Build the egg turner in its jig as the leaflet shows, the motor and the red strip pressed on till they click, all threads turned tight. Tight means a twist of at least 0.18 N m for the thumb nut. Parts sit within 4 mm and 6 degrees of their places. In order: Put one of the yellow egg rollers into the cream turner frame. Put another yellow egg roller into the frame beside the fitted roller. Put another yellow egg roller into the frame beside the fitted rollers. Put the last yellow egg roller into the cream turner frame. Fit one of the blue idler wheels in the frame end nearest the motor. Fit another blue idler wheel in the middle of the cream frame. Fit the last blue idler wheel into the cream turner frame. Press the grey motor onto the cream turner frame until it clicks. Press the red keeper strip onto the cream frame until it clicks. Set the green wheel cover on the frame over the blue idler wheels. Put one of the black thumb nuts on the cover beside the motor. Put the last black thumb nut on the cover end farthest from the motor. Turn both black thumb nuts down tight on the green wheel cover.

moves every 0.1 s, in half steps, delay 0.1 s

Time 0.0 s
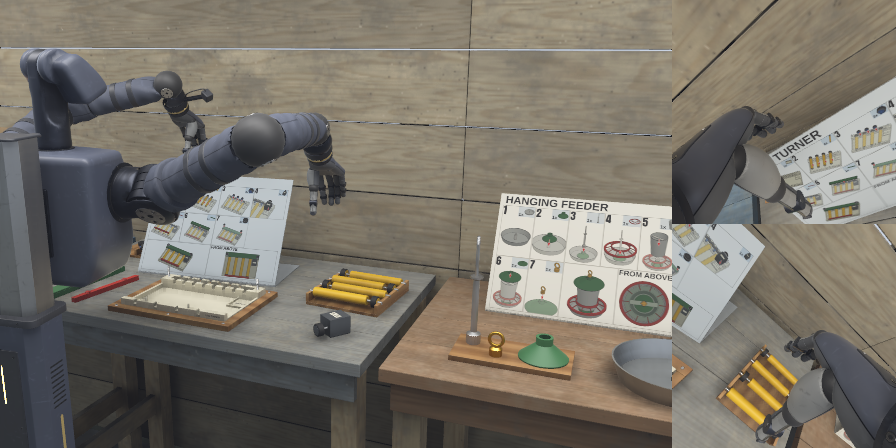C514 R490595654500600500526500596096t515488623i521606624m504606625r487607622l472604602e465543553 L401575728500600500474500403096t515512623i521394624m504394625r487393622l472396602e316546705

hold
B499500496
B497500486
B495500471
R502500495 L502498495 B492500457
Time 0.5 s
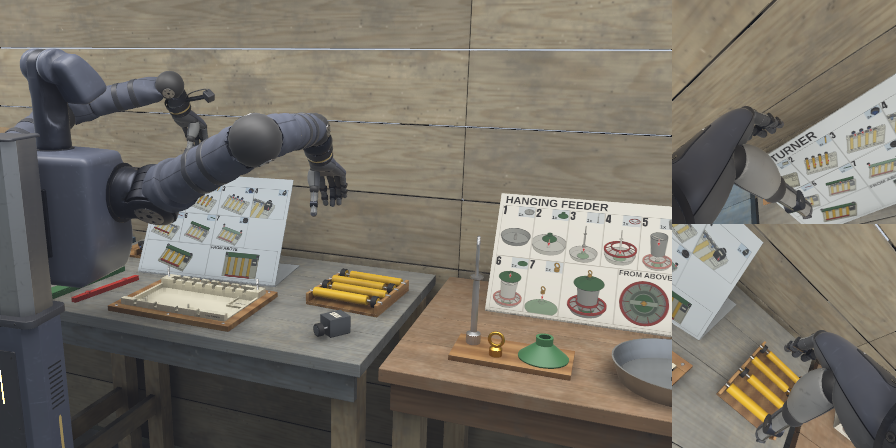C514 R491595651500600500528500596096t515488623i521606624m504606625r487607622l472604602e464542551 L403575727500600500472500404096t515512623i521394624m504394625r487393622l472396602e317546705

L504498494 B490501446
B488501437
R498498496 B487501431
B487501429
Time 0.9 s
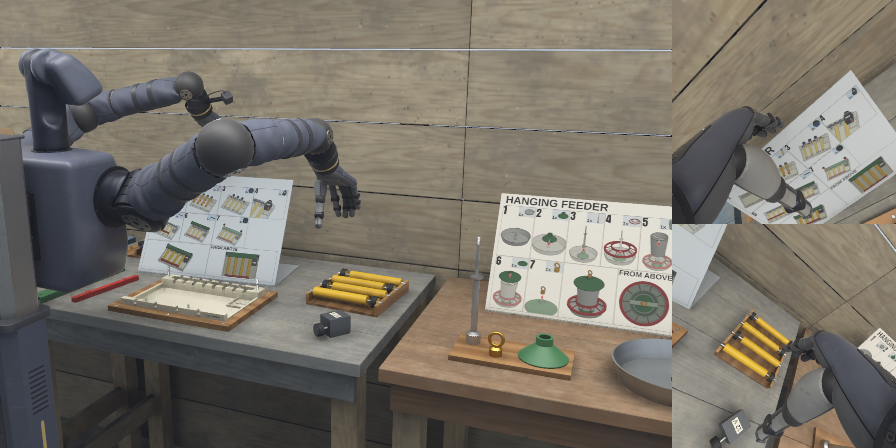C514 R497595619500600500545500589096t515488623i521606624m504606625r487607622l472604602e453543529 L425575709500600500455500411096t515512623i521394624m504394625r487393622l472396602e333546704

B487501428
L500500500 B487501430
R500500500 B487501436
B489501444
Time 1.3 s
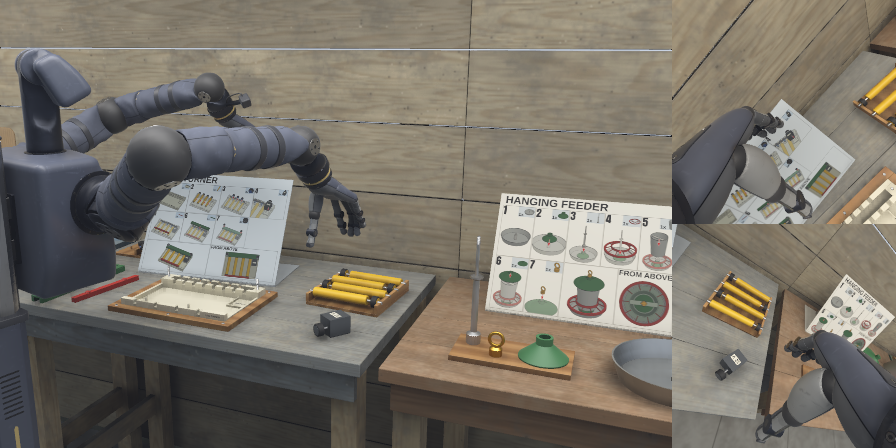C514 R495595581500600500563500577096t515488623i521606624m504606625r487607622l472604602e433543502 L445575684500600500437500422096t515512623i521394624m504394625r487393622l472396602e355546699

B491500454
L498500505 B494500466
R501500506 B496500480
hold
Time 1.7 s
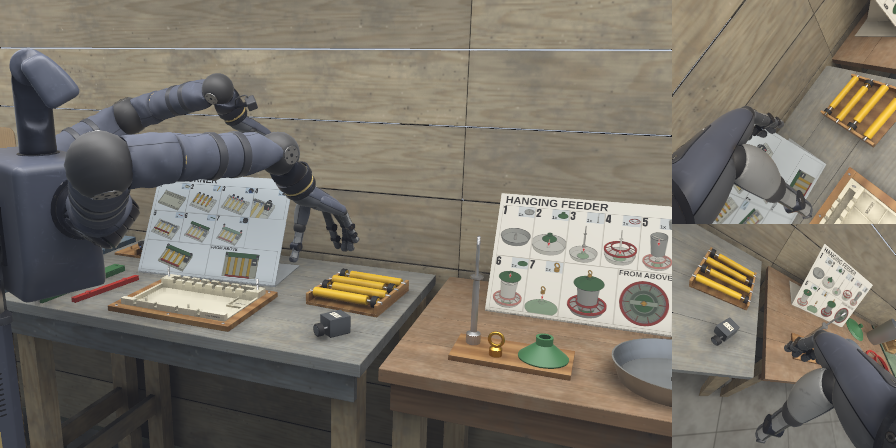C514 R490595558500600500573500569096t515488623i521606624m504606625r487607622l472604602e417543487 L453575668500600500428500431096t515512623i521394624m504394625r487393622l472396602e368546693

R500500504 L498502505
hold
hold
hold
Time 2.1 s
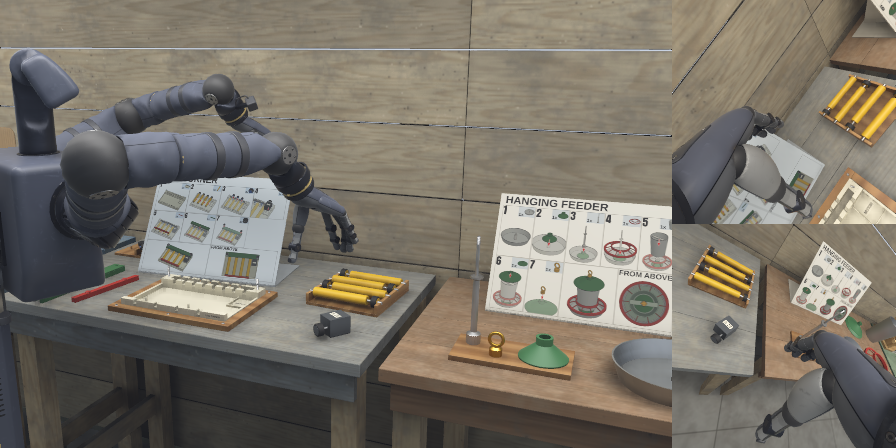C514 R490595558500600500573500568096t515488623i521606624m504606625r487607622l472604602e416543486 L453575668500600500427500431096t515512623i521394624m504394625r487393622l472396602e369546693

hold
hold
L500502496495500498500
L502504488489498496500e495498504
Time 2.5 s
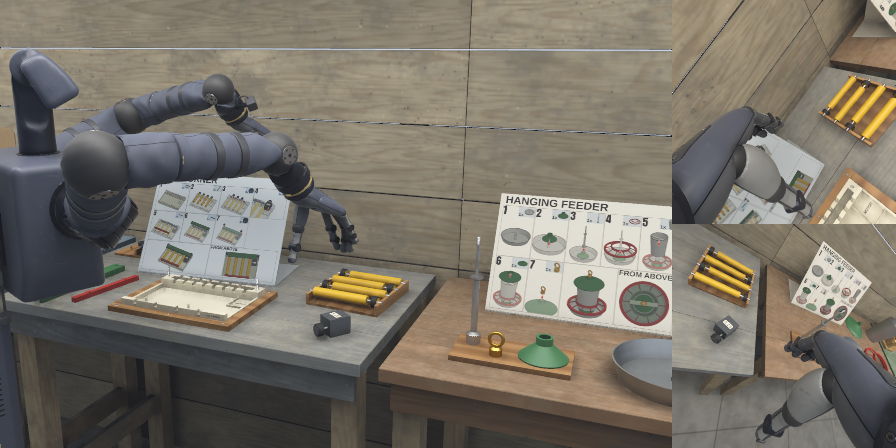C514 R490595558500600500573500568096t515488623i521606624m504606625r487607622l472604602e416543486 L453575668500600499427500431096t515512623i521394624m504394625r487393622l472396602e368546693

L502504480482498495500e493494503
L504504470476496491500e490496507
L504506463467494490500e489498509
L503504457460492489500e485496511
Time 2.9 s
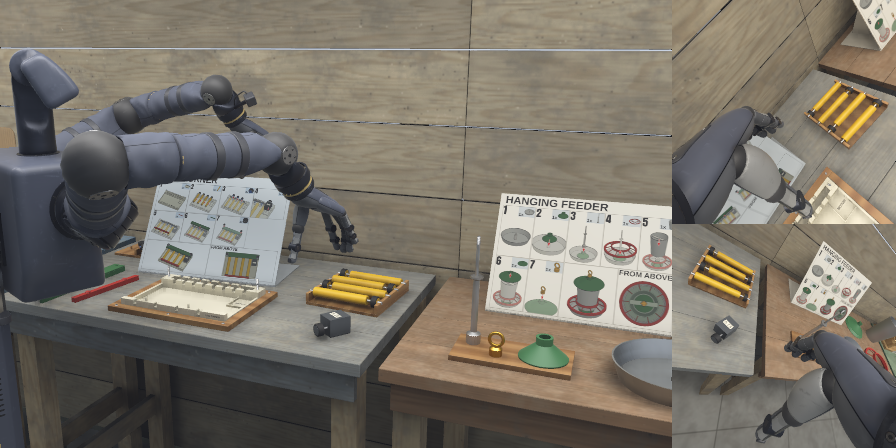C514 R490595558500600500573500568096t515488623i521606624m504606625r487607622l472604602e416543486 L454577662506599484429493430096t515512623i521394624m504394625r487393622l472396602e367545694

L502500449451488488500e481494512
L498494440443486490500e480494515
L496486436436482493500e479494516
L495480433429476496500e476492515
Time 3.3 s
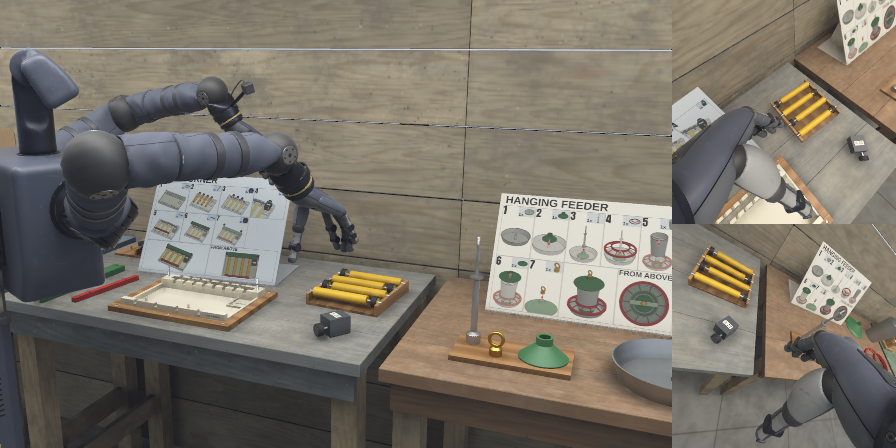C514 R490595558500600500573500568096t515488623i521606624m504606625r487607622l472604602e416543486 L455576648516584449434471431096t515512623i521394624m504394625r487393622l472396602e363544697

L494470435419472500500e472492516
L491458439412468503500e469496520
L490446448405462508500e468498521
L491436460399458518500e467496519
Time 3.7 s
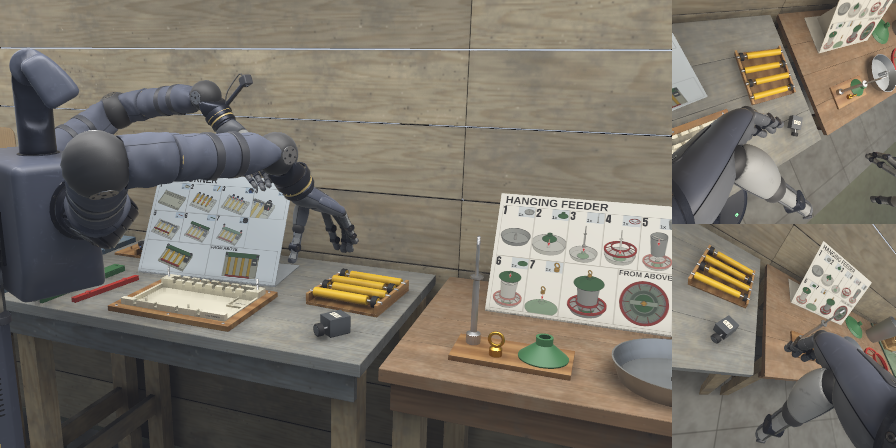C514 R490595558500600500573500568096t515488623i521606624m504606625r487607622l472604602e416543486 L454566633532540414449431448096t515512623i521394624m504394625r487393622l472396602e358543700

L494430476393456525500e465496520
L498426496388454529500e463496520
L503426518382452536500e460496519
L505434541378450540500e460498517
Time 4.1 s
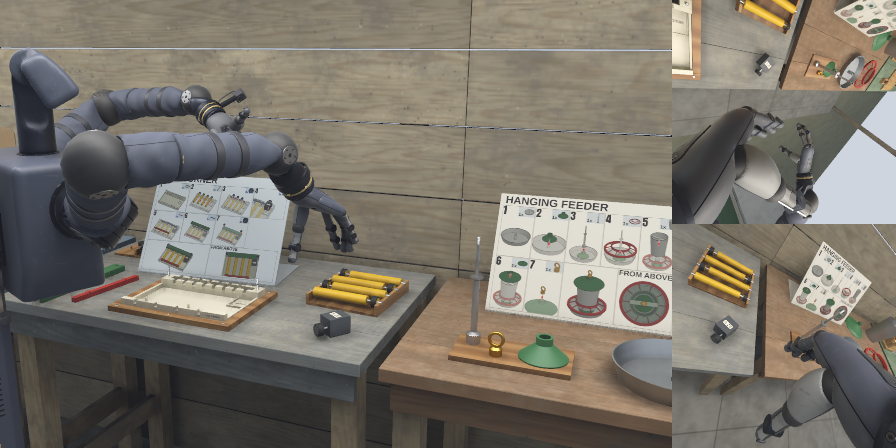C514 R490595558500600500573500568096t515488623i521606624m504606625r487607622l472604602e416542486 L454551628557485419472404498096t515512623i521394624m504394625r487393622l472396602e350541705

L508446564375448543500
L508460584374448546500
L503480599371450545500
L497502610370448543500
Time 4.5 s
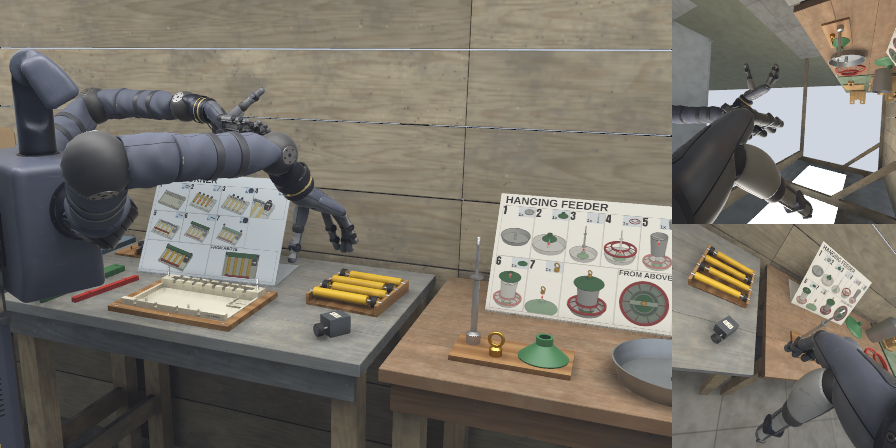C514 R490595558500600500573500568096t515488623i521606624m504606625r487607622l472604602e416543486 L458537647592461489485442580096t515512623i521394624m504394625r487393622l472396602e341540708

L493526619371446540500
L480544620374442537500e460502513
L468564616377440534500e458498509
L453576608382438529500e459498507
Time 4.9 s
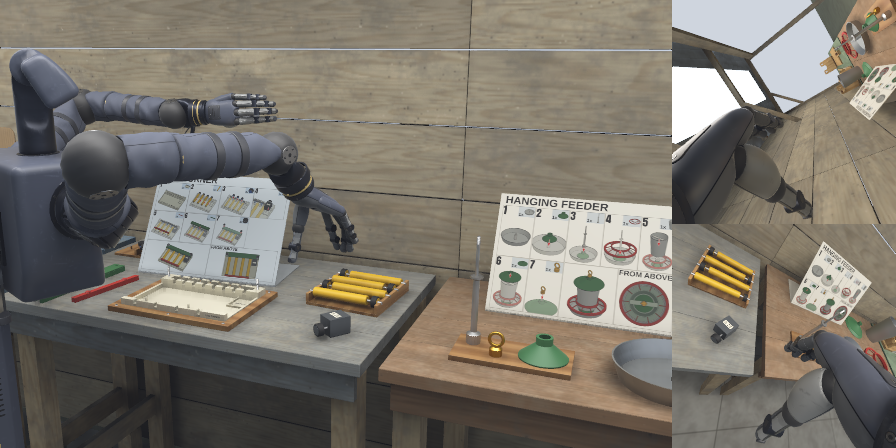C514 R490595558500600500573500568096t515488623i521606624m504606625r487607622l472604602e416543486 L456544672591502542458513590096t515512623i521394624m504394625r487393622l472396602e332541711

L442588597389434526500e462502508
L431594587398432522500e463502505
L420596572408430520500e465502504
L412594558417430519500e467502504
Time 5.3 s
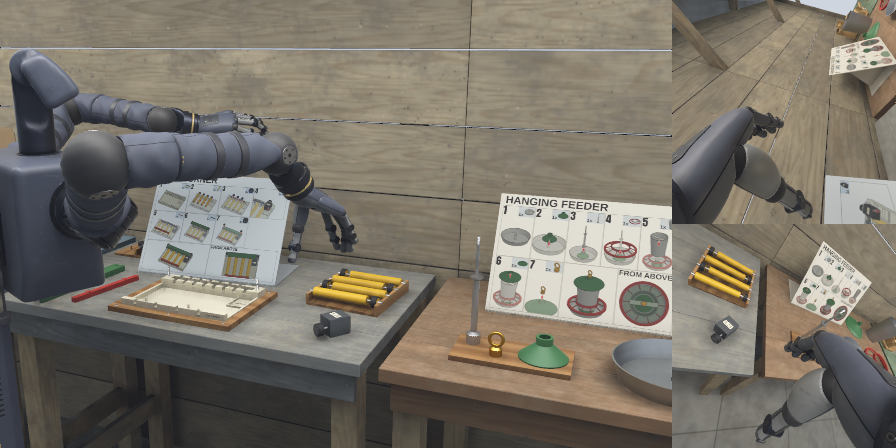C514 R490595558500600500573500568096t515488623i521606624m504606625r487607622l472604602e416543486 L440568696555567550418555516096t515512623i521394624m504394625r487393622l472396602e323542713

L408588544427430517500e468500503
L405580532437432516500e472502501
L407572523449436518500e477502501
L412562514457442516500e480502500
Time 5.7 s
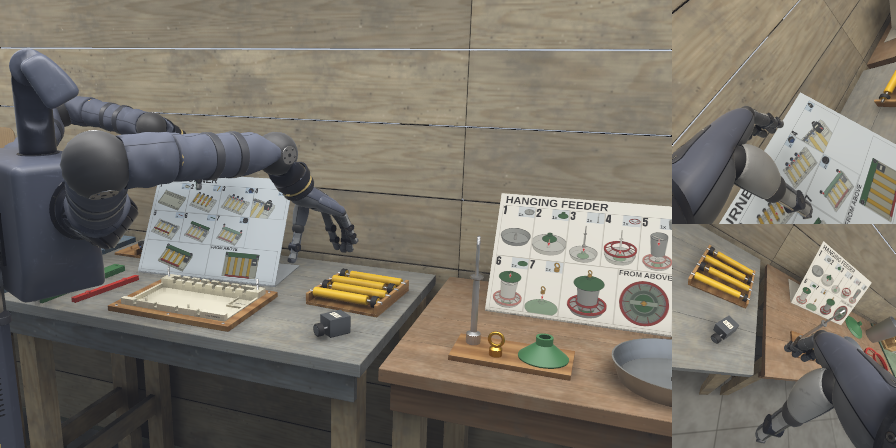C514 R490595558500600500573500568096t515488623i521606624m504606625r487607622l472604602e416543486 L418588704524594526422535447096t515512623i521394624m504394625r487393622l472396602e315543714

L418552507465448515500e482500499
L425542502474454516500
L436532499480460513500
L449526498483468512500
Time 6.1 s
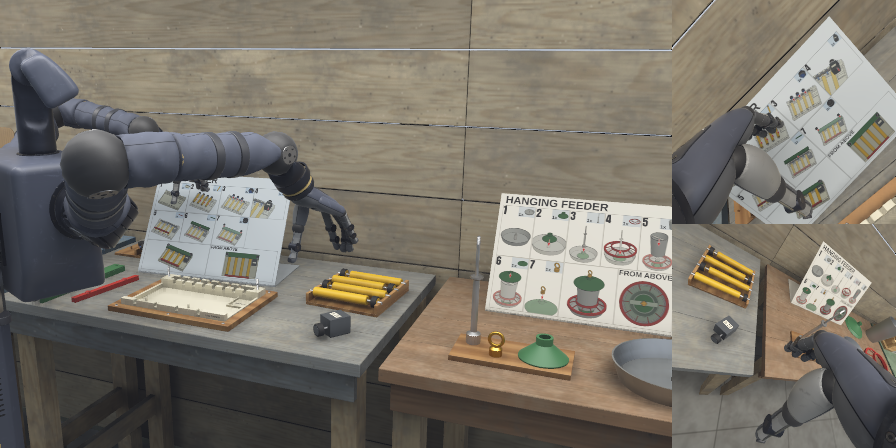C514 R490595558500600500573500568096t515488623i521606624m504606625r487607622l472604602e416542486 L402599705508599509444512418096t515512623i521394624m504394625r487393622l472396602e310544715

L460518498489476509500
L472510497494484507500
L484504498497492503500
L496502500499498503500
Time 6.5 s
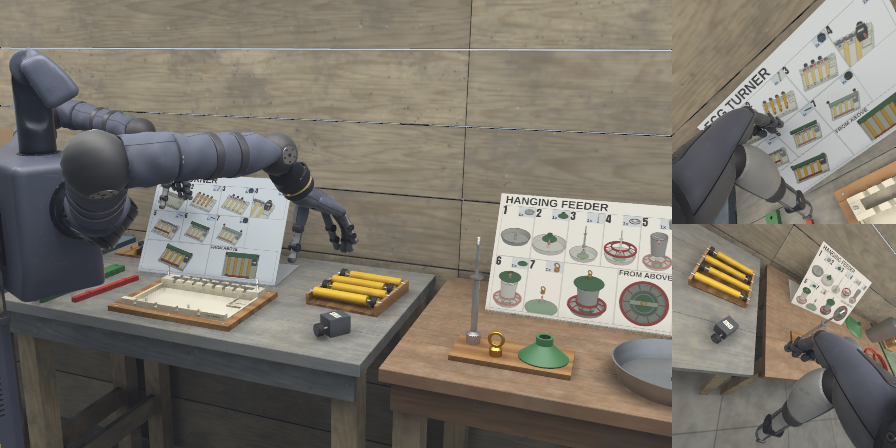C514 R490595558500600500573500568096t515488623i521606624m504606625r487607622l472604602e416543486 L392603704501600500461501408096t515512623i521394624m504394625r487393622l472396602e309545715

hold
hold
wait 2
Ri501500500r500489501l500498501
Ri502500500m501500500r500458494l502476507
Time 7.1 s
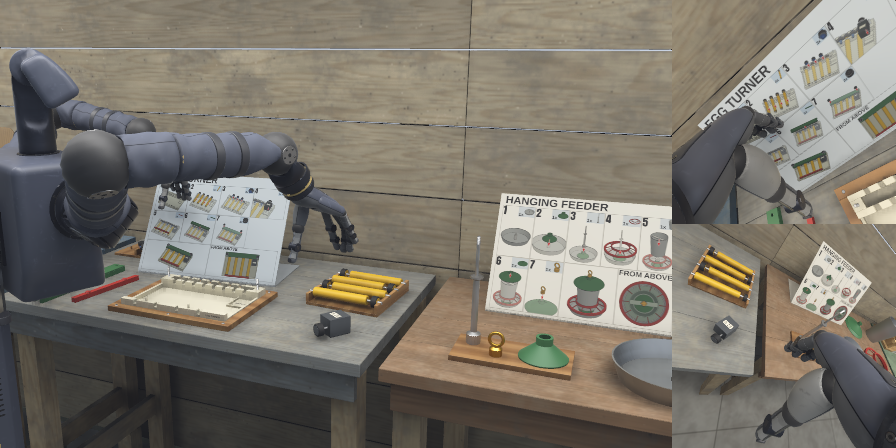C514 R490595558500600500573500568096t515488623i521606624m504606625r487607622l472604602e416543486 L391603704500600500462500408096t515512623i521394624m504394625r487393622l472396602e309545715

Ri502500500m502500500r502437467l506446496
Rm502500500r503449447l507439468
Rr502476456l505461455
Rr501496479l501489465
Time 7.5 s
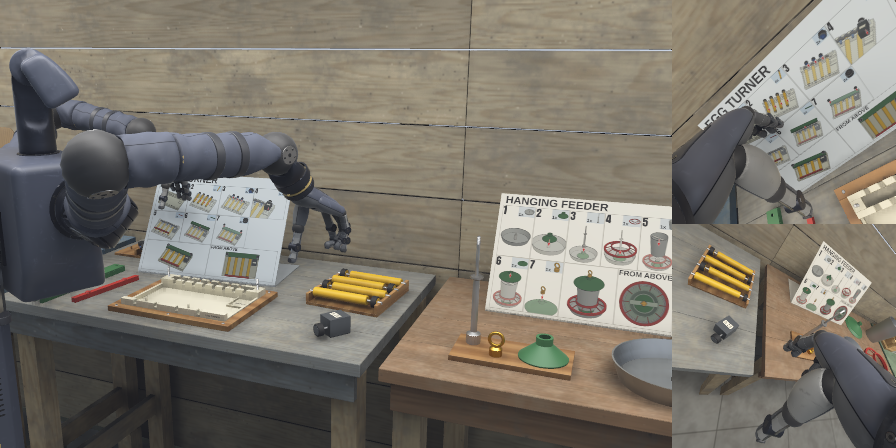C514 R490595558500600500573500568096t515488623i523605624m505606625r488550603l476563606e416542486 L391603704500600500461500408096t515512623i521394624m504394625r487393622l472396602e309545715

Rl500501484
Rr500500498l500501494
Rr500501496l501500497 Lm500502500
Li498500500m500519499r500511501l500502501
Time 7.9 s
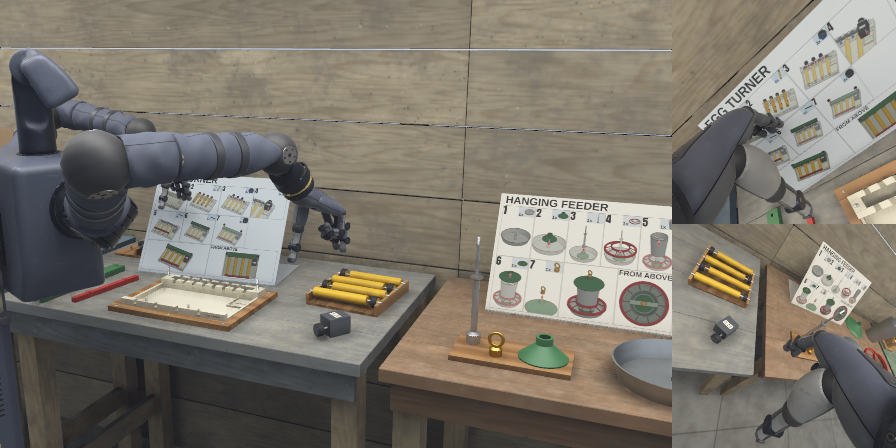C514 R490595558500600500573500568096t515488623i523606624m506606625r490539570l478539561e416542486 L391603704500600500461500408096t515512623i521394624m504394625r487393622l472396602e309545715

Rr500500498 Li496500500m500544485r500542494l502524507
Rr500500499 Li495500500m502555462r502563467l506554496
Lm502541456r503551448l507561468
Li498500500m502518469l504538454
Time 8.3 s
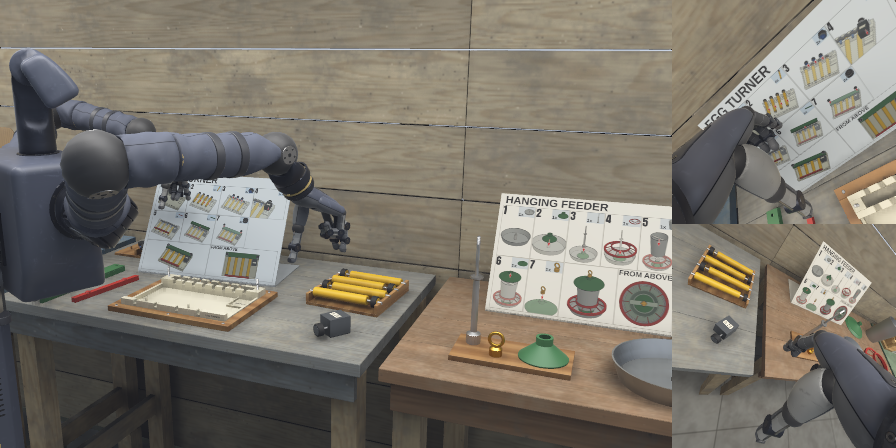C514 R490595558500600500573500568096t515488623i523606624m506606625r490540566l479539560e416542486 L391603704500600500461500408080t515512623i517394624m504439609r488437614l474423609e309545715

Ll502511463
Lm500501494l500500484
Rt500501500i501498501m500499500 Lt500499500i500501500m500500495r500499495l501499494
R502506514500498500500t500509501i501488501m500491500 L498486512500506500500t500491501i500509501l500500498
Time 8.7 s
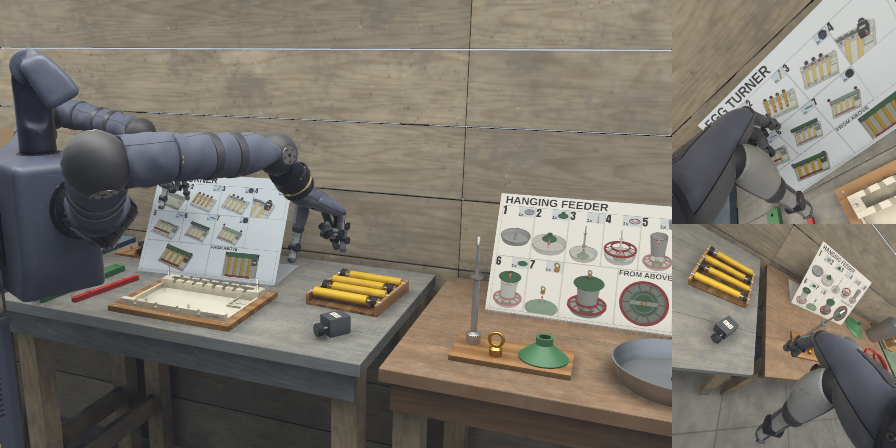C514 R490595558500600500573500568096t515488623i523606624m506606625r490540566l479539560e416542486 L391603704500600500461500408071t515512623i516395624m506456579r490460571l479461563e309545715

R506516539500496500500t500512501i500486501m500488500 L498464531500518500500t500487501i500511501
R508526564500494500500t500514501i500488500m500488500 L500450555500528500500t500485501i500515501r500500499
R512534582500492500500t500510501i500490500m500488500 L501442572500534500500t500487500i500514500e444514496
R515540594500490500500t500507500i500489500m500488500 L502444584500536500500t500487500i500513500e450514495
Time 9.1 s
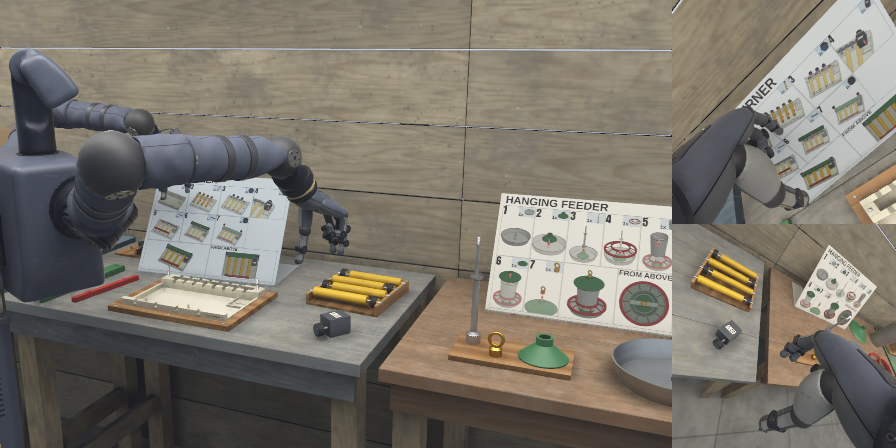C514 R491598566500600500571500570079t515499624i524591626m506595625r490540566l479539560e423543488 L391597710500600500451500413053t515500624i516407625m506456574r490459566l478461560e302547715

R515540596500490500500t500505500i500489500m500488500 L502452591500538500500t500486500i500512500e464518498
R513536581502492499500t500507500i500489500m500488500 L503464582500532500500t500487500i500512500
R509526561502494499500t500510500i500495500m500488500 L499478564500524500500t500490500i500512500
R505518548501494497500t500510500i500494500m500495500e552568523 L497488549502520499500t500491500i500505500
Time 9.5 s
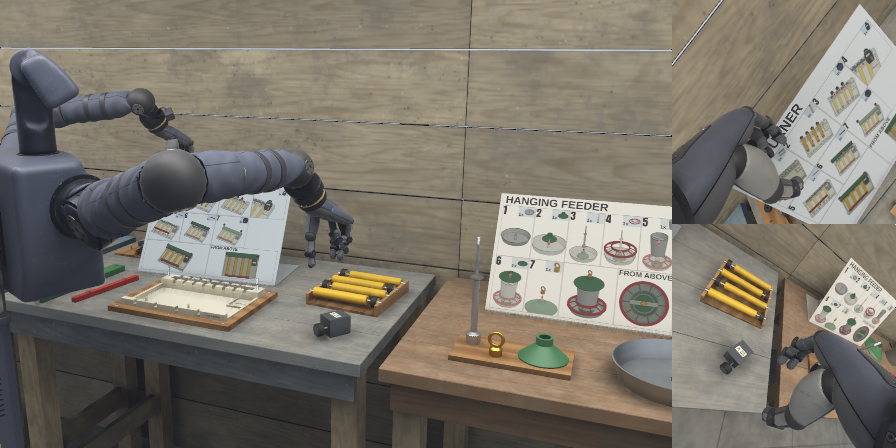C514 R494607585499600500566501575056t515508625i524578626m506580625r490540566l479539560e441552496 L392586729500600500430500429028t515483624i516424625m506456574r490460566l478461560e294550714

R507518541t500510500m500496500e541546524 L498490545502518499500t500499500i500504500
R511520545500496500500t500502499i500495499m500497499l500500499e531484537 L498494551500520500500t500497500i499503500
R510524559500494500500t500501500i500499500m500498500e525426559 L497500564500524500500t500499500i500502500
R508528569500492500500t500503500i500498500m500498500e527422573 L495508574500526500500t500491498i500508498m500500499r500500498l501500499
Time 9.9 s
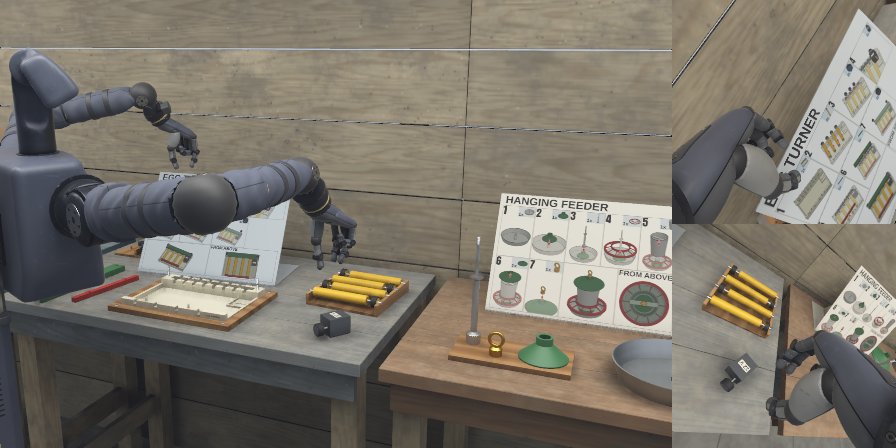C514 R496610594500600500564500577040t515519625i524573626m506573625r490540566l479539560e450558503 L392584738500600500421500439019t515477624i516430625m506456574r490460566l478461560e294552715

R508532579502492499500t501512498i499495499m500496499r500501498l500501498e535448581 L491518580500530500500t500497499i500503499m501500500r500500499l501500500
R511538587502490499500t500503500i500499500m500499500r500501500l500500501e542466593 L486530584500534500500t501491498i501510498m500500498r500500498l500499498
R516544591500490500500i500502500m500502500r500500501l500500501 L478548581500538500500t500503501i500497501m500500501r500500501l500500501
R515546594502490499500 L471562574502538499500t500495499i500505499m500500499r500500499l500500499
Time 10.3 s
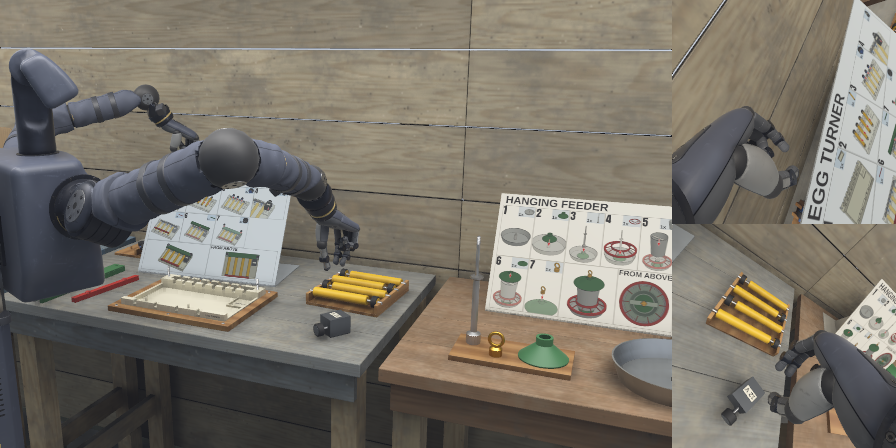C514 R499618612500600499558500581028t516526624i523568625m506569625r490540565l479539558e458545521 L390587757500600499408499460009t515471623i516436624m507457573r490460565l479461559e297556717

R513546595502490499500 L463574562502538499500t499505501i499494501m500500502r500500501l500500501
R512544593502490499500 L457580547500538500500m500500501
R514546588502490499500 L453584531500538500500l500500501
R514550583502490499500 L451586519502538499500e498534505
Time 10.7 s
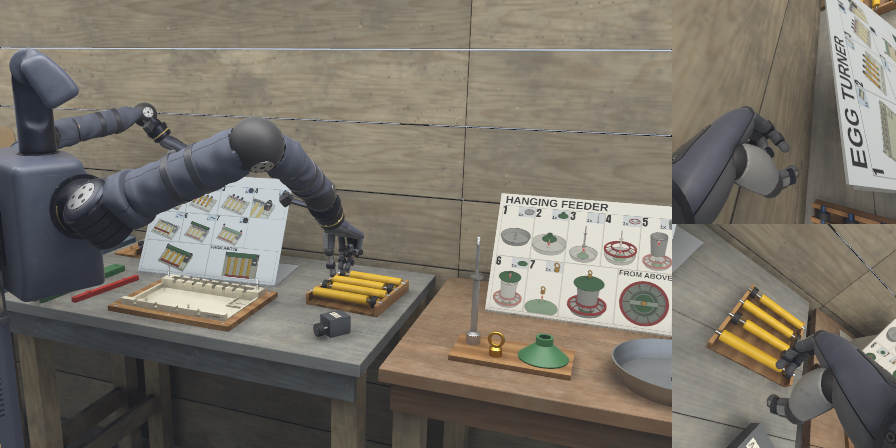C514 R502628633500600499552500586035t515522624i524572625m506572625r490540566l478539560e466544544 L382603771500600499401500487012t515472624i515434625m506457574r490460566l479461559e299565719

R512550569502492499500 L448586510502540499500
R508548549502494499500 L445586500500540500500
R505532526502496499500 L446584491500538500500
R503514507 L448580485500536500500
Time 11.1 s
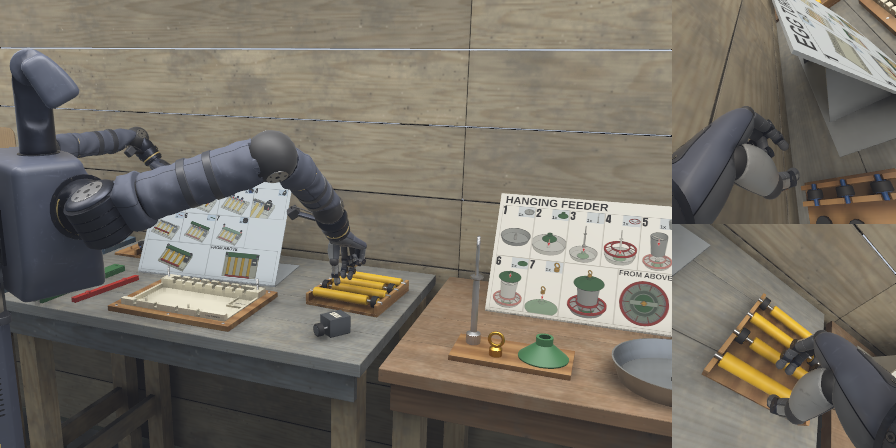C514 R504639648499600500546500589035t515522624i524572625m506572625r490540566l478539560e470552561 L371622774500600500401500517014t515474624i515433625m506457574r490460566l479461560e298573720

L454570485500532500500
L463560485500526500500
R500498500 L478540490500518500500
L489522496
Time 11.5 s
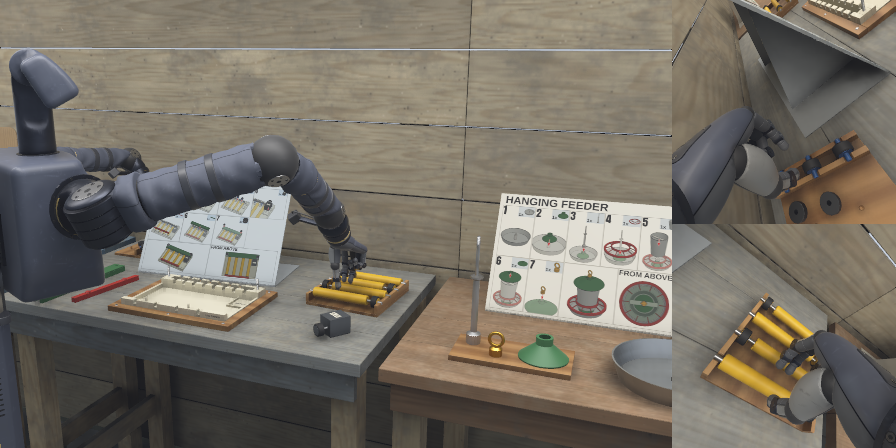C514 R504641649500600501546500589035t515522624i524572625m506572625r490540566l478539560e470553562 L361637770501600500408501540014t515474624i515433625m506457574r490460566l479461560e296580720

R496498506 L493512505
hold
hold
hold
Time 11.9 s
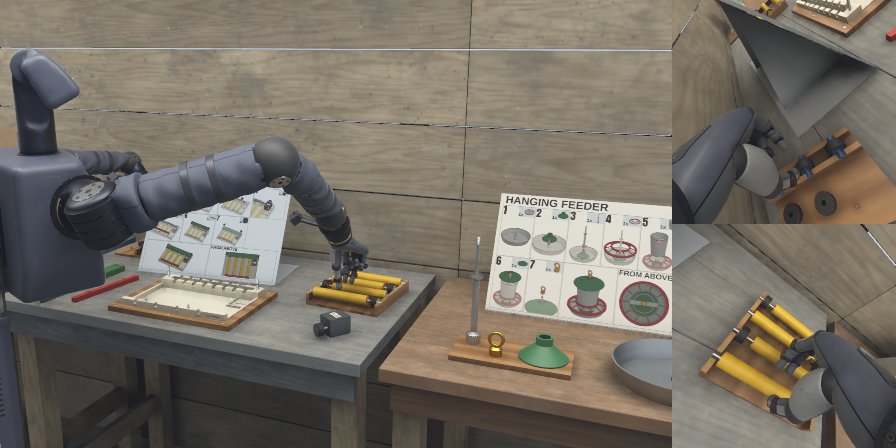C514 R505641648500600501546499589035t515522624i524572625m506572625r490540566l478539560e470553562 L361639769500600500410500543014t515474624i515433625m506457574r490460566l479461560e297581720

hold
R493494509
R492494512
hold
R494496507
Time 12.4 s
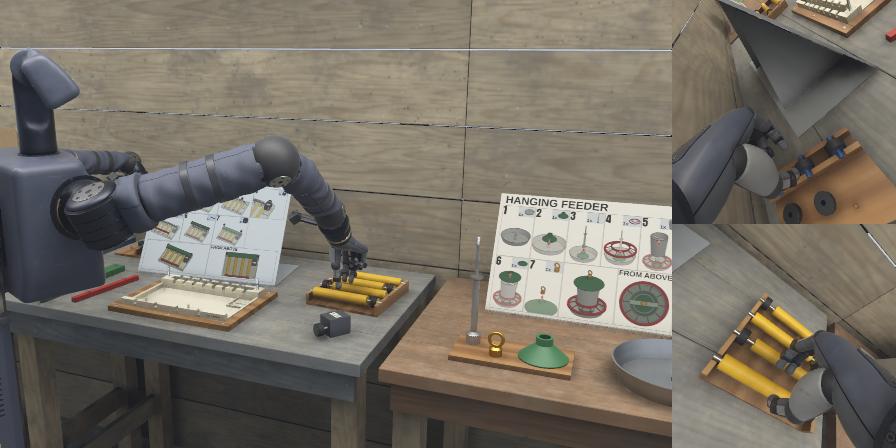C514 R505641649500600501546499589035t515522624i524572625m506572625r490540566l478539560e470553562 L361639769500600500410500543014t515474624i515433625m506457574r490460566l479461560e297581720

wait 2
R496526506497500499500
R496552506t500502500i500498500m500498500e499508533
R498548505497500499500t500506499r500500499l500500499e495500535
R498524505t500504500i500497500m500497500r500500499l501500500e496496526
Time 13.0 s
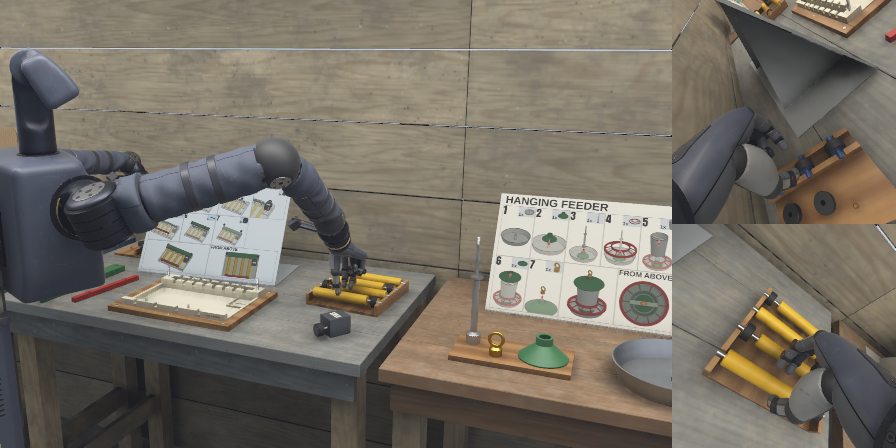C514 R504645649500600500546500589035t515522624i524572625m506572625r490540566l478539560e470554566 L361639769500600500410500543014t515474624i515433625m506457574r490460566l479461560e297581720

R495512504t500504500i500496500m500496500r500501500e496496517
R495506504t500503500i500496500m500496500r500500501
Rt500504500i500495500
Rt500504500i500495500m500496500
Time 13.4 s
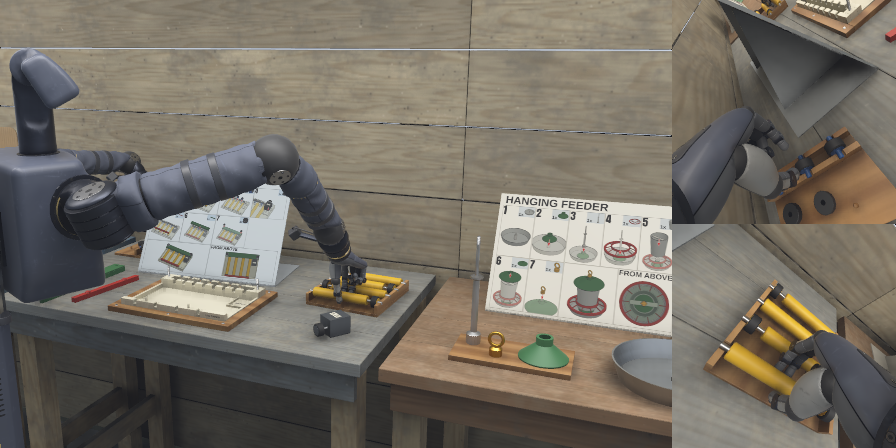C514 R504651649500600500546500589025t515528624i524567625m506567625r490540566l479539560e470554570 L361639769500600500410500543014t515474624i515433625m506457574r490460566l479461560e297581720

R496498506t500501500i500495500m500496500
Ri500499500m500501500
Rt501509498i499497499m500498499r500500498l500500499
Rt502518495i499494498m500495498r500500497l500500497
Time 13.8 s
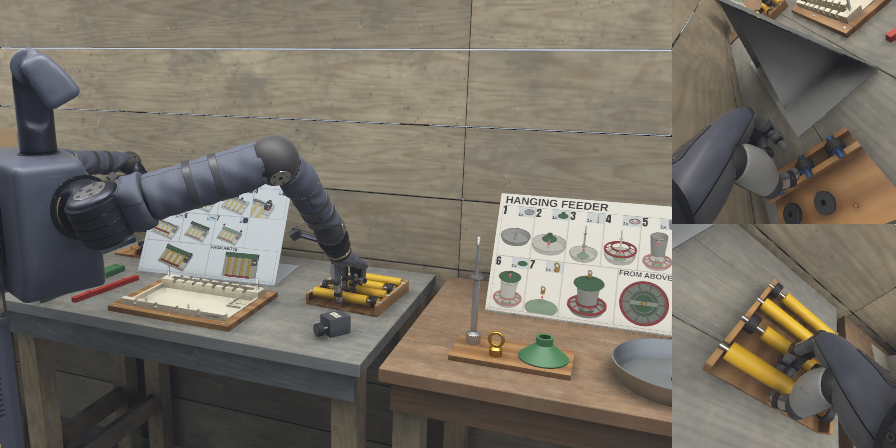C514 R505651649500600500546500589021t515528625i524563626m506564625r490540567l479539560e470554570 L361639769500600500410500543014t515474624i515433625m506457574r490460566l479461560e297581720

Rt502522493i499490497m500491497r500500497
R495498504t502519493m500491496r500500497l501500497
Rt501519493i498488496m500489496r500500497l501500497
Rr500500497
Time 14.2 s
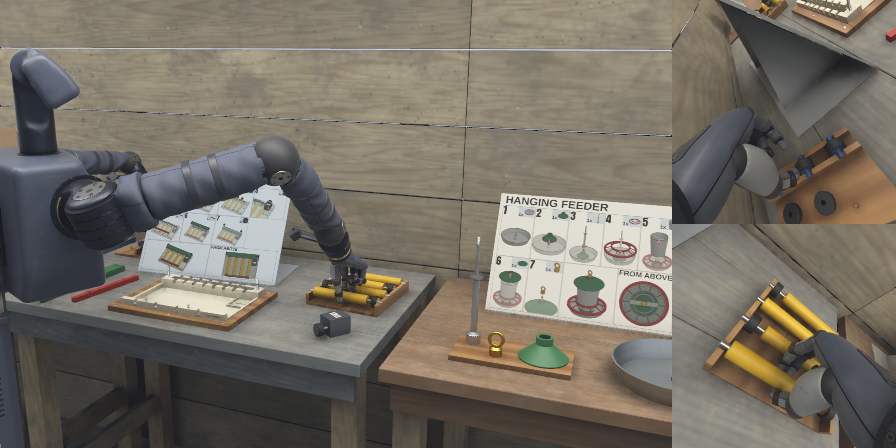C514 R505651649500600500546500589017t516532624i524564626m506564625r490540563l479539557e470554570 L361639769500600500410500543014t515474624i515433625m506457574r490460566l479461560e297581720

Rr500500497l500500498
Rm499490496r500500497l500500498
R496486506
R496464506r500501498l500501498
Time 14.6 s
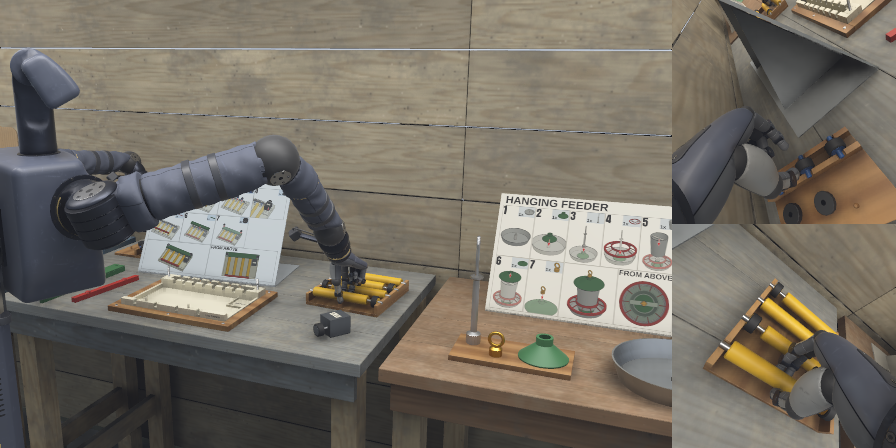C514 R505651649500600500546500589017t515531624i523563625m507564625r491540559l479539554e470554570 L361639769500600500410500543014t515474624i515433625m506457574r490460566l479461560e297581720

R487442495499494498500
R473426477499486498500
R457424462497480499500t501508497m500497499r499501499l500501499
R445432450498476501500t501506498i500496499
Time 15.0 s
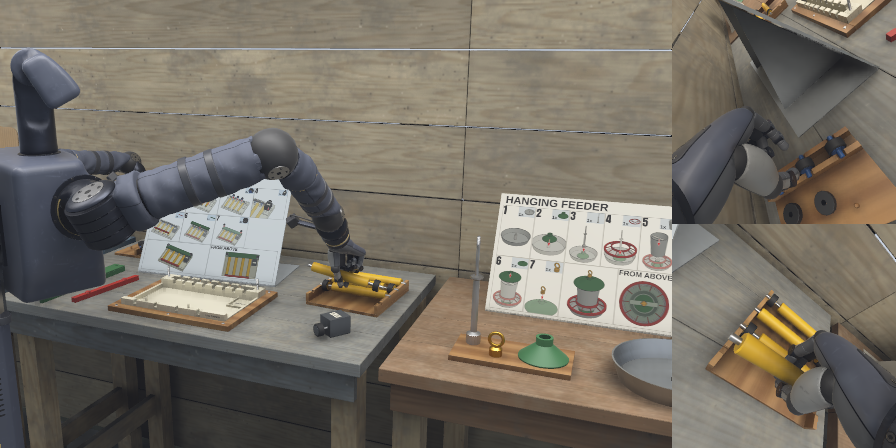C514 R502640646501600500541500591000t516546619i522555623m506555621r491540558l479540552e469549562 L361639770500600500410500543014t515474624i515433625m506457574r490460566l479461560e297581720

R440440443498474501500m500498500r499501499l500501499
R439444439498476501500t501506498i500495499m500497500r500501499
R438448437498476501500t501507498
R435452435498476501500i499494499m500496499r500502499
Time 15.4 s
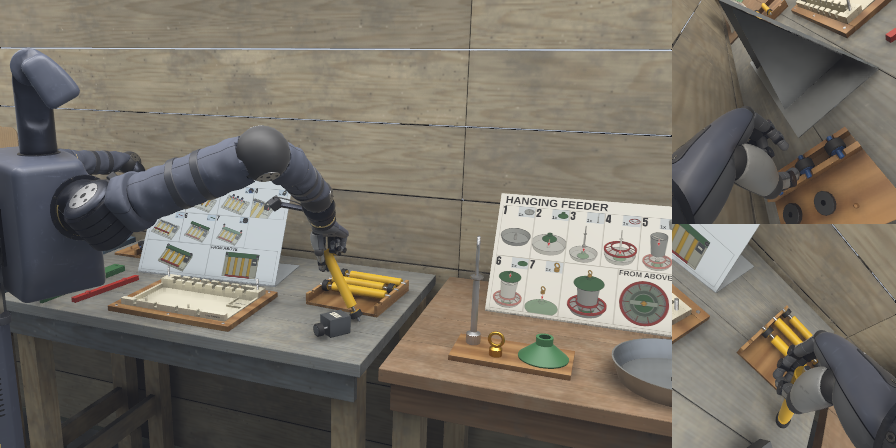C514 R491627633501600500524500597000t516546619i523555623m506555622r490542557l478541551e466546540 L361639769500600500410500543014t515474624i515433625m506457574r490460566l479461560e297581720

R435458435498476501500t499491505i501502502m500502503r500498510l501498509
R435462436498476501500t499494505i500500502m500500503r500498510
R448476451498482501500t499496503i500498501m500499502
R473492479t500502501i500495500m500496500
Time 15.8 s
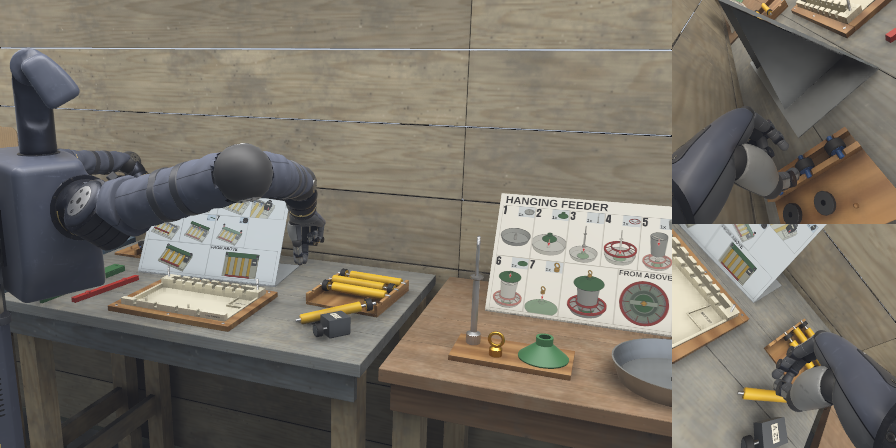C514 R479618620501600500509500600000t515543622i524555625m506555624r490540561l479540555e460552519 L361639769500600500410500543014t515474624i515433625m506457574r490460566l479461560e297581720

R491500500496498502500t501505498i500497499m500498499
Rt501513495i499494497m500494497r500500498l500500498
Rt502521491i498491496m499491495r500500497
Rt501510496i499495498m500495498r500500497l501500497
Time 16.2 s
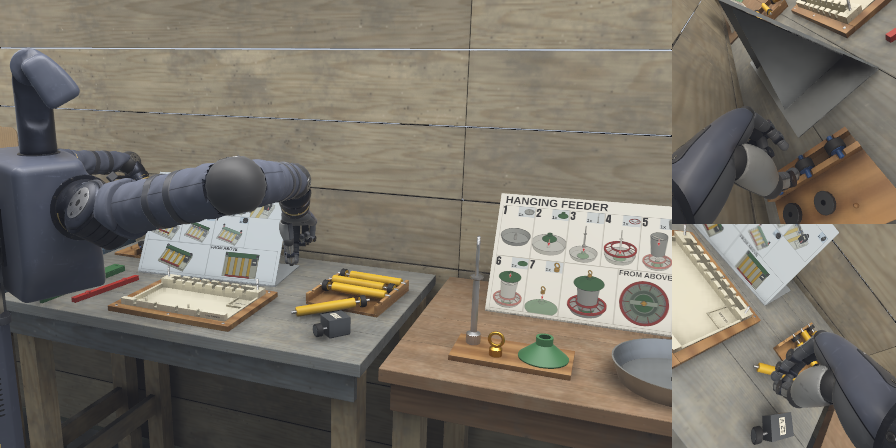C514 R475617614500600499503501600000t515544624i524552625m506552625r490540566l479539559e459555515 L361639769500600500410500543014t515474624i515433625m506457574r490460566l479461560e297581720

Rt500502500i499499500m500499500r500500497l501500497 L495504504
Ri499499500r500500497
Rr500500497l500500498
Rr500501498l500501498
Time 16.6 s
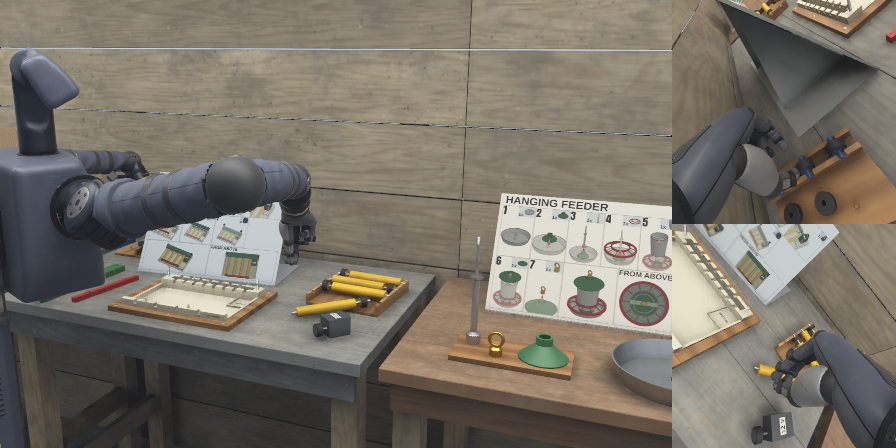C514 R475616614500600499503501600000t515544624i524553625m506552625r490540562l479539556e459555515 L361639769500600500410500543014t515474624i515433625m506457574r490460566l479461560e297581720

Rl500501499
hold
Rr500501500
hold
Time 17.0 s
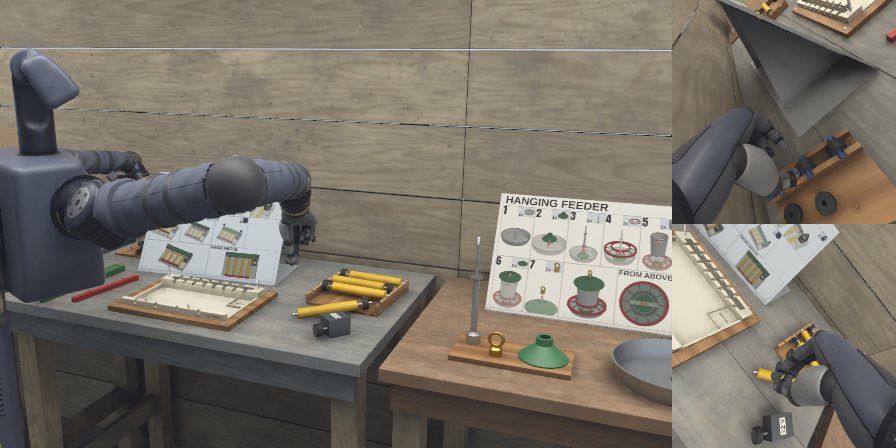C514 R475616615500600499503501600000t515544624i524553625m506552625r490541560l479540554e459555515 L361639769500600500410500543014t515474624i515433625m506457574r490460566l479461560e297581720

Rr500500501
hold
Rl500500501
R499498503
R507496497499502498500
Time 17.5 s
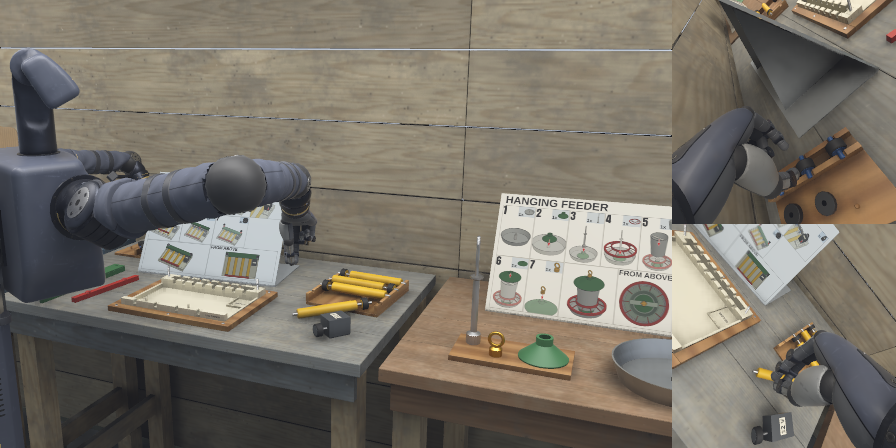C514 R475616614500600499503501600000t515544624i524553625m506552625r490541561l479540554e459555515 L361639769500600500410500543014t515474624i515433625m506457574r490460566l479461560e297581720

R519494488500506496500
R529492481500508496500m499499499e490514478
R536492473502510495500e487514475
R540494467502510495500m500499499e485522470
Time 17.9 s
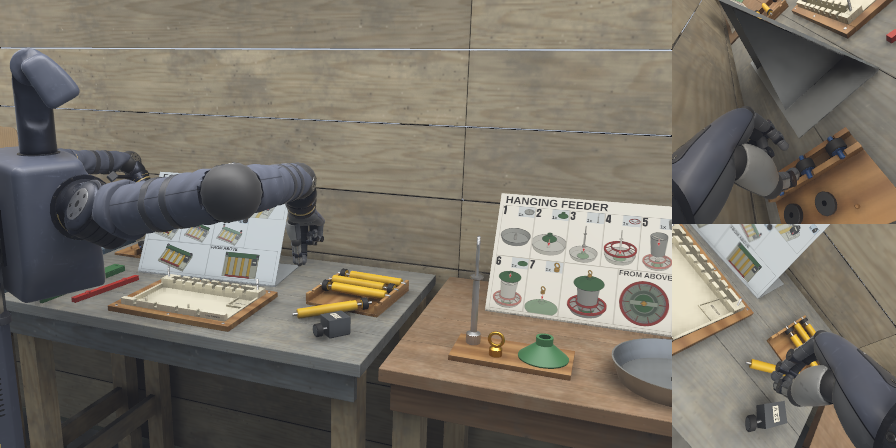C514 R481615610502600500507500600000t515544624i524553625m506552625r490541561l479540555e458557512 L361639769500600500410500543014t515474624i515433625m506457574r490460566l479461560e297581720

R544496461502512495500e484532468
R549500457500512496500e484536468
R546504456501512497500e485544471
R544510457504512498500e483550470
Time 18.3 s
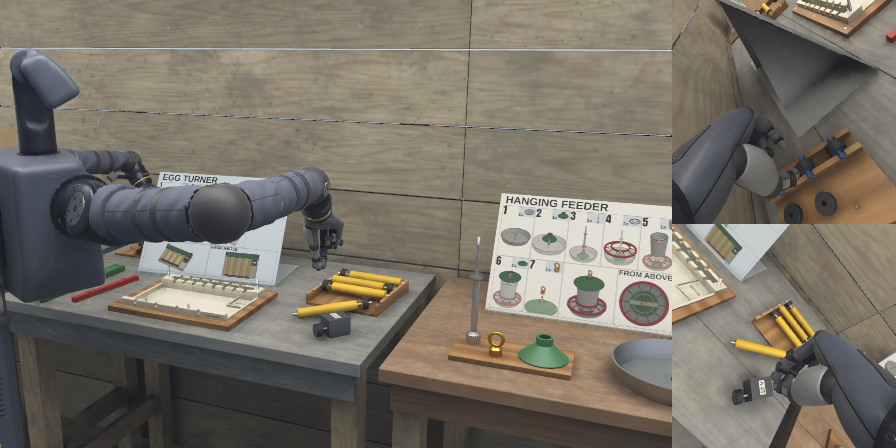C514 R492615600506600502516497599000t515544624i524553625m506553625r490541561l479540555e454564505 L361639769500600500410500543014t515474624i515433625m506457574r490460566l479461560e297581720

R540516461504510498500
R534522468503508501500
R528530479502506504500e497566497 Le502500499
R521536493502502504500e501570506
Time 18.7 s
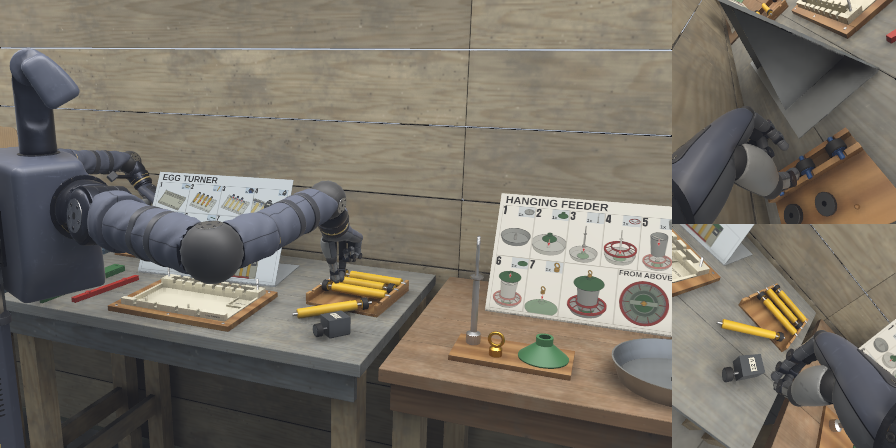C514 R501620591505600505523494597000t515544624i524553625m506553625r490541561l479540555e451577500 L361639769500600500410500543014t515474624i515433625m506457574r490460566l479461560e297581720

R516536511503496503500e509570520
R508540525502492506500e514570531
R504536540502490506500e518568542
R498532555502486504500e522560551
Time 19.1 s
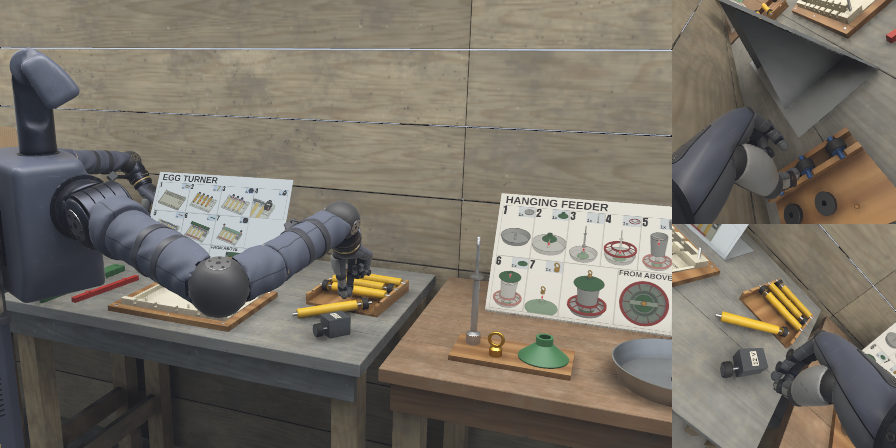C514 R504628593501600508521492597000t515544624i524553625m506553625r490541561l479540555e453593504 L361639769500600500410500543014t515474624i515433625m506457574r490460566l479461560e297581720

R492526567500482500500e524554560
R489518575499480498500e526542565
R486512578497478499500e528530569
R482504580497478497500e528520571
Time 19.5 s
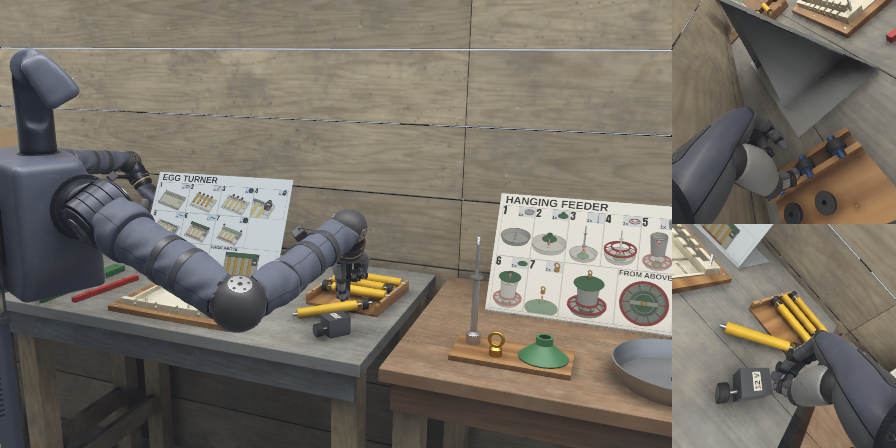C514 R503635608498600508506492600000t515544624i524553625m506553625r490541561l479540555e458605517 L361639770500600500410500543014t515474624i515433625m506457574r490460566l479461560e297580720

R480498579496478495500e525514568
R480492574497478493500e523506564
R482488569497480493500e520500561
R482486560495482493500e518496556
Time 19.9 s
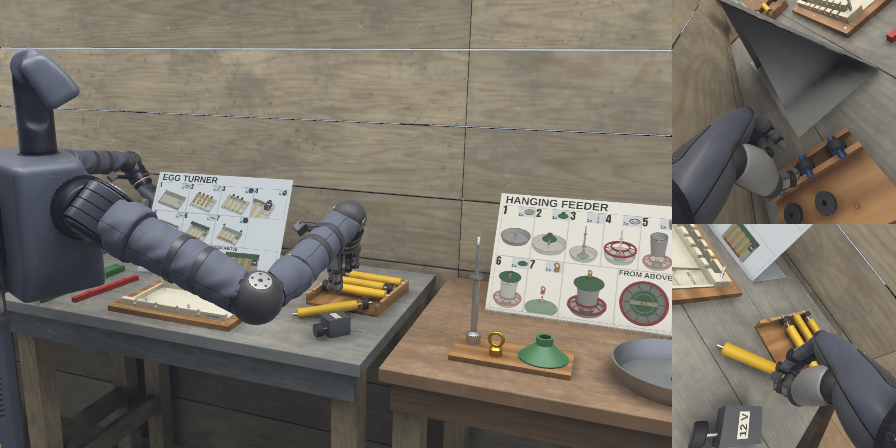C514 R500634624501600505489495599000t515544624i524553625m506553625r490541561l479540555e464608532 L361639770500600500410500543014t515474624i515433625m506457574r490460566l479461560e297581720

R483486551495486493500e515490546
R485486541497488493500
R488488532498490494500
R492492521498494496500
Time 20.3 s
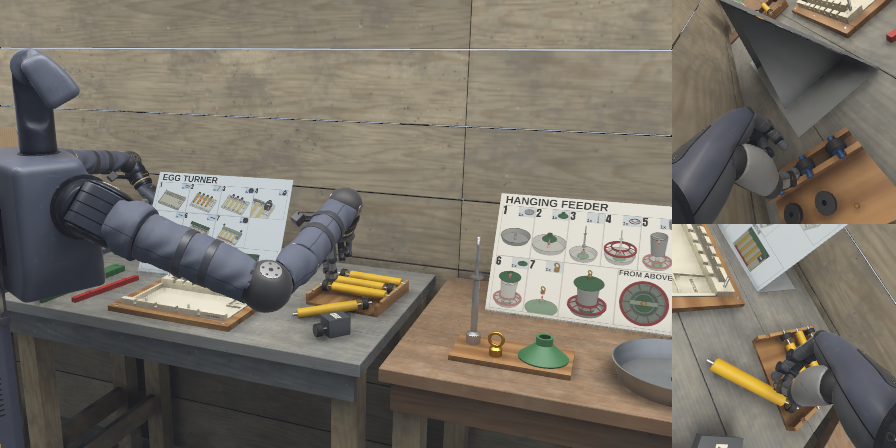C514 R497632633505600502478499598000t515544624i524553625m506553625r490541561l479540555e467606543 L361639770500600500410500543014t515474624i515433625m506457574r490460566l479461560e297580720

R495496513
hold
hold
hold
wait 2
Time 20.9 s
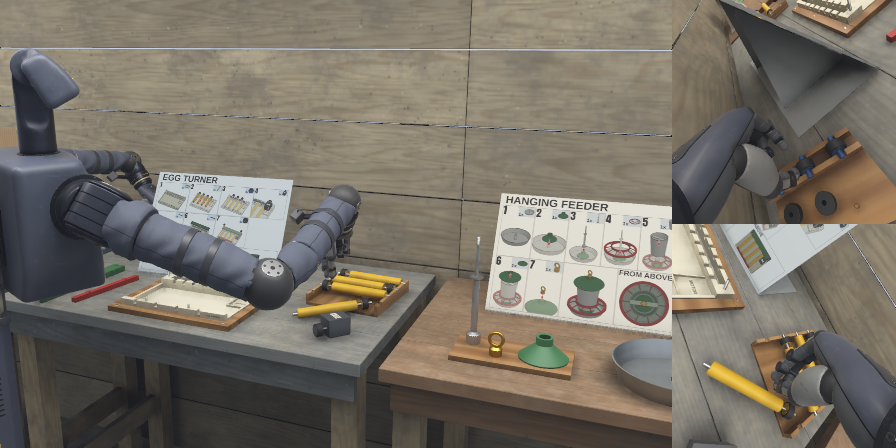C514 R497631635506600502476499597000t515544624i524553625m506553625r490541561l479540555e468606545 L361639770500600500410500543014t515474624i515433625m506457574r490460566l479461560e297581720

R497498503
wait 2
R497520503497500499500t500501499i500499499m500499500
R497542503t500493501i500507501m500507501r500500502l500499501
R496556506t500482501i502515501m500516501r499500503l501498503
R498554505499498498500t500479500i500518500m500518500r499501503l500499504
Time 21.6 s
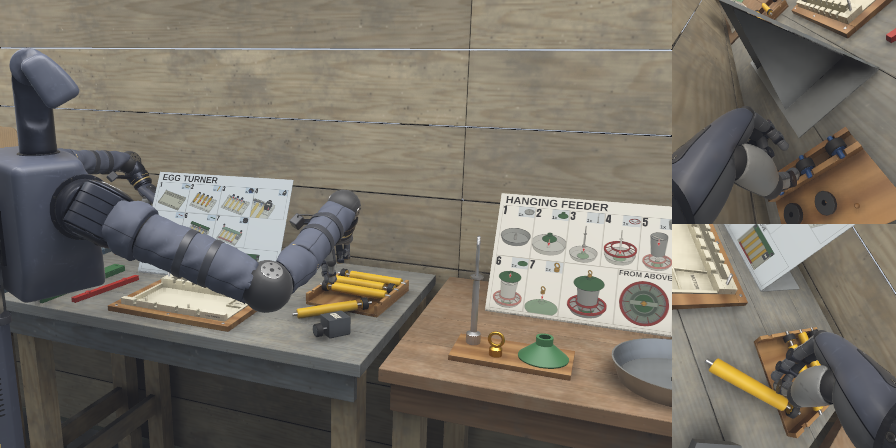C514 R497634635506600501476500597000t515543624i524553625m506553625r490541561l479540555e467608545 L361639770500600500410500543014t515474624i515433625m506457574r490460566l479461560e297581720

R497534503r500500502l500499502
Rr500500502l500500502
Rt500497500m500502500
Rr500499501
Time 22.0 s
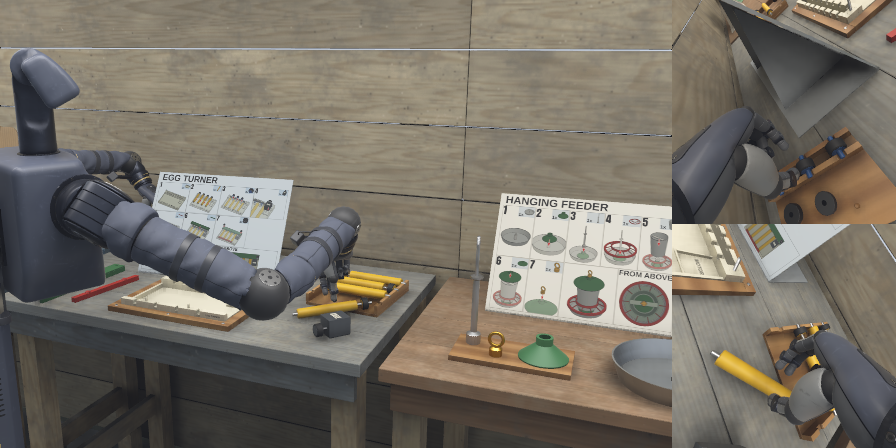C514 R497644635506600501476500597034t515523624i524571625m506571625r490541565l479539559e466611544 L361639770500600500410500543014t515474624i515433625m506457574r490460566l479461560e297581720

Rr500499501
hold
R496514506
R494540507500502500500
R494548507t500503500i500499500m500499500
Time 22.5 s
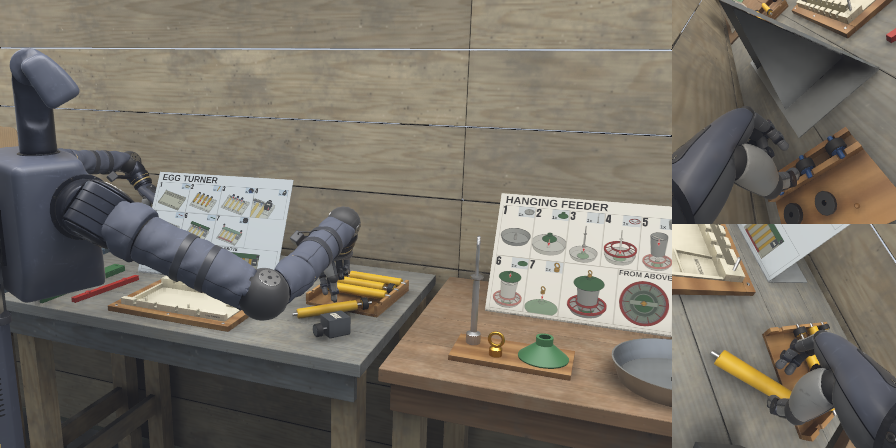C514 R497645635507600501476500597036t515521624i524572625m506572625r490540566l479539560e466611544 L361639770500600500410500543014t515474624i515433625m506457574r490460566l479461560e297581720

R495534504t501510498i499496499m500496499r500501498l500501498
R495518504t500505500i500495500m500495500r500501500l501500500
R495510504t500503500
R497504503t499501501i500497501m500496501r500500501l500500501
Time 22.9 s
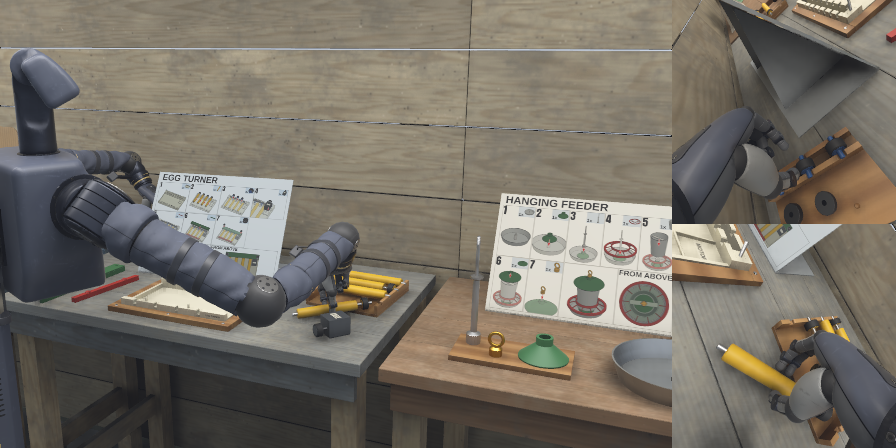C514 R496653635506600501476500597026t516528623i523568625m506569625r490541565l479539559e464614544 L361639770500600500410500543014t515474624i515433625m506457574r490460566l479461560e297581720

R497502503500500500500t500502500i500496500m500496500
Rt500503500i500495500m500495500
R497498503t500504500i500494500m500495500
Rt500503499i500499499m500499499
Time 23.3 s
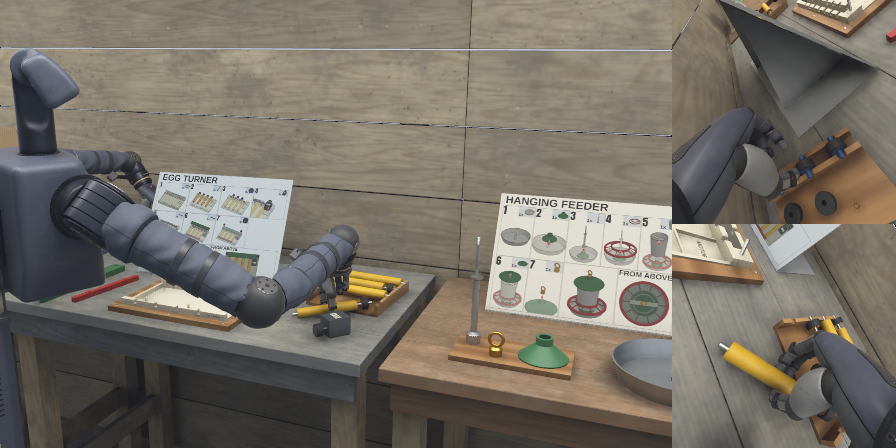C514 R496654635506600502476500597021t515528624i524564626m506564625r490541566l478539560e464615544 L361639770500600500410500543014t515474624i515433625m506457574r490460566l479461560e297581720

R497486503t501511497i499496498m500496498r500500498l501500498
R497464503t502519494i499493497m499492496r500500497
R477448508500494500500t502521493i499490497m499490496l501500497
R444448511500486500500i499489497r500500497
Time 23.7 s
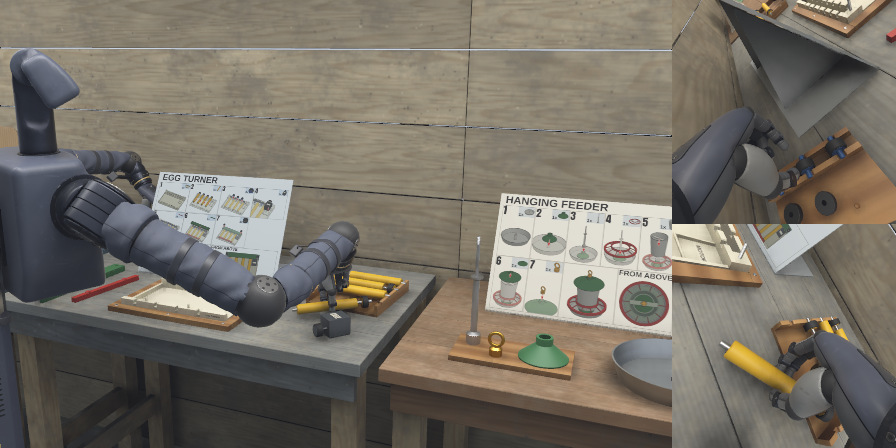C514 R496650635506600502476500597018t515530624i524563625m506564625r490541564l479539558e464614544 L361639770500600500410500543014t515474624i515433625m506457574r490460566l479461560e297581720

R415460515498480501500m500490496r500500497l501500497e504490494
R402472514498476501500
R396484512499476503500i498490497r500500497l500500498
R394490511499476503500l500500498
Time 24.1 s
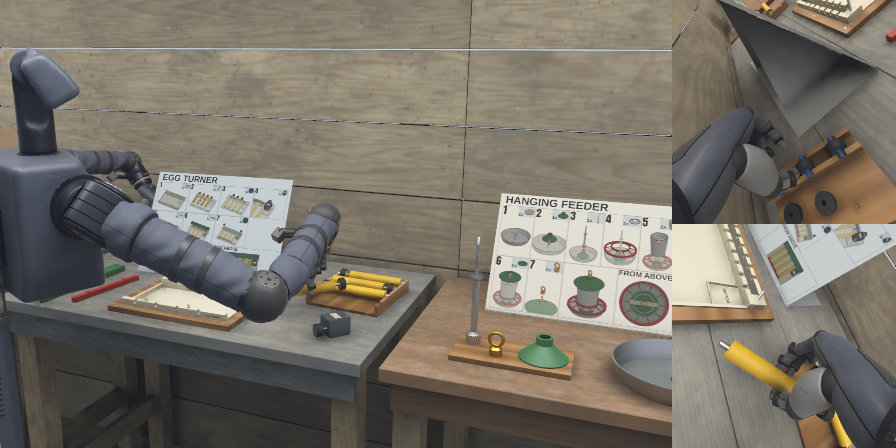C514 R481642637506600502463500593017t515531624i524563625m506563625r490540561l479539555e465612543 L361639770500600500410500543014t515474624i515433625m506457574r490460566l479461560e297581720

R394492511498476501500
R394494511498478501500r500501497l500501498
R394494513499478503500
R395496515497476503500
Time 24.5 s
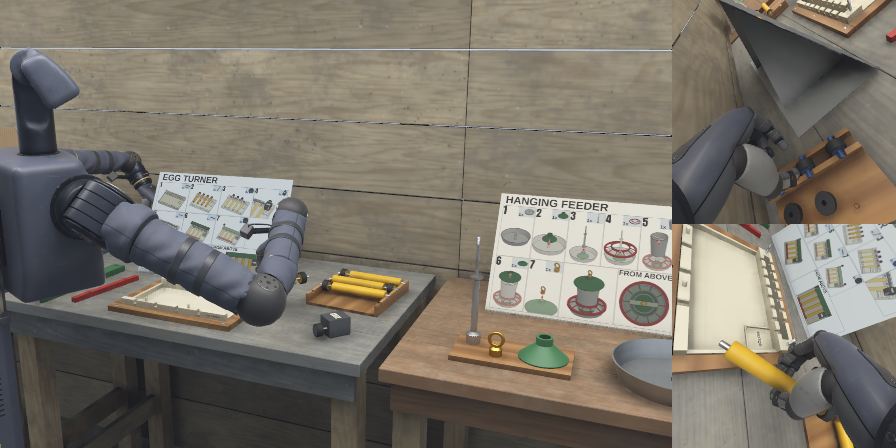C514 R458640639504600503447500585017t515531624i524563625m507563625r490541558l479540553e464614544 L361639770500600500410500543014t515474624i515433625m506457574r490460566l479461560e297581720

R396496517497476503500
R395496519498476501500r499501499l500501499
R394498522498478501500
R396498527499478503500
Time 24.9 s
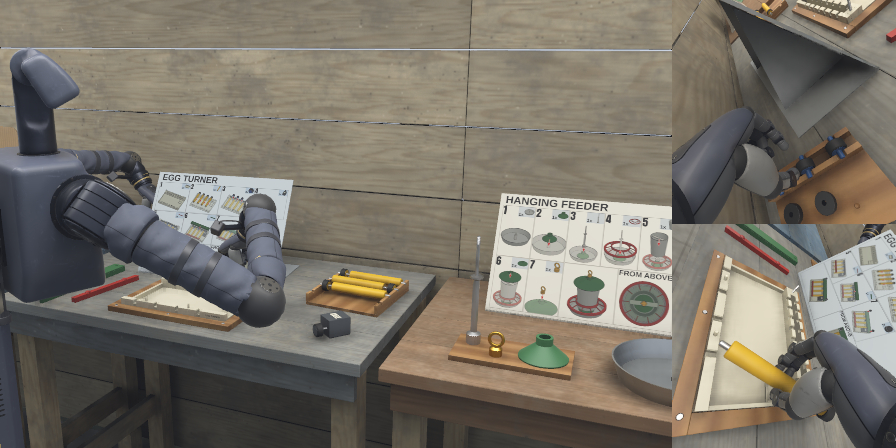C514 R435639641502600502433500574017t515531624i524563625m507563625r490541557l479541552e463618552 L361639770500600500410500543014t515474624i515433625m506457574r490460566l479461560e297581720

R398500531499476503500
R400502537498476501500
R401502543498476501500
R403504548498478501500
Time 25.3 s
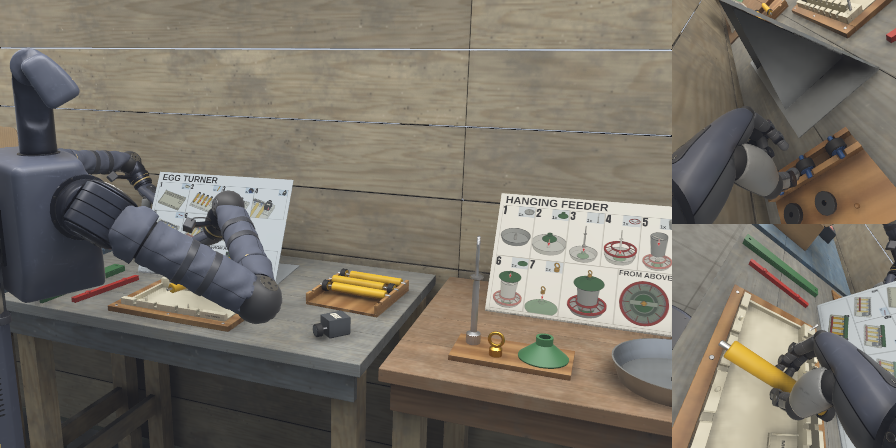C514 R413639647501600501421500561017t515531624i524563625m507563625r490542556l478541551e460622568 L361639770500600500410500543014t515474624i515433625m506457574r490460566l479461560e297581720

R409508552498478501500
R418512557500478500500
R432518555500480500500
R451524547498484501500
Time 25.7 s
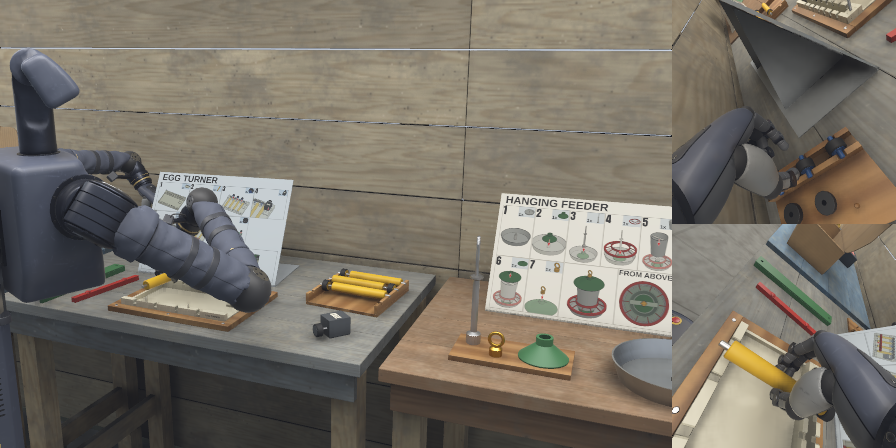C514 R396641656501600500412500548017t515531624i524563625m507563625r490542556l478541551e453624587 L361639770500600500410500543014t515474624i515433625m506457574r490460566l479461560e297581720

R469522533499490503500
R485512515501496502500
hold
hold
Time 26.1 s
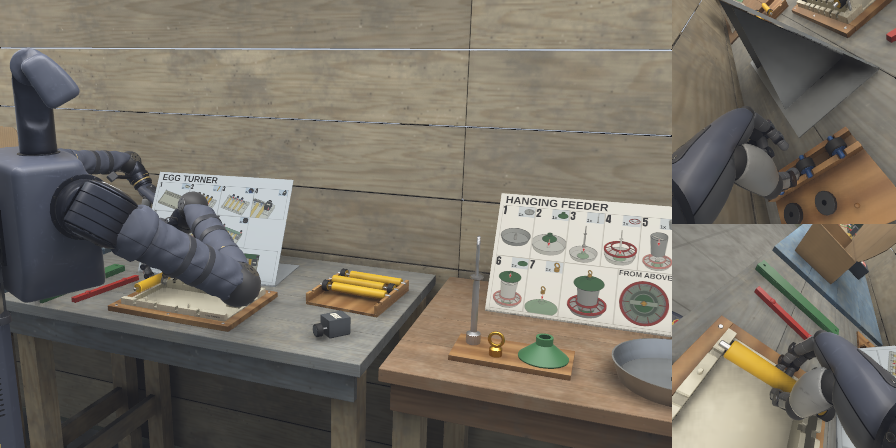C514 R387645664500600500408500539017t515531624i524563625m507563625r490542556l478541551e448624595 L361639770500600500410500543014t515474624i515433625m506457574r490460566l479461560e297581720

hold
R498500505
R498502505
hold
hold
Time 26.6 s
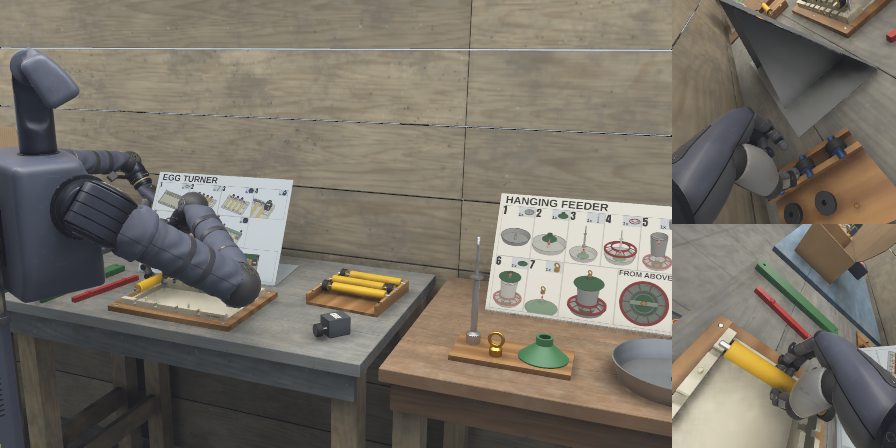C514 R387645664499600500408500539017t515531624i524563625m507563625r490542556l478541551e448625595 L361639770500600500410500543014t515474624i515433625m506457574r490460566l479461560e297581720

hold
R498516501499500498500
R497530499499498498500
R497530499
R498522501499500498500t501514496i499492498m499492497r500501500
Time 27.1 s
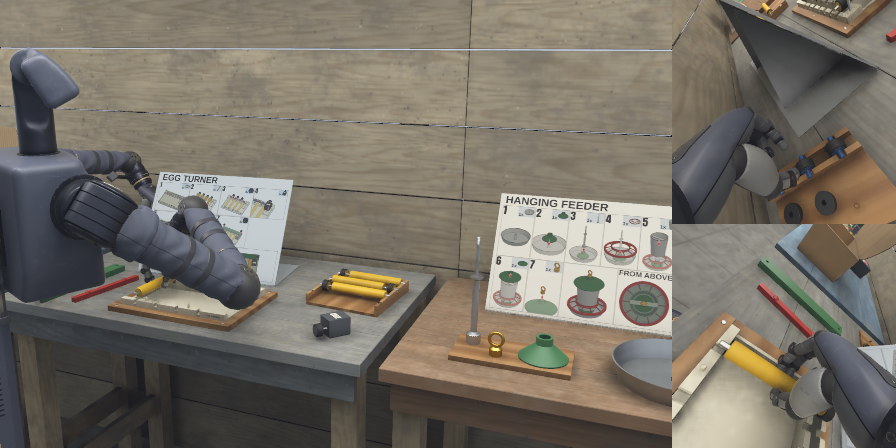C514 R387649664500600500408500538017t515531624i524563625m507563625r490542556l478541551e447626594 L361639770500600500410500543014t515474624i515433625m506457574r490460566l479461560e297581720

R497514503t500505499i500497499m500497499
R497508503t500499500i500501500m500501500r500499500
Rt500498500i500502500m500502500r500499500
Rt500497500i500503500m500503500
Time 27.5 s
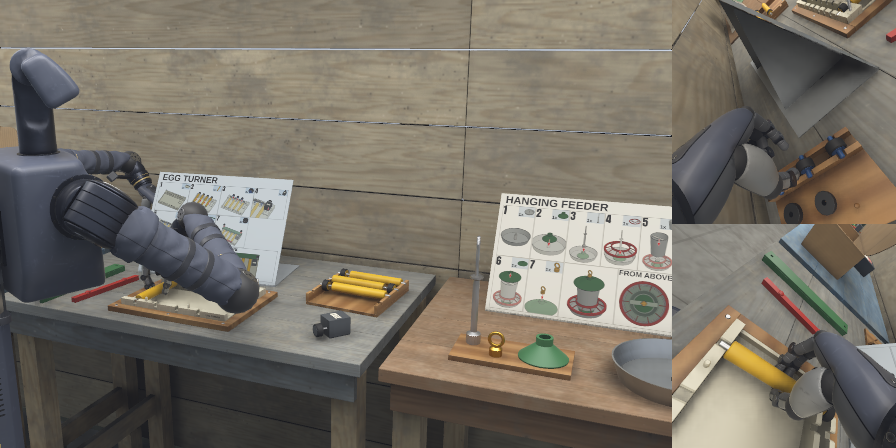C514 R387652664501600500408501538020t515529624i524564625m506564625r490542556l478541551e447627593 L361639770500600500410500543014t515474624i515433625m506457574r490460566l479461560e297581720

Rt500496500i500504500m500504500
Rt500494500i500506500m500506500r500500503l500500503
R498502505r500499503l500499503
Rr500499507l501498506
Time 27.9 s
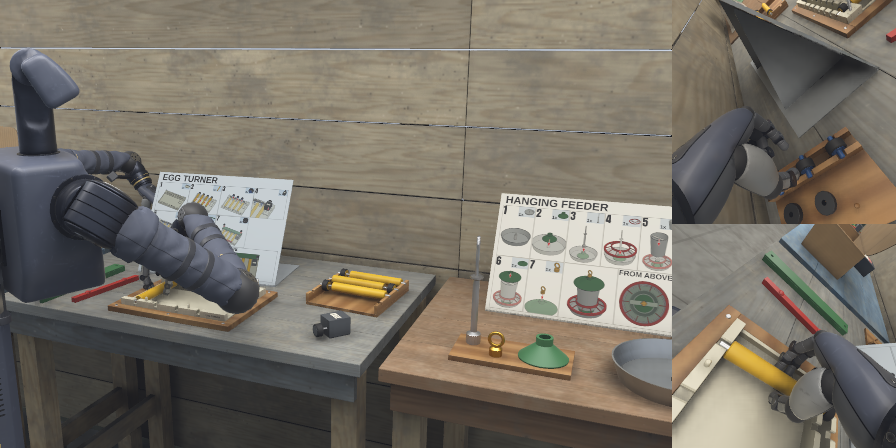C514 R387652664501600500408501538027t515526624i524568625m506568625r490541556l478541551e447627592 L361639770500600500410500543014t515474624i515433625m506457574r490460566l479461560e297581720

R497496503
R497472503l500500503
R504450505500504500500r500500502l500500502
R535446506500516500500r500500502
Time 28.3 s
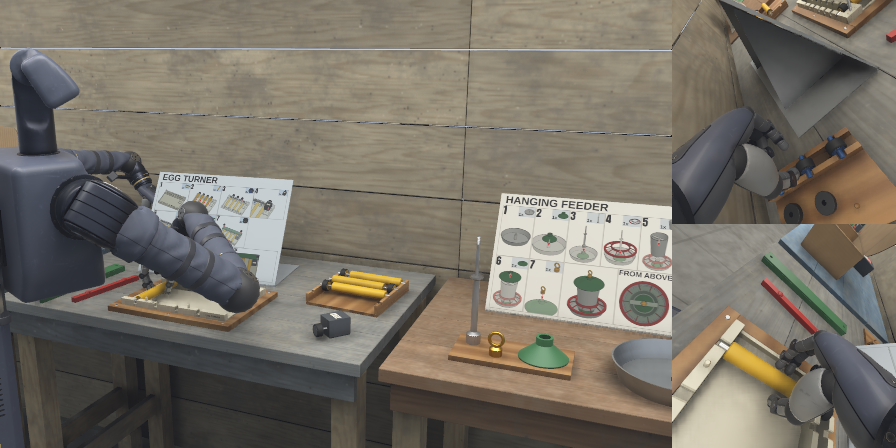C514 R387651664501600500408501538034t515522624i524571625m506572625r490540563l479539557e447626593 L361639770500600500410500543014t515474624i515433625m506457574r490460566l479461560e297581720

R569456509500530500500r500500502
R592468510500536500500l501500501 L495506504
R598480510497538499500
R601488511497538499500
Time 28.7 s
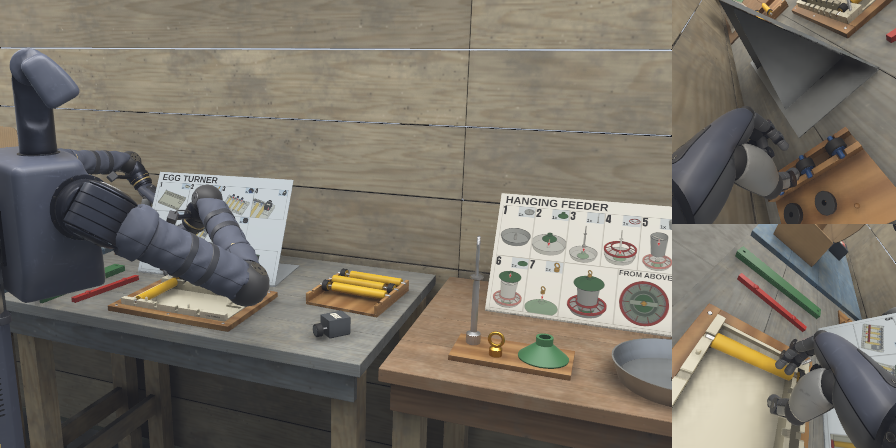C514 R398640665500600501415500552035t515522624i524571625m506572625r490540565l478539559e454622589 L361639770500600500410500543014t515474624i515433625m506457574r490460566l479461560e297581720

R601490511500536500500
R602492510502536499500
R603494512499538498500
R601494511499538498500
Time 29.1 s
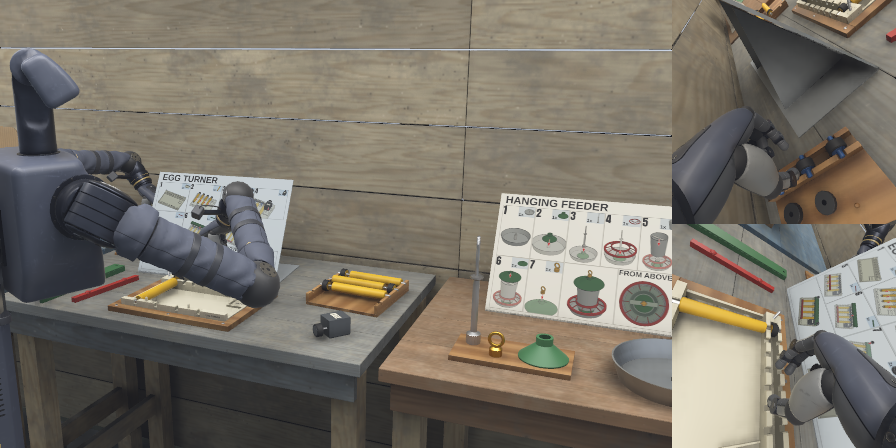C514 R424637666500600500436500577035t515522624i524571625m506572625r490540566l479539559e459619579 L361639770500600500410500543014t515474624i515433625m506457574r490460566l479461560e297581720

R601494511499538498500
R601494511499538498500
R601496511499536498500
R601496511499536498500
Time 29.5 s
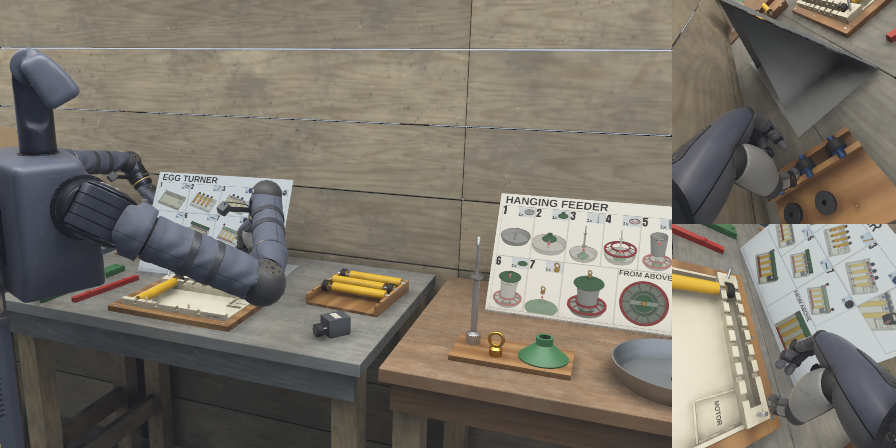C514 R444636667500600500457500590035t515522624i524571625m506572625r490540566l479539559e463616574 L361639770500600500410500543014t515474624i515433625m506457574r490460566l479461560e297581720

R601496511502538499500
R601496513502538499500
R601498511499538498500
R601498511499538498500
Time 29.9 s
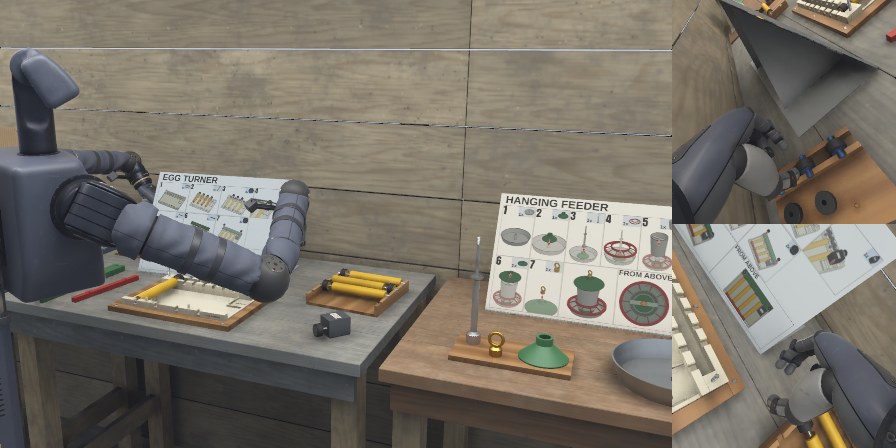C514 R467635669500600500484500599035t515522624i524571625m506572625r490540566l479539559e465613572 L361639770500600500410500543014t515474624i515433625m506457574r490460566l479461560e297581720

R601500511499538498500
R601502511499536498500
R601502513501536497500
R597506513501536497500
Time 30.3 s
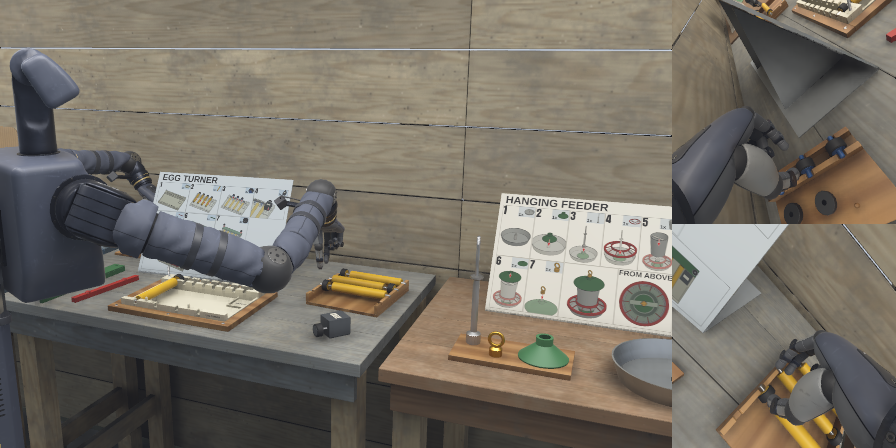C514 R493635670500600500516500599035t515522624i524571625m506572625r490540566l479539559e466609576 L361639770500600500410500543014t515474624i515433625m506457574r490460566l479461560e297581720

R590512511499536498500
R574520509499530498500
R550524509499522498500
R523516508499512498500
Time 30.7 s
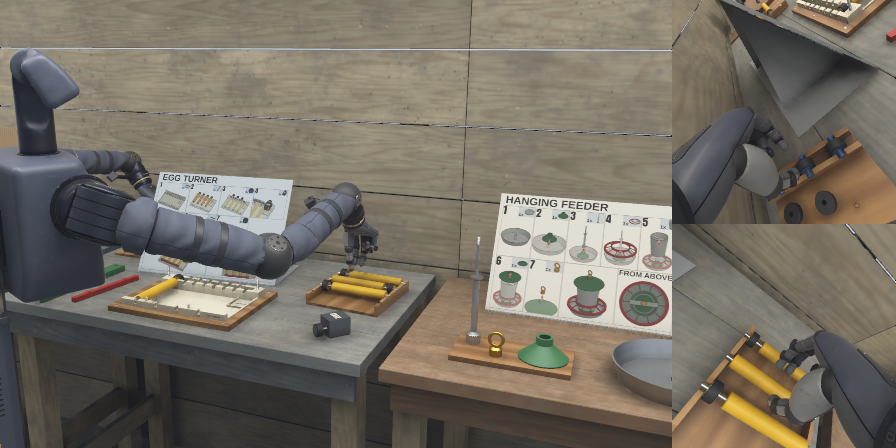C514 R514638672499600500541500591035t515522624i524571625m506572625r490540566l479539559e465604583 L361639770500600500410500543014t515474624i515433625m506457574r490460566l479461560e297581720

hold
hold
hold
R497500503499500498500
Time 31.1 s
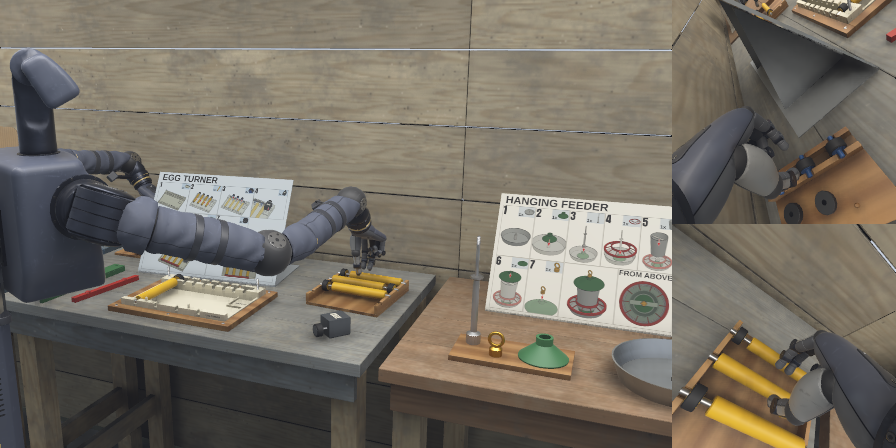C514 R517640672500600500546500589035t515522624i524571625m506572625r490540566l479539559e465604585 L361639770500600500410500543014t515474624i515433625m506457574r490460566l479461560e297581720

hold
R495518504
R492548506i500499500m500499500
R492554506500500500500t500503500i499498500m500498500
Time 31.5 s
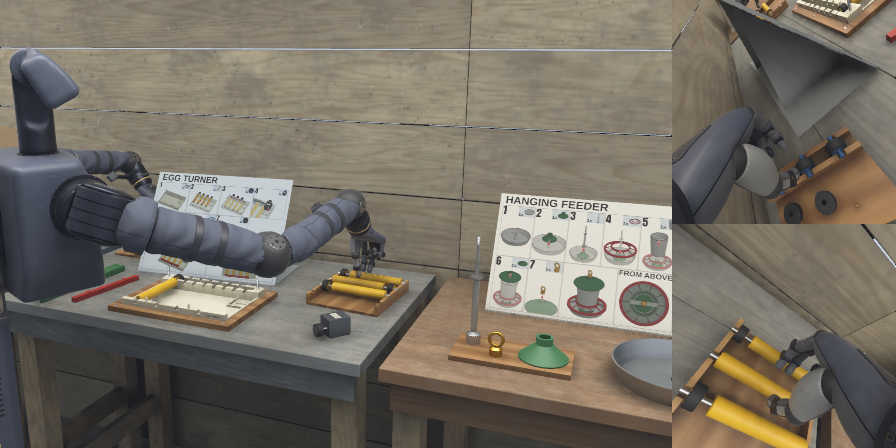C514 R517643672501600500546500589035t515522624i524571625m506572625r490540566l479539559e464604584 L361639770500600500410500543014t515474624i515433625m506457574r490460566l479461560e297581720

R494536507t501510499i499495499m500495499r500500498l500500498
R496518506t500504500i500495500m500495500r500500501l500499500e500500496
R497508503t500503500i500496500m500495500r500500501l500500501e503498497
R499502503t500501501i500497501m500496501r500500501l500500501
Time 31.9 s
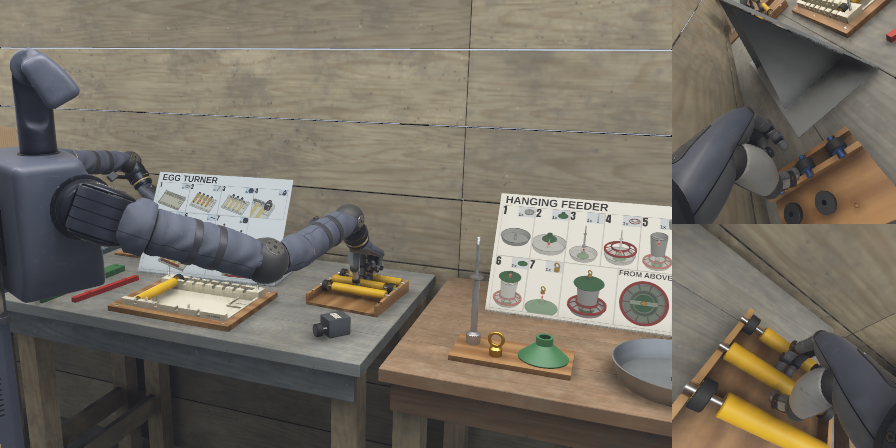C514 R516650673500600500546500589024t515528624i523567625m506567625r490540565l479539558e463608584 L361639770500600500410500543014t515474624i515433625m506457574r490460566l479461560e297581720

Rt500502501i500495500m500495500
Rt500503500i500495500m500495500
Rt500499500i500494500m500500499
Rt500508498i500497499m500497498
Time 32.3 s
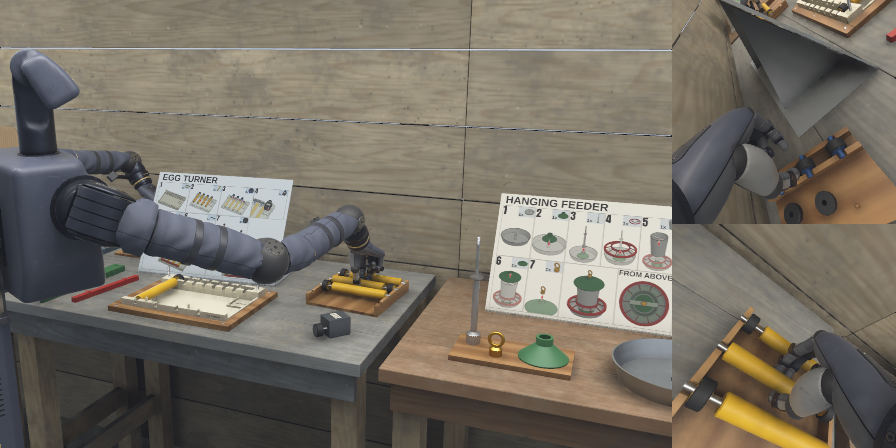C514 R516651673500600500546500589021t515528625i524563626m506563626r490540566l479539560e463608584 L361639770500600500410500543014t515474624i515433625m506457574r490460566l479461560e297581720

Rt501516496i499494498m500493497r500500497l500500498
Rt502524492i498491496m499490496l501500497
R495498504i498490496m499490496r500500497
Ri498489496m499489496r500500497l501501497
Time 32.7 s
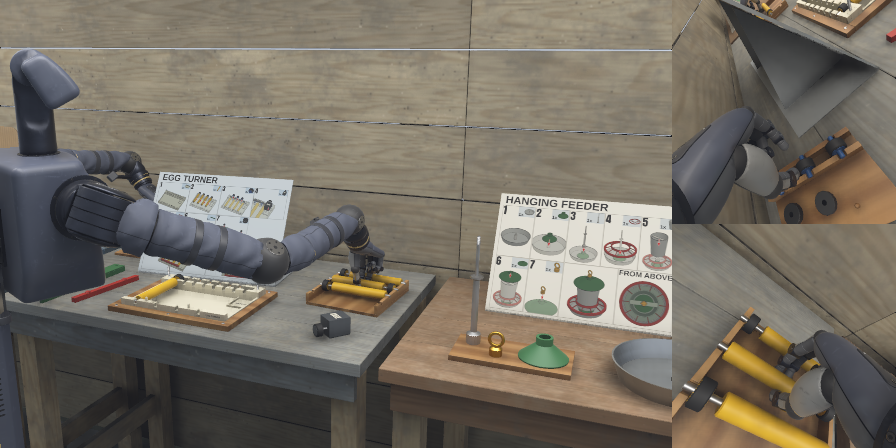C514 R516651673500600500546500589018t515529624i524562626m507563625r490540564l479539558e463608584 L361639770500600500410500543014t515474624i515433625m506457574r490460566l479461560e297581720

Rr500500497
Rr500500497l500500498
Rr500500497l500500498
R497492503
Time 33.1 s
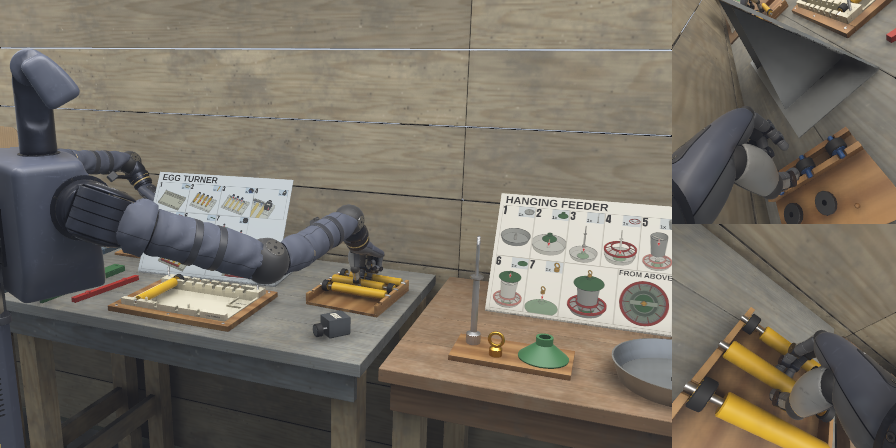C514 R516651673500600500546500589017t515530624i523562625m506563625r490540560l479540555e463608584 L361639770500600500410500543014t515474624i515433625m506457574r490460566l479461560e297581720

R495470504r500501497l500501498
R488450503500494500500
R458450499500482500500
R428460494499470498500r500501499l500501499
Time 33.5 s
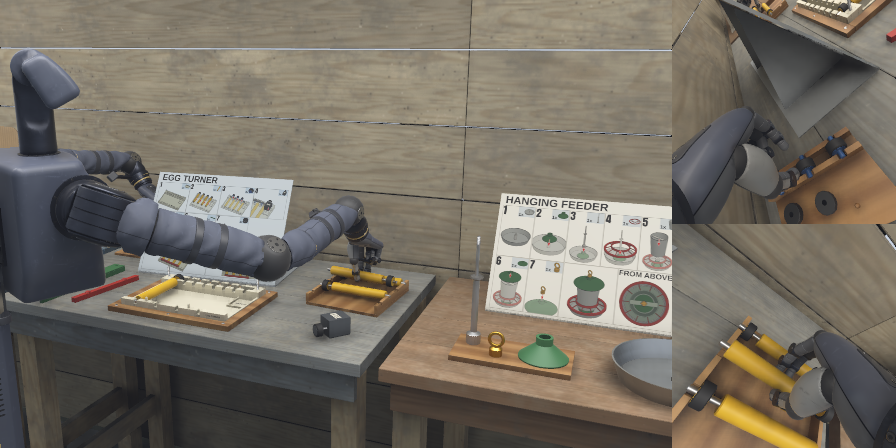C514 R515644672500600500543500590017t515530624i523562625m506563625r490541557l478541552e464606584 L361639770500600500410500543014t515474624i515433625m506457574r490460566l479461560e297581720

R412474492499464498500
R407484492498462501500
R405492491498462501500r499501499
R404494494498462501500
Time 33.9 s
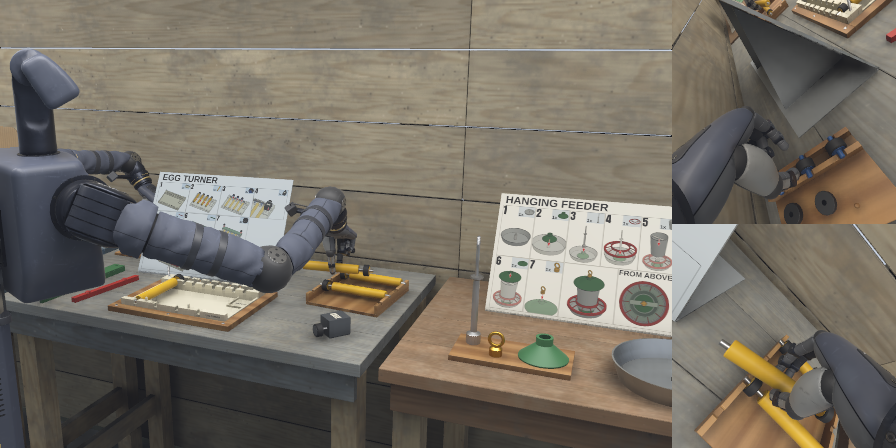C514 R496639670501600500517499598017t515530624i523562625m506563625r490542557l478542551e465609575 L361639770500600500410500543014t515474624i515433625m506457574r490460566l479461560e297581720

R403496492498462501500
R403498492498462501500
R404498494498462501500
R404500494499462503500e496508491
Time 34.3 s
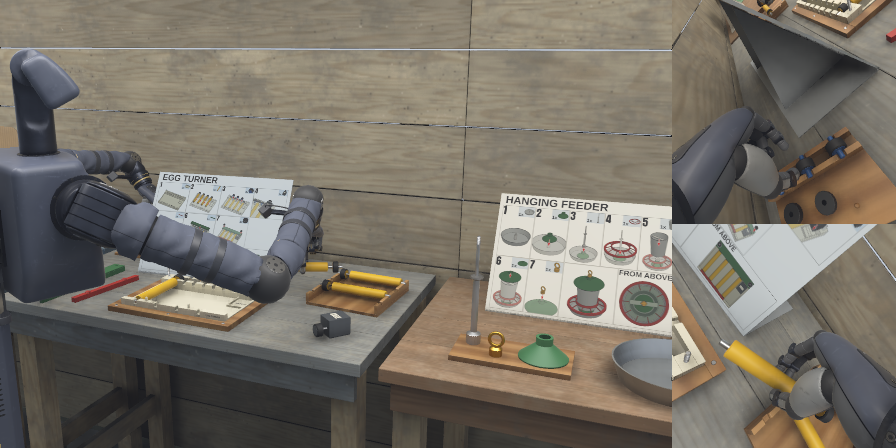C514 R476638667501600500489500599017t515530624i523562625m506563625r490542556l478542551e465613571 L361639770500600500410500543014t515474624i515433625m506457574r490460566l479461560e297581720

R404500494499464503500
R405500491498464501500
R403502492500462500500
R405502493500462500500
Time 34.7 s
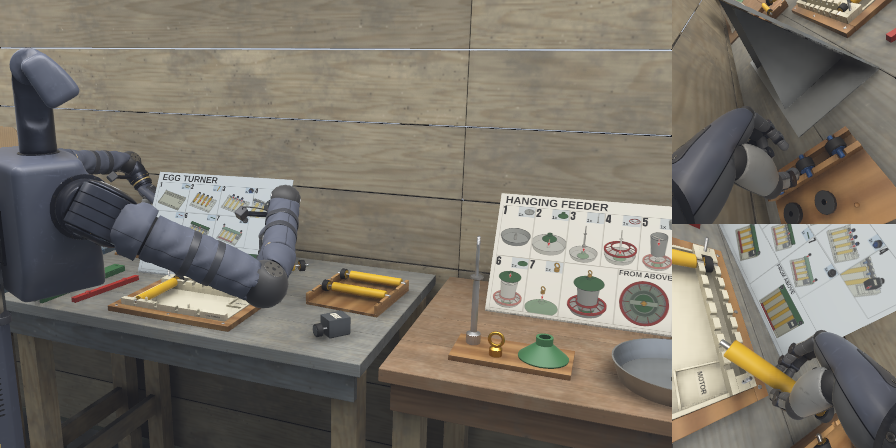C514 R455638665501600500462500592017t515530624i523562625m506563625r490542556l478542551e464615570 L361639770500600500410500543014t515474624i515433625m506457574r490460566l479461560e297580720

R405502493498464501500
R405502493498464501500
R405504491498462501500
R405506491498464501500
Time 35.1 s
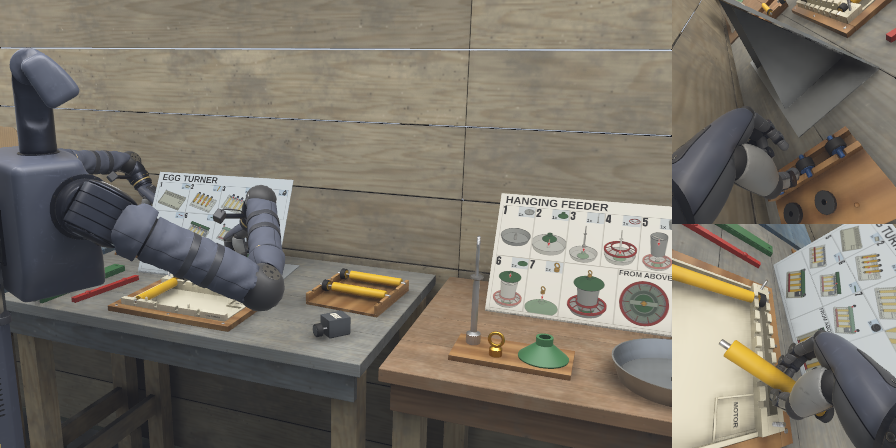C514 R435639663501600500438500578017t515530624i523562625m506563625r490542556l478542551e462618572 L361639770500600500410500543014t515474624i515433625m506457574r490460566l479461560e297580720

R405506493500464500500
R407508492500464500500
R407512492498464501500
R413516494498464501500
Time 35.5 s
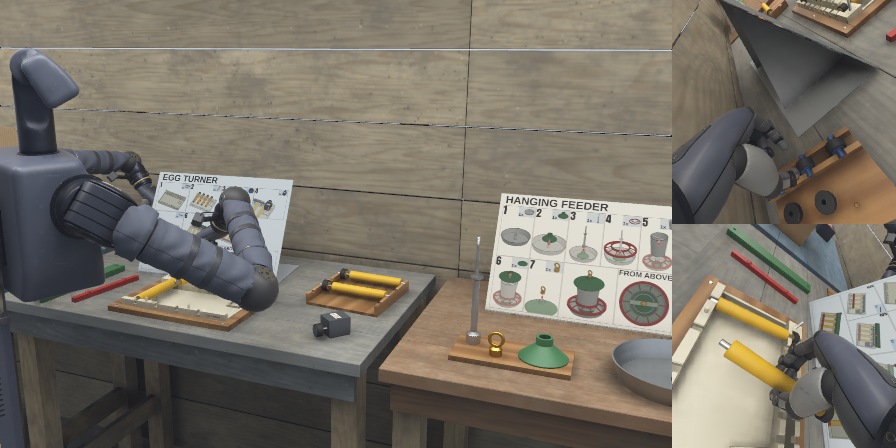C514 R415640660501600500418501558017t515530624i523562625m506563625r490542556l478542551e458621578 L361639770500600500410500543014t515474624i515433625m506457574r490460566l479461560e297580720

R429524496500468500500
R446528497500476500500
R471518499498488501500
R490506502498496501500
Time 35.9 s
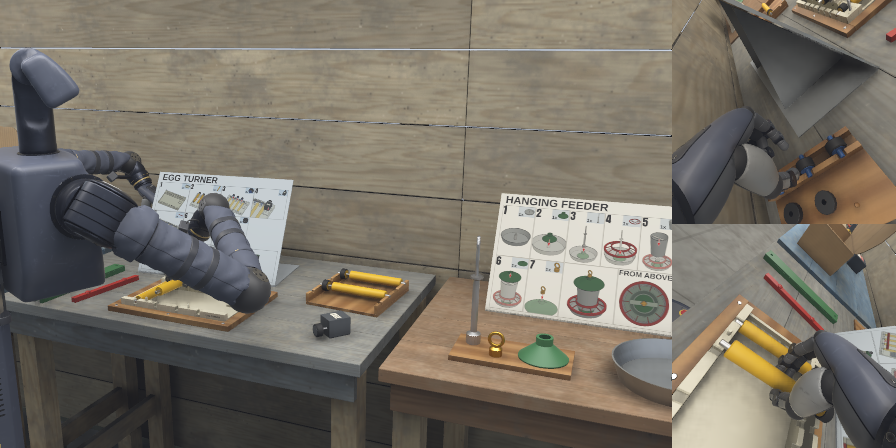C514 R402645659501600501408501540017t515530624i523562625m506563625r490542556l478542551e454624584 L361639770500600500410500543014t515474624i515433625m506457574r490460566l479461560e297580720

hold
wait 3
R499500503
R499502503
hold
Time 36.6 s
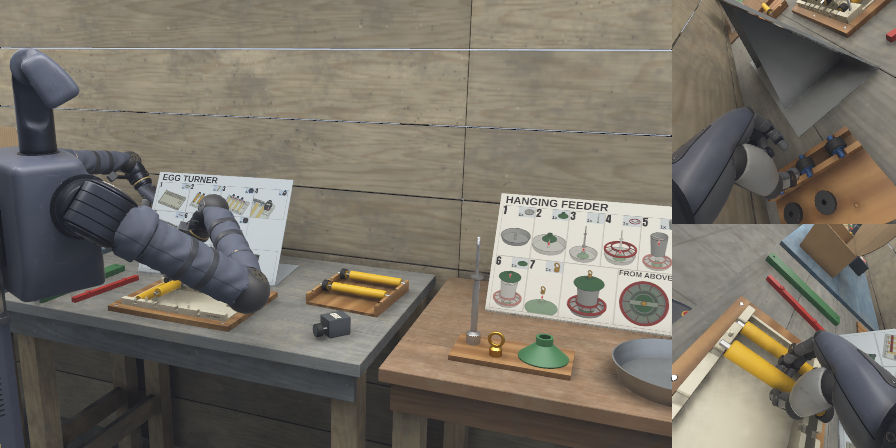C514 R401646658500600500408500539017t515530624i523562625m506563625r490542556l478542551e453624585 L361639770500600500410500543014t515474624i515433625m506457574r490460566l479461560e297580720

hold
R497502503
R497514503
R498524501
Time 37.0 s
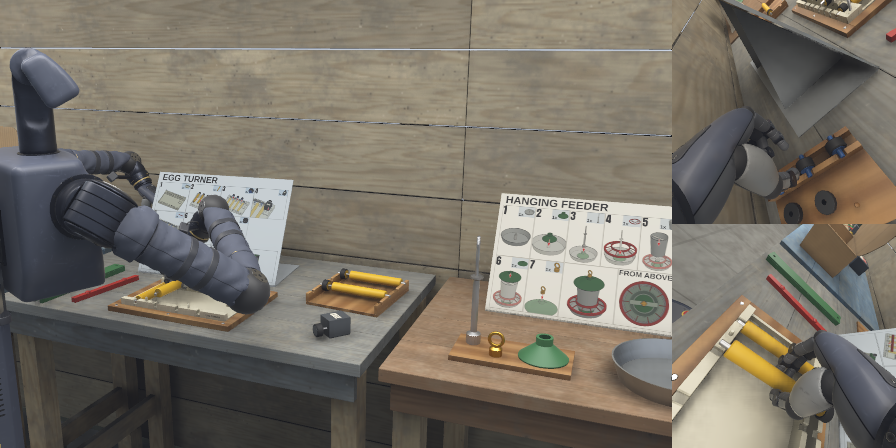C514 R401646658500600500408500539017t515530624i523562625m506563625r490542556l478542551e453624585 L361639770500600500410500543014t515474624i515433625m506457574r490460566l479461560e297580720

R498524501
R497520503t501516495i499491497m500491496
R497514503t500505499i500497499m500497499
R497508503t500499500i500501500m500501500
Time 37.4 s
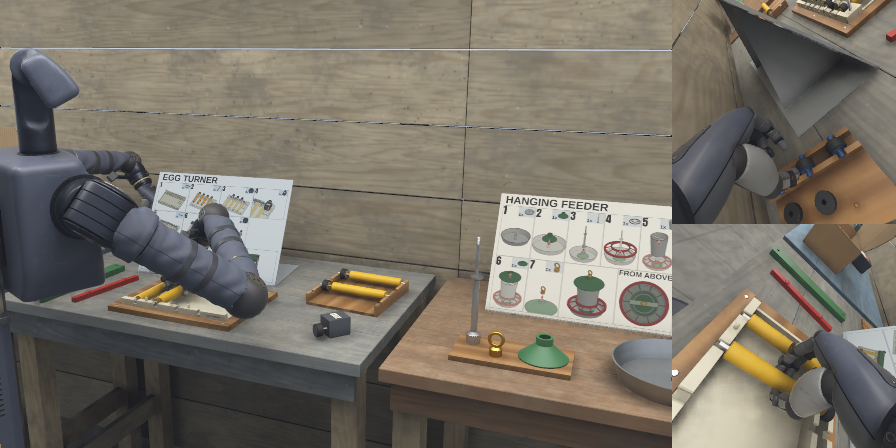C514 R401651658500600500408500539018t515530624i523562625m506563625r490542556l478542551e453626583 L361639770500600500410500543014t515474624i515433625m506457574r490460566l479461560e297580720

R497504503t500498500i500503500m500502500
Rt500497500i500503500m500503500
Rt500497500i500504500m500504500
Rt500494500i500507500m500507500r500500503l500499501
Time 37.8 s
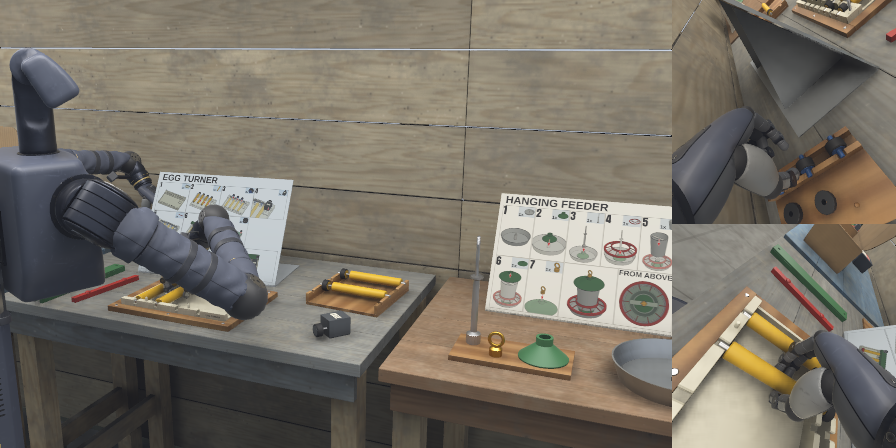C514 R401652658500600500408500539024t515527624i523566625m506565625r490542556l478542551e452627583 L361639770500600500410500543014t515474624i515433625m506457574r490460566l479461560e297580720

Rm500506500r500499504l501497503
Rt500497500r500498507l501498505
Rr500500504l500499503
Rr500500504l500500502
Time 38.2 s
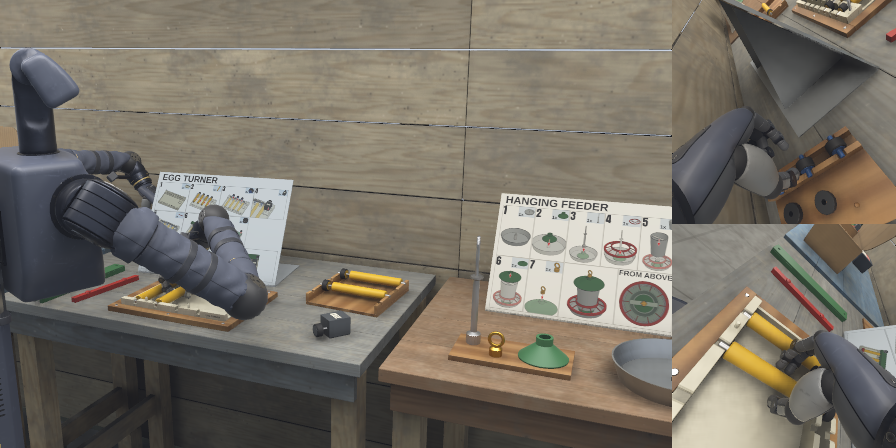C514 R401652658500600500408500539035t515522624i523572625m506572625r490541562l479539555e452627583 L361639770500600500410500543014t515474624i515433625m506457574r490460566l479461560e297580720

Rl500500502
R499486503r500500502
R499462503r500500502l501500502
R516448506500508500500l501500502
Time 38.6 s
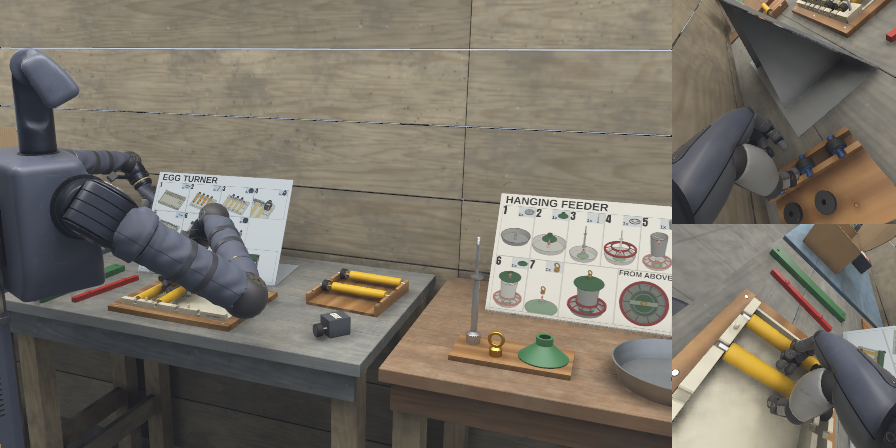C514 R401651658500600500408500539035t515522624i523572625m506572625r490541564l478539557e453626583 L361639770500600500410500543014t515474624i515433625m506457574r490460566l479461560e297580720

R548448514501522502500r500499501
R578460519501532502500
R592474521502536504500
R597484523502538504500
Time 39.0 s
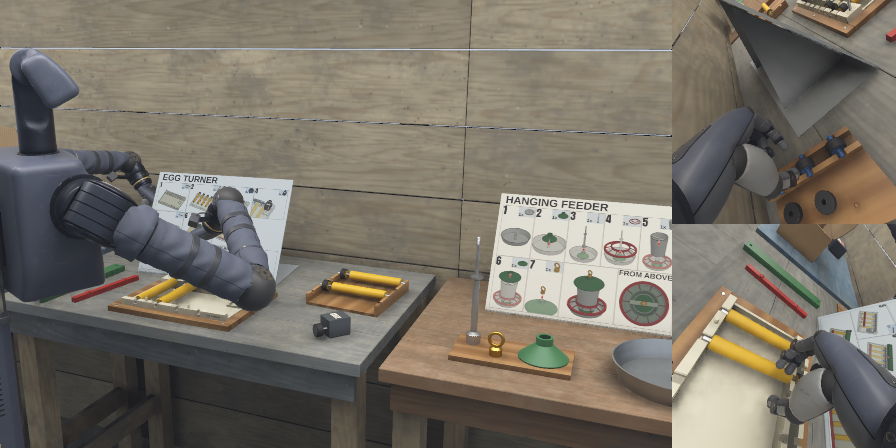C514 R411640660499600501414499551035t515522624i523572625m506572625r490540566l479539559e457621581 L361639770500600500410500543014t515474624i515433625m506457574r490460566l479461560e297580720

R599488523501538502500
R599490523503538501500
R597492523503538501500
R596494521503538501500
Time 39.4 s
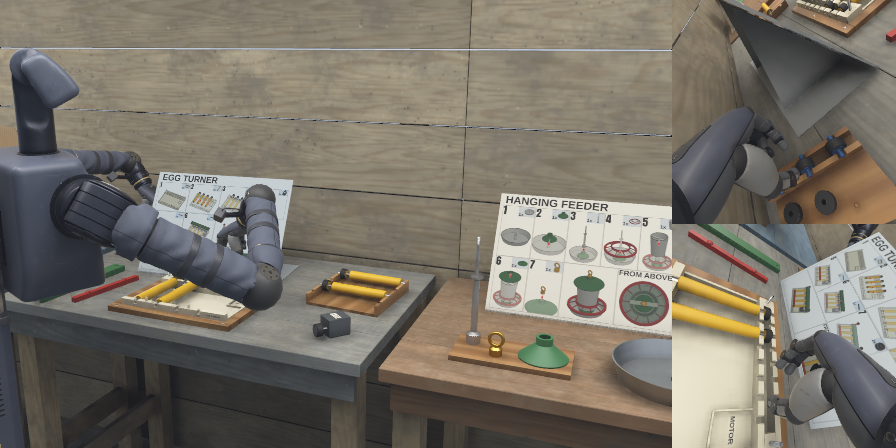C514 R436637665497600503435495576035t515522624i523572625m506572625r490540566l479539559e461618575 L361639770500600500410500543014t515474624i515433625m506457574r490460566l479461560e297580720

R596494521503536501500
R596494521502536499500
R597496523504538498500
R597496523504538500500
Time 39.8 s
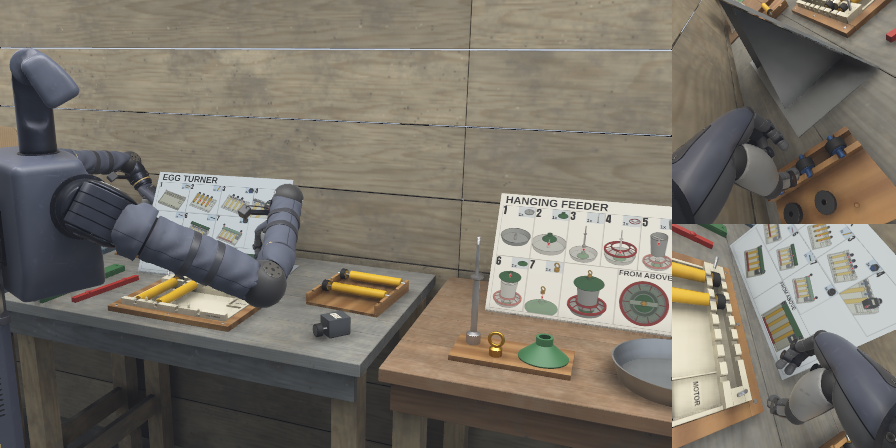C514 R458636669497600506459493591035t515522624i523572625m506572625r490540566l479539559e463616572 L361639770500600500410500543014t515474624i515433625m506457574r490460566l479461560e297580720

R597496523503538501500
R597496523502538499500
R596498521504536498500
R595500522504536498500
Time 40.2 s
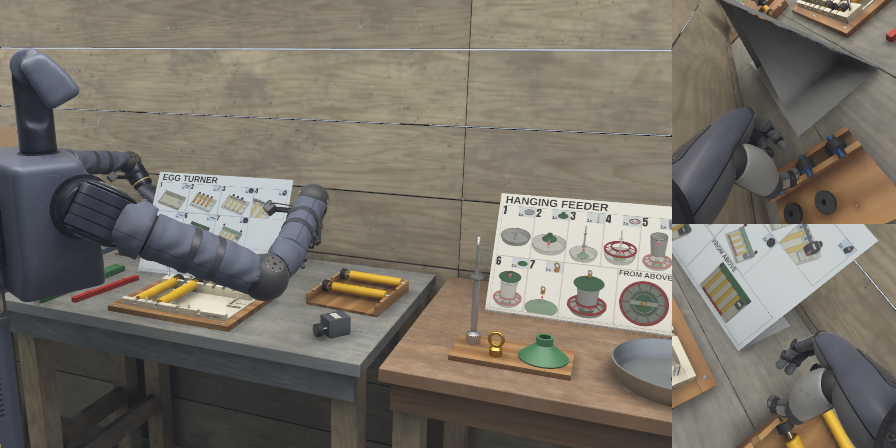C514 R480635674498600509487491599035t515522624i523572625m506572625r490540566l479539559e464613574 L361639770500600500410500543014t515474624i515433625m506457574r490460566l479461560e297580720

R595498524504538498500
R595500524503538497500
R597502523503538497500e503472532
R595504524503536497500
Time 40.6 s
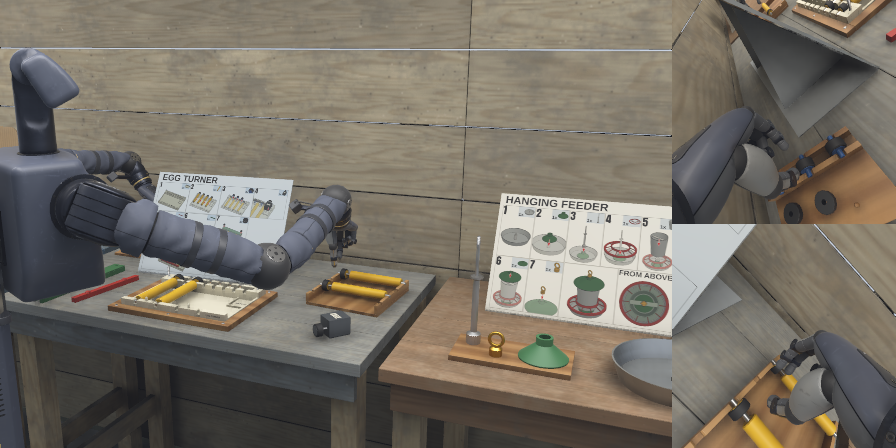C514 R502635678501599512515488598035t515522624i523572625m506572625r490540566l479539559e464609579 L361639770500600500410500543014t515474624i515433625m506457574r490460566l479461560e297580720

R594506525503536497500
R580514524503534497500
R561524519503528497500
R538524512501520497500
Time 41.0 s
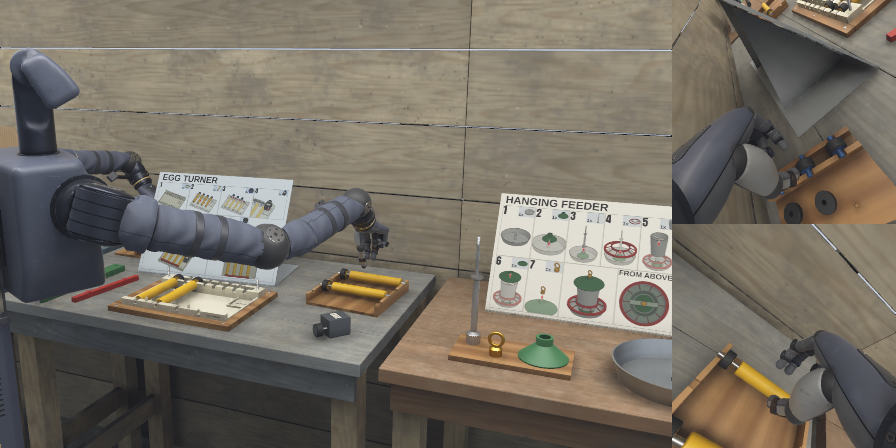C514 R522638681505599513540486591035t515522624i523572625m506572625r490540566l479539559e463602590 L361639770500600500410500543014t515474624i515433625m506457574r490460566l479461560e297581720

R515510509
hold
hold
hold
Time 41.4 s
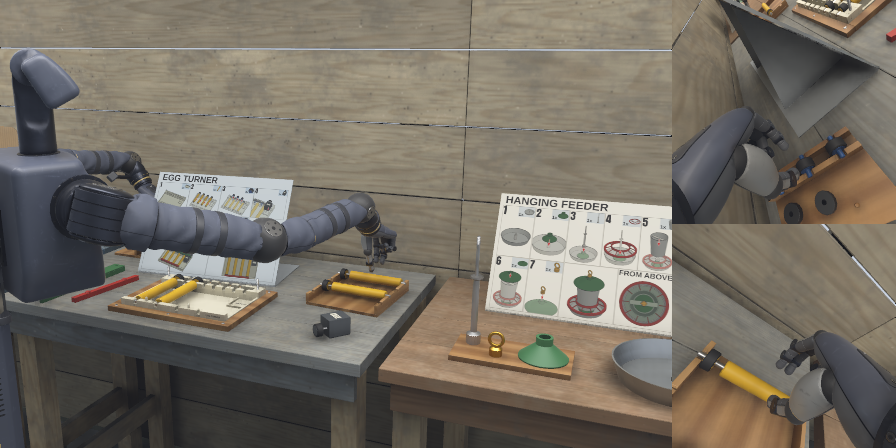C514 R526640682507599513545485588035t515522624i523572625m506572625r490540566l479539559e462600594 L361639770500600500410500543014t515474624i515433625m506457574r490460566l479461560e297581720

hold
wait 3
R492528508
R487556510502500499500t500501500m500499500
R489550509t501506499i500497500m500497499
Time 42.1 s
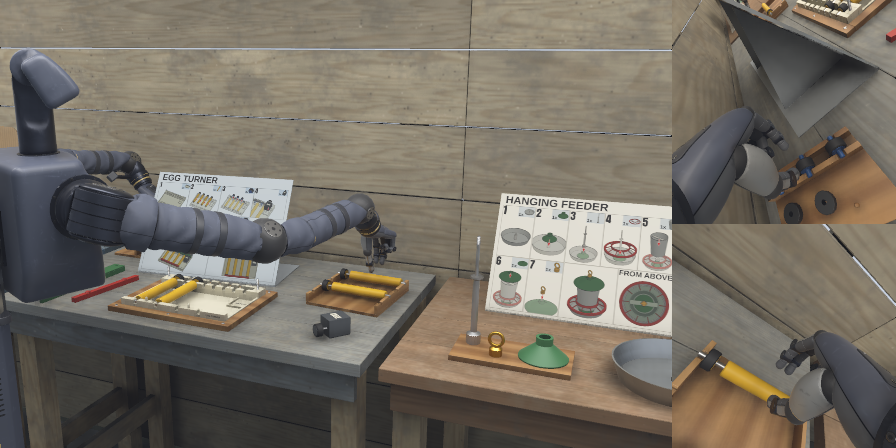C514 R525642683507599513545485588035t515522624i523572625m506572625r490540566l479539559e461601594 L361639770500600500410500543014t515474624i515433625m506457574r490460566l479461560e297581720

R496528506t500503500m500496500
R497512503t500504500i500495500m500495500
R497506503t500503500i500495500m500496500
R497502503t500504500i500495500m500495500
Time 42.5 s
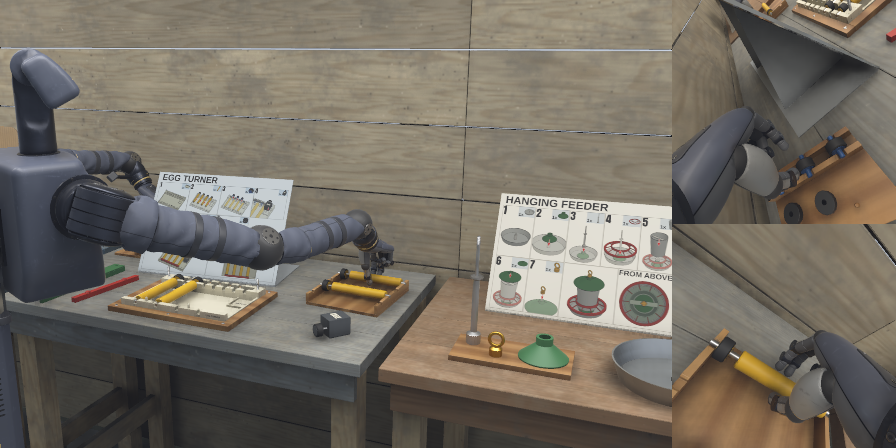C514 R524650683507599514545484588028t515526624i523569625m506568625r490540566l479539559e460604595 L361639770500600500410500543014t515474624i515433625m506457574r490460566l479461560e297581720

Rt500504500i500495500m500495500
Rt500499500i500495500m500495500
Ri500495500m500499500
Rt501508498i500497499m500497498
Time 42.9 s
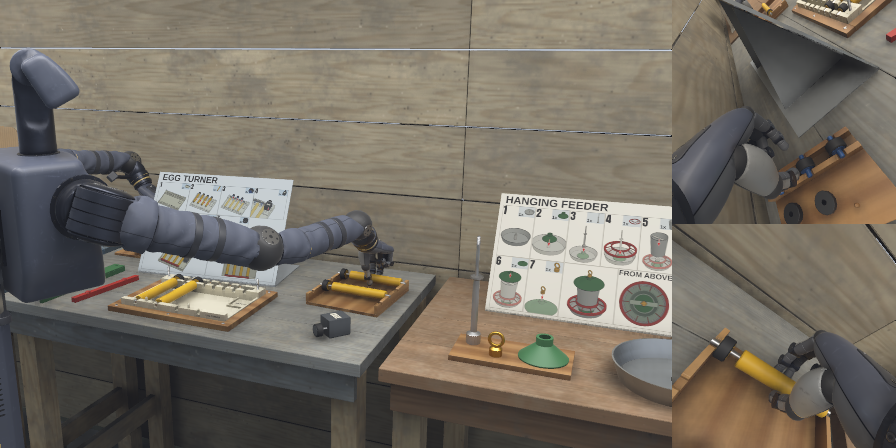C514 R524651683507599514545484588021t515527625i524563626m506563626r490540566l479539559e460604595 L361639770500600500410500543014t515474624i515433625m506457574r490460566l479461560e297581720

Rt502518495i499495498m500495497r500500497l500500498
Rt502524493i499493497m499491496l501500497
Ri498491496r500500497
Rt502520494i498490497m499489496r500500497l501501497
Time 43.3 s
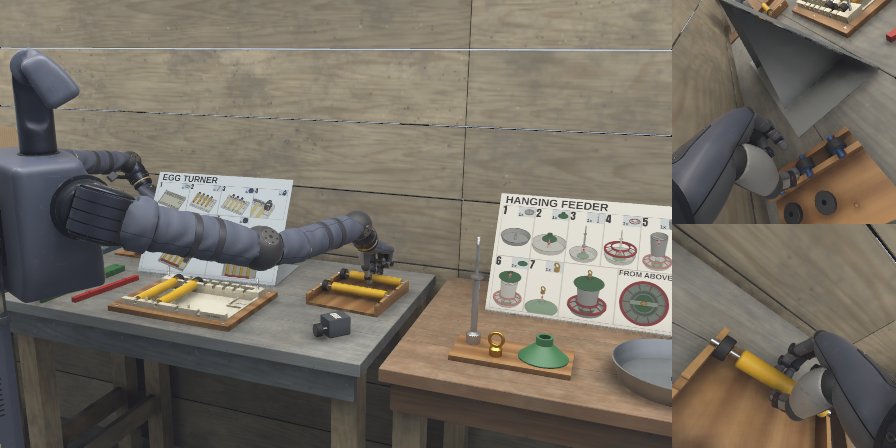C514 R524651683507599514545484588018t515530624i524563625m506563625r490540564l479539557e460604595 L361639770500600500410500543014t515474624i515433625m506457574r490460566l479461560e297581720

hold
Ri499490497r500500497l500500498
Rm500490496r500501497l500500498
R496486502
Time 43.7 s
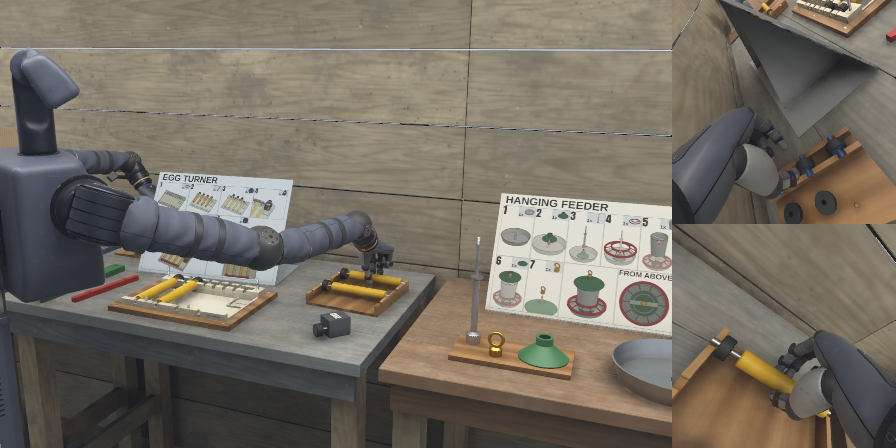C514 R524651683507599514545484588018t515530624i523562625m506562625r490540560l479540554e460604595 L361639770500600500410500543014t515474624i515433625m506457574r490460566l479461560e297581720

R496460502r500501497l500501498
R482448499496508502500
R456454493494518502500
R435466487494526502500r500501499l500501499
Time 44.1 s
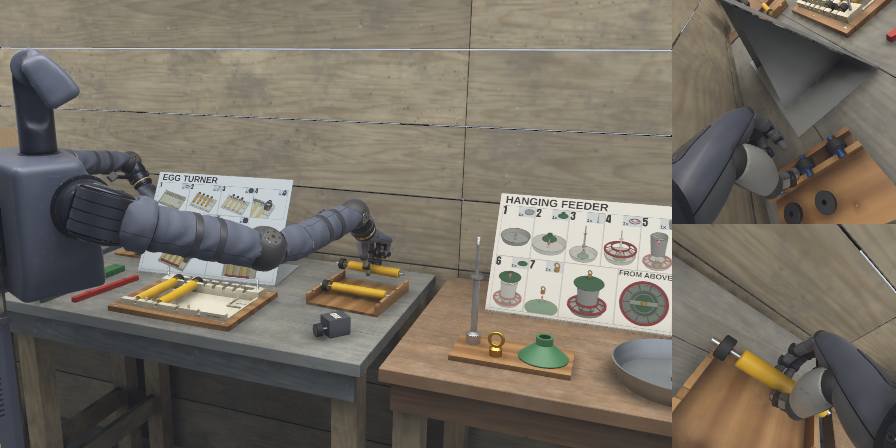C514 R522643683507599512549486586018t515530624i524562625m506562625r490541557l478541552e461604592 L361639770500600500410500543014t515474624i515433625m506457574r490460566l479461560e297581720

R420474482493532503500e510522452
R409480481493536505500
R402488479494536507500r500501499
R401492477492536508500
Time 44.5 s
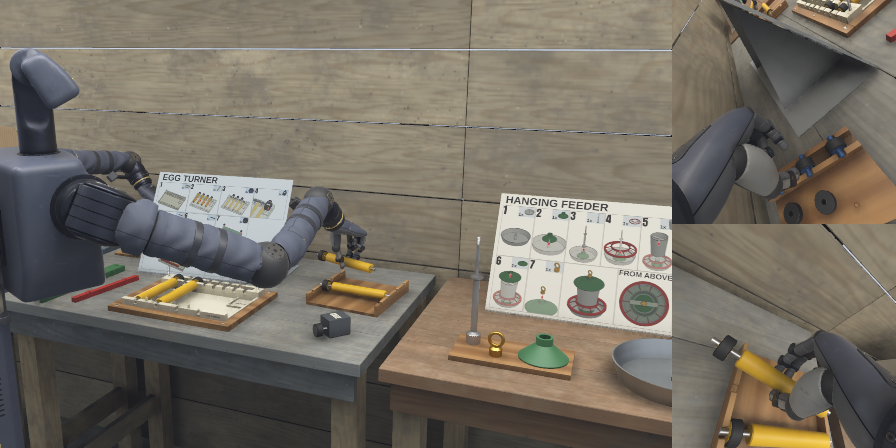C514 R504638678507600507569490572018t515530624i524562625m506562625r490542557l478541551e464609582 L361639770500600500410500543014t515474624i515433625m506457574r490460566l479461560e297581720

R401494477492536508500
R399496478493536509500
R399500478493538509500
R401500477493538509500e482516525
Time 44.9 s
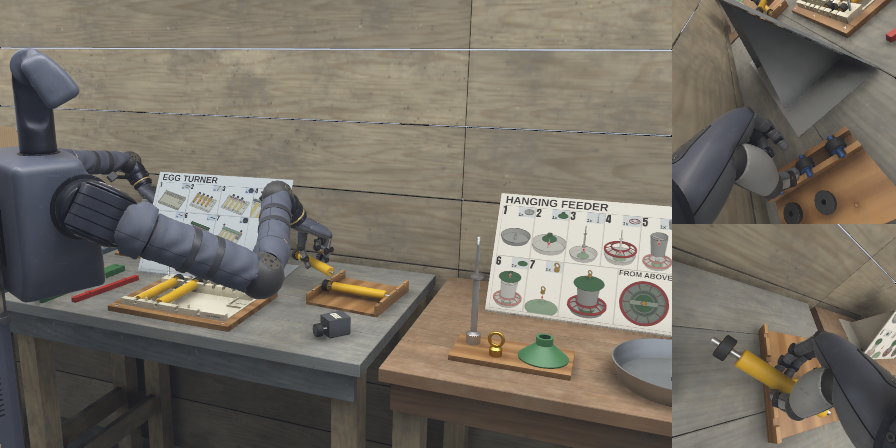C514 R483636672502600502586497551018t515530624i524562625m506562625r490543556l478541551e461615581 L361639770500600500410500543014t515474624i515433625m506457574r490460566l479461560e297581720

R401502477493536509500
R404502479495536509500
R410502484497532508500e488500527
R420502487497526508500e526442515
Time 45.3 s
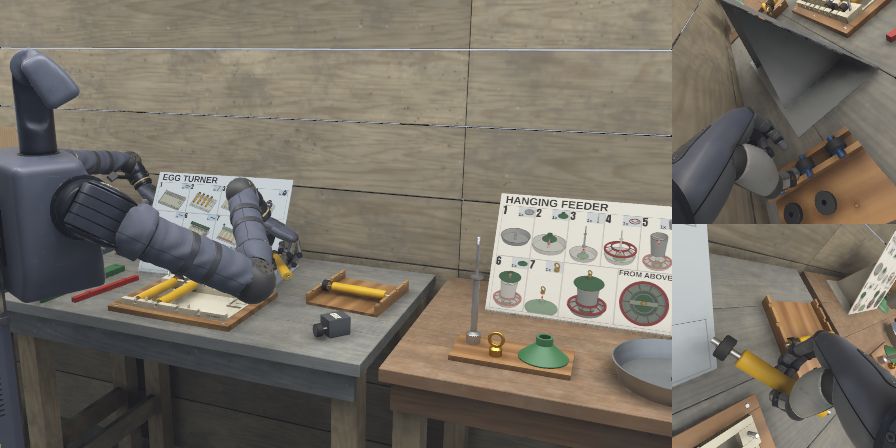C514 R465637666497600501596503528018t515530624i524562625m506562625r490543556l478541551e456619586 L361639770500600500410500543014t515474624i515433625m506457574r490460566l479461560e297581720

R426504486495526509500e547400512
R421506480496530511500e538388523
R409506476496534511500e518400536
R402508475498538510500e501418543
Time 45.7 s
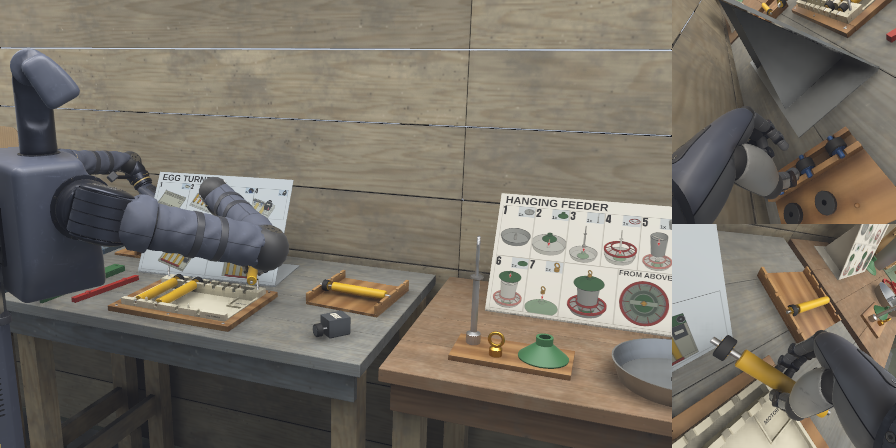C514 R446638661491600501600509504018t515530624i524562625m506562625r490543556l478541551e463603590 L361639770500600500410500543014t515474624i515433625m506457574r490460566l479461560e297581720

R402510475498538510500e489440546
R405512476498536512500e482462545
R407516477500534511500e476476545
R423526483500532509500e479480537
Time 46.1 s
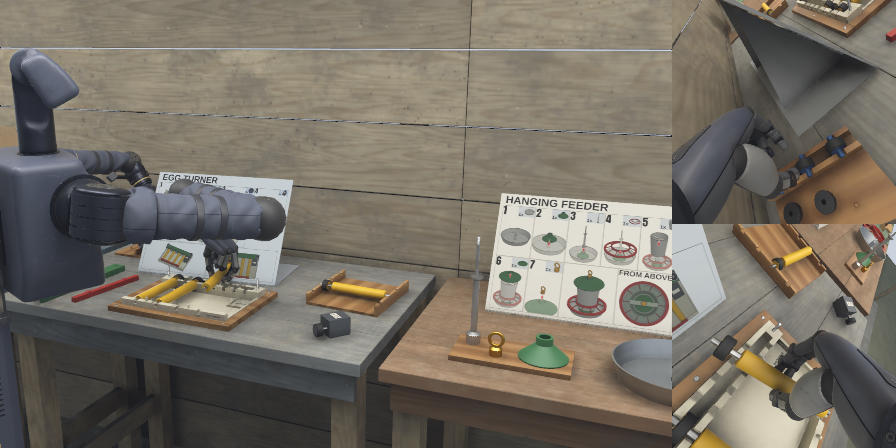C514 R425641655485599505596516477018t515530624i524562625m506562625r490543556l478541551e461589599 L361639770500600500410500543014t515474624i515433625m506457574r490460566l479461560e297581720

R442530488499526507500e482482529
R468520496500514504500e491492515
R487506501499504503500e496496506
hold
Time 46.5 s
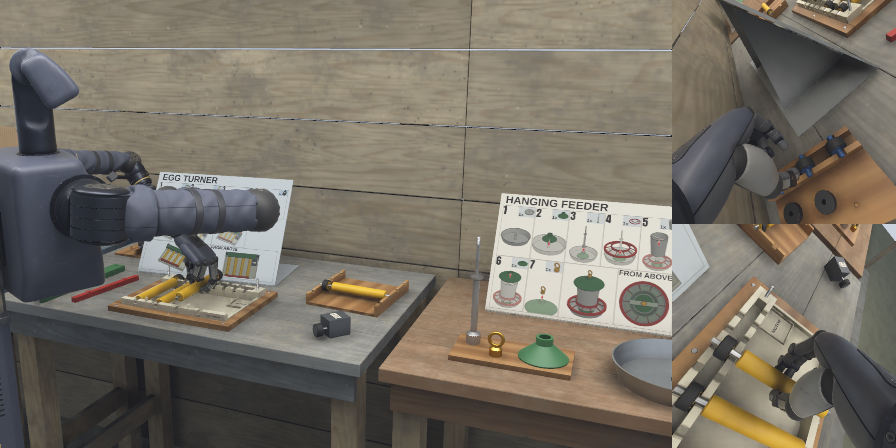C514 R415645652483598508591519462018t515530624i524562625m506562625r490543556l478541551e458586606 L361639770500600500410500543014t515474624i515433625m506457574r490460566l479461560e297581720

hold
R499516503e502494499
R498530501499500503500e499488503
R499528503e497494503
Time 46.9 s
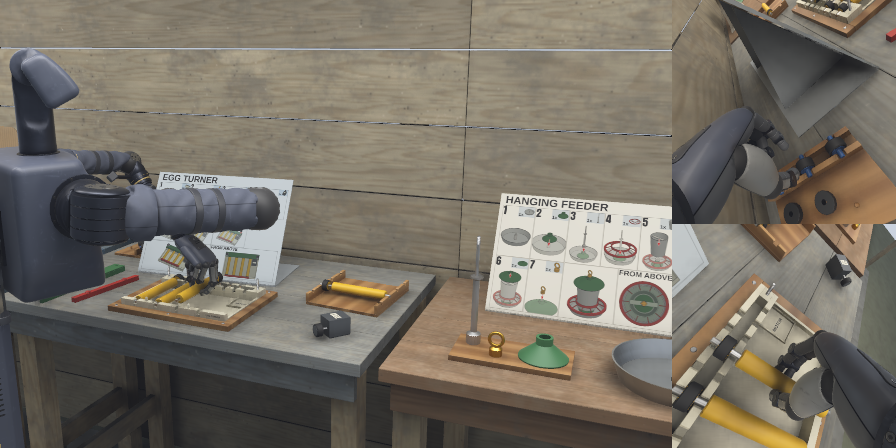C514 R415648652482598508591520462018t515530624i524562625m506562625r490543556l478541551e458586606 L361639770500600500410500543014t515474624i515433625m506457574r490460566l479461560e297581720

R499520503t501515496i499493498m499492497
R497514503t500505499i500497499m500497499
R497508503t500499500i500501500m500501500
R497504503t500498500i500502500m500502500
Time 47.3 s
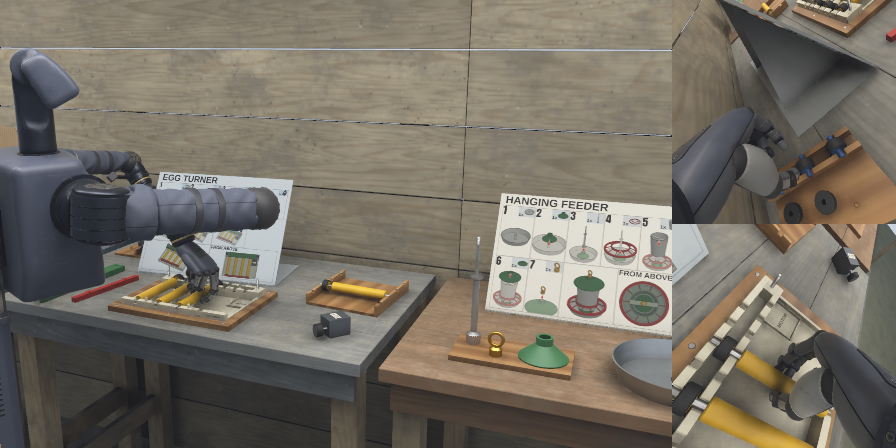C514 R415652652481598508590521462019t515529624i524563625m506563625r490543556l478541551e458585606 L361639770500600500410500543014t515474624i515433625m506457574r490460566l479461560e297581720

Rt500497500i500503500m500503500
Rt500496500i500504500m500504500
Rt500494500i500507500m500507500r500500503l500499501
Rt500496500i500506500m500506500r500499504l501498505
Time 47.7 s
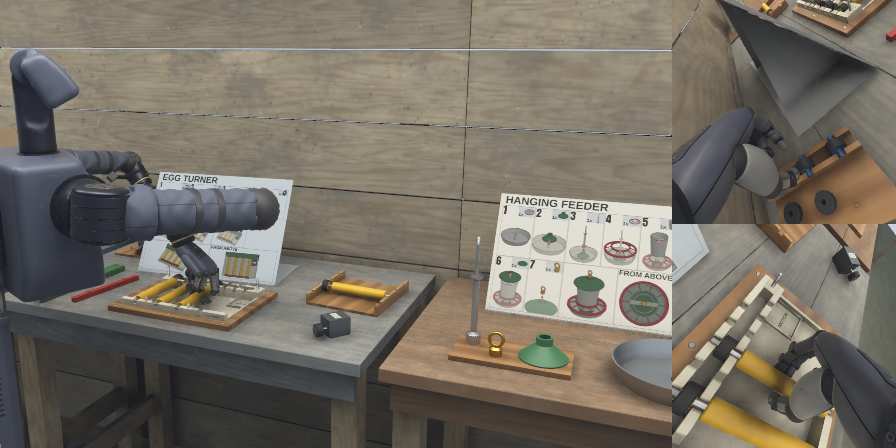C514 R415652652481598508590521462027t515525624i524567625m506567625r490543556l478541551e458586606 L361639770500600500410500543014t515474624i515433625m506457574r490460566l479461560e297581720

Rr500498507l500499504
R499498503r500499504l500499503
R499478503r499501503l500500502e501478502
R501454502499498498500r500500502e502446504
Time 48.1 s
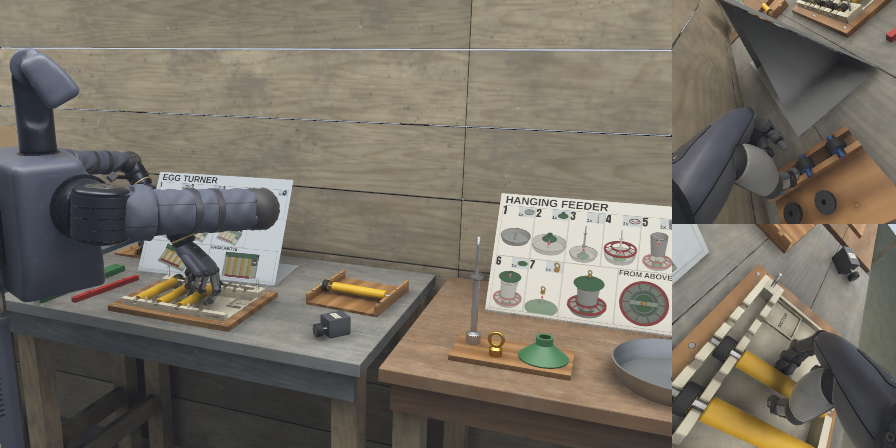C514 R415652652481598508590521462035t515522624i524572625m506572625r490541562l478540556e458586606 L361639770500600500410500543014t515474624i515433625m506457574r490460566l479461560e297581720

R520444506498486496500r500500502l501500502e510436489 Le500500500
R547450508498472496500e517432473
R569464509498466496500r500500502l500500502e523430457
R579478512498464496500r500499501l500500502e526452449
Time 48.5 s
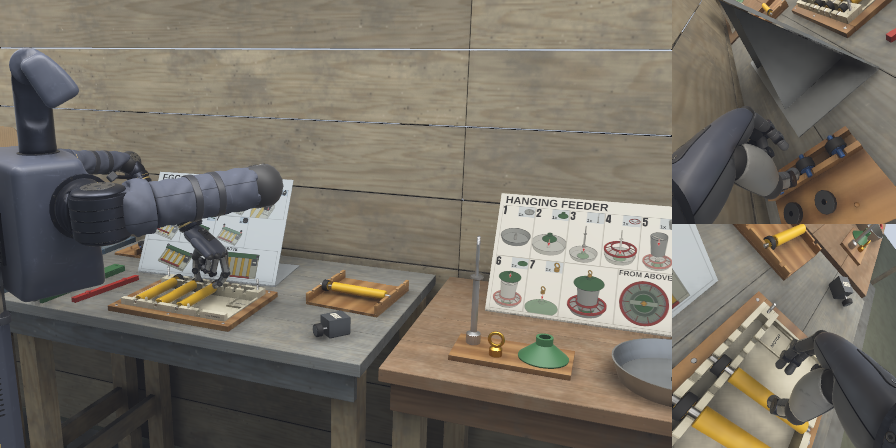C514 R421642653482598505594519472035t515522624i524572625m506572625r490541564l479540558e460573603 L361639770500600500410500543014t515474624i515433625m506457574r490460566l479461560e297581720

R582484513498464494500r500499501
R583488510499464494500
R583490510501464493500
R583494510499464494500
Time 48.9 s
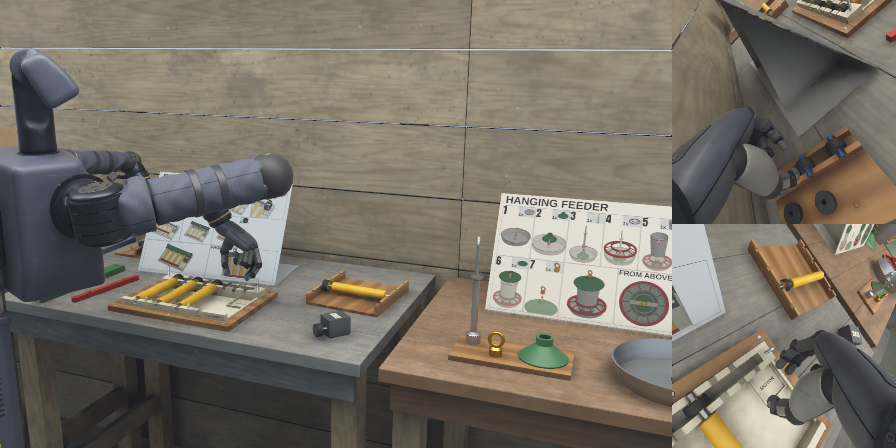C514 R442637654485599500599515502035t515522624i524572625m506572625r490540566l478539559e466565591 L361639770500600500410500543014t515474624i515433625m506457574r490460566l479461560e297581720

R584494512499464494500
R584494512502462495500
R583494510502462495500
R583496510502464495500
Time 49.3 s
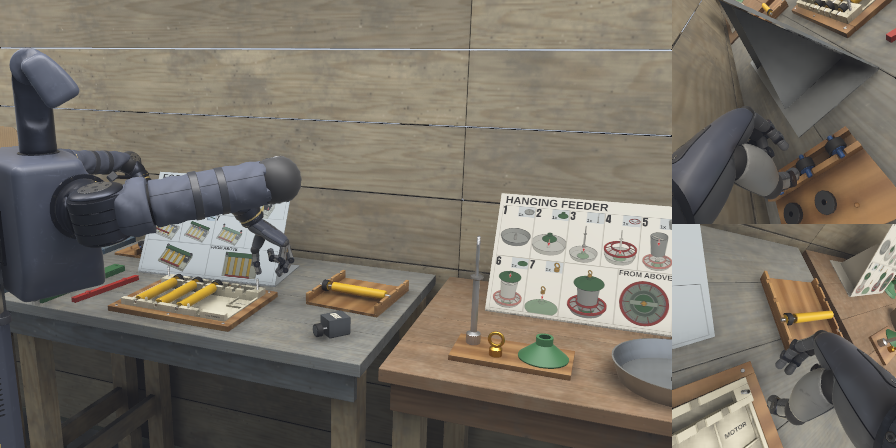C514 R461636656489599497595511530035t515522624i524572625m506572625r490540566l478539559e470565579 L361639770500600500410500543014t515474624i515433625m506457574r490460566l479461560e297581720

R583496510502464495500
R582498508502464495500
R583498510504464494500
R583498510504464494500
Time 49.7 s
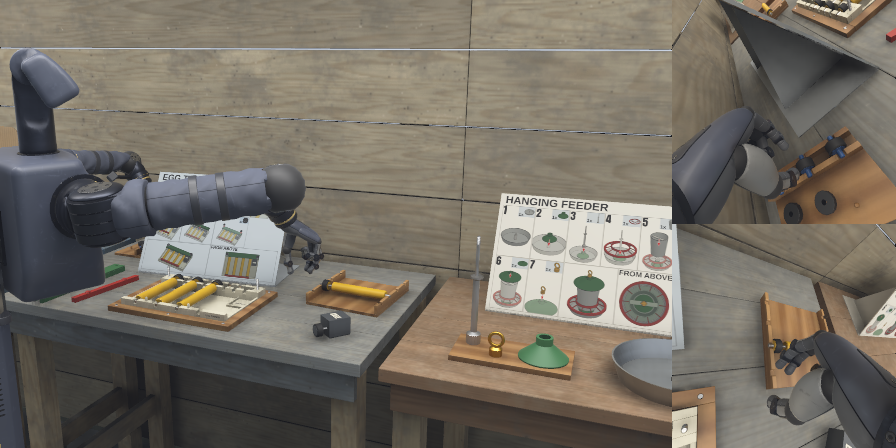C514 R480636657493600496584508554035t515522624i524572625m506572625r490540566l478539559e473567568 L361639770500600500410500543014t515474624i515433625m506457574r490460566l479461560e297581720

R583500510503464497500e503510477
R583504510503464497500e502512484
R583506510505464496500e502516495
R580510509505464496500
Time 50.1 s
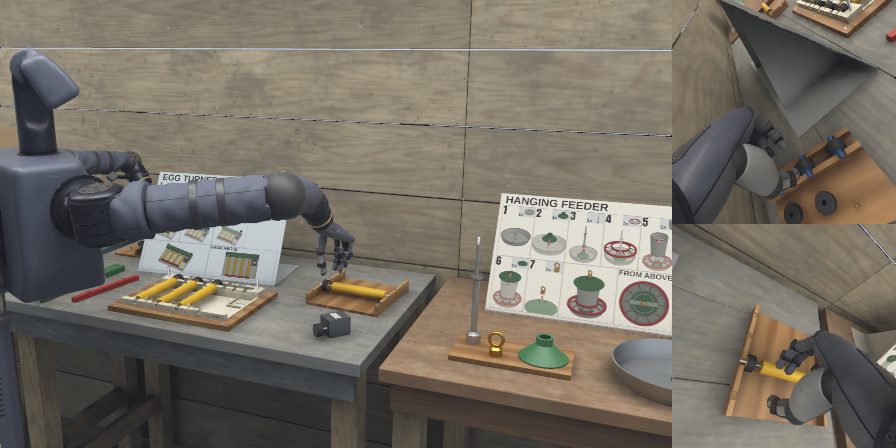C514 R497636658496600497568505573035t515522624i524572625m506572625r490540566l478539559e473570564 L361639770500600500410500543014t515474624i515433625m506457574r490460566l479461560e297581720

R569518507504466494500
R553526506505472496500
R528520505503482497500
hold
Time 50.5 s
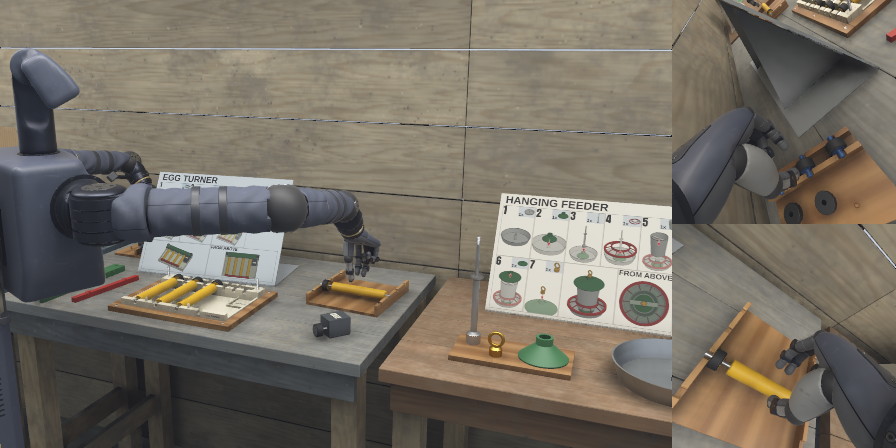C514 R513641659499600500547500588035t515522624i524572625m506572625r490540566l478539559e474576565 L361639770500600500410500543014t515474624i515433625m506457574r490460566l479461560e297581720

hold
hold
hold
hold
R493526505498500501500
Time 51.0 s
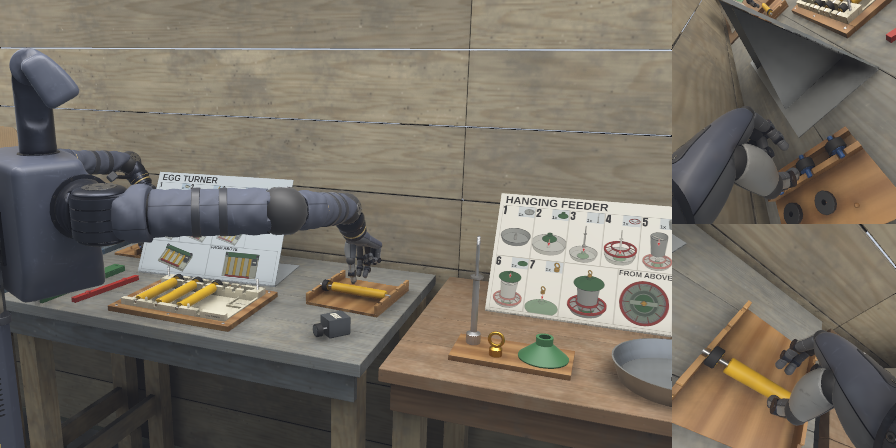C514 R514641660500600501546500589035t515522624i524572625m506572625r490540566l478539559e474577565 L361639770500600500410500543014t515474624i515433625m506457574r490460566l479461560e297581720

R490548507
R492546506t501506499i500497499m500497499
R495526504t500503500i500496500m500497500
R495514504t500504500i500496500m500495500
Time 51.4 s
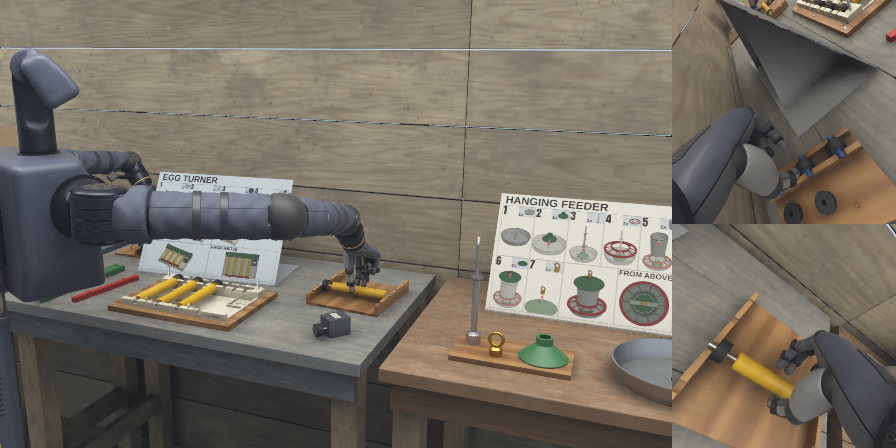C514 R513649660499600500546500589034t515523624i524571625m506571625r490540566l478539559e473581567 L361639770500600500410500543014t515474624i515433625m506457574r490460566l479461560e297581720

R497506503t500503501i500496501
R497502503i500495500m500495500
Rt500504500i500495500m500495500
Rt500505500i500494500m500495500
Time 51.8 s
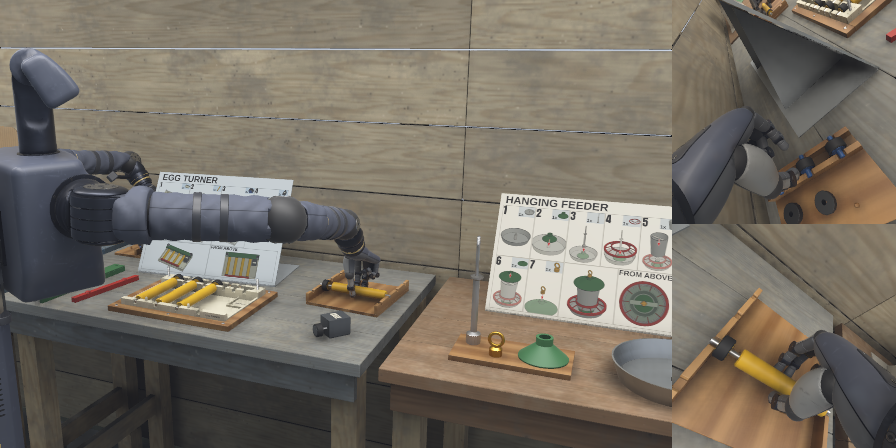C514 R513651660499600500546500589024t515527625i524566626m506566625r490540566l478539559e473582567 L361639770500600500410500543014t515474624i515433625m506457574r490460566l479461560e297581720

Rt500501500i500499500m500495500
R497494503t500508498i499497499m500497499
R497476503t501517495i498493497m500494497r500500497l500500498
R493454503497504499500t502524491i498490496m499492495l501500497e501468493
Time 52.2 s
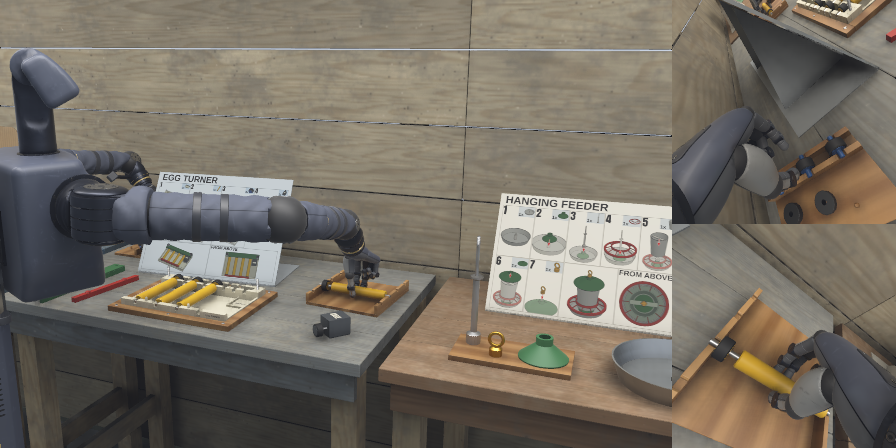C514 R513650660499600500546500589021t515527625i524563626m506563626r490540566l478539559e473582567 L361639770500600500410500543014t515474624i515433625m506457574r490460566l479461560e297581720

R473446499497516499500t502522493m499491496r500500497
R451450497496528502500i499489497m499490496r500500497l501501498
R435464495494534502500i499488497m500489496r500500497l501500498
R428478494494536502500l500500498
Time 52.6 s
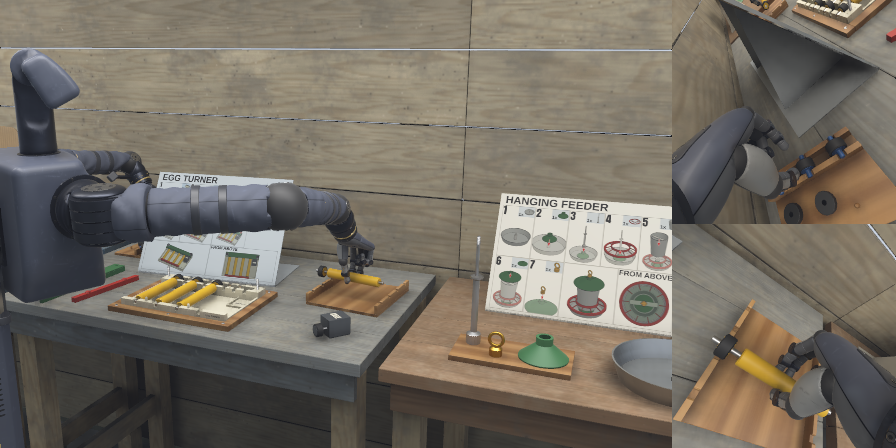C514 R508641659499600499556502583018t515531624i523563625m506563625r490540562l479540556e474574564 L361639770500600500410500543014t515474624i515433625m506457574r490460566l479461560e297581720

R425488493495538504500t502521493r500500497l500500498
R425490493497538503500e497476508
R423492494497536503500r500501497l500501498
R423494494495536504500
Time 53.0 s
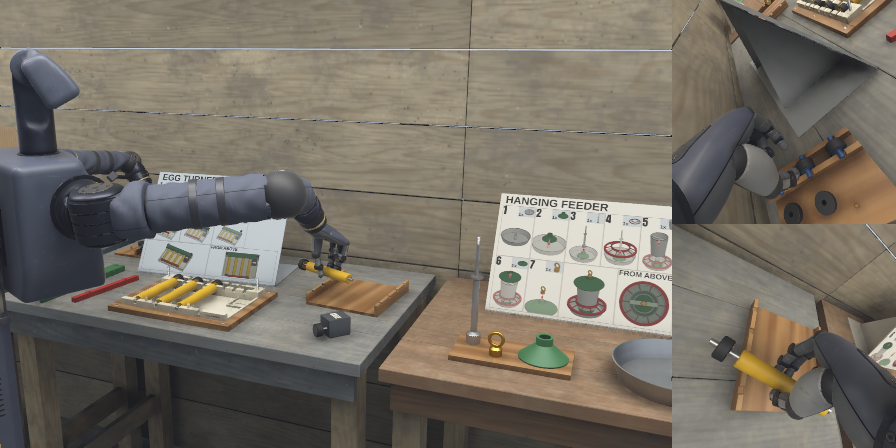C514 R492637657496600497576505564017t515530624i524562626m507563625r490540559l479540554e473568564 L361639770500600500410500543014t515474624i515433625m506457574r490460566l479461560e297581720

R423496492496536506500
R423498492496536506500r499501499l500501498
R425500493496536506500
R425500493498536505500e493494538
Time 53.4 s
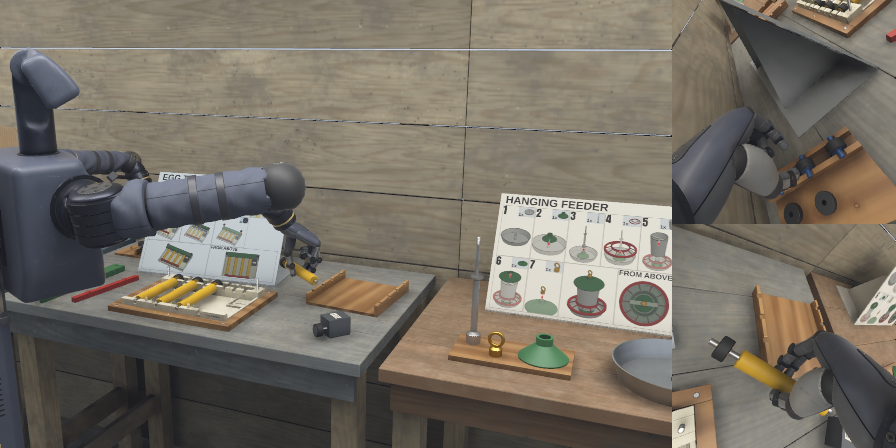C514 R476636654492600496591509541017t515530624i524562626m507563625r490541557l478541552e473566568 L361639770500600500410500543014t515474624i515433625m506457574r490460566l479461560e297581720

R423502492498536505500t503521493r500502499e491490539
R423502492497536503500
R424506491498536505500
R423506494498536505500
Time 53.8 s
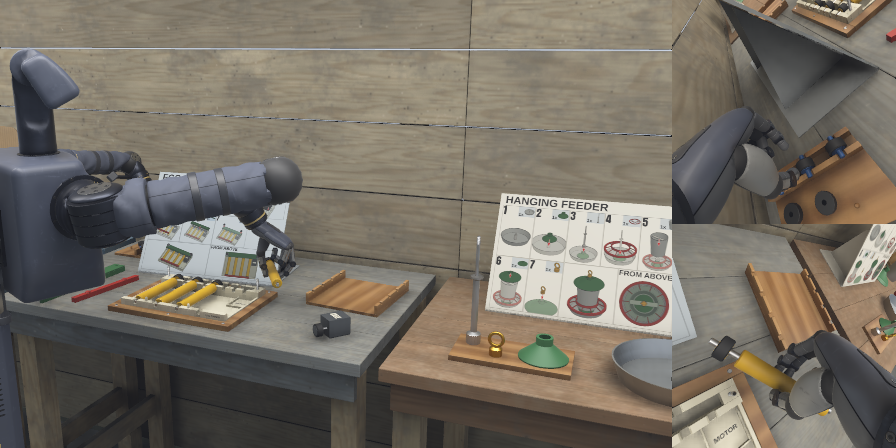C514 R459637651488599498598512515017t515530624i524562626m507563625r490543556l478542551e471565577 L361639770500600500410500543014t515474624i515433625m506457574r490460566l479461560e297581720

R424508491498536505500
R424508491498536505500
R424512491500536504500e483510547
R427516492500536504500
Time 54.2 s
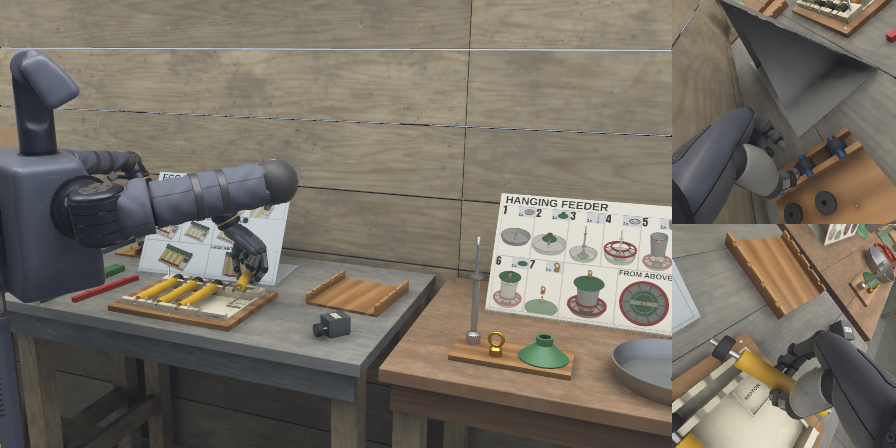C514 R443639649484599502598516488017t515530624i524562626m507563625r490543556l478542551e468568586 L361639770500600500410500543014t515474624i515433625m506457574r490460566l479461560e297581720

R439524494500534504500
R452532495500528504500
R473522499501516502500
R490506502501506502500
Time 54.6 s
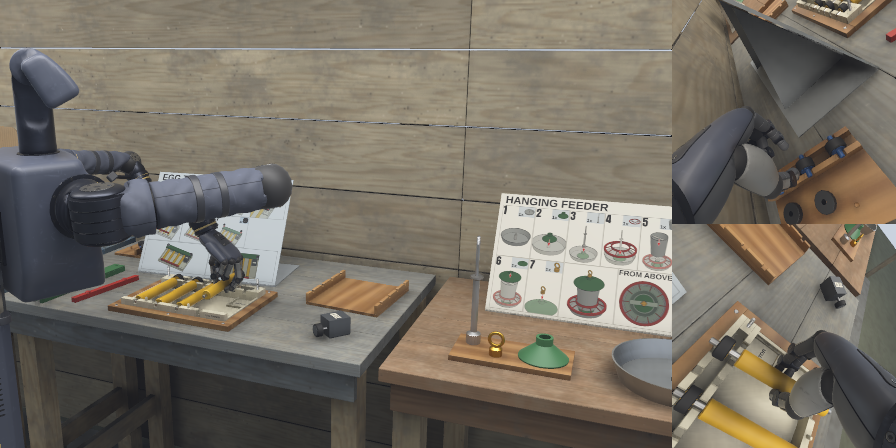C514 R430644647482598506591519464017t515530624i524562626m507563625r490543556l478542551e465572595 L361639770500600500410500543014t515474624i515433625m506457574r490460566l479461560e297581720

hold
hold
R499518503 L493526503500496500500
R498534501t502518494i498490496m499491496 L488544503500494500500t501498500i500502500
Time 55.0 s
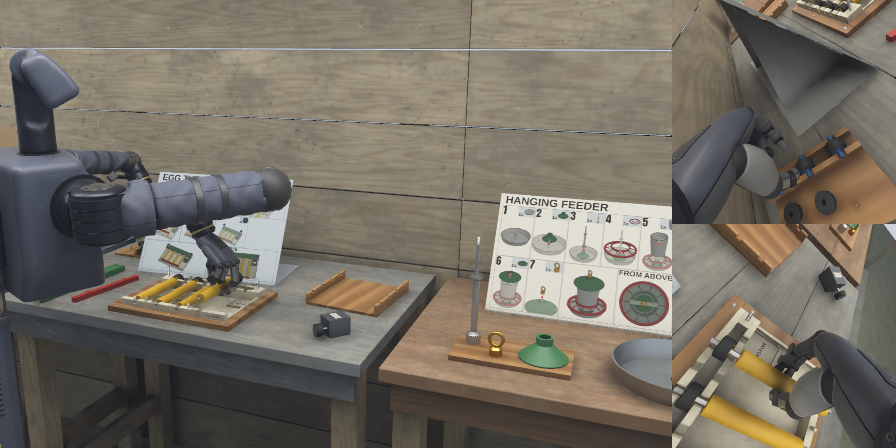C514 R429645647481598507590520462017t515530624i524562626m507563625r490543556l478542551e465573595 L361639770500600500410500543014t515474624i515433625m506457574r490460566l479461560e297581720

R496534502t502517495i498491497 L486546504t501496500i500503500m500500499
R492522508t501513497i499493498m499494498 L488536507497498499500t501497500i500501500m499500500
R494514507t500505499i500498500m500499500 L490530507t500496500i500503500
R495508509t500499500i500501501m500501501 L490524507t500497500i500503500m500500501
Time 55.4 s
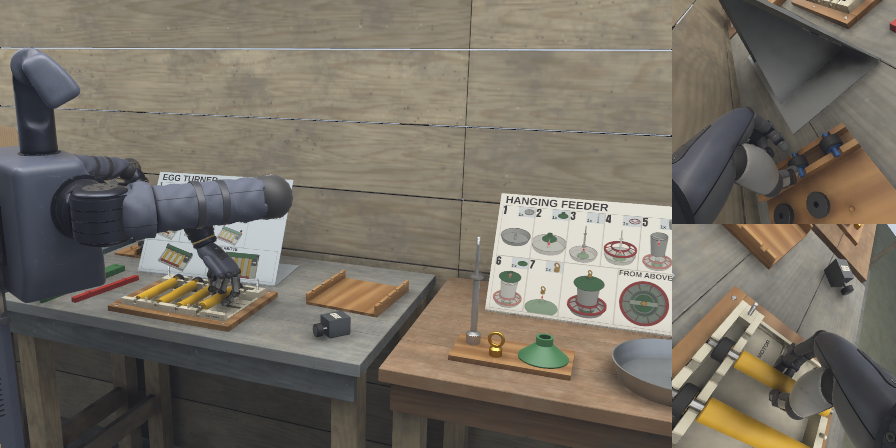C514 R429651646481598508590521462017t515529624i524562625m507562625r490543556l478542551e465577596 L361645769500600501409500541011t515472624i515434625m506457574r490460566l479461560e296583720

Rt500498500i500504501m501504501 Lt500497500
Rt500498499i500506500m501505500 Lt500502500i500504500
Rt500497500i501508501m500506500 Li500504500
Rt500494500i501514501m500507500r500498503l500499504 Li500504500
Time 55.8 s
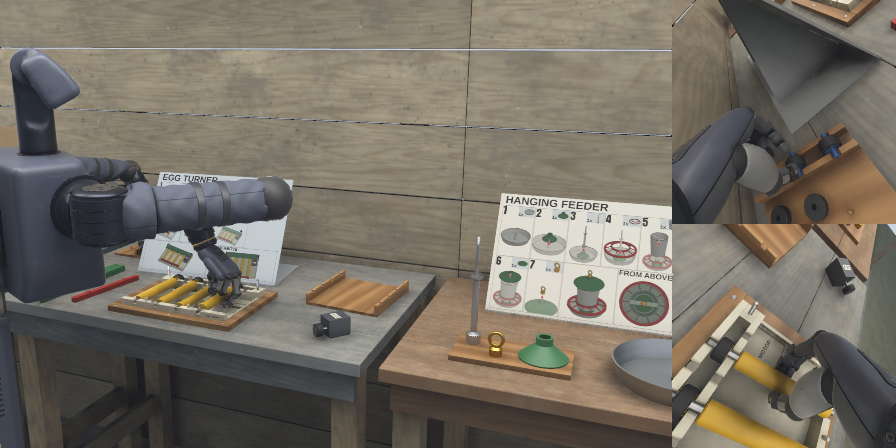C514 R430652646481598508590521462021t515526625i523560625m507564625r490543556l478542551e464577596 L361646769501600501408500540006t515468624i516437625m506457575r490460566l479461560e297584720

Rt500494500i501516501r500496505l500499503 Li501504500
Rt500497500i500517501m499503500r500499505l501498506 Li501504500
Rt500500499i500516501r500499503l500500503 Li501504500
R493504509497500499500t500501500i501514502r500500502l500500503 Li500504500
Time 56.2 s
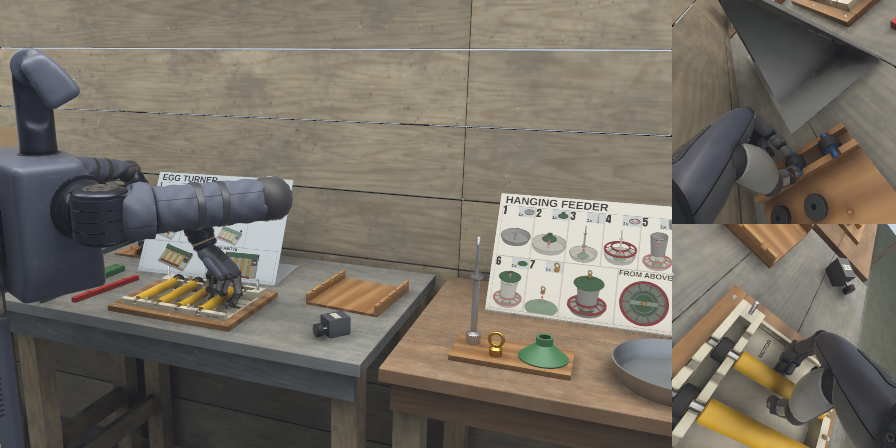C514 R430652646481598508590521462034t515520624i523568624m507571625r490540560l478540554e464577596 L361646769501600501408500540006t515471624i516443625m506457575r490460566l479461560e297584720

Ri501513502r500500502l500500502 Li500504500
Rr500500502 Li500504500
Ri501513502r500500502 Lt500496500i500503499m500500499
Rr500500502l501500501 Lt500492498i501506497m500500497r500500498l500500498
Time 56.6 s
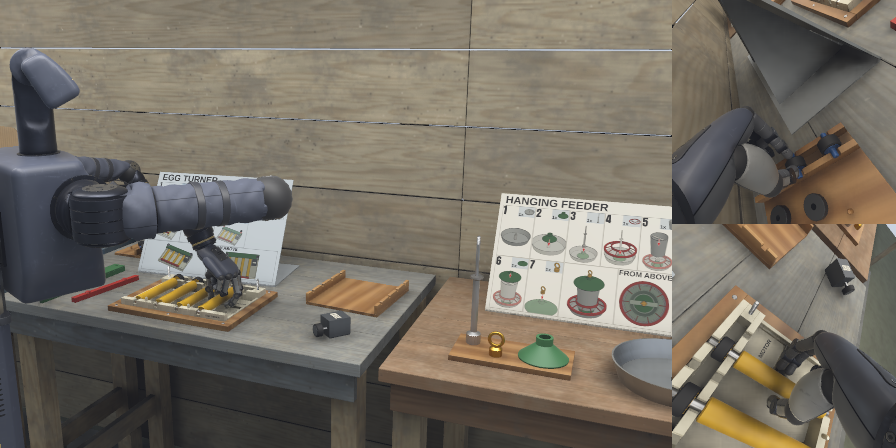C514 R429651646482598508591520463035t515521624i523571624m506572625r490541563l478540558e464577596 L361646769501600501408500540005t515471624i516447626m506457575r490460566l479461560e297584720

R495494509i502513502r500500502 Li501504498
R495470509r500500502 Lt500499499i499495500m500500499r500500499l500500499
R501446506497494499500i501506501l500499501e505462487 L487512510t500506501i498485502m500500502r500500501l501500501
R511426500498480494500i500493500e509444474 L487500510t500508502i498482502r500500502
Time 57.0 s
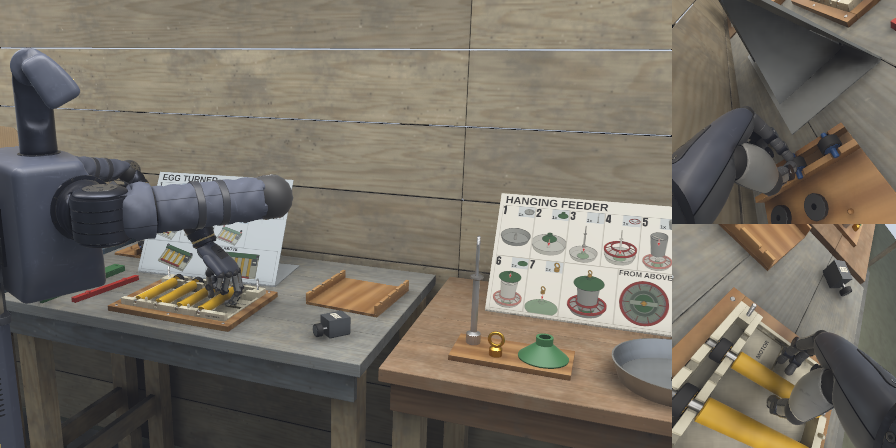C514 R430649645481598508590520462041t515521624i525583626m506572625r490540565l479540559e465576596 L361646769501600501408500540000t515466623i517450624m506457572r490460564l478461558e297584720

R525422492496468491500i499489499e514438457 L484488509
R538428481495464489500e517446443 L486478508l500500501
R546434476498464490500i499495499 L490480507
R552438473498464490500 L493494505
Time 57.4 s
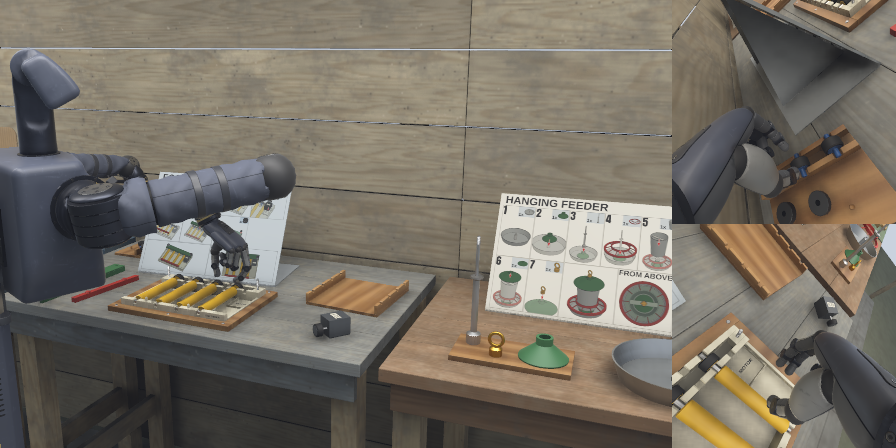C514 R436633642486599503597514481037t515521624i524574626m506572625r490540566l479539560e467564587 L360642769501600501408500540014t515474625i515433626m506456574r490460566l479461559e295582719

R555442470498464490500
R555444470498464490500
R555444470500464489500 L490510507
R556448469500464491500
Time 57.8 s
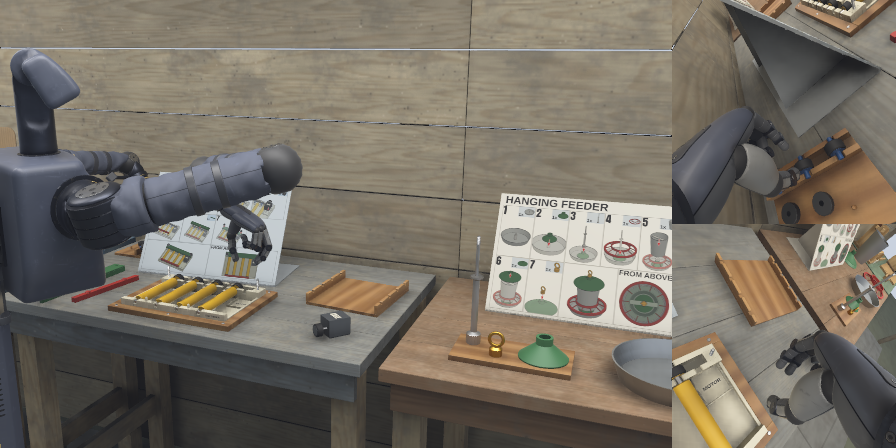C514 R449620634492600499599508509036t515521624i524572625m506572625r490540566l479539560e471557567 L360639769501600500408500540014t515474625i515433626m506456574r490460566l479461560e295581719

R555462470500466491500e497500392
R547486473500470491500
R530502485501478493500
R512504497500488496500
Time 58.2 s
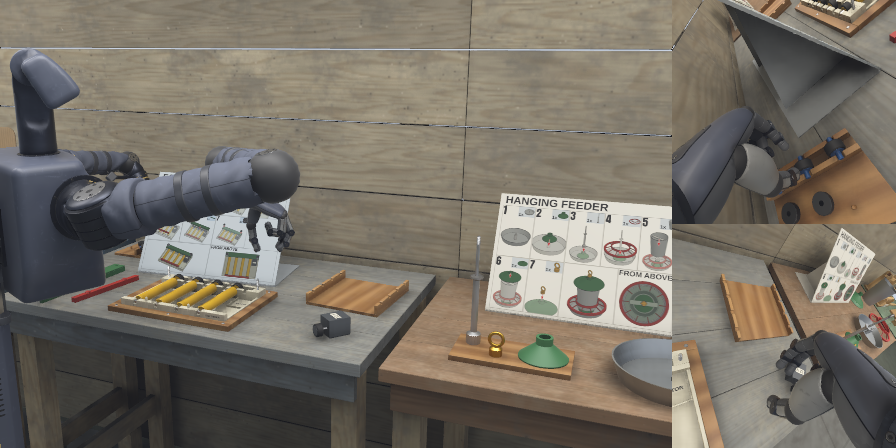C514 R462612625499600500594501533036t515521624i523572625m506572625r490540566l479539560e471557544 L360639769501600500408500540014t515474625i515433626m506456574r490460566l479461560e295581719

hold
hold
hold
hold
R493498509
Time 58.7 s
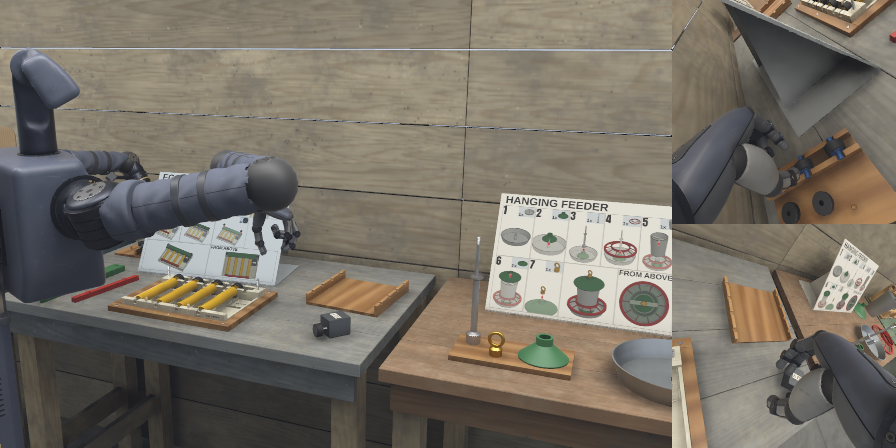C514 R465613624500600500592500538036t515521624i523572625m506572625r490540566l479539560e470559540 L360639769501600500408500540014t515474625i515433626m506456574r490460566l479461560e295581719

R492498512
R492498512
hold
hold
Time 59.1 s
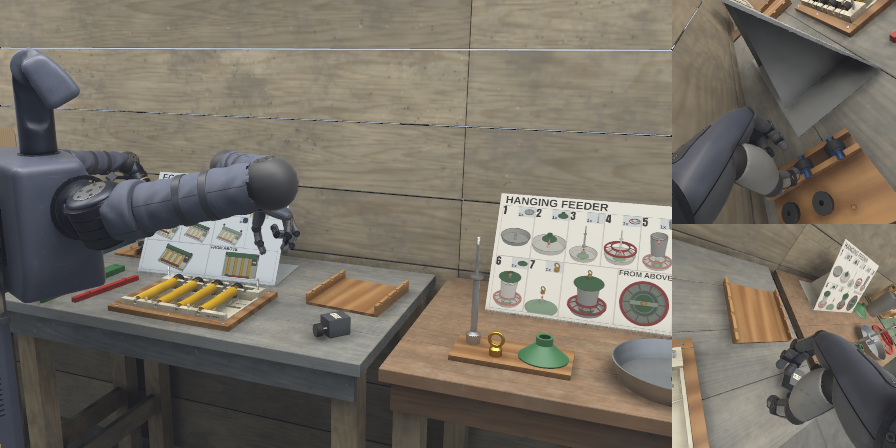C514 R464613625500600500592500538036t515521624i523572625m506572625r490540566l479539560e470559541 L360639769501600500408500540014t515474625i515433626m506456574r490460566l479461560e295581719

L491532508498498501500
L490550511t500498500i500502500
L489548509
L488538507t500494500i500505500
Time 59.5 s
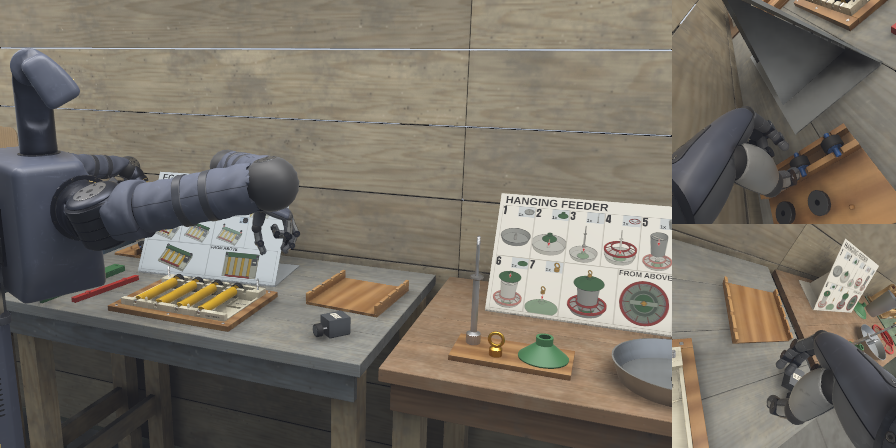C514 R464613625500600500592500538036t515521624i523572625m506572625r490540566l479539560e470559541 L360643770500600501408500540014t515474625i515433626m506456574r490460566l479461560e296583720

L487530510t500494500i500506500
L485526511t500494500i501506500
Lt500500499i501506500
Li501506500
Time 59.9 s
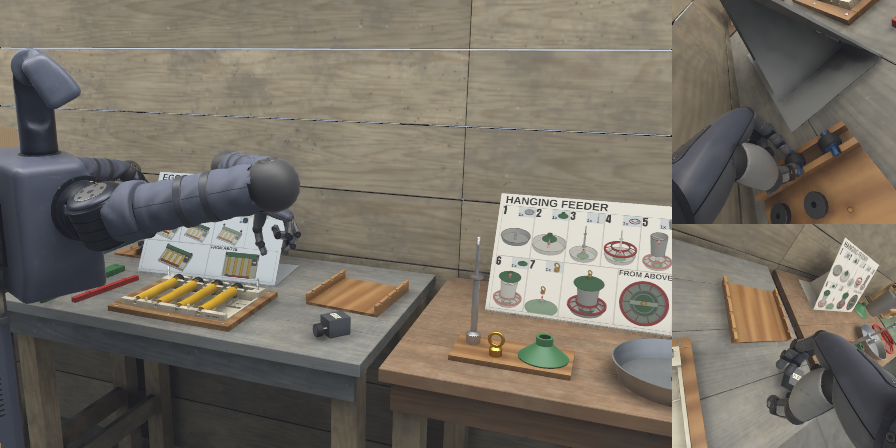C514 R465613624500600500592500538036t515521624i523572625m506572625r490540566l479539560e470559541 L361646769500600501408500540005t515468625i516439626m506457574r490460566l479461560e297584720

L487520510i500506500
Lt500497500i500503499
L485514511t501490498i501507497m500500498r500500498l500500498
L485494511t501484496i502511495m500500497r500500497
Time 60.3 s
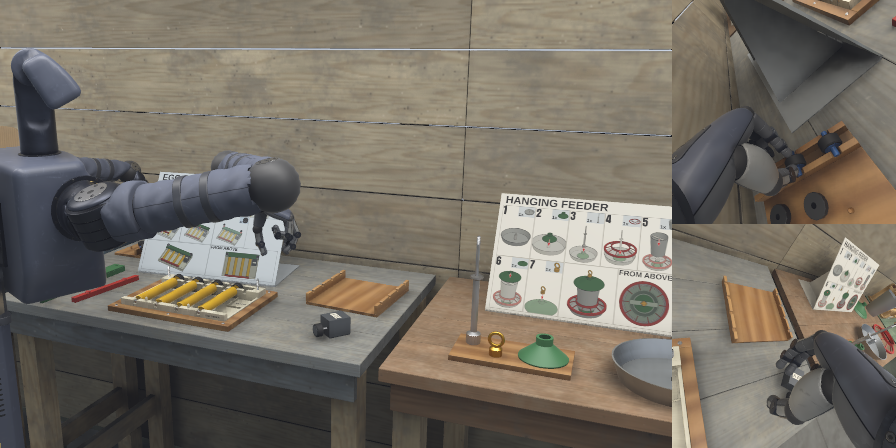C514 R465613624500600500592500538036t515521624i523572625m506572625r490540566l479539560e470559541 L361647769500600501408500540004t515470624i516444626m506457574r490460566l479461560e297585720

L490468511m500500497l501500497e494478501
L507442512t500494498m500500497r500500497l501499497e505468502
L531422511t501495499i501506498m500500497r500500497e526466509
R499500503 L549410503t500501502i500499502m500500504r500500503l500500503
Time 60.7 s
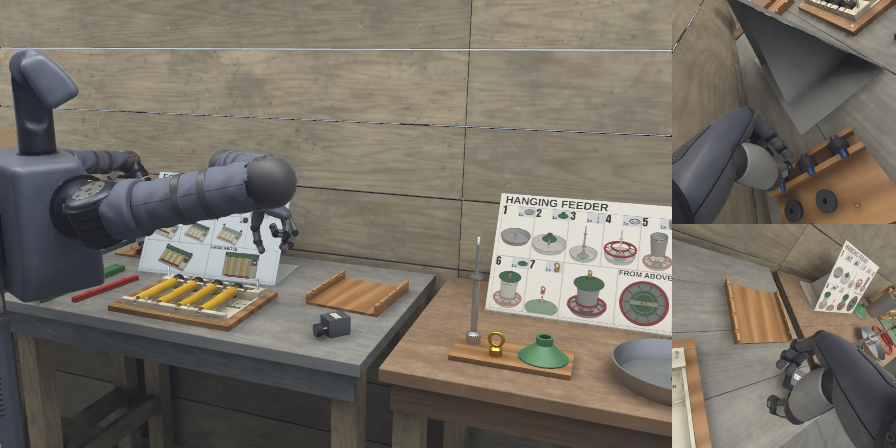C514 R464613626501600500592500539036t515521624i523572625m506572625r490540566l479539560e470559541 L361639771500600500408500539000t515461622i517450623m506456571r490460563l479461557e297581720

L559404494501498502500
R502502495 L560404487501490502500t500498501i500500501m500500504
L556410482500482500500t500496500
L541430484500482500500t500497500
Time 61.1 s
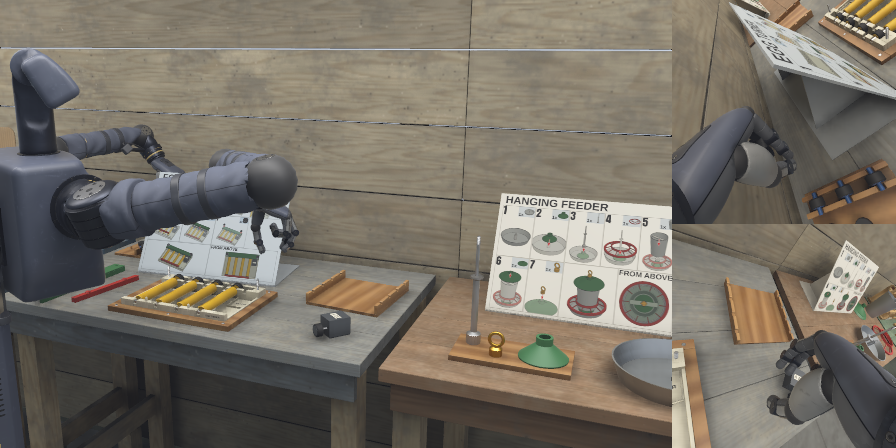C514 R464613626501600500592500538036t515521624i523572625m506572625r490540566l479539560e470559541 L373618770500600500407500536000t515462624i517448626m506457574r490460566l479461559e303573721

L518466492500490500500t500493498i501508498m500500499r500500499l500500499e499482498
R501502502 Lt501488496i502514495m500500497r500500497l500500497e497492499
L498504501t501491497i502510497l501500497
Lt500496499i500502499m500500497r500500497
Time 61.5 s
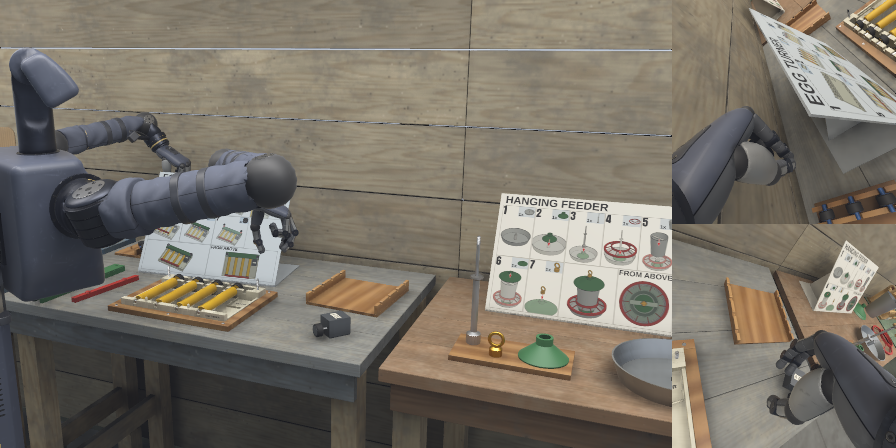C514 R464613626501600500592500538036t515521624i523572625m506572625r490540566l479539560e470559541 L378609768500600500404500528000t515460625i517450625m506456572r491460564l479461558e304569721

Lt500497499i500499500m500500497r499499498l500499499
Lt500498499m500500499r499500500l499500500
L500500500i500498500m500500502r500500502l500500502
R500500500 L500500500i500499500m500500503r500500503
Lt500495499m500500503
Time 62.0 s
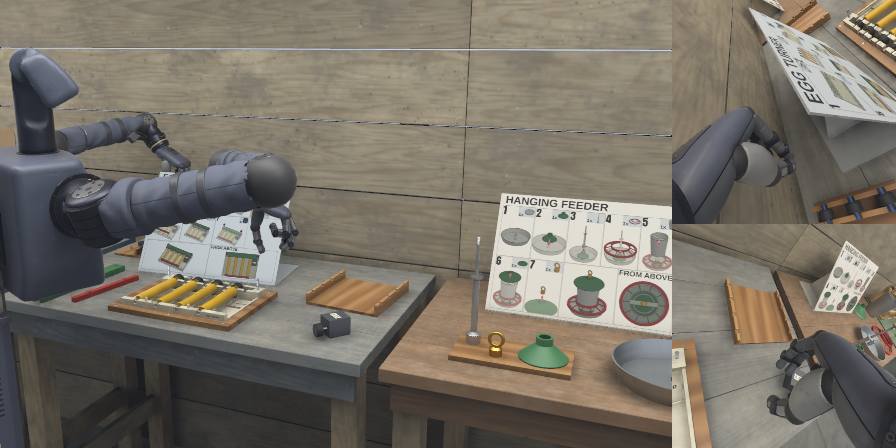C514 R464613626501600500592500538036t515521624i523572625m506572625r490540566l479539560e470558541 L378609768500600500404500529000t514462625i517450625m506457571r490460563l479461557e304569721

Li500499500
hold
Lt501497499
Li500498500l500500501
Lr500500501
Lt500496499i500499500
hold
hold
hold
Lt500497499i500498500
hold
hold
Li500499500
hold
hold
Lr500500499
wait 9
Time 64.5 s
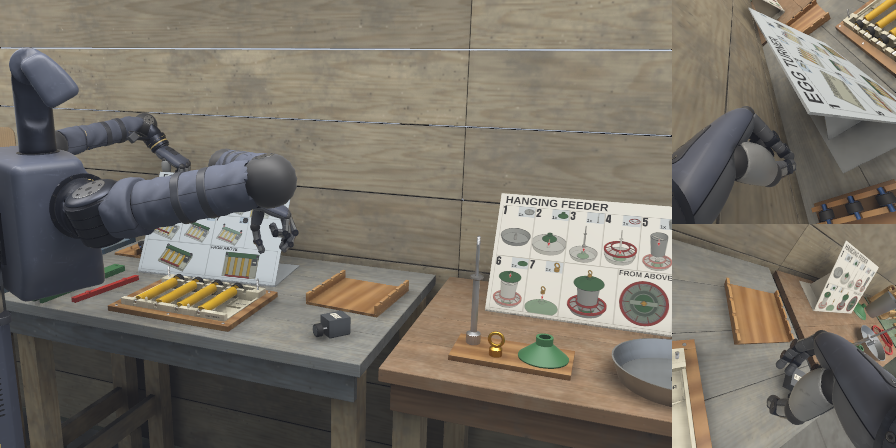C514 R464613626501600500592500538036t515521624i523572625m506572625r490540566l479539560e470558541 L378609768500600500404500529000t514462625i518450625m506457573r490459565l479460559e304569721

hold
hold
hold
Li500498500
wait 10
R499492498507486497500
R499484498513474494500
R498480494515468494500
R497480497515468495500
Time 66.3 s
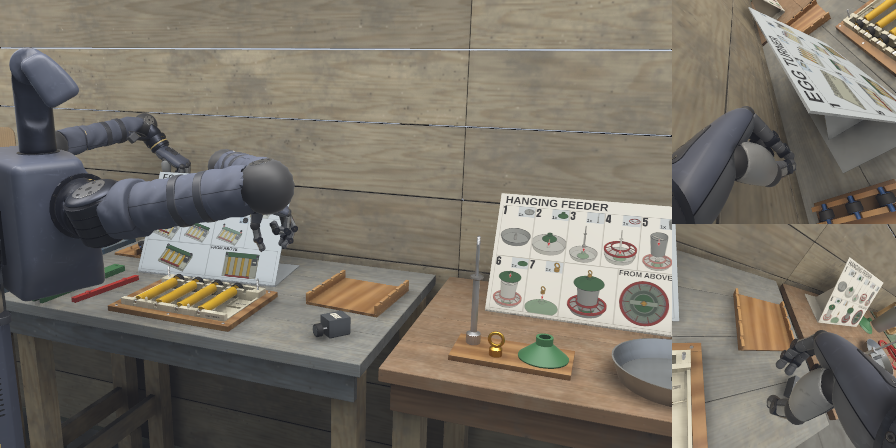C514 R463610626503600506587495550036t515521624i523572625m506572625r490540566l479539560e470560536 L378609768500600500404500529000t514462625i518450625m506457573r490459565l479460559e304569721

R497482499517468495500
R497484499516468497500
R497484499516468497500
R497484499517468499500
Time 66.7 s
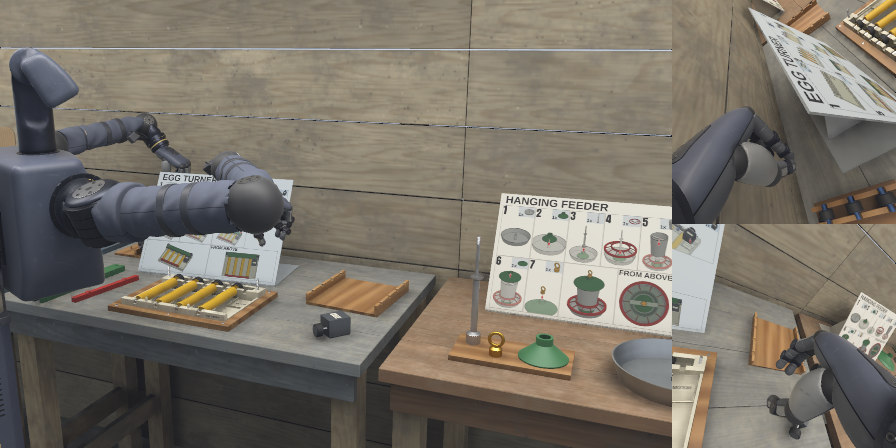C514 R463606626503598519572485568036t515521624i523572625m506572625r490540566l479539560e466565523 L378609768500600500404500529000t514462625i518450625m506457573r490459565l479460559e304569721

R496484500518468501500
R496484500516470502500
R494484502516470502500
R493486503518468501500
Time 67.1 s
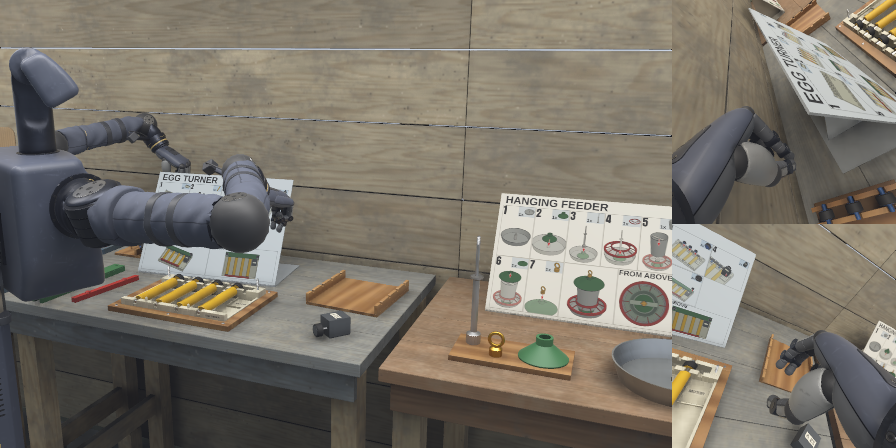C514 R462603627497595531554476581036t515521624i523572625m506572625r490540566l479539560e461570513 L378609768500600500404500529000t514462625i518450625m506457573r490459565l479460559e304569721

R491488504516468502500
R491492504517468504500
R490496507516468506500
R488498507516468506500
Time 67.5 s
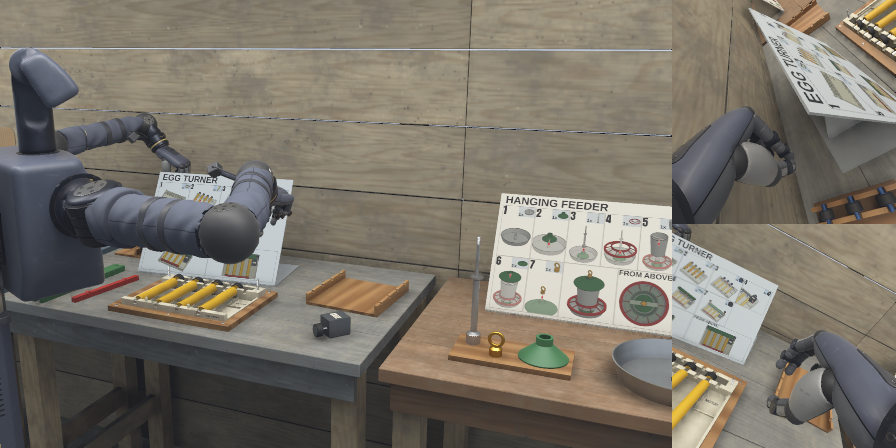C514 R459600628486590541534466588036t515521624i523572625m506572625r490540566l479539560e458573508 L378609768500600500404500529000t514462625i518450625m506457573r490459565l479460559e304569721

R489502509516468506500
R489506509516468506500
R488508507514468507500
R490510507514468507500
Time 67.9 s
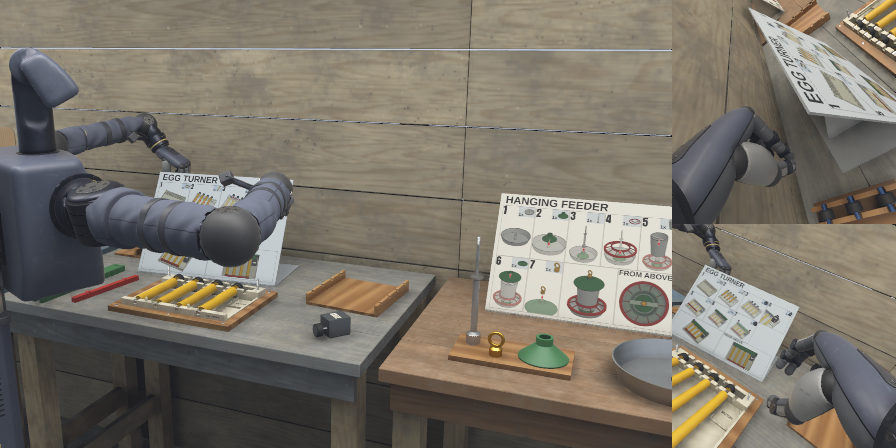C514 R456601630471584545514457589036t515521624i523572625m506572625r490540566l479539560e458574508 L378609768500600500404500529000t514462625i518450625m506457573r490459565l479460559e304569721

R491512508515468509500
R491512508514468512500e516506528
R491512508514468512500e521506532
R491514508513468510500e522516536 Le500502500
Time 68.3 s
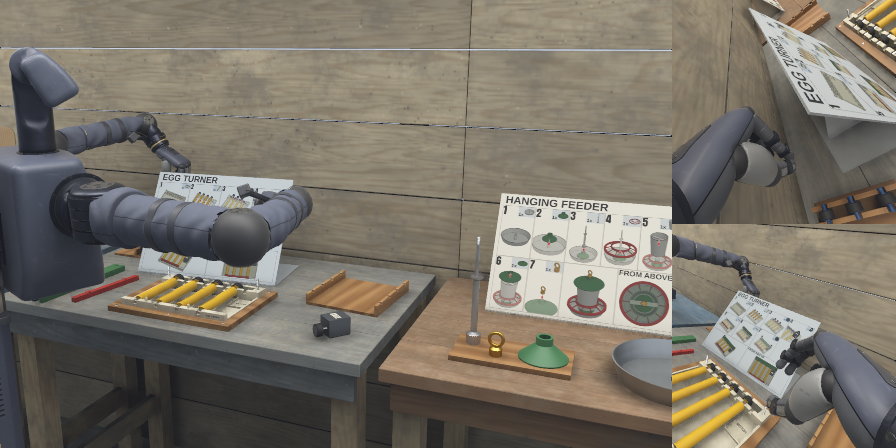C514 R454603632455577545497448585036t515521624i523572625m506572625r490540566l479539560e461576512 L378609768500600500404500529000t514462625i518450625m506457573r490459565l479460559e304569721

R492514508511468510500e519534540
R494516507512468512500e519554544
R496518506511468515500e517562549
R500518504508470514500e514554546
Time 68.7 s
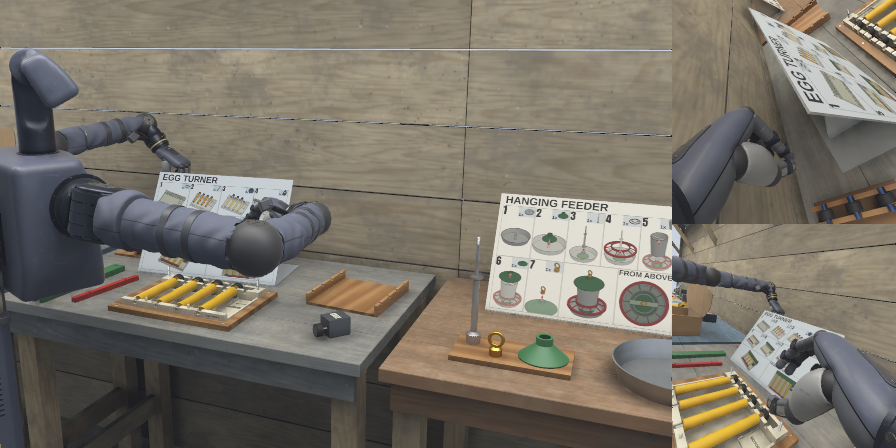C514 R452606633440570540483441579036t515521624i523572625m506572625r490540566l479539560e466583521 L378609768500600500404500529000t514462625i518450625m506457573r490459565l479460559e304569721

R501512502506482508500e507530527
R498504501e502512510
hold
L499498498
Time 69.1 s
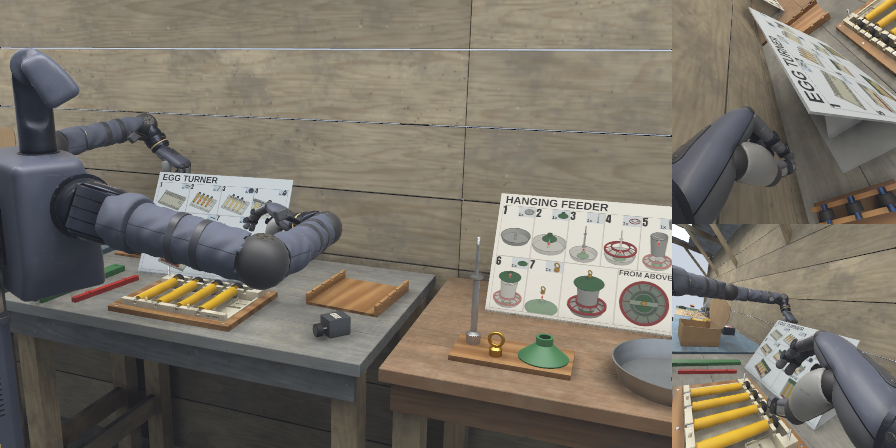C514 R451608634430563534477436573036t515521624i523572625m506572625r490540566l479539560e467591527 L378609768500600500404500529000t514462625i518450625m506457573r490459565l479460559e304569721

hold
hold
R502500499
R504500494
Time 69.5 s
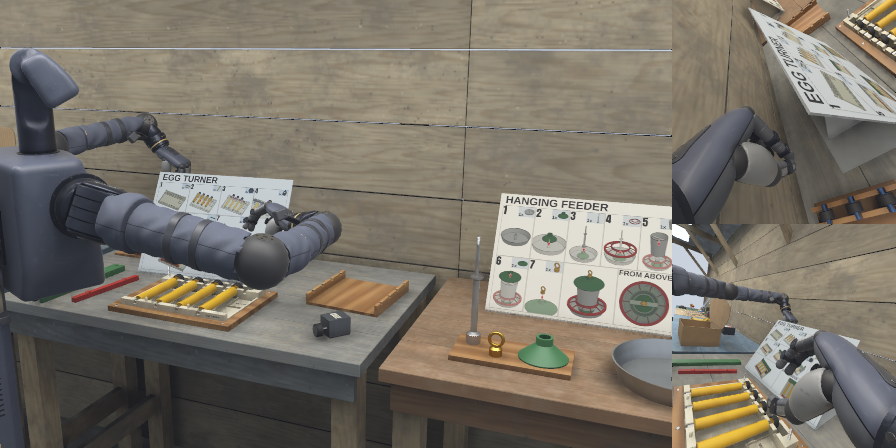C514 R451608634430564534477436573036t515521624i523572625m506572625r490540566l479539560e467591527 L378609768500600500404500529000t514462625i518450625m506457573r490459565l479460559e304569721

R506502493
R505502496
hold
hold
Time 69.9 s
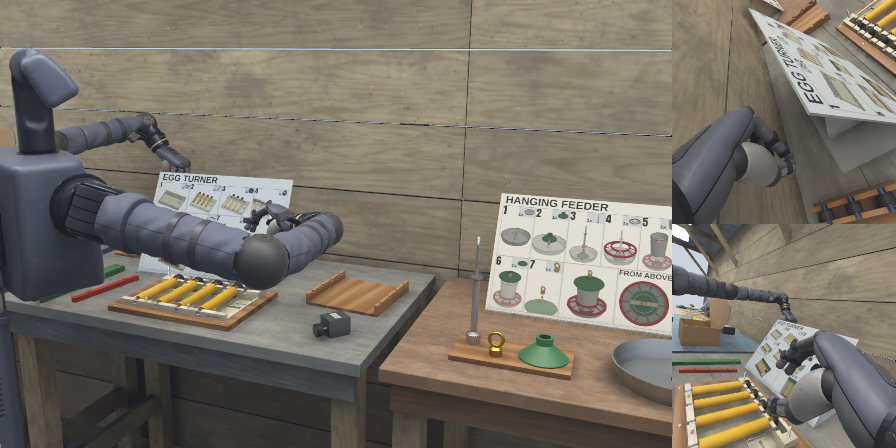C514 R452608633430564534477436573036t515521624i523572625m506572625r490540566l479539560e467591527 L378609768500600500404500529000t514462625i518450625m506457573r490459565l479460559e304569721

hold
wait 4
R499496498 L500498500
R499488498e500488500 L500490500e500488500
R500478500e501476502 L500476500e500476500
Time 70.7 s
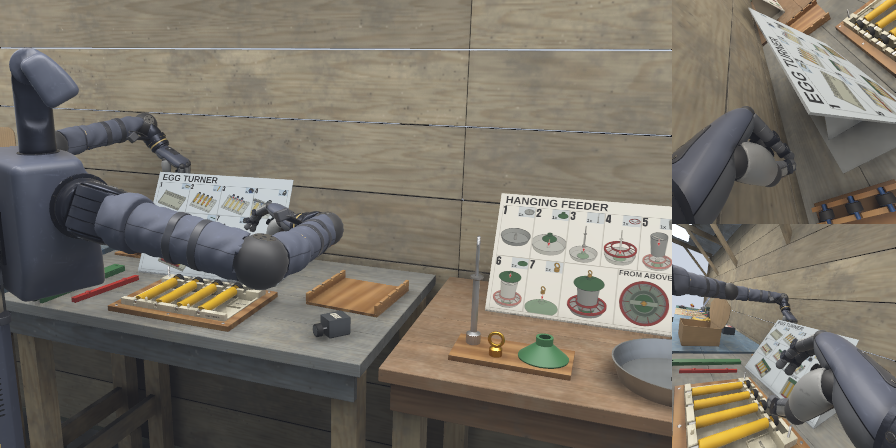C514 R452608633431564534477436573036t515521624i523572625m506572625r490540566l479539560e467591527 L378609768500600500404500529000t514462625i518450625m506457573r490459565l479460559e304569721

R500468500e501466502 L499466498e500466500
R498458501e500462500 L499458498e500462500
R500450500e500456500 L500448500i500498500e502456499
R499452498e500456500 L500450500e502456499
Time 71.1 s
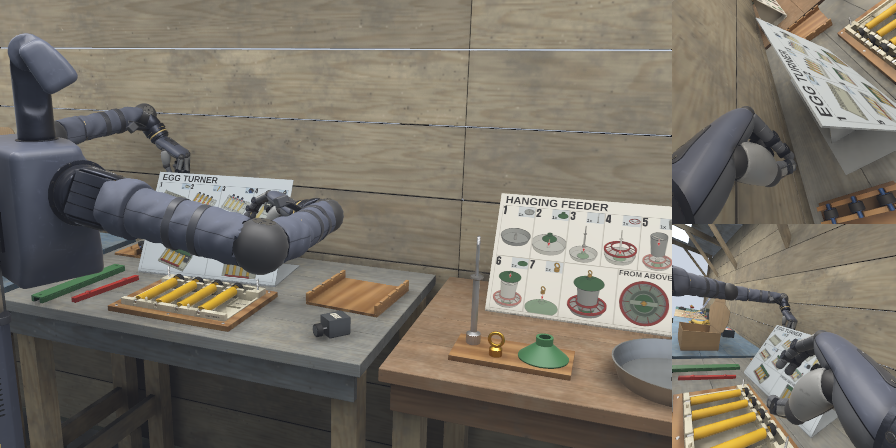C514 R452599633431564534477436573036t515521624i523572625m506572625r490540566l479539560e467584527 L378600768500600500404500529000t514462625i518450625m506457573r490459565l479460559e304562721

R499458498e500460500 L500458500e500460500
R500460500e500460500 L500460500e500458500
R500460500e501460502 L500460500e500458500
R500460500e500460500 L500462500e500460500
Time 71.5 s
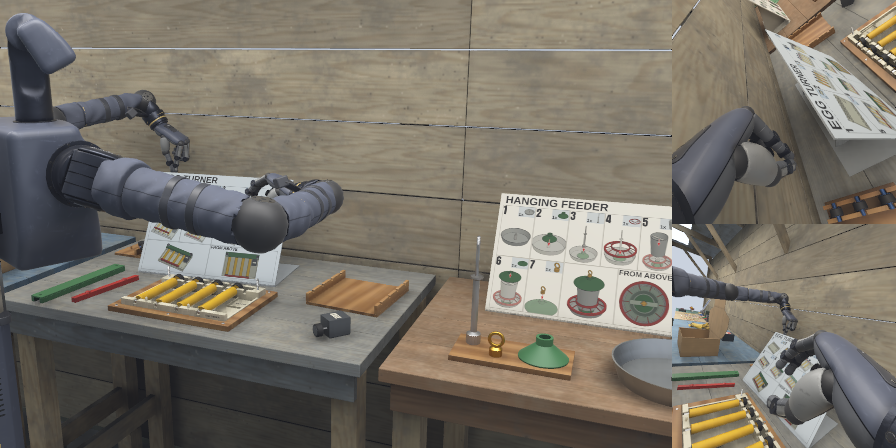C514 R452591633431564534477436573036t515521624i523572625m506572625r490540566l479539560e467574527 L378592768500600500404500529000t514462625i518450625m506457573r490459565l479460559e304553721

R500460500e500460500 L499460498e500460500
R500462500e500462500 L499462498e500464500
R500464500e500464500 L500464500e500466500
R500464500e500464500 L498466501e500464500
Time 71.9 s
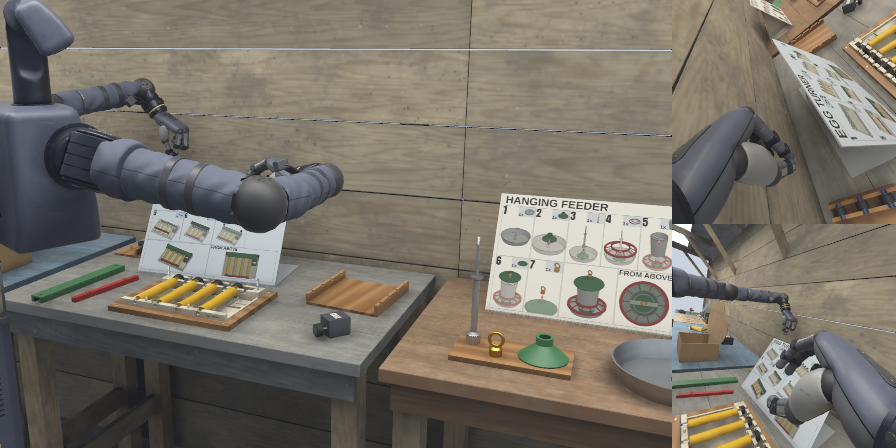C514 R452581633430564534477436573036t515521624i523572625m506572625r490540566l479539560e467566527 L378582768500600500404500529000t514462625i518450625m506457573r490459565l479460559e304544721

R500466500e500466500 L500466500e500464500
R500466500e500468500 L500466500e500466500
R500468500e500468500 L500466500e500468500
R500466500e500466500 L500466500e500468500
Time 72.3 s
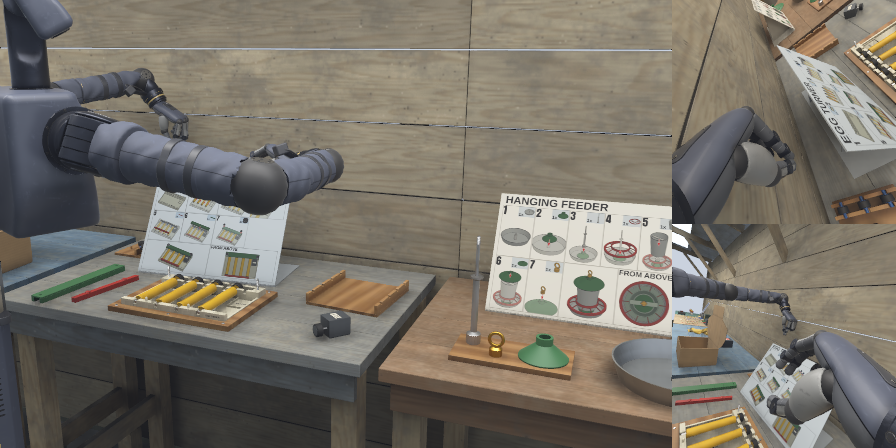C514 R452574633431564534477436573036t515521624i523572625m506572625r490540566l479539560e467558527 L378576768500600500404500529000t514462625i518450625m506457573r490459565l479460559e304537721

R500466500e500466500 L500466500e500466500
R499466498e500466500 L500466500e500464500
R499466498e500464500 L500464500e500464500
R500464500e500464500 L500464500e500464500
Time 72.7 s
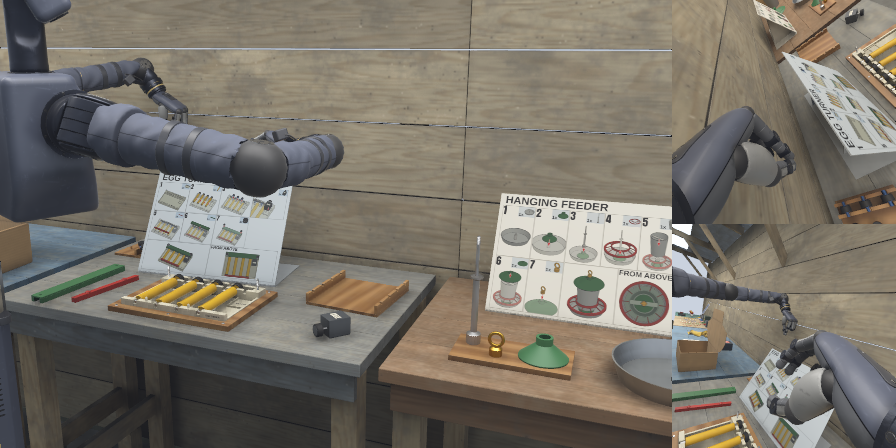C514 R452567633431564534477436573036t515521624i523572625m506572625r490540566l479539560e467551527 L378568768500600500404500529000t514462625i518450625m506457573r490459565l479460559e304529721

R500470500e501466502 L499470498e498466501
R500482500e501472502 L499482498e496472502
R500492500 L500492500
hold
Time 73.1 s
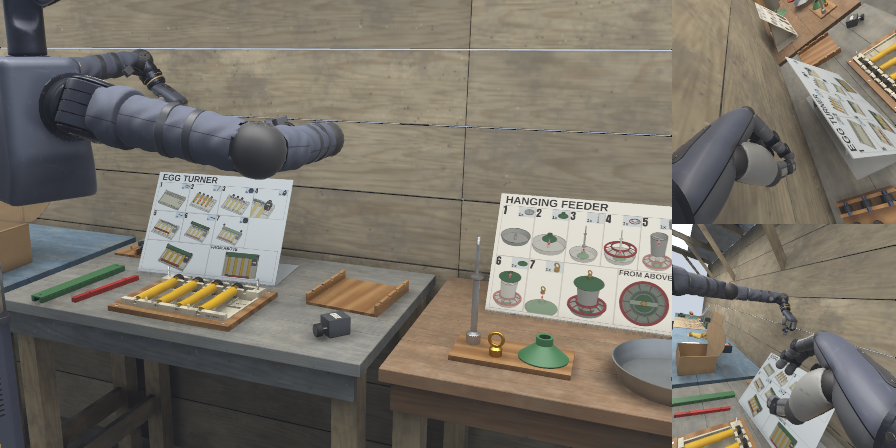C514 R452561633431564534477436573036t515521624i523572625m506572625r490540566l479539560e467543527 L378562768500600500404500529000t514462625i518450625m506457573r490459565l479460559e304522721

hold
R500498500
hold
hold
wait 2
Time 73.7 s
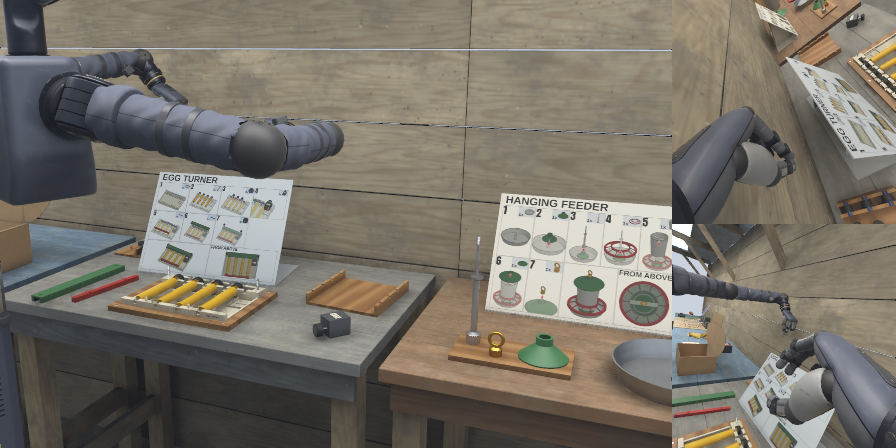C514 R452561633431564534477436573036t515521624i523572625m506572625r490540566l479539560e467543527 L378562768500600500404500529000t514462625i518450625m506457573r490459565l479460559e304522721

R512520493495500493500t500495500i500505500m500506500e497510499 L492524497t500498499i500497501
R529542485492500486500t500489500i500511500m500512500e496520500 L482552493498502501500t500502499i499492501
R541562480490500482500e494528501 L473576488496504502500t500510500i499485502m500500501r500500501
R550574474486502478500e493526499 L468590488496504502500t500515500i498481500
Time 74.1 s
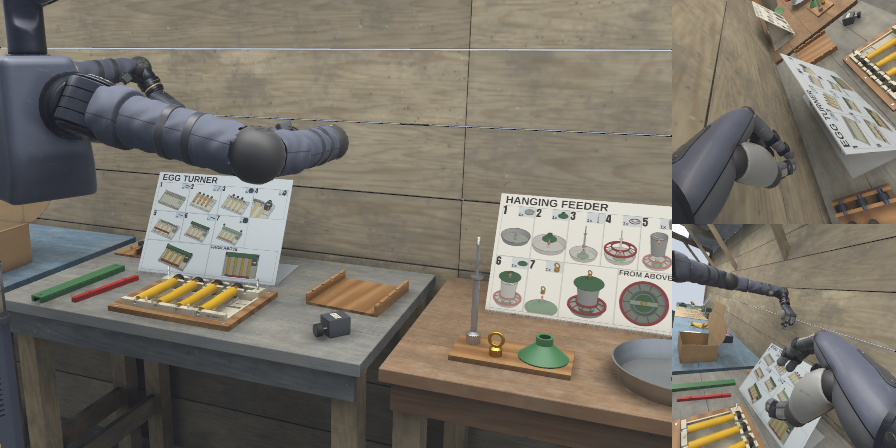C514 R455565631434568532474439575045t515517625i524577625m506577625r490540566l479539560e467545527 L376567767499600499404500529000t514462624i518448626m506457573r490459565l479460559e301524721

R553582473485502476500e499512503 L468598486496504500500i498484499
R553582473485500476500e502502506 L467598484496504500500t500506500
R553580473486500473500e501506506 L467598484498504501500
R553582473486502473500e500506504 L468598486498506501500i499499500
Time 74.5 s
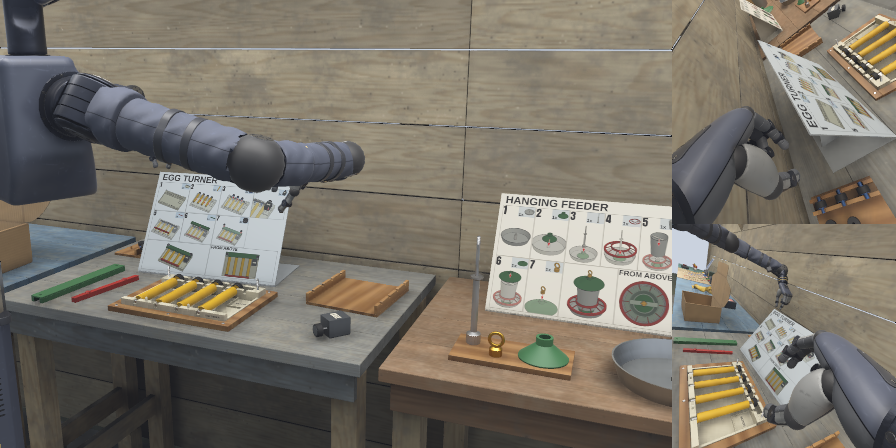C514 R468586624449583523464455581058t515511624i524583625m506583625r490540566l479539560e466549527 L368591763499600496405500532017t514476624i516431625m506457574r490460566l479460559e296531720

R553584471486502473500 L468598486496506502500t500499500
R553584473486502473500 L468598486496504502500
R552584473487500475500 L469598485496504502500
R550584474487500475500 L470600487496504502500
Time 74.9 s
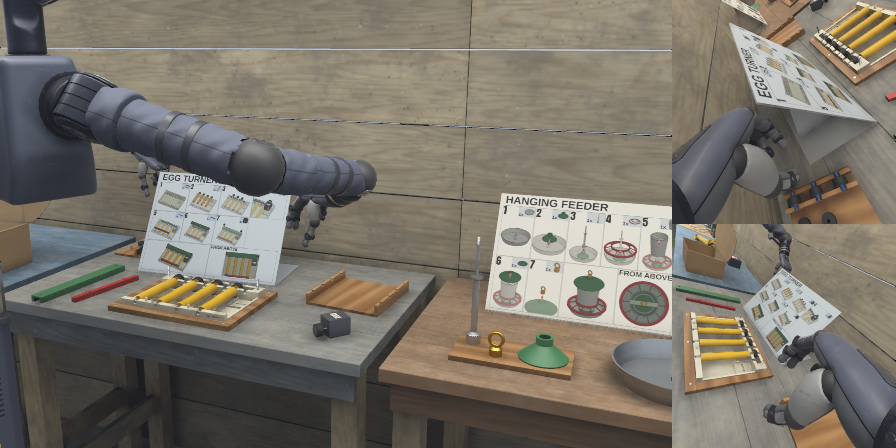C514 R479602619464592516458469585058t515511624i524583625m506584625r490540566l479539560e466551529 L362610761497600494407500536017t515475624i515430626m506457574r490460566l479460559e294539719

R550584474488502472500 L473598488497504499500
R550584474488502472500 L476592489498504501500e521538498
R544586476489502474500 L481578491498504501500
R541584478489502474500e501514517 L489560494498504501500
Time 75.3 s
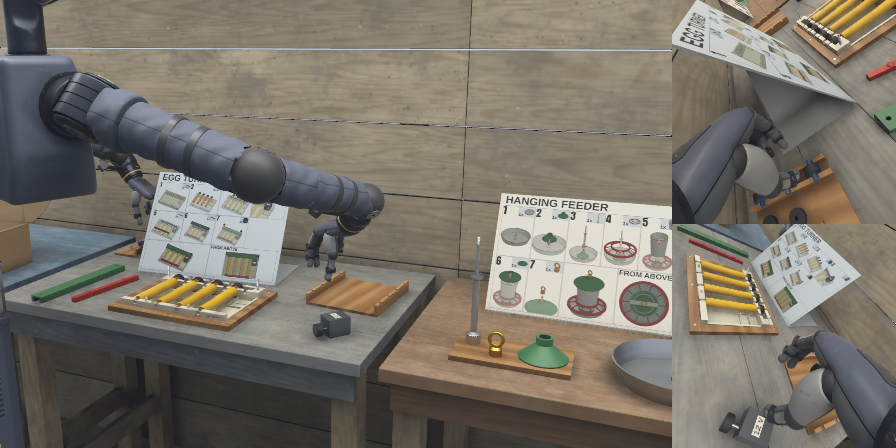C514 R492624612485599506454487588058t515511624i524583625m506584625r490540566l479539560e466555532 L355634757496600491408500539017t515475624i515430626m506457574r490460566l479460559e297548718

R532572484490500478500 L494536496
R519556489493500483500
R507534495496500491500
Lt500499500
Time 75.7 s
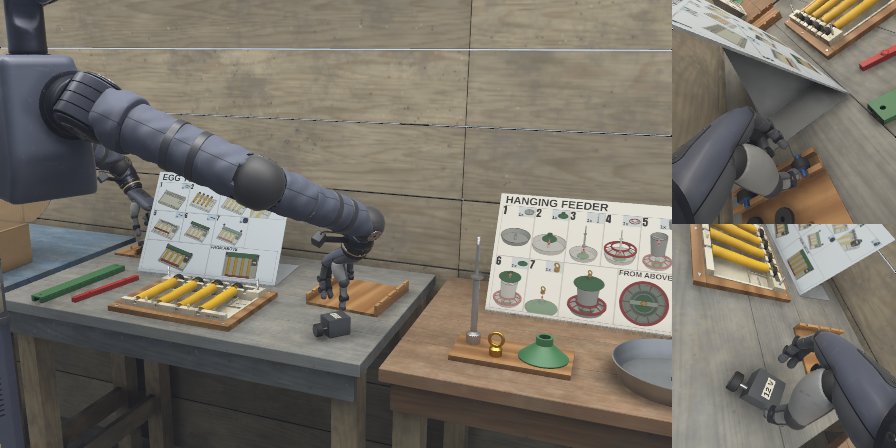C514 R499639608499600500454500589058t515511624i524583625m506584625r490540566l479539560e466558535 L354640757496599491408500540017t515475624i515430626m506457574r490460566l479460559e301553717

hold
hold
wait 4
R500498500
hold
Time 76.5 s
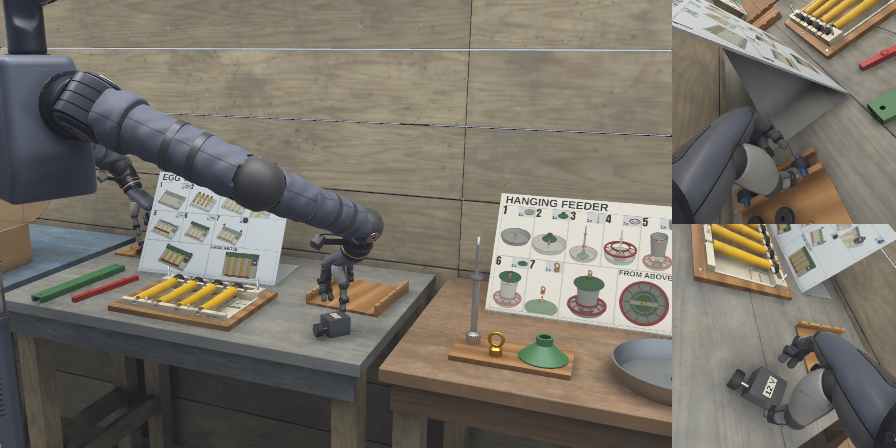C514 R499639608500600500453500589058t515511624i524583625m506584625r490540566l479539560e466559535 L354640757496600491408500540016t515474624i515430626m506457574r490460566l479460559e300553717

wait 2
L501518502500502500500
L501536502t500498500i500502500
L503536501500502500500t501496499i501504499
L501524502t500497500i500502500
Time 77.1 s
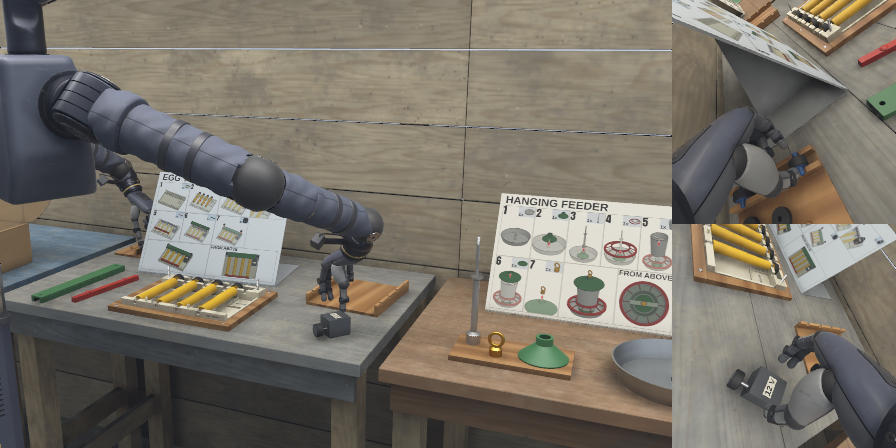C514 R499639608500600500454500589058t515511624i524583625m506584625r490540566l479539560e466559535 L354644757496600491409500541015t515474624i515430626m506457574r490460566l479460559e304556717

L500514500t500496500i500503500
L499506498
L499502498t500496500i500503500
L500502500t500496500i500503500
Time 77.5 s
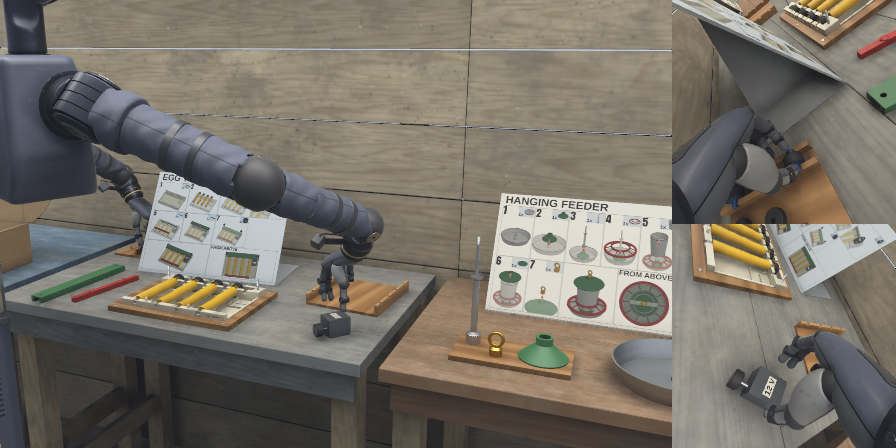C514 R499639608500600500453500589058t515511624i524583625m506584625r490540566l479539560e466559535 L354647757496599491409500541010t515470624i515433626m506457574r490460566l479460559e306559716

Lt500496500i500503500
Lt500501500i500499500
Lt500495498i500505498m500500499
Lt501493498i501507498m500500497r500500498l500500498
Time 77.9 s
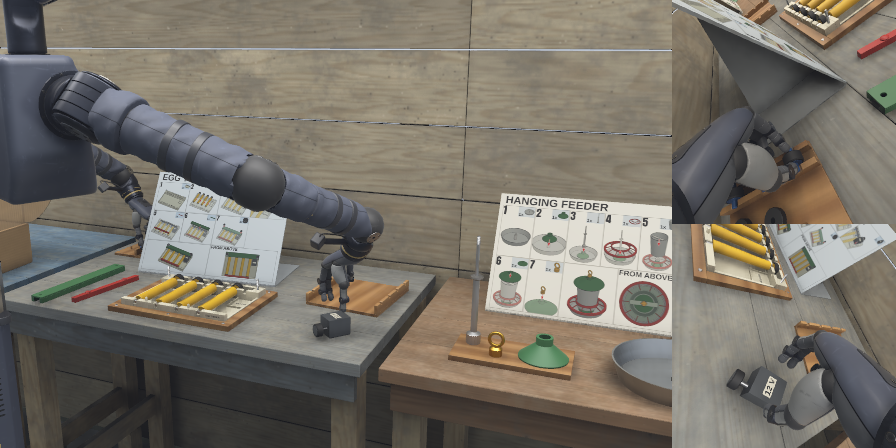C514 R499639608500600500453500589058t515511624i524583625m506584625r490540566l479539560e466559535 L354648757496600491409500541006t515467625i515436626m506457574r490460566l479460559e307559716

Lr500500497
Lm500500497l500500497
Lt500494498i500506498m500500497r500500497
Lt500493498i501508498m500500497r500500497l501499498
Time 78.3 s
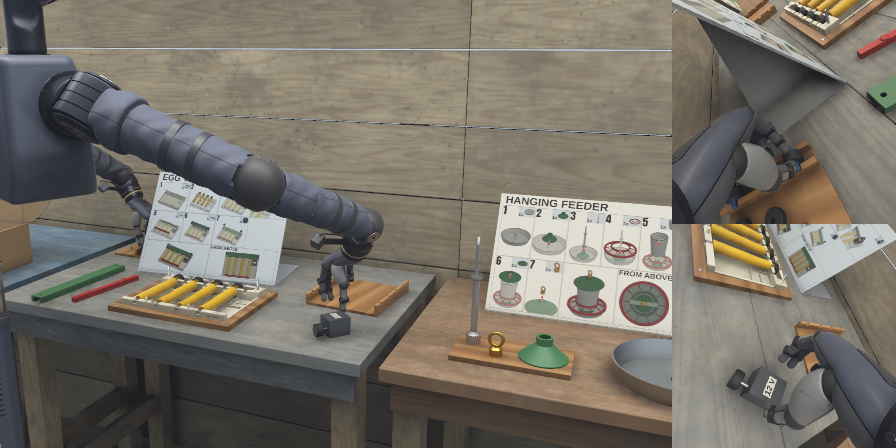C514 R499639608500600500453500589058t515511624i524583625m506584625r490540566l479539560e466559535 L354648757496600491409500541002t515465624i516439625m507456571r490460563l478460557e307559716

Lt500492498i501509498m500500497l501499498
Lt501491497i502509497m500500497r500499497l501499498
Lt501489497i502511497m500500497l500500498
Lt501487496i502512496m500500497r500499497l500500498
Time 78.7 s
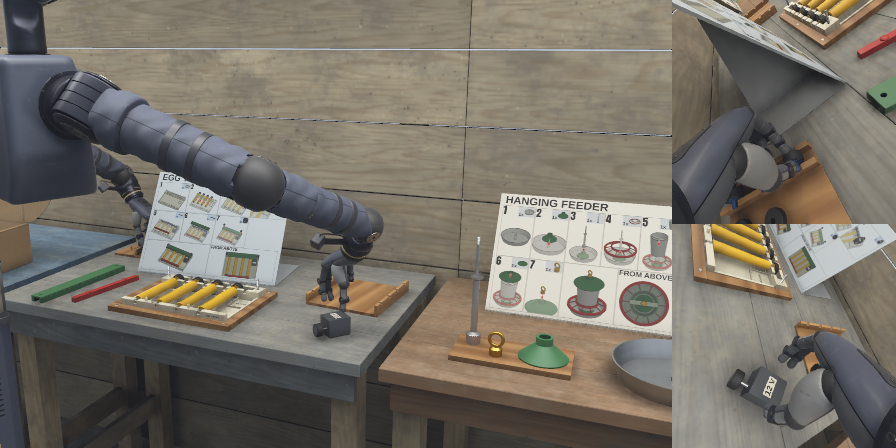C514 R499639608500600500453500589058t515511624i524583625m506584625r490540566l479539560e466559535 L355647757496600491409500541001t515465624i516440625m507456567r490459560l479459554e307559716

hold
Lm500499498l500499498
L500498500m500499498r499499498
L499480498500498500500
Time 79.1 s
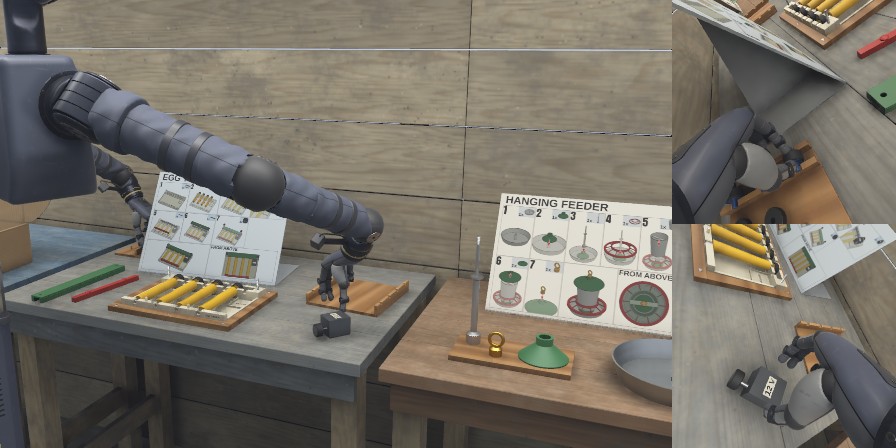C514 R499639608500600500453500589058t515511624i524583625m506584625r490540566l479539560e466559535 L354647757496600491409500541001t515464624i516440625m507456564r490458557l478459552e306559716

L498458496500496500500
L493448479500490500500
L486450458502480499500
L482452443502474499500
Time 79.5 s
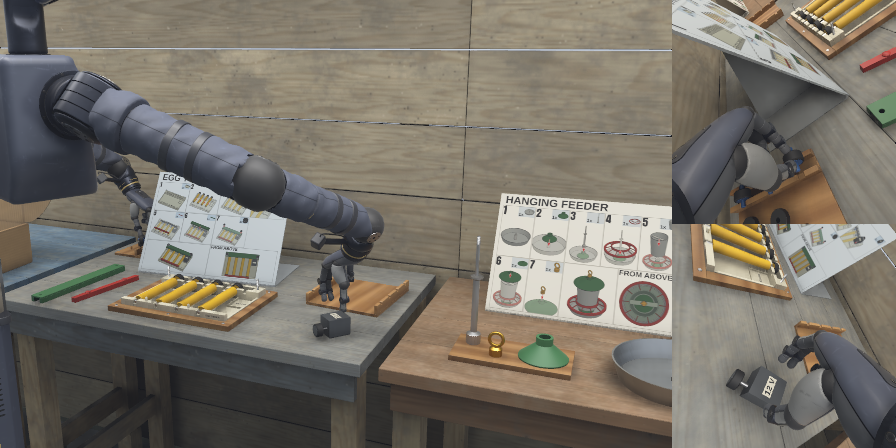C514 R499639609499600500454500589058t515511624i524583625m506584625r490540566l479539560e466559535 L354639754496600491407499536001t515464624i516440625m507455563r490458556l478458551e298552717

L485454424502470499500
L490460406502466499500
L503468396501464497500
L516476397499466498500
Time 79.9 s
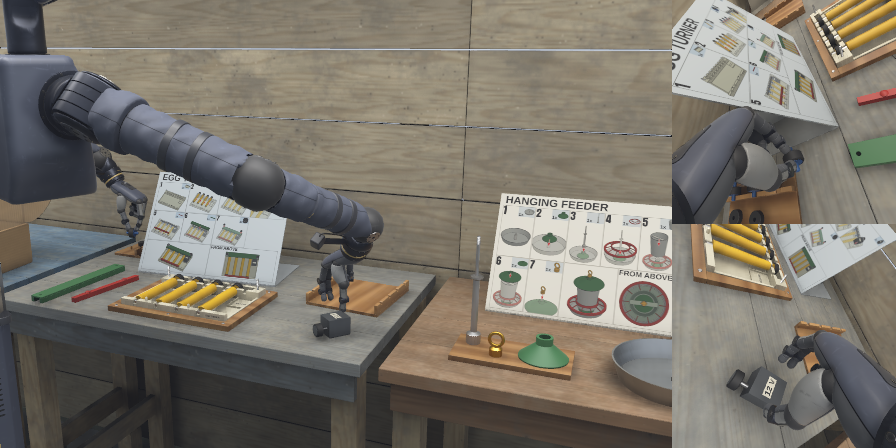C514 R499639609500600500453500589058t515511624i524583625m506584625r490540566l479539560e466559536 L350630737498600493401499512001t515464624i516440625m507455563r490458556l478458551e275540711

L526486415500470500500
L530496435500476500500
L531500445499478498500
R500500500 L532502449500478500500
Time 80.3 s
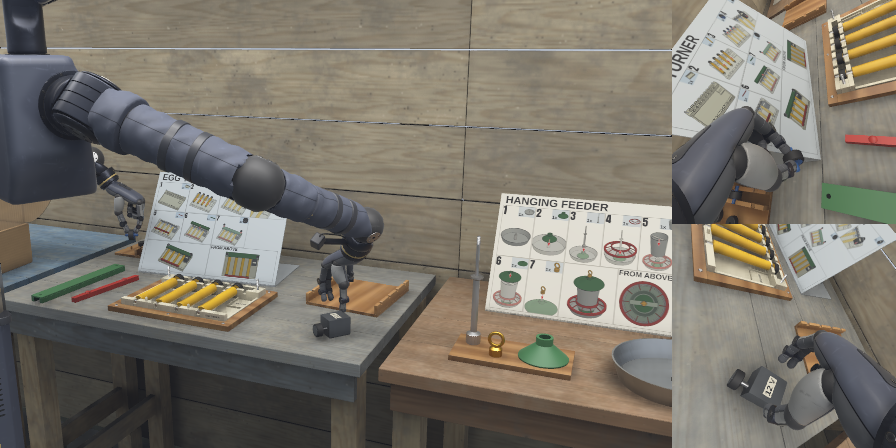C514 R499639608500600500453500589058t515511624i524583625m506584625r490540566l479539560e466559535 L356627720500600494400500491001t515464624i516440625m507455563r490458556l478458551e268536707

L536502452500480500500
L541502454502480499500
L545506452503478501500e524538509
L559508446503472501500
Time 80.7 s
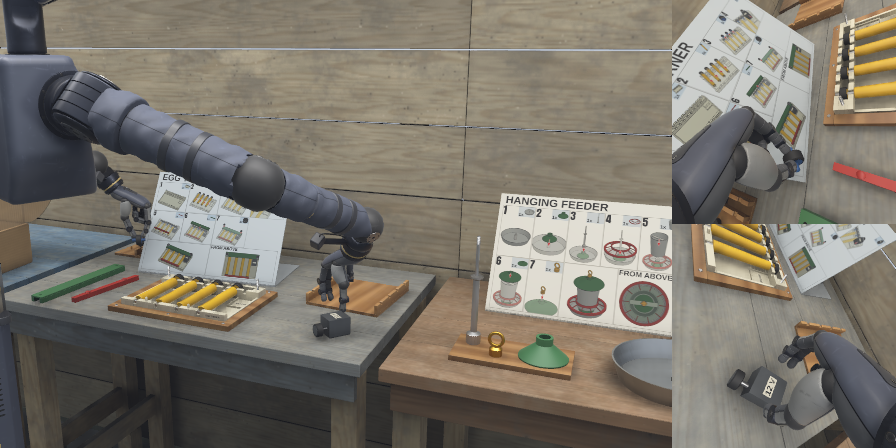C514 R499639608500600500453500589058t515511624i524583625m506584625r490540566l479539560e466559535 L364628709501600494403500476001t515464624i516440625m507455563r490458556l478458551e270538708

L574512440502464499500
L586510441502462499500
L590512441503462501500
L591512443503462501500
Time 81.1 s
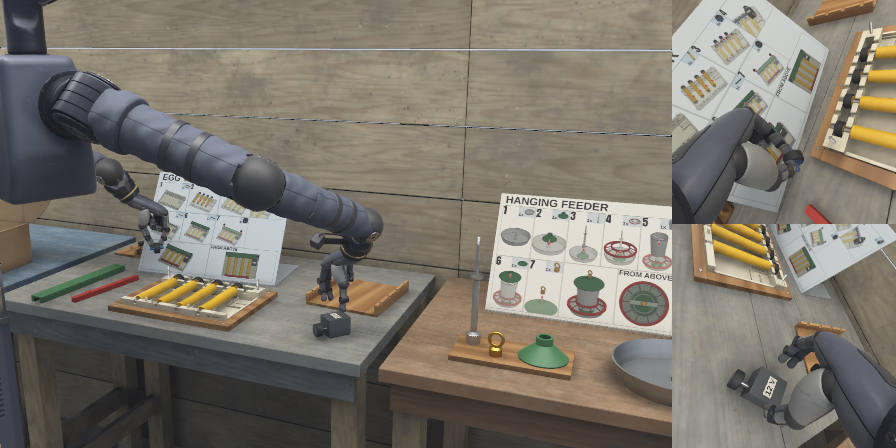C514 R499639608500600500453500589058t515511624i524583625m506584625r490540566l479539560e466559535 L381630696502600496412500453001t515464624i516440625m507455563r490458556l478458551e283553712

L590514446503462501500e622588489
L591514448503464501500e629580477
L593514447503464503500e631572465
L593514449503464503500e631564450
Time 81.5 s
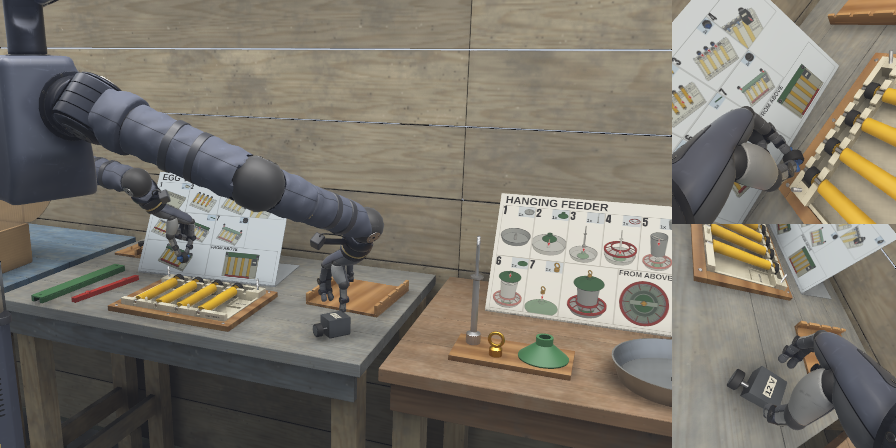C514 R499639608500600500454500589058t515511624i524583625m506584625r490540566l479539560e466559535 L401633684502600498429500430001t515464624i516440625m507455563r490458556l478458551e309573709

L592514451503464501500e627552441
L589514455503466501500
L582516458503468501500
L568520466501472502500t503488496r500499500e588514442
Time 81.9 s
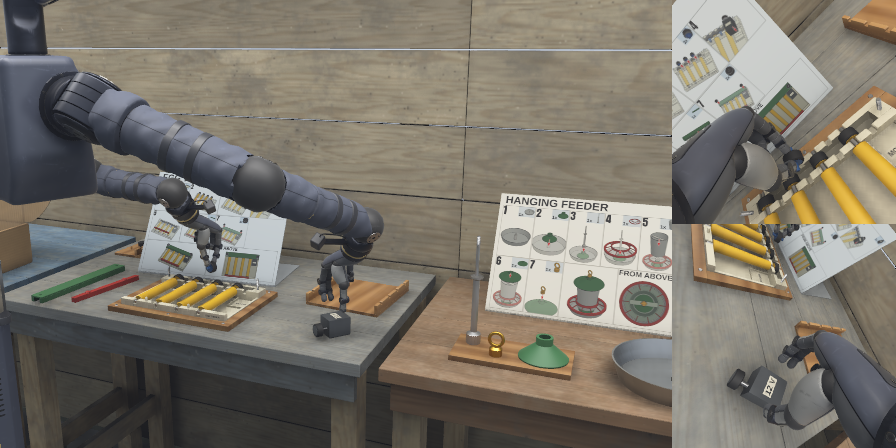C514 R499639608500600500453500589058t515511624i524583625m506584625r490540566l479539560e466559535 L421637674501600500450500413001t515464624i516440625m507455563r490458556l478458551e336585697

L550522474501480502500e567502458
L528512488502490499500e535500476
L507504497e509500492
hold
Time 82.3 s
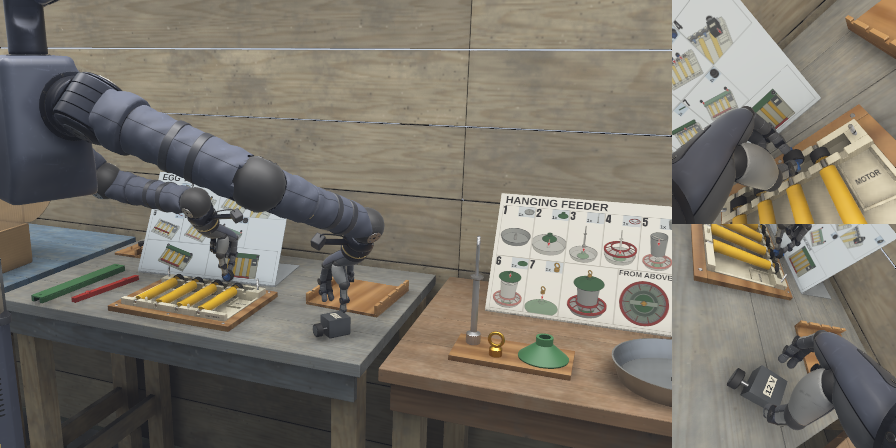C514 R499639608500600500454500589058t515511624i524583625m506584625r490540566l479539560e466559535 L430640670500600501462501408001t516464624i516440625m507455563r490457556l478458551e350586687

hold
hold
hold
L500518496498500501500
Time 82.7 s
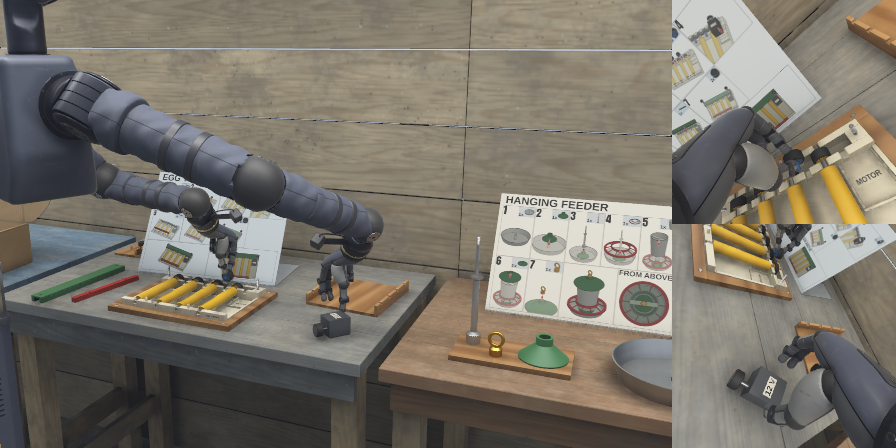C514 R499639608500600500453500589058t515511624i524583625m506584625r490540566l479539560e466559535 L430640670500600501461501408001t516464624i516440625m507455563r490457556l478458551e350586687

L499536494
L500534496
L499522498t500491497i501509497
L500514500t500497499i500503499
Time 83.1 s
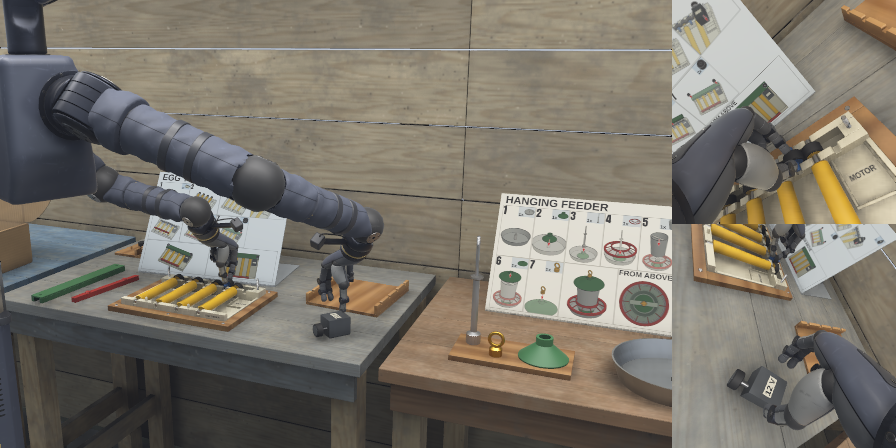C514 R499639608500600500453500589058t515511624i524583625m506584625r490540566l479539560e466559535 L430646669500600500462500408001t516464624i516440625m507455563r490457556l478458551e350588685

L500508500t501501500i500499500
Lt501502500i500498500
Lt501503500i500497500
Lt500504500i500496500
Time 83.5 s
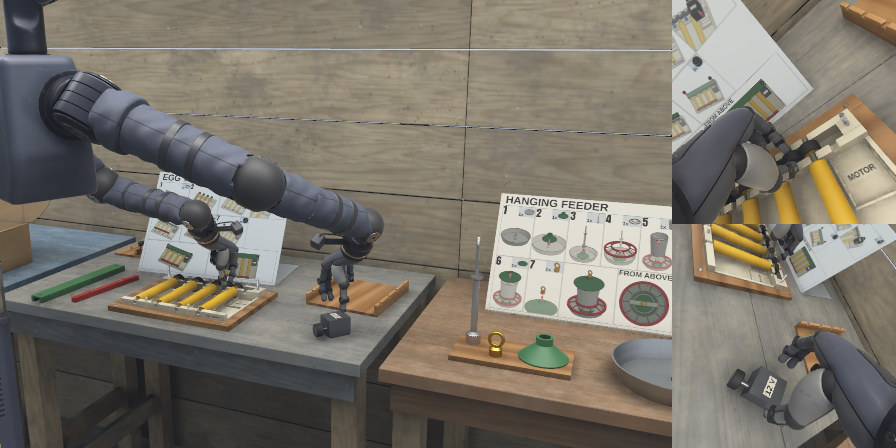C514 R499639608500600500453500589058t515511624i524583625m506584625r490540566l479539560e466559535 L430648669500600500462500408004t516466624i516438625m507455563r490457556l478458551e350589684

Lt500507500i500495500m500501505r500502503l500501501
Lt499506500m500501506r500503504l501502505
L498498501m500500506r500502506l500501504
L493480503500502500500m499500506l500501503
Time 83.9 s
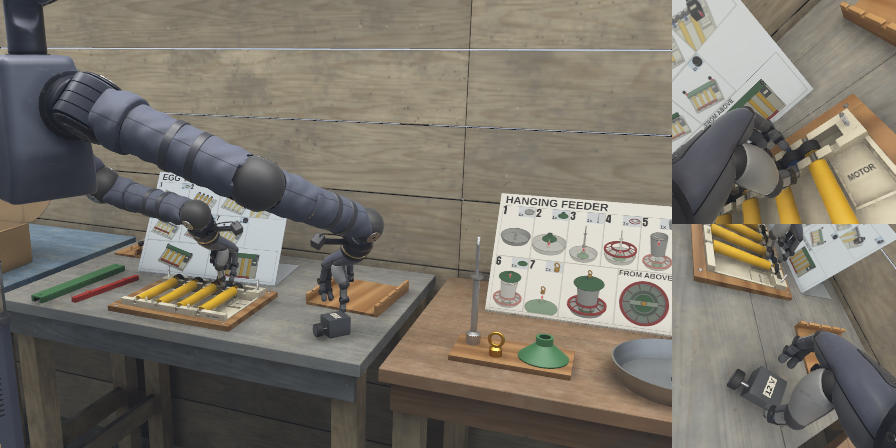C514 R499639608500600500453500589058t515511624i524583625m506584625r490540566l479539560e466559535 L430648669500600500461500408012t516472624i516433625m507456567r490459559l478460553e350589684

L484460509501506502500m499500505l500500502
L456458525502516504500m500501503r500500502e461478552
L426466541502526506500m500500502r500500502l501500502e431470571
L411472552503530507500i499500500r500500502e413466575
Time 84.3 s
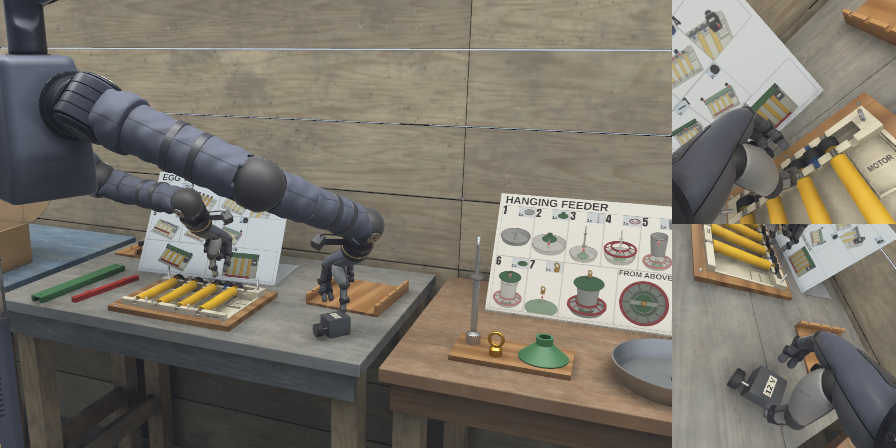C514 R499639608499600500453500589058t515511624i524583625m506584625r490540566l479539560e466559535 L423641672498600501454500411014t515474624i516432625m506457573r490460563l478460557e346586690

L412474553503530507500r500500502l500500502e407462567
L414476553505530507500r500500502e404454559
L415476554505530507500l500500501
L415478556505530507500
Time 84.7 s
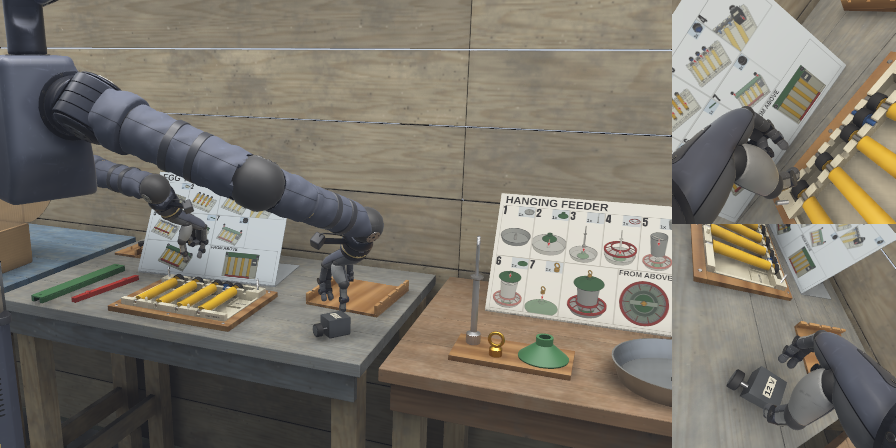C514 R499639608500600500453500589058t515511624i524583625m506584625r490540566l479539560e466559535 L404635684494600506434500424014t515474624i515432625m506457574r490460566l478460559e325578705

L416478558505530507500l501501501
L417476560505530507500
L420474563507530506500e396422517
L423476564506530504500e398418507
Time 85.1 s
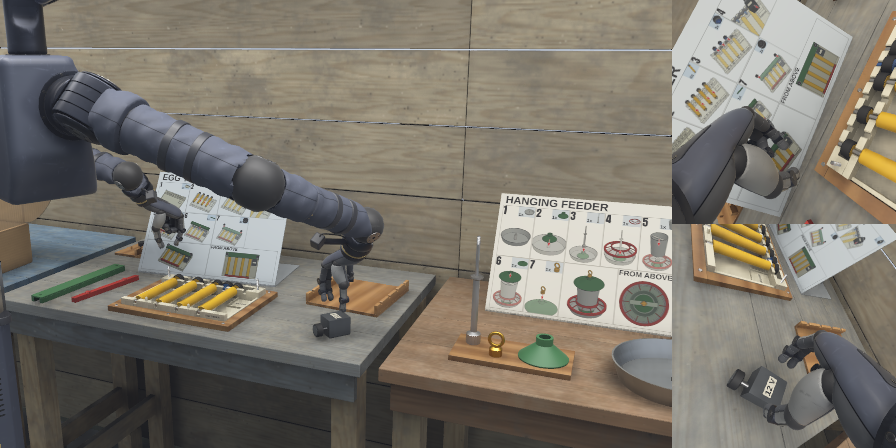C514 R499639608500600500453500589058t515511624i524583625m506584625r490540566l479539560e466559535 L385630698491599512419500442014t515474624i515432625m506457574r490460566l479461560e302564713

L424476566506530504500
L426474571506530504500
L430474574506530504500
L433476577508530503500
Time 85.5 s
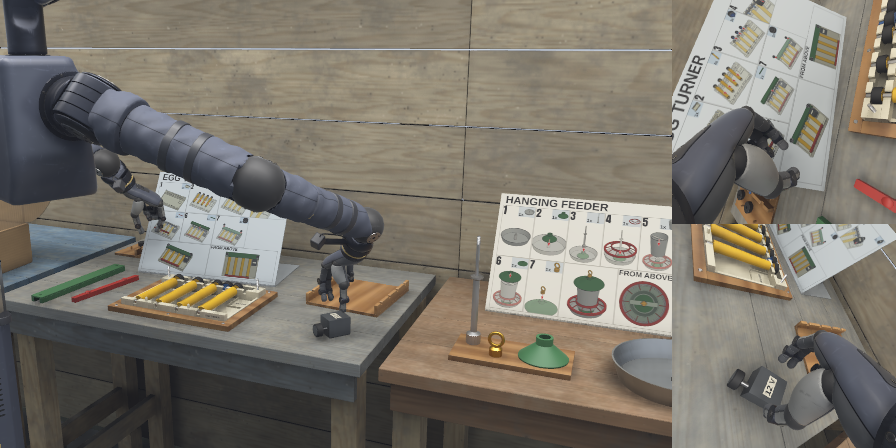C514 R499639608499600500454500589058t515511624i524583625m506584625r490540566l479539560e466559535 L369624713492598519408500462014t515474624i515432625m506457574r490460566l479461560e280547712

L438478579508530503500
L447480584507530501500
L457482586507530501500
L467486584507528501500
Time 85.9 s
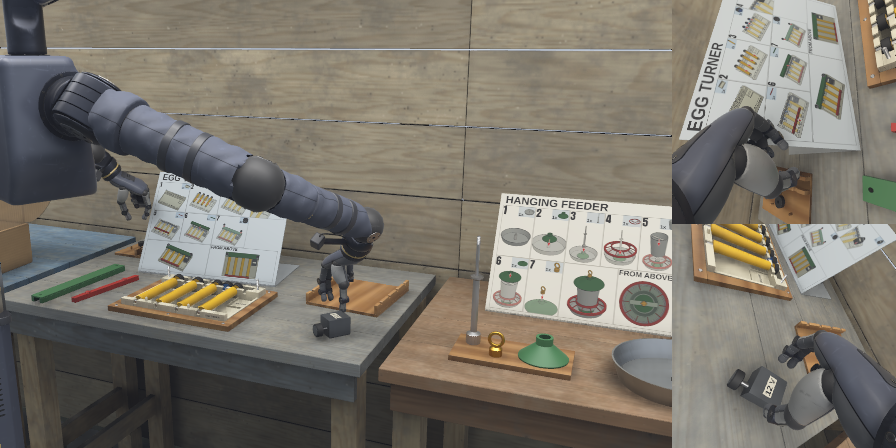C514 R499639608500600500453500589058t515511624i524583625m506584625r490540566l479539560e466559535 L356619731495597526401500483014t515474624i515432625m506457574r490460566l479461560e266536705

L478490579507526501500
L486494578506524499500
L496500582506526499500
L504506585506526499500
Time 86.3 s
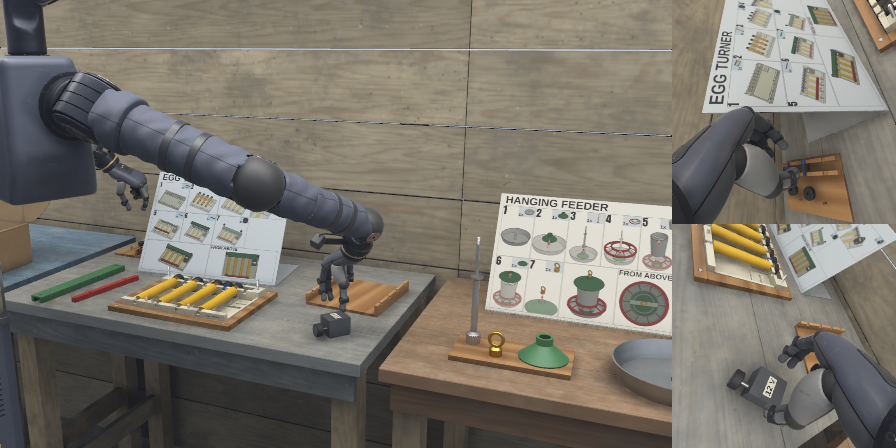C514 R499639608500600500453500589058t515511624i524583625m506584625r490540566l479539560e466559535 L352617749501595531400500502014t515474624i515432625m506457574r490460566l479461560e264534705

L518512588506528499500
L530522589508530499500
L538530584510530498500e581546537
L541536574508528499500e590548531
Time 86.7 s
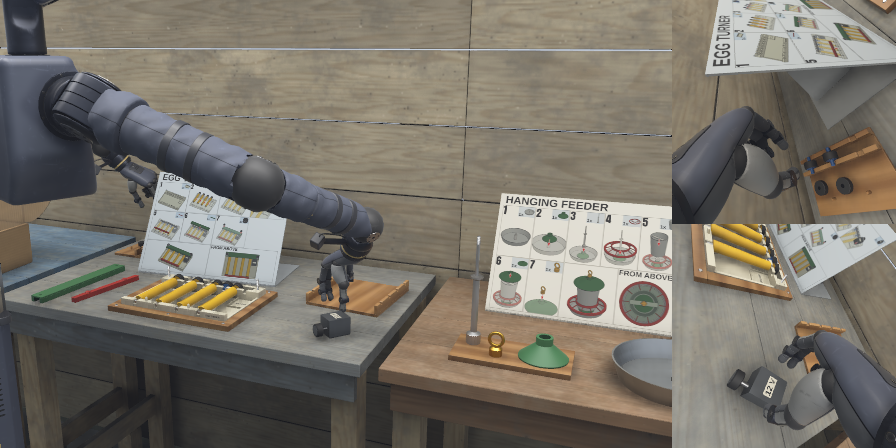C514 R499639608500600500454500589058t515511624i524583625m506584625r490540566l479539560e466559535 L357621769508593535403500523014t515474624i515432625m506457574r490460566l479461560e275541711

L536538558508524499500
L526542539506520498500
L513526520504512498500
hold
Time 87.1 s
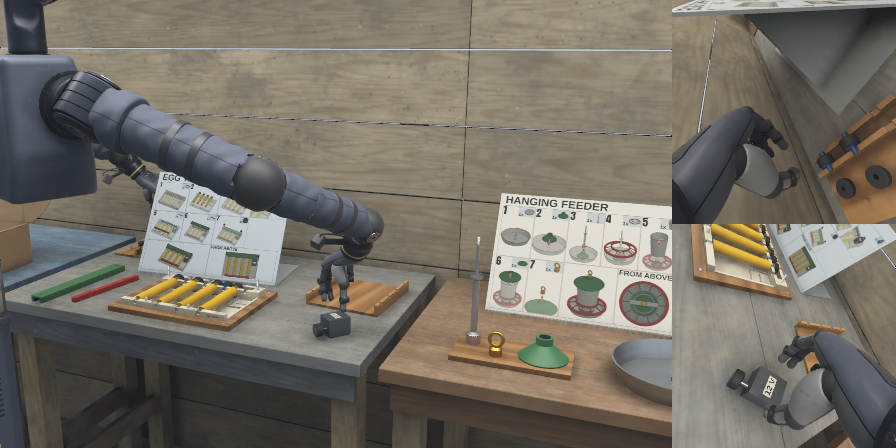C514 R499639608500600500453500589058t515511624i524583625m506584625r490540566l479539560e466559535 L364628780516592536408501538014t515474624i515432625m506457574r490460566l479461560e294552716

hold
hold
L500500500
hold
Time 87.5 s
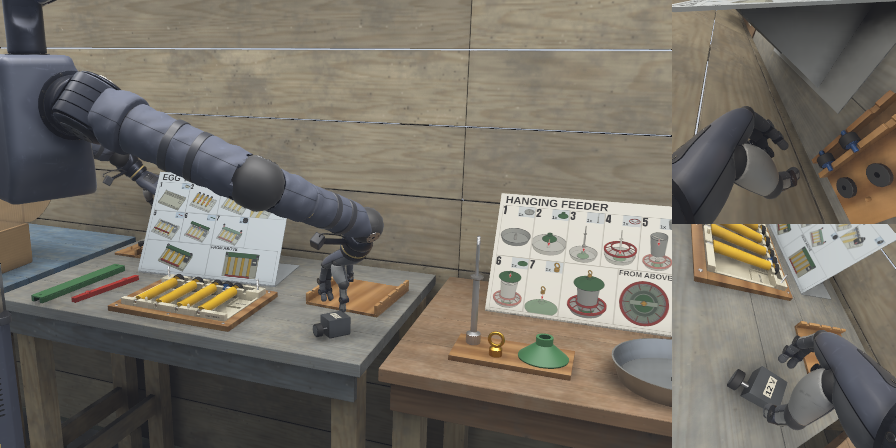C514 R499639608500600500453500589058t515511624i524583625m506584625r490540566l479539560e466559535 L364629780516592537408500540014t515474624i515432625m506457574r490460566l479461560e296553716

L501502502
hold
hold
L501536502502498499500
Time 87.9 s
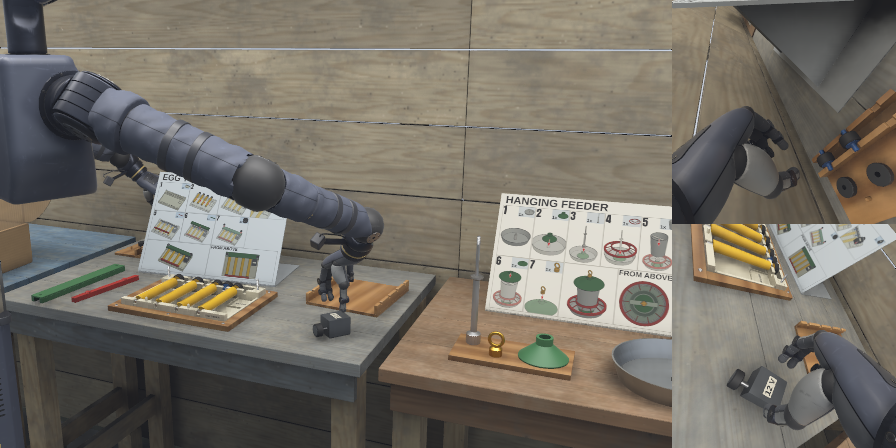C514 R499639608500600500453500589058t515511624i524583625m506584625r490540566l479539560e466559535 L365630781516592537408500540014t515474624i515432625m506457574r490460566l479461560e296553716

L502570504
L503576501
L501558502t500498500i500503500
L500538500t500497500r500500499l500500499
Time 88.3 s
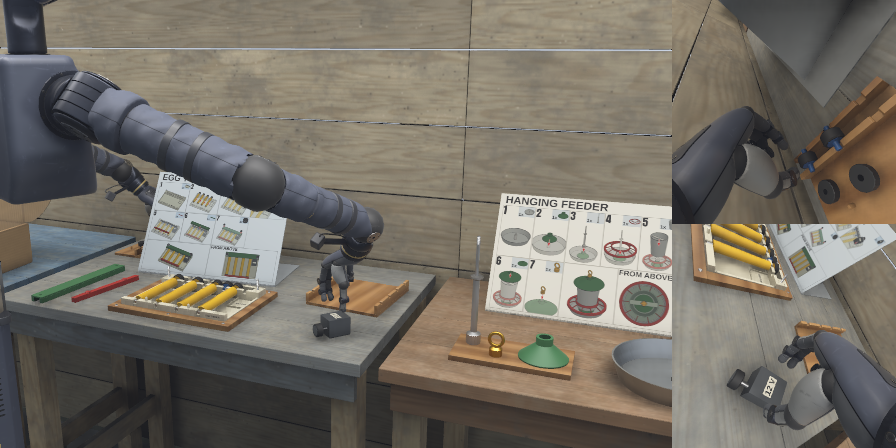C514 R499639608500600500454500589058t515511624i524583625m506584625r490540566l479539560e466559535 L365641781516591537408500539014t515474624i515432625m506457574r490460566l479461560e302560715

L499522498t500498500i500502500r501500500
L499514498t500497500i500504500r501500500
L500508500t500497500r500500501
Li500504500r499500500l500500501
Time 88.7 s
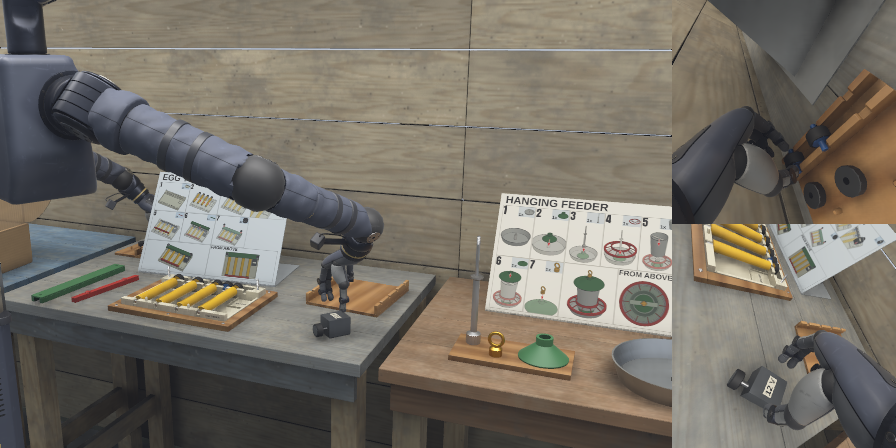C514 R499639608500600500453500589058t515511624i524583625m506584625r490540566l479539560e466559535 L365648781516591538408500539009t515470624i515435625m506457574r491460566l479461559e307565713

L500502500t499497500i500504500
Lt500501500i500501500
Lt500496499i501505498m500500499r500500499l500500499
L500500500t501494499i501506498m500500497r500500497l501500498
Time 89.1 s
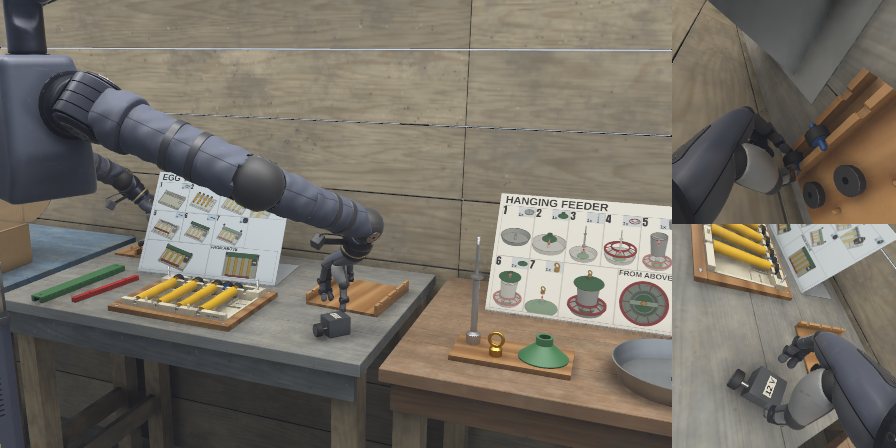C514 R499639608500600500453500589058t515511624i524583625m506584625r490540566l479539560e466559535 L365648781516591538408500539007t515469624i515437625m506457574r490460566l478461560e307565713

Ll501500497
Lt501495499i501505499m500500497r500500497
Lt500495499m500500497r500499497l500499498
Lt501494498i501506498m500500497l500499498
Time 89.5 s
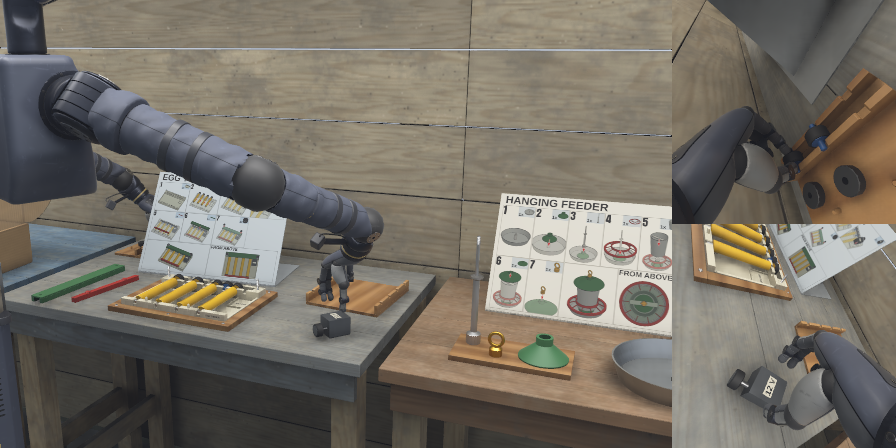C514 R499639608500600500453500589058t515511624i524583625m506584625r490540566l479539560e466559535 L365648781516591538408500539003t515467624i516441624m506456571r490460563l479461557e307565713

Li500506499m500500497r500500497l501499498
Lt500496499i500504499m500500497r500500497l500499498
Ll500499498
Lr500499498
Lt500495499
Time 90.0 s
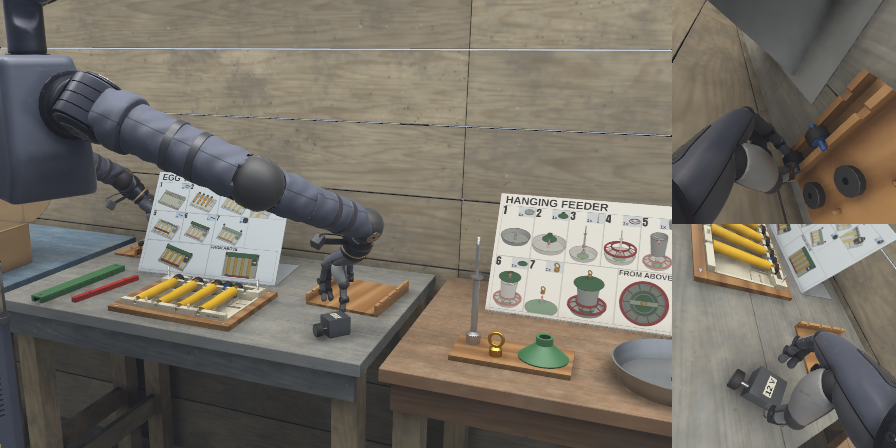C514 R499639608500600500453500589058t515511624i524583625m506584625r490540566l479539560e466559535 L365648781516591538408500539003t515467624i516441625m506456566r490459559l478459553e307565713

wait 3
L500480500
L499454498e459462511
L492428492e436442513
L487410480e423434509
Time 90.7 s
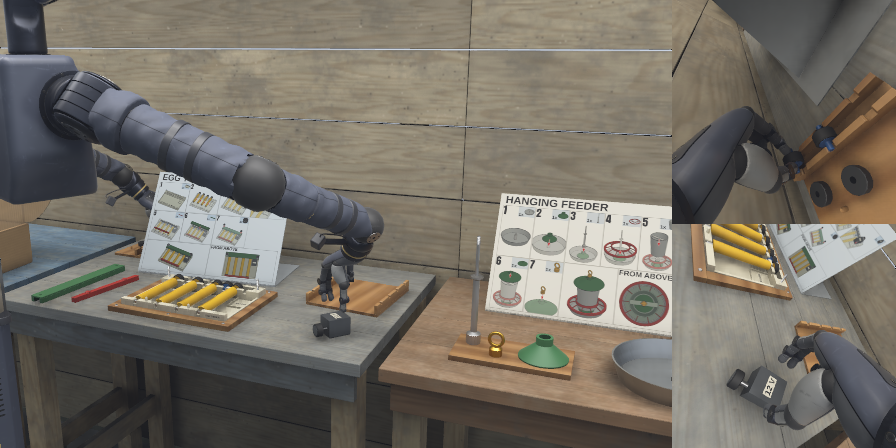C514 R499639608499600500453500589058t515511624i524583625m506584625r490540566l479539560e466559535 L365643781516591538408500539003t515467624i516441625m506456566r490459558l478459553e303561714

L483400470
L481400462500498500500t501494499i501506499m500499499r500499499
L482404458498492501500t501493498i501507498l500500499
L484406453494482501500t501491497i501509497m500499498r500499498
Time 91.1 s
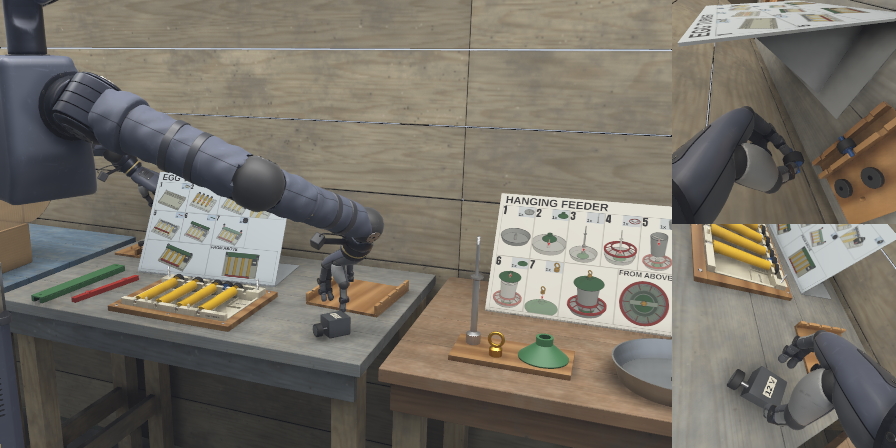C514 R499639608500600500454500589058t515511624i524583625m506584625r490540566l479539560e466559535 L362625776516591538408500539003t515467624i516441625m506456566r490459558l478459553e285546715

L485412445492474501500m500500498l500499498
L487416436490468502500t501489497i502510497
L493430423490466502500t501488496i502511496r500499499
L497444412489466500500t501487496i502512496m500500499
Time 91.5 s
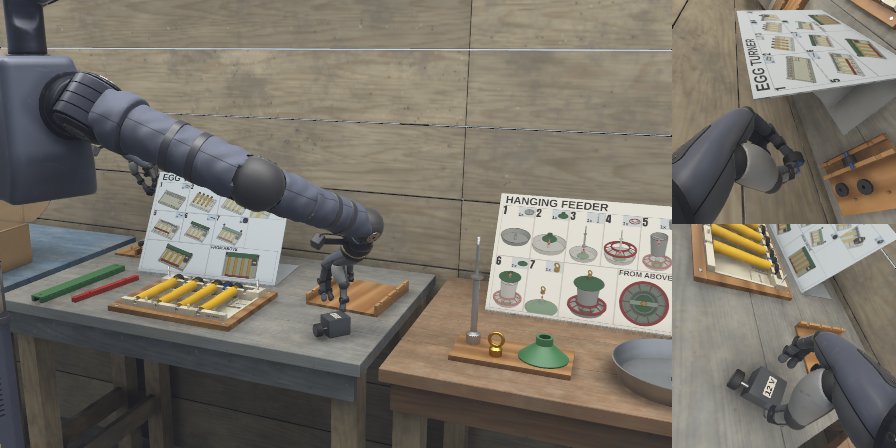C514 R499639608500600500453500589058t515511624i524583625m506584625r490540566l479539560e466559535 L358605765509593537403500524003t515466624i516442625m506455564r490458557l478459552e270535709

L509466405489466500500i502513495
L521488402489466500500
L534510402489466500500
L540524406490464498500
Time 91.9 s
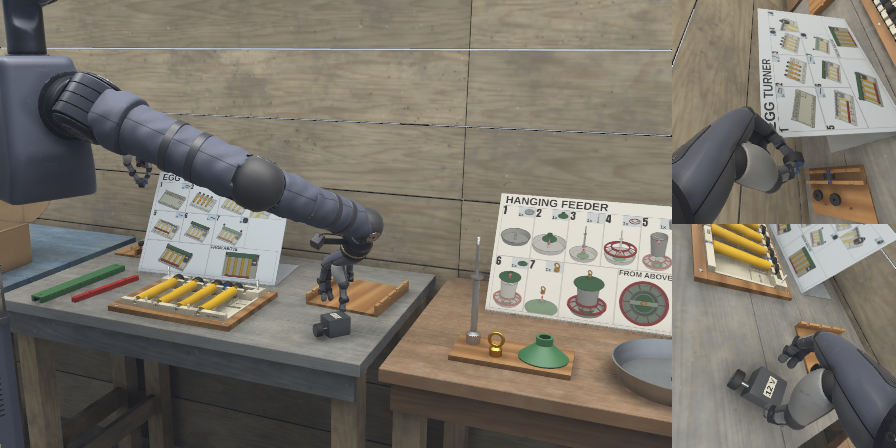C514 R499639608500600500453500589058t515511624i524583625m506584625r490540566l479539560e466559535 L359595743499595530400500496002t515466624i516442625m507455563r490457556l478458551e262531703

L547534412490464498500
L552540419490464498500
L556544423491466495500e575534542
L557546425491466495500e587540541
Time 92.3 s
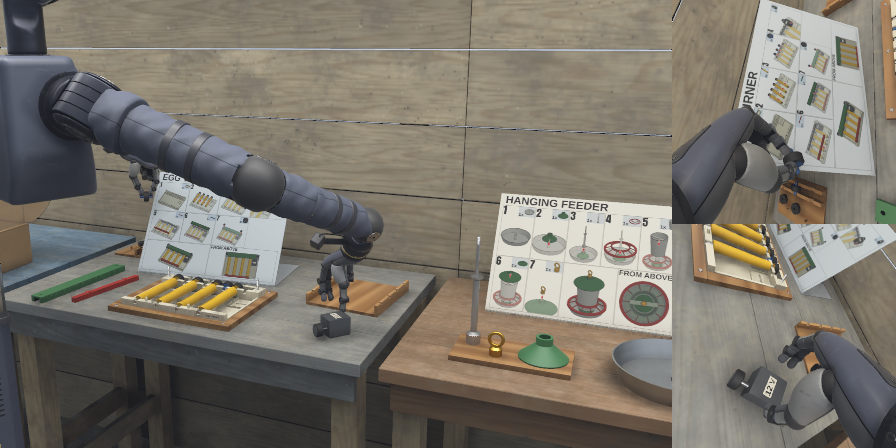C514 R499639608500600500453500589058t515511624i524583625m506584625r490540566l479539560e466559535 L368602723493597522405500470002t515466624i516442625m507455563r490457556l478458551e270536709

L560546428491464495500e594556536
L563552429491464495500e605570526
L565552433493466494500e609572516
L564552435493466494500
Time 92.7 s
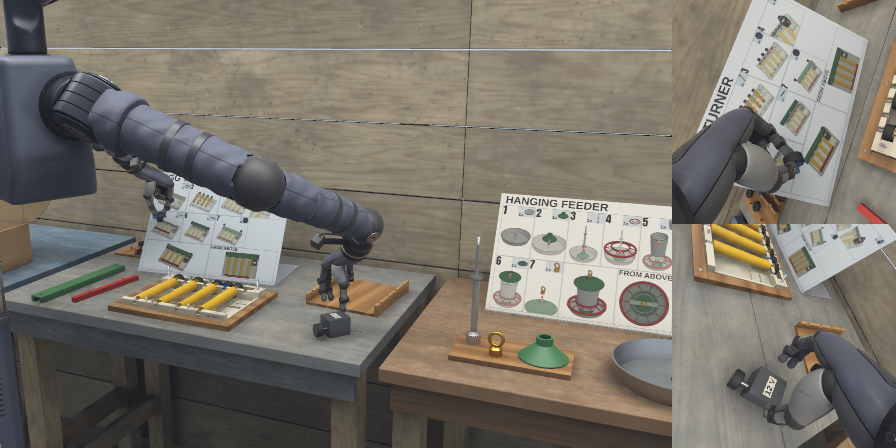C514 R499639608500600500453500589058t515511624i524583625m506584625r490540566l479539560e466559535 L381613706491599514416500446002t515466624i516442625m507455563r490457556l478458551e291547716

L566550436493466494500
L566550436495466493500
L567552438495466493500e603570466
L570552439494466492500e598566455
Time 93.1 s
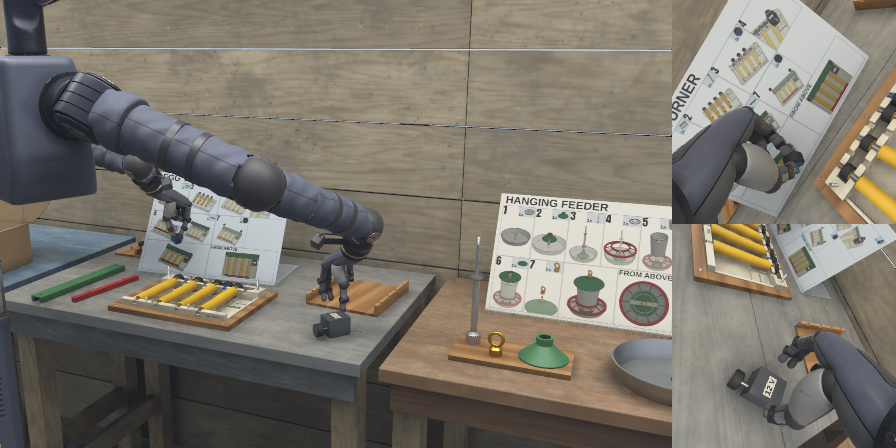C514 R499639608500600500453500589058t515511624i524583625m506584625r490540566l479539560e466559535 L396624692493600507432500426002t515466624i516442625m507455563r490457556l478458551e315564714

L568548445494468492500e587560449
L561546450497470493500e575552448
L550542459498476494500
L538540468498480494500
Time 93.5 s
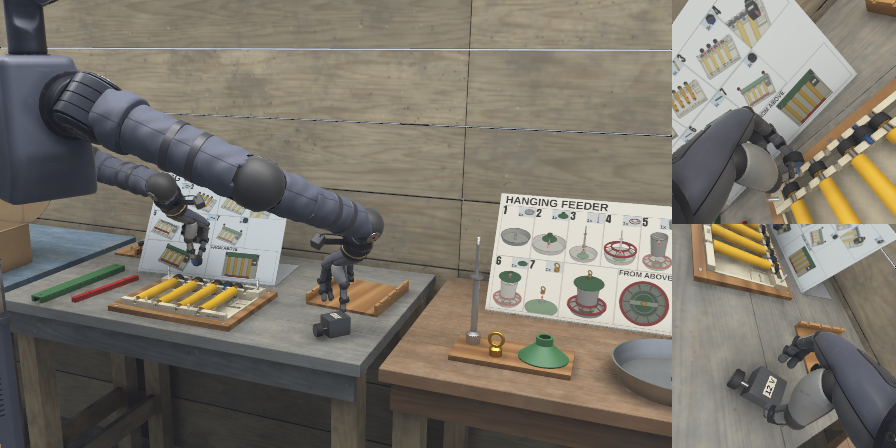C514 R499639608500600500453500589058t515511624i524583625m506584625r490540566l479539560e466559535 L409634681497600502450500413002t515466624i516442625m507455563r490457556l478458551e334577704

L523524483498488496500
L507508495499496498500
Lt503487496
L498500501
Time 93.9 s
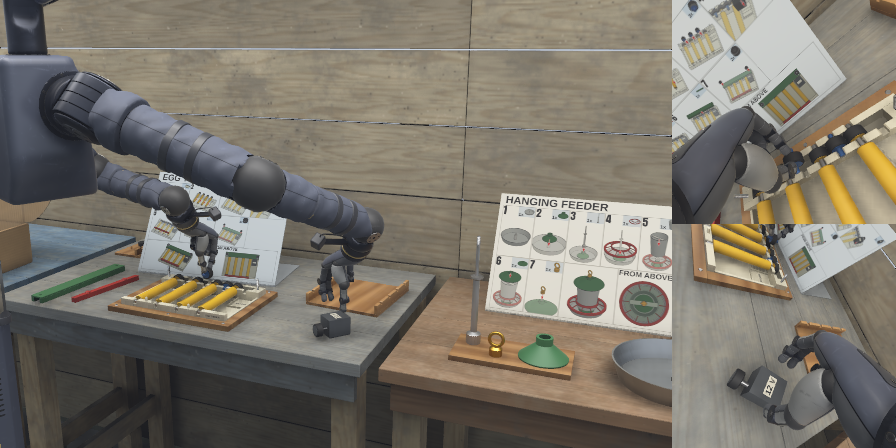C514 R499639608500600500453500589058t515511624i524583625m506584625r490540566l479539560e466559535 L416641675500600500462500408002t515466624i516442625m507455563r490457556l478458551e340582697

hold
hold
hold
hold
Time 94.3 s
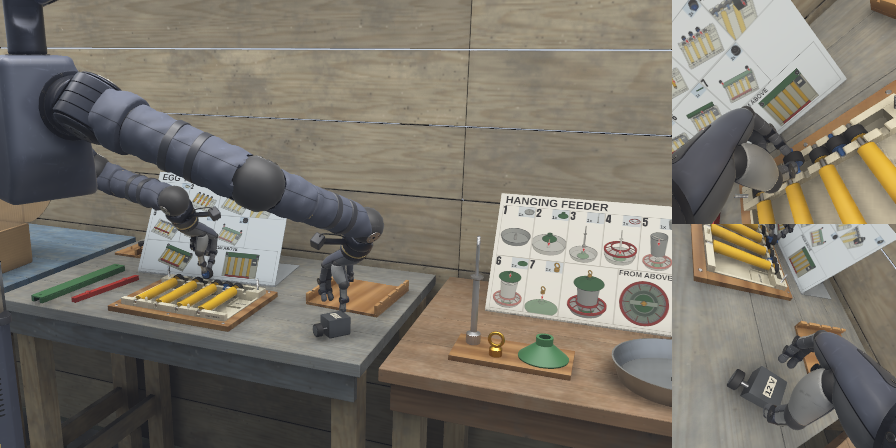C514 R499639608500600500453500589058t515511624i524583625m506584625r490540566l479539560e466559535 L416641675500600500461500408002t516466624i516442625m507455563r490457556l478458551e340582697

hold
L497516499
L497532499
L499532498
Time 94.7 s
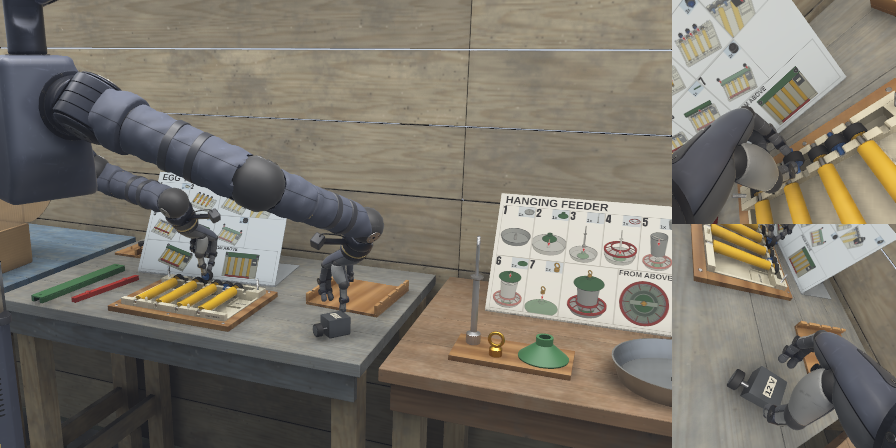C514 R499639608500600500453500589058t515511624i524583625m506584625r490540566l479539560e466559535 L416642675500600500461500408002t516466624i516442625m507455563r490457556l478458551e340583697

L500522500t500490497i501509497
L500512500t500497499i500503499
L498508501t500501500i500499500
Lt500502500i500498500
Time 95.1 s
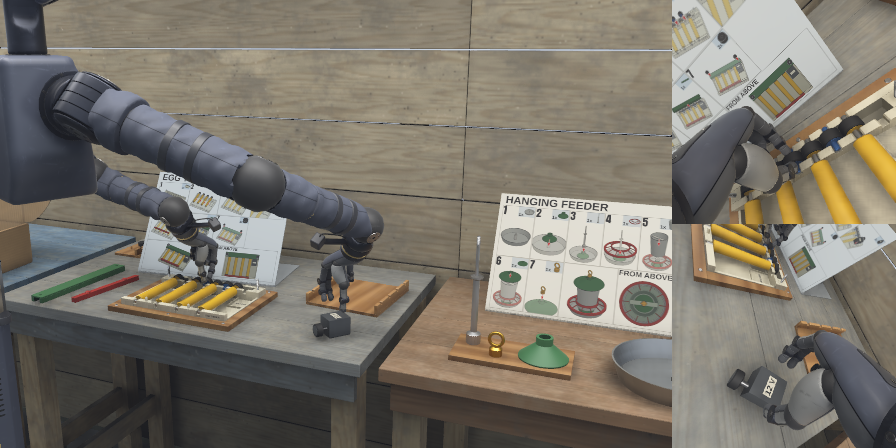C514 R499639608500600500453500589058t515511624i524583625m506584625r490540566l479539560e466559535 L416647675500600500461500408003t516467624i516441625m507455563r490457556l478458551e340585695

Lt500503500i500497500
L500500500t501504500i500496500
Lt500506500i499494500m500501505r500502503l501502502
Lm500501504r500502506l500501503
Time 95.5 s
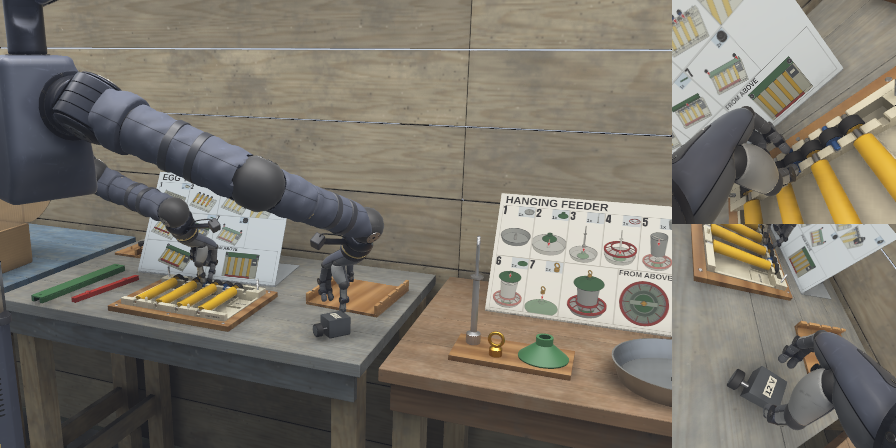C514 R499639608500600500453500589058t515511624i524583625m506584625r490540566l479539560e466559535 L416648675500600500461500408008t516470624i516438625m507455563r490457556l478458551e339585695

Lt499504500i499496500m500501508r500501504l501502506
Lr500501503
Lm500499504r500500502l500500502
Lm500500502l500500502
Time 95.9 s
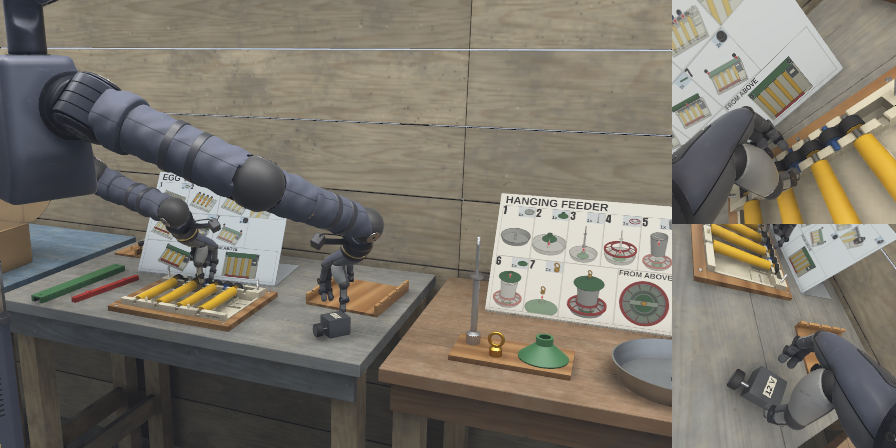C514 R499639608500600500453500589058t515511624i524583625m506584625r490540566l479539560e466559535 L416648675500600500461500408015t515474624i515432625m507457570r490459561l479461556e339585695

Lm500500502r500500502
Lt500499500r500500502l501501503
Lm499500502r500500502l500500501
L496490502500502500500r500500502l500500501
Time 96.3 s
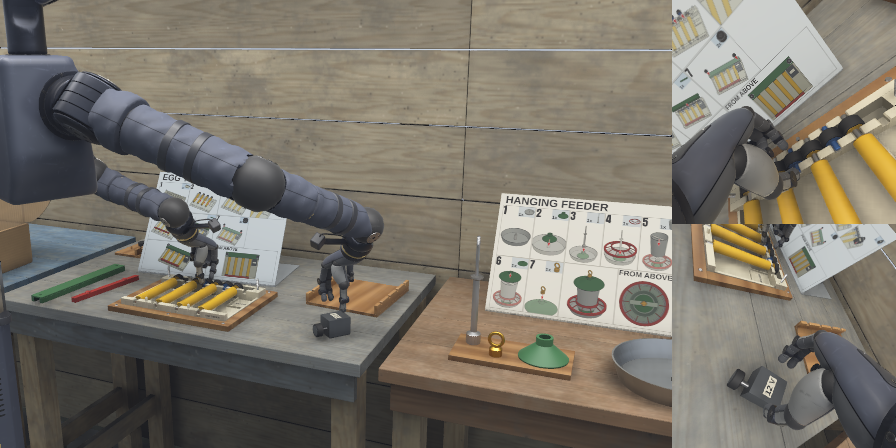C514 R499639608500600500453500589058t515511624i524583625m506584625r490540566l479539560e466559535 L416648675500600500461500408015t515475624i515432625m507457573r490459564l479461559e339585695

L492468506500504500500e494482520
L474456520500512500500r500501501e473470538
L443458540501524502500e432458555
L420464556501532502500e401448563
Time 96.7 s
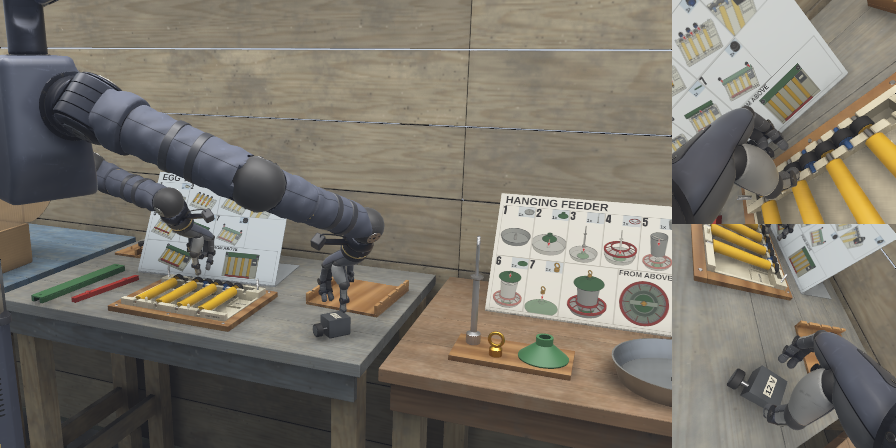C514 R499639608499600500453500589058t515511624i524583625m506584625r490540566l479539560e466559535 L413642677500600500457500410014t515474624i515432625m506457574r490459565l478461560e337581700

L413466561501536502500e386438560
L412468560501536502500e384430548
L417466560501534502500e380424535
L420464561501534502500e380420519
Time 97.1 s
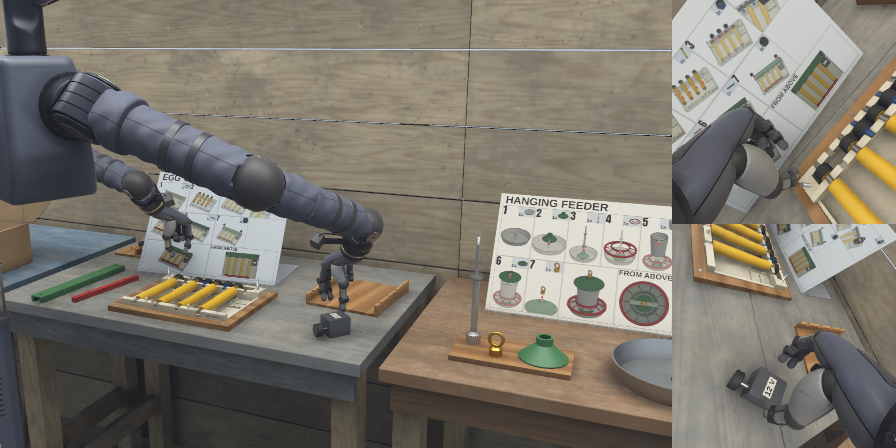C514 R499639608500600500453500589058t515511624i524583625m506584625r490540566l479539560e466559535 L393633691499600502433501426014t515474624i515432625m506457574r490460566l479461560e313568712

L420462563501536502500e381416506
L421462565501536502500e384414494
L421462565501536502500e391416480
L425460567501536502500
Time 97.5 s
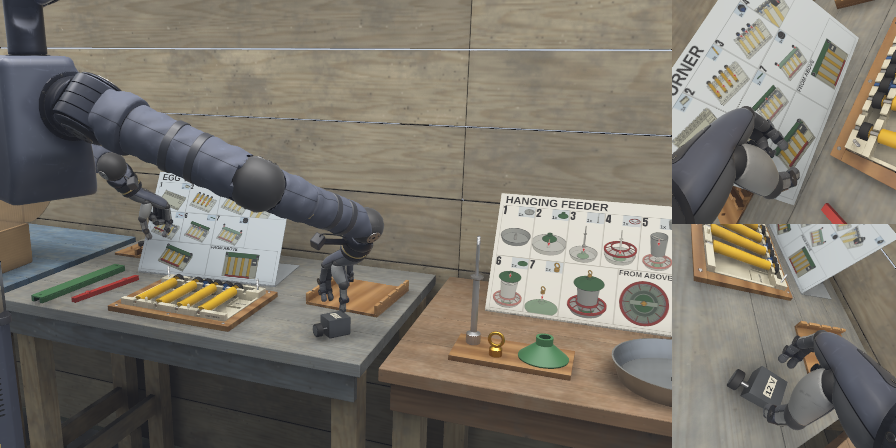C514 R499639608499600500453500589058t515511624i524583625m506584625r490540566l479539560e466559535 L378626703498600503417500444014t515474624i515432625m506457574r490460566l479461560e287550714

L428460570501534502500
L434462570503534501500
L447466569503532501500
L455472567503528501500
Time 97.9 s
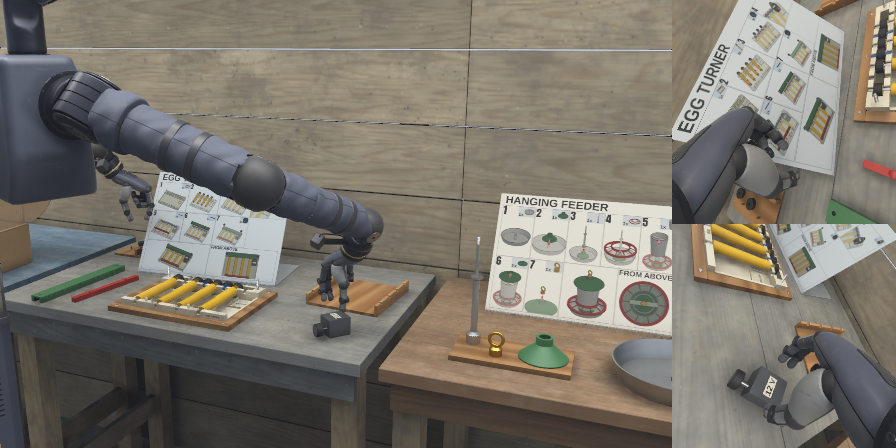C514 R499639608500600500453500589058t515511624i524583625m506584625r490540566l479539560e466559535 L360617720498600506405500470014t515474624i515432625m506457574r490460566l479461560e267535707

L464480572501528502500
L470488576501530502500
L479496583502532499500
L490514592502534499500
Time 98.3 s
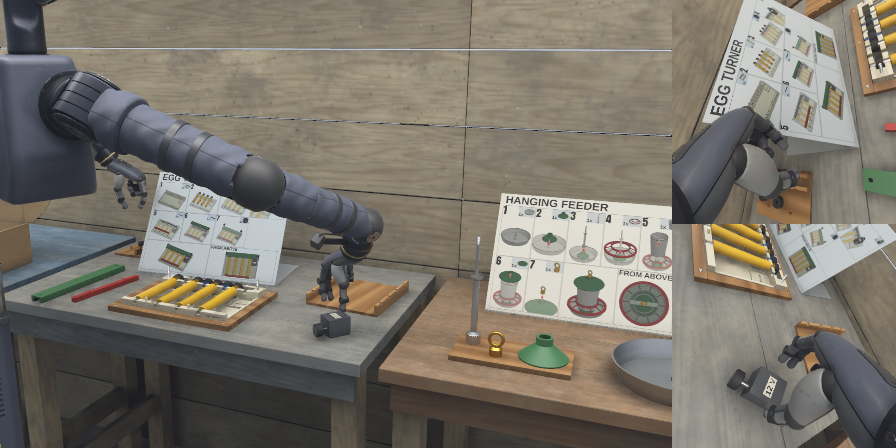C514 R499639608500600500453500589058t515511624i524583625m506584625r490540566l479539560e466559535 L353613737499600507400500490014t515474624i515432625m506457574r490460566l479461560e263532704

L504534594502536499500
L517552591502536499500
L522564582503536501500
L524570570504534500500
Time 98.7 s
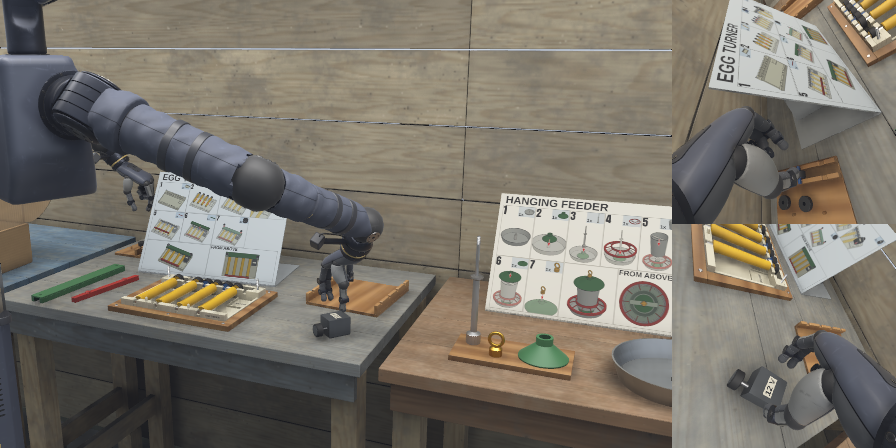C514 R499639608500600500454500589058t515511624i524583625m506584625r490540566l479539560e466559535 L354621757502600508401500517014t515474624i515432625m506457574r490460566l479461560e275538711

L521570558504530498500e603556525
L516562541504526500500
L510544528504518500500
L501524513
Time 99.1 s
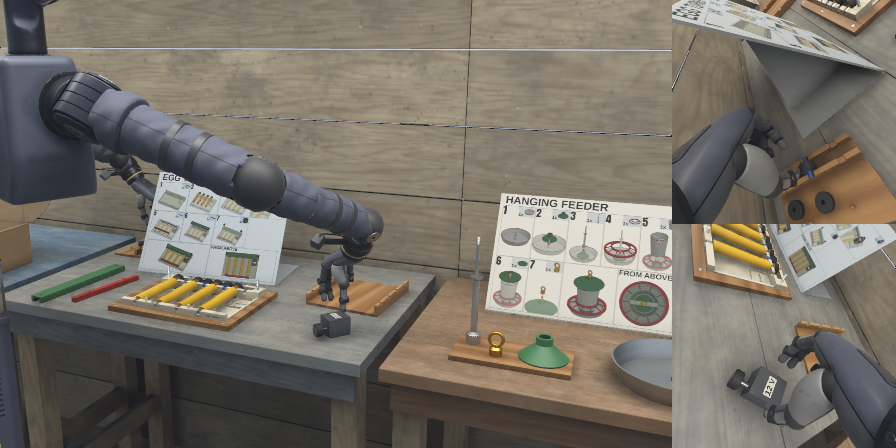C514 R499639608500600500454500589058t515511624i524583625m506584625r490540566l479539560e466559535 L359634767504600509407500536014t515474624i515432625m506457574r490460566l479461560e297551717

hold
L498498501
hold
hold
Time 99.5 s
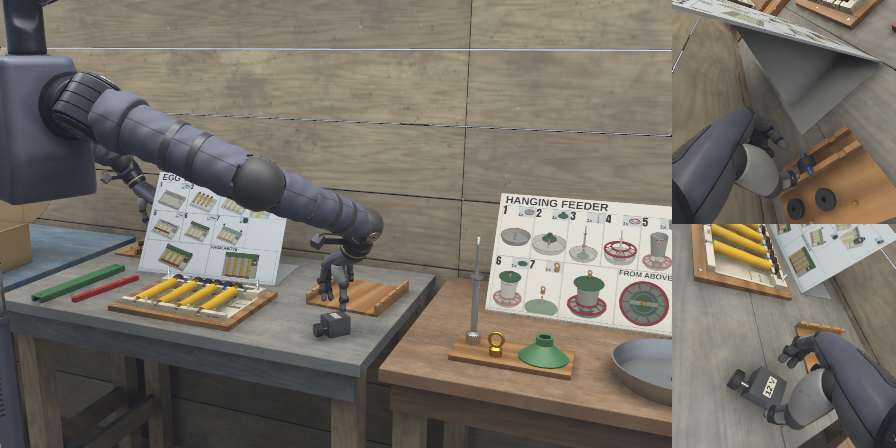C514 R499639608500600500453500589058t515511624i524583625m506584625r490540566l479539560e466559535 L359637769504599509408500539014t515474624i515432625m506457574r490460566l479461560e301554717

L503530503500502500500
L504554505t500498500i500502500
L503550501
L501528502
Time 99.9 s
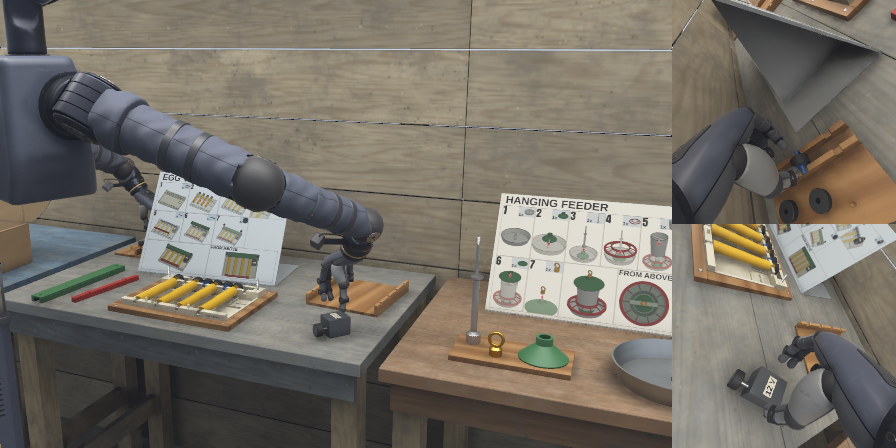C514 R499639608500600500453500589058t515511624i524583625m506584625r490540566l479539560e466559535 L360644769504599509408500540013t515473624i515432625m506457574r490460566l479461560e307558716

L500514500t500497500i500504500
L497508499
Lt500497500i500504500
Lt499497500i500504500
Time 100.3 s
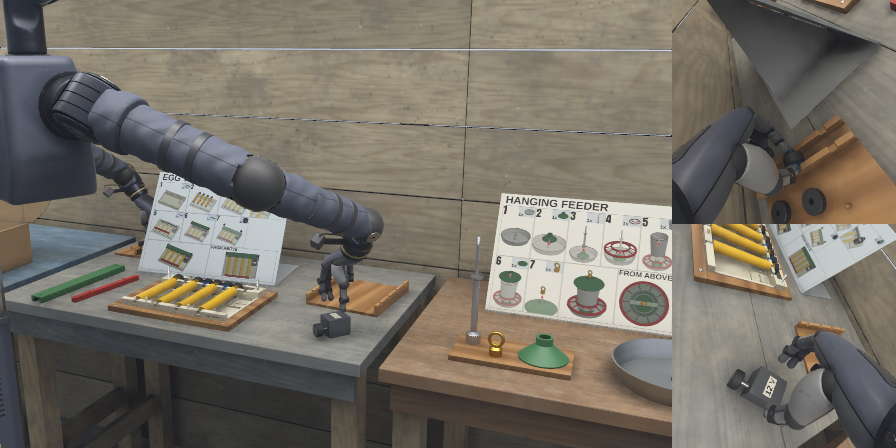C514 R499639608500600500453500589058t515511624i524583625m506584625r490540566l479539560e466559535 L360647769504599509408500540009t515470624i515435625m506457574r490460566l479461560e311562715

Li500504500
Lt500501500i500501500
Lt501496499i501505498m500500499l500500499
Lt501494499i501506498m500500497r500499498l500500498
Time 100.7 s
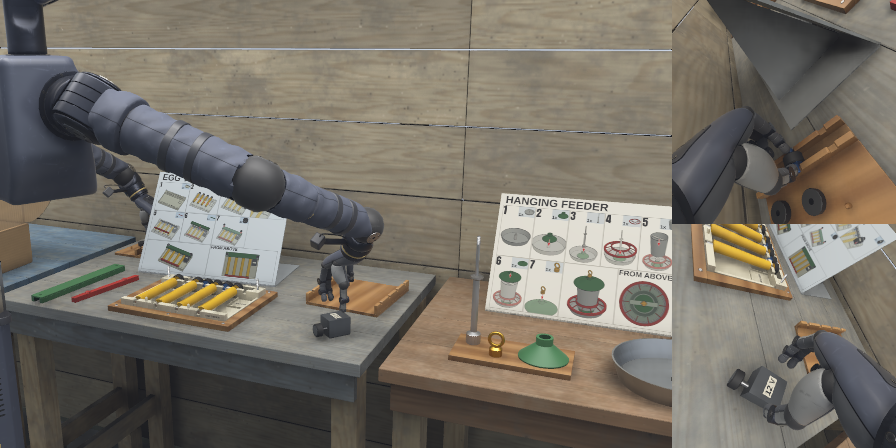C514 R499639608500600500453500589058t515511624i524583625m506584625r490540566l479539560e466559535 L360648769504599509408500540007t515470624i515437626m506457574r490460566l479461560e311562715

Lr500500497l501500497
Lt500495499i500505499m500500497
Lt500494498i501507498m500500497r500500497l501499498
Lt500493498i501508498m500500497r500500497l500500498
Lm500500497l500500498
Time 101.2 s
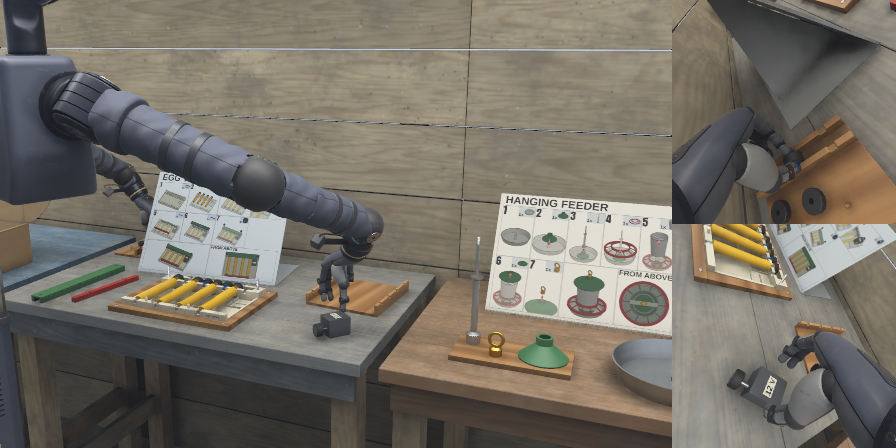C514 R499639608500600500453500589058t515511624i524583625m506584625r490540566l479539560e466559535 L360647769504599510408500540003t515467624i516441625m506457571r491460563l479461557e311562715

Lt501494498i501506498m500500497r500500497l500500498
Lt501495499i501505499m500500497l500499498
Lt500496499i500503499l500499498
Lt500495499i500504499m500499498r499499499
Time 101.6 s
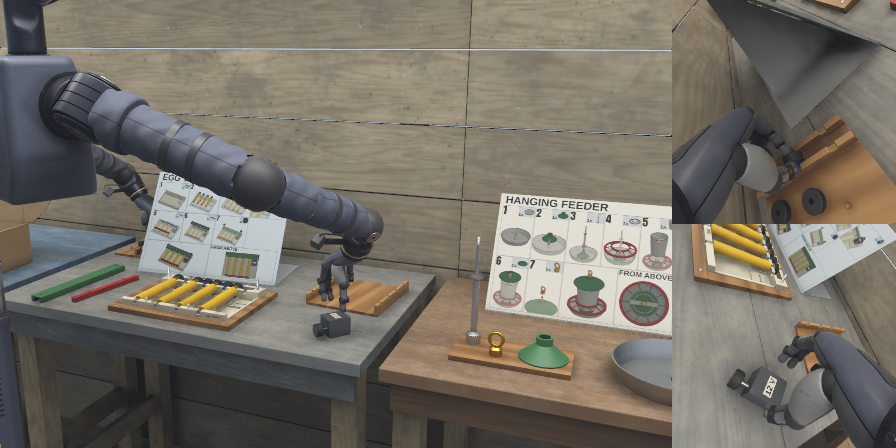C514 R499639608500600500453500589058t515511624i524583625m506584625r490540566l479539560e466559535 L360647769504599510408500540003t515467624i516441625m506456566r491460559l479460553e311562715

Lt501493498i501506498r499499499l500499499
L500500500t501496499i501504499
L500482500t501494498i501505498r500499499
L498458496t500496499i500504499
L490444482500494500500r500499500
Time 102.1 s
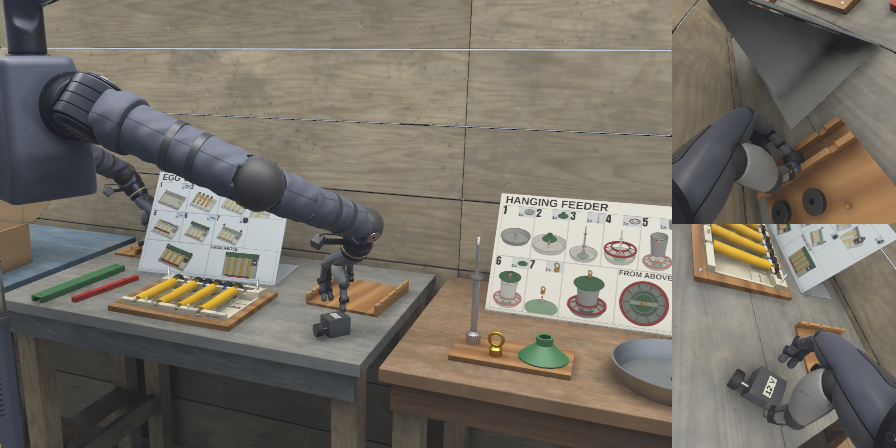C514 R499639608500600500453500589058t515511624i524583625m506584625r490540566l479539560e466559535 L360646769504599509408500540003t515467624i516441625m506455565r490459558l478459552e309560716

L481442462498488501500e405438502
L475444448498484501500t501495499i501505499
L476446434498476501500
L477448423497468499500t501494498i501506498
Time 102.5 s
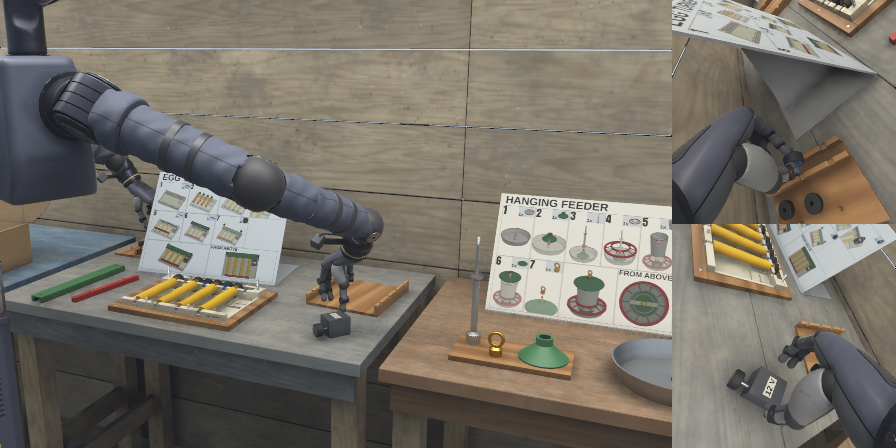C514 R499639608500600500453500589058t515511624i524583625m506584625r490540566l479539560e466559535 L356634763502600510405499532003t515467624i516441625m506455564r490458558l478459552e290548716

L481452415497464499500t501492498i501508497m500500499r500499499
L485460410496464500500t500491498i501509497l500500499
L495468413496466500500t501489497i502510497r500499498
L501476417496468500500t501487496i502511496
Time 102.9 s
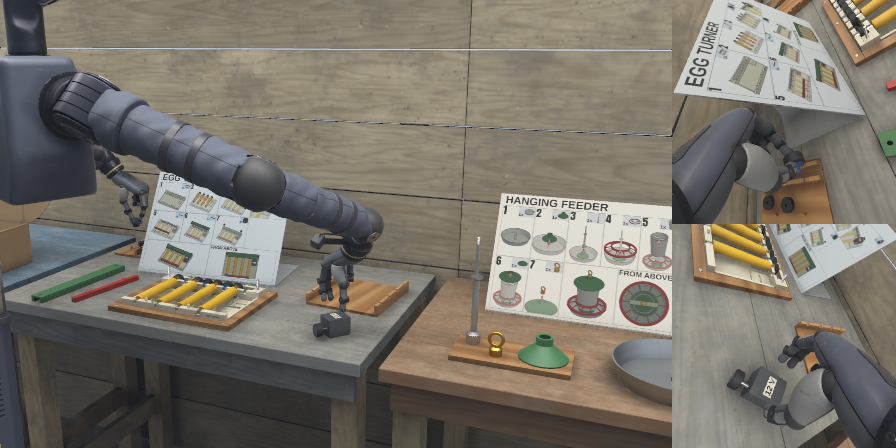C514 R499639608500600500453500589058t515511624i524583625m506584625r490540566l479539560e466559535 L351624745500600509400499507003t515467624i516442625m506455564r490457557l478459552e270537708

L508482423497470499500i502512496m500499499
L511490425497470499500t501487496i501513495
L515494428496472500500
L520498430496472500500
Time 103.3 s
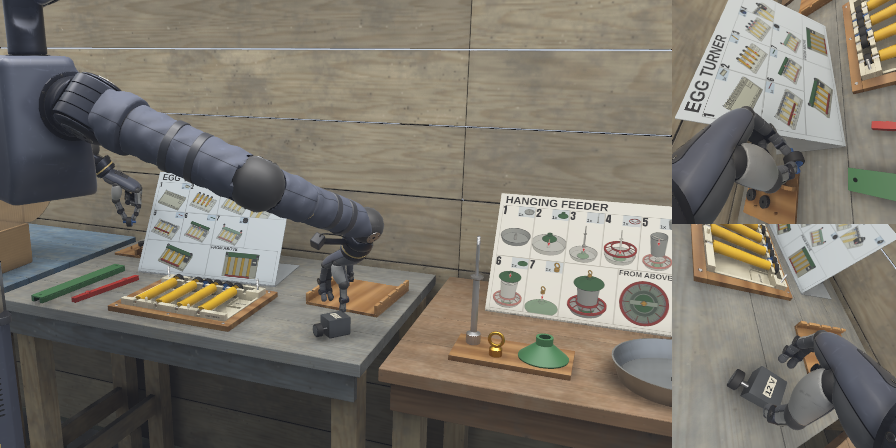C514 R499639608500600500453500589058t515511624i524583625m506584625r490540566l479539560e466559535 L352620728499600507401500484003t515466624i516442625m506455563r490457556l478459551e262533703

L525502432497470499500
L535508430500468500500
L547512427500466500500
L556516428499464498500e573546543
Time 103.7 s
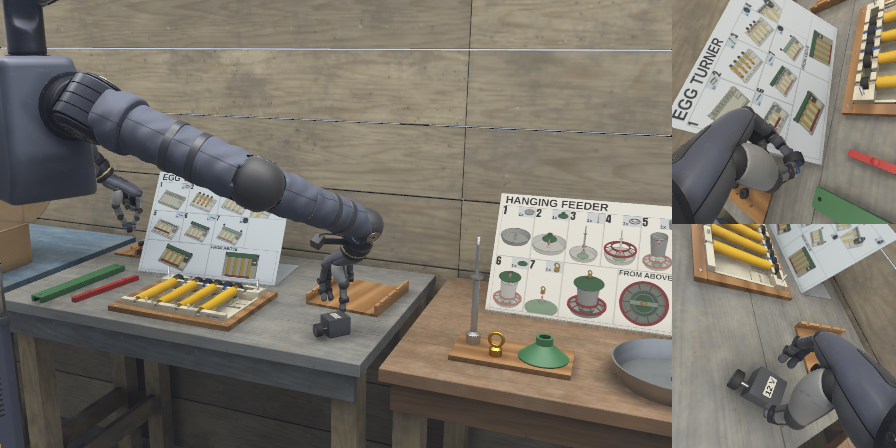C514 R499639608500600500453500589058t515511624i524583625m506584625r490540566l479539560e466559535 L358620712497600505407499463003t515466624i516442625m506455563r490457556l478459551e265535705

L564522431498462496500e592558545
L570524435498462496500e611572539
L572528440497462499500
L575532448497462499500
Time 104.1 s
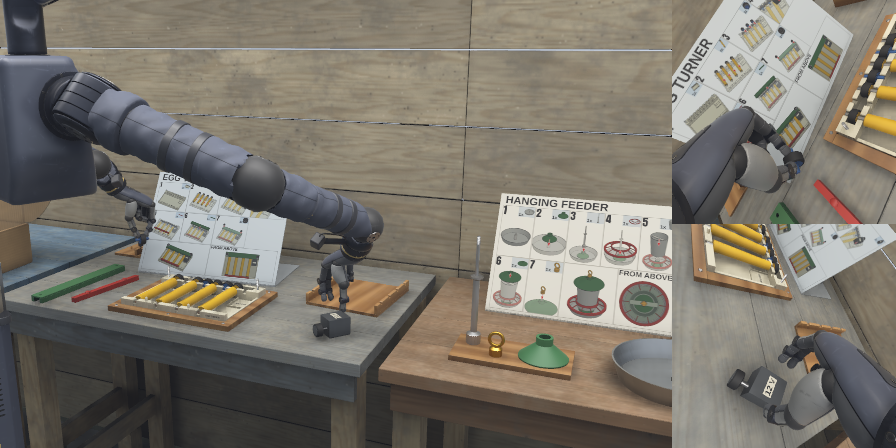C514 R499639608500600500454500589058t515511624i524583625m506584625r490540566l479539560e466559535 L369624698498600503419500442003t515466624i516442625m506455563r490457556l478459551e284548714

L578534453499462498500t502489497i502511497
L578536458499462498500t501493498i501506498e625576481
L580536463499464498500t501495499i501505499m500501501e616566471
L572538471500468500500r500500501l501500501e600558463
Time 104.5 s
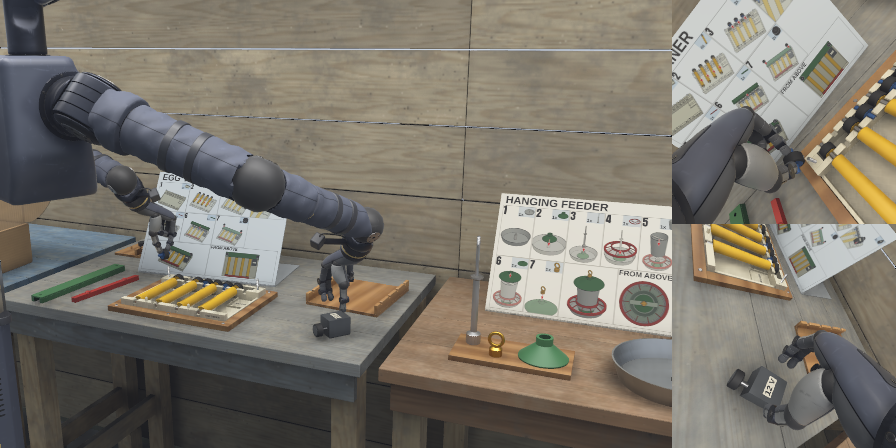C514 R499639608500600500454500589058t515511624i524583625m506584625r490540566l479539560e466559535 L388632686499600501442500419003t515466624i516441625m506455563r490457556l478459551e311566713

L558538479500472500500i501506498m500501502e576548463
L538532488499478498500e548532470
L515516495
L502504499
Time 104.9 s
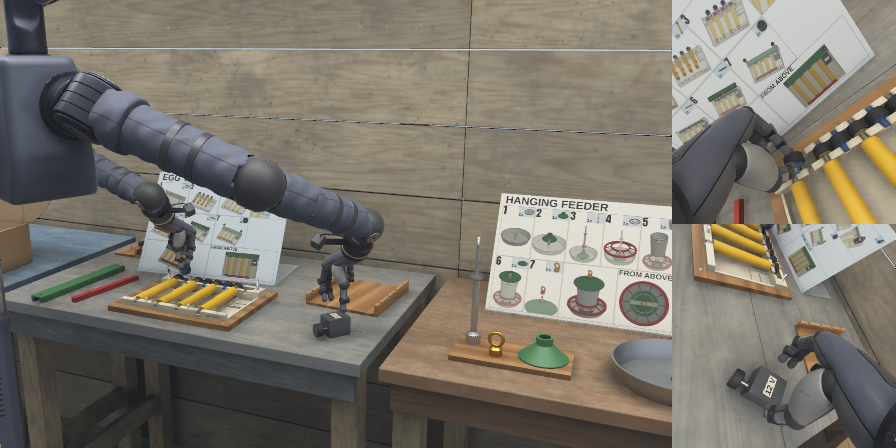C514 R499639608500600500453500589058t515511624i524583625m506584625r490540566l479539560e466559535 L401639681499600500459500409003t515467624i516441625m506456564r490457557l479459552e328576706

hold
hold
L503516501
L505532502502500499500
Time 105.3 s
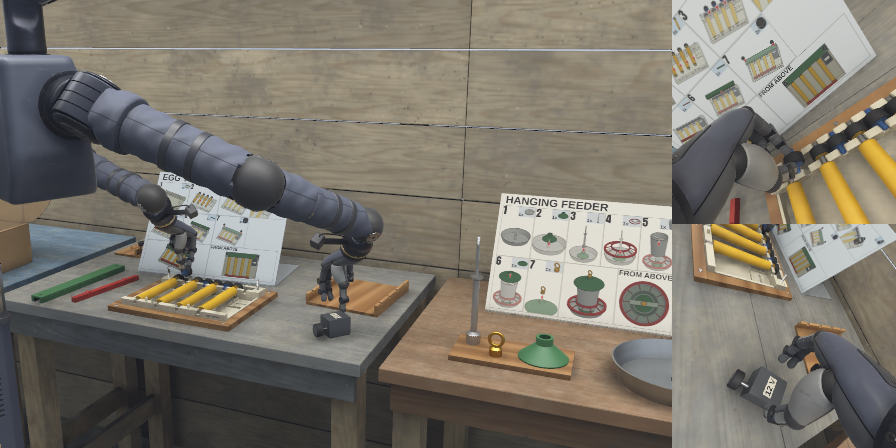C514 R499639608500600500453500589058t515511624i524583625m506584625r490540566l479539560e466559535 L402641681500600500461500408003t515467624i516441625m506456565r490457557l479459552e329576706

L503532501
L500522500t500495499i500504499r500501501
L500512500t500498500i500501500r500501500
L500506500t500501500i500499500r500500499
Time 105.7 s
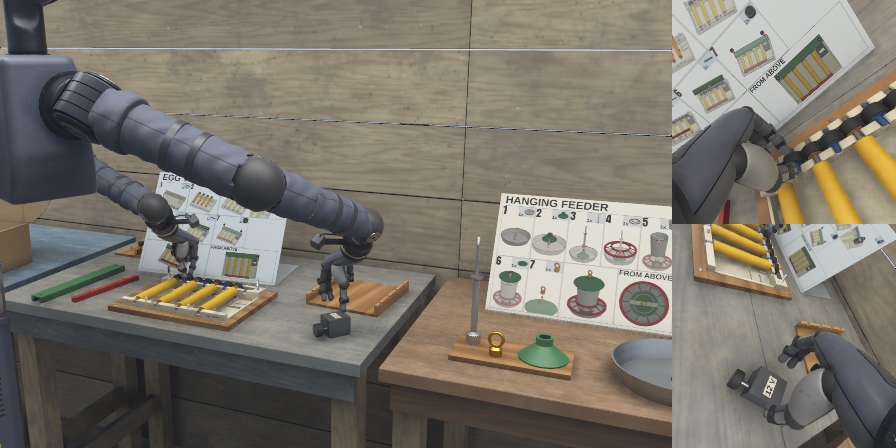C514 R499639608500600500453500589058t515511624i524583625m506584625r490540566l479539560e466559535 L402647681500600501461501408003t515467624i516441625m506456565r490457557l479459552e329579704

L500504500t500502500i500498500r500499499
Lt500504500i500497500
Lt500505500i500496500
Lt500507500i499494500m500501503r500501502l500501503
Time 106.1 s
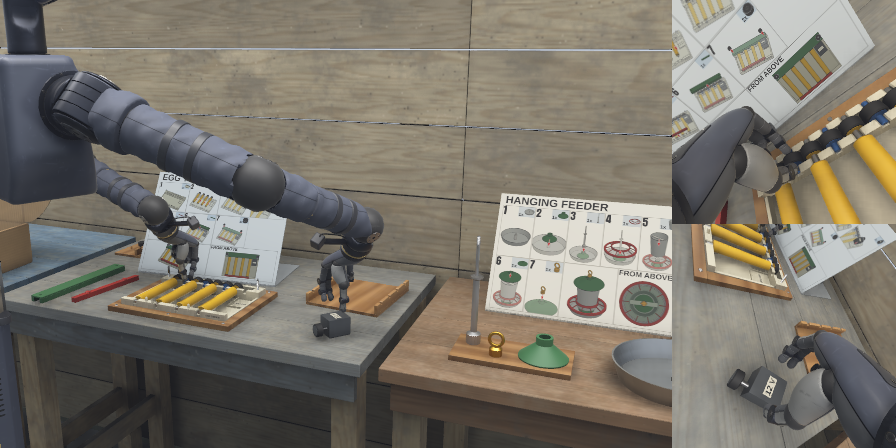C514 R499639608500600500453500589058t515511624i524583625m506584625r490540566l479539560e466559535 L402648681500600501461501408006t515468624i516439625m506456565r490457557l479459552e329579703

Lt500508500m500501505r500503504
Lt500507500r500503504
Lr500503504l500500502
R498516501 Lt500501500i500499500m500500502
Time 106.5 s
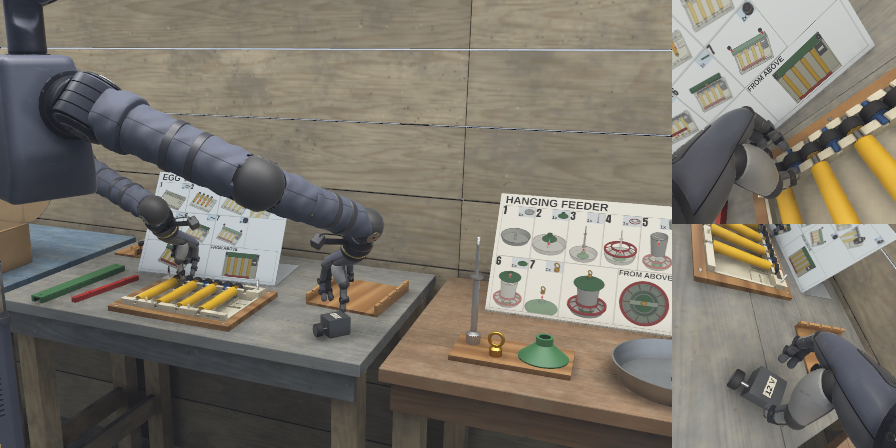C514 R499639608500600500454500589058t515511624i524583625m506584625r490540566l479539560e466559535 L402648681500600500461500408015t515475624i515433625m506457569r490460560l478460555e329579703

R499540503501500497500t500502500i500498500m500498500 Lt500498500m500500502r500500502l500500502
R499544503 Lm500500502r500500502
R499530503t500503500 Lm500500502l500500502
R500516500t500505500i500495500m500495500 Lm500500502r500500502
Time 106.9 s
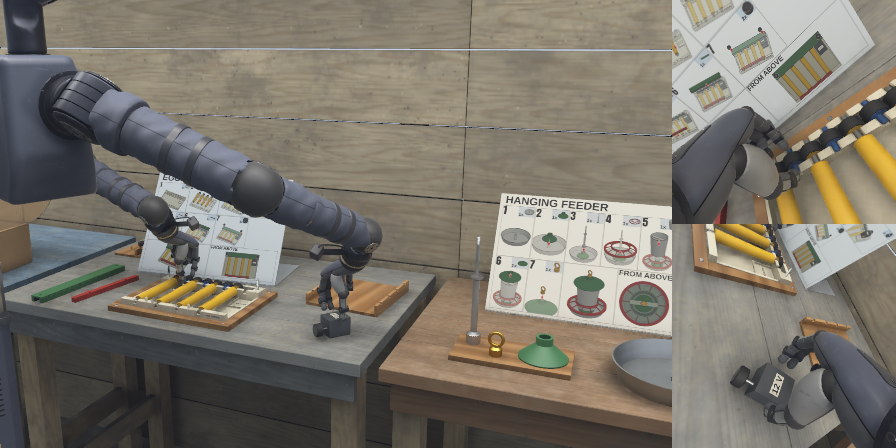C514 R499645609500600500454500589055t515512624i523582625m506582625r490540566l479539560e465562538 L402648681500600501461501408016t515475624i515432625m506457571r490461563l478460557e329579703

R499510498 Lm500500502r500499502l501501502
Rt500504500i500495500m500495500 Lm500499502
R500502500t500504500i500495500m500495500
Rt500504500i500495500m500495500
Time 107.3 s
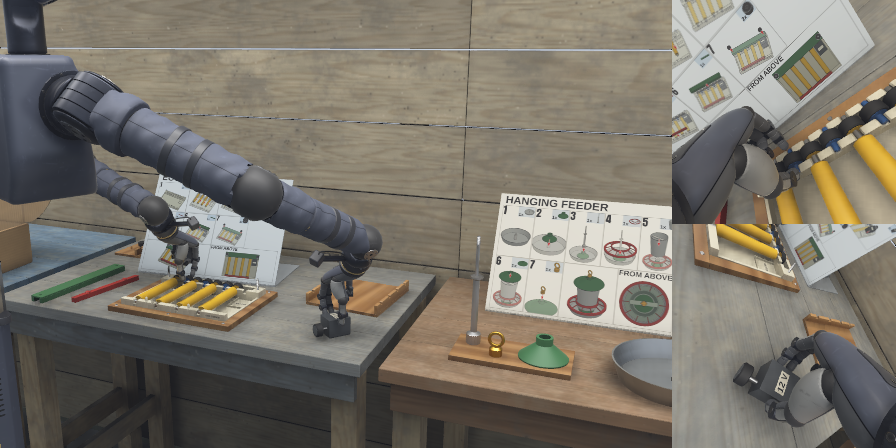C514 R499648609501600500453500589047t515516624i523577625m506578625r490540566l479539560e464564539 L402648681500600501461501408015t515475624i515432625m506457573r490461566l479460559e329579703

Rt500499500i500499500m500495500
Rt500508499i500497500m500496499r500500499 L500498500
R502484499500504500500t501522495i499491498m500491497r500500497l500500498 L500484500500502500500
R503462503500510500500t503535489i498484496m500486494l501500497 L501462502500506500500
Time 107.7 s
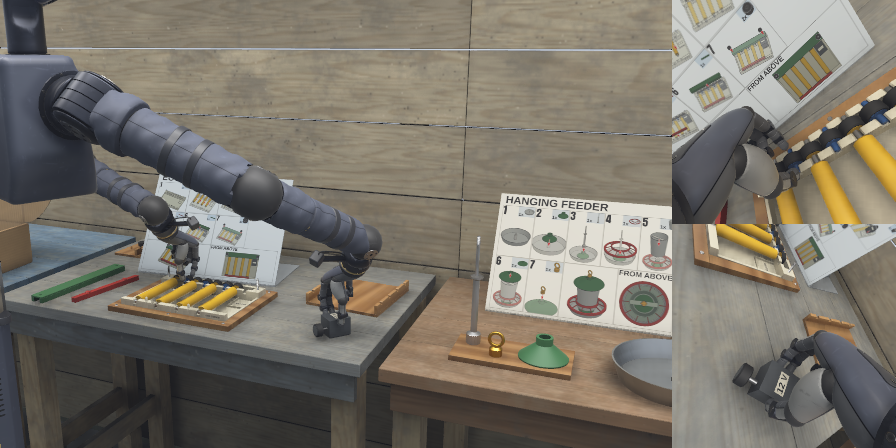C514 R499648609501600500453500589042t515517625i524574625m506573626r490540566l479539560e464564539 L402648681500600501461501408016t515475624i515432625m506456574r491460566l479461559e329579703

R510444513500520500500t503535489i498483496m500484494r500500497 L504446505500516500500e496468526
R520438520500530500500t503535489i498481496m499482494r500500497l501501497e510464483 L508440509500528500500e492456532
R527438527500534500500r500500497 L513442514500534500500e488452532
R531442532500536500500t503535488r500500497l500500498 L519442518500536500500
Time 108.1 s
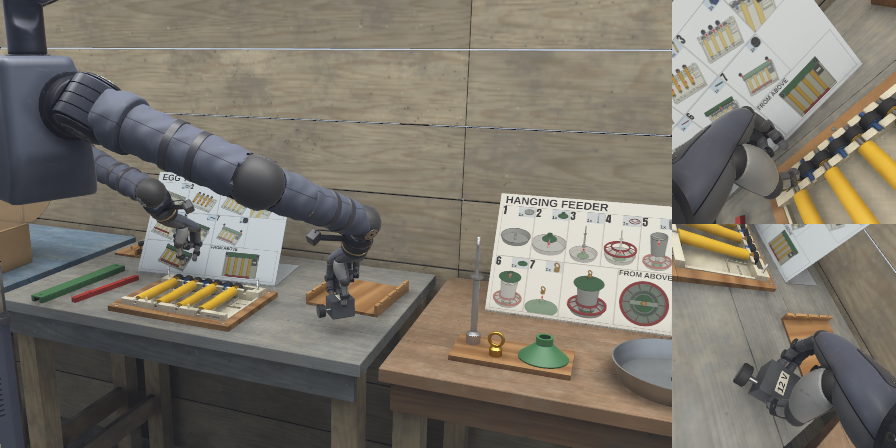C514 R502636612501600500470500595038t515520624i523573625m506573625r490540562l479540556e466558534 L404636682500600501447501415016t515475624i515432625m506456574r491460566l479461559e328573708

R534458533500534500500i499482495m500483494r500500497l500500498 L519442518500536500500
R535474531502532499500 L519440518500534500500
R522488521502522499500r500501497l500501498 L519442518498534501500
L521444519498536501500
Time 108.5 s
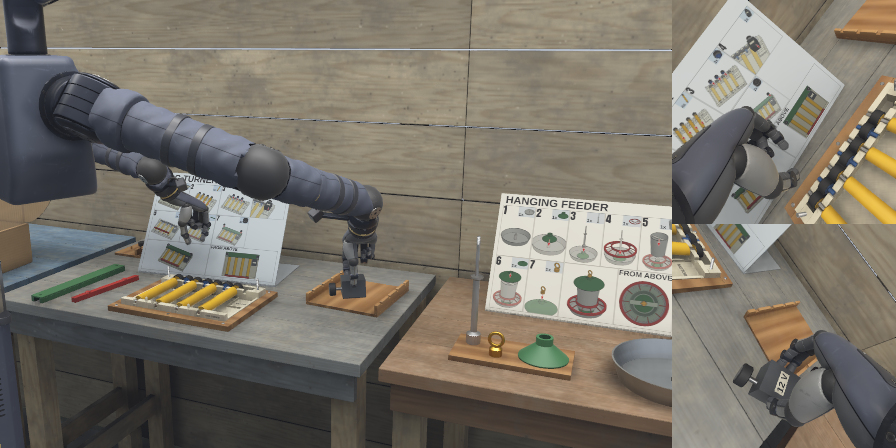C514 R509628619501600500494500600038t515520624i524573625m506573625r490540559l479540553e467554536 L408623686500600501427501432016t515475624i515432625m506456574r491460566l479461559e324563714

L522452521500536500500e488450518
Rr499501499l500501499 L522462521500532500500
R500500500 L515476515500522500500
hold
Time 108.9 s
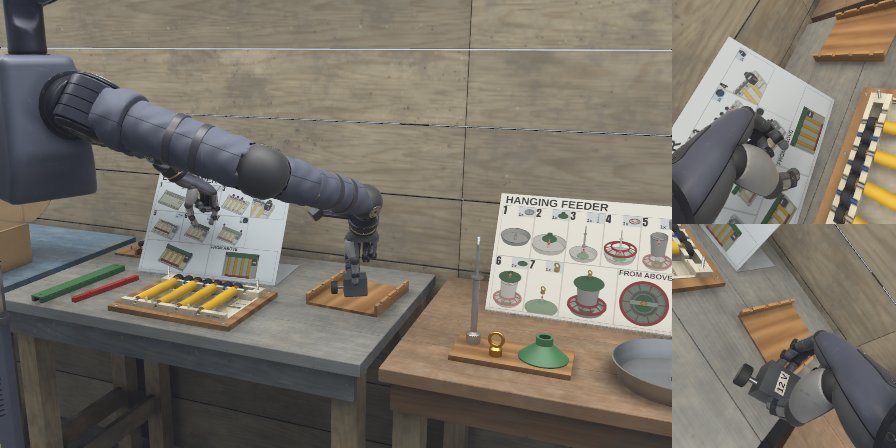C514 R510628619501600500496500600038t515520624i524573625m506573625r490541557l478541552e468554536 L413613691500600501412500453016t515475624i515432625m506456574r491460566l479461559e321552718

Rr500502499l500501499
L498500501
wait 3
R497500499
hold
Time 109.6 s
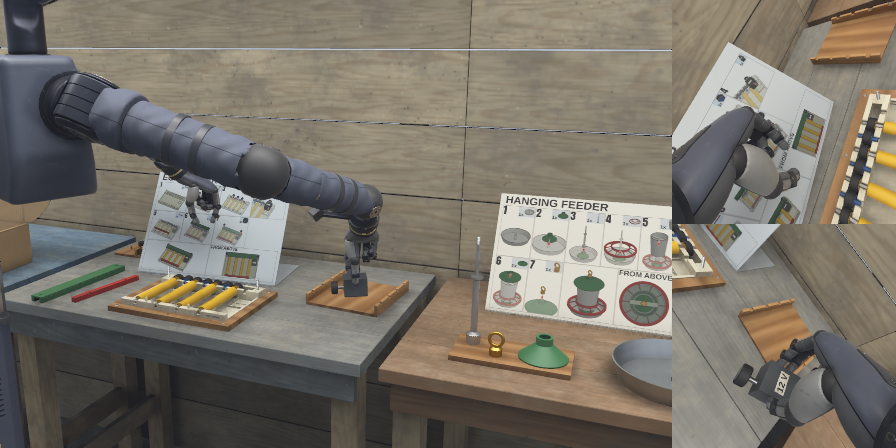C514 R510628619501600500496500600038t515520624i524573625m506573625r490543556l478542551e468554536 L413613691500600500411500454016t515475624i515432625m506456574r491460566l479461559e321551719

hold
hold
B498500500
B488500500
B473500500
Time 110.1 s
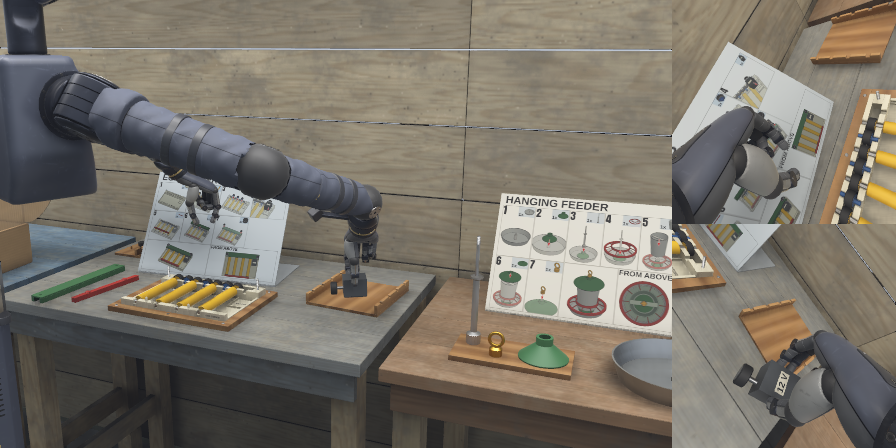C514 R509628619501600500496500600038t515520624i524573625m506573625r490543556l478542551e467554536 L413613691500600500411500454016t515475624i515432625m506456574r491460566l479461559e321551718

R494494496500500500500 B464500501
R490490491 B466500501
B478500500
hold
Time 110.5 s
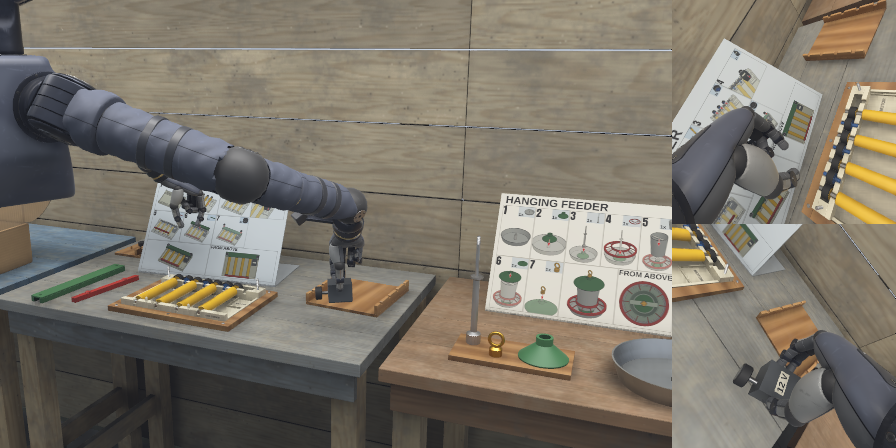C514 R499628610501600500496500600038t515520624i524573625m506573625r490543556l478542551e458554527 L403612681500600501411501454016t515475624i515432625m506456574r491460566l479461559e311551709

hold
hold
Rt504536488
hold
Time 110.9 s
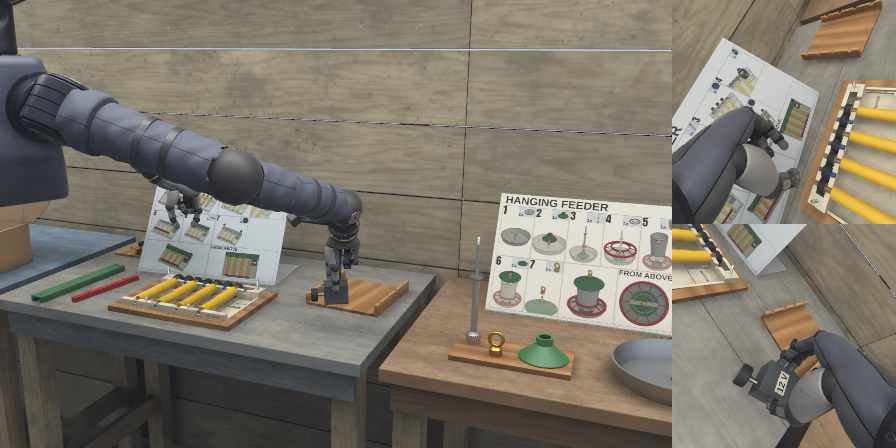C514 R499629610500600500496500600038t515520624i524573625m506573625r490543556l478542551e457554526 L403614682500600500411500454016t515475624i515432625m506456574r491460566l479461559e310551708

hold
hold
hold
R488502514498516501500
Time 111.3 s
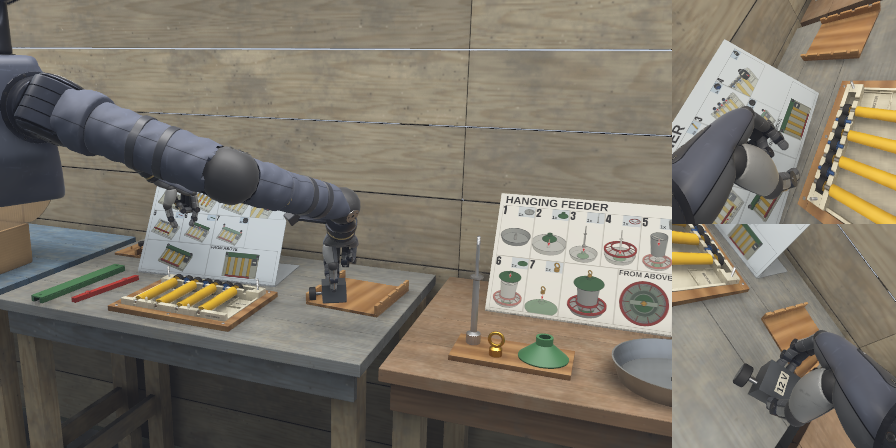C514 R498627608501600500496500600038t515520624i524573625m506573625r490543556l478542551e457554526 L401612680501600501411501454016t515475624i515432625m506456574r491460566l479461559e310551708

R468500522500532500500
R457496527502536499500
R458496529500536500500
R461500530500538500500
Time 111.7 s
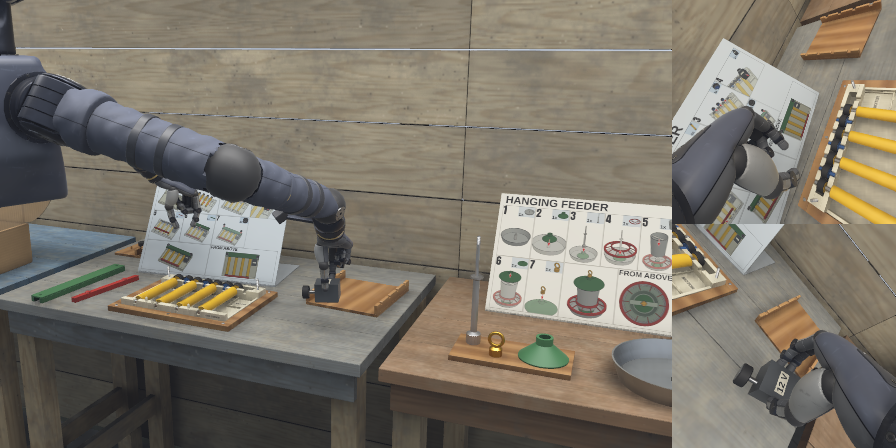C514 R493628613501600500514500599038t515520624i524573625m506573625r490543556l478542551e457552524 L402613681500600501411500454016t515475624i515432625m506456574r491460566l479461559e310551708

R463502531500538500500
R463500529500538500500
R460500528500540500500
R460500528500540500500
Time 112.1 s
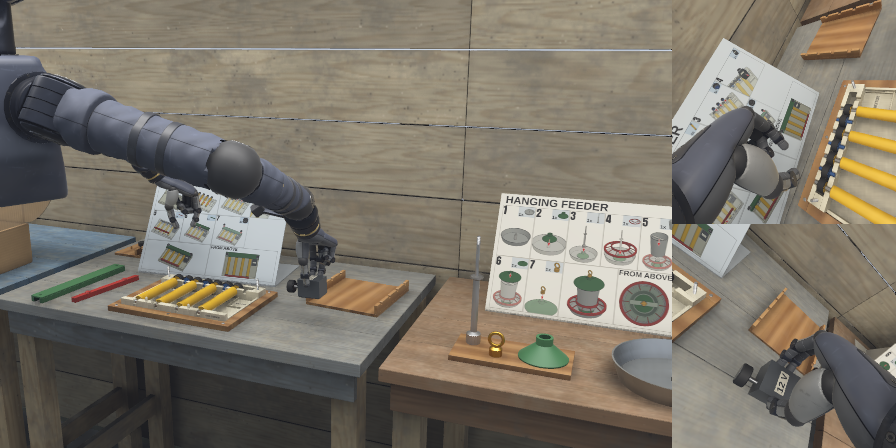C514 R485629619501600499541501591038t515520624i524573625m506573625r490543556l478542551e457551525 L402613681500600500411500454016t515475624i515432625m506456574r491460566l479461559e310551708

R463500529500538500500
R465498530500538500500
R463500531500538500500
R463500529502538499500
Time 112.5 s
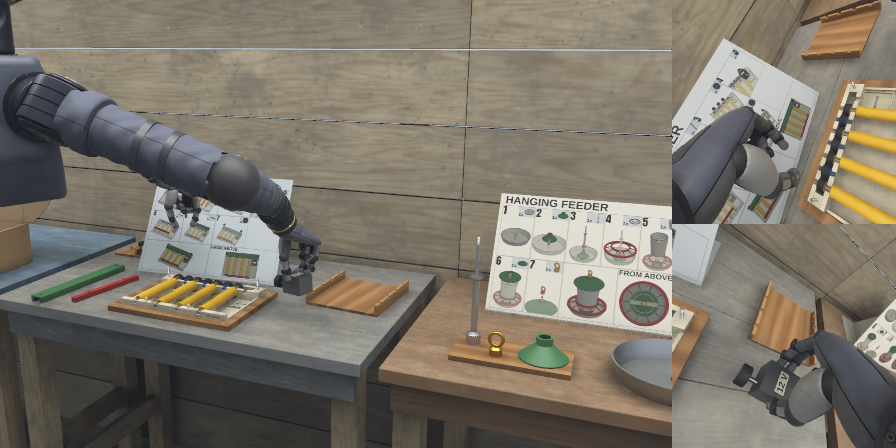C514 R477629625500600499563501578038t515520624i524573625m506573625r490543556l478542551e456558530 L402613681500600501411500454016t515475624i515432625m506456574r491460566l479461559e310551708

R462500527500538500500e496526545
R460502528500538500500e494526553
R461502530500538500500e492530556
R461504530500538500500e489530559
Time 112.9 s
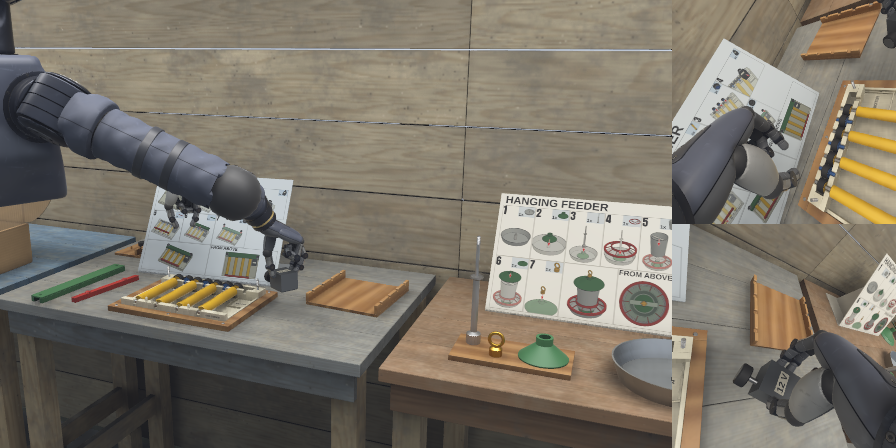C514 R468629632500600500584500554038t515520624i524573625m506573625r490543556l478542551e455564539 L402613681500600501411500454016t515475624i515432625m506456574r491460566l479461559e310551708

R463502529500538500500
R462502527498536501500
R462502527500536500500
R463504529500538500500t505536488i498482495m499483495
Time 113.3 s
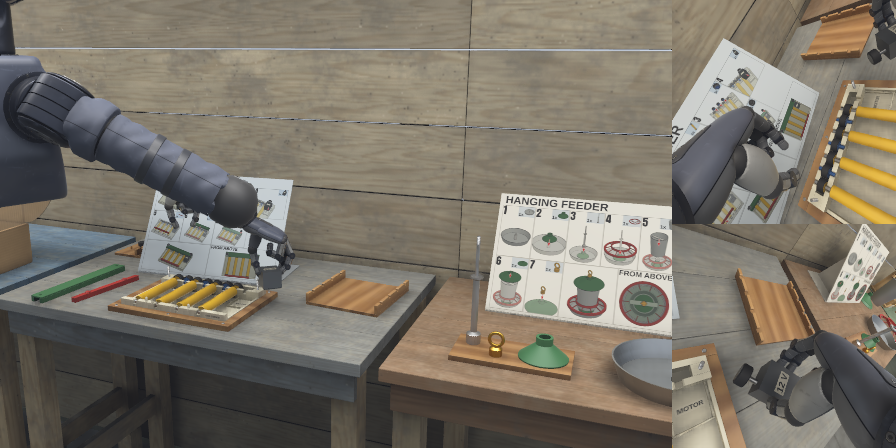C514 R460630638500600500596500527038t515520624i524573625m506573625r490543556l478542551e452571552 L402613681500600501411500454016t515475624i515432625m506456574r491460566l479461559e310551708

R461506530500538500500
R461506530500536500500
R462508527498536501500
R464510527498538501500
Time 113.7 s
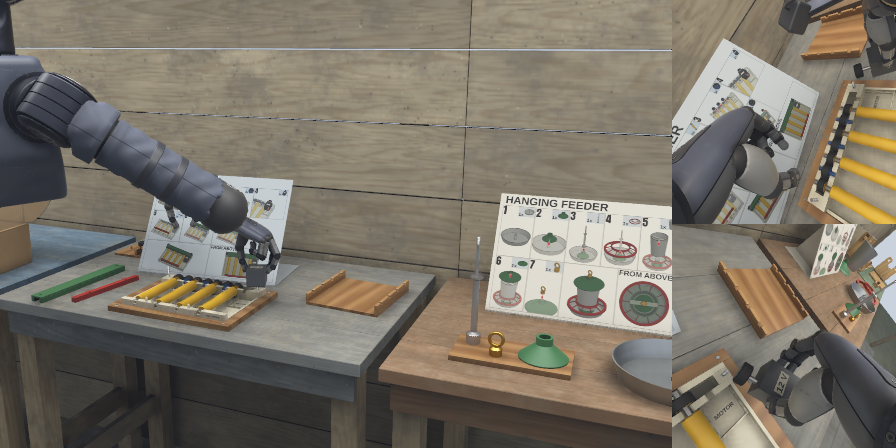C514 R451631645500600500600500499038t517520624i524573625m506573626r490543556l478542551e445577566 L402613681500600501411500454016t515475624i515432625m506456574r491460566l479461559e310551708

R464514527500538500500e459516561
R468522522499536498500e458514555
R475528517499534498500e459514546
R487518510500522500500
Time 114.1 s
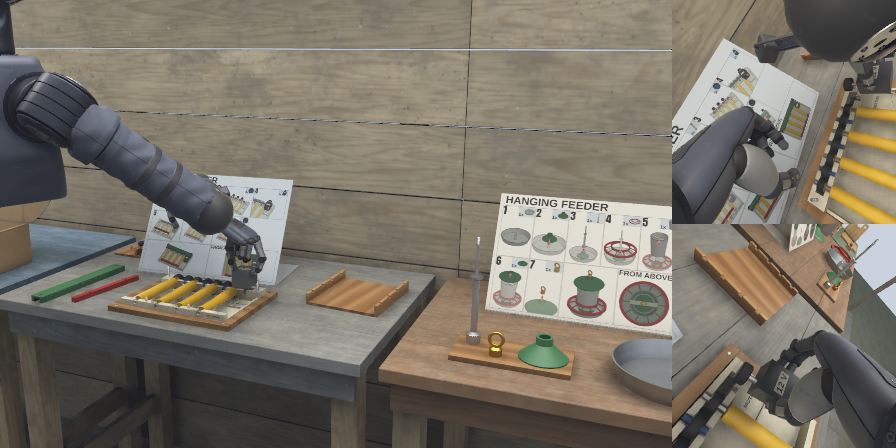C514 R444634651500600499596500471038t517520624i524573625m506572626r490543556l478542551e436581579 L402613681500600501411500454016t515475624i515432625m506456574r491460566l479461559e310551708

hold
R500500500t502536488m500484494
R499500498
R499502498
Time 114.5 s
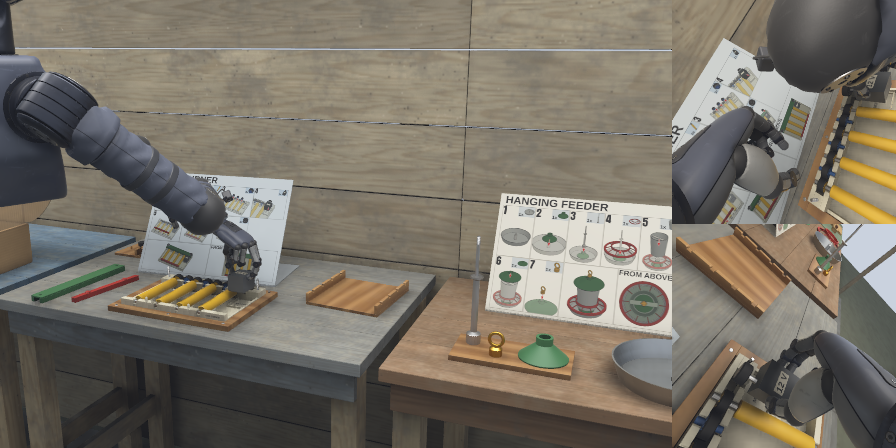C514 R442637652500600499592500461038t517520624i524573625m506572626r490543556l478542551e432582583 L402613681500600500411500454016t515475624i515432625m506456574r491460566l479461559e310551708

R499510498502500499500
R499518498
R498518496
R499514498
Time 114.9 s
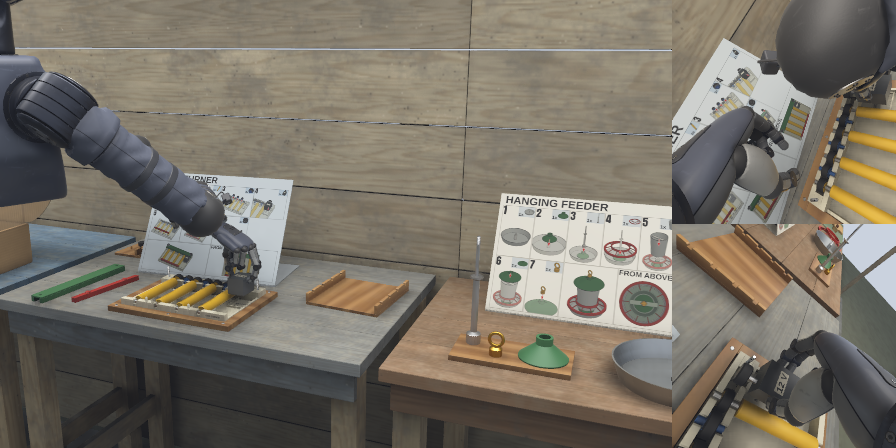C514 R442639652500600500592500461038t516520624i524573625m506573626r490543556l478542551e432583582 L402613681500600500411500454016t515475624i515432625m506456574r491460566l479461559e310551708

R500516500
R500518500
R499520498
R500518500
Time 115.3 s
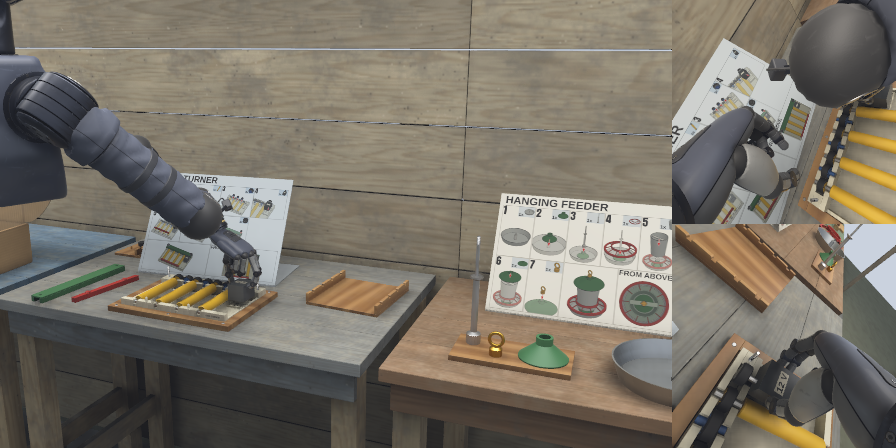C514 R442643651500600500592500461038t516520624i524573625m506573626r490543556l478542551e431584582 L402613681500600500411500454016t515475624i515432625m506456574r491460566l479461559e310551708

R500514500
R500508500
hold
hold
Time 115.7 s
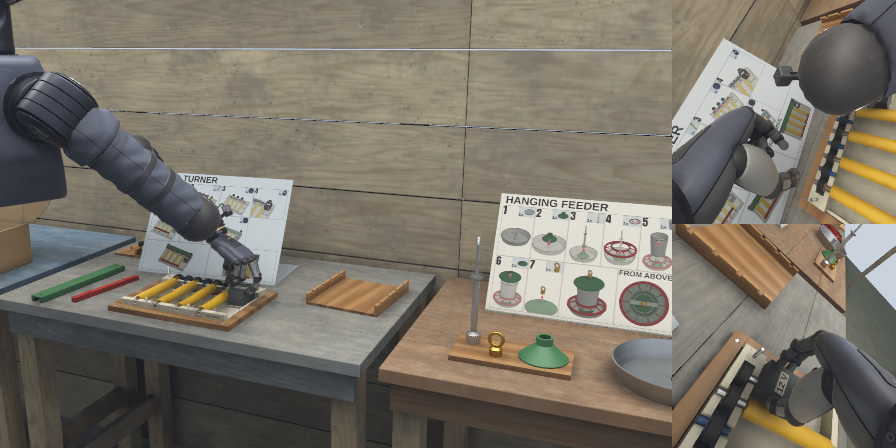C514 R442646651500600500592500462038t516520624i524573625m506573625r490543556l478542551e430585582 L402613681500600501411500454016t515475624i515432625m506456574r491460566l479461559e310551708

R500502500t505549477i497474491m499476490
R500504500t507556470i497470489m499472487
R500512500t507558467i497467487m499469486
R499520498t508558467
R499528498
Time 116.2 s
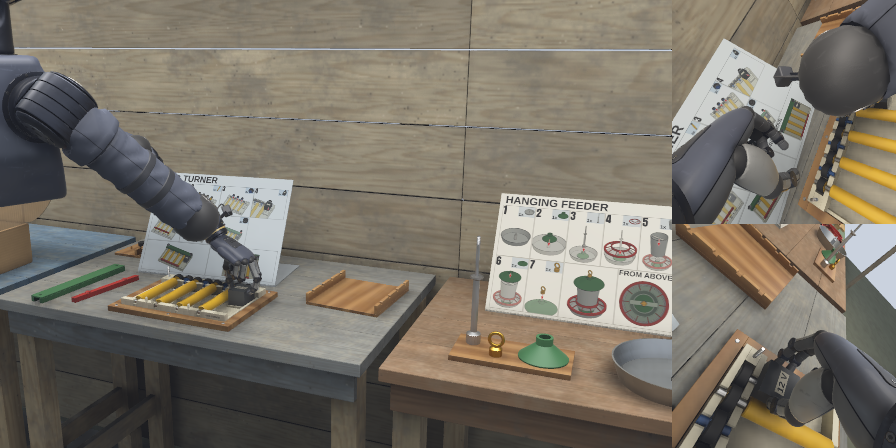C514 R442647652501600500592500461037t514519624i532571625m505572625r490543556l478542551e429585583 L402613680500600501411501454016t515475624i515432625m506456574r491460566l479461559e310551708

R497536499501498502500i486472490m502470486
R496538500
R495540498
Ri493469488
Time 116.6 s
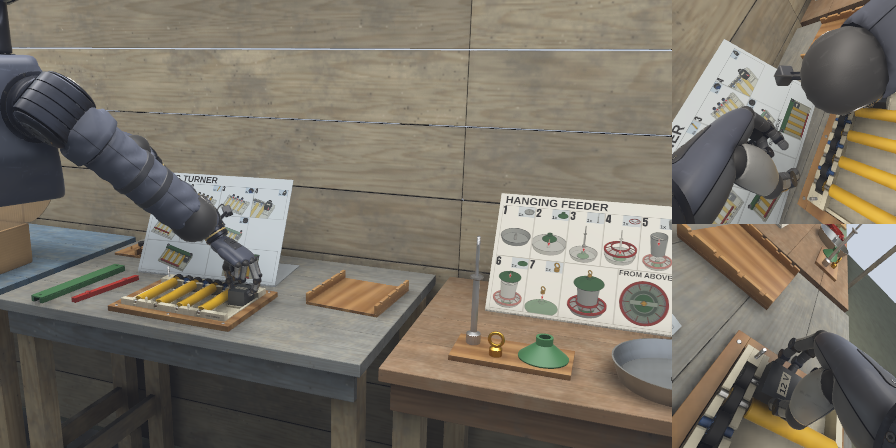C514 R442647652501600503592500461037t512520623i526572625m503572625r490543556l478542551e429586582 L401612680501600501411501454016t515475624i515432625m506456574r491460566l479461559e310551708

R498536494
R498526494
R498512494
R498504496
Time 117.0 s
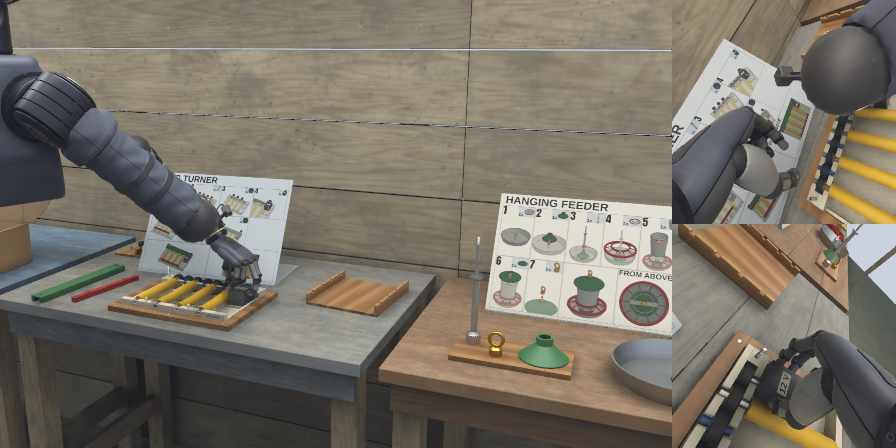C514 R442647652500600502592500462037t513520623i526572625m503572625r490543556l478542551e429586582 L402613680500600501411501454016t515475624i515432625m506456574r491460566l479461559e310551708

R498500496e505494502
R498496496
hold
hold
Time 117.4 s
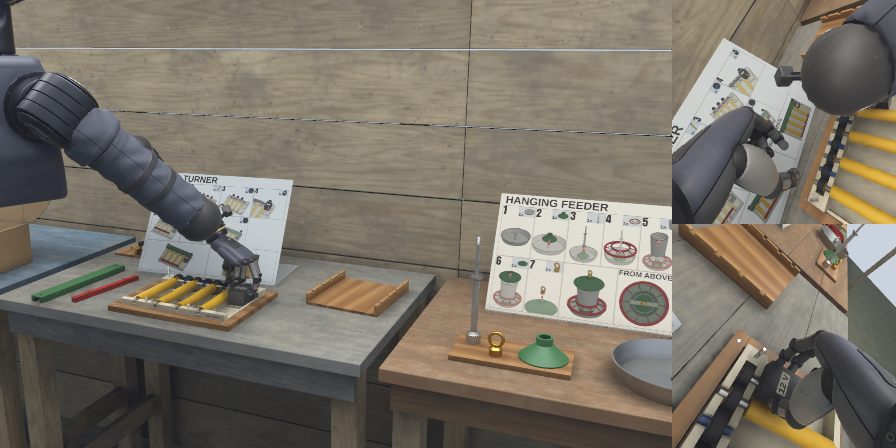C514 R442647652500600501593500462038t513520623i526572625m503572625r490543556l478542551e430585582 L402613681500600500411500454016t515475624i515432625m506456574r491460566l479461559e310551708

Lt500501501i500498501m500500501
Lt500508502i501489502m499499512
Lt500522502i501478502m498491532
Lt500531499i505471499m497463546
R498496496 Lt500529497i504475497m500443538
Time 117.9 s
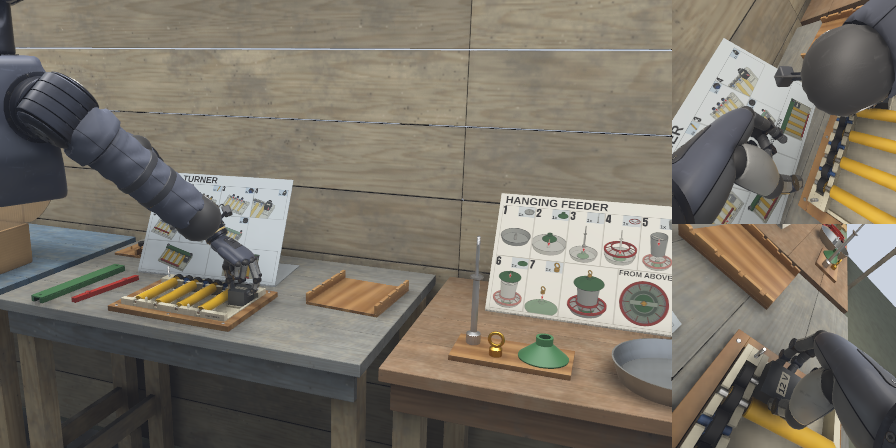C514 R442647652500600501593500462038t513520623i526572625m504572625r490543556l478542551e430585582 L402613681500600500411500454040t515489627i516415628m505453597r491460566l479461559e310551708

Li507485497m502453518
Li505493498m503470503
hold
hold
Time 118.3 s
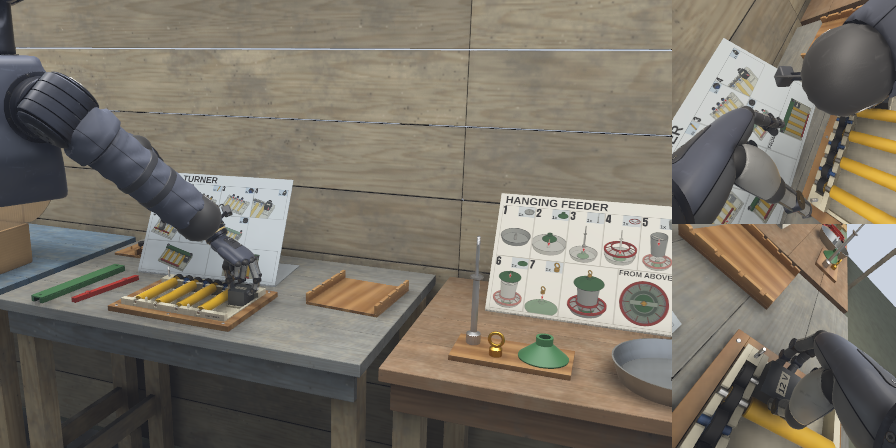C514 R442647652500600501593500462038t513520623i526572625m504572625r490543556l478542551e430585582 L402613681500600500411500454096t515512623i523395625m506397626r491460566l479461559e310551708

hold
Rt504534490i497483496m501483494 L477510497500512500500t500487502i500509501m500508500
R498494496t499500500i500499500m500499500 L455522496500524500500t500484502i500512501m500511500
R498474496500500500500t500499500i500501500m500501500 L437530497500530500500t500486500i500512500m500511499
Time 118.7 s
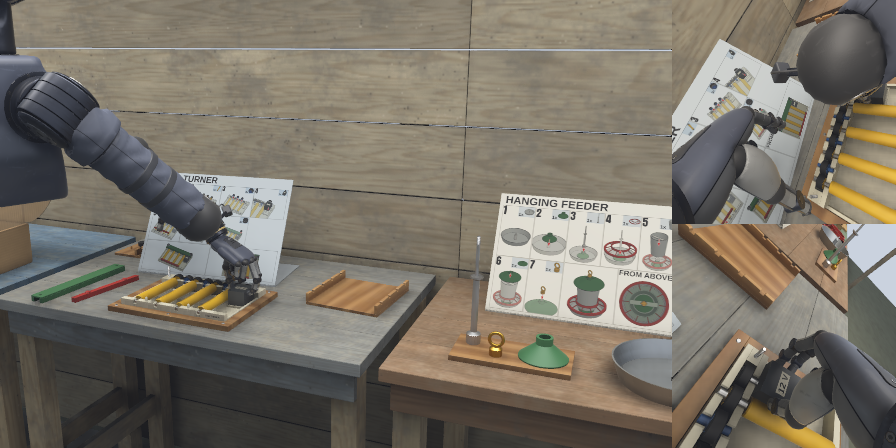C514 R442647652500600501593500462038t514519624i526572625m504572625r490543556l478542551e430585582 L399615681500600500408500460091t515505624i524401626m506399626r491460566l479461559e307551708

R503450497500494500500t500498500i500503500m500503500 L431534497500534500500t500491499i500510499m500511499
R523432492500482500500t500498499i500504499m500503499 L431534497500536500500t500490500i500510500m500512500
R546432485498472501500t500491500i499510500m501510500r500498504l501498503 L431536497498536501500t500487500i500512500m500512500
R563436479500466500500t501491500i498509500m501509500r500499503l500499503 L433538496498536501500t500488500i500512500m500512500
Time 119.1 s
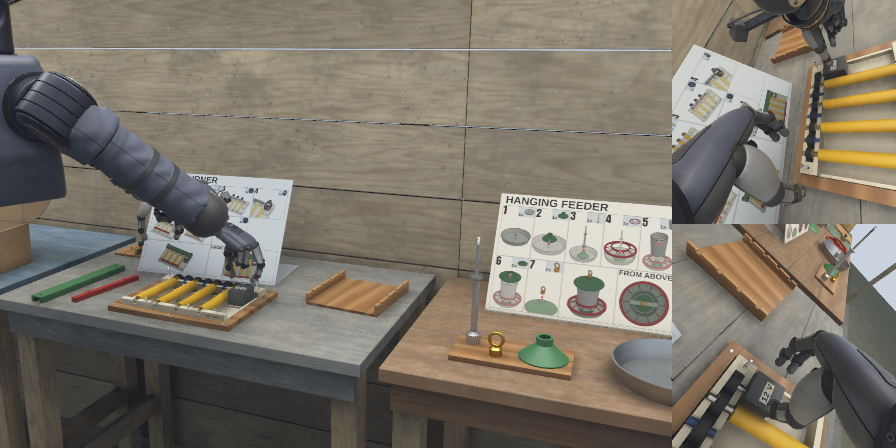C514 R445636650500600501596500471045t514516623i526576625m504576625r490543556l478542551e435582579 L384622680500600501401500485061t515491624i524415625m506414625r491460566l479461559e292549708

R570442476500464500500t501494501m502506500r500498507l500499503e560456441 L433536496498536501500t500490500i500512500m500512500
R572446475500464500500t501499501i499502500r500500504l501497503e557452440 L434536498500534500500t500491500i500511500m500512500
R572448475500464500500r500500504l501498504 L432538499500534500500t500497500i500505500m500505500
R575450476500464500500r500500502 L433540496498536501500t500497500i500503500m500505500e480472498
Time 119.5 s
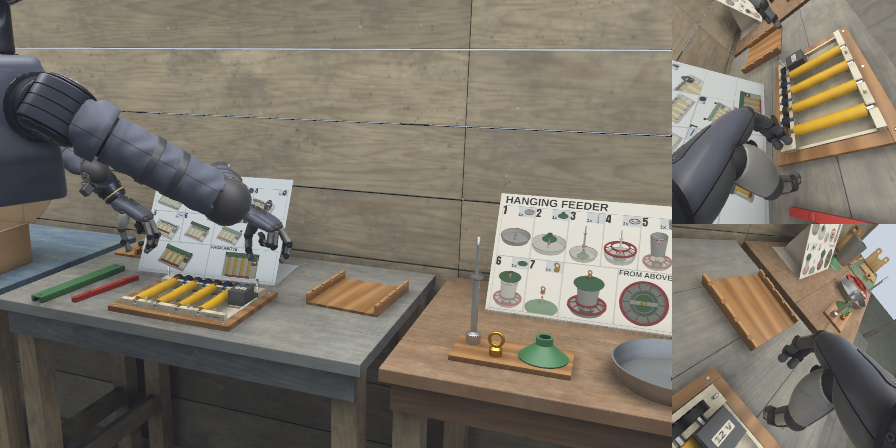C514 R460623645500600501600500498060t515509624i524583625m506583625r490541562l478539555e447573567 L369630680500600500401500511034t515478624i524430626m506428625r491460566l479461559e279545706

R577452476500466500500r500500502 L436540497498536501500t500500499i500501500m500501500
R570462476500470500500l500500502 L444538500501534502500t501493499i499505499m500504499r500499499l500500499e500472504
R565468479502472499500r500499501 L452538499501530502500t500498500i500502500m500501500r500499500l500501500e504482505
R557478482502474499500r500499501 L458540499500528500500t500500501i500499500l500500501e507502501
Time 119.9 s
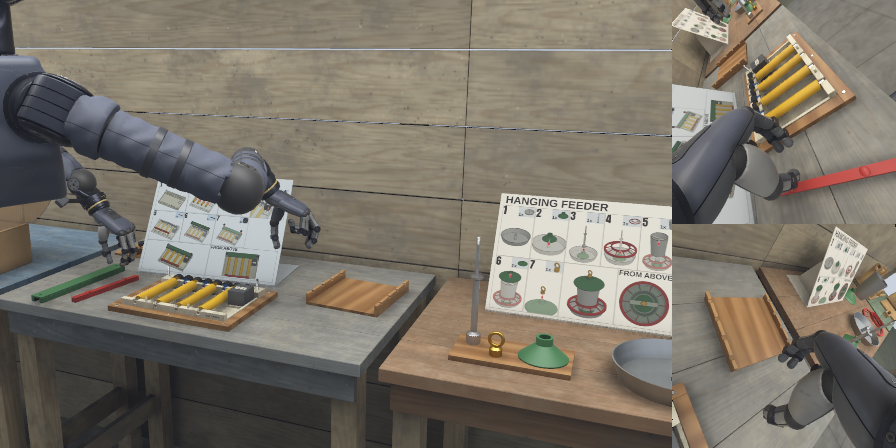C514 R476614640500600500597500523059t515510625i524583625m506583625r490541564l478539558e455564554 L356638679500600500407500536027t515474624i523433625m506432625r491460566l479461559e276539706

R550496485500476500500r500499501 L464544498500528500500t500501501l500500501e498520496
R540510487500482500500 L473540499500524500500i500499500e492532492
R521508493500490500500r500500501 L487522499500514500500
R506504498
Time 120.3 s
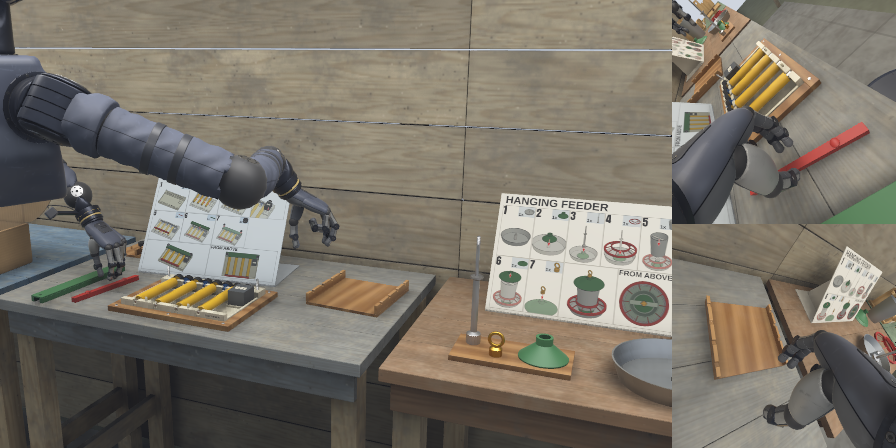C514 R486613637500600501593500538059t515510625i524583625m506583625r490540566l478539559e457560546 L349647679500600500415500552028t515475625i524432625m506432625r491459566l479461560e276542706

hold
hold
L501520497
L501536497t500498500
L499534498t500494499i500502500m500502500r500500499l500500499
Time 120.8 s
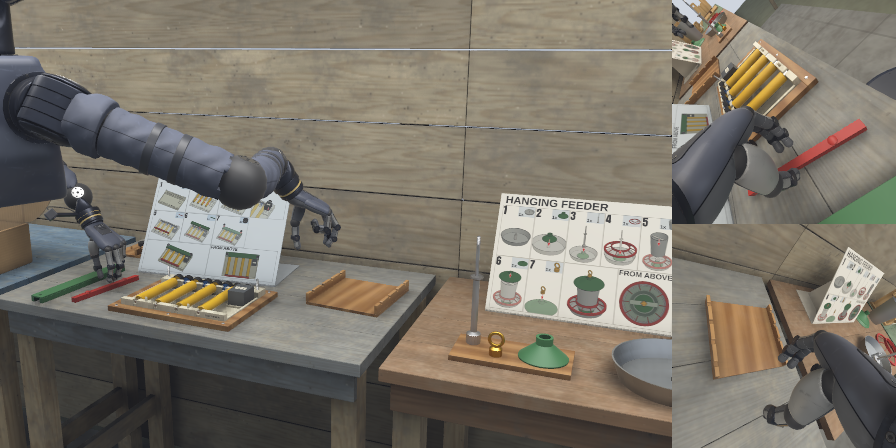C514 R486613637500600501592500538059t515510625i524583625m506583625r490540566l478539559e457560546 L349649679500600500415500553028t515474625i524432625m506432625r491459566l479461560e276544705

L500522500t500496500i500503500m500503500r499500500l500501500
L500514500t500495500i500505500m500505500l500501500
L500508500t500496500i500505500m500505500l500500501
Lt500496500i500505500m500505500
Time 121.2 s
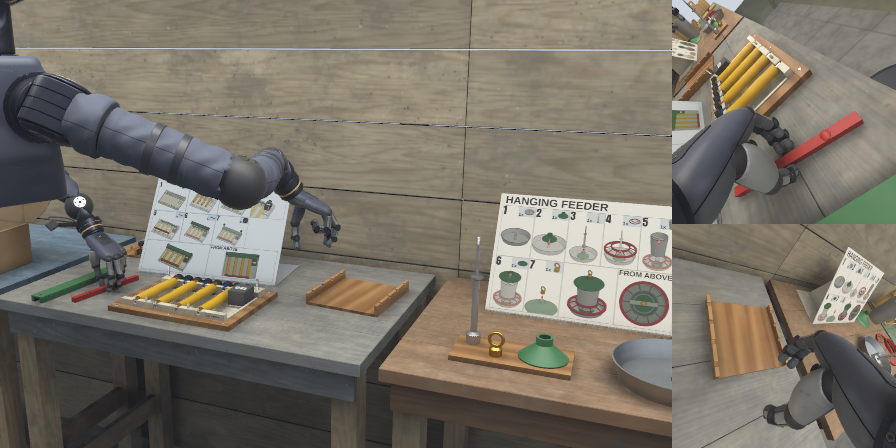C514 R486613637500600500592500538059t515510625i524583625m506583625r490540566l478539559e457560546 L349655679500600500415500553020t515470625i524435625m506434625r490459566l479461560e278548705

Lt500495500i500505500m500505500
Lt500495500i500505500m500505500
L501502497499502498500t500494500i500505500m500505500
Lt500497499i500501500m500501500
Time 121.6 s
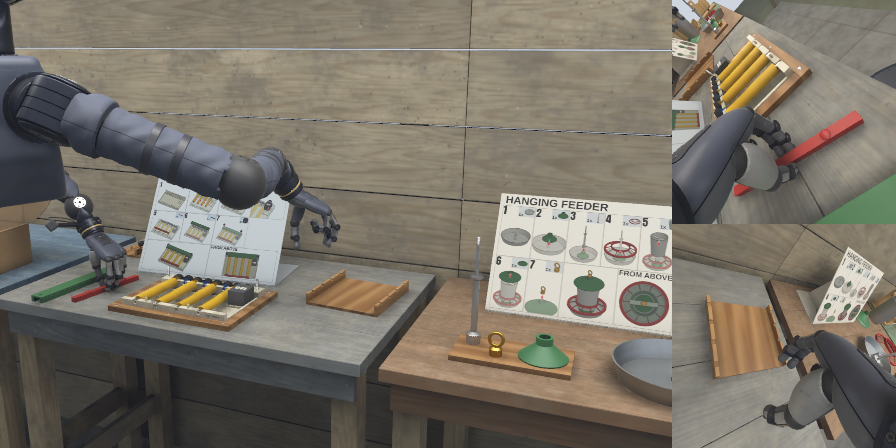C514 R486613637500600501592500538059t515510625i524583625m506583625r490540566l478539559e457560546 L349655679500600500415500553013t515468625i524440625m506440625r490459566l479461560e278548705

L500504500t500489496i499503498m500502498r500500499l500500499
R500500500 Lt501483494i499505498m499505497r500500497l501500497
Lt501479493i498508497m499508496
L501500497500498500500t501481493r500500497l501499497
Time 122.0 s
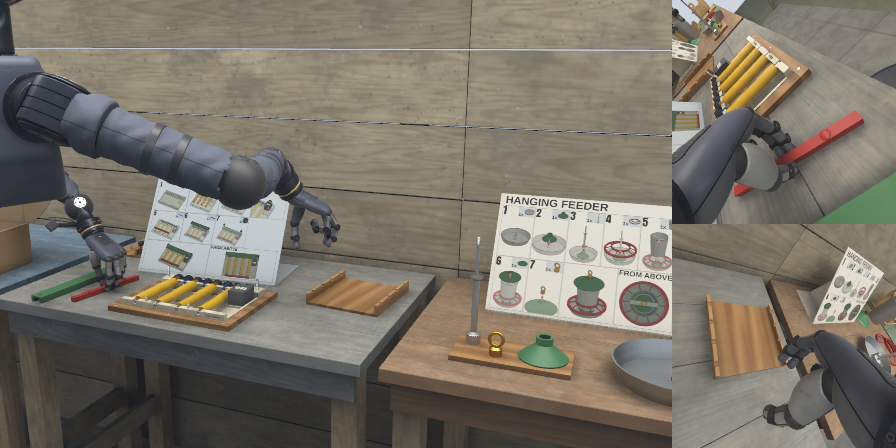C514 R486613637500600501592500538059t515510625i524583625m506583625r490540566l478539559e457560546 L349655679500600500415500553010t515466625i524441625m506441625r490459565l479461559e278548705

L502482495500494500500t501482494r500500497l501499497
L506466493500488500500t502483494i499509497e490476502
L509468492500482500500r500500497l500500498e489482500
L515476485500480500500
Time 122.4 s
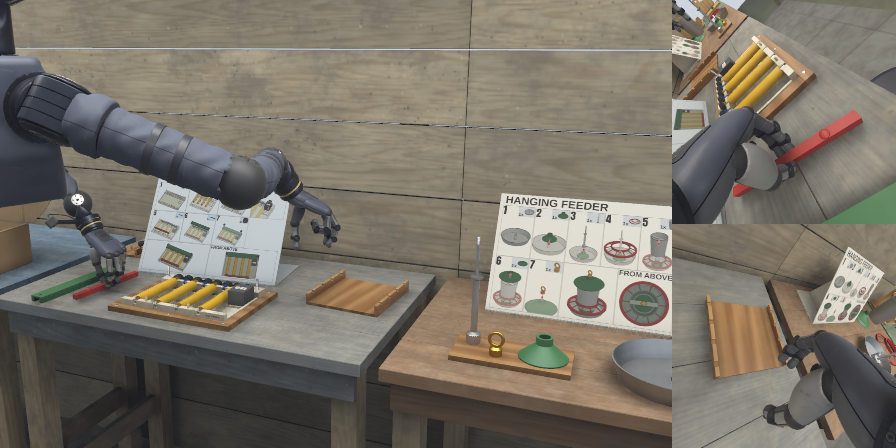C514 R486613637500600500592500538059t515510625i524583625m506583625r490540566l478539559e457560546 L350652678500600500414500551009t515465624i523441625m506441625r490459562l479460556e277546705

L517482479498482501500r500499497l500500498
L522484480500478500500
L529484477500470500500r500499497l500499498
L534484472500464500500
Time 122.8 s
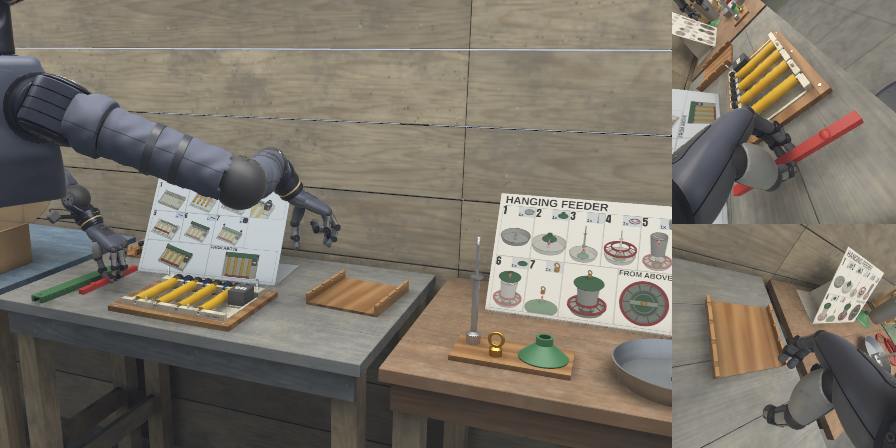C514 R486613637500600501592500538059t515510625i524583625m506583625r490540566l478539559e457560546 L353647675500600499408500538009t515465624i524441625m506441625r490459559l479460553e274548703

L538484468502462499500
L540486467502462499500r500499499l500499499
L542488467502462499500
L540490467501462497500
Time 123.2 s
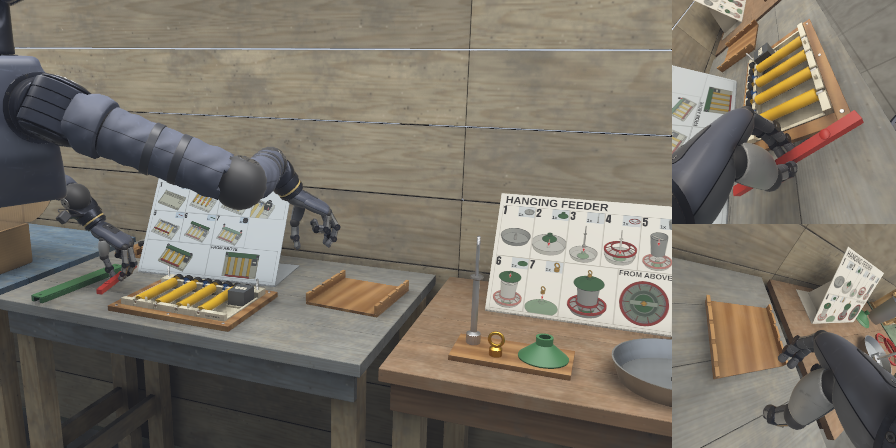C514 R486613637500600501592500538059t515510625i524583625m506583625r490540566l478539559e457560546 L361644667499600500400499509009t515465624i524441625m506441625r490458557l478459552e272559699

L540490467499462498500
L540490465500464500500
L540492465500464500500
L539492464500464500500
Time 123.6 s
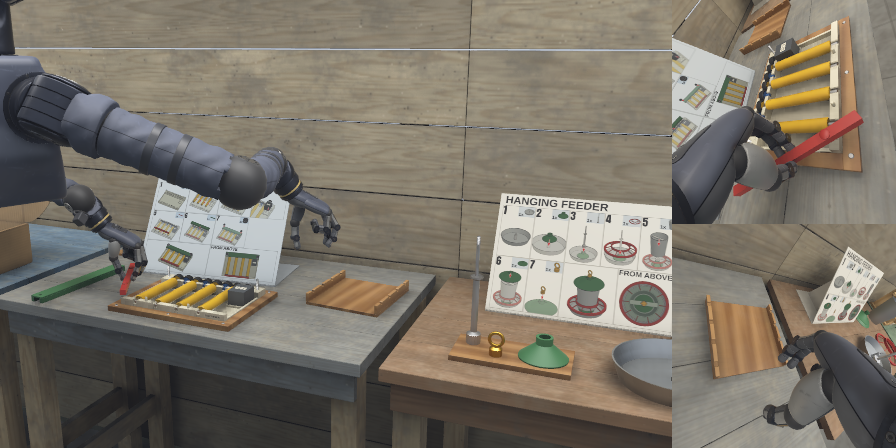C514 R486613637500600500592500538059t515510625i524583625m506583625r490540566l478539559e457560546 L370641660500600500402500481009t515465624i524441625m506441625r490458556l478458551e278573694

L539492464500464500500e558560468
L540494465502464499500e563558464
L540496465503464501500
L539496464501464502500
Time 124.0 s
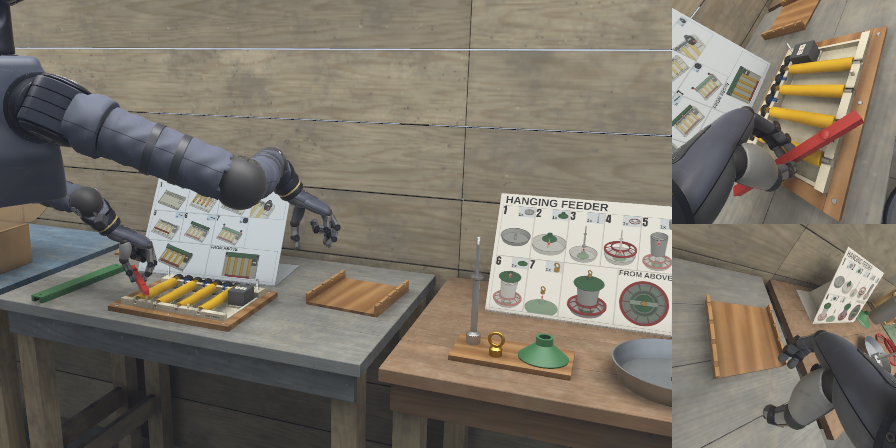C514 R486613637500600500592500538059t515510625i524583625m506583625r490540566l478539559e457560546 L379640653501600500411500455009t515465624i524441625m506441625r490458556l478458551e290586687

L540494465500464500500
L540496465500464500500
L540498465500464500500
L540500465500464500500
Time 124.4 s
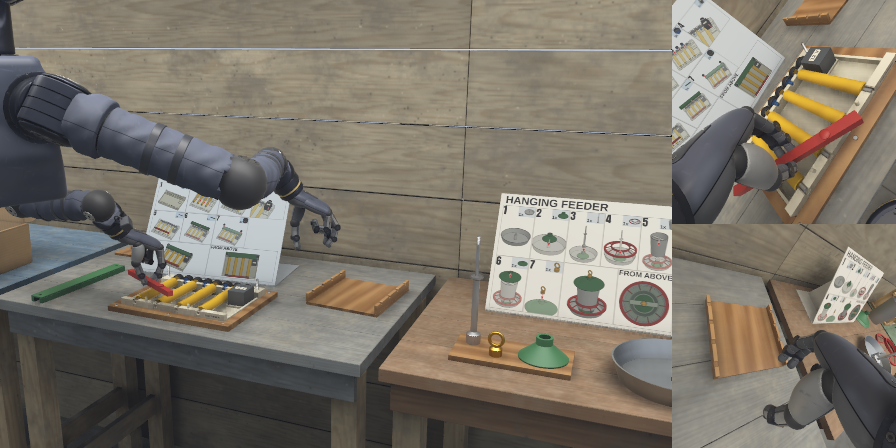C514 R486613637500600500592500538059t515510625i524583625m506583625r490540566l478539559e457560546 L388639645500600500427500432009t515465624i524441625m506441625r490458556l478458551e303598675

L539504464500464500500e566526436
L538510466502464499500
L533520470502464499500
L524522479500470500500
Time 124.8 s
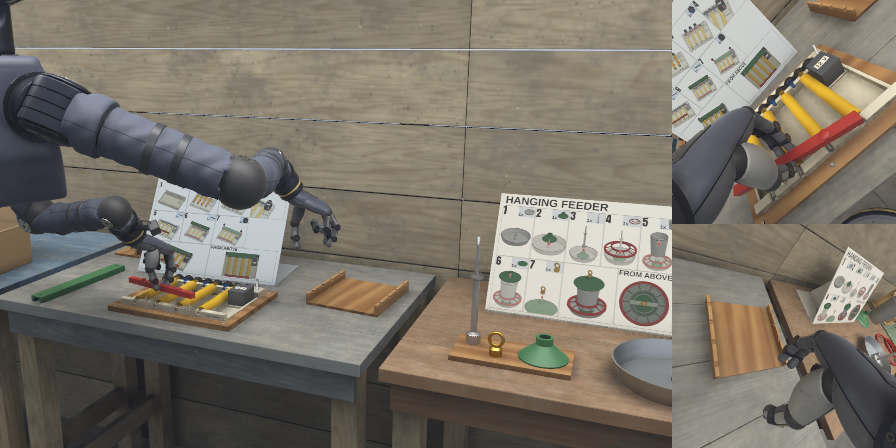C514 R486613637500600500592500538059t515510625i524583625m506583625r490540566l478539559e457560546 L395640638500600499446500416009t515465624i524441625m506441625r490458556l478458551e317604661

L510514489500484500500
hold
L498500501
hold
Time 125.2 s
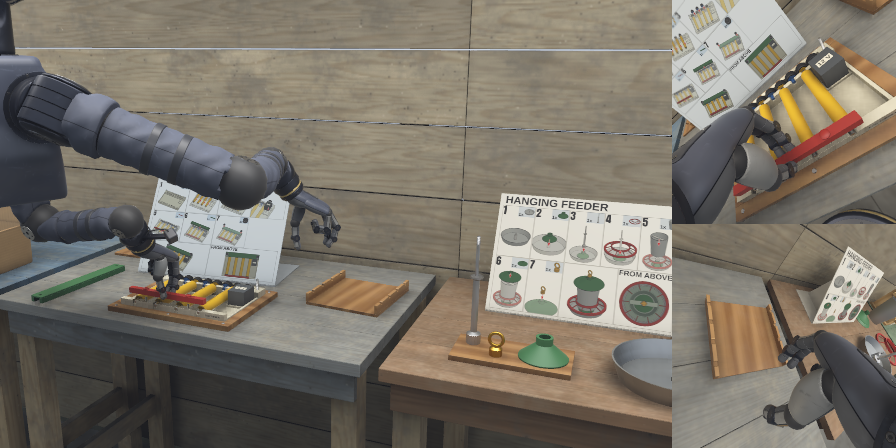C514 R486613637500600501592500538059t515510625i524583625m506583625r490540566l478539559e457560546 L400643634500600500461500408009t515465624i524441625m506441625r490458556l478458551e322606654

hold
L500504500502500499500
L499508498504498498500
L499510498
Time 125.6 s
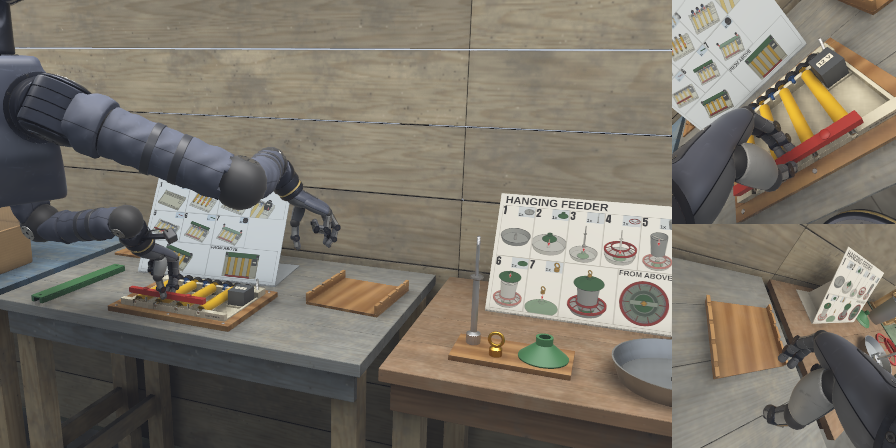C514 R486613637500600501592500538059t515510625i524583625m506583625r490540566l478539559e457560546 L400643634501600501461501408009t515465624i524441625m506441625r490458556l478458551e321606654

L500510500
L500510500
L498510501
hold
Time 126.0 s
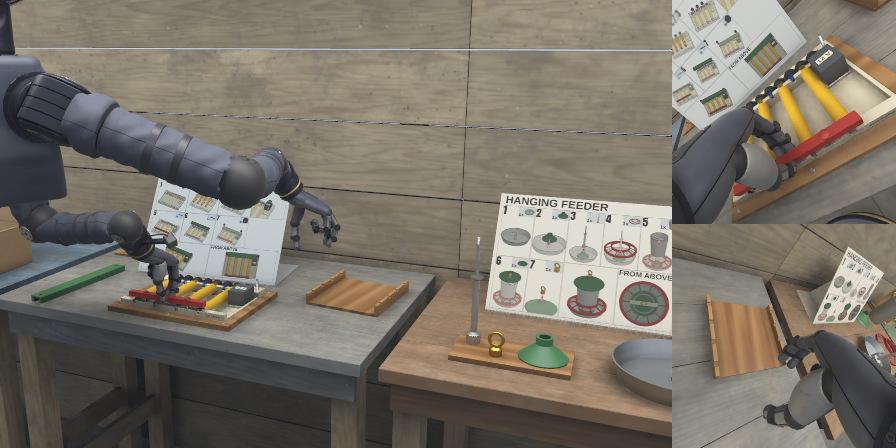C514 R486613637500600501592500538059t515510625i524583625m506583625r490540566l478539559e457560546 L399646634501600502462502408009t515465624i524441625m506441625r490458556l478458551e321606653

hold
hold
hold
L500502500t504470487i497517493m499515493r500500501l501500501
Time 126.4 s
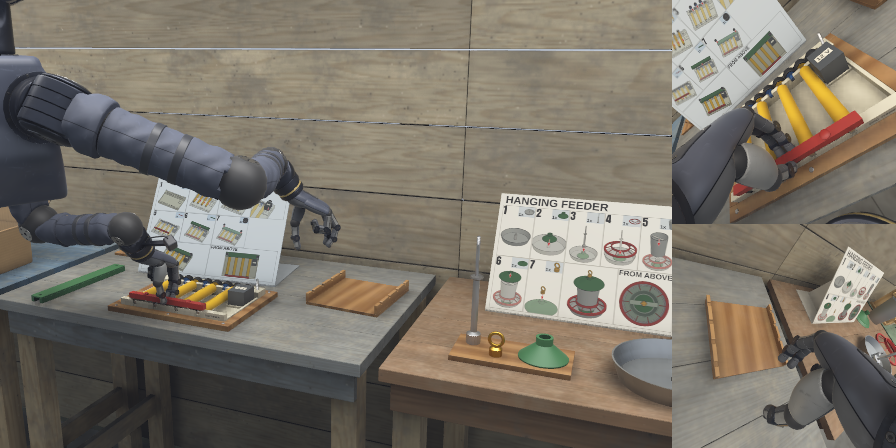C514 R486613637500600501592500538059t515510625i524583625m506583625r490540566l478539559e457560546 L399647634501600502462502408009t515465624i524441625m506441625r490458556l478458551e321606653

L500506500t507454472i495526487m499524486
L500512500t509448463i494530483m498527482
L499516498t509447462m499527482r500499499
L499524498l500500499
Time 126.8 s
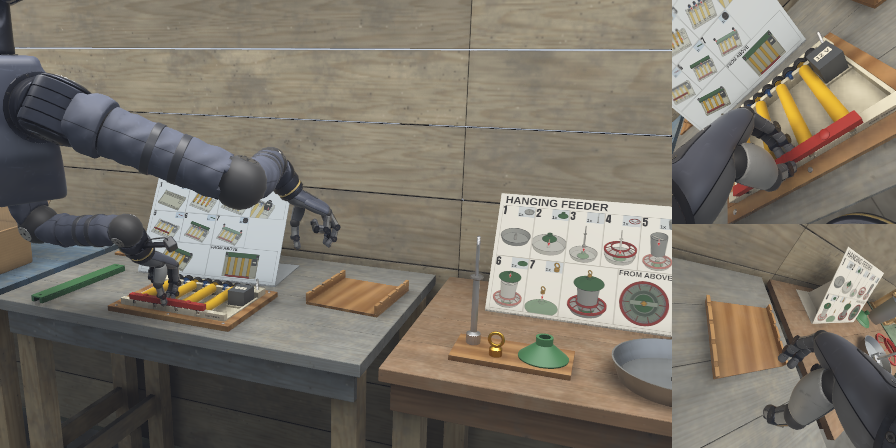C514 R486613637500600501592500538059t515510625i524583625m506583625r490540566l478539559e457560546 L399648634501600502462502408007t515464624i523443625m506442624r490458557l479458552e321607653

L499530498t510448462m498527483
L499532498t510447461i495528485e498500501
R505504502500500500500 L499534498
R505504502
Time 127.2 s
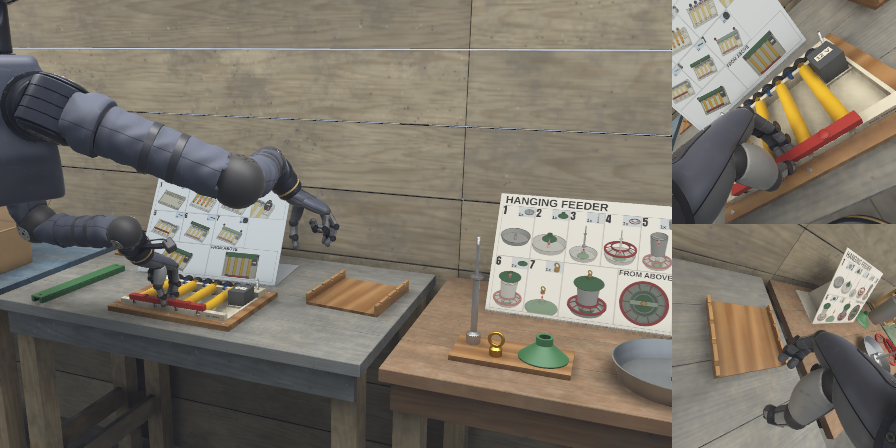C514 R485613637500600501592500538059t515510625i524583625m506583625r490540566l478539559e457560546 L399648634503600502462503407006t515464624i523442625m506442624r490457556l478458551e321606653

L498532501
L498520501
L497508499
L499500498
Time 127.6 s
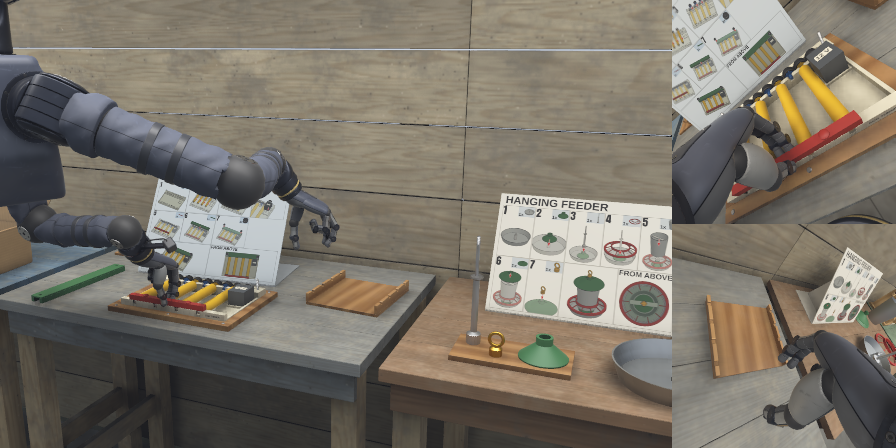C514 R486613637500600501592500538059t515510625i524583625m506583625r490540566l478539559e457560546 L399648634502600502462503408007t515464624i523442625m506442624r490457556l478458551e321606653

L499496498
L499494498
L499492498
hold
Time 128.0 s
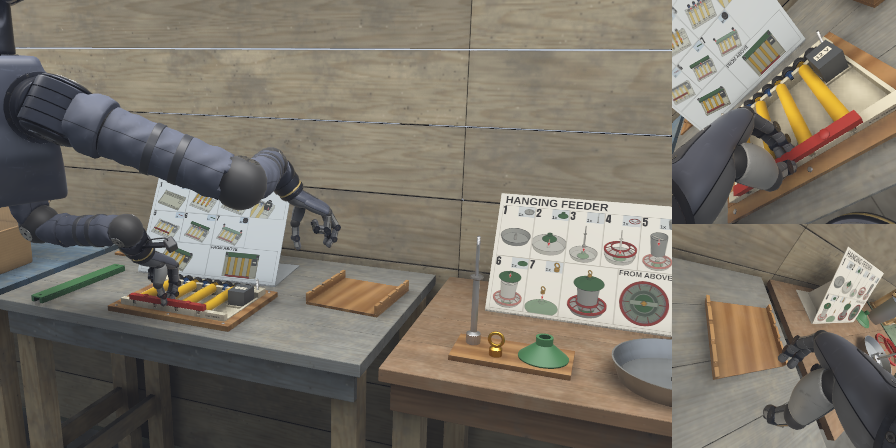C514 R486613637500600501592500538059t515510625i524583625m506583625r490540566l478539559e457560546 L399648634501600502462502408007t515464624i523442625m506442625r490457556l478458551e321606653

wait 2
Lt504469485i498516493m499515492
Lt500501500i500501500m500501500
Lt500501500i500499500m500499500
Lt500502500i499497500m500498500
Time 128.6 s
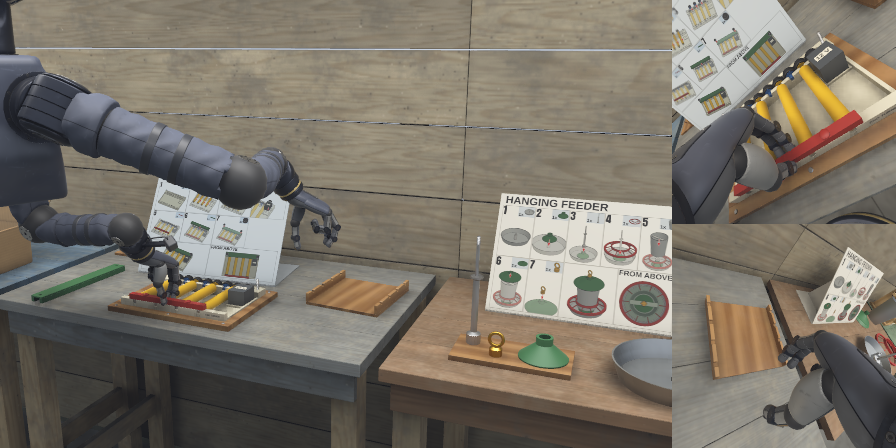C514 R486613637500600501592500538059t515510625i524583625m506583625r490540566l478539559e457560546 L399647634501600502462502408010t515466624i524441626m506441626r490457556l478458551e321606653

Lt500502499i499497499m500497499
Lt500508499i499493499m500493499r500501502l500501501
Lt500509500i500491500m500490500r500500504l501503503
Lt500506500i501494500m500494500r500501504l501502505
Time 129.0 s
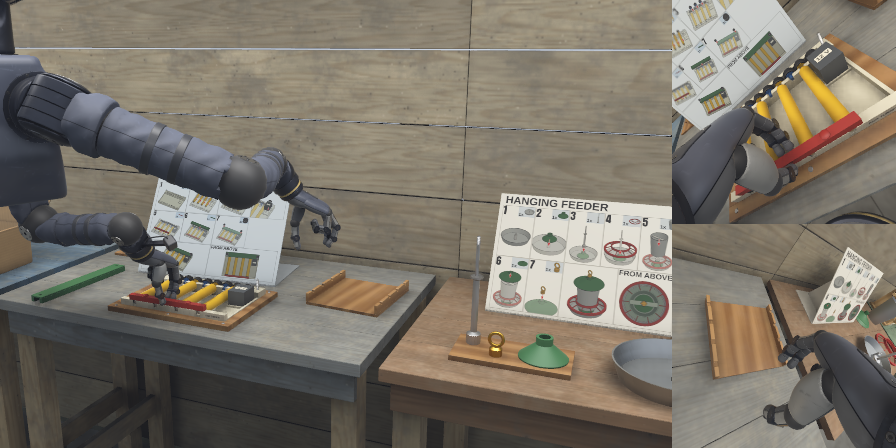C514 R486613637500600501592500538059t515510625i524583625m506583625r490540566l478539559e457560546 L399647634501600502462502408021t515471624i523435625m506435625r490458557l478459552e321606653

Li501498500m500498500r500502506l500501503
Lr500502505l500500502
L498488501500502500500r500501504l500500502
L496468502500504500500
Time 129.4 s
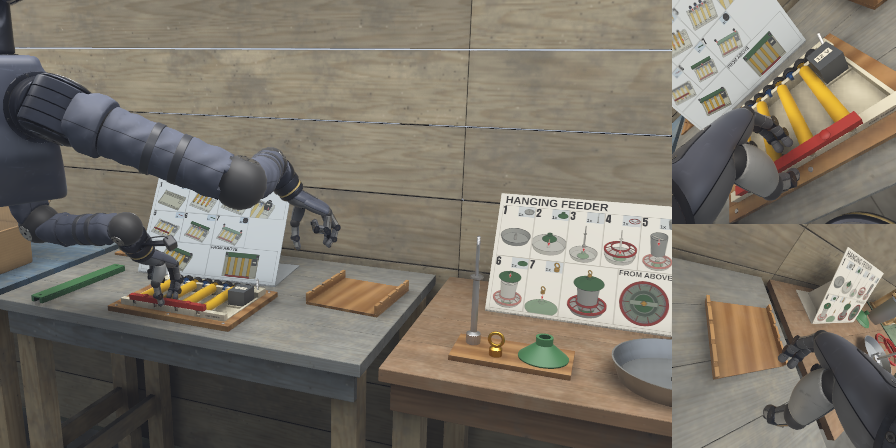C514 R486613637500600501592500538059t515510625i524583625m506583625r490540566l478539559e457560546 L399646634501600502462502408029t515475624i524431625m506431625r490460564l478461556e321606653

L485458511500512500500t500510500i500490500m501491500r500500502l500500502
L464464522500524500500t500512500i500488500m501489500l500500502e465486554
L448476531501534502500e444480572
L442484536498536501500i500496500m500496500l501500502e430474574
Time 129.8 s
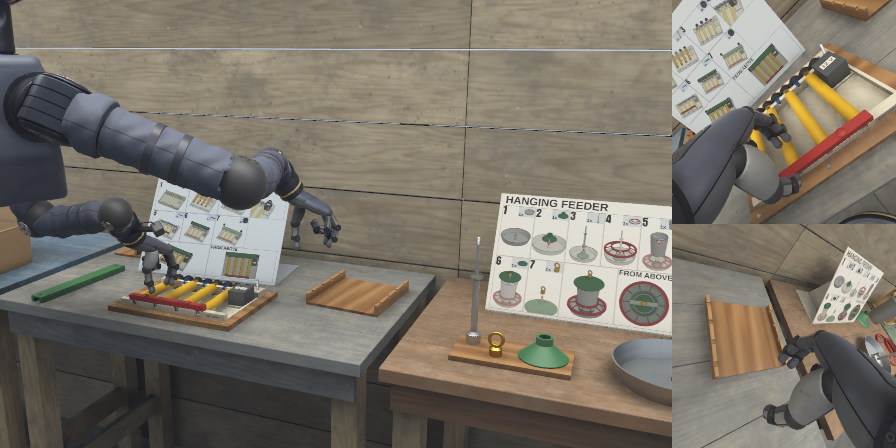C514 R486613637500600501592500538059t515510625i524583625m506583625r490540566l478539559e457560546 L394638637501600502450502414047t515484624i524422625m507422625r490460566l478461558e317605659

L440492537498536501500
L442496536500536500500
L441498534500536500500
L441500534498534501500
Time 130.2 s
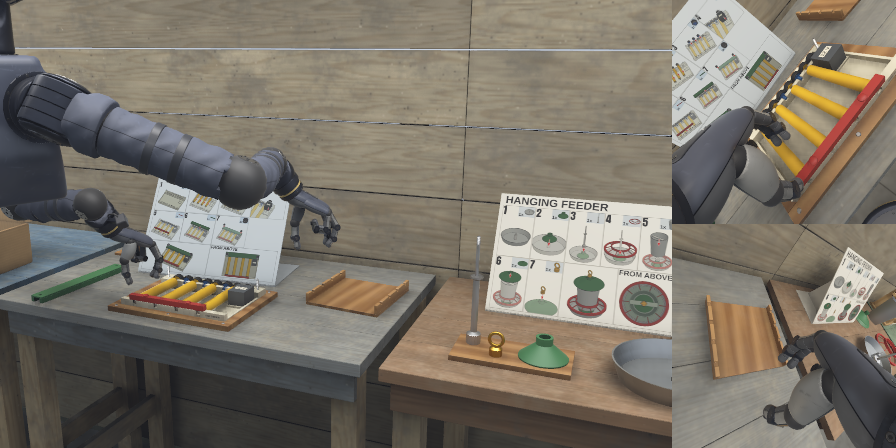C514 R486613637500600501592500538059t515510625i524583625m506583625r490540566l478539559e457560546 L383637644501600501430502428052t515487624i524419625m507420625r490460566l479461560e301598675

L439500535498534501500e419432559
L440500537500536500500e422422556
L442500536500536500500
L441502534499534503500
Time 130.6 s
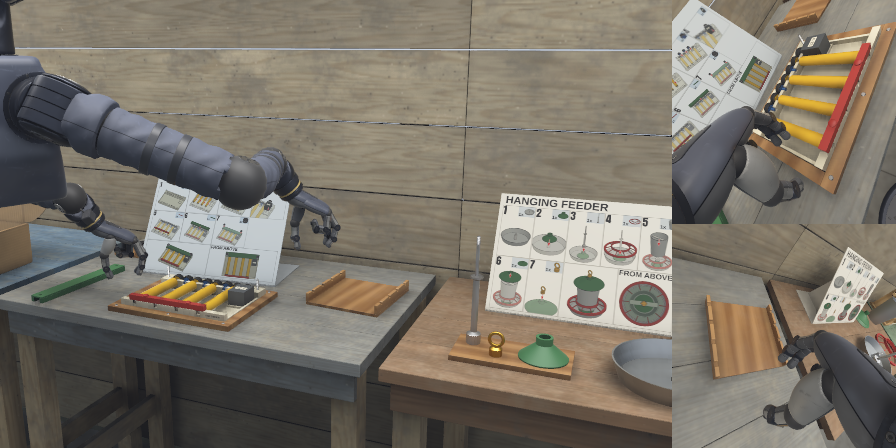C514 R486613637500600501592500538059t515510625i524583625m506583625r490540566l478539559e457560546 L368637653501600501412501453052t515487624i524419625m507420625r490460566l479461560e282583688

L442502536498534501500
L440504537500536500500
L440504537500536500500
L441506534498536501500
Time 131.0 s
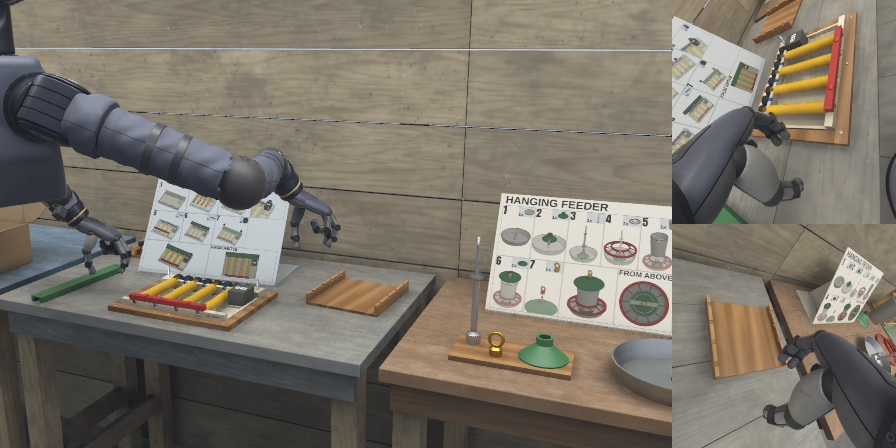C514 R486613637500600501592500538059t515510625i524583625m506583625r490540566l478539559e457560546 L355637661500600500402500478052t515487624i524419625m507420625r490460566l479461560e266564694

L441506534498536501500
L441506534498536501500
L445506535500534500500
L450506530500532500500
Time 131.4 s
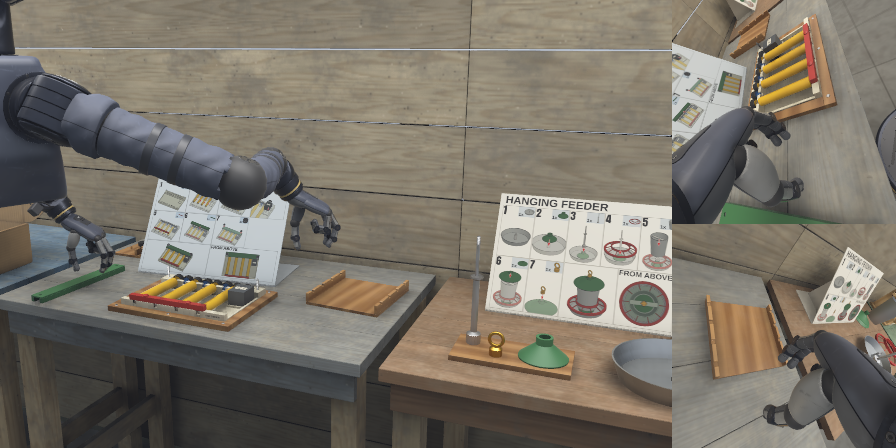C514 R486613637500600501592500538059t515510625i524583625m506583625r490540566l478539559e457560546 L342638669500600500400500505052t515487624i524419625m507420625r490460566l479461560e256547694

L453508527498528501500
L462508523500524500500
L469508518500520500500
L471508515500518500500
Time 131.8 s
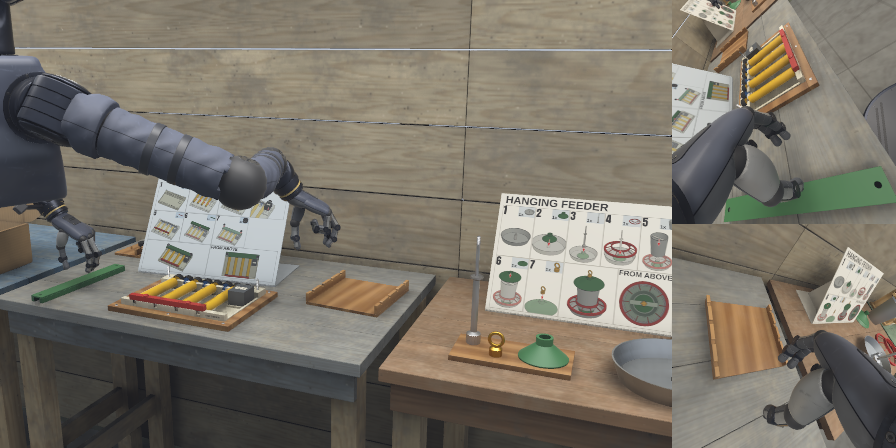C514 R486613637500600501592500538059t515510625i524583625m506583625r490540566l478539559e457560546 L333640674500600500403500523052t515487624i524419625m507420625r490460566l479461560e253538693

L474508516500518500500
L474514516500520500500
L471522515500522500500
L475524513500522500500
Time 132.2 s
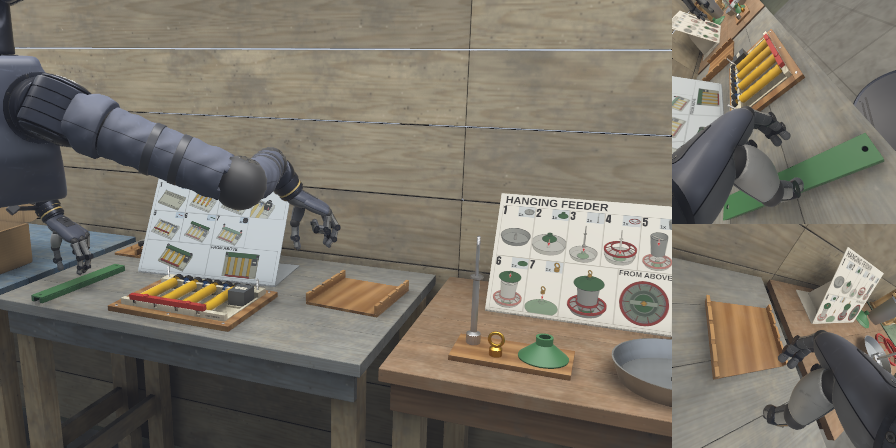C514 R486613637500600501592500538059t515510625i524583625m506583625r490540566l478539559e457560546 L327642678500600500406500535052t515487624i524419625m507420625r490460566l479461560e251536693

L488514507
L496504502
hold
hold
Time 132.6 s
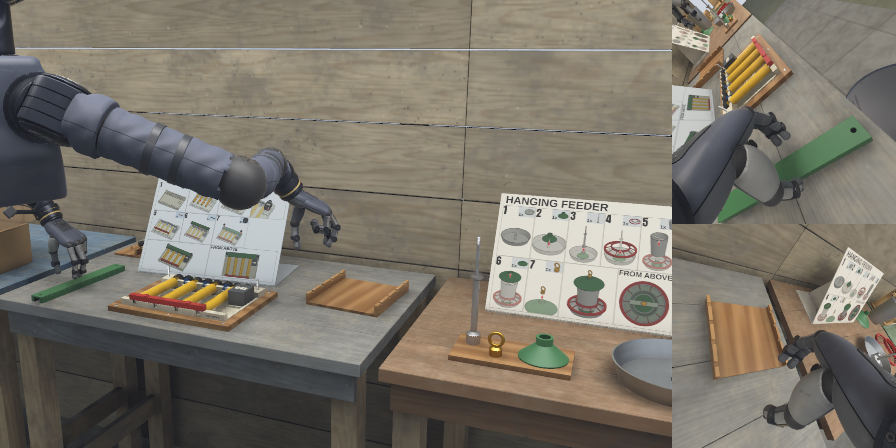C514 R486613637500600501592500538059t515510625i524583625m506583625r490540566l478539559e457560546 L324645680500600500410500544052t515487624i524419625m507420625r490460566l479461560e252537693

L503490507
L510480518
L519482533
L523494542500502500500
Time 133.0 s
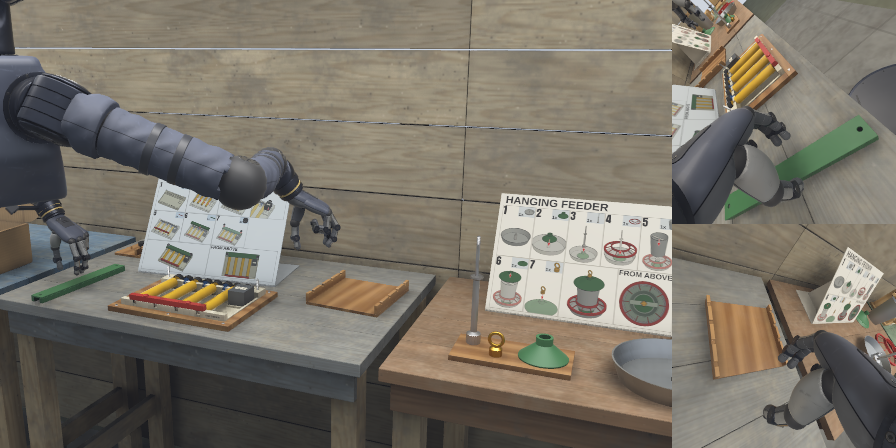C514 R486613637500600501592500538059t515510625i524583625m506583625r490540566l478539559e457560546 L325643683500600500410500544052t515487624i524419625m507420625r490460566l479461560e252537693

L519510540e522512516
L515522530
L510516518
hold
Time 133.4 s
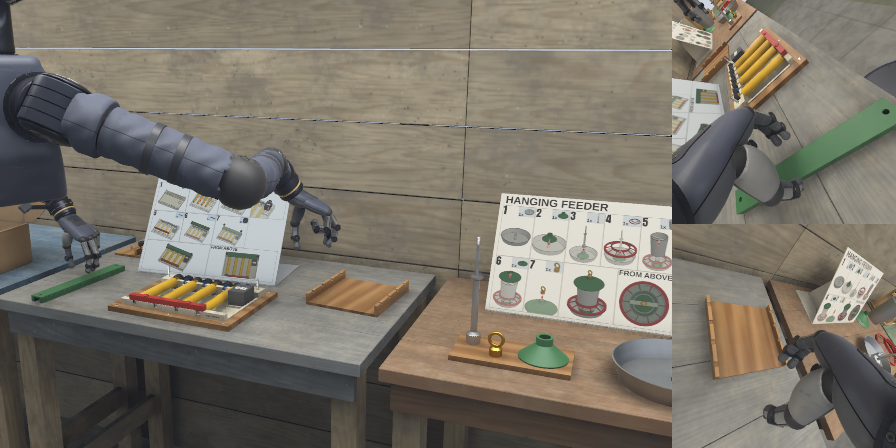C514 R486613637500600501592500538059t515510625i524583625m506583625r490540566l478539559e457560546 L329645690500600500411500545052t515487624i524419625m507420625r490460566l479461560e256539695

hold
hold
hold
hold
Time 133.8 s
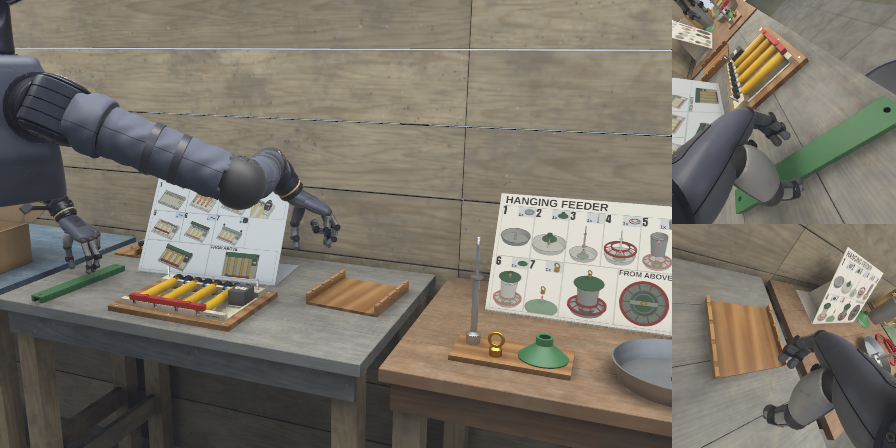C514 R486613637500600501592500538059t515510625i524583625m506583625r490540566l478539559e457560546 L329645690500600500411500545052t515487624i524419625m507420625r490460566l479461560e256539696

L499524503
L499546503t500499500
L499542503t500492500i500504500m500503500r500500499l500500499
L501526502t500496501r499500500l499500500
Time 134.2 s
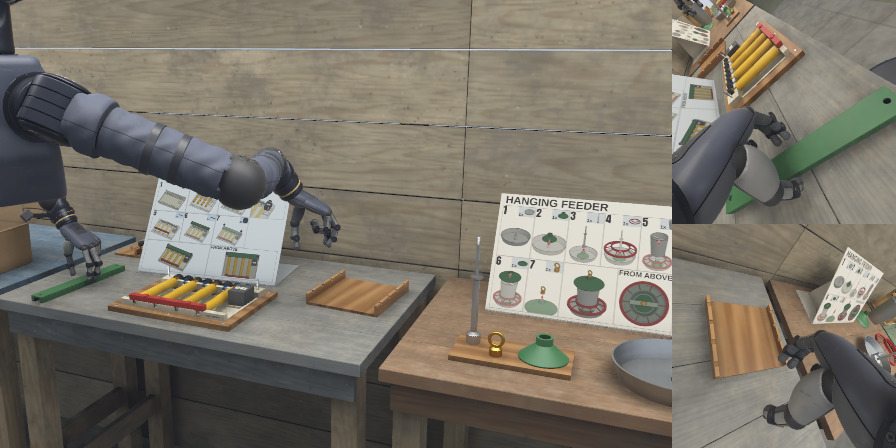C514 R486613637500600501592500538059t515510625i524583625m506583625r490540566l478539559e457560546 L329652691500600500411500545051t515486624i524420625m507420625r490460566l479461560e258542697

L500514500t500495500i500505500m500505500l499500500
L500506500500498500500t500497500i500504500m500505500l500500501
L500502500t500496500i500504500m500505500l501500500
Li500504500m500505500
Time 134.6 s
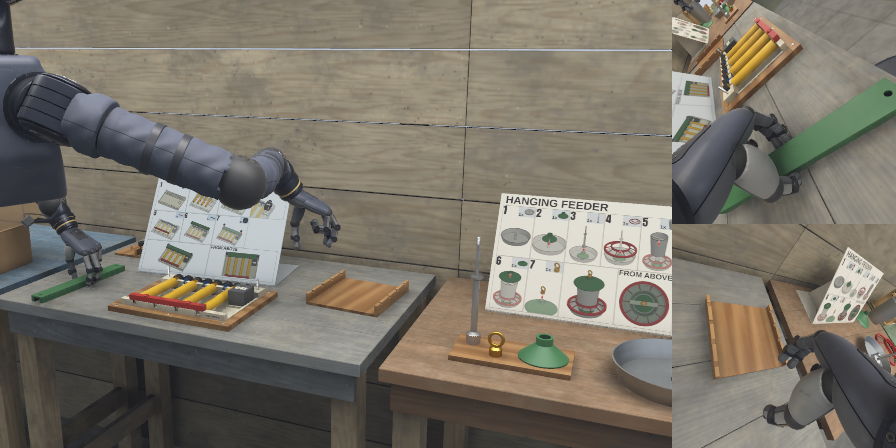C514 R486613637500600501592500538059t515510625i524583625m506583625r490540566l478539559e457560546 L329654691500600500410500544039t515480624i524425625m506426625r490460566l478461560e260545697

Lt500497500i500504500m500505500r501500500
Lt500501500i500504500m500499500
Li500504500m500499500
Lt501490498m500505498r500500499l500500499
L500496500t502478495i499507498m499511497r500500497l500500497
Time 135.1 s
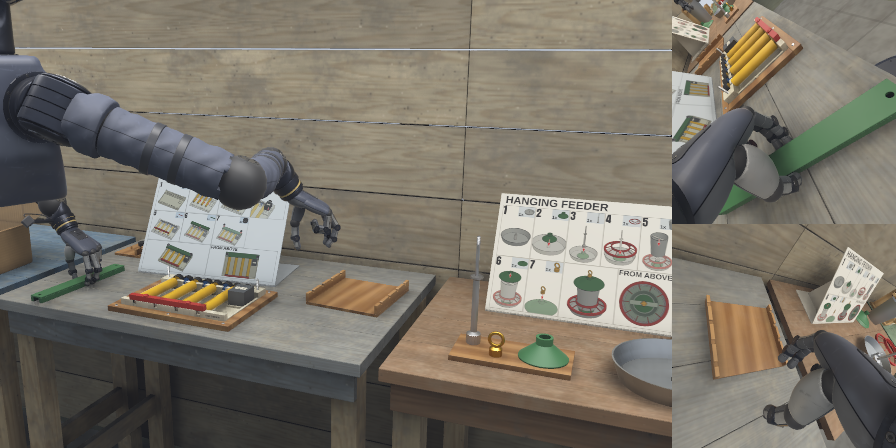C514 R486613637500600501592500538059t515510625i524583625m506583625r490540566l478539559e457560546 L329654691500600500410500544037t515481624i524430625m507428625r490460566l479461560e260545697

L506478498500494500500t503470491i498512496m499514495
L515460495500486500500t502472492m499513496r500500497
L526460495500482500500i498514497m500514496r500500497l501499498
L536472493500478500500i499514497l501499498e511482510
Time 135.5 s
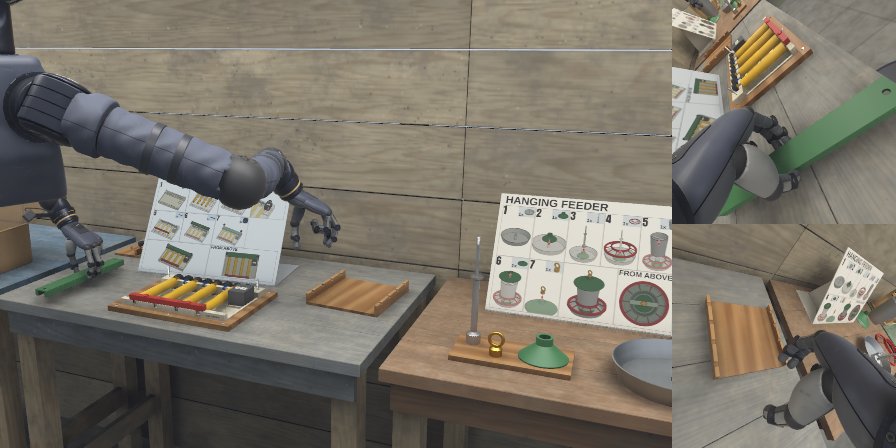C514 R486613637500600501592500538059t515510625i524583625m506583625r490540566l478539559e457560546 L331649691500600500408500538032t516477624i523430625m506430625r490460563l479461557e259542697

L541480493500476500500r500500497l501499498e522486516
L541484495500478500500m499514495r500500497l500500498e522492515
L535488491498482501500e515502509
L531490491500484500500t502472491r499499497l500500498
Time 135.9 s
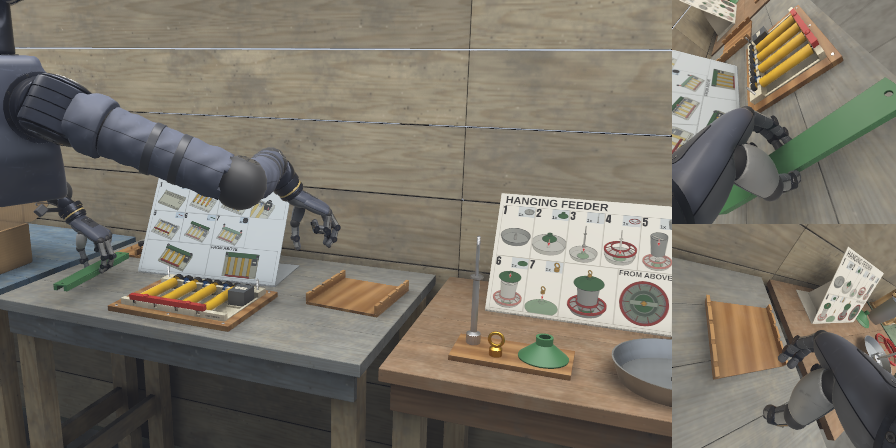C514 R486613637500600501592500538059t515510625i524583625m506583625r490540566l478539559e457560546 L340645689500600500403500523032t515477624i524430625m506430625r491460559l479460554e262540699

L532490493500484500500
L534490494500480500500
L549490492500474500500r500499499l500499499
L565488489500466500500
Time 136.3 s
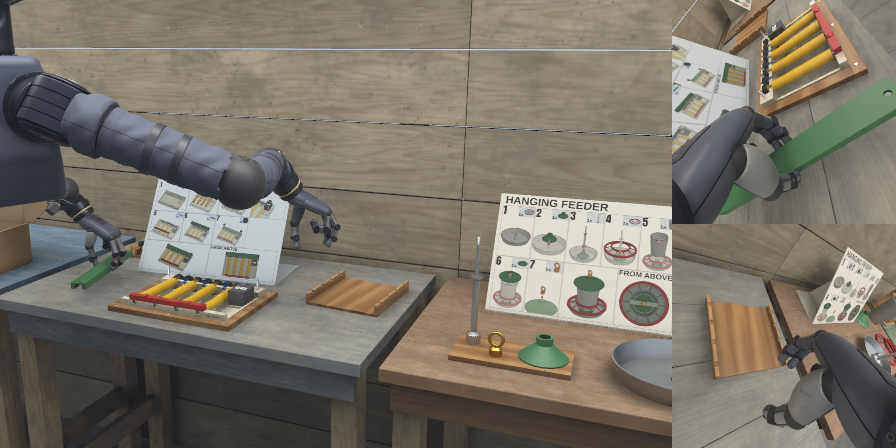C514 R486613637500600501592500538059t515510625i524583625m506583625r490540566l478539559e457560546 L347643687499600500400499509032t515477624i524430625m506430625r490459557l479460552e263543700

L573484488502462499500
L575484487502460499500r500499499l500499499
L575484487499460498500
L575486487499462498500
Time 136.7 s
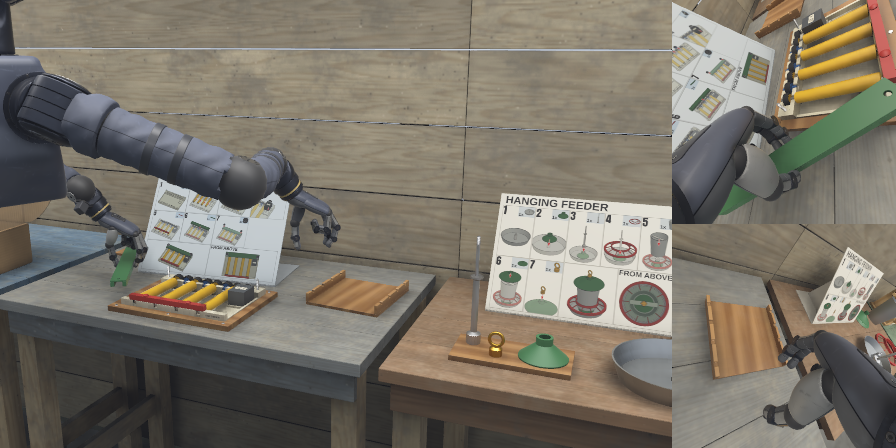C514 R486613637500600501592500538059t515510625i524583625m506583625r490540566l478539559e457560546 L364640685500600500402500481032t515477624i524430625m506430625r490458556l478458551e269554700

L575488487500462500500
L574490485501462502500
L574490485502462499500
L574490485502462499500
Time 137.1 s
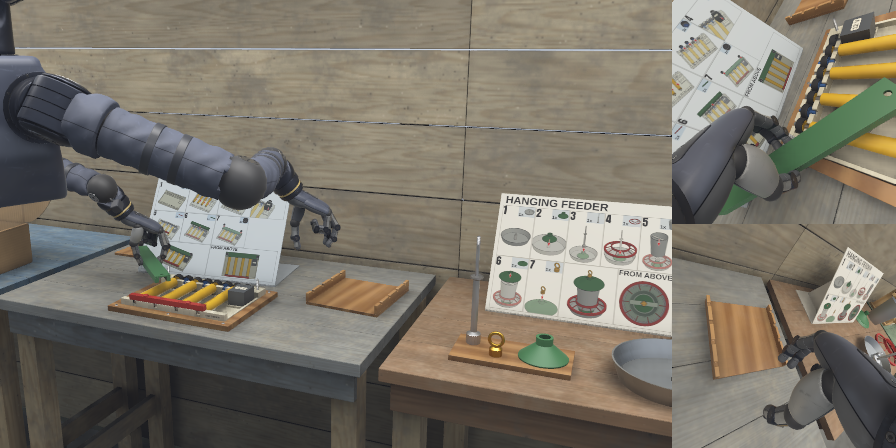C514 R486613637500600501592500538059t515510625i524583625m506583625r490540566l478539559e457560546 L378638682500600499410499457032t515477624i524430625m506430625r490458556l478458551e283567700

L574490485500462500500
L574492485500462500500e595542478
L575494487501462502500
L577496486503462501500
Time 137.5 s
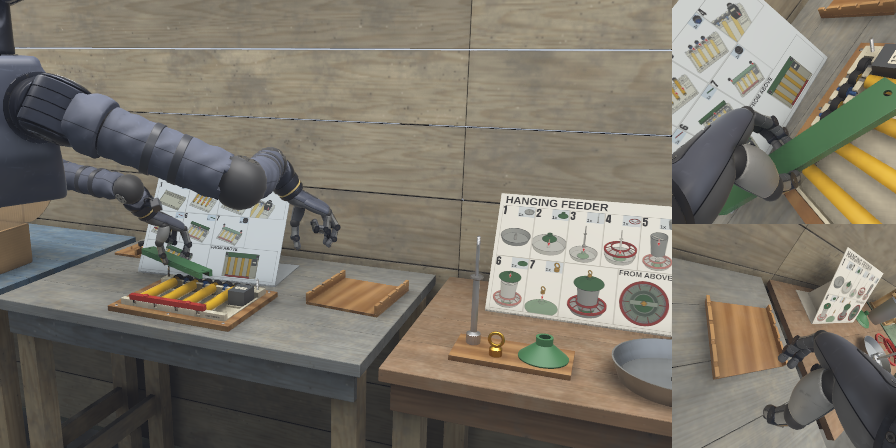C514 R486613637500600501592500538059t515510625i524583625m506583625r490540566l478539559e457560546 L396636679500600499429500430032t515477624i524430625m506430625r490458556l478458551e302578695

L576498485502464499500
L572502486500464500500
L564512487500464500500
L552522489502468499500
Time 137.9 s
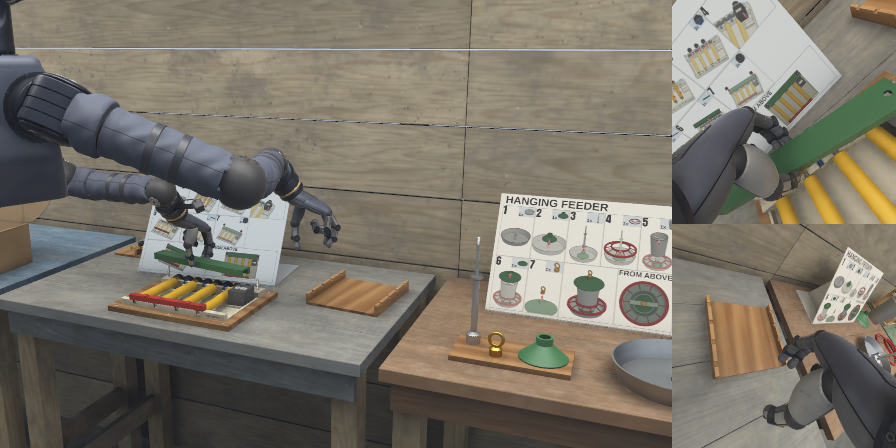C514 R486613637500600501592500538059t515510625i524583625m506583625r490540566l478539559e457560546 L411636676500600499448499414032t515477624i524430625m506430625r490458556l478458551e323585686

L528516494502482499500
L508504499
hold
hold
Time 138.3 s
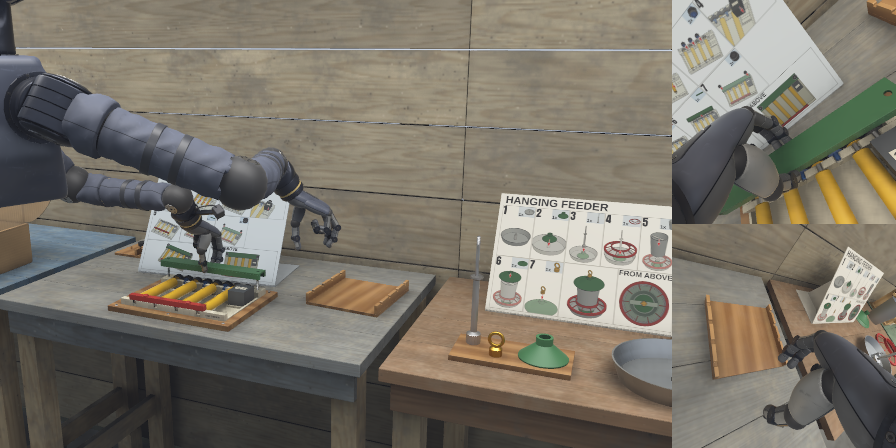C514 R486613637500600501592500538059t515510625i524583625m506583625r490540566l478539559e457560546 L418639674500600500462500408032t515477624i524430625m506430625r490458556l478458551e333587680

hold
Lt501473492m500514495r500499500
L499504498e502496504
L499514498
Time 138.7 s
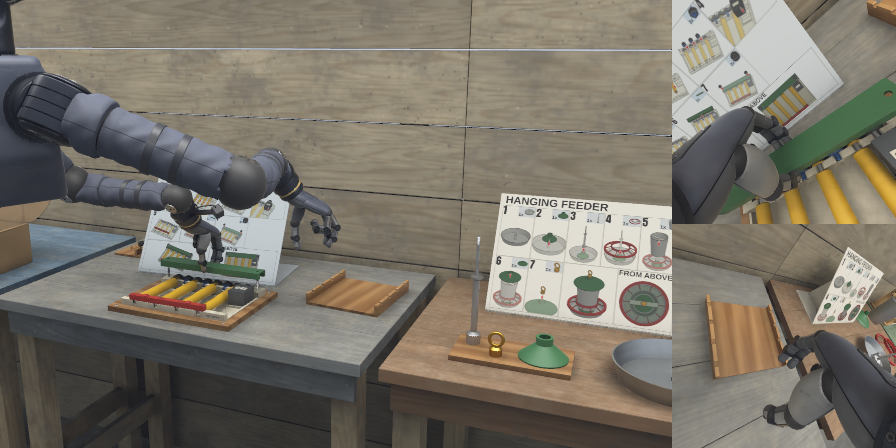C514 R486613637500600501592500538059t515510625i524583625m506583625r490540566l478539559e457560546 L418639674500600500461500408032t515477624i524430625m506430625r490457556l478458551e332587680

L499516498499500498500
L498514496
L499510498
L499510498
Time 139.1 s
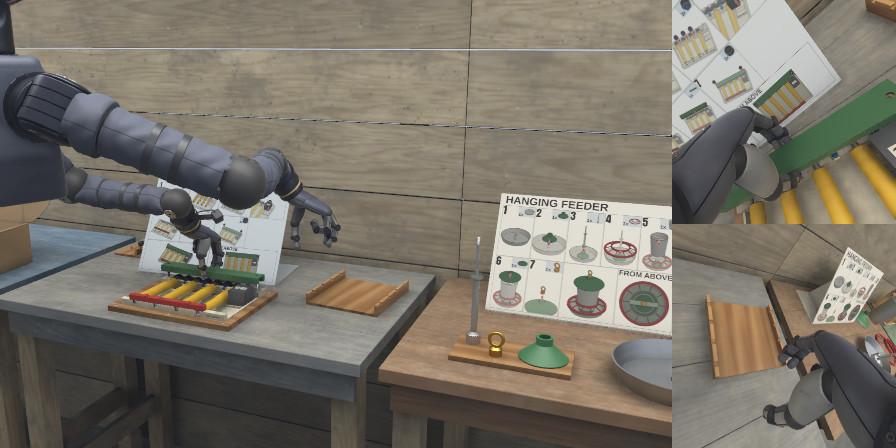C514 R486613637500600501592500538059t515510625i524583625m506583625r490540566l478539559e457560546 L418643674501600500461500408032t514477624i524430625m506430625r490457556l478458551e332588679

L500510500
L500510500
L500512500
hold
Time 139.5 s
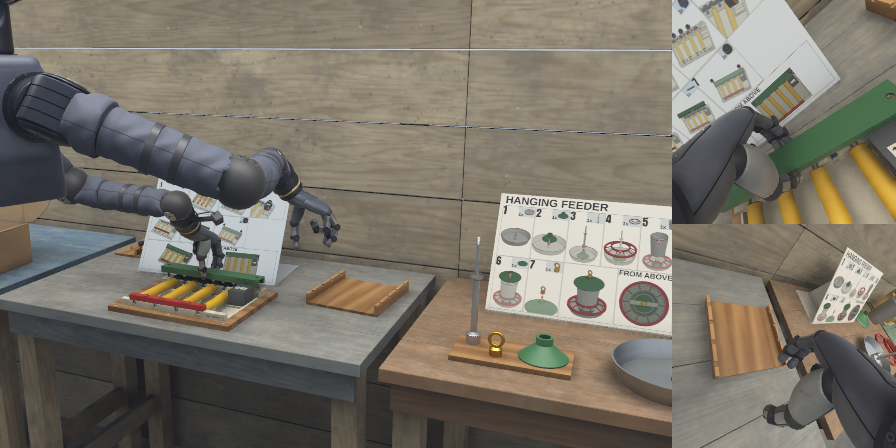C514 R486613637500600501592500538059t515510625i524583625m506583625r490540566l478539559e457560546 L418643674501600500461500408032t514477624i524430625m506430625r490457556l478458551e332588679

L499512498500502500500
hold
hold
L499506503t503474493i498512497m500513496
L500502504t503476494m500512496
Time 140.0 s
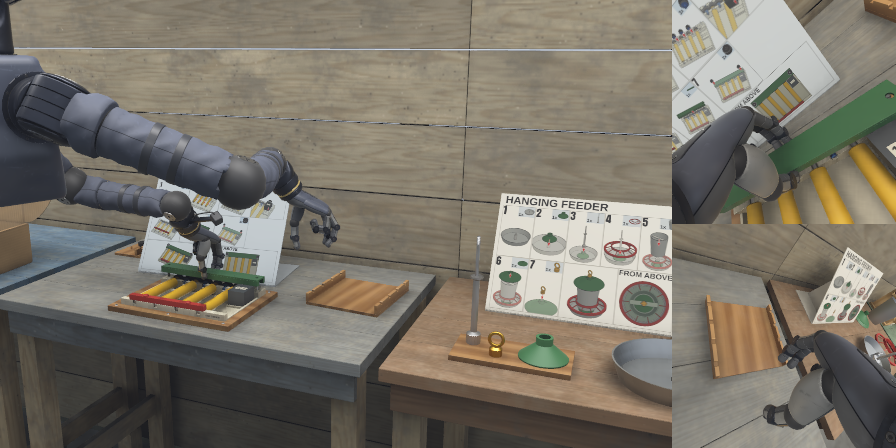C514 R486613637500600501592500538059t515510625i524583625m506583625r490540566l478539559e457560546 L418643674502600500461501408032t514477624i524430625m506430625r490457556l478458551e332588679

L499502503t503477494i498511497
L496504500m499511496
L495504498t503477494i499510497
L496504495t502478494
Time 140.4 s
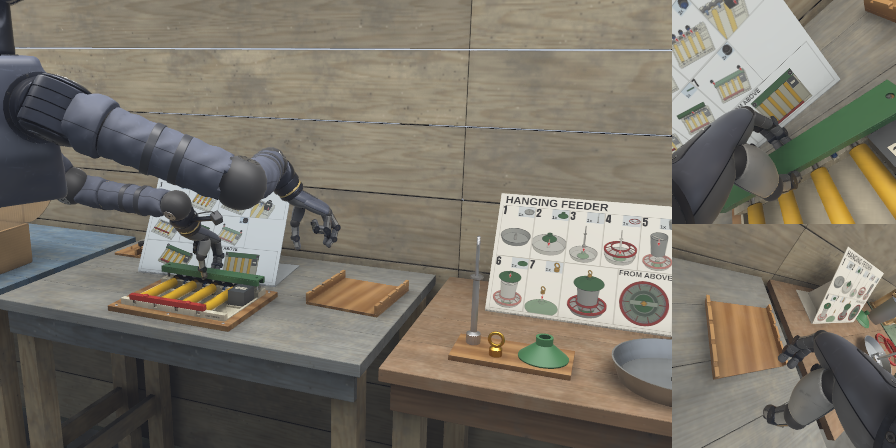C514 R486613637500600501592500538059t515510625i524583625m506583625r490540566l478539559e457560546 L418643674501600500461500408032t515478624i523430625m507430625r490457556l478458551e332588679

L498504494
L502504495
L504500500t502479495
L503500503
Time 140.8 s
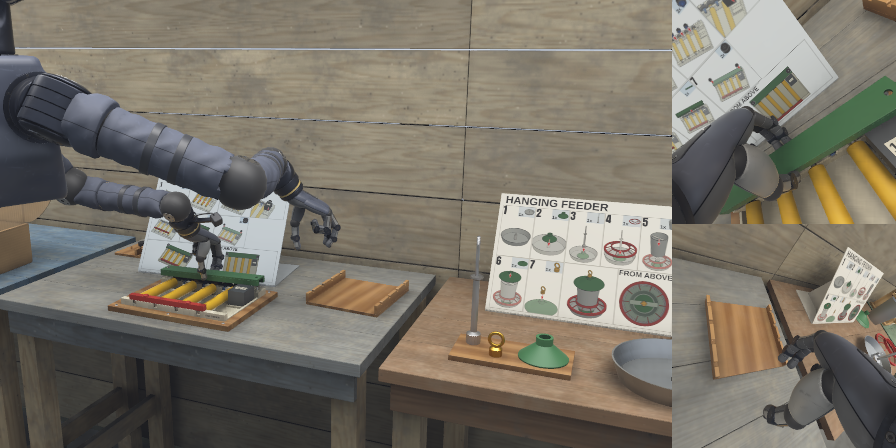C514 R486613637500600501592500538059t515510625i524583625m506583625r490540566l478539559e457560546 L418644673501600500461500408032t515478624i523430625m506430625r490457556l478458551e332589679

L502500504
L502498504
L499500503
L497504499
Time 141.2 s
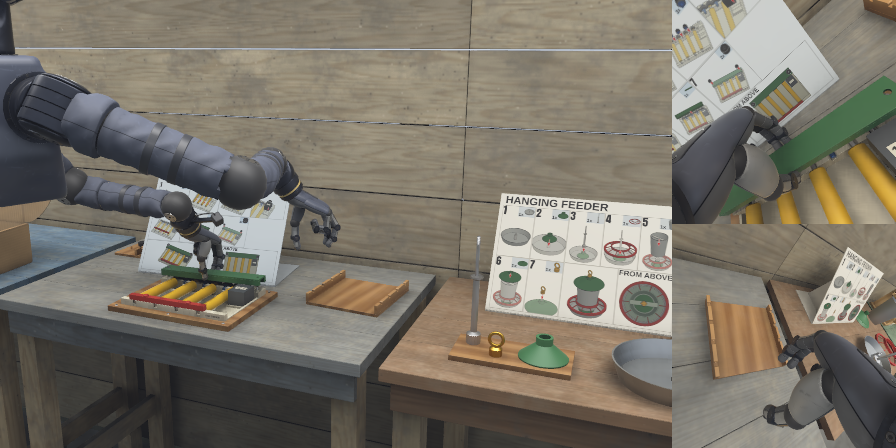C514 R486613637500600501592500538059t515510625i524583625m506583625r490540566l478539559e457560546 L419644674501600500461500408032t515478624i523430625m506430625r490457556l478458551e332588679

hold
hold
hold
L500508500t502473492i499512497m500512496
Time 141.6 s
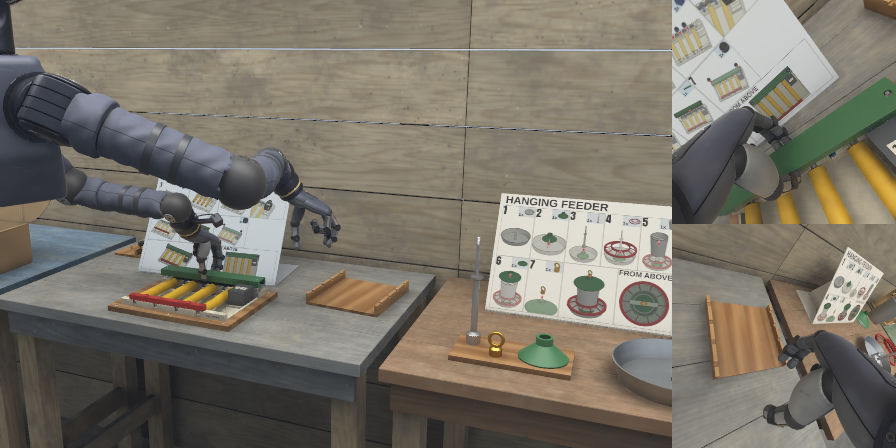C514 R486613637500600501592500538059t515510625i524583625m506583625r490540566l478539559e457560546 L418645674501600500461500408032t515478624i523430625m506430625r490457556l478458551e332589679

L500516500t502472492i499513497m500513496
L499518498t502471491i499514497m499514495
L500514500
hold
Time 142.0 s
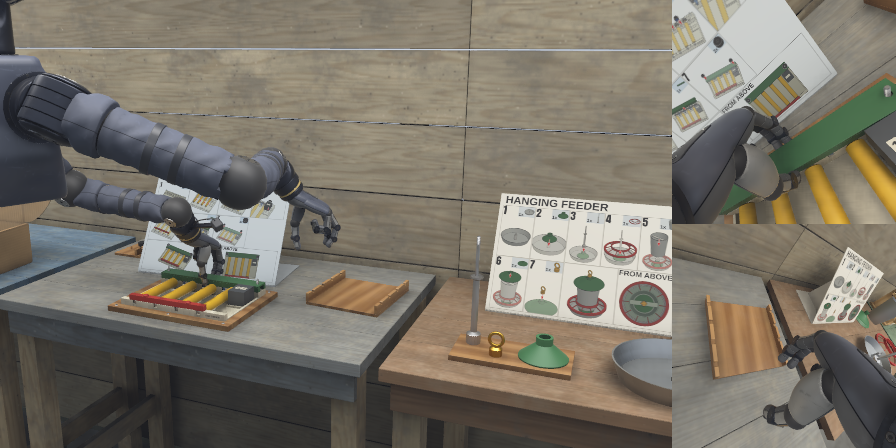C514 R486613637500600501592500538059t515510625i524583625m506583625r490540566l478539559e457560546 L418647674501600500461500408032t515477624i524430625m506430625r490457556l478458551e332590678

hold
L498508501
hold
Lt501478494i499511497m500511496
Lt500492499i500504499m500504499
Lt500501500i500499500m500499500
Lt500502500i500498500m500498500
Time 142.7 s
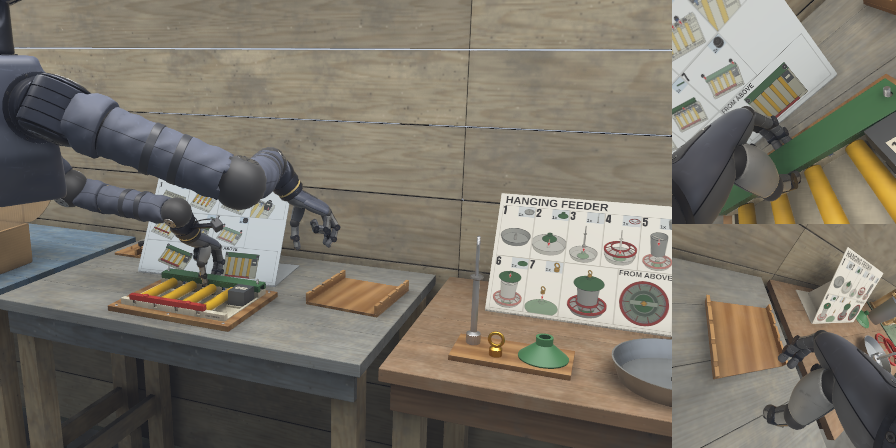C514 R486613637500600501592500538059t515510625i524583625m506583625r490540566l478539559e457560546 L418648674501600500461501408033t515478624i524430625m506430625r490457556l478458551e332590678

Lt500503500i500497500m500497500
Lt500504500i500496500m500496500
Lt500508500i500491500m500492500r500502503l500502504
Lt500506500i500493500r500503504l500501503
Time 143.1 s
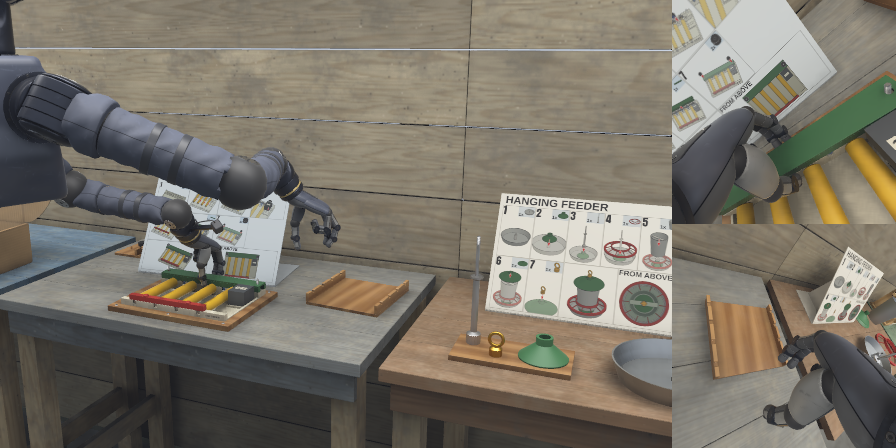C514 R486613637500600501592500538059t515510625i524583625m506583625r490540566l478539559e457560546 L418649674501600500461500408041t515482624i524426625m506426625r490457556l478458551e332590677

Lt500503500r500502506l501502506
Ll500500503
L500496500r500500502l500500503
L498474501r500500502l500500502e503490512
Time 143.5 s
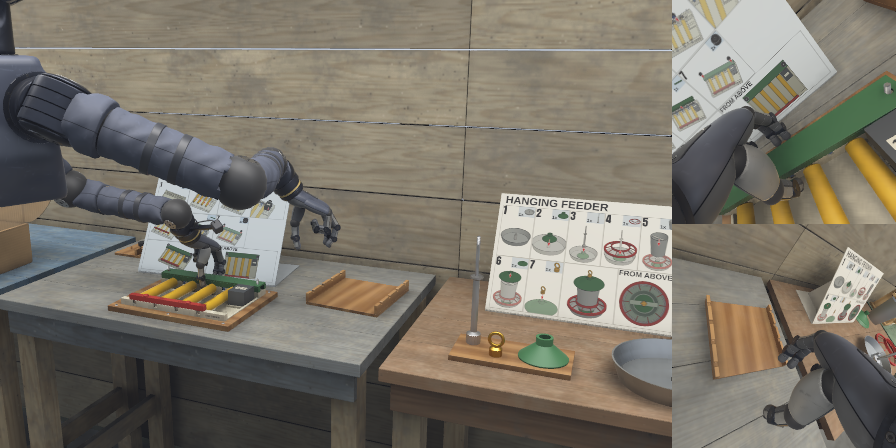C514 R486613637500600501592500538059t515510625i524583625m506583625r490540566l478539559e457560546 L418648674501600500461500408052t515487624i524420625m506420625r490459562l478460556e332590677

L497450508500498500500t500495500i500504500m500504500r500500504l501501503e502482521
L492430527500496500500i500505500e495476528
L485420546500496500500t500495500i500505500m500505500e485470537
L480418559500494500500t500499500i500501500m501500500e480466544
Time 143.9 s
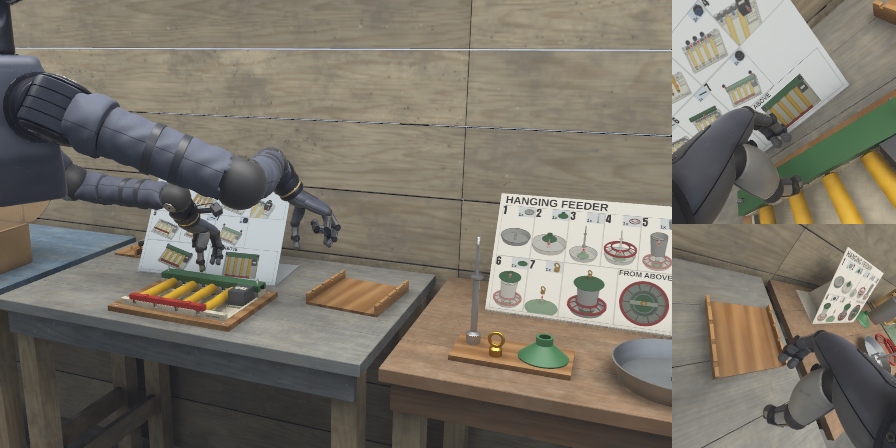C514 R486613637500600501592500538059t515510625i524583625m506583625r490540566l478539559e457560546 L417639676501600500462500407046t515484625i524423625m506423625r490460566l479461559e331586681

L477420567501494502500t500494499i499503499m500503499r500500499l500500499
L475424572501494502500t500498500i500502500m500502500r500501500l501500500
L475426572500494500500t500494499i500504500m500503500r500500499l500500499
L473428573498494501500t500500501i500501501m500501501r500500501l500500501
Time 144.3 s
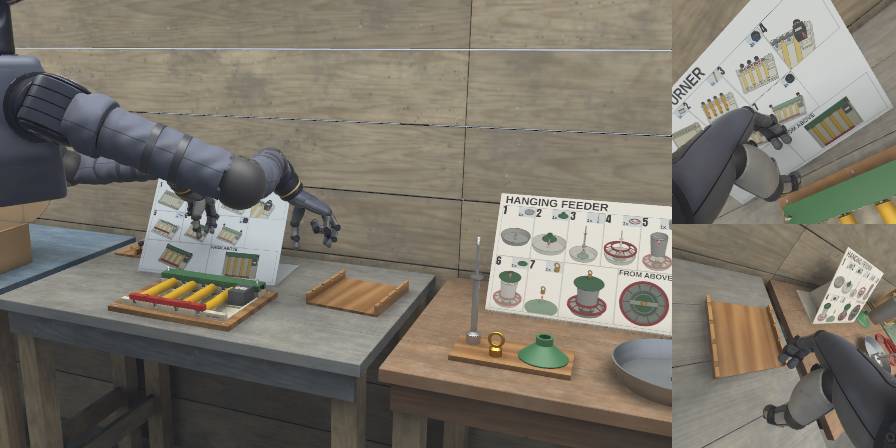C514 R486613637500600501592500538059t515510625i524583625m506583625r490540566l478539559e457560546 L412619693501600500467501406037t515479624i524427625m506426625r490460566l479461559e326579691

L469432574498494501500t500493499i499503500m500503500r500500499l500500499
L469434579500494500500t500502500i500499500m500500501r500500501l500500501e469458535
L469438579m500499500e469456533
L468440582500496500500
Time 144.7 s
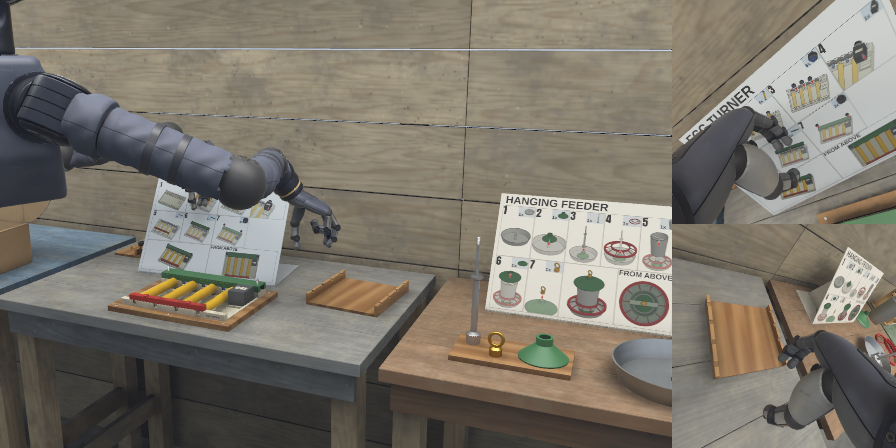C514 R486613637500600501592500538059t515510625i524583625m506583625r490540566l478539559e457560546 L405604710501600500471500404033t515476624i523428625m506428625r490460566l479461559e320571698

L464444583500494500500
L462446584501492502500
L460452585501494502500
L459458587500494500500
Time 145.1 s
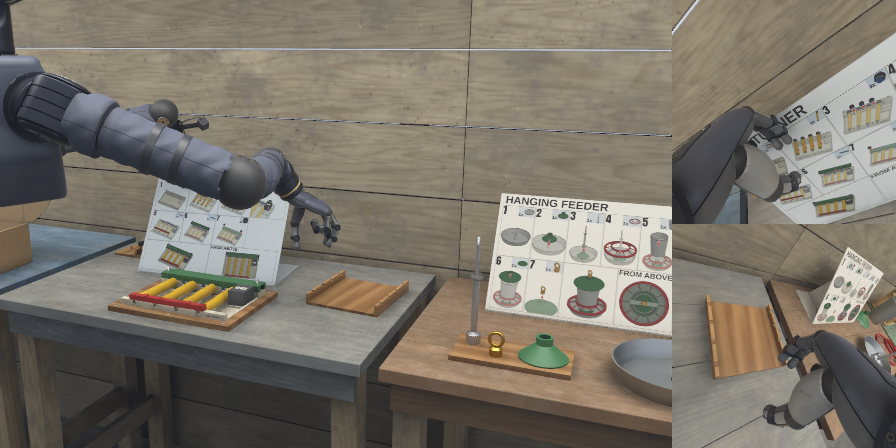C514 R486613637500600501592500538059t515510625i524583625m506583625r490540566l478539559e457560546 L397592728500600500475500403037t515479624i524427625m506427625r490460566l479461560e313563704

L456464591500494500500
L453470592502494499500e469468514
L450478591502494499500
L448490592500494500500
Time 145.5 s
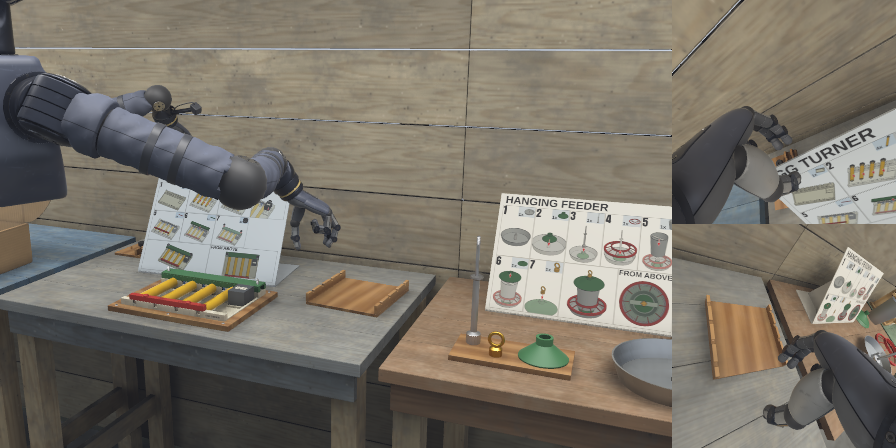C514 R486613637500600501592500538059t515510625i524583625m506583625r490540566l478539559e457560546 L388585748500600500479500402037t515479624i524427625m506427625r490460566l479461560e306556707

L448502590500494500500
L446518587500494500500
L446532582502494499500
L447550573502494499500
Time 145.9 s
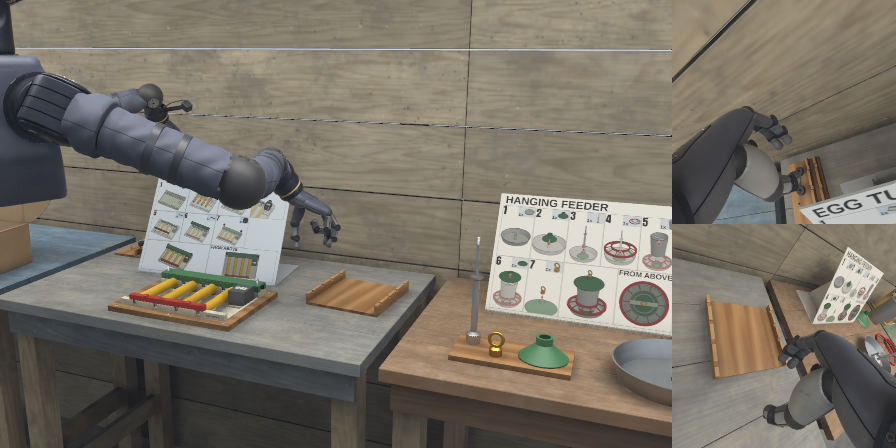C514 R486613637500600501592500538059t515510625i524583625m506583625r490540566l478539559e457560546 L376586768500600499484499401037t515479624i524427625m506427625r490460566l479461560e301554708

L447564564
L451576554501496502500
L456584543501494502500e493514494
L463592531
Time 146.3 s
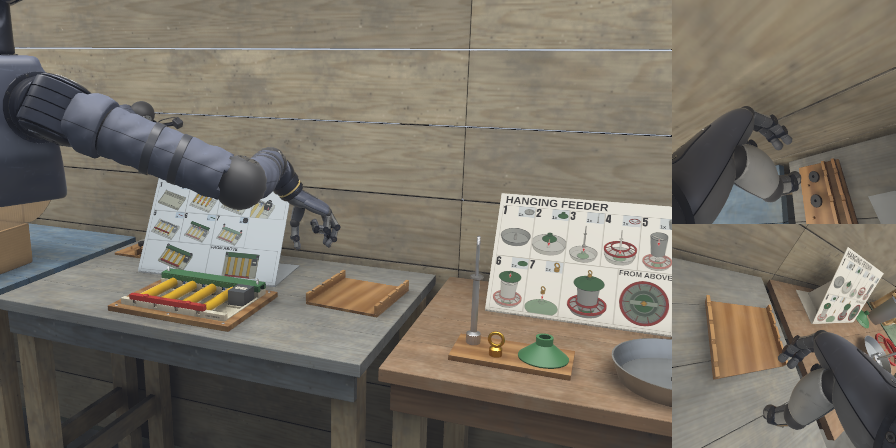C514 R486613637500600501592500538059t515510625i524583625m506583625r490540566l478539559e457560546 L365601781500600499487499401037t515479624i524427625m506427625r490460566l479461560e299556707

L466596523
L470602515
L474600509
L477596503
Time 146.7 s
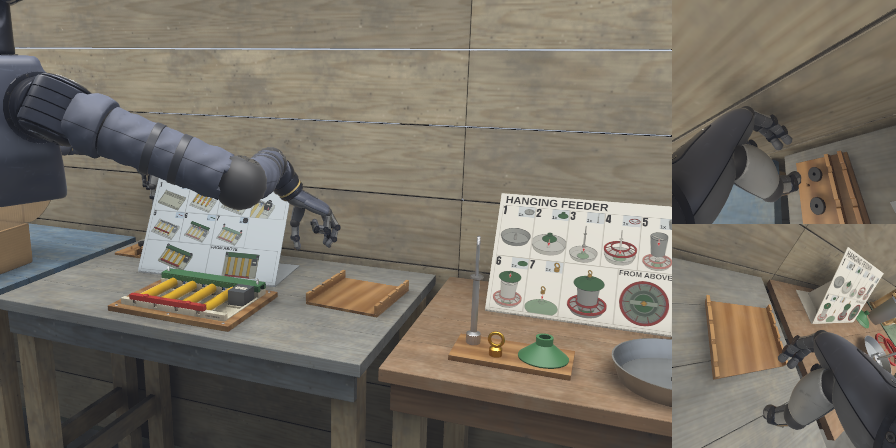C514 R486613637500600501592500538059t515510625i524583625m506583625r490540566l478539559e457560546 L358620786500600499488499401037t515479624i524427625m506427625r490460566l479461560e299562704

L484588498
L488576497
L494560496
L497532497
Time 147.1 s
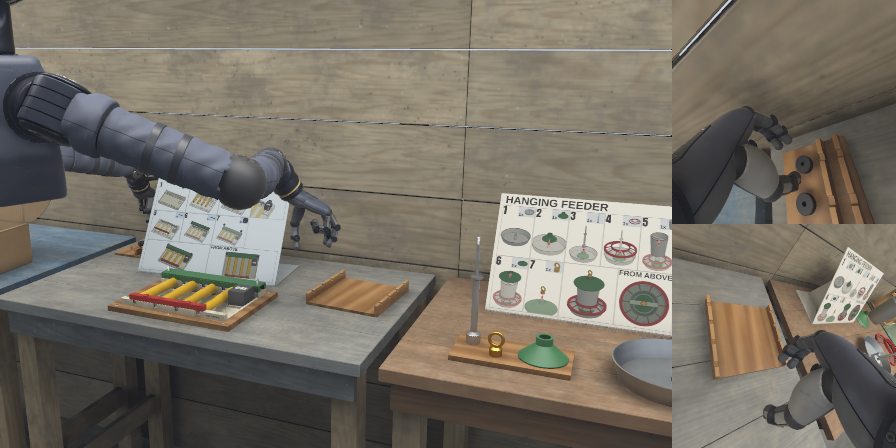C514 R486613637500600501592500538059t515510625i524583625m506583625r490540566l478539559e457560546 L354641786500600499488499401037t515479624i524427625m506427625r490460566l479461560e303569701

hold
hold
hold
L499522503
L500544504501500497500
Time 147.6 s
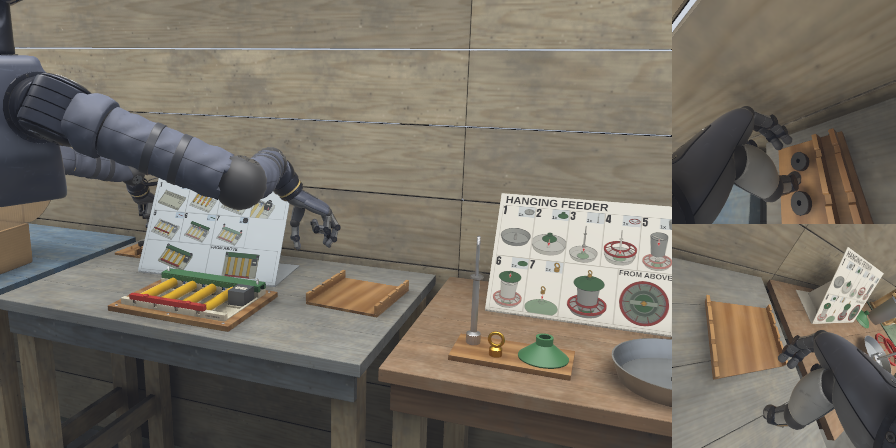C514 R486613637500600501592500538059t515510625i524583625m506583625r490540566l478539559e457560546 L354644786500600500488500401037t515479624i524427625m506427625r490460566l479461560e304570700

L503540501t500495499i500503499m500503499r500500499l500500499
L500524500t500497500i500503500m500503500
L500512500t500496500i500504500m500504500
L500506500t500498501i500503501m500504501
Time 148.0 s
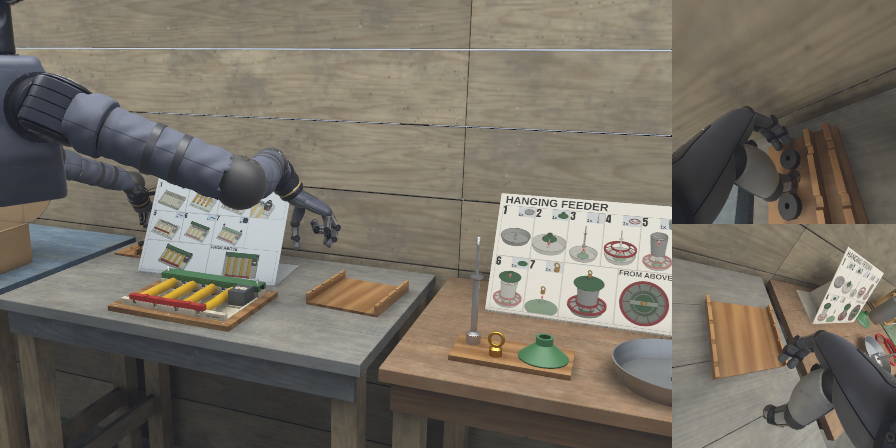C514 R486613637500600501592500538059t515510625i524583625m506583625r490540566l478539559e457560546 L354651786501600500488500401034t515477624i524429625m506428625r490460566l479461560e310572699

Lt500498500i500504500m500504500r500500501
Lt500497500i500505500m500505500
L500500500t500496500i500506500m500505500
Li500505500m500505500
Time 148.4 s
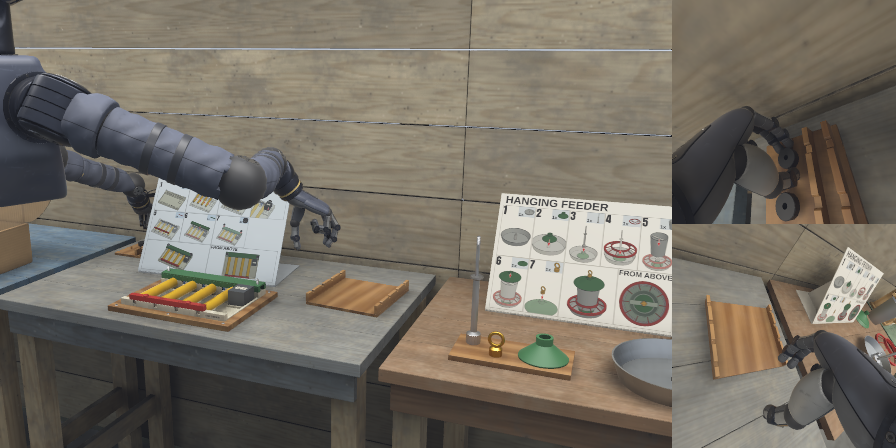C514 R486613637500600501592500538059t515510625i524583625m506583625r490540566l478539559e457560546 L354652786501600500488500401025t515474624i524434625m506434625r490460566l478461559e312573699

L496496500t500501500i500506500m500505500
L487480501500502500500t500496499i499502499m500502499r500500499
L475464498500504500500t501487497i499505498m500504498r500500497l501500498
L464458476500508500500t502478493i499507497m500507496e398484507
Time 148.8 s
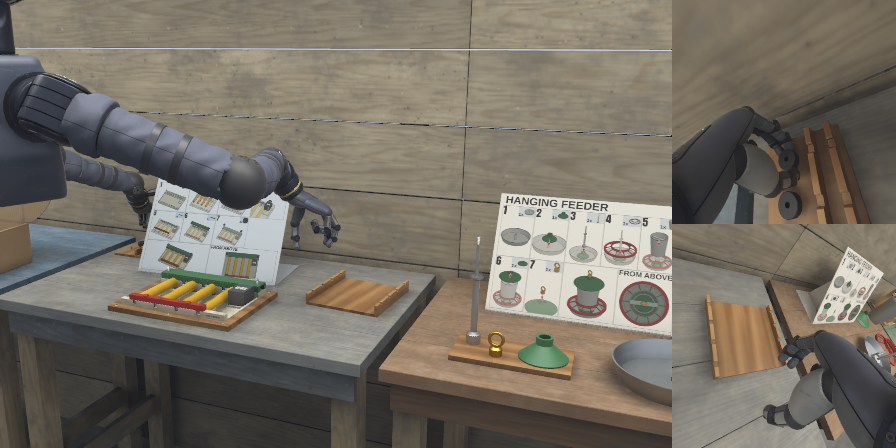C514 R486613637500600501592500538059t515510625i524583625m506583625r490540566l478539559e457560546 L353651786501600500488500401021t515474624i524439626m506438626r490460566l478461559e309572699

L457462451500512500500t502478493i499509497m499509496r500500497l501500497
L459464431500514500500i498511497m499511496r500500497
L473464412498516501500l500500498
L487466399498518501500r500500497l500500498
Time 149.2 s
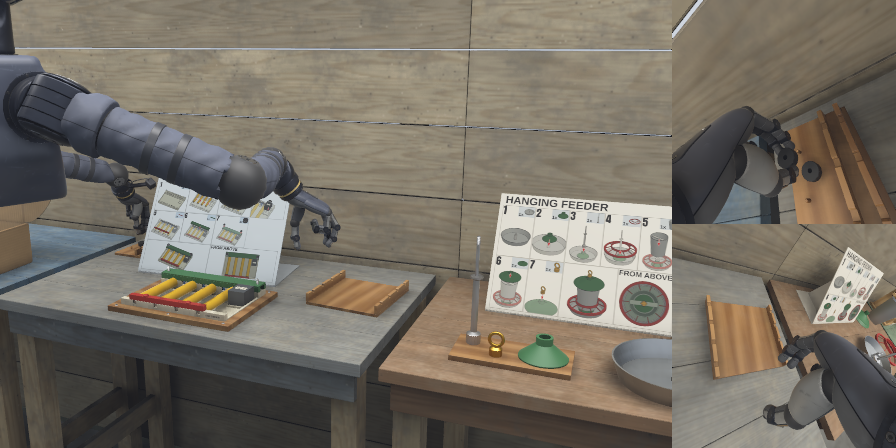C514 R486613637500600501592500538059t515510625i524583625m506583625r490540566l478539559e457560546 L344642777500600501480501402018t516470624i524438625m506437625r491460562l479461556e285568699

L500470393497518499500l500499498
L510472391497518499500r500500497l500499498
L519476392498518501500
L526480395500520500500r499499498l500499498
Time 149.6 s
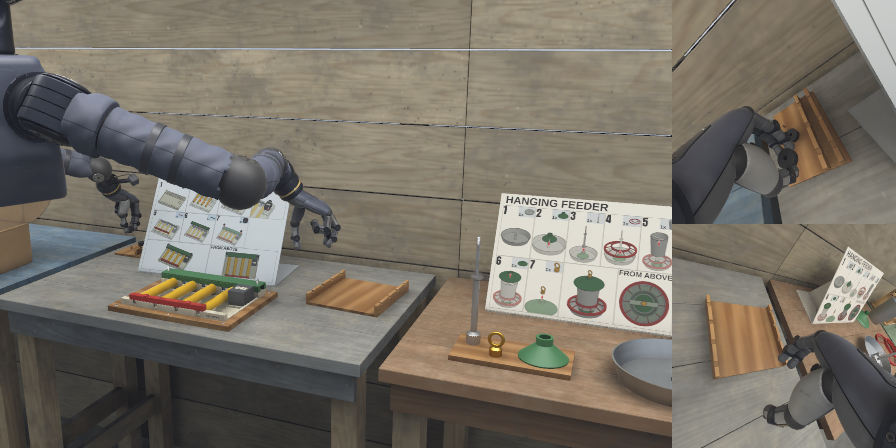C514 R486613637500600501592500538059t515510625i524583625m506583625r490540566l478539559e457560546 L343636757500600501469501405018t516471624i524439626m506437625r491460560l479460554e267561696

L535482395499520498500
L543484398497518499500e497498499
L549488402498518501500r500499499l500499499e512512502
L558490407498518501500e522528501
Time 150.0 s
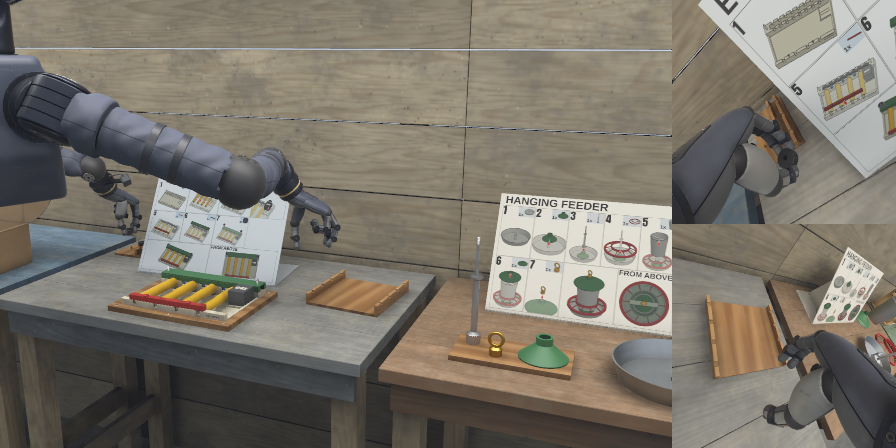C514 R486613637500600501592500538059t515510625i524583625m506583625r490540566l478539559e457560546 L351631732501600501454501411018t515471624i524439626m506437625r490459558l478459552e263558695

L563492409498518501500e532540499
L569492413500518500500r500499499e543546499
L574494418500518500500e554550498
L578496423500518500500e564552496
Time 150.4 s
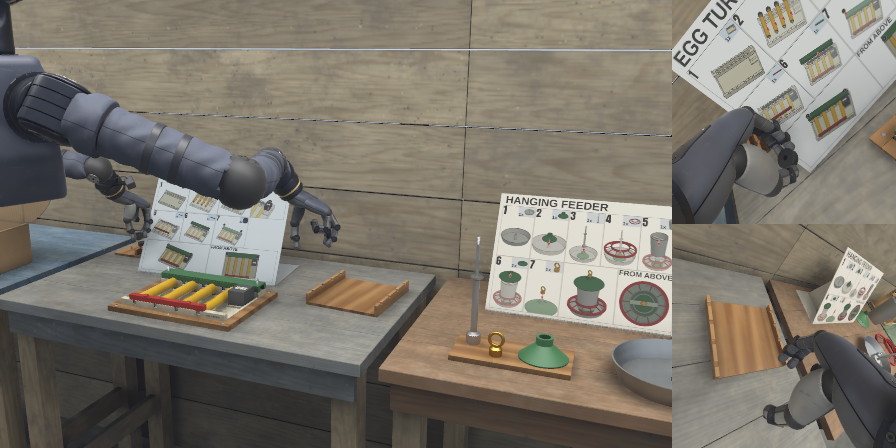C514 R486613637500600501592500538059t515510625i524583625m506583625r490540566l478539559e457560546 L362629714500600500444500417018t515471624i524439626m506437625r490458557l478458551e270566695

L581498426500518500500e571552493
L585500430500518500500e579550492
L587500434500518500500e585546489
L590500437500516500500e588540486
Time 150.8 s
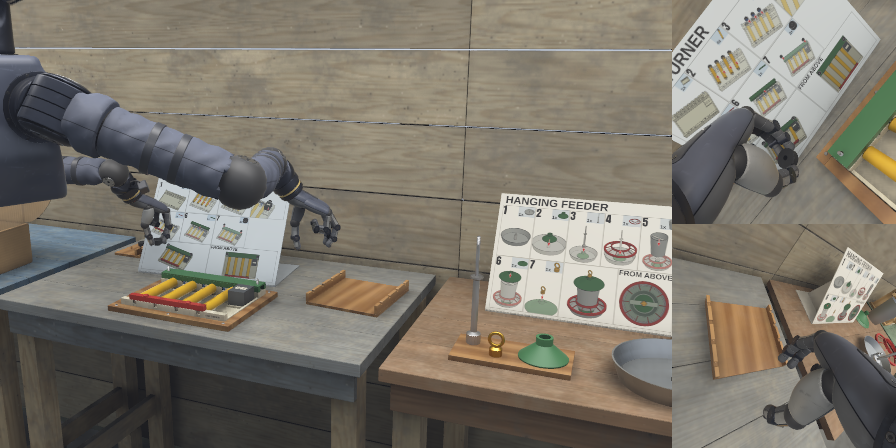C514 R486613637500600501592500538059t515510625i524583625m506583625r490540566l478539559e457560546 L380628697500600500433500426018t515471624i524439626m506437625r490458556l478458551e285578693

L592502441499516498500e591532483
L595502442499516498500e594526481
L596504445500514500500e596522476
L598504449500508500500e598516471
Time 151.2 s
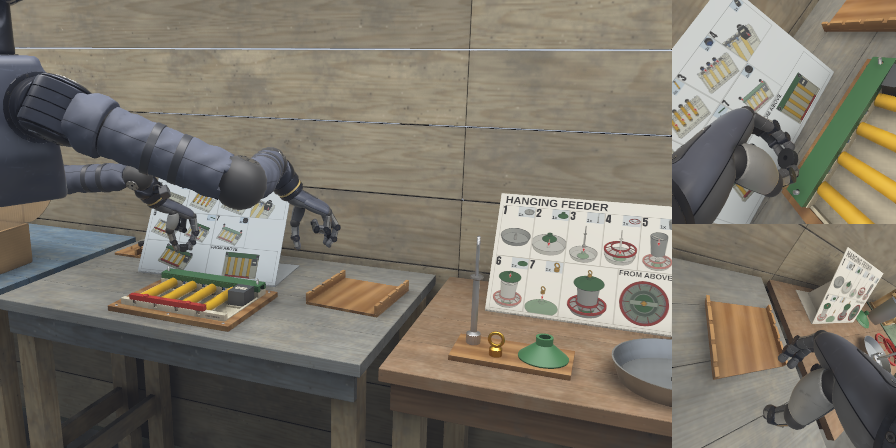C514 R486613637500600501592500538059t515510625i524583625m506583625r490540566l478539559e457560546 L402629682500600500423500436018t515471624i524439626m506437625r490458556l478458551e306585690

L599504451
L599504453
L598506455t500480493r500499499
L598508460
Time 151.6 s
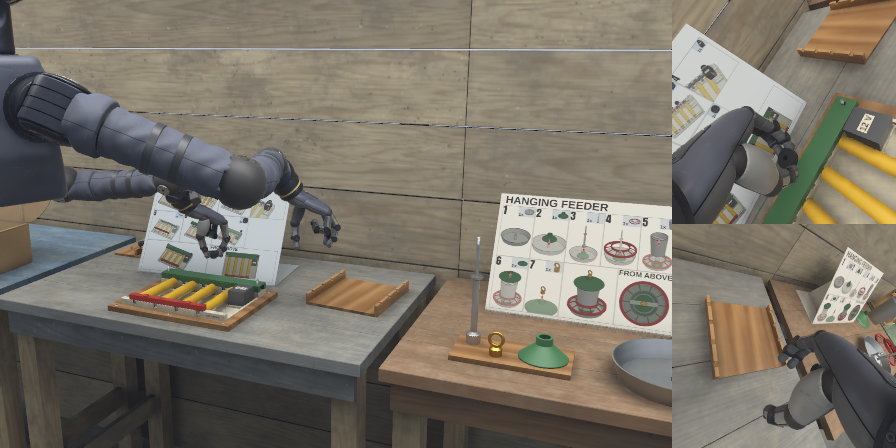C514 R486613637500600501592500538059t515510625i524583625m506583625r490540566l478539559e457560546 L424630671500600500421500439018t515471624i524439626m506437625r490458556l478458551e328588681

L595510463
L584512468e577480456
L567518473
L546516485
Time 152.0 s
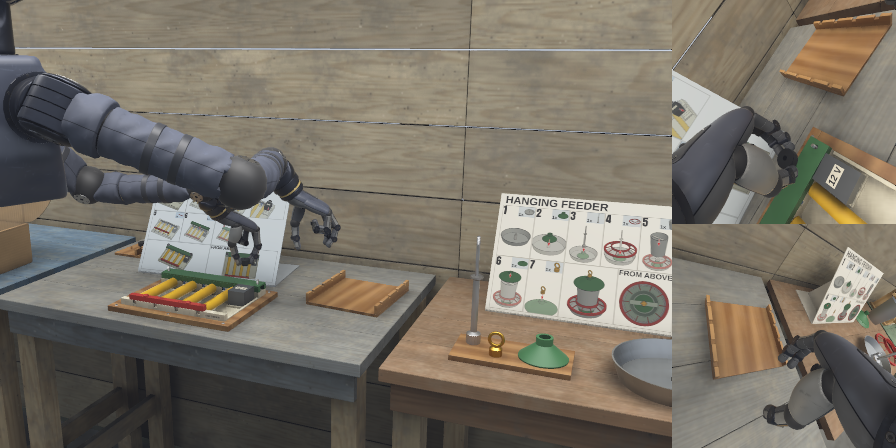C514 R486613637500600501592500538059t515510625i524583625m506583625r490540566l478539559e457560546 L443632663500600500421500439017t514471624i524439626m506437626r490457556l478458551e347585670

L519508494
hold
Lt503480494m500511495
hold
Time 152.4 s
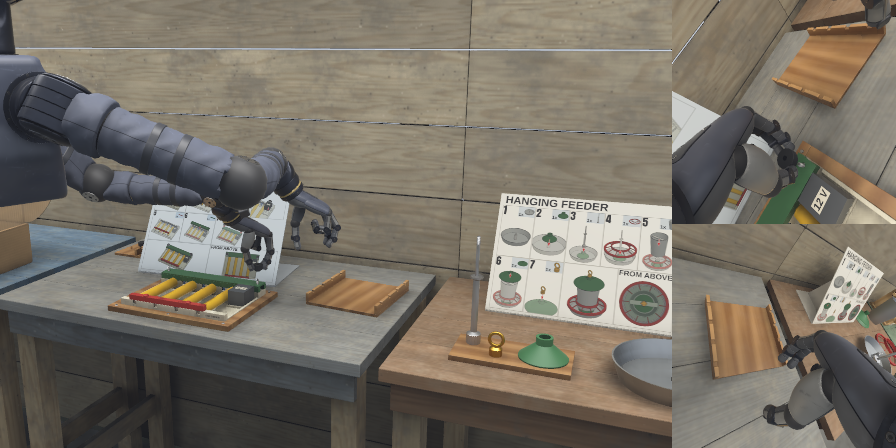C514 R486613637500600501592500538059t515510625i524583625m506583625r490540566l478539559e457560546 L451635660500600500421500439017t514471624i524439626m506437626r490457556l478458551e353584666

hold
L500512500
L500522500500502500500
L500522500
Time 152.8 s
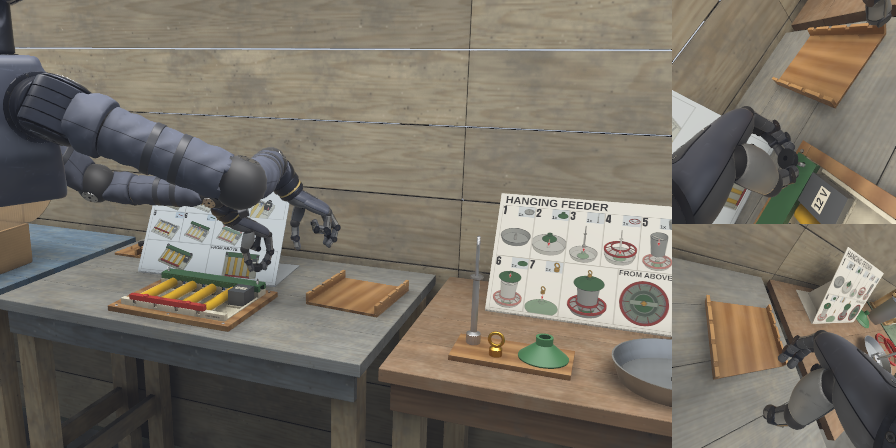C514 R486613637500600501592500538059t515510625i524583625m506583625r490540566l478539559e457560546 L451635660500600500421500439018t515471624i524439626m506437625r490457556l478458551e353584666

L500514500
L499510498
L500510500e504494505
L500510500e507488510
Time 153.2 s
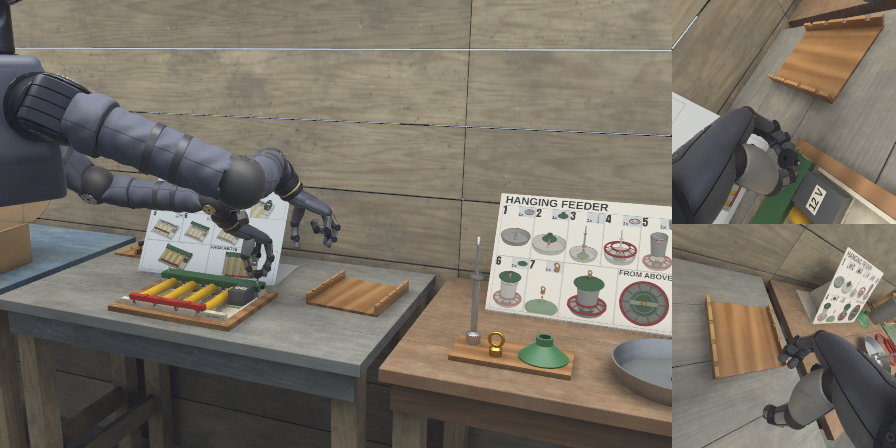C514 R486613637500600501592500538059t515510625i524583625m506583625r490540566l478539559e457560546 L451639660500600500420500440018t515471624i524439626m506438625r490457556l478458551e352585665

L500508500e506490508
hold
hold
hold
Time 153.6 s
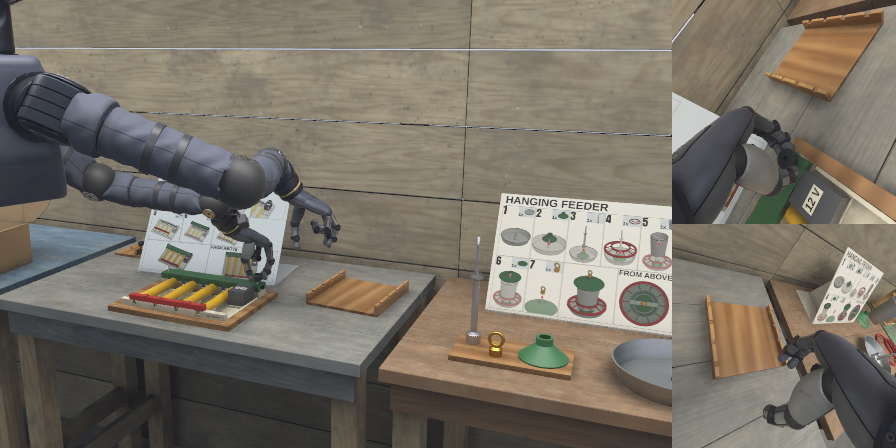C514 R486613637500600501592500538059t515510625i524583625m506583625r490540566l478539559e457560546 L451641660500600500420500440018t515471624i524439626m506438625r490457556l478458551e353583666

L500504500
L500508500t502484496i499507498m499508497
L500508500t501495499i500502499m500503499
Lt500501500i500499500m500499500
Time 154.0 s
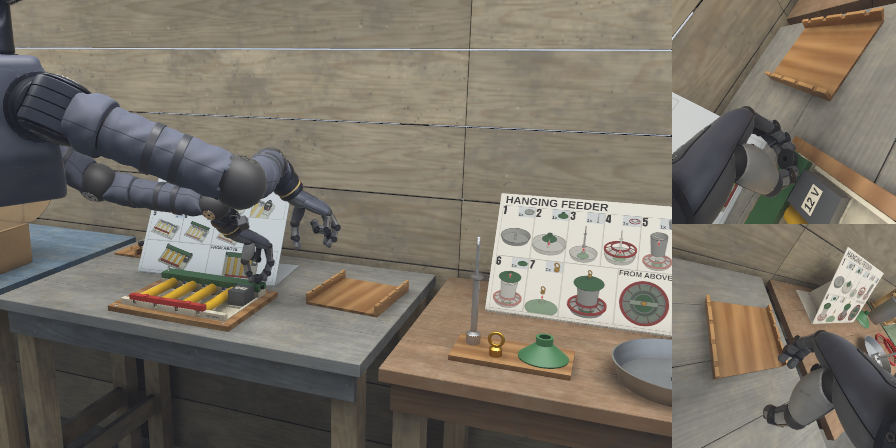C514 R486613637500600501592500538059t515510625i524583625m506583625r490540566l478539559e457560546 L451642660500600500420500440018t515472624i524439625m506438625r490457556l478458551e353583666

Lt500502500i500497500m501497500
Lt500503500i500496500m500496500
Lt500503500i500495500m500496500
Lt500507500i500490500m500492500r500502504l501502502
Lt500505500r500501503l500501503
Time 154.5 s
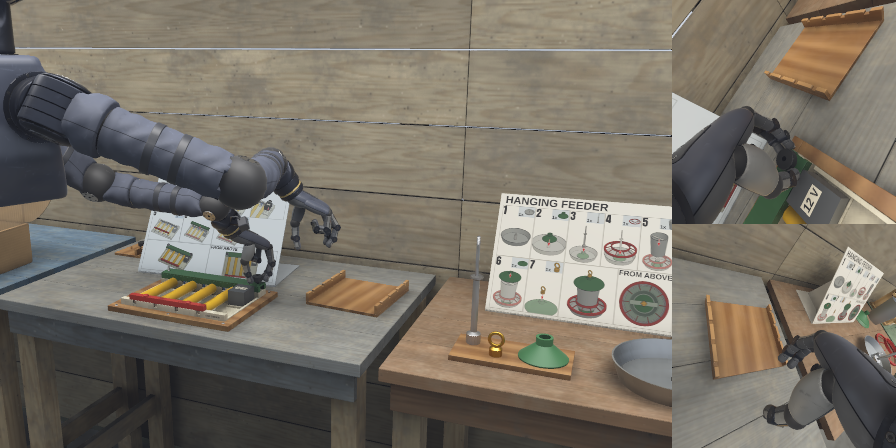C514 R486613637500600501592500538059t515510625i524583625m506583625r490540566l478539559e457560546 L451643660500600500420500440026t515475624i524435625m506433625r490457556l478458551e353584666

Lr500502507l501502506
Lr500501504l500501504
Lt501500500
Lr500500502l500500502
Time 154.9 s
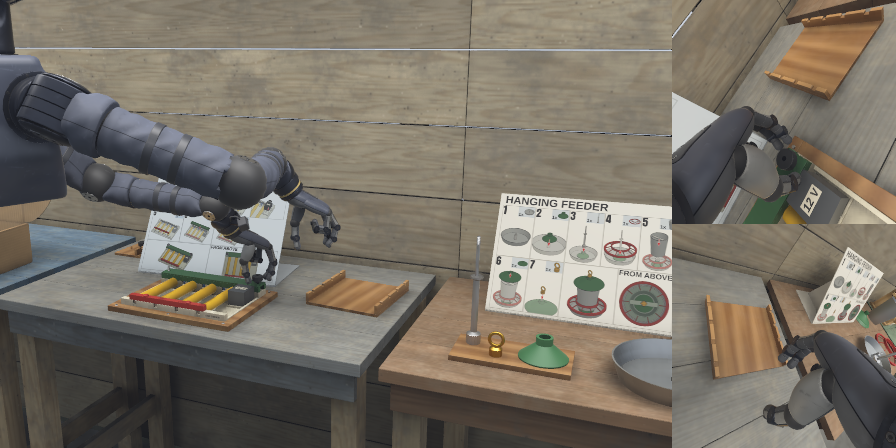C514 R486613637500600501592500538059t515510625i524583625m506583625r490540566l478539559e457560546 L451643660500600500420500440038t514480624i524427625m507427625r490459562l479460556e353584666

hold
Lr500500502
Lr500500502l500500501
L498496501
L496476502r500500502l500500501
L490456507500498500500
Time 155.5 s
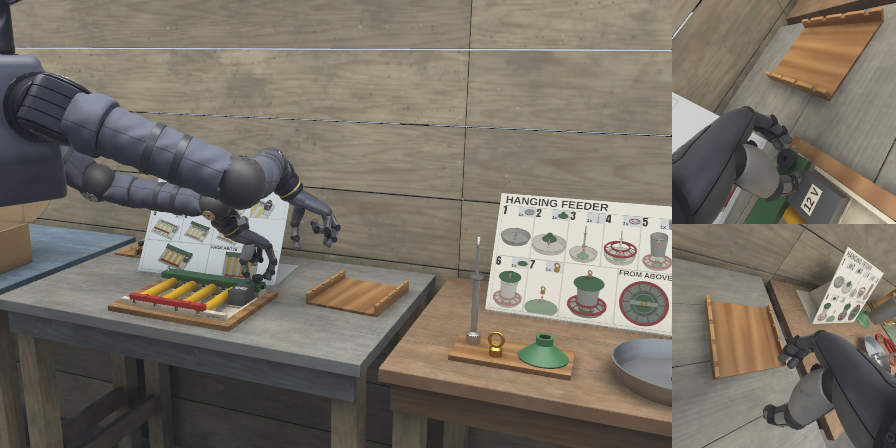C514 R486613637500600501592500538059t515510625i524583625m506583625r490540566l478539559e457560546 L451642660500600500420500440038t515480624i524427625m507427625r490460565l478461559e353584666

L461454526501490502500
L430466545501484502500
L414478557500482500500e428510555
L409486561500482500500e424506555
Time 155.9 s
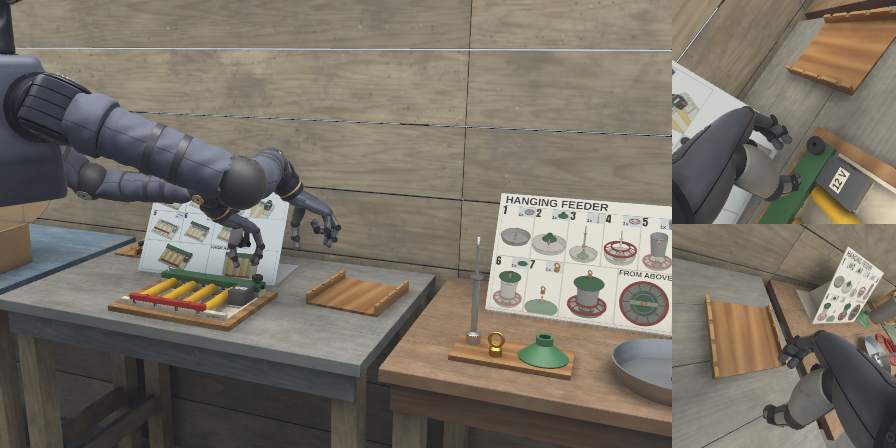C514 R486613637500600501592500538059t515510625i524583625m506583625r490540566l478539559e457560546 L441633667500600501426500433038t515480624i524427625m507427625r490460566l478461559e346584673

L409488561500482500500
L411490560498482501500
L411492560499482503500
L411492560501482502500e421494534
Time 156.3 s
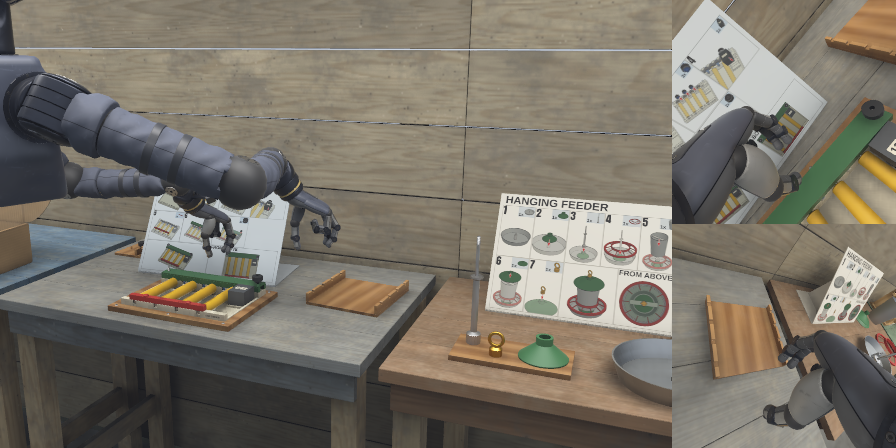C514 R486613637500600501592500538059t515510625i524583625m506583625r490540566l478539559e457560546 L421630680501600500435500424038t515480624i524427625m507427625r490460566l478461559e329586684

L411492562500480500500e420488532
L411494562500480500500e421486528
L412494564500482500500e421482523
L414494563499482503500e422478521
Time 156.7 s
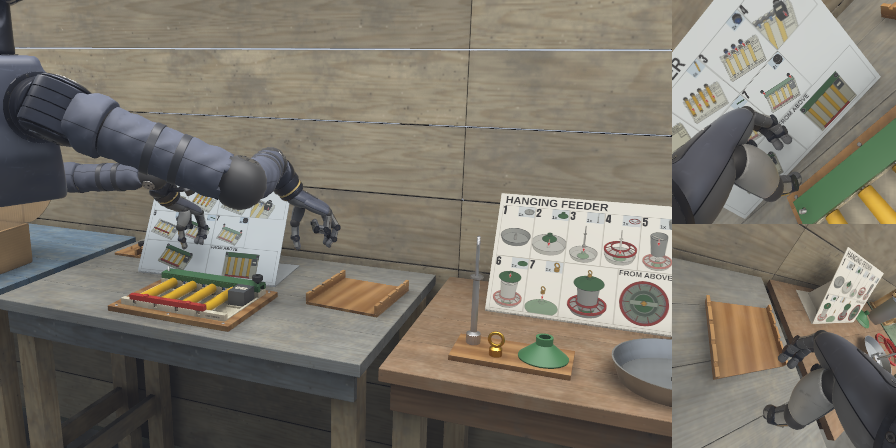C514 R486613637500600501592500538059t515510625i524583625m506583625r490540566l478539559e457560546 L401629694501600501447501415038t515480624i524427625m507427625r490460566l478461559e311584691

L414492563501482502500e423474518
L414494563500482500500e422470516
L415496565500482500500
L416494567500482500500
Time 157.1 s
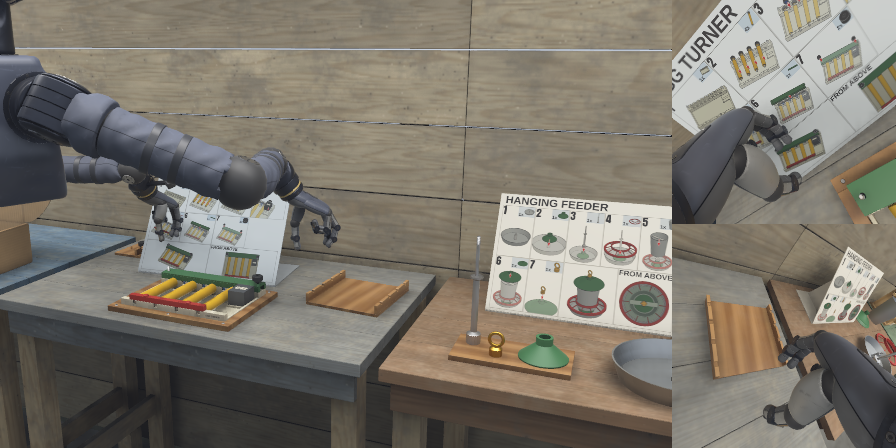C514 R486613637500600501592500538059t515510625i524583625m506583625r490540566l478539559e457560546 L382627708500600500459501409038t515480624i524427625m507427625r490460566l478461559e293578695

L415496565500482500500
L416496567500482500500
L416496567500482500500
L418496568500480500500e445450504
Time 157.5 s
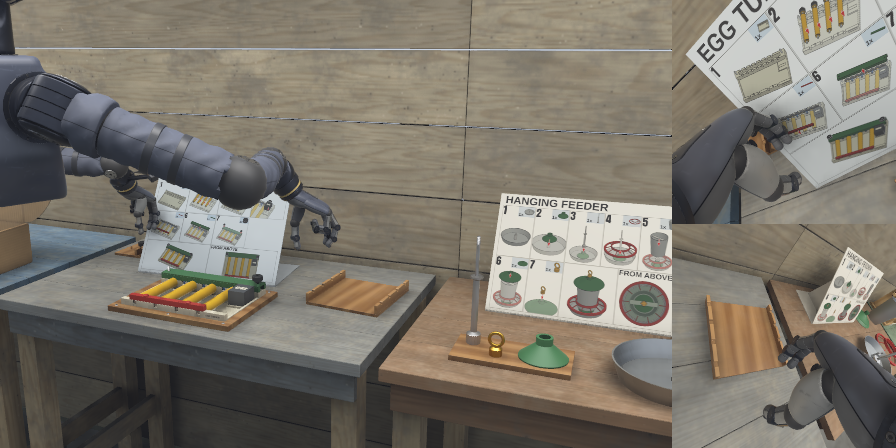C514 R486613637500600501592500538059t515510625i524583625m506583625r490540566l478539559e457560546 L364626723501600500472501404037t515480624i524427625m507428625r490460566l478461559e277570696

L419496570501480502500
L420496572501482502500
L420498572500482500500
L421500574500482500500
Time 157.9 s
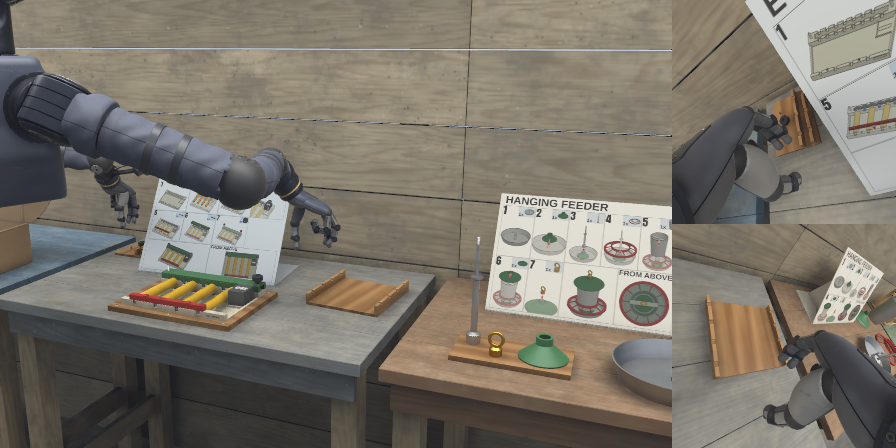C514 R486613637500600501592500538059t515510625i524583625m506583625r490540566l478539559e457560546 L348625736500600501485501401038t515480624i524427625m507427625r490460566l478461559e266559696

L424502576500482500500
L428502579500482500500
L434504583500480500500
L441510586500480500500
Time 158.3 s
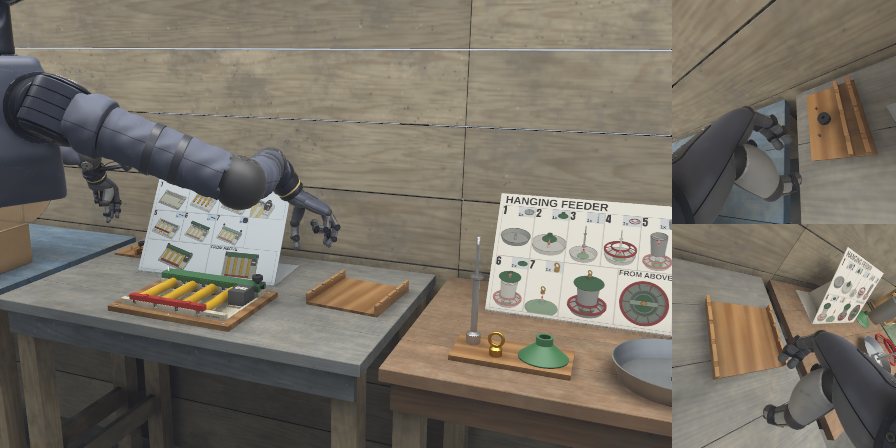C514 R486613637500600501592500538059t515510625i524583625m506583625r490540566l478539559e457560546 L329626756500600500500500400038t515480624i524427625m507427625r490460566l478461559e261553695

L465520589500482500500
L492528588501482502500e559544516
L540538561501482502500
L579544531503484501500
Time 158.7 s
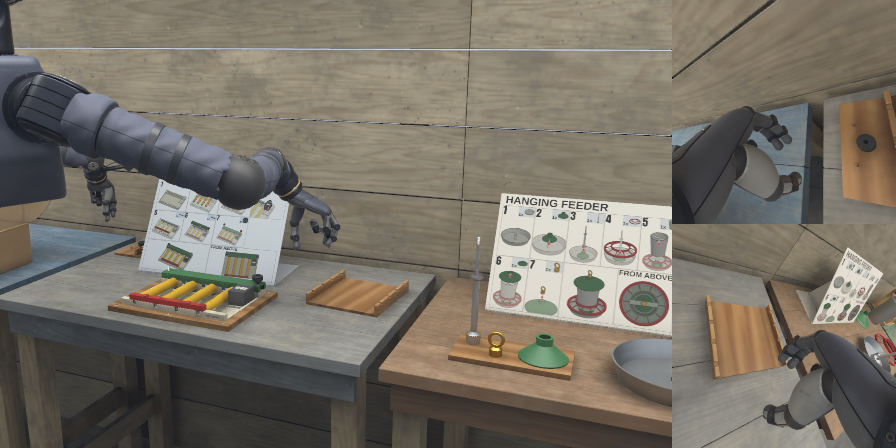C514 R486613637500600501592500538059t515510625i524583625m506583625r490540566l478539559e457560546 L324631775500600500515500401038t515480624i524427625m507427625r490460566l478461559e267558697

L594542505503488501500
L590538492
L575534487
L555530487
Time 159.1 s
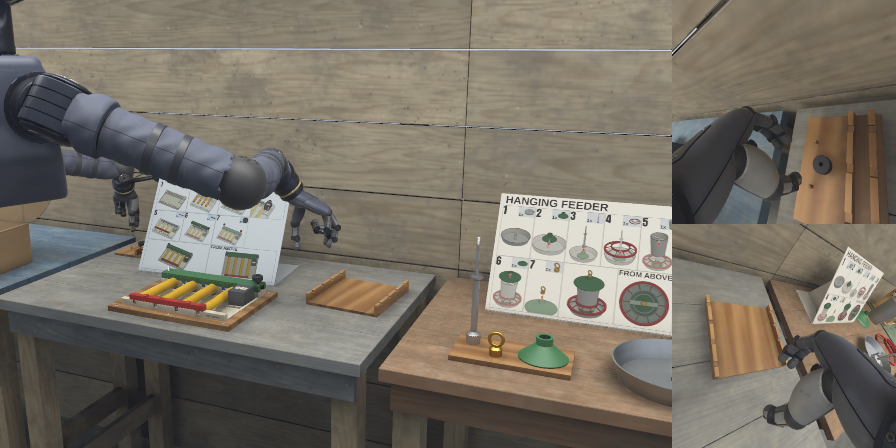C514 R486613637500600501592500538059t515510625i524583625m506583625r490540566l478539559e457560546 L342640776500600500522500402038t515480624i524427625m507427625r490460566l478461559e287570699

L530518494
hold
hold
L499500498
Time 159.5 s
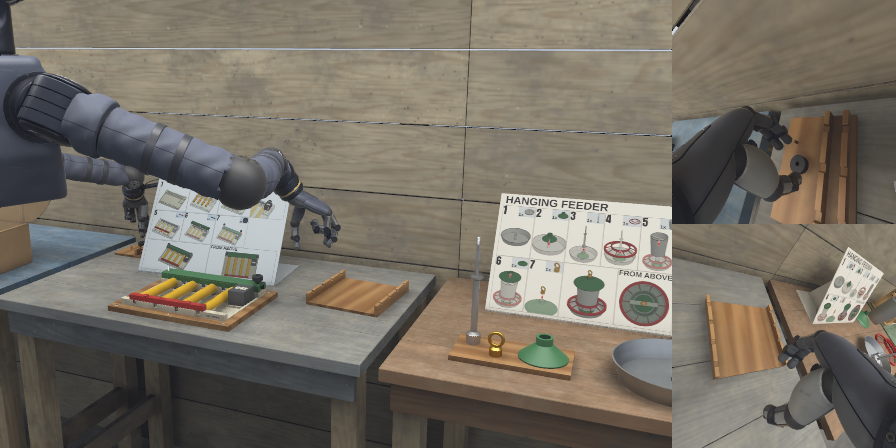C514 R486613637500600501592500538059t515510625i524583625m506583625r490540566l478539559e457560546 L348643775500600500522500402038t515480624i524427625m507427625r490460566l478461559e295573698

L499500498
hold
L498512501500498500500
L496536500
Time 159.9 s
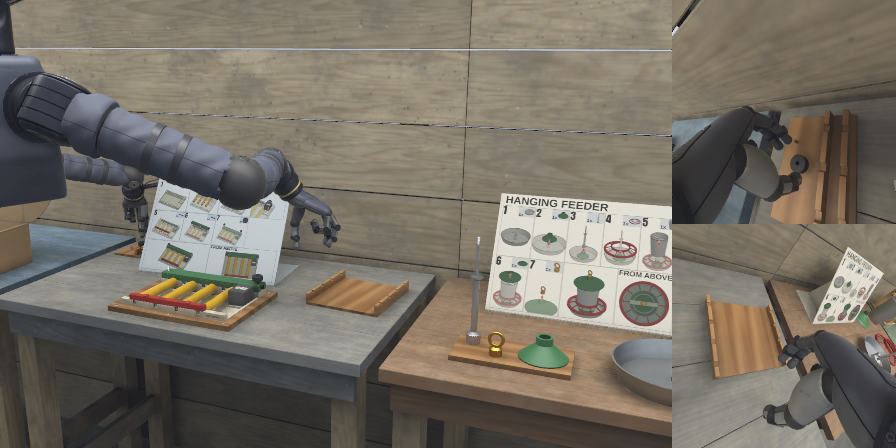C514 R486613637500600501592500538059t515510625i524583625m506583625r490540566l478539559e457560546 L348643775500600500522500402038t515480624i524427625m507427625r490460566l478461559e295573698

L495544498499498498500t500497500i500502500m500501500
L499532498t500490498i499505499m499505499r500500498l501500499
L500518500t500495500i500505500m500505500r499500500l501500500
L500510500t500497500i500504500m500505500
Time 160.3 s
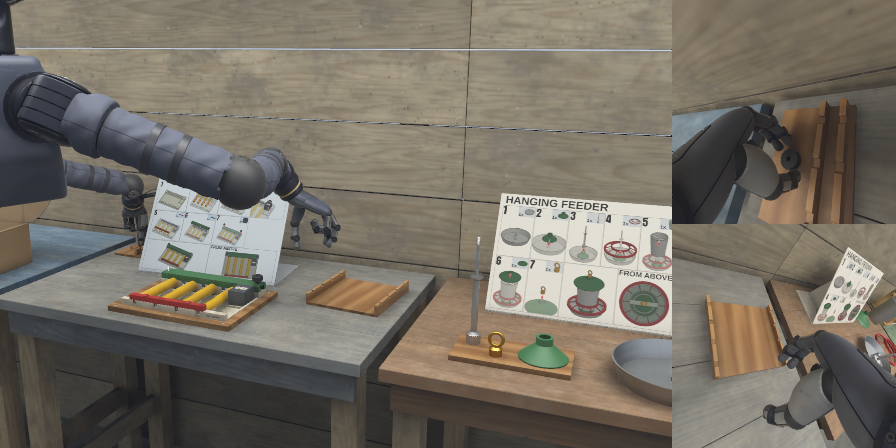C514 R486613637500600501592500538059t515510625i524583625m506583625r490540566l478539559e457560546 L347651775501600500523500403029t515474624i523430625m506430625r490460566l479461559e297575697

L499506498t500499501i500503500m500504500r500500501
Lt500498500i500505500m500505500
Lt500497500m500505500
Lt500496500i500504500m500504500
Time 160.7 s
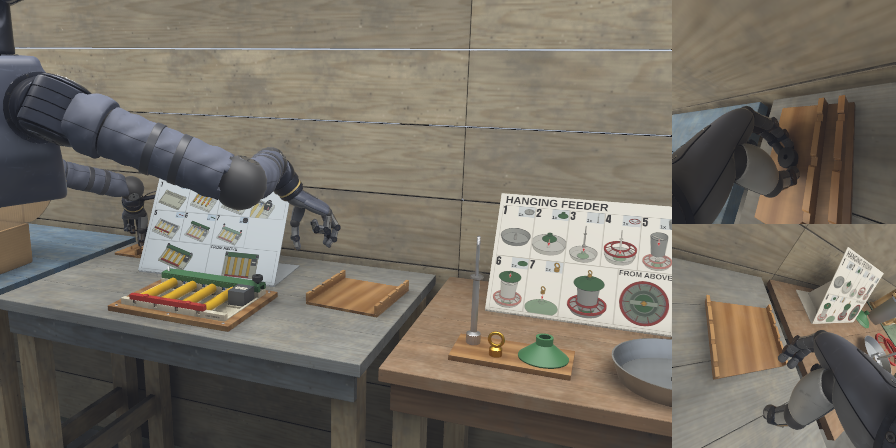C514 R486613637500600501592500538059t515510625i524583625m506583625r490540566l478539559e457560546 L347652774501600500523500403022t515473624i523435625m506435625r490460566l479461559e298576697

Lt500501500i500505500m500499500
R492502506500492500500t500508500i500491500m501492500 L496488500t500499500i500501500m500501500
R478510514500476500500t500502500i499498500m500499500 L491468500t500490498i499503499m500505498r500500498l500500499
R468514521500466500500t501509499i499495500m500496499r500500498l501501499 L470458491t501481495i499506498m499509497r500500497l500500497e449476509
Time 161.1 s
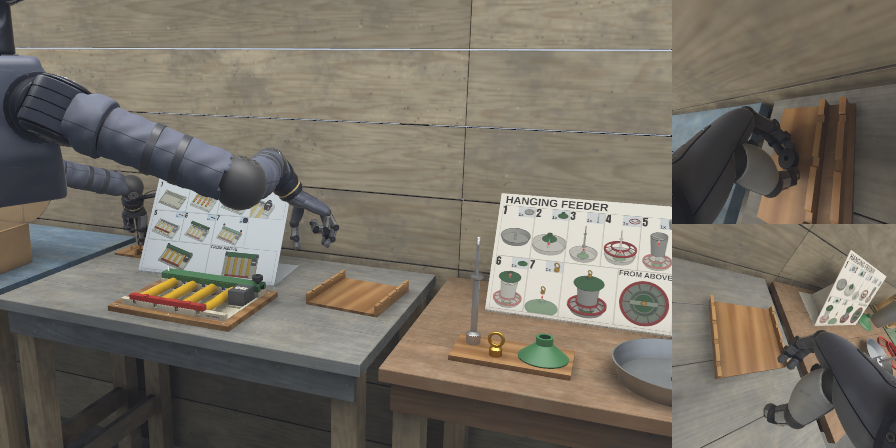C514 R485614638500600501590500543052t515513625i524579625m506580625r490540566l478539559e457560546 L347651774501600500523500403022t515474625i524437626m506436625r490460566l479461559e297576697

R464514522500464500500t500504500i500495500m500495500r500499500l501500501 L440460476t501484495m499507497e415468504
R462514523500464500500i500495500m500495500r500500501 L430468454i499507498m500508497r500500497l501500497
R462514523502464499500t500503500i500496500m500496500r500500501l500500501 L447472429t501484495i499508497m500509496r500500497
R464514522502462499500t500506499i500497499 L479476411498500501500t502482494i499509497m500510496l501499498
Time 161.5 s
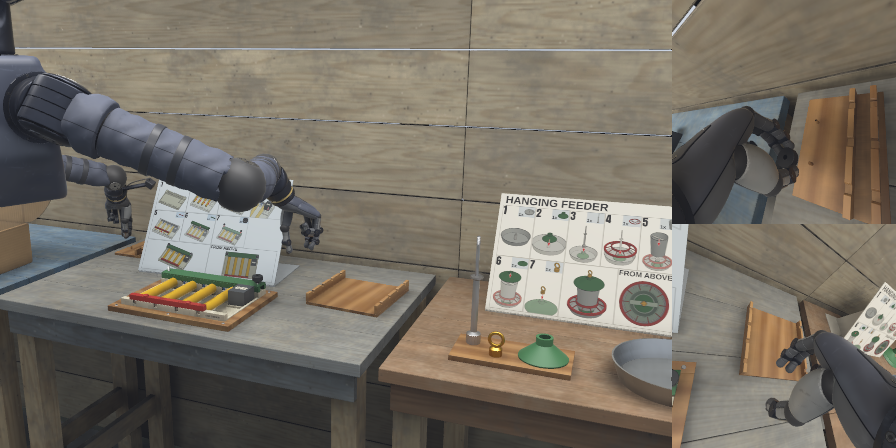C514 R478617642500600500578500563043t515518624i524575625m506575625r490540566l479539560e457561545 L337643769501600501523500403018t515470624i524437625m506437625r490460563l479460556e281570697

R466516521500462500500t501514498i499493499m500494499r500500497l500500498 L511480404t502480494m499511496r500500497l500500498
R468518522500464500500t500502500i500499500m500499500r500500499l500500499e501496508 L536484406l500500498
R466518523500464500500t500497501i500502501r500500501l500500501 L549486411i498509497r500500497l500500498
R466516523500464500500r500500501l500500501 L556490413
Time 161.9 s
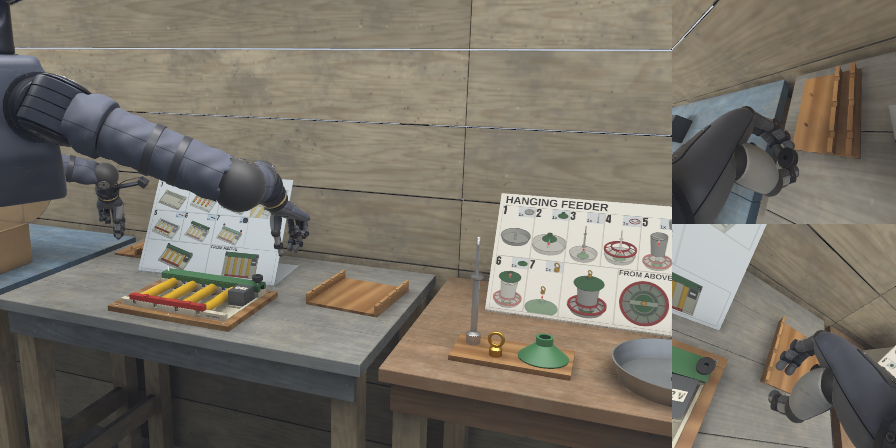C514 R469621648500600500554499584030t515526624i523570625m506572625r490540565l479539559e457561546 L338638747500600500523500403018t516470624i524438625m506437625r490460559l479460553e271567695

R466516521500464500500r500500501 L560490417e530526498
R466516521501464502500 L564488420r499499498l500499499e539530499
R466520523501464502500 L566488421e546534495
R466520523502462499500 L569490422e553538492
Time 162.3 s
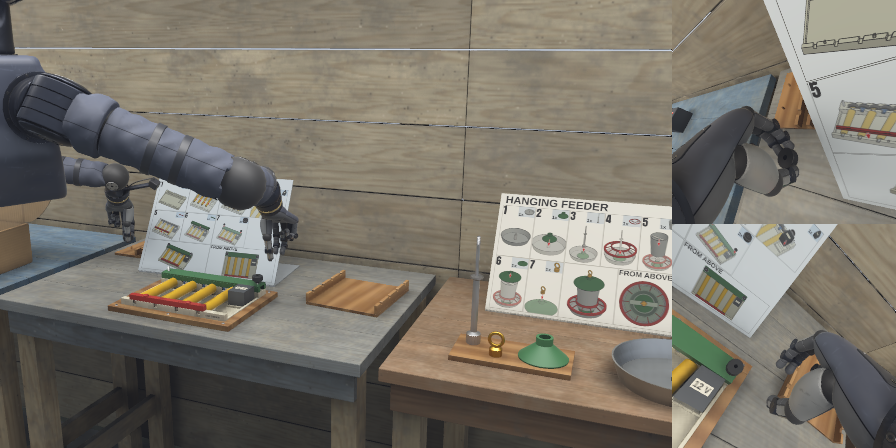C514 R461624653500600500528500596037t515521625i523573626m506573625r490540566l479539560e456561550 L351635729500600500523500403018t516470624i523438625m506437625r490459557l479459552e277572694

R468520521502462499500 L570490424r500498499l500499499e561540491
R469522520500464500500 L569492427e566540487
R469526520500464500500 L570492426e570536485
R473530518500464500500 L570492426
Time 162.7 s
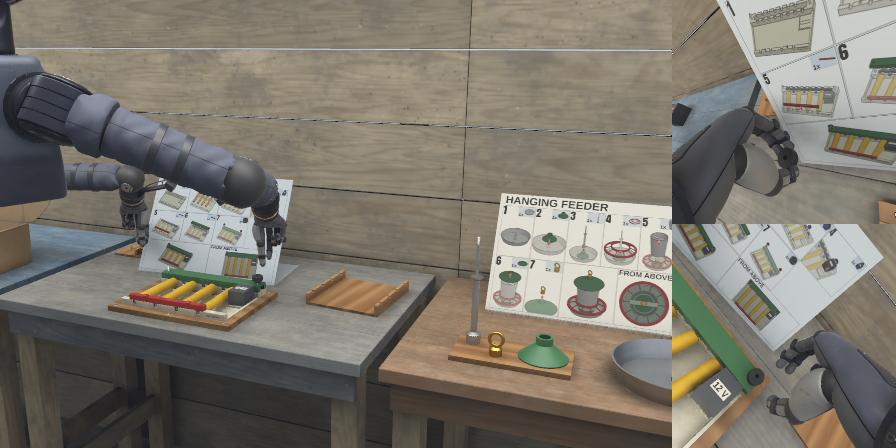C514 R454629658500600501501499600037t515521625i523573626m506573625r490540566l479539560e456562555 L367633712500600500523500403018t516470624i523438625m506437625r490458556l478458551e290581692

R480536513500462500500 L570492426
R488530507500470500500 L569494427
R494514502 L565496428
L553504436t500481493e562518473
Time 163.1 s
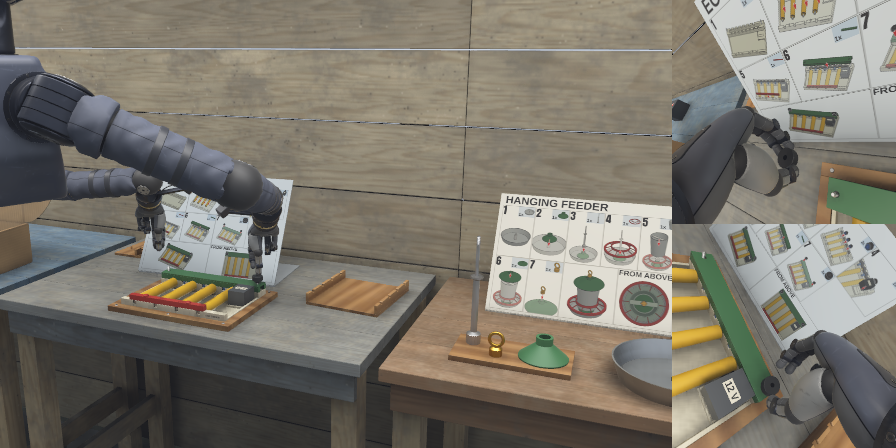C514 R451636660500600500478499598037t515521625i523573626m506573625r490540566l479539560e454565561 L380632698500600500523500403018t516470624i523438625m506437625r490457556l478458551e306588686

L539514448e545512478
L522516466
L509510485
hold
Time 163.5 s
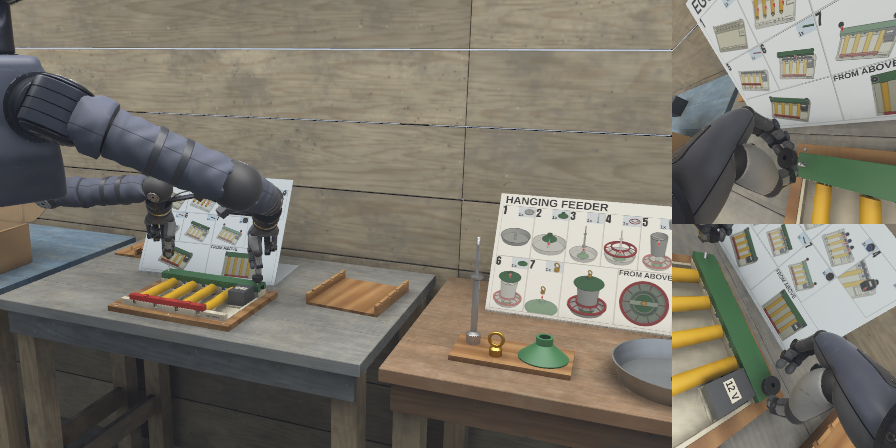C514 R450636660500600501477499597037t515521625i523573626m506573625r490540566l479539560e453565561 L389634686500600500523500403018t515470624i523438625m506437625r490457556l478458551e317592681

hold
hold
R502516499 L498512501500502500500
R502530499499500498500 L498522501
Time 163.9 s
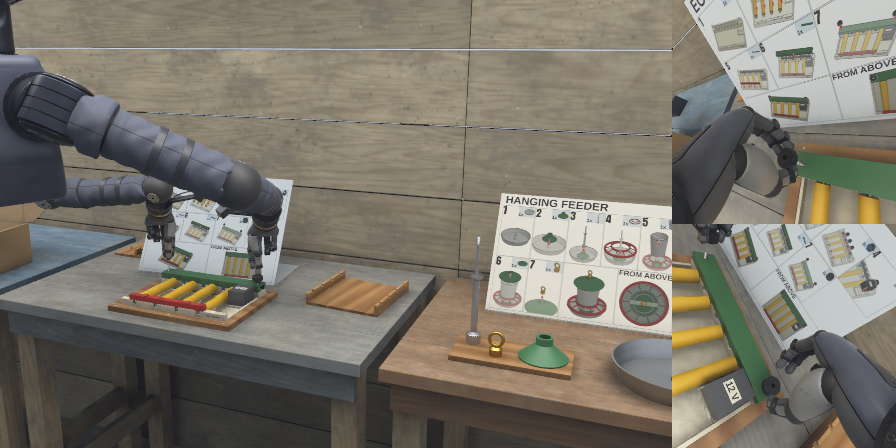C514 R450636660500600501477499597037t515521625i523573626m506573625r490540566l479539560e453565561 L389635686500600500523500403018t515470624i523438625m506437625r490457556l478458551e317592681

R500528500 L498522501
R498518501t500505500i500495500m500496501 L500514500502500499500
R500512500t500506500i500494500 L500510500
R499508498t500506500i500494500m500495500 L500510500
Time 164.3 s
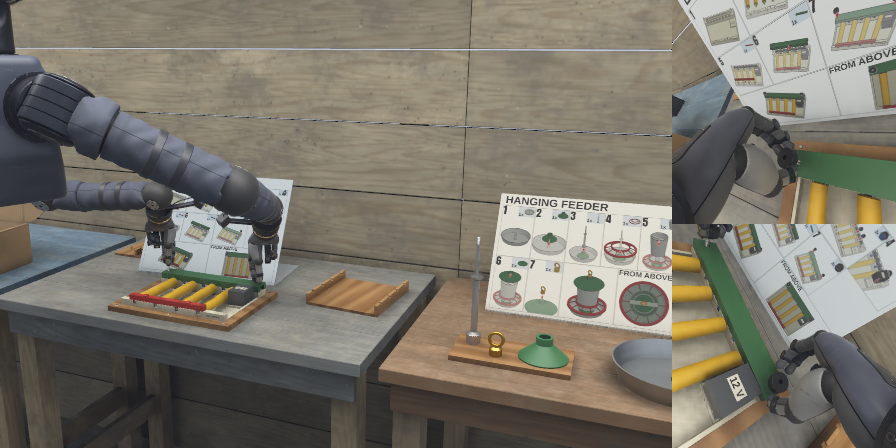C514 R451641660500600500477500597036t515522625i523572626m506573625r490540566l479539560e452567562 L389639686500600500522500403018t515470624i523438625m506437625r490457556l478458551e316593680

Rt500505500i500494500m500494500 L500510500
Rt500505500i500494500m500494500 L500508500
Rt500505500i500494500m500494500
Rt500500499i500499499
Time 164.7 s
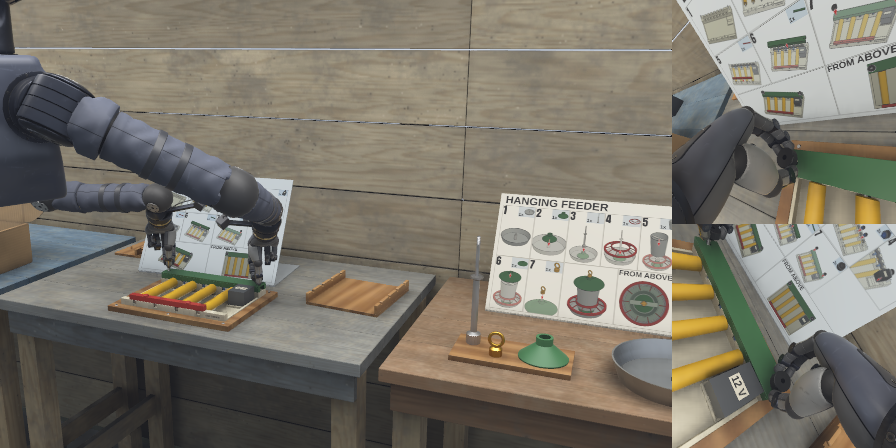C514 R451642660501600500477500597022t515528625i524564626m506565626r490540566l479539560e452568562 L389640686500600501522501403018t515470624i523438625m506437625r490457556l478458551e316593679

R501502502t500508497i499495498m500496498r500500499l500500499
Rt501517494i499491497m500493496r500500497l501500497
Ri499492498
Rt501516496r500500497l501501497 L498504501
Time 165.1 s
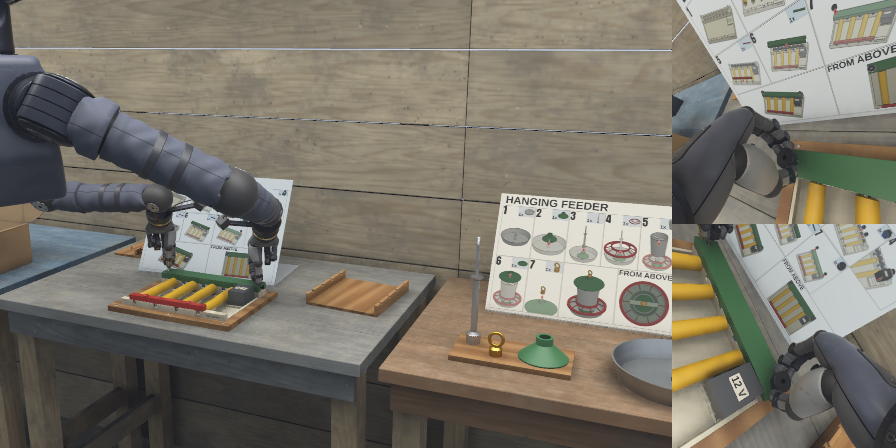C514 R450643660501600500477500597019t515529624i524563625m506564625r490540564l479539558e451568563 L389640686500600501522501403018t515470623i523438625m506437625r490457556l478458551e316593679

Rr500500497l501500497 L499502503
Rr500500497l500500498 L498502501
Rr500500497l500500498 L496502502
L496502500
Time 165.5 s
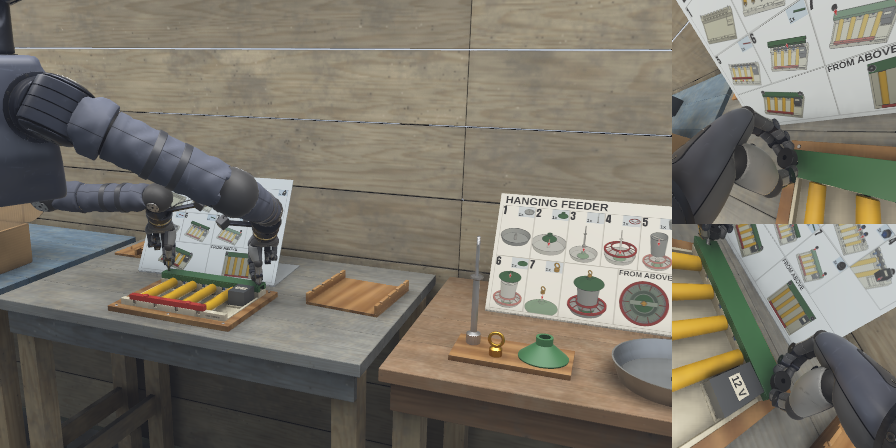C514 R451643660500600500477500597019t515530624i524563625m506564625r490540561l479539555e452568563 L389640686500600501522500403018t515471624i523438625m506437625r490457556l478458551e316593680

Rr500501497l500501498 L497502497
L498504496
Rt501517495i498492497m499493497l500501498 L504502498t502481494m500511495
Rr499501498 L504500500
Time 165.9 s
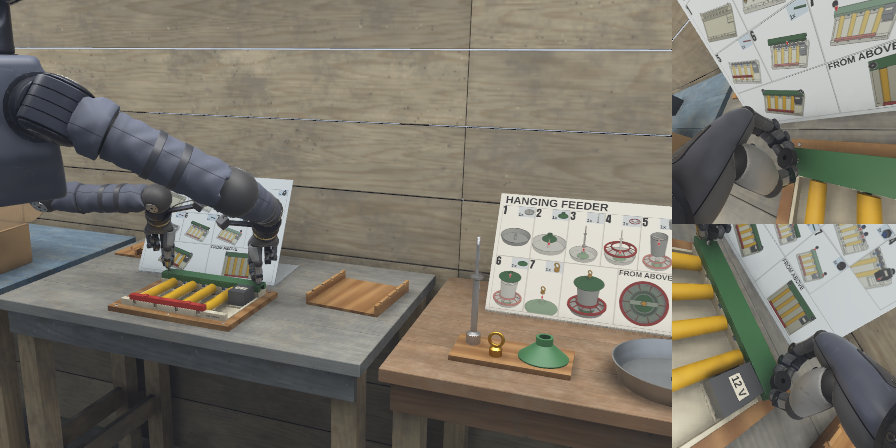C514 R451643660501600500477500597019t515530624i524563625m506564625r490541558l479540553e452568563 L389641686500600500522500403018t515470624i523438625m506437625r490457556l478458551e316593679

Ri499491497m500492497l500501499 L505498502
Rt502519494r500501499 L503500503
Rr500502499 L502500504
L498502501
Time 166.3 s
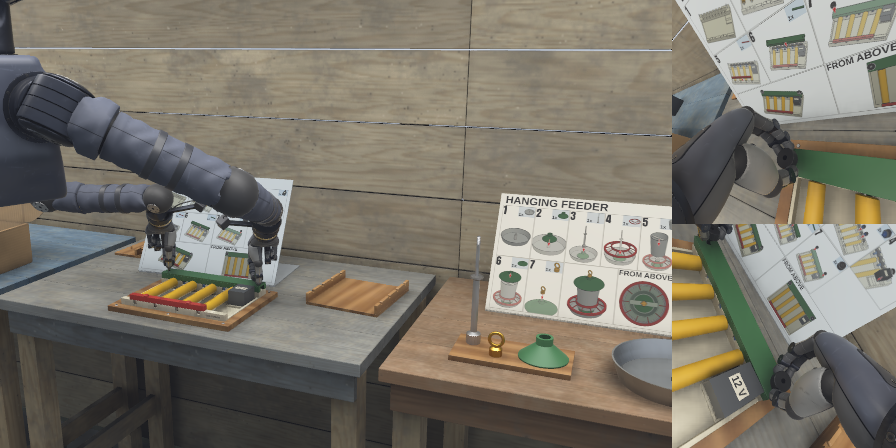C514 R451643660501600500477500597019t515530624i524563625m506564625r490541556l478541551e452568563 L389641686500600500522500403018t515471624i523438625m506437625r490457556l478458551e317593679

Rm499491497 L498504501
L500504500
hold
hold
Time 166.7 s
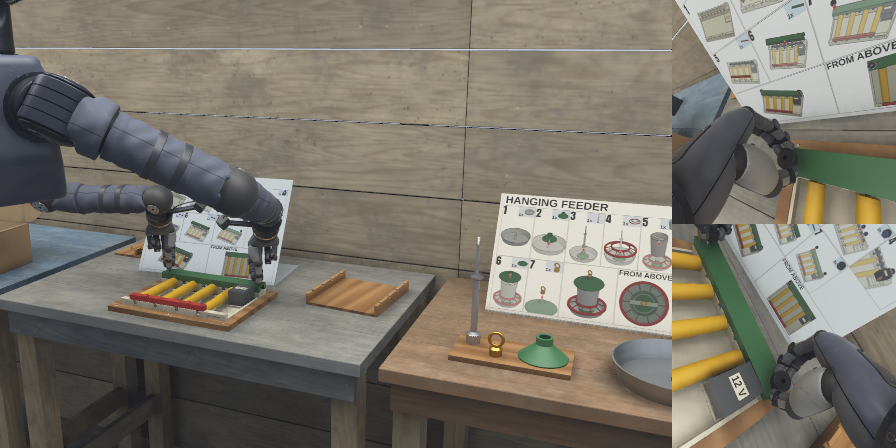C514 R451643660501600500477500597018t516530624i524562625m506563625r490543556l478541551e452568563 L389641686500600500522500403018t515471624i523438625m506437625r490457556l478458551e316593679

L497502499t502482495
Rt501513496i498494498m500495498 L497506499t502483496i499507498m500509496
Rt501512497 Lt501484496
R500500500500504500500t501509498i499495499m500496499 L500502500500504500500t501485496i499506498m500508496
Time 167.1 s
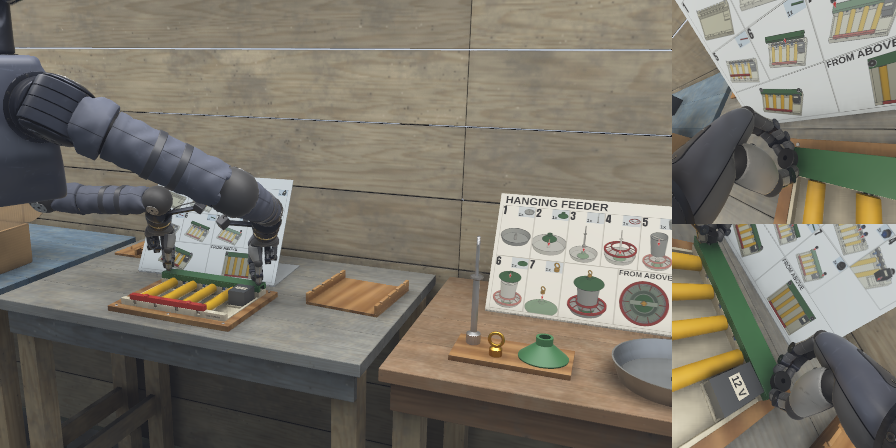C514 R451643660501600500477500597018t516530624i524563625m506563625r490543556l478541551e452568563 L389642686500600500522500403018t515471624i523438625m506438625r490457556l478458551e316594679

R499500498498526501500t500503499i500498499m500498499 L500502500500526500500t501487496m500507497
R499500498498548501500t500501500i501499500m500499500e500508485 L500502500500550500500i499505498e464478533
R499502498500558500500 L498502501500560500500
R500502500500566500500 L498502501500564500500
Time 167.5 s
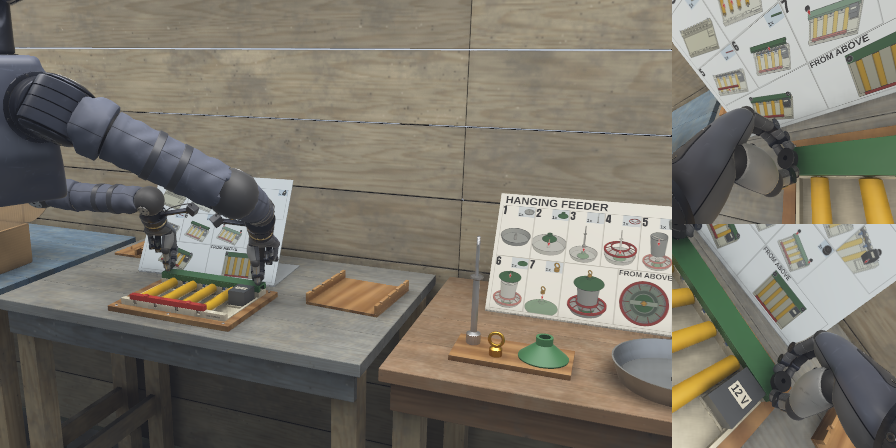C514 R450643660500600499501501600021t515529624i525563625m506565626r490543556l478541551e452568561 L389642686500600501497501400018t516471624i523438625m506438625r490457556l478458551e312591682

R500502500500574500500 L500502500500572500500t499487497m500506498
R502500499502582499500 L500502500498582501500e443452544
R503500501502592499500m500497499 L498502501498592501500
R503500501499602498500i499498500 L498502501500600500500
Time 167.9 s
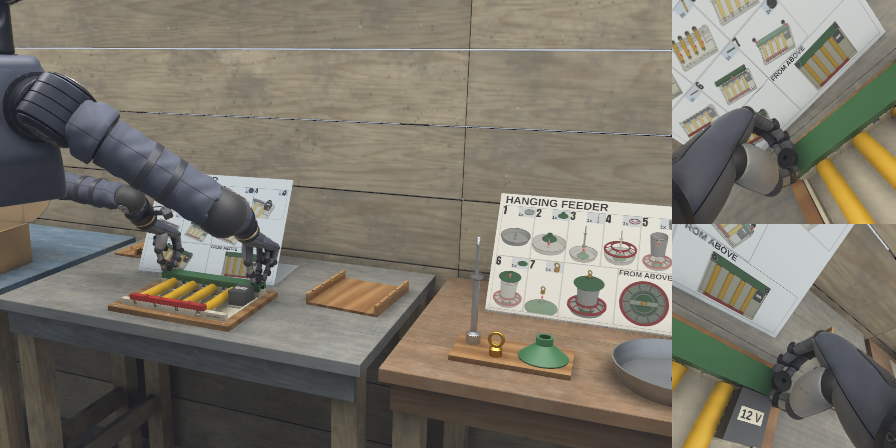C514 R450643660500600500548500588021t515529625i525563625m506565626r490543556l478541551e446577560 L389642686500600500451500413019t516471624i523438625m506438625r490457556l478458551e301583691

R502500499499606498500t501503499i499498499m500497499e445538565 L498502501500606500500e458426544
R500500500499606498500i498497499m500497499 L498504501498606501500
R500500500500590500500 L498504501498588501500
R500500500500572500500t501504499 L498502501497570499500
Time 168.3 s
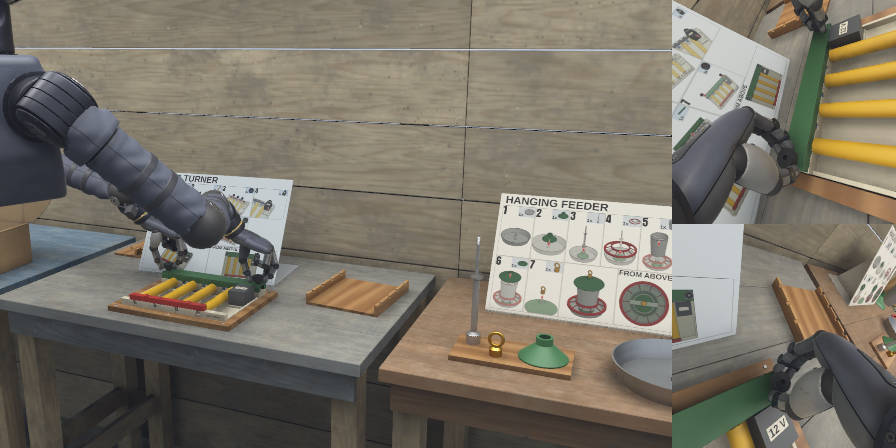C514 R451642660500600500596500529021t515528625i525563625m506563625r490543556l478541551e435586572 L389642686499600501404500473018t516471624i523437625m507437625r490457556l478458551e292568701

R500500500497562499500t502505499e466496558 L497502499498562501500
R500500500497558499500t502498499i499505499m500506499r500499501l500499501 L498502501500558500500t500493498i500503499m500504498e542440527
R500500500500552500500t502497499i499506499m500508499r500499502l500499504 L498502501500554500500t500499500i500501500m500501500
R500500500500548500500t501496500i499507500r500498506l500499503 L499502503500550500500t500502500i500499500m500499500
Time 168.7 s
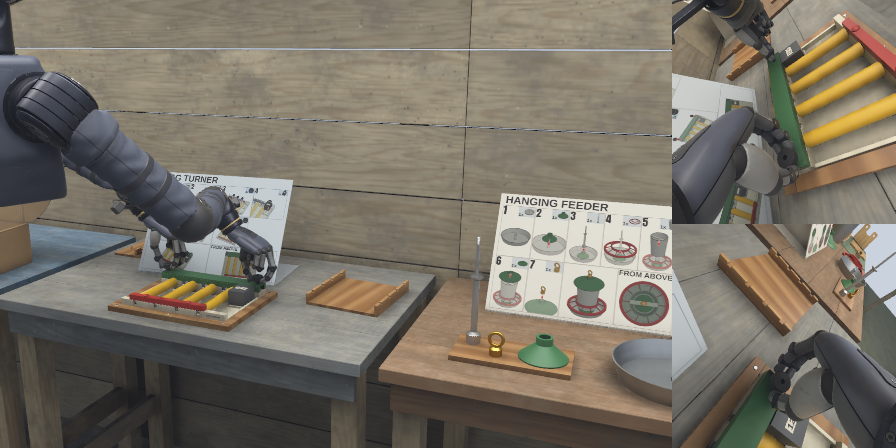C514 R451643660500600500597500474024t515527624i523565625m506565625r490542556l478541552e426586585 L389642686500600501404500526019t516471624i524437625m507436625r490457556l478458551e297556707

R500500500500548500500i500504501m500503501r500499504l501499506 L501502502501548502500t500503500i500498500m500498500e517506499
R498500501500542500500i501501501r500497504e487476540 L500502500498542501500t499504500i500497500m500496500
R499498503500506500500t499500500r500498503l501499504 L499502498498508501500t500504500i500497500m500496500e496516495
R503498501500468500500t499500500r500499503l500500502 L500500500500470500500i499497500
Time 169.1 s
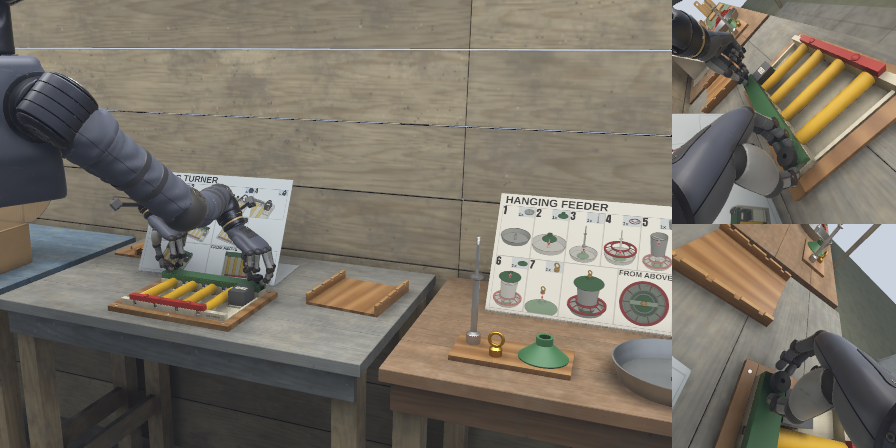C514 R450643660500600500584500446032t516523624i523571625m506570625r490540561l479539557e421583594 L389643686500600500416500554025t516474624i524434625m507434625r490457556l478458551e302554707

R500500496500450500500 L500498496500452500500e478500499
R498500496500446500500 L502496495500448500500e469524489
R499500498500442500500r500501501 L500498496500444500500m500499500r500502502l500501501e457554475
R500500500500438500500r500501501 L500500500500438500500t499500500i501500500r500502506l501502505e454570465
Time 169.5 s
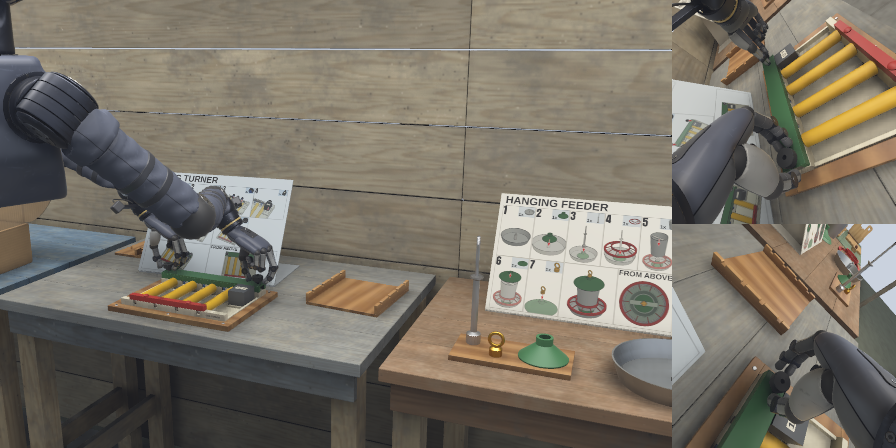C514 R451643660500600500598500480032t515523624i524570626m506570625r490539564l478539559e427585586 L389642686499600500402499522030t516477624i523431625m507431625r490457556l478458551e297556707

R500500500500436500500r500501501 L500502504502434499500i501499500m500499500r500500505l500501504
R500500500500426500500r500500501 L501500502502422499500r500500503l501502504
R502500499501408502500 L503498501502406499500r500500502l501502503
R502500499501398502500 L503498501502396499500r500500502l501501503
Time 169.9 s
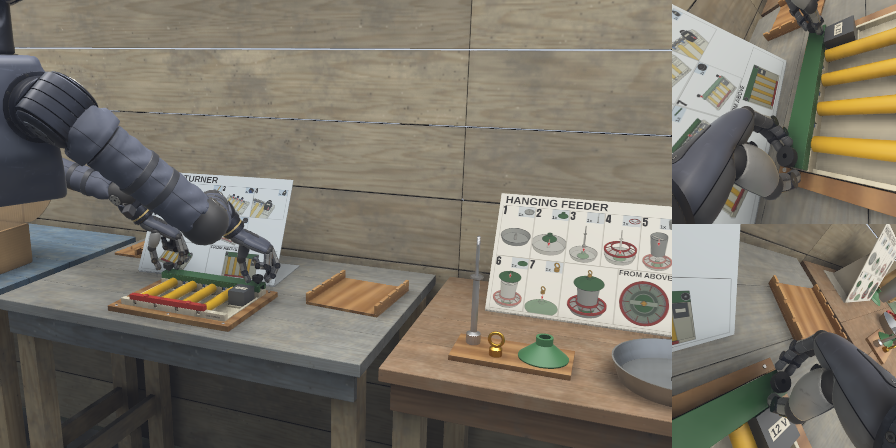C514 R450643660501600500594500534032t515523624i524570626m506570625r490540566l478539559e435585574 L388643686499600499405499468031t515477624i524430625m507430625r490459561l479461556e290571699

R502500499500394500500e554460438 L502500499502394499500r500500502e544574450
R500498500500400500500 L502500499502398499500r500500502
R500498500501408502500 L502500499502406499500r500500502l500500502
R501500502501416502500t500505500i500494500m500495500 L501502497501416502500t500495500i500504500m500505500r500501502e566546452
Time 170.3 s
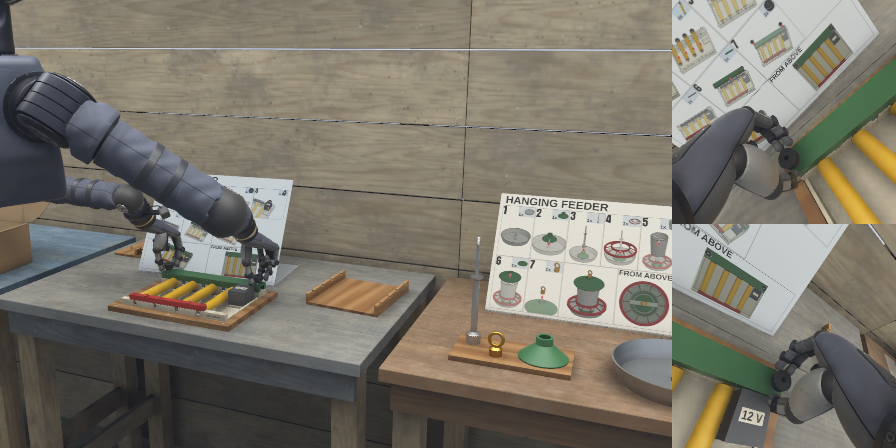C514 R450643660501600499544501590032t515523624i524570626m506570625r490540566l478539559e446577561 L389642686501600500455500411031t515477624i524430625m507430625r490459564l479461558e297586688

R503498501501428502500 L501500497501428502500
R503498501501438502500i500494500m500495500 L501500497501436502500t500495500i500504500m500505500
R504498500501442502500i500499500m500499500 L501502497499440503500t500499500m500501500
R503498501t500503499i499497499m500498499 L502500499501470502500t501495499m500501500l500500499
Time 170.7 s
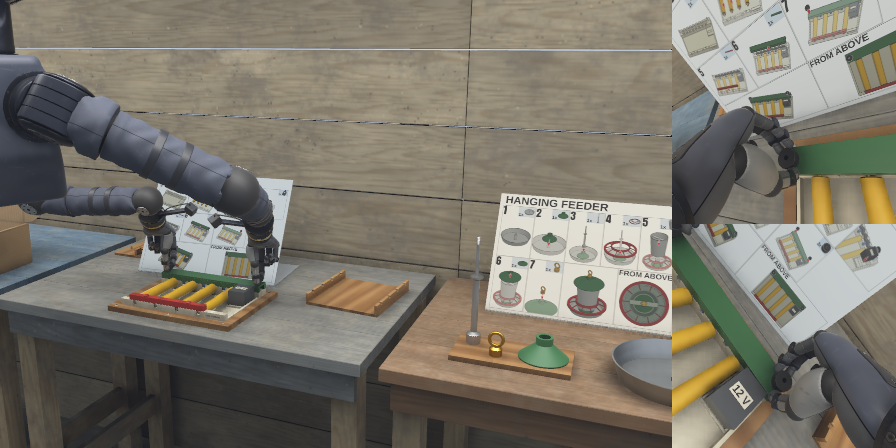C514 R450643660501600499493501600023t515528624i524565626m506566626r490540566l478539559e452567561 L388643686501600500508500400023t514473625i524434625m507435625r490460566l479461560e309595678

R500498500500514500500t501508498i499495498m500496498r500500498l501500498 L502500499500518500500t502490497i499502499m499503498r500500497l500500498
R497500499500548500500t501510497i499493498m500495498r500500497 L500498500500548500500t502488497i499503499m499504498l501500497e463478536
R498498501500560500500t501507498i499495498m500496498l501500497 L498498501500560500500t501490497r500500497
R498498501500568500500t501508498i499494498m500495498r500500497 L501498502500570500500i500505499m500504499r500500497l501499497
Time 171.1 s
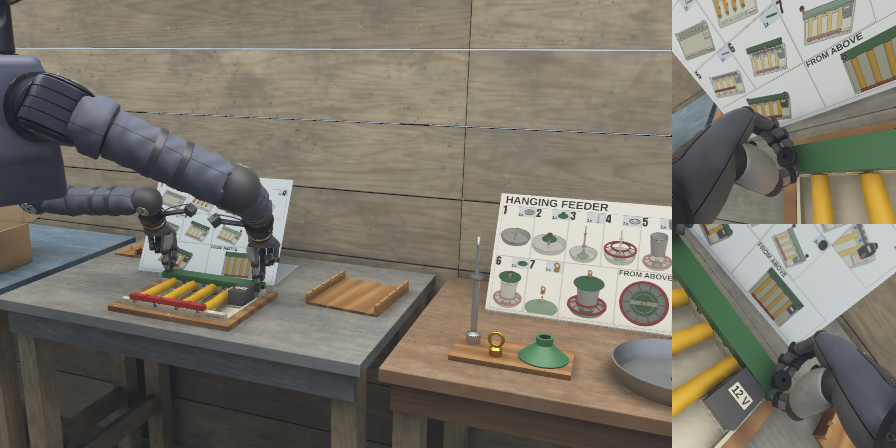C514 R451643660500600499506501600020t514530623i524564625m506565625r490540564l479539558e453566561 L389643686500600500493500400020t516470624i523435625m506436624r490460563l479461557e309595679

R498498501502576499500t502509498i499493498r500500497l500500498 L500498500500578500500t499489497r500500497
R501498502502586499500i499494499r500500497l500500498 L500498500500586500500t498489497r500500497l500500498e442448551
R501498502500596500500t503510498i499493499m500495499r500500497l500500498 L500500500500596500500t498488497i499506499m500505499r500500497l500500498
R501498502499604498500t503512497i498493498m500494498l500501498 L500500500498604501500t499488497m500506498l500500498
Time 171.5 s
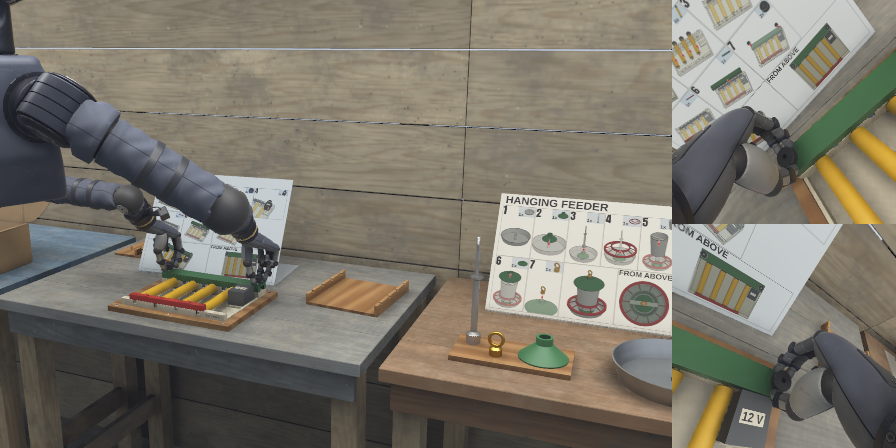C514 R450643660500600500554500584019t514530624i524564625m506564624r490540561l479540555e447576561 L389643686500600501445500416019t516470624i524435625m506437625r490460560l479460555e298586688

R501498502499608498500r500501497l500501498 L499500498498608501500r500499498l500499498e464420553
R501498502499602498500t502514496i498492498l500501498 L499500498497602499500
R500498500499584498500l500501498 L499500498497584499500
R499498498500570500500t503514496r499501499 L499500498499570498500i499506498r499499499l500499499
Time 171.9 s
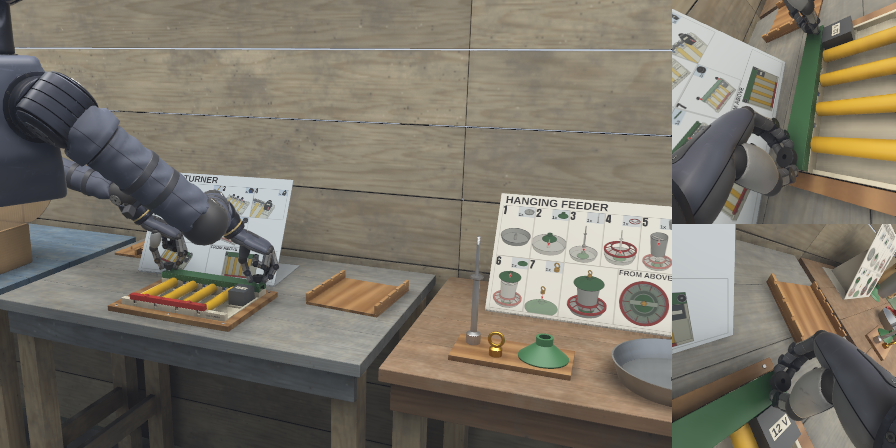C514 R451643660500600500597500523019t515529624i524563625m506563625r491540558l479541553e435585574 L389643686499600501402499478019t515470624i524436625m506437625r490459558l479460552e291571699

R499498498500564500500t503511497i499494498m500496499e464496557 L499500498500566500500t500490497i499505498m500505498e532436534
R500498500498560501500t501504499i500498499m500498499r500501500 L500500500498560501500t500496499i500502499m500502499r500500499
R500498500498556501500t500499500i500501500m500501500r501499501l500499501 L499500503498556501500t500501500i500499500m500499500r501501501l500501501
R500498500499554498500t500498500i500502500m500502500 L498498501500554500500t500502500i500498500m500498500
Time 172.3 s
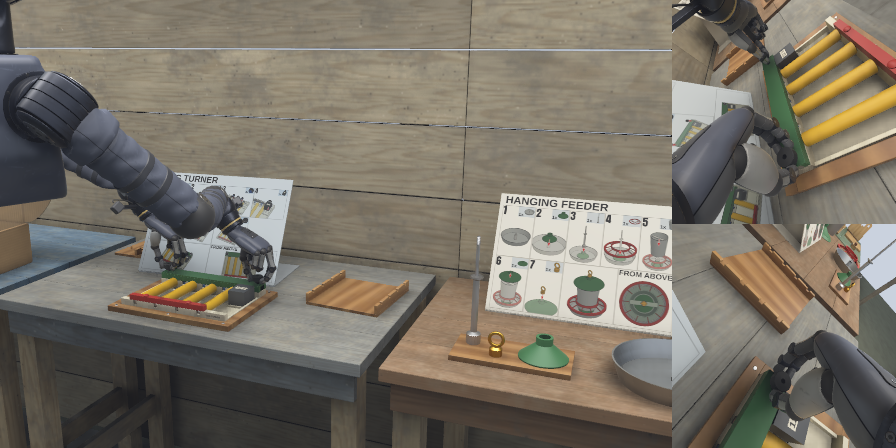C514 R451643660500600500595500468020t514529624i524563625m506563625r490541557l478541551e427585586 L389643686500600500405500532020t515471624i524435625m506437625r490459557l478459552e297558706

R500498500499546498500t500497500i499503500m500504500e482480543 L500498500500546500500t499503500i500497500m500497500
R500500500500506500500t500497500i500504500m500505500e512486508 L499500498500508500500t500504500i500497500m500496500e496516495
R500500500500464500500t500497500i500505500e531502467 L499500498500466500500m500496500e478510494
R500500496500444500500r499500503l500500502 L500498496500446500500t500502500m500498500e467518490
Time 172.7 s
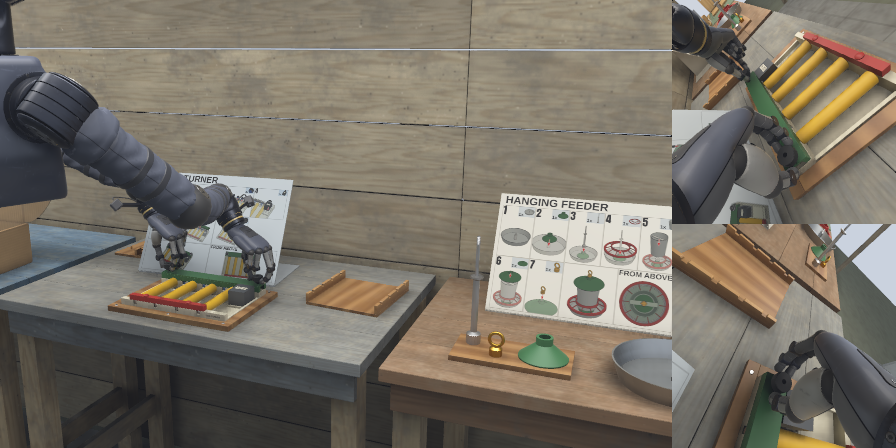C514 R451643661501600500588499453028t514525624i524567626m506568625r491540558l478540552e424582594 L388643687500600501412499547027t515474624i524431625m506433625r491460558l478460553e299558706

R498500496500438500500t501499500m500501500r499499504l501498503 L501498493499440498500t500501500m500498500r500500502l501500502e460540478
R499500498500434500500r499500506l501499505 L500500496499434498500t500501500l500500502e455566463
R498500501498432501500m500501501r500501504 L501500502500432500500t500501500r499499504l501501505e459580450
R500500500498426501500r500501503l500500503e538500436 L502500504500424500500r499500504l500501504
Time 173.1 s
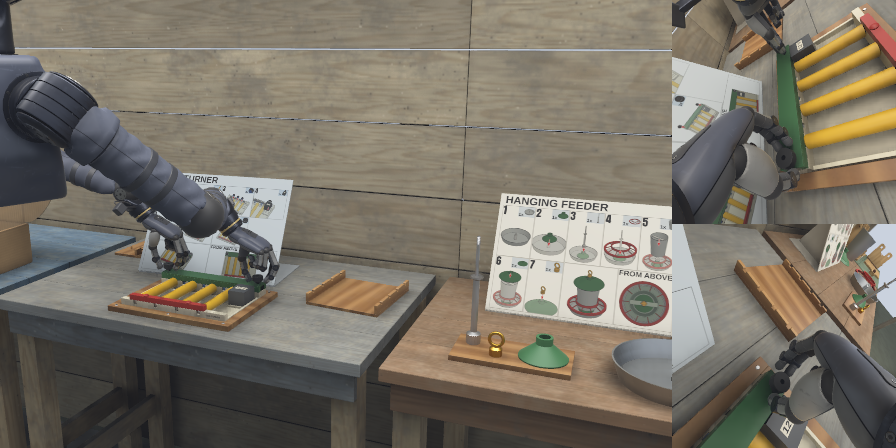C514 R451643660501600500600499499031t515524624i524570626m506569625r490540563l479539556e432583582 L389643686500600500400500503030t515475624i524430625m506430625r491460560l478460554e291566701

R503498501501412502500r500500502 L501500502502410499500r500501503l500501504
R501500497501400502500r500500502l500500502 L502498499502398499500r500501503l500500502
R501500497501394502500e556460432 L502498499502392499500r500500502
R500500500501396502500 L502500499502394499500
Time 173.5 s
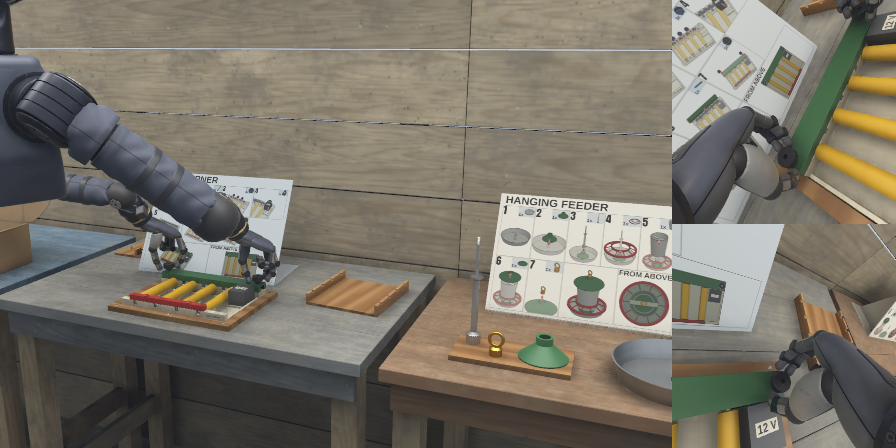C514 R450643660500600499578500563032t515524624i524570626m506570626r490540566l478539559e441581567 L389642686500600499421500438031t515476624i524430625m506430625r490460564l478461559e289583690

R501498502501406502500 L502500499501404502500r500499501
R501500502501414502500t500502501i500497500m500497500e537444490 L500500500501412502500t500499500i500502500m500502500
R503498501503426501500t500504501i500494500m500494500 L502500499501424502500t500496500i500504500m500504500r500500501
R503496501503438501500t500505500 L501500497501438502500
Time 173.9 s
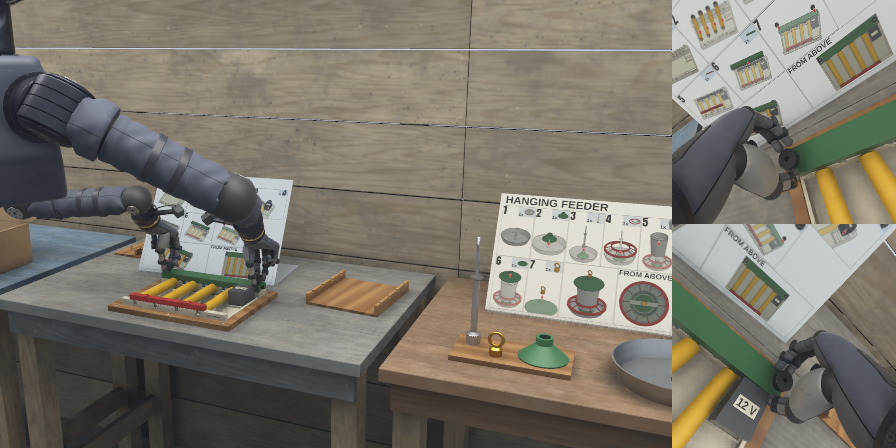C514 R450643660501600499519501598029t515525625i524569626m506569626r490540566l479539560e451570560 L389642687501600500480500402029t515475624i524431625m506431625r490460566l479461559e301597676

R503498501500444500500t500503499i500498499m500498499 L501500497501444502500t500501500i500504500m501504500e554516468
R503500501500452500500t501507498i499497499m500497498r500500499l500500499 L501500497501452502500t501499500i500499500m501500500
R501500502500490500500t501511497i499495499m500495498r500500497l501500497 L502500499498492501500t501494499i500501500m500501500r500500499l500500499
R500500500500532500500t501514496i499493498m500494498e500504489 L502500499498534501500t501488498i499504499m499504499r500500497l501500497
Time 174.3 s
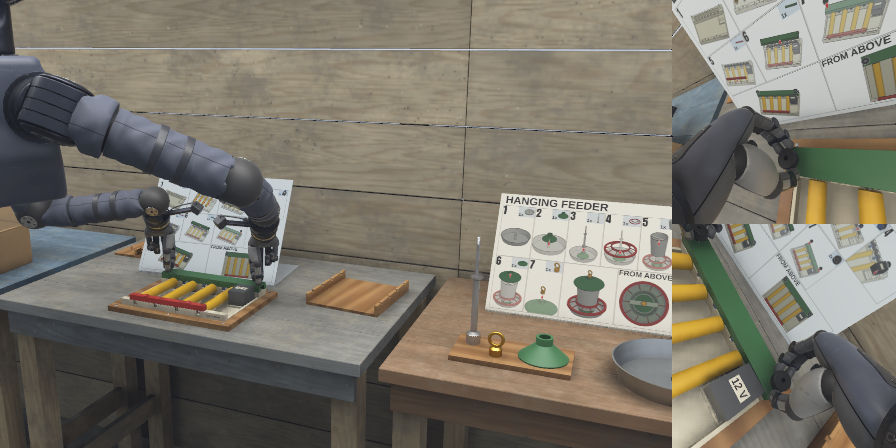C514 R451643660501600500484500599022t515529624i524565625m506565625r490540566l478539560e454564563 L389642686501600501517500401025t514475624i524435625m507435625r490460566l479461559e312602668

R497498499500552500500r500500497l501501497 L497500499501554502500t501486497i499506499m499506498
R498498501500560500500i499493498m500495498r500500497l501500497 L496500502500560500500r500500497
R499498503500570500500t502512497l500500498 L498500501500570500500t500488497i500506499m500506498r500500497l501499498e441466550
R501498502500578500500r500500497l500500498 L498500501500580500500l501500498
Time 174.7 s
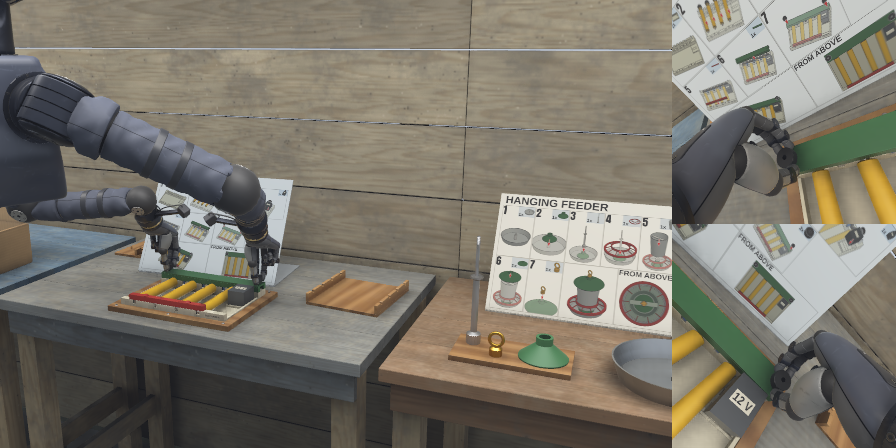C514 R450643660500600499522501597019t514530624i524565625m506564625r490540561l479540555e453567561 L389642686500600500477500403019t516470624i523437625m506436625r490460563l479461556e304599674

R501498502502588499500l500500498 L498500501500590500500t499488496r500500497l500500498
R501498502502600499500r500501497l500501498 L500500500500600500500r500500497l500500498
R501498502502606499500e451542558 L500502500500606500500l500500498e452424566
R503498503499606498500 L498502501498608501500
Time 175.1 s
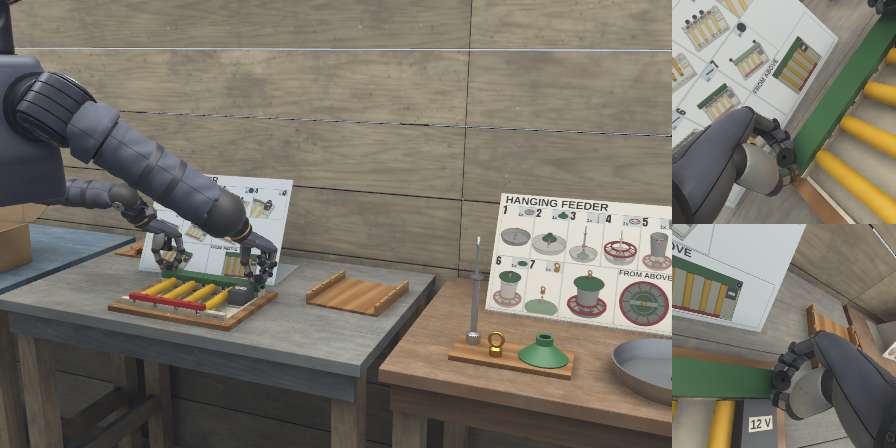C514 R450643660500600500573500568019t515530624i524564625m506563624r490540559l479540553e445578564 L389642686500600501426500432018t516470624i524437625m506436625r491460560l479461554e291588686

R503498503499596498500r500501498l500501499 L498500501498598501500t499488497r499499498l500499499
R503498501499582498500 L498500501497584499500
R502498499500572500500 L500500500497574499500e522434545
R502498499500568500500t501507498i499497499m500498499e462496562 L500500500500568500500t500494498i499502499m500503499e535438540
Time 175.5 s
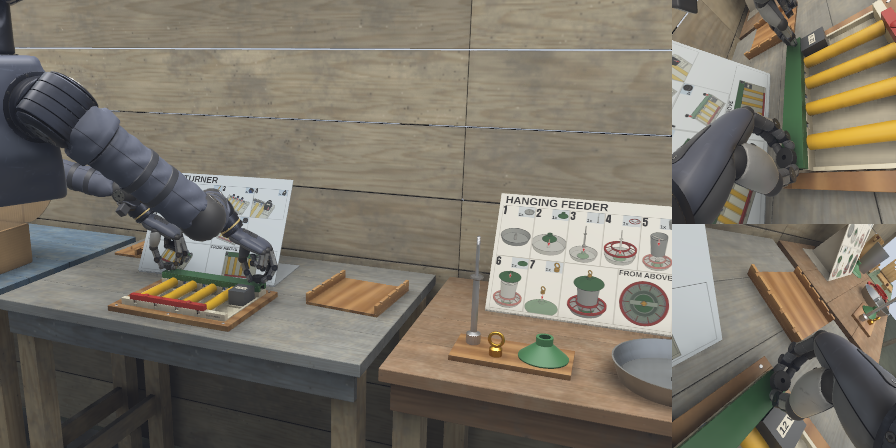C514 R450643660500600501600500496019t515530624i524564625m506563624r490542556l478541552e433584579 L389642686500600500400500505018t516470624i524437625m506436625r490459557l479460552e289572698

R502498499497564499500t500499500i500500499m500500501r500500501 L499500503500564500500t501500500i500499500m500501500r501501501l500501500
R502498499498562501500t500499500i500502500m500502500 L499500503500564500500t500501500i500498500m500499500
R500500500500550500500t500498500i500504500m500503500e477478547 L500500500499552498500t499503500i500498500m500497500
R500500500500502500500t501498500i500505501m500505500 L500500500498504501500t499504500i500497500m500496500
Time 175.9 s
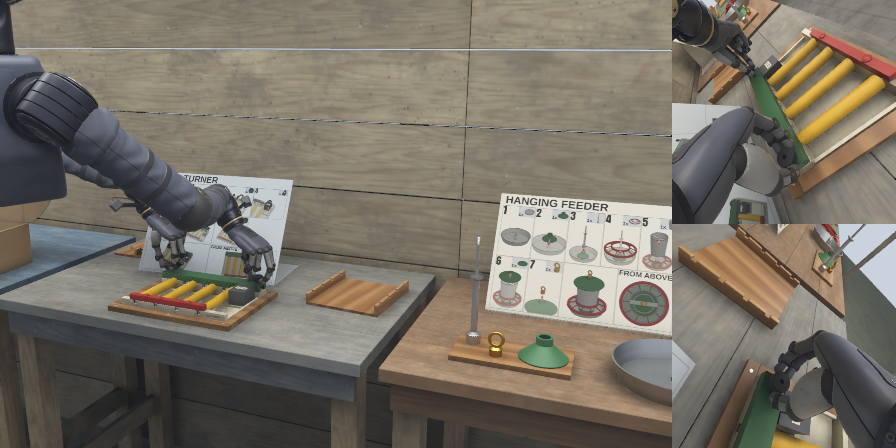C514 R451643660500600500587500451023t513527624i524565625m506564625r490542557l478541552e425583591 L389642686500600501413499550021t517471624i524435625m506435625r491460558l478460552e296563704

R500500500500456500500t501498500m500504500e536502463 L500500500498456501500i500497500
R499500498500436500500t501498500 L500500496500436500500e463524485
R499498498500430500500r500499502l500498502 L501498493499432498500i500498500r499500501l501500501e455560463
R497500499500426500500i500501500m500501500l500499503 L501498497499426498500t499501500i500498500m500499500r499500503l501500503e456582445
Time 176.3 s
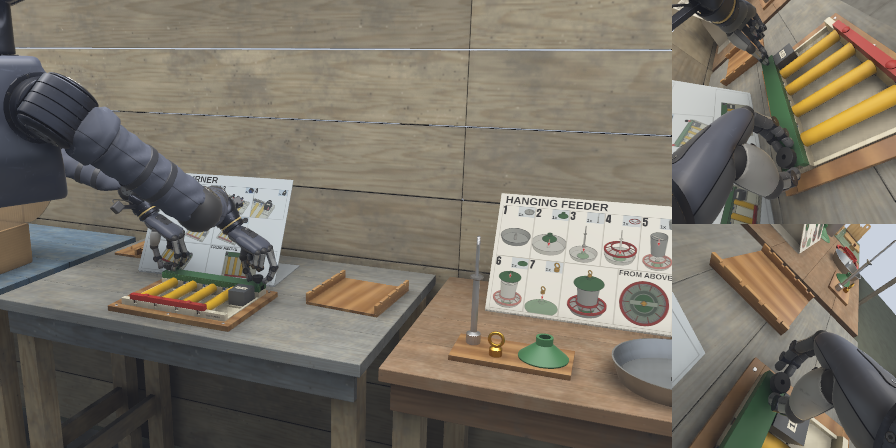C514 R451643660500600500596500473029t514525624i524569625m506568625r490542557l478541552e430582587 L389643686500600500404500528028t516475624i524432625m506431625r491460558l478460552e293565703

R498500501500422500500r500499506l500499503e542500432 L501500502502420499500l500501503e468592431
R500500500500410500500m500501501 L501500502503408501500t499502500r500499505l500500505
R502500499501400502500r500499503l501499505 L501498502502398499500l500500504
R501500497501394502500m500501500r500500502e553460431 L503498501502392499500r500499503
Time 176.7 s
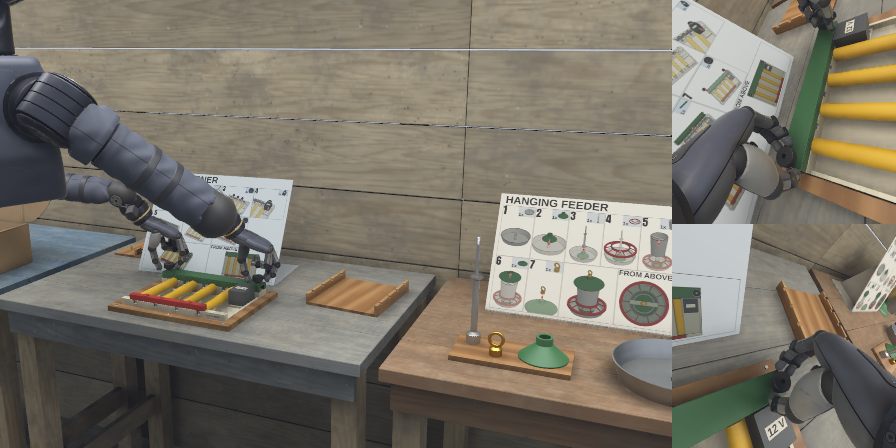C514 R450642661501600500594499533031t515524624i524570625m506569625r491540563l478540555e440581573 L388643686500600500405500468030t515476624i524430625m506430625r490460562l479461556e287583689

R501500497500396500500r500500502 L502500499500394500500r500500502l500500502
R502500499500406500500 L502500499500404500500r500500502
R501500502501414502500r499500502 L500502500501414502500
R501498502501424502500t500505500i500495500m500496500e530446504 L499502498501424502500t500496500i500505500m501504500
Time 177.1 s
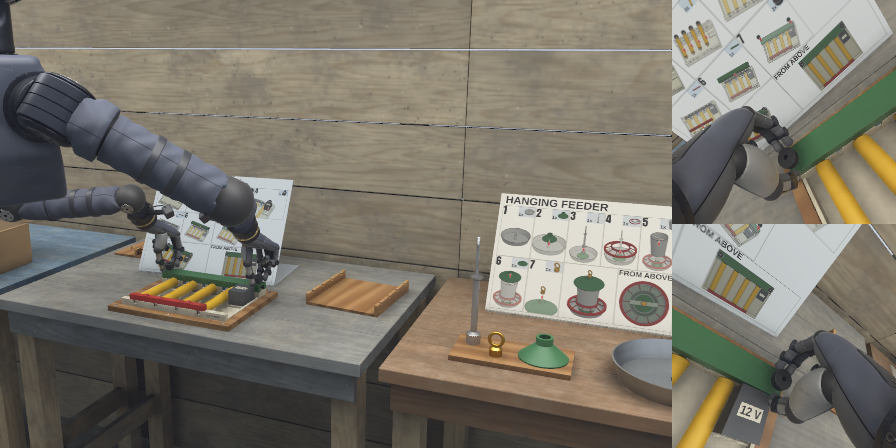C514 R450643660501600499537500593031t515524624i524570625m506570625r491540565l479539559e449572561 L389642686501600500462500408031t515477624i524430625m506430625r490460566l478461559e296598673

R501498502501438502500 L500502496501436502500
R503498501501446502500i500495500m500496500 L501500497501444502500i500505500m500505500
R503498501501448502500t501500500i500499500m500499500 L502498499501446502500t500497500i500503500m500504500e555510470
R503498501500458500500t501504499i499498499m500498499r500500499l500500499 L501500497499460503500t500497500
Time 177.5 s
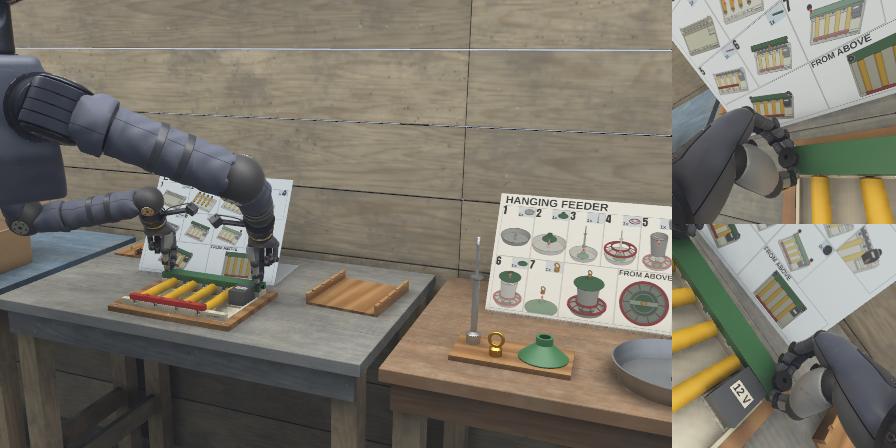C514 R450643660500600500491500600023t515529624i524565626m506567625r490540566l479539559e454562563 L389642686501600500509500400023t515473624i524435625m506435625r490460566l478461559e309604662

Rt501509497i499496498m500496498r500500497l500500497 L501500497498482501500t500501500i500501500m500499500
R498498501t501510497i499495498l501500497 L499500498500496500500t501496499i499503499m500502499r500500499
Rt500507498i500496499m500498499r500500497 Lt502491498i499506498m499505498r500500497l501500497
Ri500495499m500497499r500500497l501501497 Lt501489497
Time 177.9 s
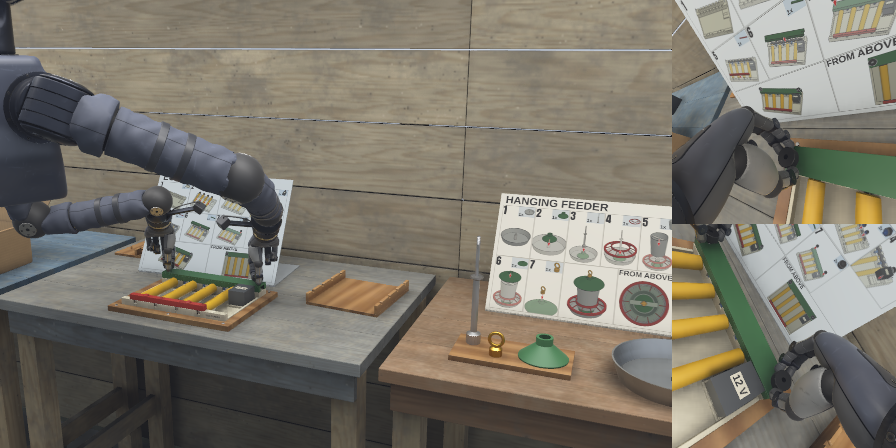C514 R451643660500600500478500597020t516531623i523565625m506566624r490540563l479539557e454562565 L389642686500600500523500403021t515472624i524436625m506436625r490460566l478461559e314605660

Lt501493499i499505499m500504499r500500497
Rt500508498r500500497 Lt501492498i499506499m500504499r500500497l501500497
R498496501m500496499r500501497l500500498
Rt500509498l500500498 Lm500505498r500500497
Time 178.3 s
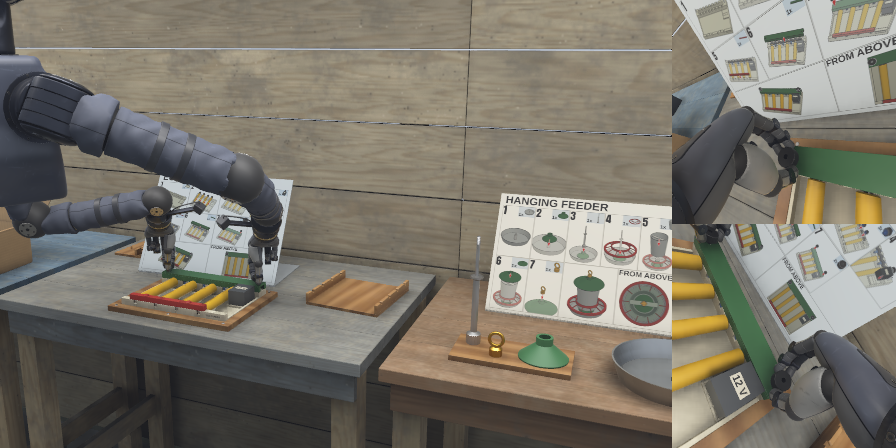C514 R451643660500600500478500597020t515530624i524564625m506565624r490540560l479540554e454562565 L389642686500600500522500402019t514471624i524436626m506437625r490460562l479461555e314605660

Rr500501497l500500498 Lt501491498r500500497l500500498
Rt501510498i499495499l500501498 Ll500500498
Rm500496499r500501498 Lr500499497l500499498
R500496500500502500500 L500500500500504500500t501490498i499507498
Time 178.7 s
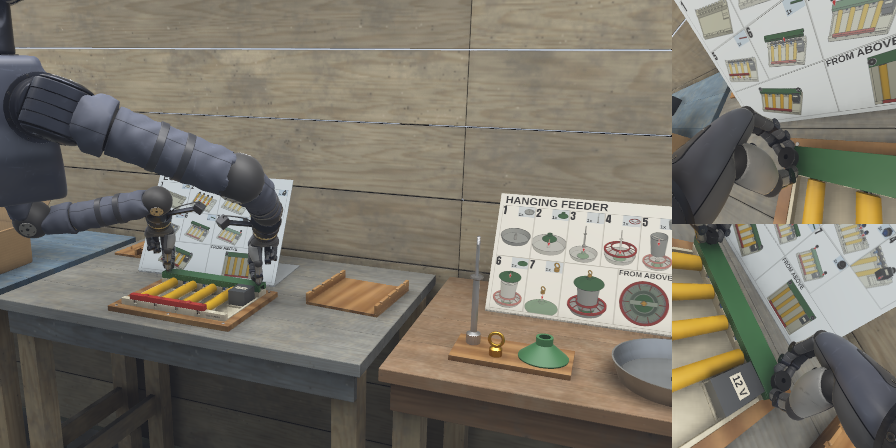C514 R451643660500600500478500597020t515530624i524564625m506565625r490541557l478541551e454562565 L389642686500600500522500402019t514471624i524436626m506437625r491460558l479461553e314605660

R500496500500522500500 L500500500500522500500l500499499
R500498500500542500500t501511497i499494499m500495499r500502499l500501500e504496489 L500500500500542500500r499499499l500499499
R498498501500550500500 L500500500500552500500t502489497m500505498
R498498501500556500500 L500500500500556500500r499499499l500499499
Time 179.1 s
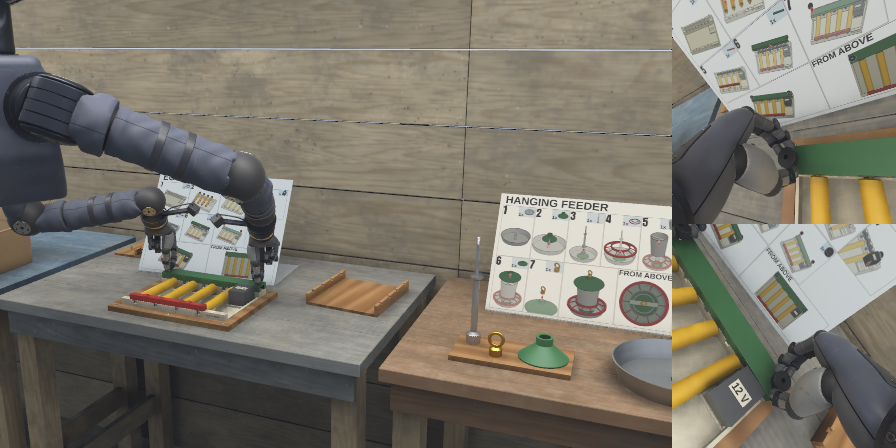C514 R451643660500600499498501600019t515530624i524563625m507565625r490542556l478542551e455561564 L389642686500600500501500400019t514471624i524437626m506437625r490459557l479459551e310604662

R500498500500566500500t502512497m499494498 L500500500500564500500e442474547
R500498500502576499500t503513496i499494498m499493497 L500500500500574500500t501489497r500498499
R500498500502588499500 L500500500500586500500t501488497i498508498
R500498500500598500500 L500500500499596498500
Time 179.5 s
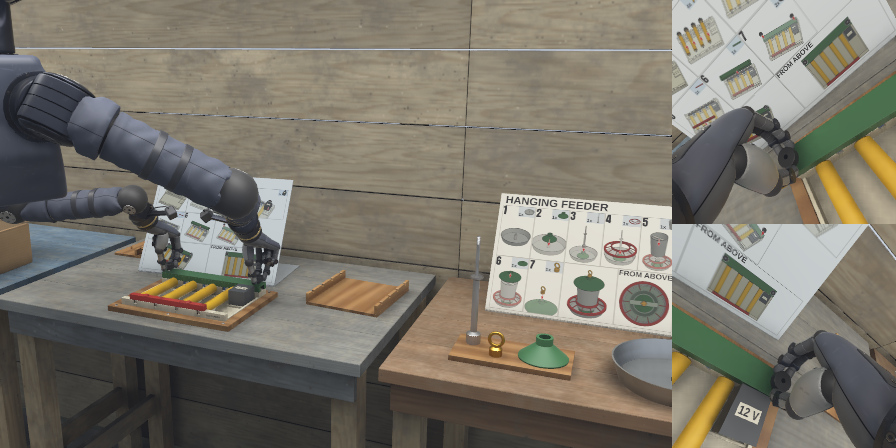C514 R450642660500600500540500591019t515530624i524563626m506565625r490543556l478542551e451569562 L389642686500600501458500409019t515471624i524437626m506437625r490458556l478458551e298599672

R503498501500604500500t502513496e454544555 L499502498497604499500e446428578
R503498501499608498500 L499502498498606501500
R502498499499602498500 L499502498498600501500
R501498497499588498500e450516572 L499502498497586499500t501490497i499507497
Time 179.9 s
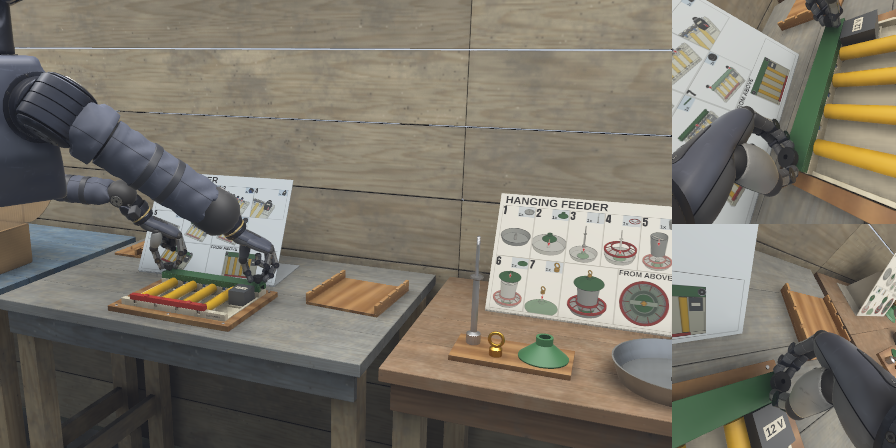C514 R450643661500600501596500529019t515530624i524563625m506564625r490543556l478542551e441579572 L389642686499600501404500473018t515470624i523436626m506437625r490457556l478458551e287585688

R501498497497578499500 L499502498499576498500e520436550
R501498497498574501500t501508498i499497499m500497499 L499502498500574500500t500495499i500503499m500502499
R501498497500572500500t499500500i500499500m500500501 L499500498499572503500t500499500i500500501m500500501e538458532
R502498499500572500500t500499500i500502500m500502500 L499500498498570501500t500501500i500499501m500498500
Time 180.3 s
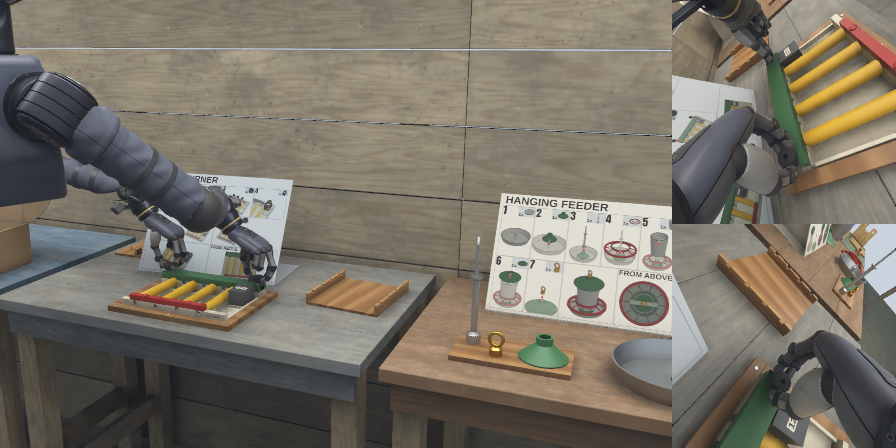C514 R451643661500600501596500470020t515529624i524563625m506564625r490543556l478542551e431582586 L389642686500600501405500530019t515471624i524436625m506437625r490457556l478458551e290571699

R500498500498536501500t500498500i500503500m500503500 L499500498500538500500t500503500i500498500m500497500
R497498499497476499500t501497500i500505500m500504500 L498500496500478500500t500504500i500497500m500496500e486510493
R498498496499434498500t501496500i500504500m500504500 L498500496500436500500t500505500i500494499m500495500r500501502l500501501e460534474
R498500494500420500500i500504500m500502500r500499502l500499501 L501498493499422498500t500503500r500504504l500502505e454564450
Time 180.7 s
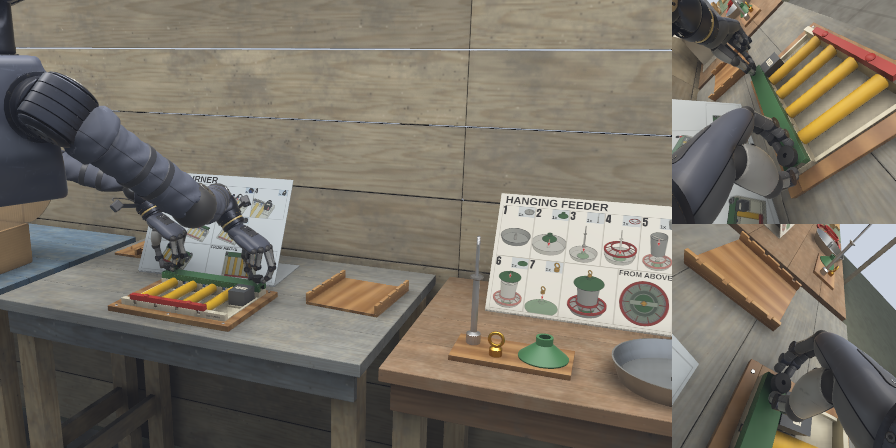C514 R451642661500600500590500457025t514526624i524566625m506567625r490543556l478542551e427581592 L389643687499600501410499543025t515473624i524433626m506434625r490457556l478458551e293569701

R499500498501416502500m500501500r500498506l501498505 L503496497499418498500i500498499r500501505l500501504e462588427
R500502500501412502500r500499505l500499503e558486427 L503498501502410499500r500501503l501502504e478592418
R501500502500404500500r500499503l501499505 L502500504502400499500i500501500r500499504l501501504
R500500500500396500500r500498504l500499504 L502498504502394499500r500500504l501501504
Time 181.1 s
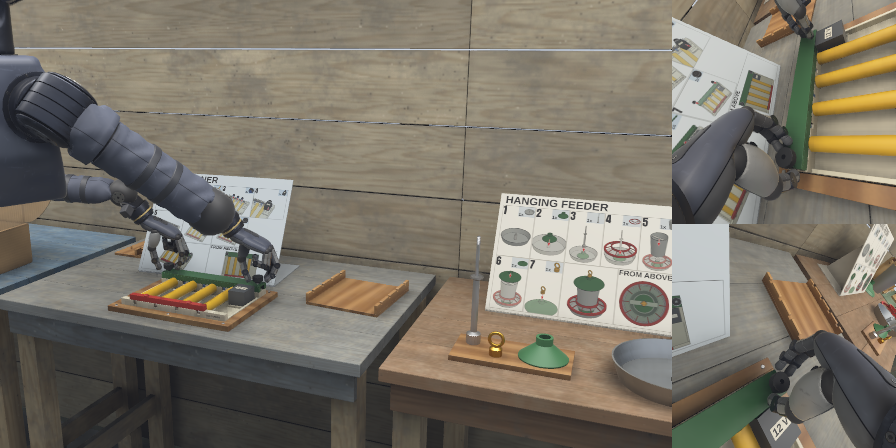C514 R451642660500600500596500527031t515524624i524570625m506569625r490541561l478540555e438580576 L389643686500600500403500474031t514476624i524429625m506430625r490459561l478461555e285585687

R499500498501394502500e552460434 L501498502502392499500l500499503
R499500498501398502500l500499502 L502498499503396501500r500500502l500500502
R500498500501406502500r500500502l501500501 L502498499501406502500
R501500502501414502500t500502500i500499500m500498500r500501502l501500501e537436495 L500500500501414502500t501499500i500501500m500501500r500501502
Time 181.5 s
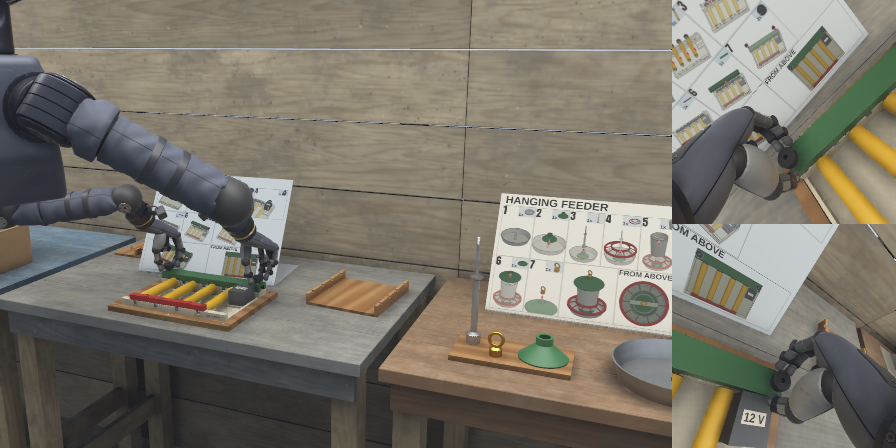C514 R450642660501600499557500582031t515523624i524570625m506570625r490539564l478539558e449573563 L389642686501600500442500418031t514476624i524430625m506430625r490459564l478461559e293601668

R503498503501428502500t500505500i500496500m500495500 L500500500501426502500t501496500i500504500m500504500
R503496503501442502500t500505500 L500500500501440502500i500504500
R503498501501450502500t500505500i500495500m500496500 L500498500501448502500t500496500i500504500m500504500
R503498501500452500500t500502500i500499500m500499500 L501498497500450500500t500497500i500504500m500503500
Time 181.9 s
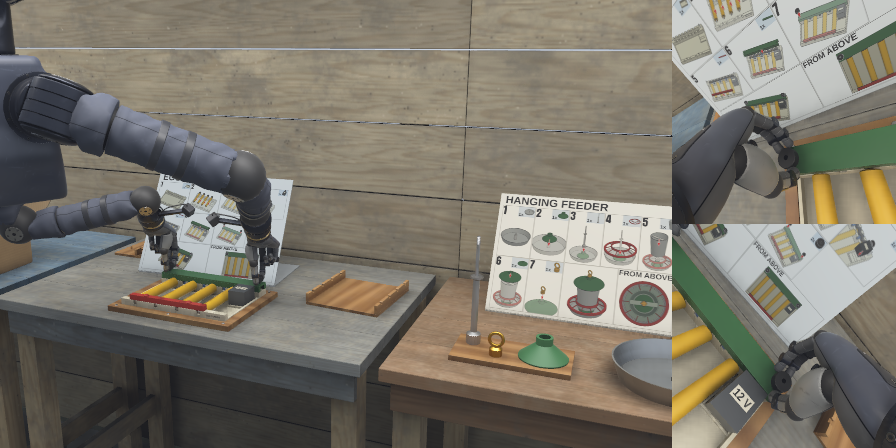C514 R450642660500600499500501600023t515528624i524566625m506565626r490540566l479539559e455561564 L389643686500600500499500400025t515473624i524433625m506434625r490460566l478461560e307607655

R501498502500470500500t500505498i499498499m500497498r500500498l500500499 L502498499500470500500t500499500i500501500m500500501
R498498501500506500500t500508498i499497499m500496498r500500497l500500497 L500500500501508502500t500497499m500501499r500500499l501499499e492498512
R497500499500536500500l501500497 L498500501501538502500t501492498i499503499m500504498r500500497l501499498e463494529
R498498501500548500500t501507498i500496499r500500497 L498500501500548500500t501494498i499502499m500503498l501500497
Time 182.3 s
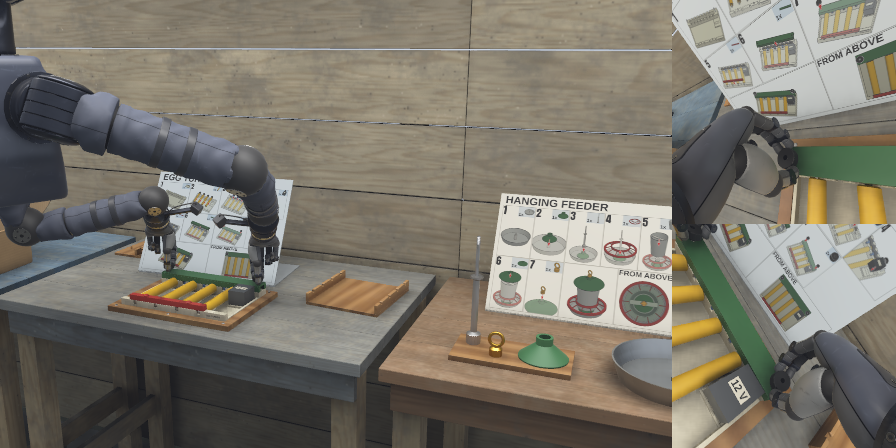C514 R451643660500600499491501600020t515530624i524566625m506564625r491540564l479539558e455558566 L389642686500600500509500400022t515472624i524435625m506435625r490460566l479461559e313608652

R498498501500550500500t502508498i499495499m500496499r500500497l501501498 L498500501500552500500t500496499m500502500r500500497l500500497
R498500501502562499500t502509498m500495499l500500498 L500500500500564500500t498494499m500502500r500500497
R498498501502576499500t502510498i499494499r499500497l500500498 L500500500500576500500t498493498i500503499r500500497l501500498e431474558
R501498502502588499500t503512497i499493498m500494498l500500498 L498500501499586498500t498491497i500503499m500504498r500500497l501499498
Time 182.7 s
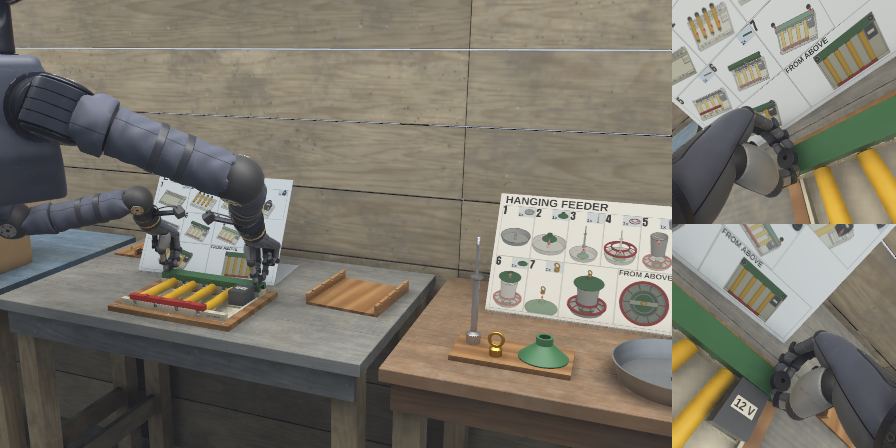C514 R451643660500600499526501596019t514530624i523565625m506564625r491540561l479540555e454563563 L389643686500600500472500404020t517471624i523436625m506436625r490460562l479461556e302606659

R501500502500598500500r500501497l500500498 L498500501499598498500t498490497i500504499m500505498r500500497l501499498
R501498502500604500500t503514496i499492498m500493497l500501498e455546552 L499500503500606500500l500500498e439430592
R501498502500608500500i499493498r500501498l500501498 L499500503500608500500t498490497i499504499m500506498r500499497l500500498
R501498502499604498500e446528576 L498500501497604499500
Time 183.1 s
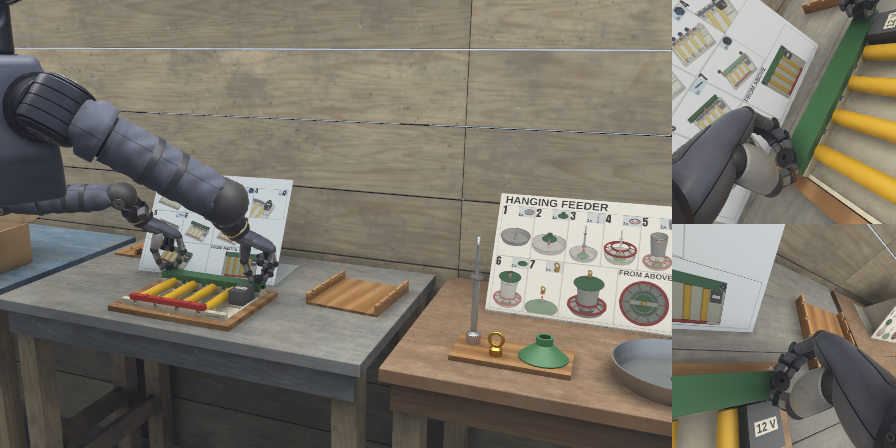C514 R451642660500600501588500547019t515530624i524564625m506563625r491541558l479540552e446574569 L389643686499600501411500454018t516470623i523437624m506436625r490460559l479460553e288595676

R500498500499596498500 L498500501497594499500
R500498500498588501500t502511497i499494499m500495499r500501499l500501499 L500500500497588499500t499492498m500505498l500499499e519432564
R500498500498584501500t501504499i500498500m500498500l500501500 L500500500500584500500t499497500i500501500m500502500l500499500e532440554
R502498499498582501500t500499500i500501500m500501500r500500501l500500501 L499500503500580500500t500501500i500499500m500499500r500500501l500500501
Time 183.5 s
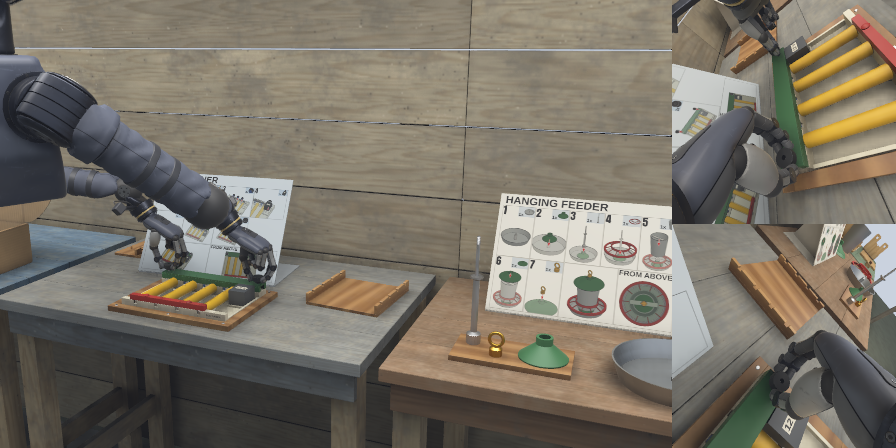C514 R451642661500600501598500479019t515530624i524564625m506563625r490541557l478541551e434579584 L389643686500600501402499522019t516470623i523437624m506436625r490459557l479459552e288579693

R499498498500558500500t500498500i500502500m500502500r500499501l500499501 L501498502497558499500t500502500i500498500m500498500l500501501
R499500498499494498500t501498500i500504500m500504500 L502500499497496499500t500503500i500497500m500497500e495516489
R500500500499436498500t501497500i500505500m500504500 L501500497500438500500e463548459
R498500496500412500500t501496500m500505500r500500503l500500502e560498428 L500498496500414500500e454570433
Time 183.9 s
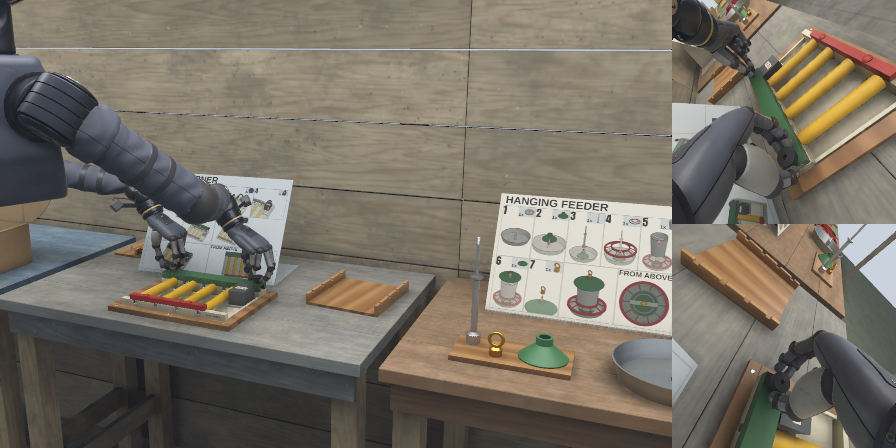C514 R451642661501600500592499462025t514526624i524567625m506566625r490541557l478540552e428579592 L389643687500600500408500539024t516473624i523434624m506433625r490459558l478460553e292576696

R498498496500408500500r500500504l500500503 L501496497502408499500m500498500e467572425
R499500498498404501500t500499500l501499503 L500498500502402499500t499502500i500498500r500500502l500500502
R500502500499400503500r499501504l501498503 L503500503502396499500
R500502500501396502500r499501504l501499503e556466428 L503500503502392499500t499502501i501498501m500499500r499499504l501501505
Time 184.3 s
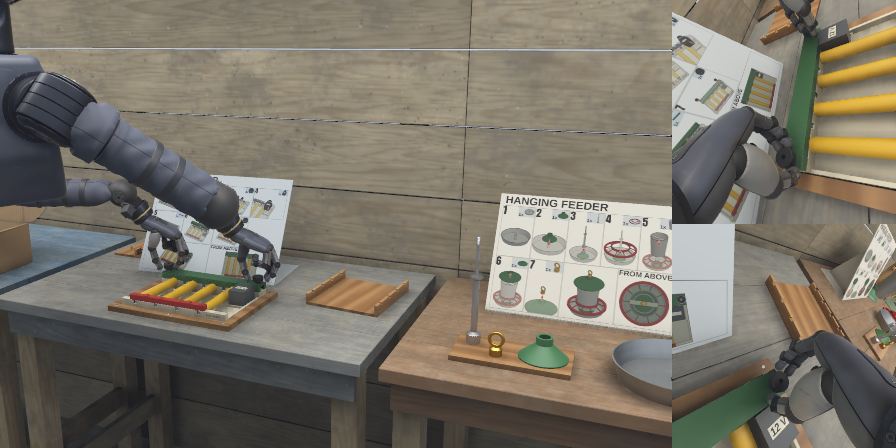C514 R451642660501600499595499531032t515523624i524570625m506570625r490541561l478540555e440577577 L388643686500600500404500470027t516474624i523432624m506431625r491459559l478460554e285590681

R500500500501394502500l501499503 L501498502502392499500t499502501r500500504
R501498497501398502500r500500502l500500502 L500496500502398499500r500500504l501501504
R500498500501408502500e534448472 L502498499500406500500i500499500r500500502l500500502
R501500502501418502500t500504500i500497500m500496500r500499501l500500501 L500500500501416502500t500496500i500503500m500503500r500501503
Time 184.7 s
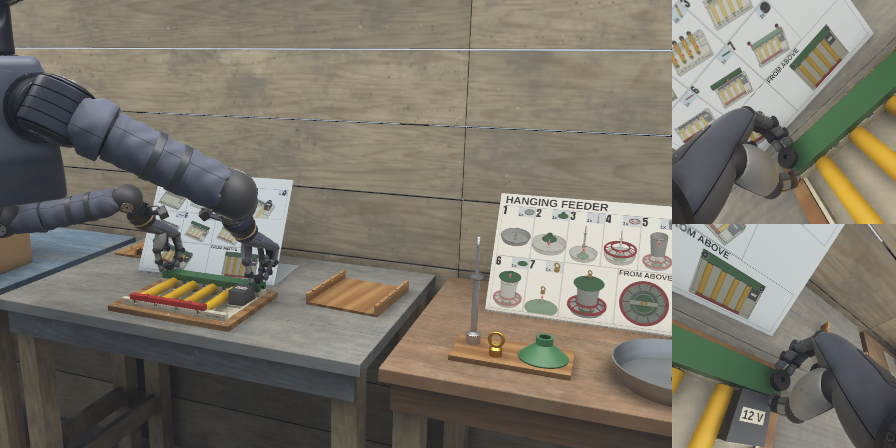C514 R450642660500600499546500589031t515524624i524570625m506570625r490541565l479539559e451569564 L389642686501600500452500412031t515476625i524431625m506430625r490459564l479461559e294605660

R502498504501432502500t500505500i500495500m500495500 L500500500501430502500t500494500i500505500m500505500e564512466
R502498504501446502500t500505500i500495500m500495500 L502498499503444501500t500494500e551502491
R501498502500454500500t500501500i499500500m500499500 L503498501503452501500t500499500i500501500m500501500
R502498499502454499500t501504499i499499500m500498499r500500499l500501499 L500500500500454500500t501495498i499502499m500501499r500500499
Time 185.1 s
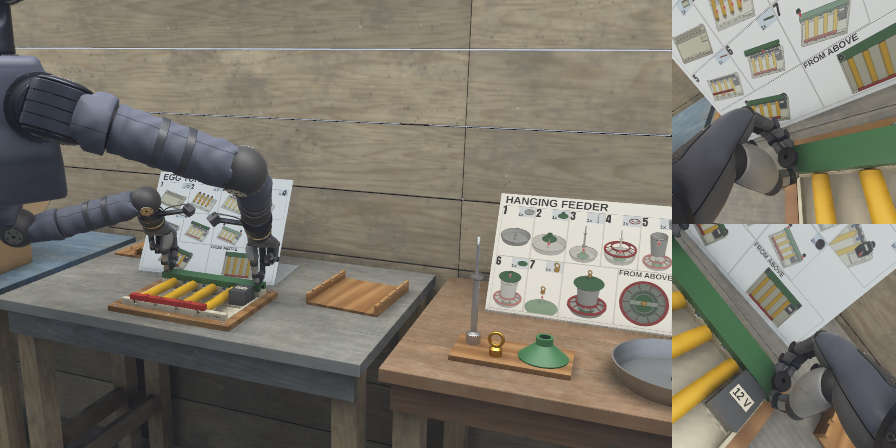C514 R450642660500600499504501600023t515528624i524566625m506567626r490540566l479539559e456558565 L389643686500600500496500400022t515472625i524434626m506434625r490460566l479461559e308609651

R502498499502468499500t501509497i499497499m500496498r500500497l501501498e500496509 L499498498500468500500t502489497i499505499m500504499r500500497l500499498
R500500500500504500500t501513496i500494498m500494497l501501497 L502498499500504500500t502485496i499506498m500506498l501500497
R498500501498534501500t500511497r500500497e501500493 L501500502500534500500t502491498i499505499m500503499r500500497l501499497
R496498502500544500500t500512497i499493498m500493498r500500497l501500498e496524480 L499498503500546500500t502491498i499506499m500504499r500500497l501499498
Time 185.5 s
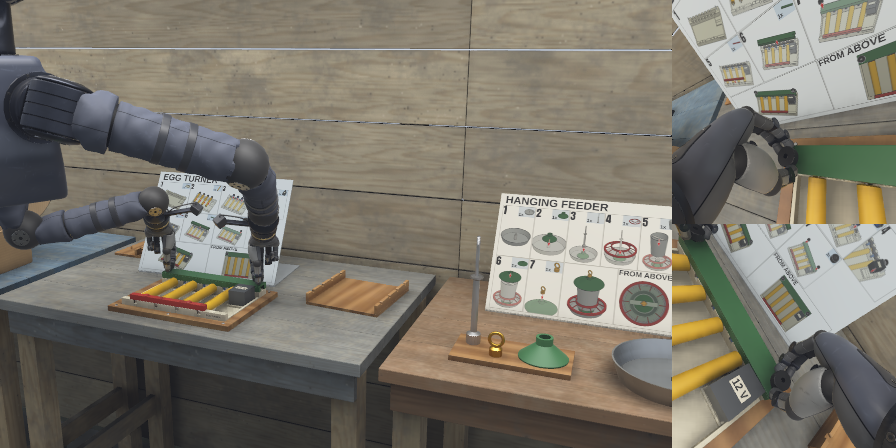C514 R451642660501600500489501599020t516531624i524565625m506565625r490540563l479540557e456556567 L389643686500600500510500401019t514470624i524435625m506436625r490460564l479461557e313609648

R498498501500546500500i499494499l500500498 L500498500500548500500t502489497i499506498r500500497l500500498
R500500500500558500500i499495499r500500497l500500498 L502500499500560500500t501487496i499507498m500504499r500500497l500500498
R500500500500572500500t503512497l500500498 L502500499500574500500t500490497i500506498m500502499r500500497l500500498
R501498502502584499500r500501497l500501498 L500500500500582500500i500505499l500499498
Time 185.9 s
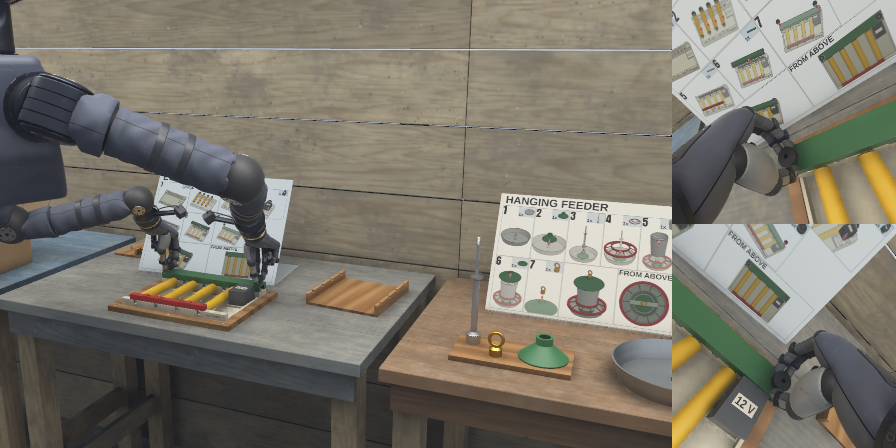C514 R450642660500600499523501597019t514531624i523564625m507566625r490540561l479540555e454562563 L389643686500600500476500403019t515470624i523436625m506437625r491460560l479460555e303607655

R503500501502594499500e467550525 L502500499500594500500t501489497i500506499m500503499r500499498l500499498
R503500501502602499500r500501498l500501498 L502500499499602498500t501491498i499505499m500502499l500499498
R503500501500606500500 L502500499497606499500r499499498
R502500499500606500500r500501498l500501498e446532576 L501500497498604501500r499499499l500499499
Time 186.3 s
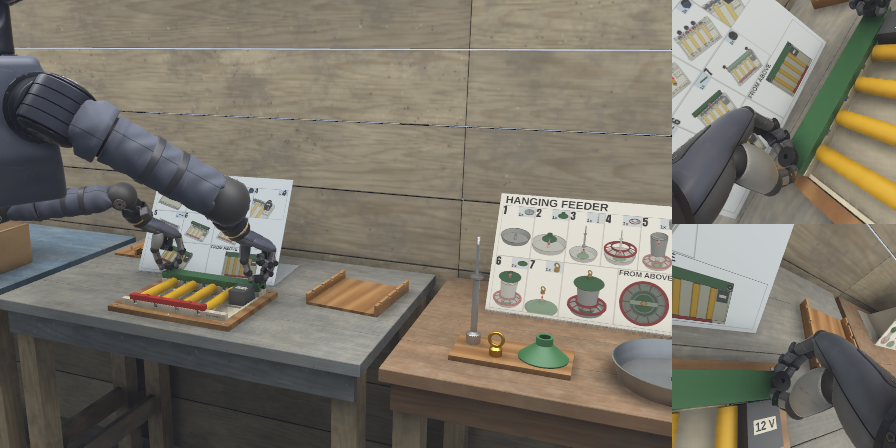C514 R450642661500600501585500552019t515530624i523564625m507565625r490541558l478541552e447574568 L389643686500600501414500449019t514470624i524436625m506436625r491459558l478459552e288599671

R502500499499598498500 L501500497498596501500
R501500497497590499500 L501500497497588499500t501492498
R503498497498586501500t501506498i500498499m500497499 L500500496497586499500t500496499i500502499m500501500
R503498497500584500500t499500500i500501500m500501500r500499501l500499501e447496575 L500500496497586499500t500501500i500499500m500499500
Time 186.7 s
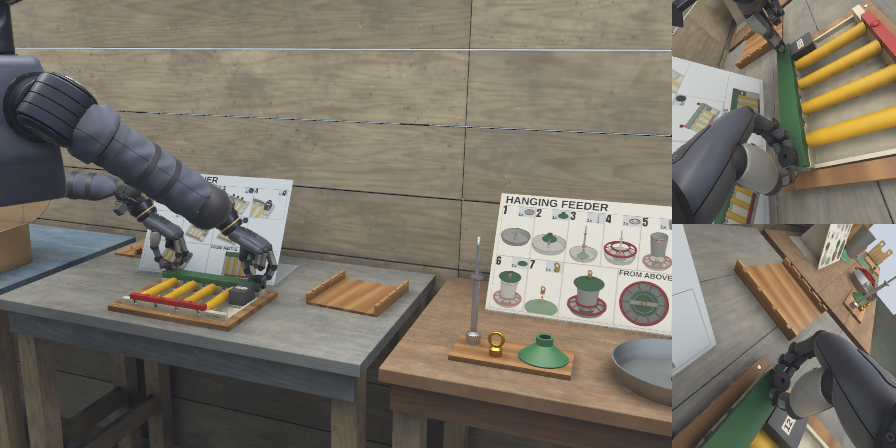C514 R450642661500600500598500483019t516530624i523564625m507565625r490542556l478542551e435579583 L389643687500600501402500517019t515470624i524435625m506436624r490459557l478458551e287583689

R501500497499568498500t500499500i500502500m500502500 L501498497497570499500t500502500i500498500m500498500
R499500498499506498500t500498500i500504500m500504500r500500501 L500498496500508500500t500503500i500497500m500497500e502506495
R499500498500444500500t501497500i500504500m500504500 L500500496500446500500t500504500i500496500m500496500e468522477
R500498496500418500500 L498500496500418500500m500497500
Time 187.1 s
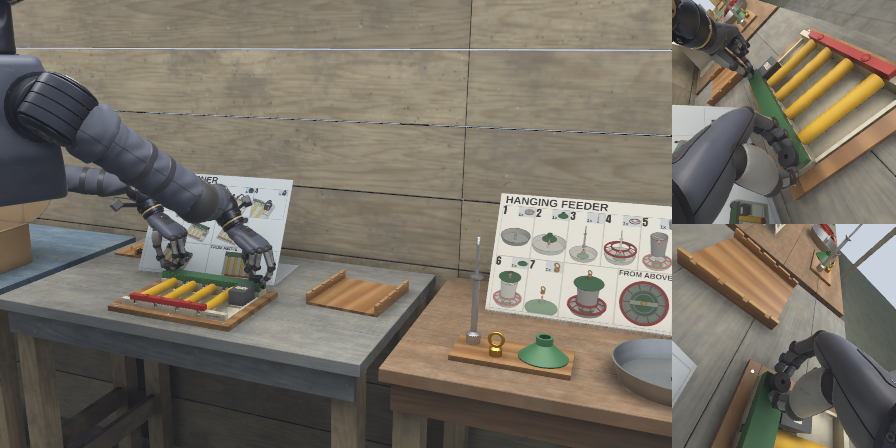C514 R451642661501600500588499453024t515528624i524566625m507567625r490541557l478541552e428579593 L389643687500600500412500547024t514472624i524433625m506434624r490459557l478458551e292579693

R498498496500414500500t500498500e557492430 L500496496500414500500t500503500m500498500r500500503l500502503
R500500500500412500500m500501500 L502498499502412499500m500499501r500501504l500501503e482552443
R501502502501406502500t500499500i500501500r500498503l500500503 L503500501502404499500m500499501l500501504
R498502501499398503500t500499500r500499506l501499503 L503500501502396499500t501501500r500501505
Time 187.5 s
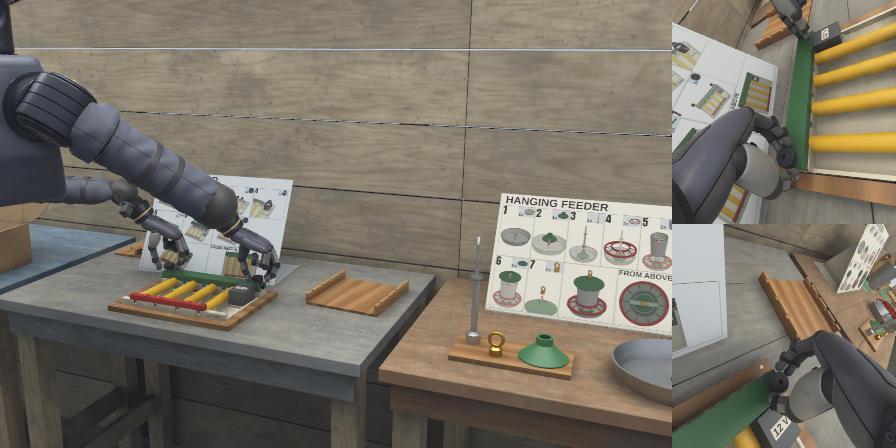C514 R451642660501600500597499524030t515525624i524569625m507570625r490542557l478541552e440578578 L389643686499600500403499477031t514476624i524430625m506431625r490460560l478459554e285587684

R499498498500394500500t500499500e552460434 L502496499502394499500m500499500l501502504
R499498498501396502500r500499503l501498503 L500496500502394499500r500500504
R500500500501404502500t500499500r500500502l501499503 L500498500502402499500l501501503
R501500502501412502500r500500502l501499503e532444488 L500500500501412502500
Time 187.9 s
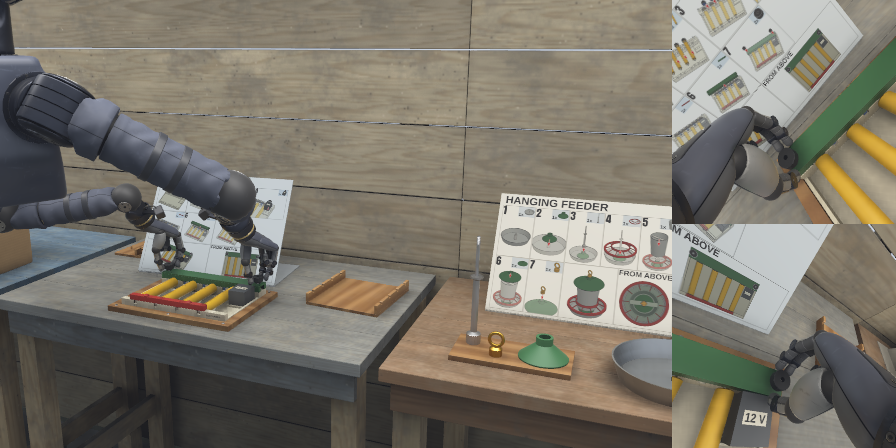C514 R450642660501600499552501585031t515524624i524570625m507570625r490540563l479539556e450570564 L389642686501600500447500415032t515477624i524430625m506430625r490460565l479461558e293603664

R501498502501426502500t500505500i500497500m500495500r500500503l500500503 L498502501501426502500t500496500i500505500m500505500r500500501
R502496504501442502500t500505500r500500502 L500500500501440502500
R501498502501452502500t500505500i500496500m500495500 L500500500501450502500t500496500i500505500m500505500
R503498501500454500500t500503500i500496500m499500500 L499500498501454502500t500496500i500503500m500503500e549500477
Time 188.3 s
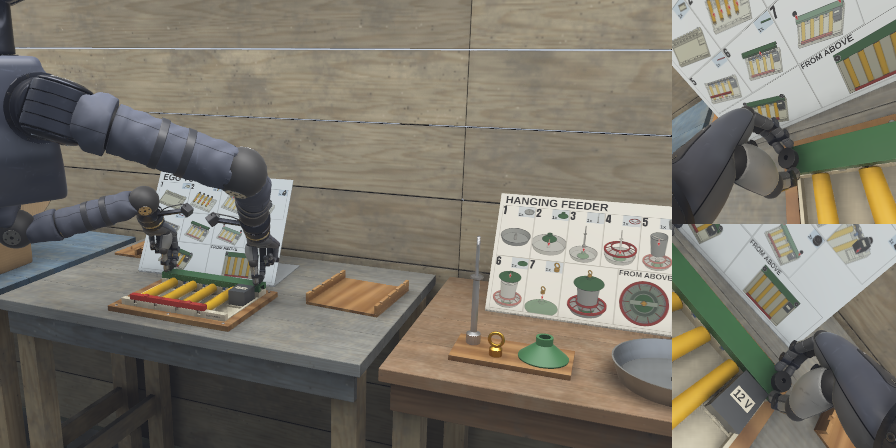C514 R450643660500600499507501600025t515527624i524567625m507567625r490540566l479539559e455559565 L389642686501600500492500400025t515474624i524433626m506433625r490460566l479461559e307609651

R501498502502456499500t500499500i500501501m500499500 L499500498500456500500t500499500i500501500m500501500
R498498501503470501500t500504499i500499500m500497499r500500499 L500500500500472500500t500497499i499503499m500502499r500500499
Rt500507498i499498499m500496498r500500497l501501498 Lt501491498i499505498m500505498r500500497l500500498
Rt500506499i500498499m500497499 L499498498t502487497i499507498m500506498l501500497
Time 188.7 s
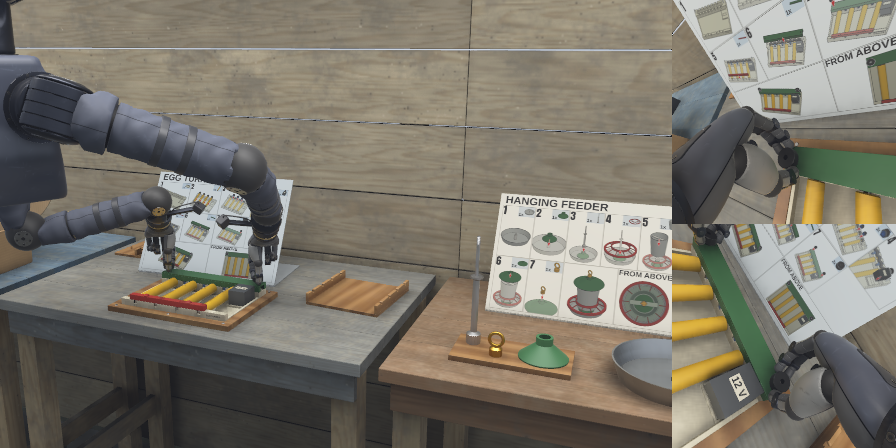C514 R451642660500600500477500597022t516529624i524566625m506565625r490540566l479539559e455558567 L389643686501600500522500402021t515472624i524436625m506435625r490460566l479461559e316609646

Rt500506499m500496499r500500497l501500497 Lt502488497r500500497
Rt500507499i500498500m500495499r500500497l500500498 L500498500500500500500t502488497i499508498m499507498r500500497l501499497
Rt500509498i499497500r500500497l500500498 Li499509498r500500497
Ri499497499m500494498r500500497l500500498 Lt502488497r500500497l500500498
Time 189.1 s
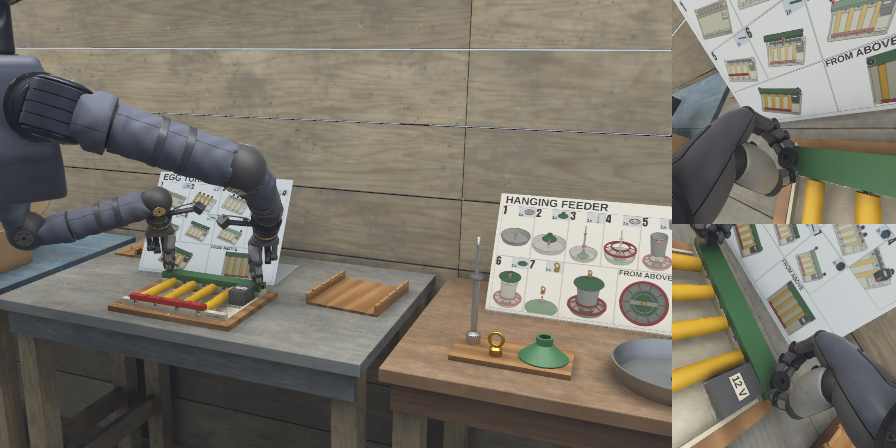C514 R451642660500600500477500597020t515530624i524565625m506565625r490540562l479539556e455558567 L389643686500600500522500402019t515470624i524436625m506437625r490460562l479460555e316609646

Rt500511497i500496499m500493498r500500497l501501498 Lr500499497l500500498
R500500500i500496499l501501498
Rr500501498l500501498
Rl500500498 Lt502488497i498507498m500505498r500499498l500499498
Lt502489497
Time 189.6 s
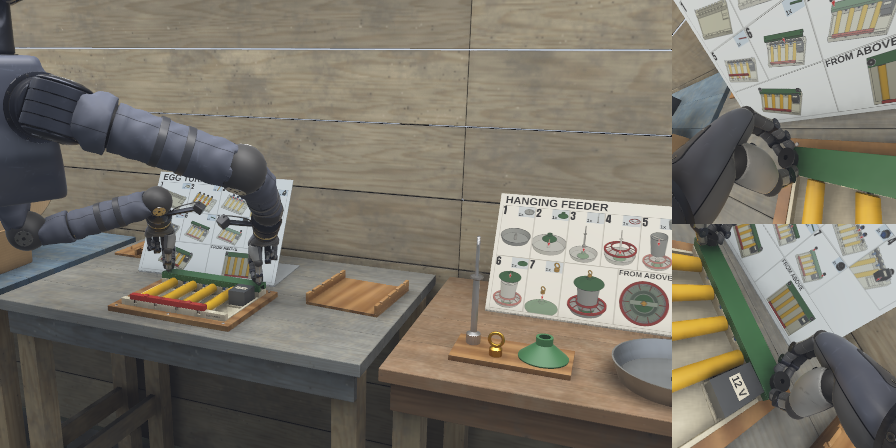C514 R451642660500600500477500597019t515530624i524564625m507564626r491540558l479540553e455558567 L389643686500600500522500402018t515471624i524437626m506437625r490459558l479460553e316609646

R499500498499508498500t501511497r499501499l500501499 L499500498500508500500t502490497i499506498
R499500498497526499500 L499500498500526500500m500504498r499499499l500499499
R499500498498540501500e503498492 L500500500500540500500t501489497i499507498m500505498
R497500499501546502500m499492497r500501499l500501499 L500498500500546500500t501488497i499508498r500498499
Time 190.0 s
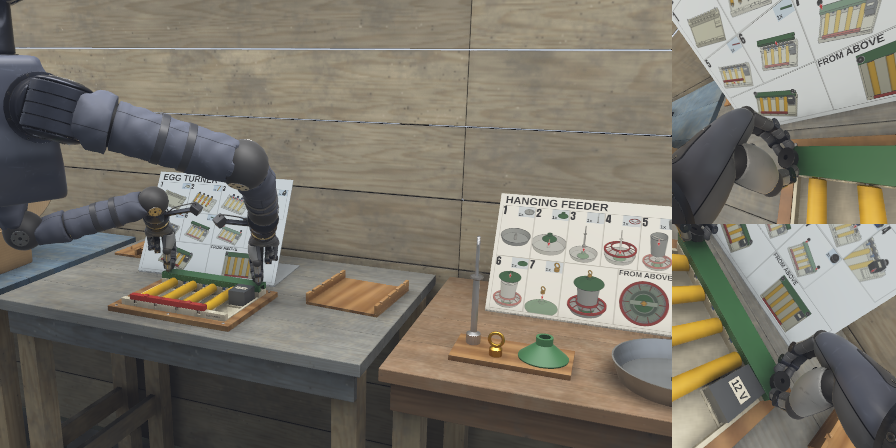C514 R451642660501600499490501599019t515530624i524564625m507565626r490541557l479541552e456556567 L389643686500600500509500400019t516471624i524436625m506437625r490458556l478459551e313609647

R499500498501548502500t501513497i499496499 L500498500500548500500t500487496
R499502498500560500500t502514496i499495499m499491497r500501499 L500500500500558500500
R500502500499574498500r500501499 L500500500500572500500e433478557
R500500500500584500500t501512497 L498500501500582500500
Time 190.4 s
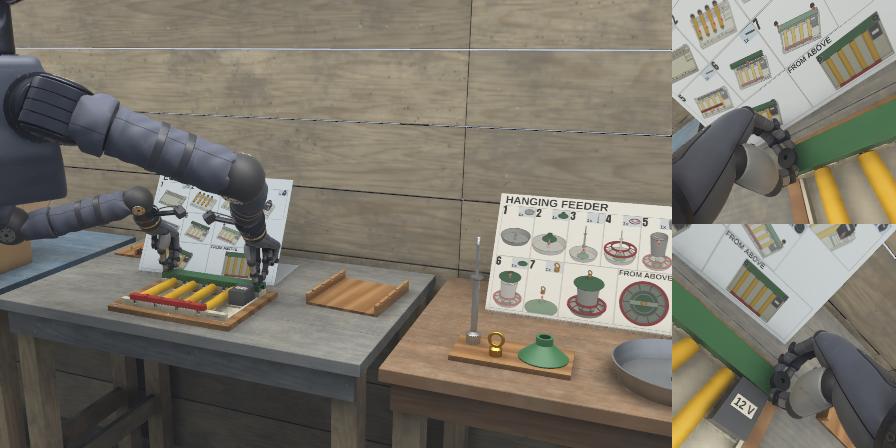C514 R450642660500600500531500595019t515531624i524564625m506565626r490542556l478542551e455562563 L389643686500600501468501405018t515470624i524437626m506437625r490457556l478458551e303608654

R500500500500596500500t501511497i499495499m500492497 L500500500498594501500
R501500502500604500500t501509498i499496499m501494498 L500500500498602501500
R502500499499608498500t500507498i499497499m501495498 L500500500499606498500e452424601
R502500499499606498500t500506498i499499499m500496498r500500501l500500501 L499500498497604499500
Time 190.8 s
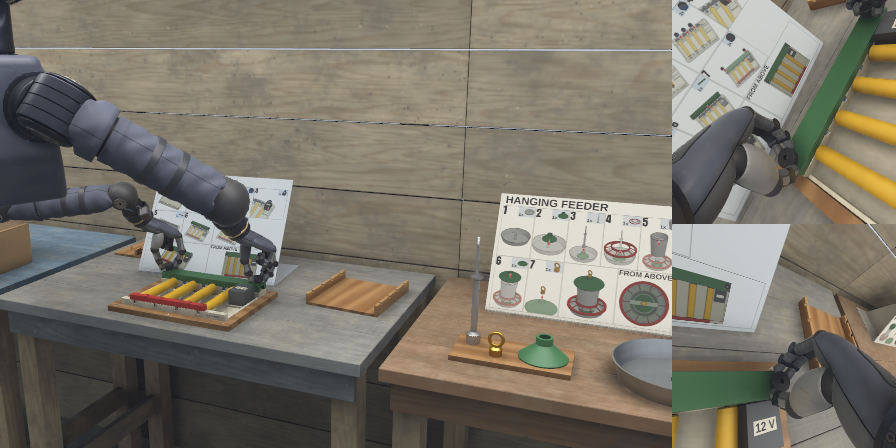C514 R450642660499600500586500551019t515530625i524564625m506564626r490543556l478542551e447574568 L389643686499600501413500451018t515470624i524437626m506437625r490457556l478458551e288598671

R502500499499598498500t500505499m500497499l500499502e446522576 L499500498498598501500
R500500500500592500500t500505499i499500500r500499502 L500500500498592501500t501489497i498507498
R501500497500588500500t501502500i500499500m500499500r500499500l501500500 L500500500498588501500t500496499i499503499m500502499e531438561
R499500498500586500500t501500500i501500500m500501500r500500499l500501499 L500500500498584501500t500501500i500499500m500499500
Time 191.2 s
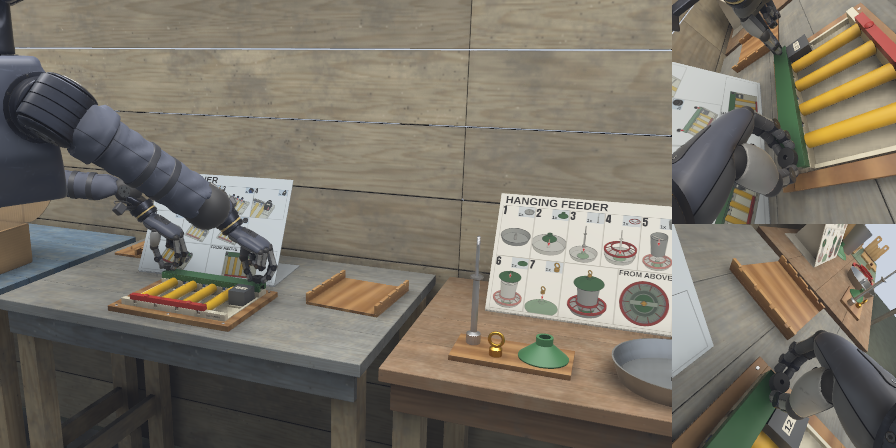C514 R451642660500600501599500488021t514528625i523565625m506564625r490542557l478541552e435579584 L389643686500600501401499513018t515470624i524437626m506437625r490457556l478458551e287582690

R500500500500558500500t502499500i501502500m500503500 L500498500497558499500t500502500i500498500m500498500
R501500502498490501500t502498500i500503500m500504500r500501499 L501500497497492499500t500503500i500497500m500497500e491518484
R502500499498434501500t502497500i500504500m500505500e545500448 L499500498500436500500t500504500i500496500m500496500e462544458
R500500496500412500500t501496499m500505500r500498502l501498502 L498498496502414499500i500495500m500495500r500502504l500501503
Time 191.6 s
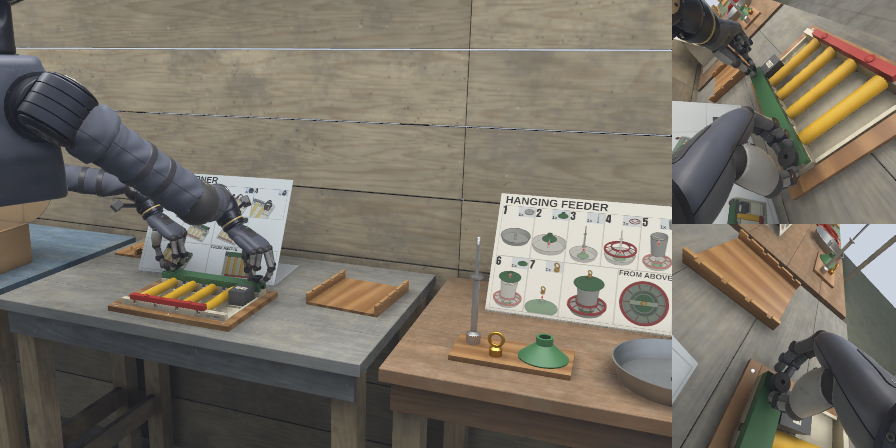C514 R451642661500600500590500456025t515527625i524566625m506566625r490543556l478542551e428579592 L389643687500600500410500544023t515473624i524434626m505435625r490457556l478458551e291579694

R498498496502410499500i500503500r500498506l500499503 L501496497502410499500i500497500e473550447
R500500500500408500500r500500505l500499504 L504498498500406500500m501498500r500502507l501502506
R501502502500400500500r500499503l500499502e558472427 L503500501500398500500l500501504
R500500500501394502500r500500502l501498504 L503500503502392499500l500500503
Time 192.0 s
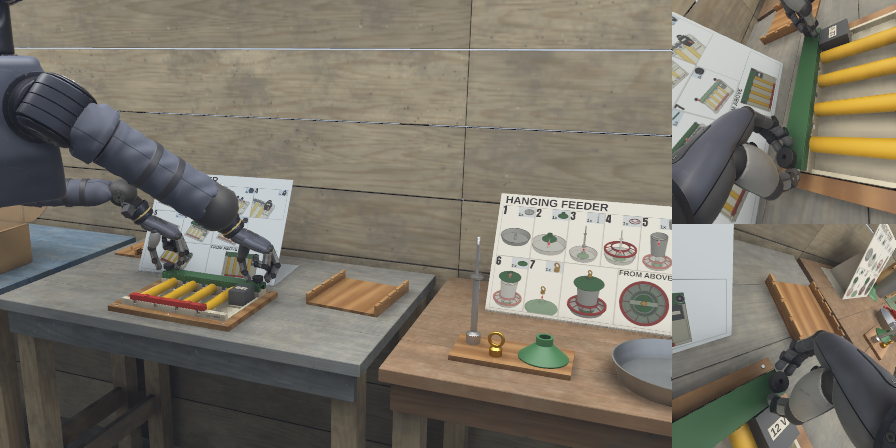C514 R451642660501600500598499522032t515523624i524570625m506571625r490541561l478541554e440578576 L388643686499600499402499480030t515476624i524430626m506430625r490459560l478460554e285590682

R499500498501394502500t500500501r500500502 L501498502502392499500r500500502l500500502
R499498498501400502500r500500502l501499504e541452458 L500496500502398499500r500500502
R500498500501408502500r500500502 L500498500503406501500t500501500
R501500502501418502500t500504500i500498500m500496500r500499503 L500500500501414502500t500498500i499505499m500503500r500500502l501500502
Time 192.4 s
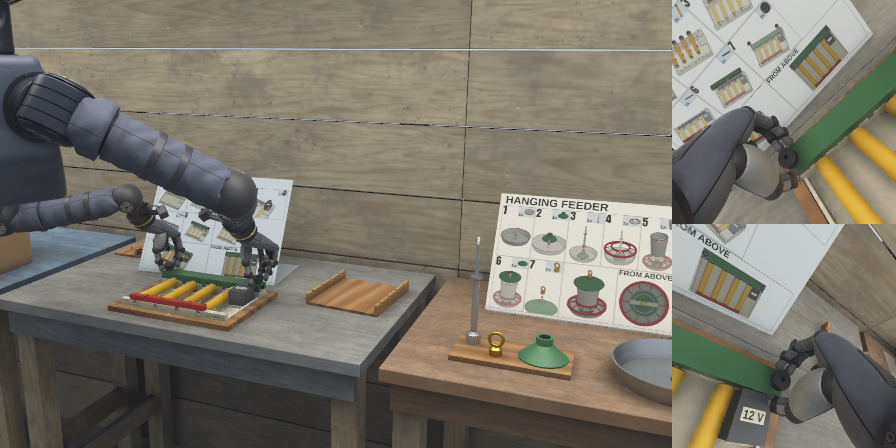C514 R450642660501600499546500589033t515523625i524570625m506571625r490541563l479539559e451569563 L389642686501600499452500412031t515476624i524430626m506430625r490459565l478461558e294605661

R502500504501432502500t500506500i500496501m500495500 L502500499501430502500t500496500i499506499m500505500
R503496503501446502500t499506500m500495500e516452521 L502498499503446501500i500506500
R503496501500454500500t499505500i500495500m500500499 L500498500503452501500m500504500
R503498501502456499500t500503499i500499499m500498499 L500498500500452500500t500497500
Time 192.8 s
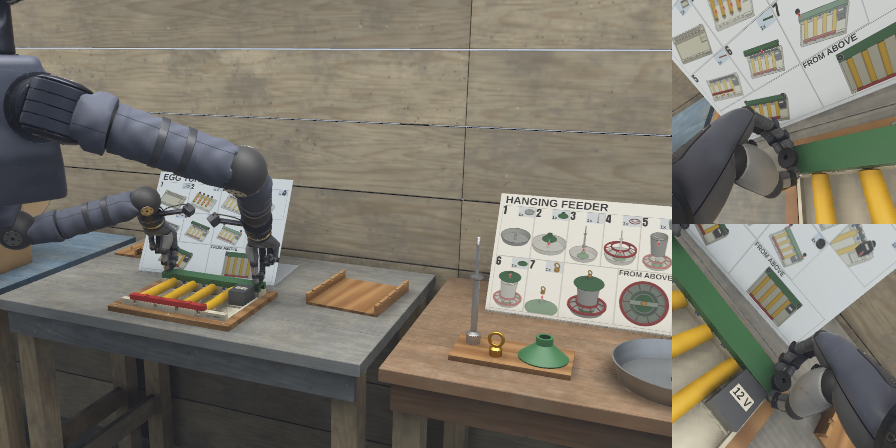C514 R451643660500600499499501600024t515528625i524567626m506567626r490540566l479539560e456558565 L389643686501600500500500400023t515473624i524436625m506435625r490459566l479461560e308609649

R500500500502468499500t501507498i499497499m500496499r500501498l500501498 L500500500500468500500t500498500m500501500r500500499l500500499
R500500500500504500500t501509497i499497499m500495499r500500497l501500497 L500500500501506502500t500494499i499502499m500503499r500500497l500500498e495498509
R498500501498534501500t500507498l501500497e502498495 L500500500501534502500t501492498i499504498m500504498l500500497e465498526
R496498502500544500500t499507498r500500497l501500497e497518484 L498500501500544500500m500505498r500500497
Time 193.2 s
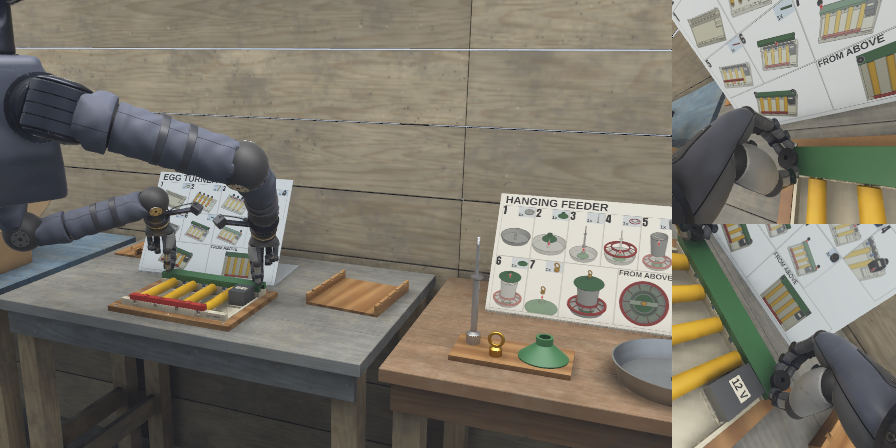C514 R451643660501600500486500599020t516530624i523566625m506566625r490541564l479539558e456556567 L389642686500600500514500401021t515472624i524436626m506435626r490459565l479461559e314609646

R498498501500546500500t500508498i500495499m500495499r500500497 L500500500500548500500t500491498i499505499m500506498r500500497l501500497e451492543
R500500500500556500500t501510497m500494498l500500498 L500500500500558500500t499489497i499506499
R500500500500572500500r499500497l500500498 L500500500500572500500r500500497l501499498
R500498500502584499500l500500498 L498500501500582500500t499491498i500504499r499500497l500500498e427468569
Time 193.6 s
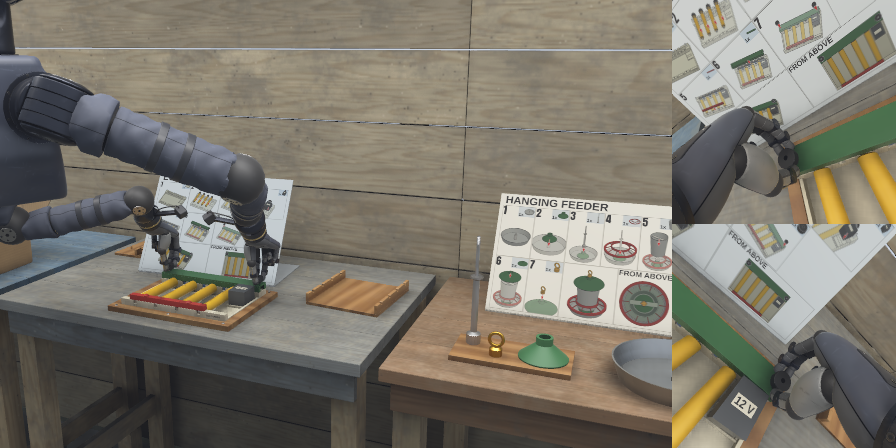C514 R450643660500600499522501597020t514530624i524564625m507565625r491540561l479539555e454562563 L389643686500600501476501403019t516471624i523437625m507437625r491460562l479460555e303608654

R501498502502594499500t502511497m499493497r500501497l500501498 L498500501498594501500t499490497l500500498
R503500501500602500500t502512497i499494498m499492497l500501498e459546546 L500500500498602501500t499488497i499505499m499506498r500499497l500500498
R503498501499606498500t502510498i499496499m499493498r500501498 L499500498499606498500t499487496i499506498l500499498
R503498501499606498500t501512497i499495499r499501499l500501499 L497500499497606499500r500499498
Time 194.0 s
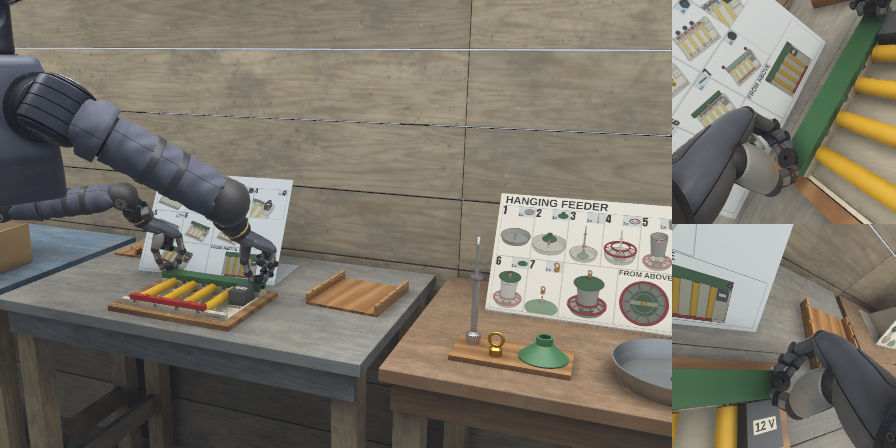C514 R450643660499600500579500561019t515530624i524564625m506565625r490541558l479540552e447574568 L389642686499600501420500440019t516471624i524438625m506437625r490460559l479460553e289598671

R502498499499598498500t501514496r499501499e446522576 L498500501498598501500m500507497r499499499l500499499
R501500497500590500500i499496499 L499500503497588499500t499489497
R501498497500586500500t501506498i500498499m500497499 L500500500497584499500t500495499i500503500m500503499
R501498497497584499500t500499500i500501500m500500499r500499500 L498500501500584500500t500501500i500499500m500500501r501500500
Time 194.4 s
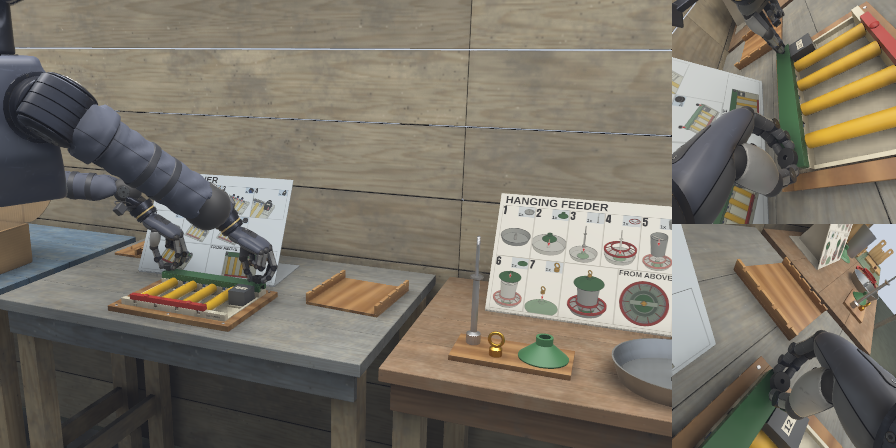C514 R450642660500600501600500491019t515530624i524563625m506564625r490542557l478541551e435579583 L389643686500600501400500510018t516470624i524438625m506436625r490458557l478459552e287583689

R502500499497566499500t500498500i500502500m500502500 L501500502500568500500t500501500i500498500m500498500
R500500500500498500500t500498500i500503500m500503500e504494500 L502500499497502499500t499503500i500497500m500497500e500510491
R499498498500432500500t501497500i500504500m500504500e550500444 L501500497497434499500t499504500i500497500m500496500e464552448
R500498496500404500500t500496500i500504500m500504500r500500502l500499502 L500498496500406500500i500497500m500496500e458578418
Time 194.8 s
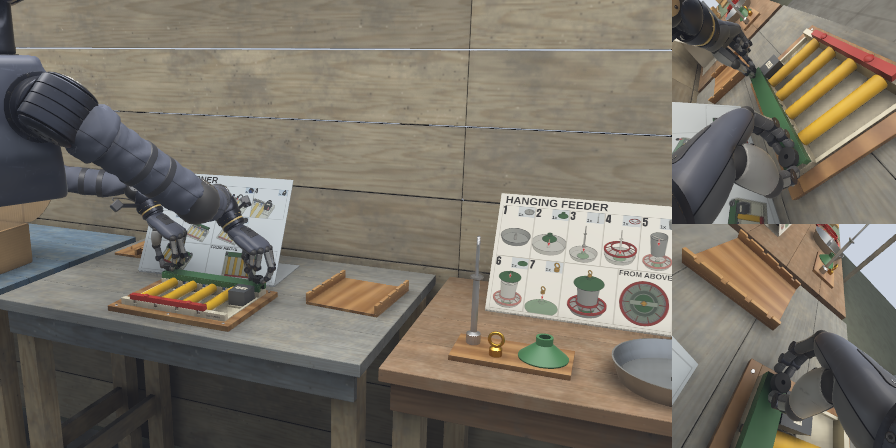C514 R451643661500600500593500463025t515527624i524566625m506566625r490541557l478541551e428579592 L389643687500600500408500538024t516473624i524434625m506434625r491458557l478459551e291580693

R498500494500402500500i500503500r500501505l501497503 L501498497502400499500i500497500m500497500r500501502l500501501
R499500498500400500500i500502500r500500505l501499505 L501498502502398499500r500502503l501502503e496572406
R499502503501394502500 L502498504500394500500i500498500r499501506l500502506
R499500503501392502500r500500502l500500502e555460430 L501500502500392500500t500501500r499500504
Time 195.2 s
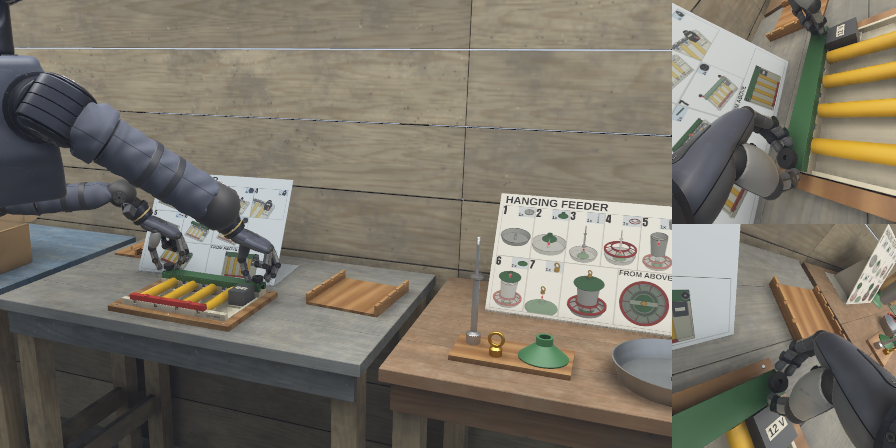C514 R451642660501600500593499536031t515523624i524569625m506570625r490541562l479539555e441577575 L389643686500600500406500465030t515475624i524431625m506430625r491460559l479460553e285595675

R499500498501394502500r500500502l500500502 L502498499503392501500r500501503l500500502
R499498498501402502500r500500502 L502498499503398501500r500500502l501500502
R498500501501410502500r500500502l500500502e534446483 L502500499501408502500r500500502e574524440
R499498503501420502500t500505500i500496500m500495500r500500502l500500502 L500500500501420502500t500496501i499505500m501505500r500499503l500500502e565504489
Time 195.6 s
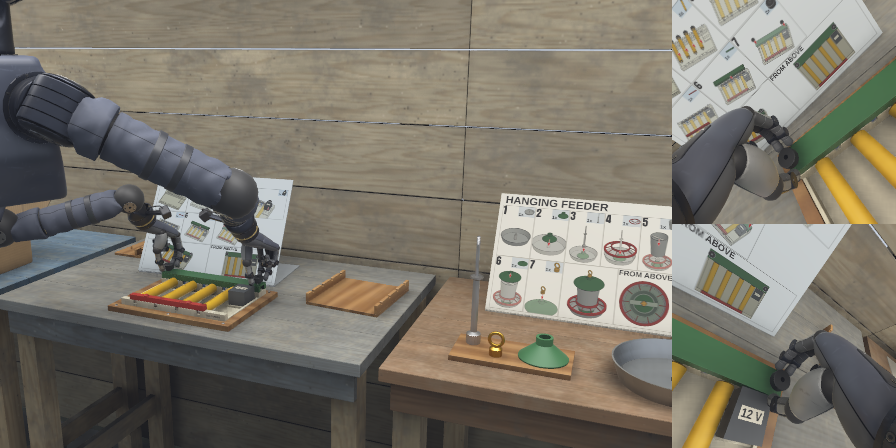C514 R450643660500600499542501591032t515523624i524570625m506570625r490541564l478539558e451569563 L389643686501600499457500410031t515476624i524430625m506430625r490460564l479461558e297609651

R502498504501436502500 L501498502503436501500e553496512
R502498504503448501500t500505500i500496500 L501498502503448501500i500505500m500505500l500500501e547498504
R503498501502454499500t500501500i499500500m501500500 L500498500500452500500t500498500i500501500m500501500
R502498499500456500500t500506498i499498499m500498499l501500499 L501498497500454500500t500494498i500503499m500503499r500500499l501500500
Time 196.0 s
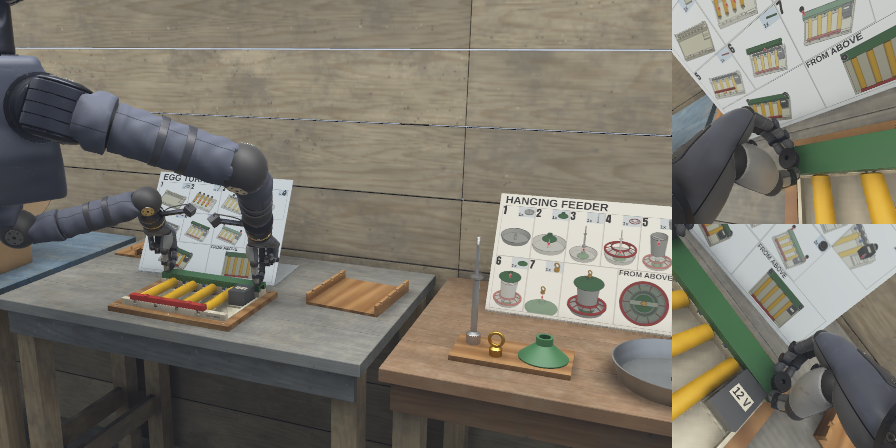C514 R450643660500600500497500600023t516528625i524566625m506566625r490541566l478539560e456558565 L388643686500600500503500400023t515473625i524435625m506435626r490460566l479461559e309609650

R500498500500478500500t500508498i499497499m500497499r500500497l501500497 L502498499500478500500t501489497i499505499m500505498r500500497l501500497
R498500501500514500500e501496497 L501500502500516500500t501488497
R497498499500538500500t500507498i500496499m500496499r500500497e501506487 L501500502500540500500t502488497i499506499m499506498r500500497
R497498499500546500500i500495499r500500497l501501498 L500498500500548500500t502487497i499507498r500500497l500500497
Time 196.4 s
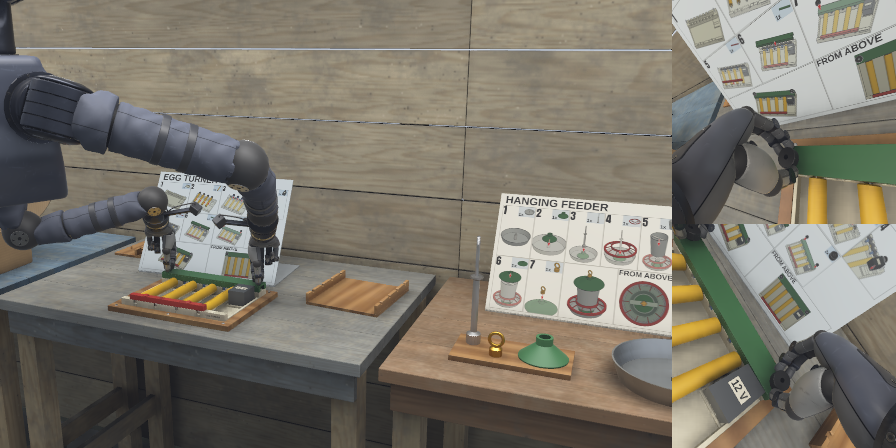C514 R451643660500600499488501599020t515530624i523566625m506565625r490541563l479539557e456556567 L389643686500600500512500401019t514471624i523436625m506437625r490460564l479461557e313609648

R498500501500550500500t502508498l501501498 L500500500500550500500
R498500501500562500500t503509498i499495499m500495498r500500497l500500498 L500500500500562500500t501486496i499508498m500506498r500500497
R500498500502574499500t503511497i499495499m500495498r500500497l500500498 L500500500500574500500r499500497l500499498
R501498502502586499500t503511497i499494499l500500498 L500500500500584500500
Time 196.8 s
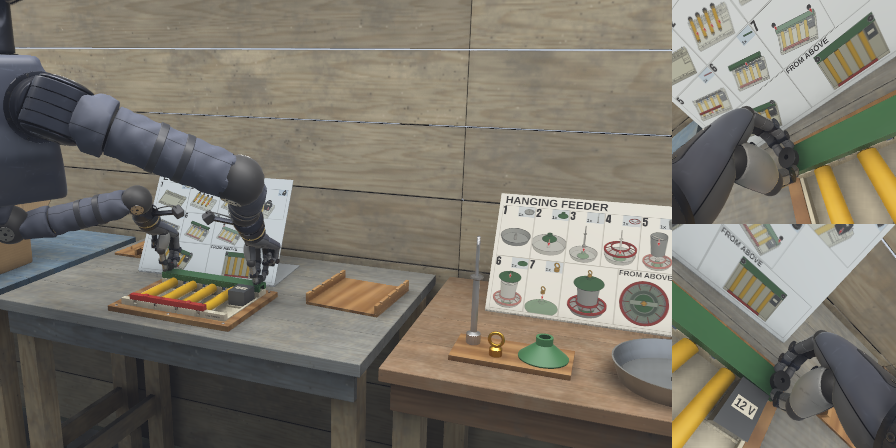C514 R451643660500600499527501596020t514531624i524565625m506565625r490541560l479540555e454563563 L389642686500600500472500404018t515470624i523436625m506437625r491460560l479461554e302607655

R499498503500598500500t503512497i499493498m500494498r500501497l500501498 L500500500500596500500r500499497l500499498
R501498502500606500500l500501498e455546552 L501500497500604500500
R501500502500608500500 L501500497497606499500t500488497i499507498m500505498l500499499
R501498502499604498500 L501502497497604499500t500489497r499499499l500499499
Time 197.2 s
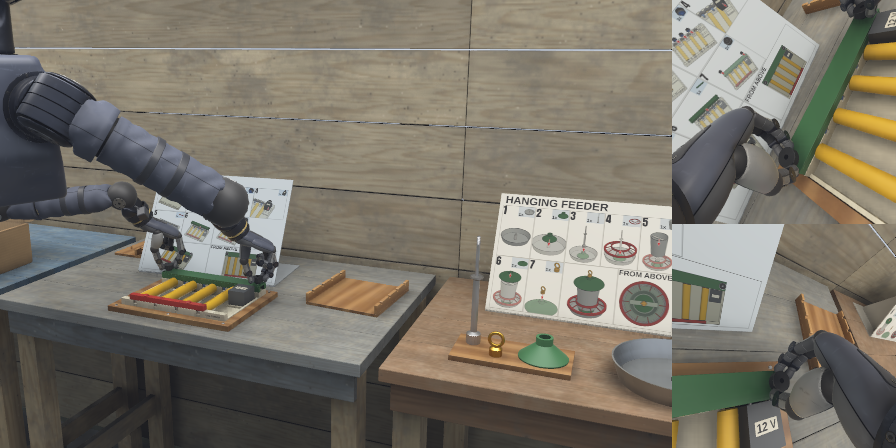C514 R451643660499600500583500555019t515530624i524565625m507563624r490541557l478541552e446574569 L389642686499600501416500446018t515470624i523436626m506438625r490459557l479460552e288598672

R500498500499596498500t503514496r499501499l500501499e446518578 L499500498498596501500m500504498
R502498499499590498500t502510497i499496499m500497499r500501499 L499500498498590501500t500492498i500505499m500503499
R502498499500588500500t501503500i500499500m500499500r500501500 L500500500497586499500t500497500i500502500m500501500r501500500
R502498499498588501500t500499500i500501500m500501500r500499501l500499501 L499500498497586499500t500501500i500499500m500499500
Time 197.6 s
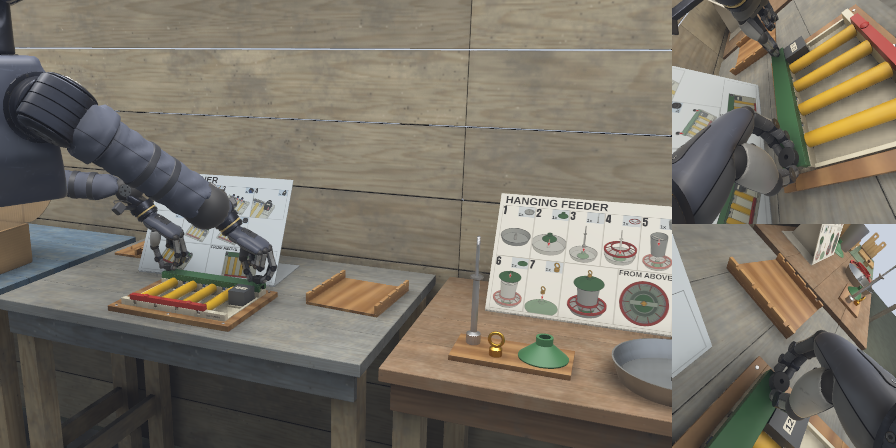C514 R451643660500600501599500485019t515529624i524564625m507563624r490542556l478542551e434579584 L389642686500600501401499516019t515471624i523436626m506437625r490458556l478459551e287583690

R500500500498548501500t500498500i500503500m500502500 L501500497498548501500t500502500i500498500m500498500
R500500500498478501500t501498500i500504500m500504500 L501502497498480501500t500504500i500497500m500497500e489516485
R501500497498430501500t501497500i500504500m500504500e548502444 L500500496500432500500t500505500i500496500m500496500
R498498496500416500500i500502500 L499498494500416500500m500495500r499500503l500500503e462534462
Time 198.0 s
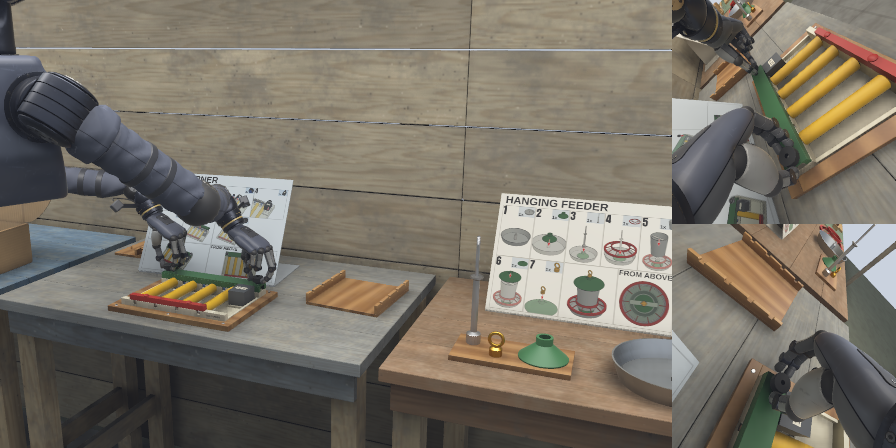C514 R451643661500600500594500465026t514526624i524567625m507566625r490541557l478541552e429580591 L389643687500600500407500536025t515473624i524433626m506434625r491458557l478459551e291580692

R497498497500416500500m500502500 L500496496500414500500r499501504l500501503
R500500500500410500500i500501500m500502500r500499504l501500502e554482429 L502500499500410500500r500501507l501502506
R501502502500402500500t501499500l501499505 L503500503502400499500
R500502500501396502500r500501505e554464429 L503500501502394499500r500500504l500500503
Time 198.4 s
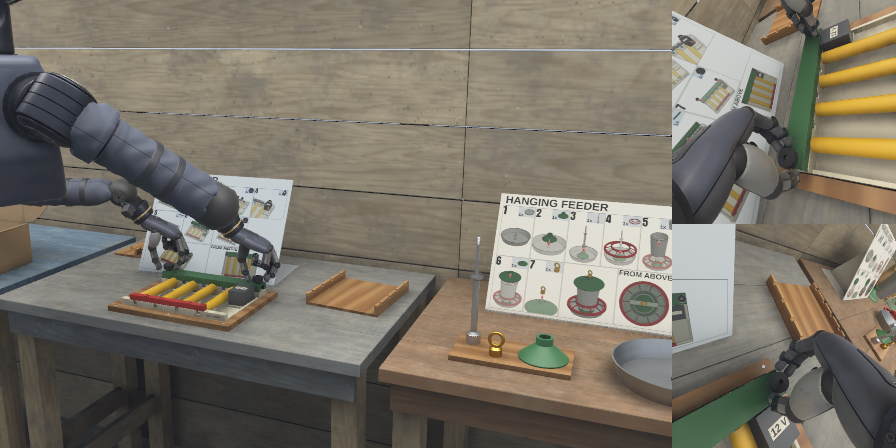C514 R451642660501600500595499532030t514524624i524569625m507569625r490540559l478541553e441578576 L389643686500600499404500471031t515477624i524430626m506430625r490460562l479460556e285589682

R499500498501394502500r500500505 L499498498502392499500l500500502
R501498497501400502500i500501501r500500504l500500502 L499498498501396502500r500500502l500500502
R500500500501410502500r500500502l500500502e536448478 L500500500501406502500
R502500504501418502500t500504500i500498500m500498500r500500502l500499503 L501502502501416502500t500496500i500505499m501503500
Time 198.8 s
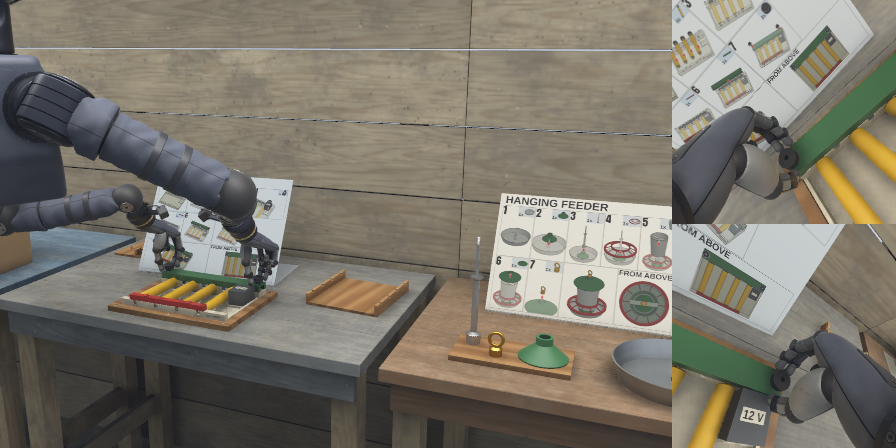C514 R450643660501600499546500589031t515524624i524570625m507570625r490540565l478540557e451569563 L389642686501600500453500412031t515477624i524430626m506430625r490459565l479461559e294604661

R503498503501432502500t500505500i500494500m500496501 L500500500501430502500t500495500i500507499m501505500
R503496503501446502500t500505500 L499500498501444502500t500495500m500505500
R503498501500454500500t500504500i500495500m500495500 L499500498501452502500t500499500i500499500m500501500
R503498501500456500500t500502499i499500499m500499499l501500499 L499500498501454502500t501495499i500500499m500501499r500500499l500500499
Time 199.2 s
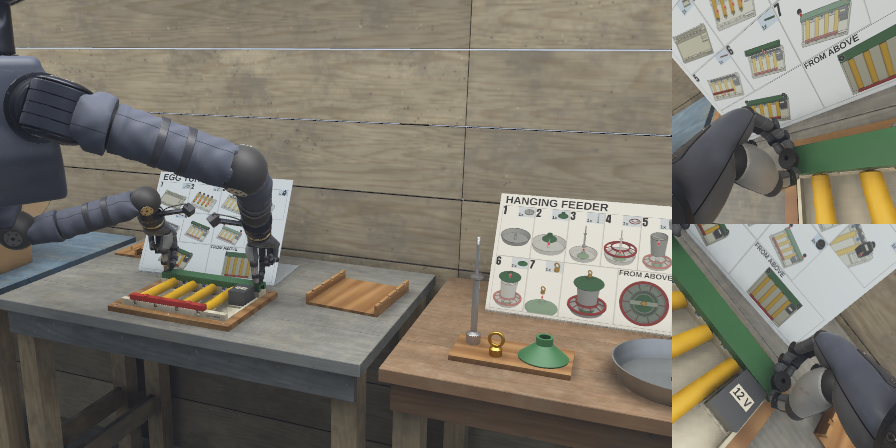C514 R450643660500600500503500600023t515528624i524566626m507567626r490540566l478539560e456558565 L389642686501600500496500400023t515473625i524436625m507434625r490459566l479461559e308609649

R501498502500462500500t500507498i499498499m499497498r500500498l501501498 L499500498498462501500i500501499r500500497l500500497e539496485
R501498502500478500500t500512496i499495498m499496497r500500497l501500497 L502500499500480500500t501495498l501500497
Rr500500497l501500497 Lt501495499i499503500m500502500r500500497
Rt499512497i499493499m500495499r500500497l501500497 Lt501495499i499504500r499500497l501499498
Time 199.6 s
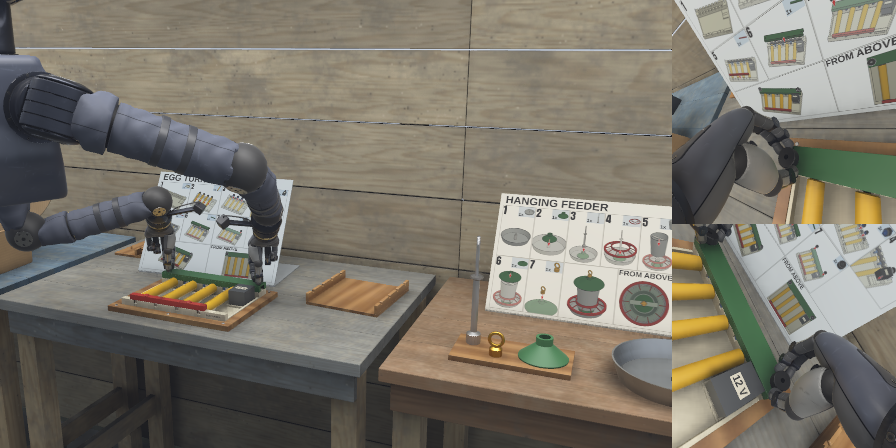C514 R451643660500600500477500597020t517530624i523565625m506565624r490540564l479539557e455558567 L389643686500600501522501403021t514471624i524435625m507435625r491460563l479461557e316609645

Rr500500497 Lt501493498i499505499m500503499l500500498
Rt498507498i500496499m500497499r500500497l500500498 Lt502492498m500503499r500500497l500500498
R500498500r500500497l500500498 L500500500498502501500l500500498
R500500500500516500500m500498499l500500498 L500498500498516501500t502492498i500505499m499504499r500499497l500499498
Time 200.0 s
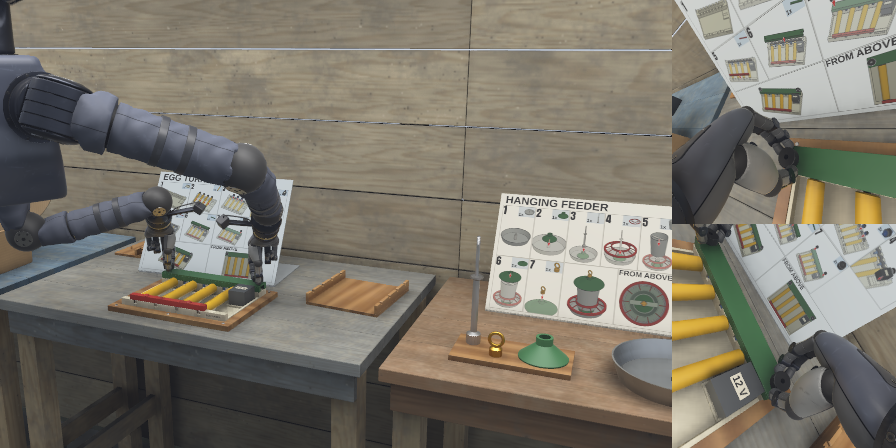C514 R451642660500600500477500597019t516530624i523564625m506565625r490540561l479539555e455558567 L389643686500600501522501402020t514470624i523435625m507436625r490460560l479460555e316609645

R500500500500534500500t499508498r500501497l500501498e506486493 L500498500500534500500l500499498
R499498498500544500500e502508484 L500500500500544500500m500503499r500499498l500499498
R500498500500546500500 L500500500500546500500
R500500500500550500500t502509498i499496499m500495499r499501499l500501499 L500500500500550500500t500491498i499506499r500499499l500499499
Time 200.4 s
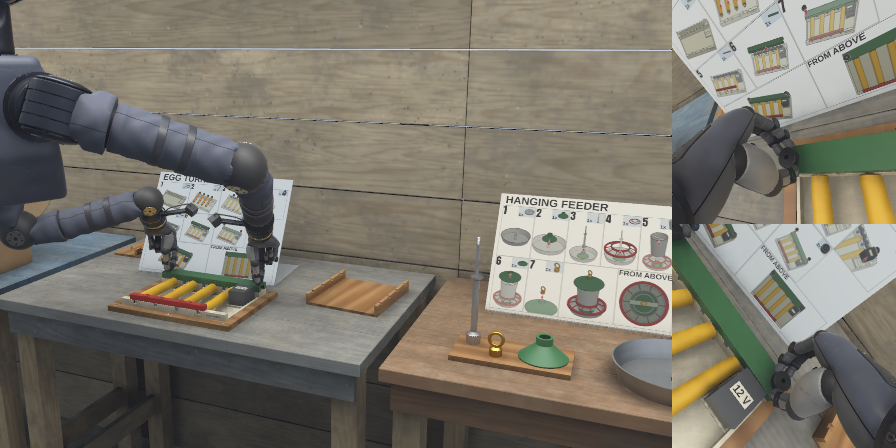C514 R450643660500600499502501600020t514531624i524564625m506566625r490541558l479540552e456557566 L389643686500600500497500400019t516471624i524436625m506437625r490459557l478459552e310609649

R500500500500564500500 L500500500500564500500
R502500499502578499500m500494499r500501499l500501499 L500500500500576500500t500490498m500503499r499499499e430476561
R503500501501590497500t502510497i499495499m500494498r500501499l500501499 L500500500499588498500i499506498r499499499
R503500501499600498500t501511497i499494499m500493498 L500500500499598498500
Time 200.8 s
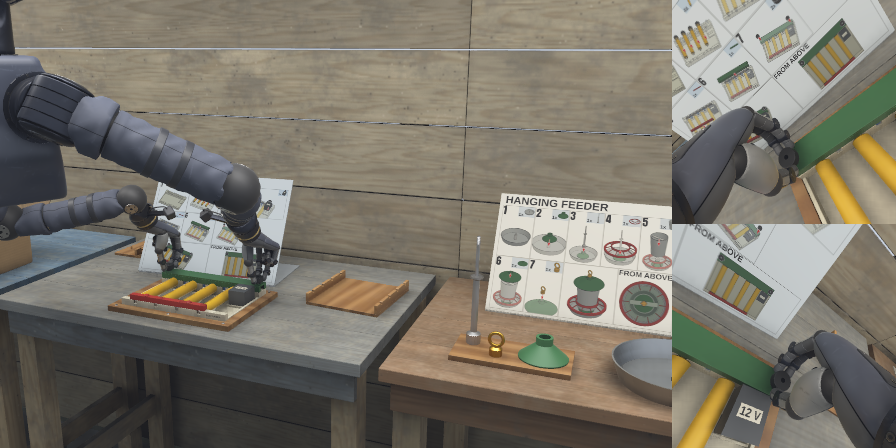C514 R450643660500600500544500590019t515531624i524564625m506566625r490542557l478541551e452567563 L389642686499600501455500411019t515470624i524436626m506437625r490458557l478458551e298606658

R502500499500606500500t501512497r500501499e456544554 L500500500500604500500t501488497i499507498m500504498
R504500498500606500500t501513496i499493498 L499502498498606501500t501487496i499508498m500505498
R504500498499602498500m499493498 L499502498498602501500
R503500497499594498500e445516574 L499500498498594501500
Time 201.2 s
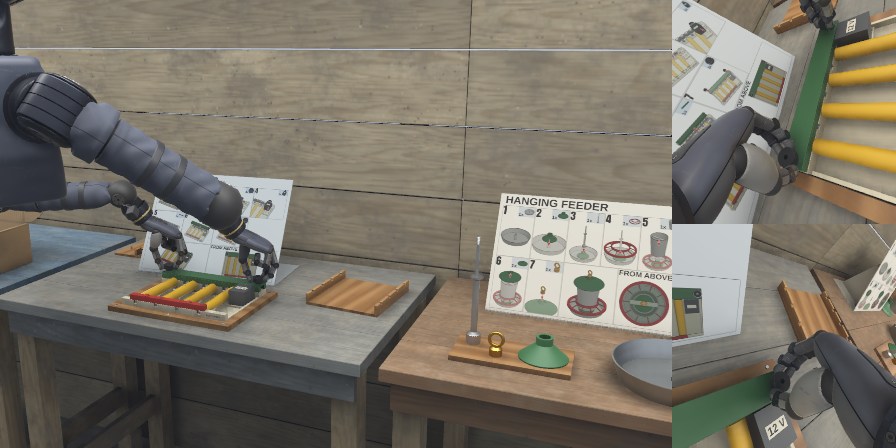C514 R450642661500600501597500525019t515530624i524563625m507565625r490543556l478542551e443577573 L389643686500600501403500477018t515470624i524436625m506436625r490457556l478458551e286593678

R500498496499590498500t501510498i499497499m500496499 L501500497497588499500t501492498i499505499m500503499
R503498497500588500500t500502500i500499500m500499500 L500500500497586499500t500498500i500501500m500501500
R503500497498582501500t500499500i500501500m501502500 L500500500498584501500t500501500i500499500m500499500
R501500497498528501500t500499500i500503500m500503500 L501500497500530500500t500502500i500498500m500497500
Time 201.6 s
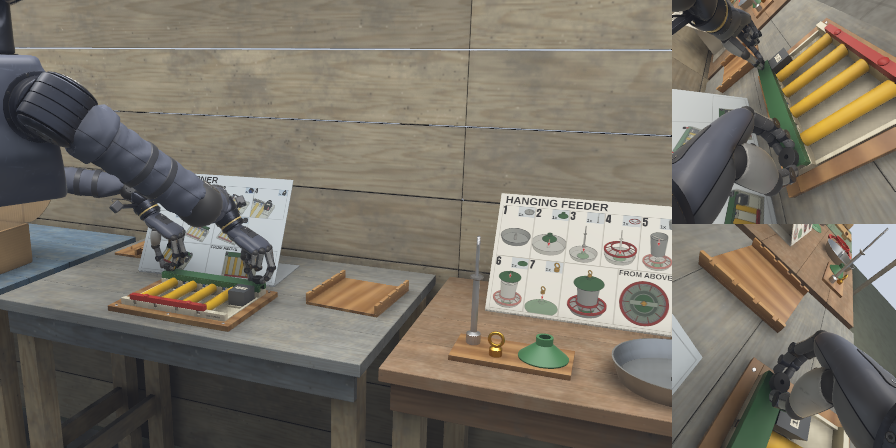C514 R451642661500600501594500465020t515529625i524563625m506564626r490543556l478542551e430580589 L389642686500600501406500534019t515470624i525435626m506436625r490457556l478458551e289580692

R500500500499454498500t501498499i500505500m500504500e533502462 L502500495500456500500t499504500i500497500m500496500e473538464
R501498497500410500500t501496500i500506500m500504500r500500501l500500501 L500498496500412500500t500504500i500496500m500496500e456578419
R498498494500398500500t501496500r500500503l500498504 L498498496500398500500t500503500e467584403
R498500496500394500500t500497500r500499504l500499503 L500498500500394500500
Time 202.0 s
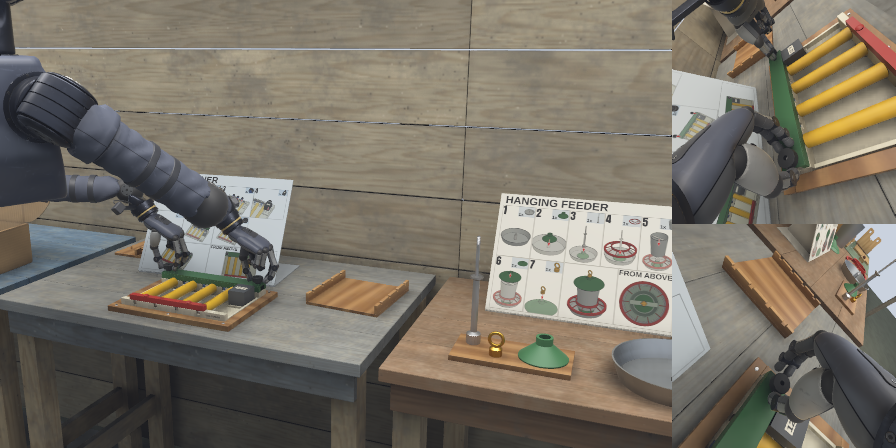C514 R451642661500600500598500482028t515525624i524567625m507568626r490543556l478542551e434579586 L389643686500600500402500519027t514474624i525432626m506432625r490457556l478458551e287587685

R498502501500392500500t500499500r500498507l501498505e561474419 L503500503502392499500t500501500i499499500m500499500r500501502l501502502
R499500503501392502500r500499504l500500503 L502500504502392499500r500502506l500501503
R497500499501392502500r499501503l500500503 L501498502500390500500r500501504l501502506
R498498496501396502500r500500502l500500502e543450453 L500498500501396502500r500501503
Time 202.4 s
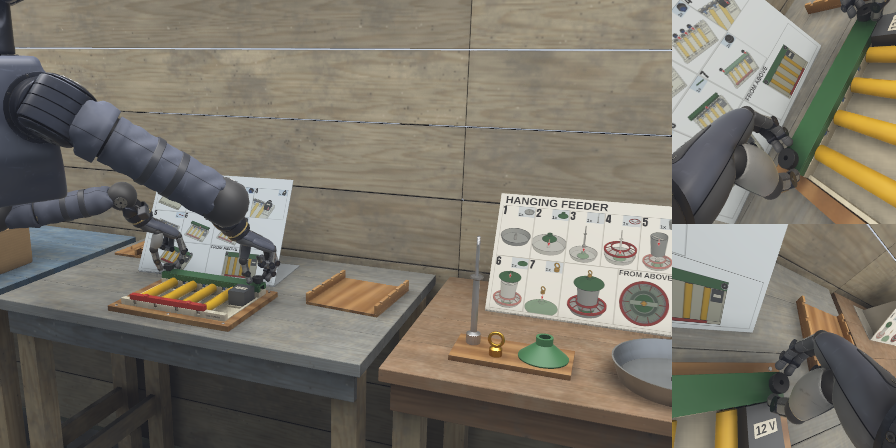C514 R451642660500600499576500565032t515523624i524570625m507570626r490541563l478540556e446574569 L389643686501600499423500436030t515476624i524430626m506431625r490459560l478460554e289603664

R499498498501406502500r500500502 L499500498501406502500m500499501r500500502l500500503e573526431
R498500501501416502500t500503500i499497500m500496500r500499503l501499502 L500500500503414501500t500497500i500504500m500502501r500501505l500500503e564508481
R499500503501430502500t500505500i499496500m500494500r500499502 L499500503503430501500t500495500i500506500m500504500e555498511
R502498504502444499500i500496500 L499498503501444502500i500506500m500506500e547496508
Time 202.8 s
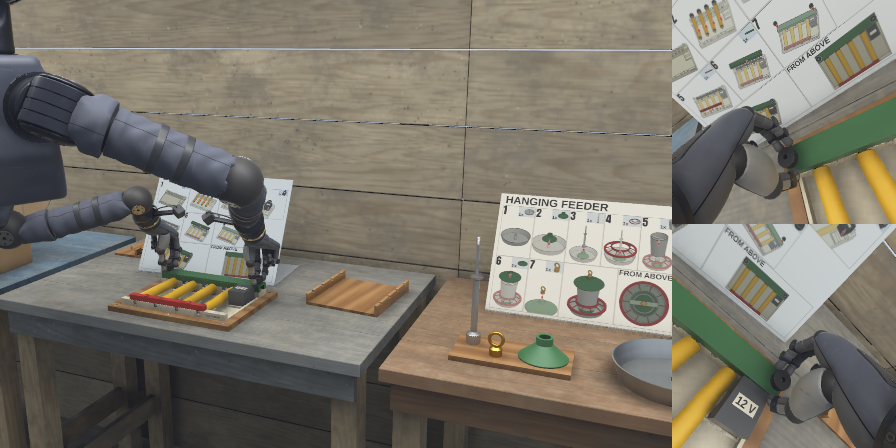C514 R450643660500600499519501598029t515524624i524569625m507568626r490541566l478539559e454563563 L389643686501600500480500402028t515475624i524432626m506431626r490460564l478460558e303609650

R501496502502452499500t500504500i500496500m500496500 L500498500500452500500t500499500i500502500m500502500
R499498498500454500500i500499500m500498499 L502498499500454500500t501496499i500502499m500501499
R500498500501468502500t500506498i499498499m499496498r500500498l500500499 L500498500501468502500t501493498i499503499m500502499r500500497l501500498
R500500500501504502500t500508498i499496499m499495498r500500497l501500497 L500500500501504502500t501495499i499502499m500502499
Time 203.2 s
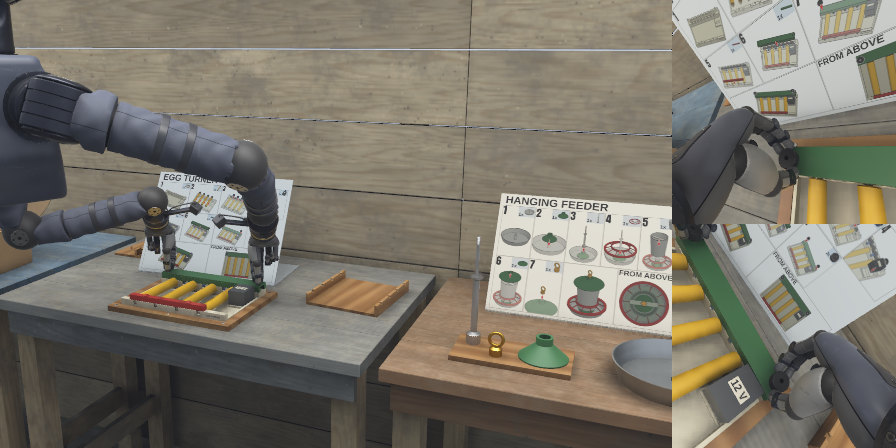C514 R451642660501600500484501599022t516528624i524566625m507564626r490540566l479539559e456556567 L389642686501600500516500401022t514472624i524436625m506434625r490460566l478461559e313609648

R497500499500534500500t500508498r500500497e502500490 L498500501500534500500t501495499l501500497
R496498500500544500500t500508498i500495499m500496499r500500497l501501497e498520481 L497500499500546500500t501494499i500503499m500503499r500500497
R496498500500546500500t501509498i500494499m500495499r500500497l501500498 L497500499500548500500t500492498l501500498
R498500501500556500500t503511497m500494498r500500497l500500498 L500500500500558500500t499491498i500504499m500503499r500500497l500500498
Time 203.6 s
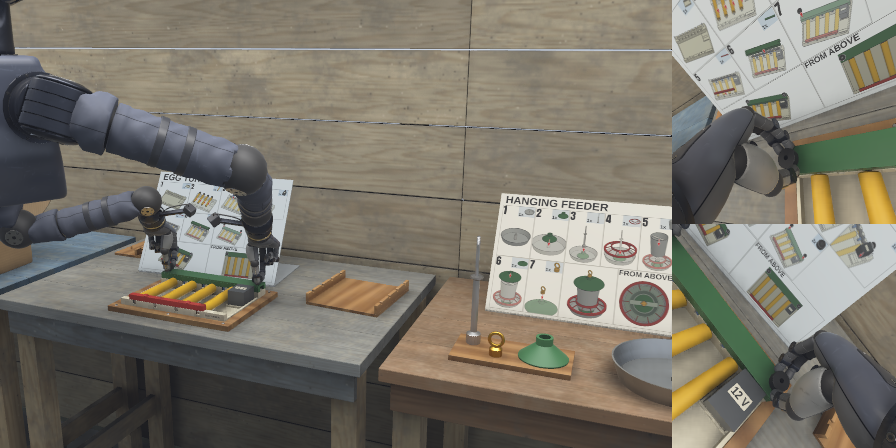C514 R450643660500600499507501600019t514530624i524565625m506563625r490540562l479540556e456558565 L389643686500600501492501400020t516471624i523436625m506435625r490460562l479461556e309609650

R500500500500572500500t504512496i499494498m500493497r500500497l500500498 L501500502500572500500m500504499r500499497l500500498
R500498500502584499500l500500498 L498500501500582500500t499490497i499504499m500505498l500500498
R499498503501594497500t503512497r500501497l500501498e465552524 L498500501500592500500t499489497r500499497l500499498
R499498503499604498500i499493498m500495498l500501498 L498500501498602501500t499488497i499506499m500507498l500499498
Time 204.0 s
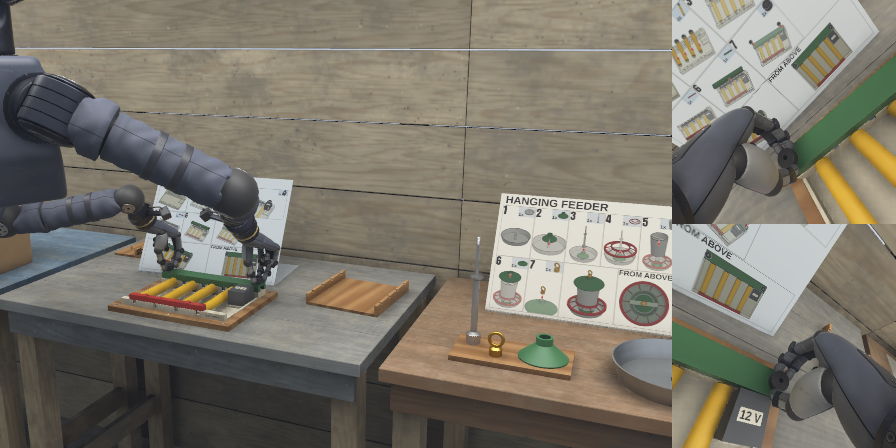C514 R451643660500600500551500586018t515530624i524565625m506562625r490540560l479540554e451569563 L389642686500600501448501415019t516470624i524437625m506435625r490460559l479460554e296605661

R499498503500608500500e450540565 L498500501497606499500r500499498
R501498502500606500500r499501498l500501499 L500502500497606499500l500499498
R501498502499598498500 L500502500498600501500t499488496r500499499
R500498500497592499500t502512497i499495499r500501499e444514577 L499500503497592499500t499489497m500506498
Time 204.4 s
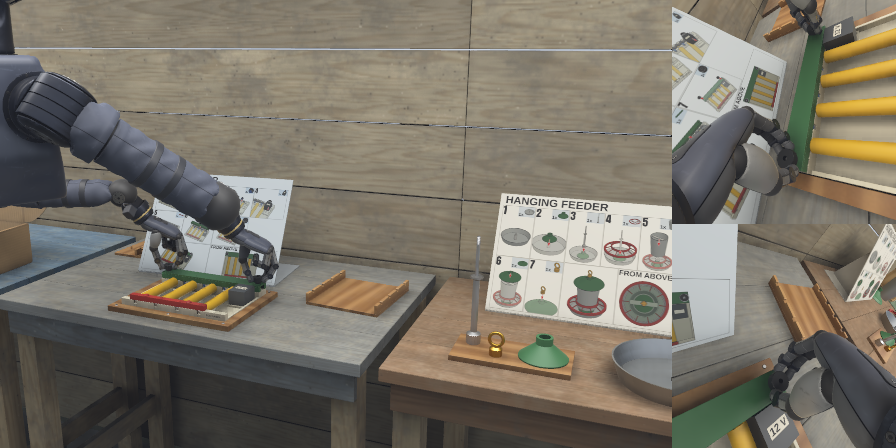C514 R451642660500600501597500525018t515530624i524564625m506562625r490541557l479541552e441577575 L389642686500600501403500476018t515470624i523438625m506436625r490459557l478459552e286591681

R500498500498590501500t501505499i499498500m500498500 L499500503497588499500t500495499i500502499m500503499l500500501
R500498500500588500500t500499500i500501500m500501500r500499501l500499500 L501500502500586500500t500501500i500499500m500499500
R500498500500562500500t501499500i500502500m500502500r500499501 L501500502499562498500t500502500i500498500m500498500r500501501
R500500500498492501500t501498500i500504500m500503500e507496497 L502500499497494499500t499503500i500497500m500497500e495516485
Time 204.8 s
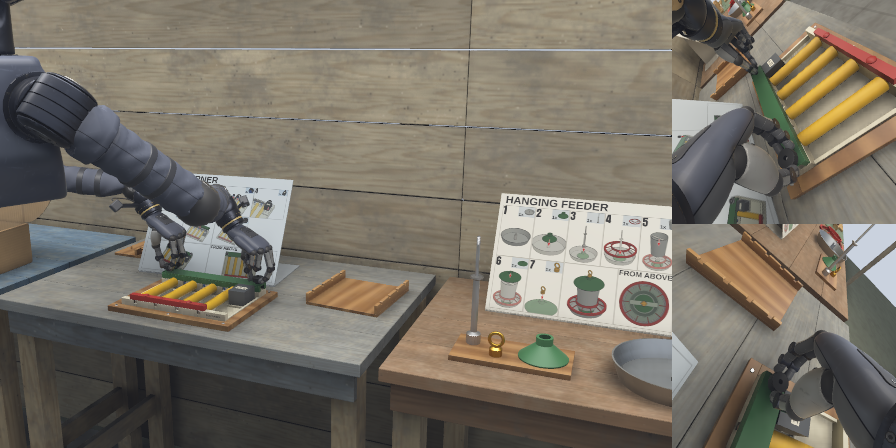C514 R451642660500600501588500453021t513528624i524564625m506563625r490541557l478541551e429580591 L389642686500600501412500547020t516471624i524437625m506435625r490458556l478459552e291580693

R499500498497428499500t501497500i500505500m500504500e550500444 L503500497498430501500t499503500i500496500m500496500e463558440
R500500496500402500500t501497500i500503500 L500500496500402500500t499504500i500495500m500496500r500500502l501501502e461580410
R498500494500398500500m500503500l501500501 L499498498502396499500r500501504l501502503
R499500498500396500500m500503500r500500502l500500503 L500498500502394499500t500502500l500501502e500574400
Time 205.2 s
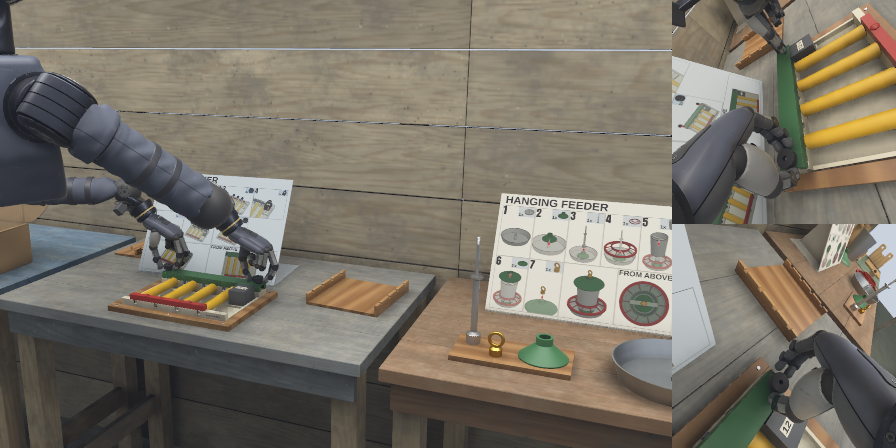C514 R451642660501600500600499502028t514525624i524569625m506567625r490541557l478540551e436579583 L389643686500600500400500499029t515475624i524432625m506431625r490459558l478459553e286589683

R499500503498394501500i500501500m500503500r500501505l500499503 L502500504500392500500r500500506l501502503
R500500500499394503500r500499505l501499506e554458433 L502500504500392500500r500500504l501501503
R499500498501396502500r500500503l501499504 L502498499503394501500r500499503l501501503
R499500498501404502500t500499500r500500502l501500504 L501498497501402502500r500500502e576538413
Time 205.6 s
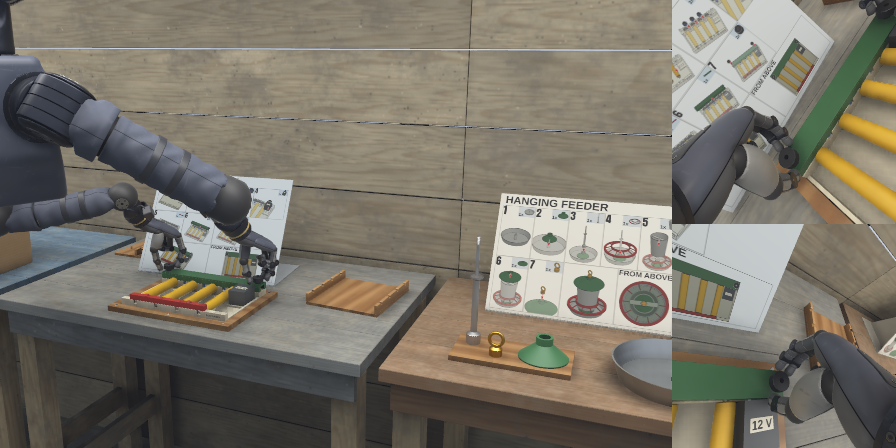C514 R451643660501600499569500573031t515524624i524570625m506570625r490540562l479539556e448573567 L389643687501600499430500428031t515476624i524430625m506430625r490460564l479462557e290605660

R500500500501412502500r500500502l500500502 L501500497501412502500l500500501e571514463
R502498504501424502500t500505500i500496500m500495500r500500503l500500502 L502500499501422502500t500495500i500505500m500505500l500499502e560500502
R502498504501438502500i500501500 L502500504501438502500e552496515
R502498504501450502500m500501500 L501500502501450502500i500505500m500505500e546498502
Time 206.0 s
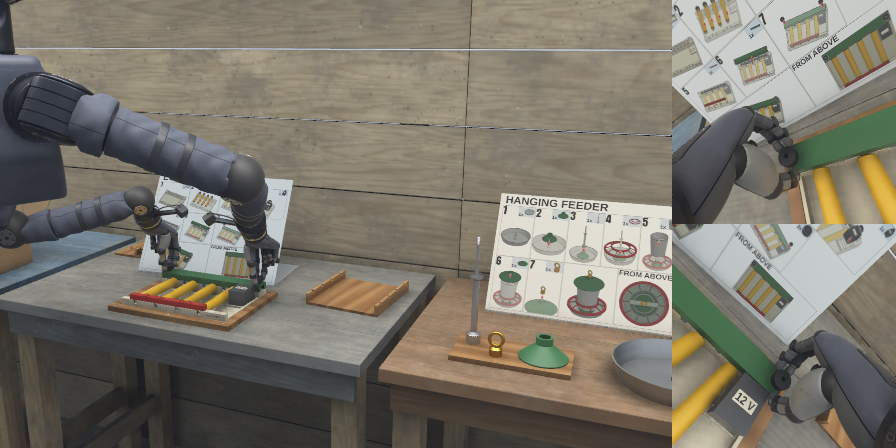C514 R450643660501600499518501598030t515524624i524569625m506569625r490540564l479539559e454562563 L389642686501600500481500402030t515476624i524431625m506431625r490460566l479461558e304609650

R500498500500454500500t501500500i499500500m500499500 L500498500500454500500t500501500i500501500m500501500
R502496499500458500500t501504499i499495500m500497499r500500499l500500499 L501498497500456500500t500496499i500502499m500501499l500500499
R500498500500486500500t501510497i499492499m500493498r500500497l501500497 L501498497501486502500t501490498i499504499m500503499r500500497l500500497
R498500501501520502500t501513496i500492498m500493497e503496497 L502500499501524502500t501485496i499507498m499506498
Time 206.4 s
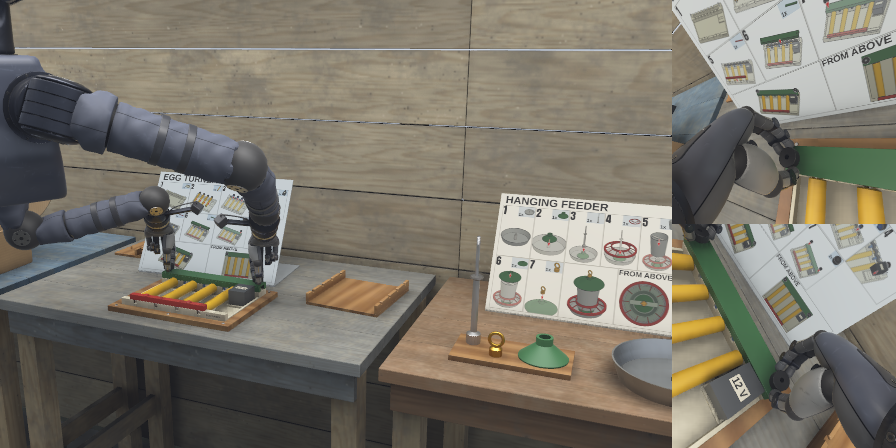C514 R451642660501600500482501598022t515529624i523567625m506566625r490541565l479539559e456557567 L389642686500600500518500402022t515472624i524435625m506435625r490460566l479461559e314609648

R496500500500540500500m500494498r500500497e500510485 L500500500500542500500m499507498r500500497l501499497
R497500499500546500500m500494498r500500497l501500497 L498500501499546498500i499507498r500500497l501499498
R498500501500552500500t502511497i499495499 L500500500500552500500t501492498i499505499m500503499l501499498
R498500501500564500500t503511497m499493498r500500497 L500500500500564500500r500500497l500500498
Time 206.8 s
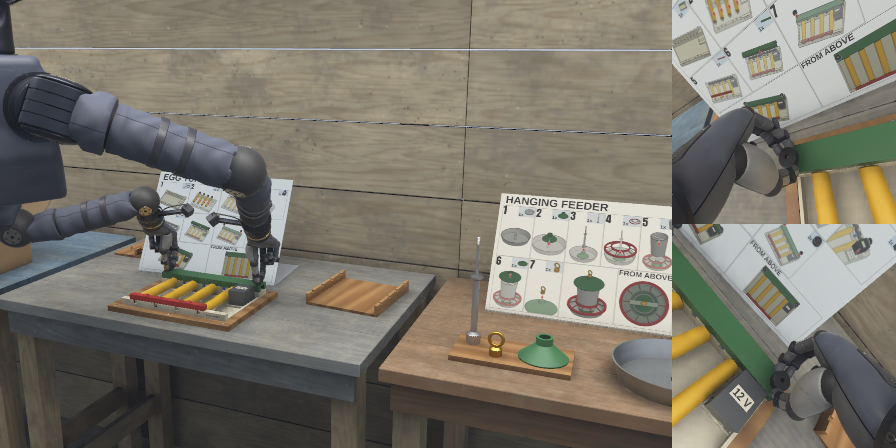C514 R450642660500600499511501599019t514531623i524565625m507566625r490540561l480539556e456559564 L389643686500600500488500401019t515470624i523436625m506437625r490460562l479460555e307609651

R500500500502576499500r500500497l500500498 L500500500500576500500t500492498r500500497l500500498
R500500500502590499500 L500500500500588500500l500500498
R501500502499600498500e461550536 L500500500500598500500r500499498l500499498
R503500501499606498500t502512497m500493498r499501498l500501498 L500500500497604499500
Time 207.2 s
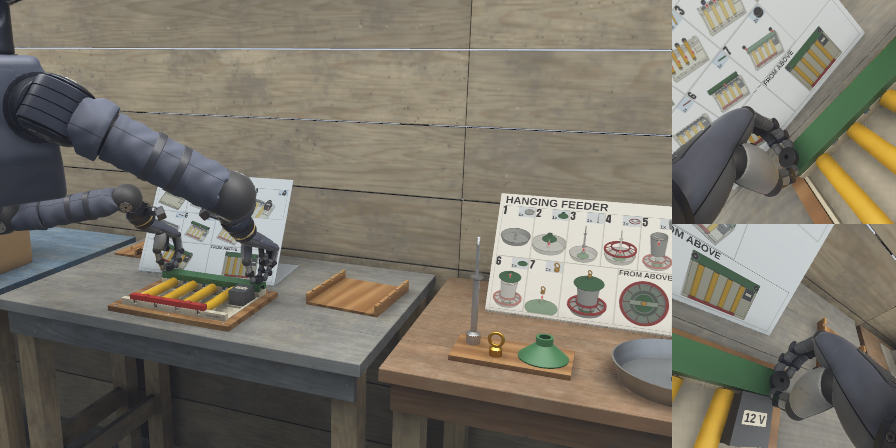C514 R450642660500600500566500575020t515531623i524565625m506565625r491540558l479539553e450570564 L389642686499600501433500426019t515470624i523435625m506436625r491460559l479460553e294604663

R503500501500608500500 L502502499497606499500t500490497i500507498m501504498r499499498l500499498
R502500499500604500500e446528576 L501502497498602501500t500488497m501505498r499499499
R502500499497596499500 L499500498498594501500r499499499
R502500499497590499500t501509498i499497500m500496499r500501500l500501500 L501500497497590499500t501492498i499504499m500504499r500499500
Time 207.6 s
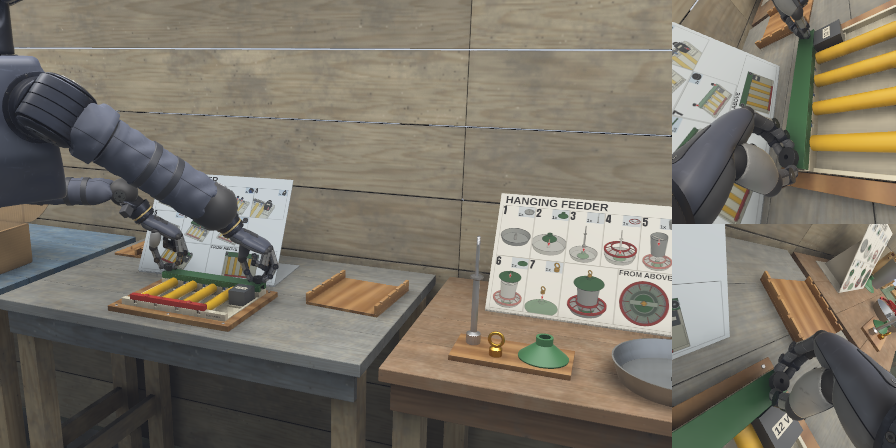C514 R450642661500600501600500507020t515530624i524564625m506564625r490541557l479540552e440578577 L389642686499600501400499494019t514470624i524436625m506436625r490459557l478458551e286589683

R501500497500588500500t500502500i500499500m500499500r500501500l500501500 L501500497497586499500t501498500i499501500m499501500r501500500
R503500497500584500500t500499500i500501500m500501500r500499500l500499500 L499500498497584499500t501501500i500499500m499499500l500500501
R501500497498528501500t500498500i500503500m500503500r500499500l500499500e483490527 L500500496499530498500t500503500i500498500m500497500r500501500
R499500498497454499500t501498500i500505500m500504500 L502500495500456500500t500504500i500497500m500496500e473536462
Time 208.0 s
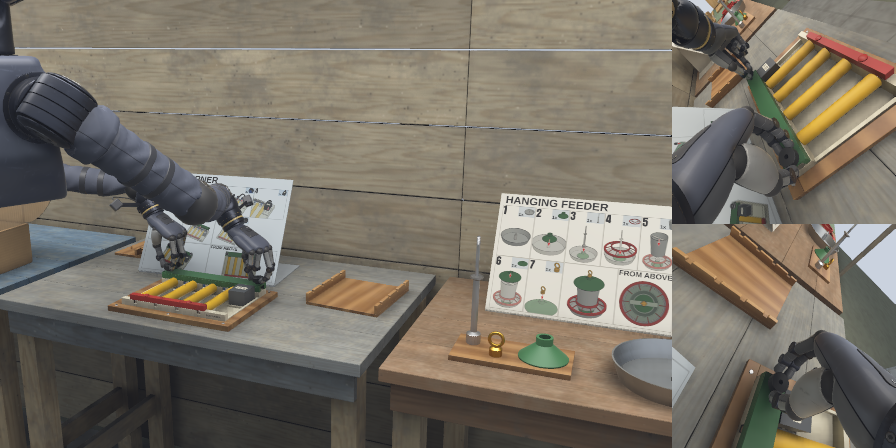C514 R451642660500600501587500451022t515528625i524564625m506564625r490541557l478541552e427580593 L389642687500600501412500548021t515471624i524435625m506436625r491458557l478458551e292579694

R500500496500410500500t501498500i500503500m500504500 L502498495500412500500i500496500e458578418
R498500494500398500500m500502500 L498498496500398500500m500498500e467584403
R498500496500396500500t500499499 L500496500502394499500t500501500m500499500r500500503l500500501
R498500501501394502500m500501500r500500502l501500502 L502498504502392499500t500501500m500498500r500501504l501502505
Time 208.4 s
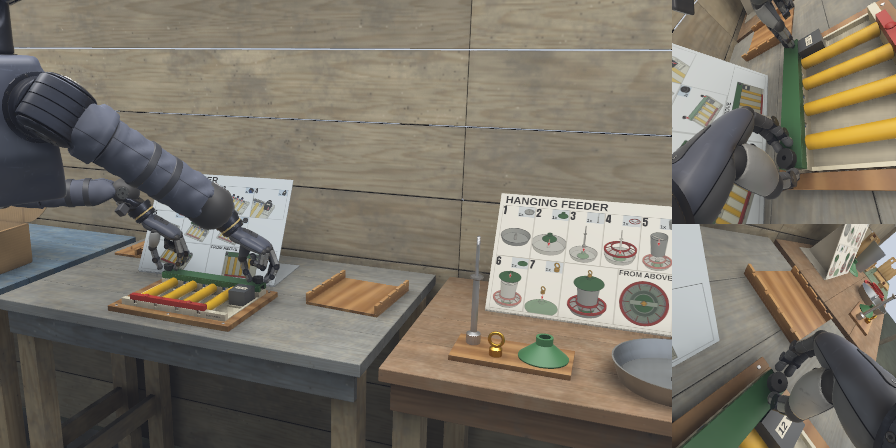C514 R451642660501600500600499501028t516525624i524568625m506569625r490540557l478540552e437579581 L389643686500600500400500500028t515475624i524431625m506432625r490459557l478458552e286591680

R499500503499392503500t500499500i500501500r500501504l501500503e557464425 L502500504502392499500t500501500
R498500501500392500500t500499500r500500505 L501498502502392499500t500501500l500501503
R499498498501398502500i500502500l500499505e544450455 L500496500502396499500r500500502l500500502
R497500499501406502500t500499500 L500498500501406502500l500501502e573528431
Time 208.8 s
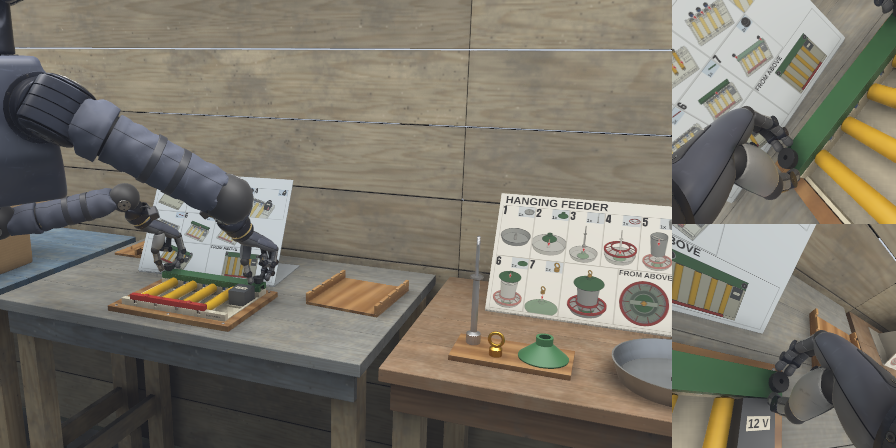C514 R451643660501600499562500579030t515524624i524569625m506570625r490541561l479540555e449572566 L389643686501600499437500422030t515476624i524430625m506430625r490460561l478460556e292606658

R498498501501414502500t500502500i500498500m500497500r500500505l500500504 L501498502501414502500t500497500i500503500m501502500r500500505l501501503e566506482
R499498503501430502500t500504500i500496500m500495500r500500504 L500498504503428501500t500496500i500505500m501504500e555496511
R502498504503446501500m500495500 L499498503503444501500i500505500e545496509
R500498500503452501500i500496500m500496500 L498498501500452500500t500496500i500504500m500504500
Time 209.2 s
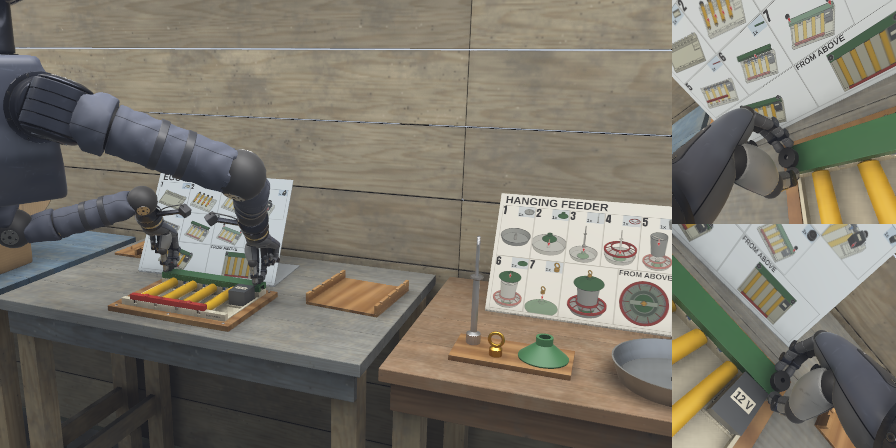C514 R450643660500600499508501600025t515527624i524567625m506566625r490540566l478539559e455560564 L389643686500600500491500400024t515473624i524434625m507433625r490460566l479461559e306609651

R502498499500454500500t499503501i500496501m501500500 L499498498500454500500t500499500i500501500m499500500
R500498500500462500500i500501500 L501498497500462500500t501494499i499503499m499502499r500499498l500499498
R497498499501478502500t500501500i500499499m500498499 L500500500500480500500t501495499r500500497l500500497
Rt501506498i499497498m499494498r500500498l501500498 Lt501495499i499504499m500503500
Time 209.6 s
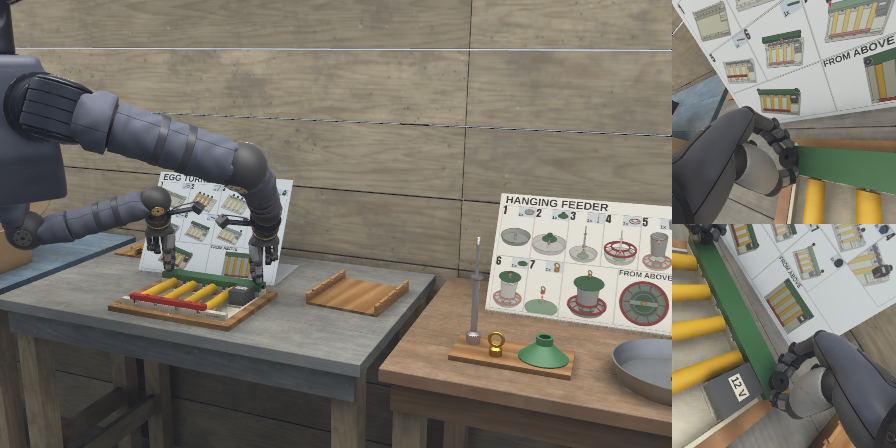C514 R451642660500600500480500598023t515529625i524566626m507566626r490540566l478539559e455557567 L389642686501600500520500402022t515471624i524435626m506434625r490460566l479461559e315609647

Rt501509496i499494498m499492497r500500497 Lt501494499i500505499m500503500r500500497l501500497
Rt501507498i499496499m500494498l501500497 Lt501492498r500500497
Rt500507498i500496499m500493498r500500497 Lt501491498i499505499m500502499l501499498
R500498500499502498500r500500497l500500498 Lt501490498i499506499m500503499r500500497l500500498
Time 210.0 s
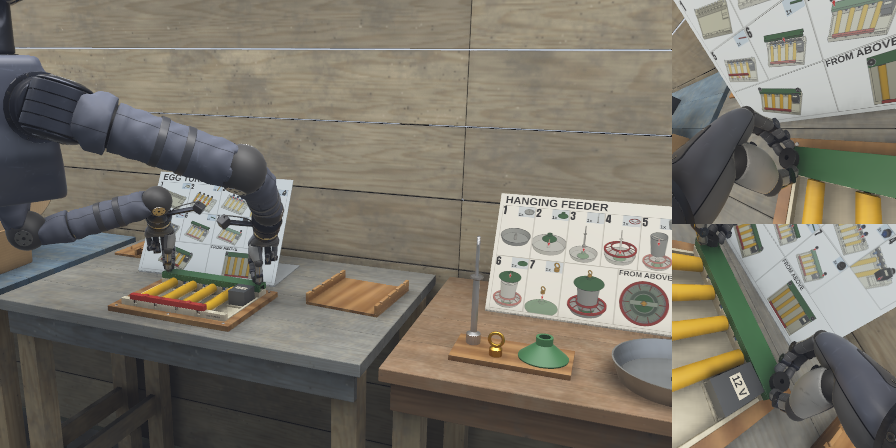C514 R451642660500600500477500597020t515530624i523564625m506565625r490540563l479540557e455558567 L389643686501600500522500402019t514471624i524436625m506436625r491460561l479461555e316609646

R500500500499516498500l500500498 L500500500501516502500l500500498
R499500498500534500500r500500497l500500498e507488495 L500500500500534500500r500499497l500500498
R499500498500544500500e502508484 L500500500500544500500
R499500498500546500500t501508498r500501497l500501498 L500500500500546500500
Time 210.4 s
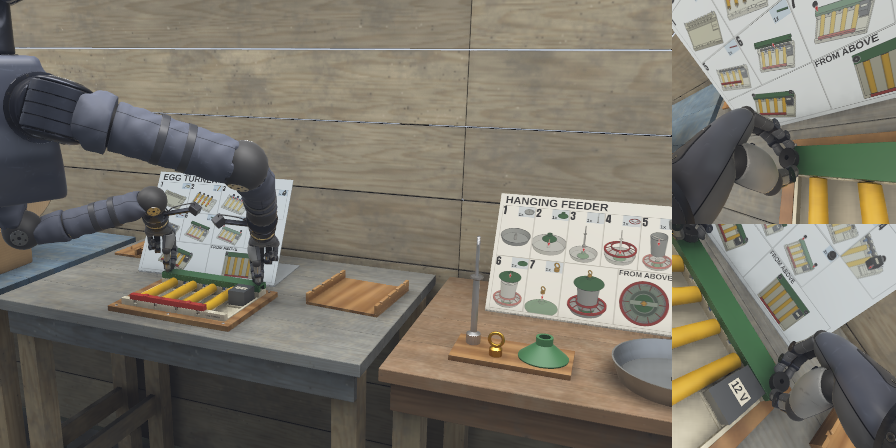C514 R451642660500600500494500600020t515530624i524564624m506564625r490540560l479540554e456556567 L389642686500600500505500400019t515470624i524436626m506437625r491460558l479460553e312609648

R499500498500552500500t502510497i499496499m500493497l500501498 L500500500500550500500t501492497m500502499r499499499l500499499e449490537
R500500500500564500500t502512497i499495499m500492497l500501498 L500500500500564500500t500493498i499505498
R500500500500578500500r499501498 L500500500500576500500m500501499r499499499
R500500500500590500500l500501499 L499500498499588498500t501491498m500502500r500498499l500499500e427462573
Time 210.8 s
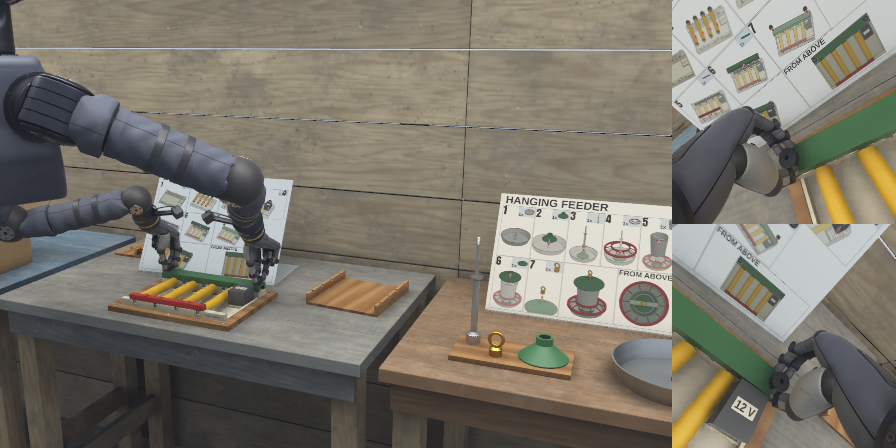C514 R451643660500600499529500596019t515530624i524564624m506564625r490541558l478541552e454563563 L389642686500600501469500405019t515471624i524436626m506437625r490459557l479460552e301607657

R501500502502600499500r500501499l500501499 L500500500497598499500t501490498i499506499
R501500502502604499500r500502499 L500500500498604501500m500503499l500499499
R501500502500606500500e448536571 L502502499500606500500t499489497i499508498m500504498
R500500500497602499500 L501502497497602499500t498488496i499508497
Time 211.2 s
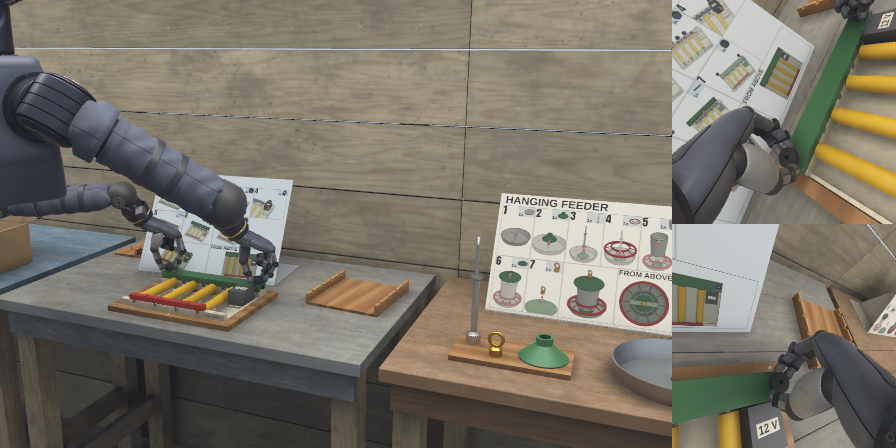C514 R450642660500600501585500552019t515529624i524563625m506564625r490542556l478542551e445575569 L389642686499600501414500449018t517470624i524436626m505437625r490457556l478459551e287596674

R500500500499596498500 L499500498497594499500t497490497i499507498m501503499
R500498500500590500500t501508498i499497500m500495499e446508576 L501500497497590499500t498493498i499504499m501502499e523430568
R502498499500586500500t500502500i500499500m500499500 L501500497498586501500t498499500i500501500m501500500
R503500501500582500500t500499500i500501500m500501500 L499500498500582500500t498501500i500499500m500499500
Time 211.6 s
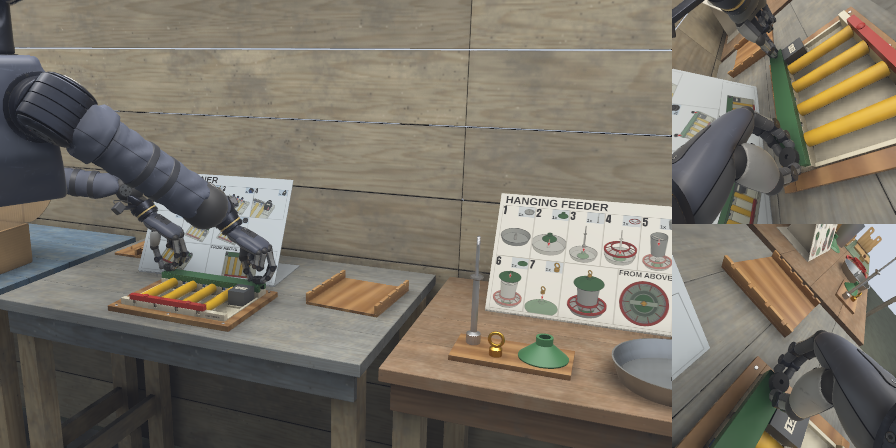C514 R451642660500600501597500474020t515529624i524563625m507564626r490543556l478542551e434580585 L389643686500600501404500527018t519469624i524436625m506436625r490457556l478458551e288580692

R500500500498534501500t501498500i500503500m500503500 L502498499499536498500t498503500i500497500m499498500
R498500501498462501500t502498500i500504500m500504500 L501498497497466499500t498504500i500497500m499497500e477530473
R499500498500416500500t501497500i500504500m500504500 L500498496498420501500t498504500i500494500m500495500r500501501l500500501e456570434
R499498494500404500500i500502500m500503500r500500501e565494419 L499498494500404500500t498504500i500496500r500502503l500501504e462580416
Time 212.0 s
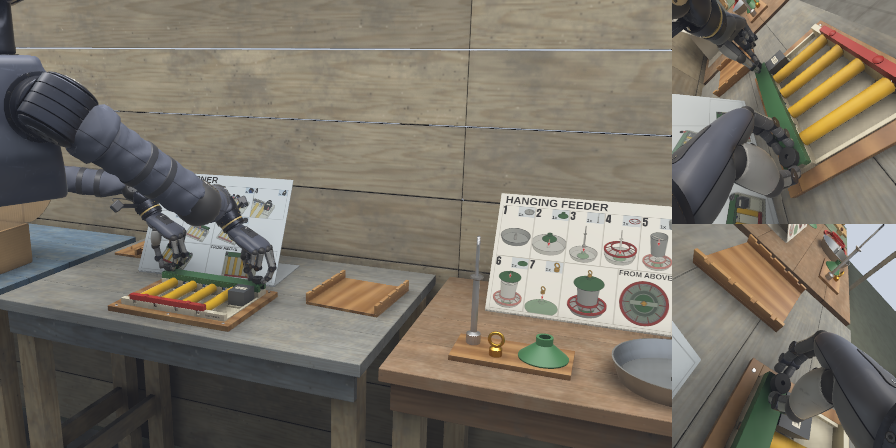C514 R451643661500600500595500470026t515526624i524566625m507567626r490543556l478542551e429579590 L389643687500600500405500531025t518473624i524433626m505434625r490457556l478458551e290579693

R500498496500402500500i500502500m500503500r500499502l500499501 L501498497502398499500t498502500r500501503l501503504
R501500502500398500500t500499500r500498506l501498505 L501500502502396499500m501499501r500502506l500501504
R499502503501394502500i500502500r500499504l500498504e557466425 L502500504500392500500r500501505
R498500501501392502500r500498506l501499506 L501500502500390500500r500500504l500500502
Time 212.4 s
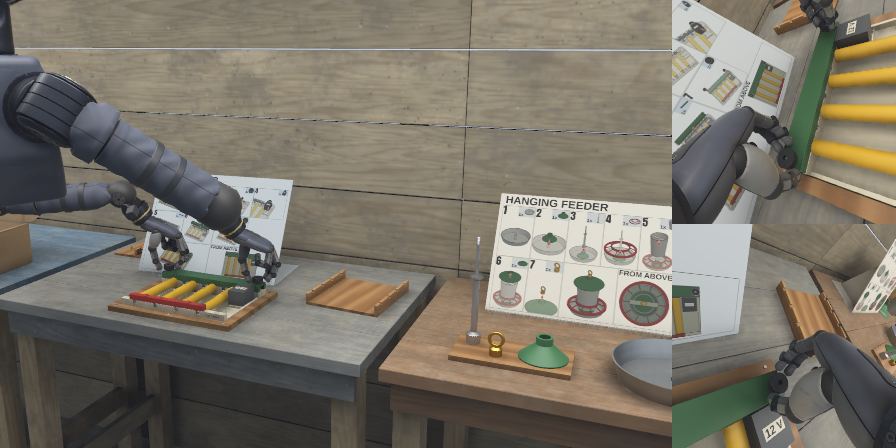C514 R451642660501600499590500544031t515524624i524569625m507570626r490542560l478540554e442577574 L389643686500600500409500458031t516476624i524429626m506430625r490459561l478460555e286595675

R499498498501396502500r500499505 L500498500503394501500r500500502
R499500498501406502500l501500504e537450471 L499498498503402501500r500500502l501500502
R500500500501414502500 L500500500501412502500i499501500e575526437
R502498504501426502500r500500501 L498500501501424502500r500500502l500500502e563506479
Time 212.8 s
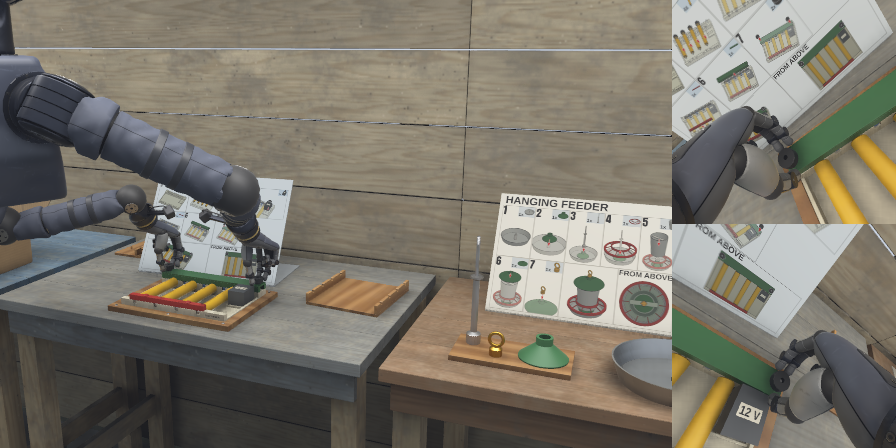C514 R450643660501600499536501593031t515524624i524570625m507571626r490540565l479539559e452567563 L389643686501600500462500407031t515476624i524429626m506430626r490460565l478460557e298608654

R502496504503442501500 L499498503503440501500e549498503
R502498504501452502500 L498500501500450500500
R503498501500454500500 L497500499500452500500
R503496501502458499500t500504500i500497500m500495499 L499498498501456502500t500496500i500505500m500505500l501501501e546500480
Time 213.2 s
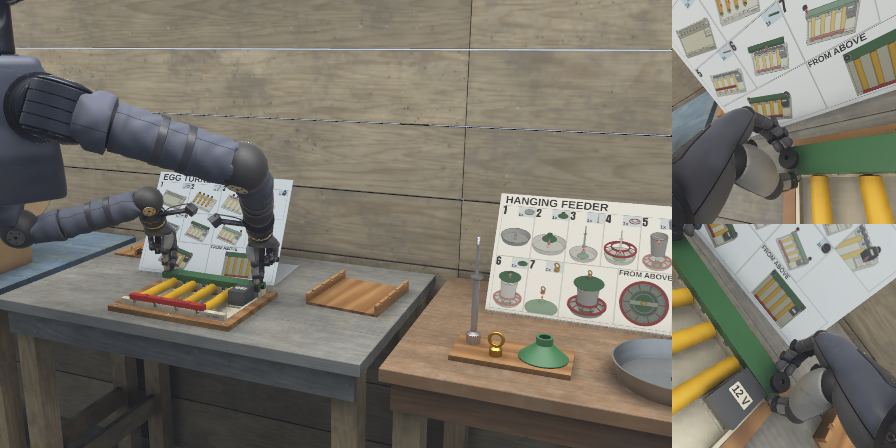C514 R451643660500600499493501600032t515524624i524570625m507571626r490540566l479540560e456557566 L389643686501600500506500400031t515476624i523430626m506430626r490460566l478460559e310609650

R500500500501474502500t500505500i500496500m500494499 L500502500501474502500i500506500
R498504501500490500500 L501504502500492500500t499496500i500506500m500506500
Rt500504500i500496500m500496500 Lt499496500i500501500m500506500
Rt500499500i500496500m500496500 Lt500496500m500506500
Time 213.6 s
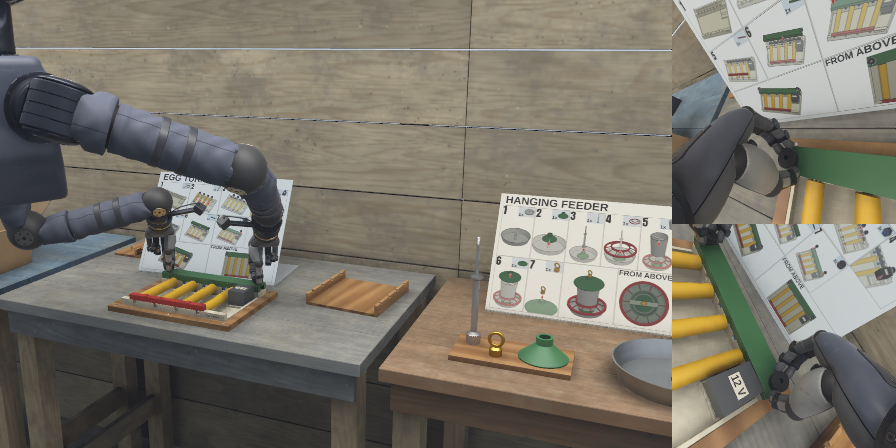C514 R451643660501600500477500597023t515528624i524566625m507565625r490540566l479540560e455558567 L389643686500600500522500402022t515473624i523435626m506436626r490460566l479461560e316609647

Ri500496500m500496500 L499502498500500500500t500498499i500503499m500501499
Rt501502500i500501500m499500500 Lt500493498i500506499m500503498r500500498l500499498
R499500498500504500500t501510498i499498499m500498499r500500499l500500499 L501500497500504500500t501490497i499507498m500504497r500500497l501500497
R501500497500518500500t502520494i499493498m500494497r500500497l500500497 L499500498500520500500t501485496i499508498m500507497
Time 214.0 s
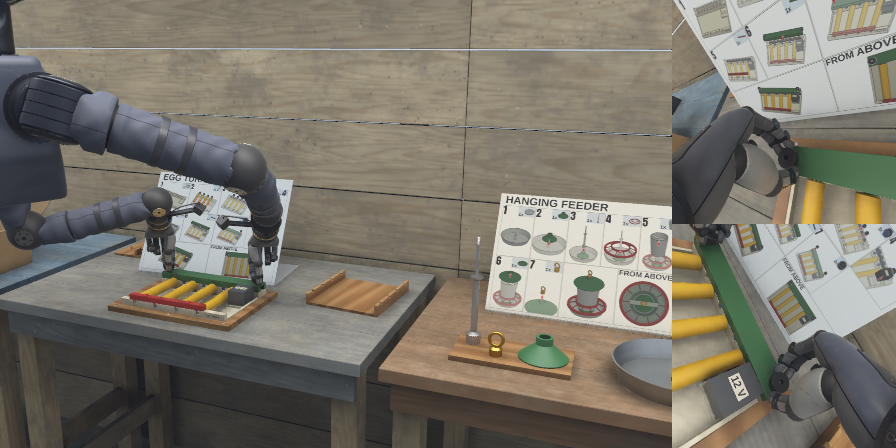C514 R451643660501600500478500597022t515527625i524565625m506563625r490540566l479540560e455558567 L389643686500600500522500402020t515471624i524436626m506437625r490460565l479461559e316609647

R499500498500536500500t503529489i498487495m500488494e504492494 L499500498500536500500t502481494i498511497m500510496r500500497l501500497
R497500499500546500500t504529488i498485495m499486493r500500497e498516486 L500500500500546500500t501479493i498513496m500511495r500500497
R498500501501552502500t505529489m499485494r500500497l501501498e490540476 L500500500500552500500t500476491i498515495m499512495l500500498
R498498501501554502500t507528489m499485494l501501498 L502500499500554500500t499474489i498516494m499512494r500500497l500500498
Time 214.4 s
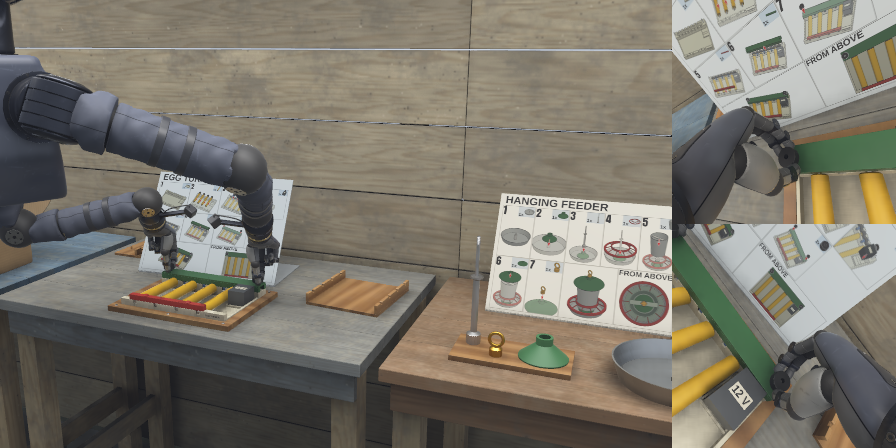C514 R451643660501600500505500600017t512531623i524563625m506563625r490540562l479540557e456558565 L388643686500600500494500400017t519470624i524436626m506439625r490460562l479461555e309609651

R501498502500556500500r500500497l501501498 L504500498500556500500t497473489i498517494l500500498
R501498502500556500500t509529488l500500498 L502498499499556498500t495473489m501511495r500500497l500499498
R501498502500556500500r500501497l500500498 L502498499499556498500r500499497l500499498
R501498502502542499500 L504498498500542500500
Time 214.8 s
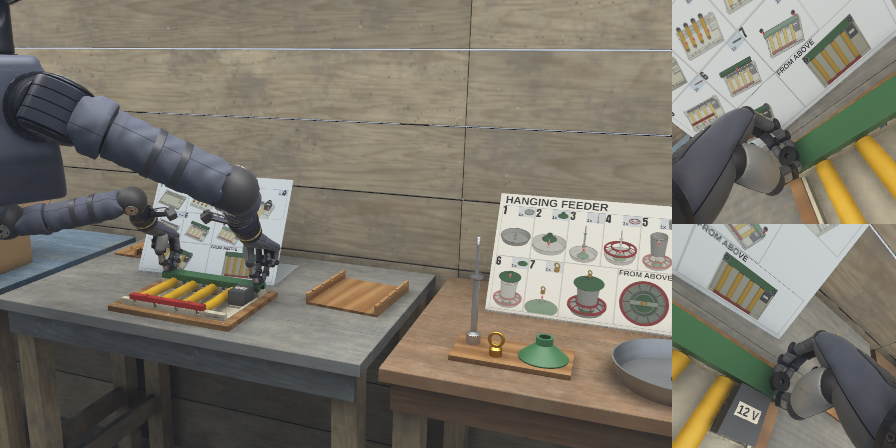C514 R450643660500600500544500590017t511531624i524562625m507563625r490540559l479541554e452567562 L388643686500600500455500411015t522468623i525437626m505440624r491460559l479460553e298606659

R501498502502520499500t510529488m498485493r500501498l500501498 Lt492474489r499499498l500499499
hold
R502498499t512529488r499501499l500501498 L505498496499502498500t489474489m501509495r499499499l500499499
hold
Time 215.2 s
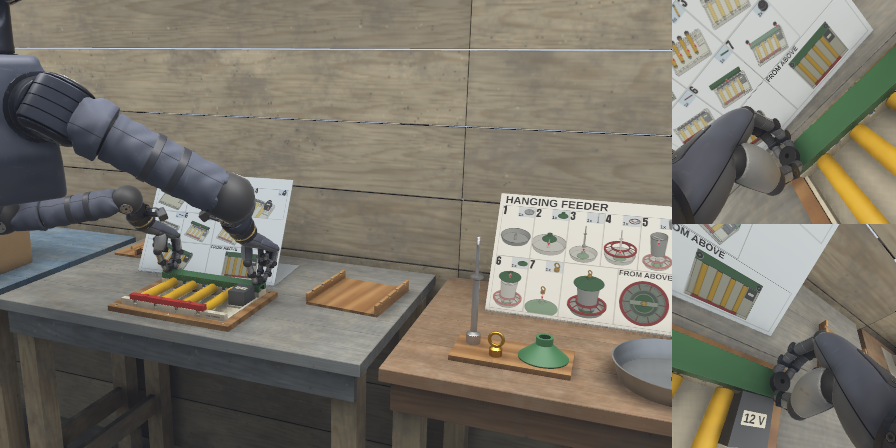C514 R450643660500600501556499583016t510531624i524562625m505563625r490541557l478541552e450571563 L388643687500600501444500417015t523469623i525437626m505441624r490459557l478459551e294604663

hold
R500498500500524500500t512529488r500501499 Lt488474489m500511495r500498499
R500498500500548500500
R500498500500556500500e480520530
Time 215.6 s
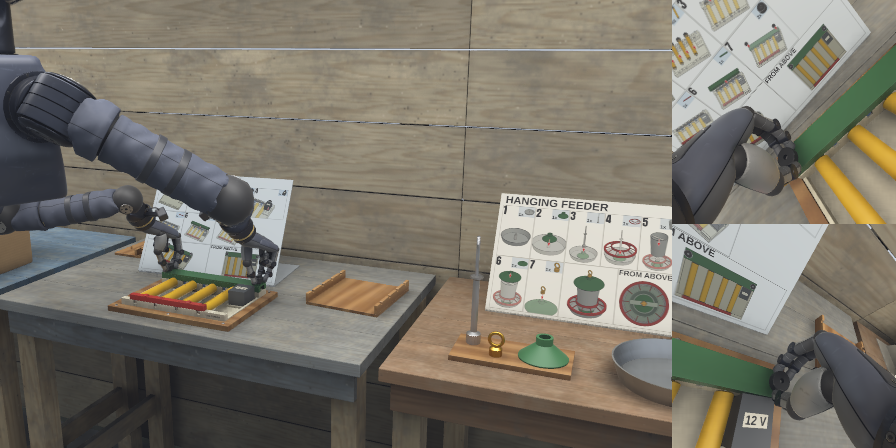C514 R451643660500600500566499576016t512531624i525562625m505562625r490542556l478542551e449572563 L389643686500600500443501418015t520469624i525438625m506438625r490457556l478459551e294604663

R500498500500552500500 Le500498509
R500498500500532500500
Lt489474489i497514495m500513494
Rt514529488i496486495
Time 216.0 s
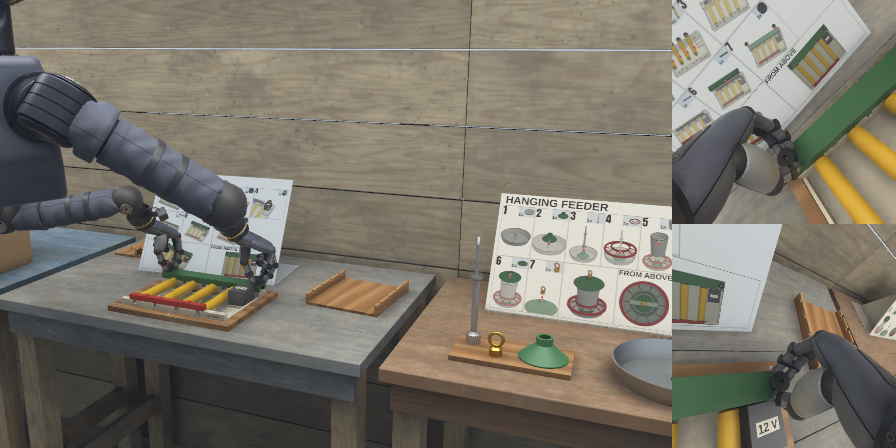C514 R451643660500600501584500554016t511531624i525562625m505562625r490543556l478542551e445576568 L389643686500600500443501417016t520469624i525438625m506438625r490457556l478459551e294604664

hold
Rt511523492i497489496m501489495 L498500501500500500500t494481493i498511496m500510496
R500498500499488498500t504508498i500496499m500496499 L498500501500488500500t497493498i500504499m500504499
R500498500500470500500t500499500i501500500m500501500 L497500499500474500500t500501500i500499500m500499500
R500500500498444501500t499498500i501502500m499502500 L499500498500468500500t500502500i500497500m500498500
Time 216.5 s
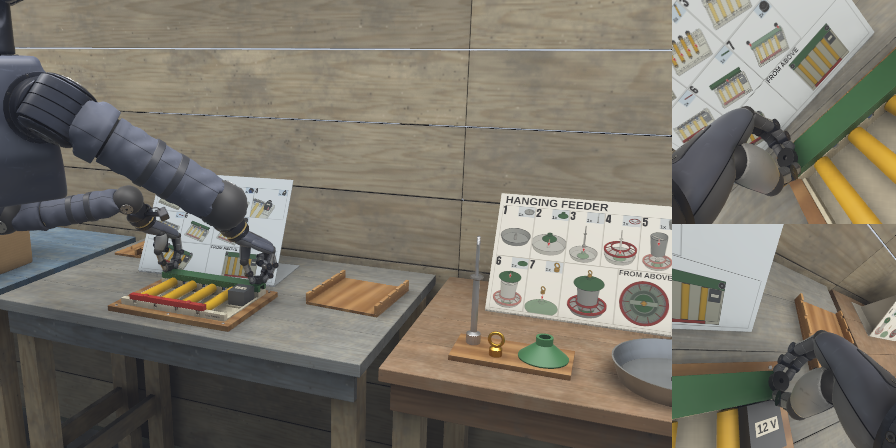C514 R451643660501600500582499557017t511531624i524563625m505562625r490543556l478542551e446575568 L389643686501600500447501415017t519469624i524438625m506438625r490457556l478459551e295604663

R500500500498422501500t499497500i500503500m500504500 L501500497500464500500t500503500i500496500m500497500
R499500498500414500500t499497500i500504500m500505500e534452477 L500500500500464500500t500503500i500496500m500497500
R501500497501416502500t503501500i498501500m502498500r500498510l501497508 L500500500498466501500t496499500i500501500m501500500r500503510l501502508
R502500499501448502500t504506500l501497509 Lt496496501i499506500m501500500l501502509
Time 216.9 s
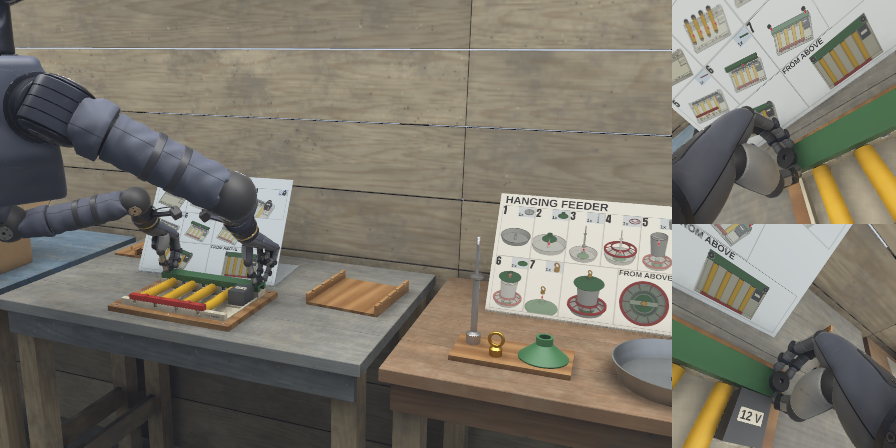C514 R450643660501600499542500591024t511527624i525566625m505566625r490543556l478542551e452568563 L389643686501600500471501404024t519473624i524434625m506433625r490457556l478459551e301607656

R503498501502486499500t504506500i499500500 L500500500500500500500i499506500
R497500499500506500500t502502500m500499500 L498500501503510501500t499496500r500500503
R497500499500512500500t502512497i499495499m499495498r500500499l500501499 L497500499501512502500t500491497i499504498m500505498
R497502499500514500500t503522492i499489497m499489495r500500497l500500497 L498500501500512500500t502480492i499510496m499511496r500500497l500500497
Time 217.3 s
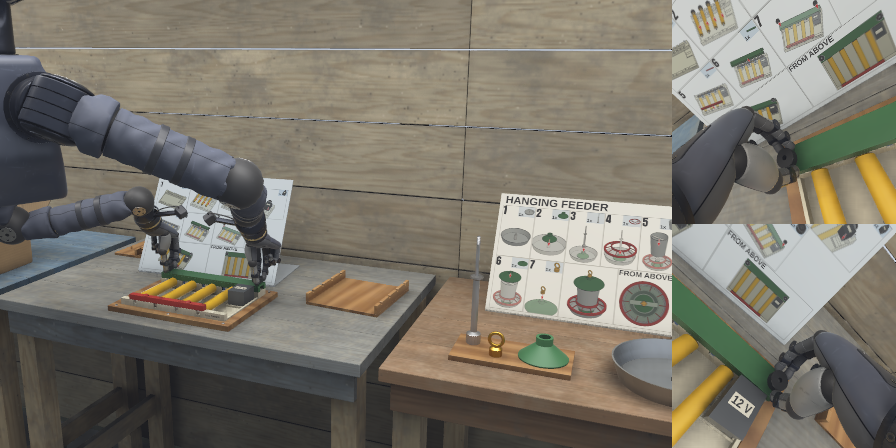C514 R451643660501600500523500597022t513529625i524567625m507564625r490541566l479539559e454564562 L389643686500600500476501403021t516471625i524437626m507433626r490460566l479461560e303608655

R498500501501516502500t504526490i498486496m499487494l501500497 L500500500500516500500t503470487i498516494m499515494
R498500501501524502500t504521493i498489497m500491496r500500497l501500497 L500500500500524500500
R498500501500532500500t506522492i498487496m500491496r500500497 L498498501499532498500r500500497l501499498
R498498501499536498500t507525490i498486495m500490495l500500498 L498498501499538498500l501499498e468482536
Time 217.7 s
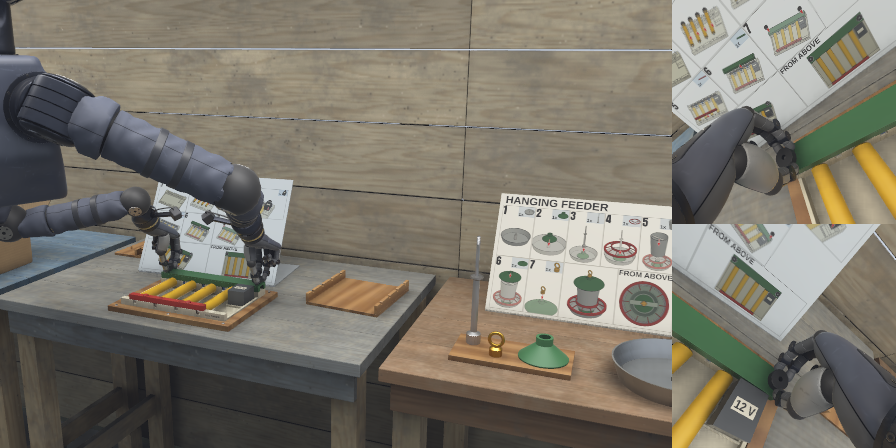C514 R451643660500600500536500593016t511533623i524566625m505561624r490541563l479539556e452567562 L389643686500600501464500407016t517468624i524439625m506435625r490460563l479461557e299607657

R498500501500538500500t508527489i497485495m500489495r500500497l500500498e488516512 L500500500500538500500t499472488r500500497l501499498
R498500501500540500500t510526489l500501498 L502498499500538500500i497516494r500500497l500500498
R498498501500540500500r500501497l500501498 L502498499500540500500
R498498501500538500500 L502500499500540500500t495472488m500510496r500499497l500500498
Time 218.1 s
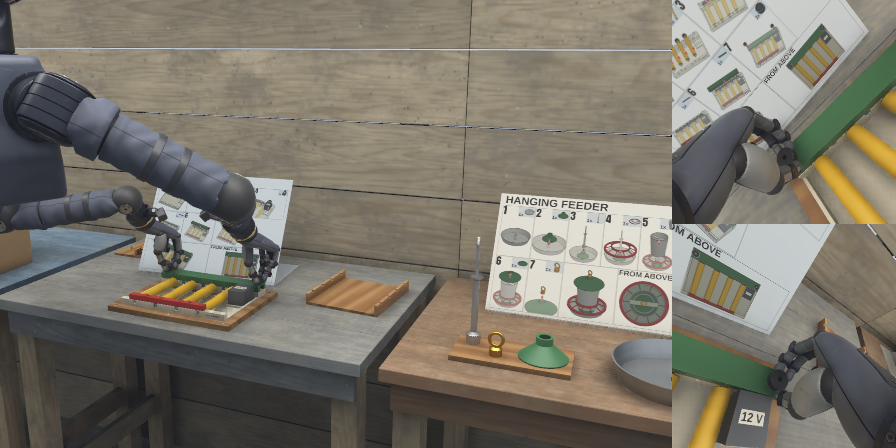C514 R451643660500600500561500580014t509534623i524565625m506561624r490540559l479539554e449571563 L389643686500600501439500421015t521468624i524438625m506438624r490460560l479460554e293603665

R499498503500538500500 L500498500499538498500
R499498503500540500500t513526489r500501498l500501499 L498498501499538498500t493473489i497514495l500499498
R498498501500540500500 L500500500500540500500t491474489m501511495r500499499
R497498503500538500500e483510531 L500500500498540501500
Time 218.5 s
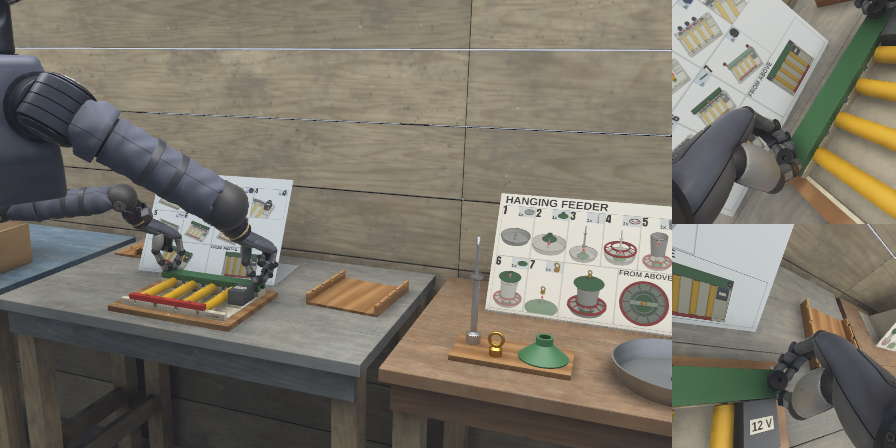C514 R451643660500600501581500559013t508534622i524564624m506560623r490542557l479540552e446576567 L389643686500600501419501441012t524466623i524440625m505438624r490459557l478459552e288598672

R497498503498538501500t515525490m499492496r499501499l500501499 L500498500498538501500t488475489r499499499l500499499
R499498503498538501500 L499500503500538500500
R497496508500538500500t514523490i498485495m500498499 L497498508500538500500t489477489i498508496r500499499
R498496510499526498500m500502502 L496498511500526500500t498474489i498508497m499515494r500499500
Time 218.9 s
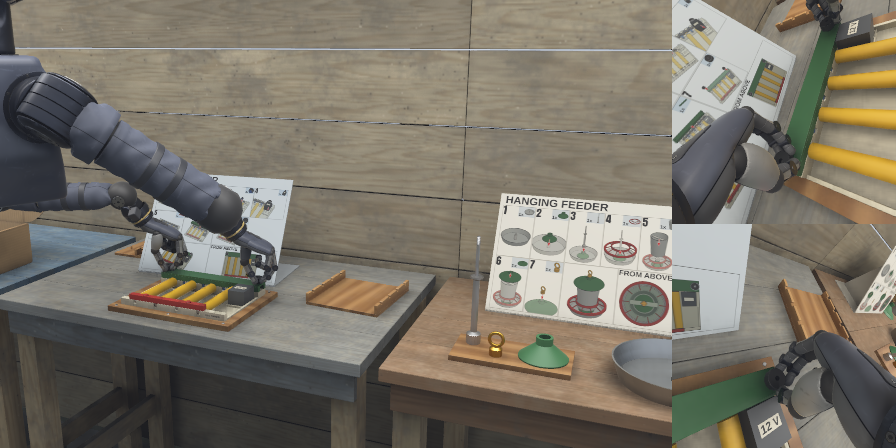C514 R451643659500600500594500533006t510538622i523564624m505552620r490543556l478542551e442578572 L389643685500600500405500467007t521464623i523447623m506436625r490458556l478458551e286592679

R497496512t514520491m500499500 L497498512
Rm500497499 L497498512
Rm500497498
Rt513517493i498488495m500499499 Lt496479490i499510497m501516494
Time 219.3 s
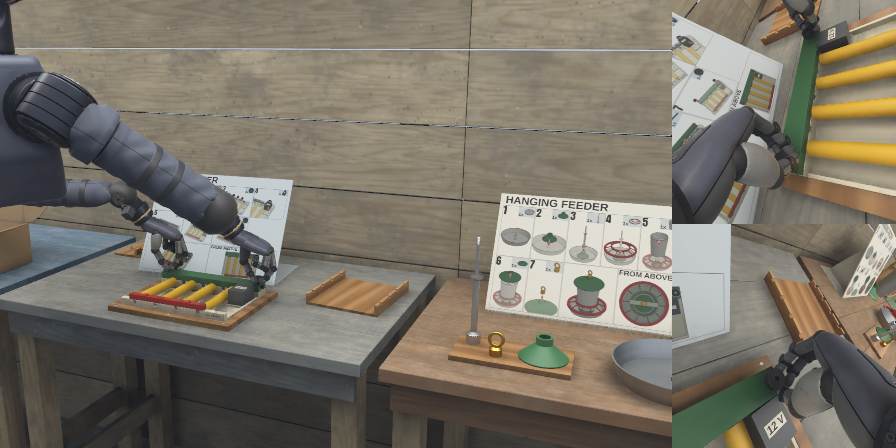C514 R451643659500600500598500522005t509538621i523564625m506552621r490543556l478542551e440579575 L389643685500600500402500479002t524458622i522446623m505437625r490457556l478458551e285589682

R498496510t506507498i499495499 L497500512t494486493i500505498m501512495r500500501l500501501
Rt500499500i500501500m500501501 Lt492503500i501493501m501501499r500500504l501502505
Rt500498500i500502500m500503501 Lt491518503i501483502m501492500r500501506
Rt501497500i500503500m500504501 Lt490520502i501481502m501490500r500502508l501502507
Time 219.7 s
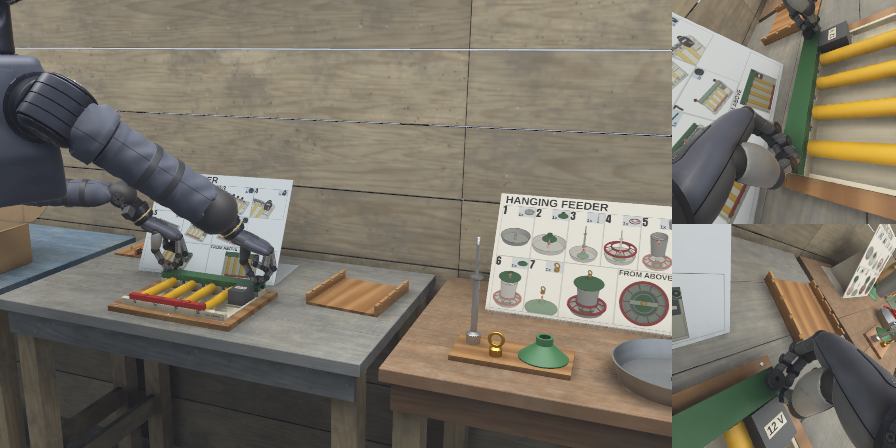C514 R451643659500600500598500522006t507537622i523564625m506552620r490543556l478542551e440579575 L389643685501600500402501479003t524460622i523446624m506437625r490457557l478459552e285589682

Rt502497500i500504500m500506501 Lt489521502i500485501m501490500
Rt505487502i500510501m500517503r500499504l500499503 Lt492514500i500494500m500496500r500502503
Rt507484502i500507500m501522504 Lt498503500i500499500r500501501
Rt507487502i500503500m501524504r500498507l501498506 Lt501498500i500501500r500500501
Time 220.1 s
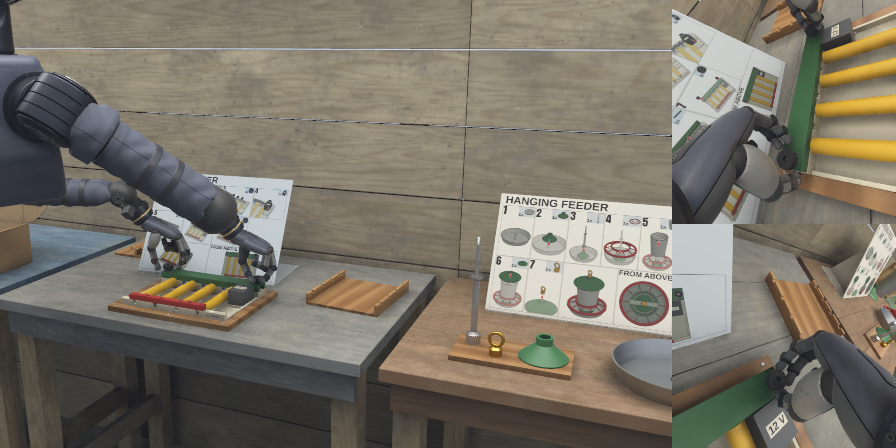C514 R450643659500600499598500522017t509531622i523570625m505556620r490542556l478542551e440579575 L389643686500600500402500478041t514482624i524426626m507426625r490459565l479461559e285589683

R501502502500500500500t503495501m501509502l501499503 Lt502496500r500500501
R502500499t501500501m500500501r500500504l500500503 L501498497
R501482497m500496501r500500502l500500502 L501482497
R501460497t500497500i501504500m500501500r500500502 L499460498t500503500i500497500m500498500
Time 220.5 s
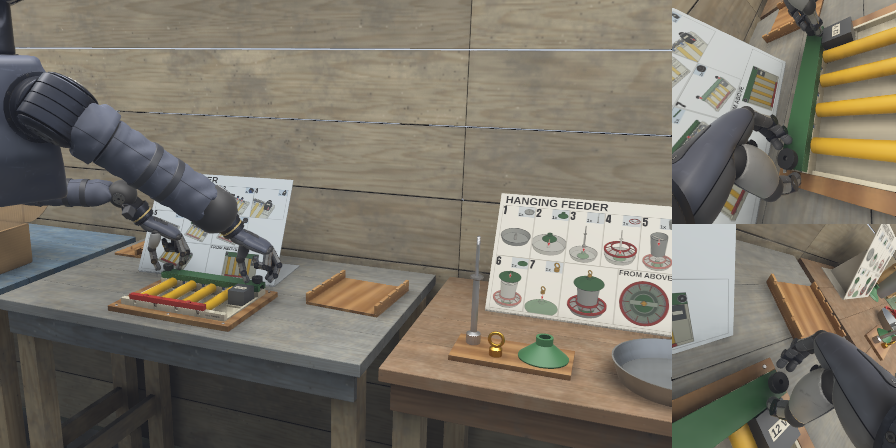C514 R451643660500600500598499522040t515520624i523573625m506576625r490541563l478540556e440579576 L389643686500600500402500478038t515480624i524427626m506426625r490460566l479461559e285589683

R505440487t500496500m500503500e525476487 L489440494t500504500i500495500m500496500
R509426476r500500502l501500501e534468477 L474426490
R515420463e537468464 L461420486
R518424455 L453424481
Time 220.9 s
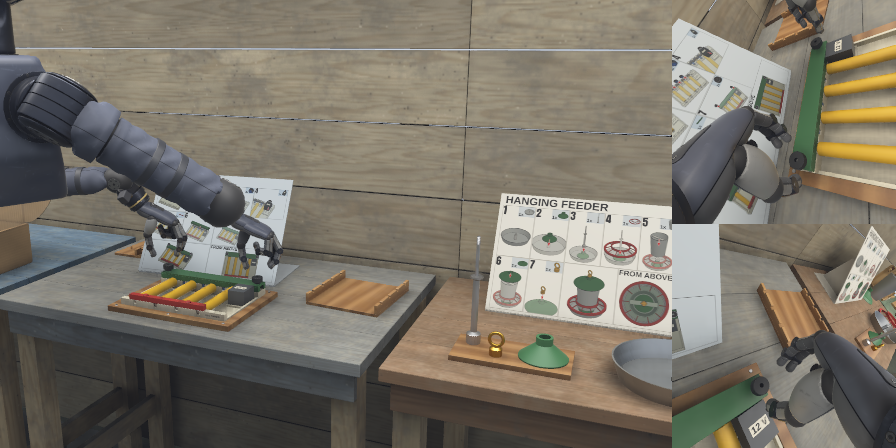C514 R452631658501600500598499522045t515517624i524577625m506577625r490541565l478540558e444575572 L386631685500600500402500478045t515483624i524423626m506423625r490460566l479461559e282585685

R517444453l500499501 L454444480
R516466461 L461468484
R511486476 L476488491
L492496497
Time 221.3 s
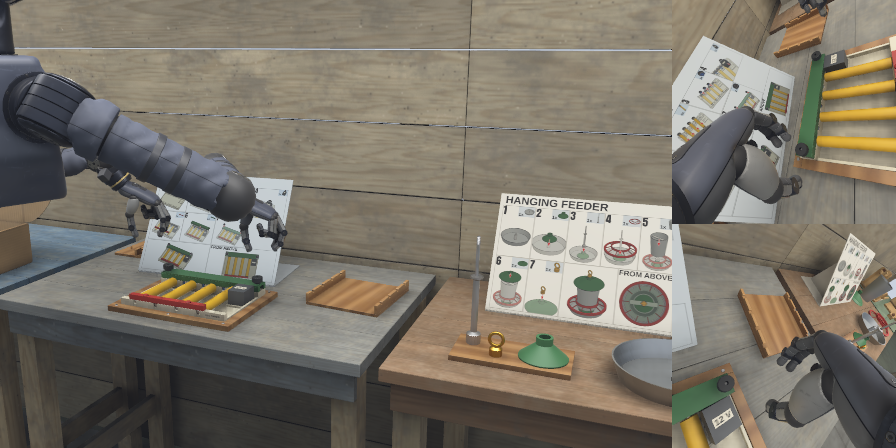C514 R455618648501600500597499522046t515516624i524577625m506577625r490541566l478539559e450570563 L377619681500600500402501478046t515483624i524422626m506423625r490460566l479461559e274578688

L500500500
hold
hold
hold
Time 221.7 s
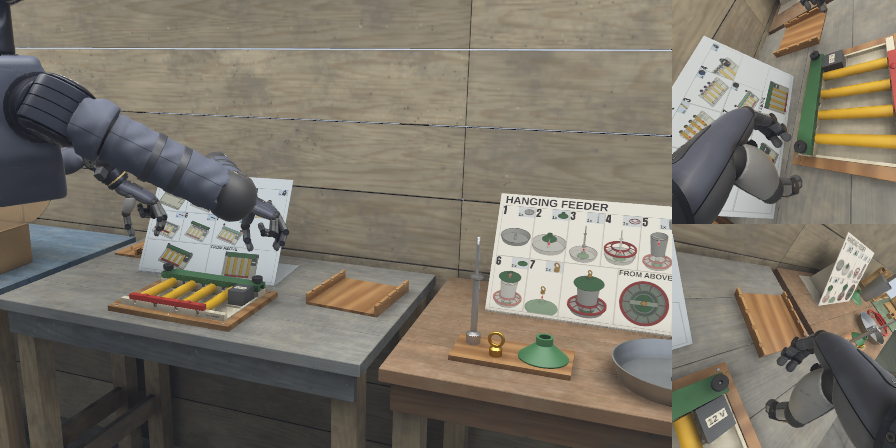C514 R456618647500600500598500522046t515516624i524577625m506577625r490541566l478539560e451570562 L376618681500600500402500478046t515483624i524422626m506423625r490460566l479461559e273578688

hold
hold
hold
hold
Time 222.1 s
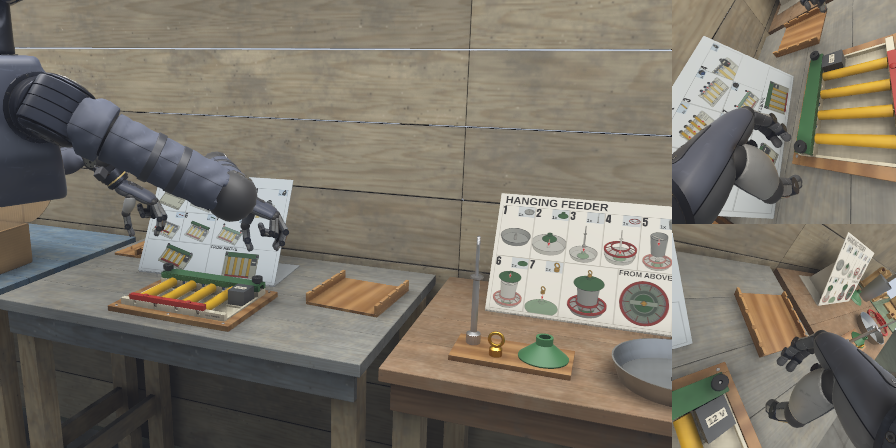C514 R456618647500600500598500522046t515516624i524577625m506577625r490541566l478539560e451570562 L376618681500600500402500478046t515483624i524422626m506423625r490460566l479461559e273578688

hold
hold
hold
hold
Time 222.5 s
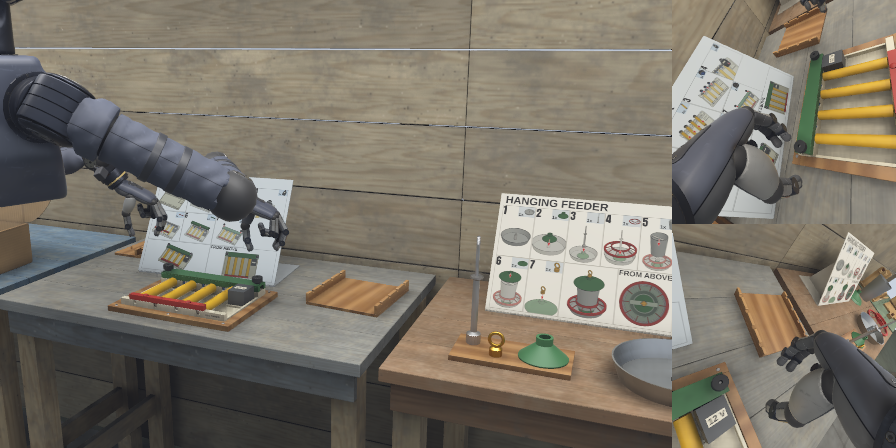C514 R456618647500600500598500522046t515516624i524577625m506577625r490541566l478539560e451570562 L376618681500600500402500478046t515483624i524422626m506423625r490460566l479461559e273578688

done
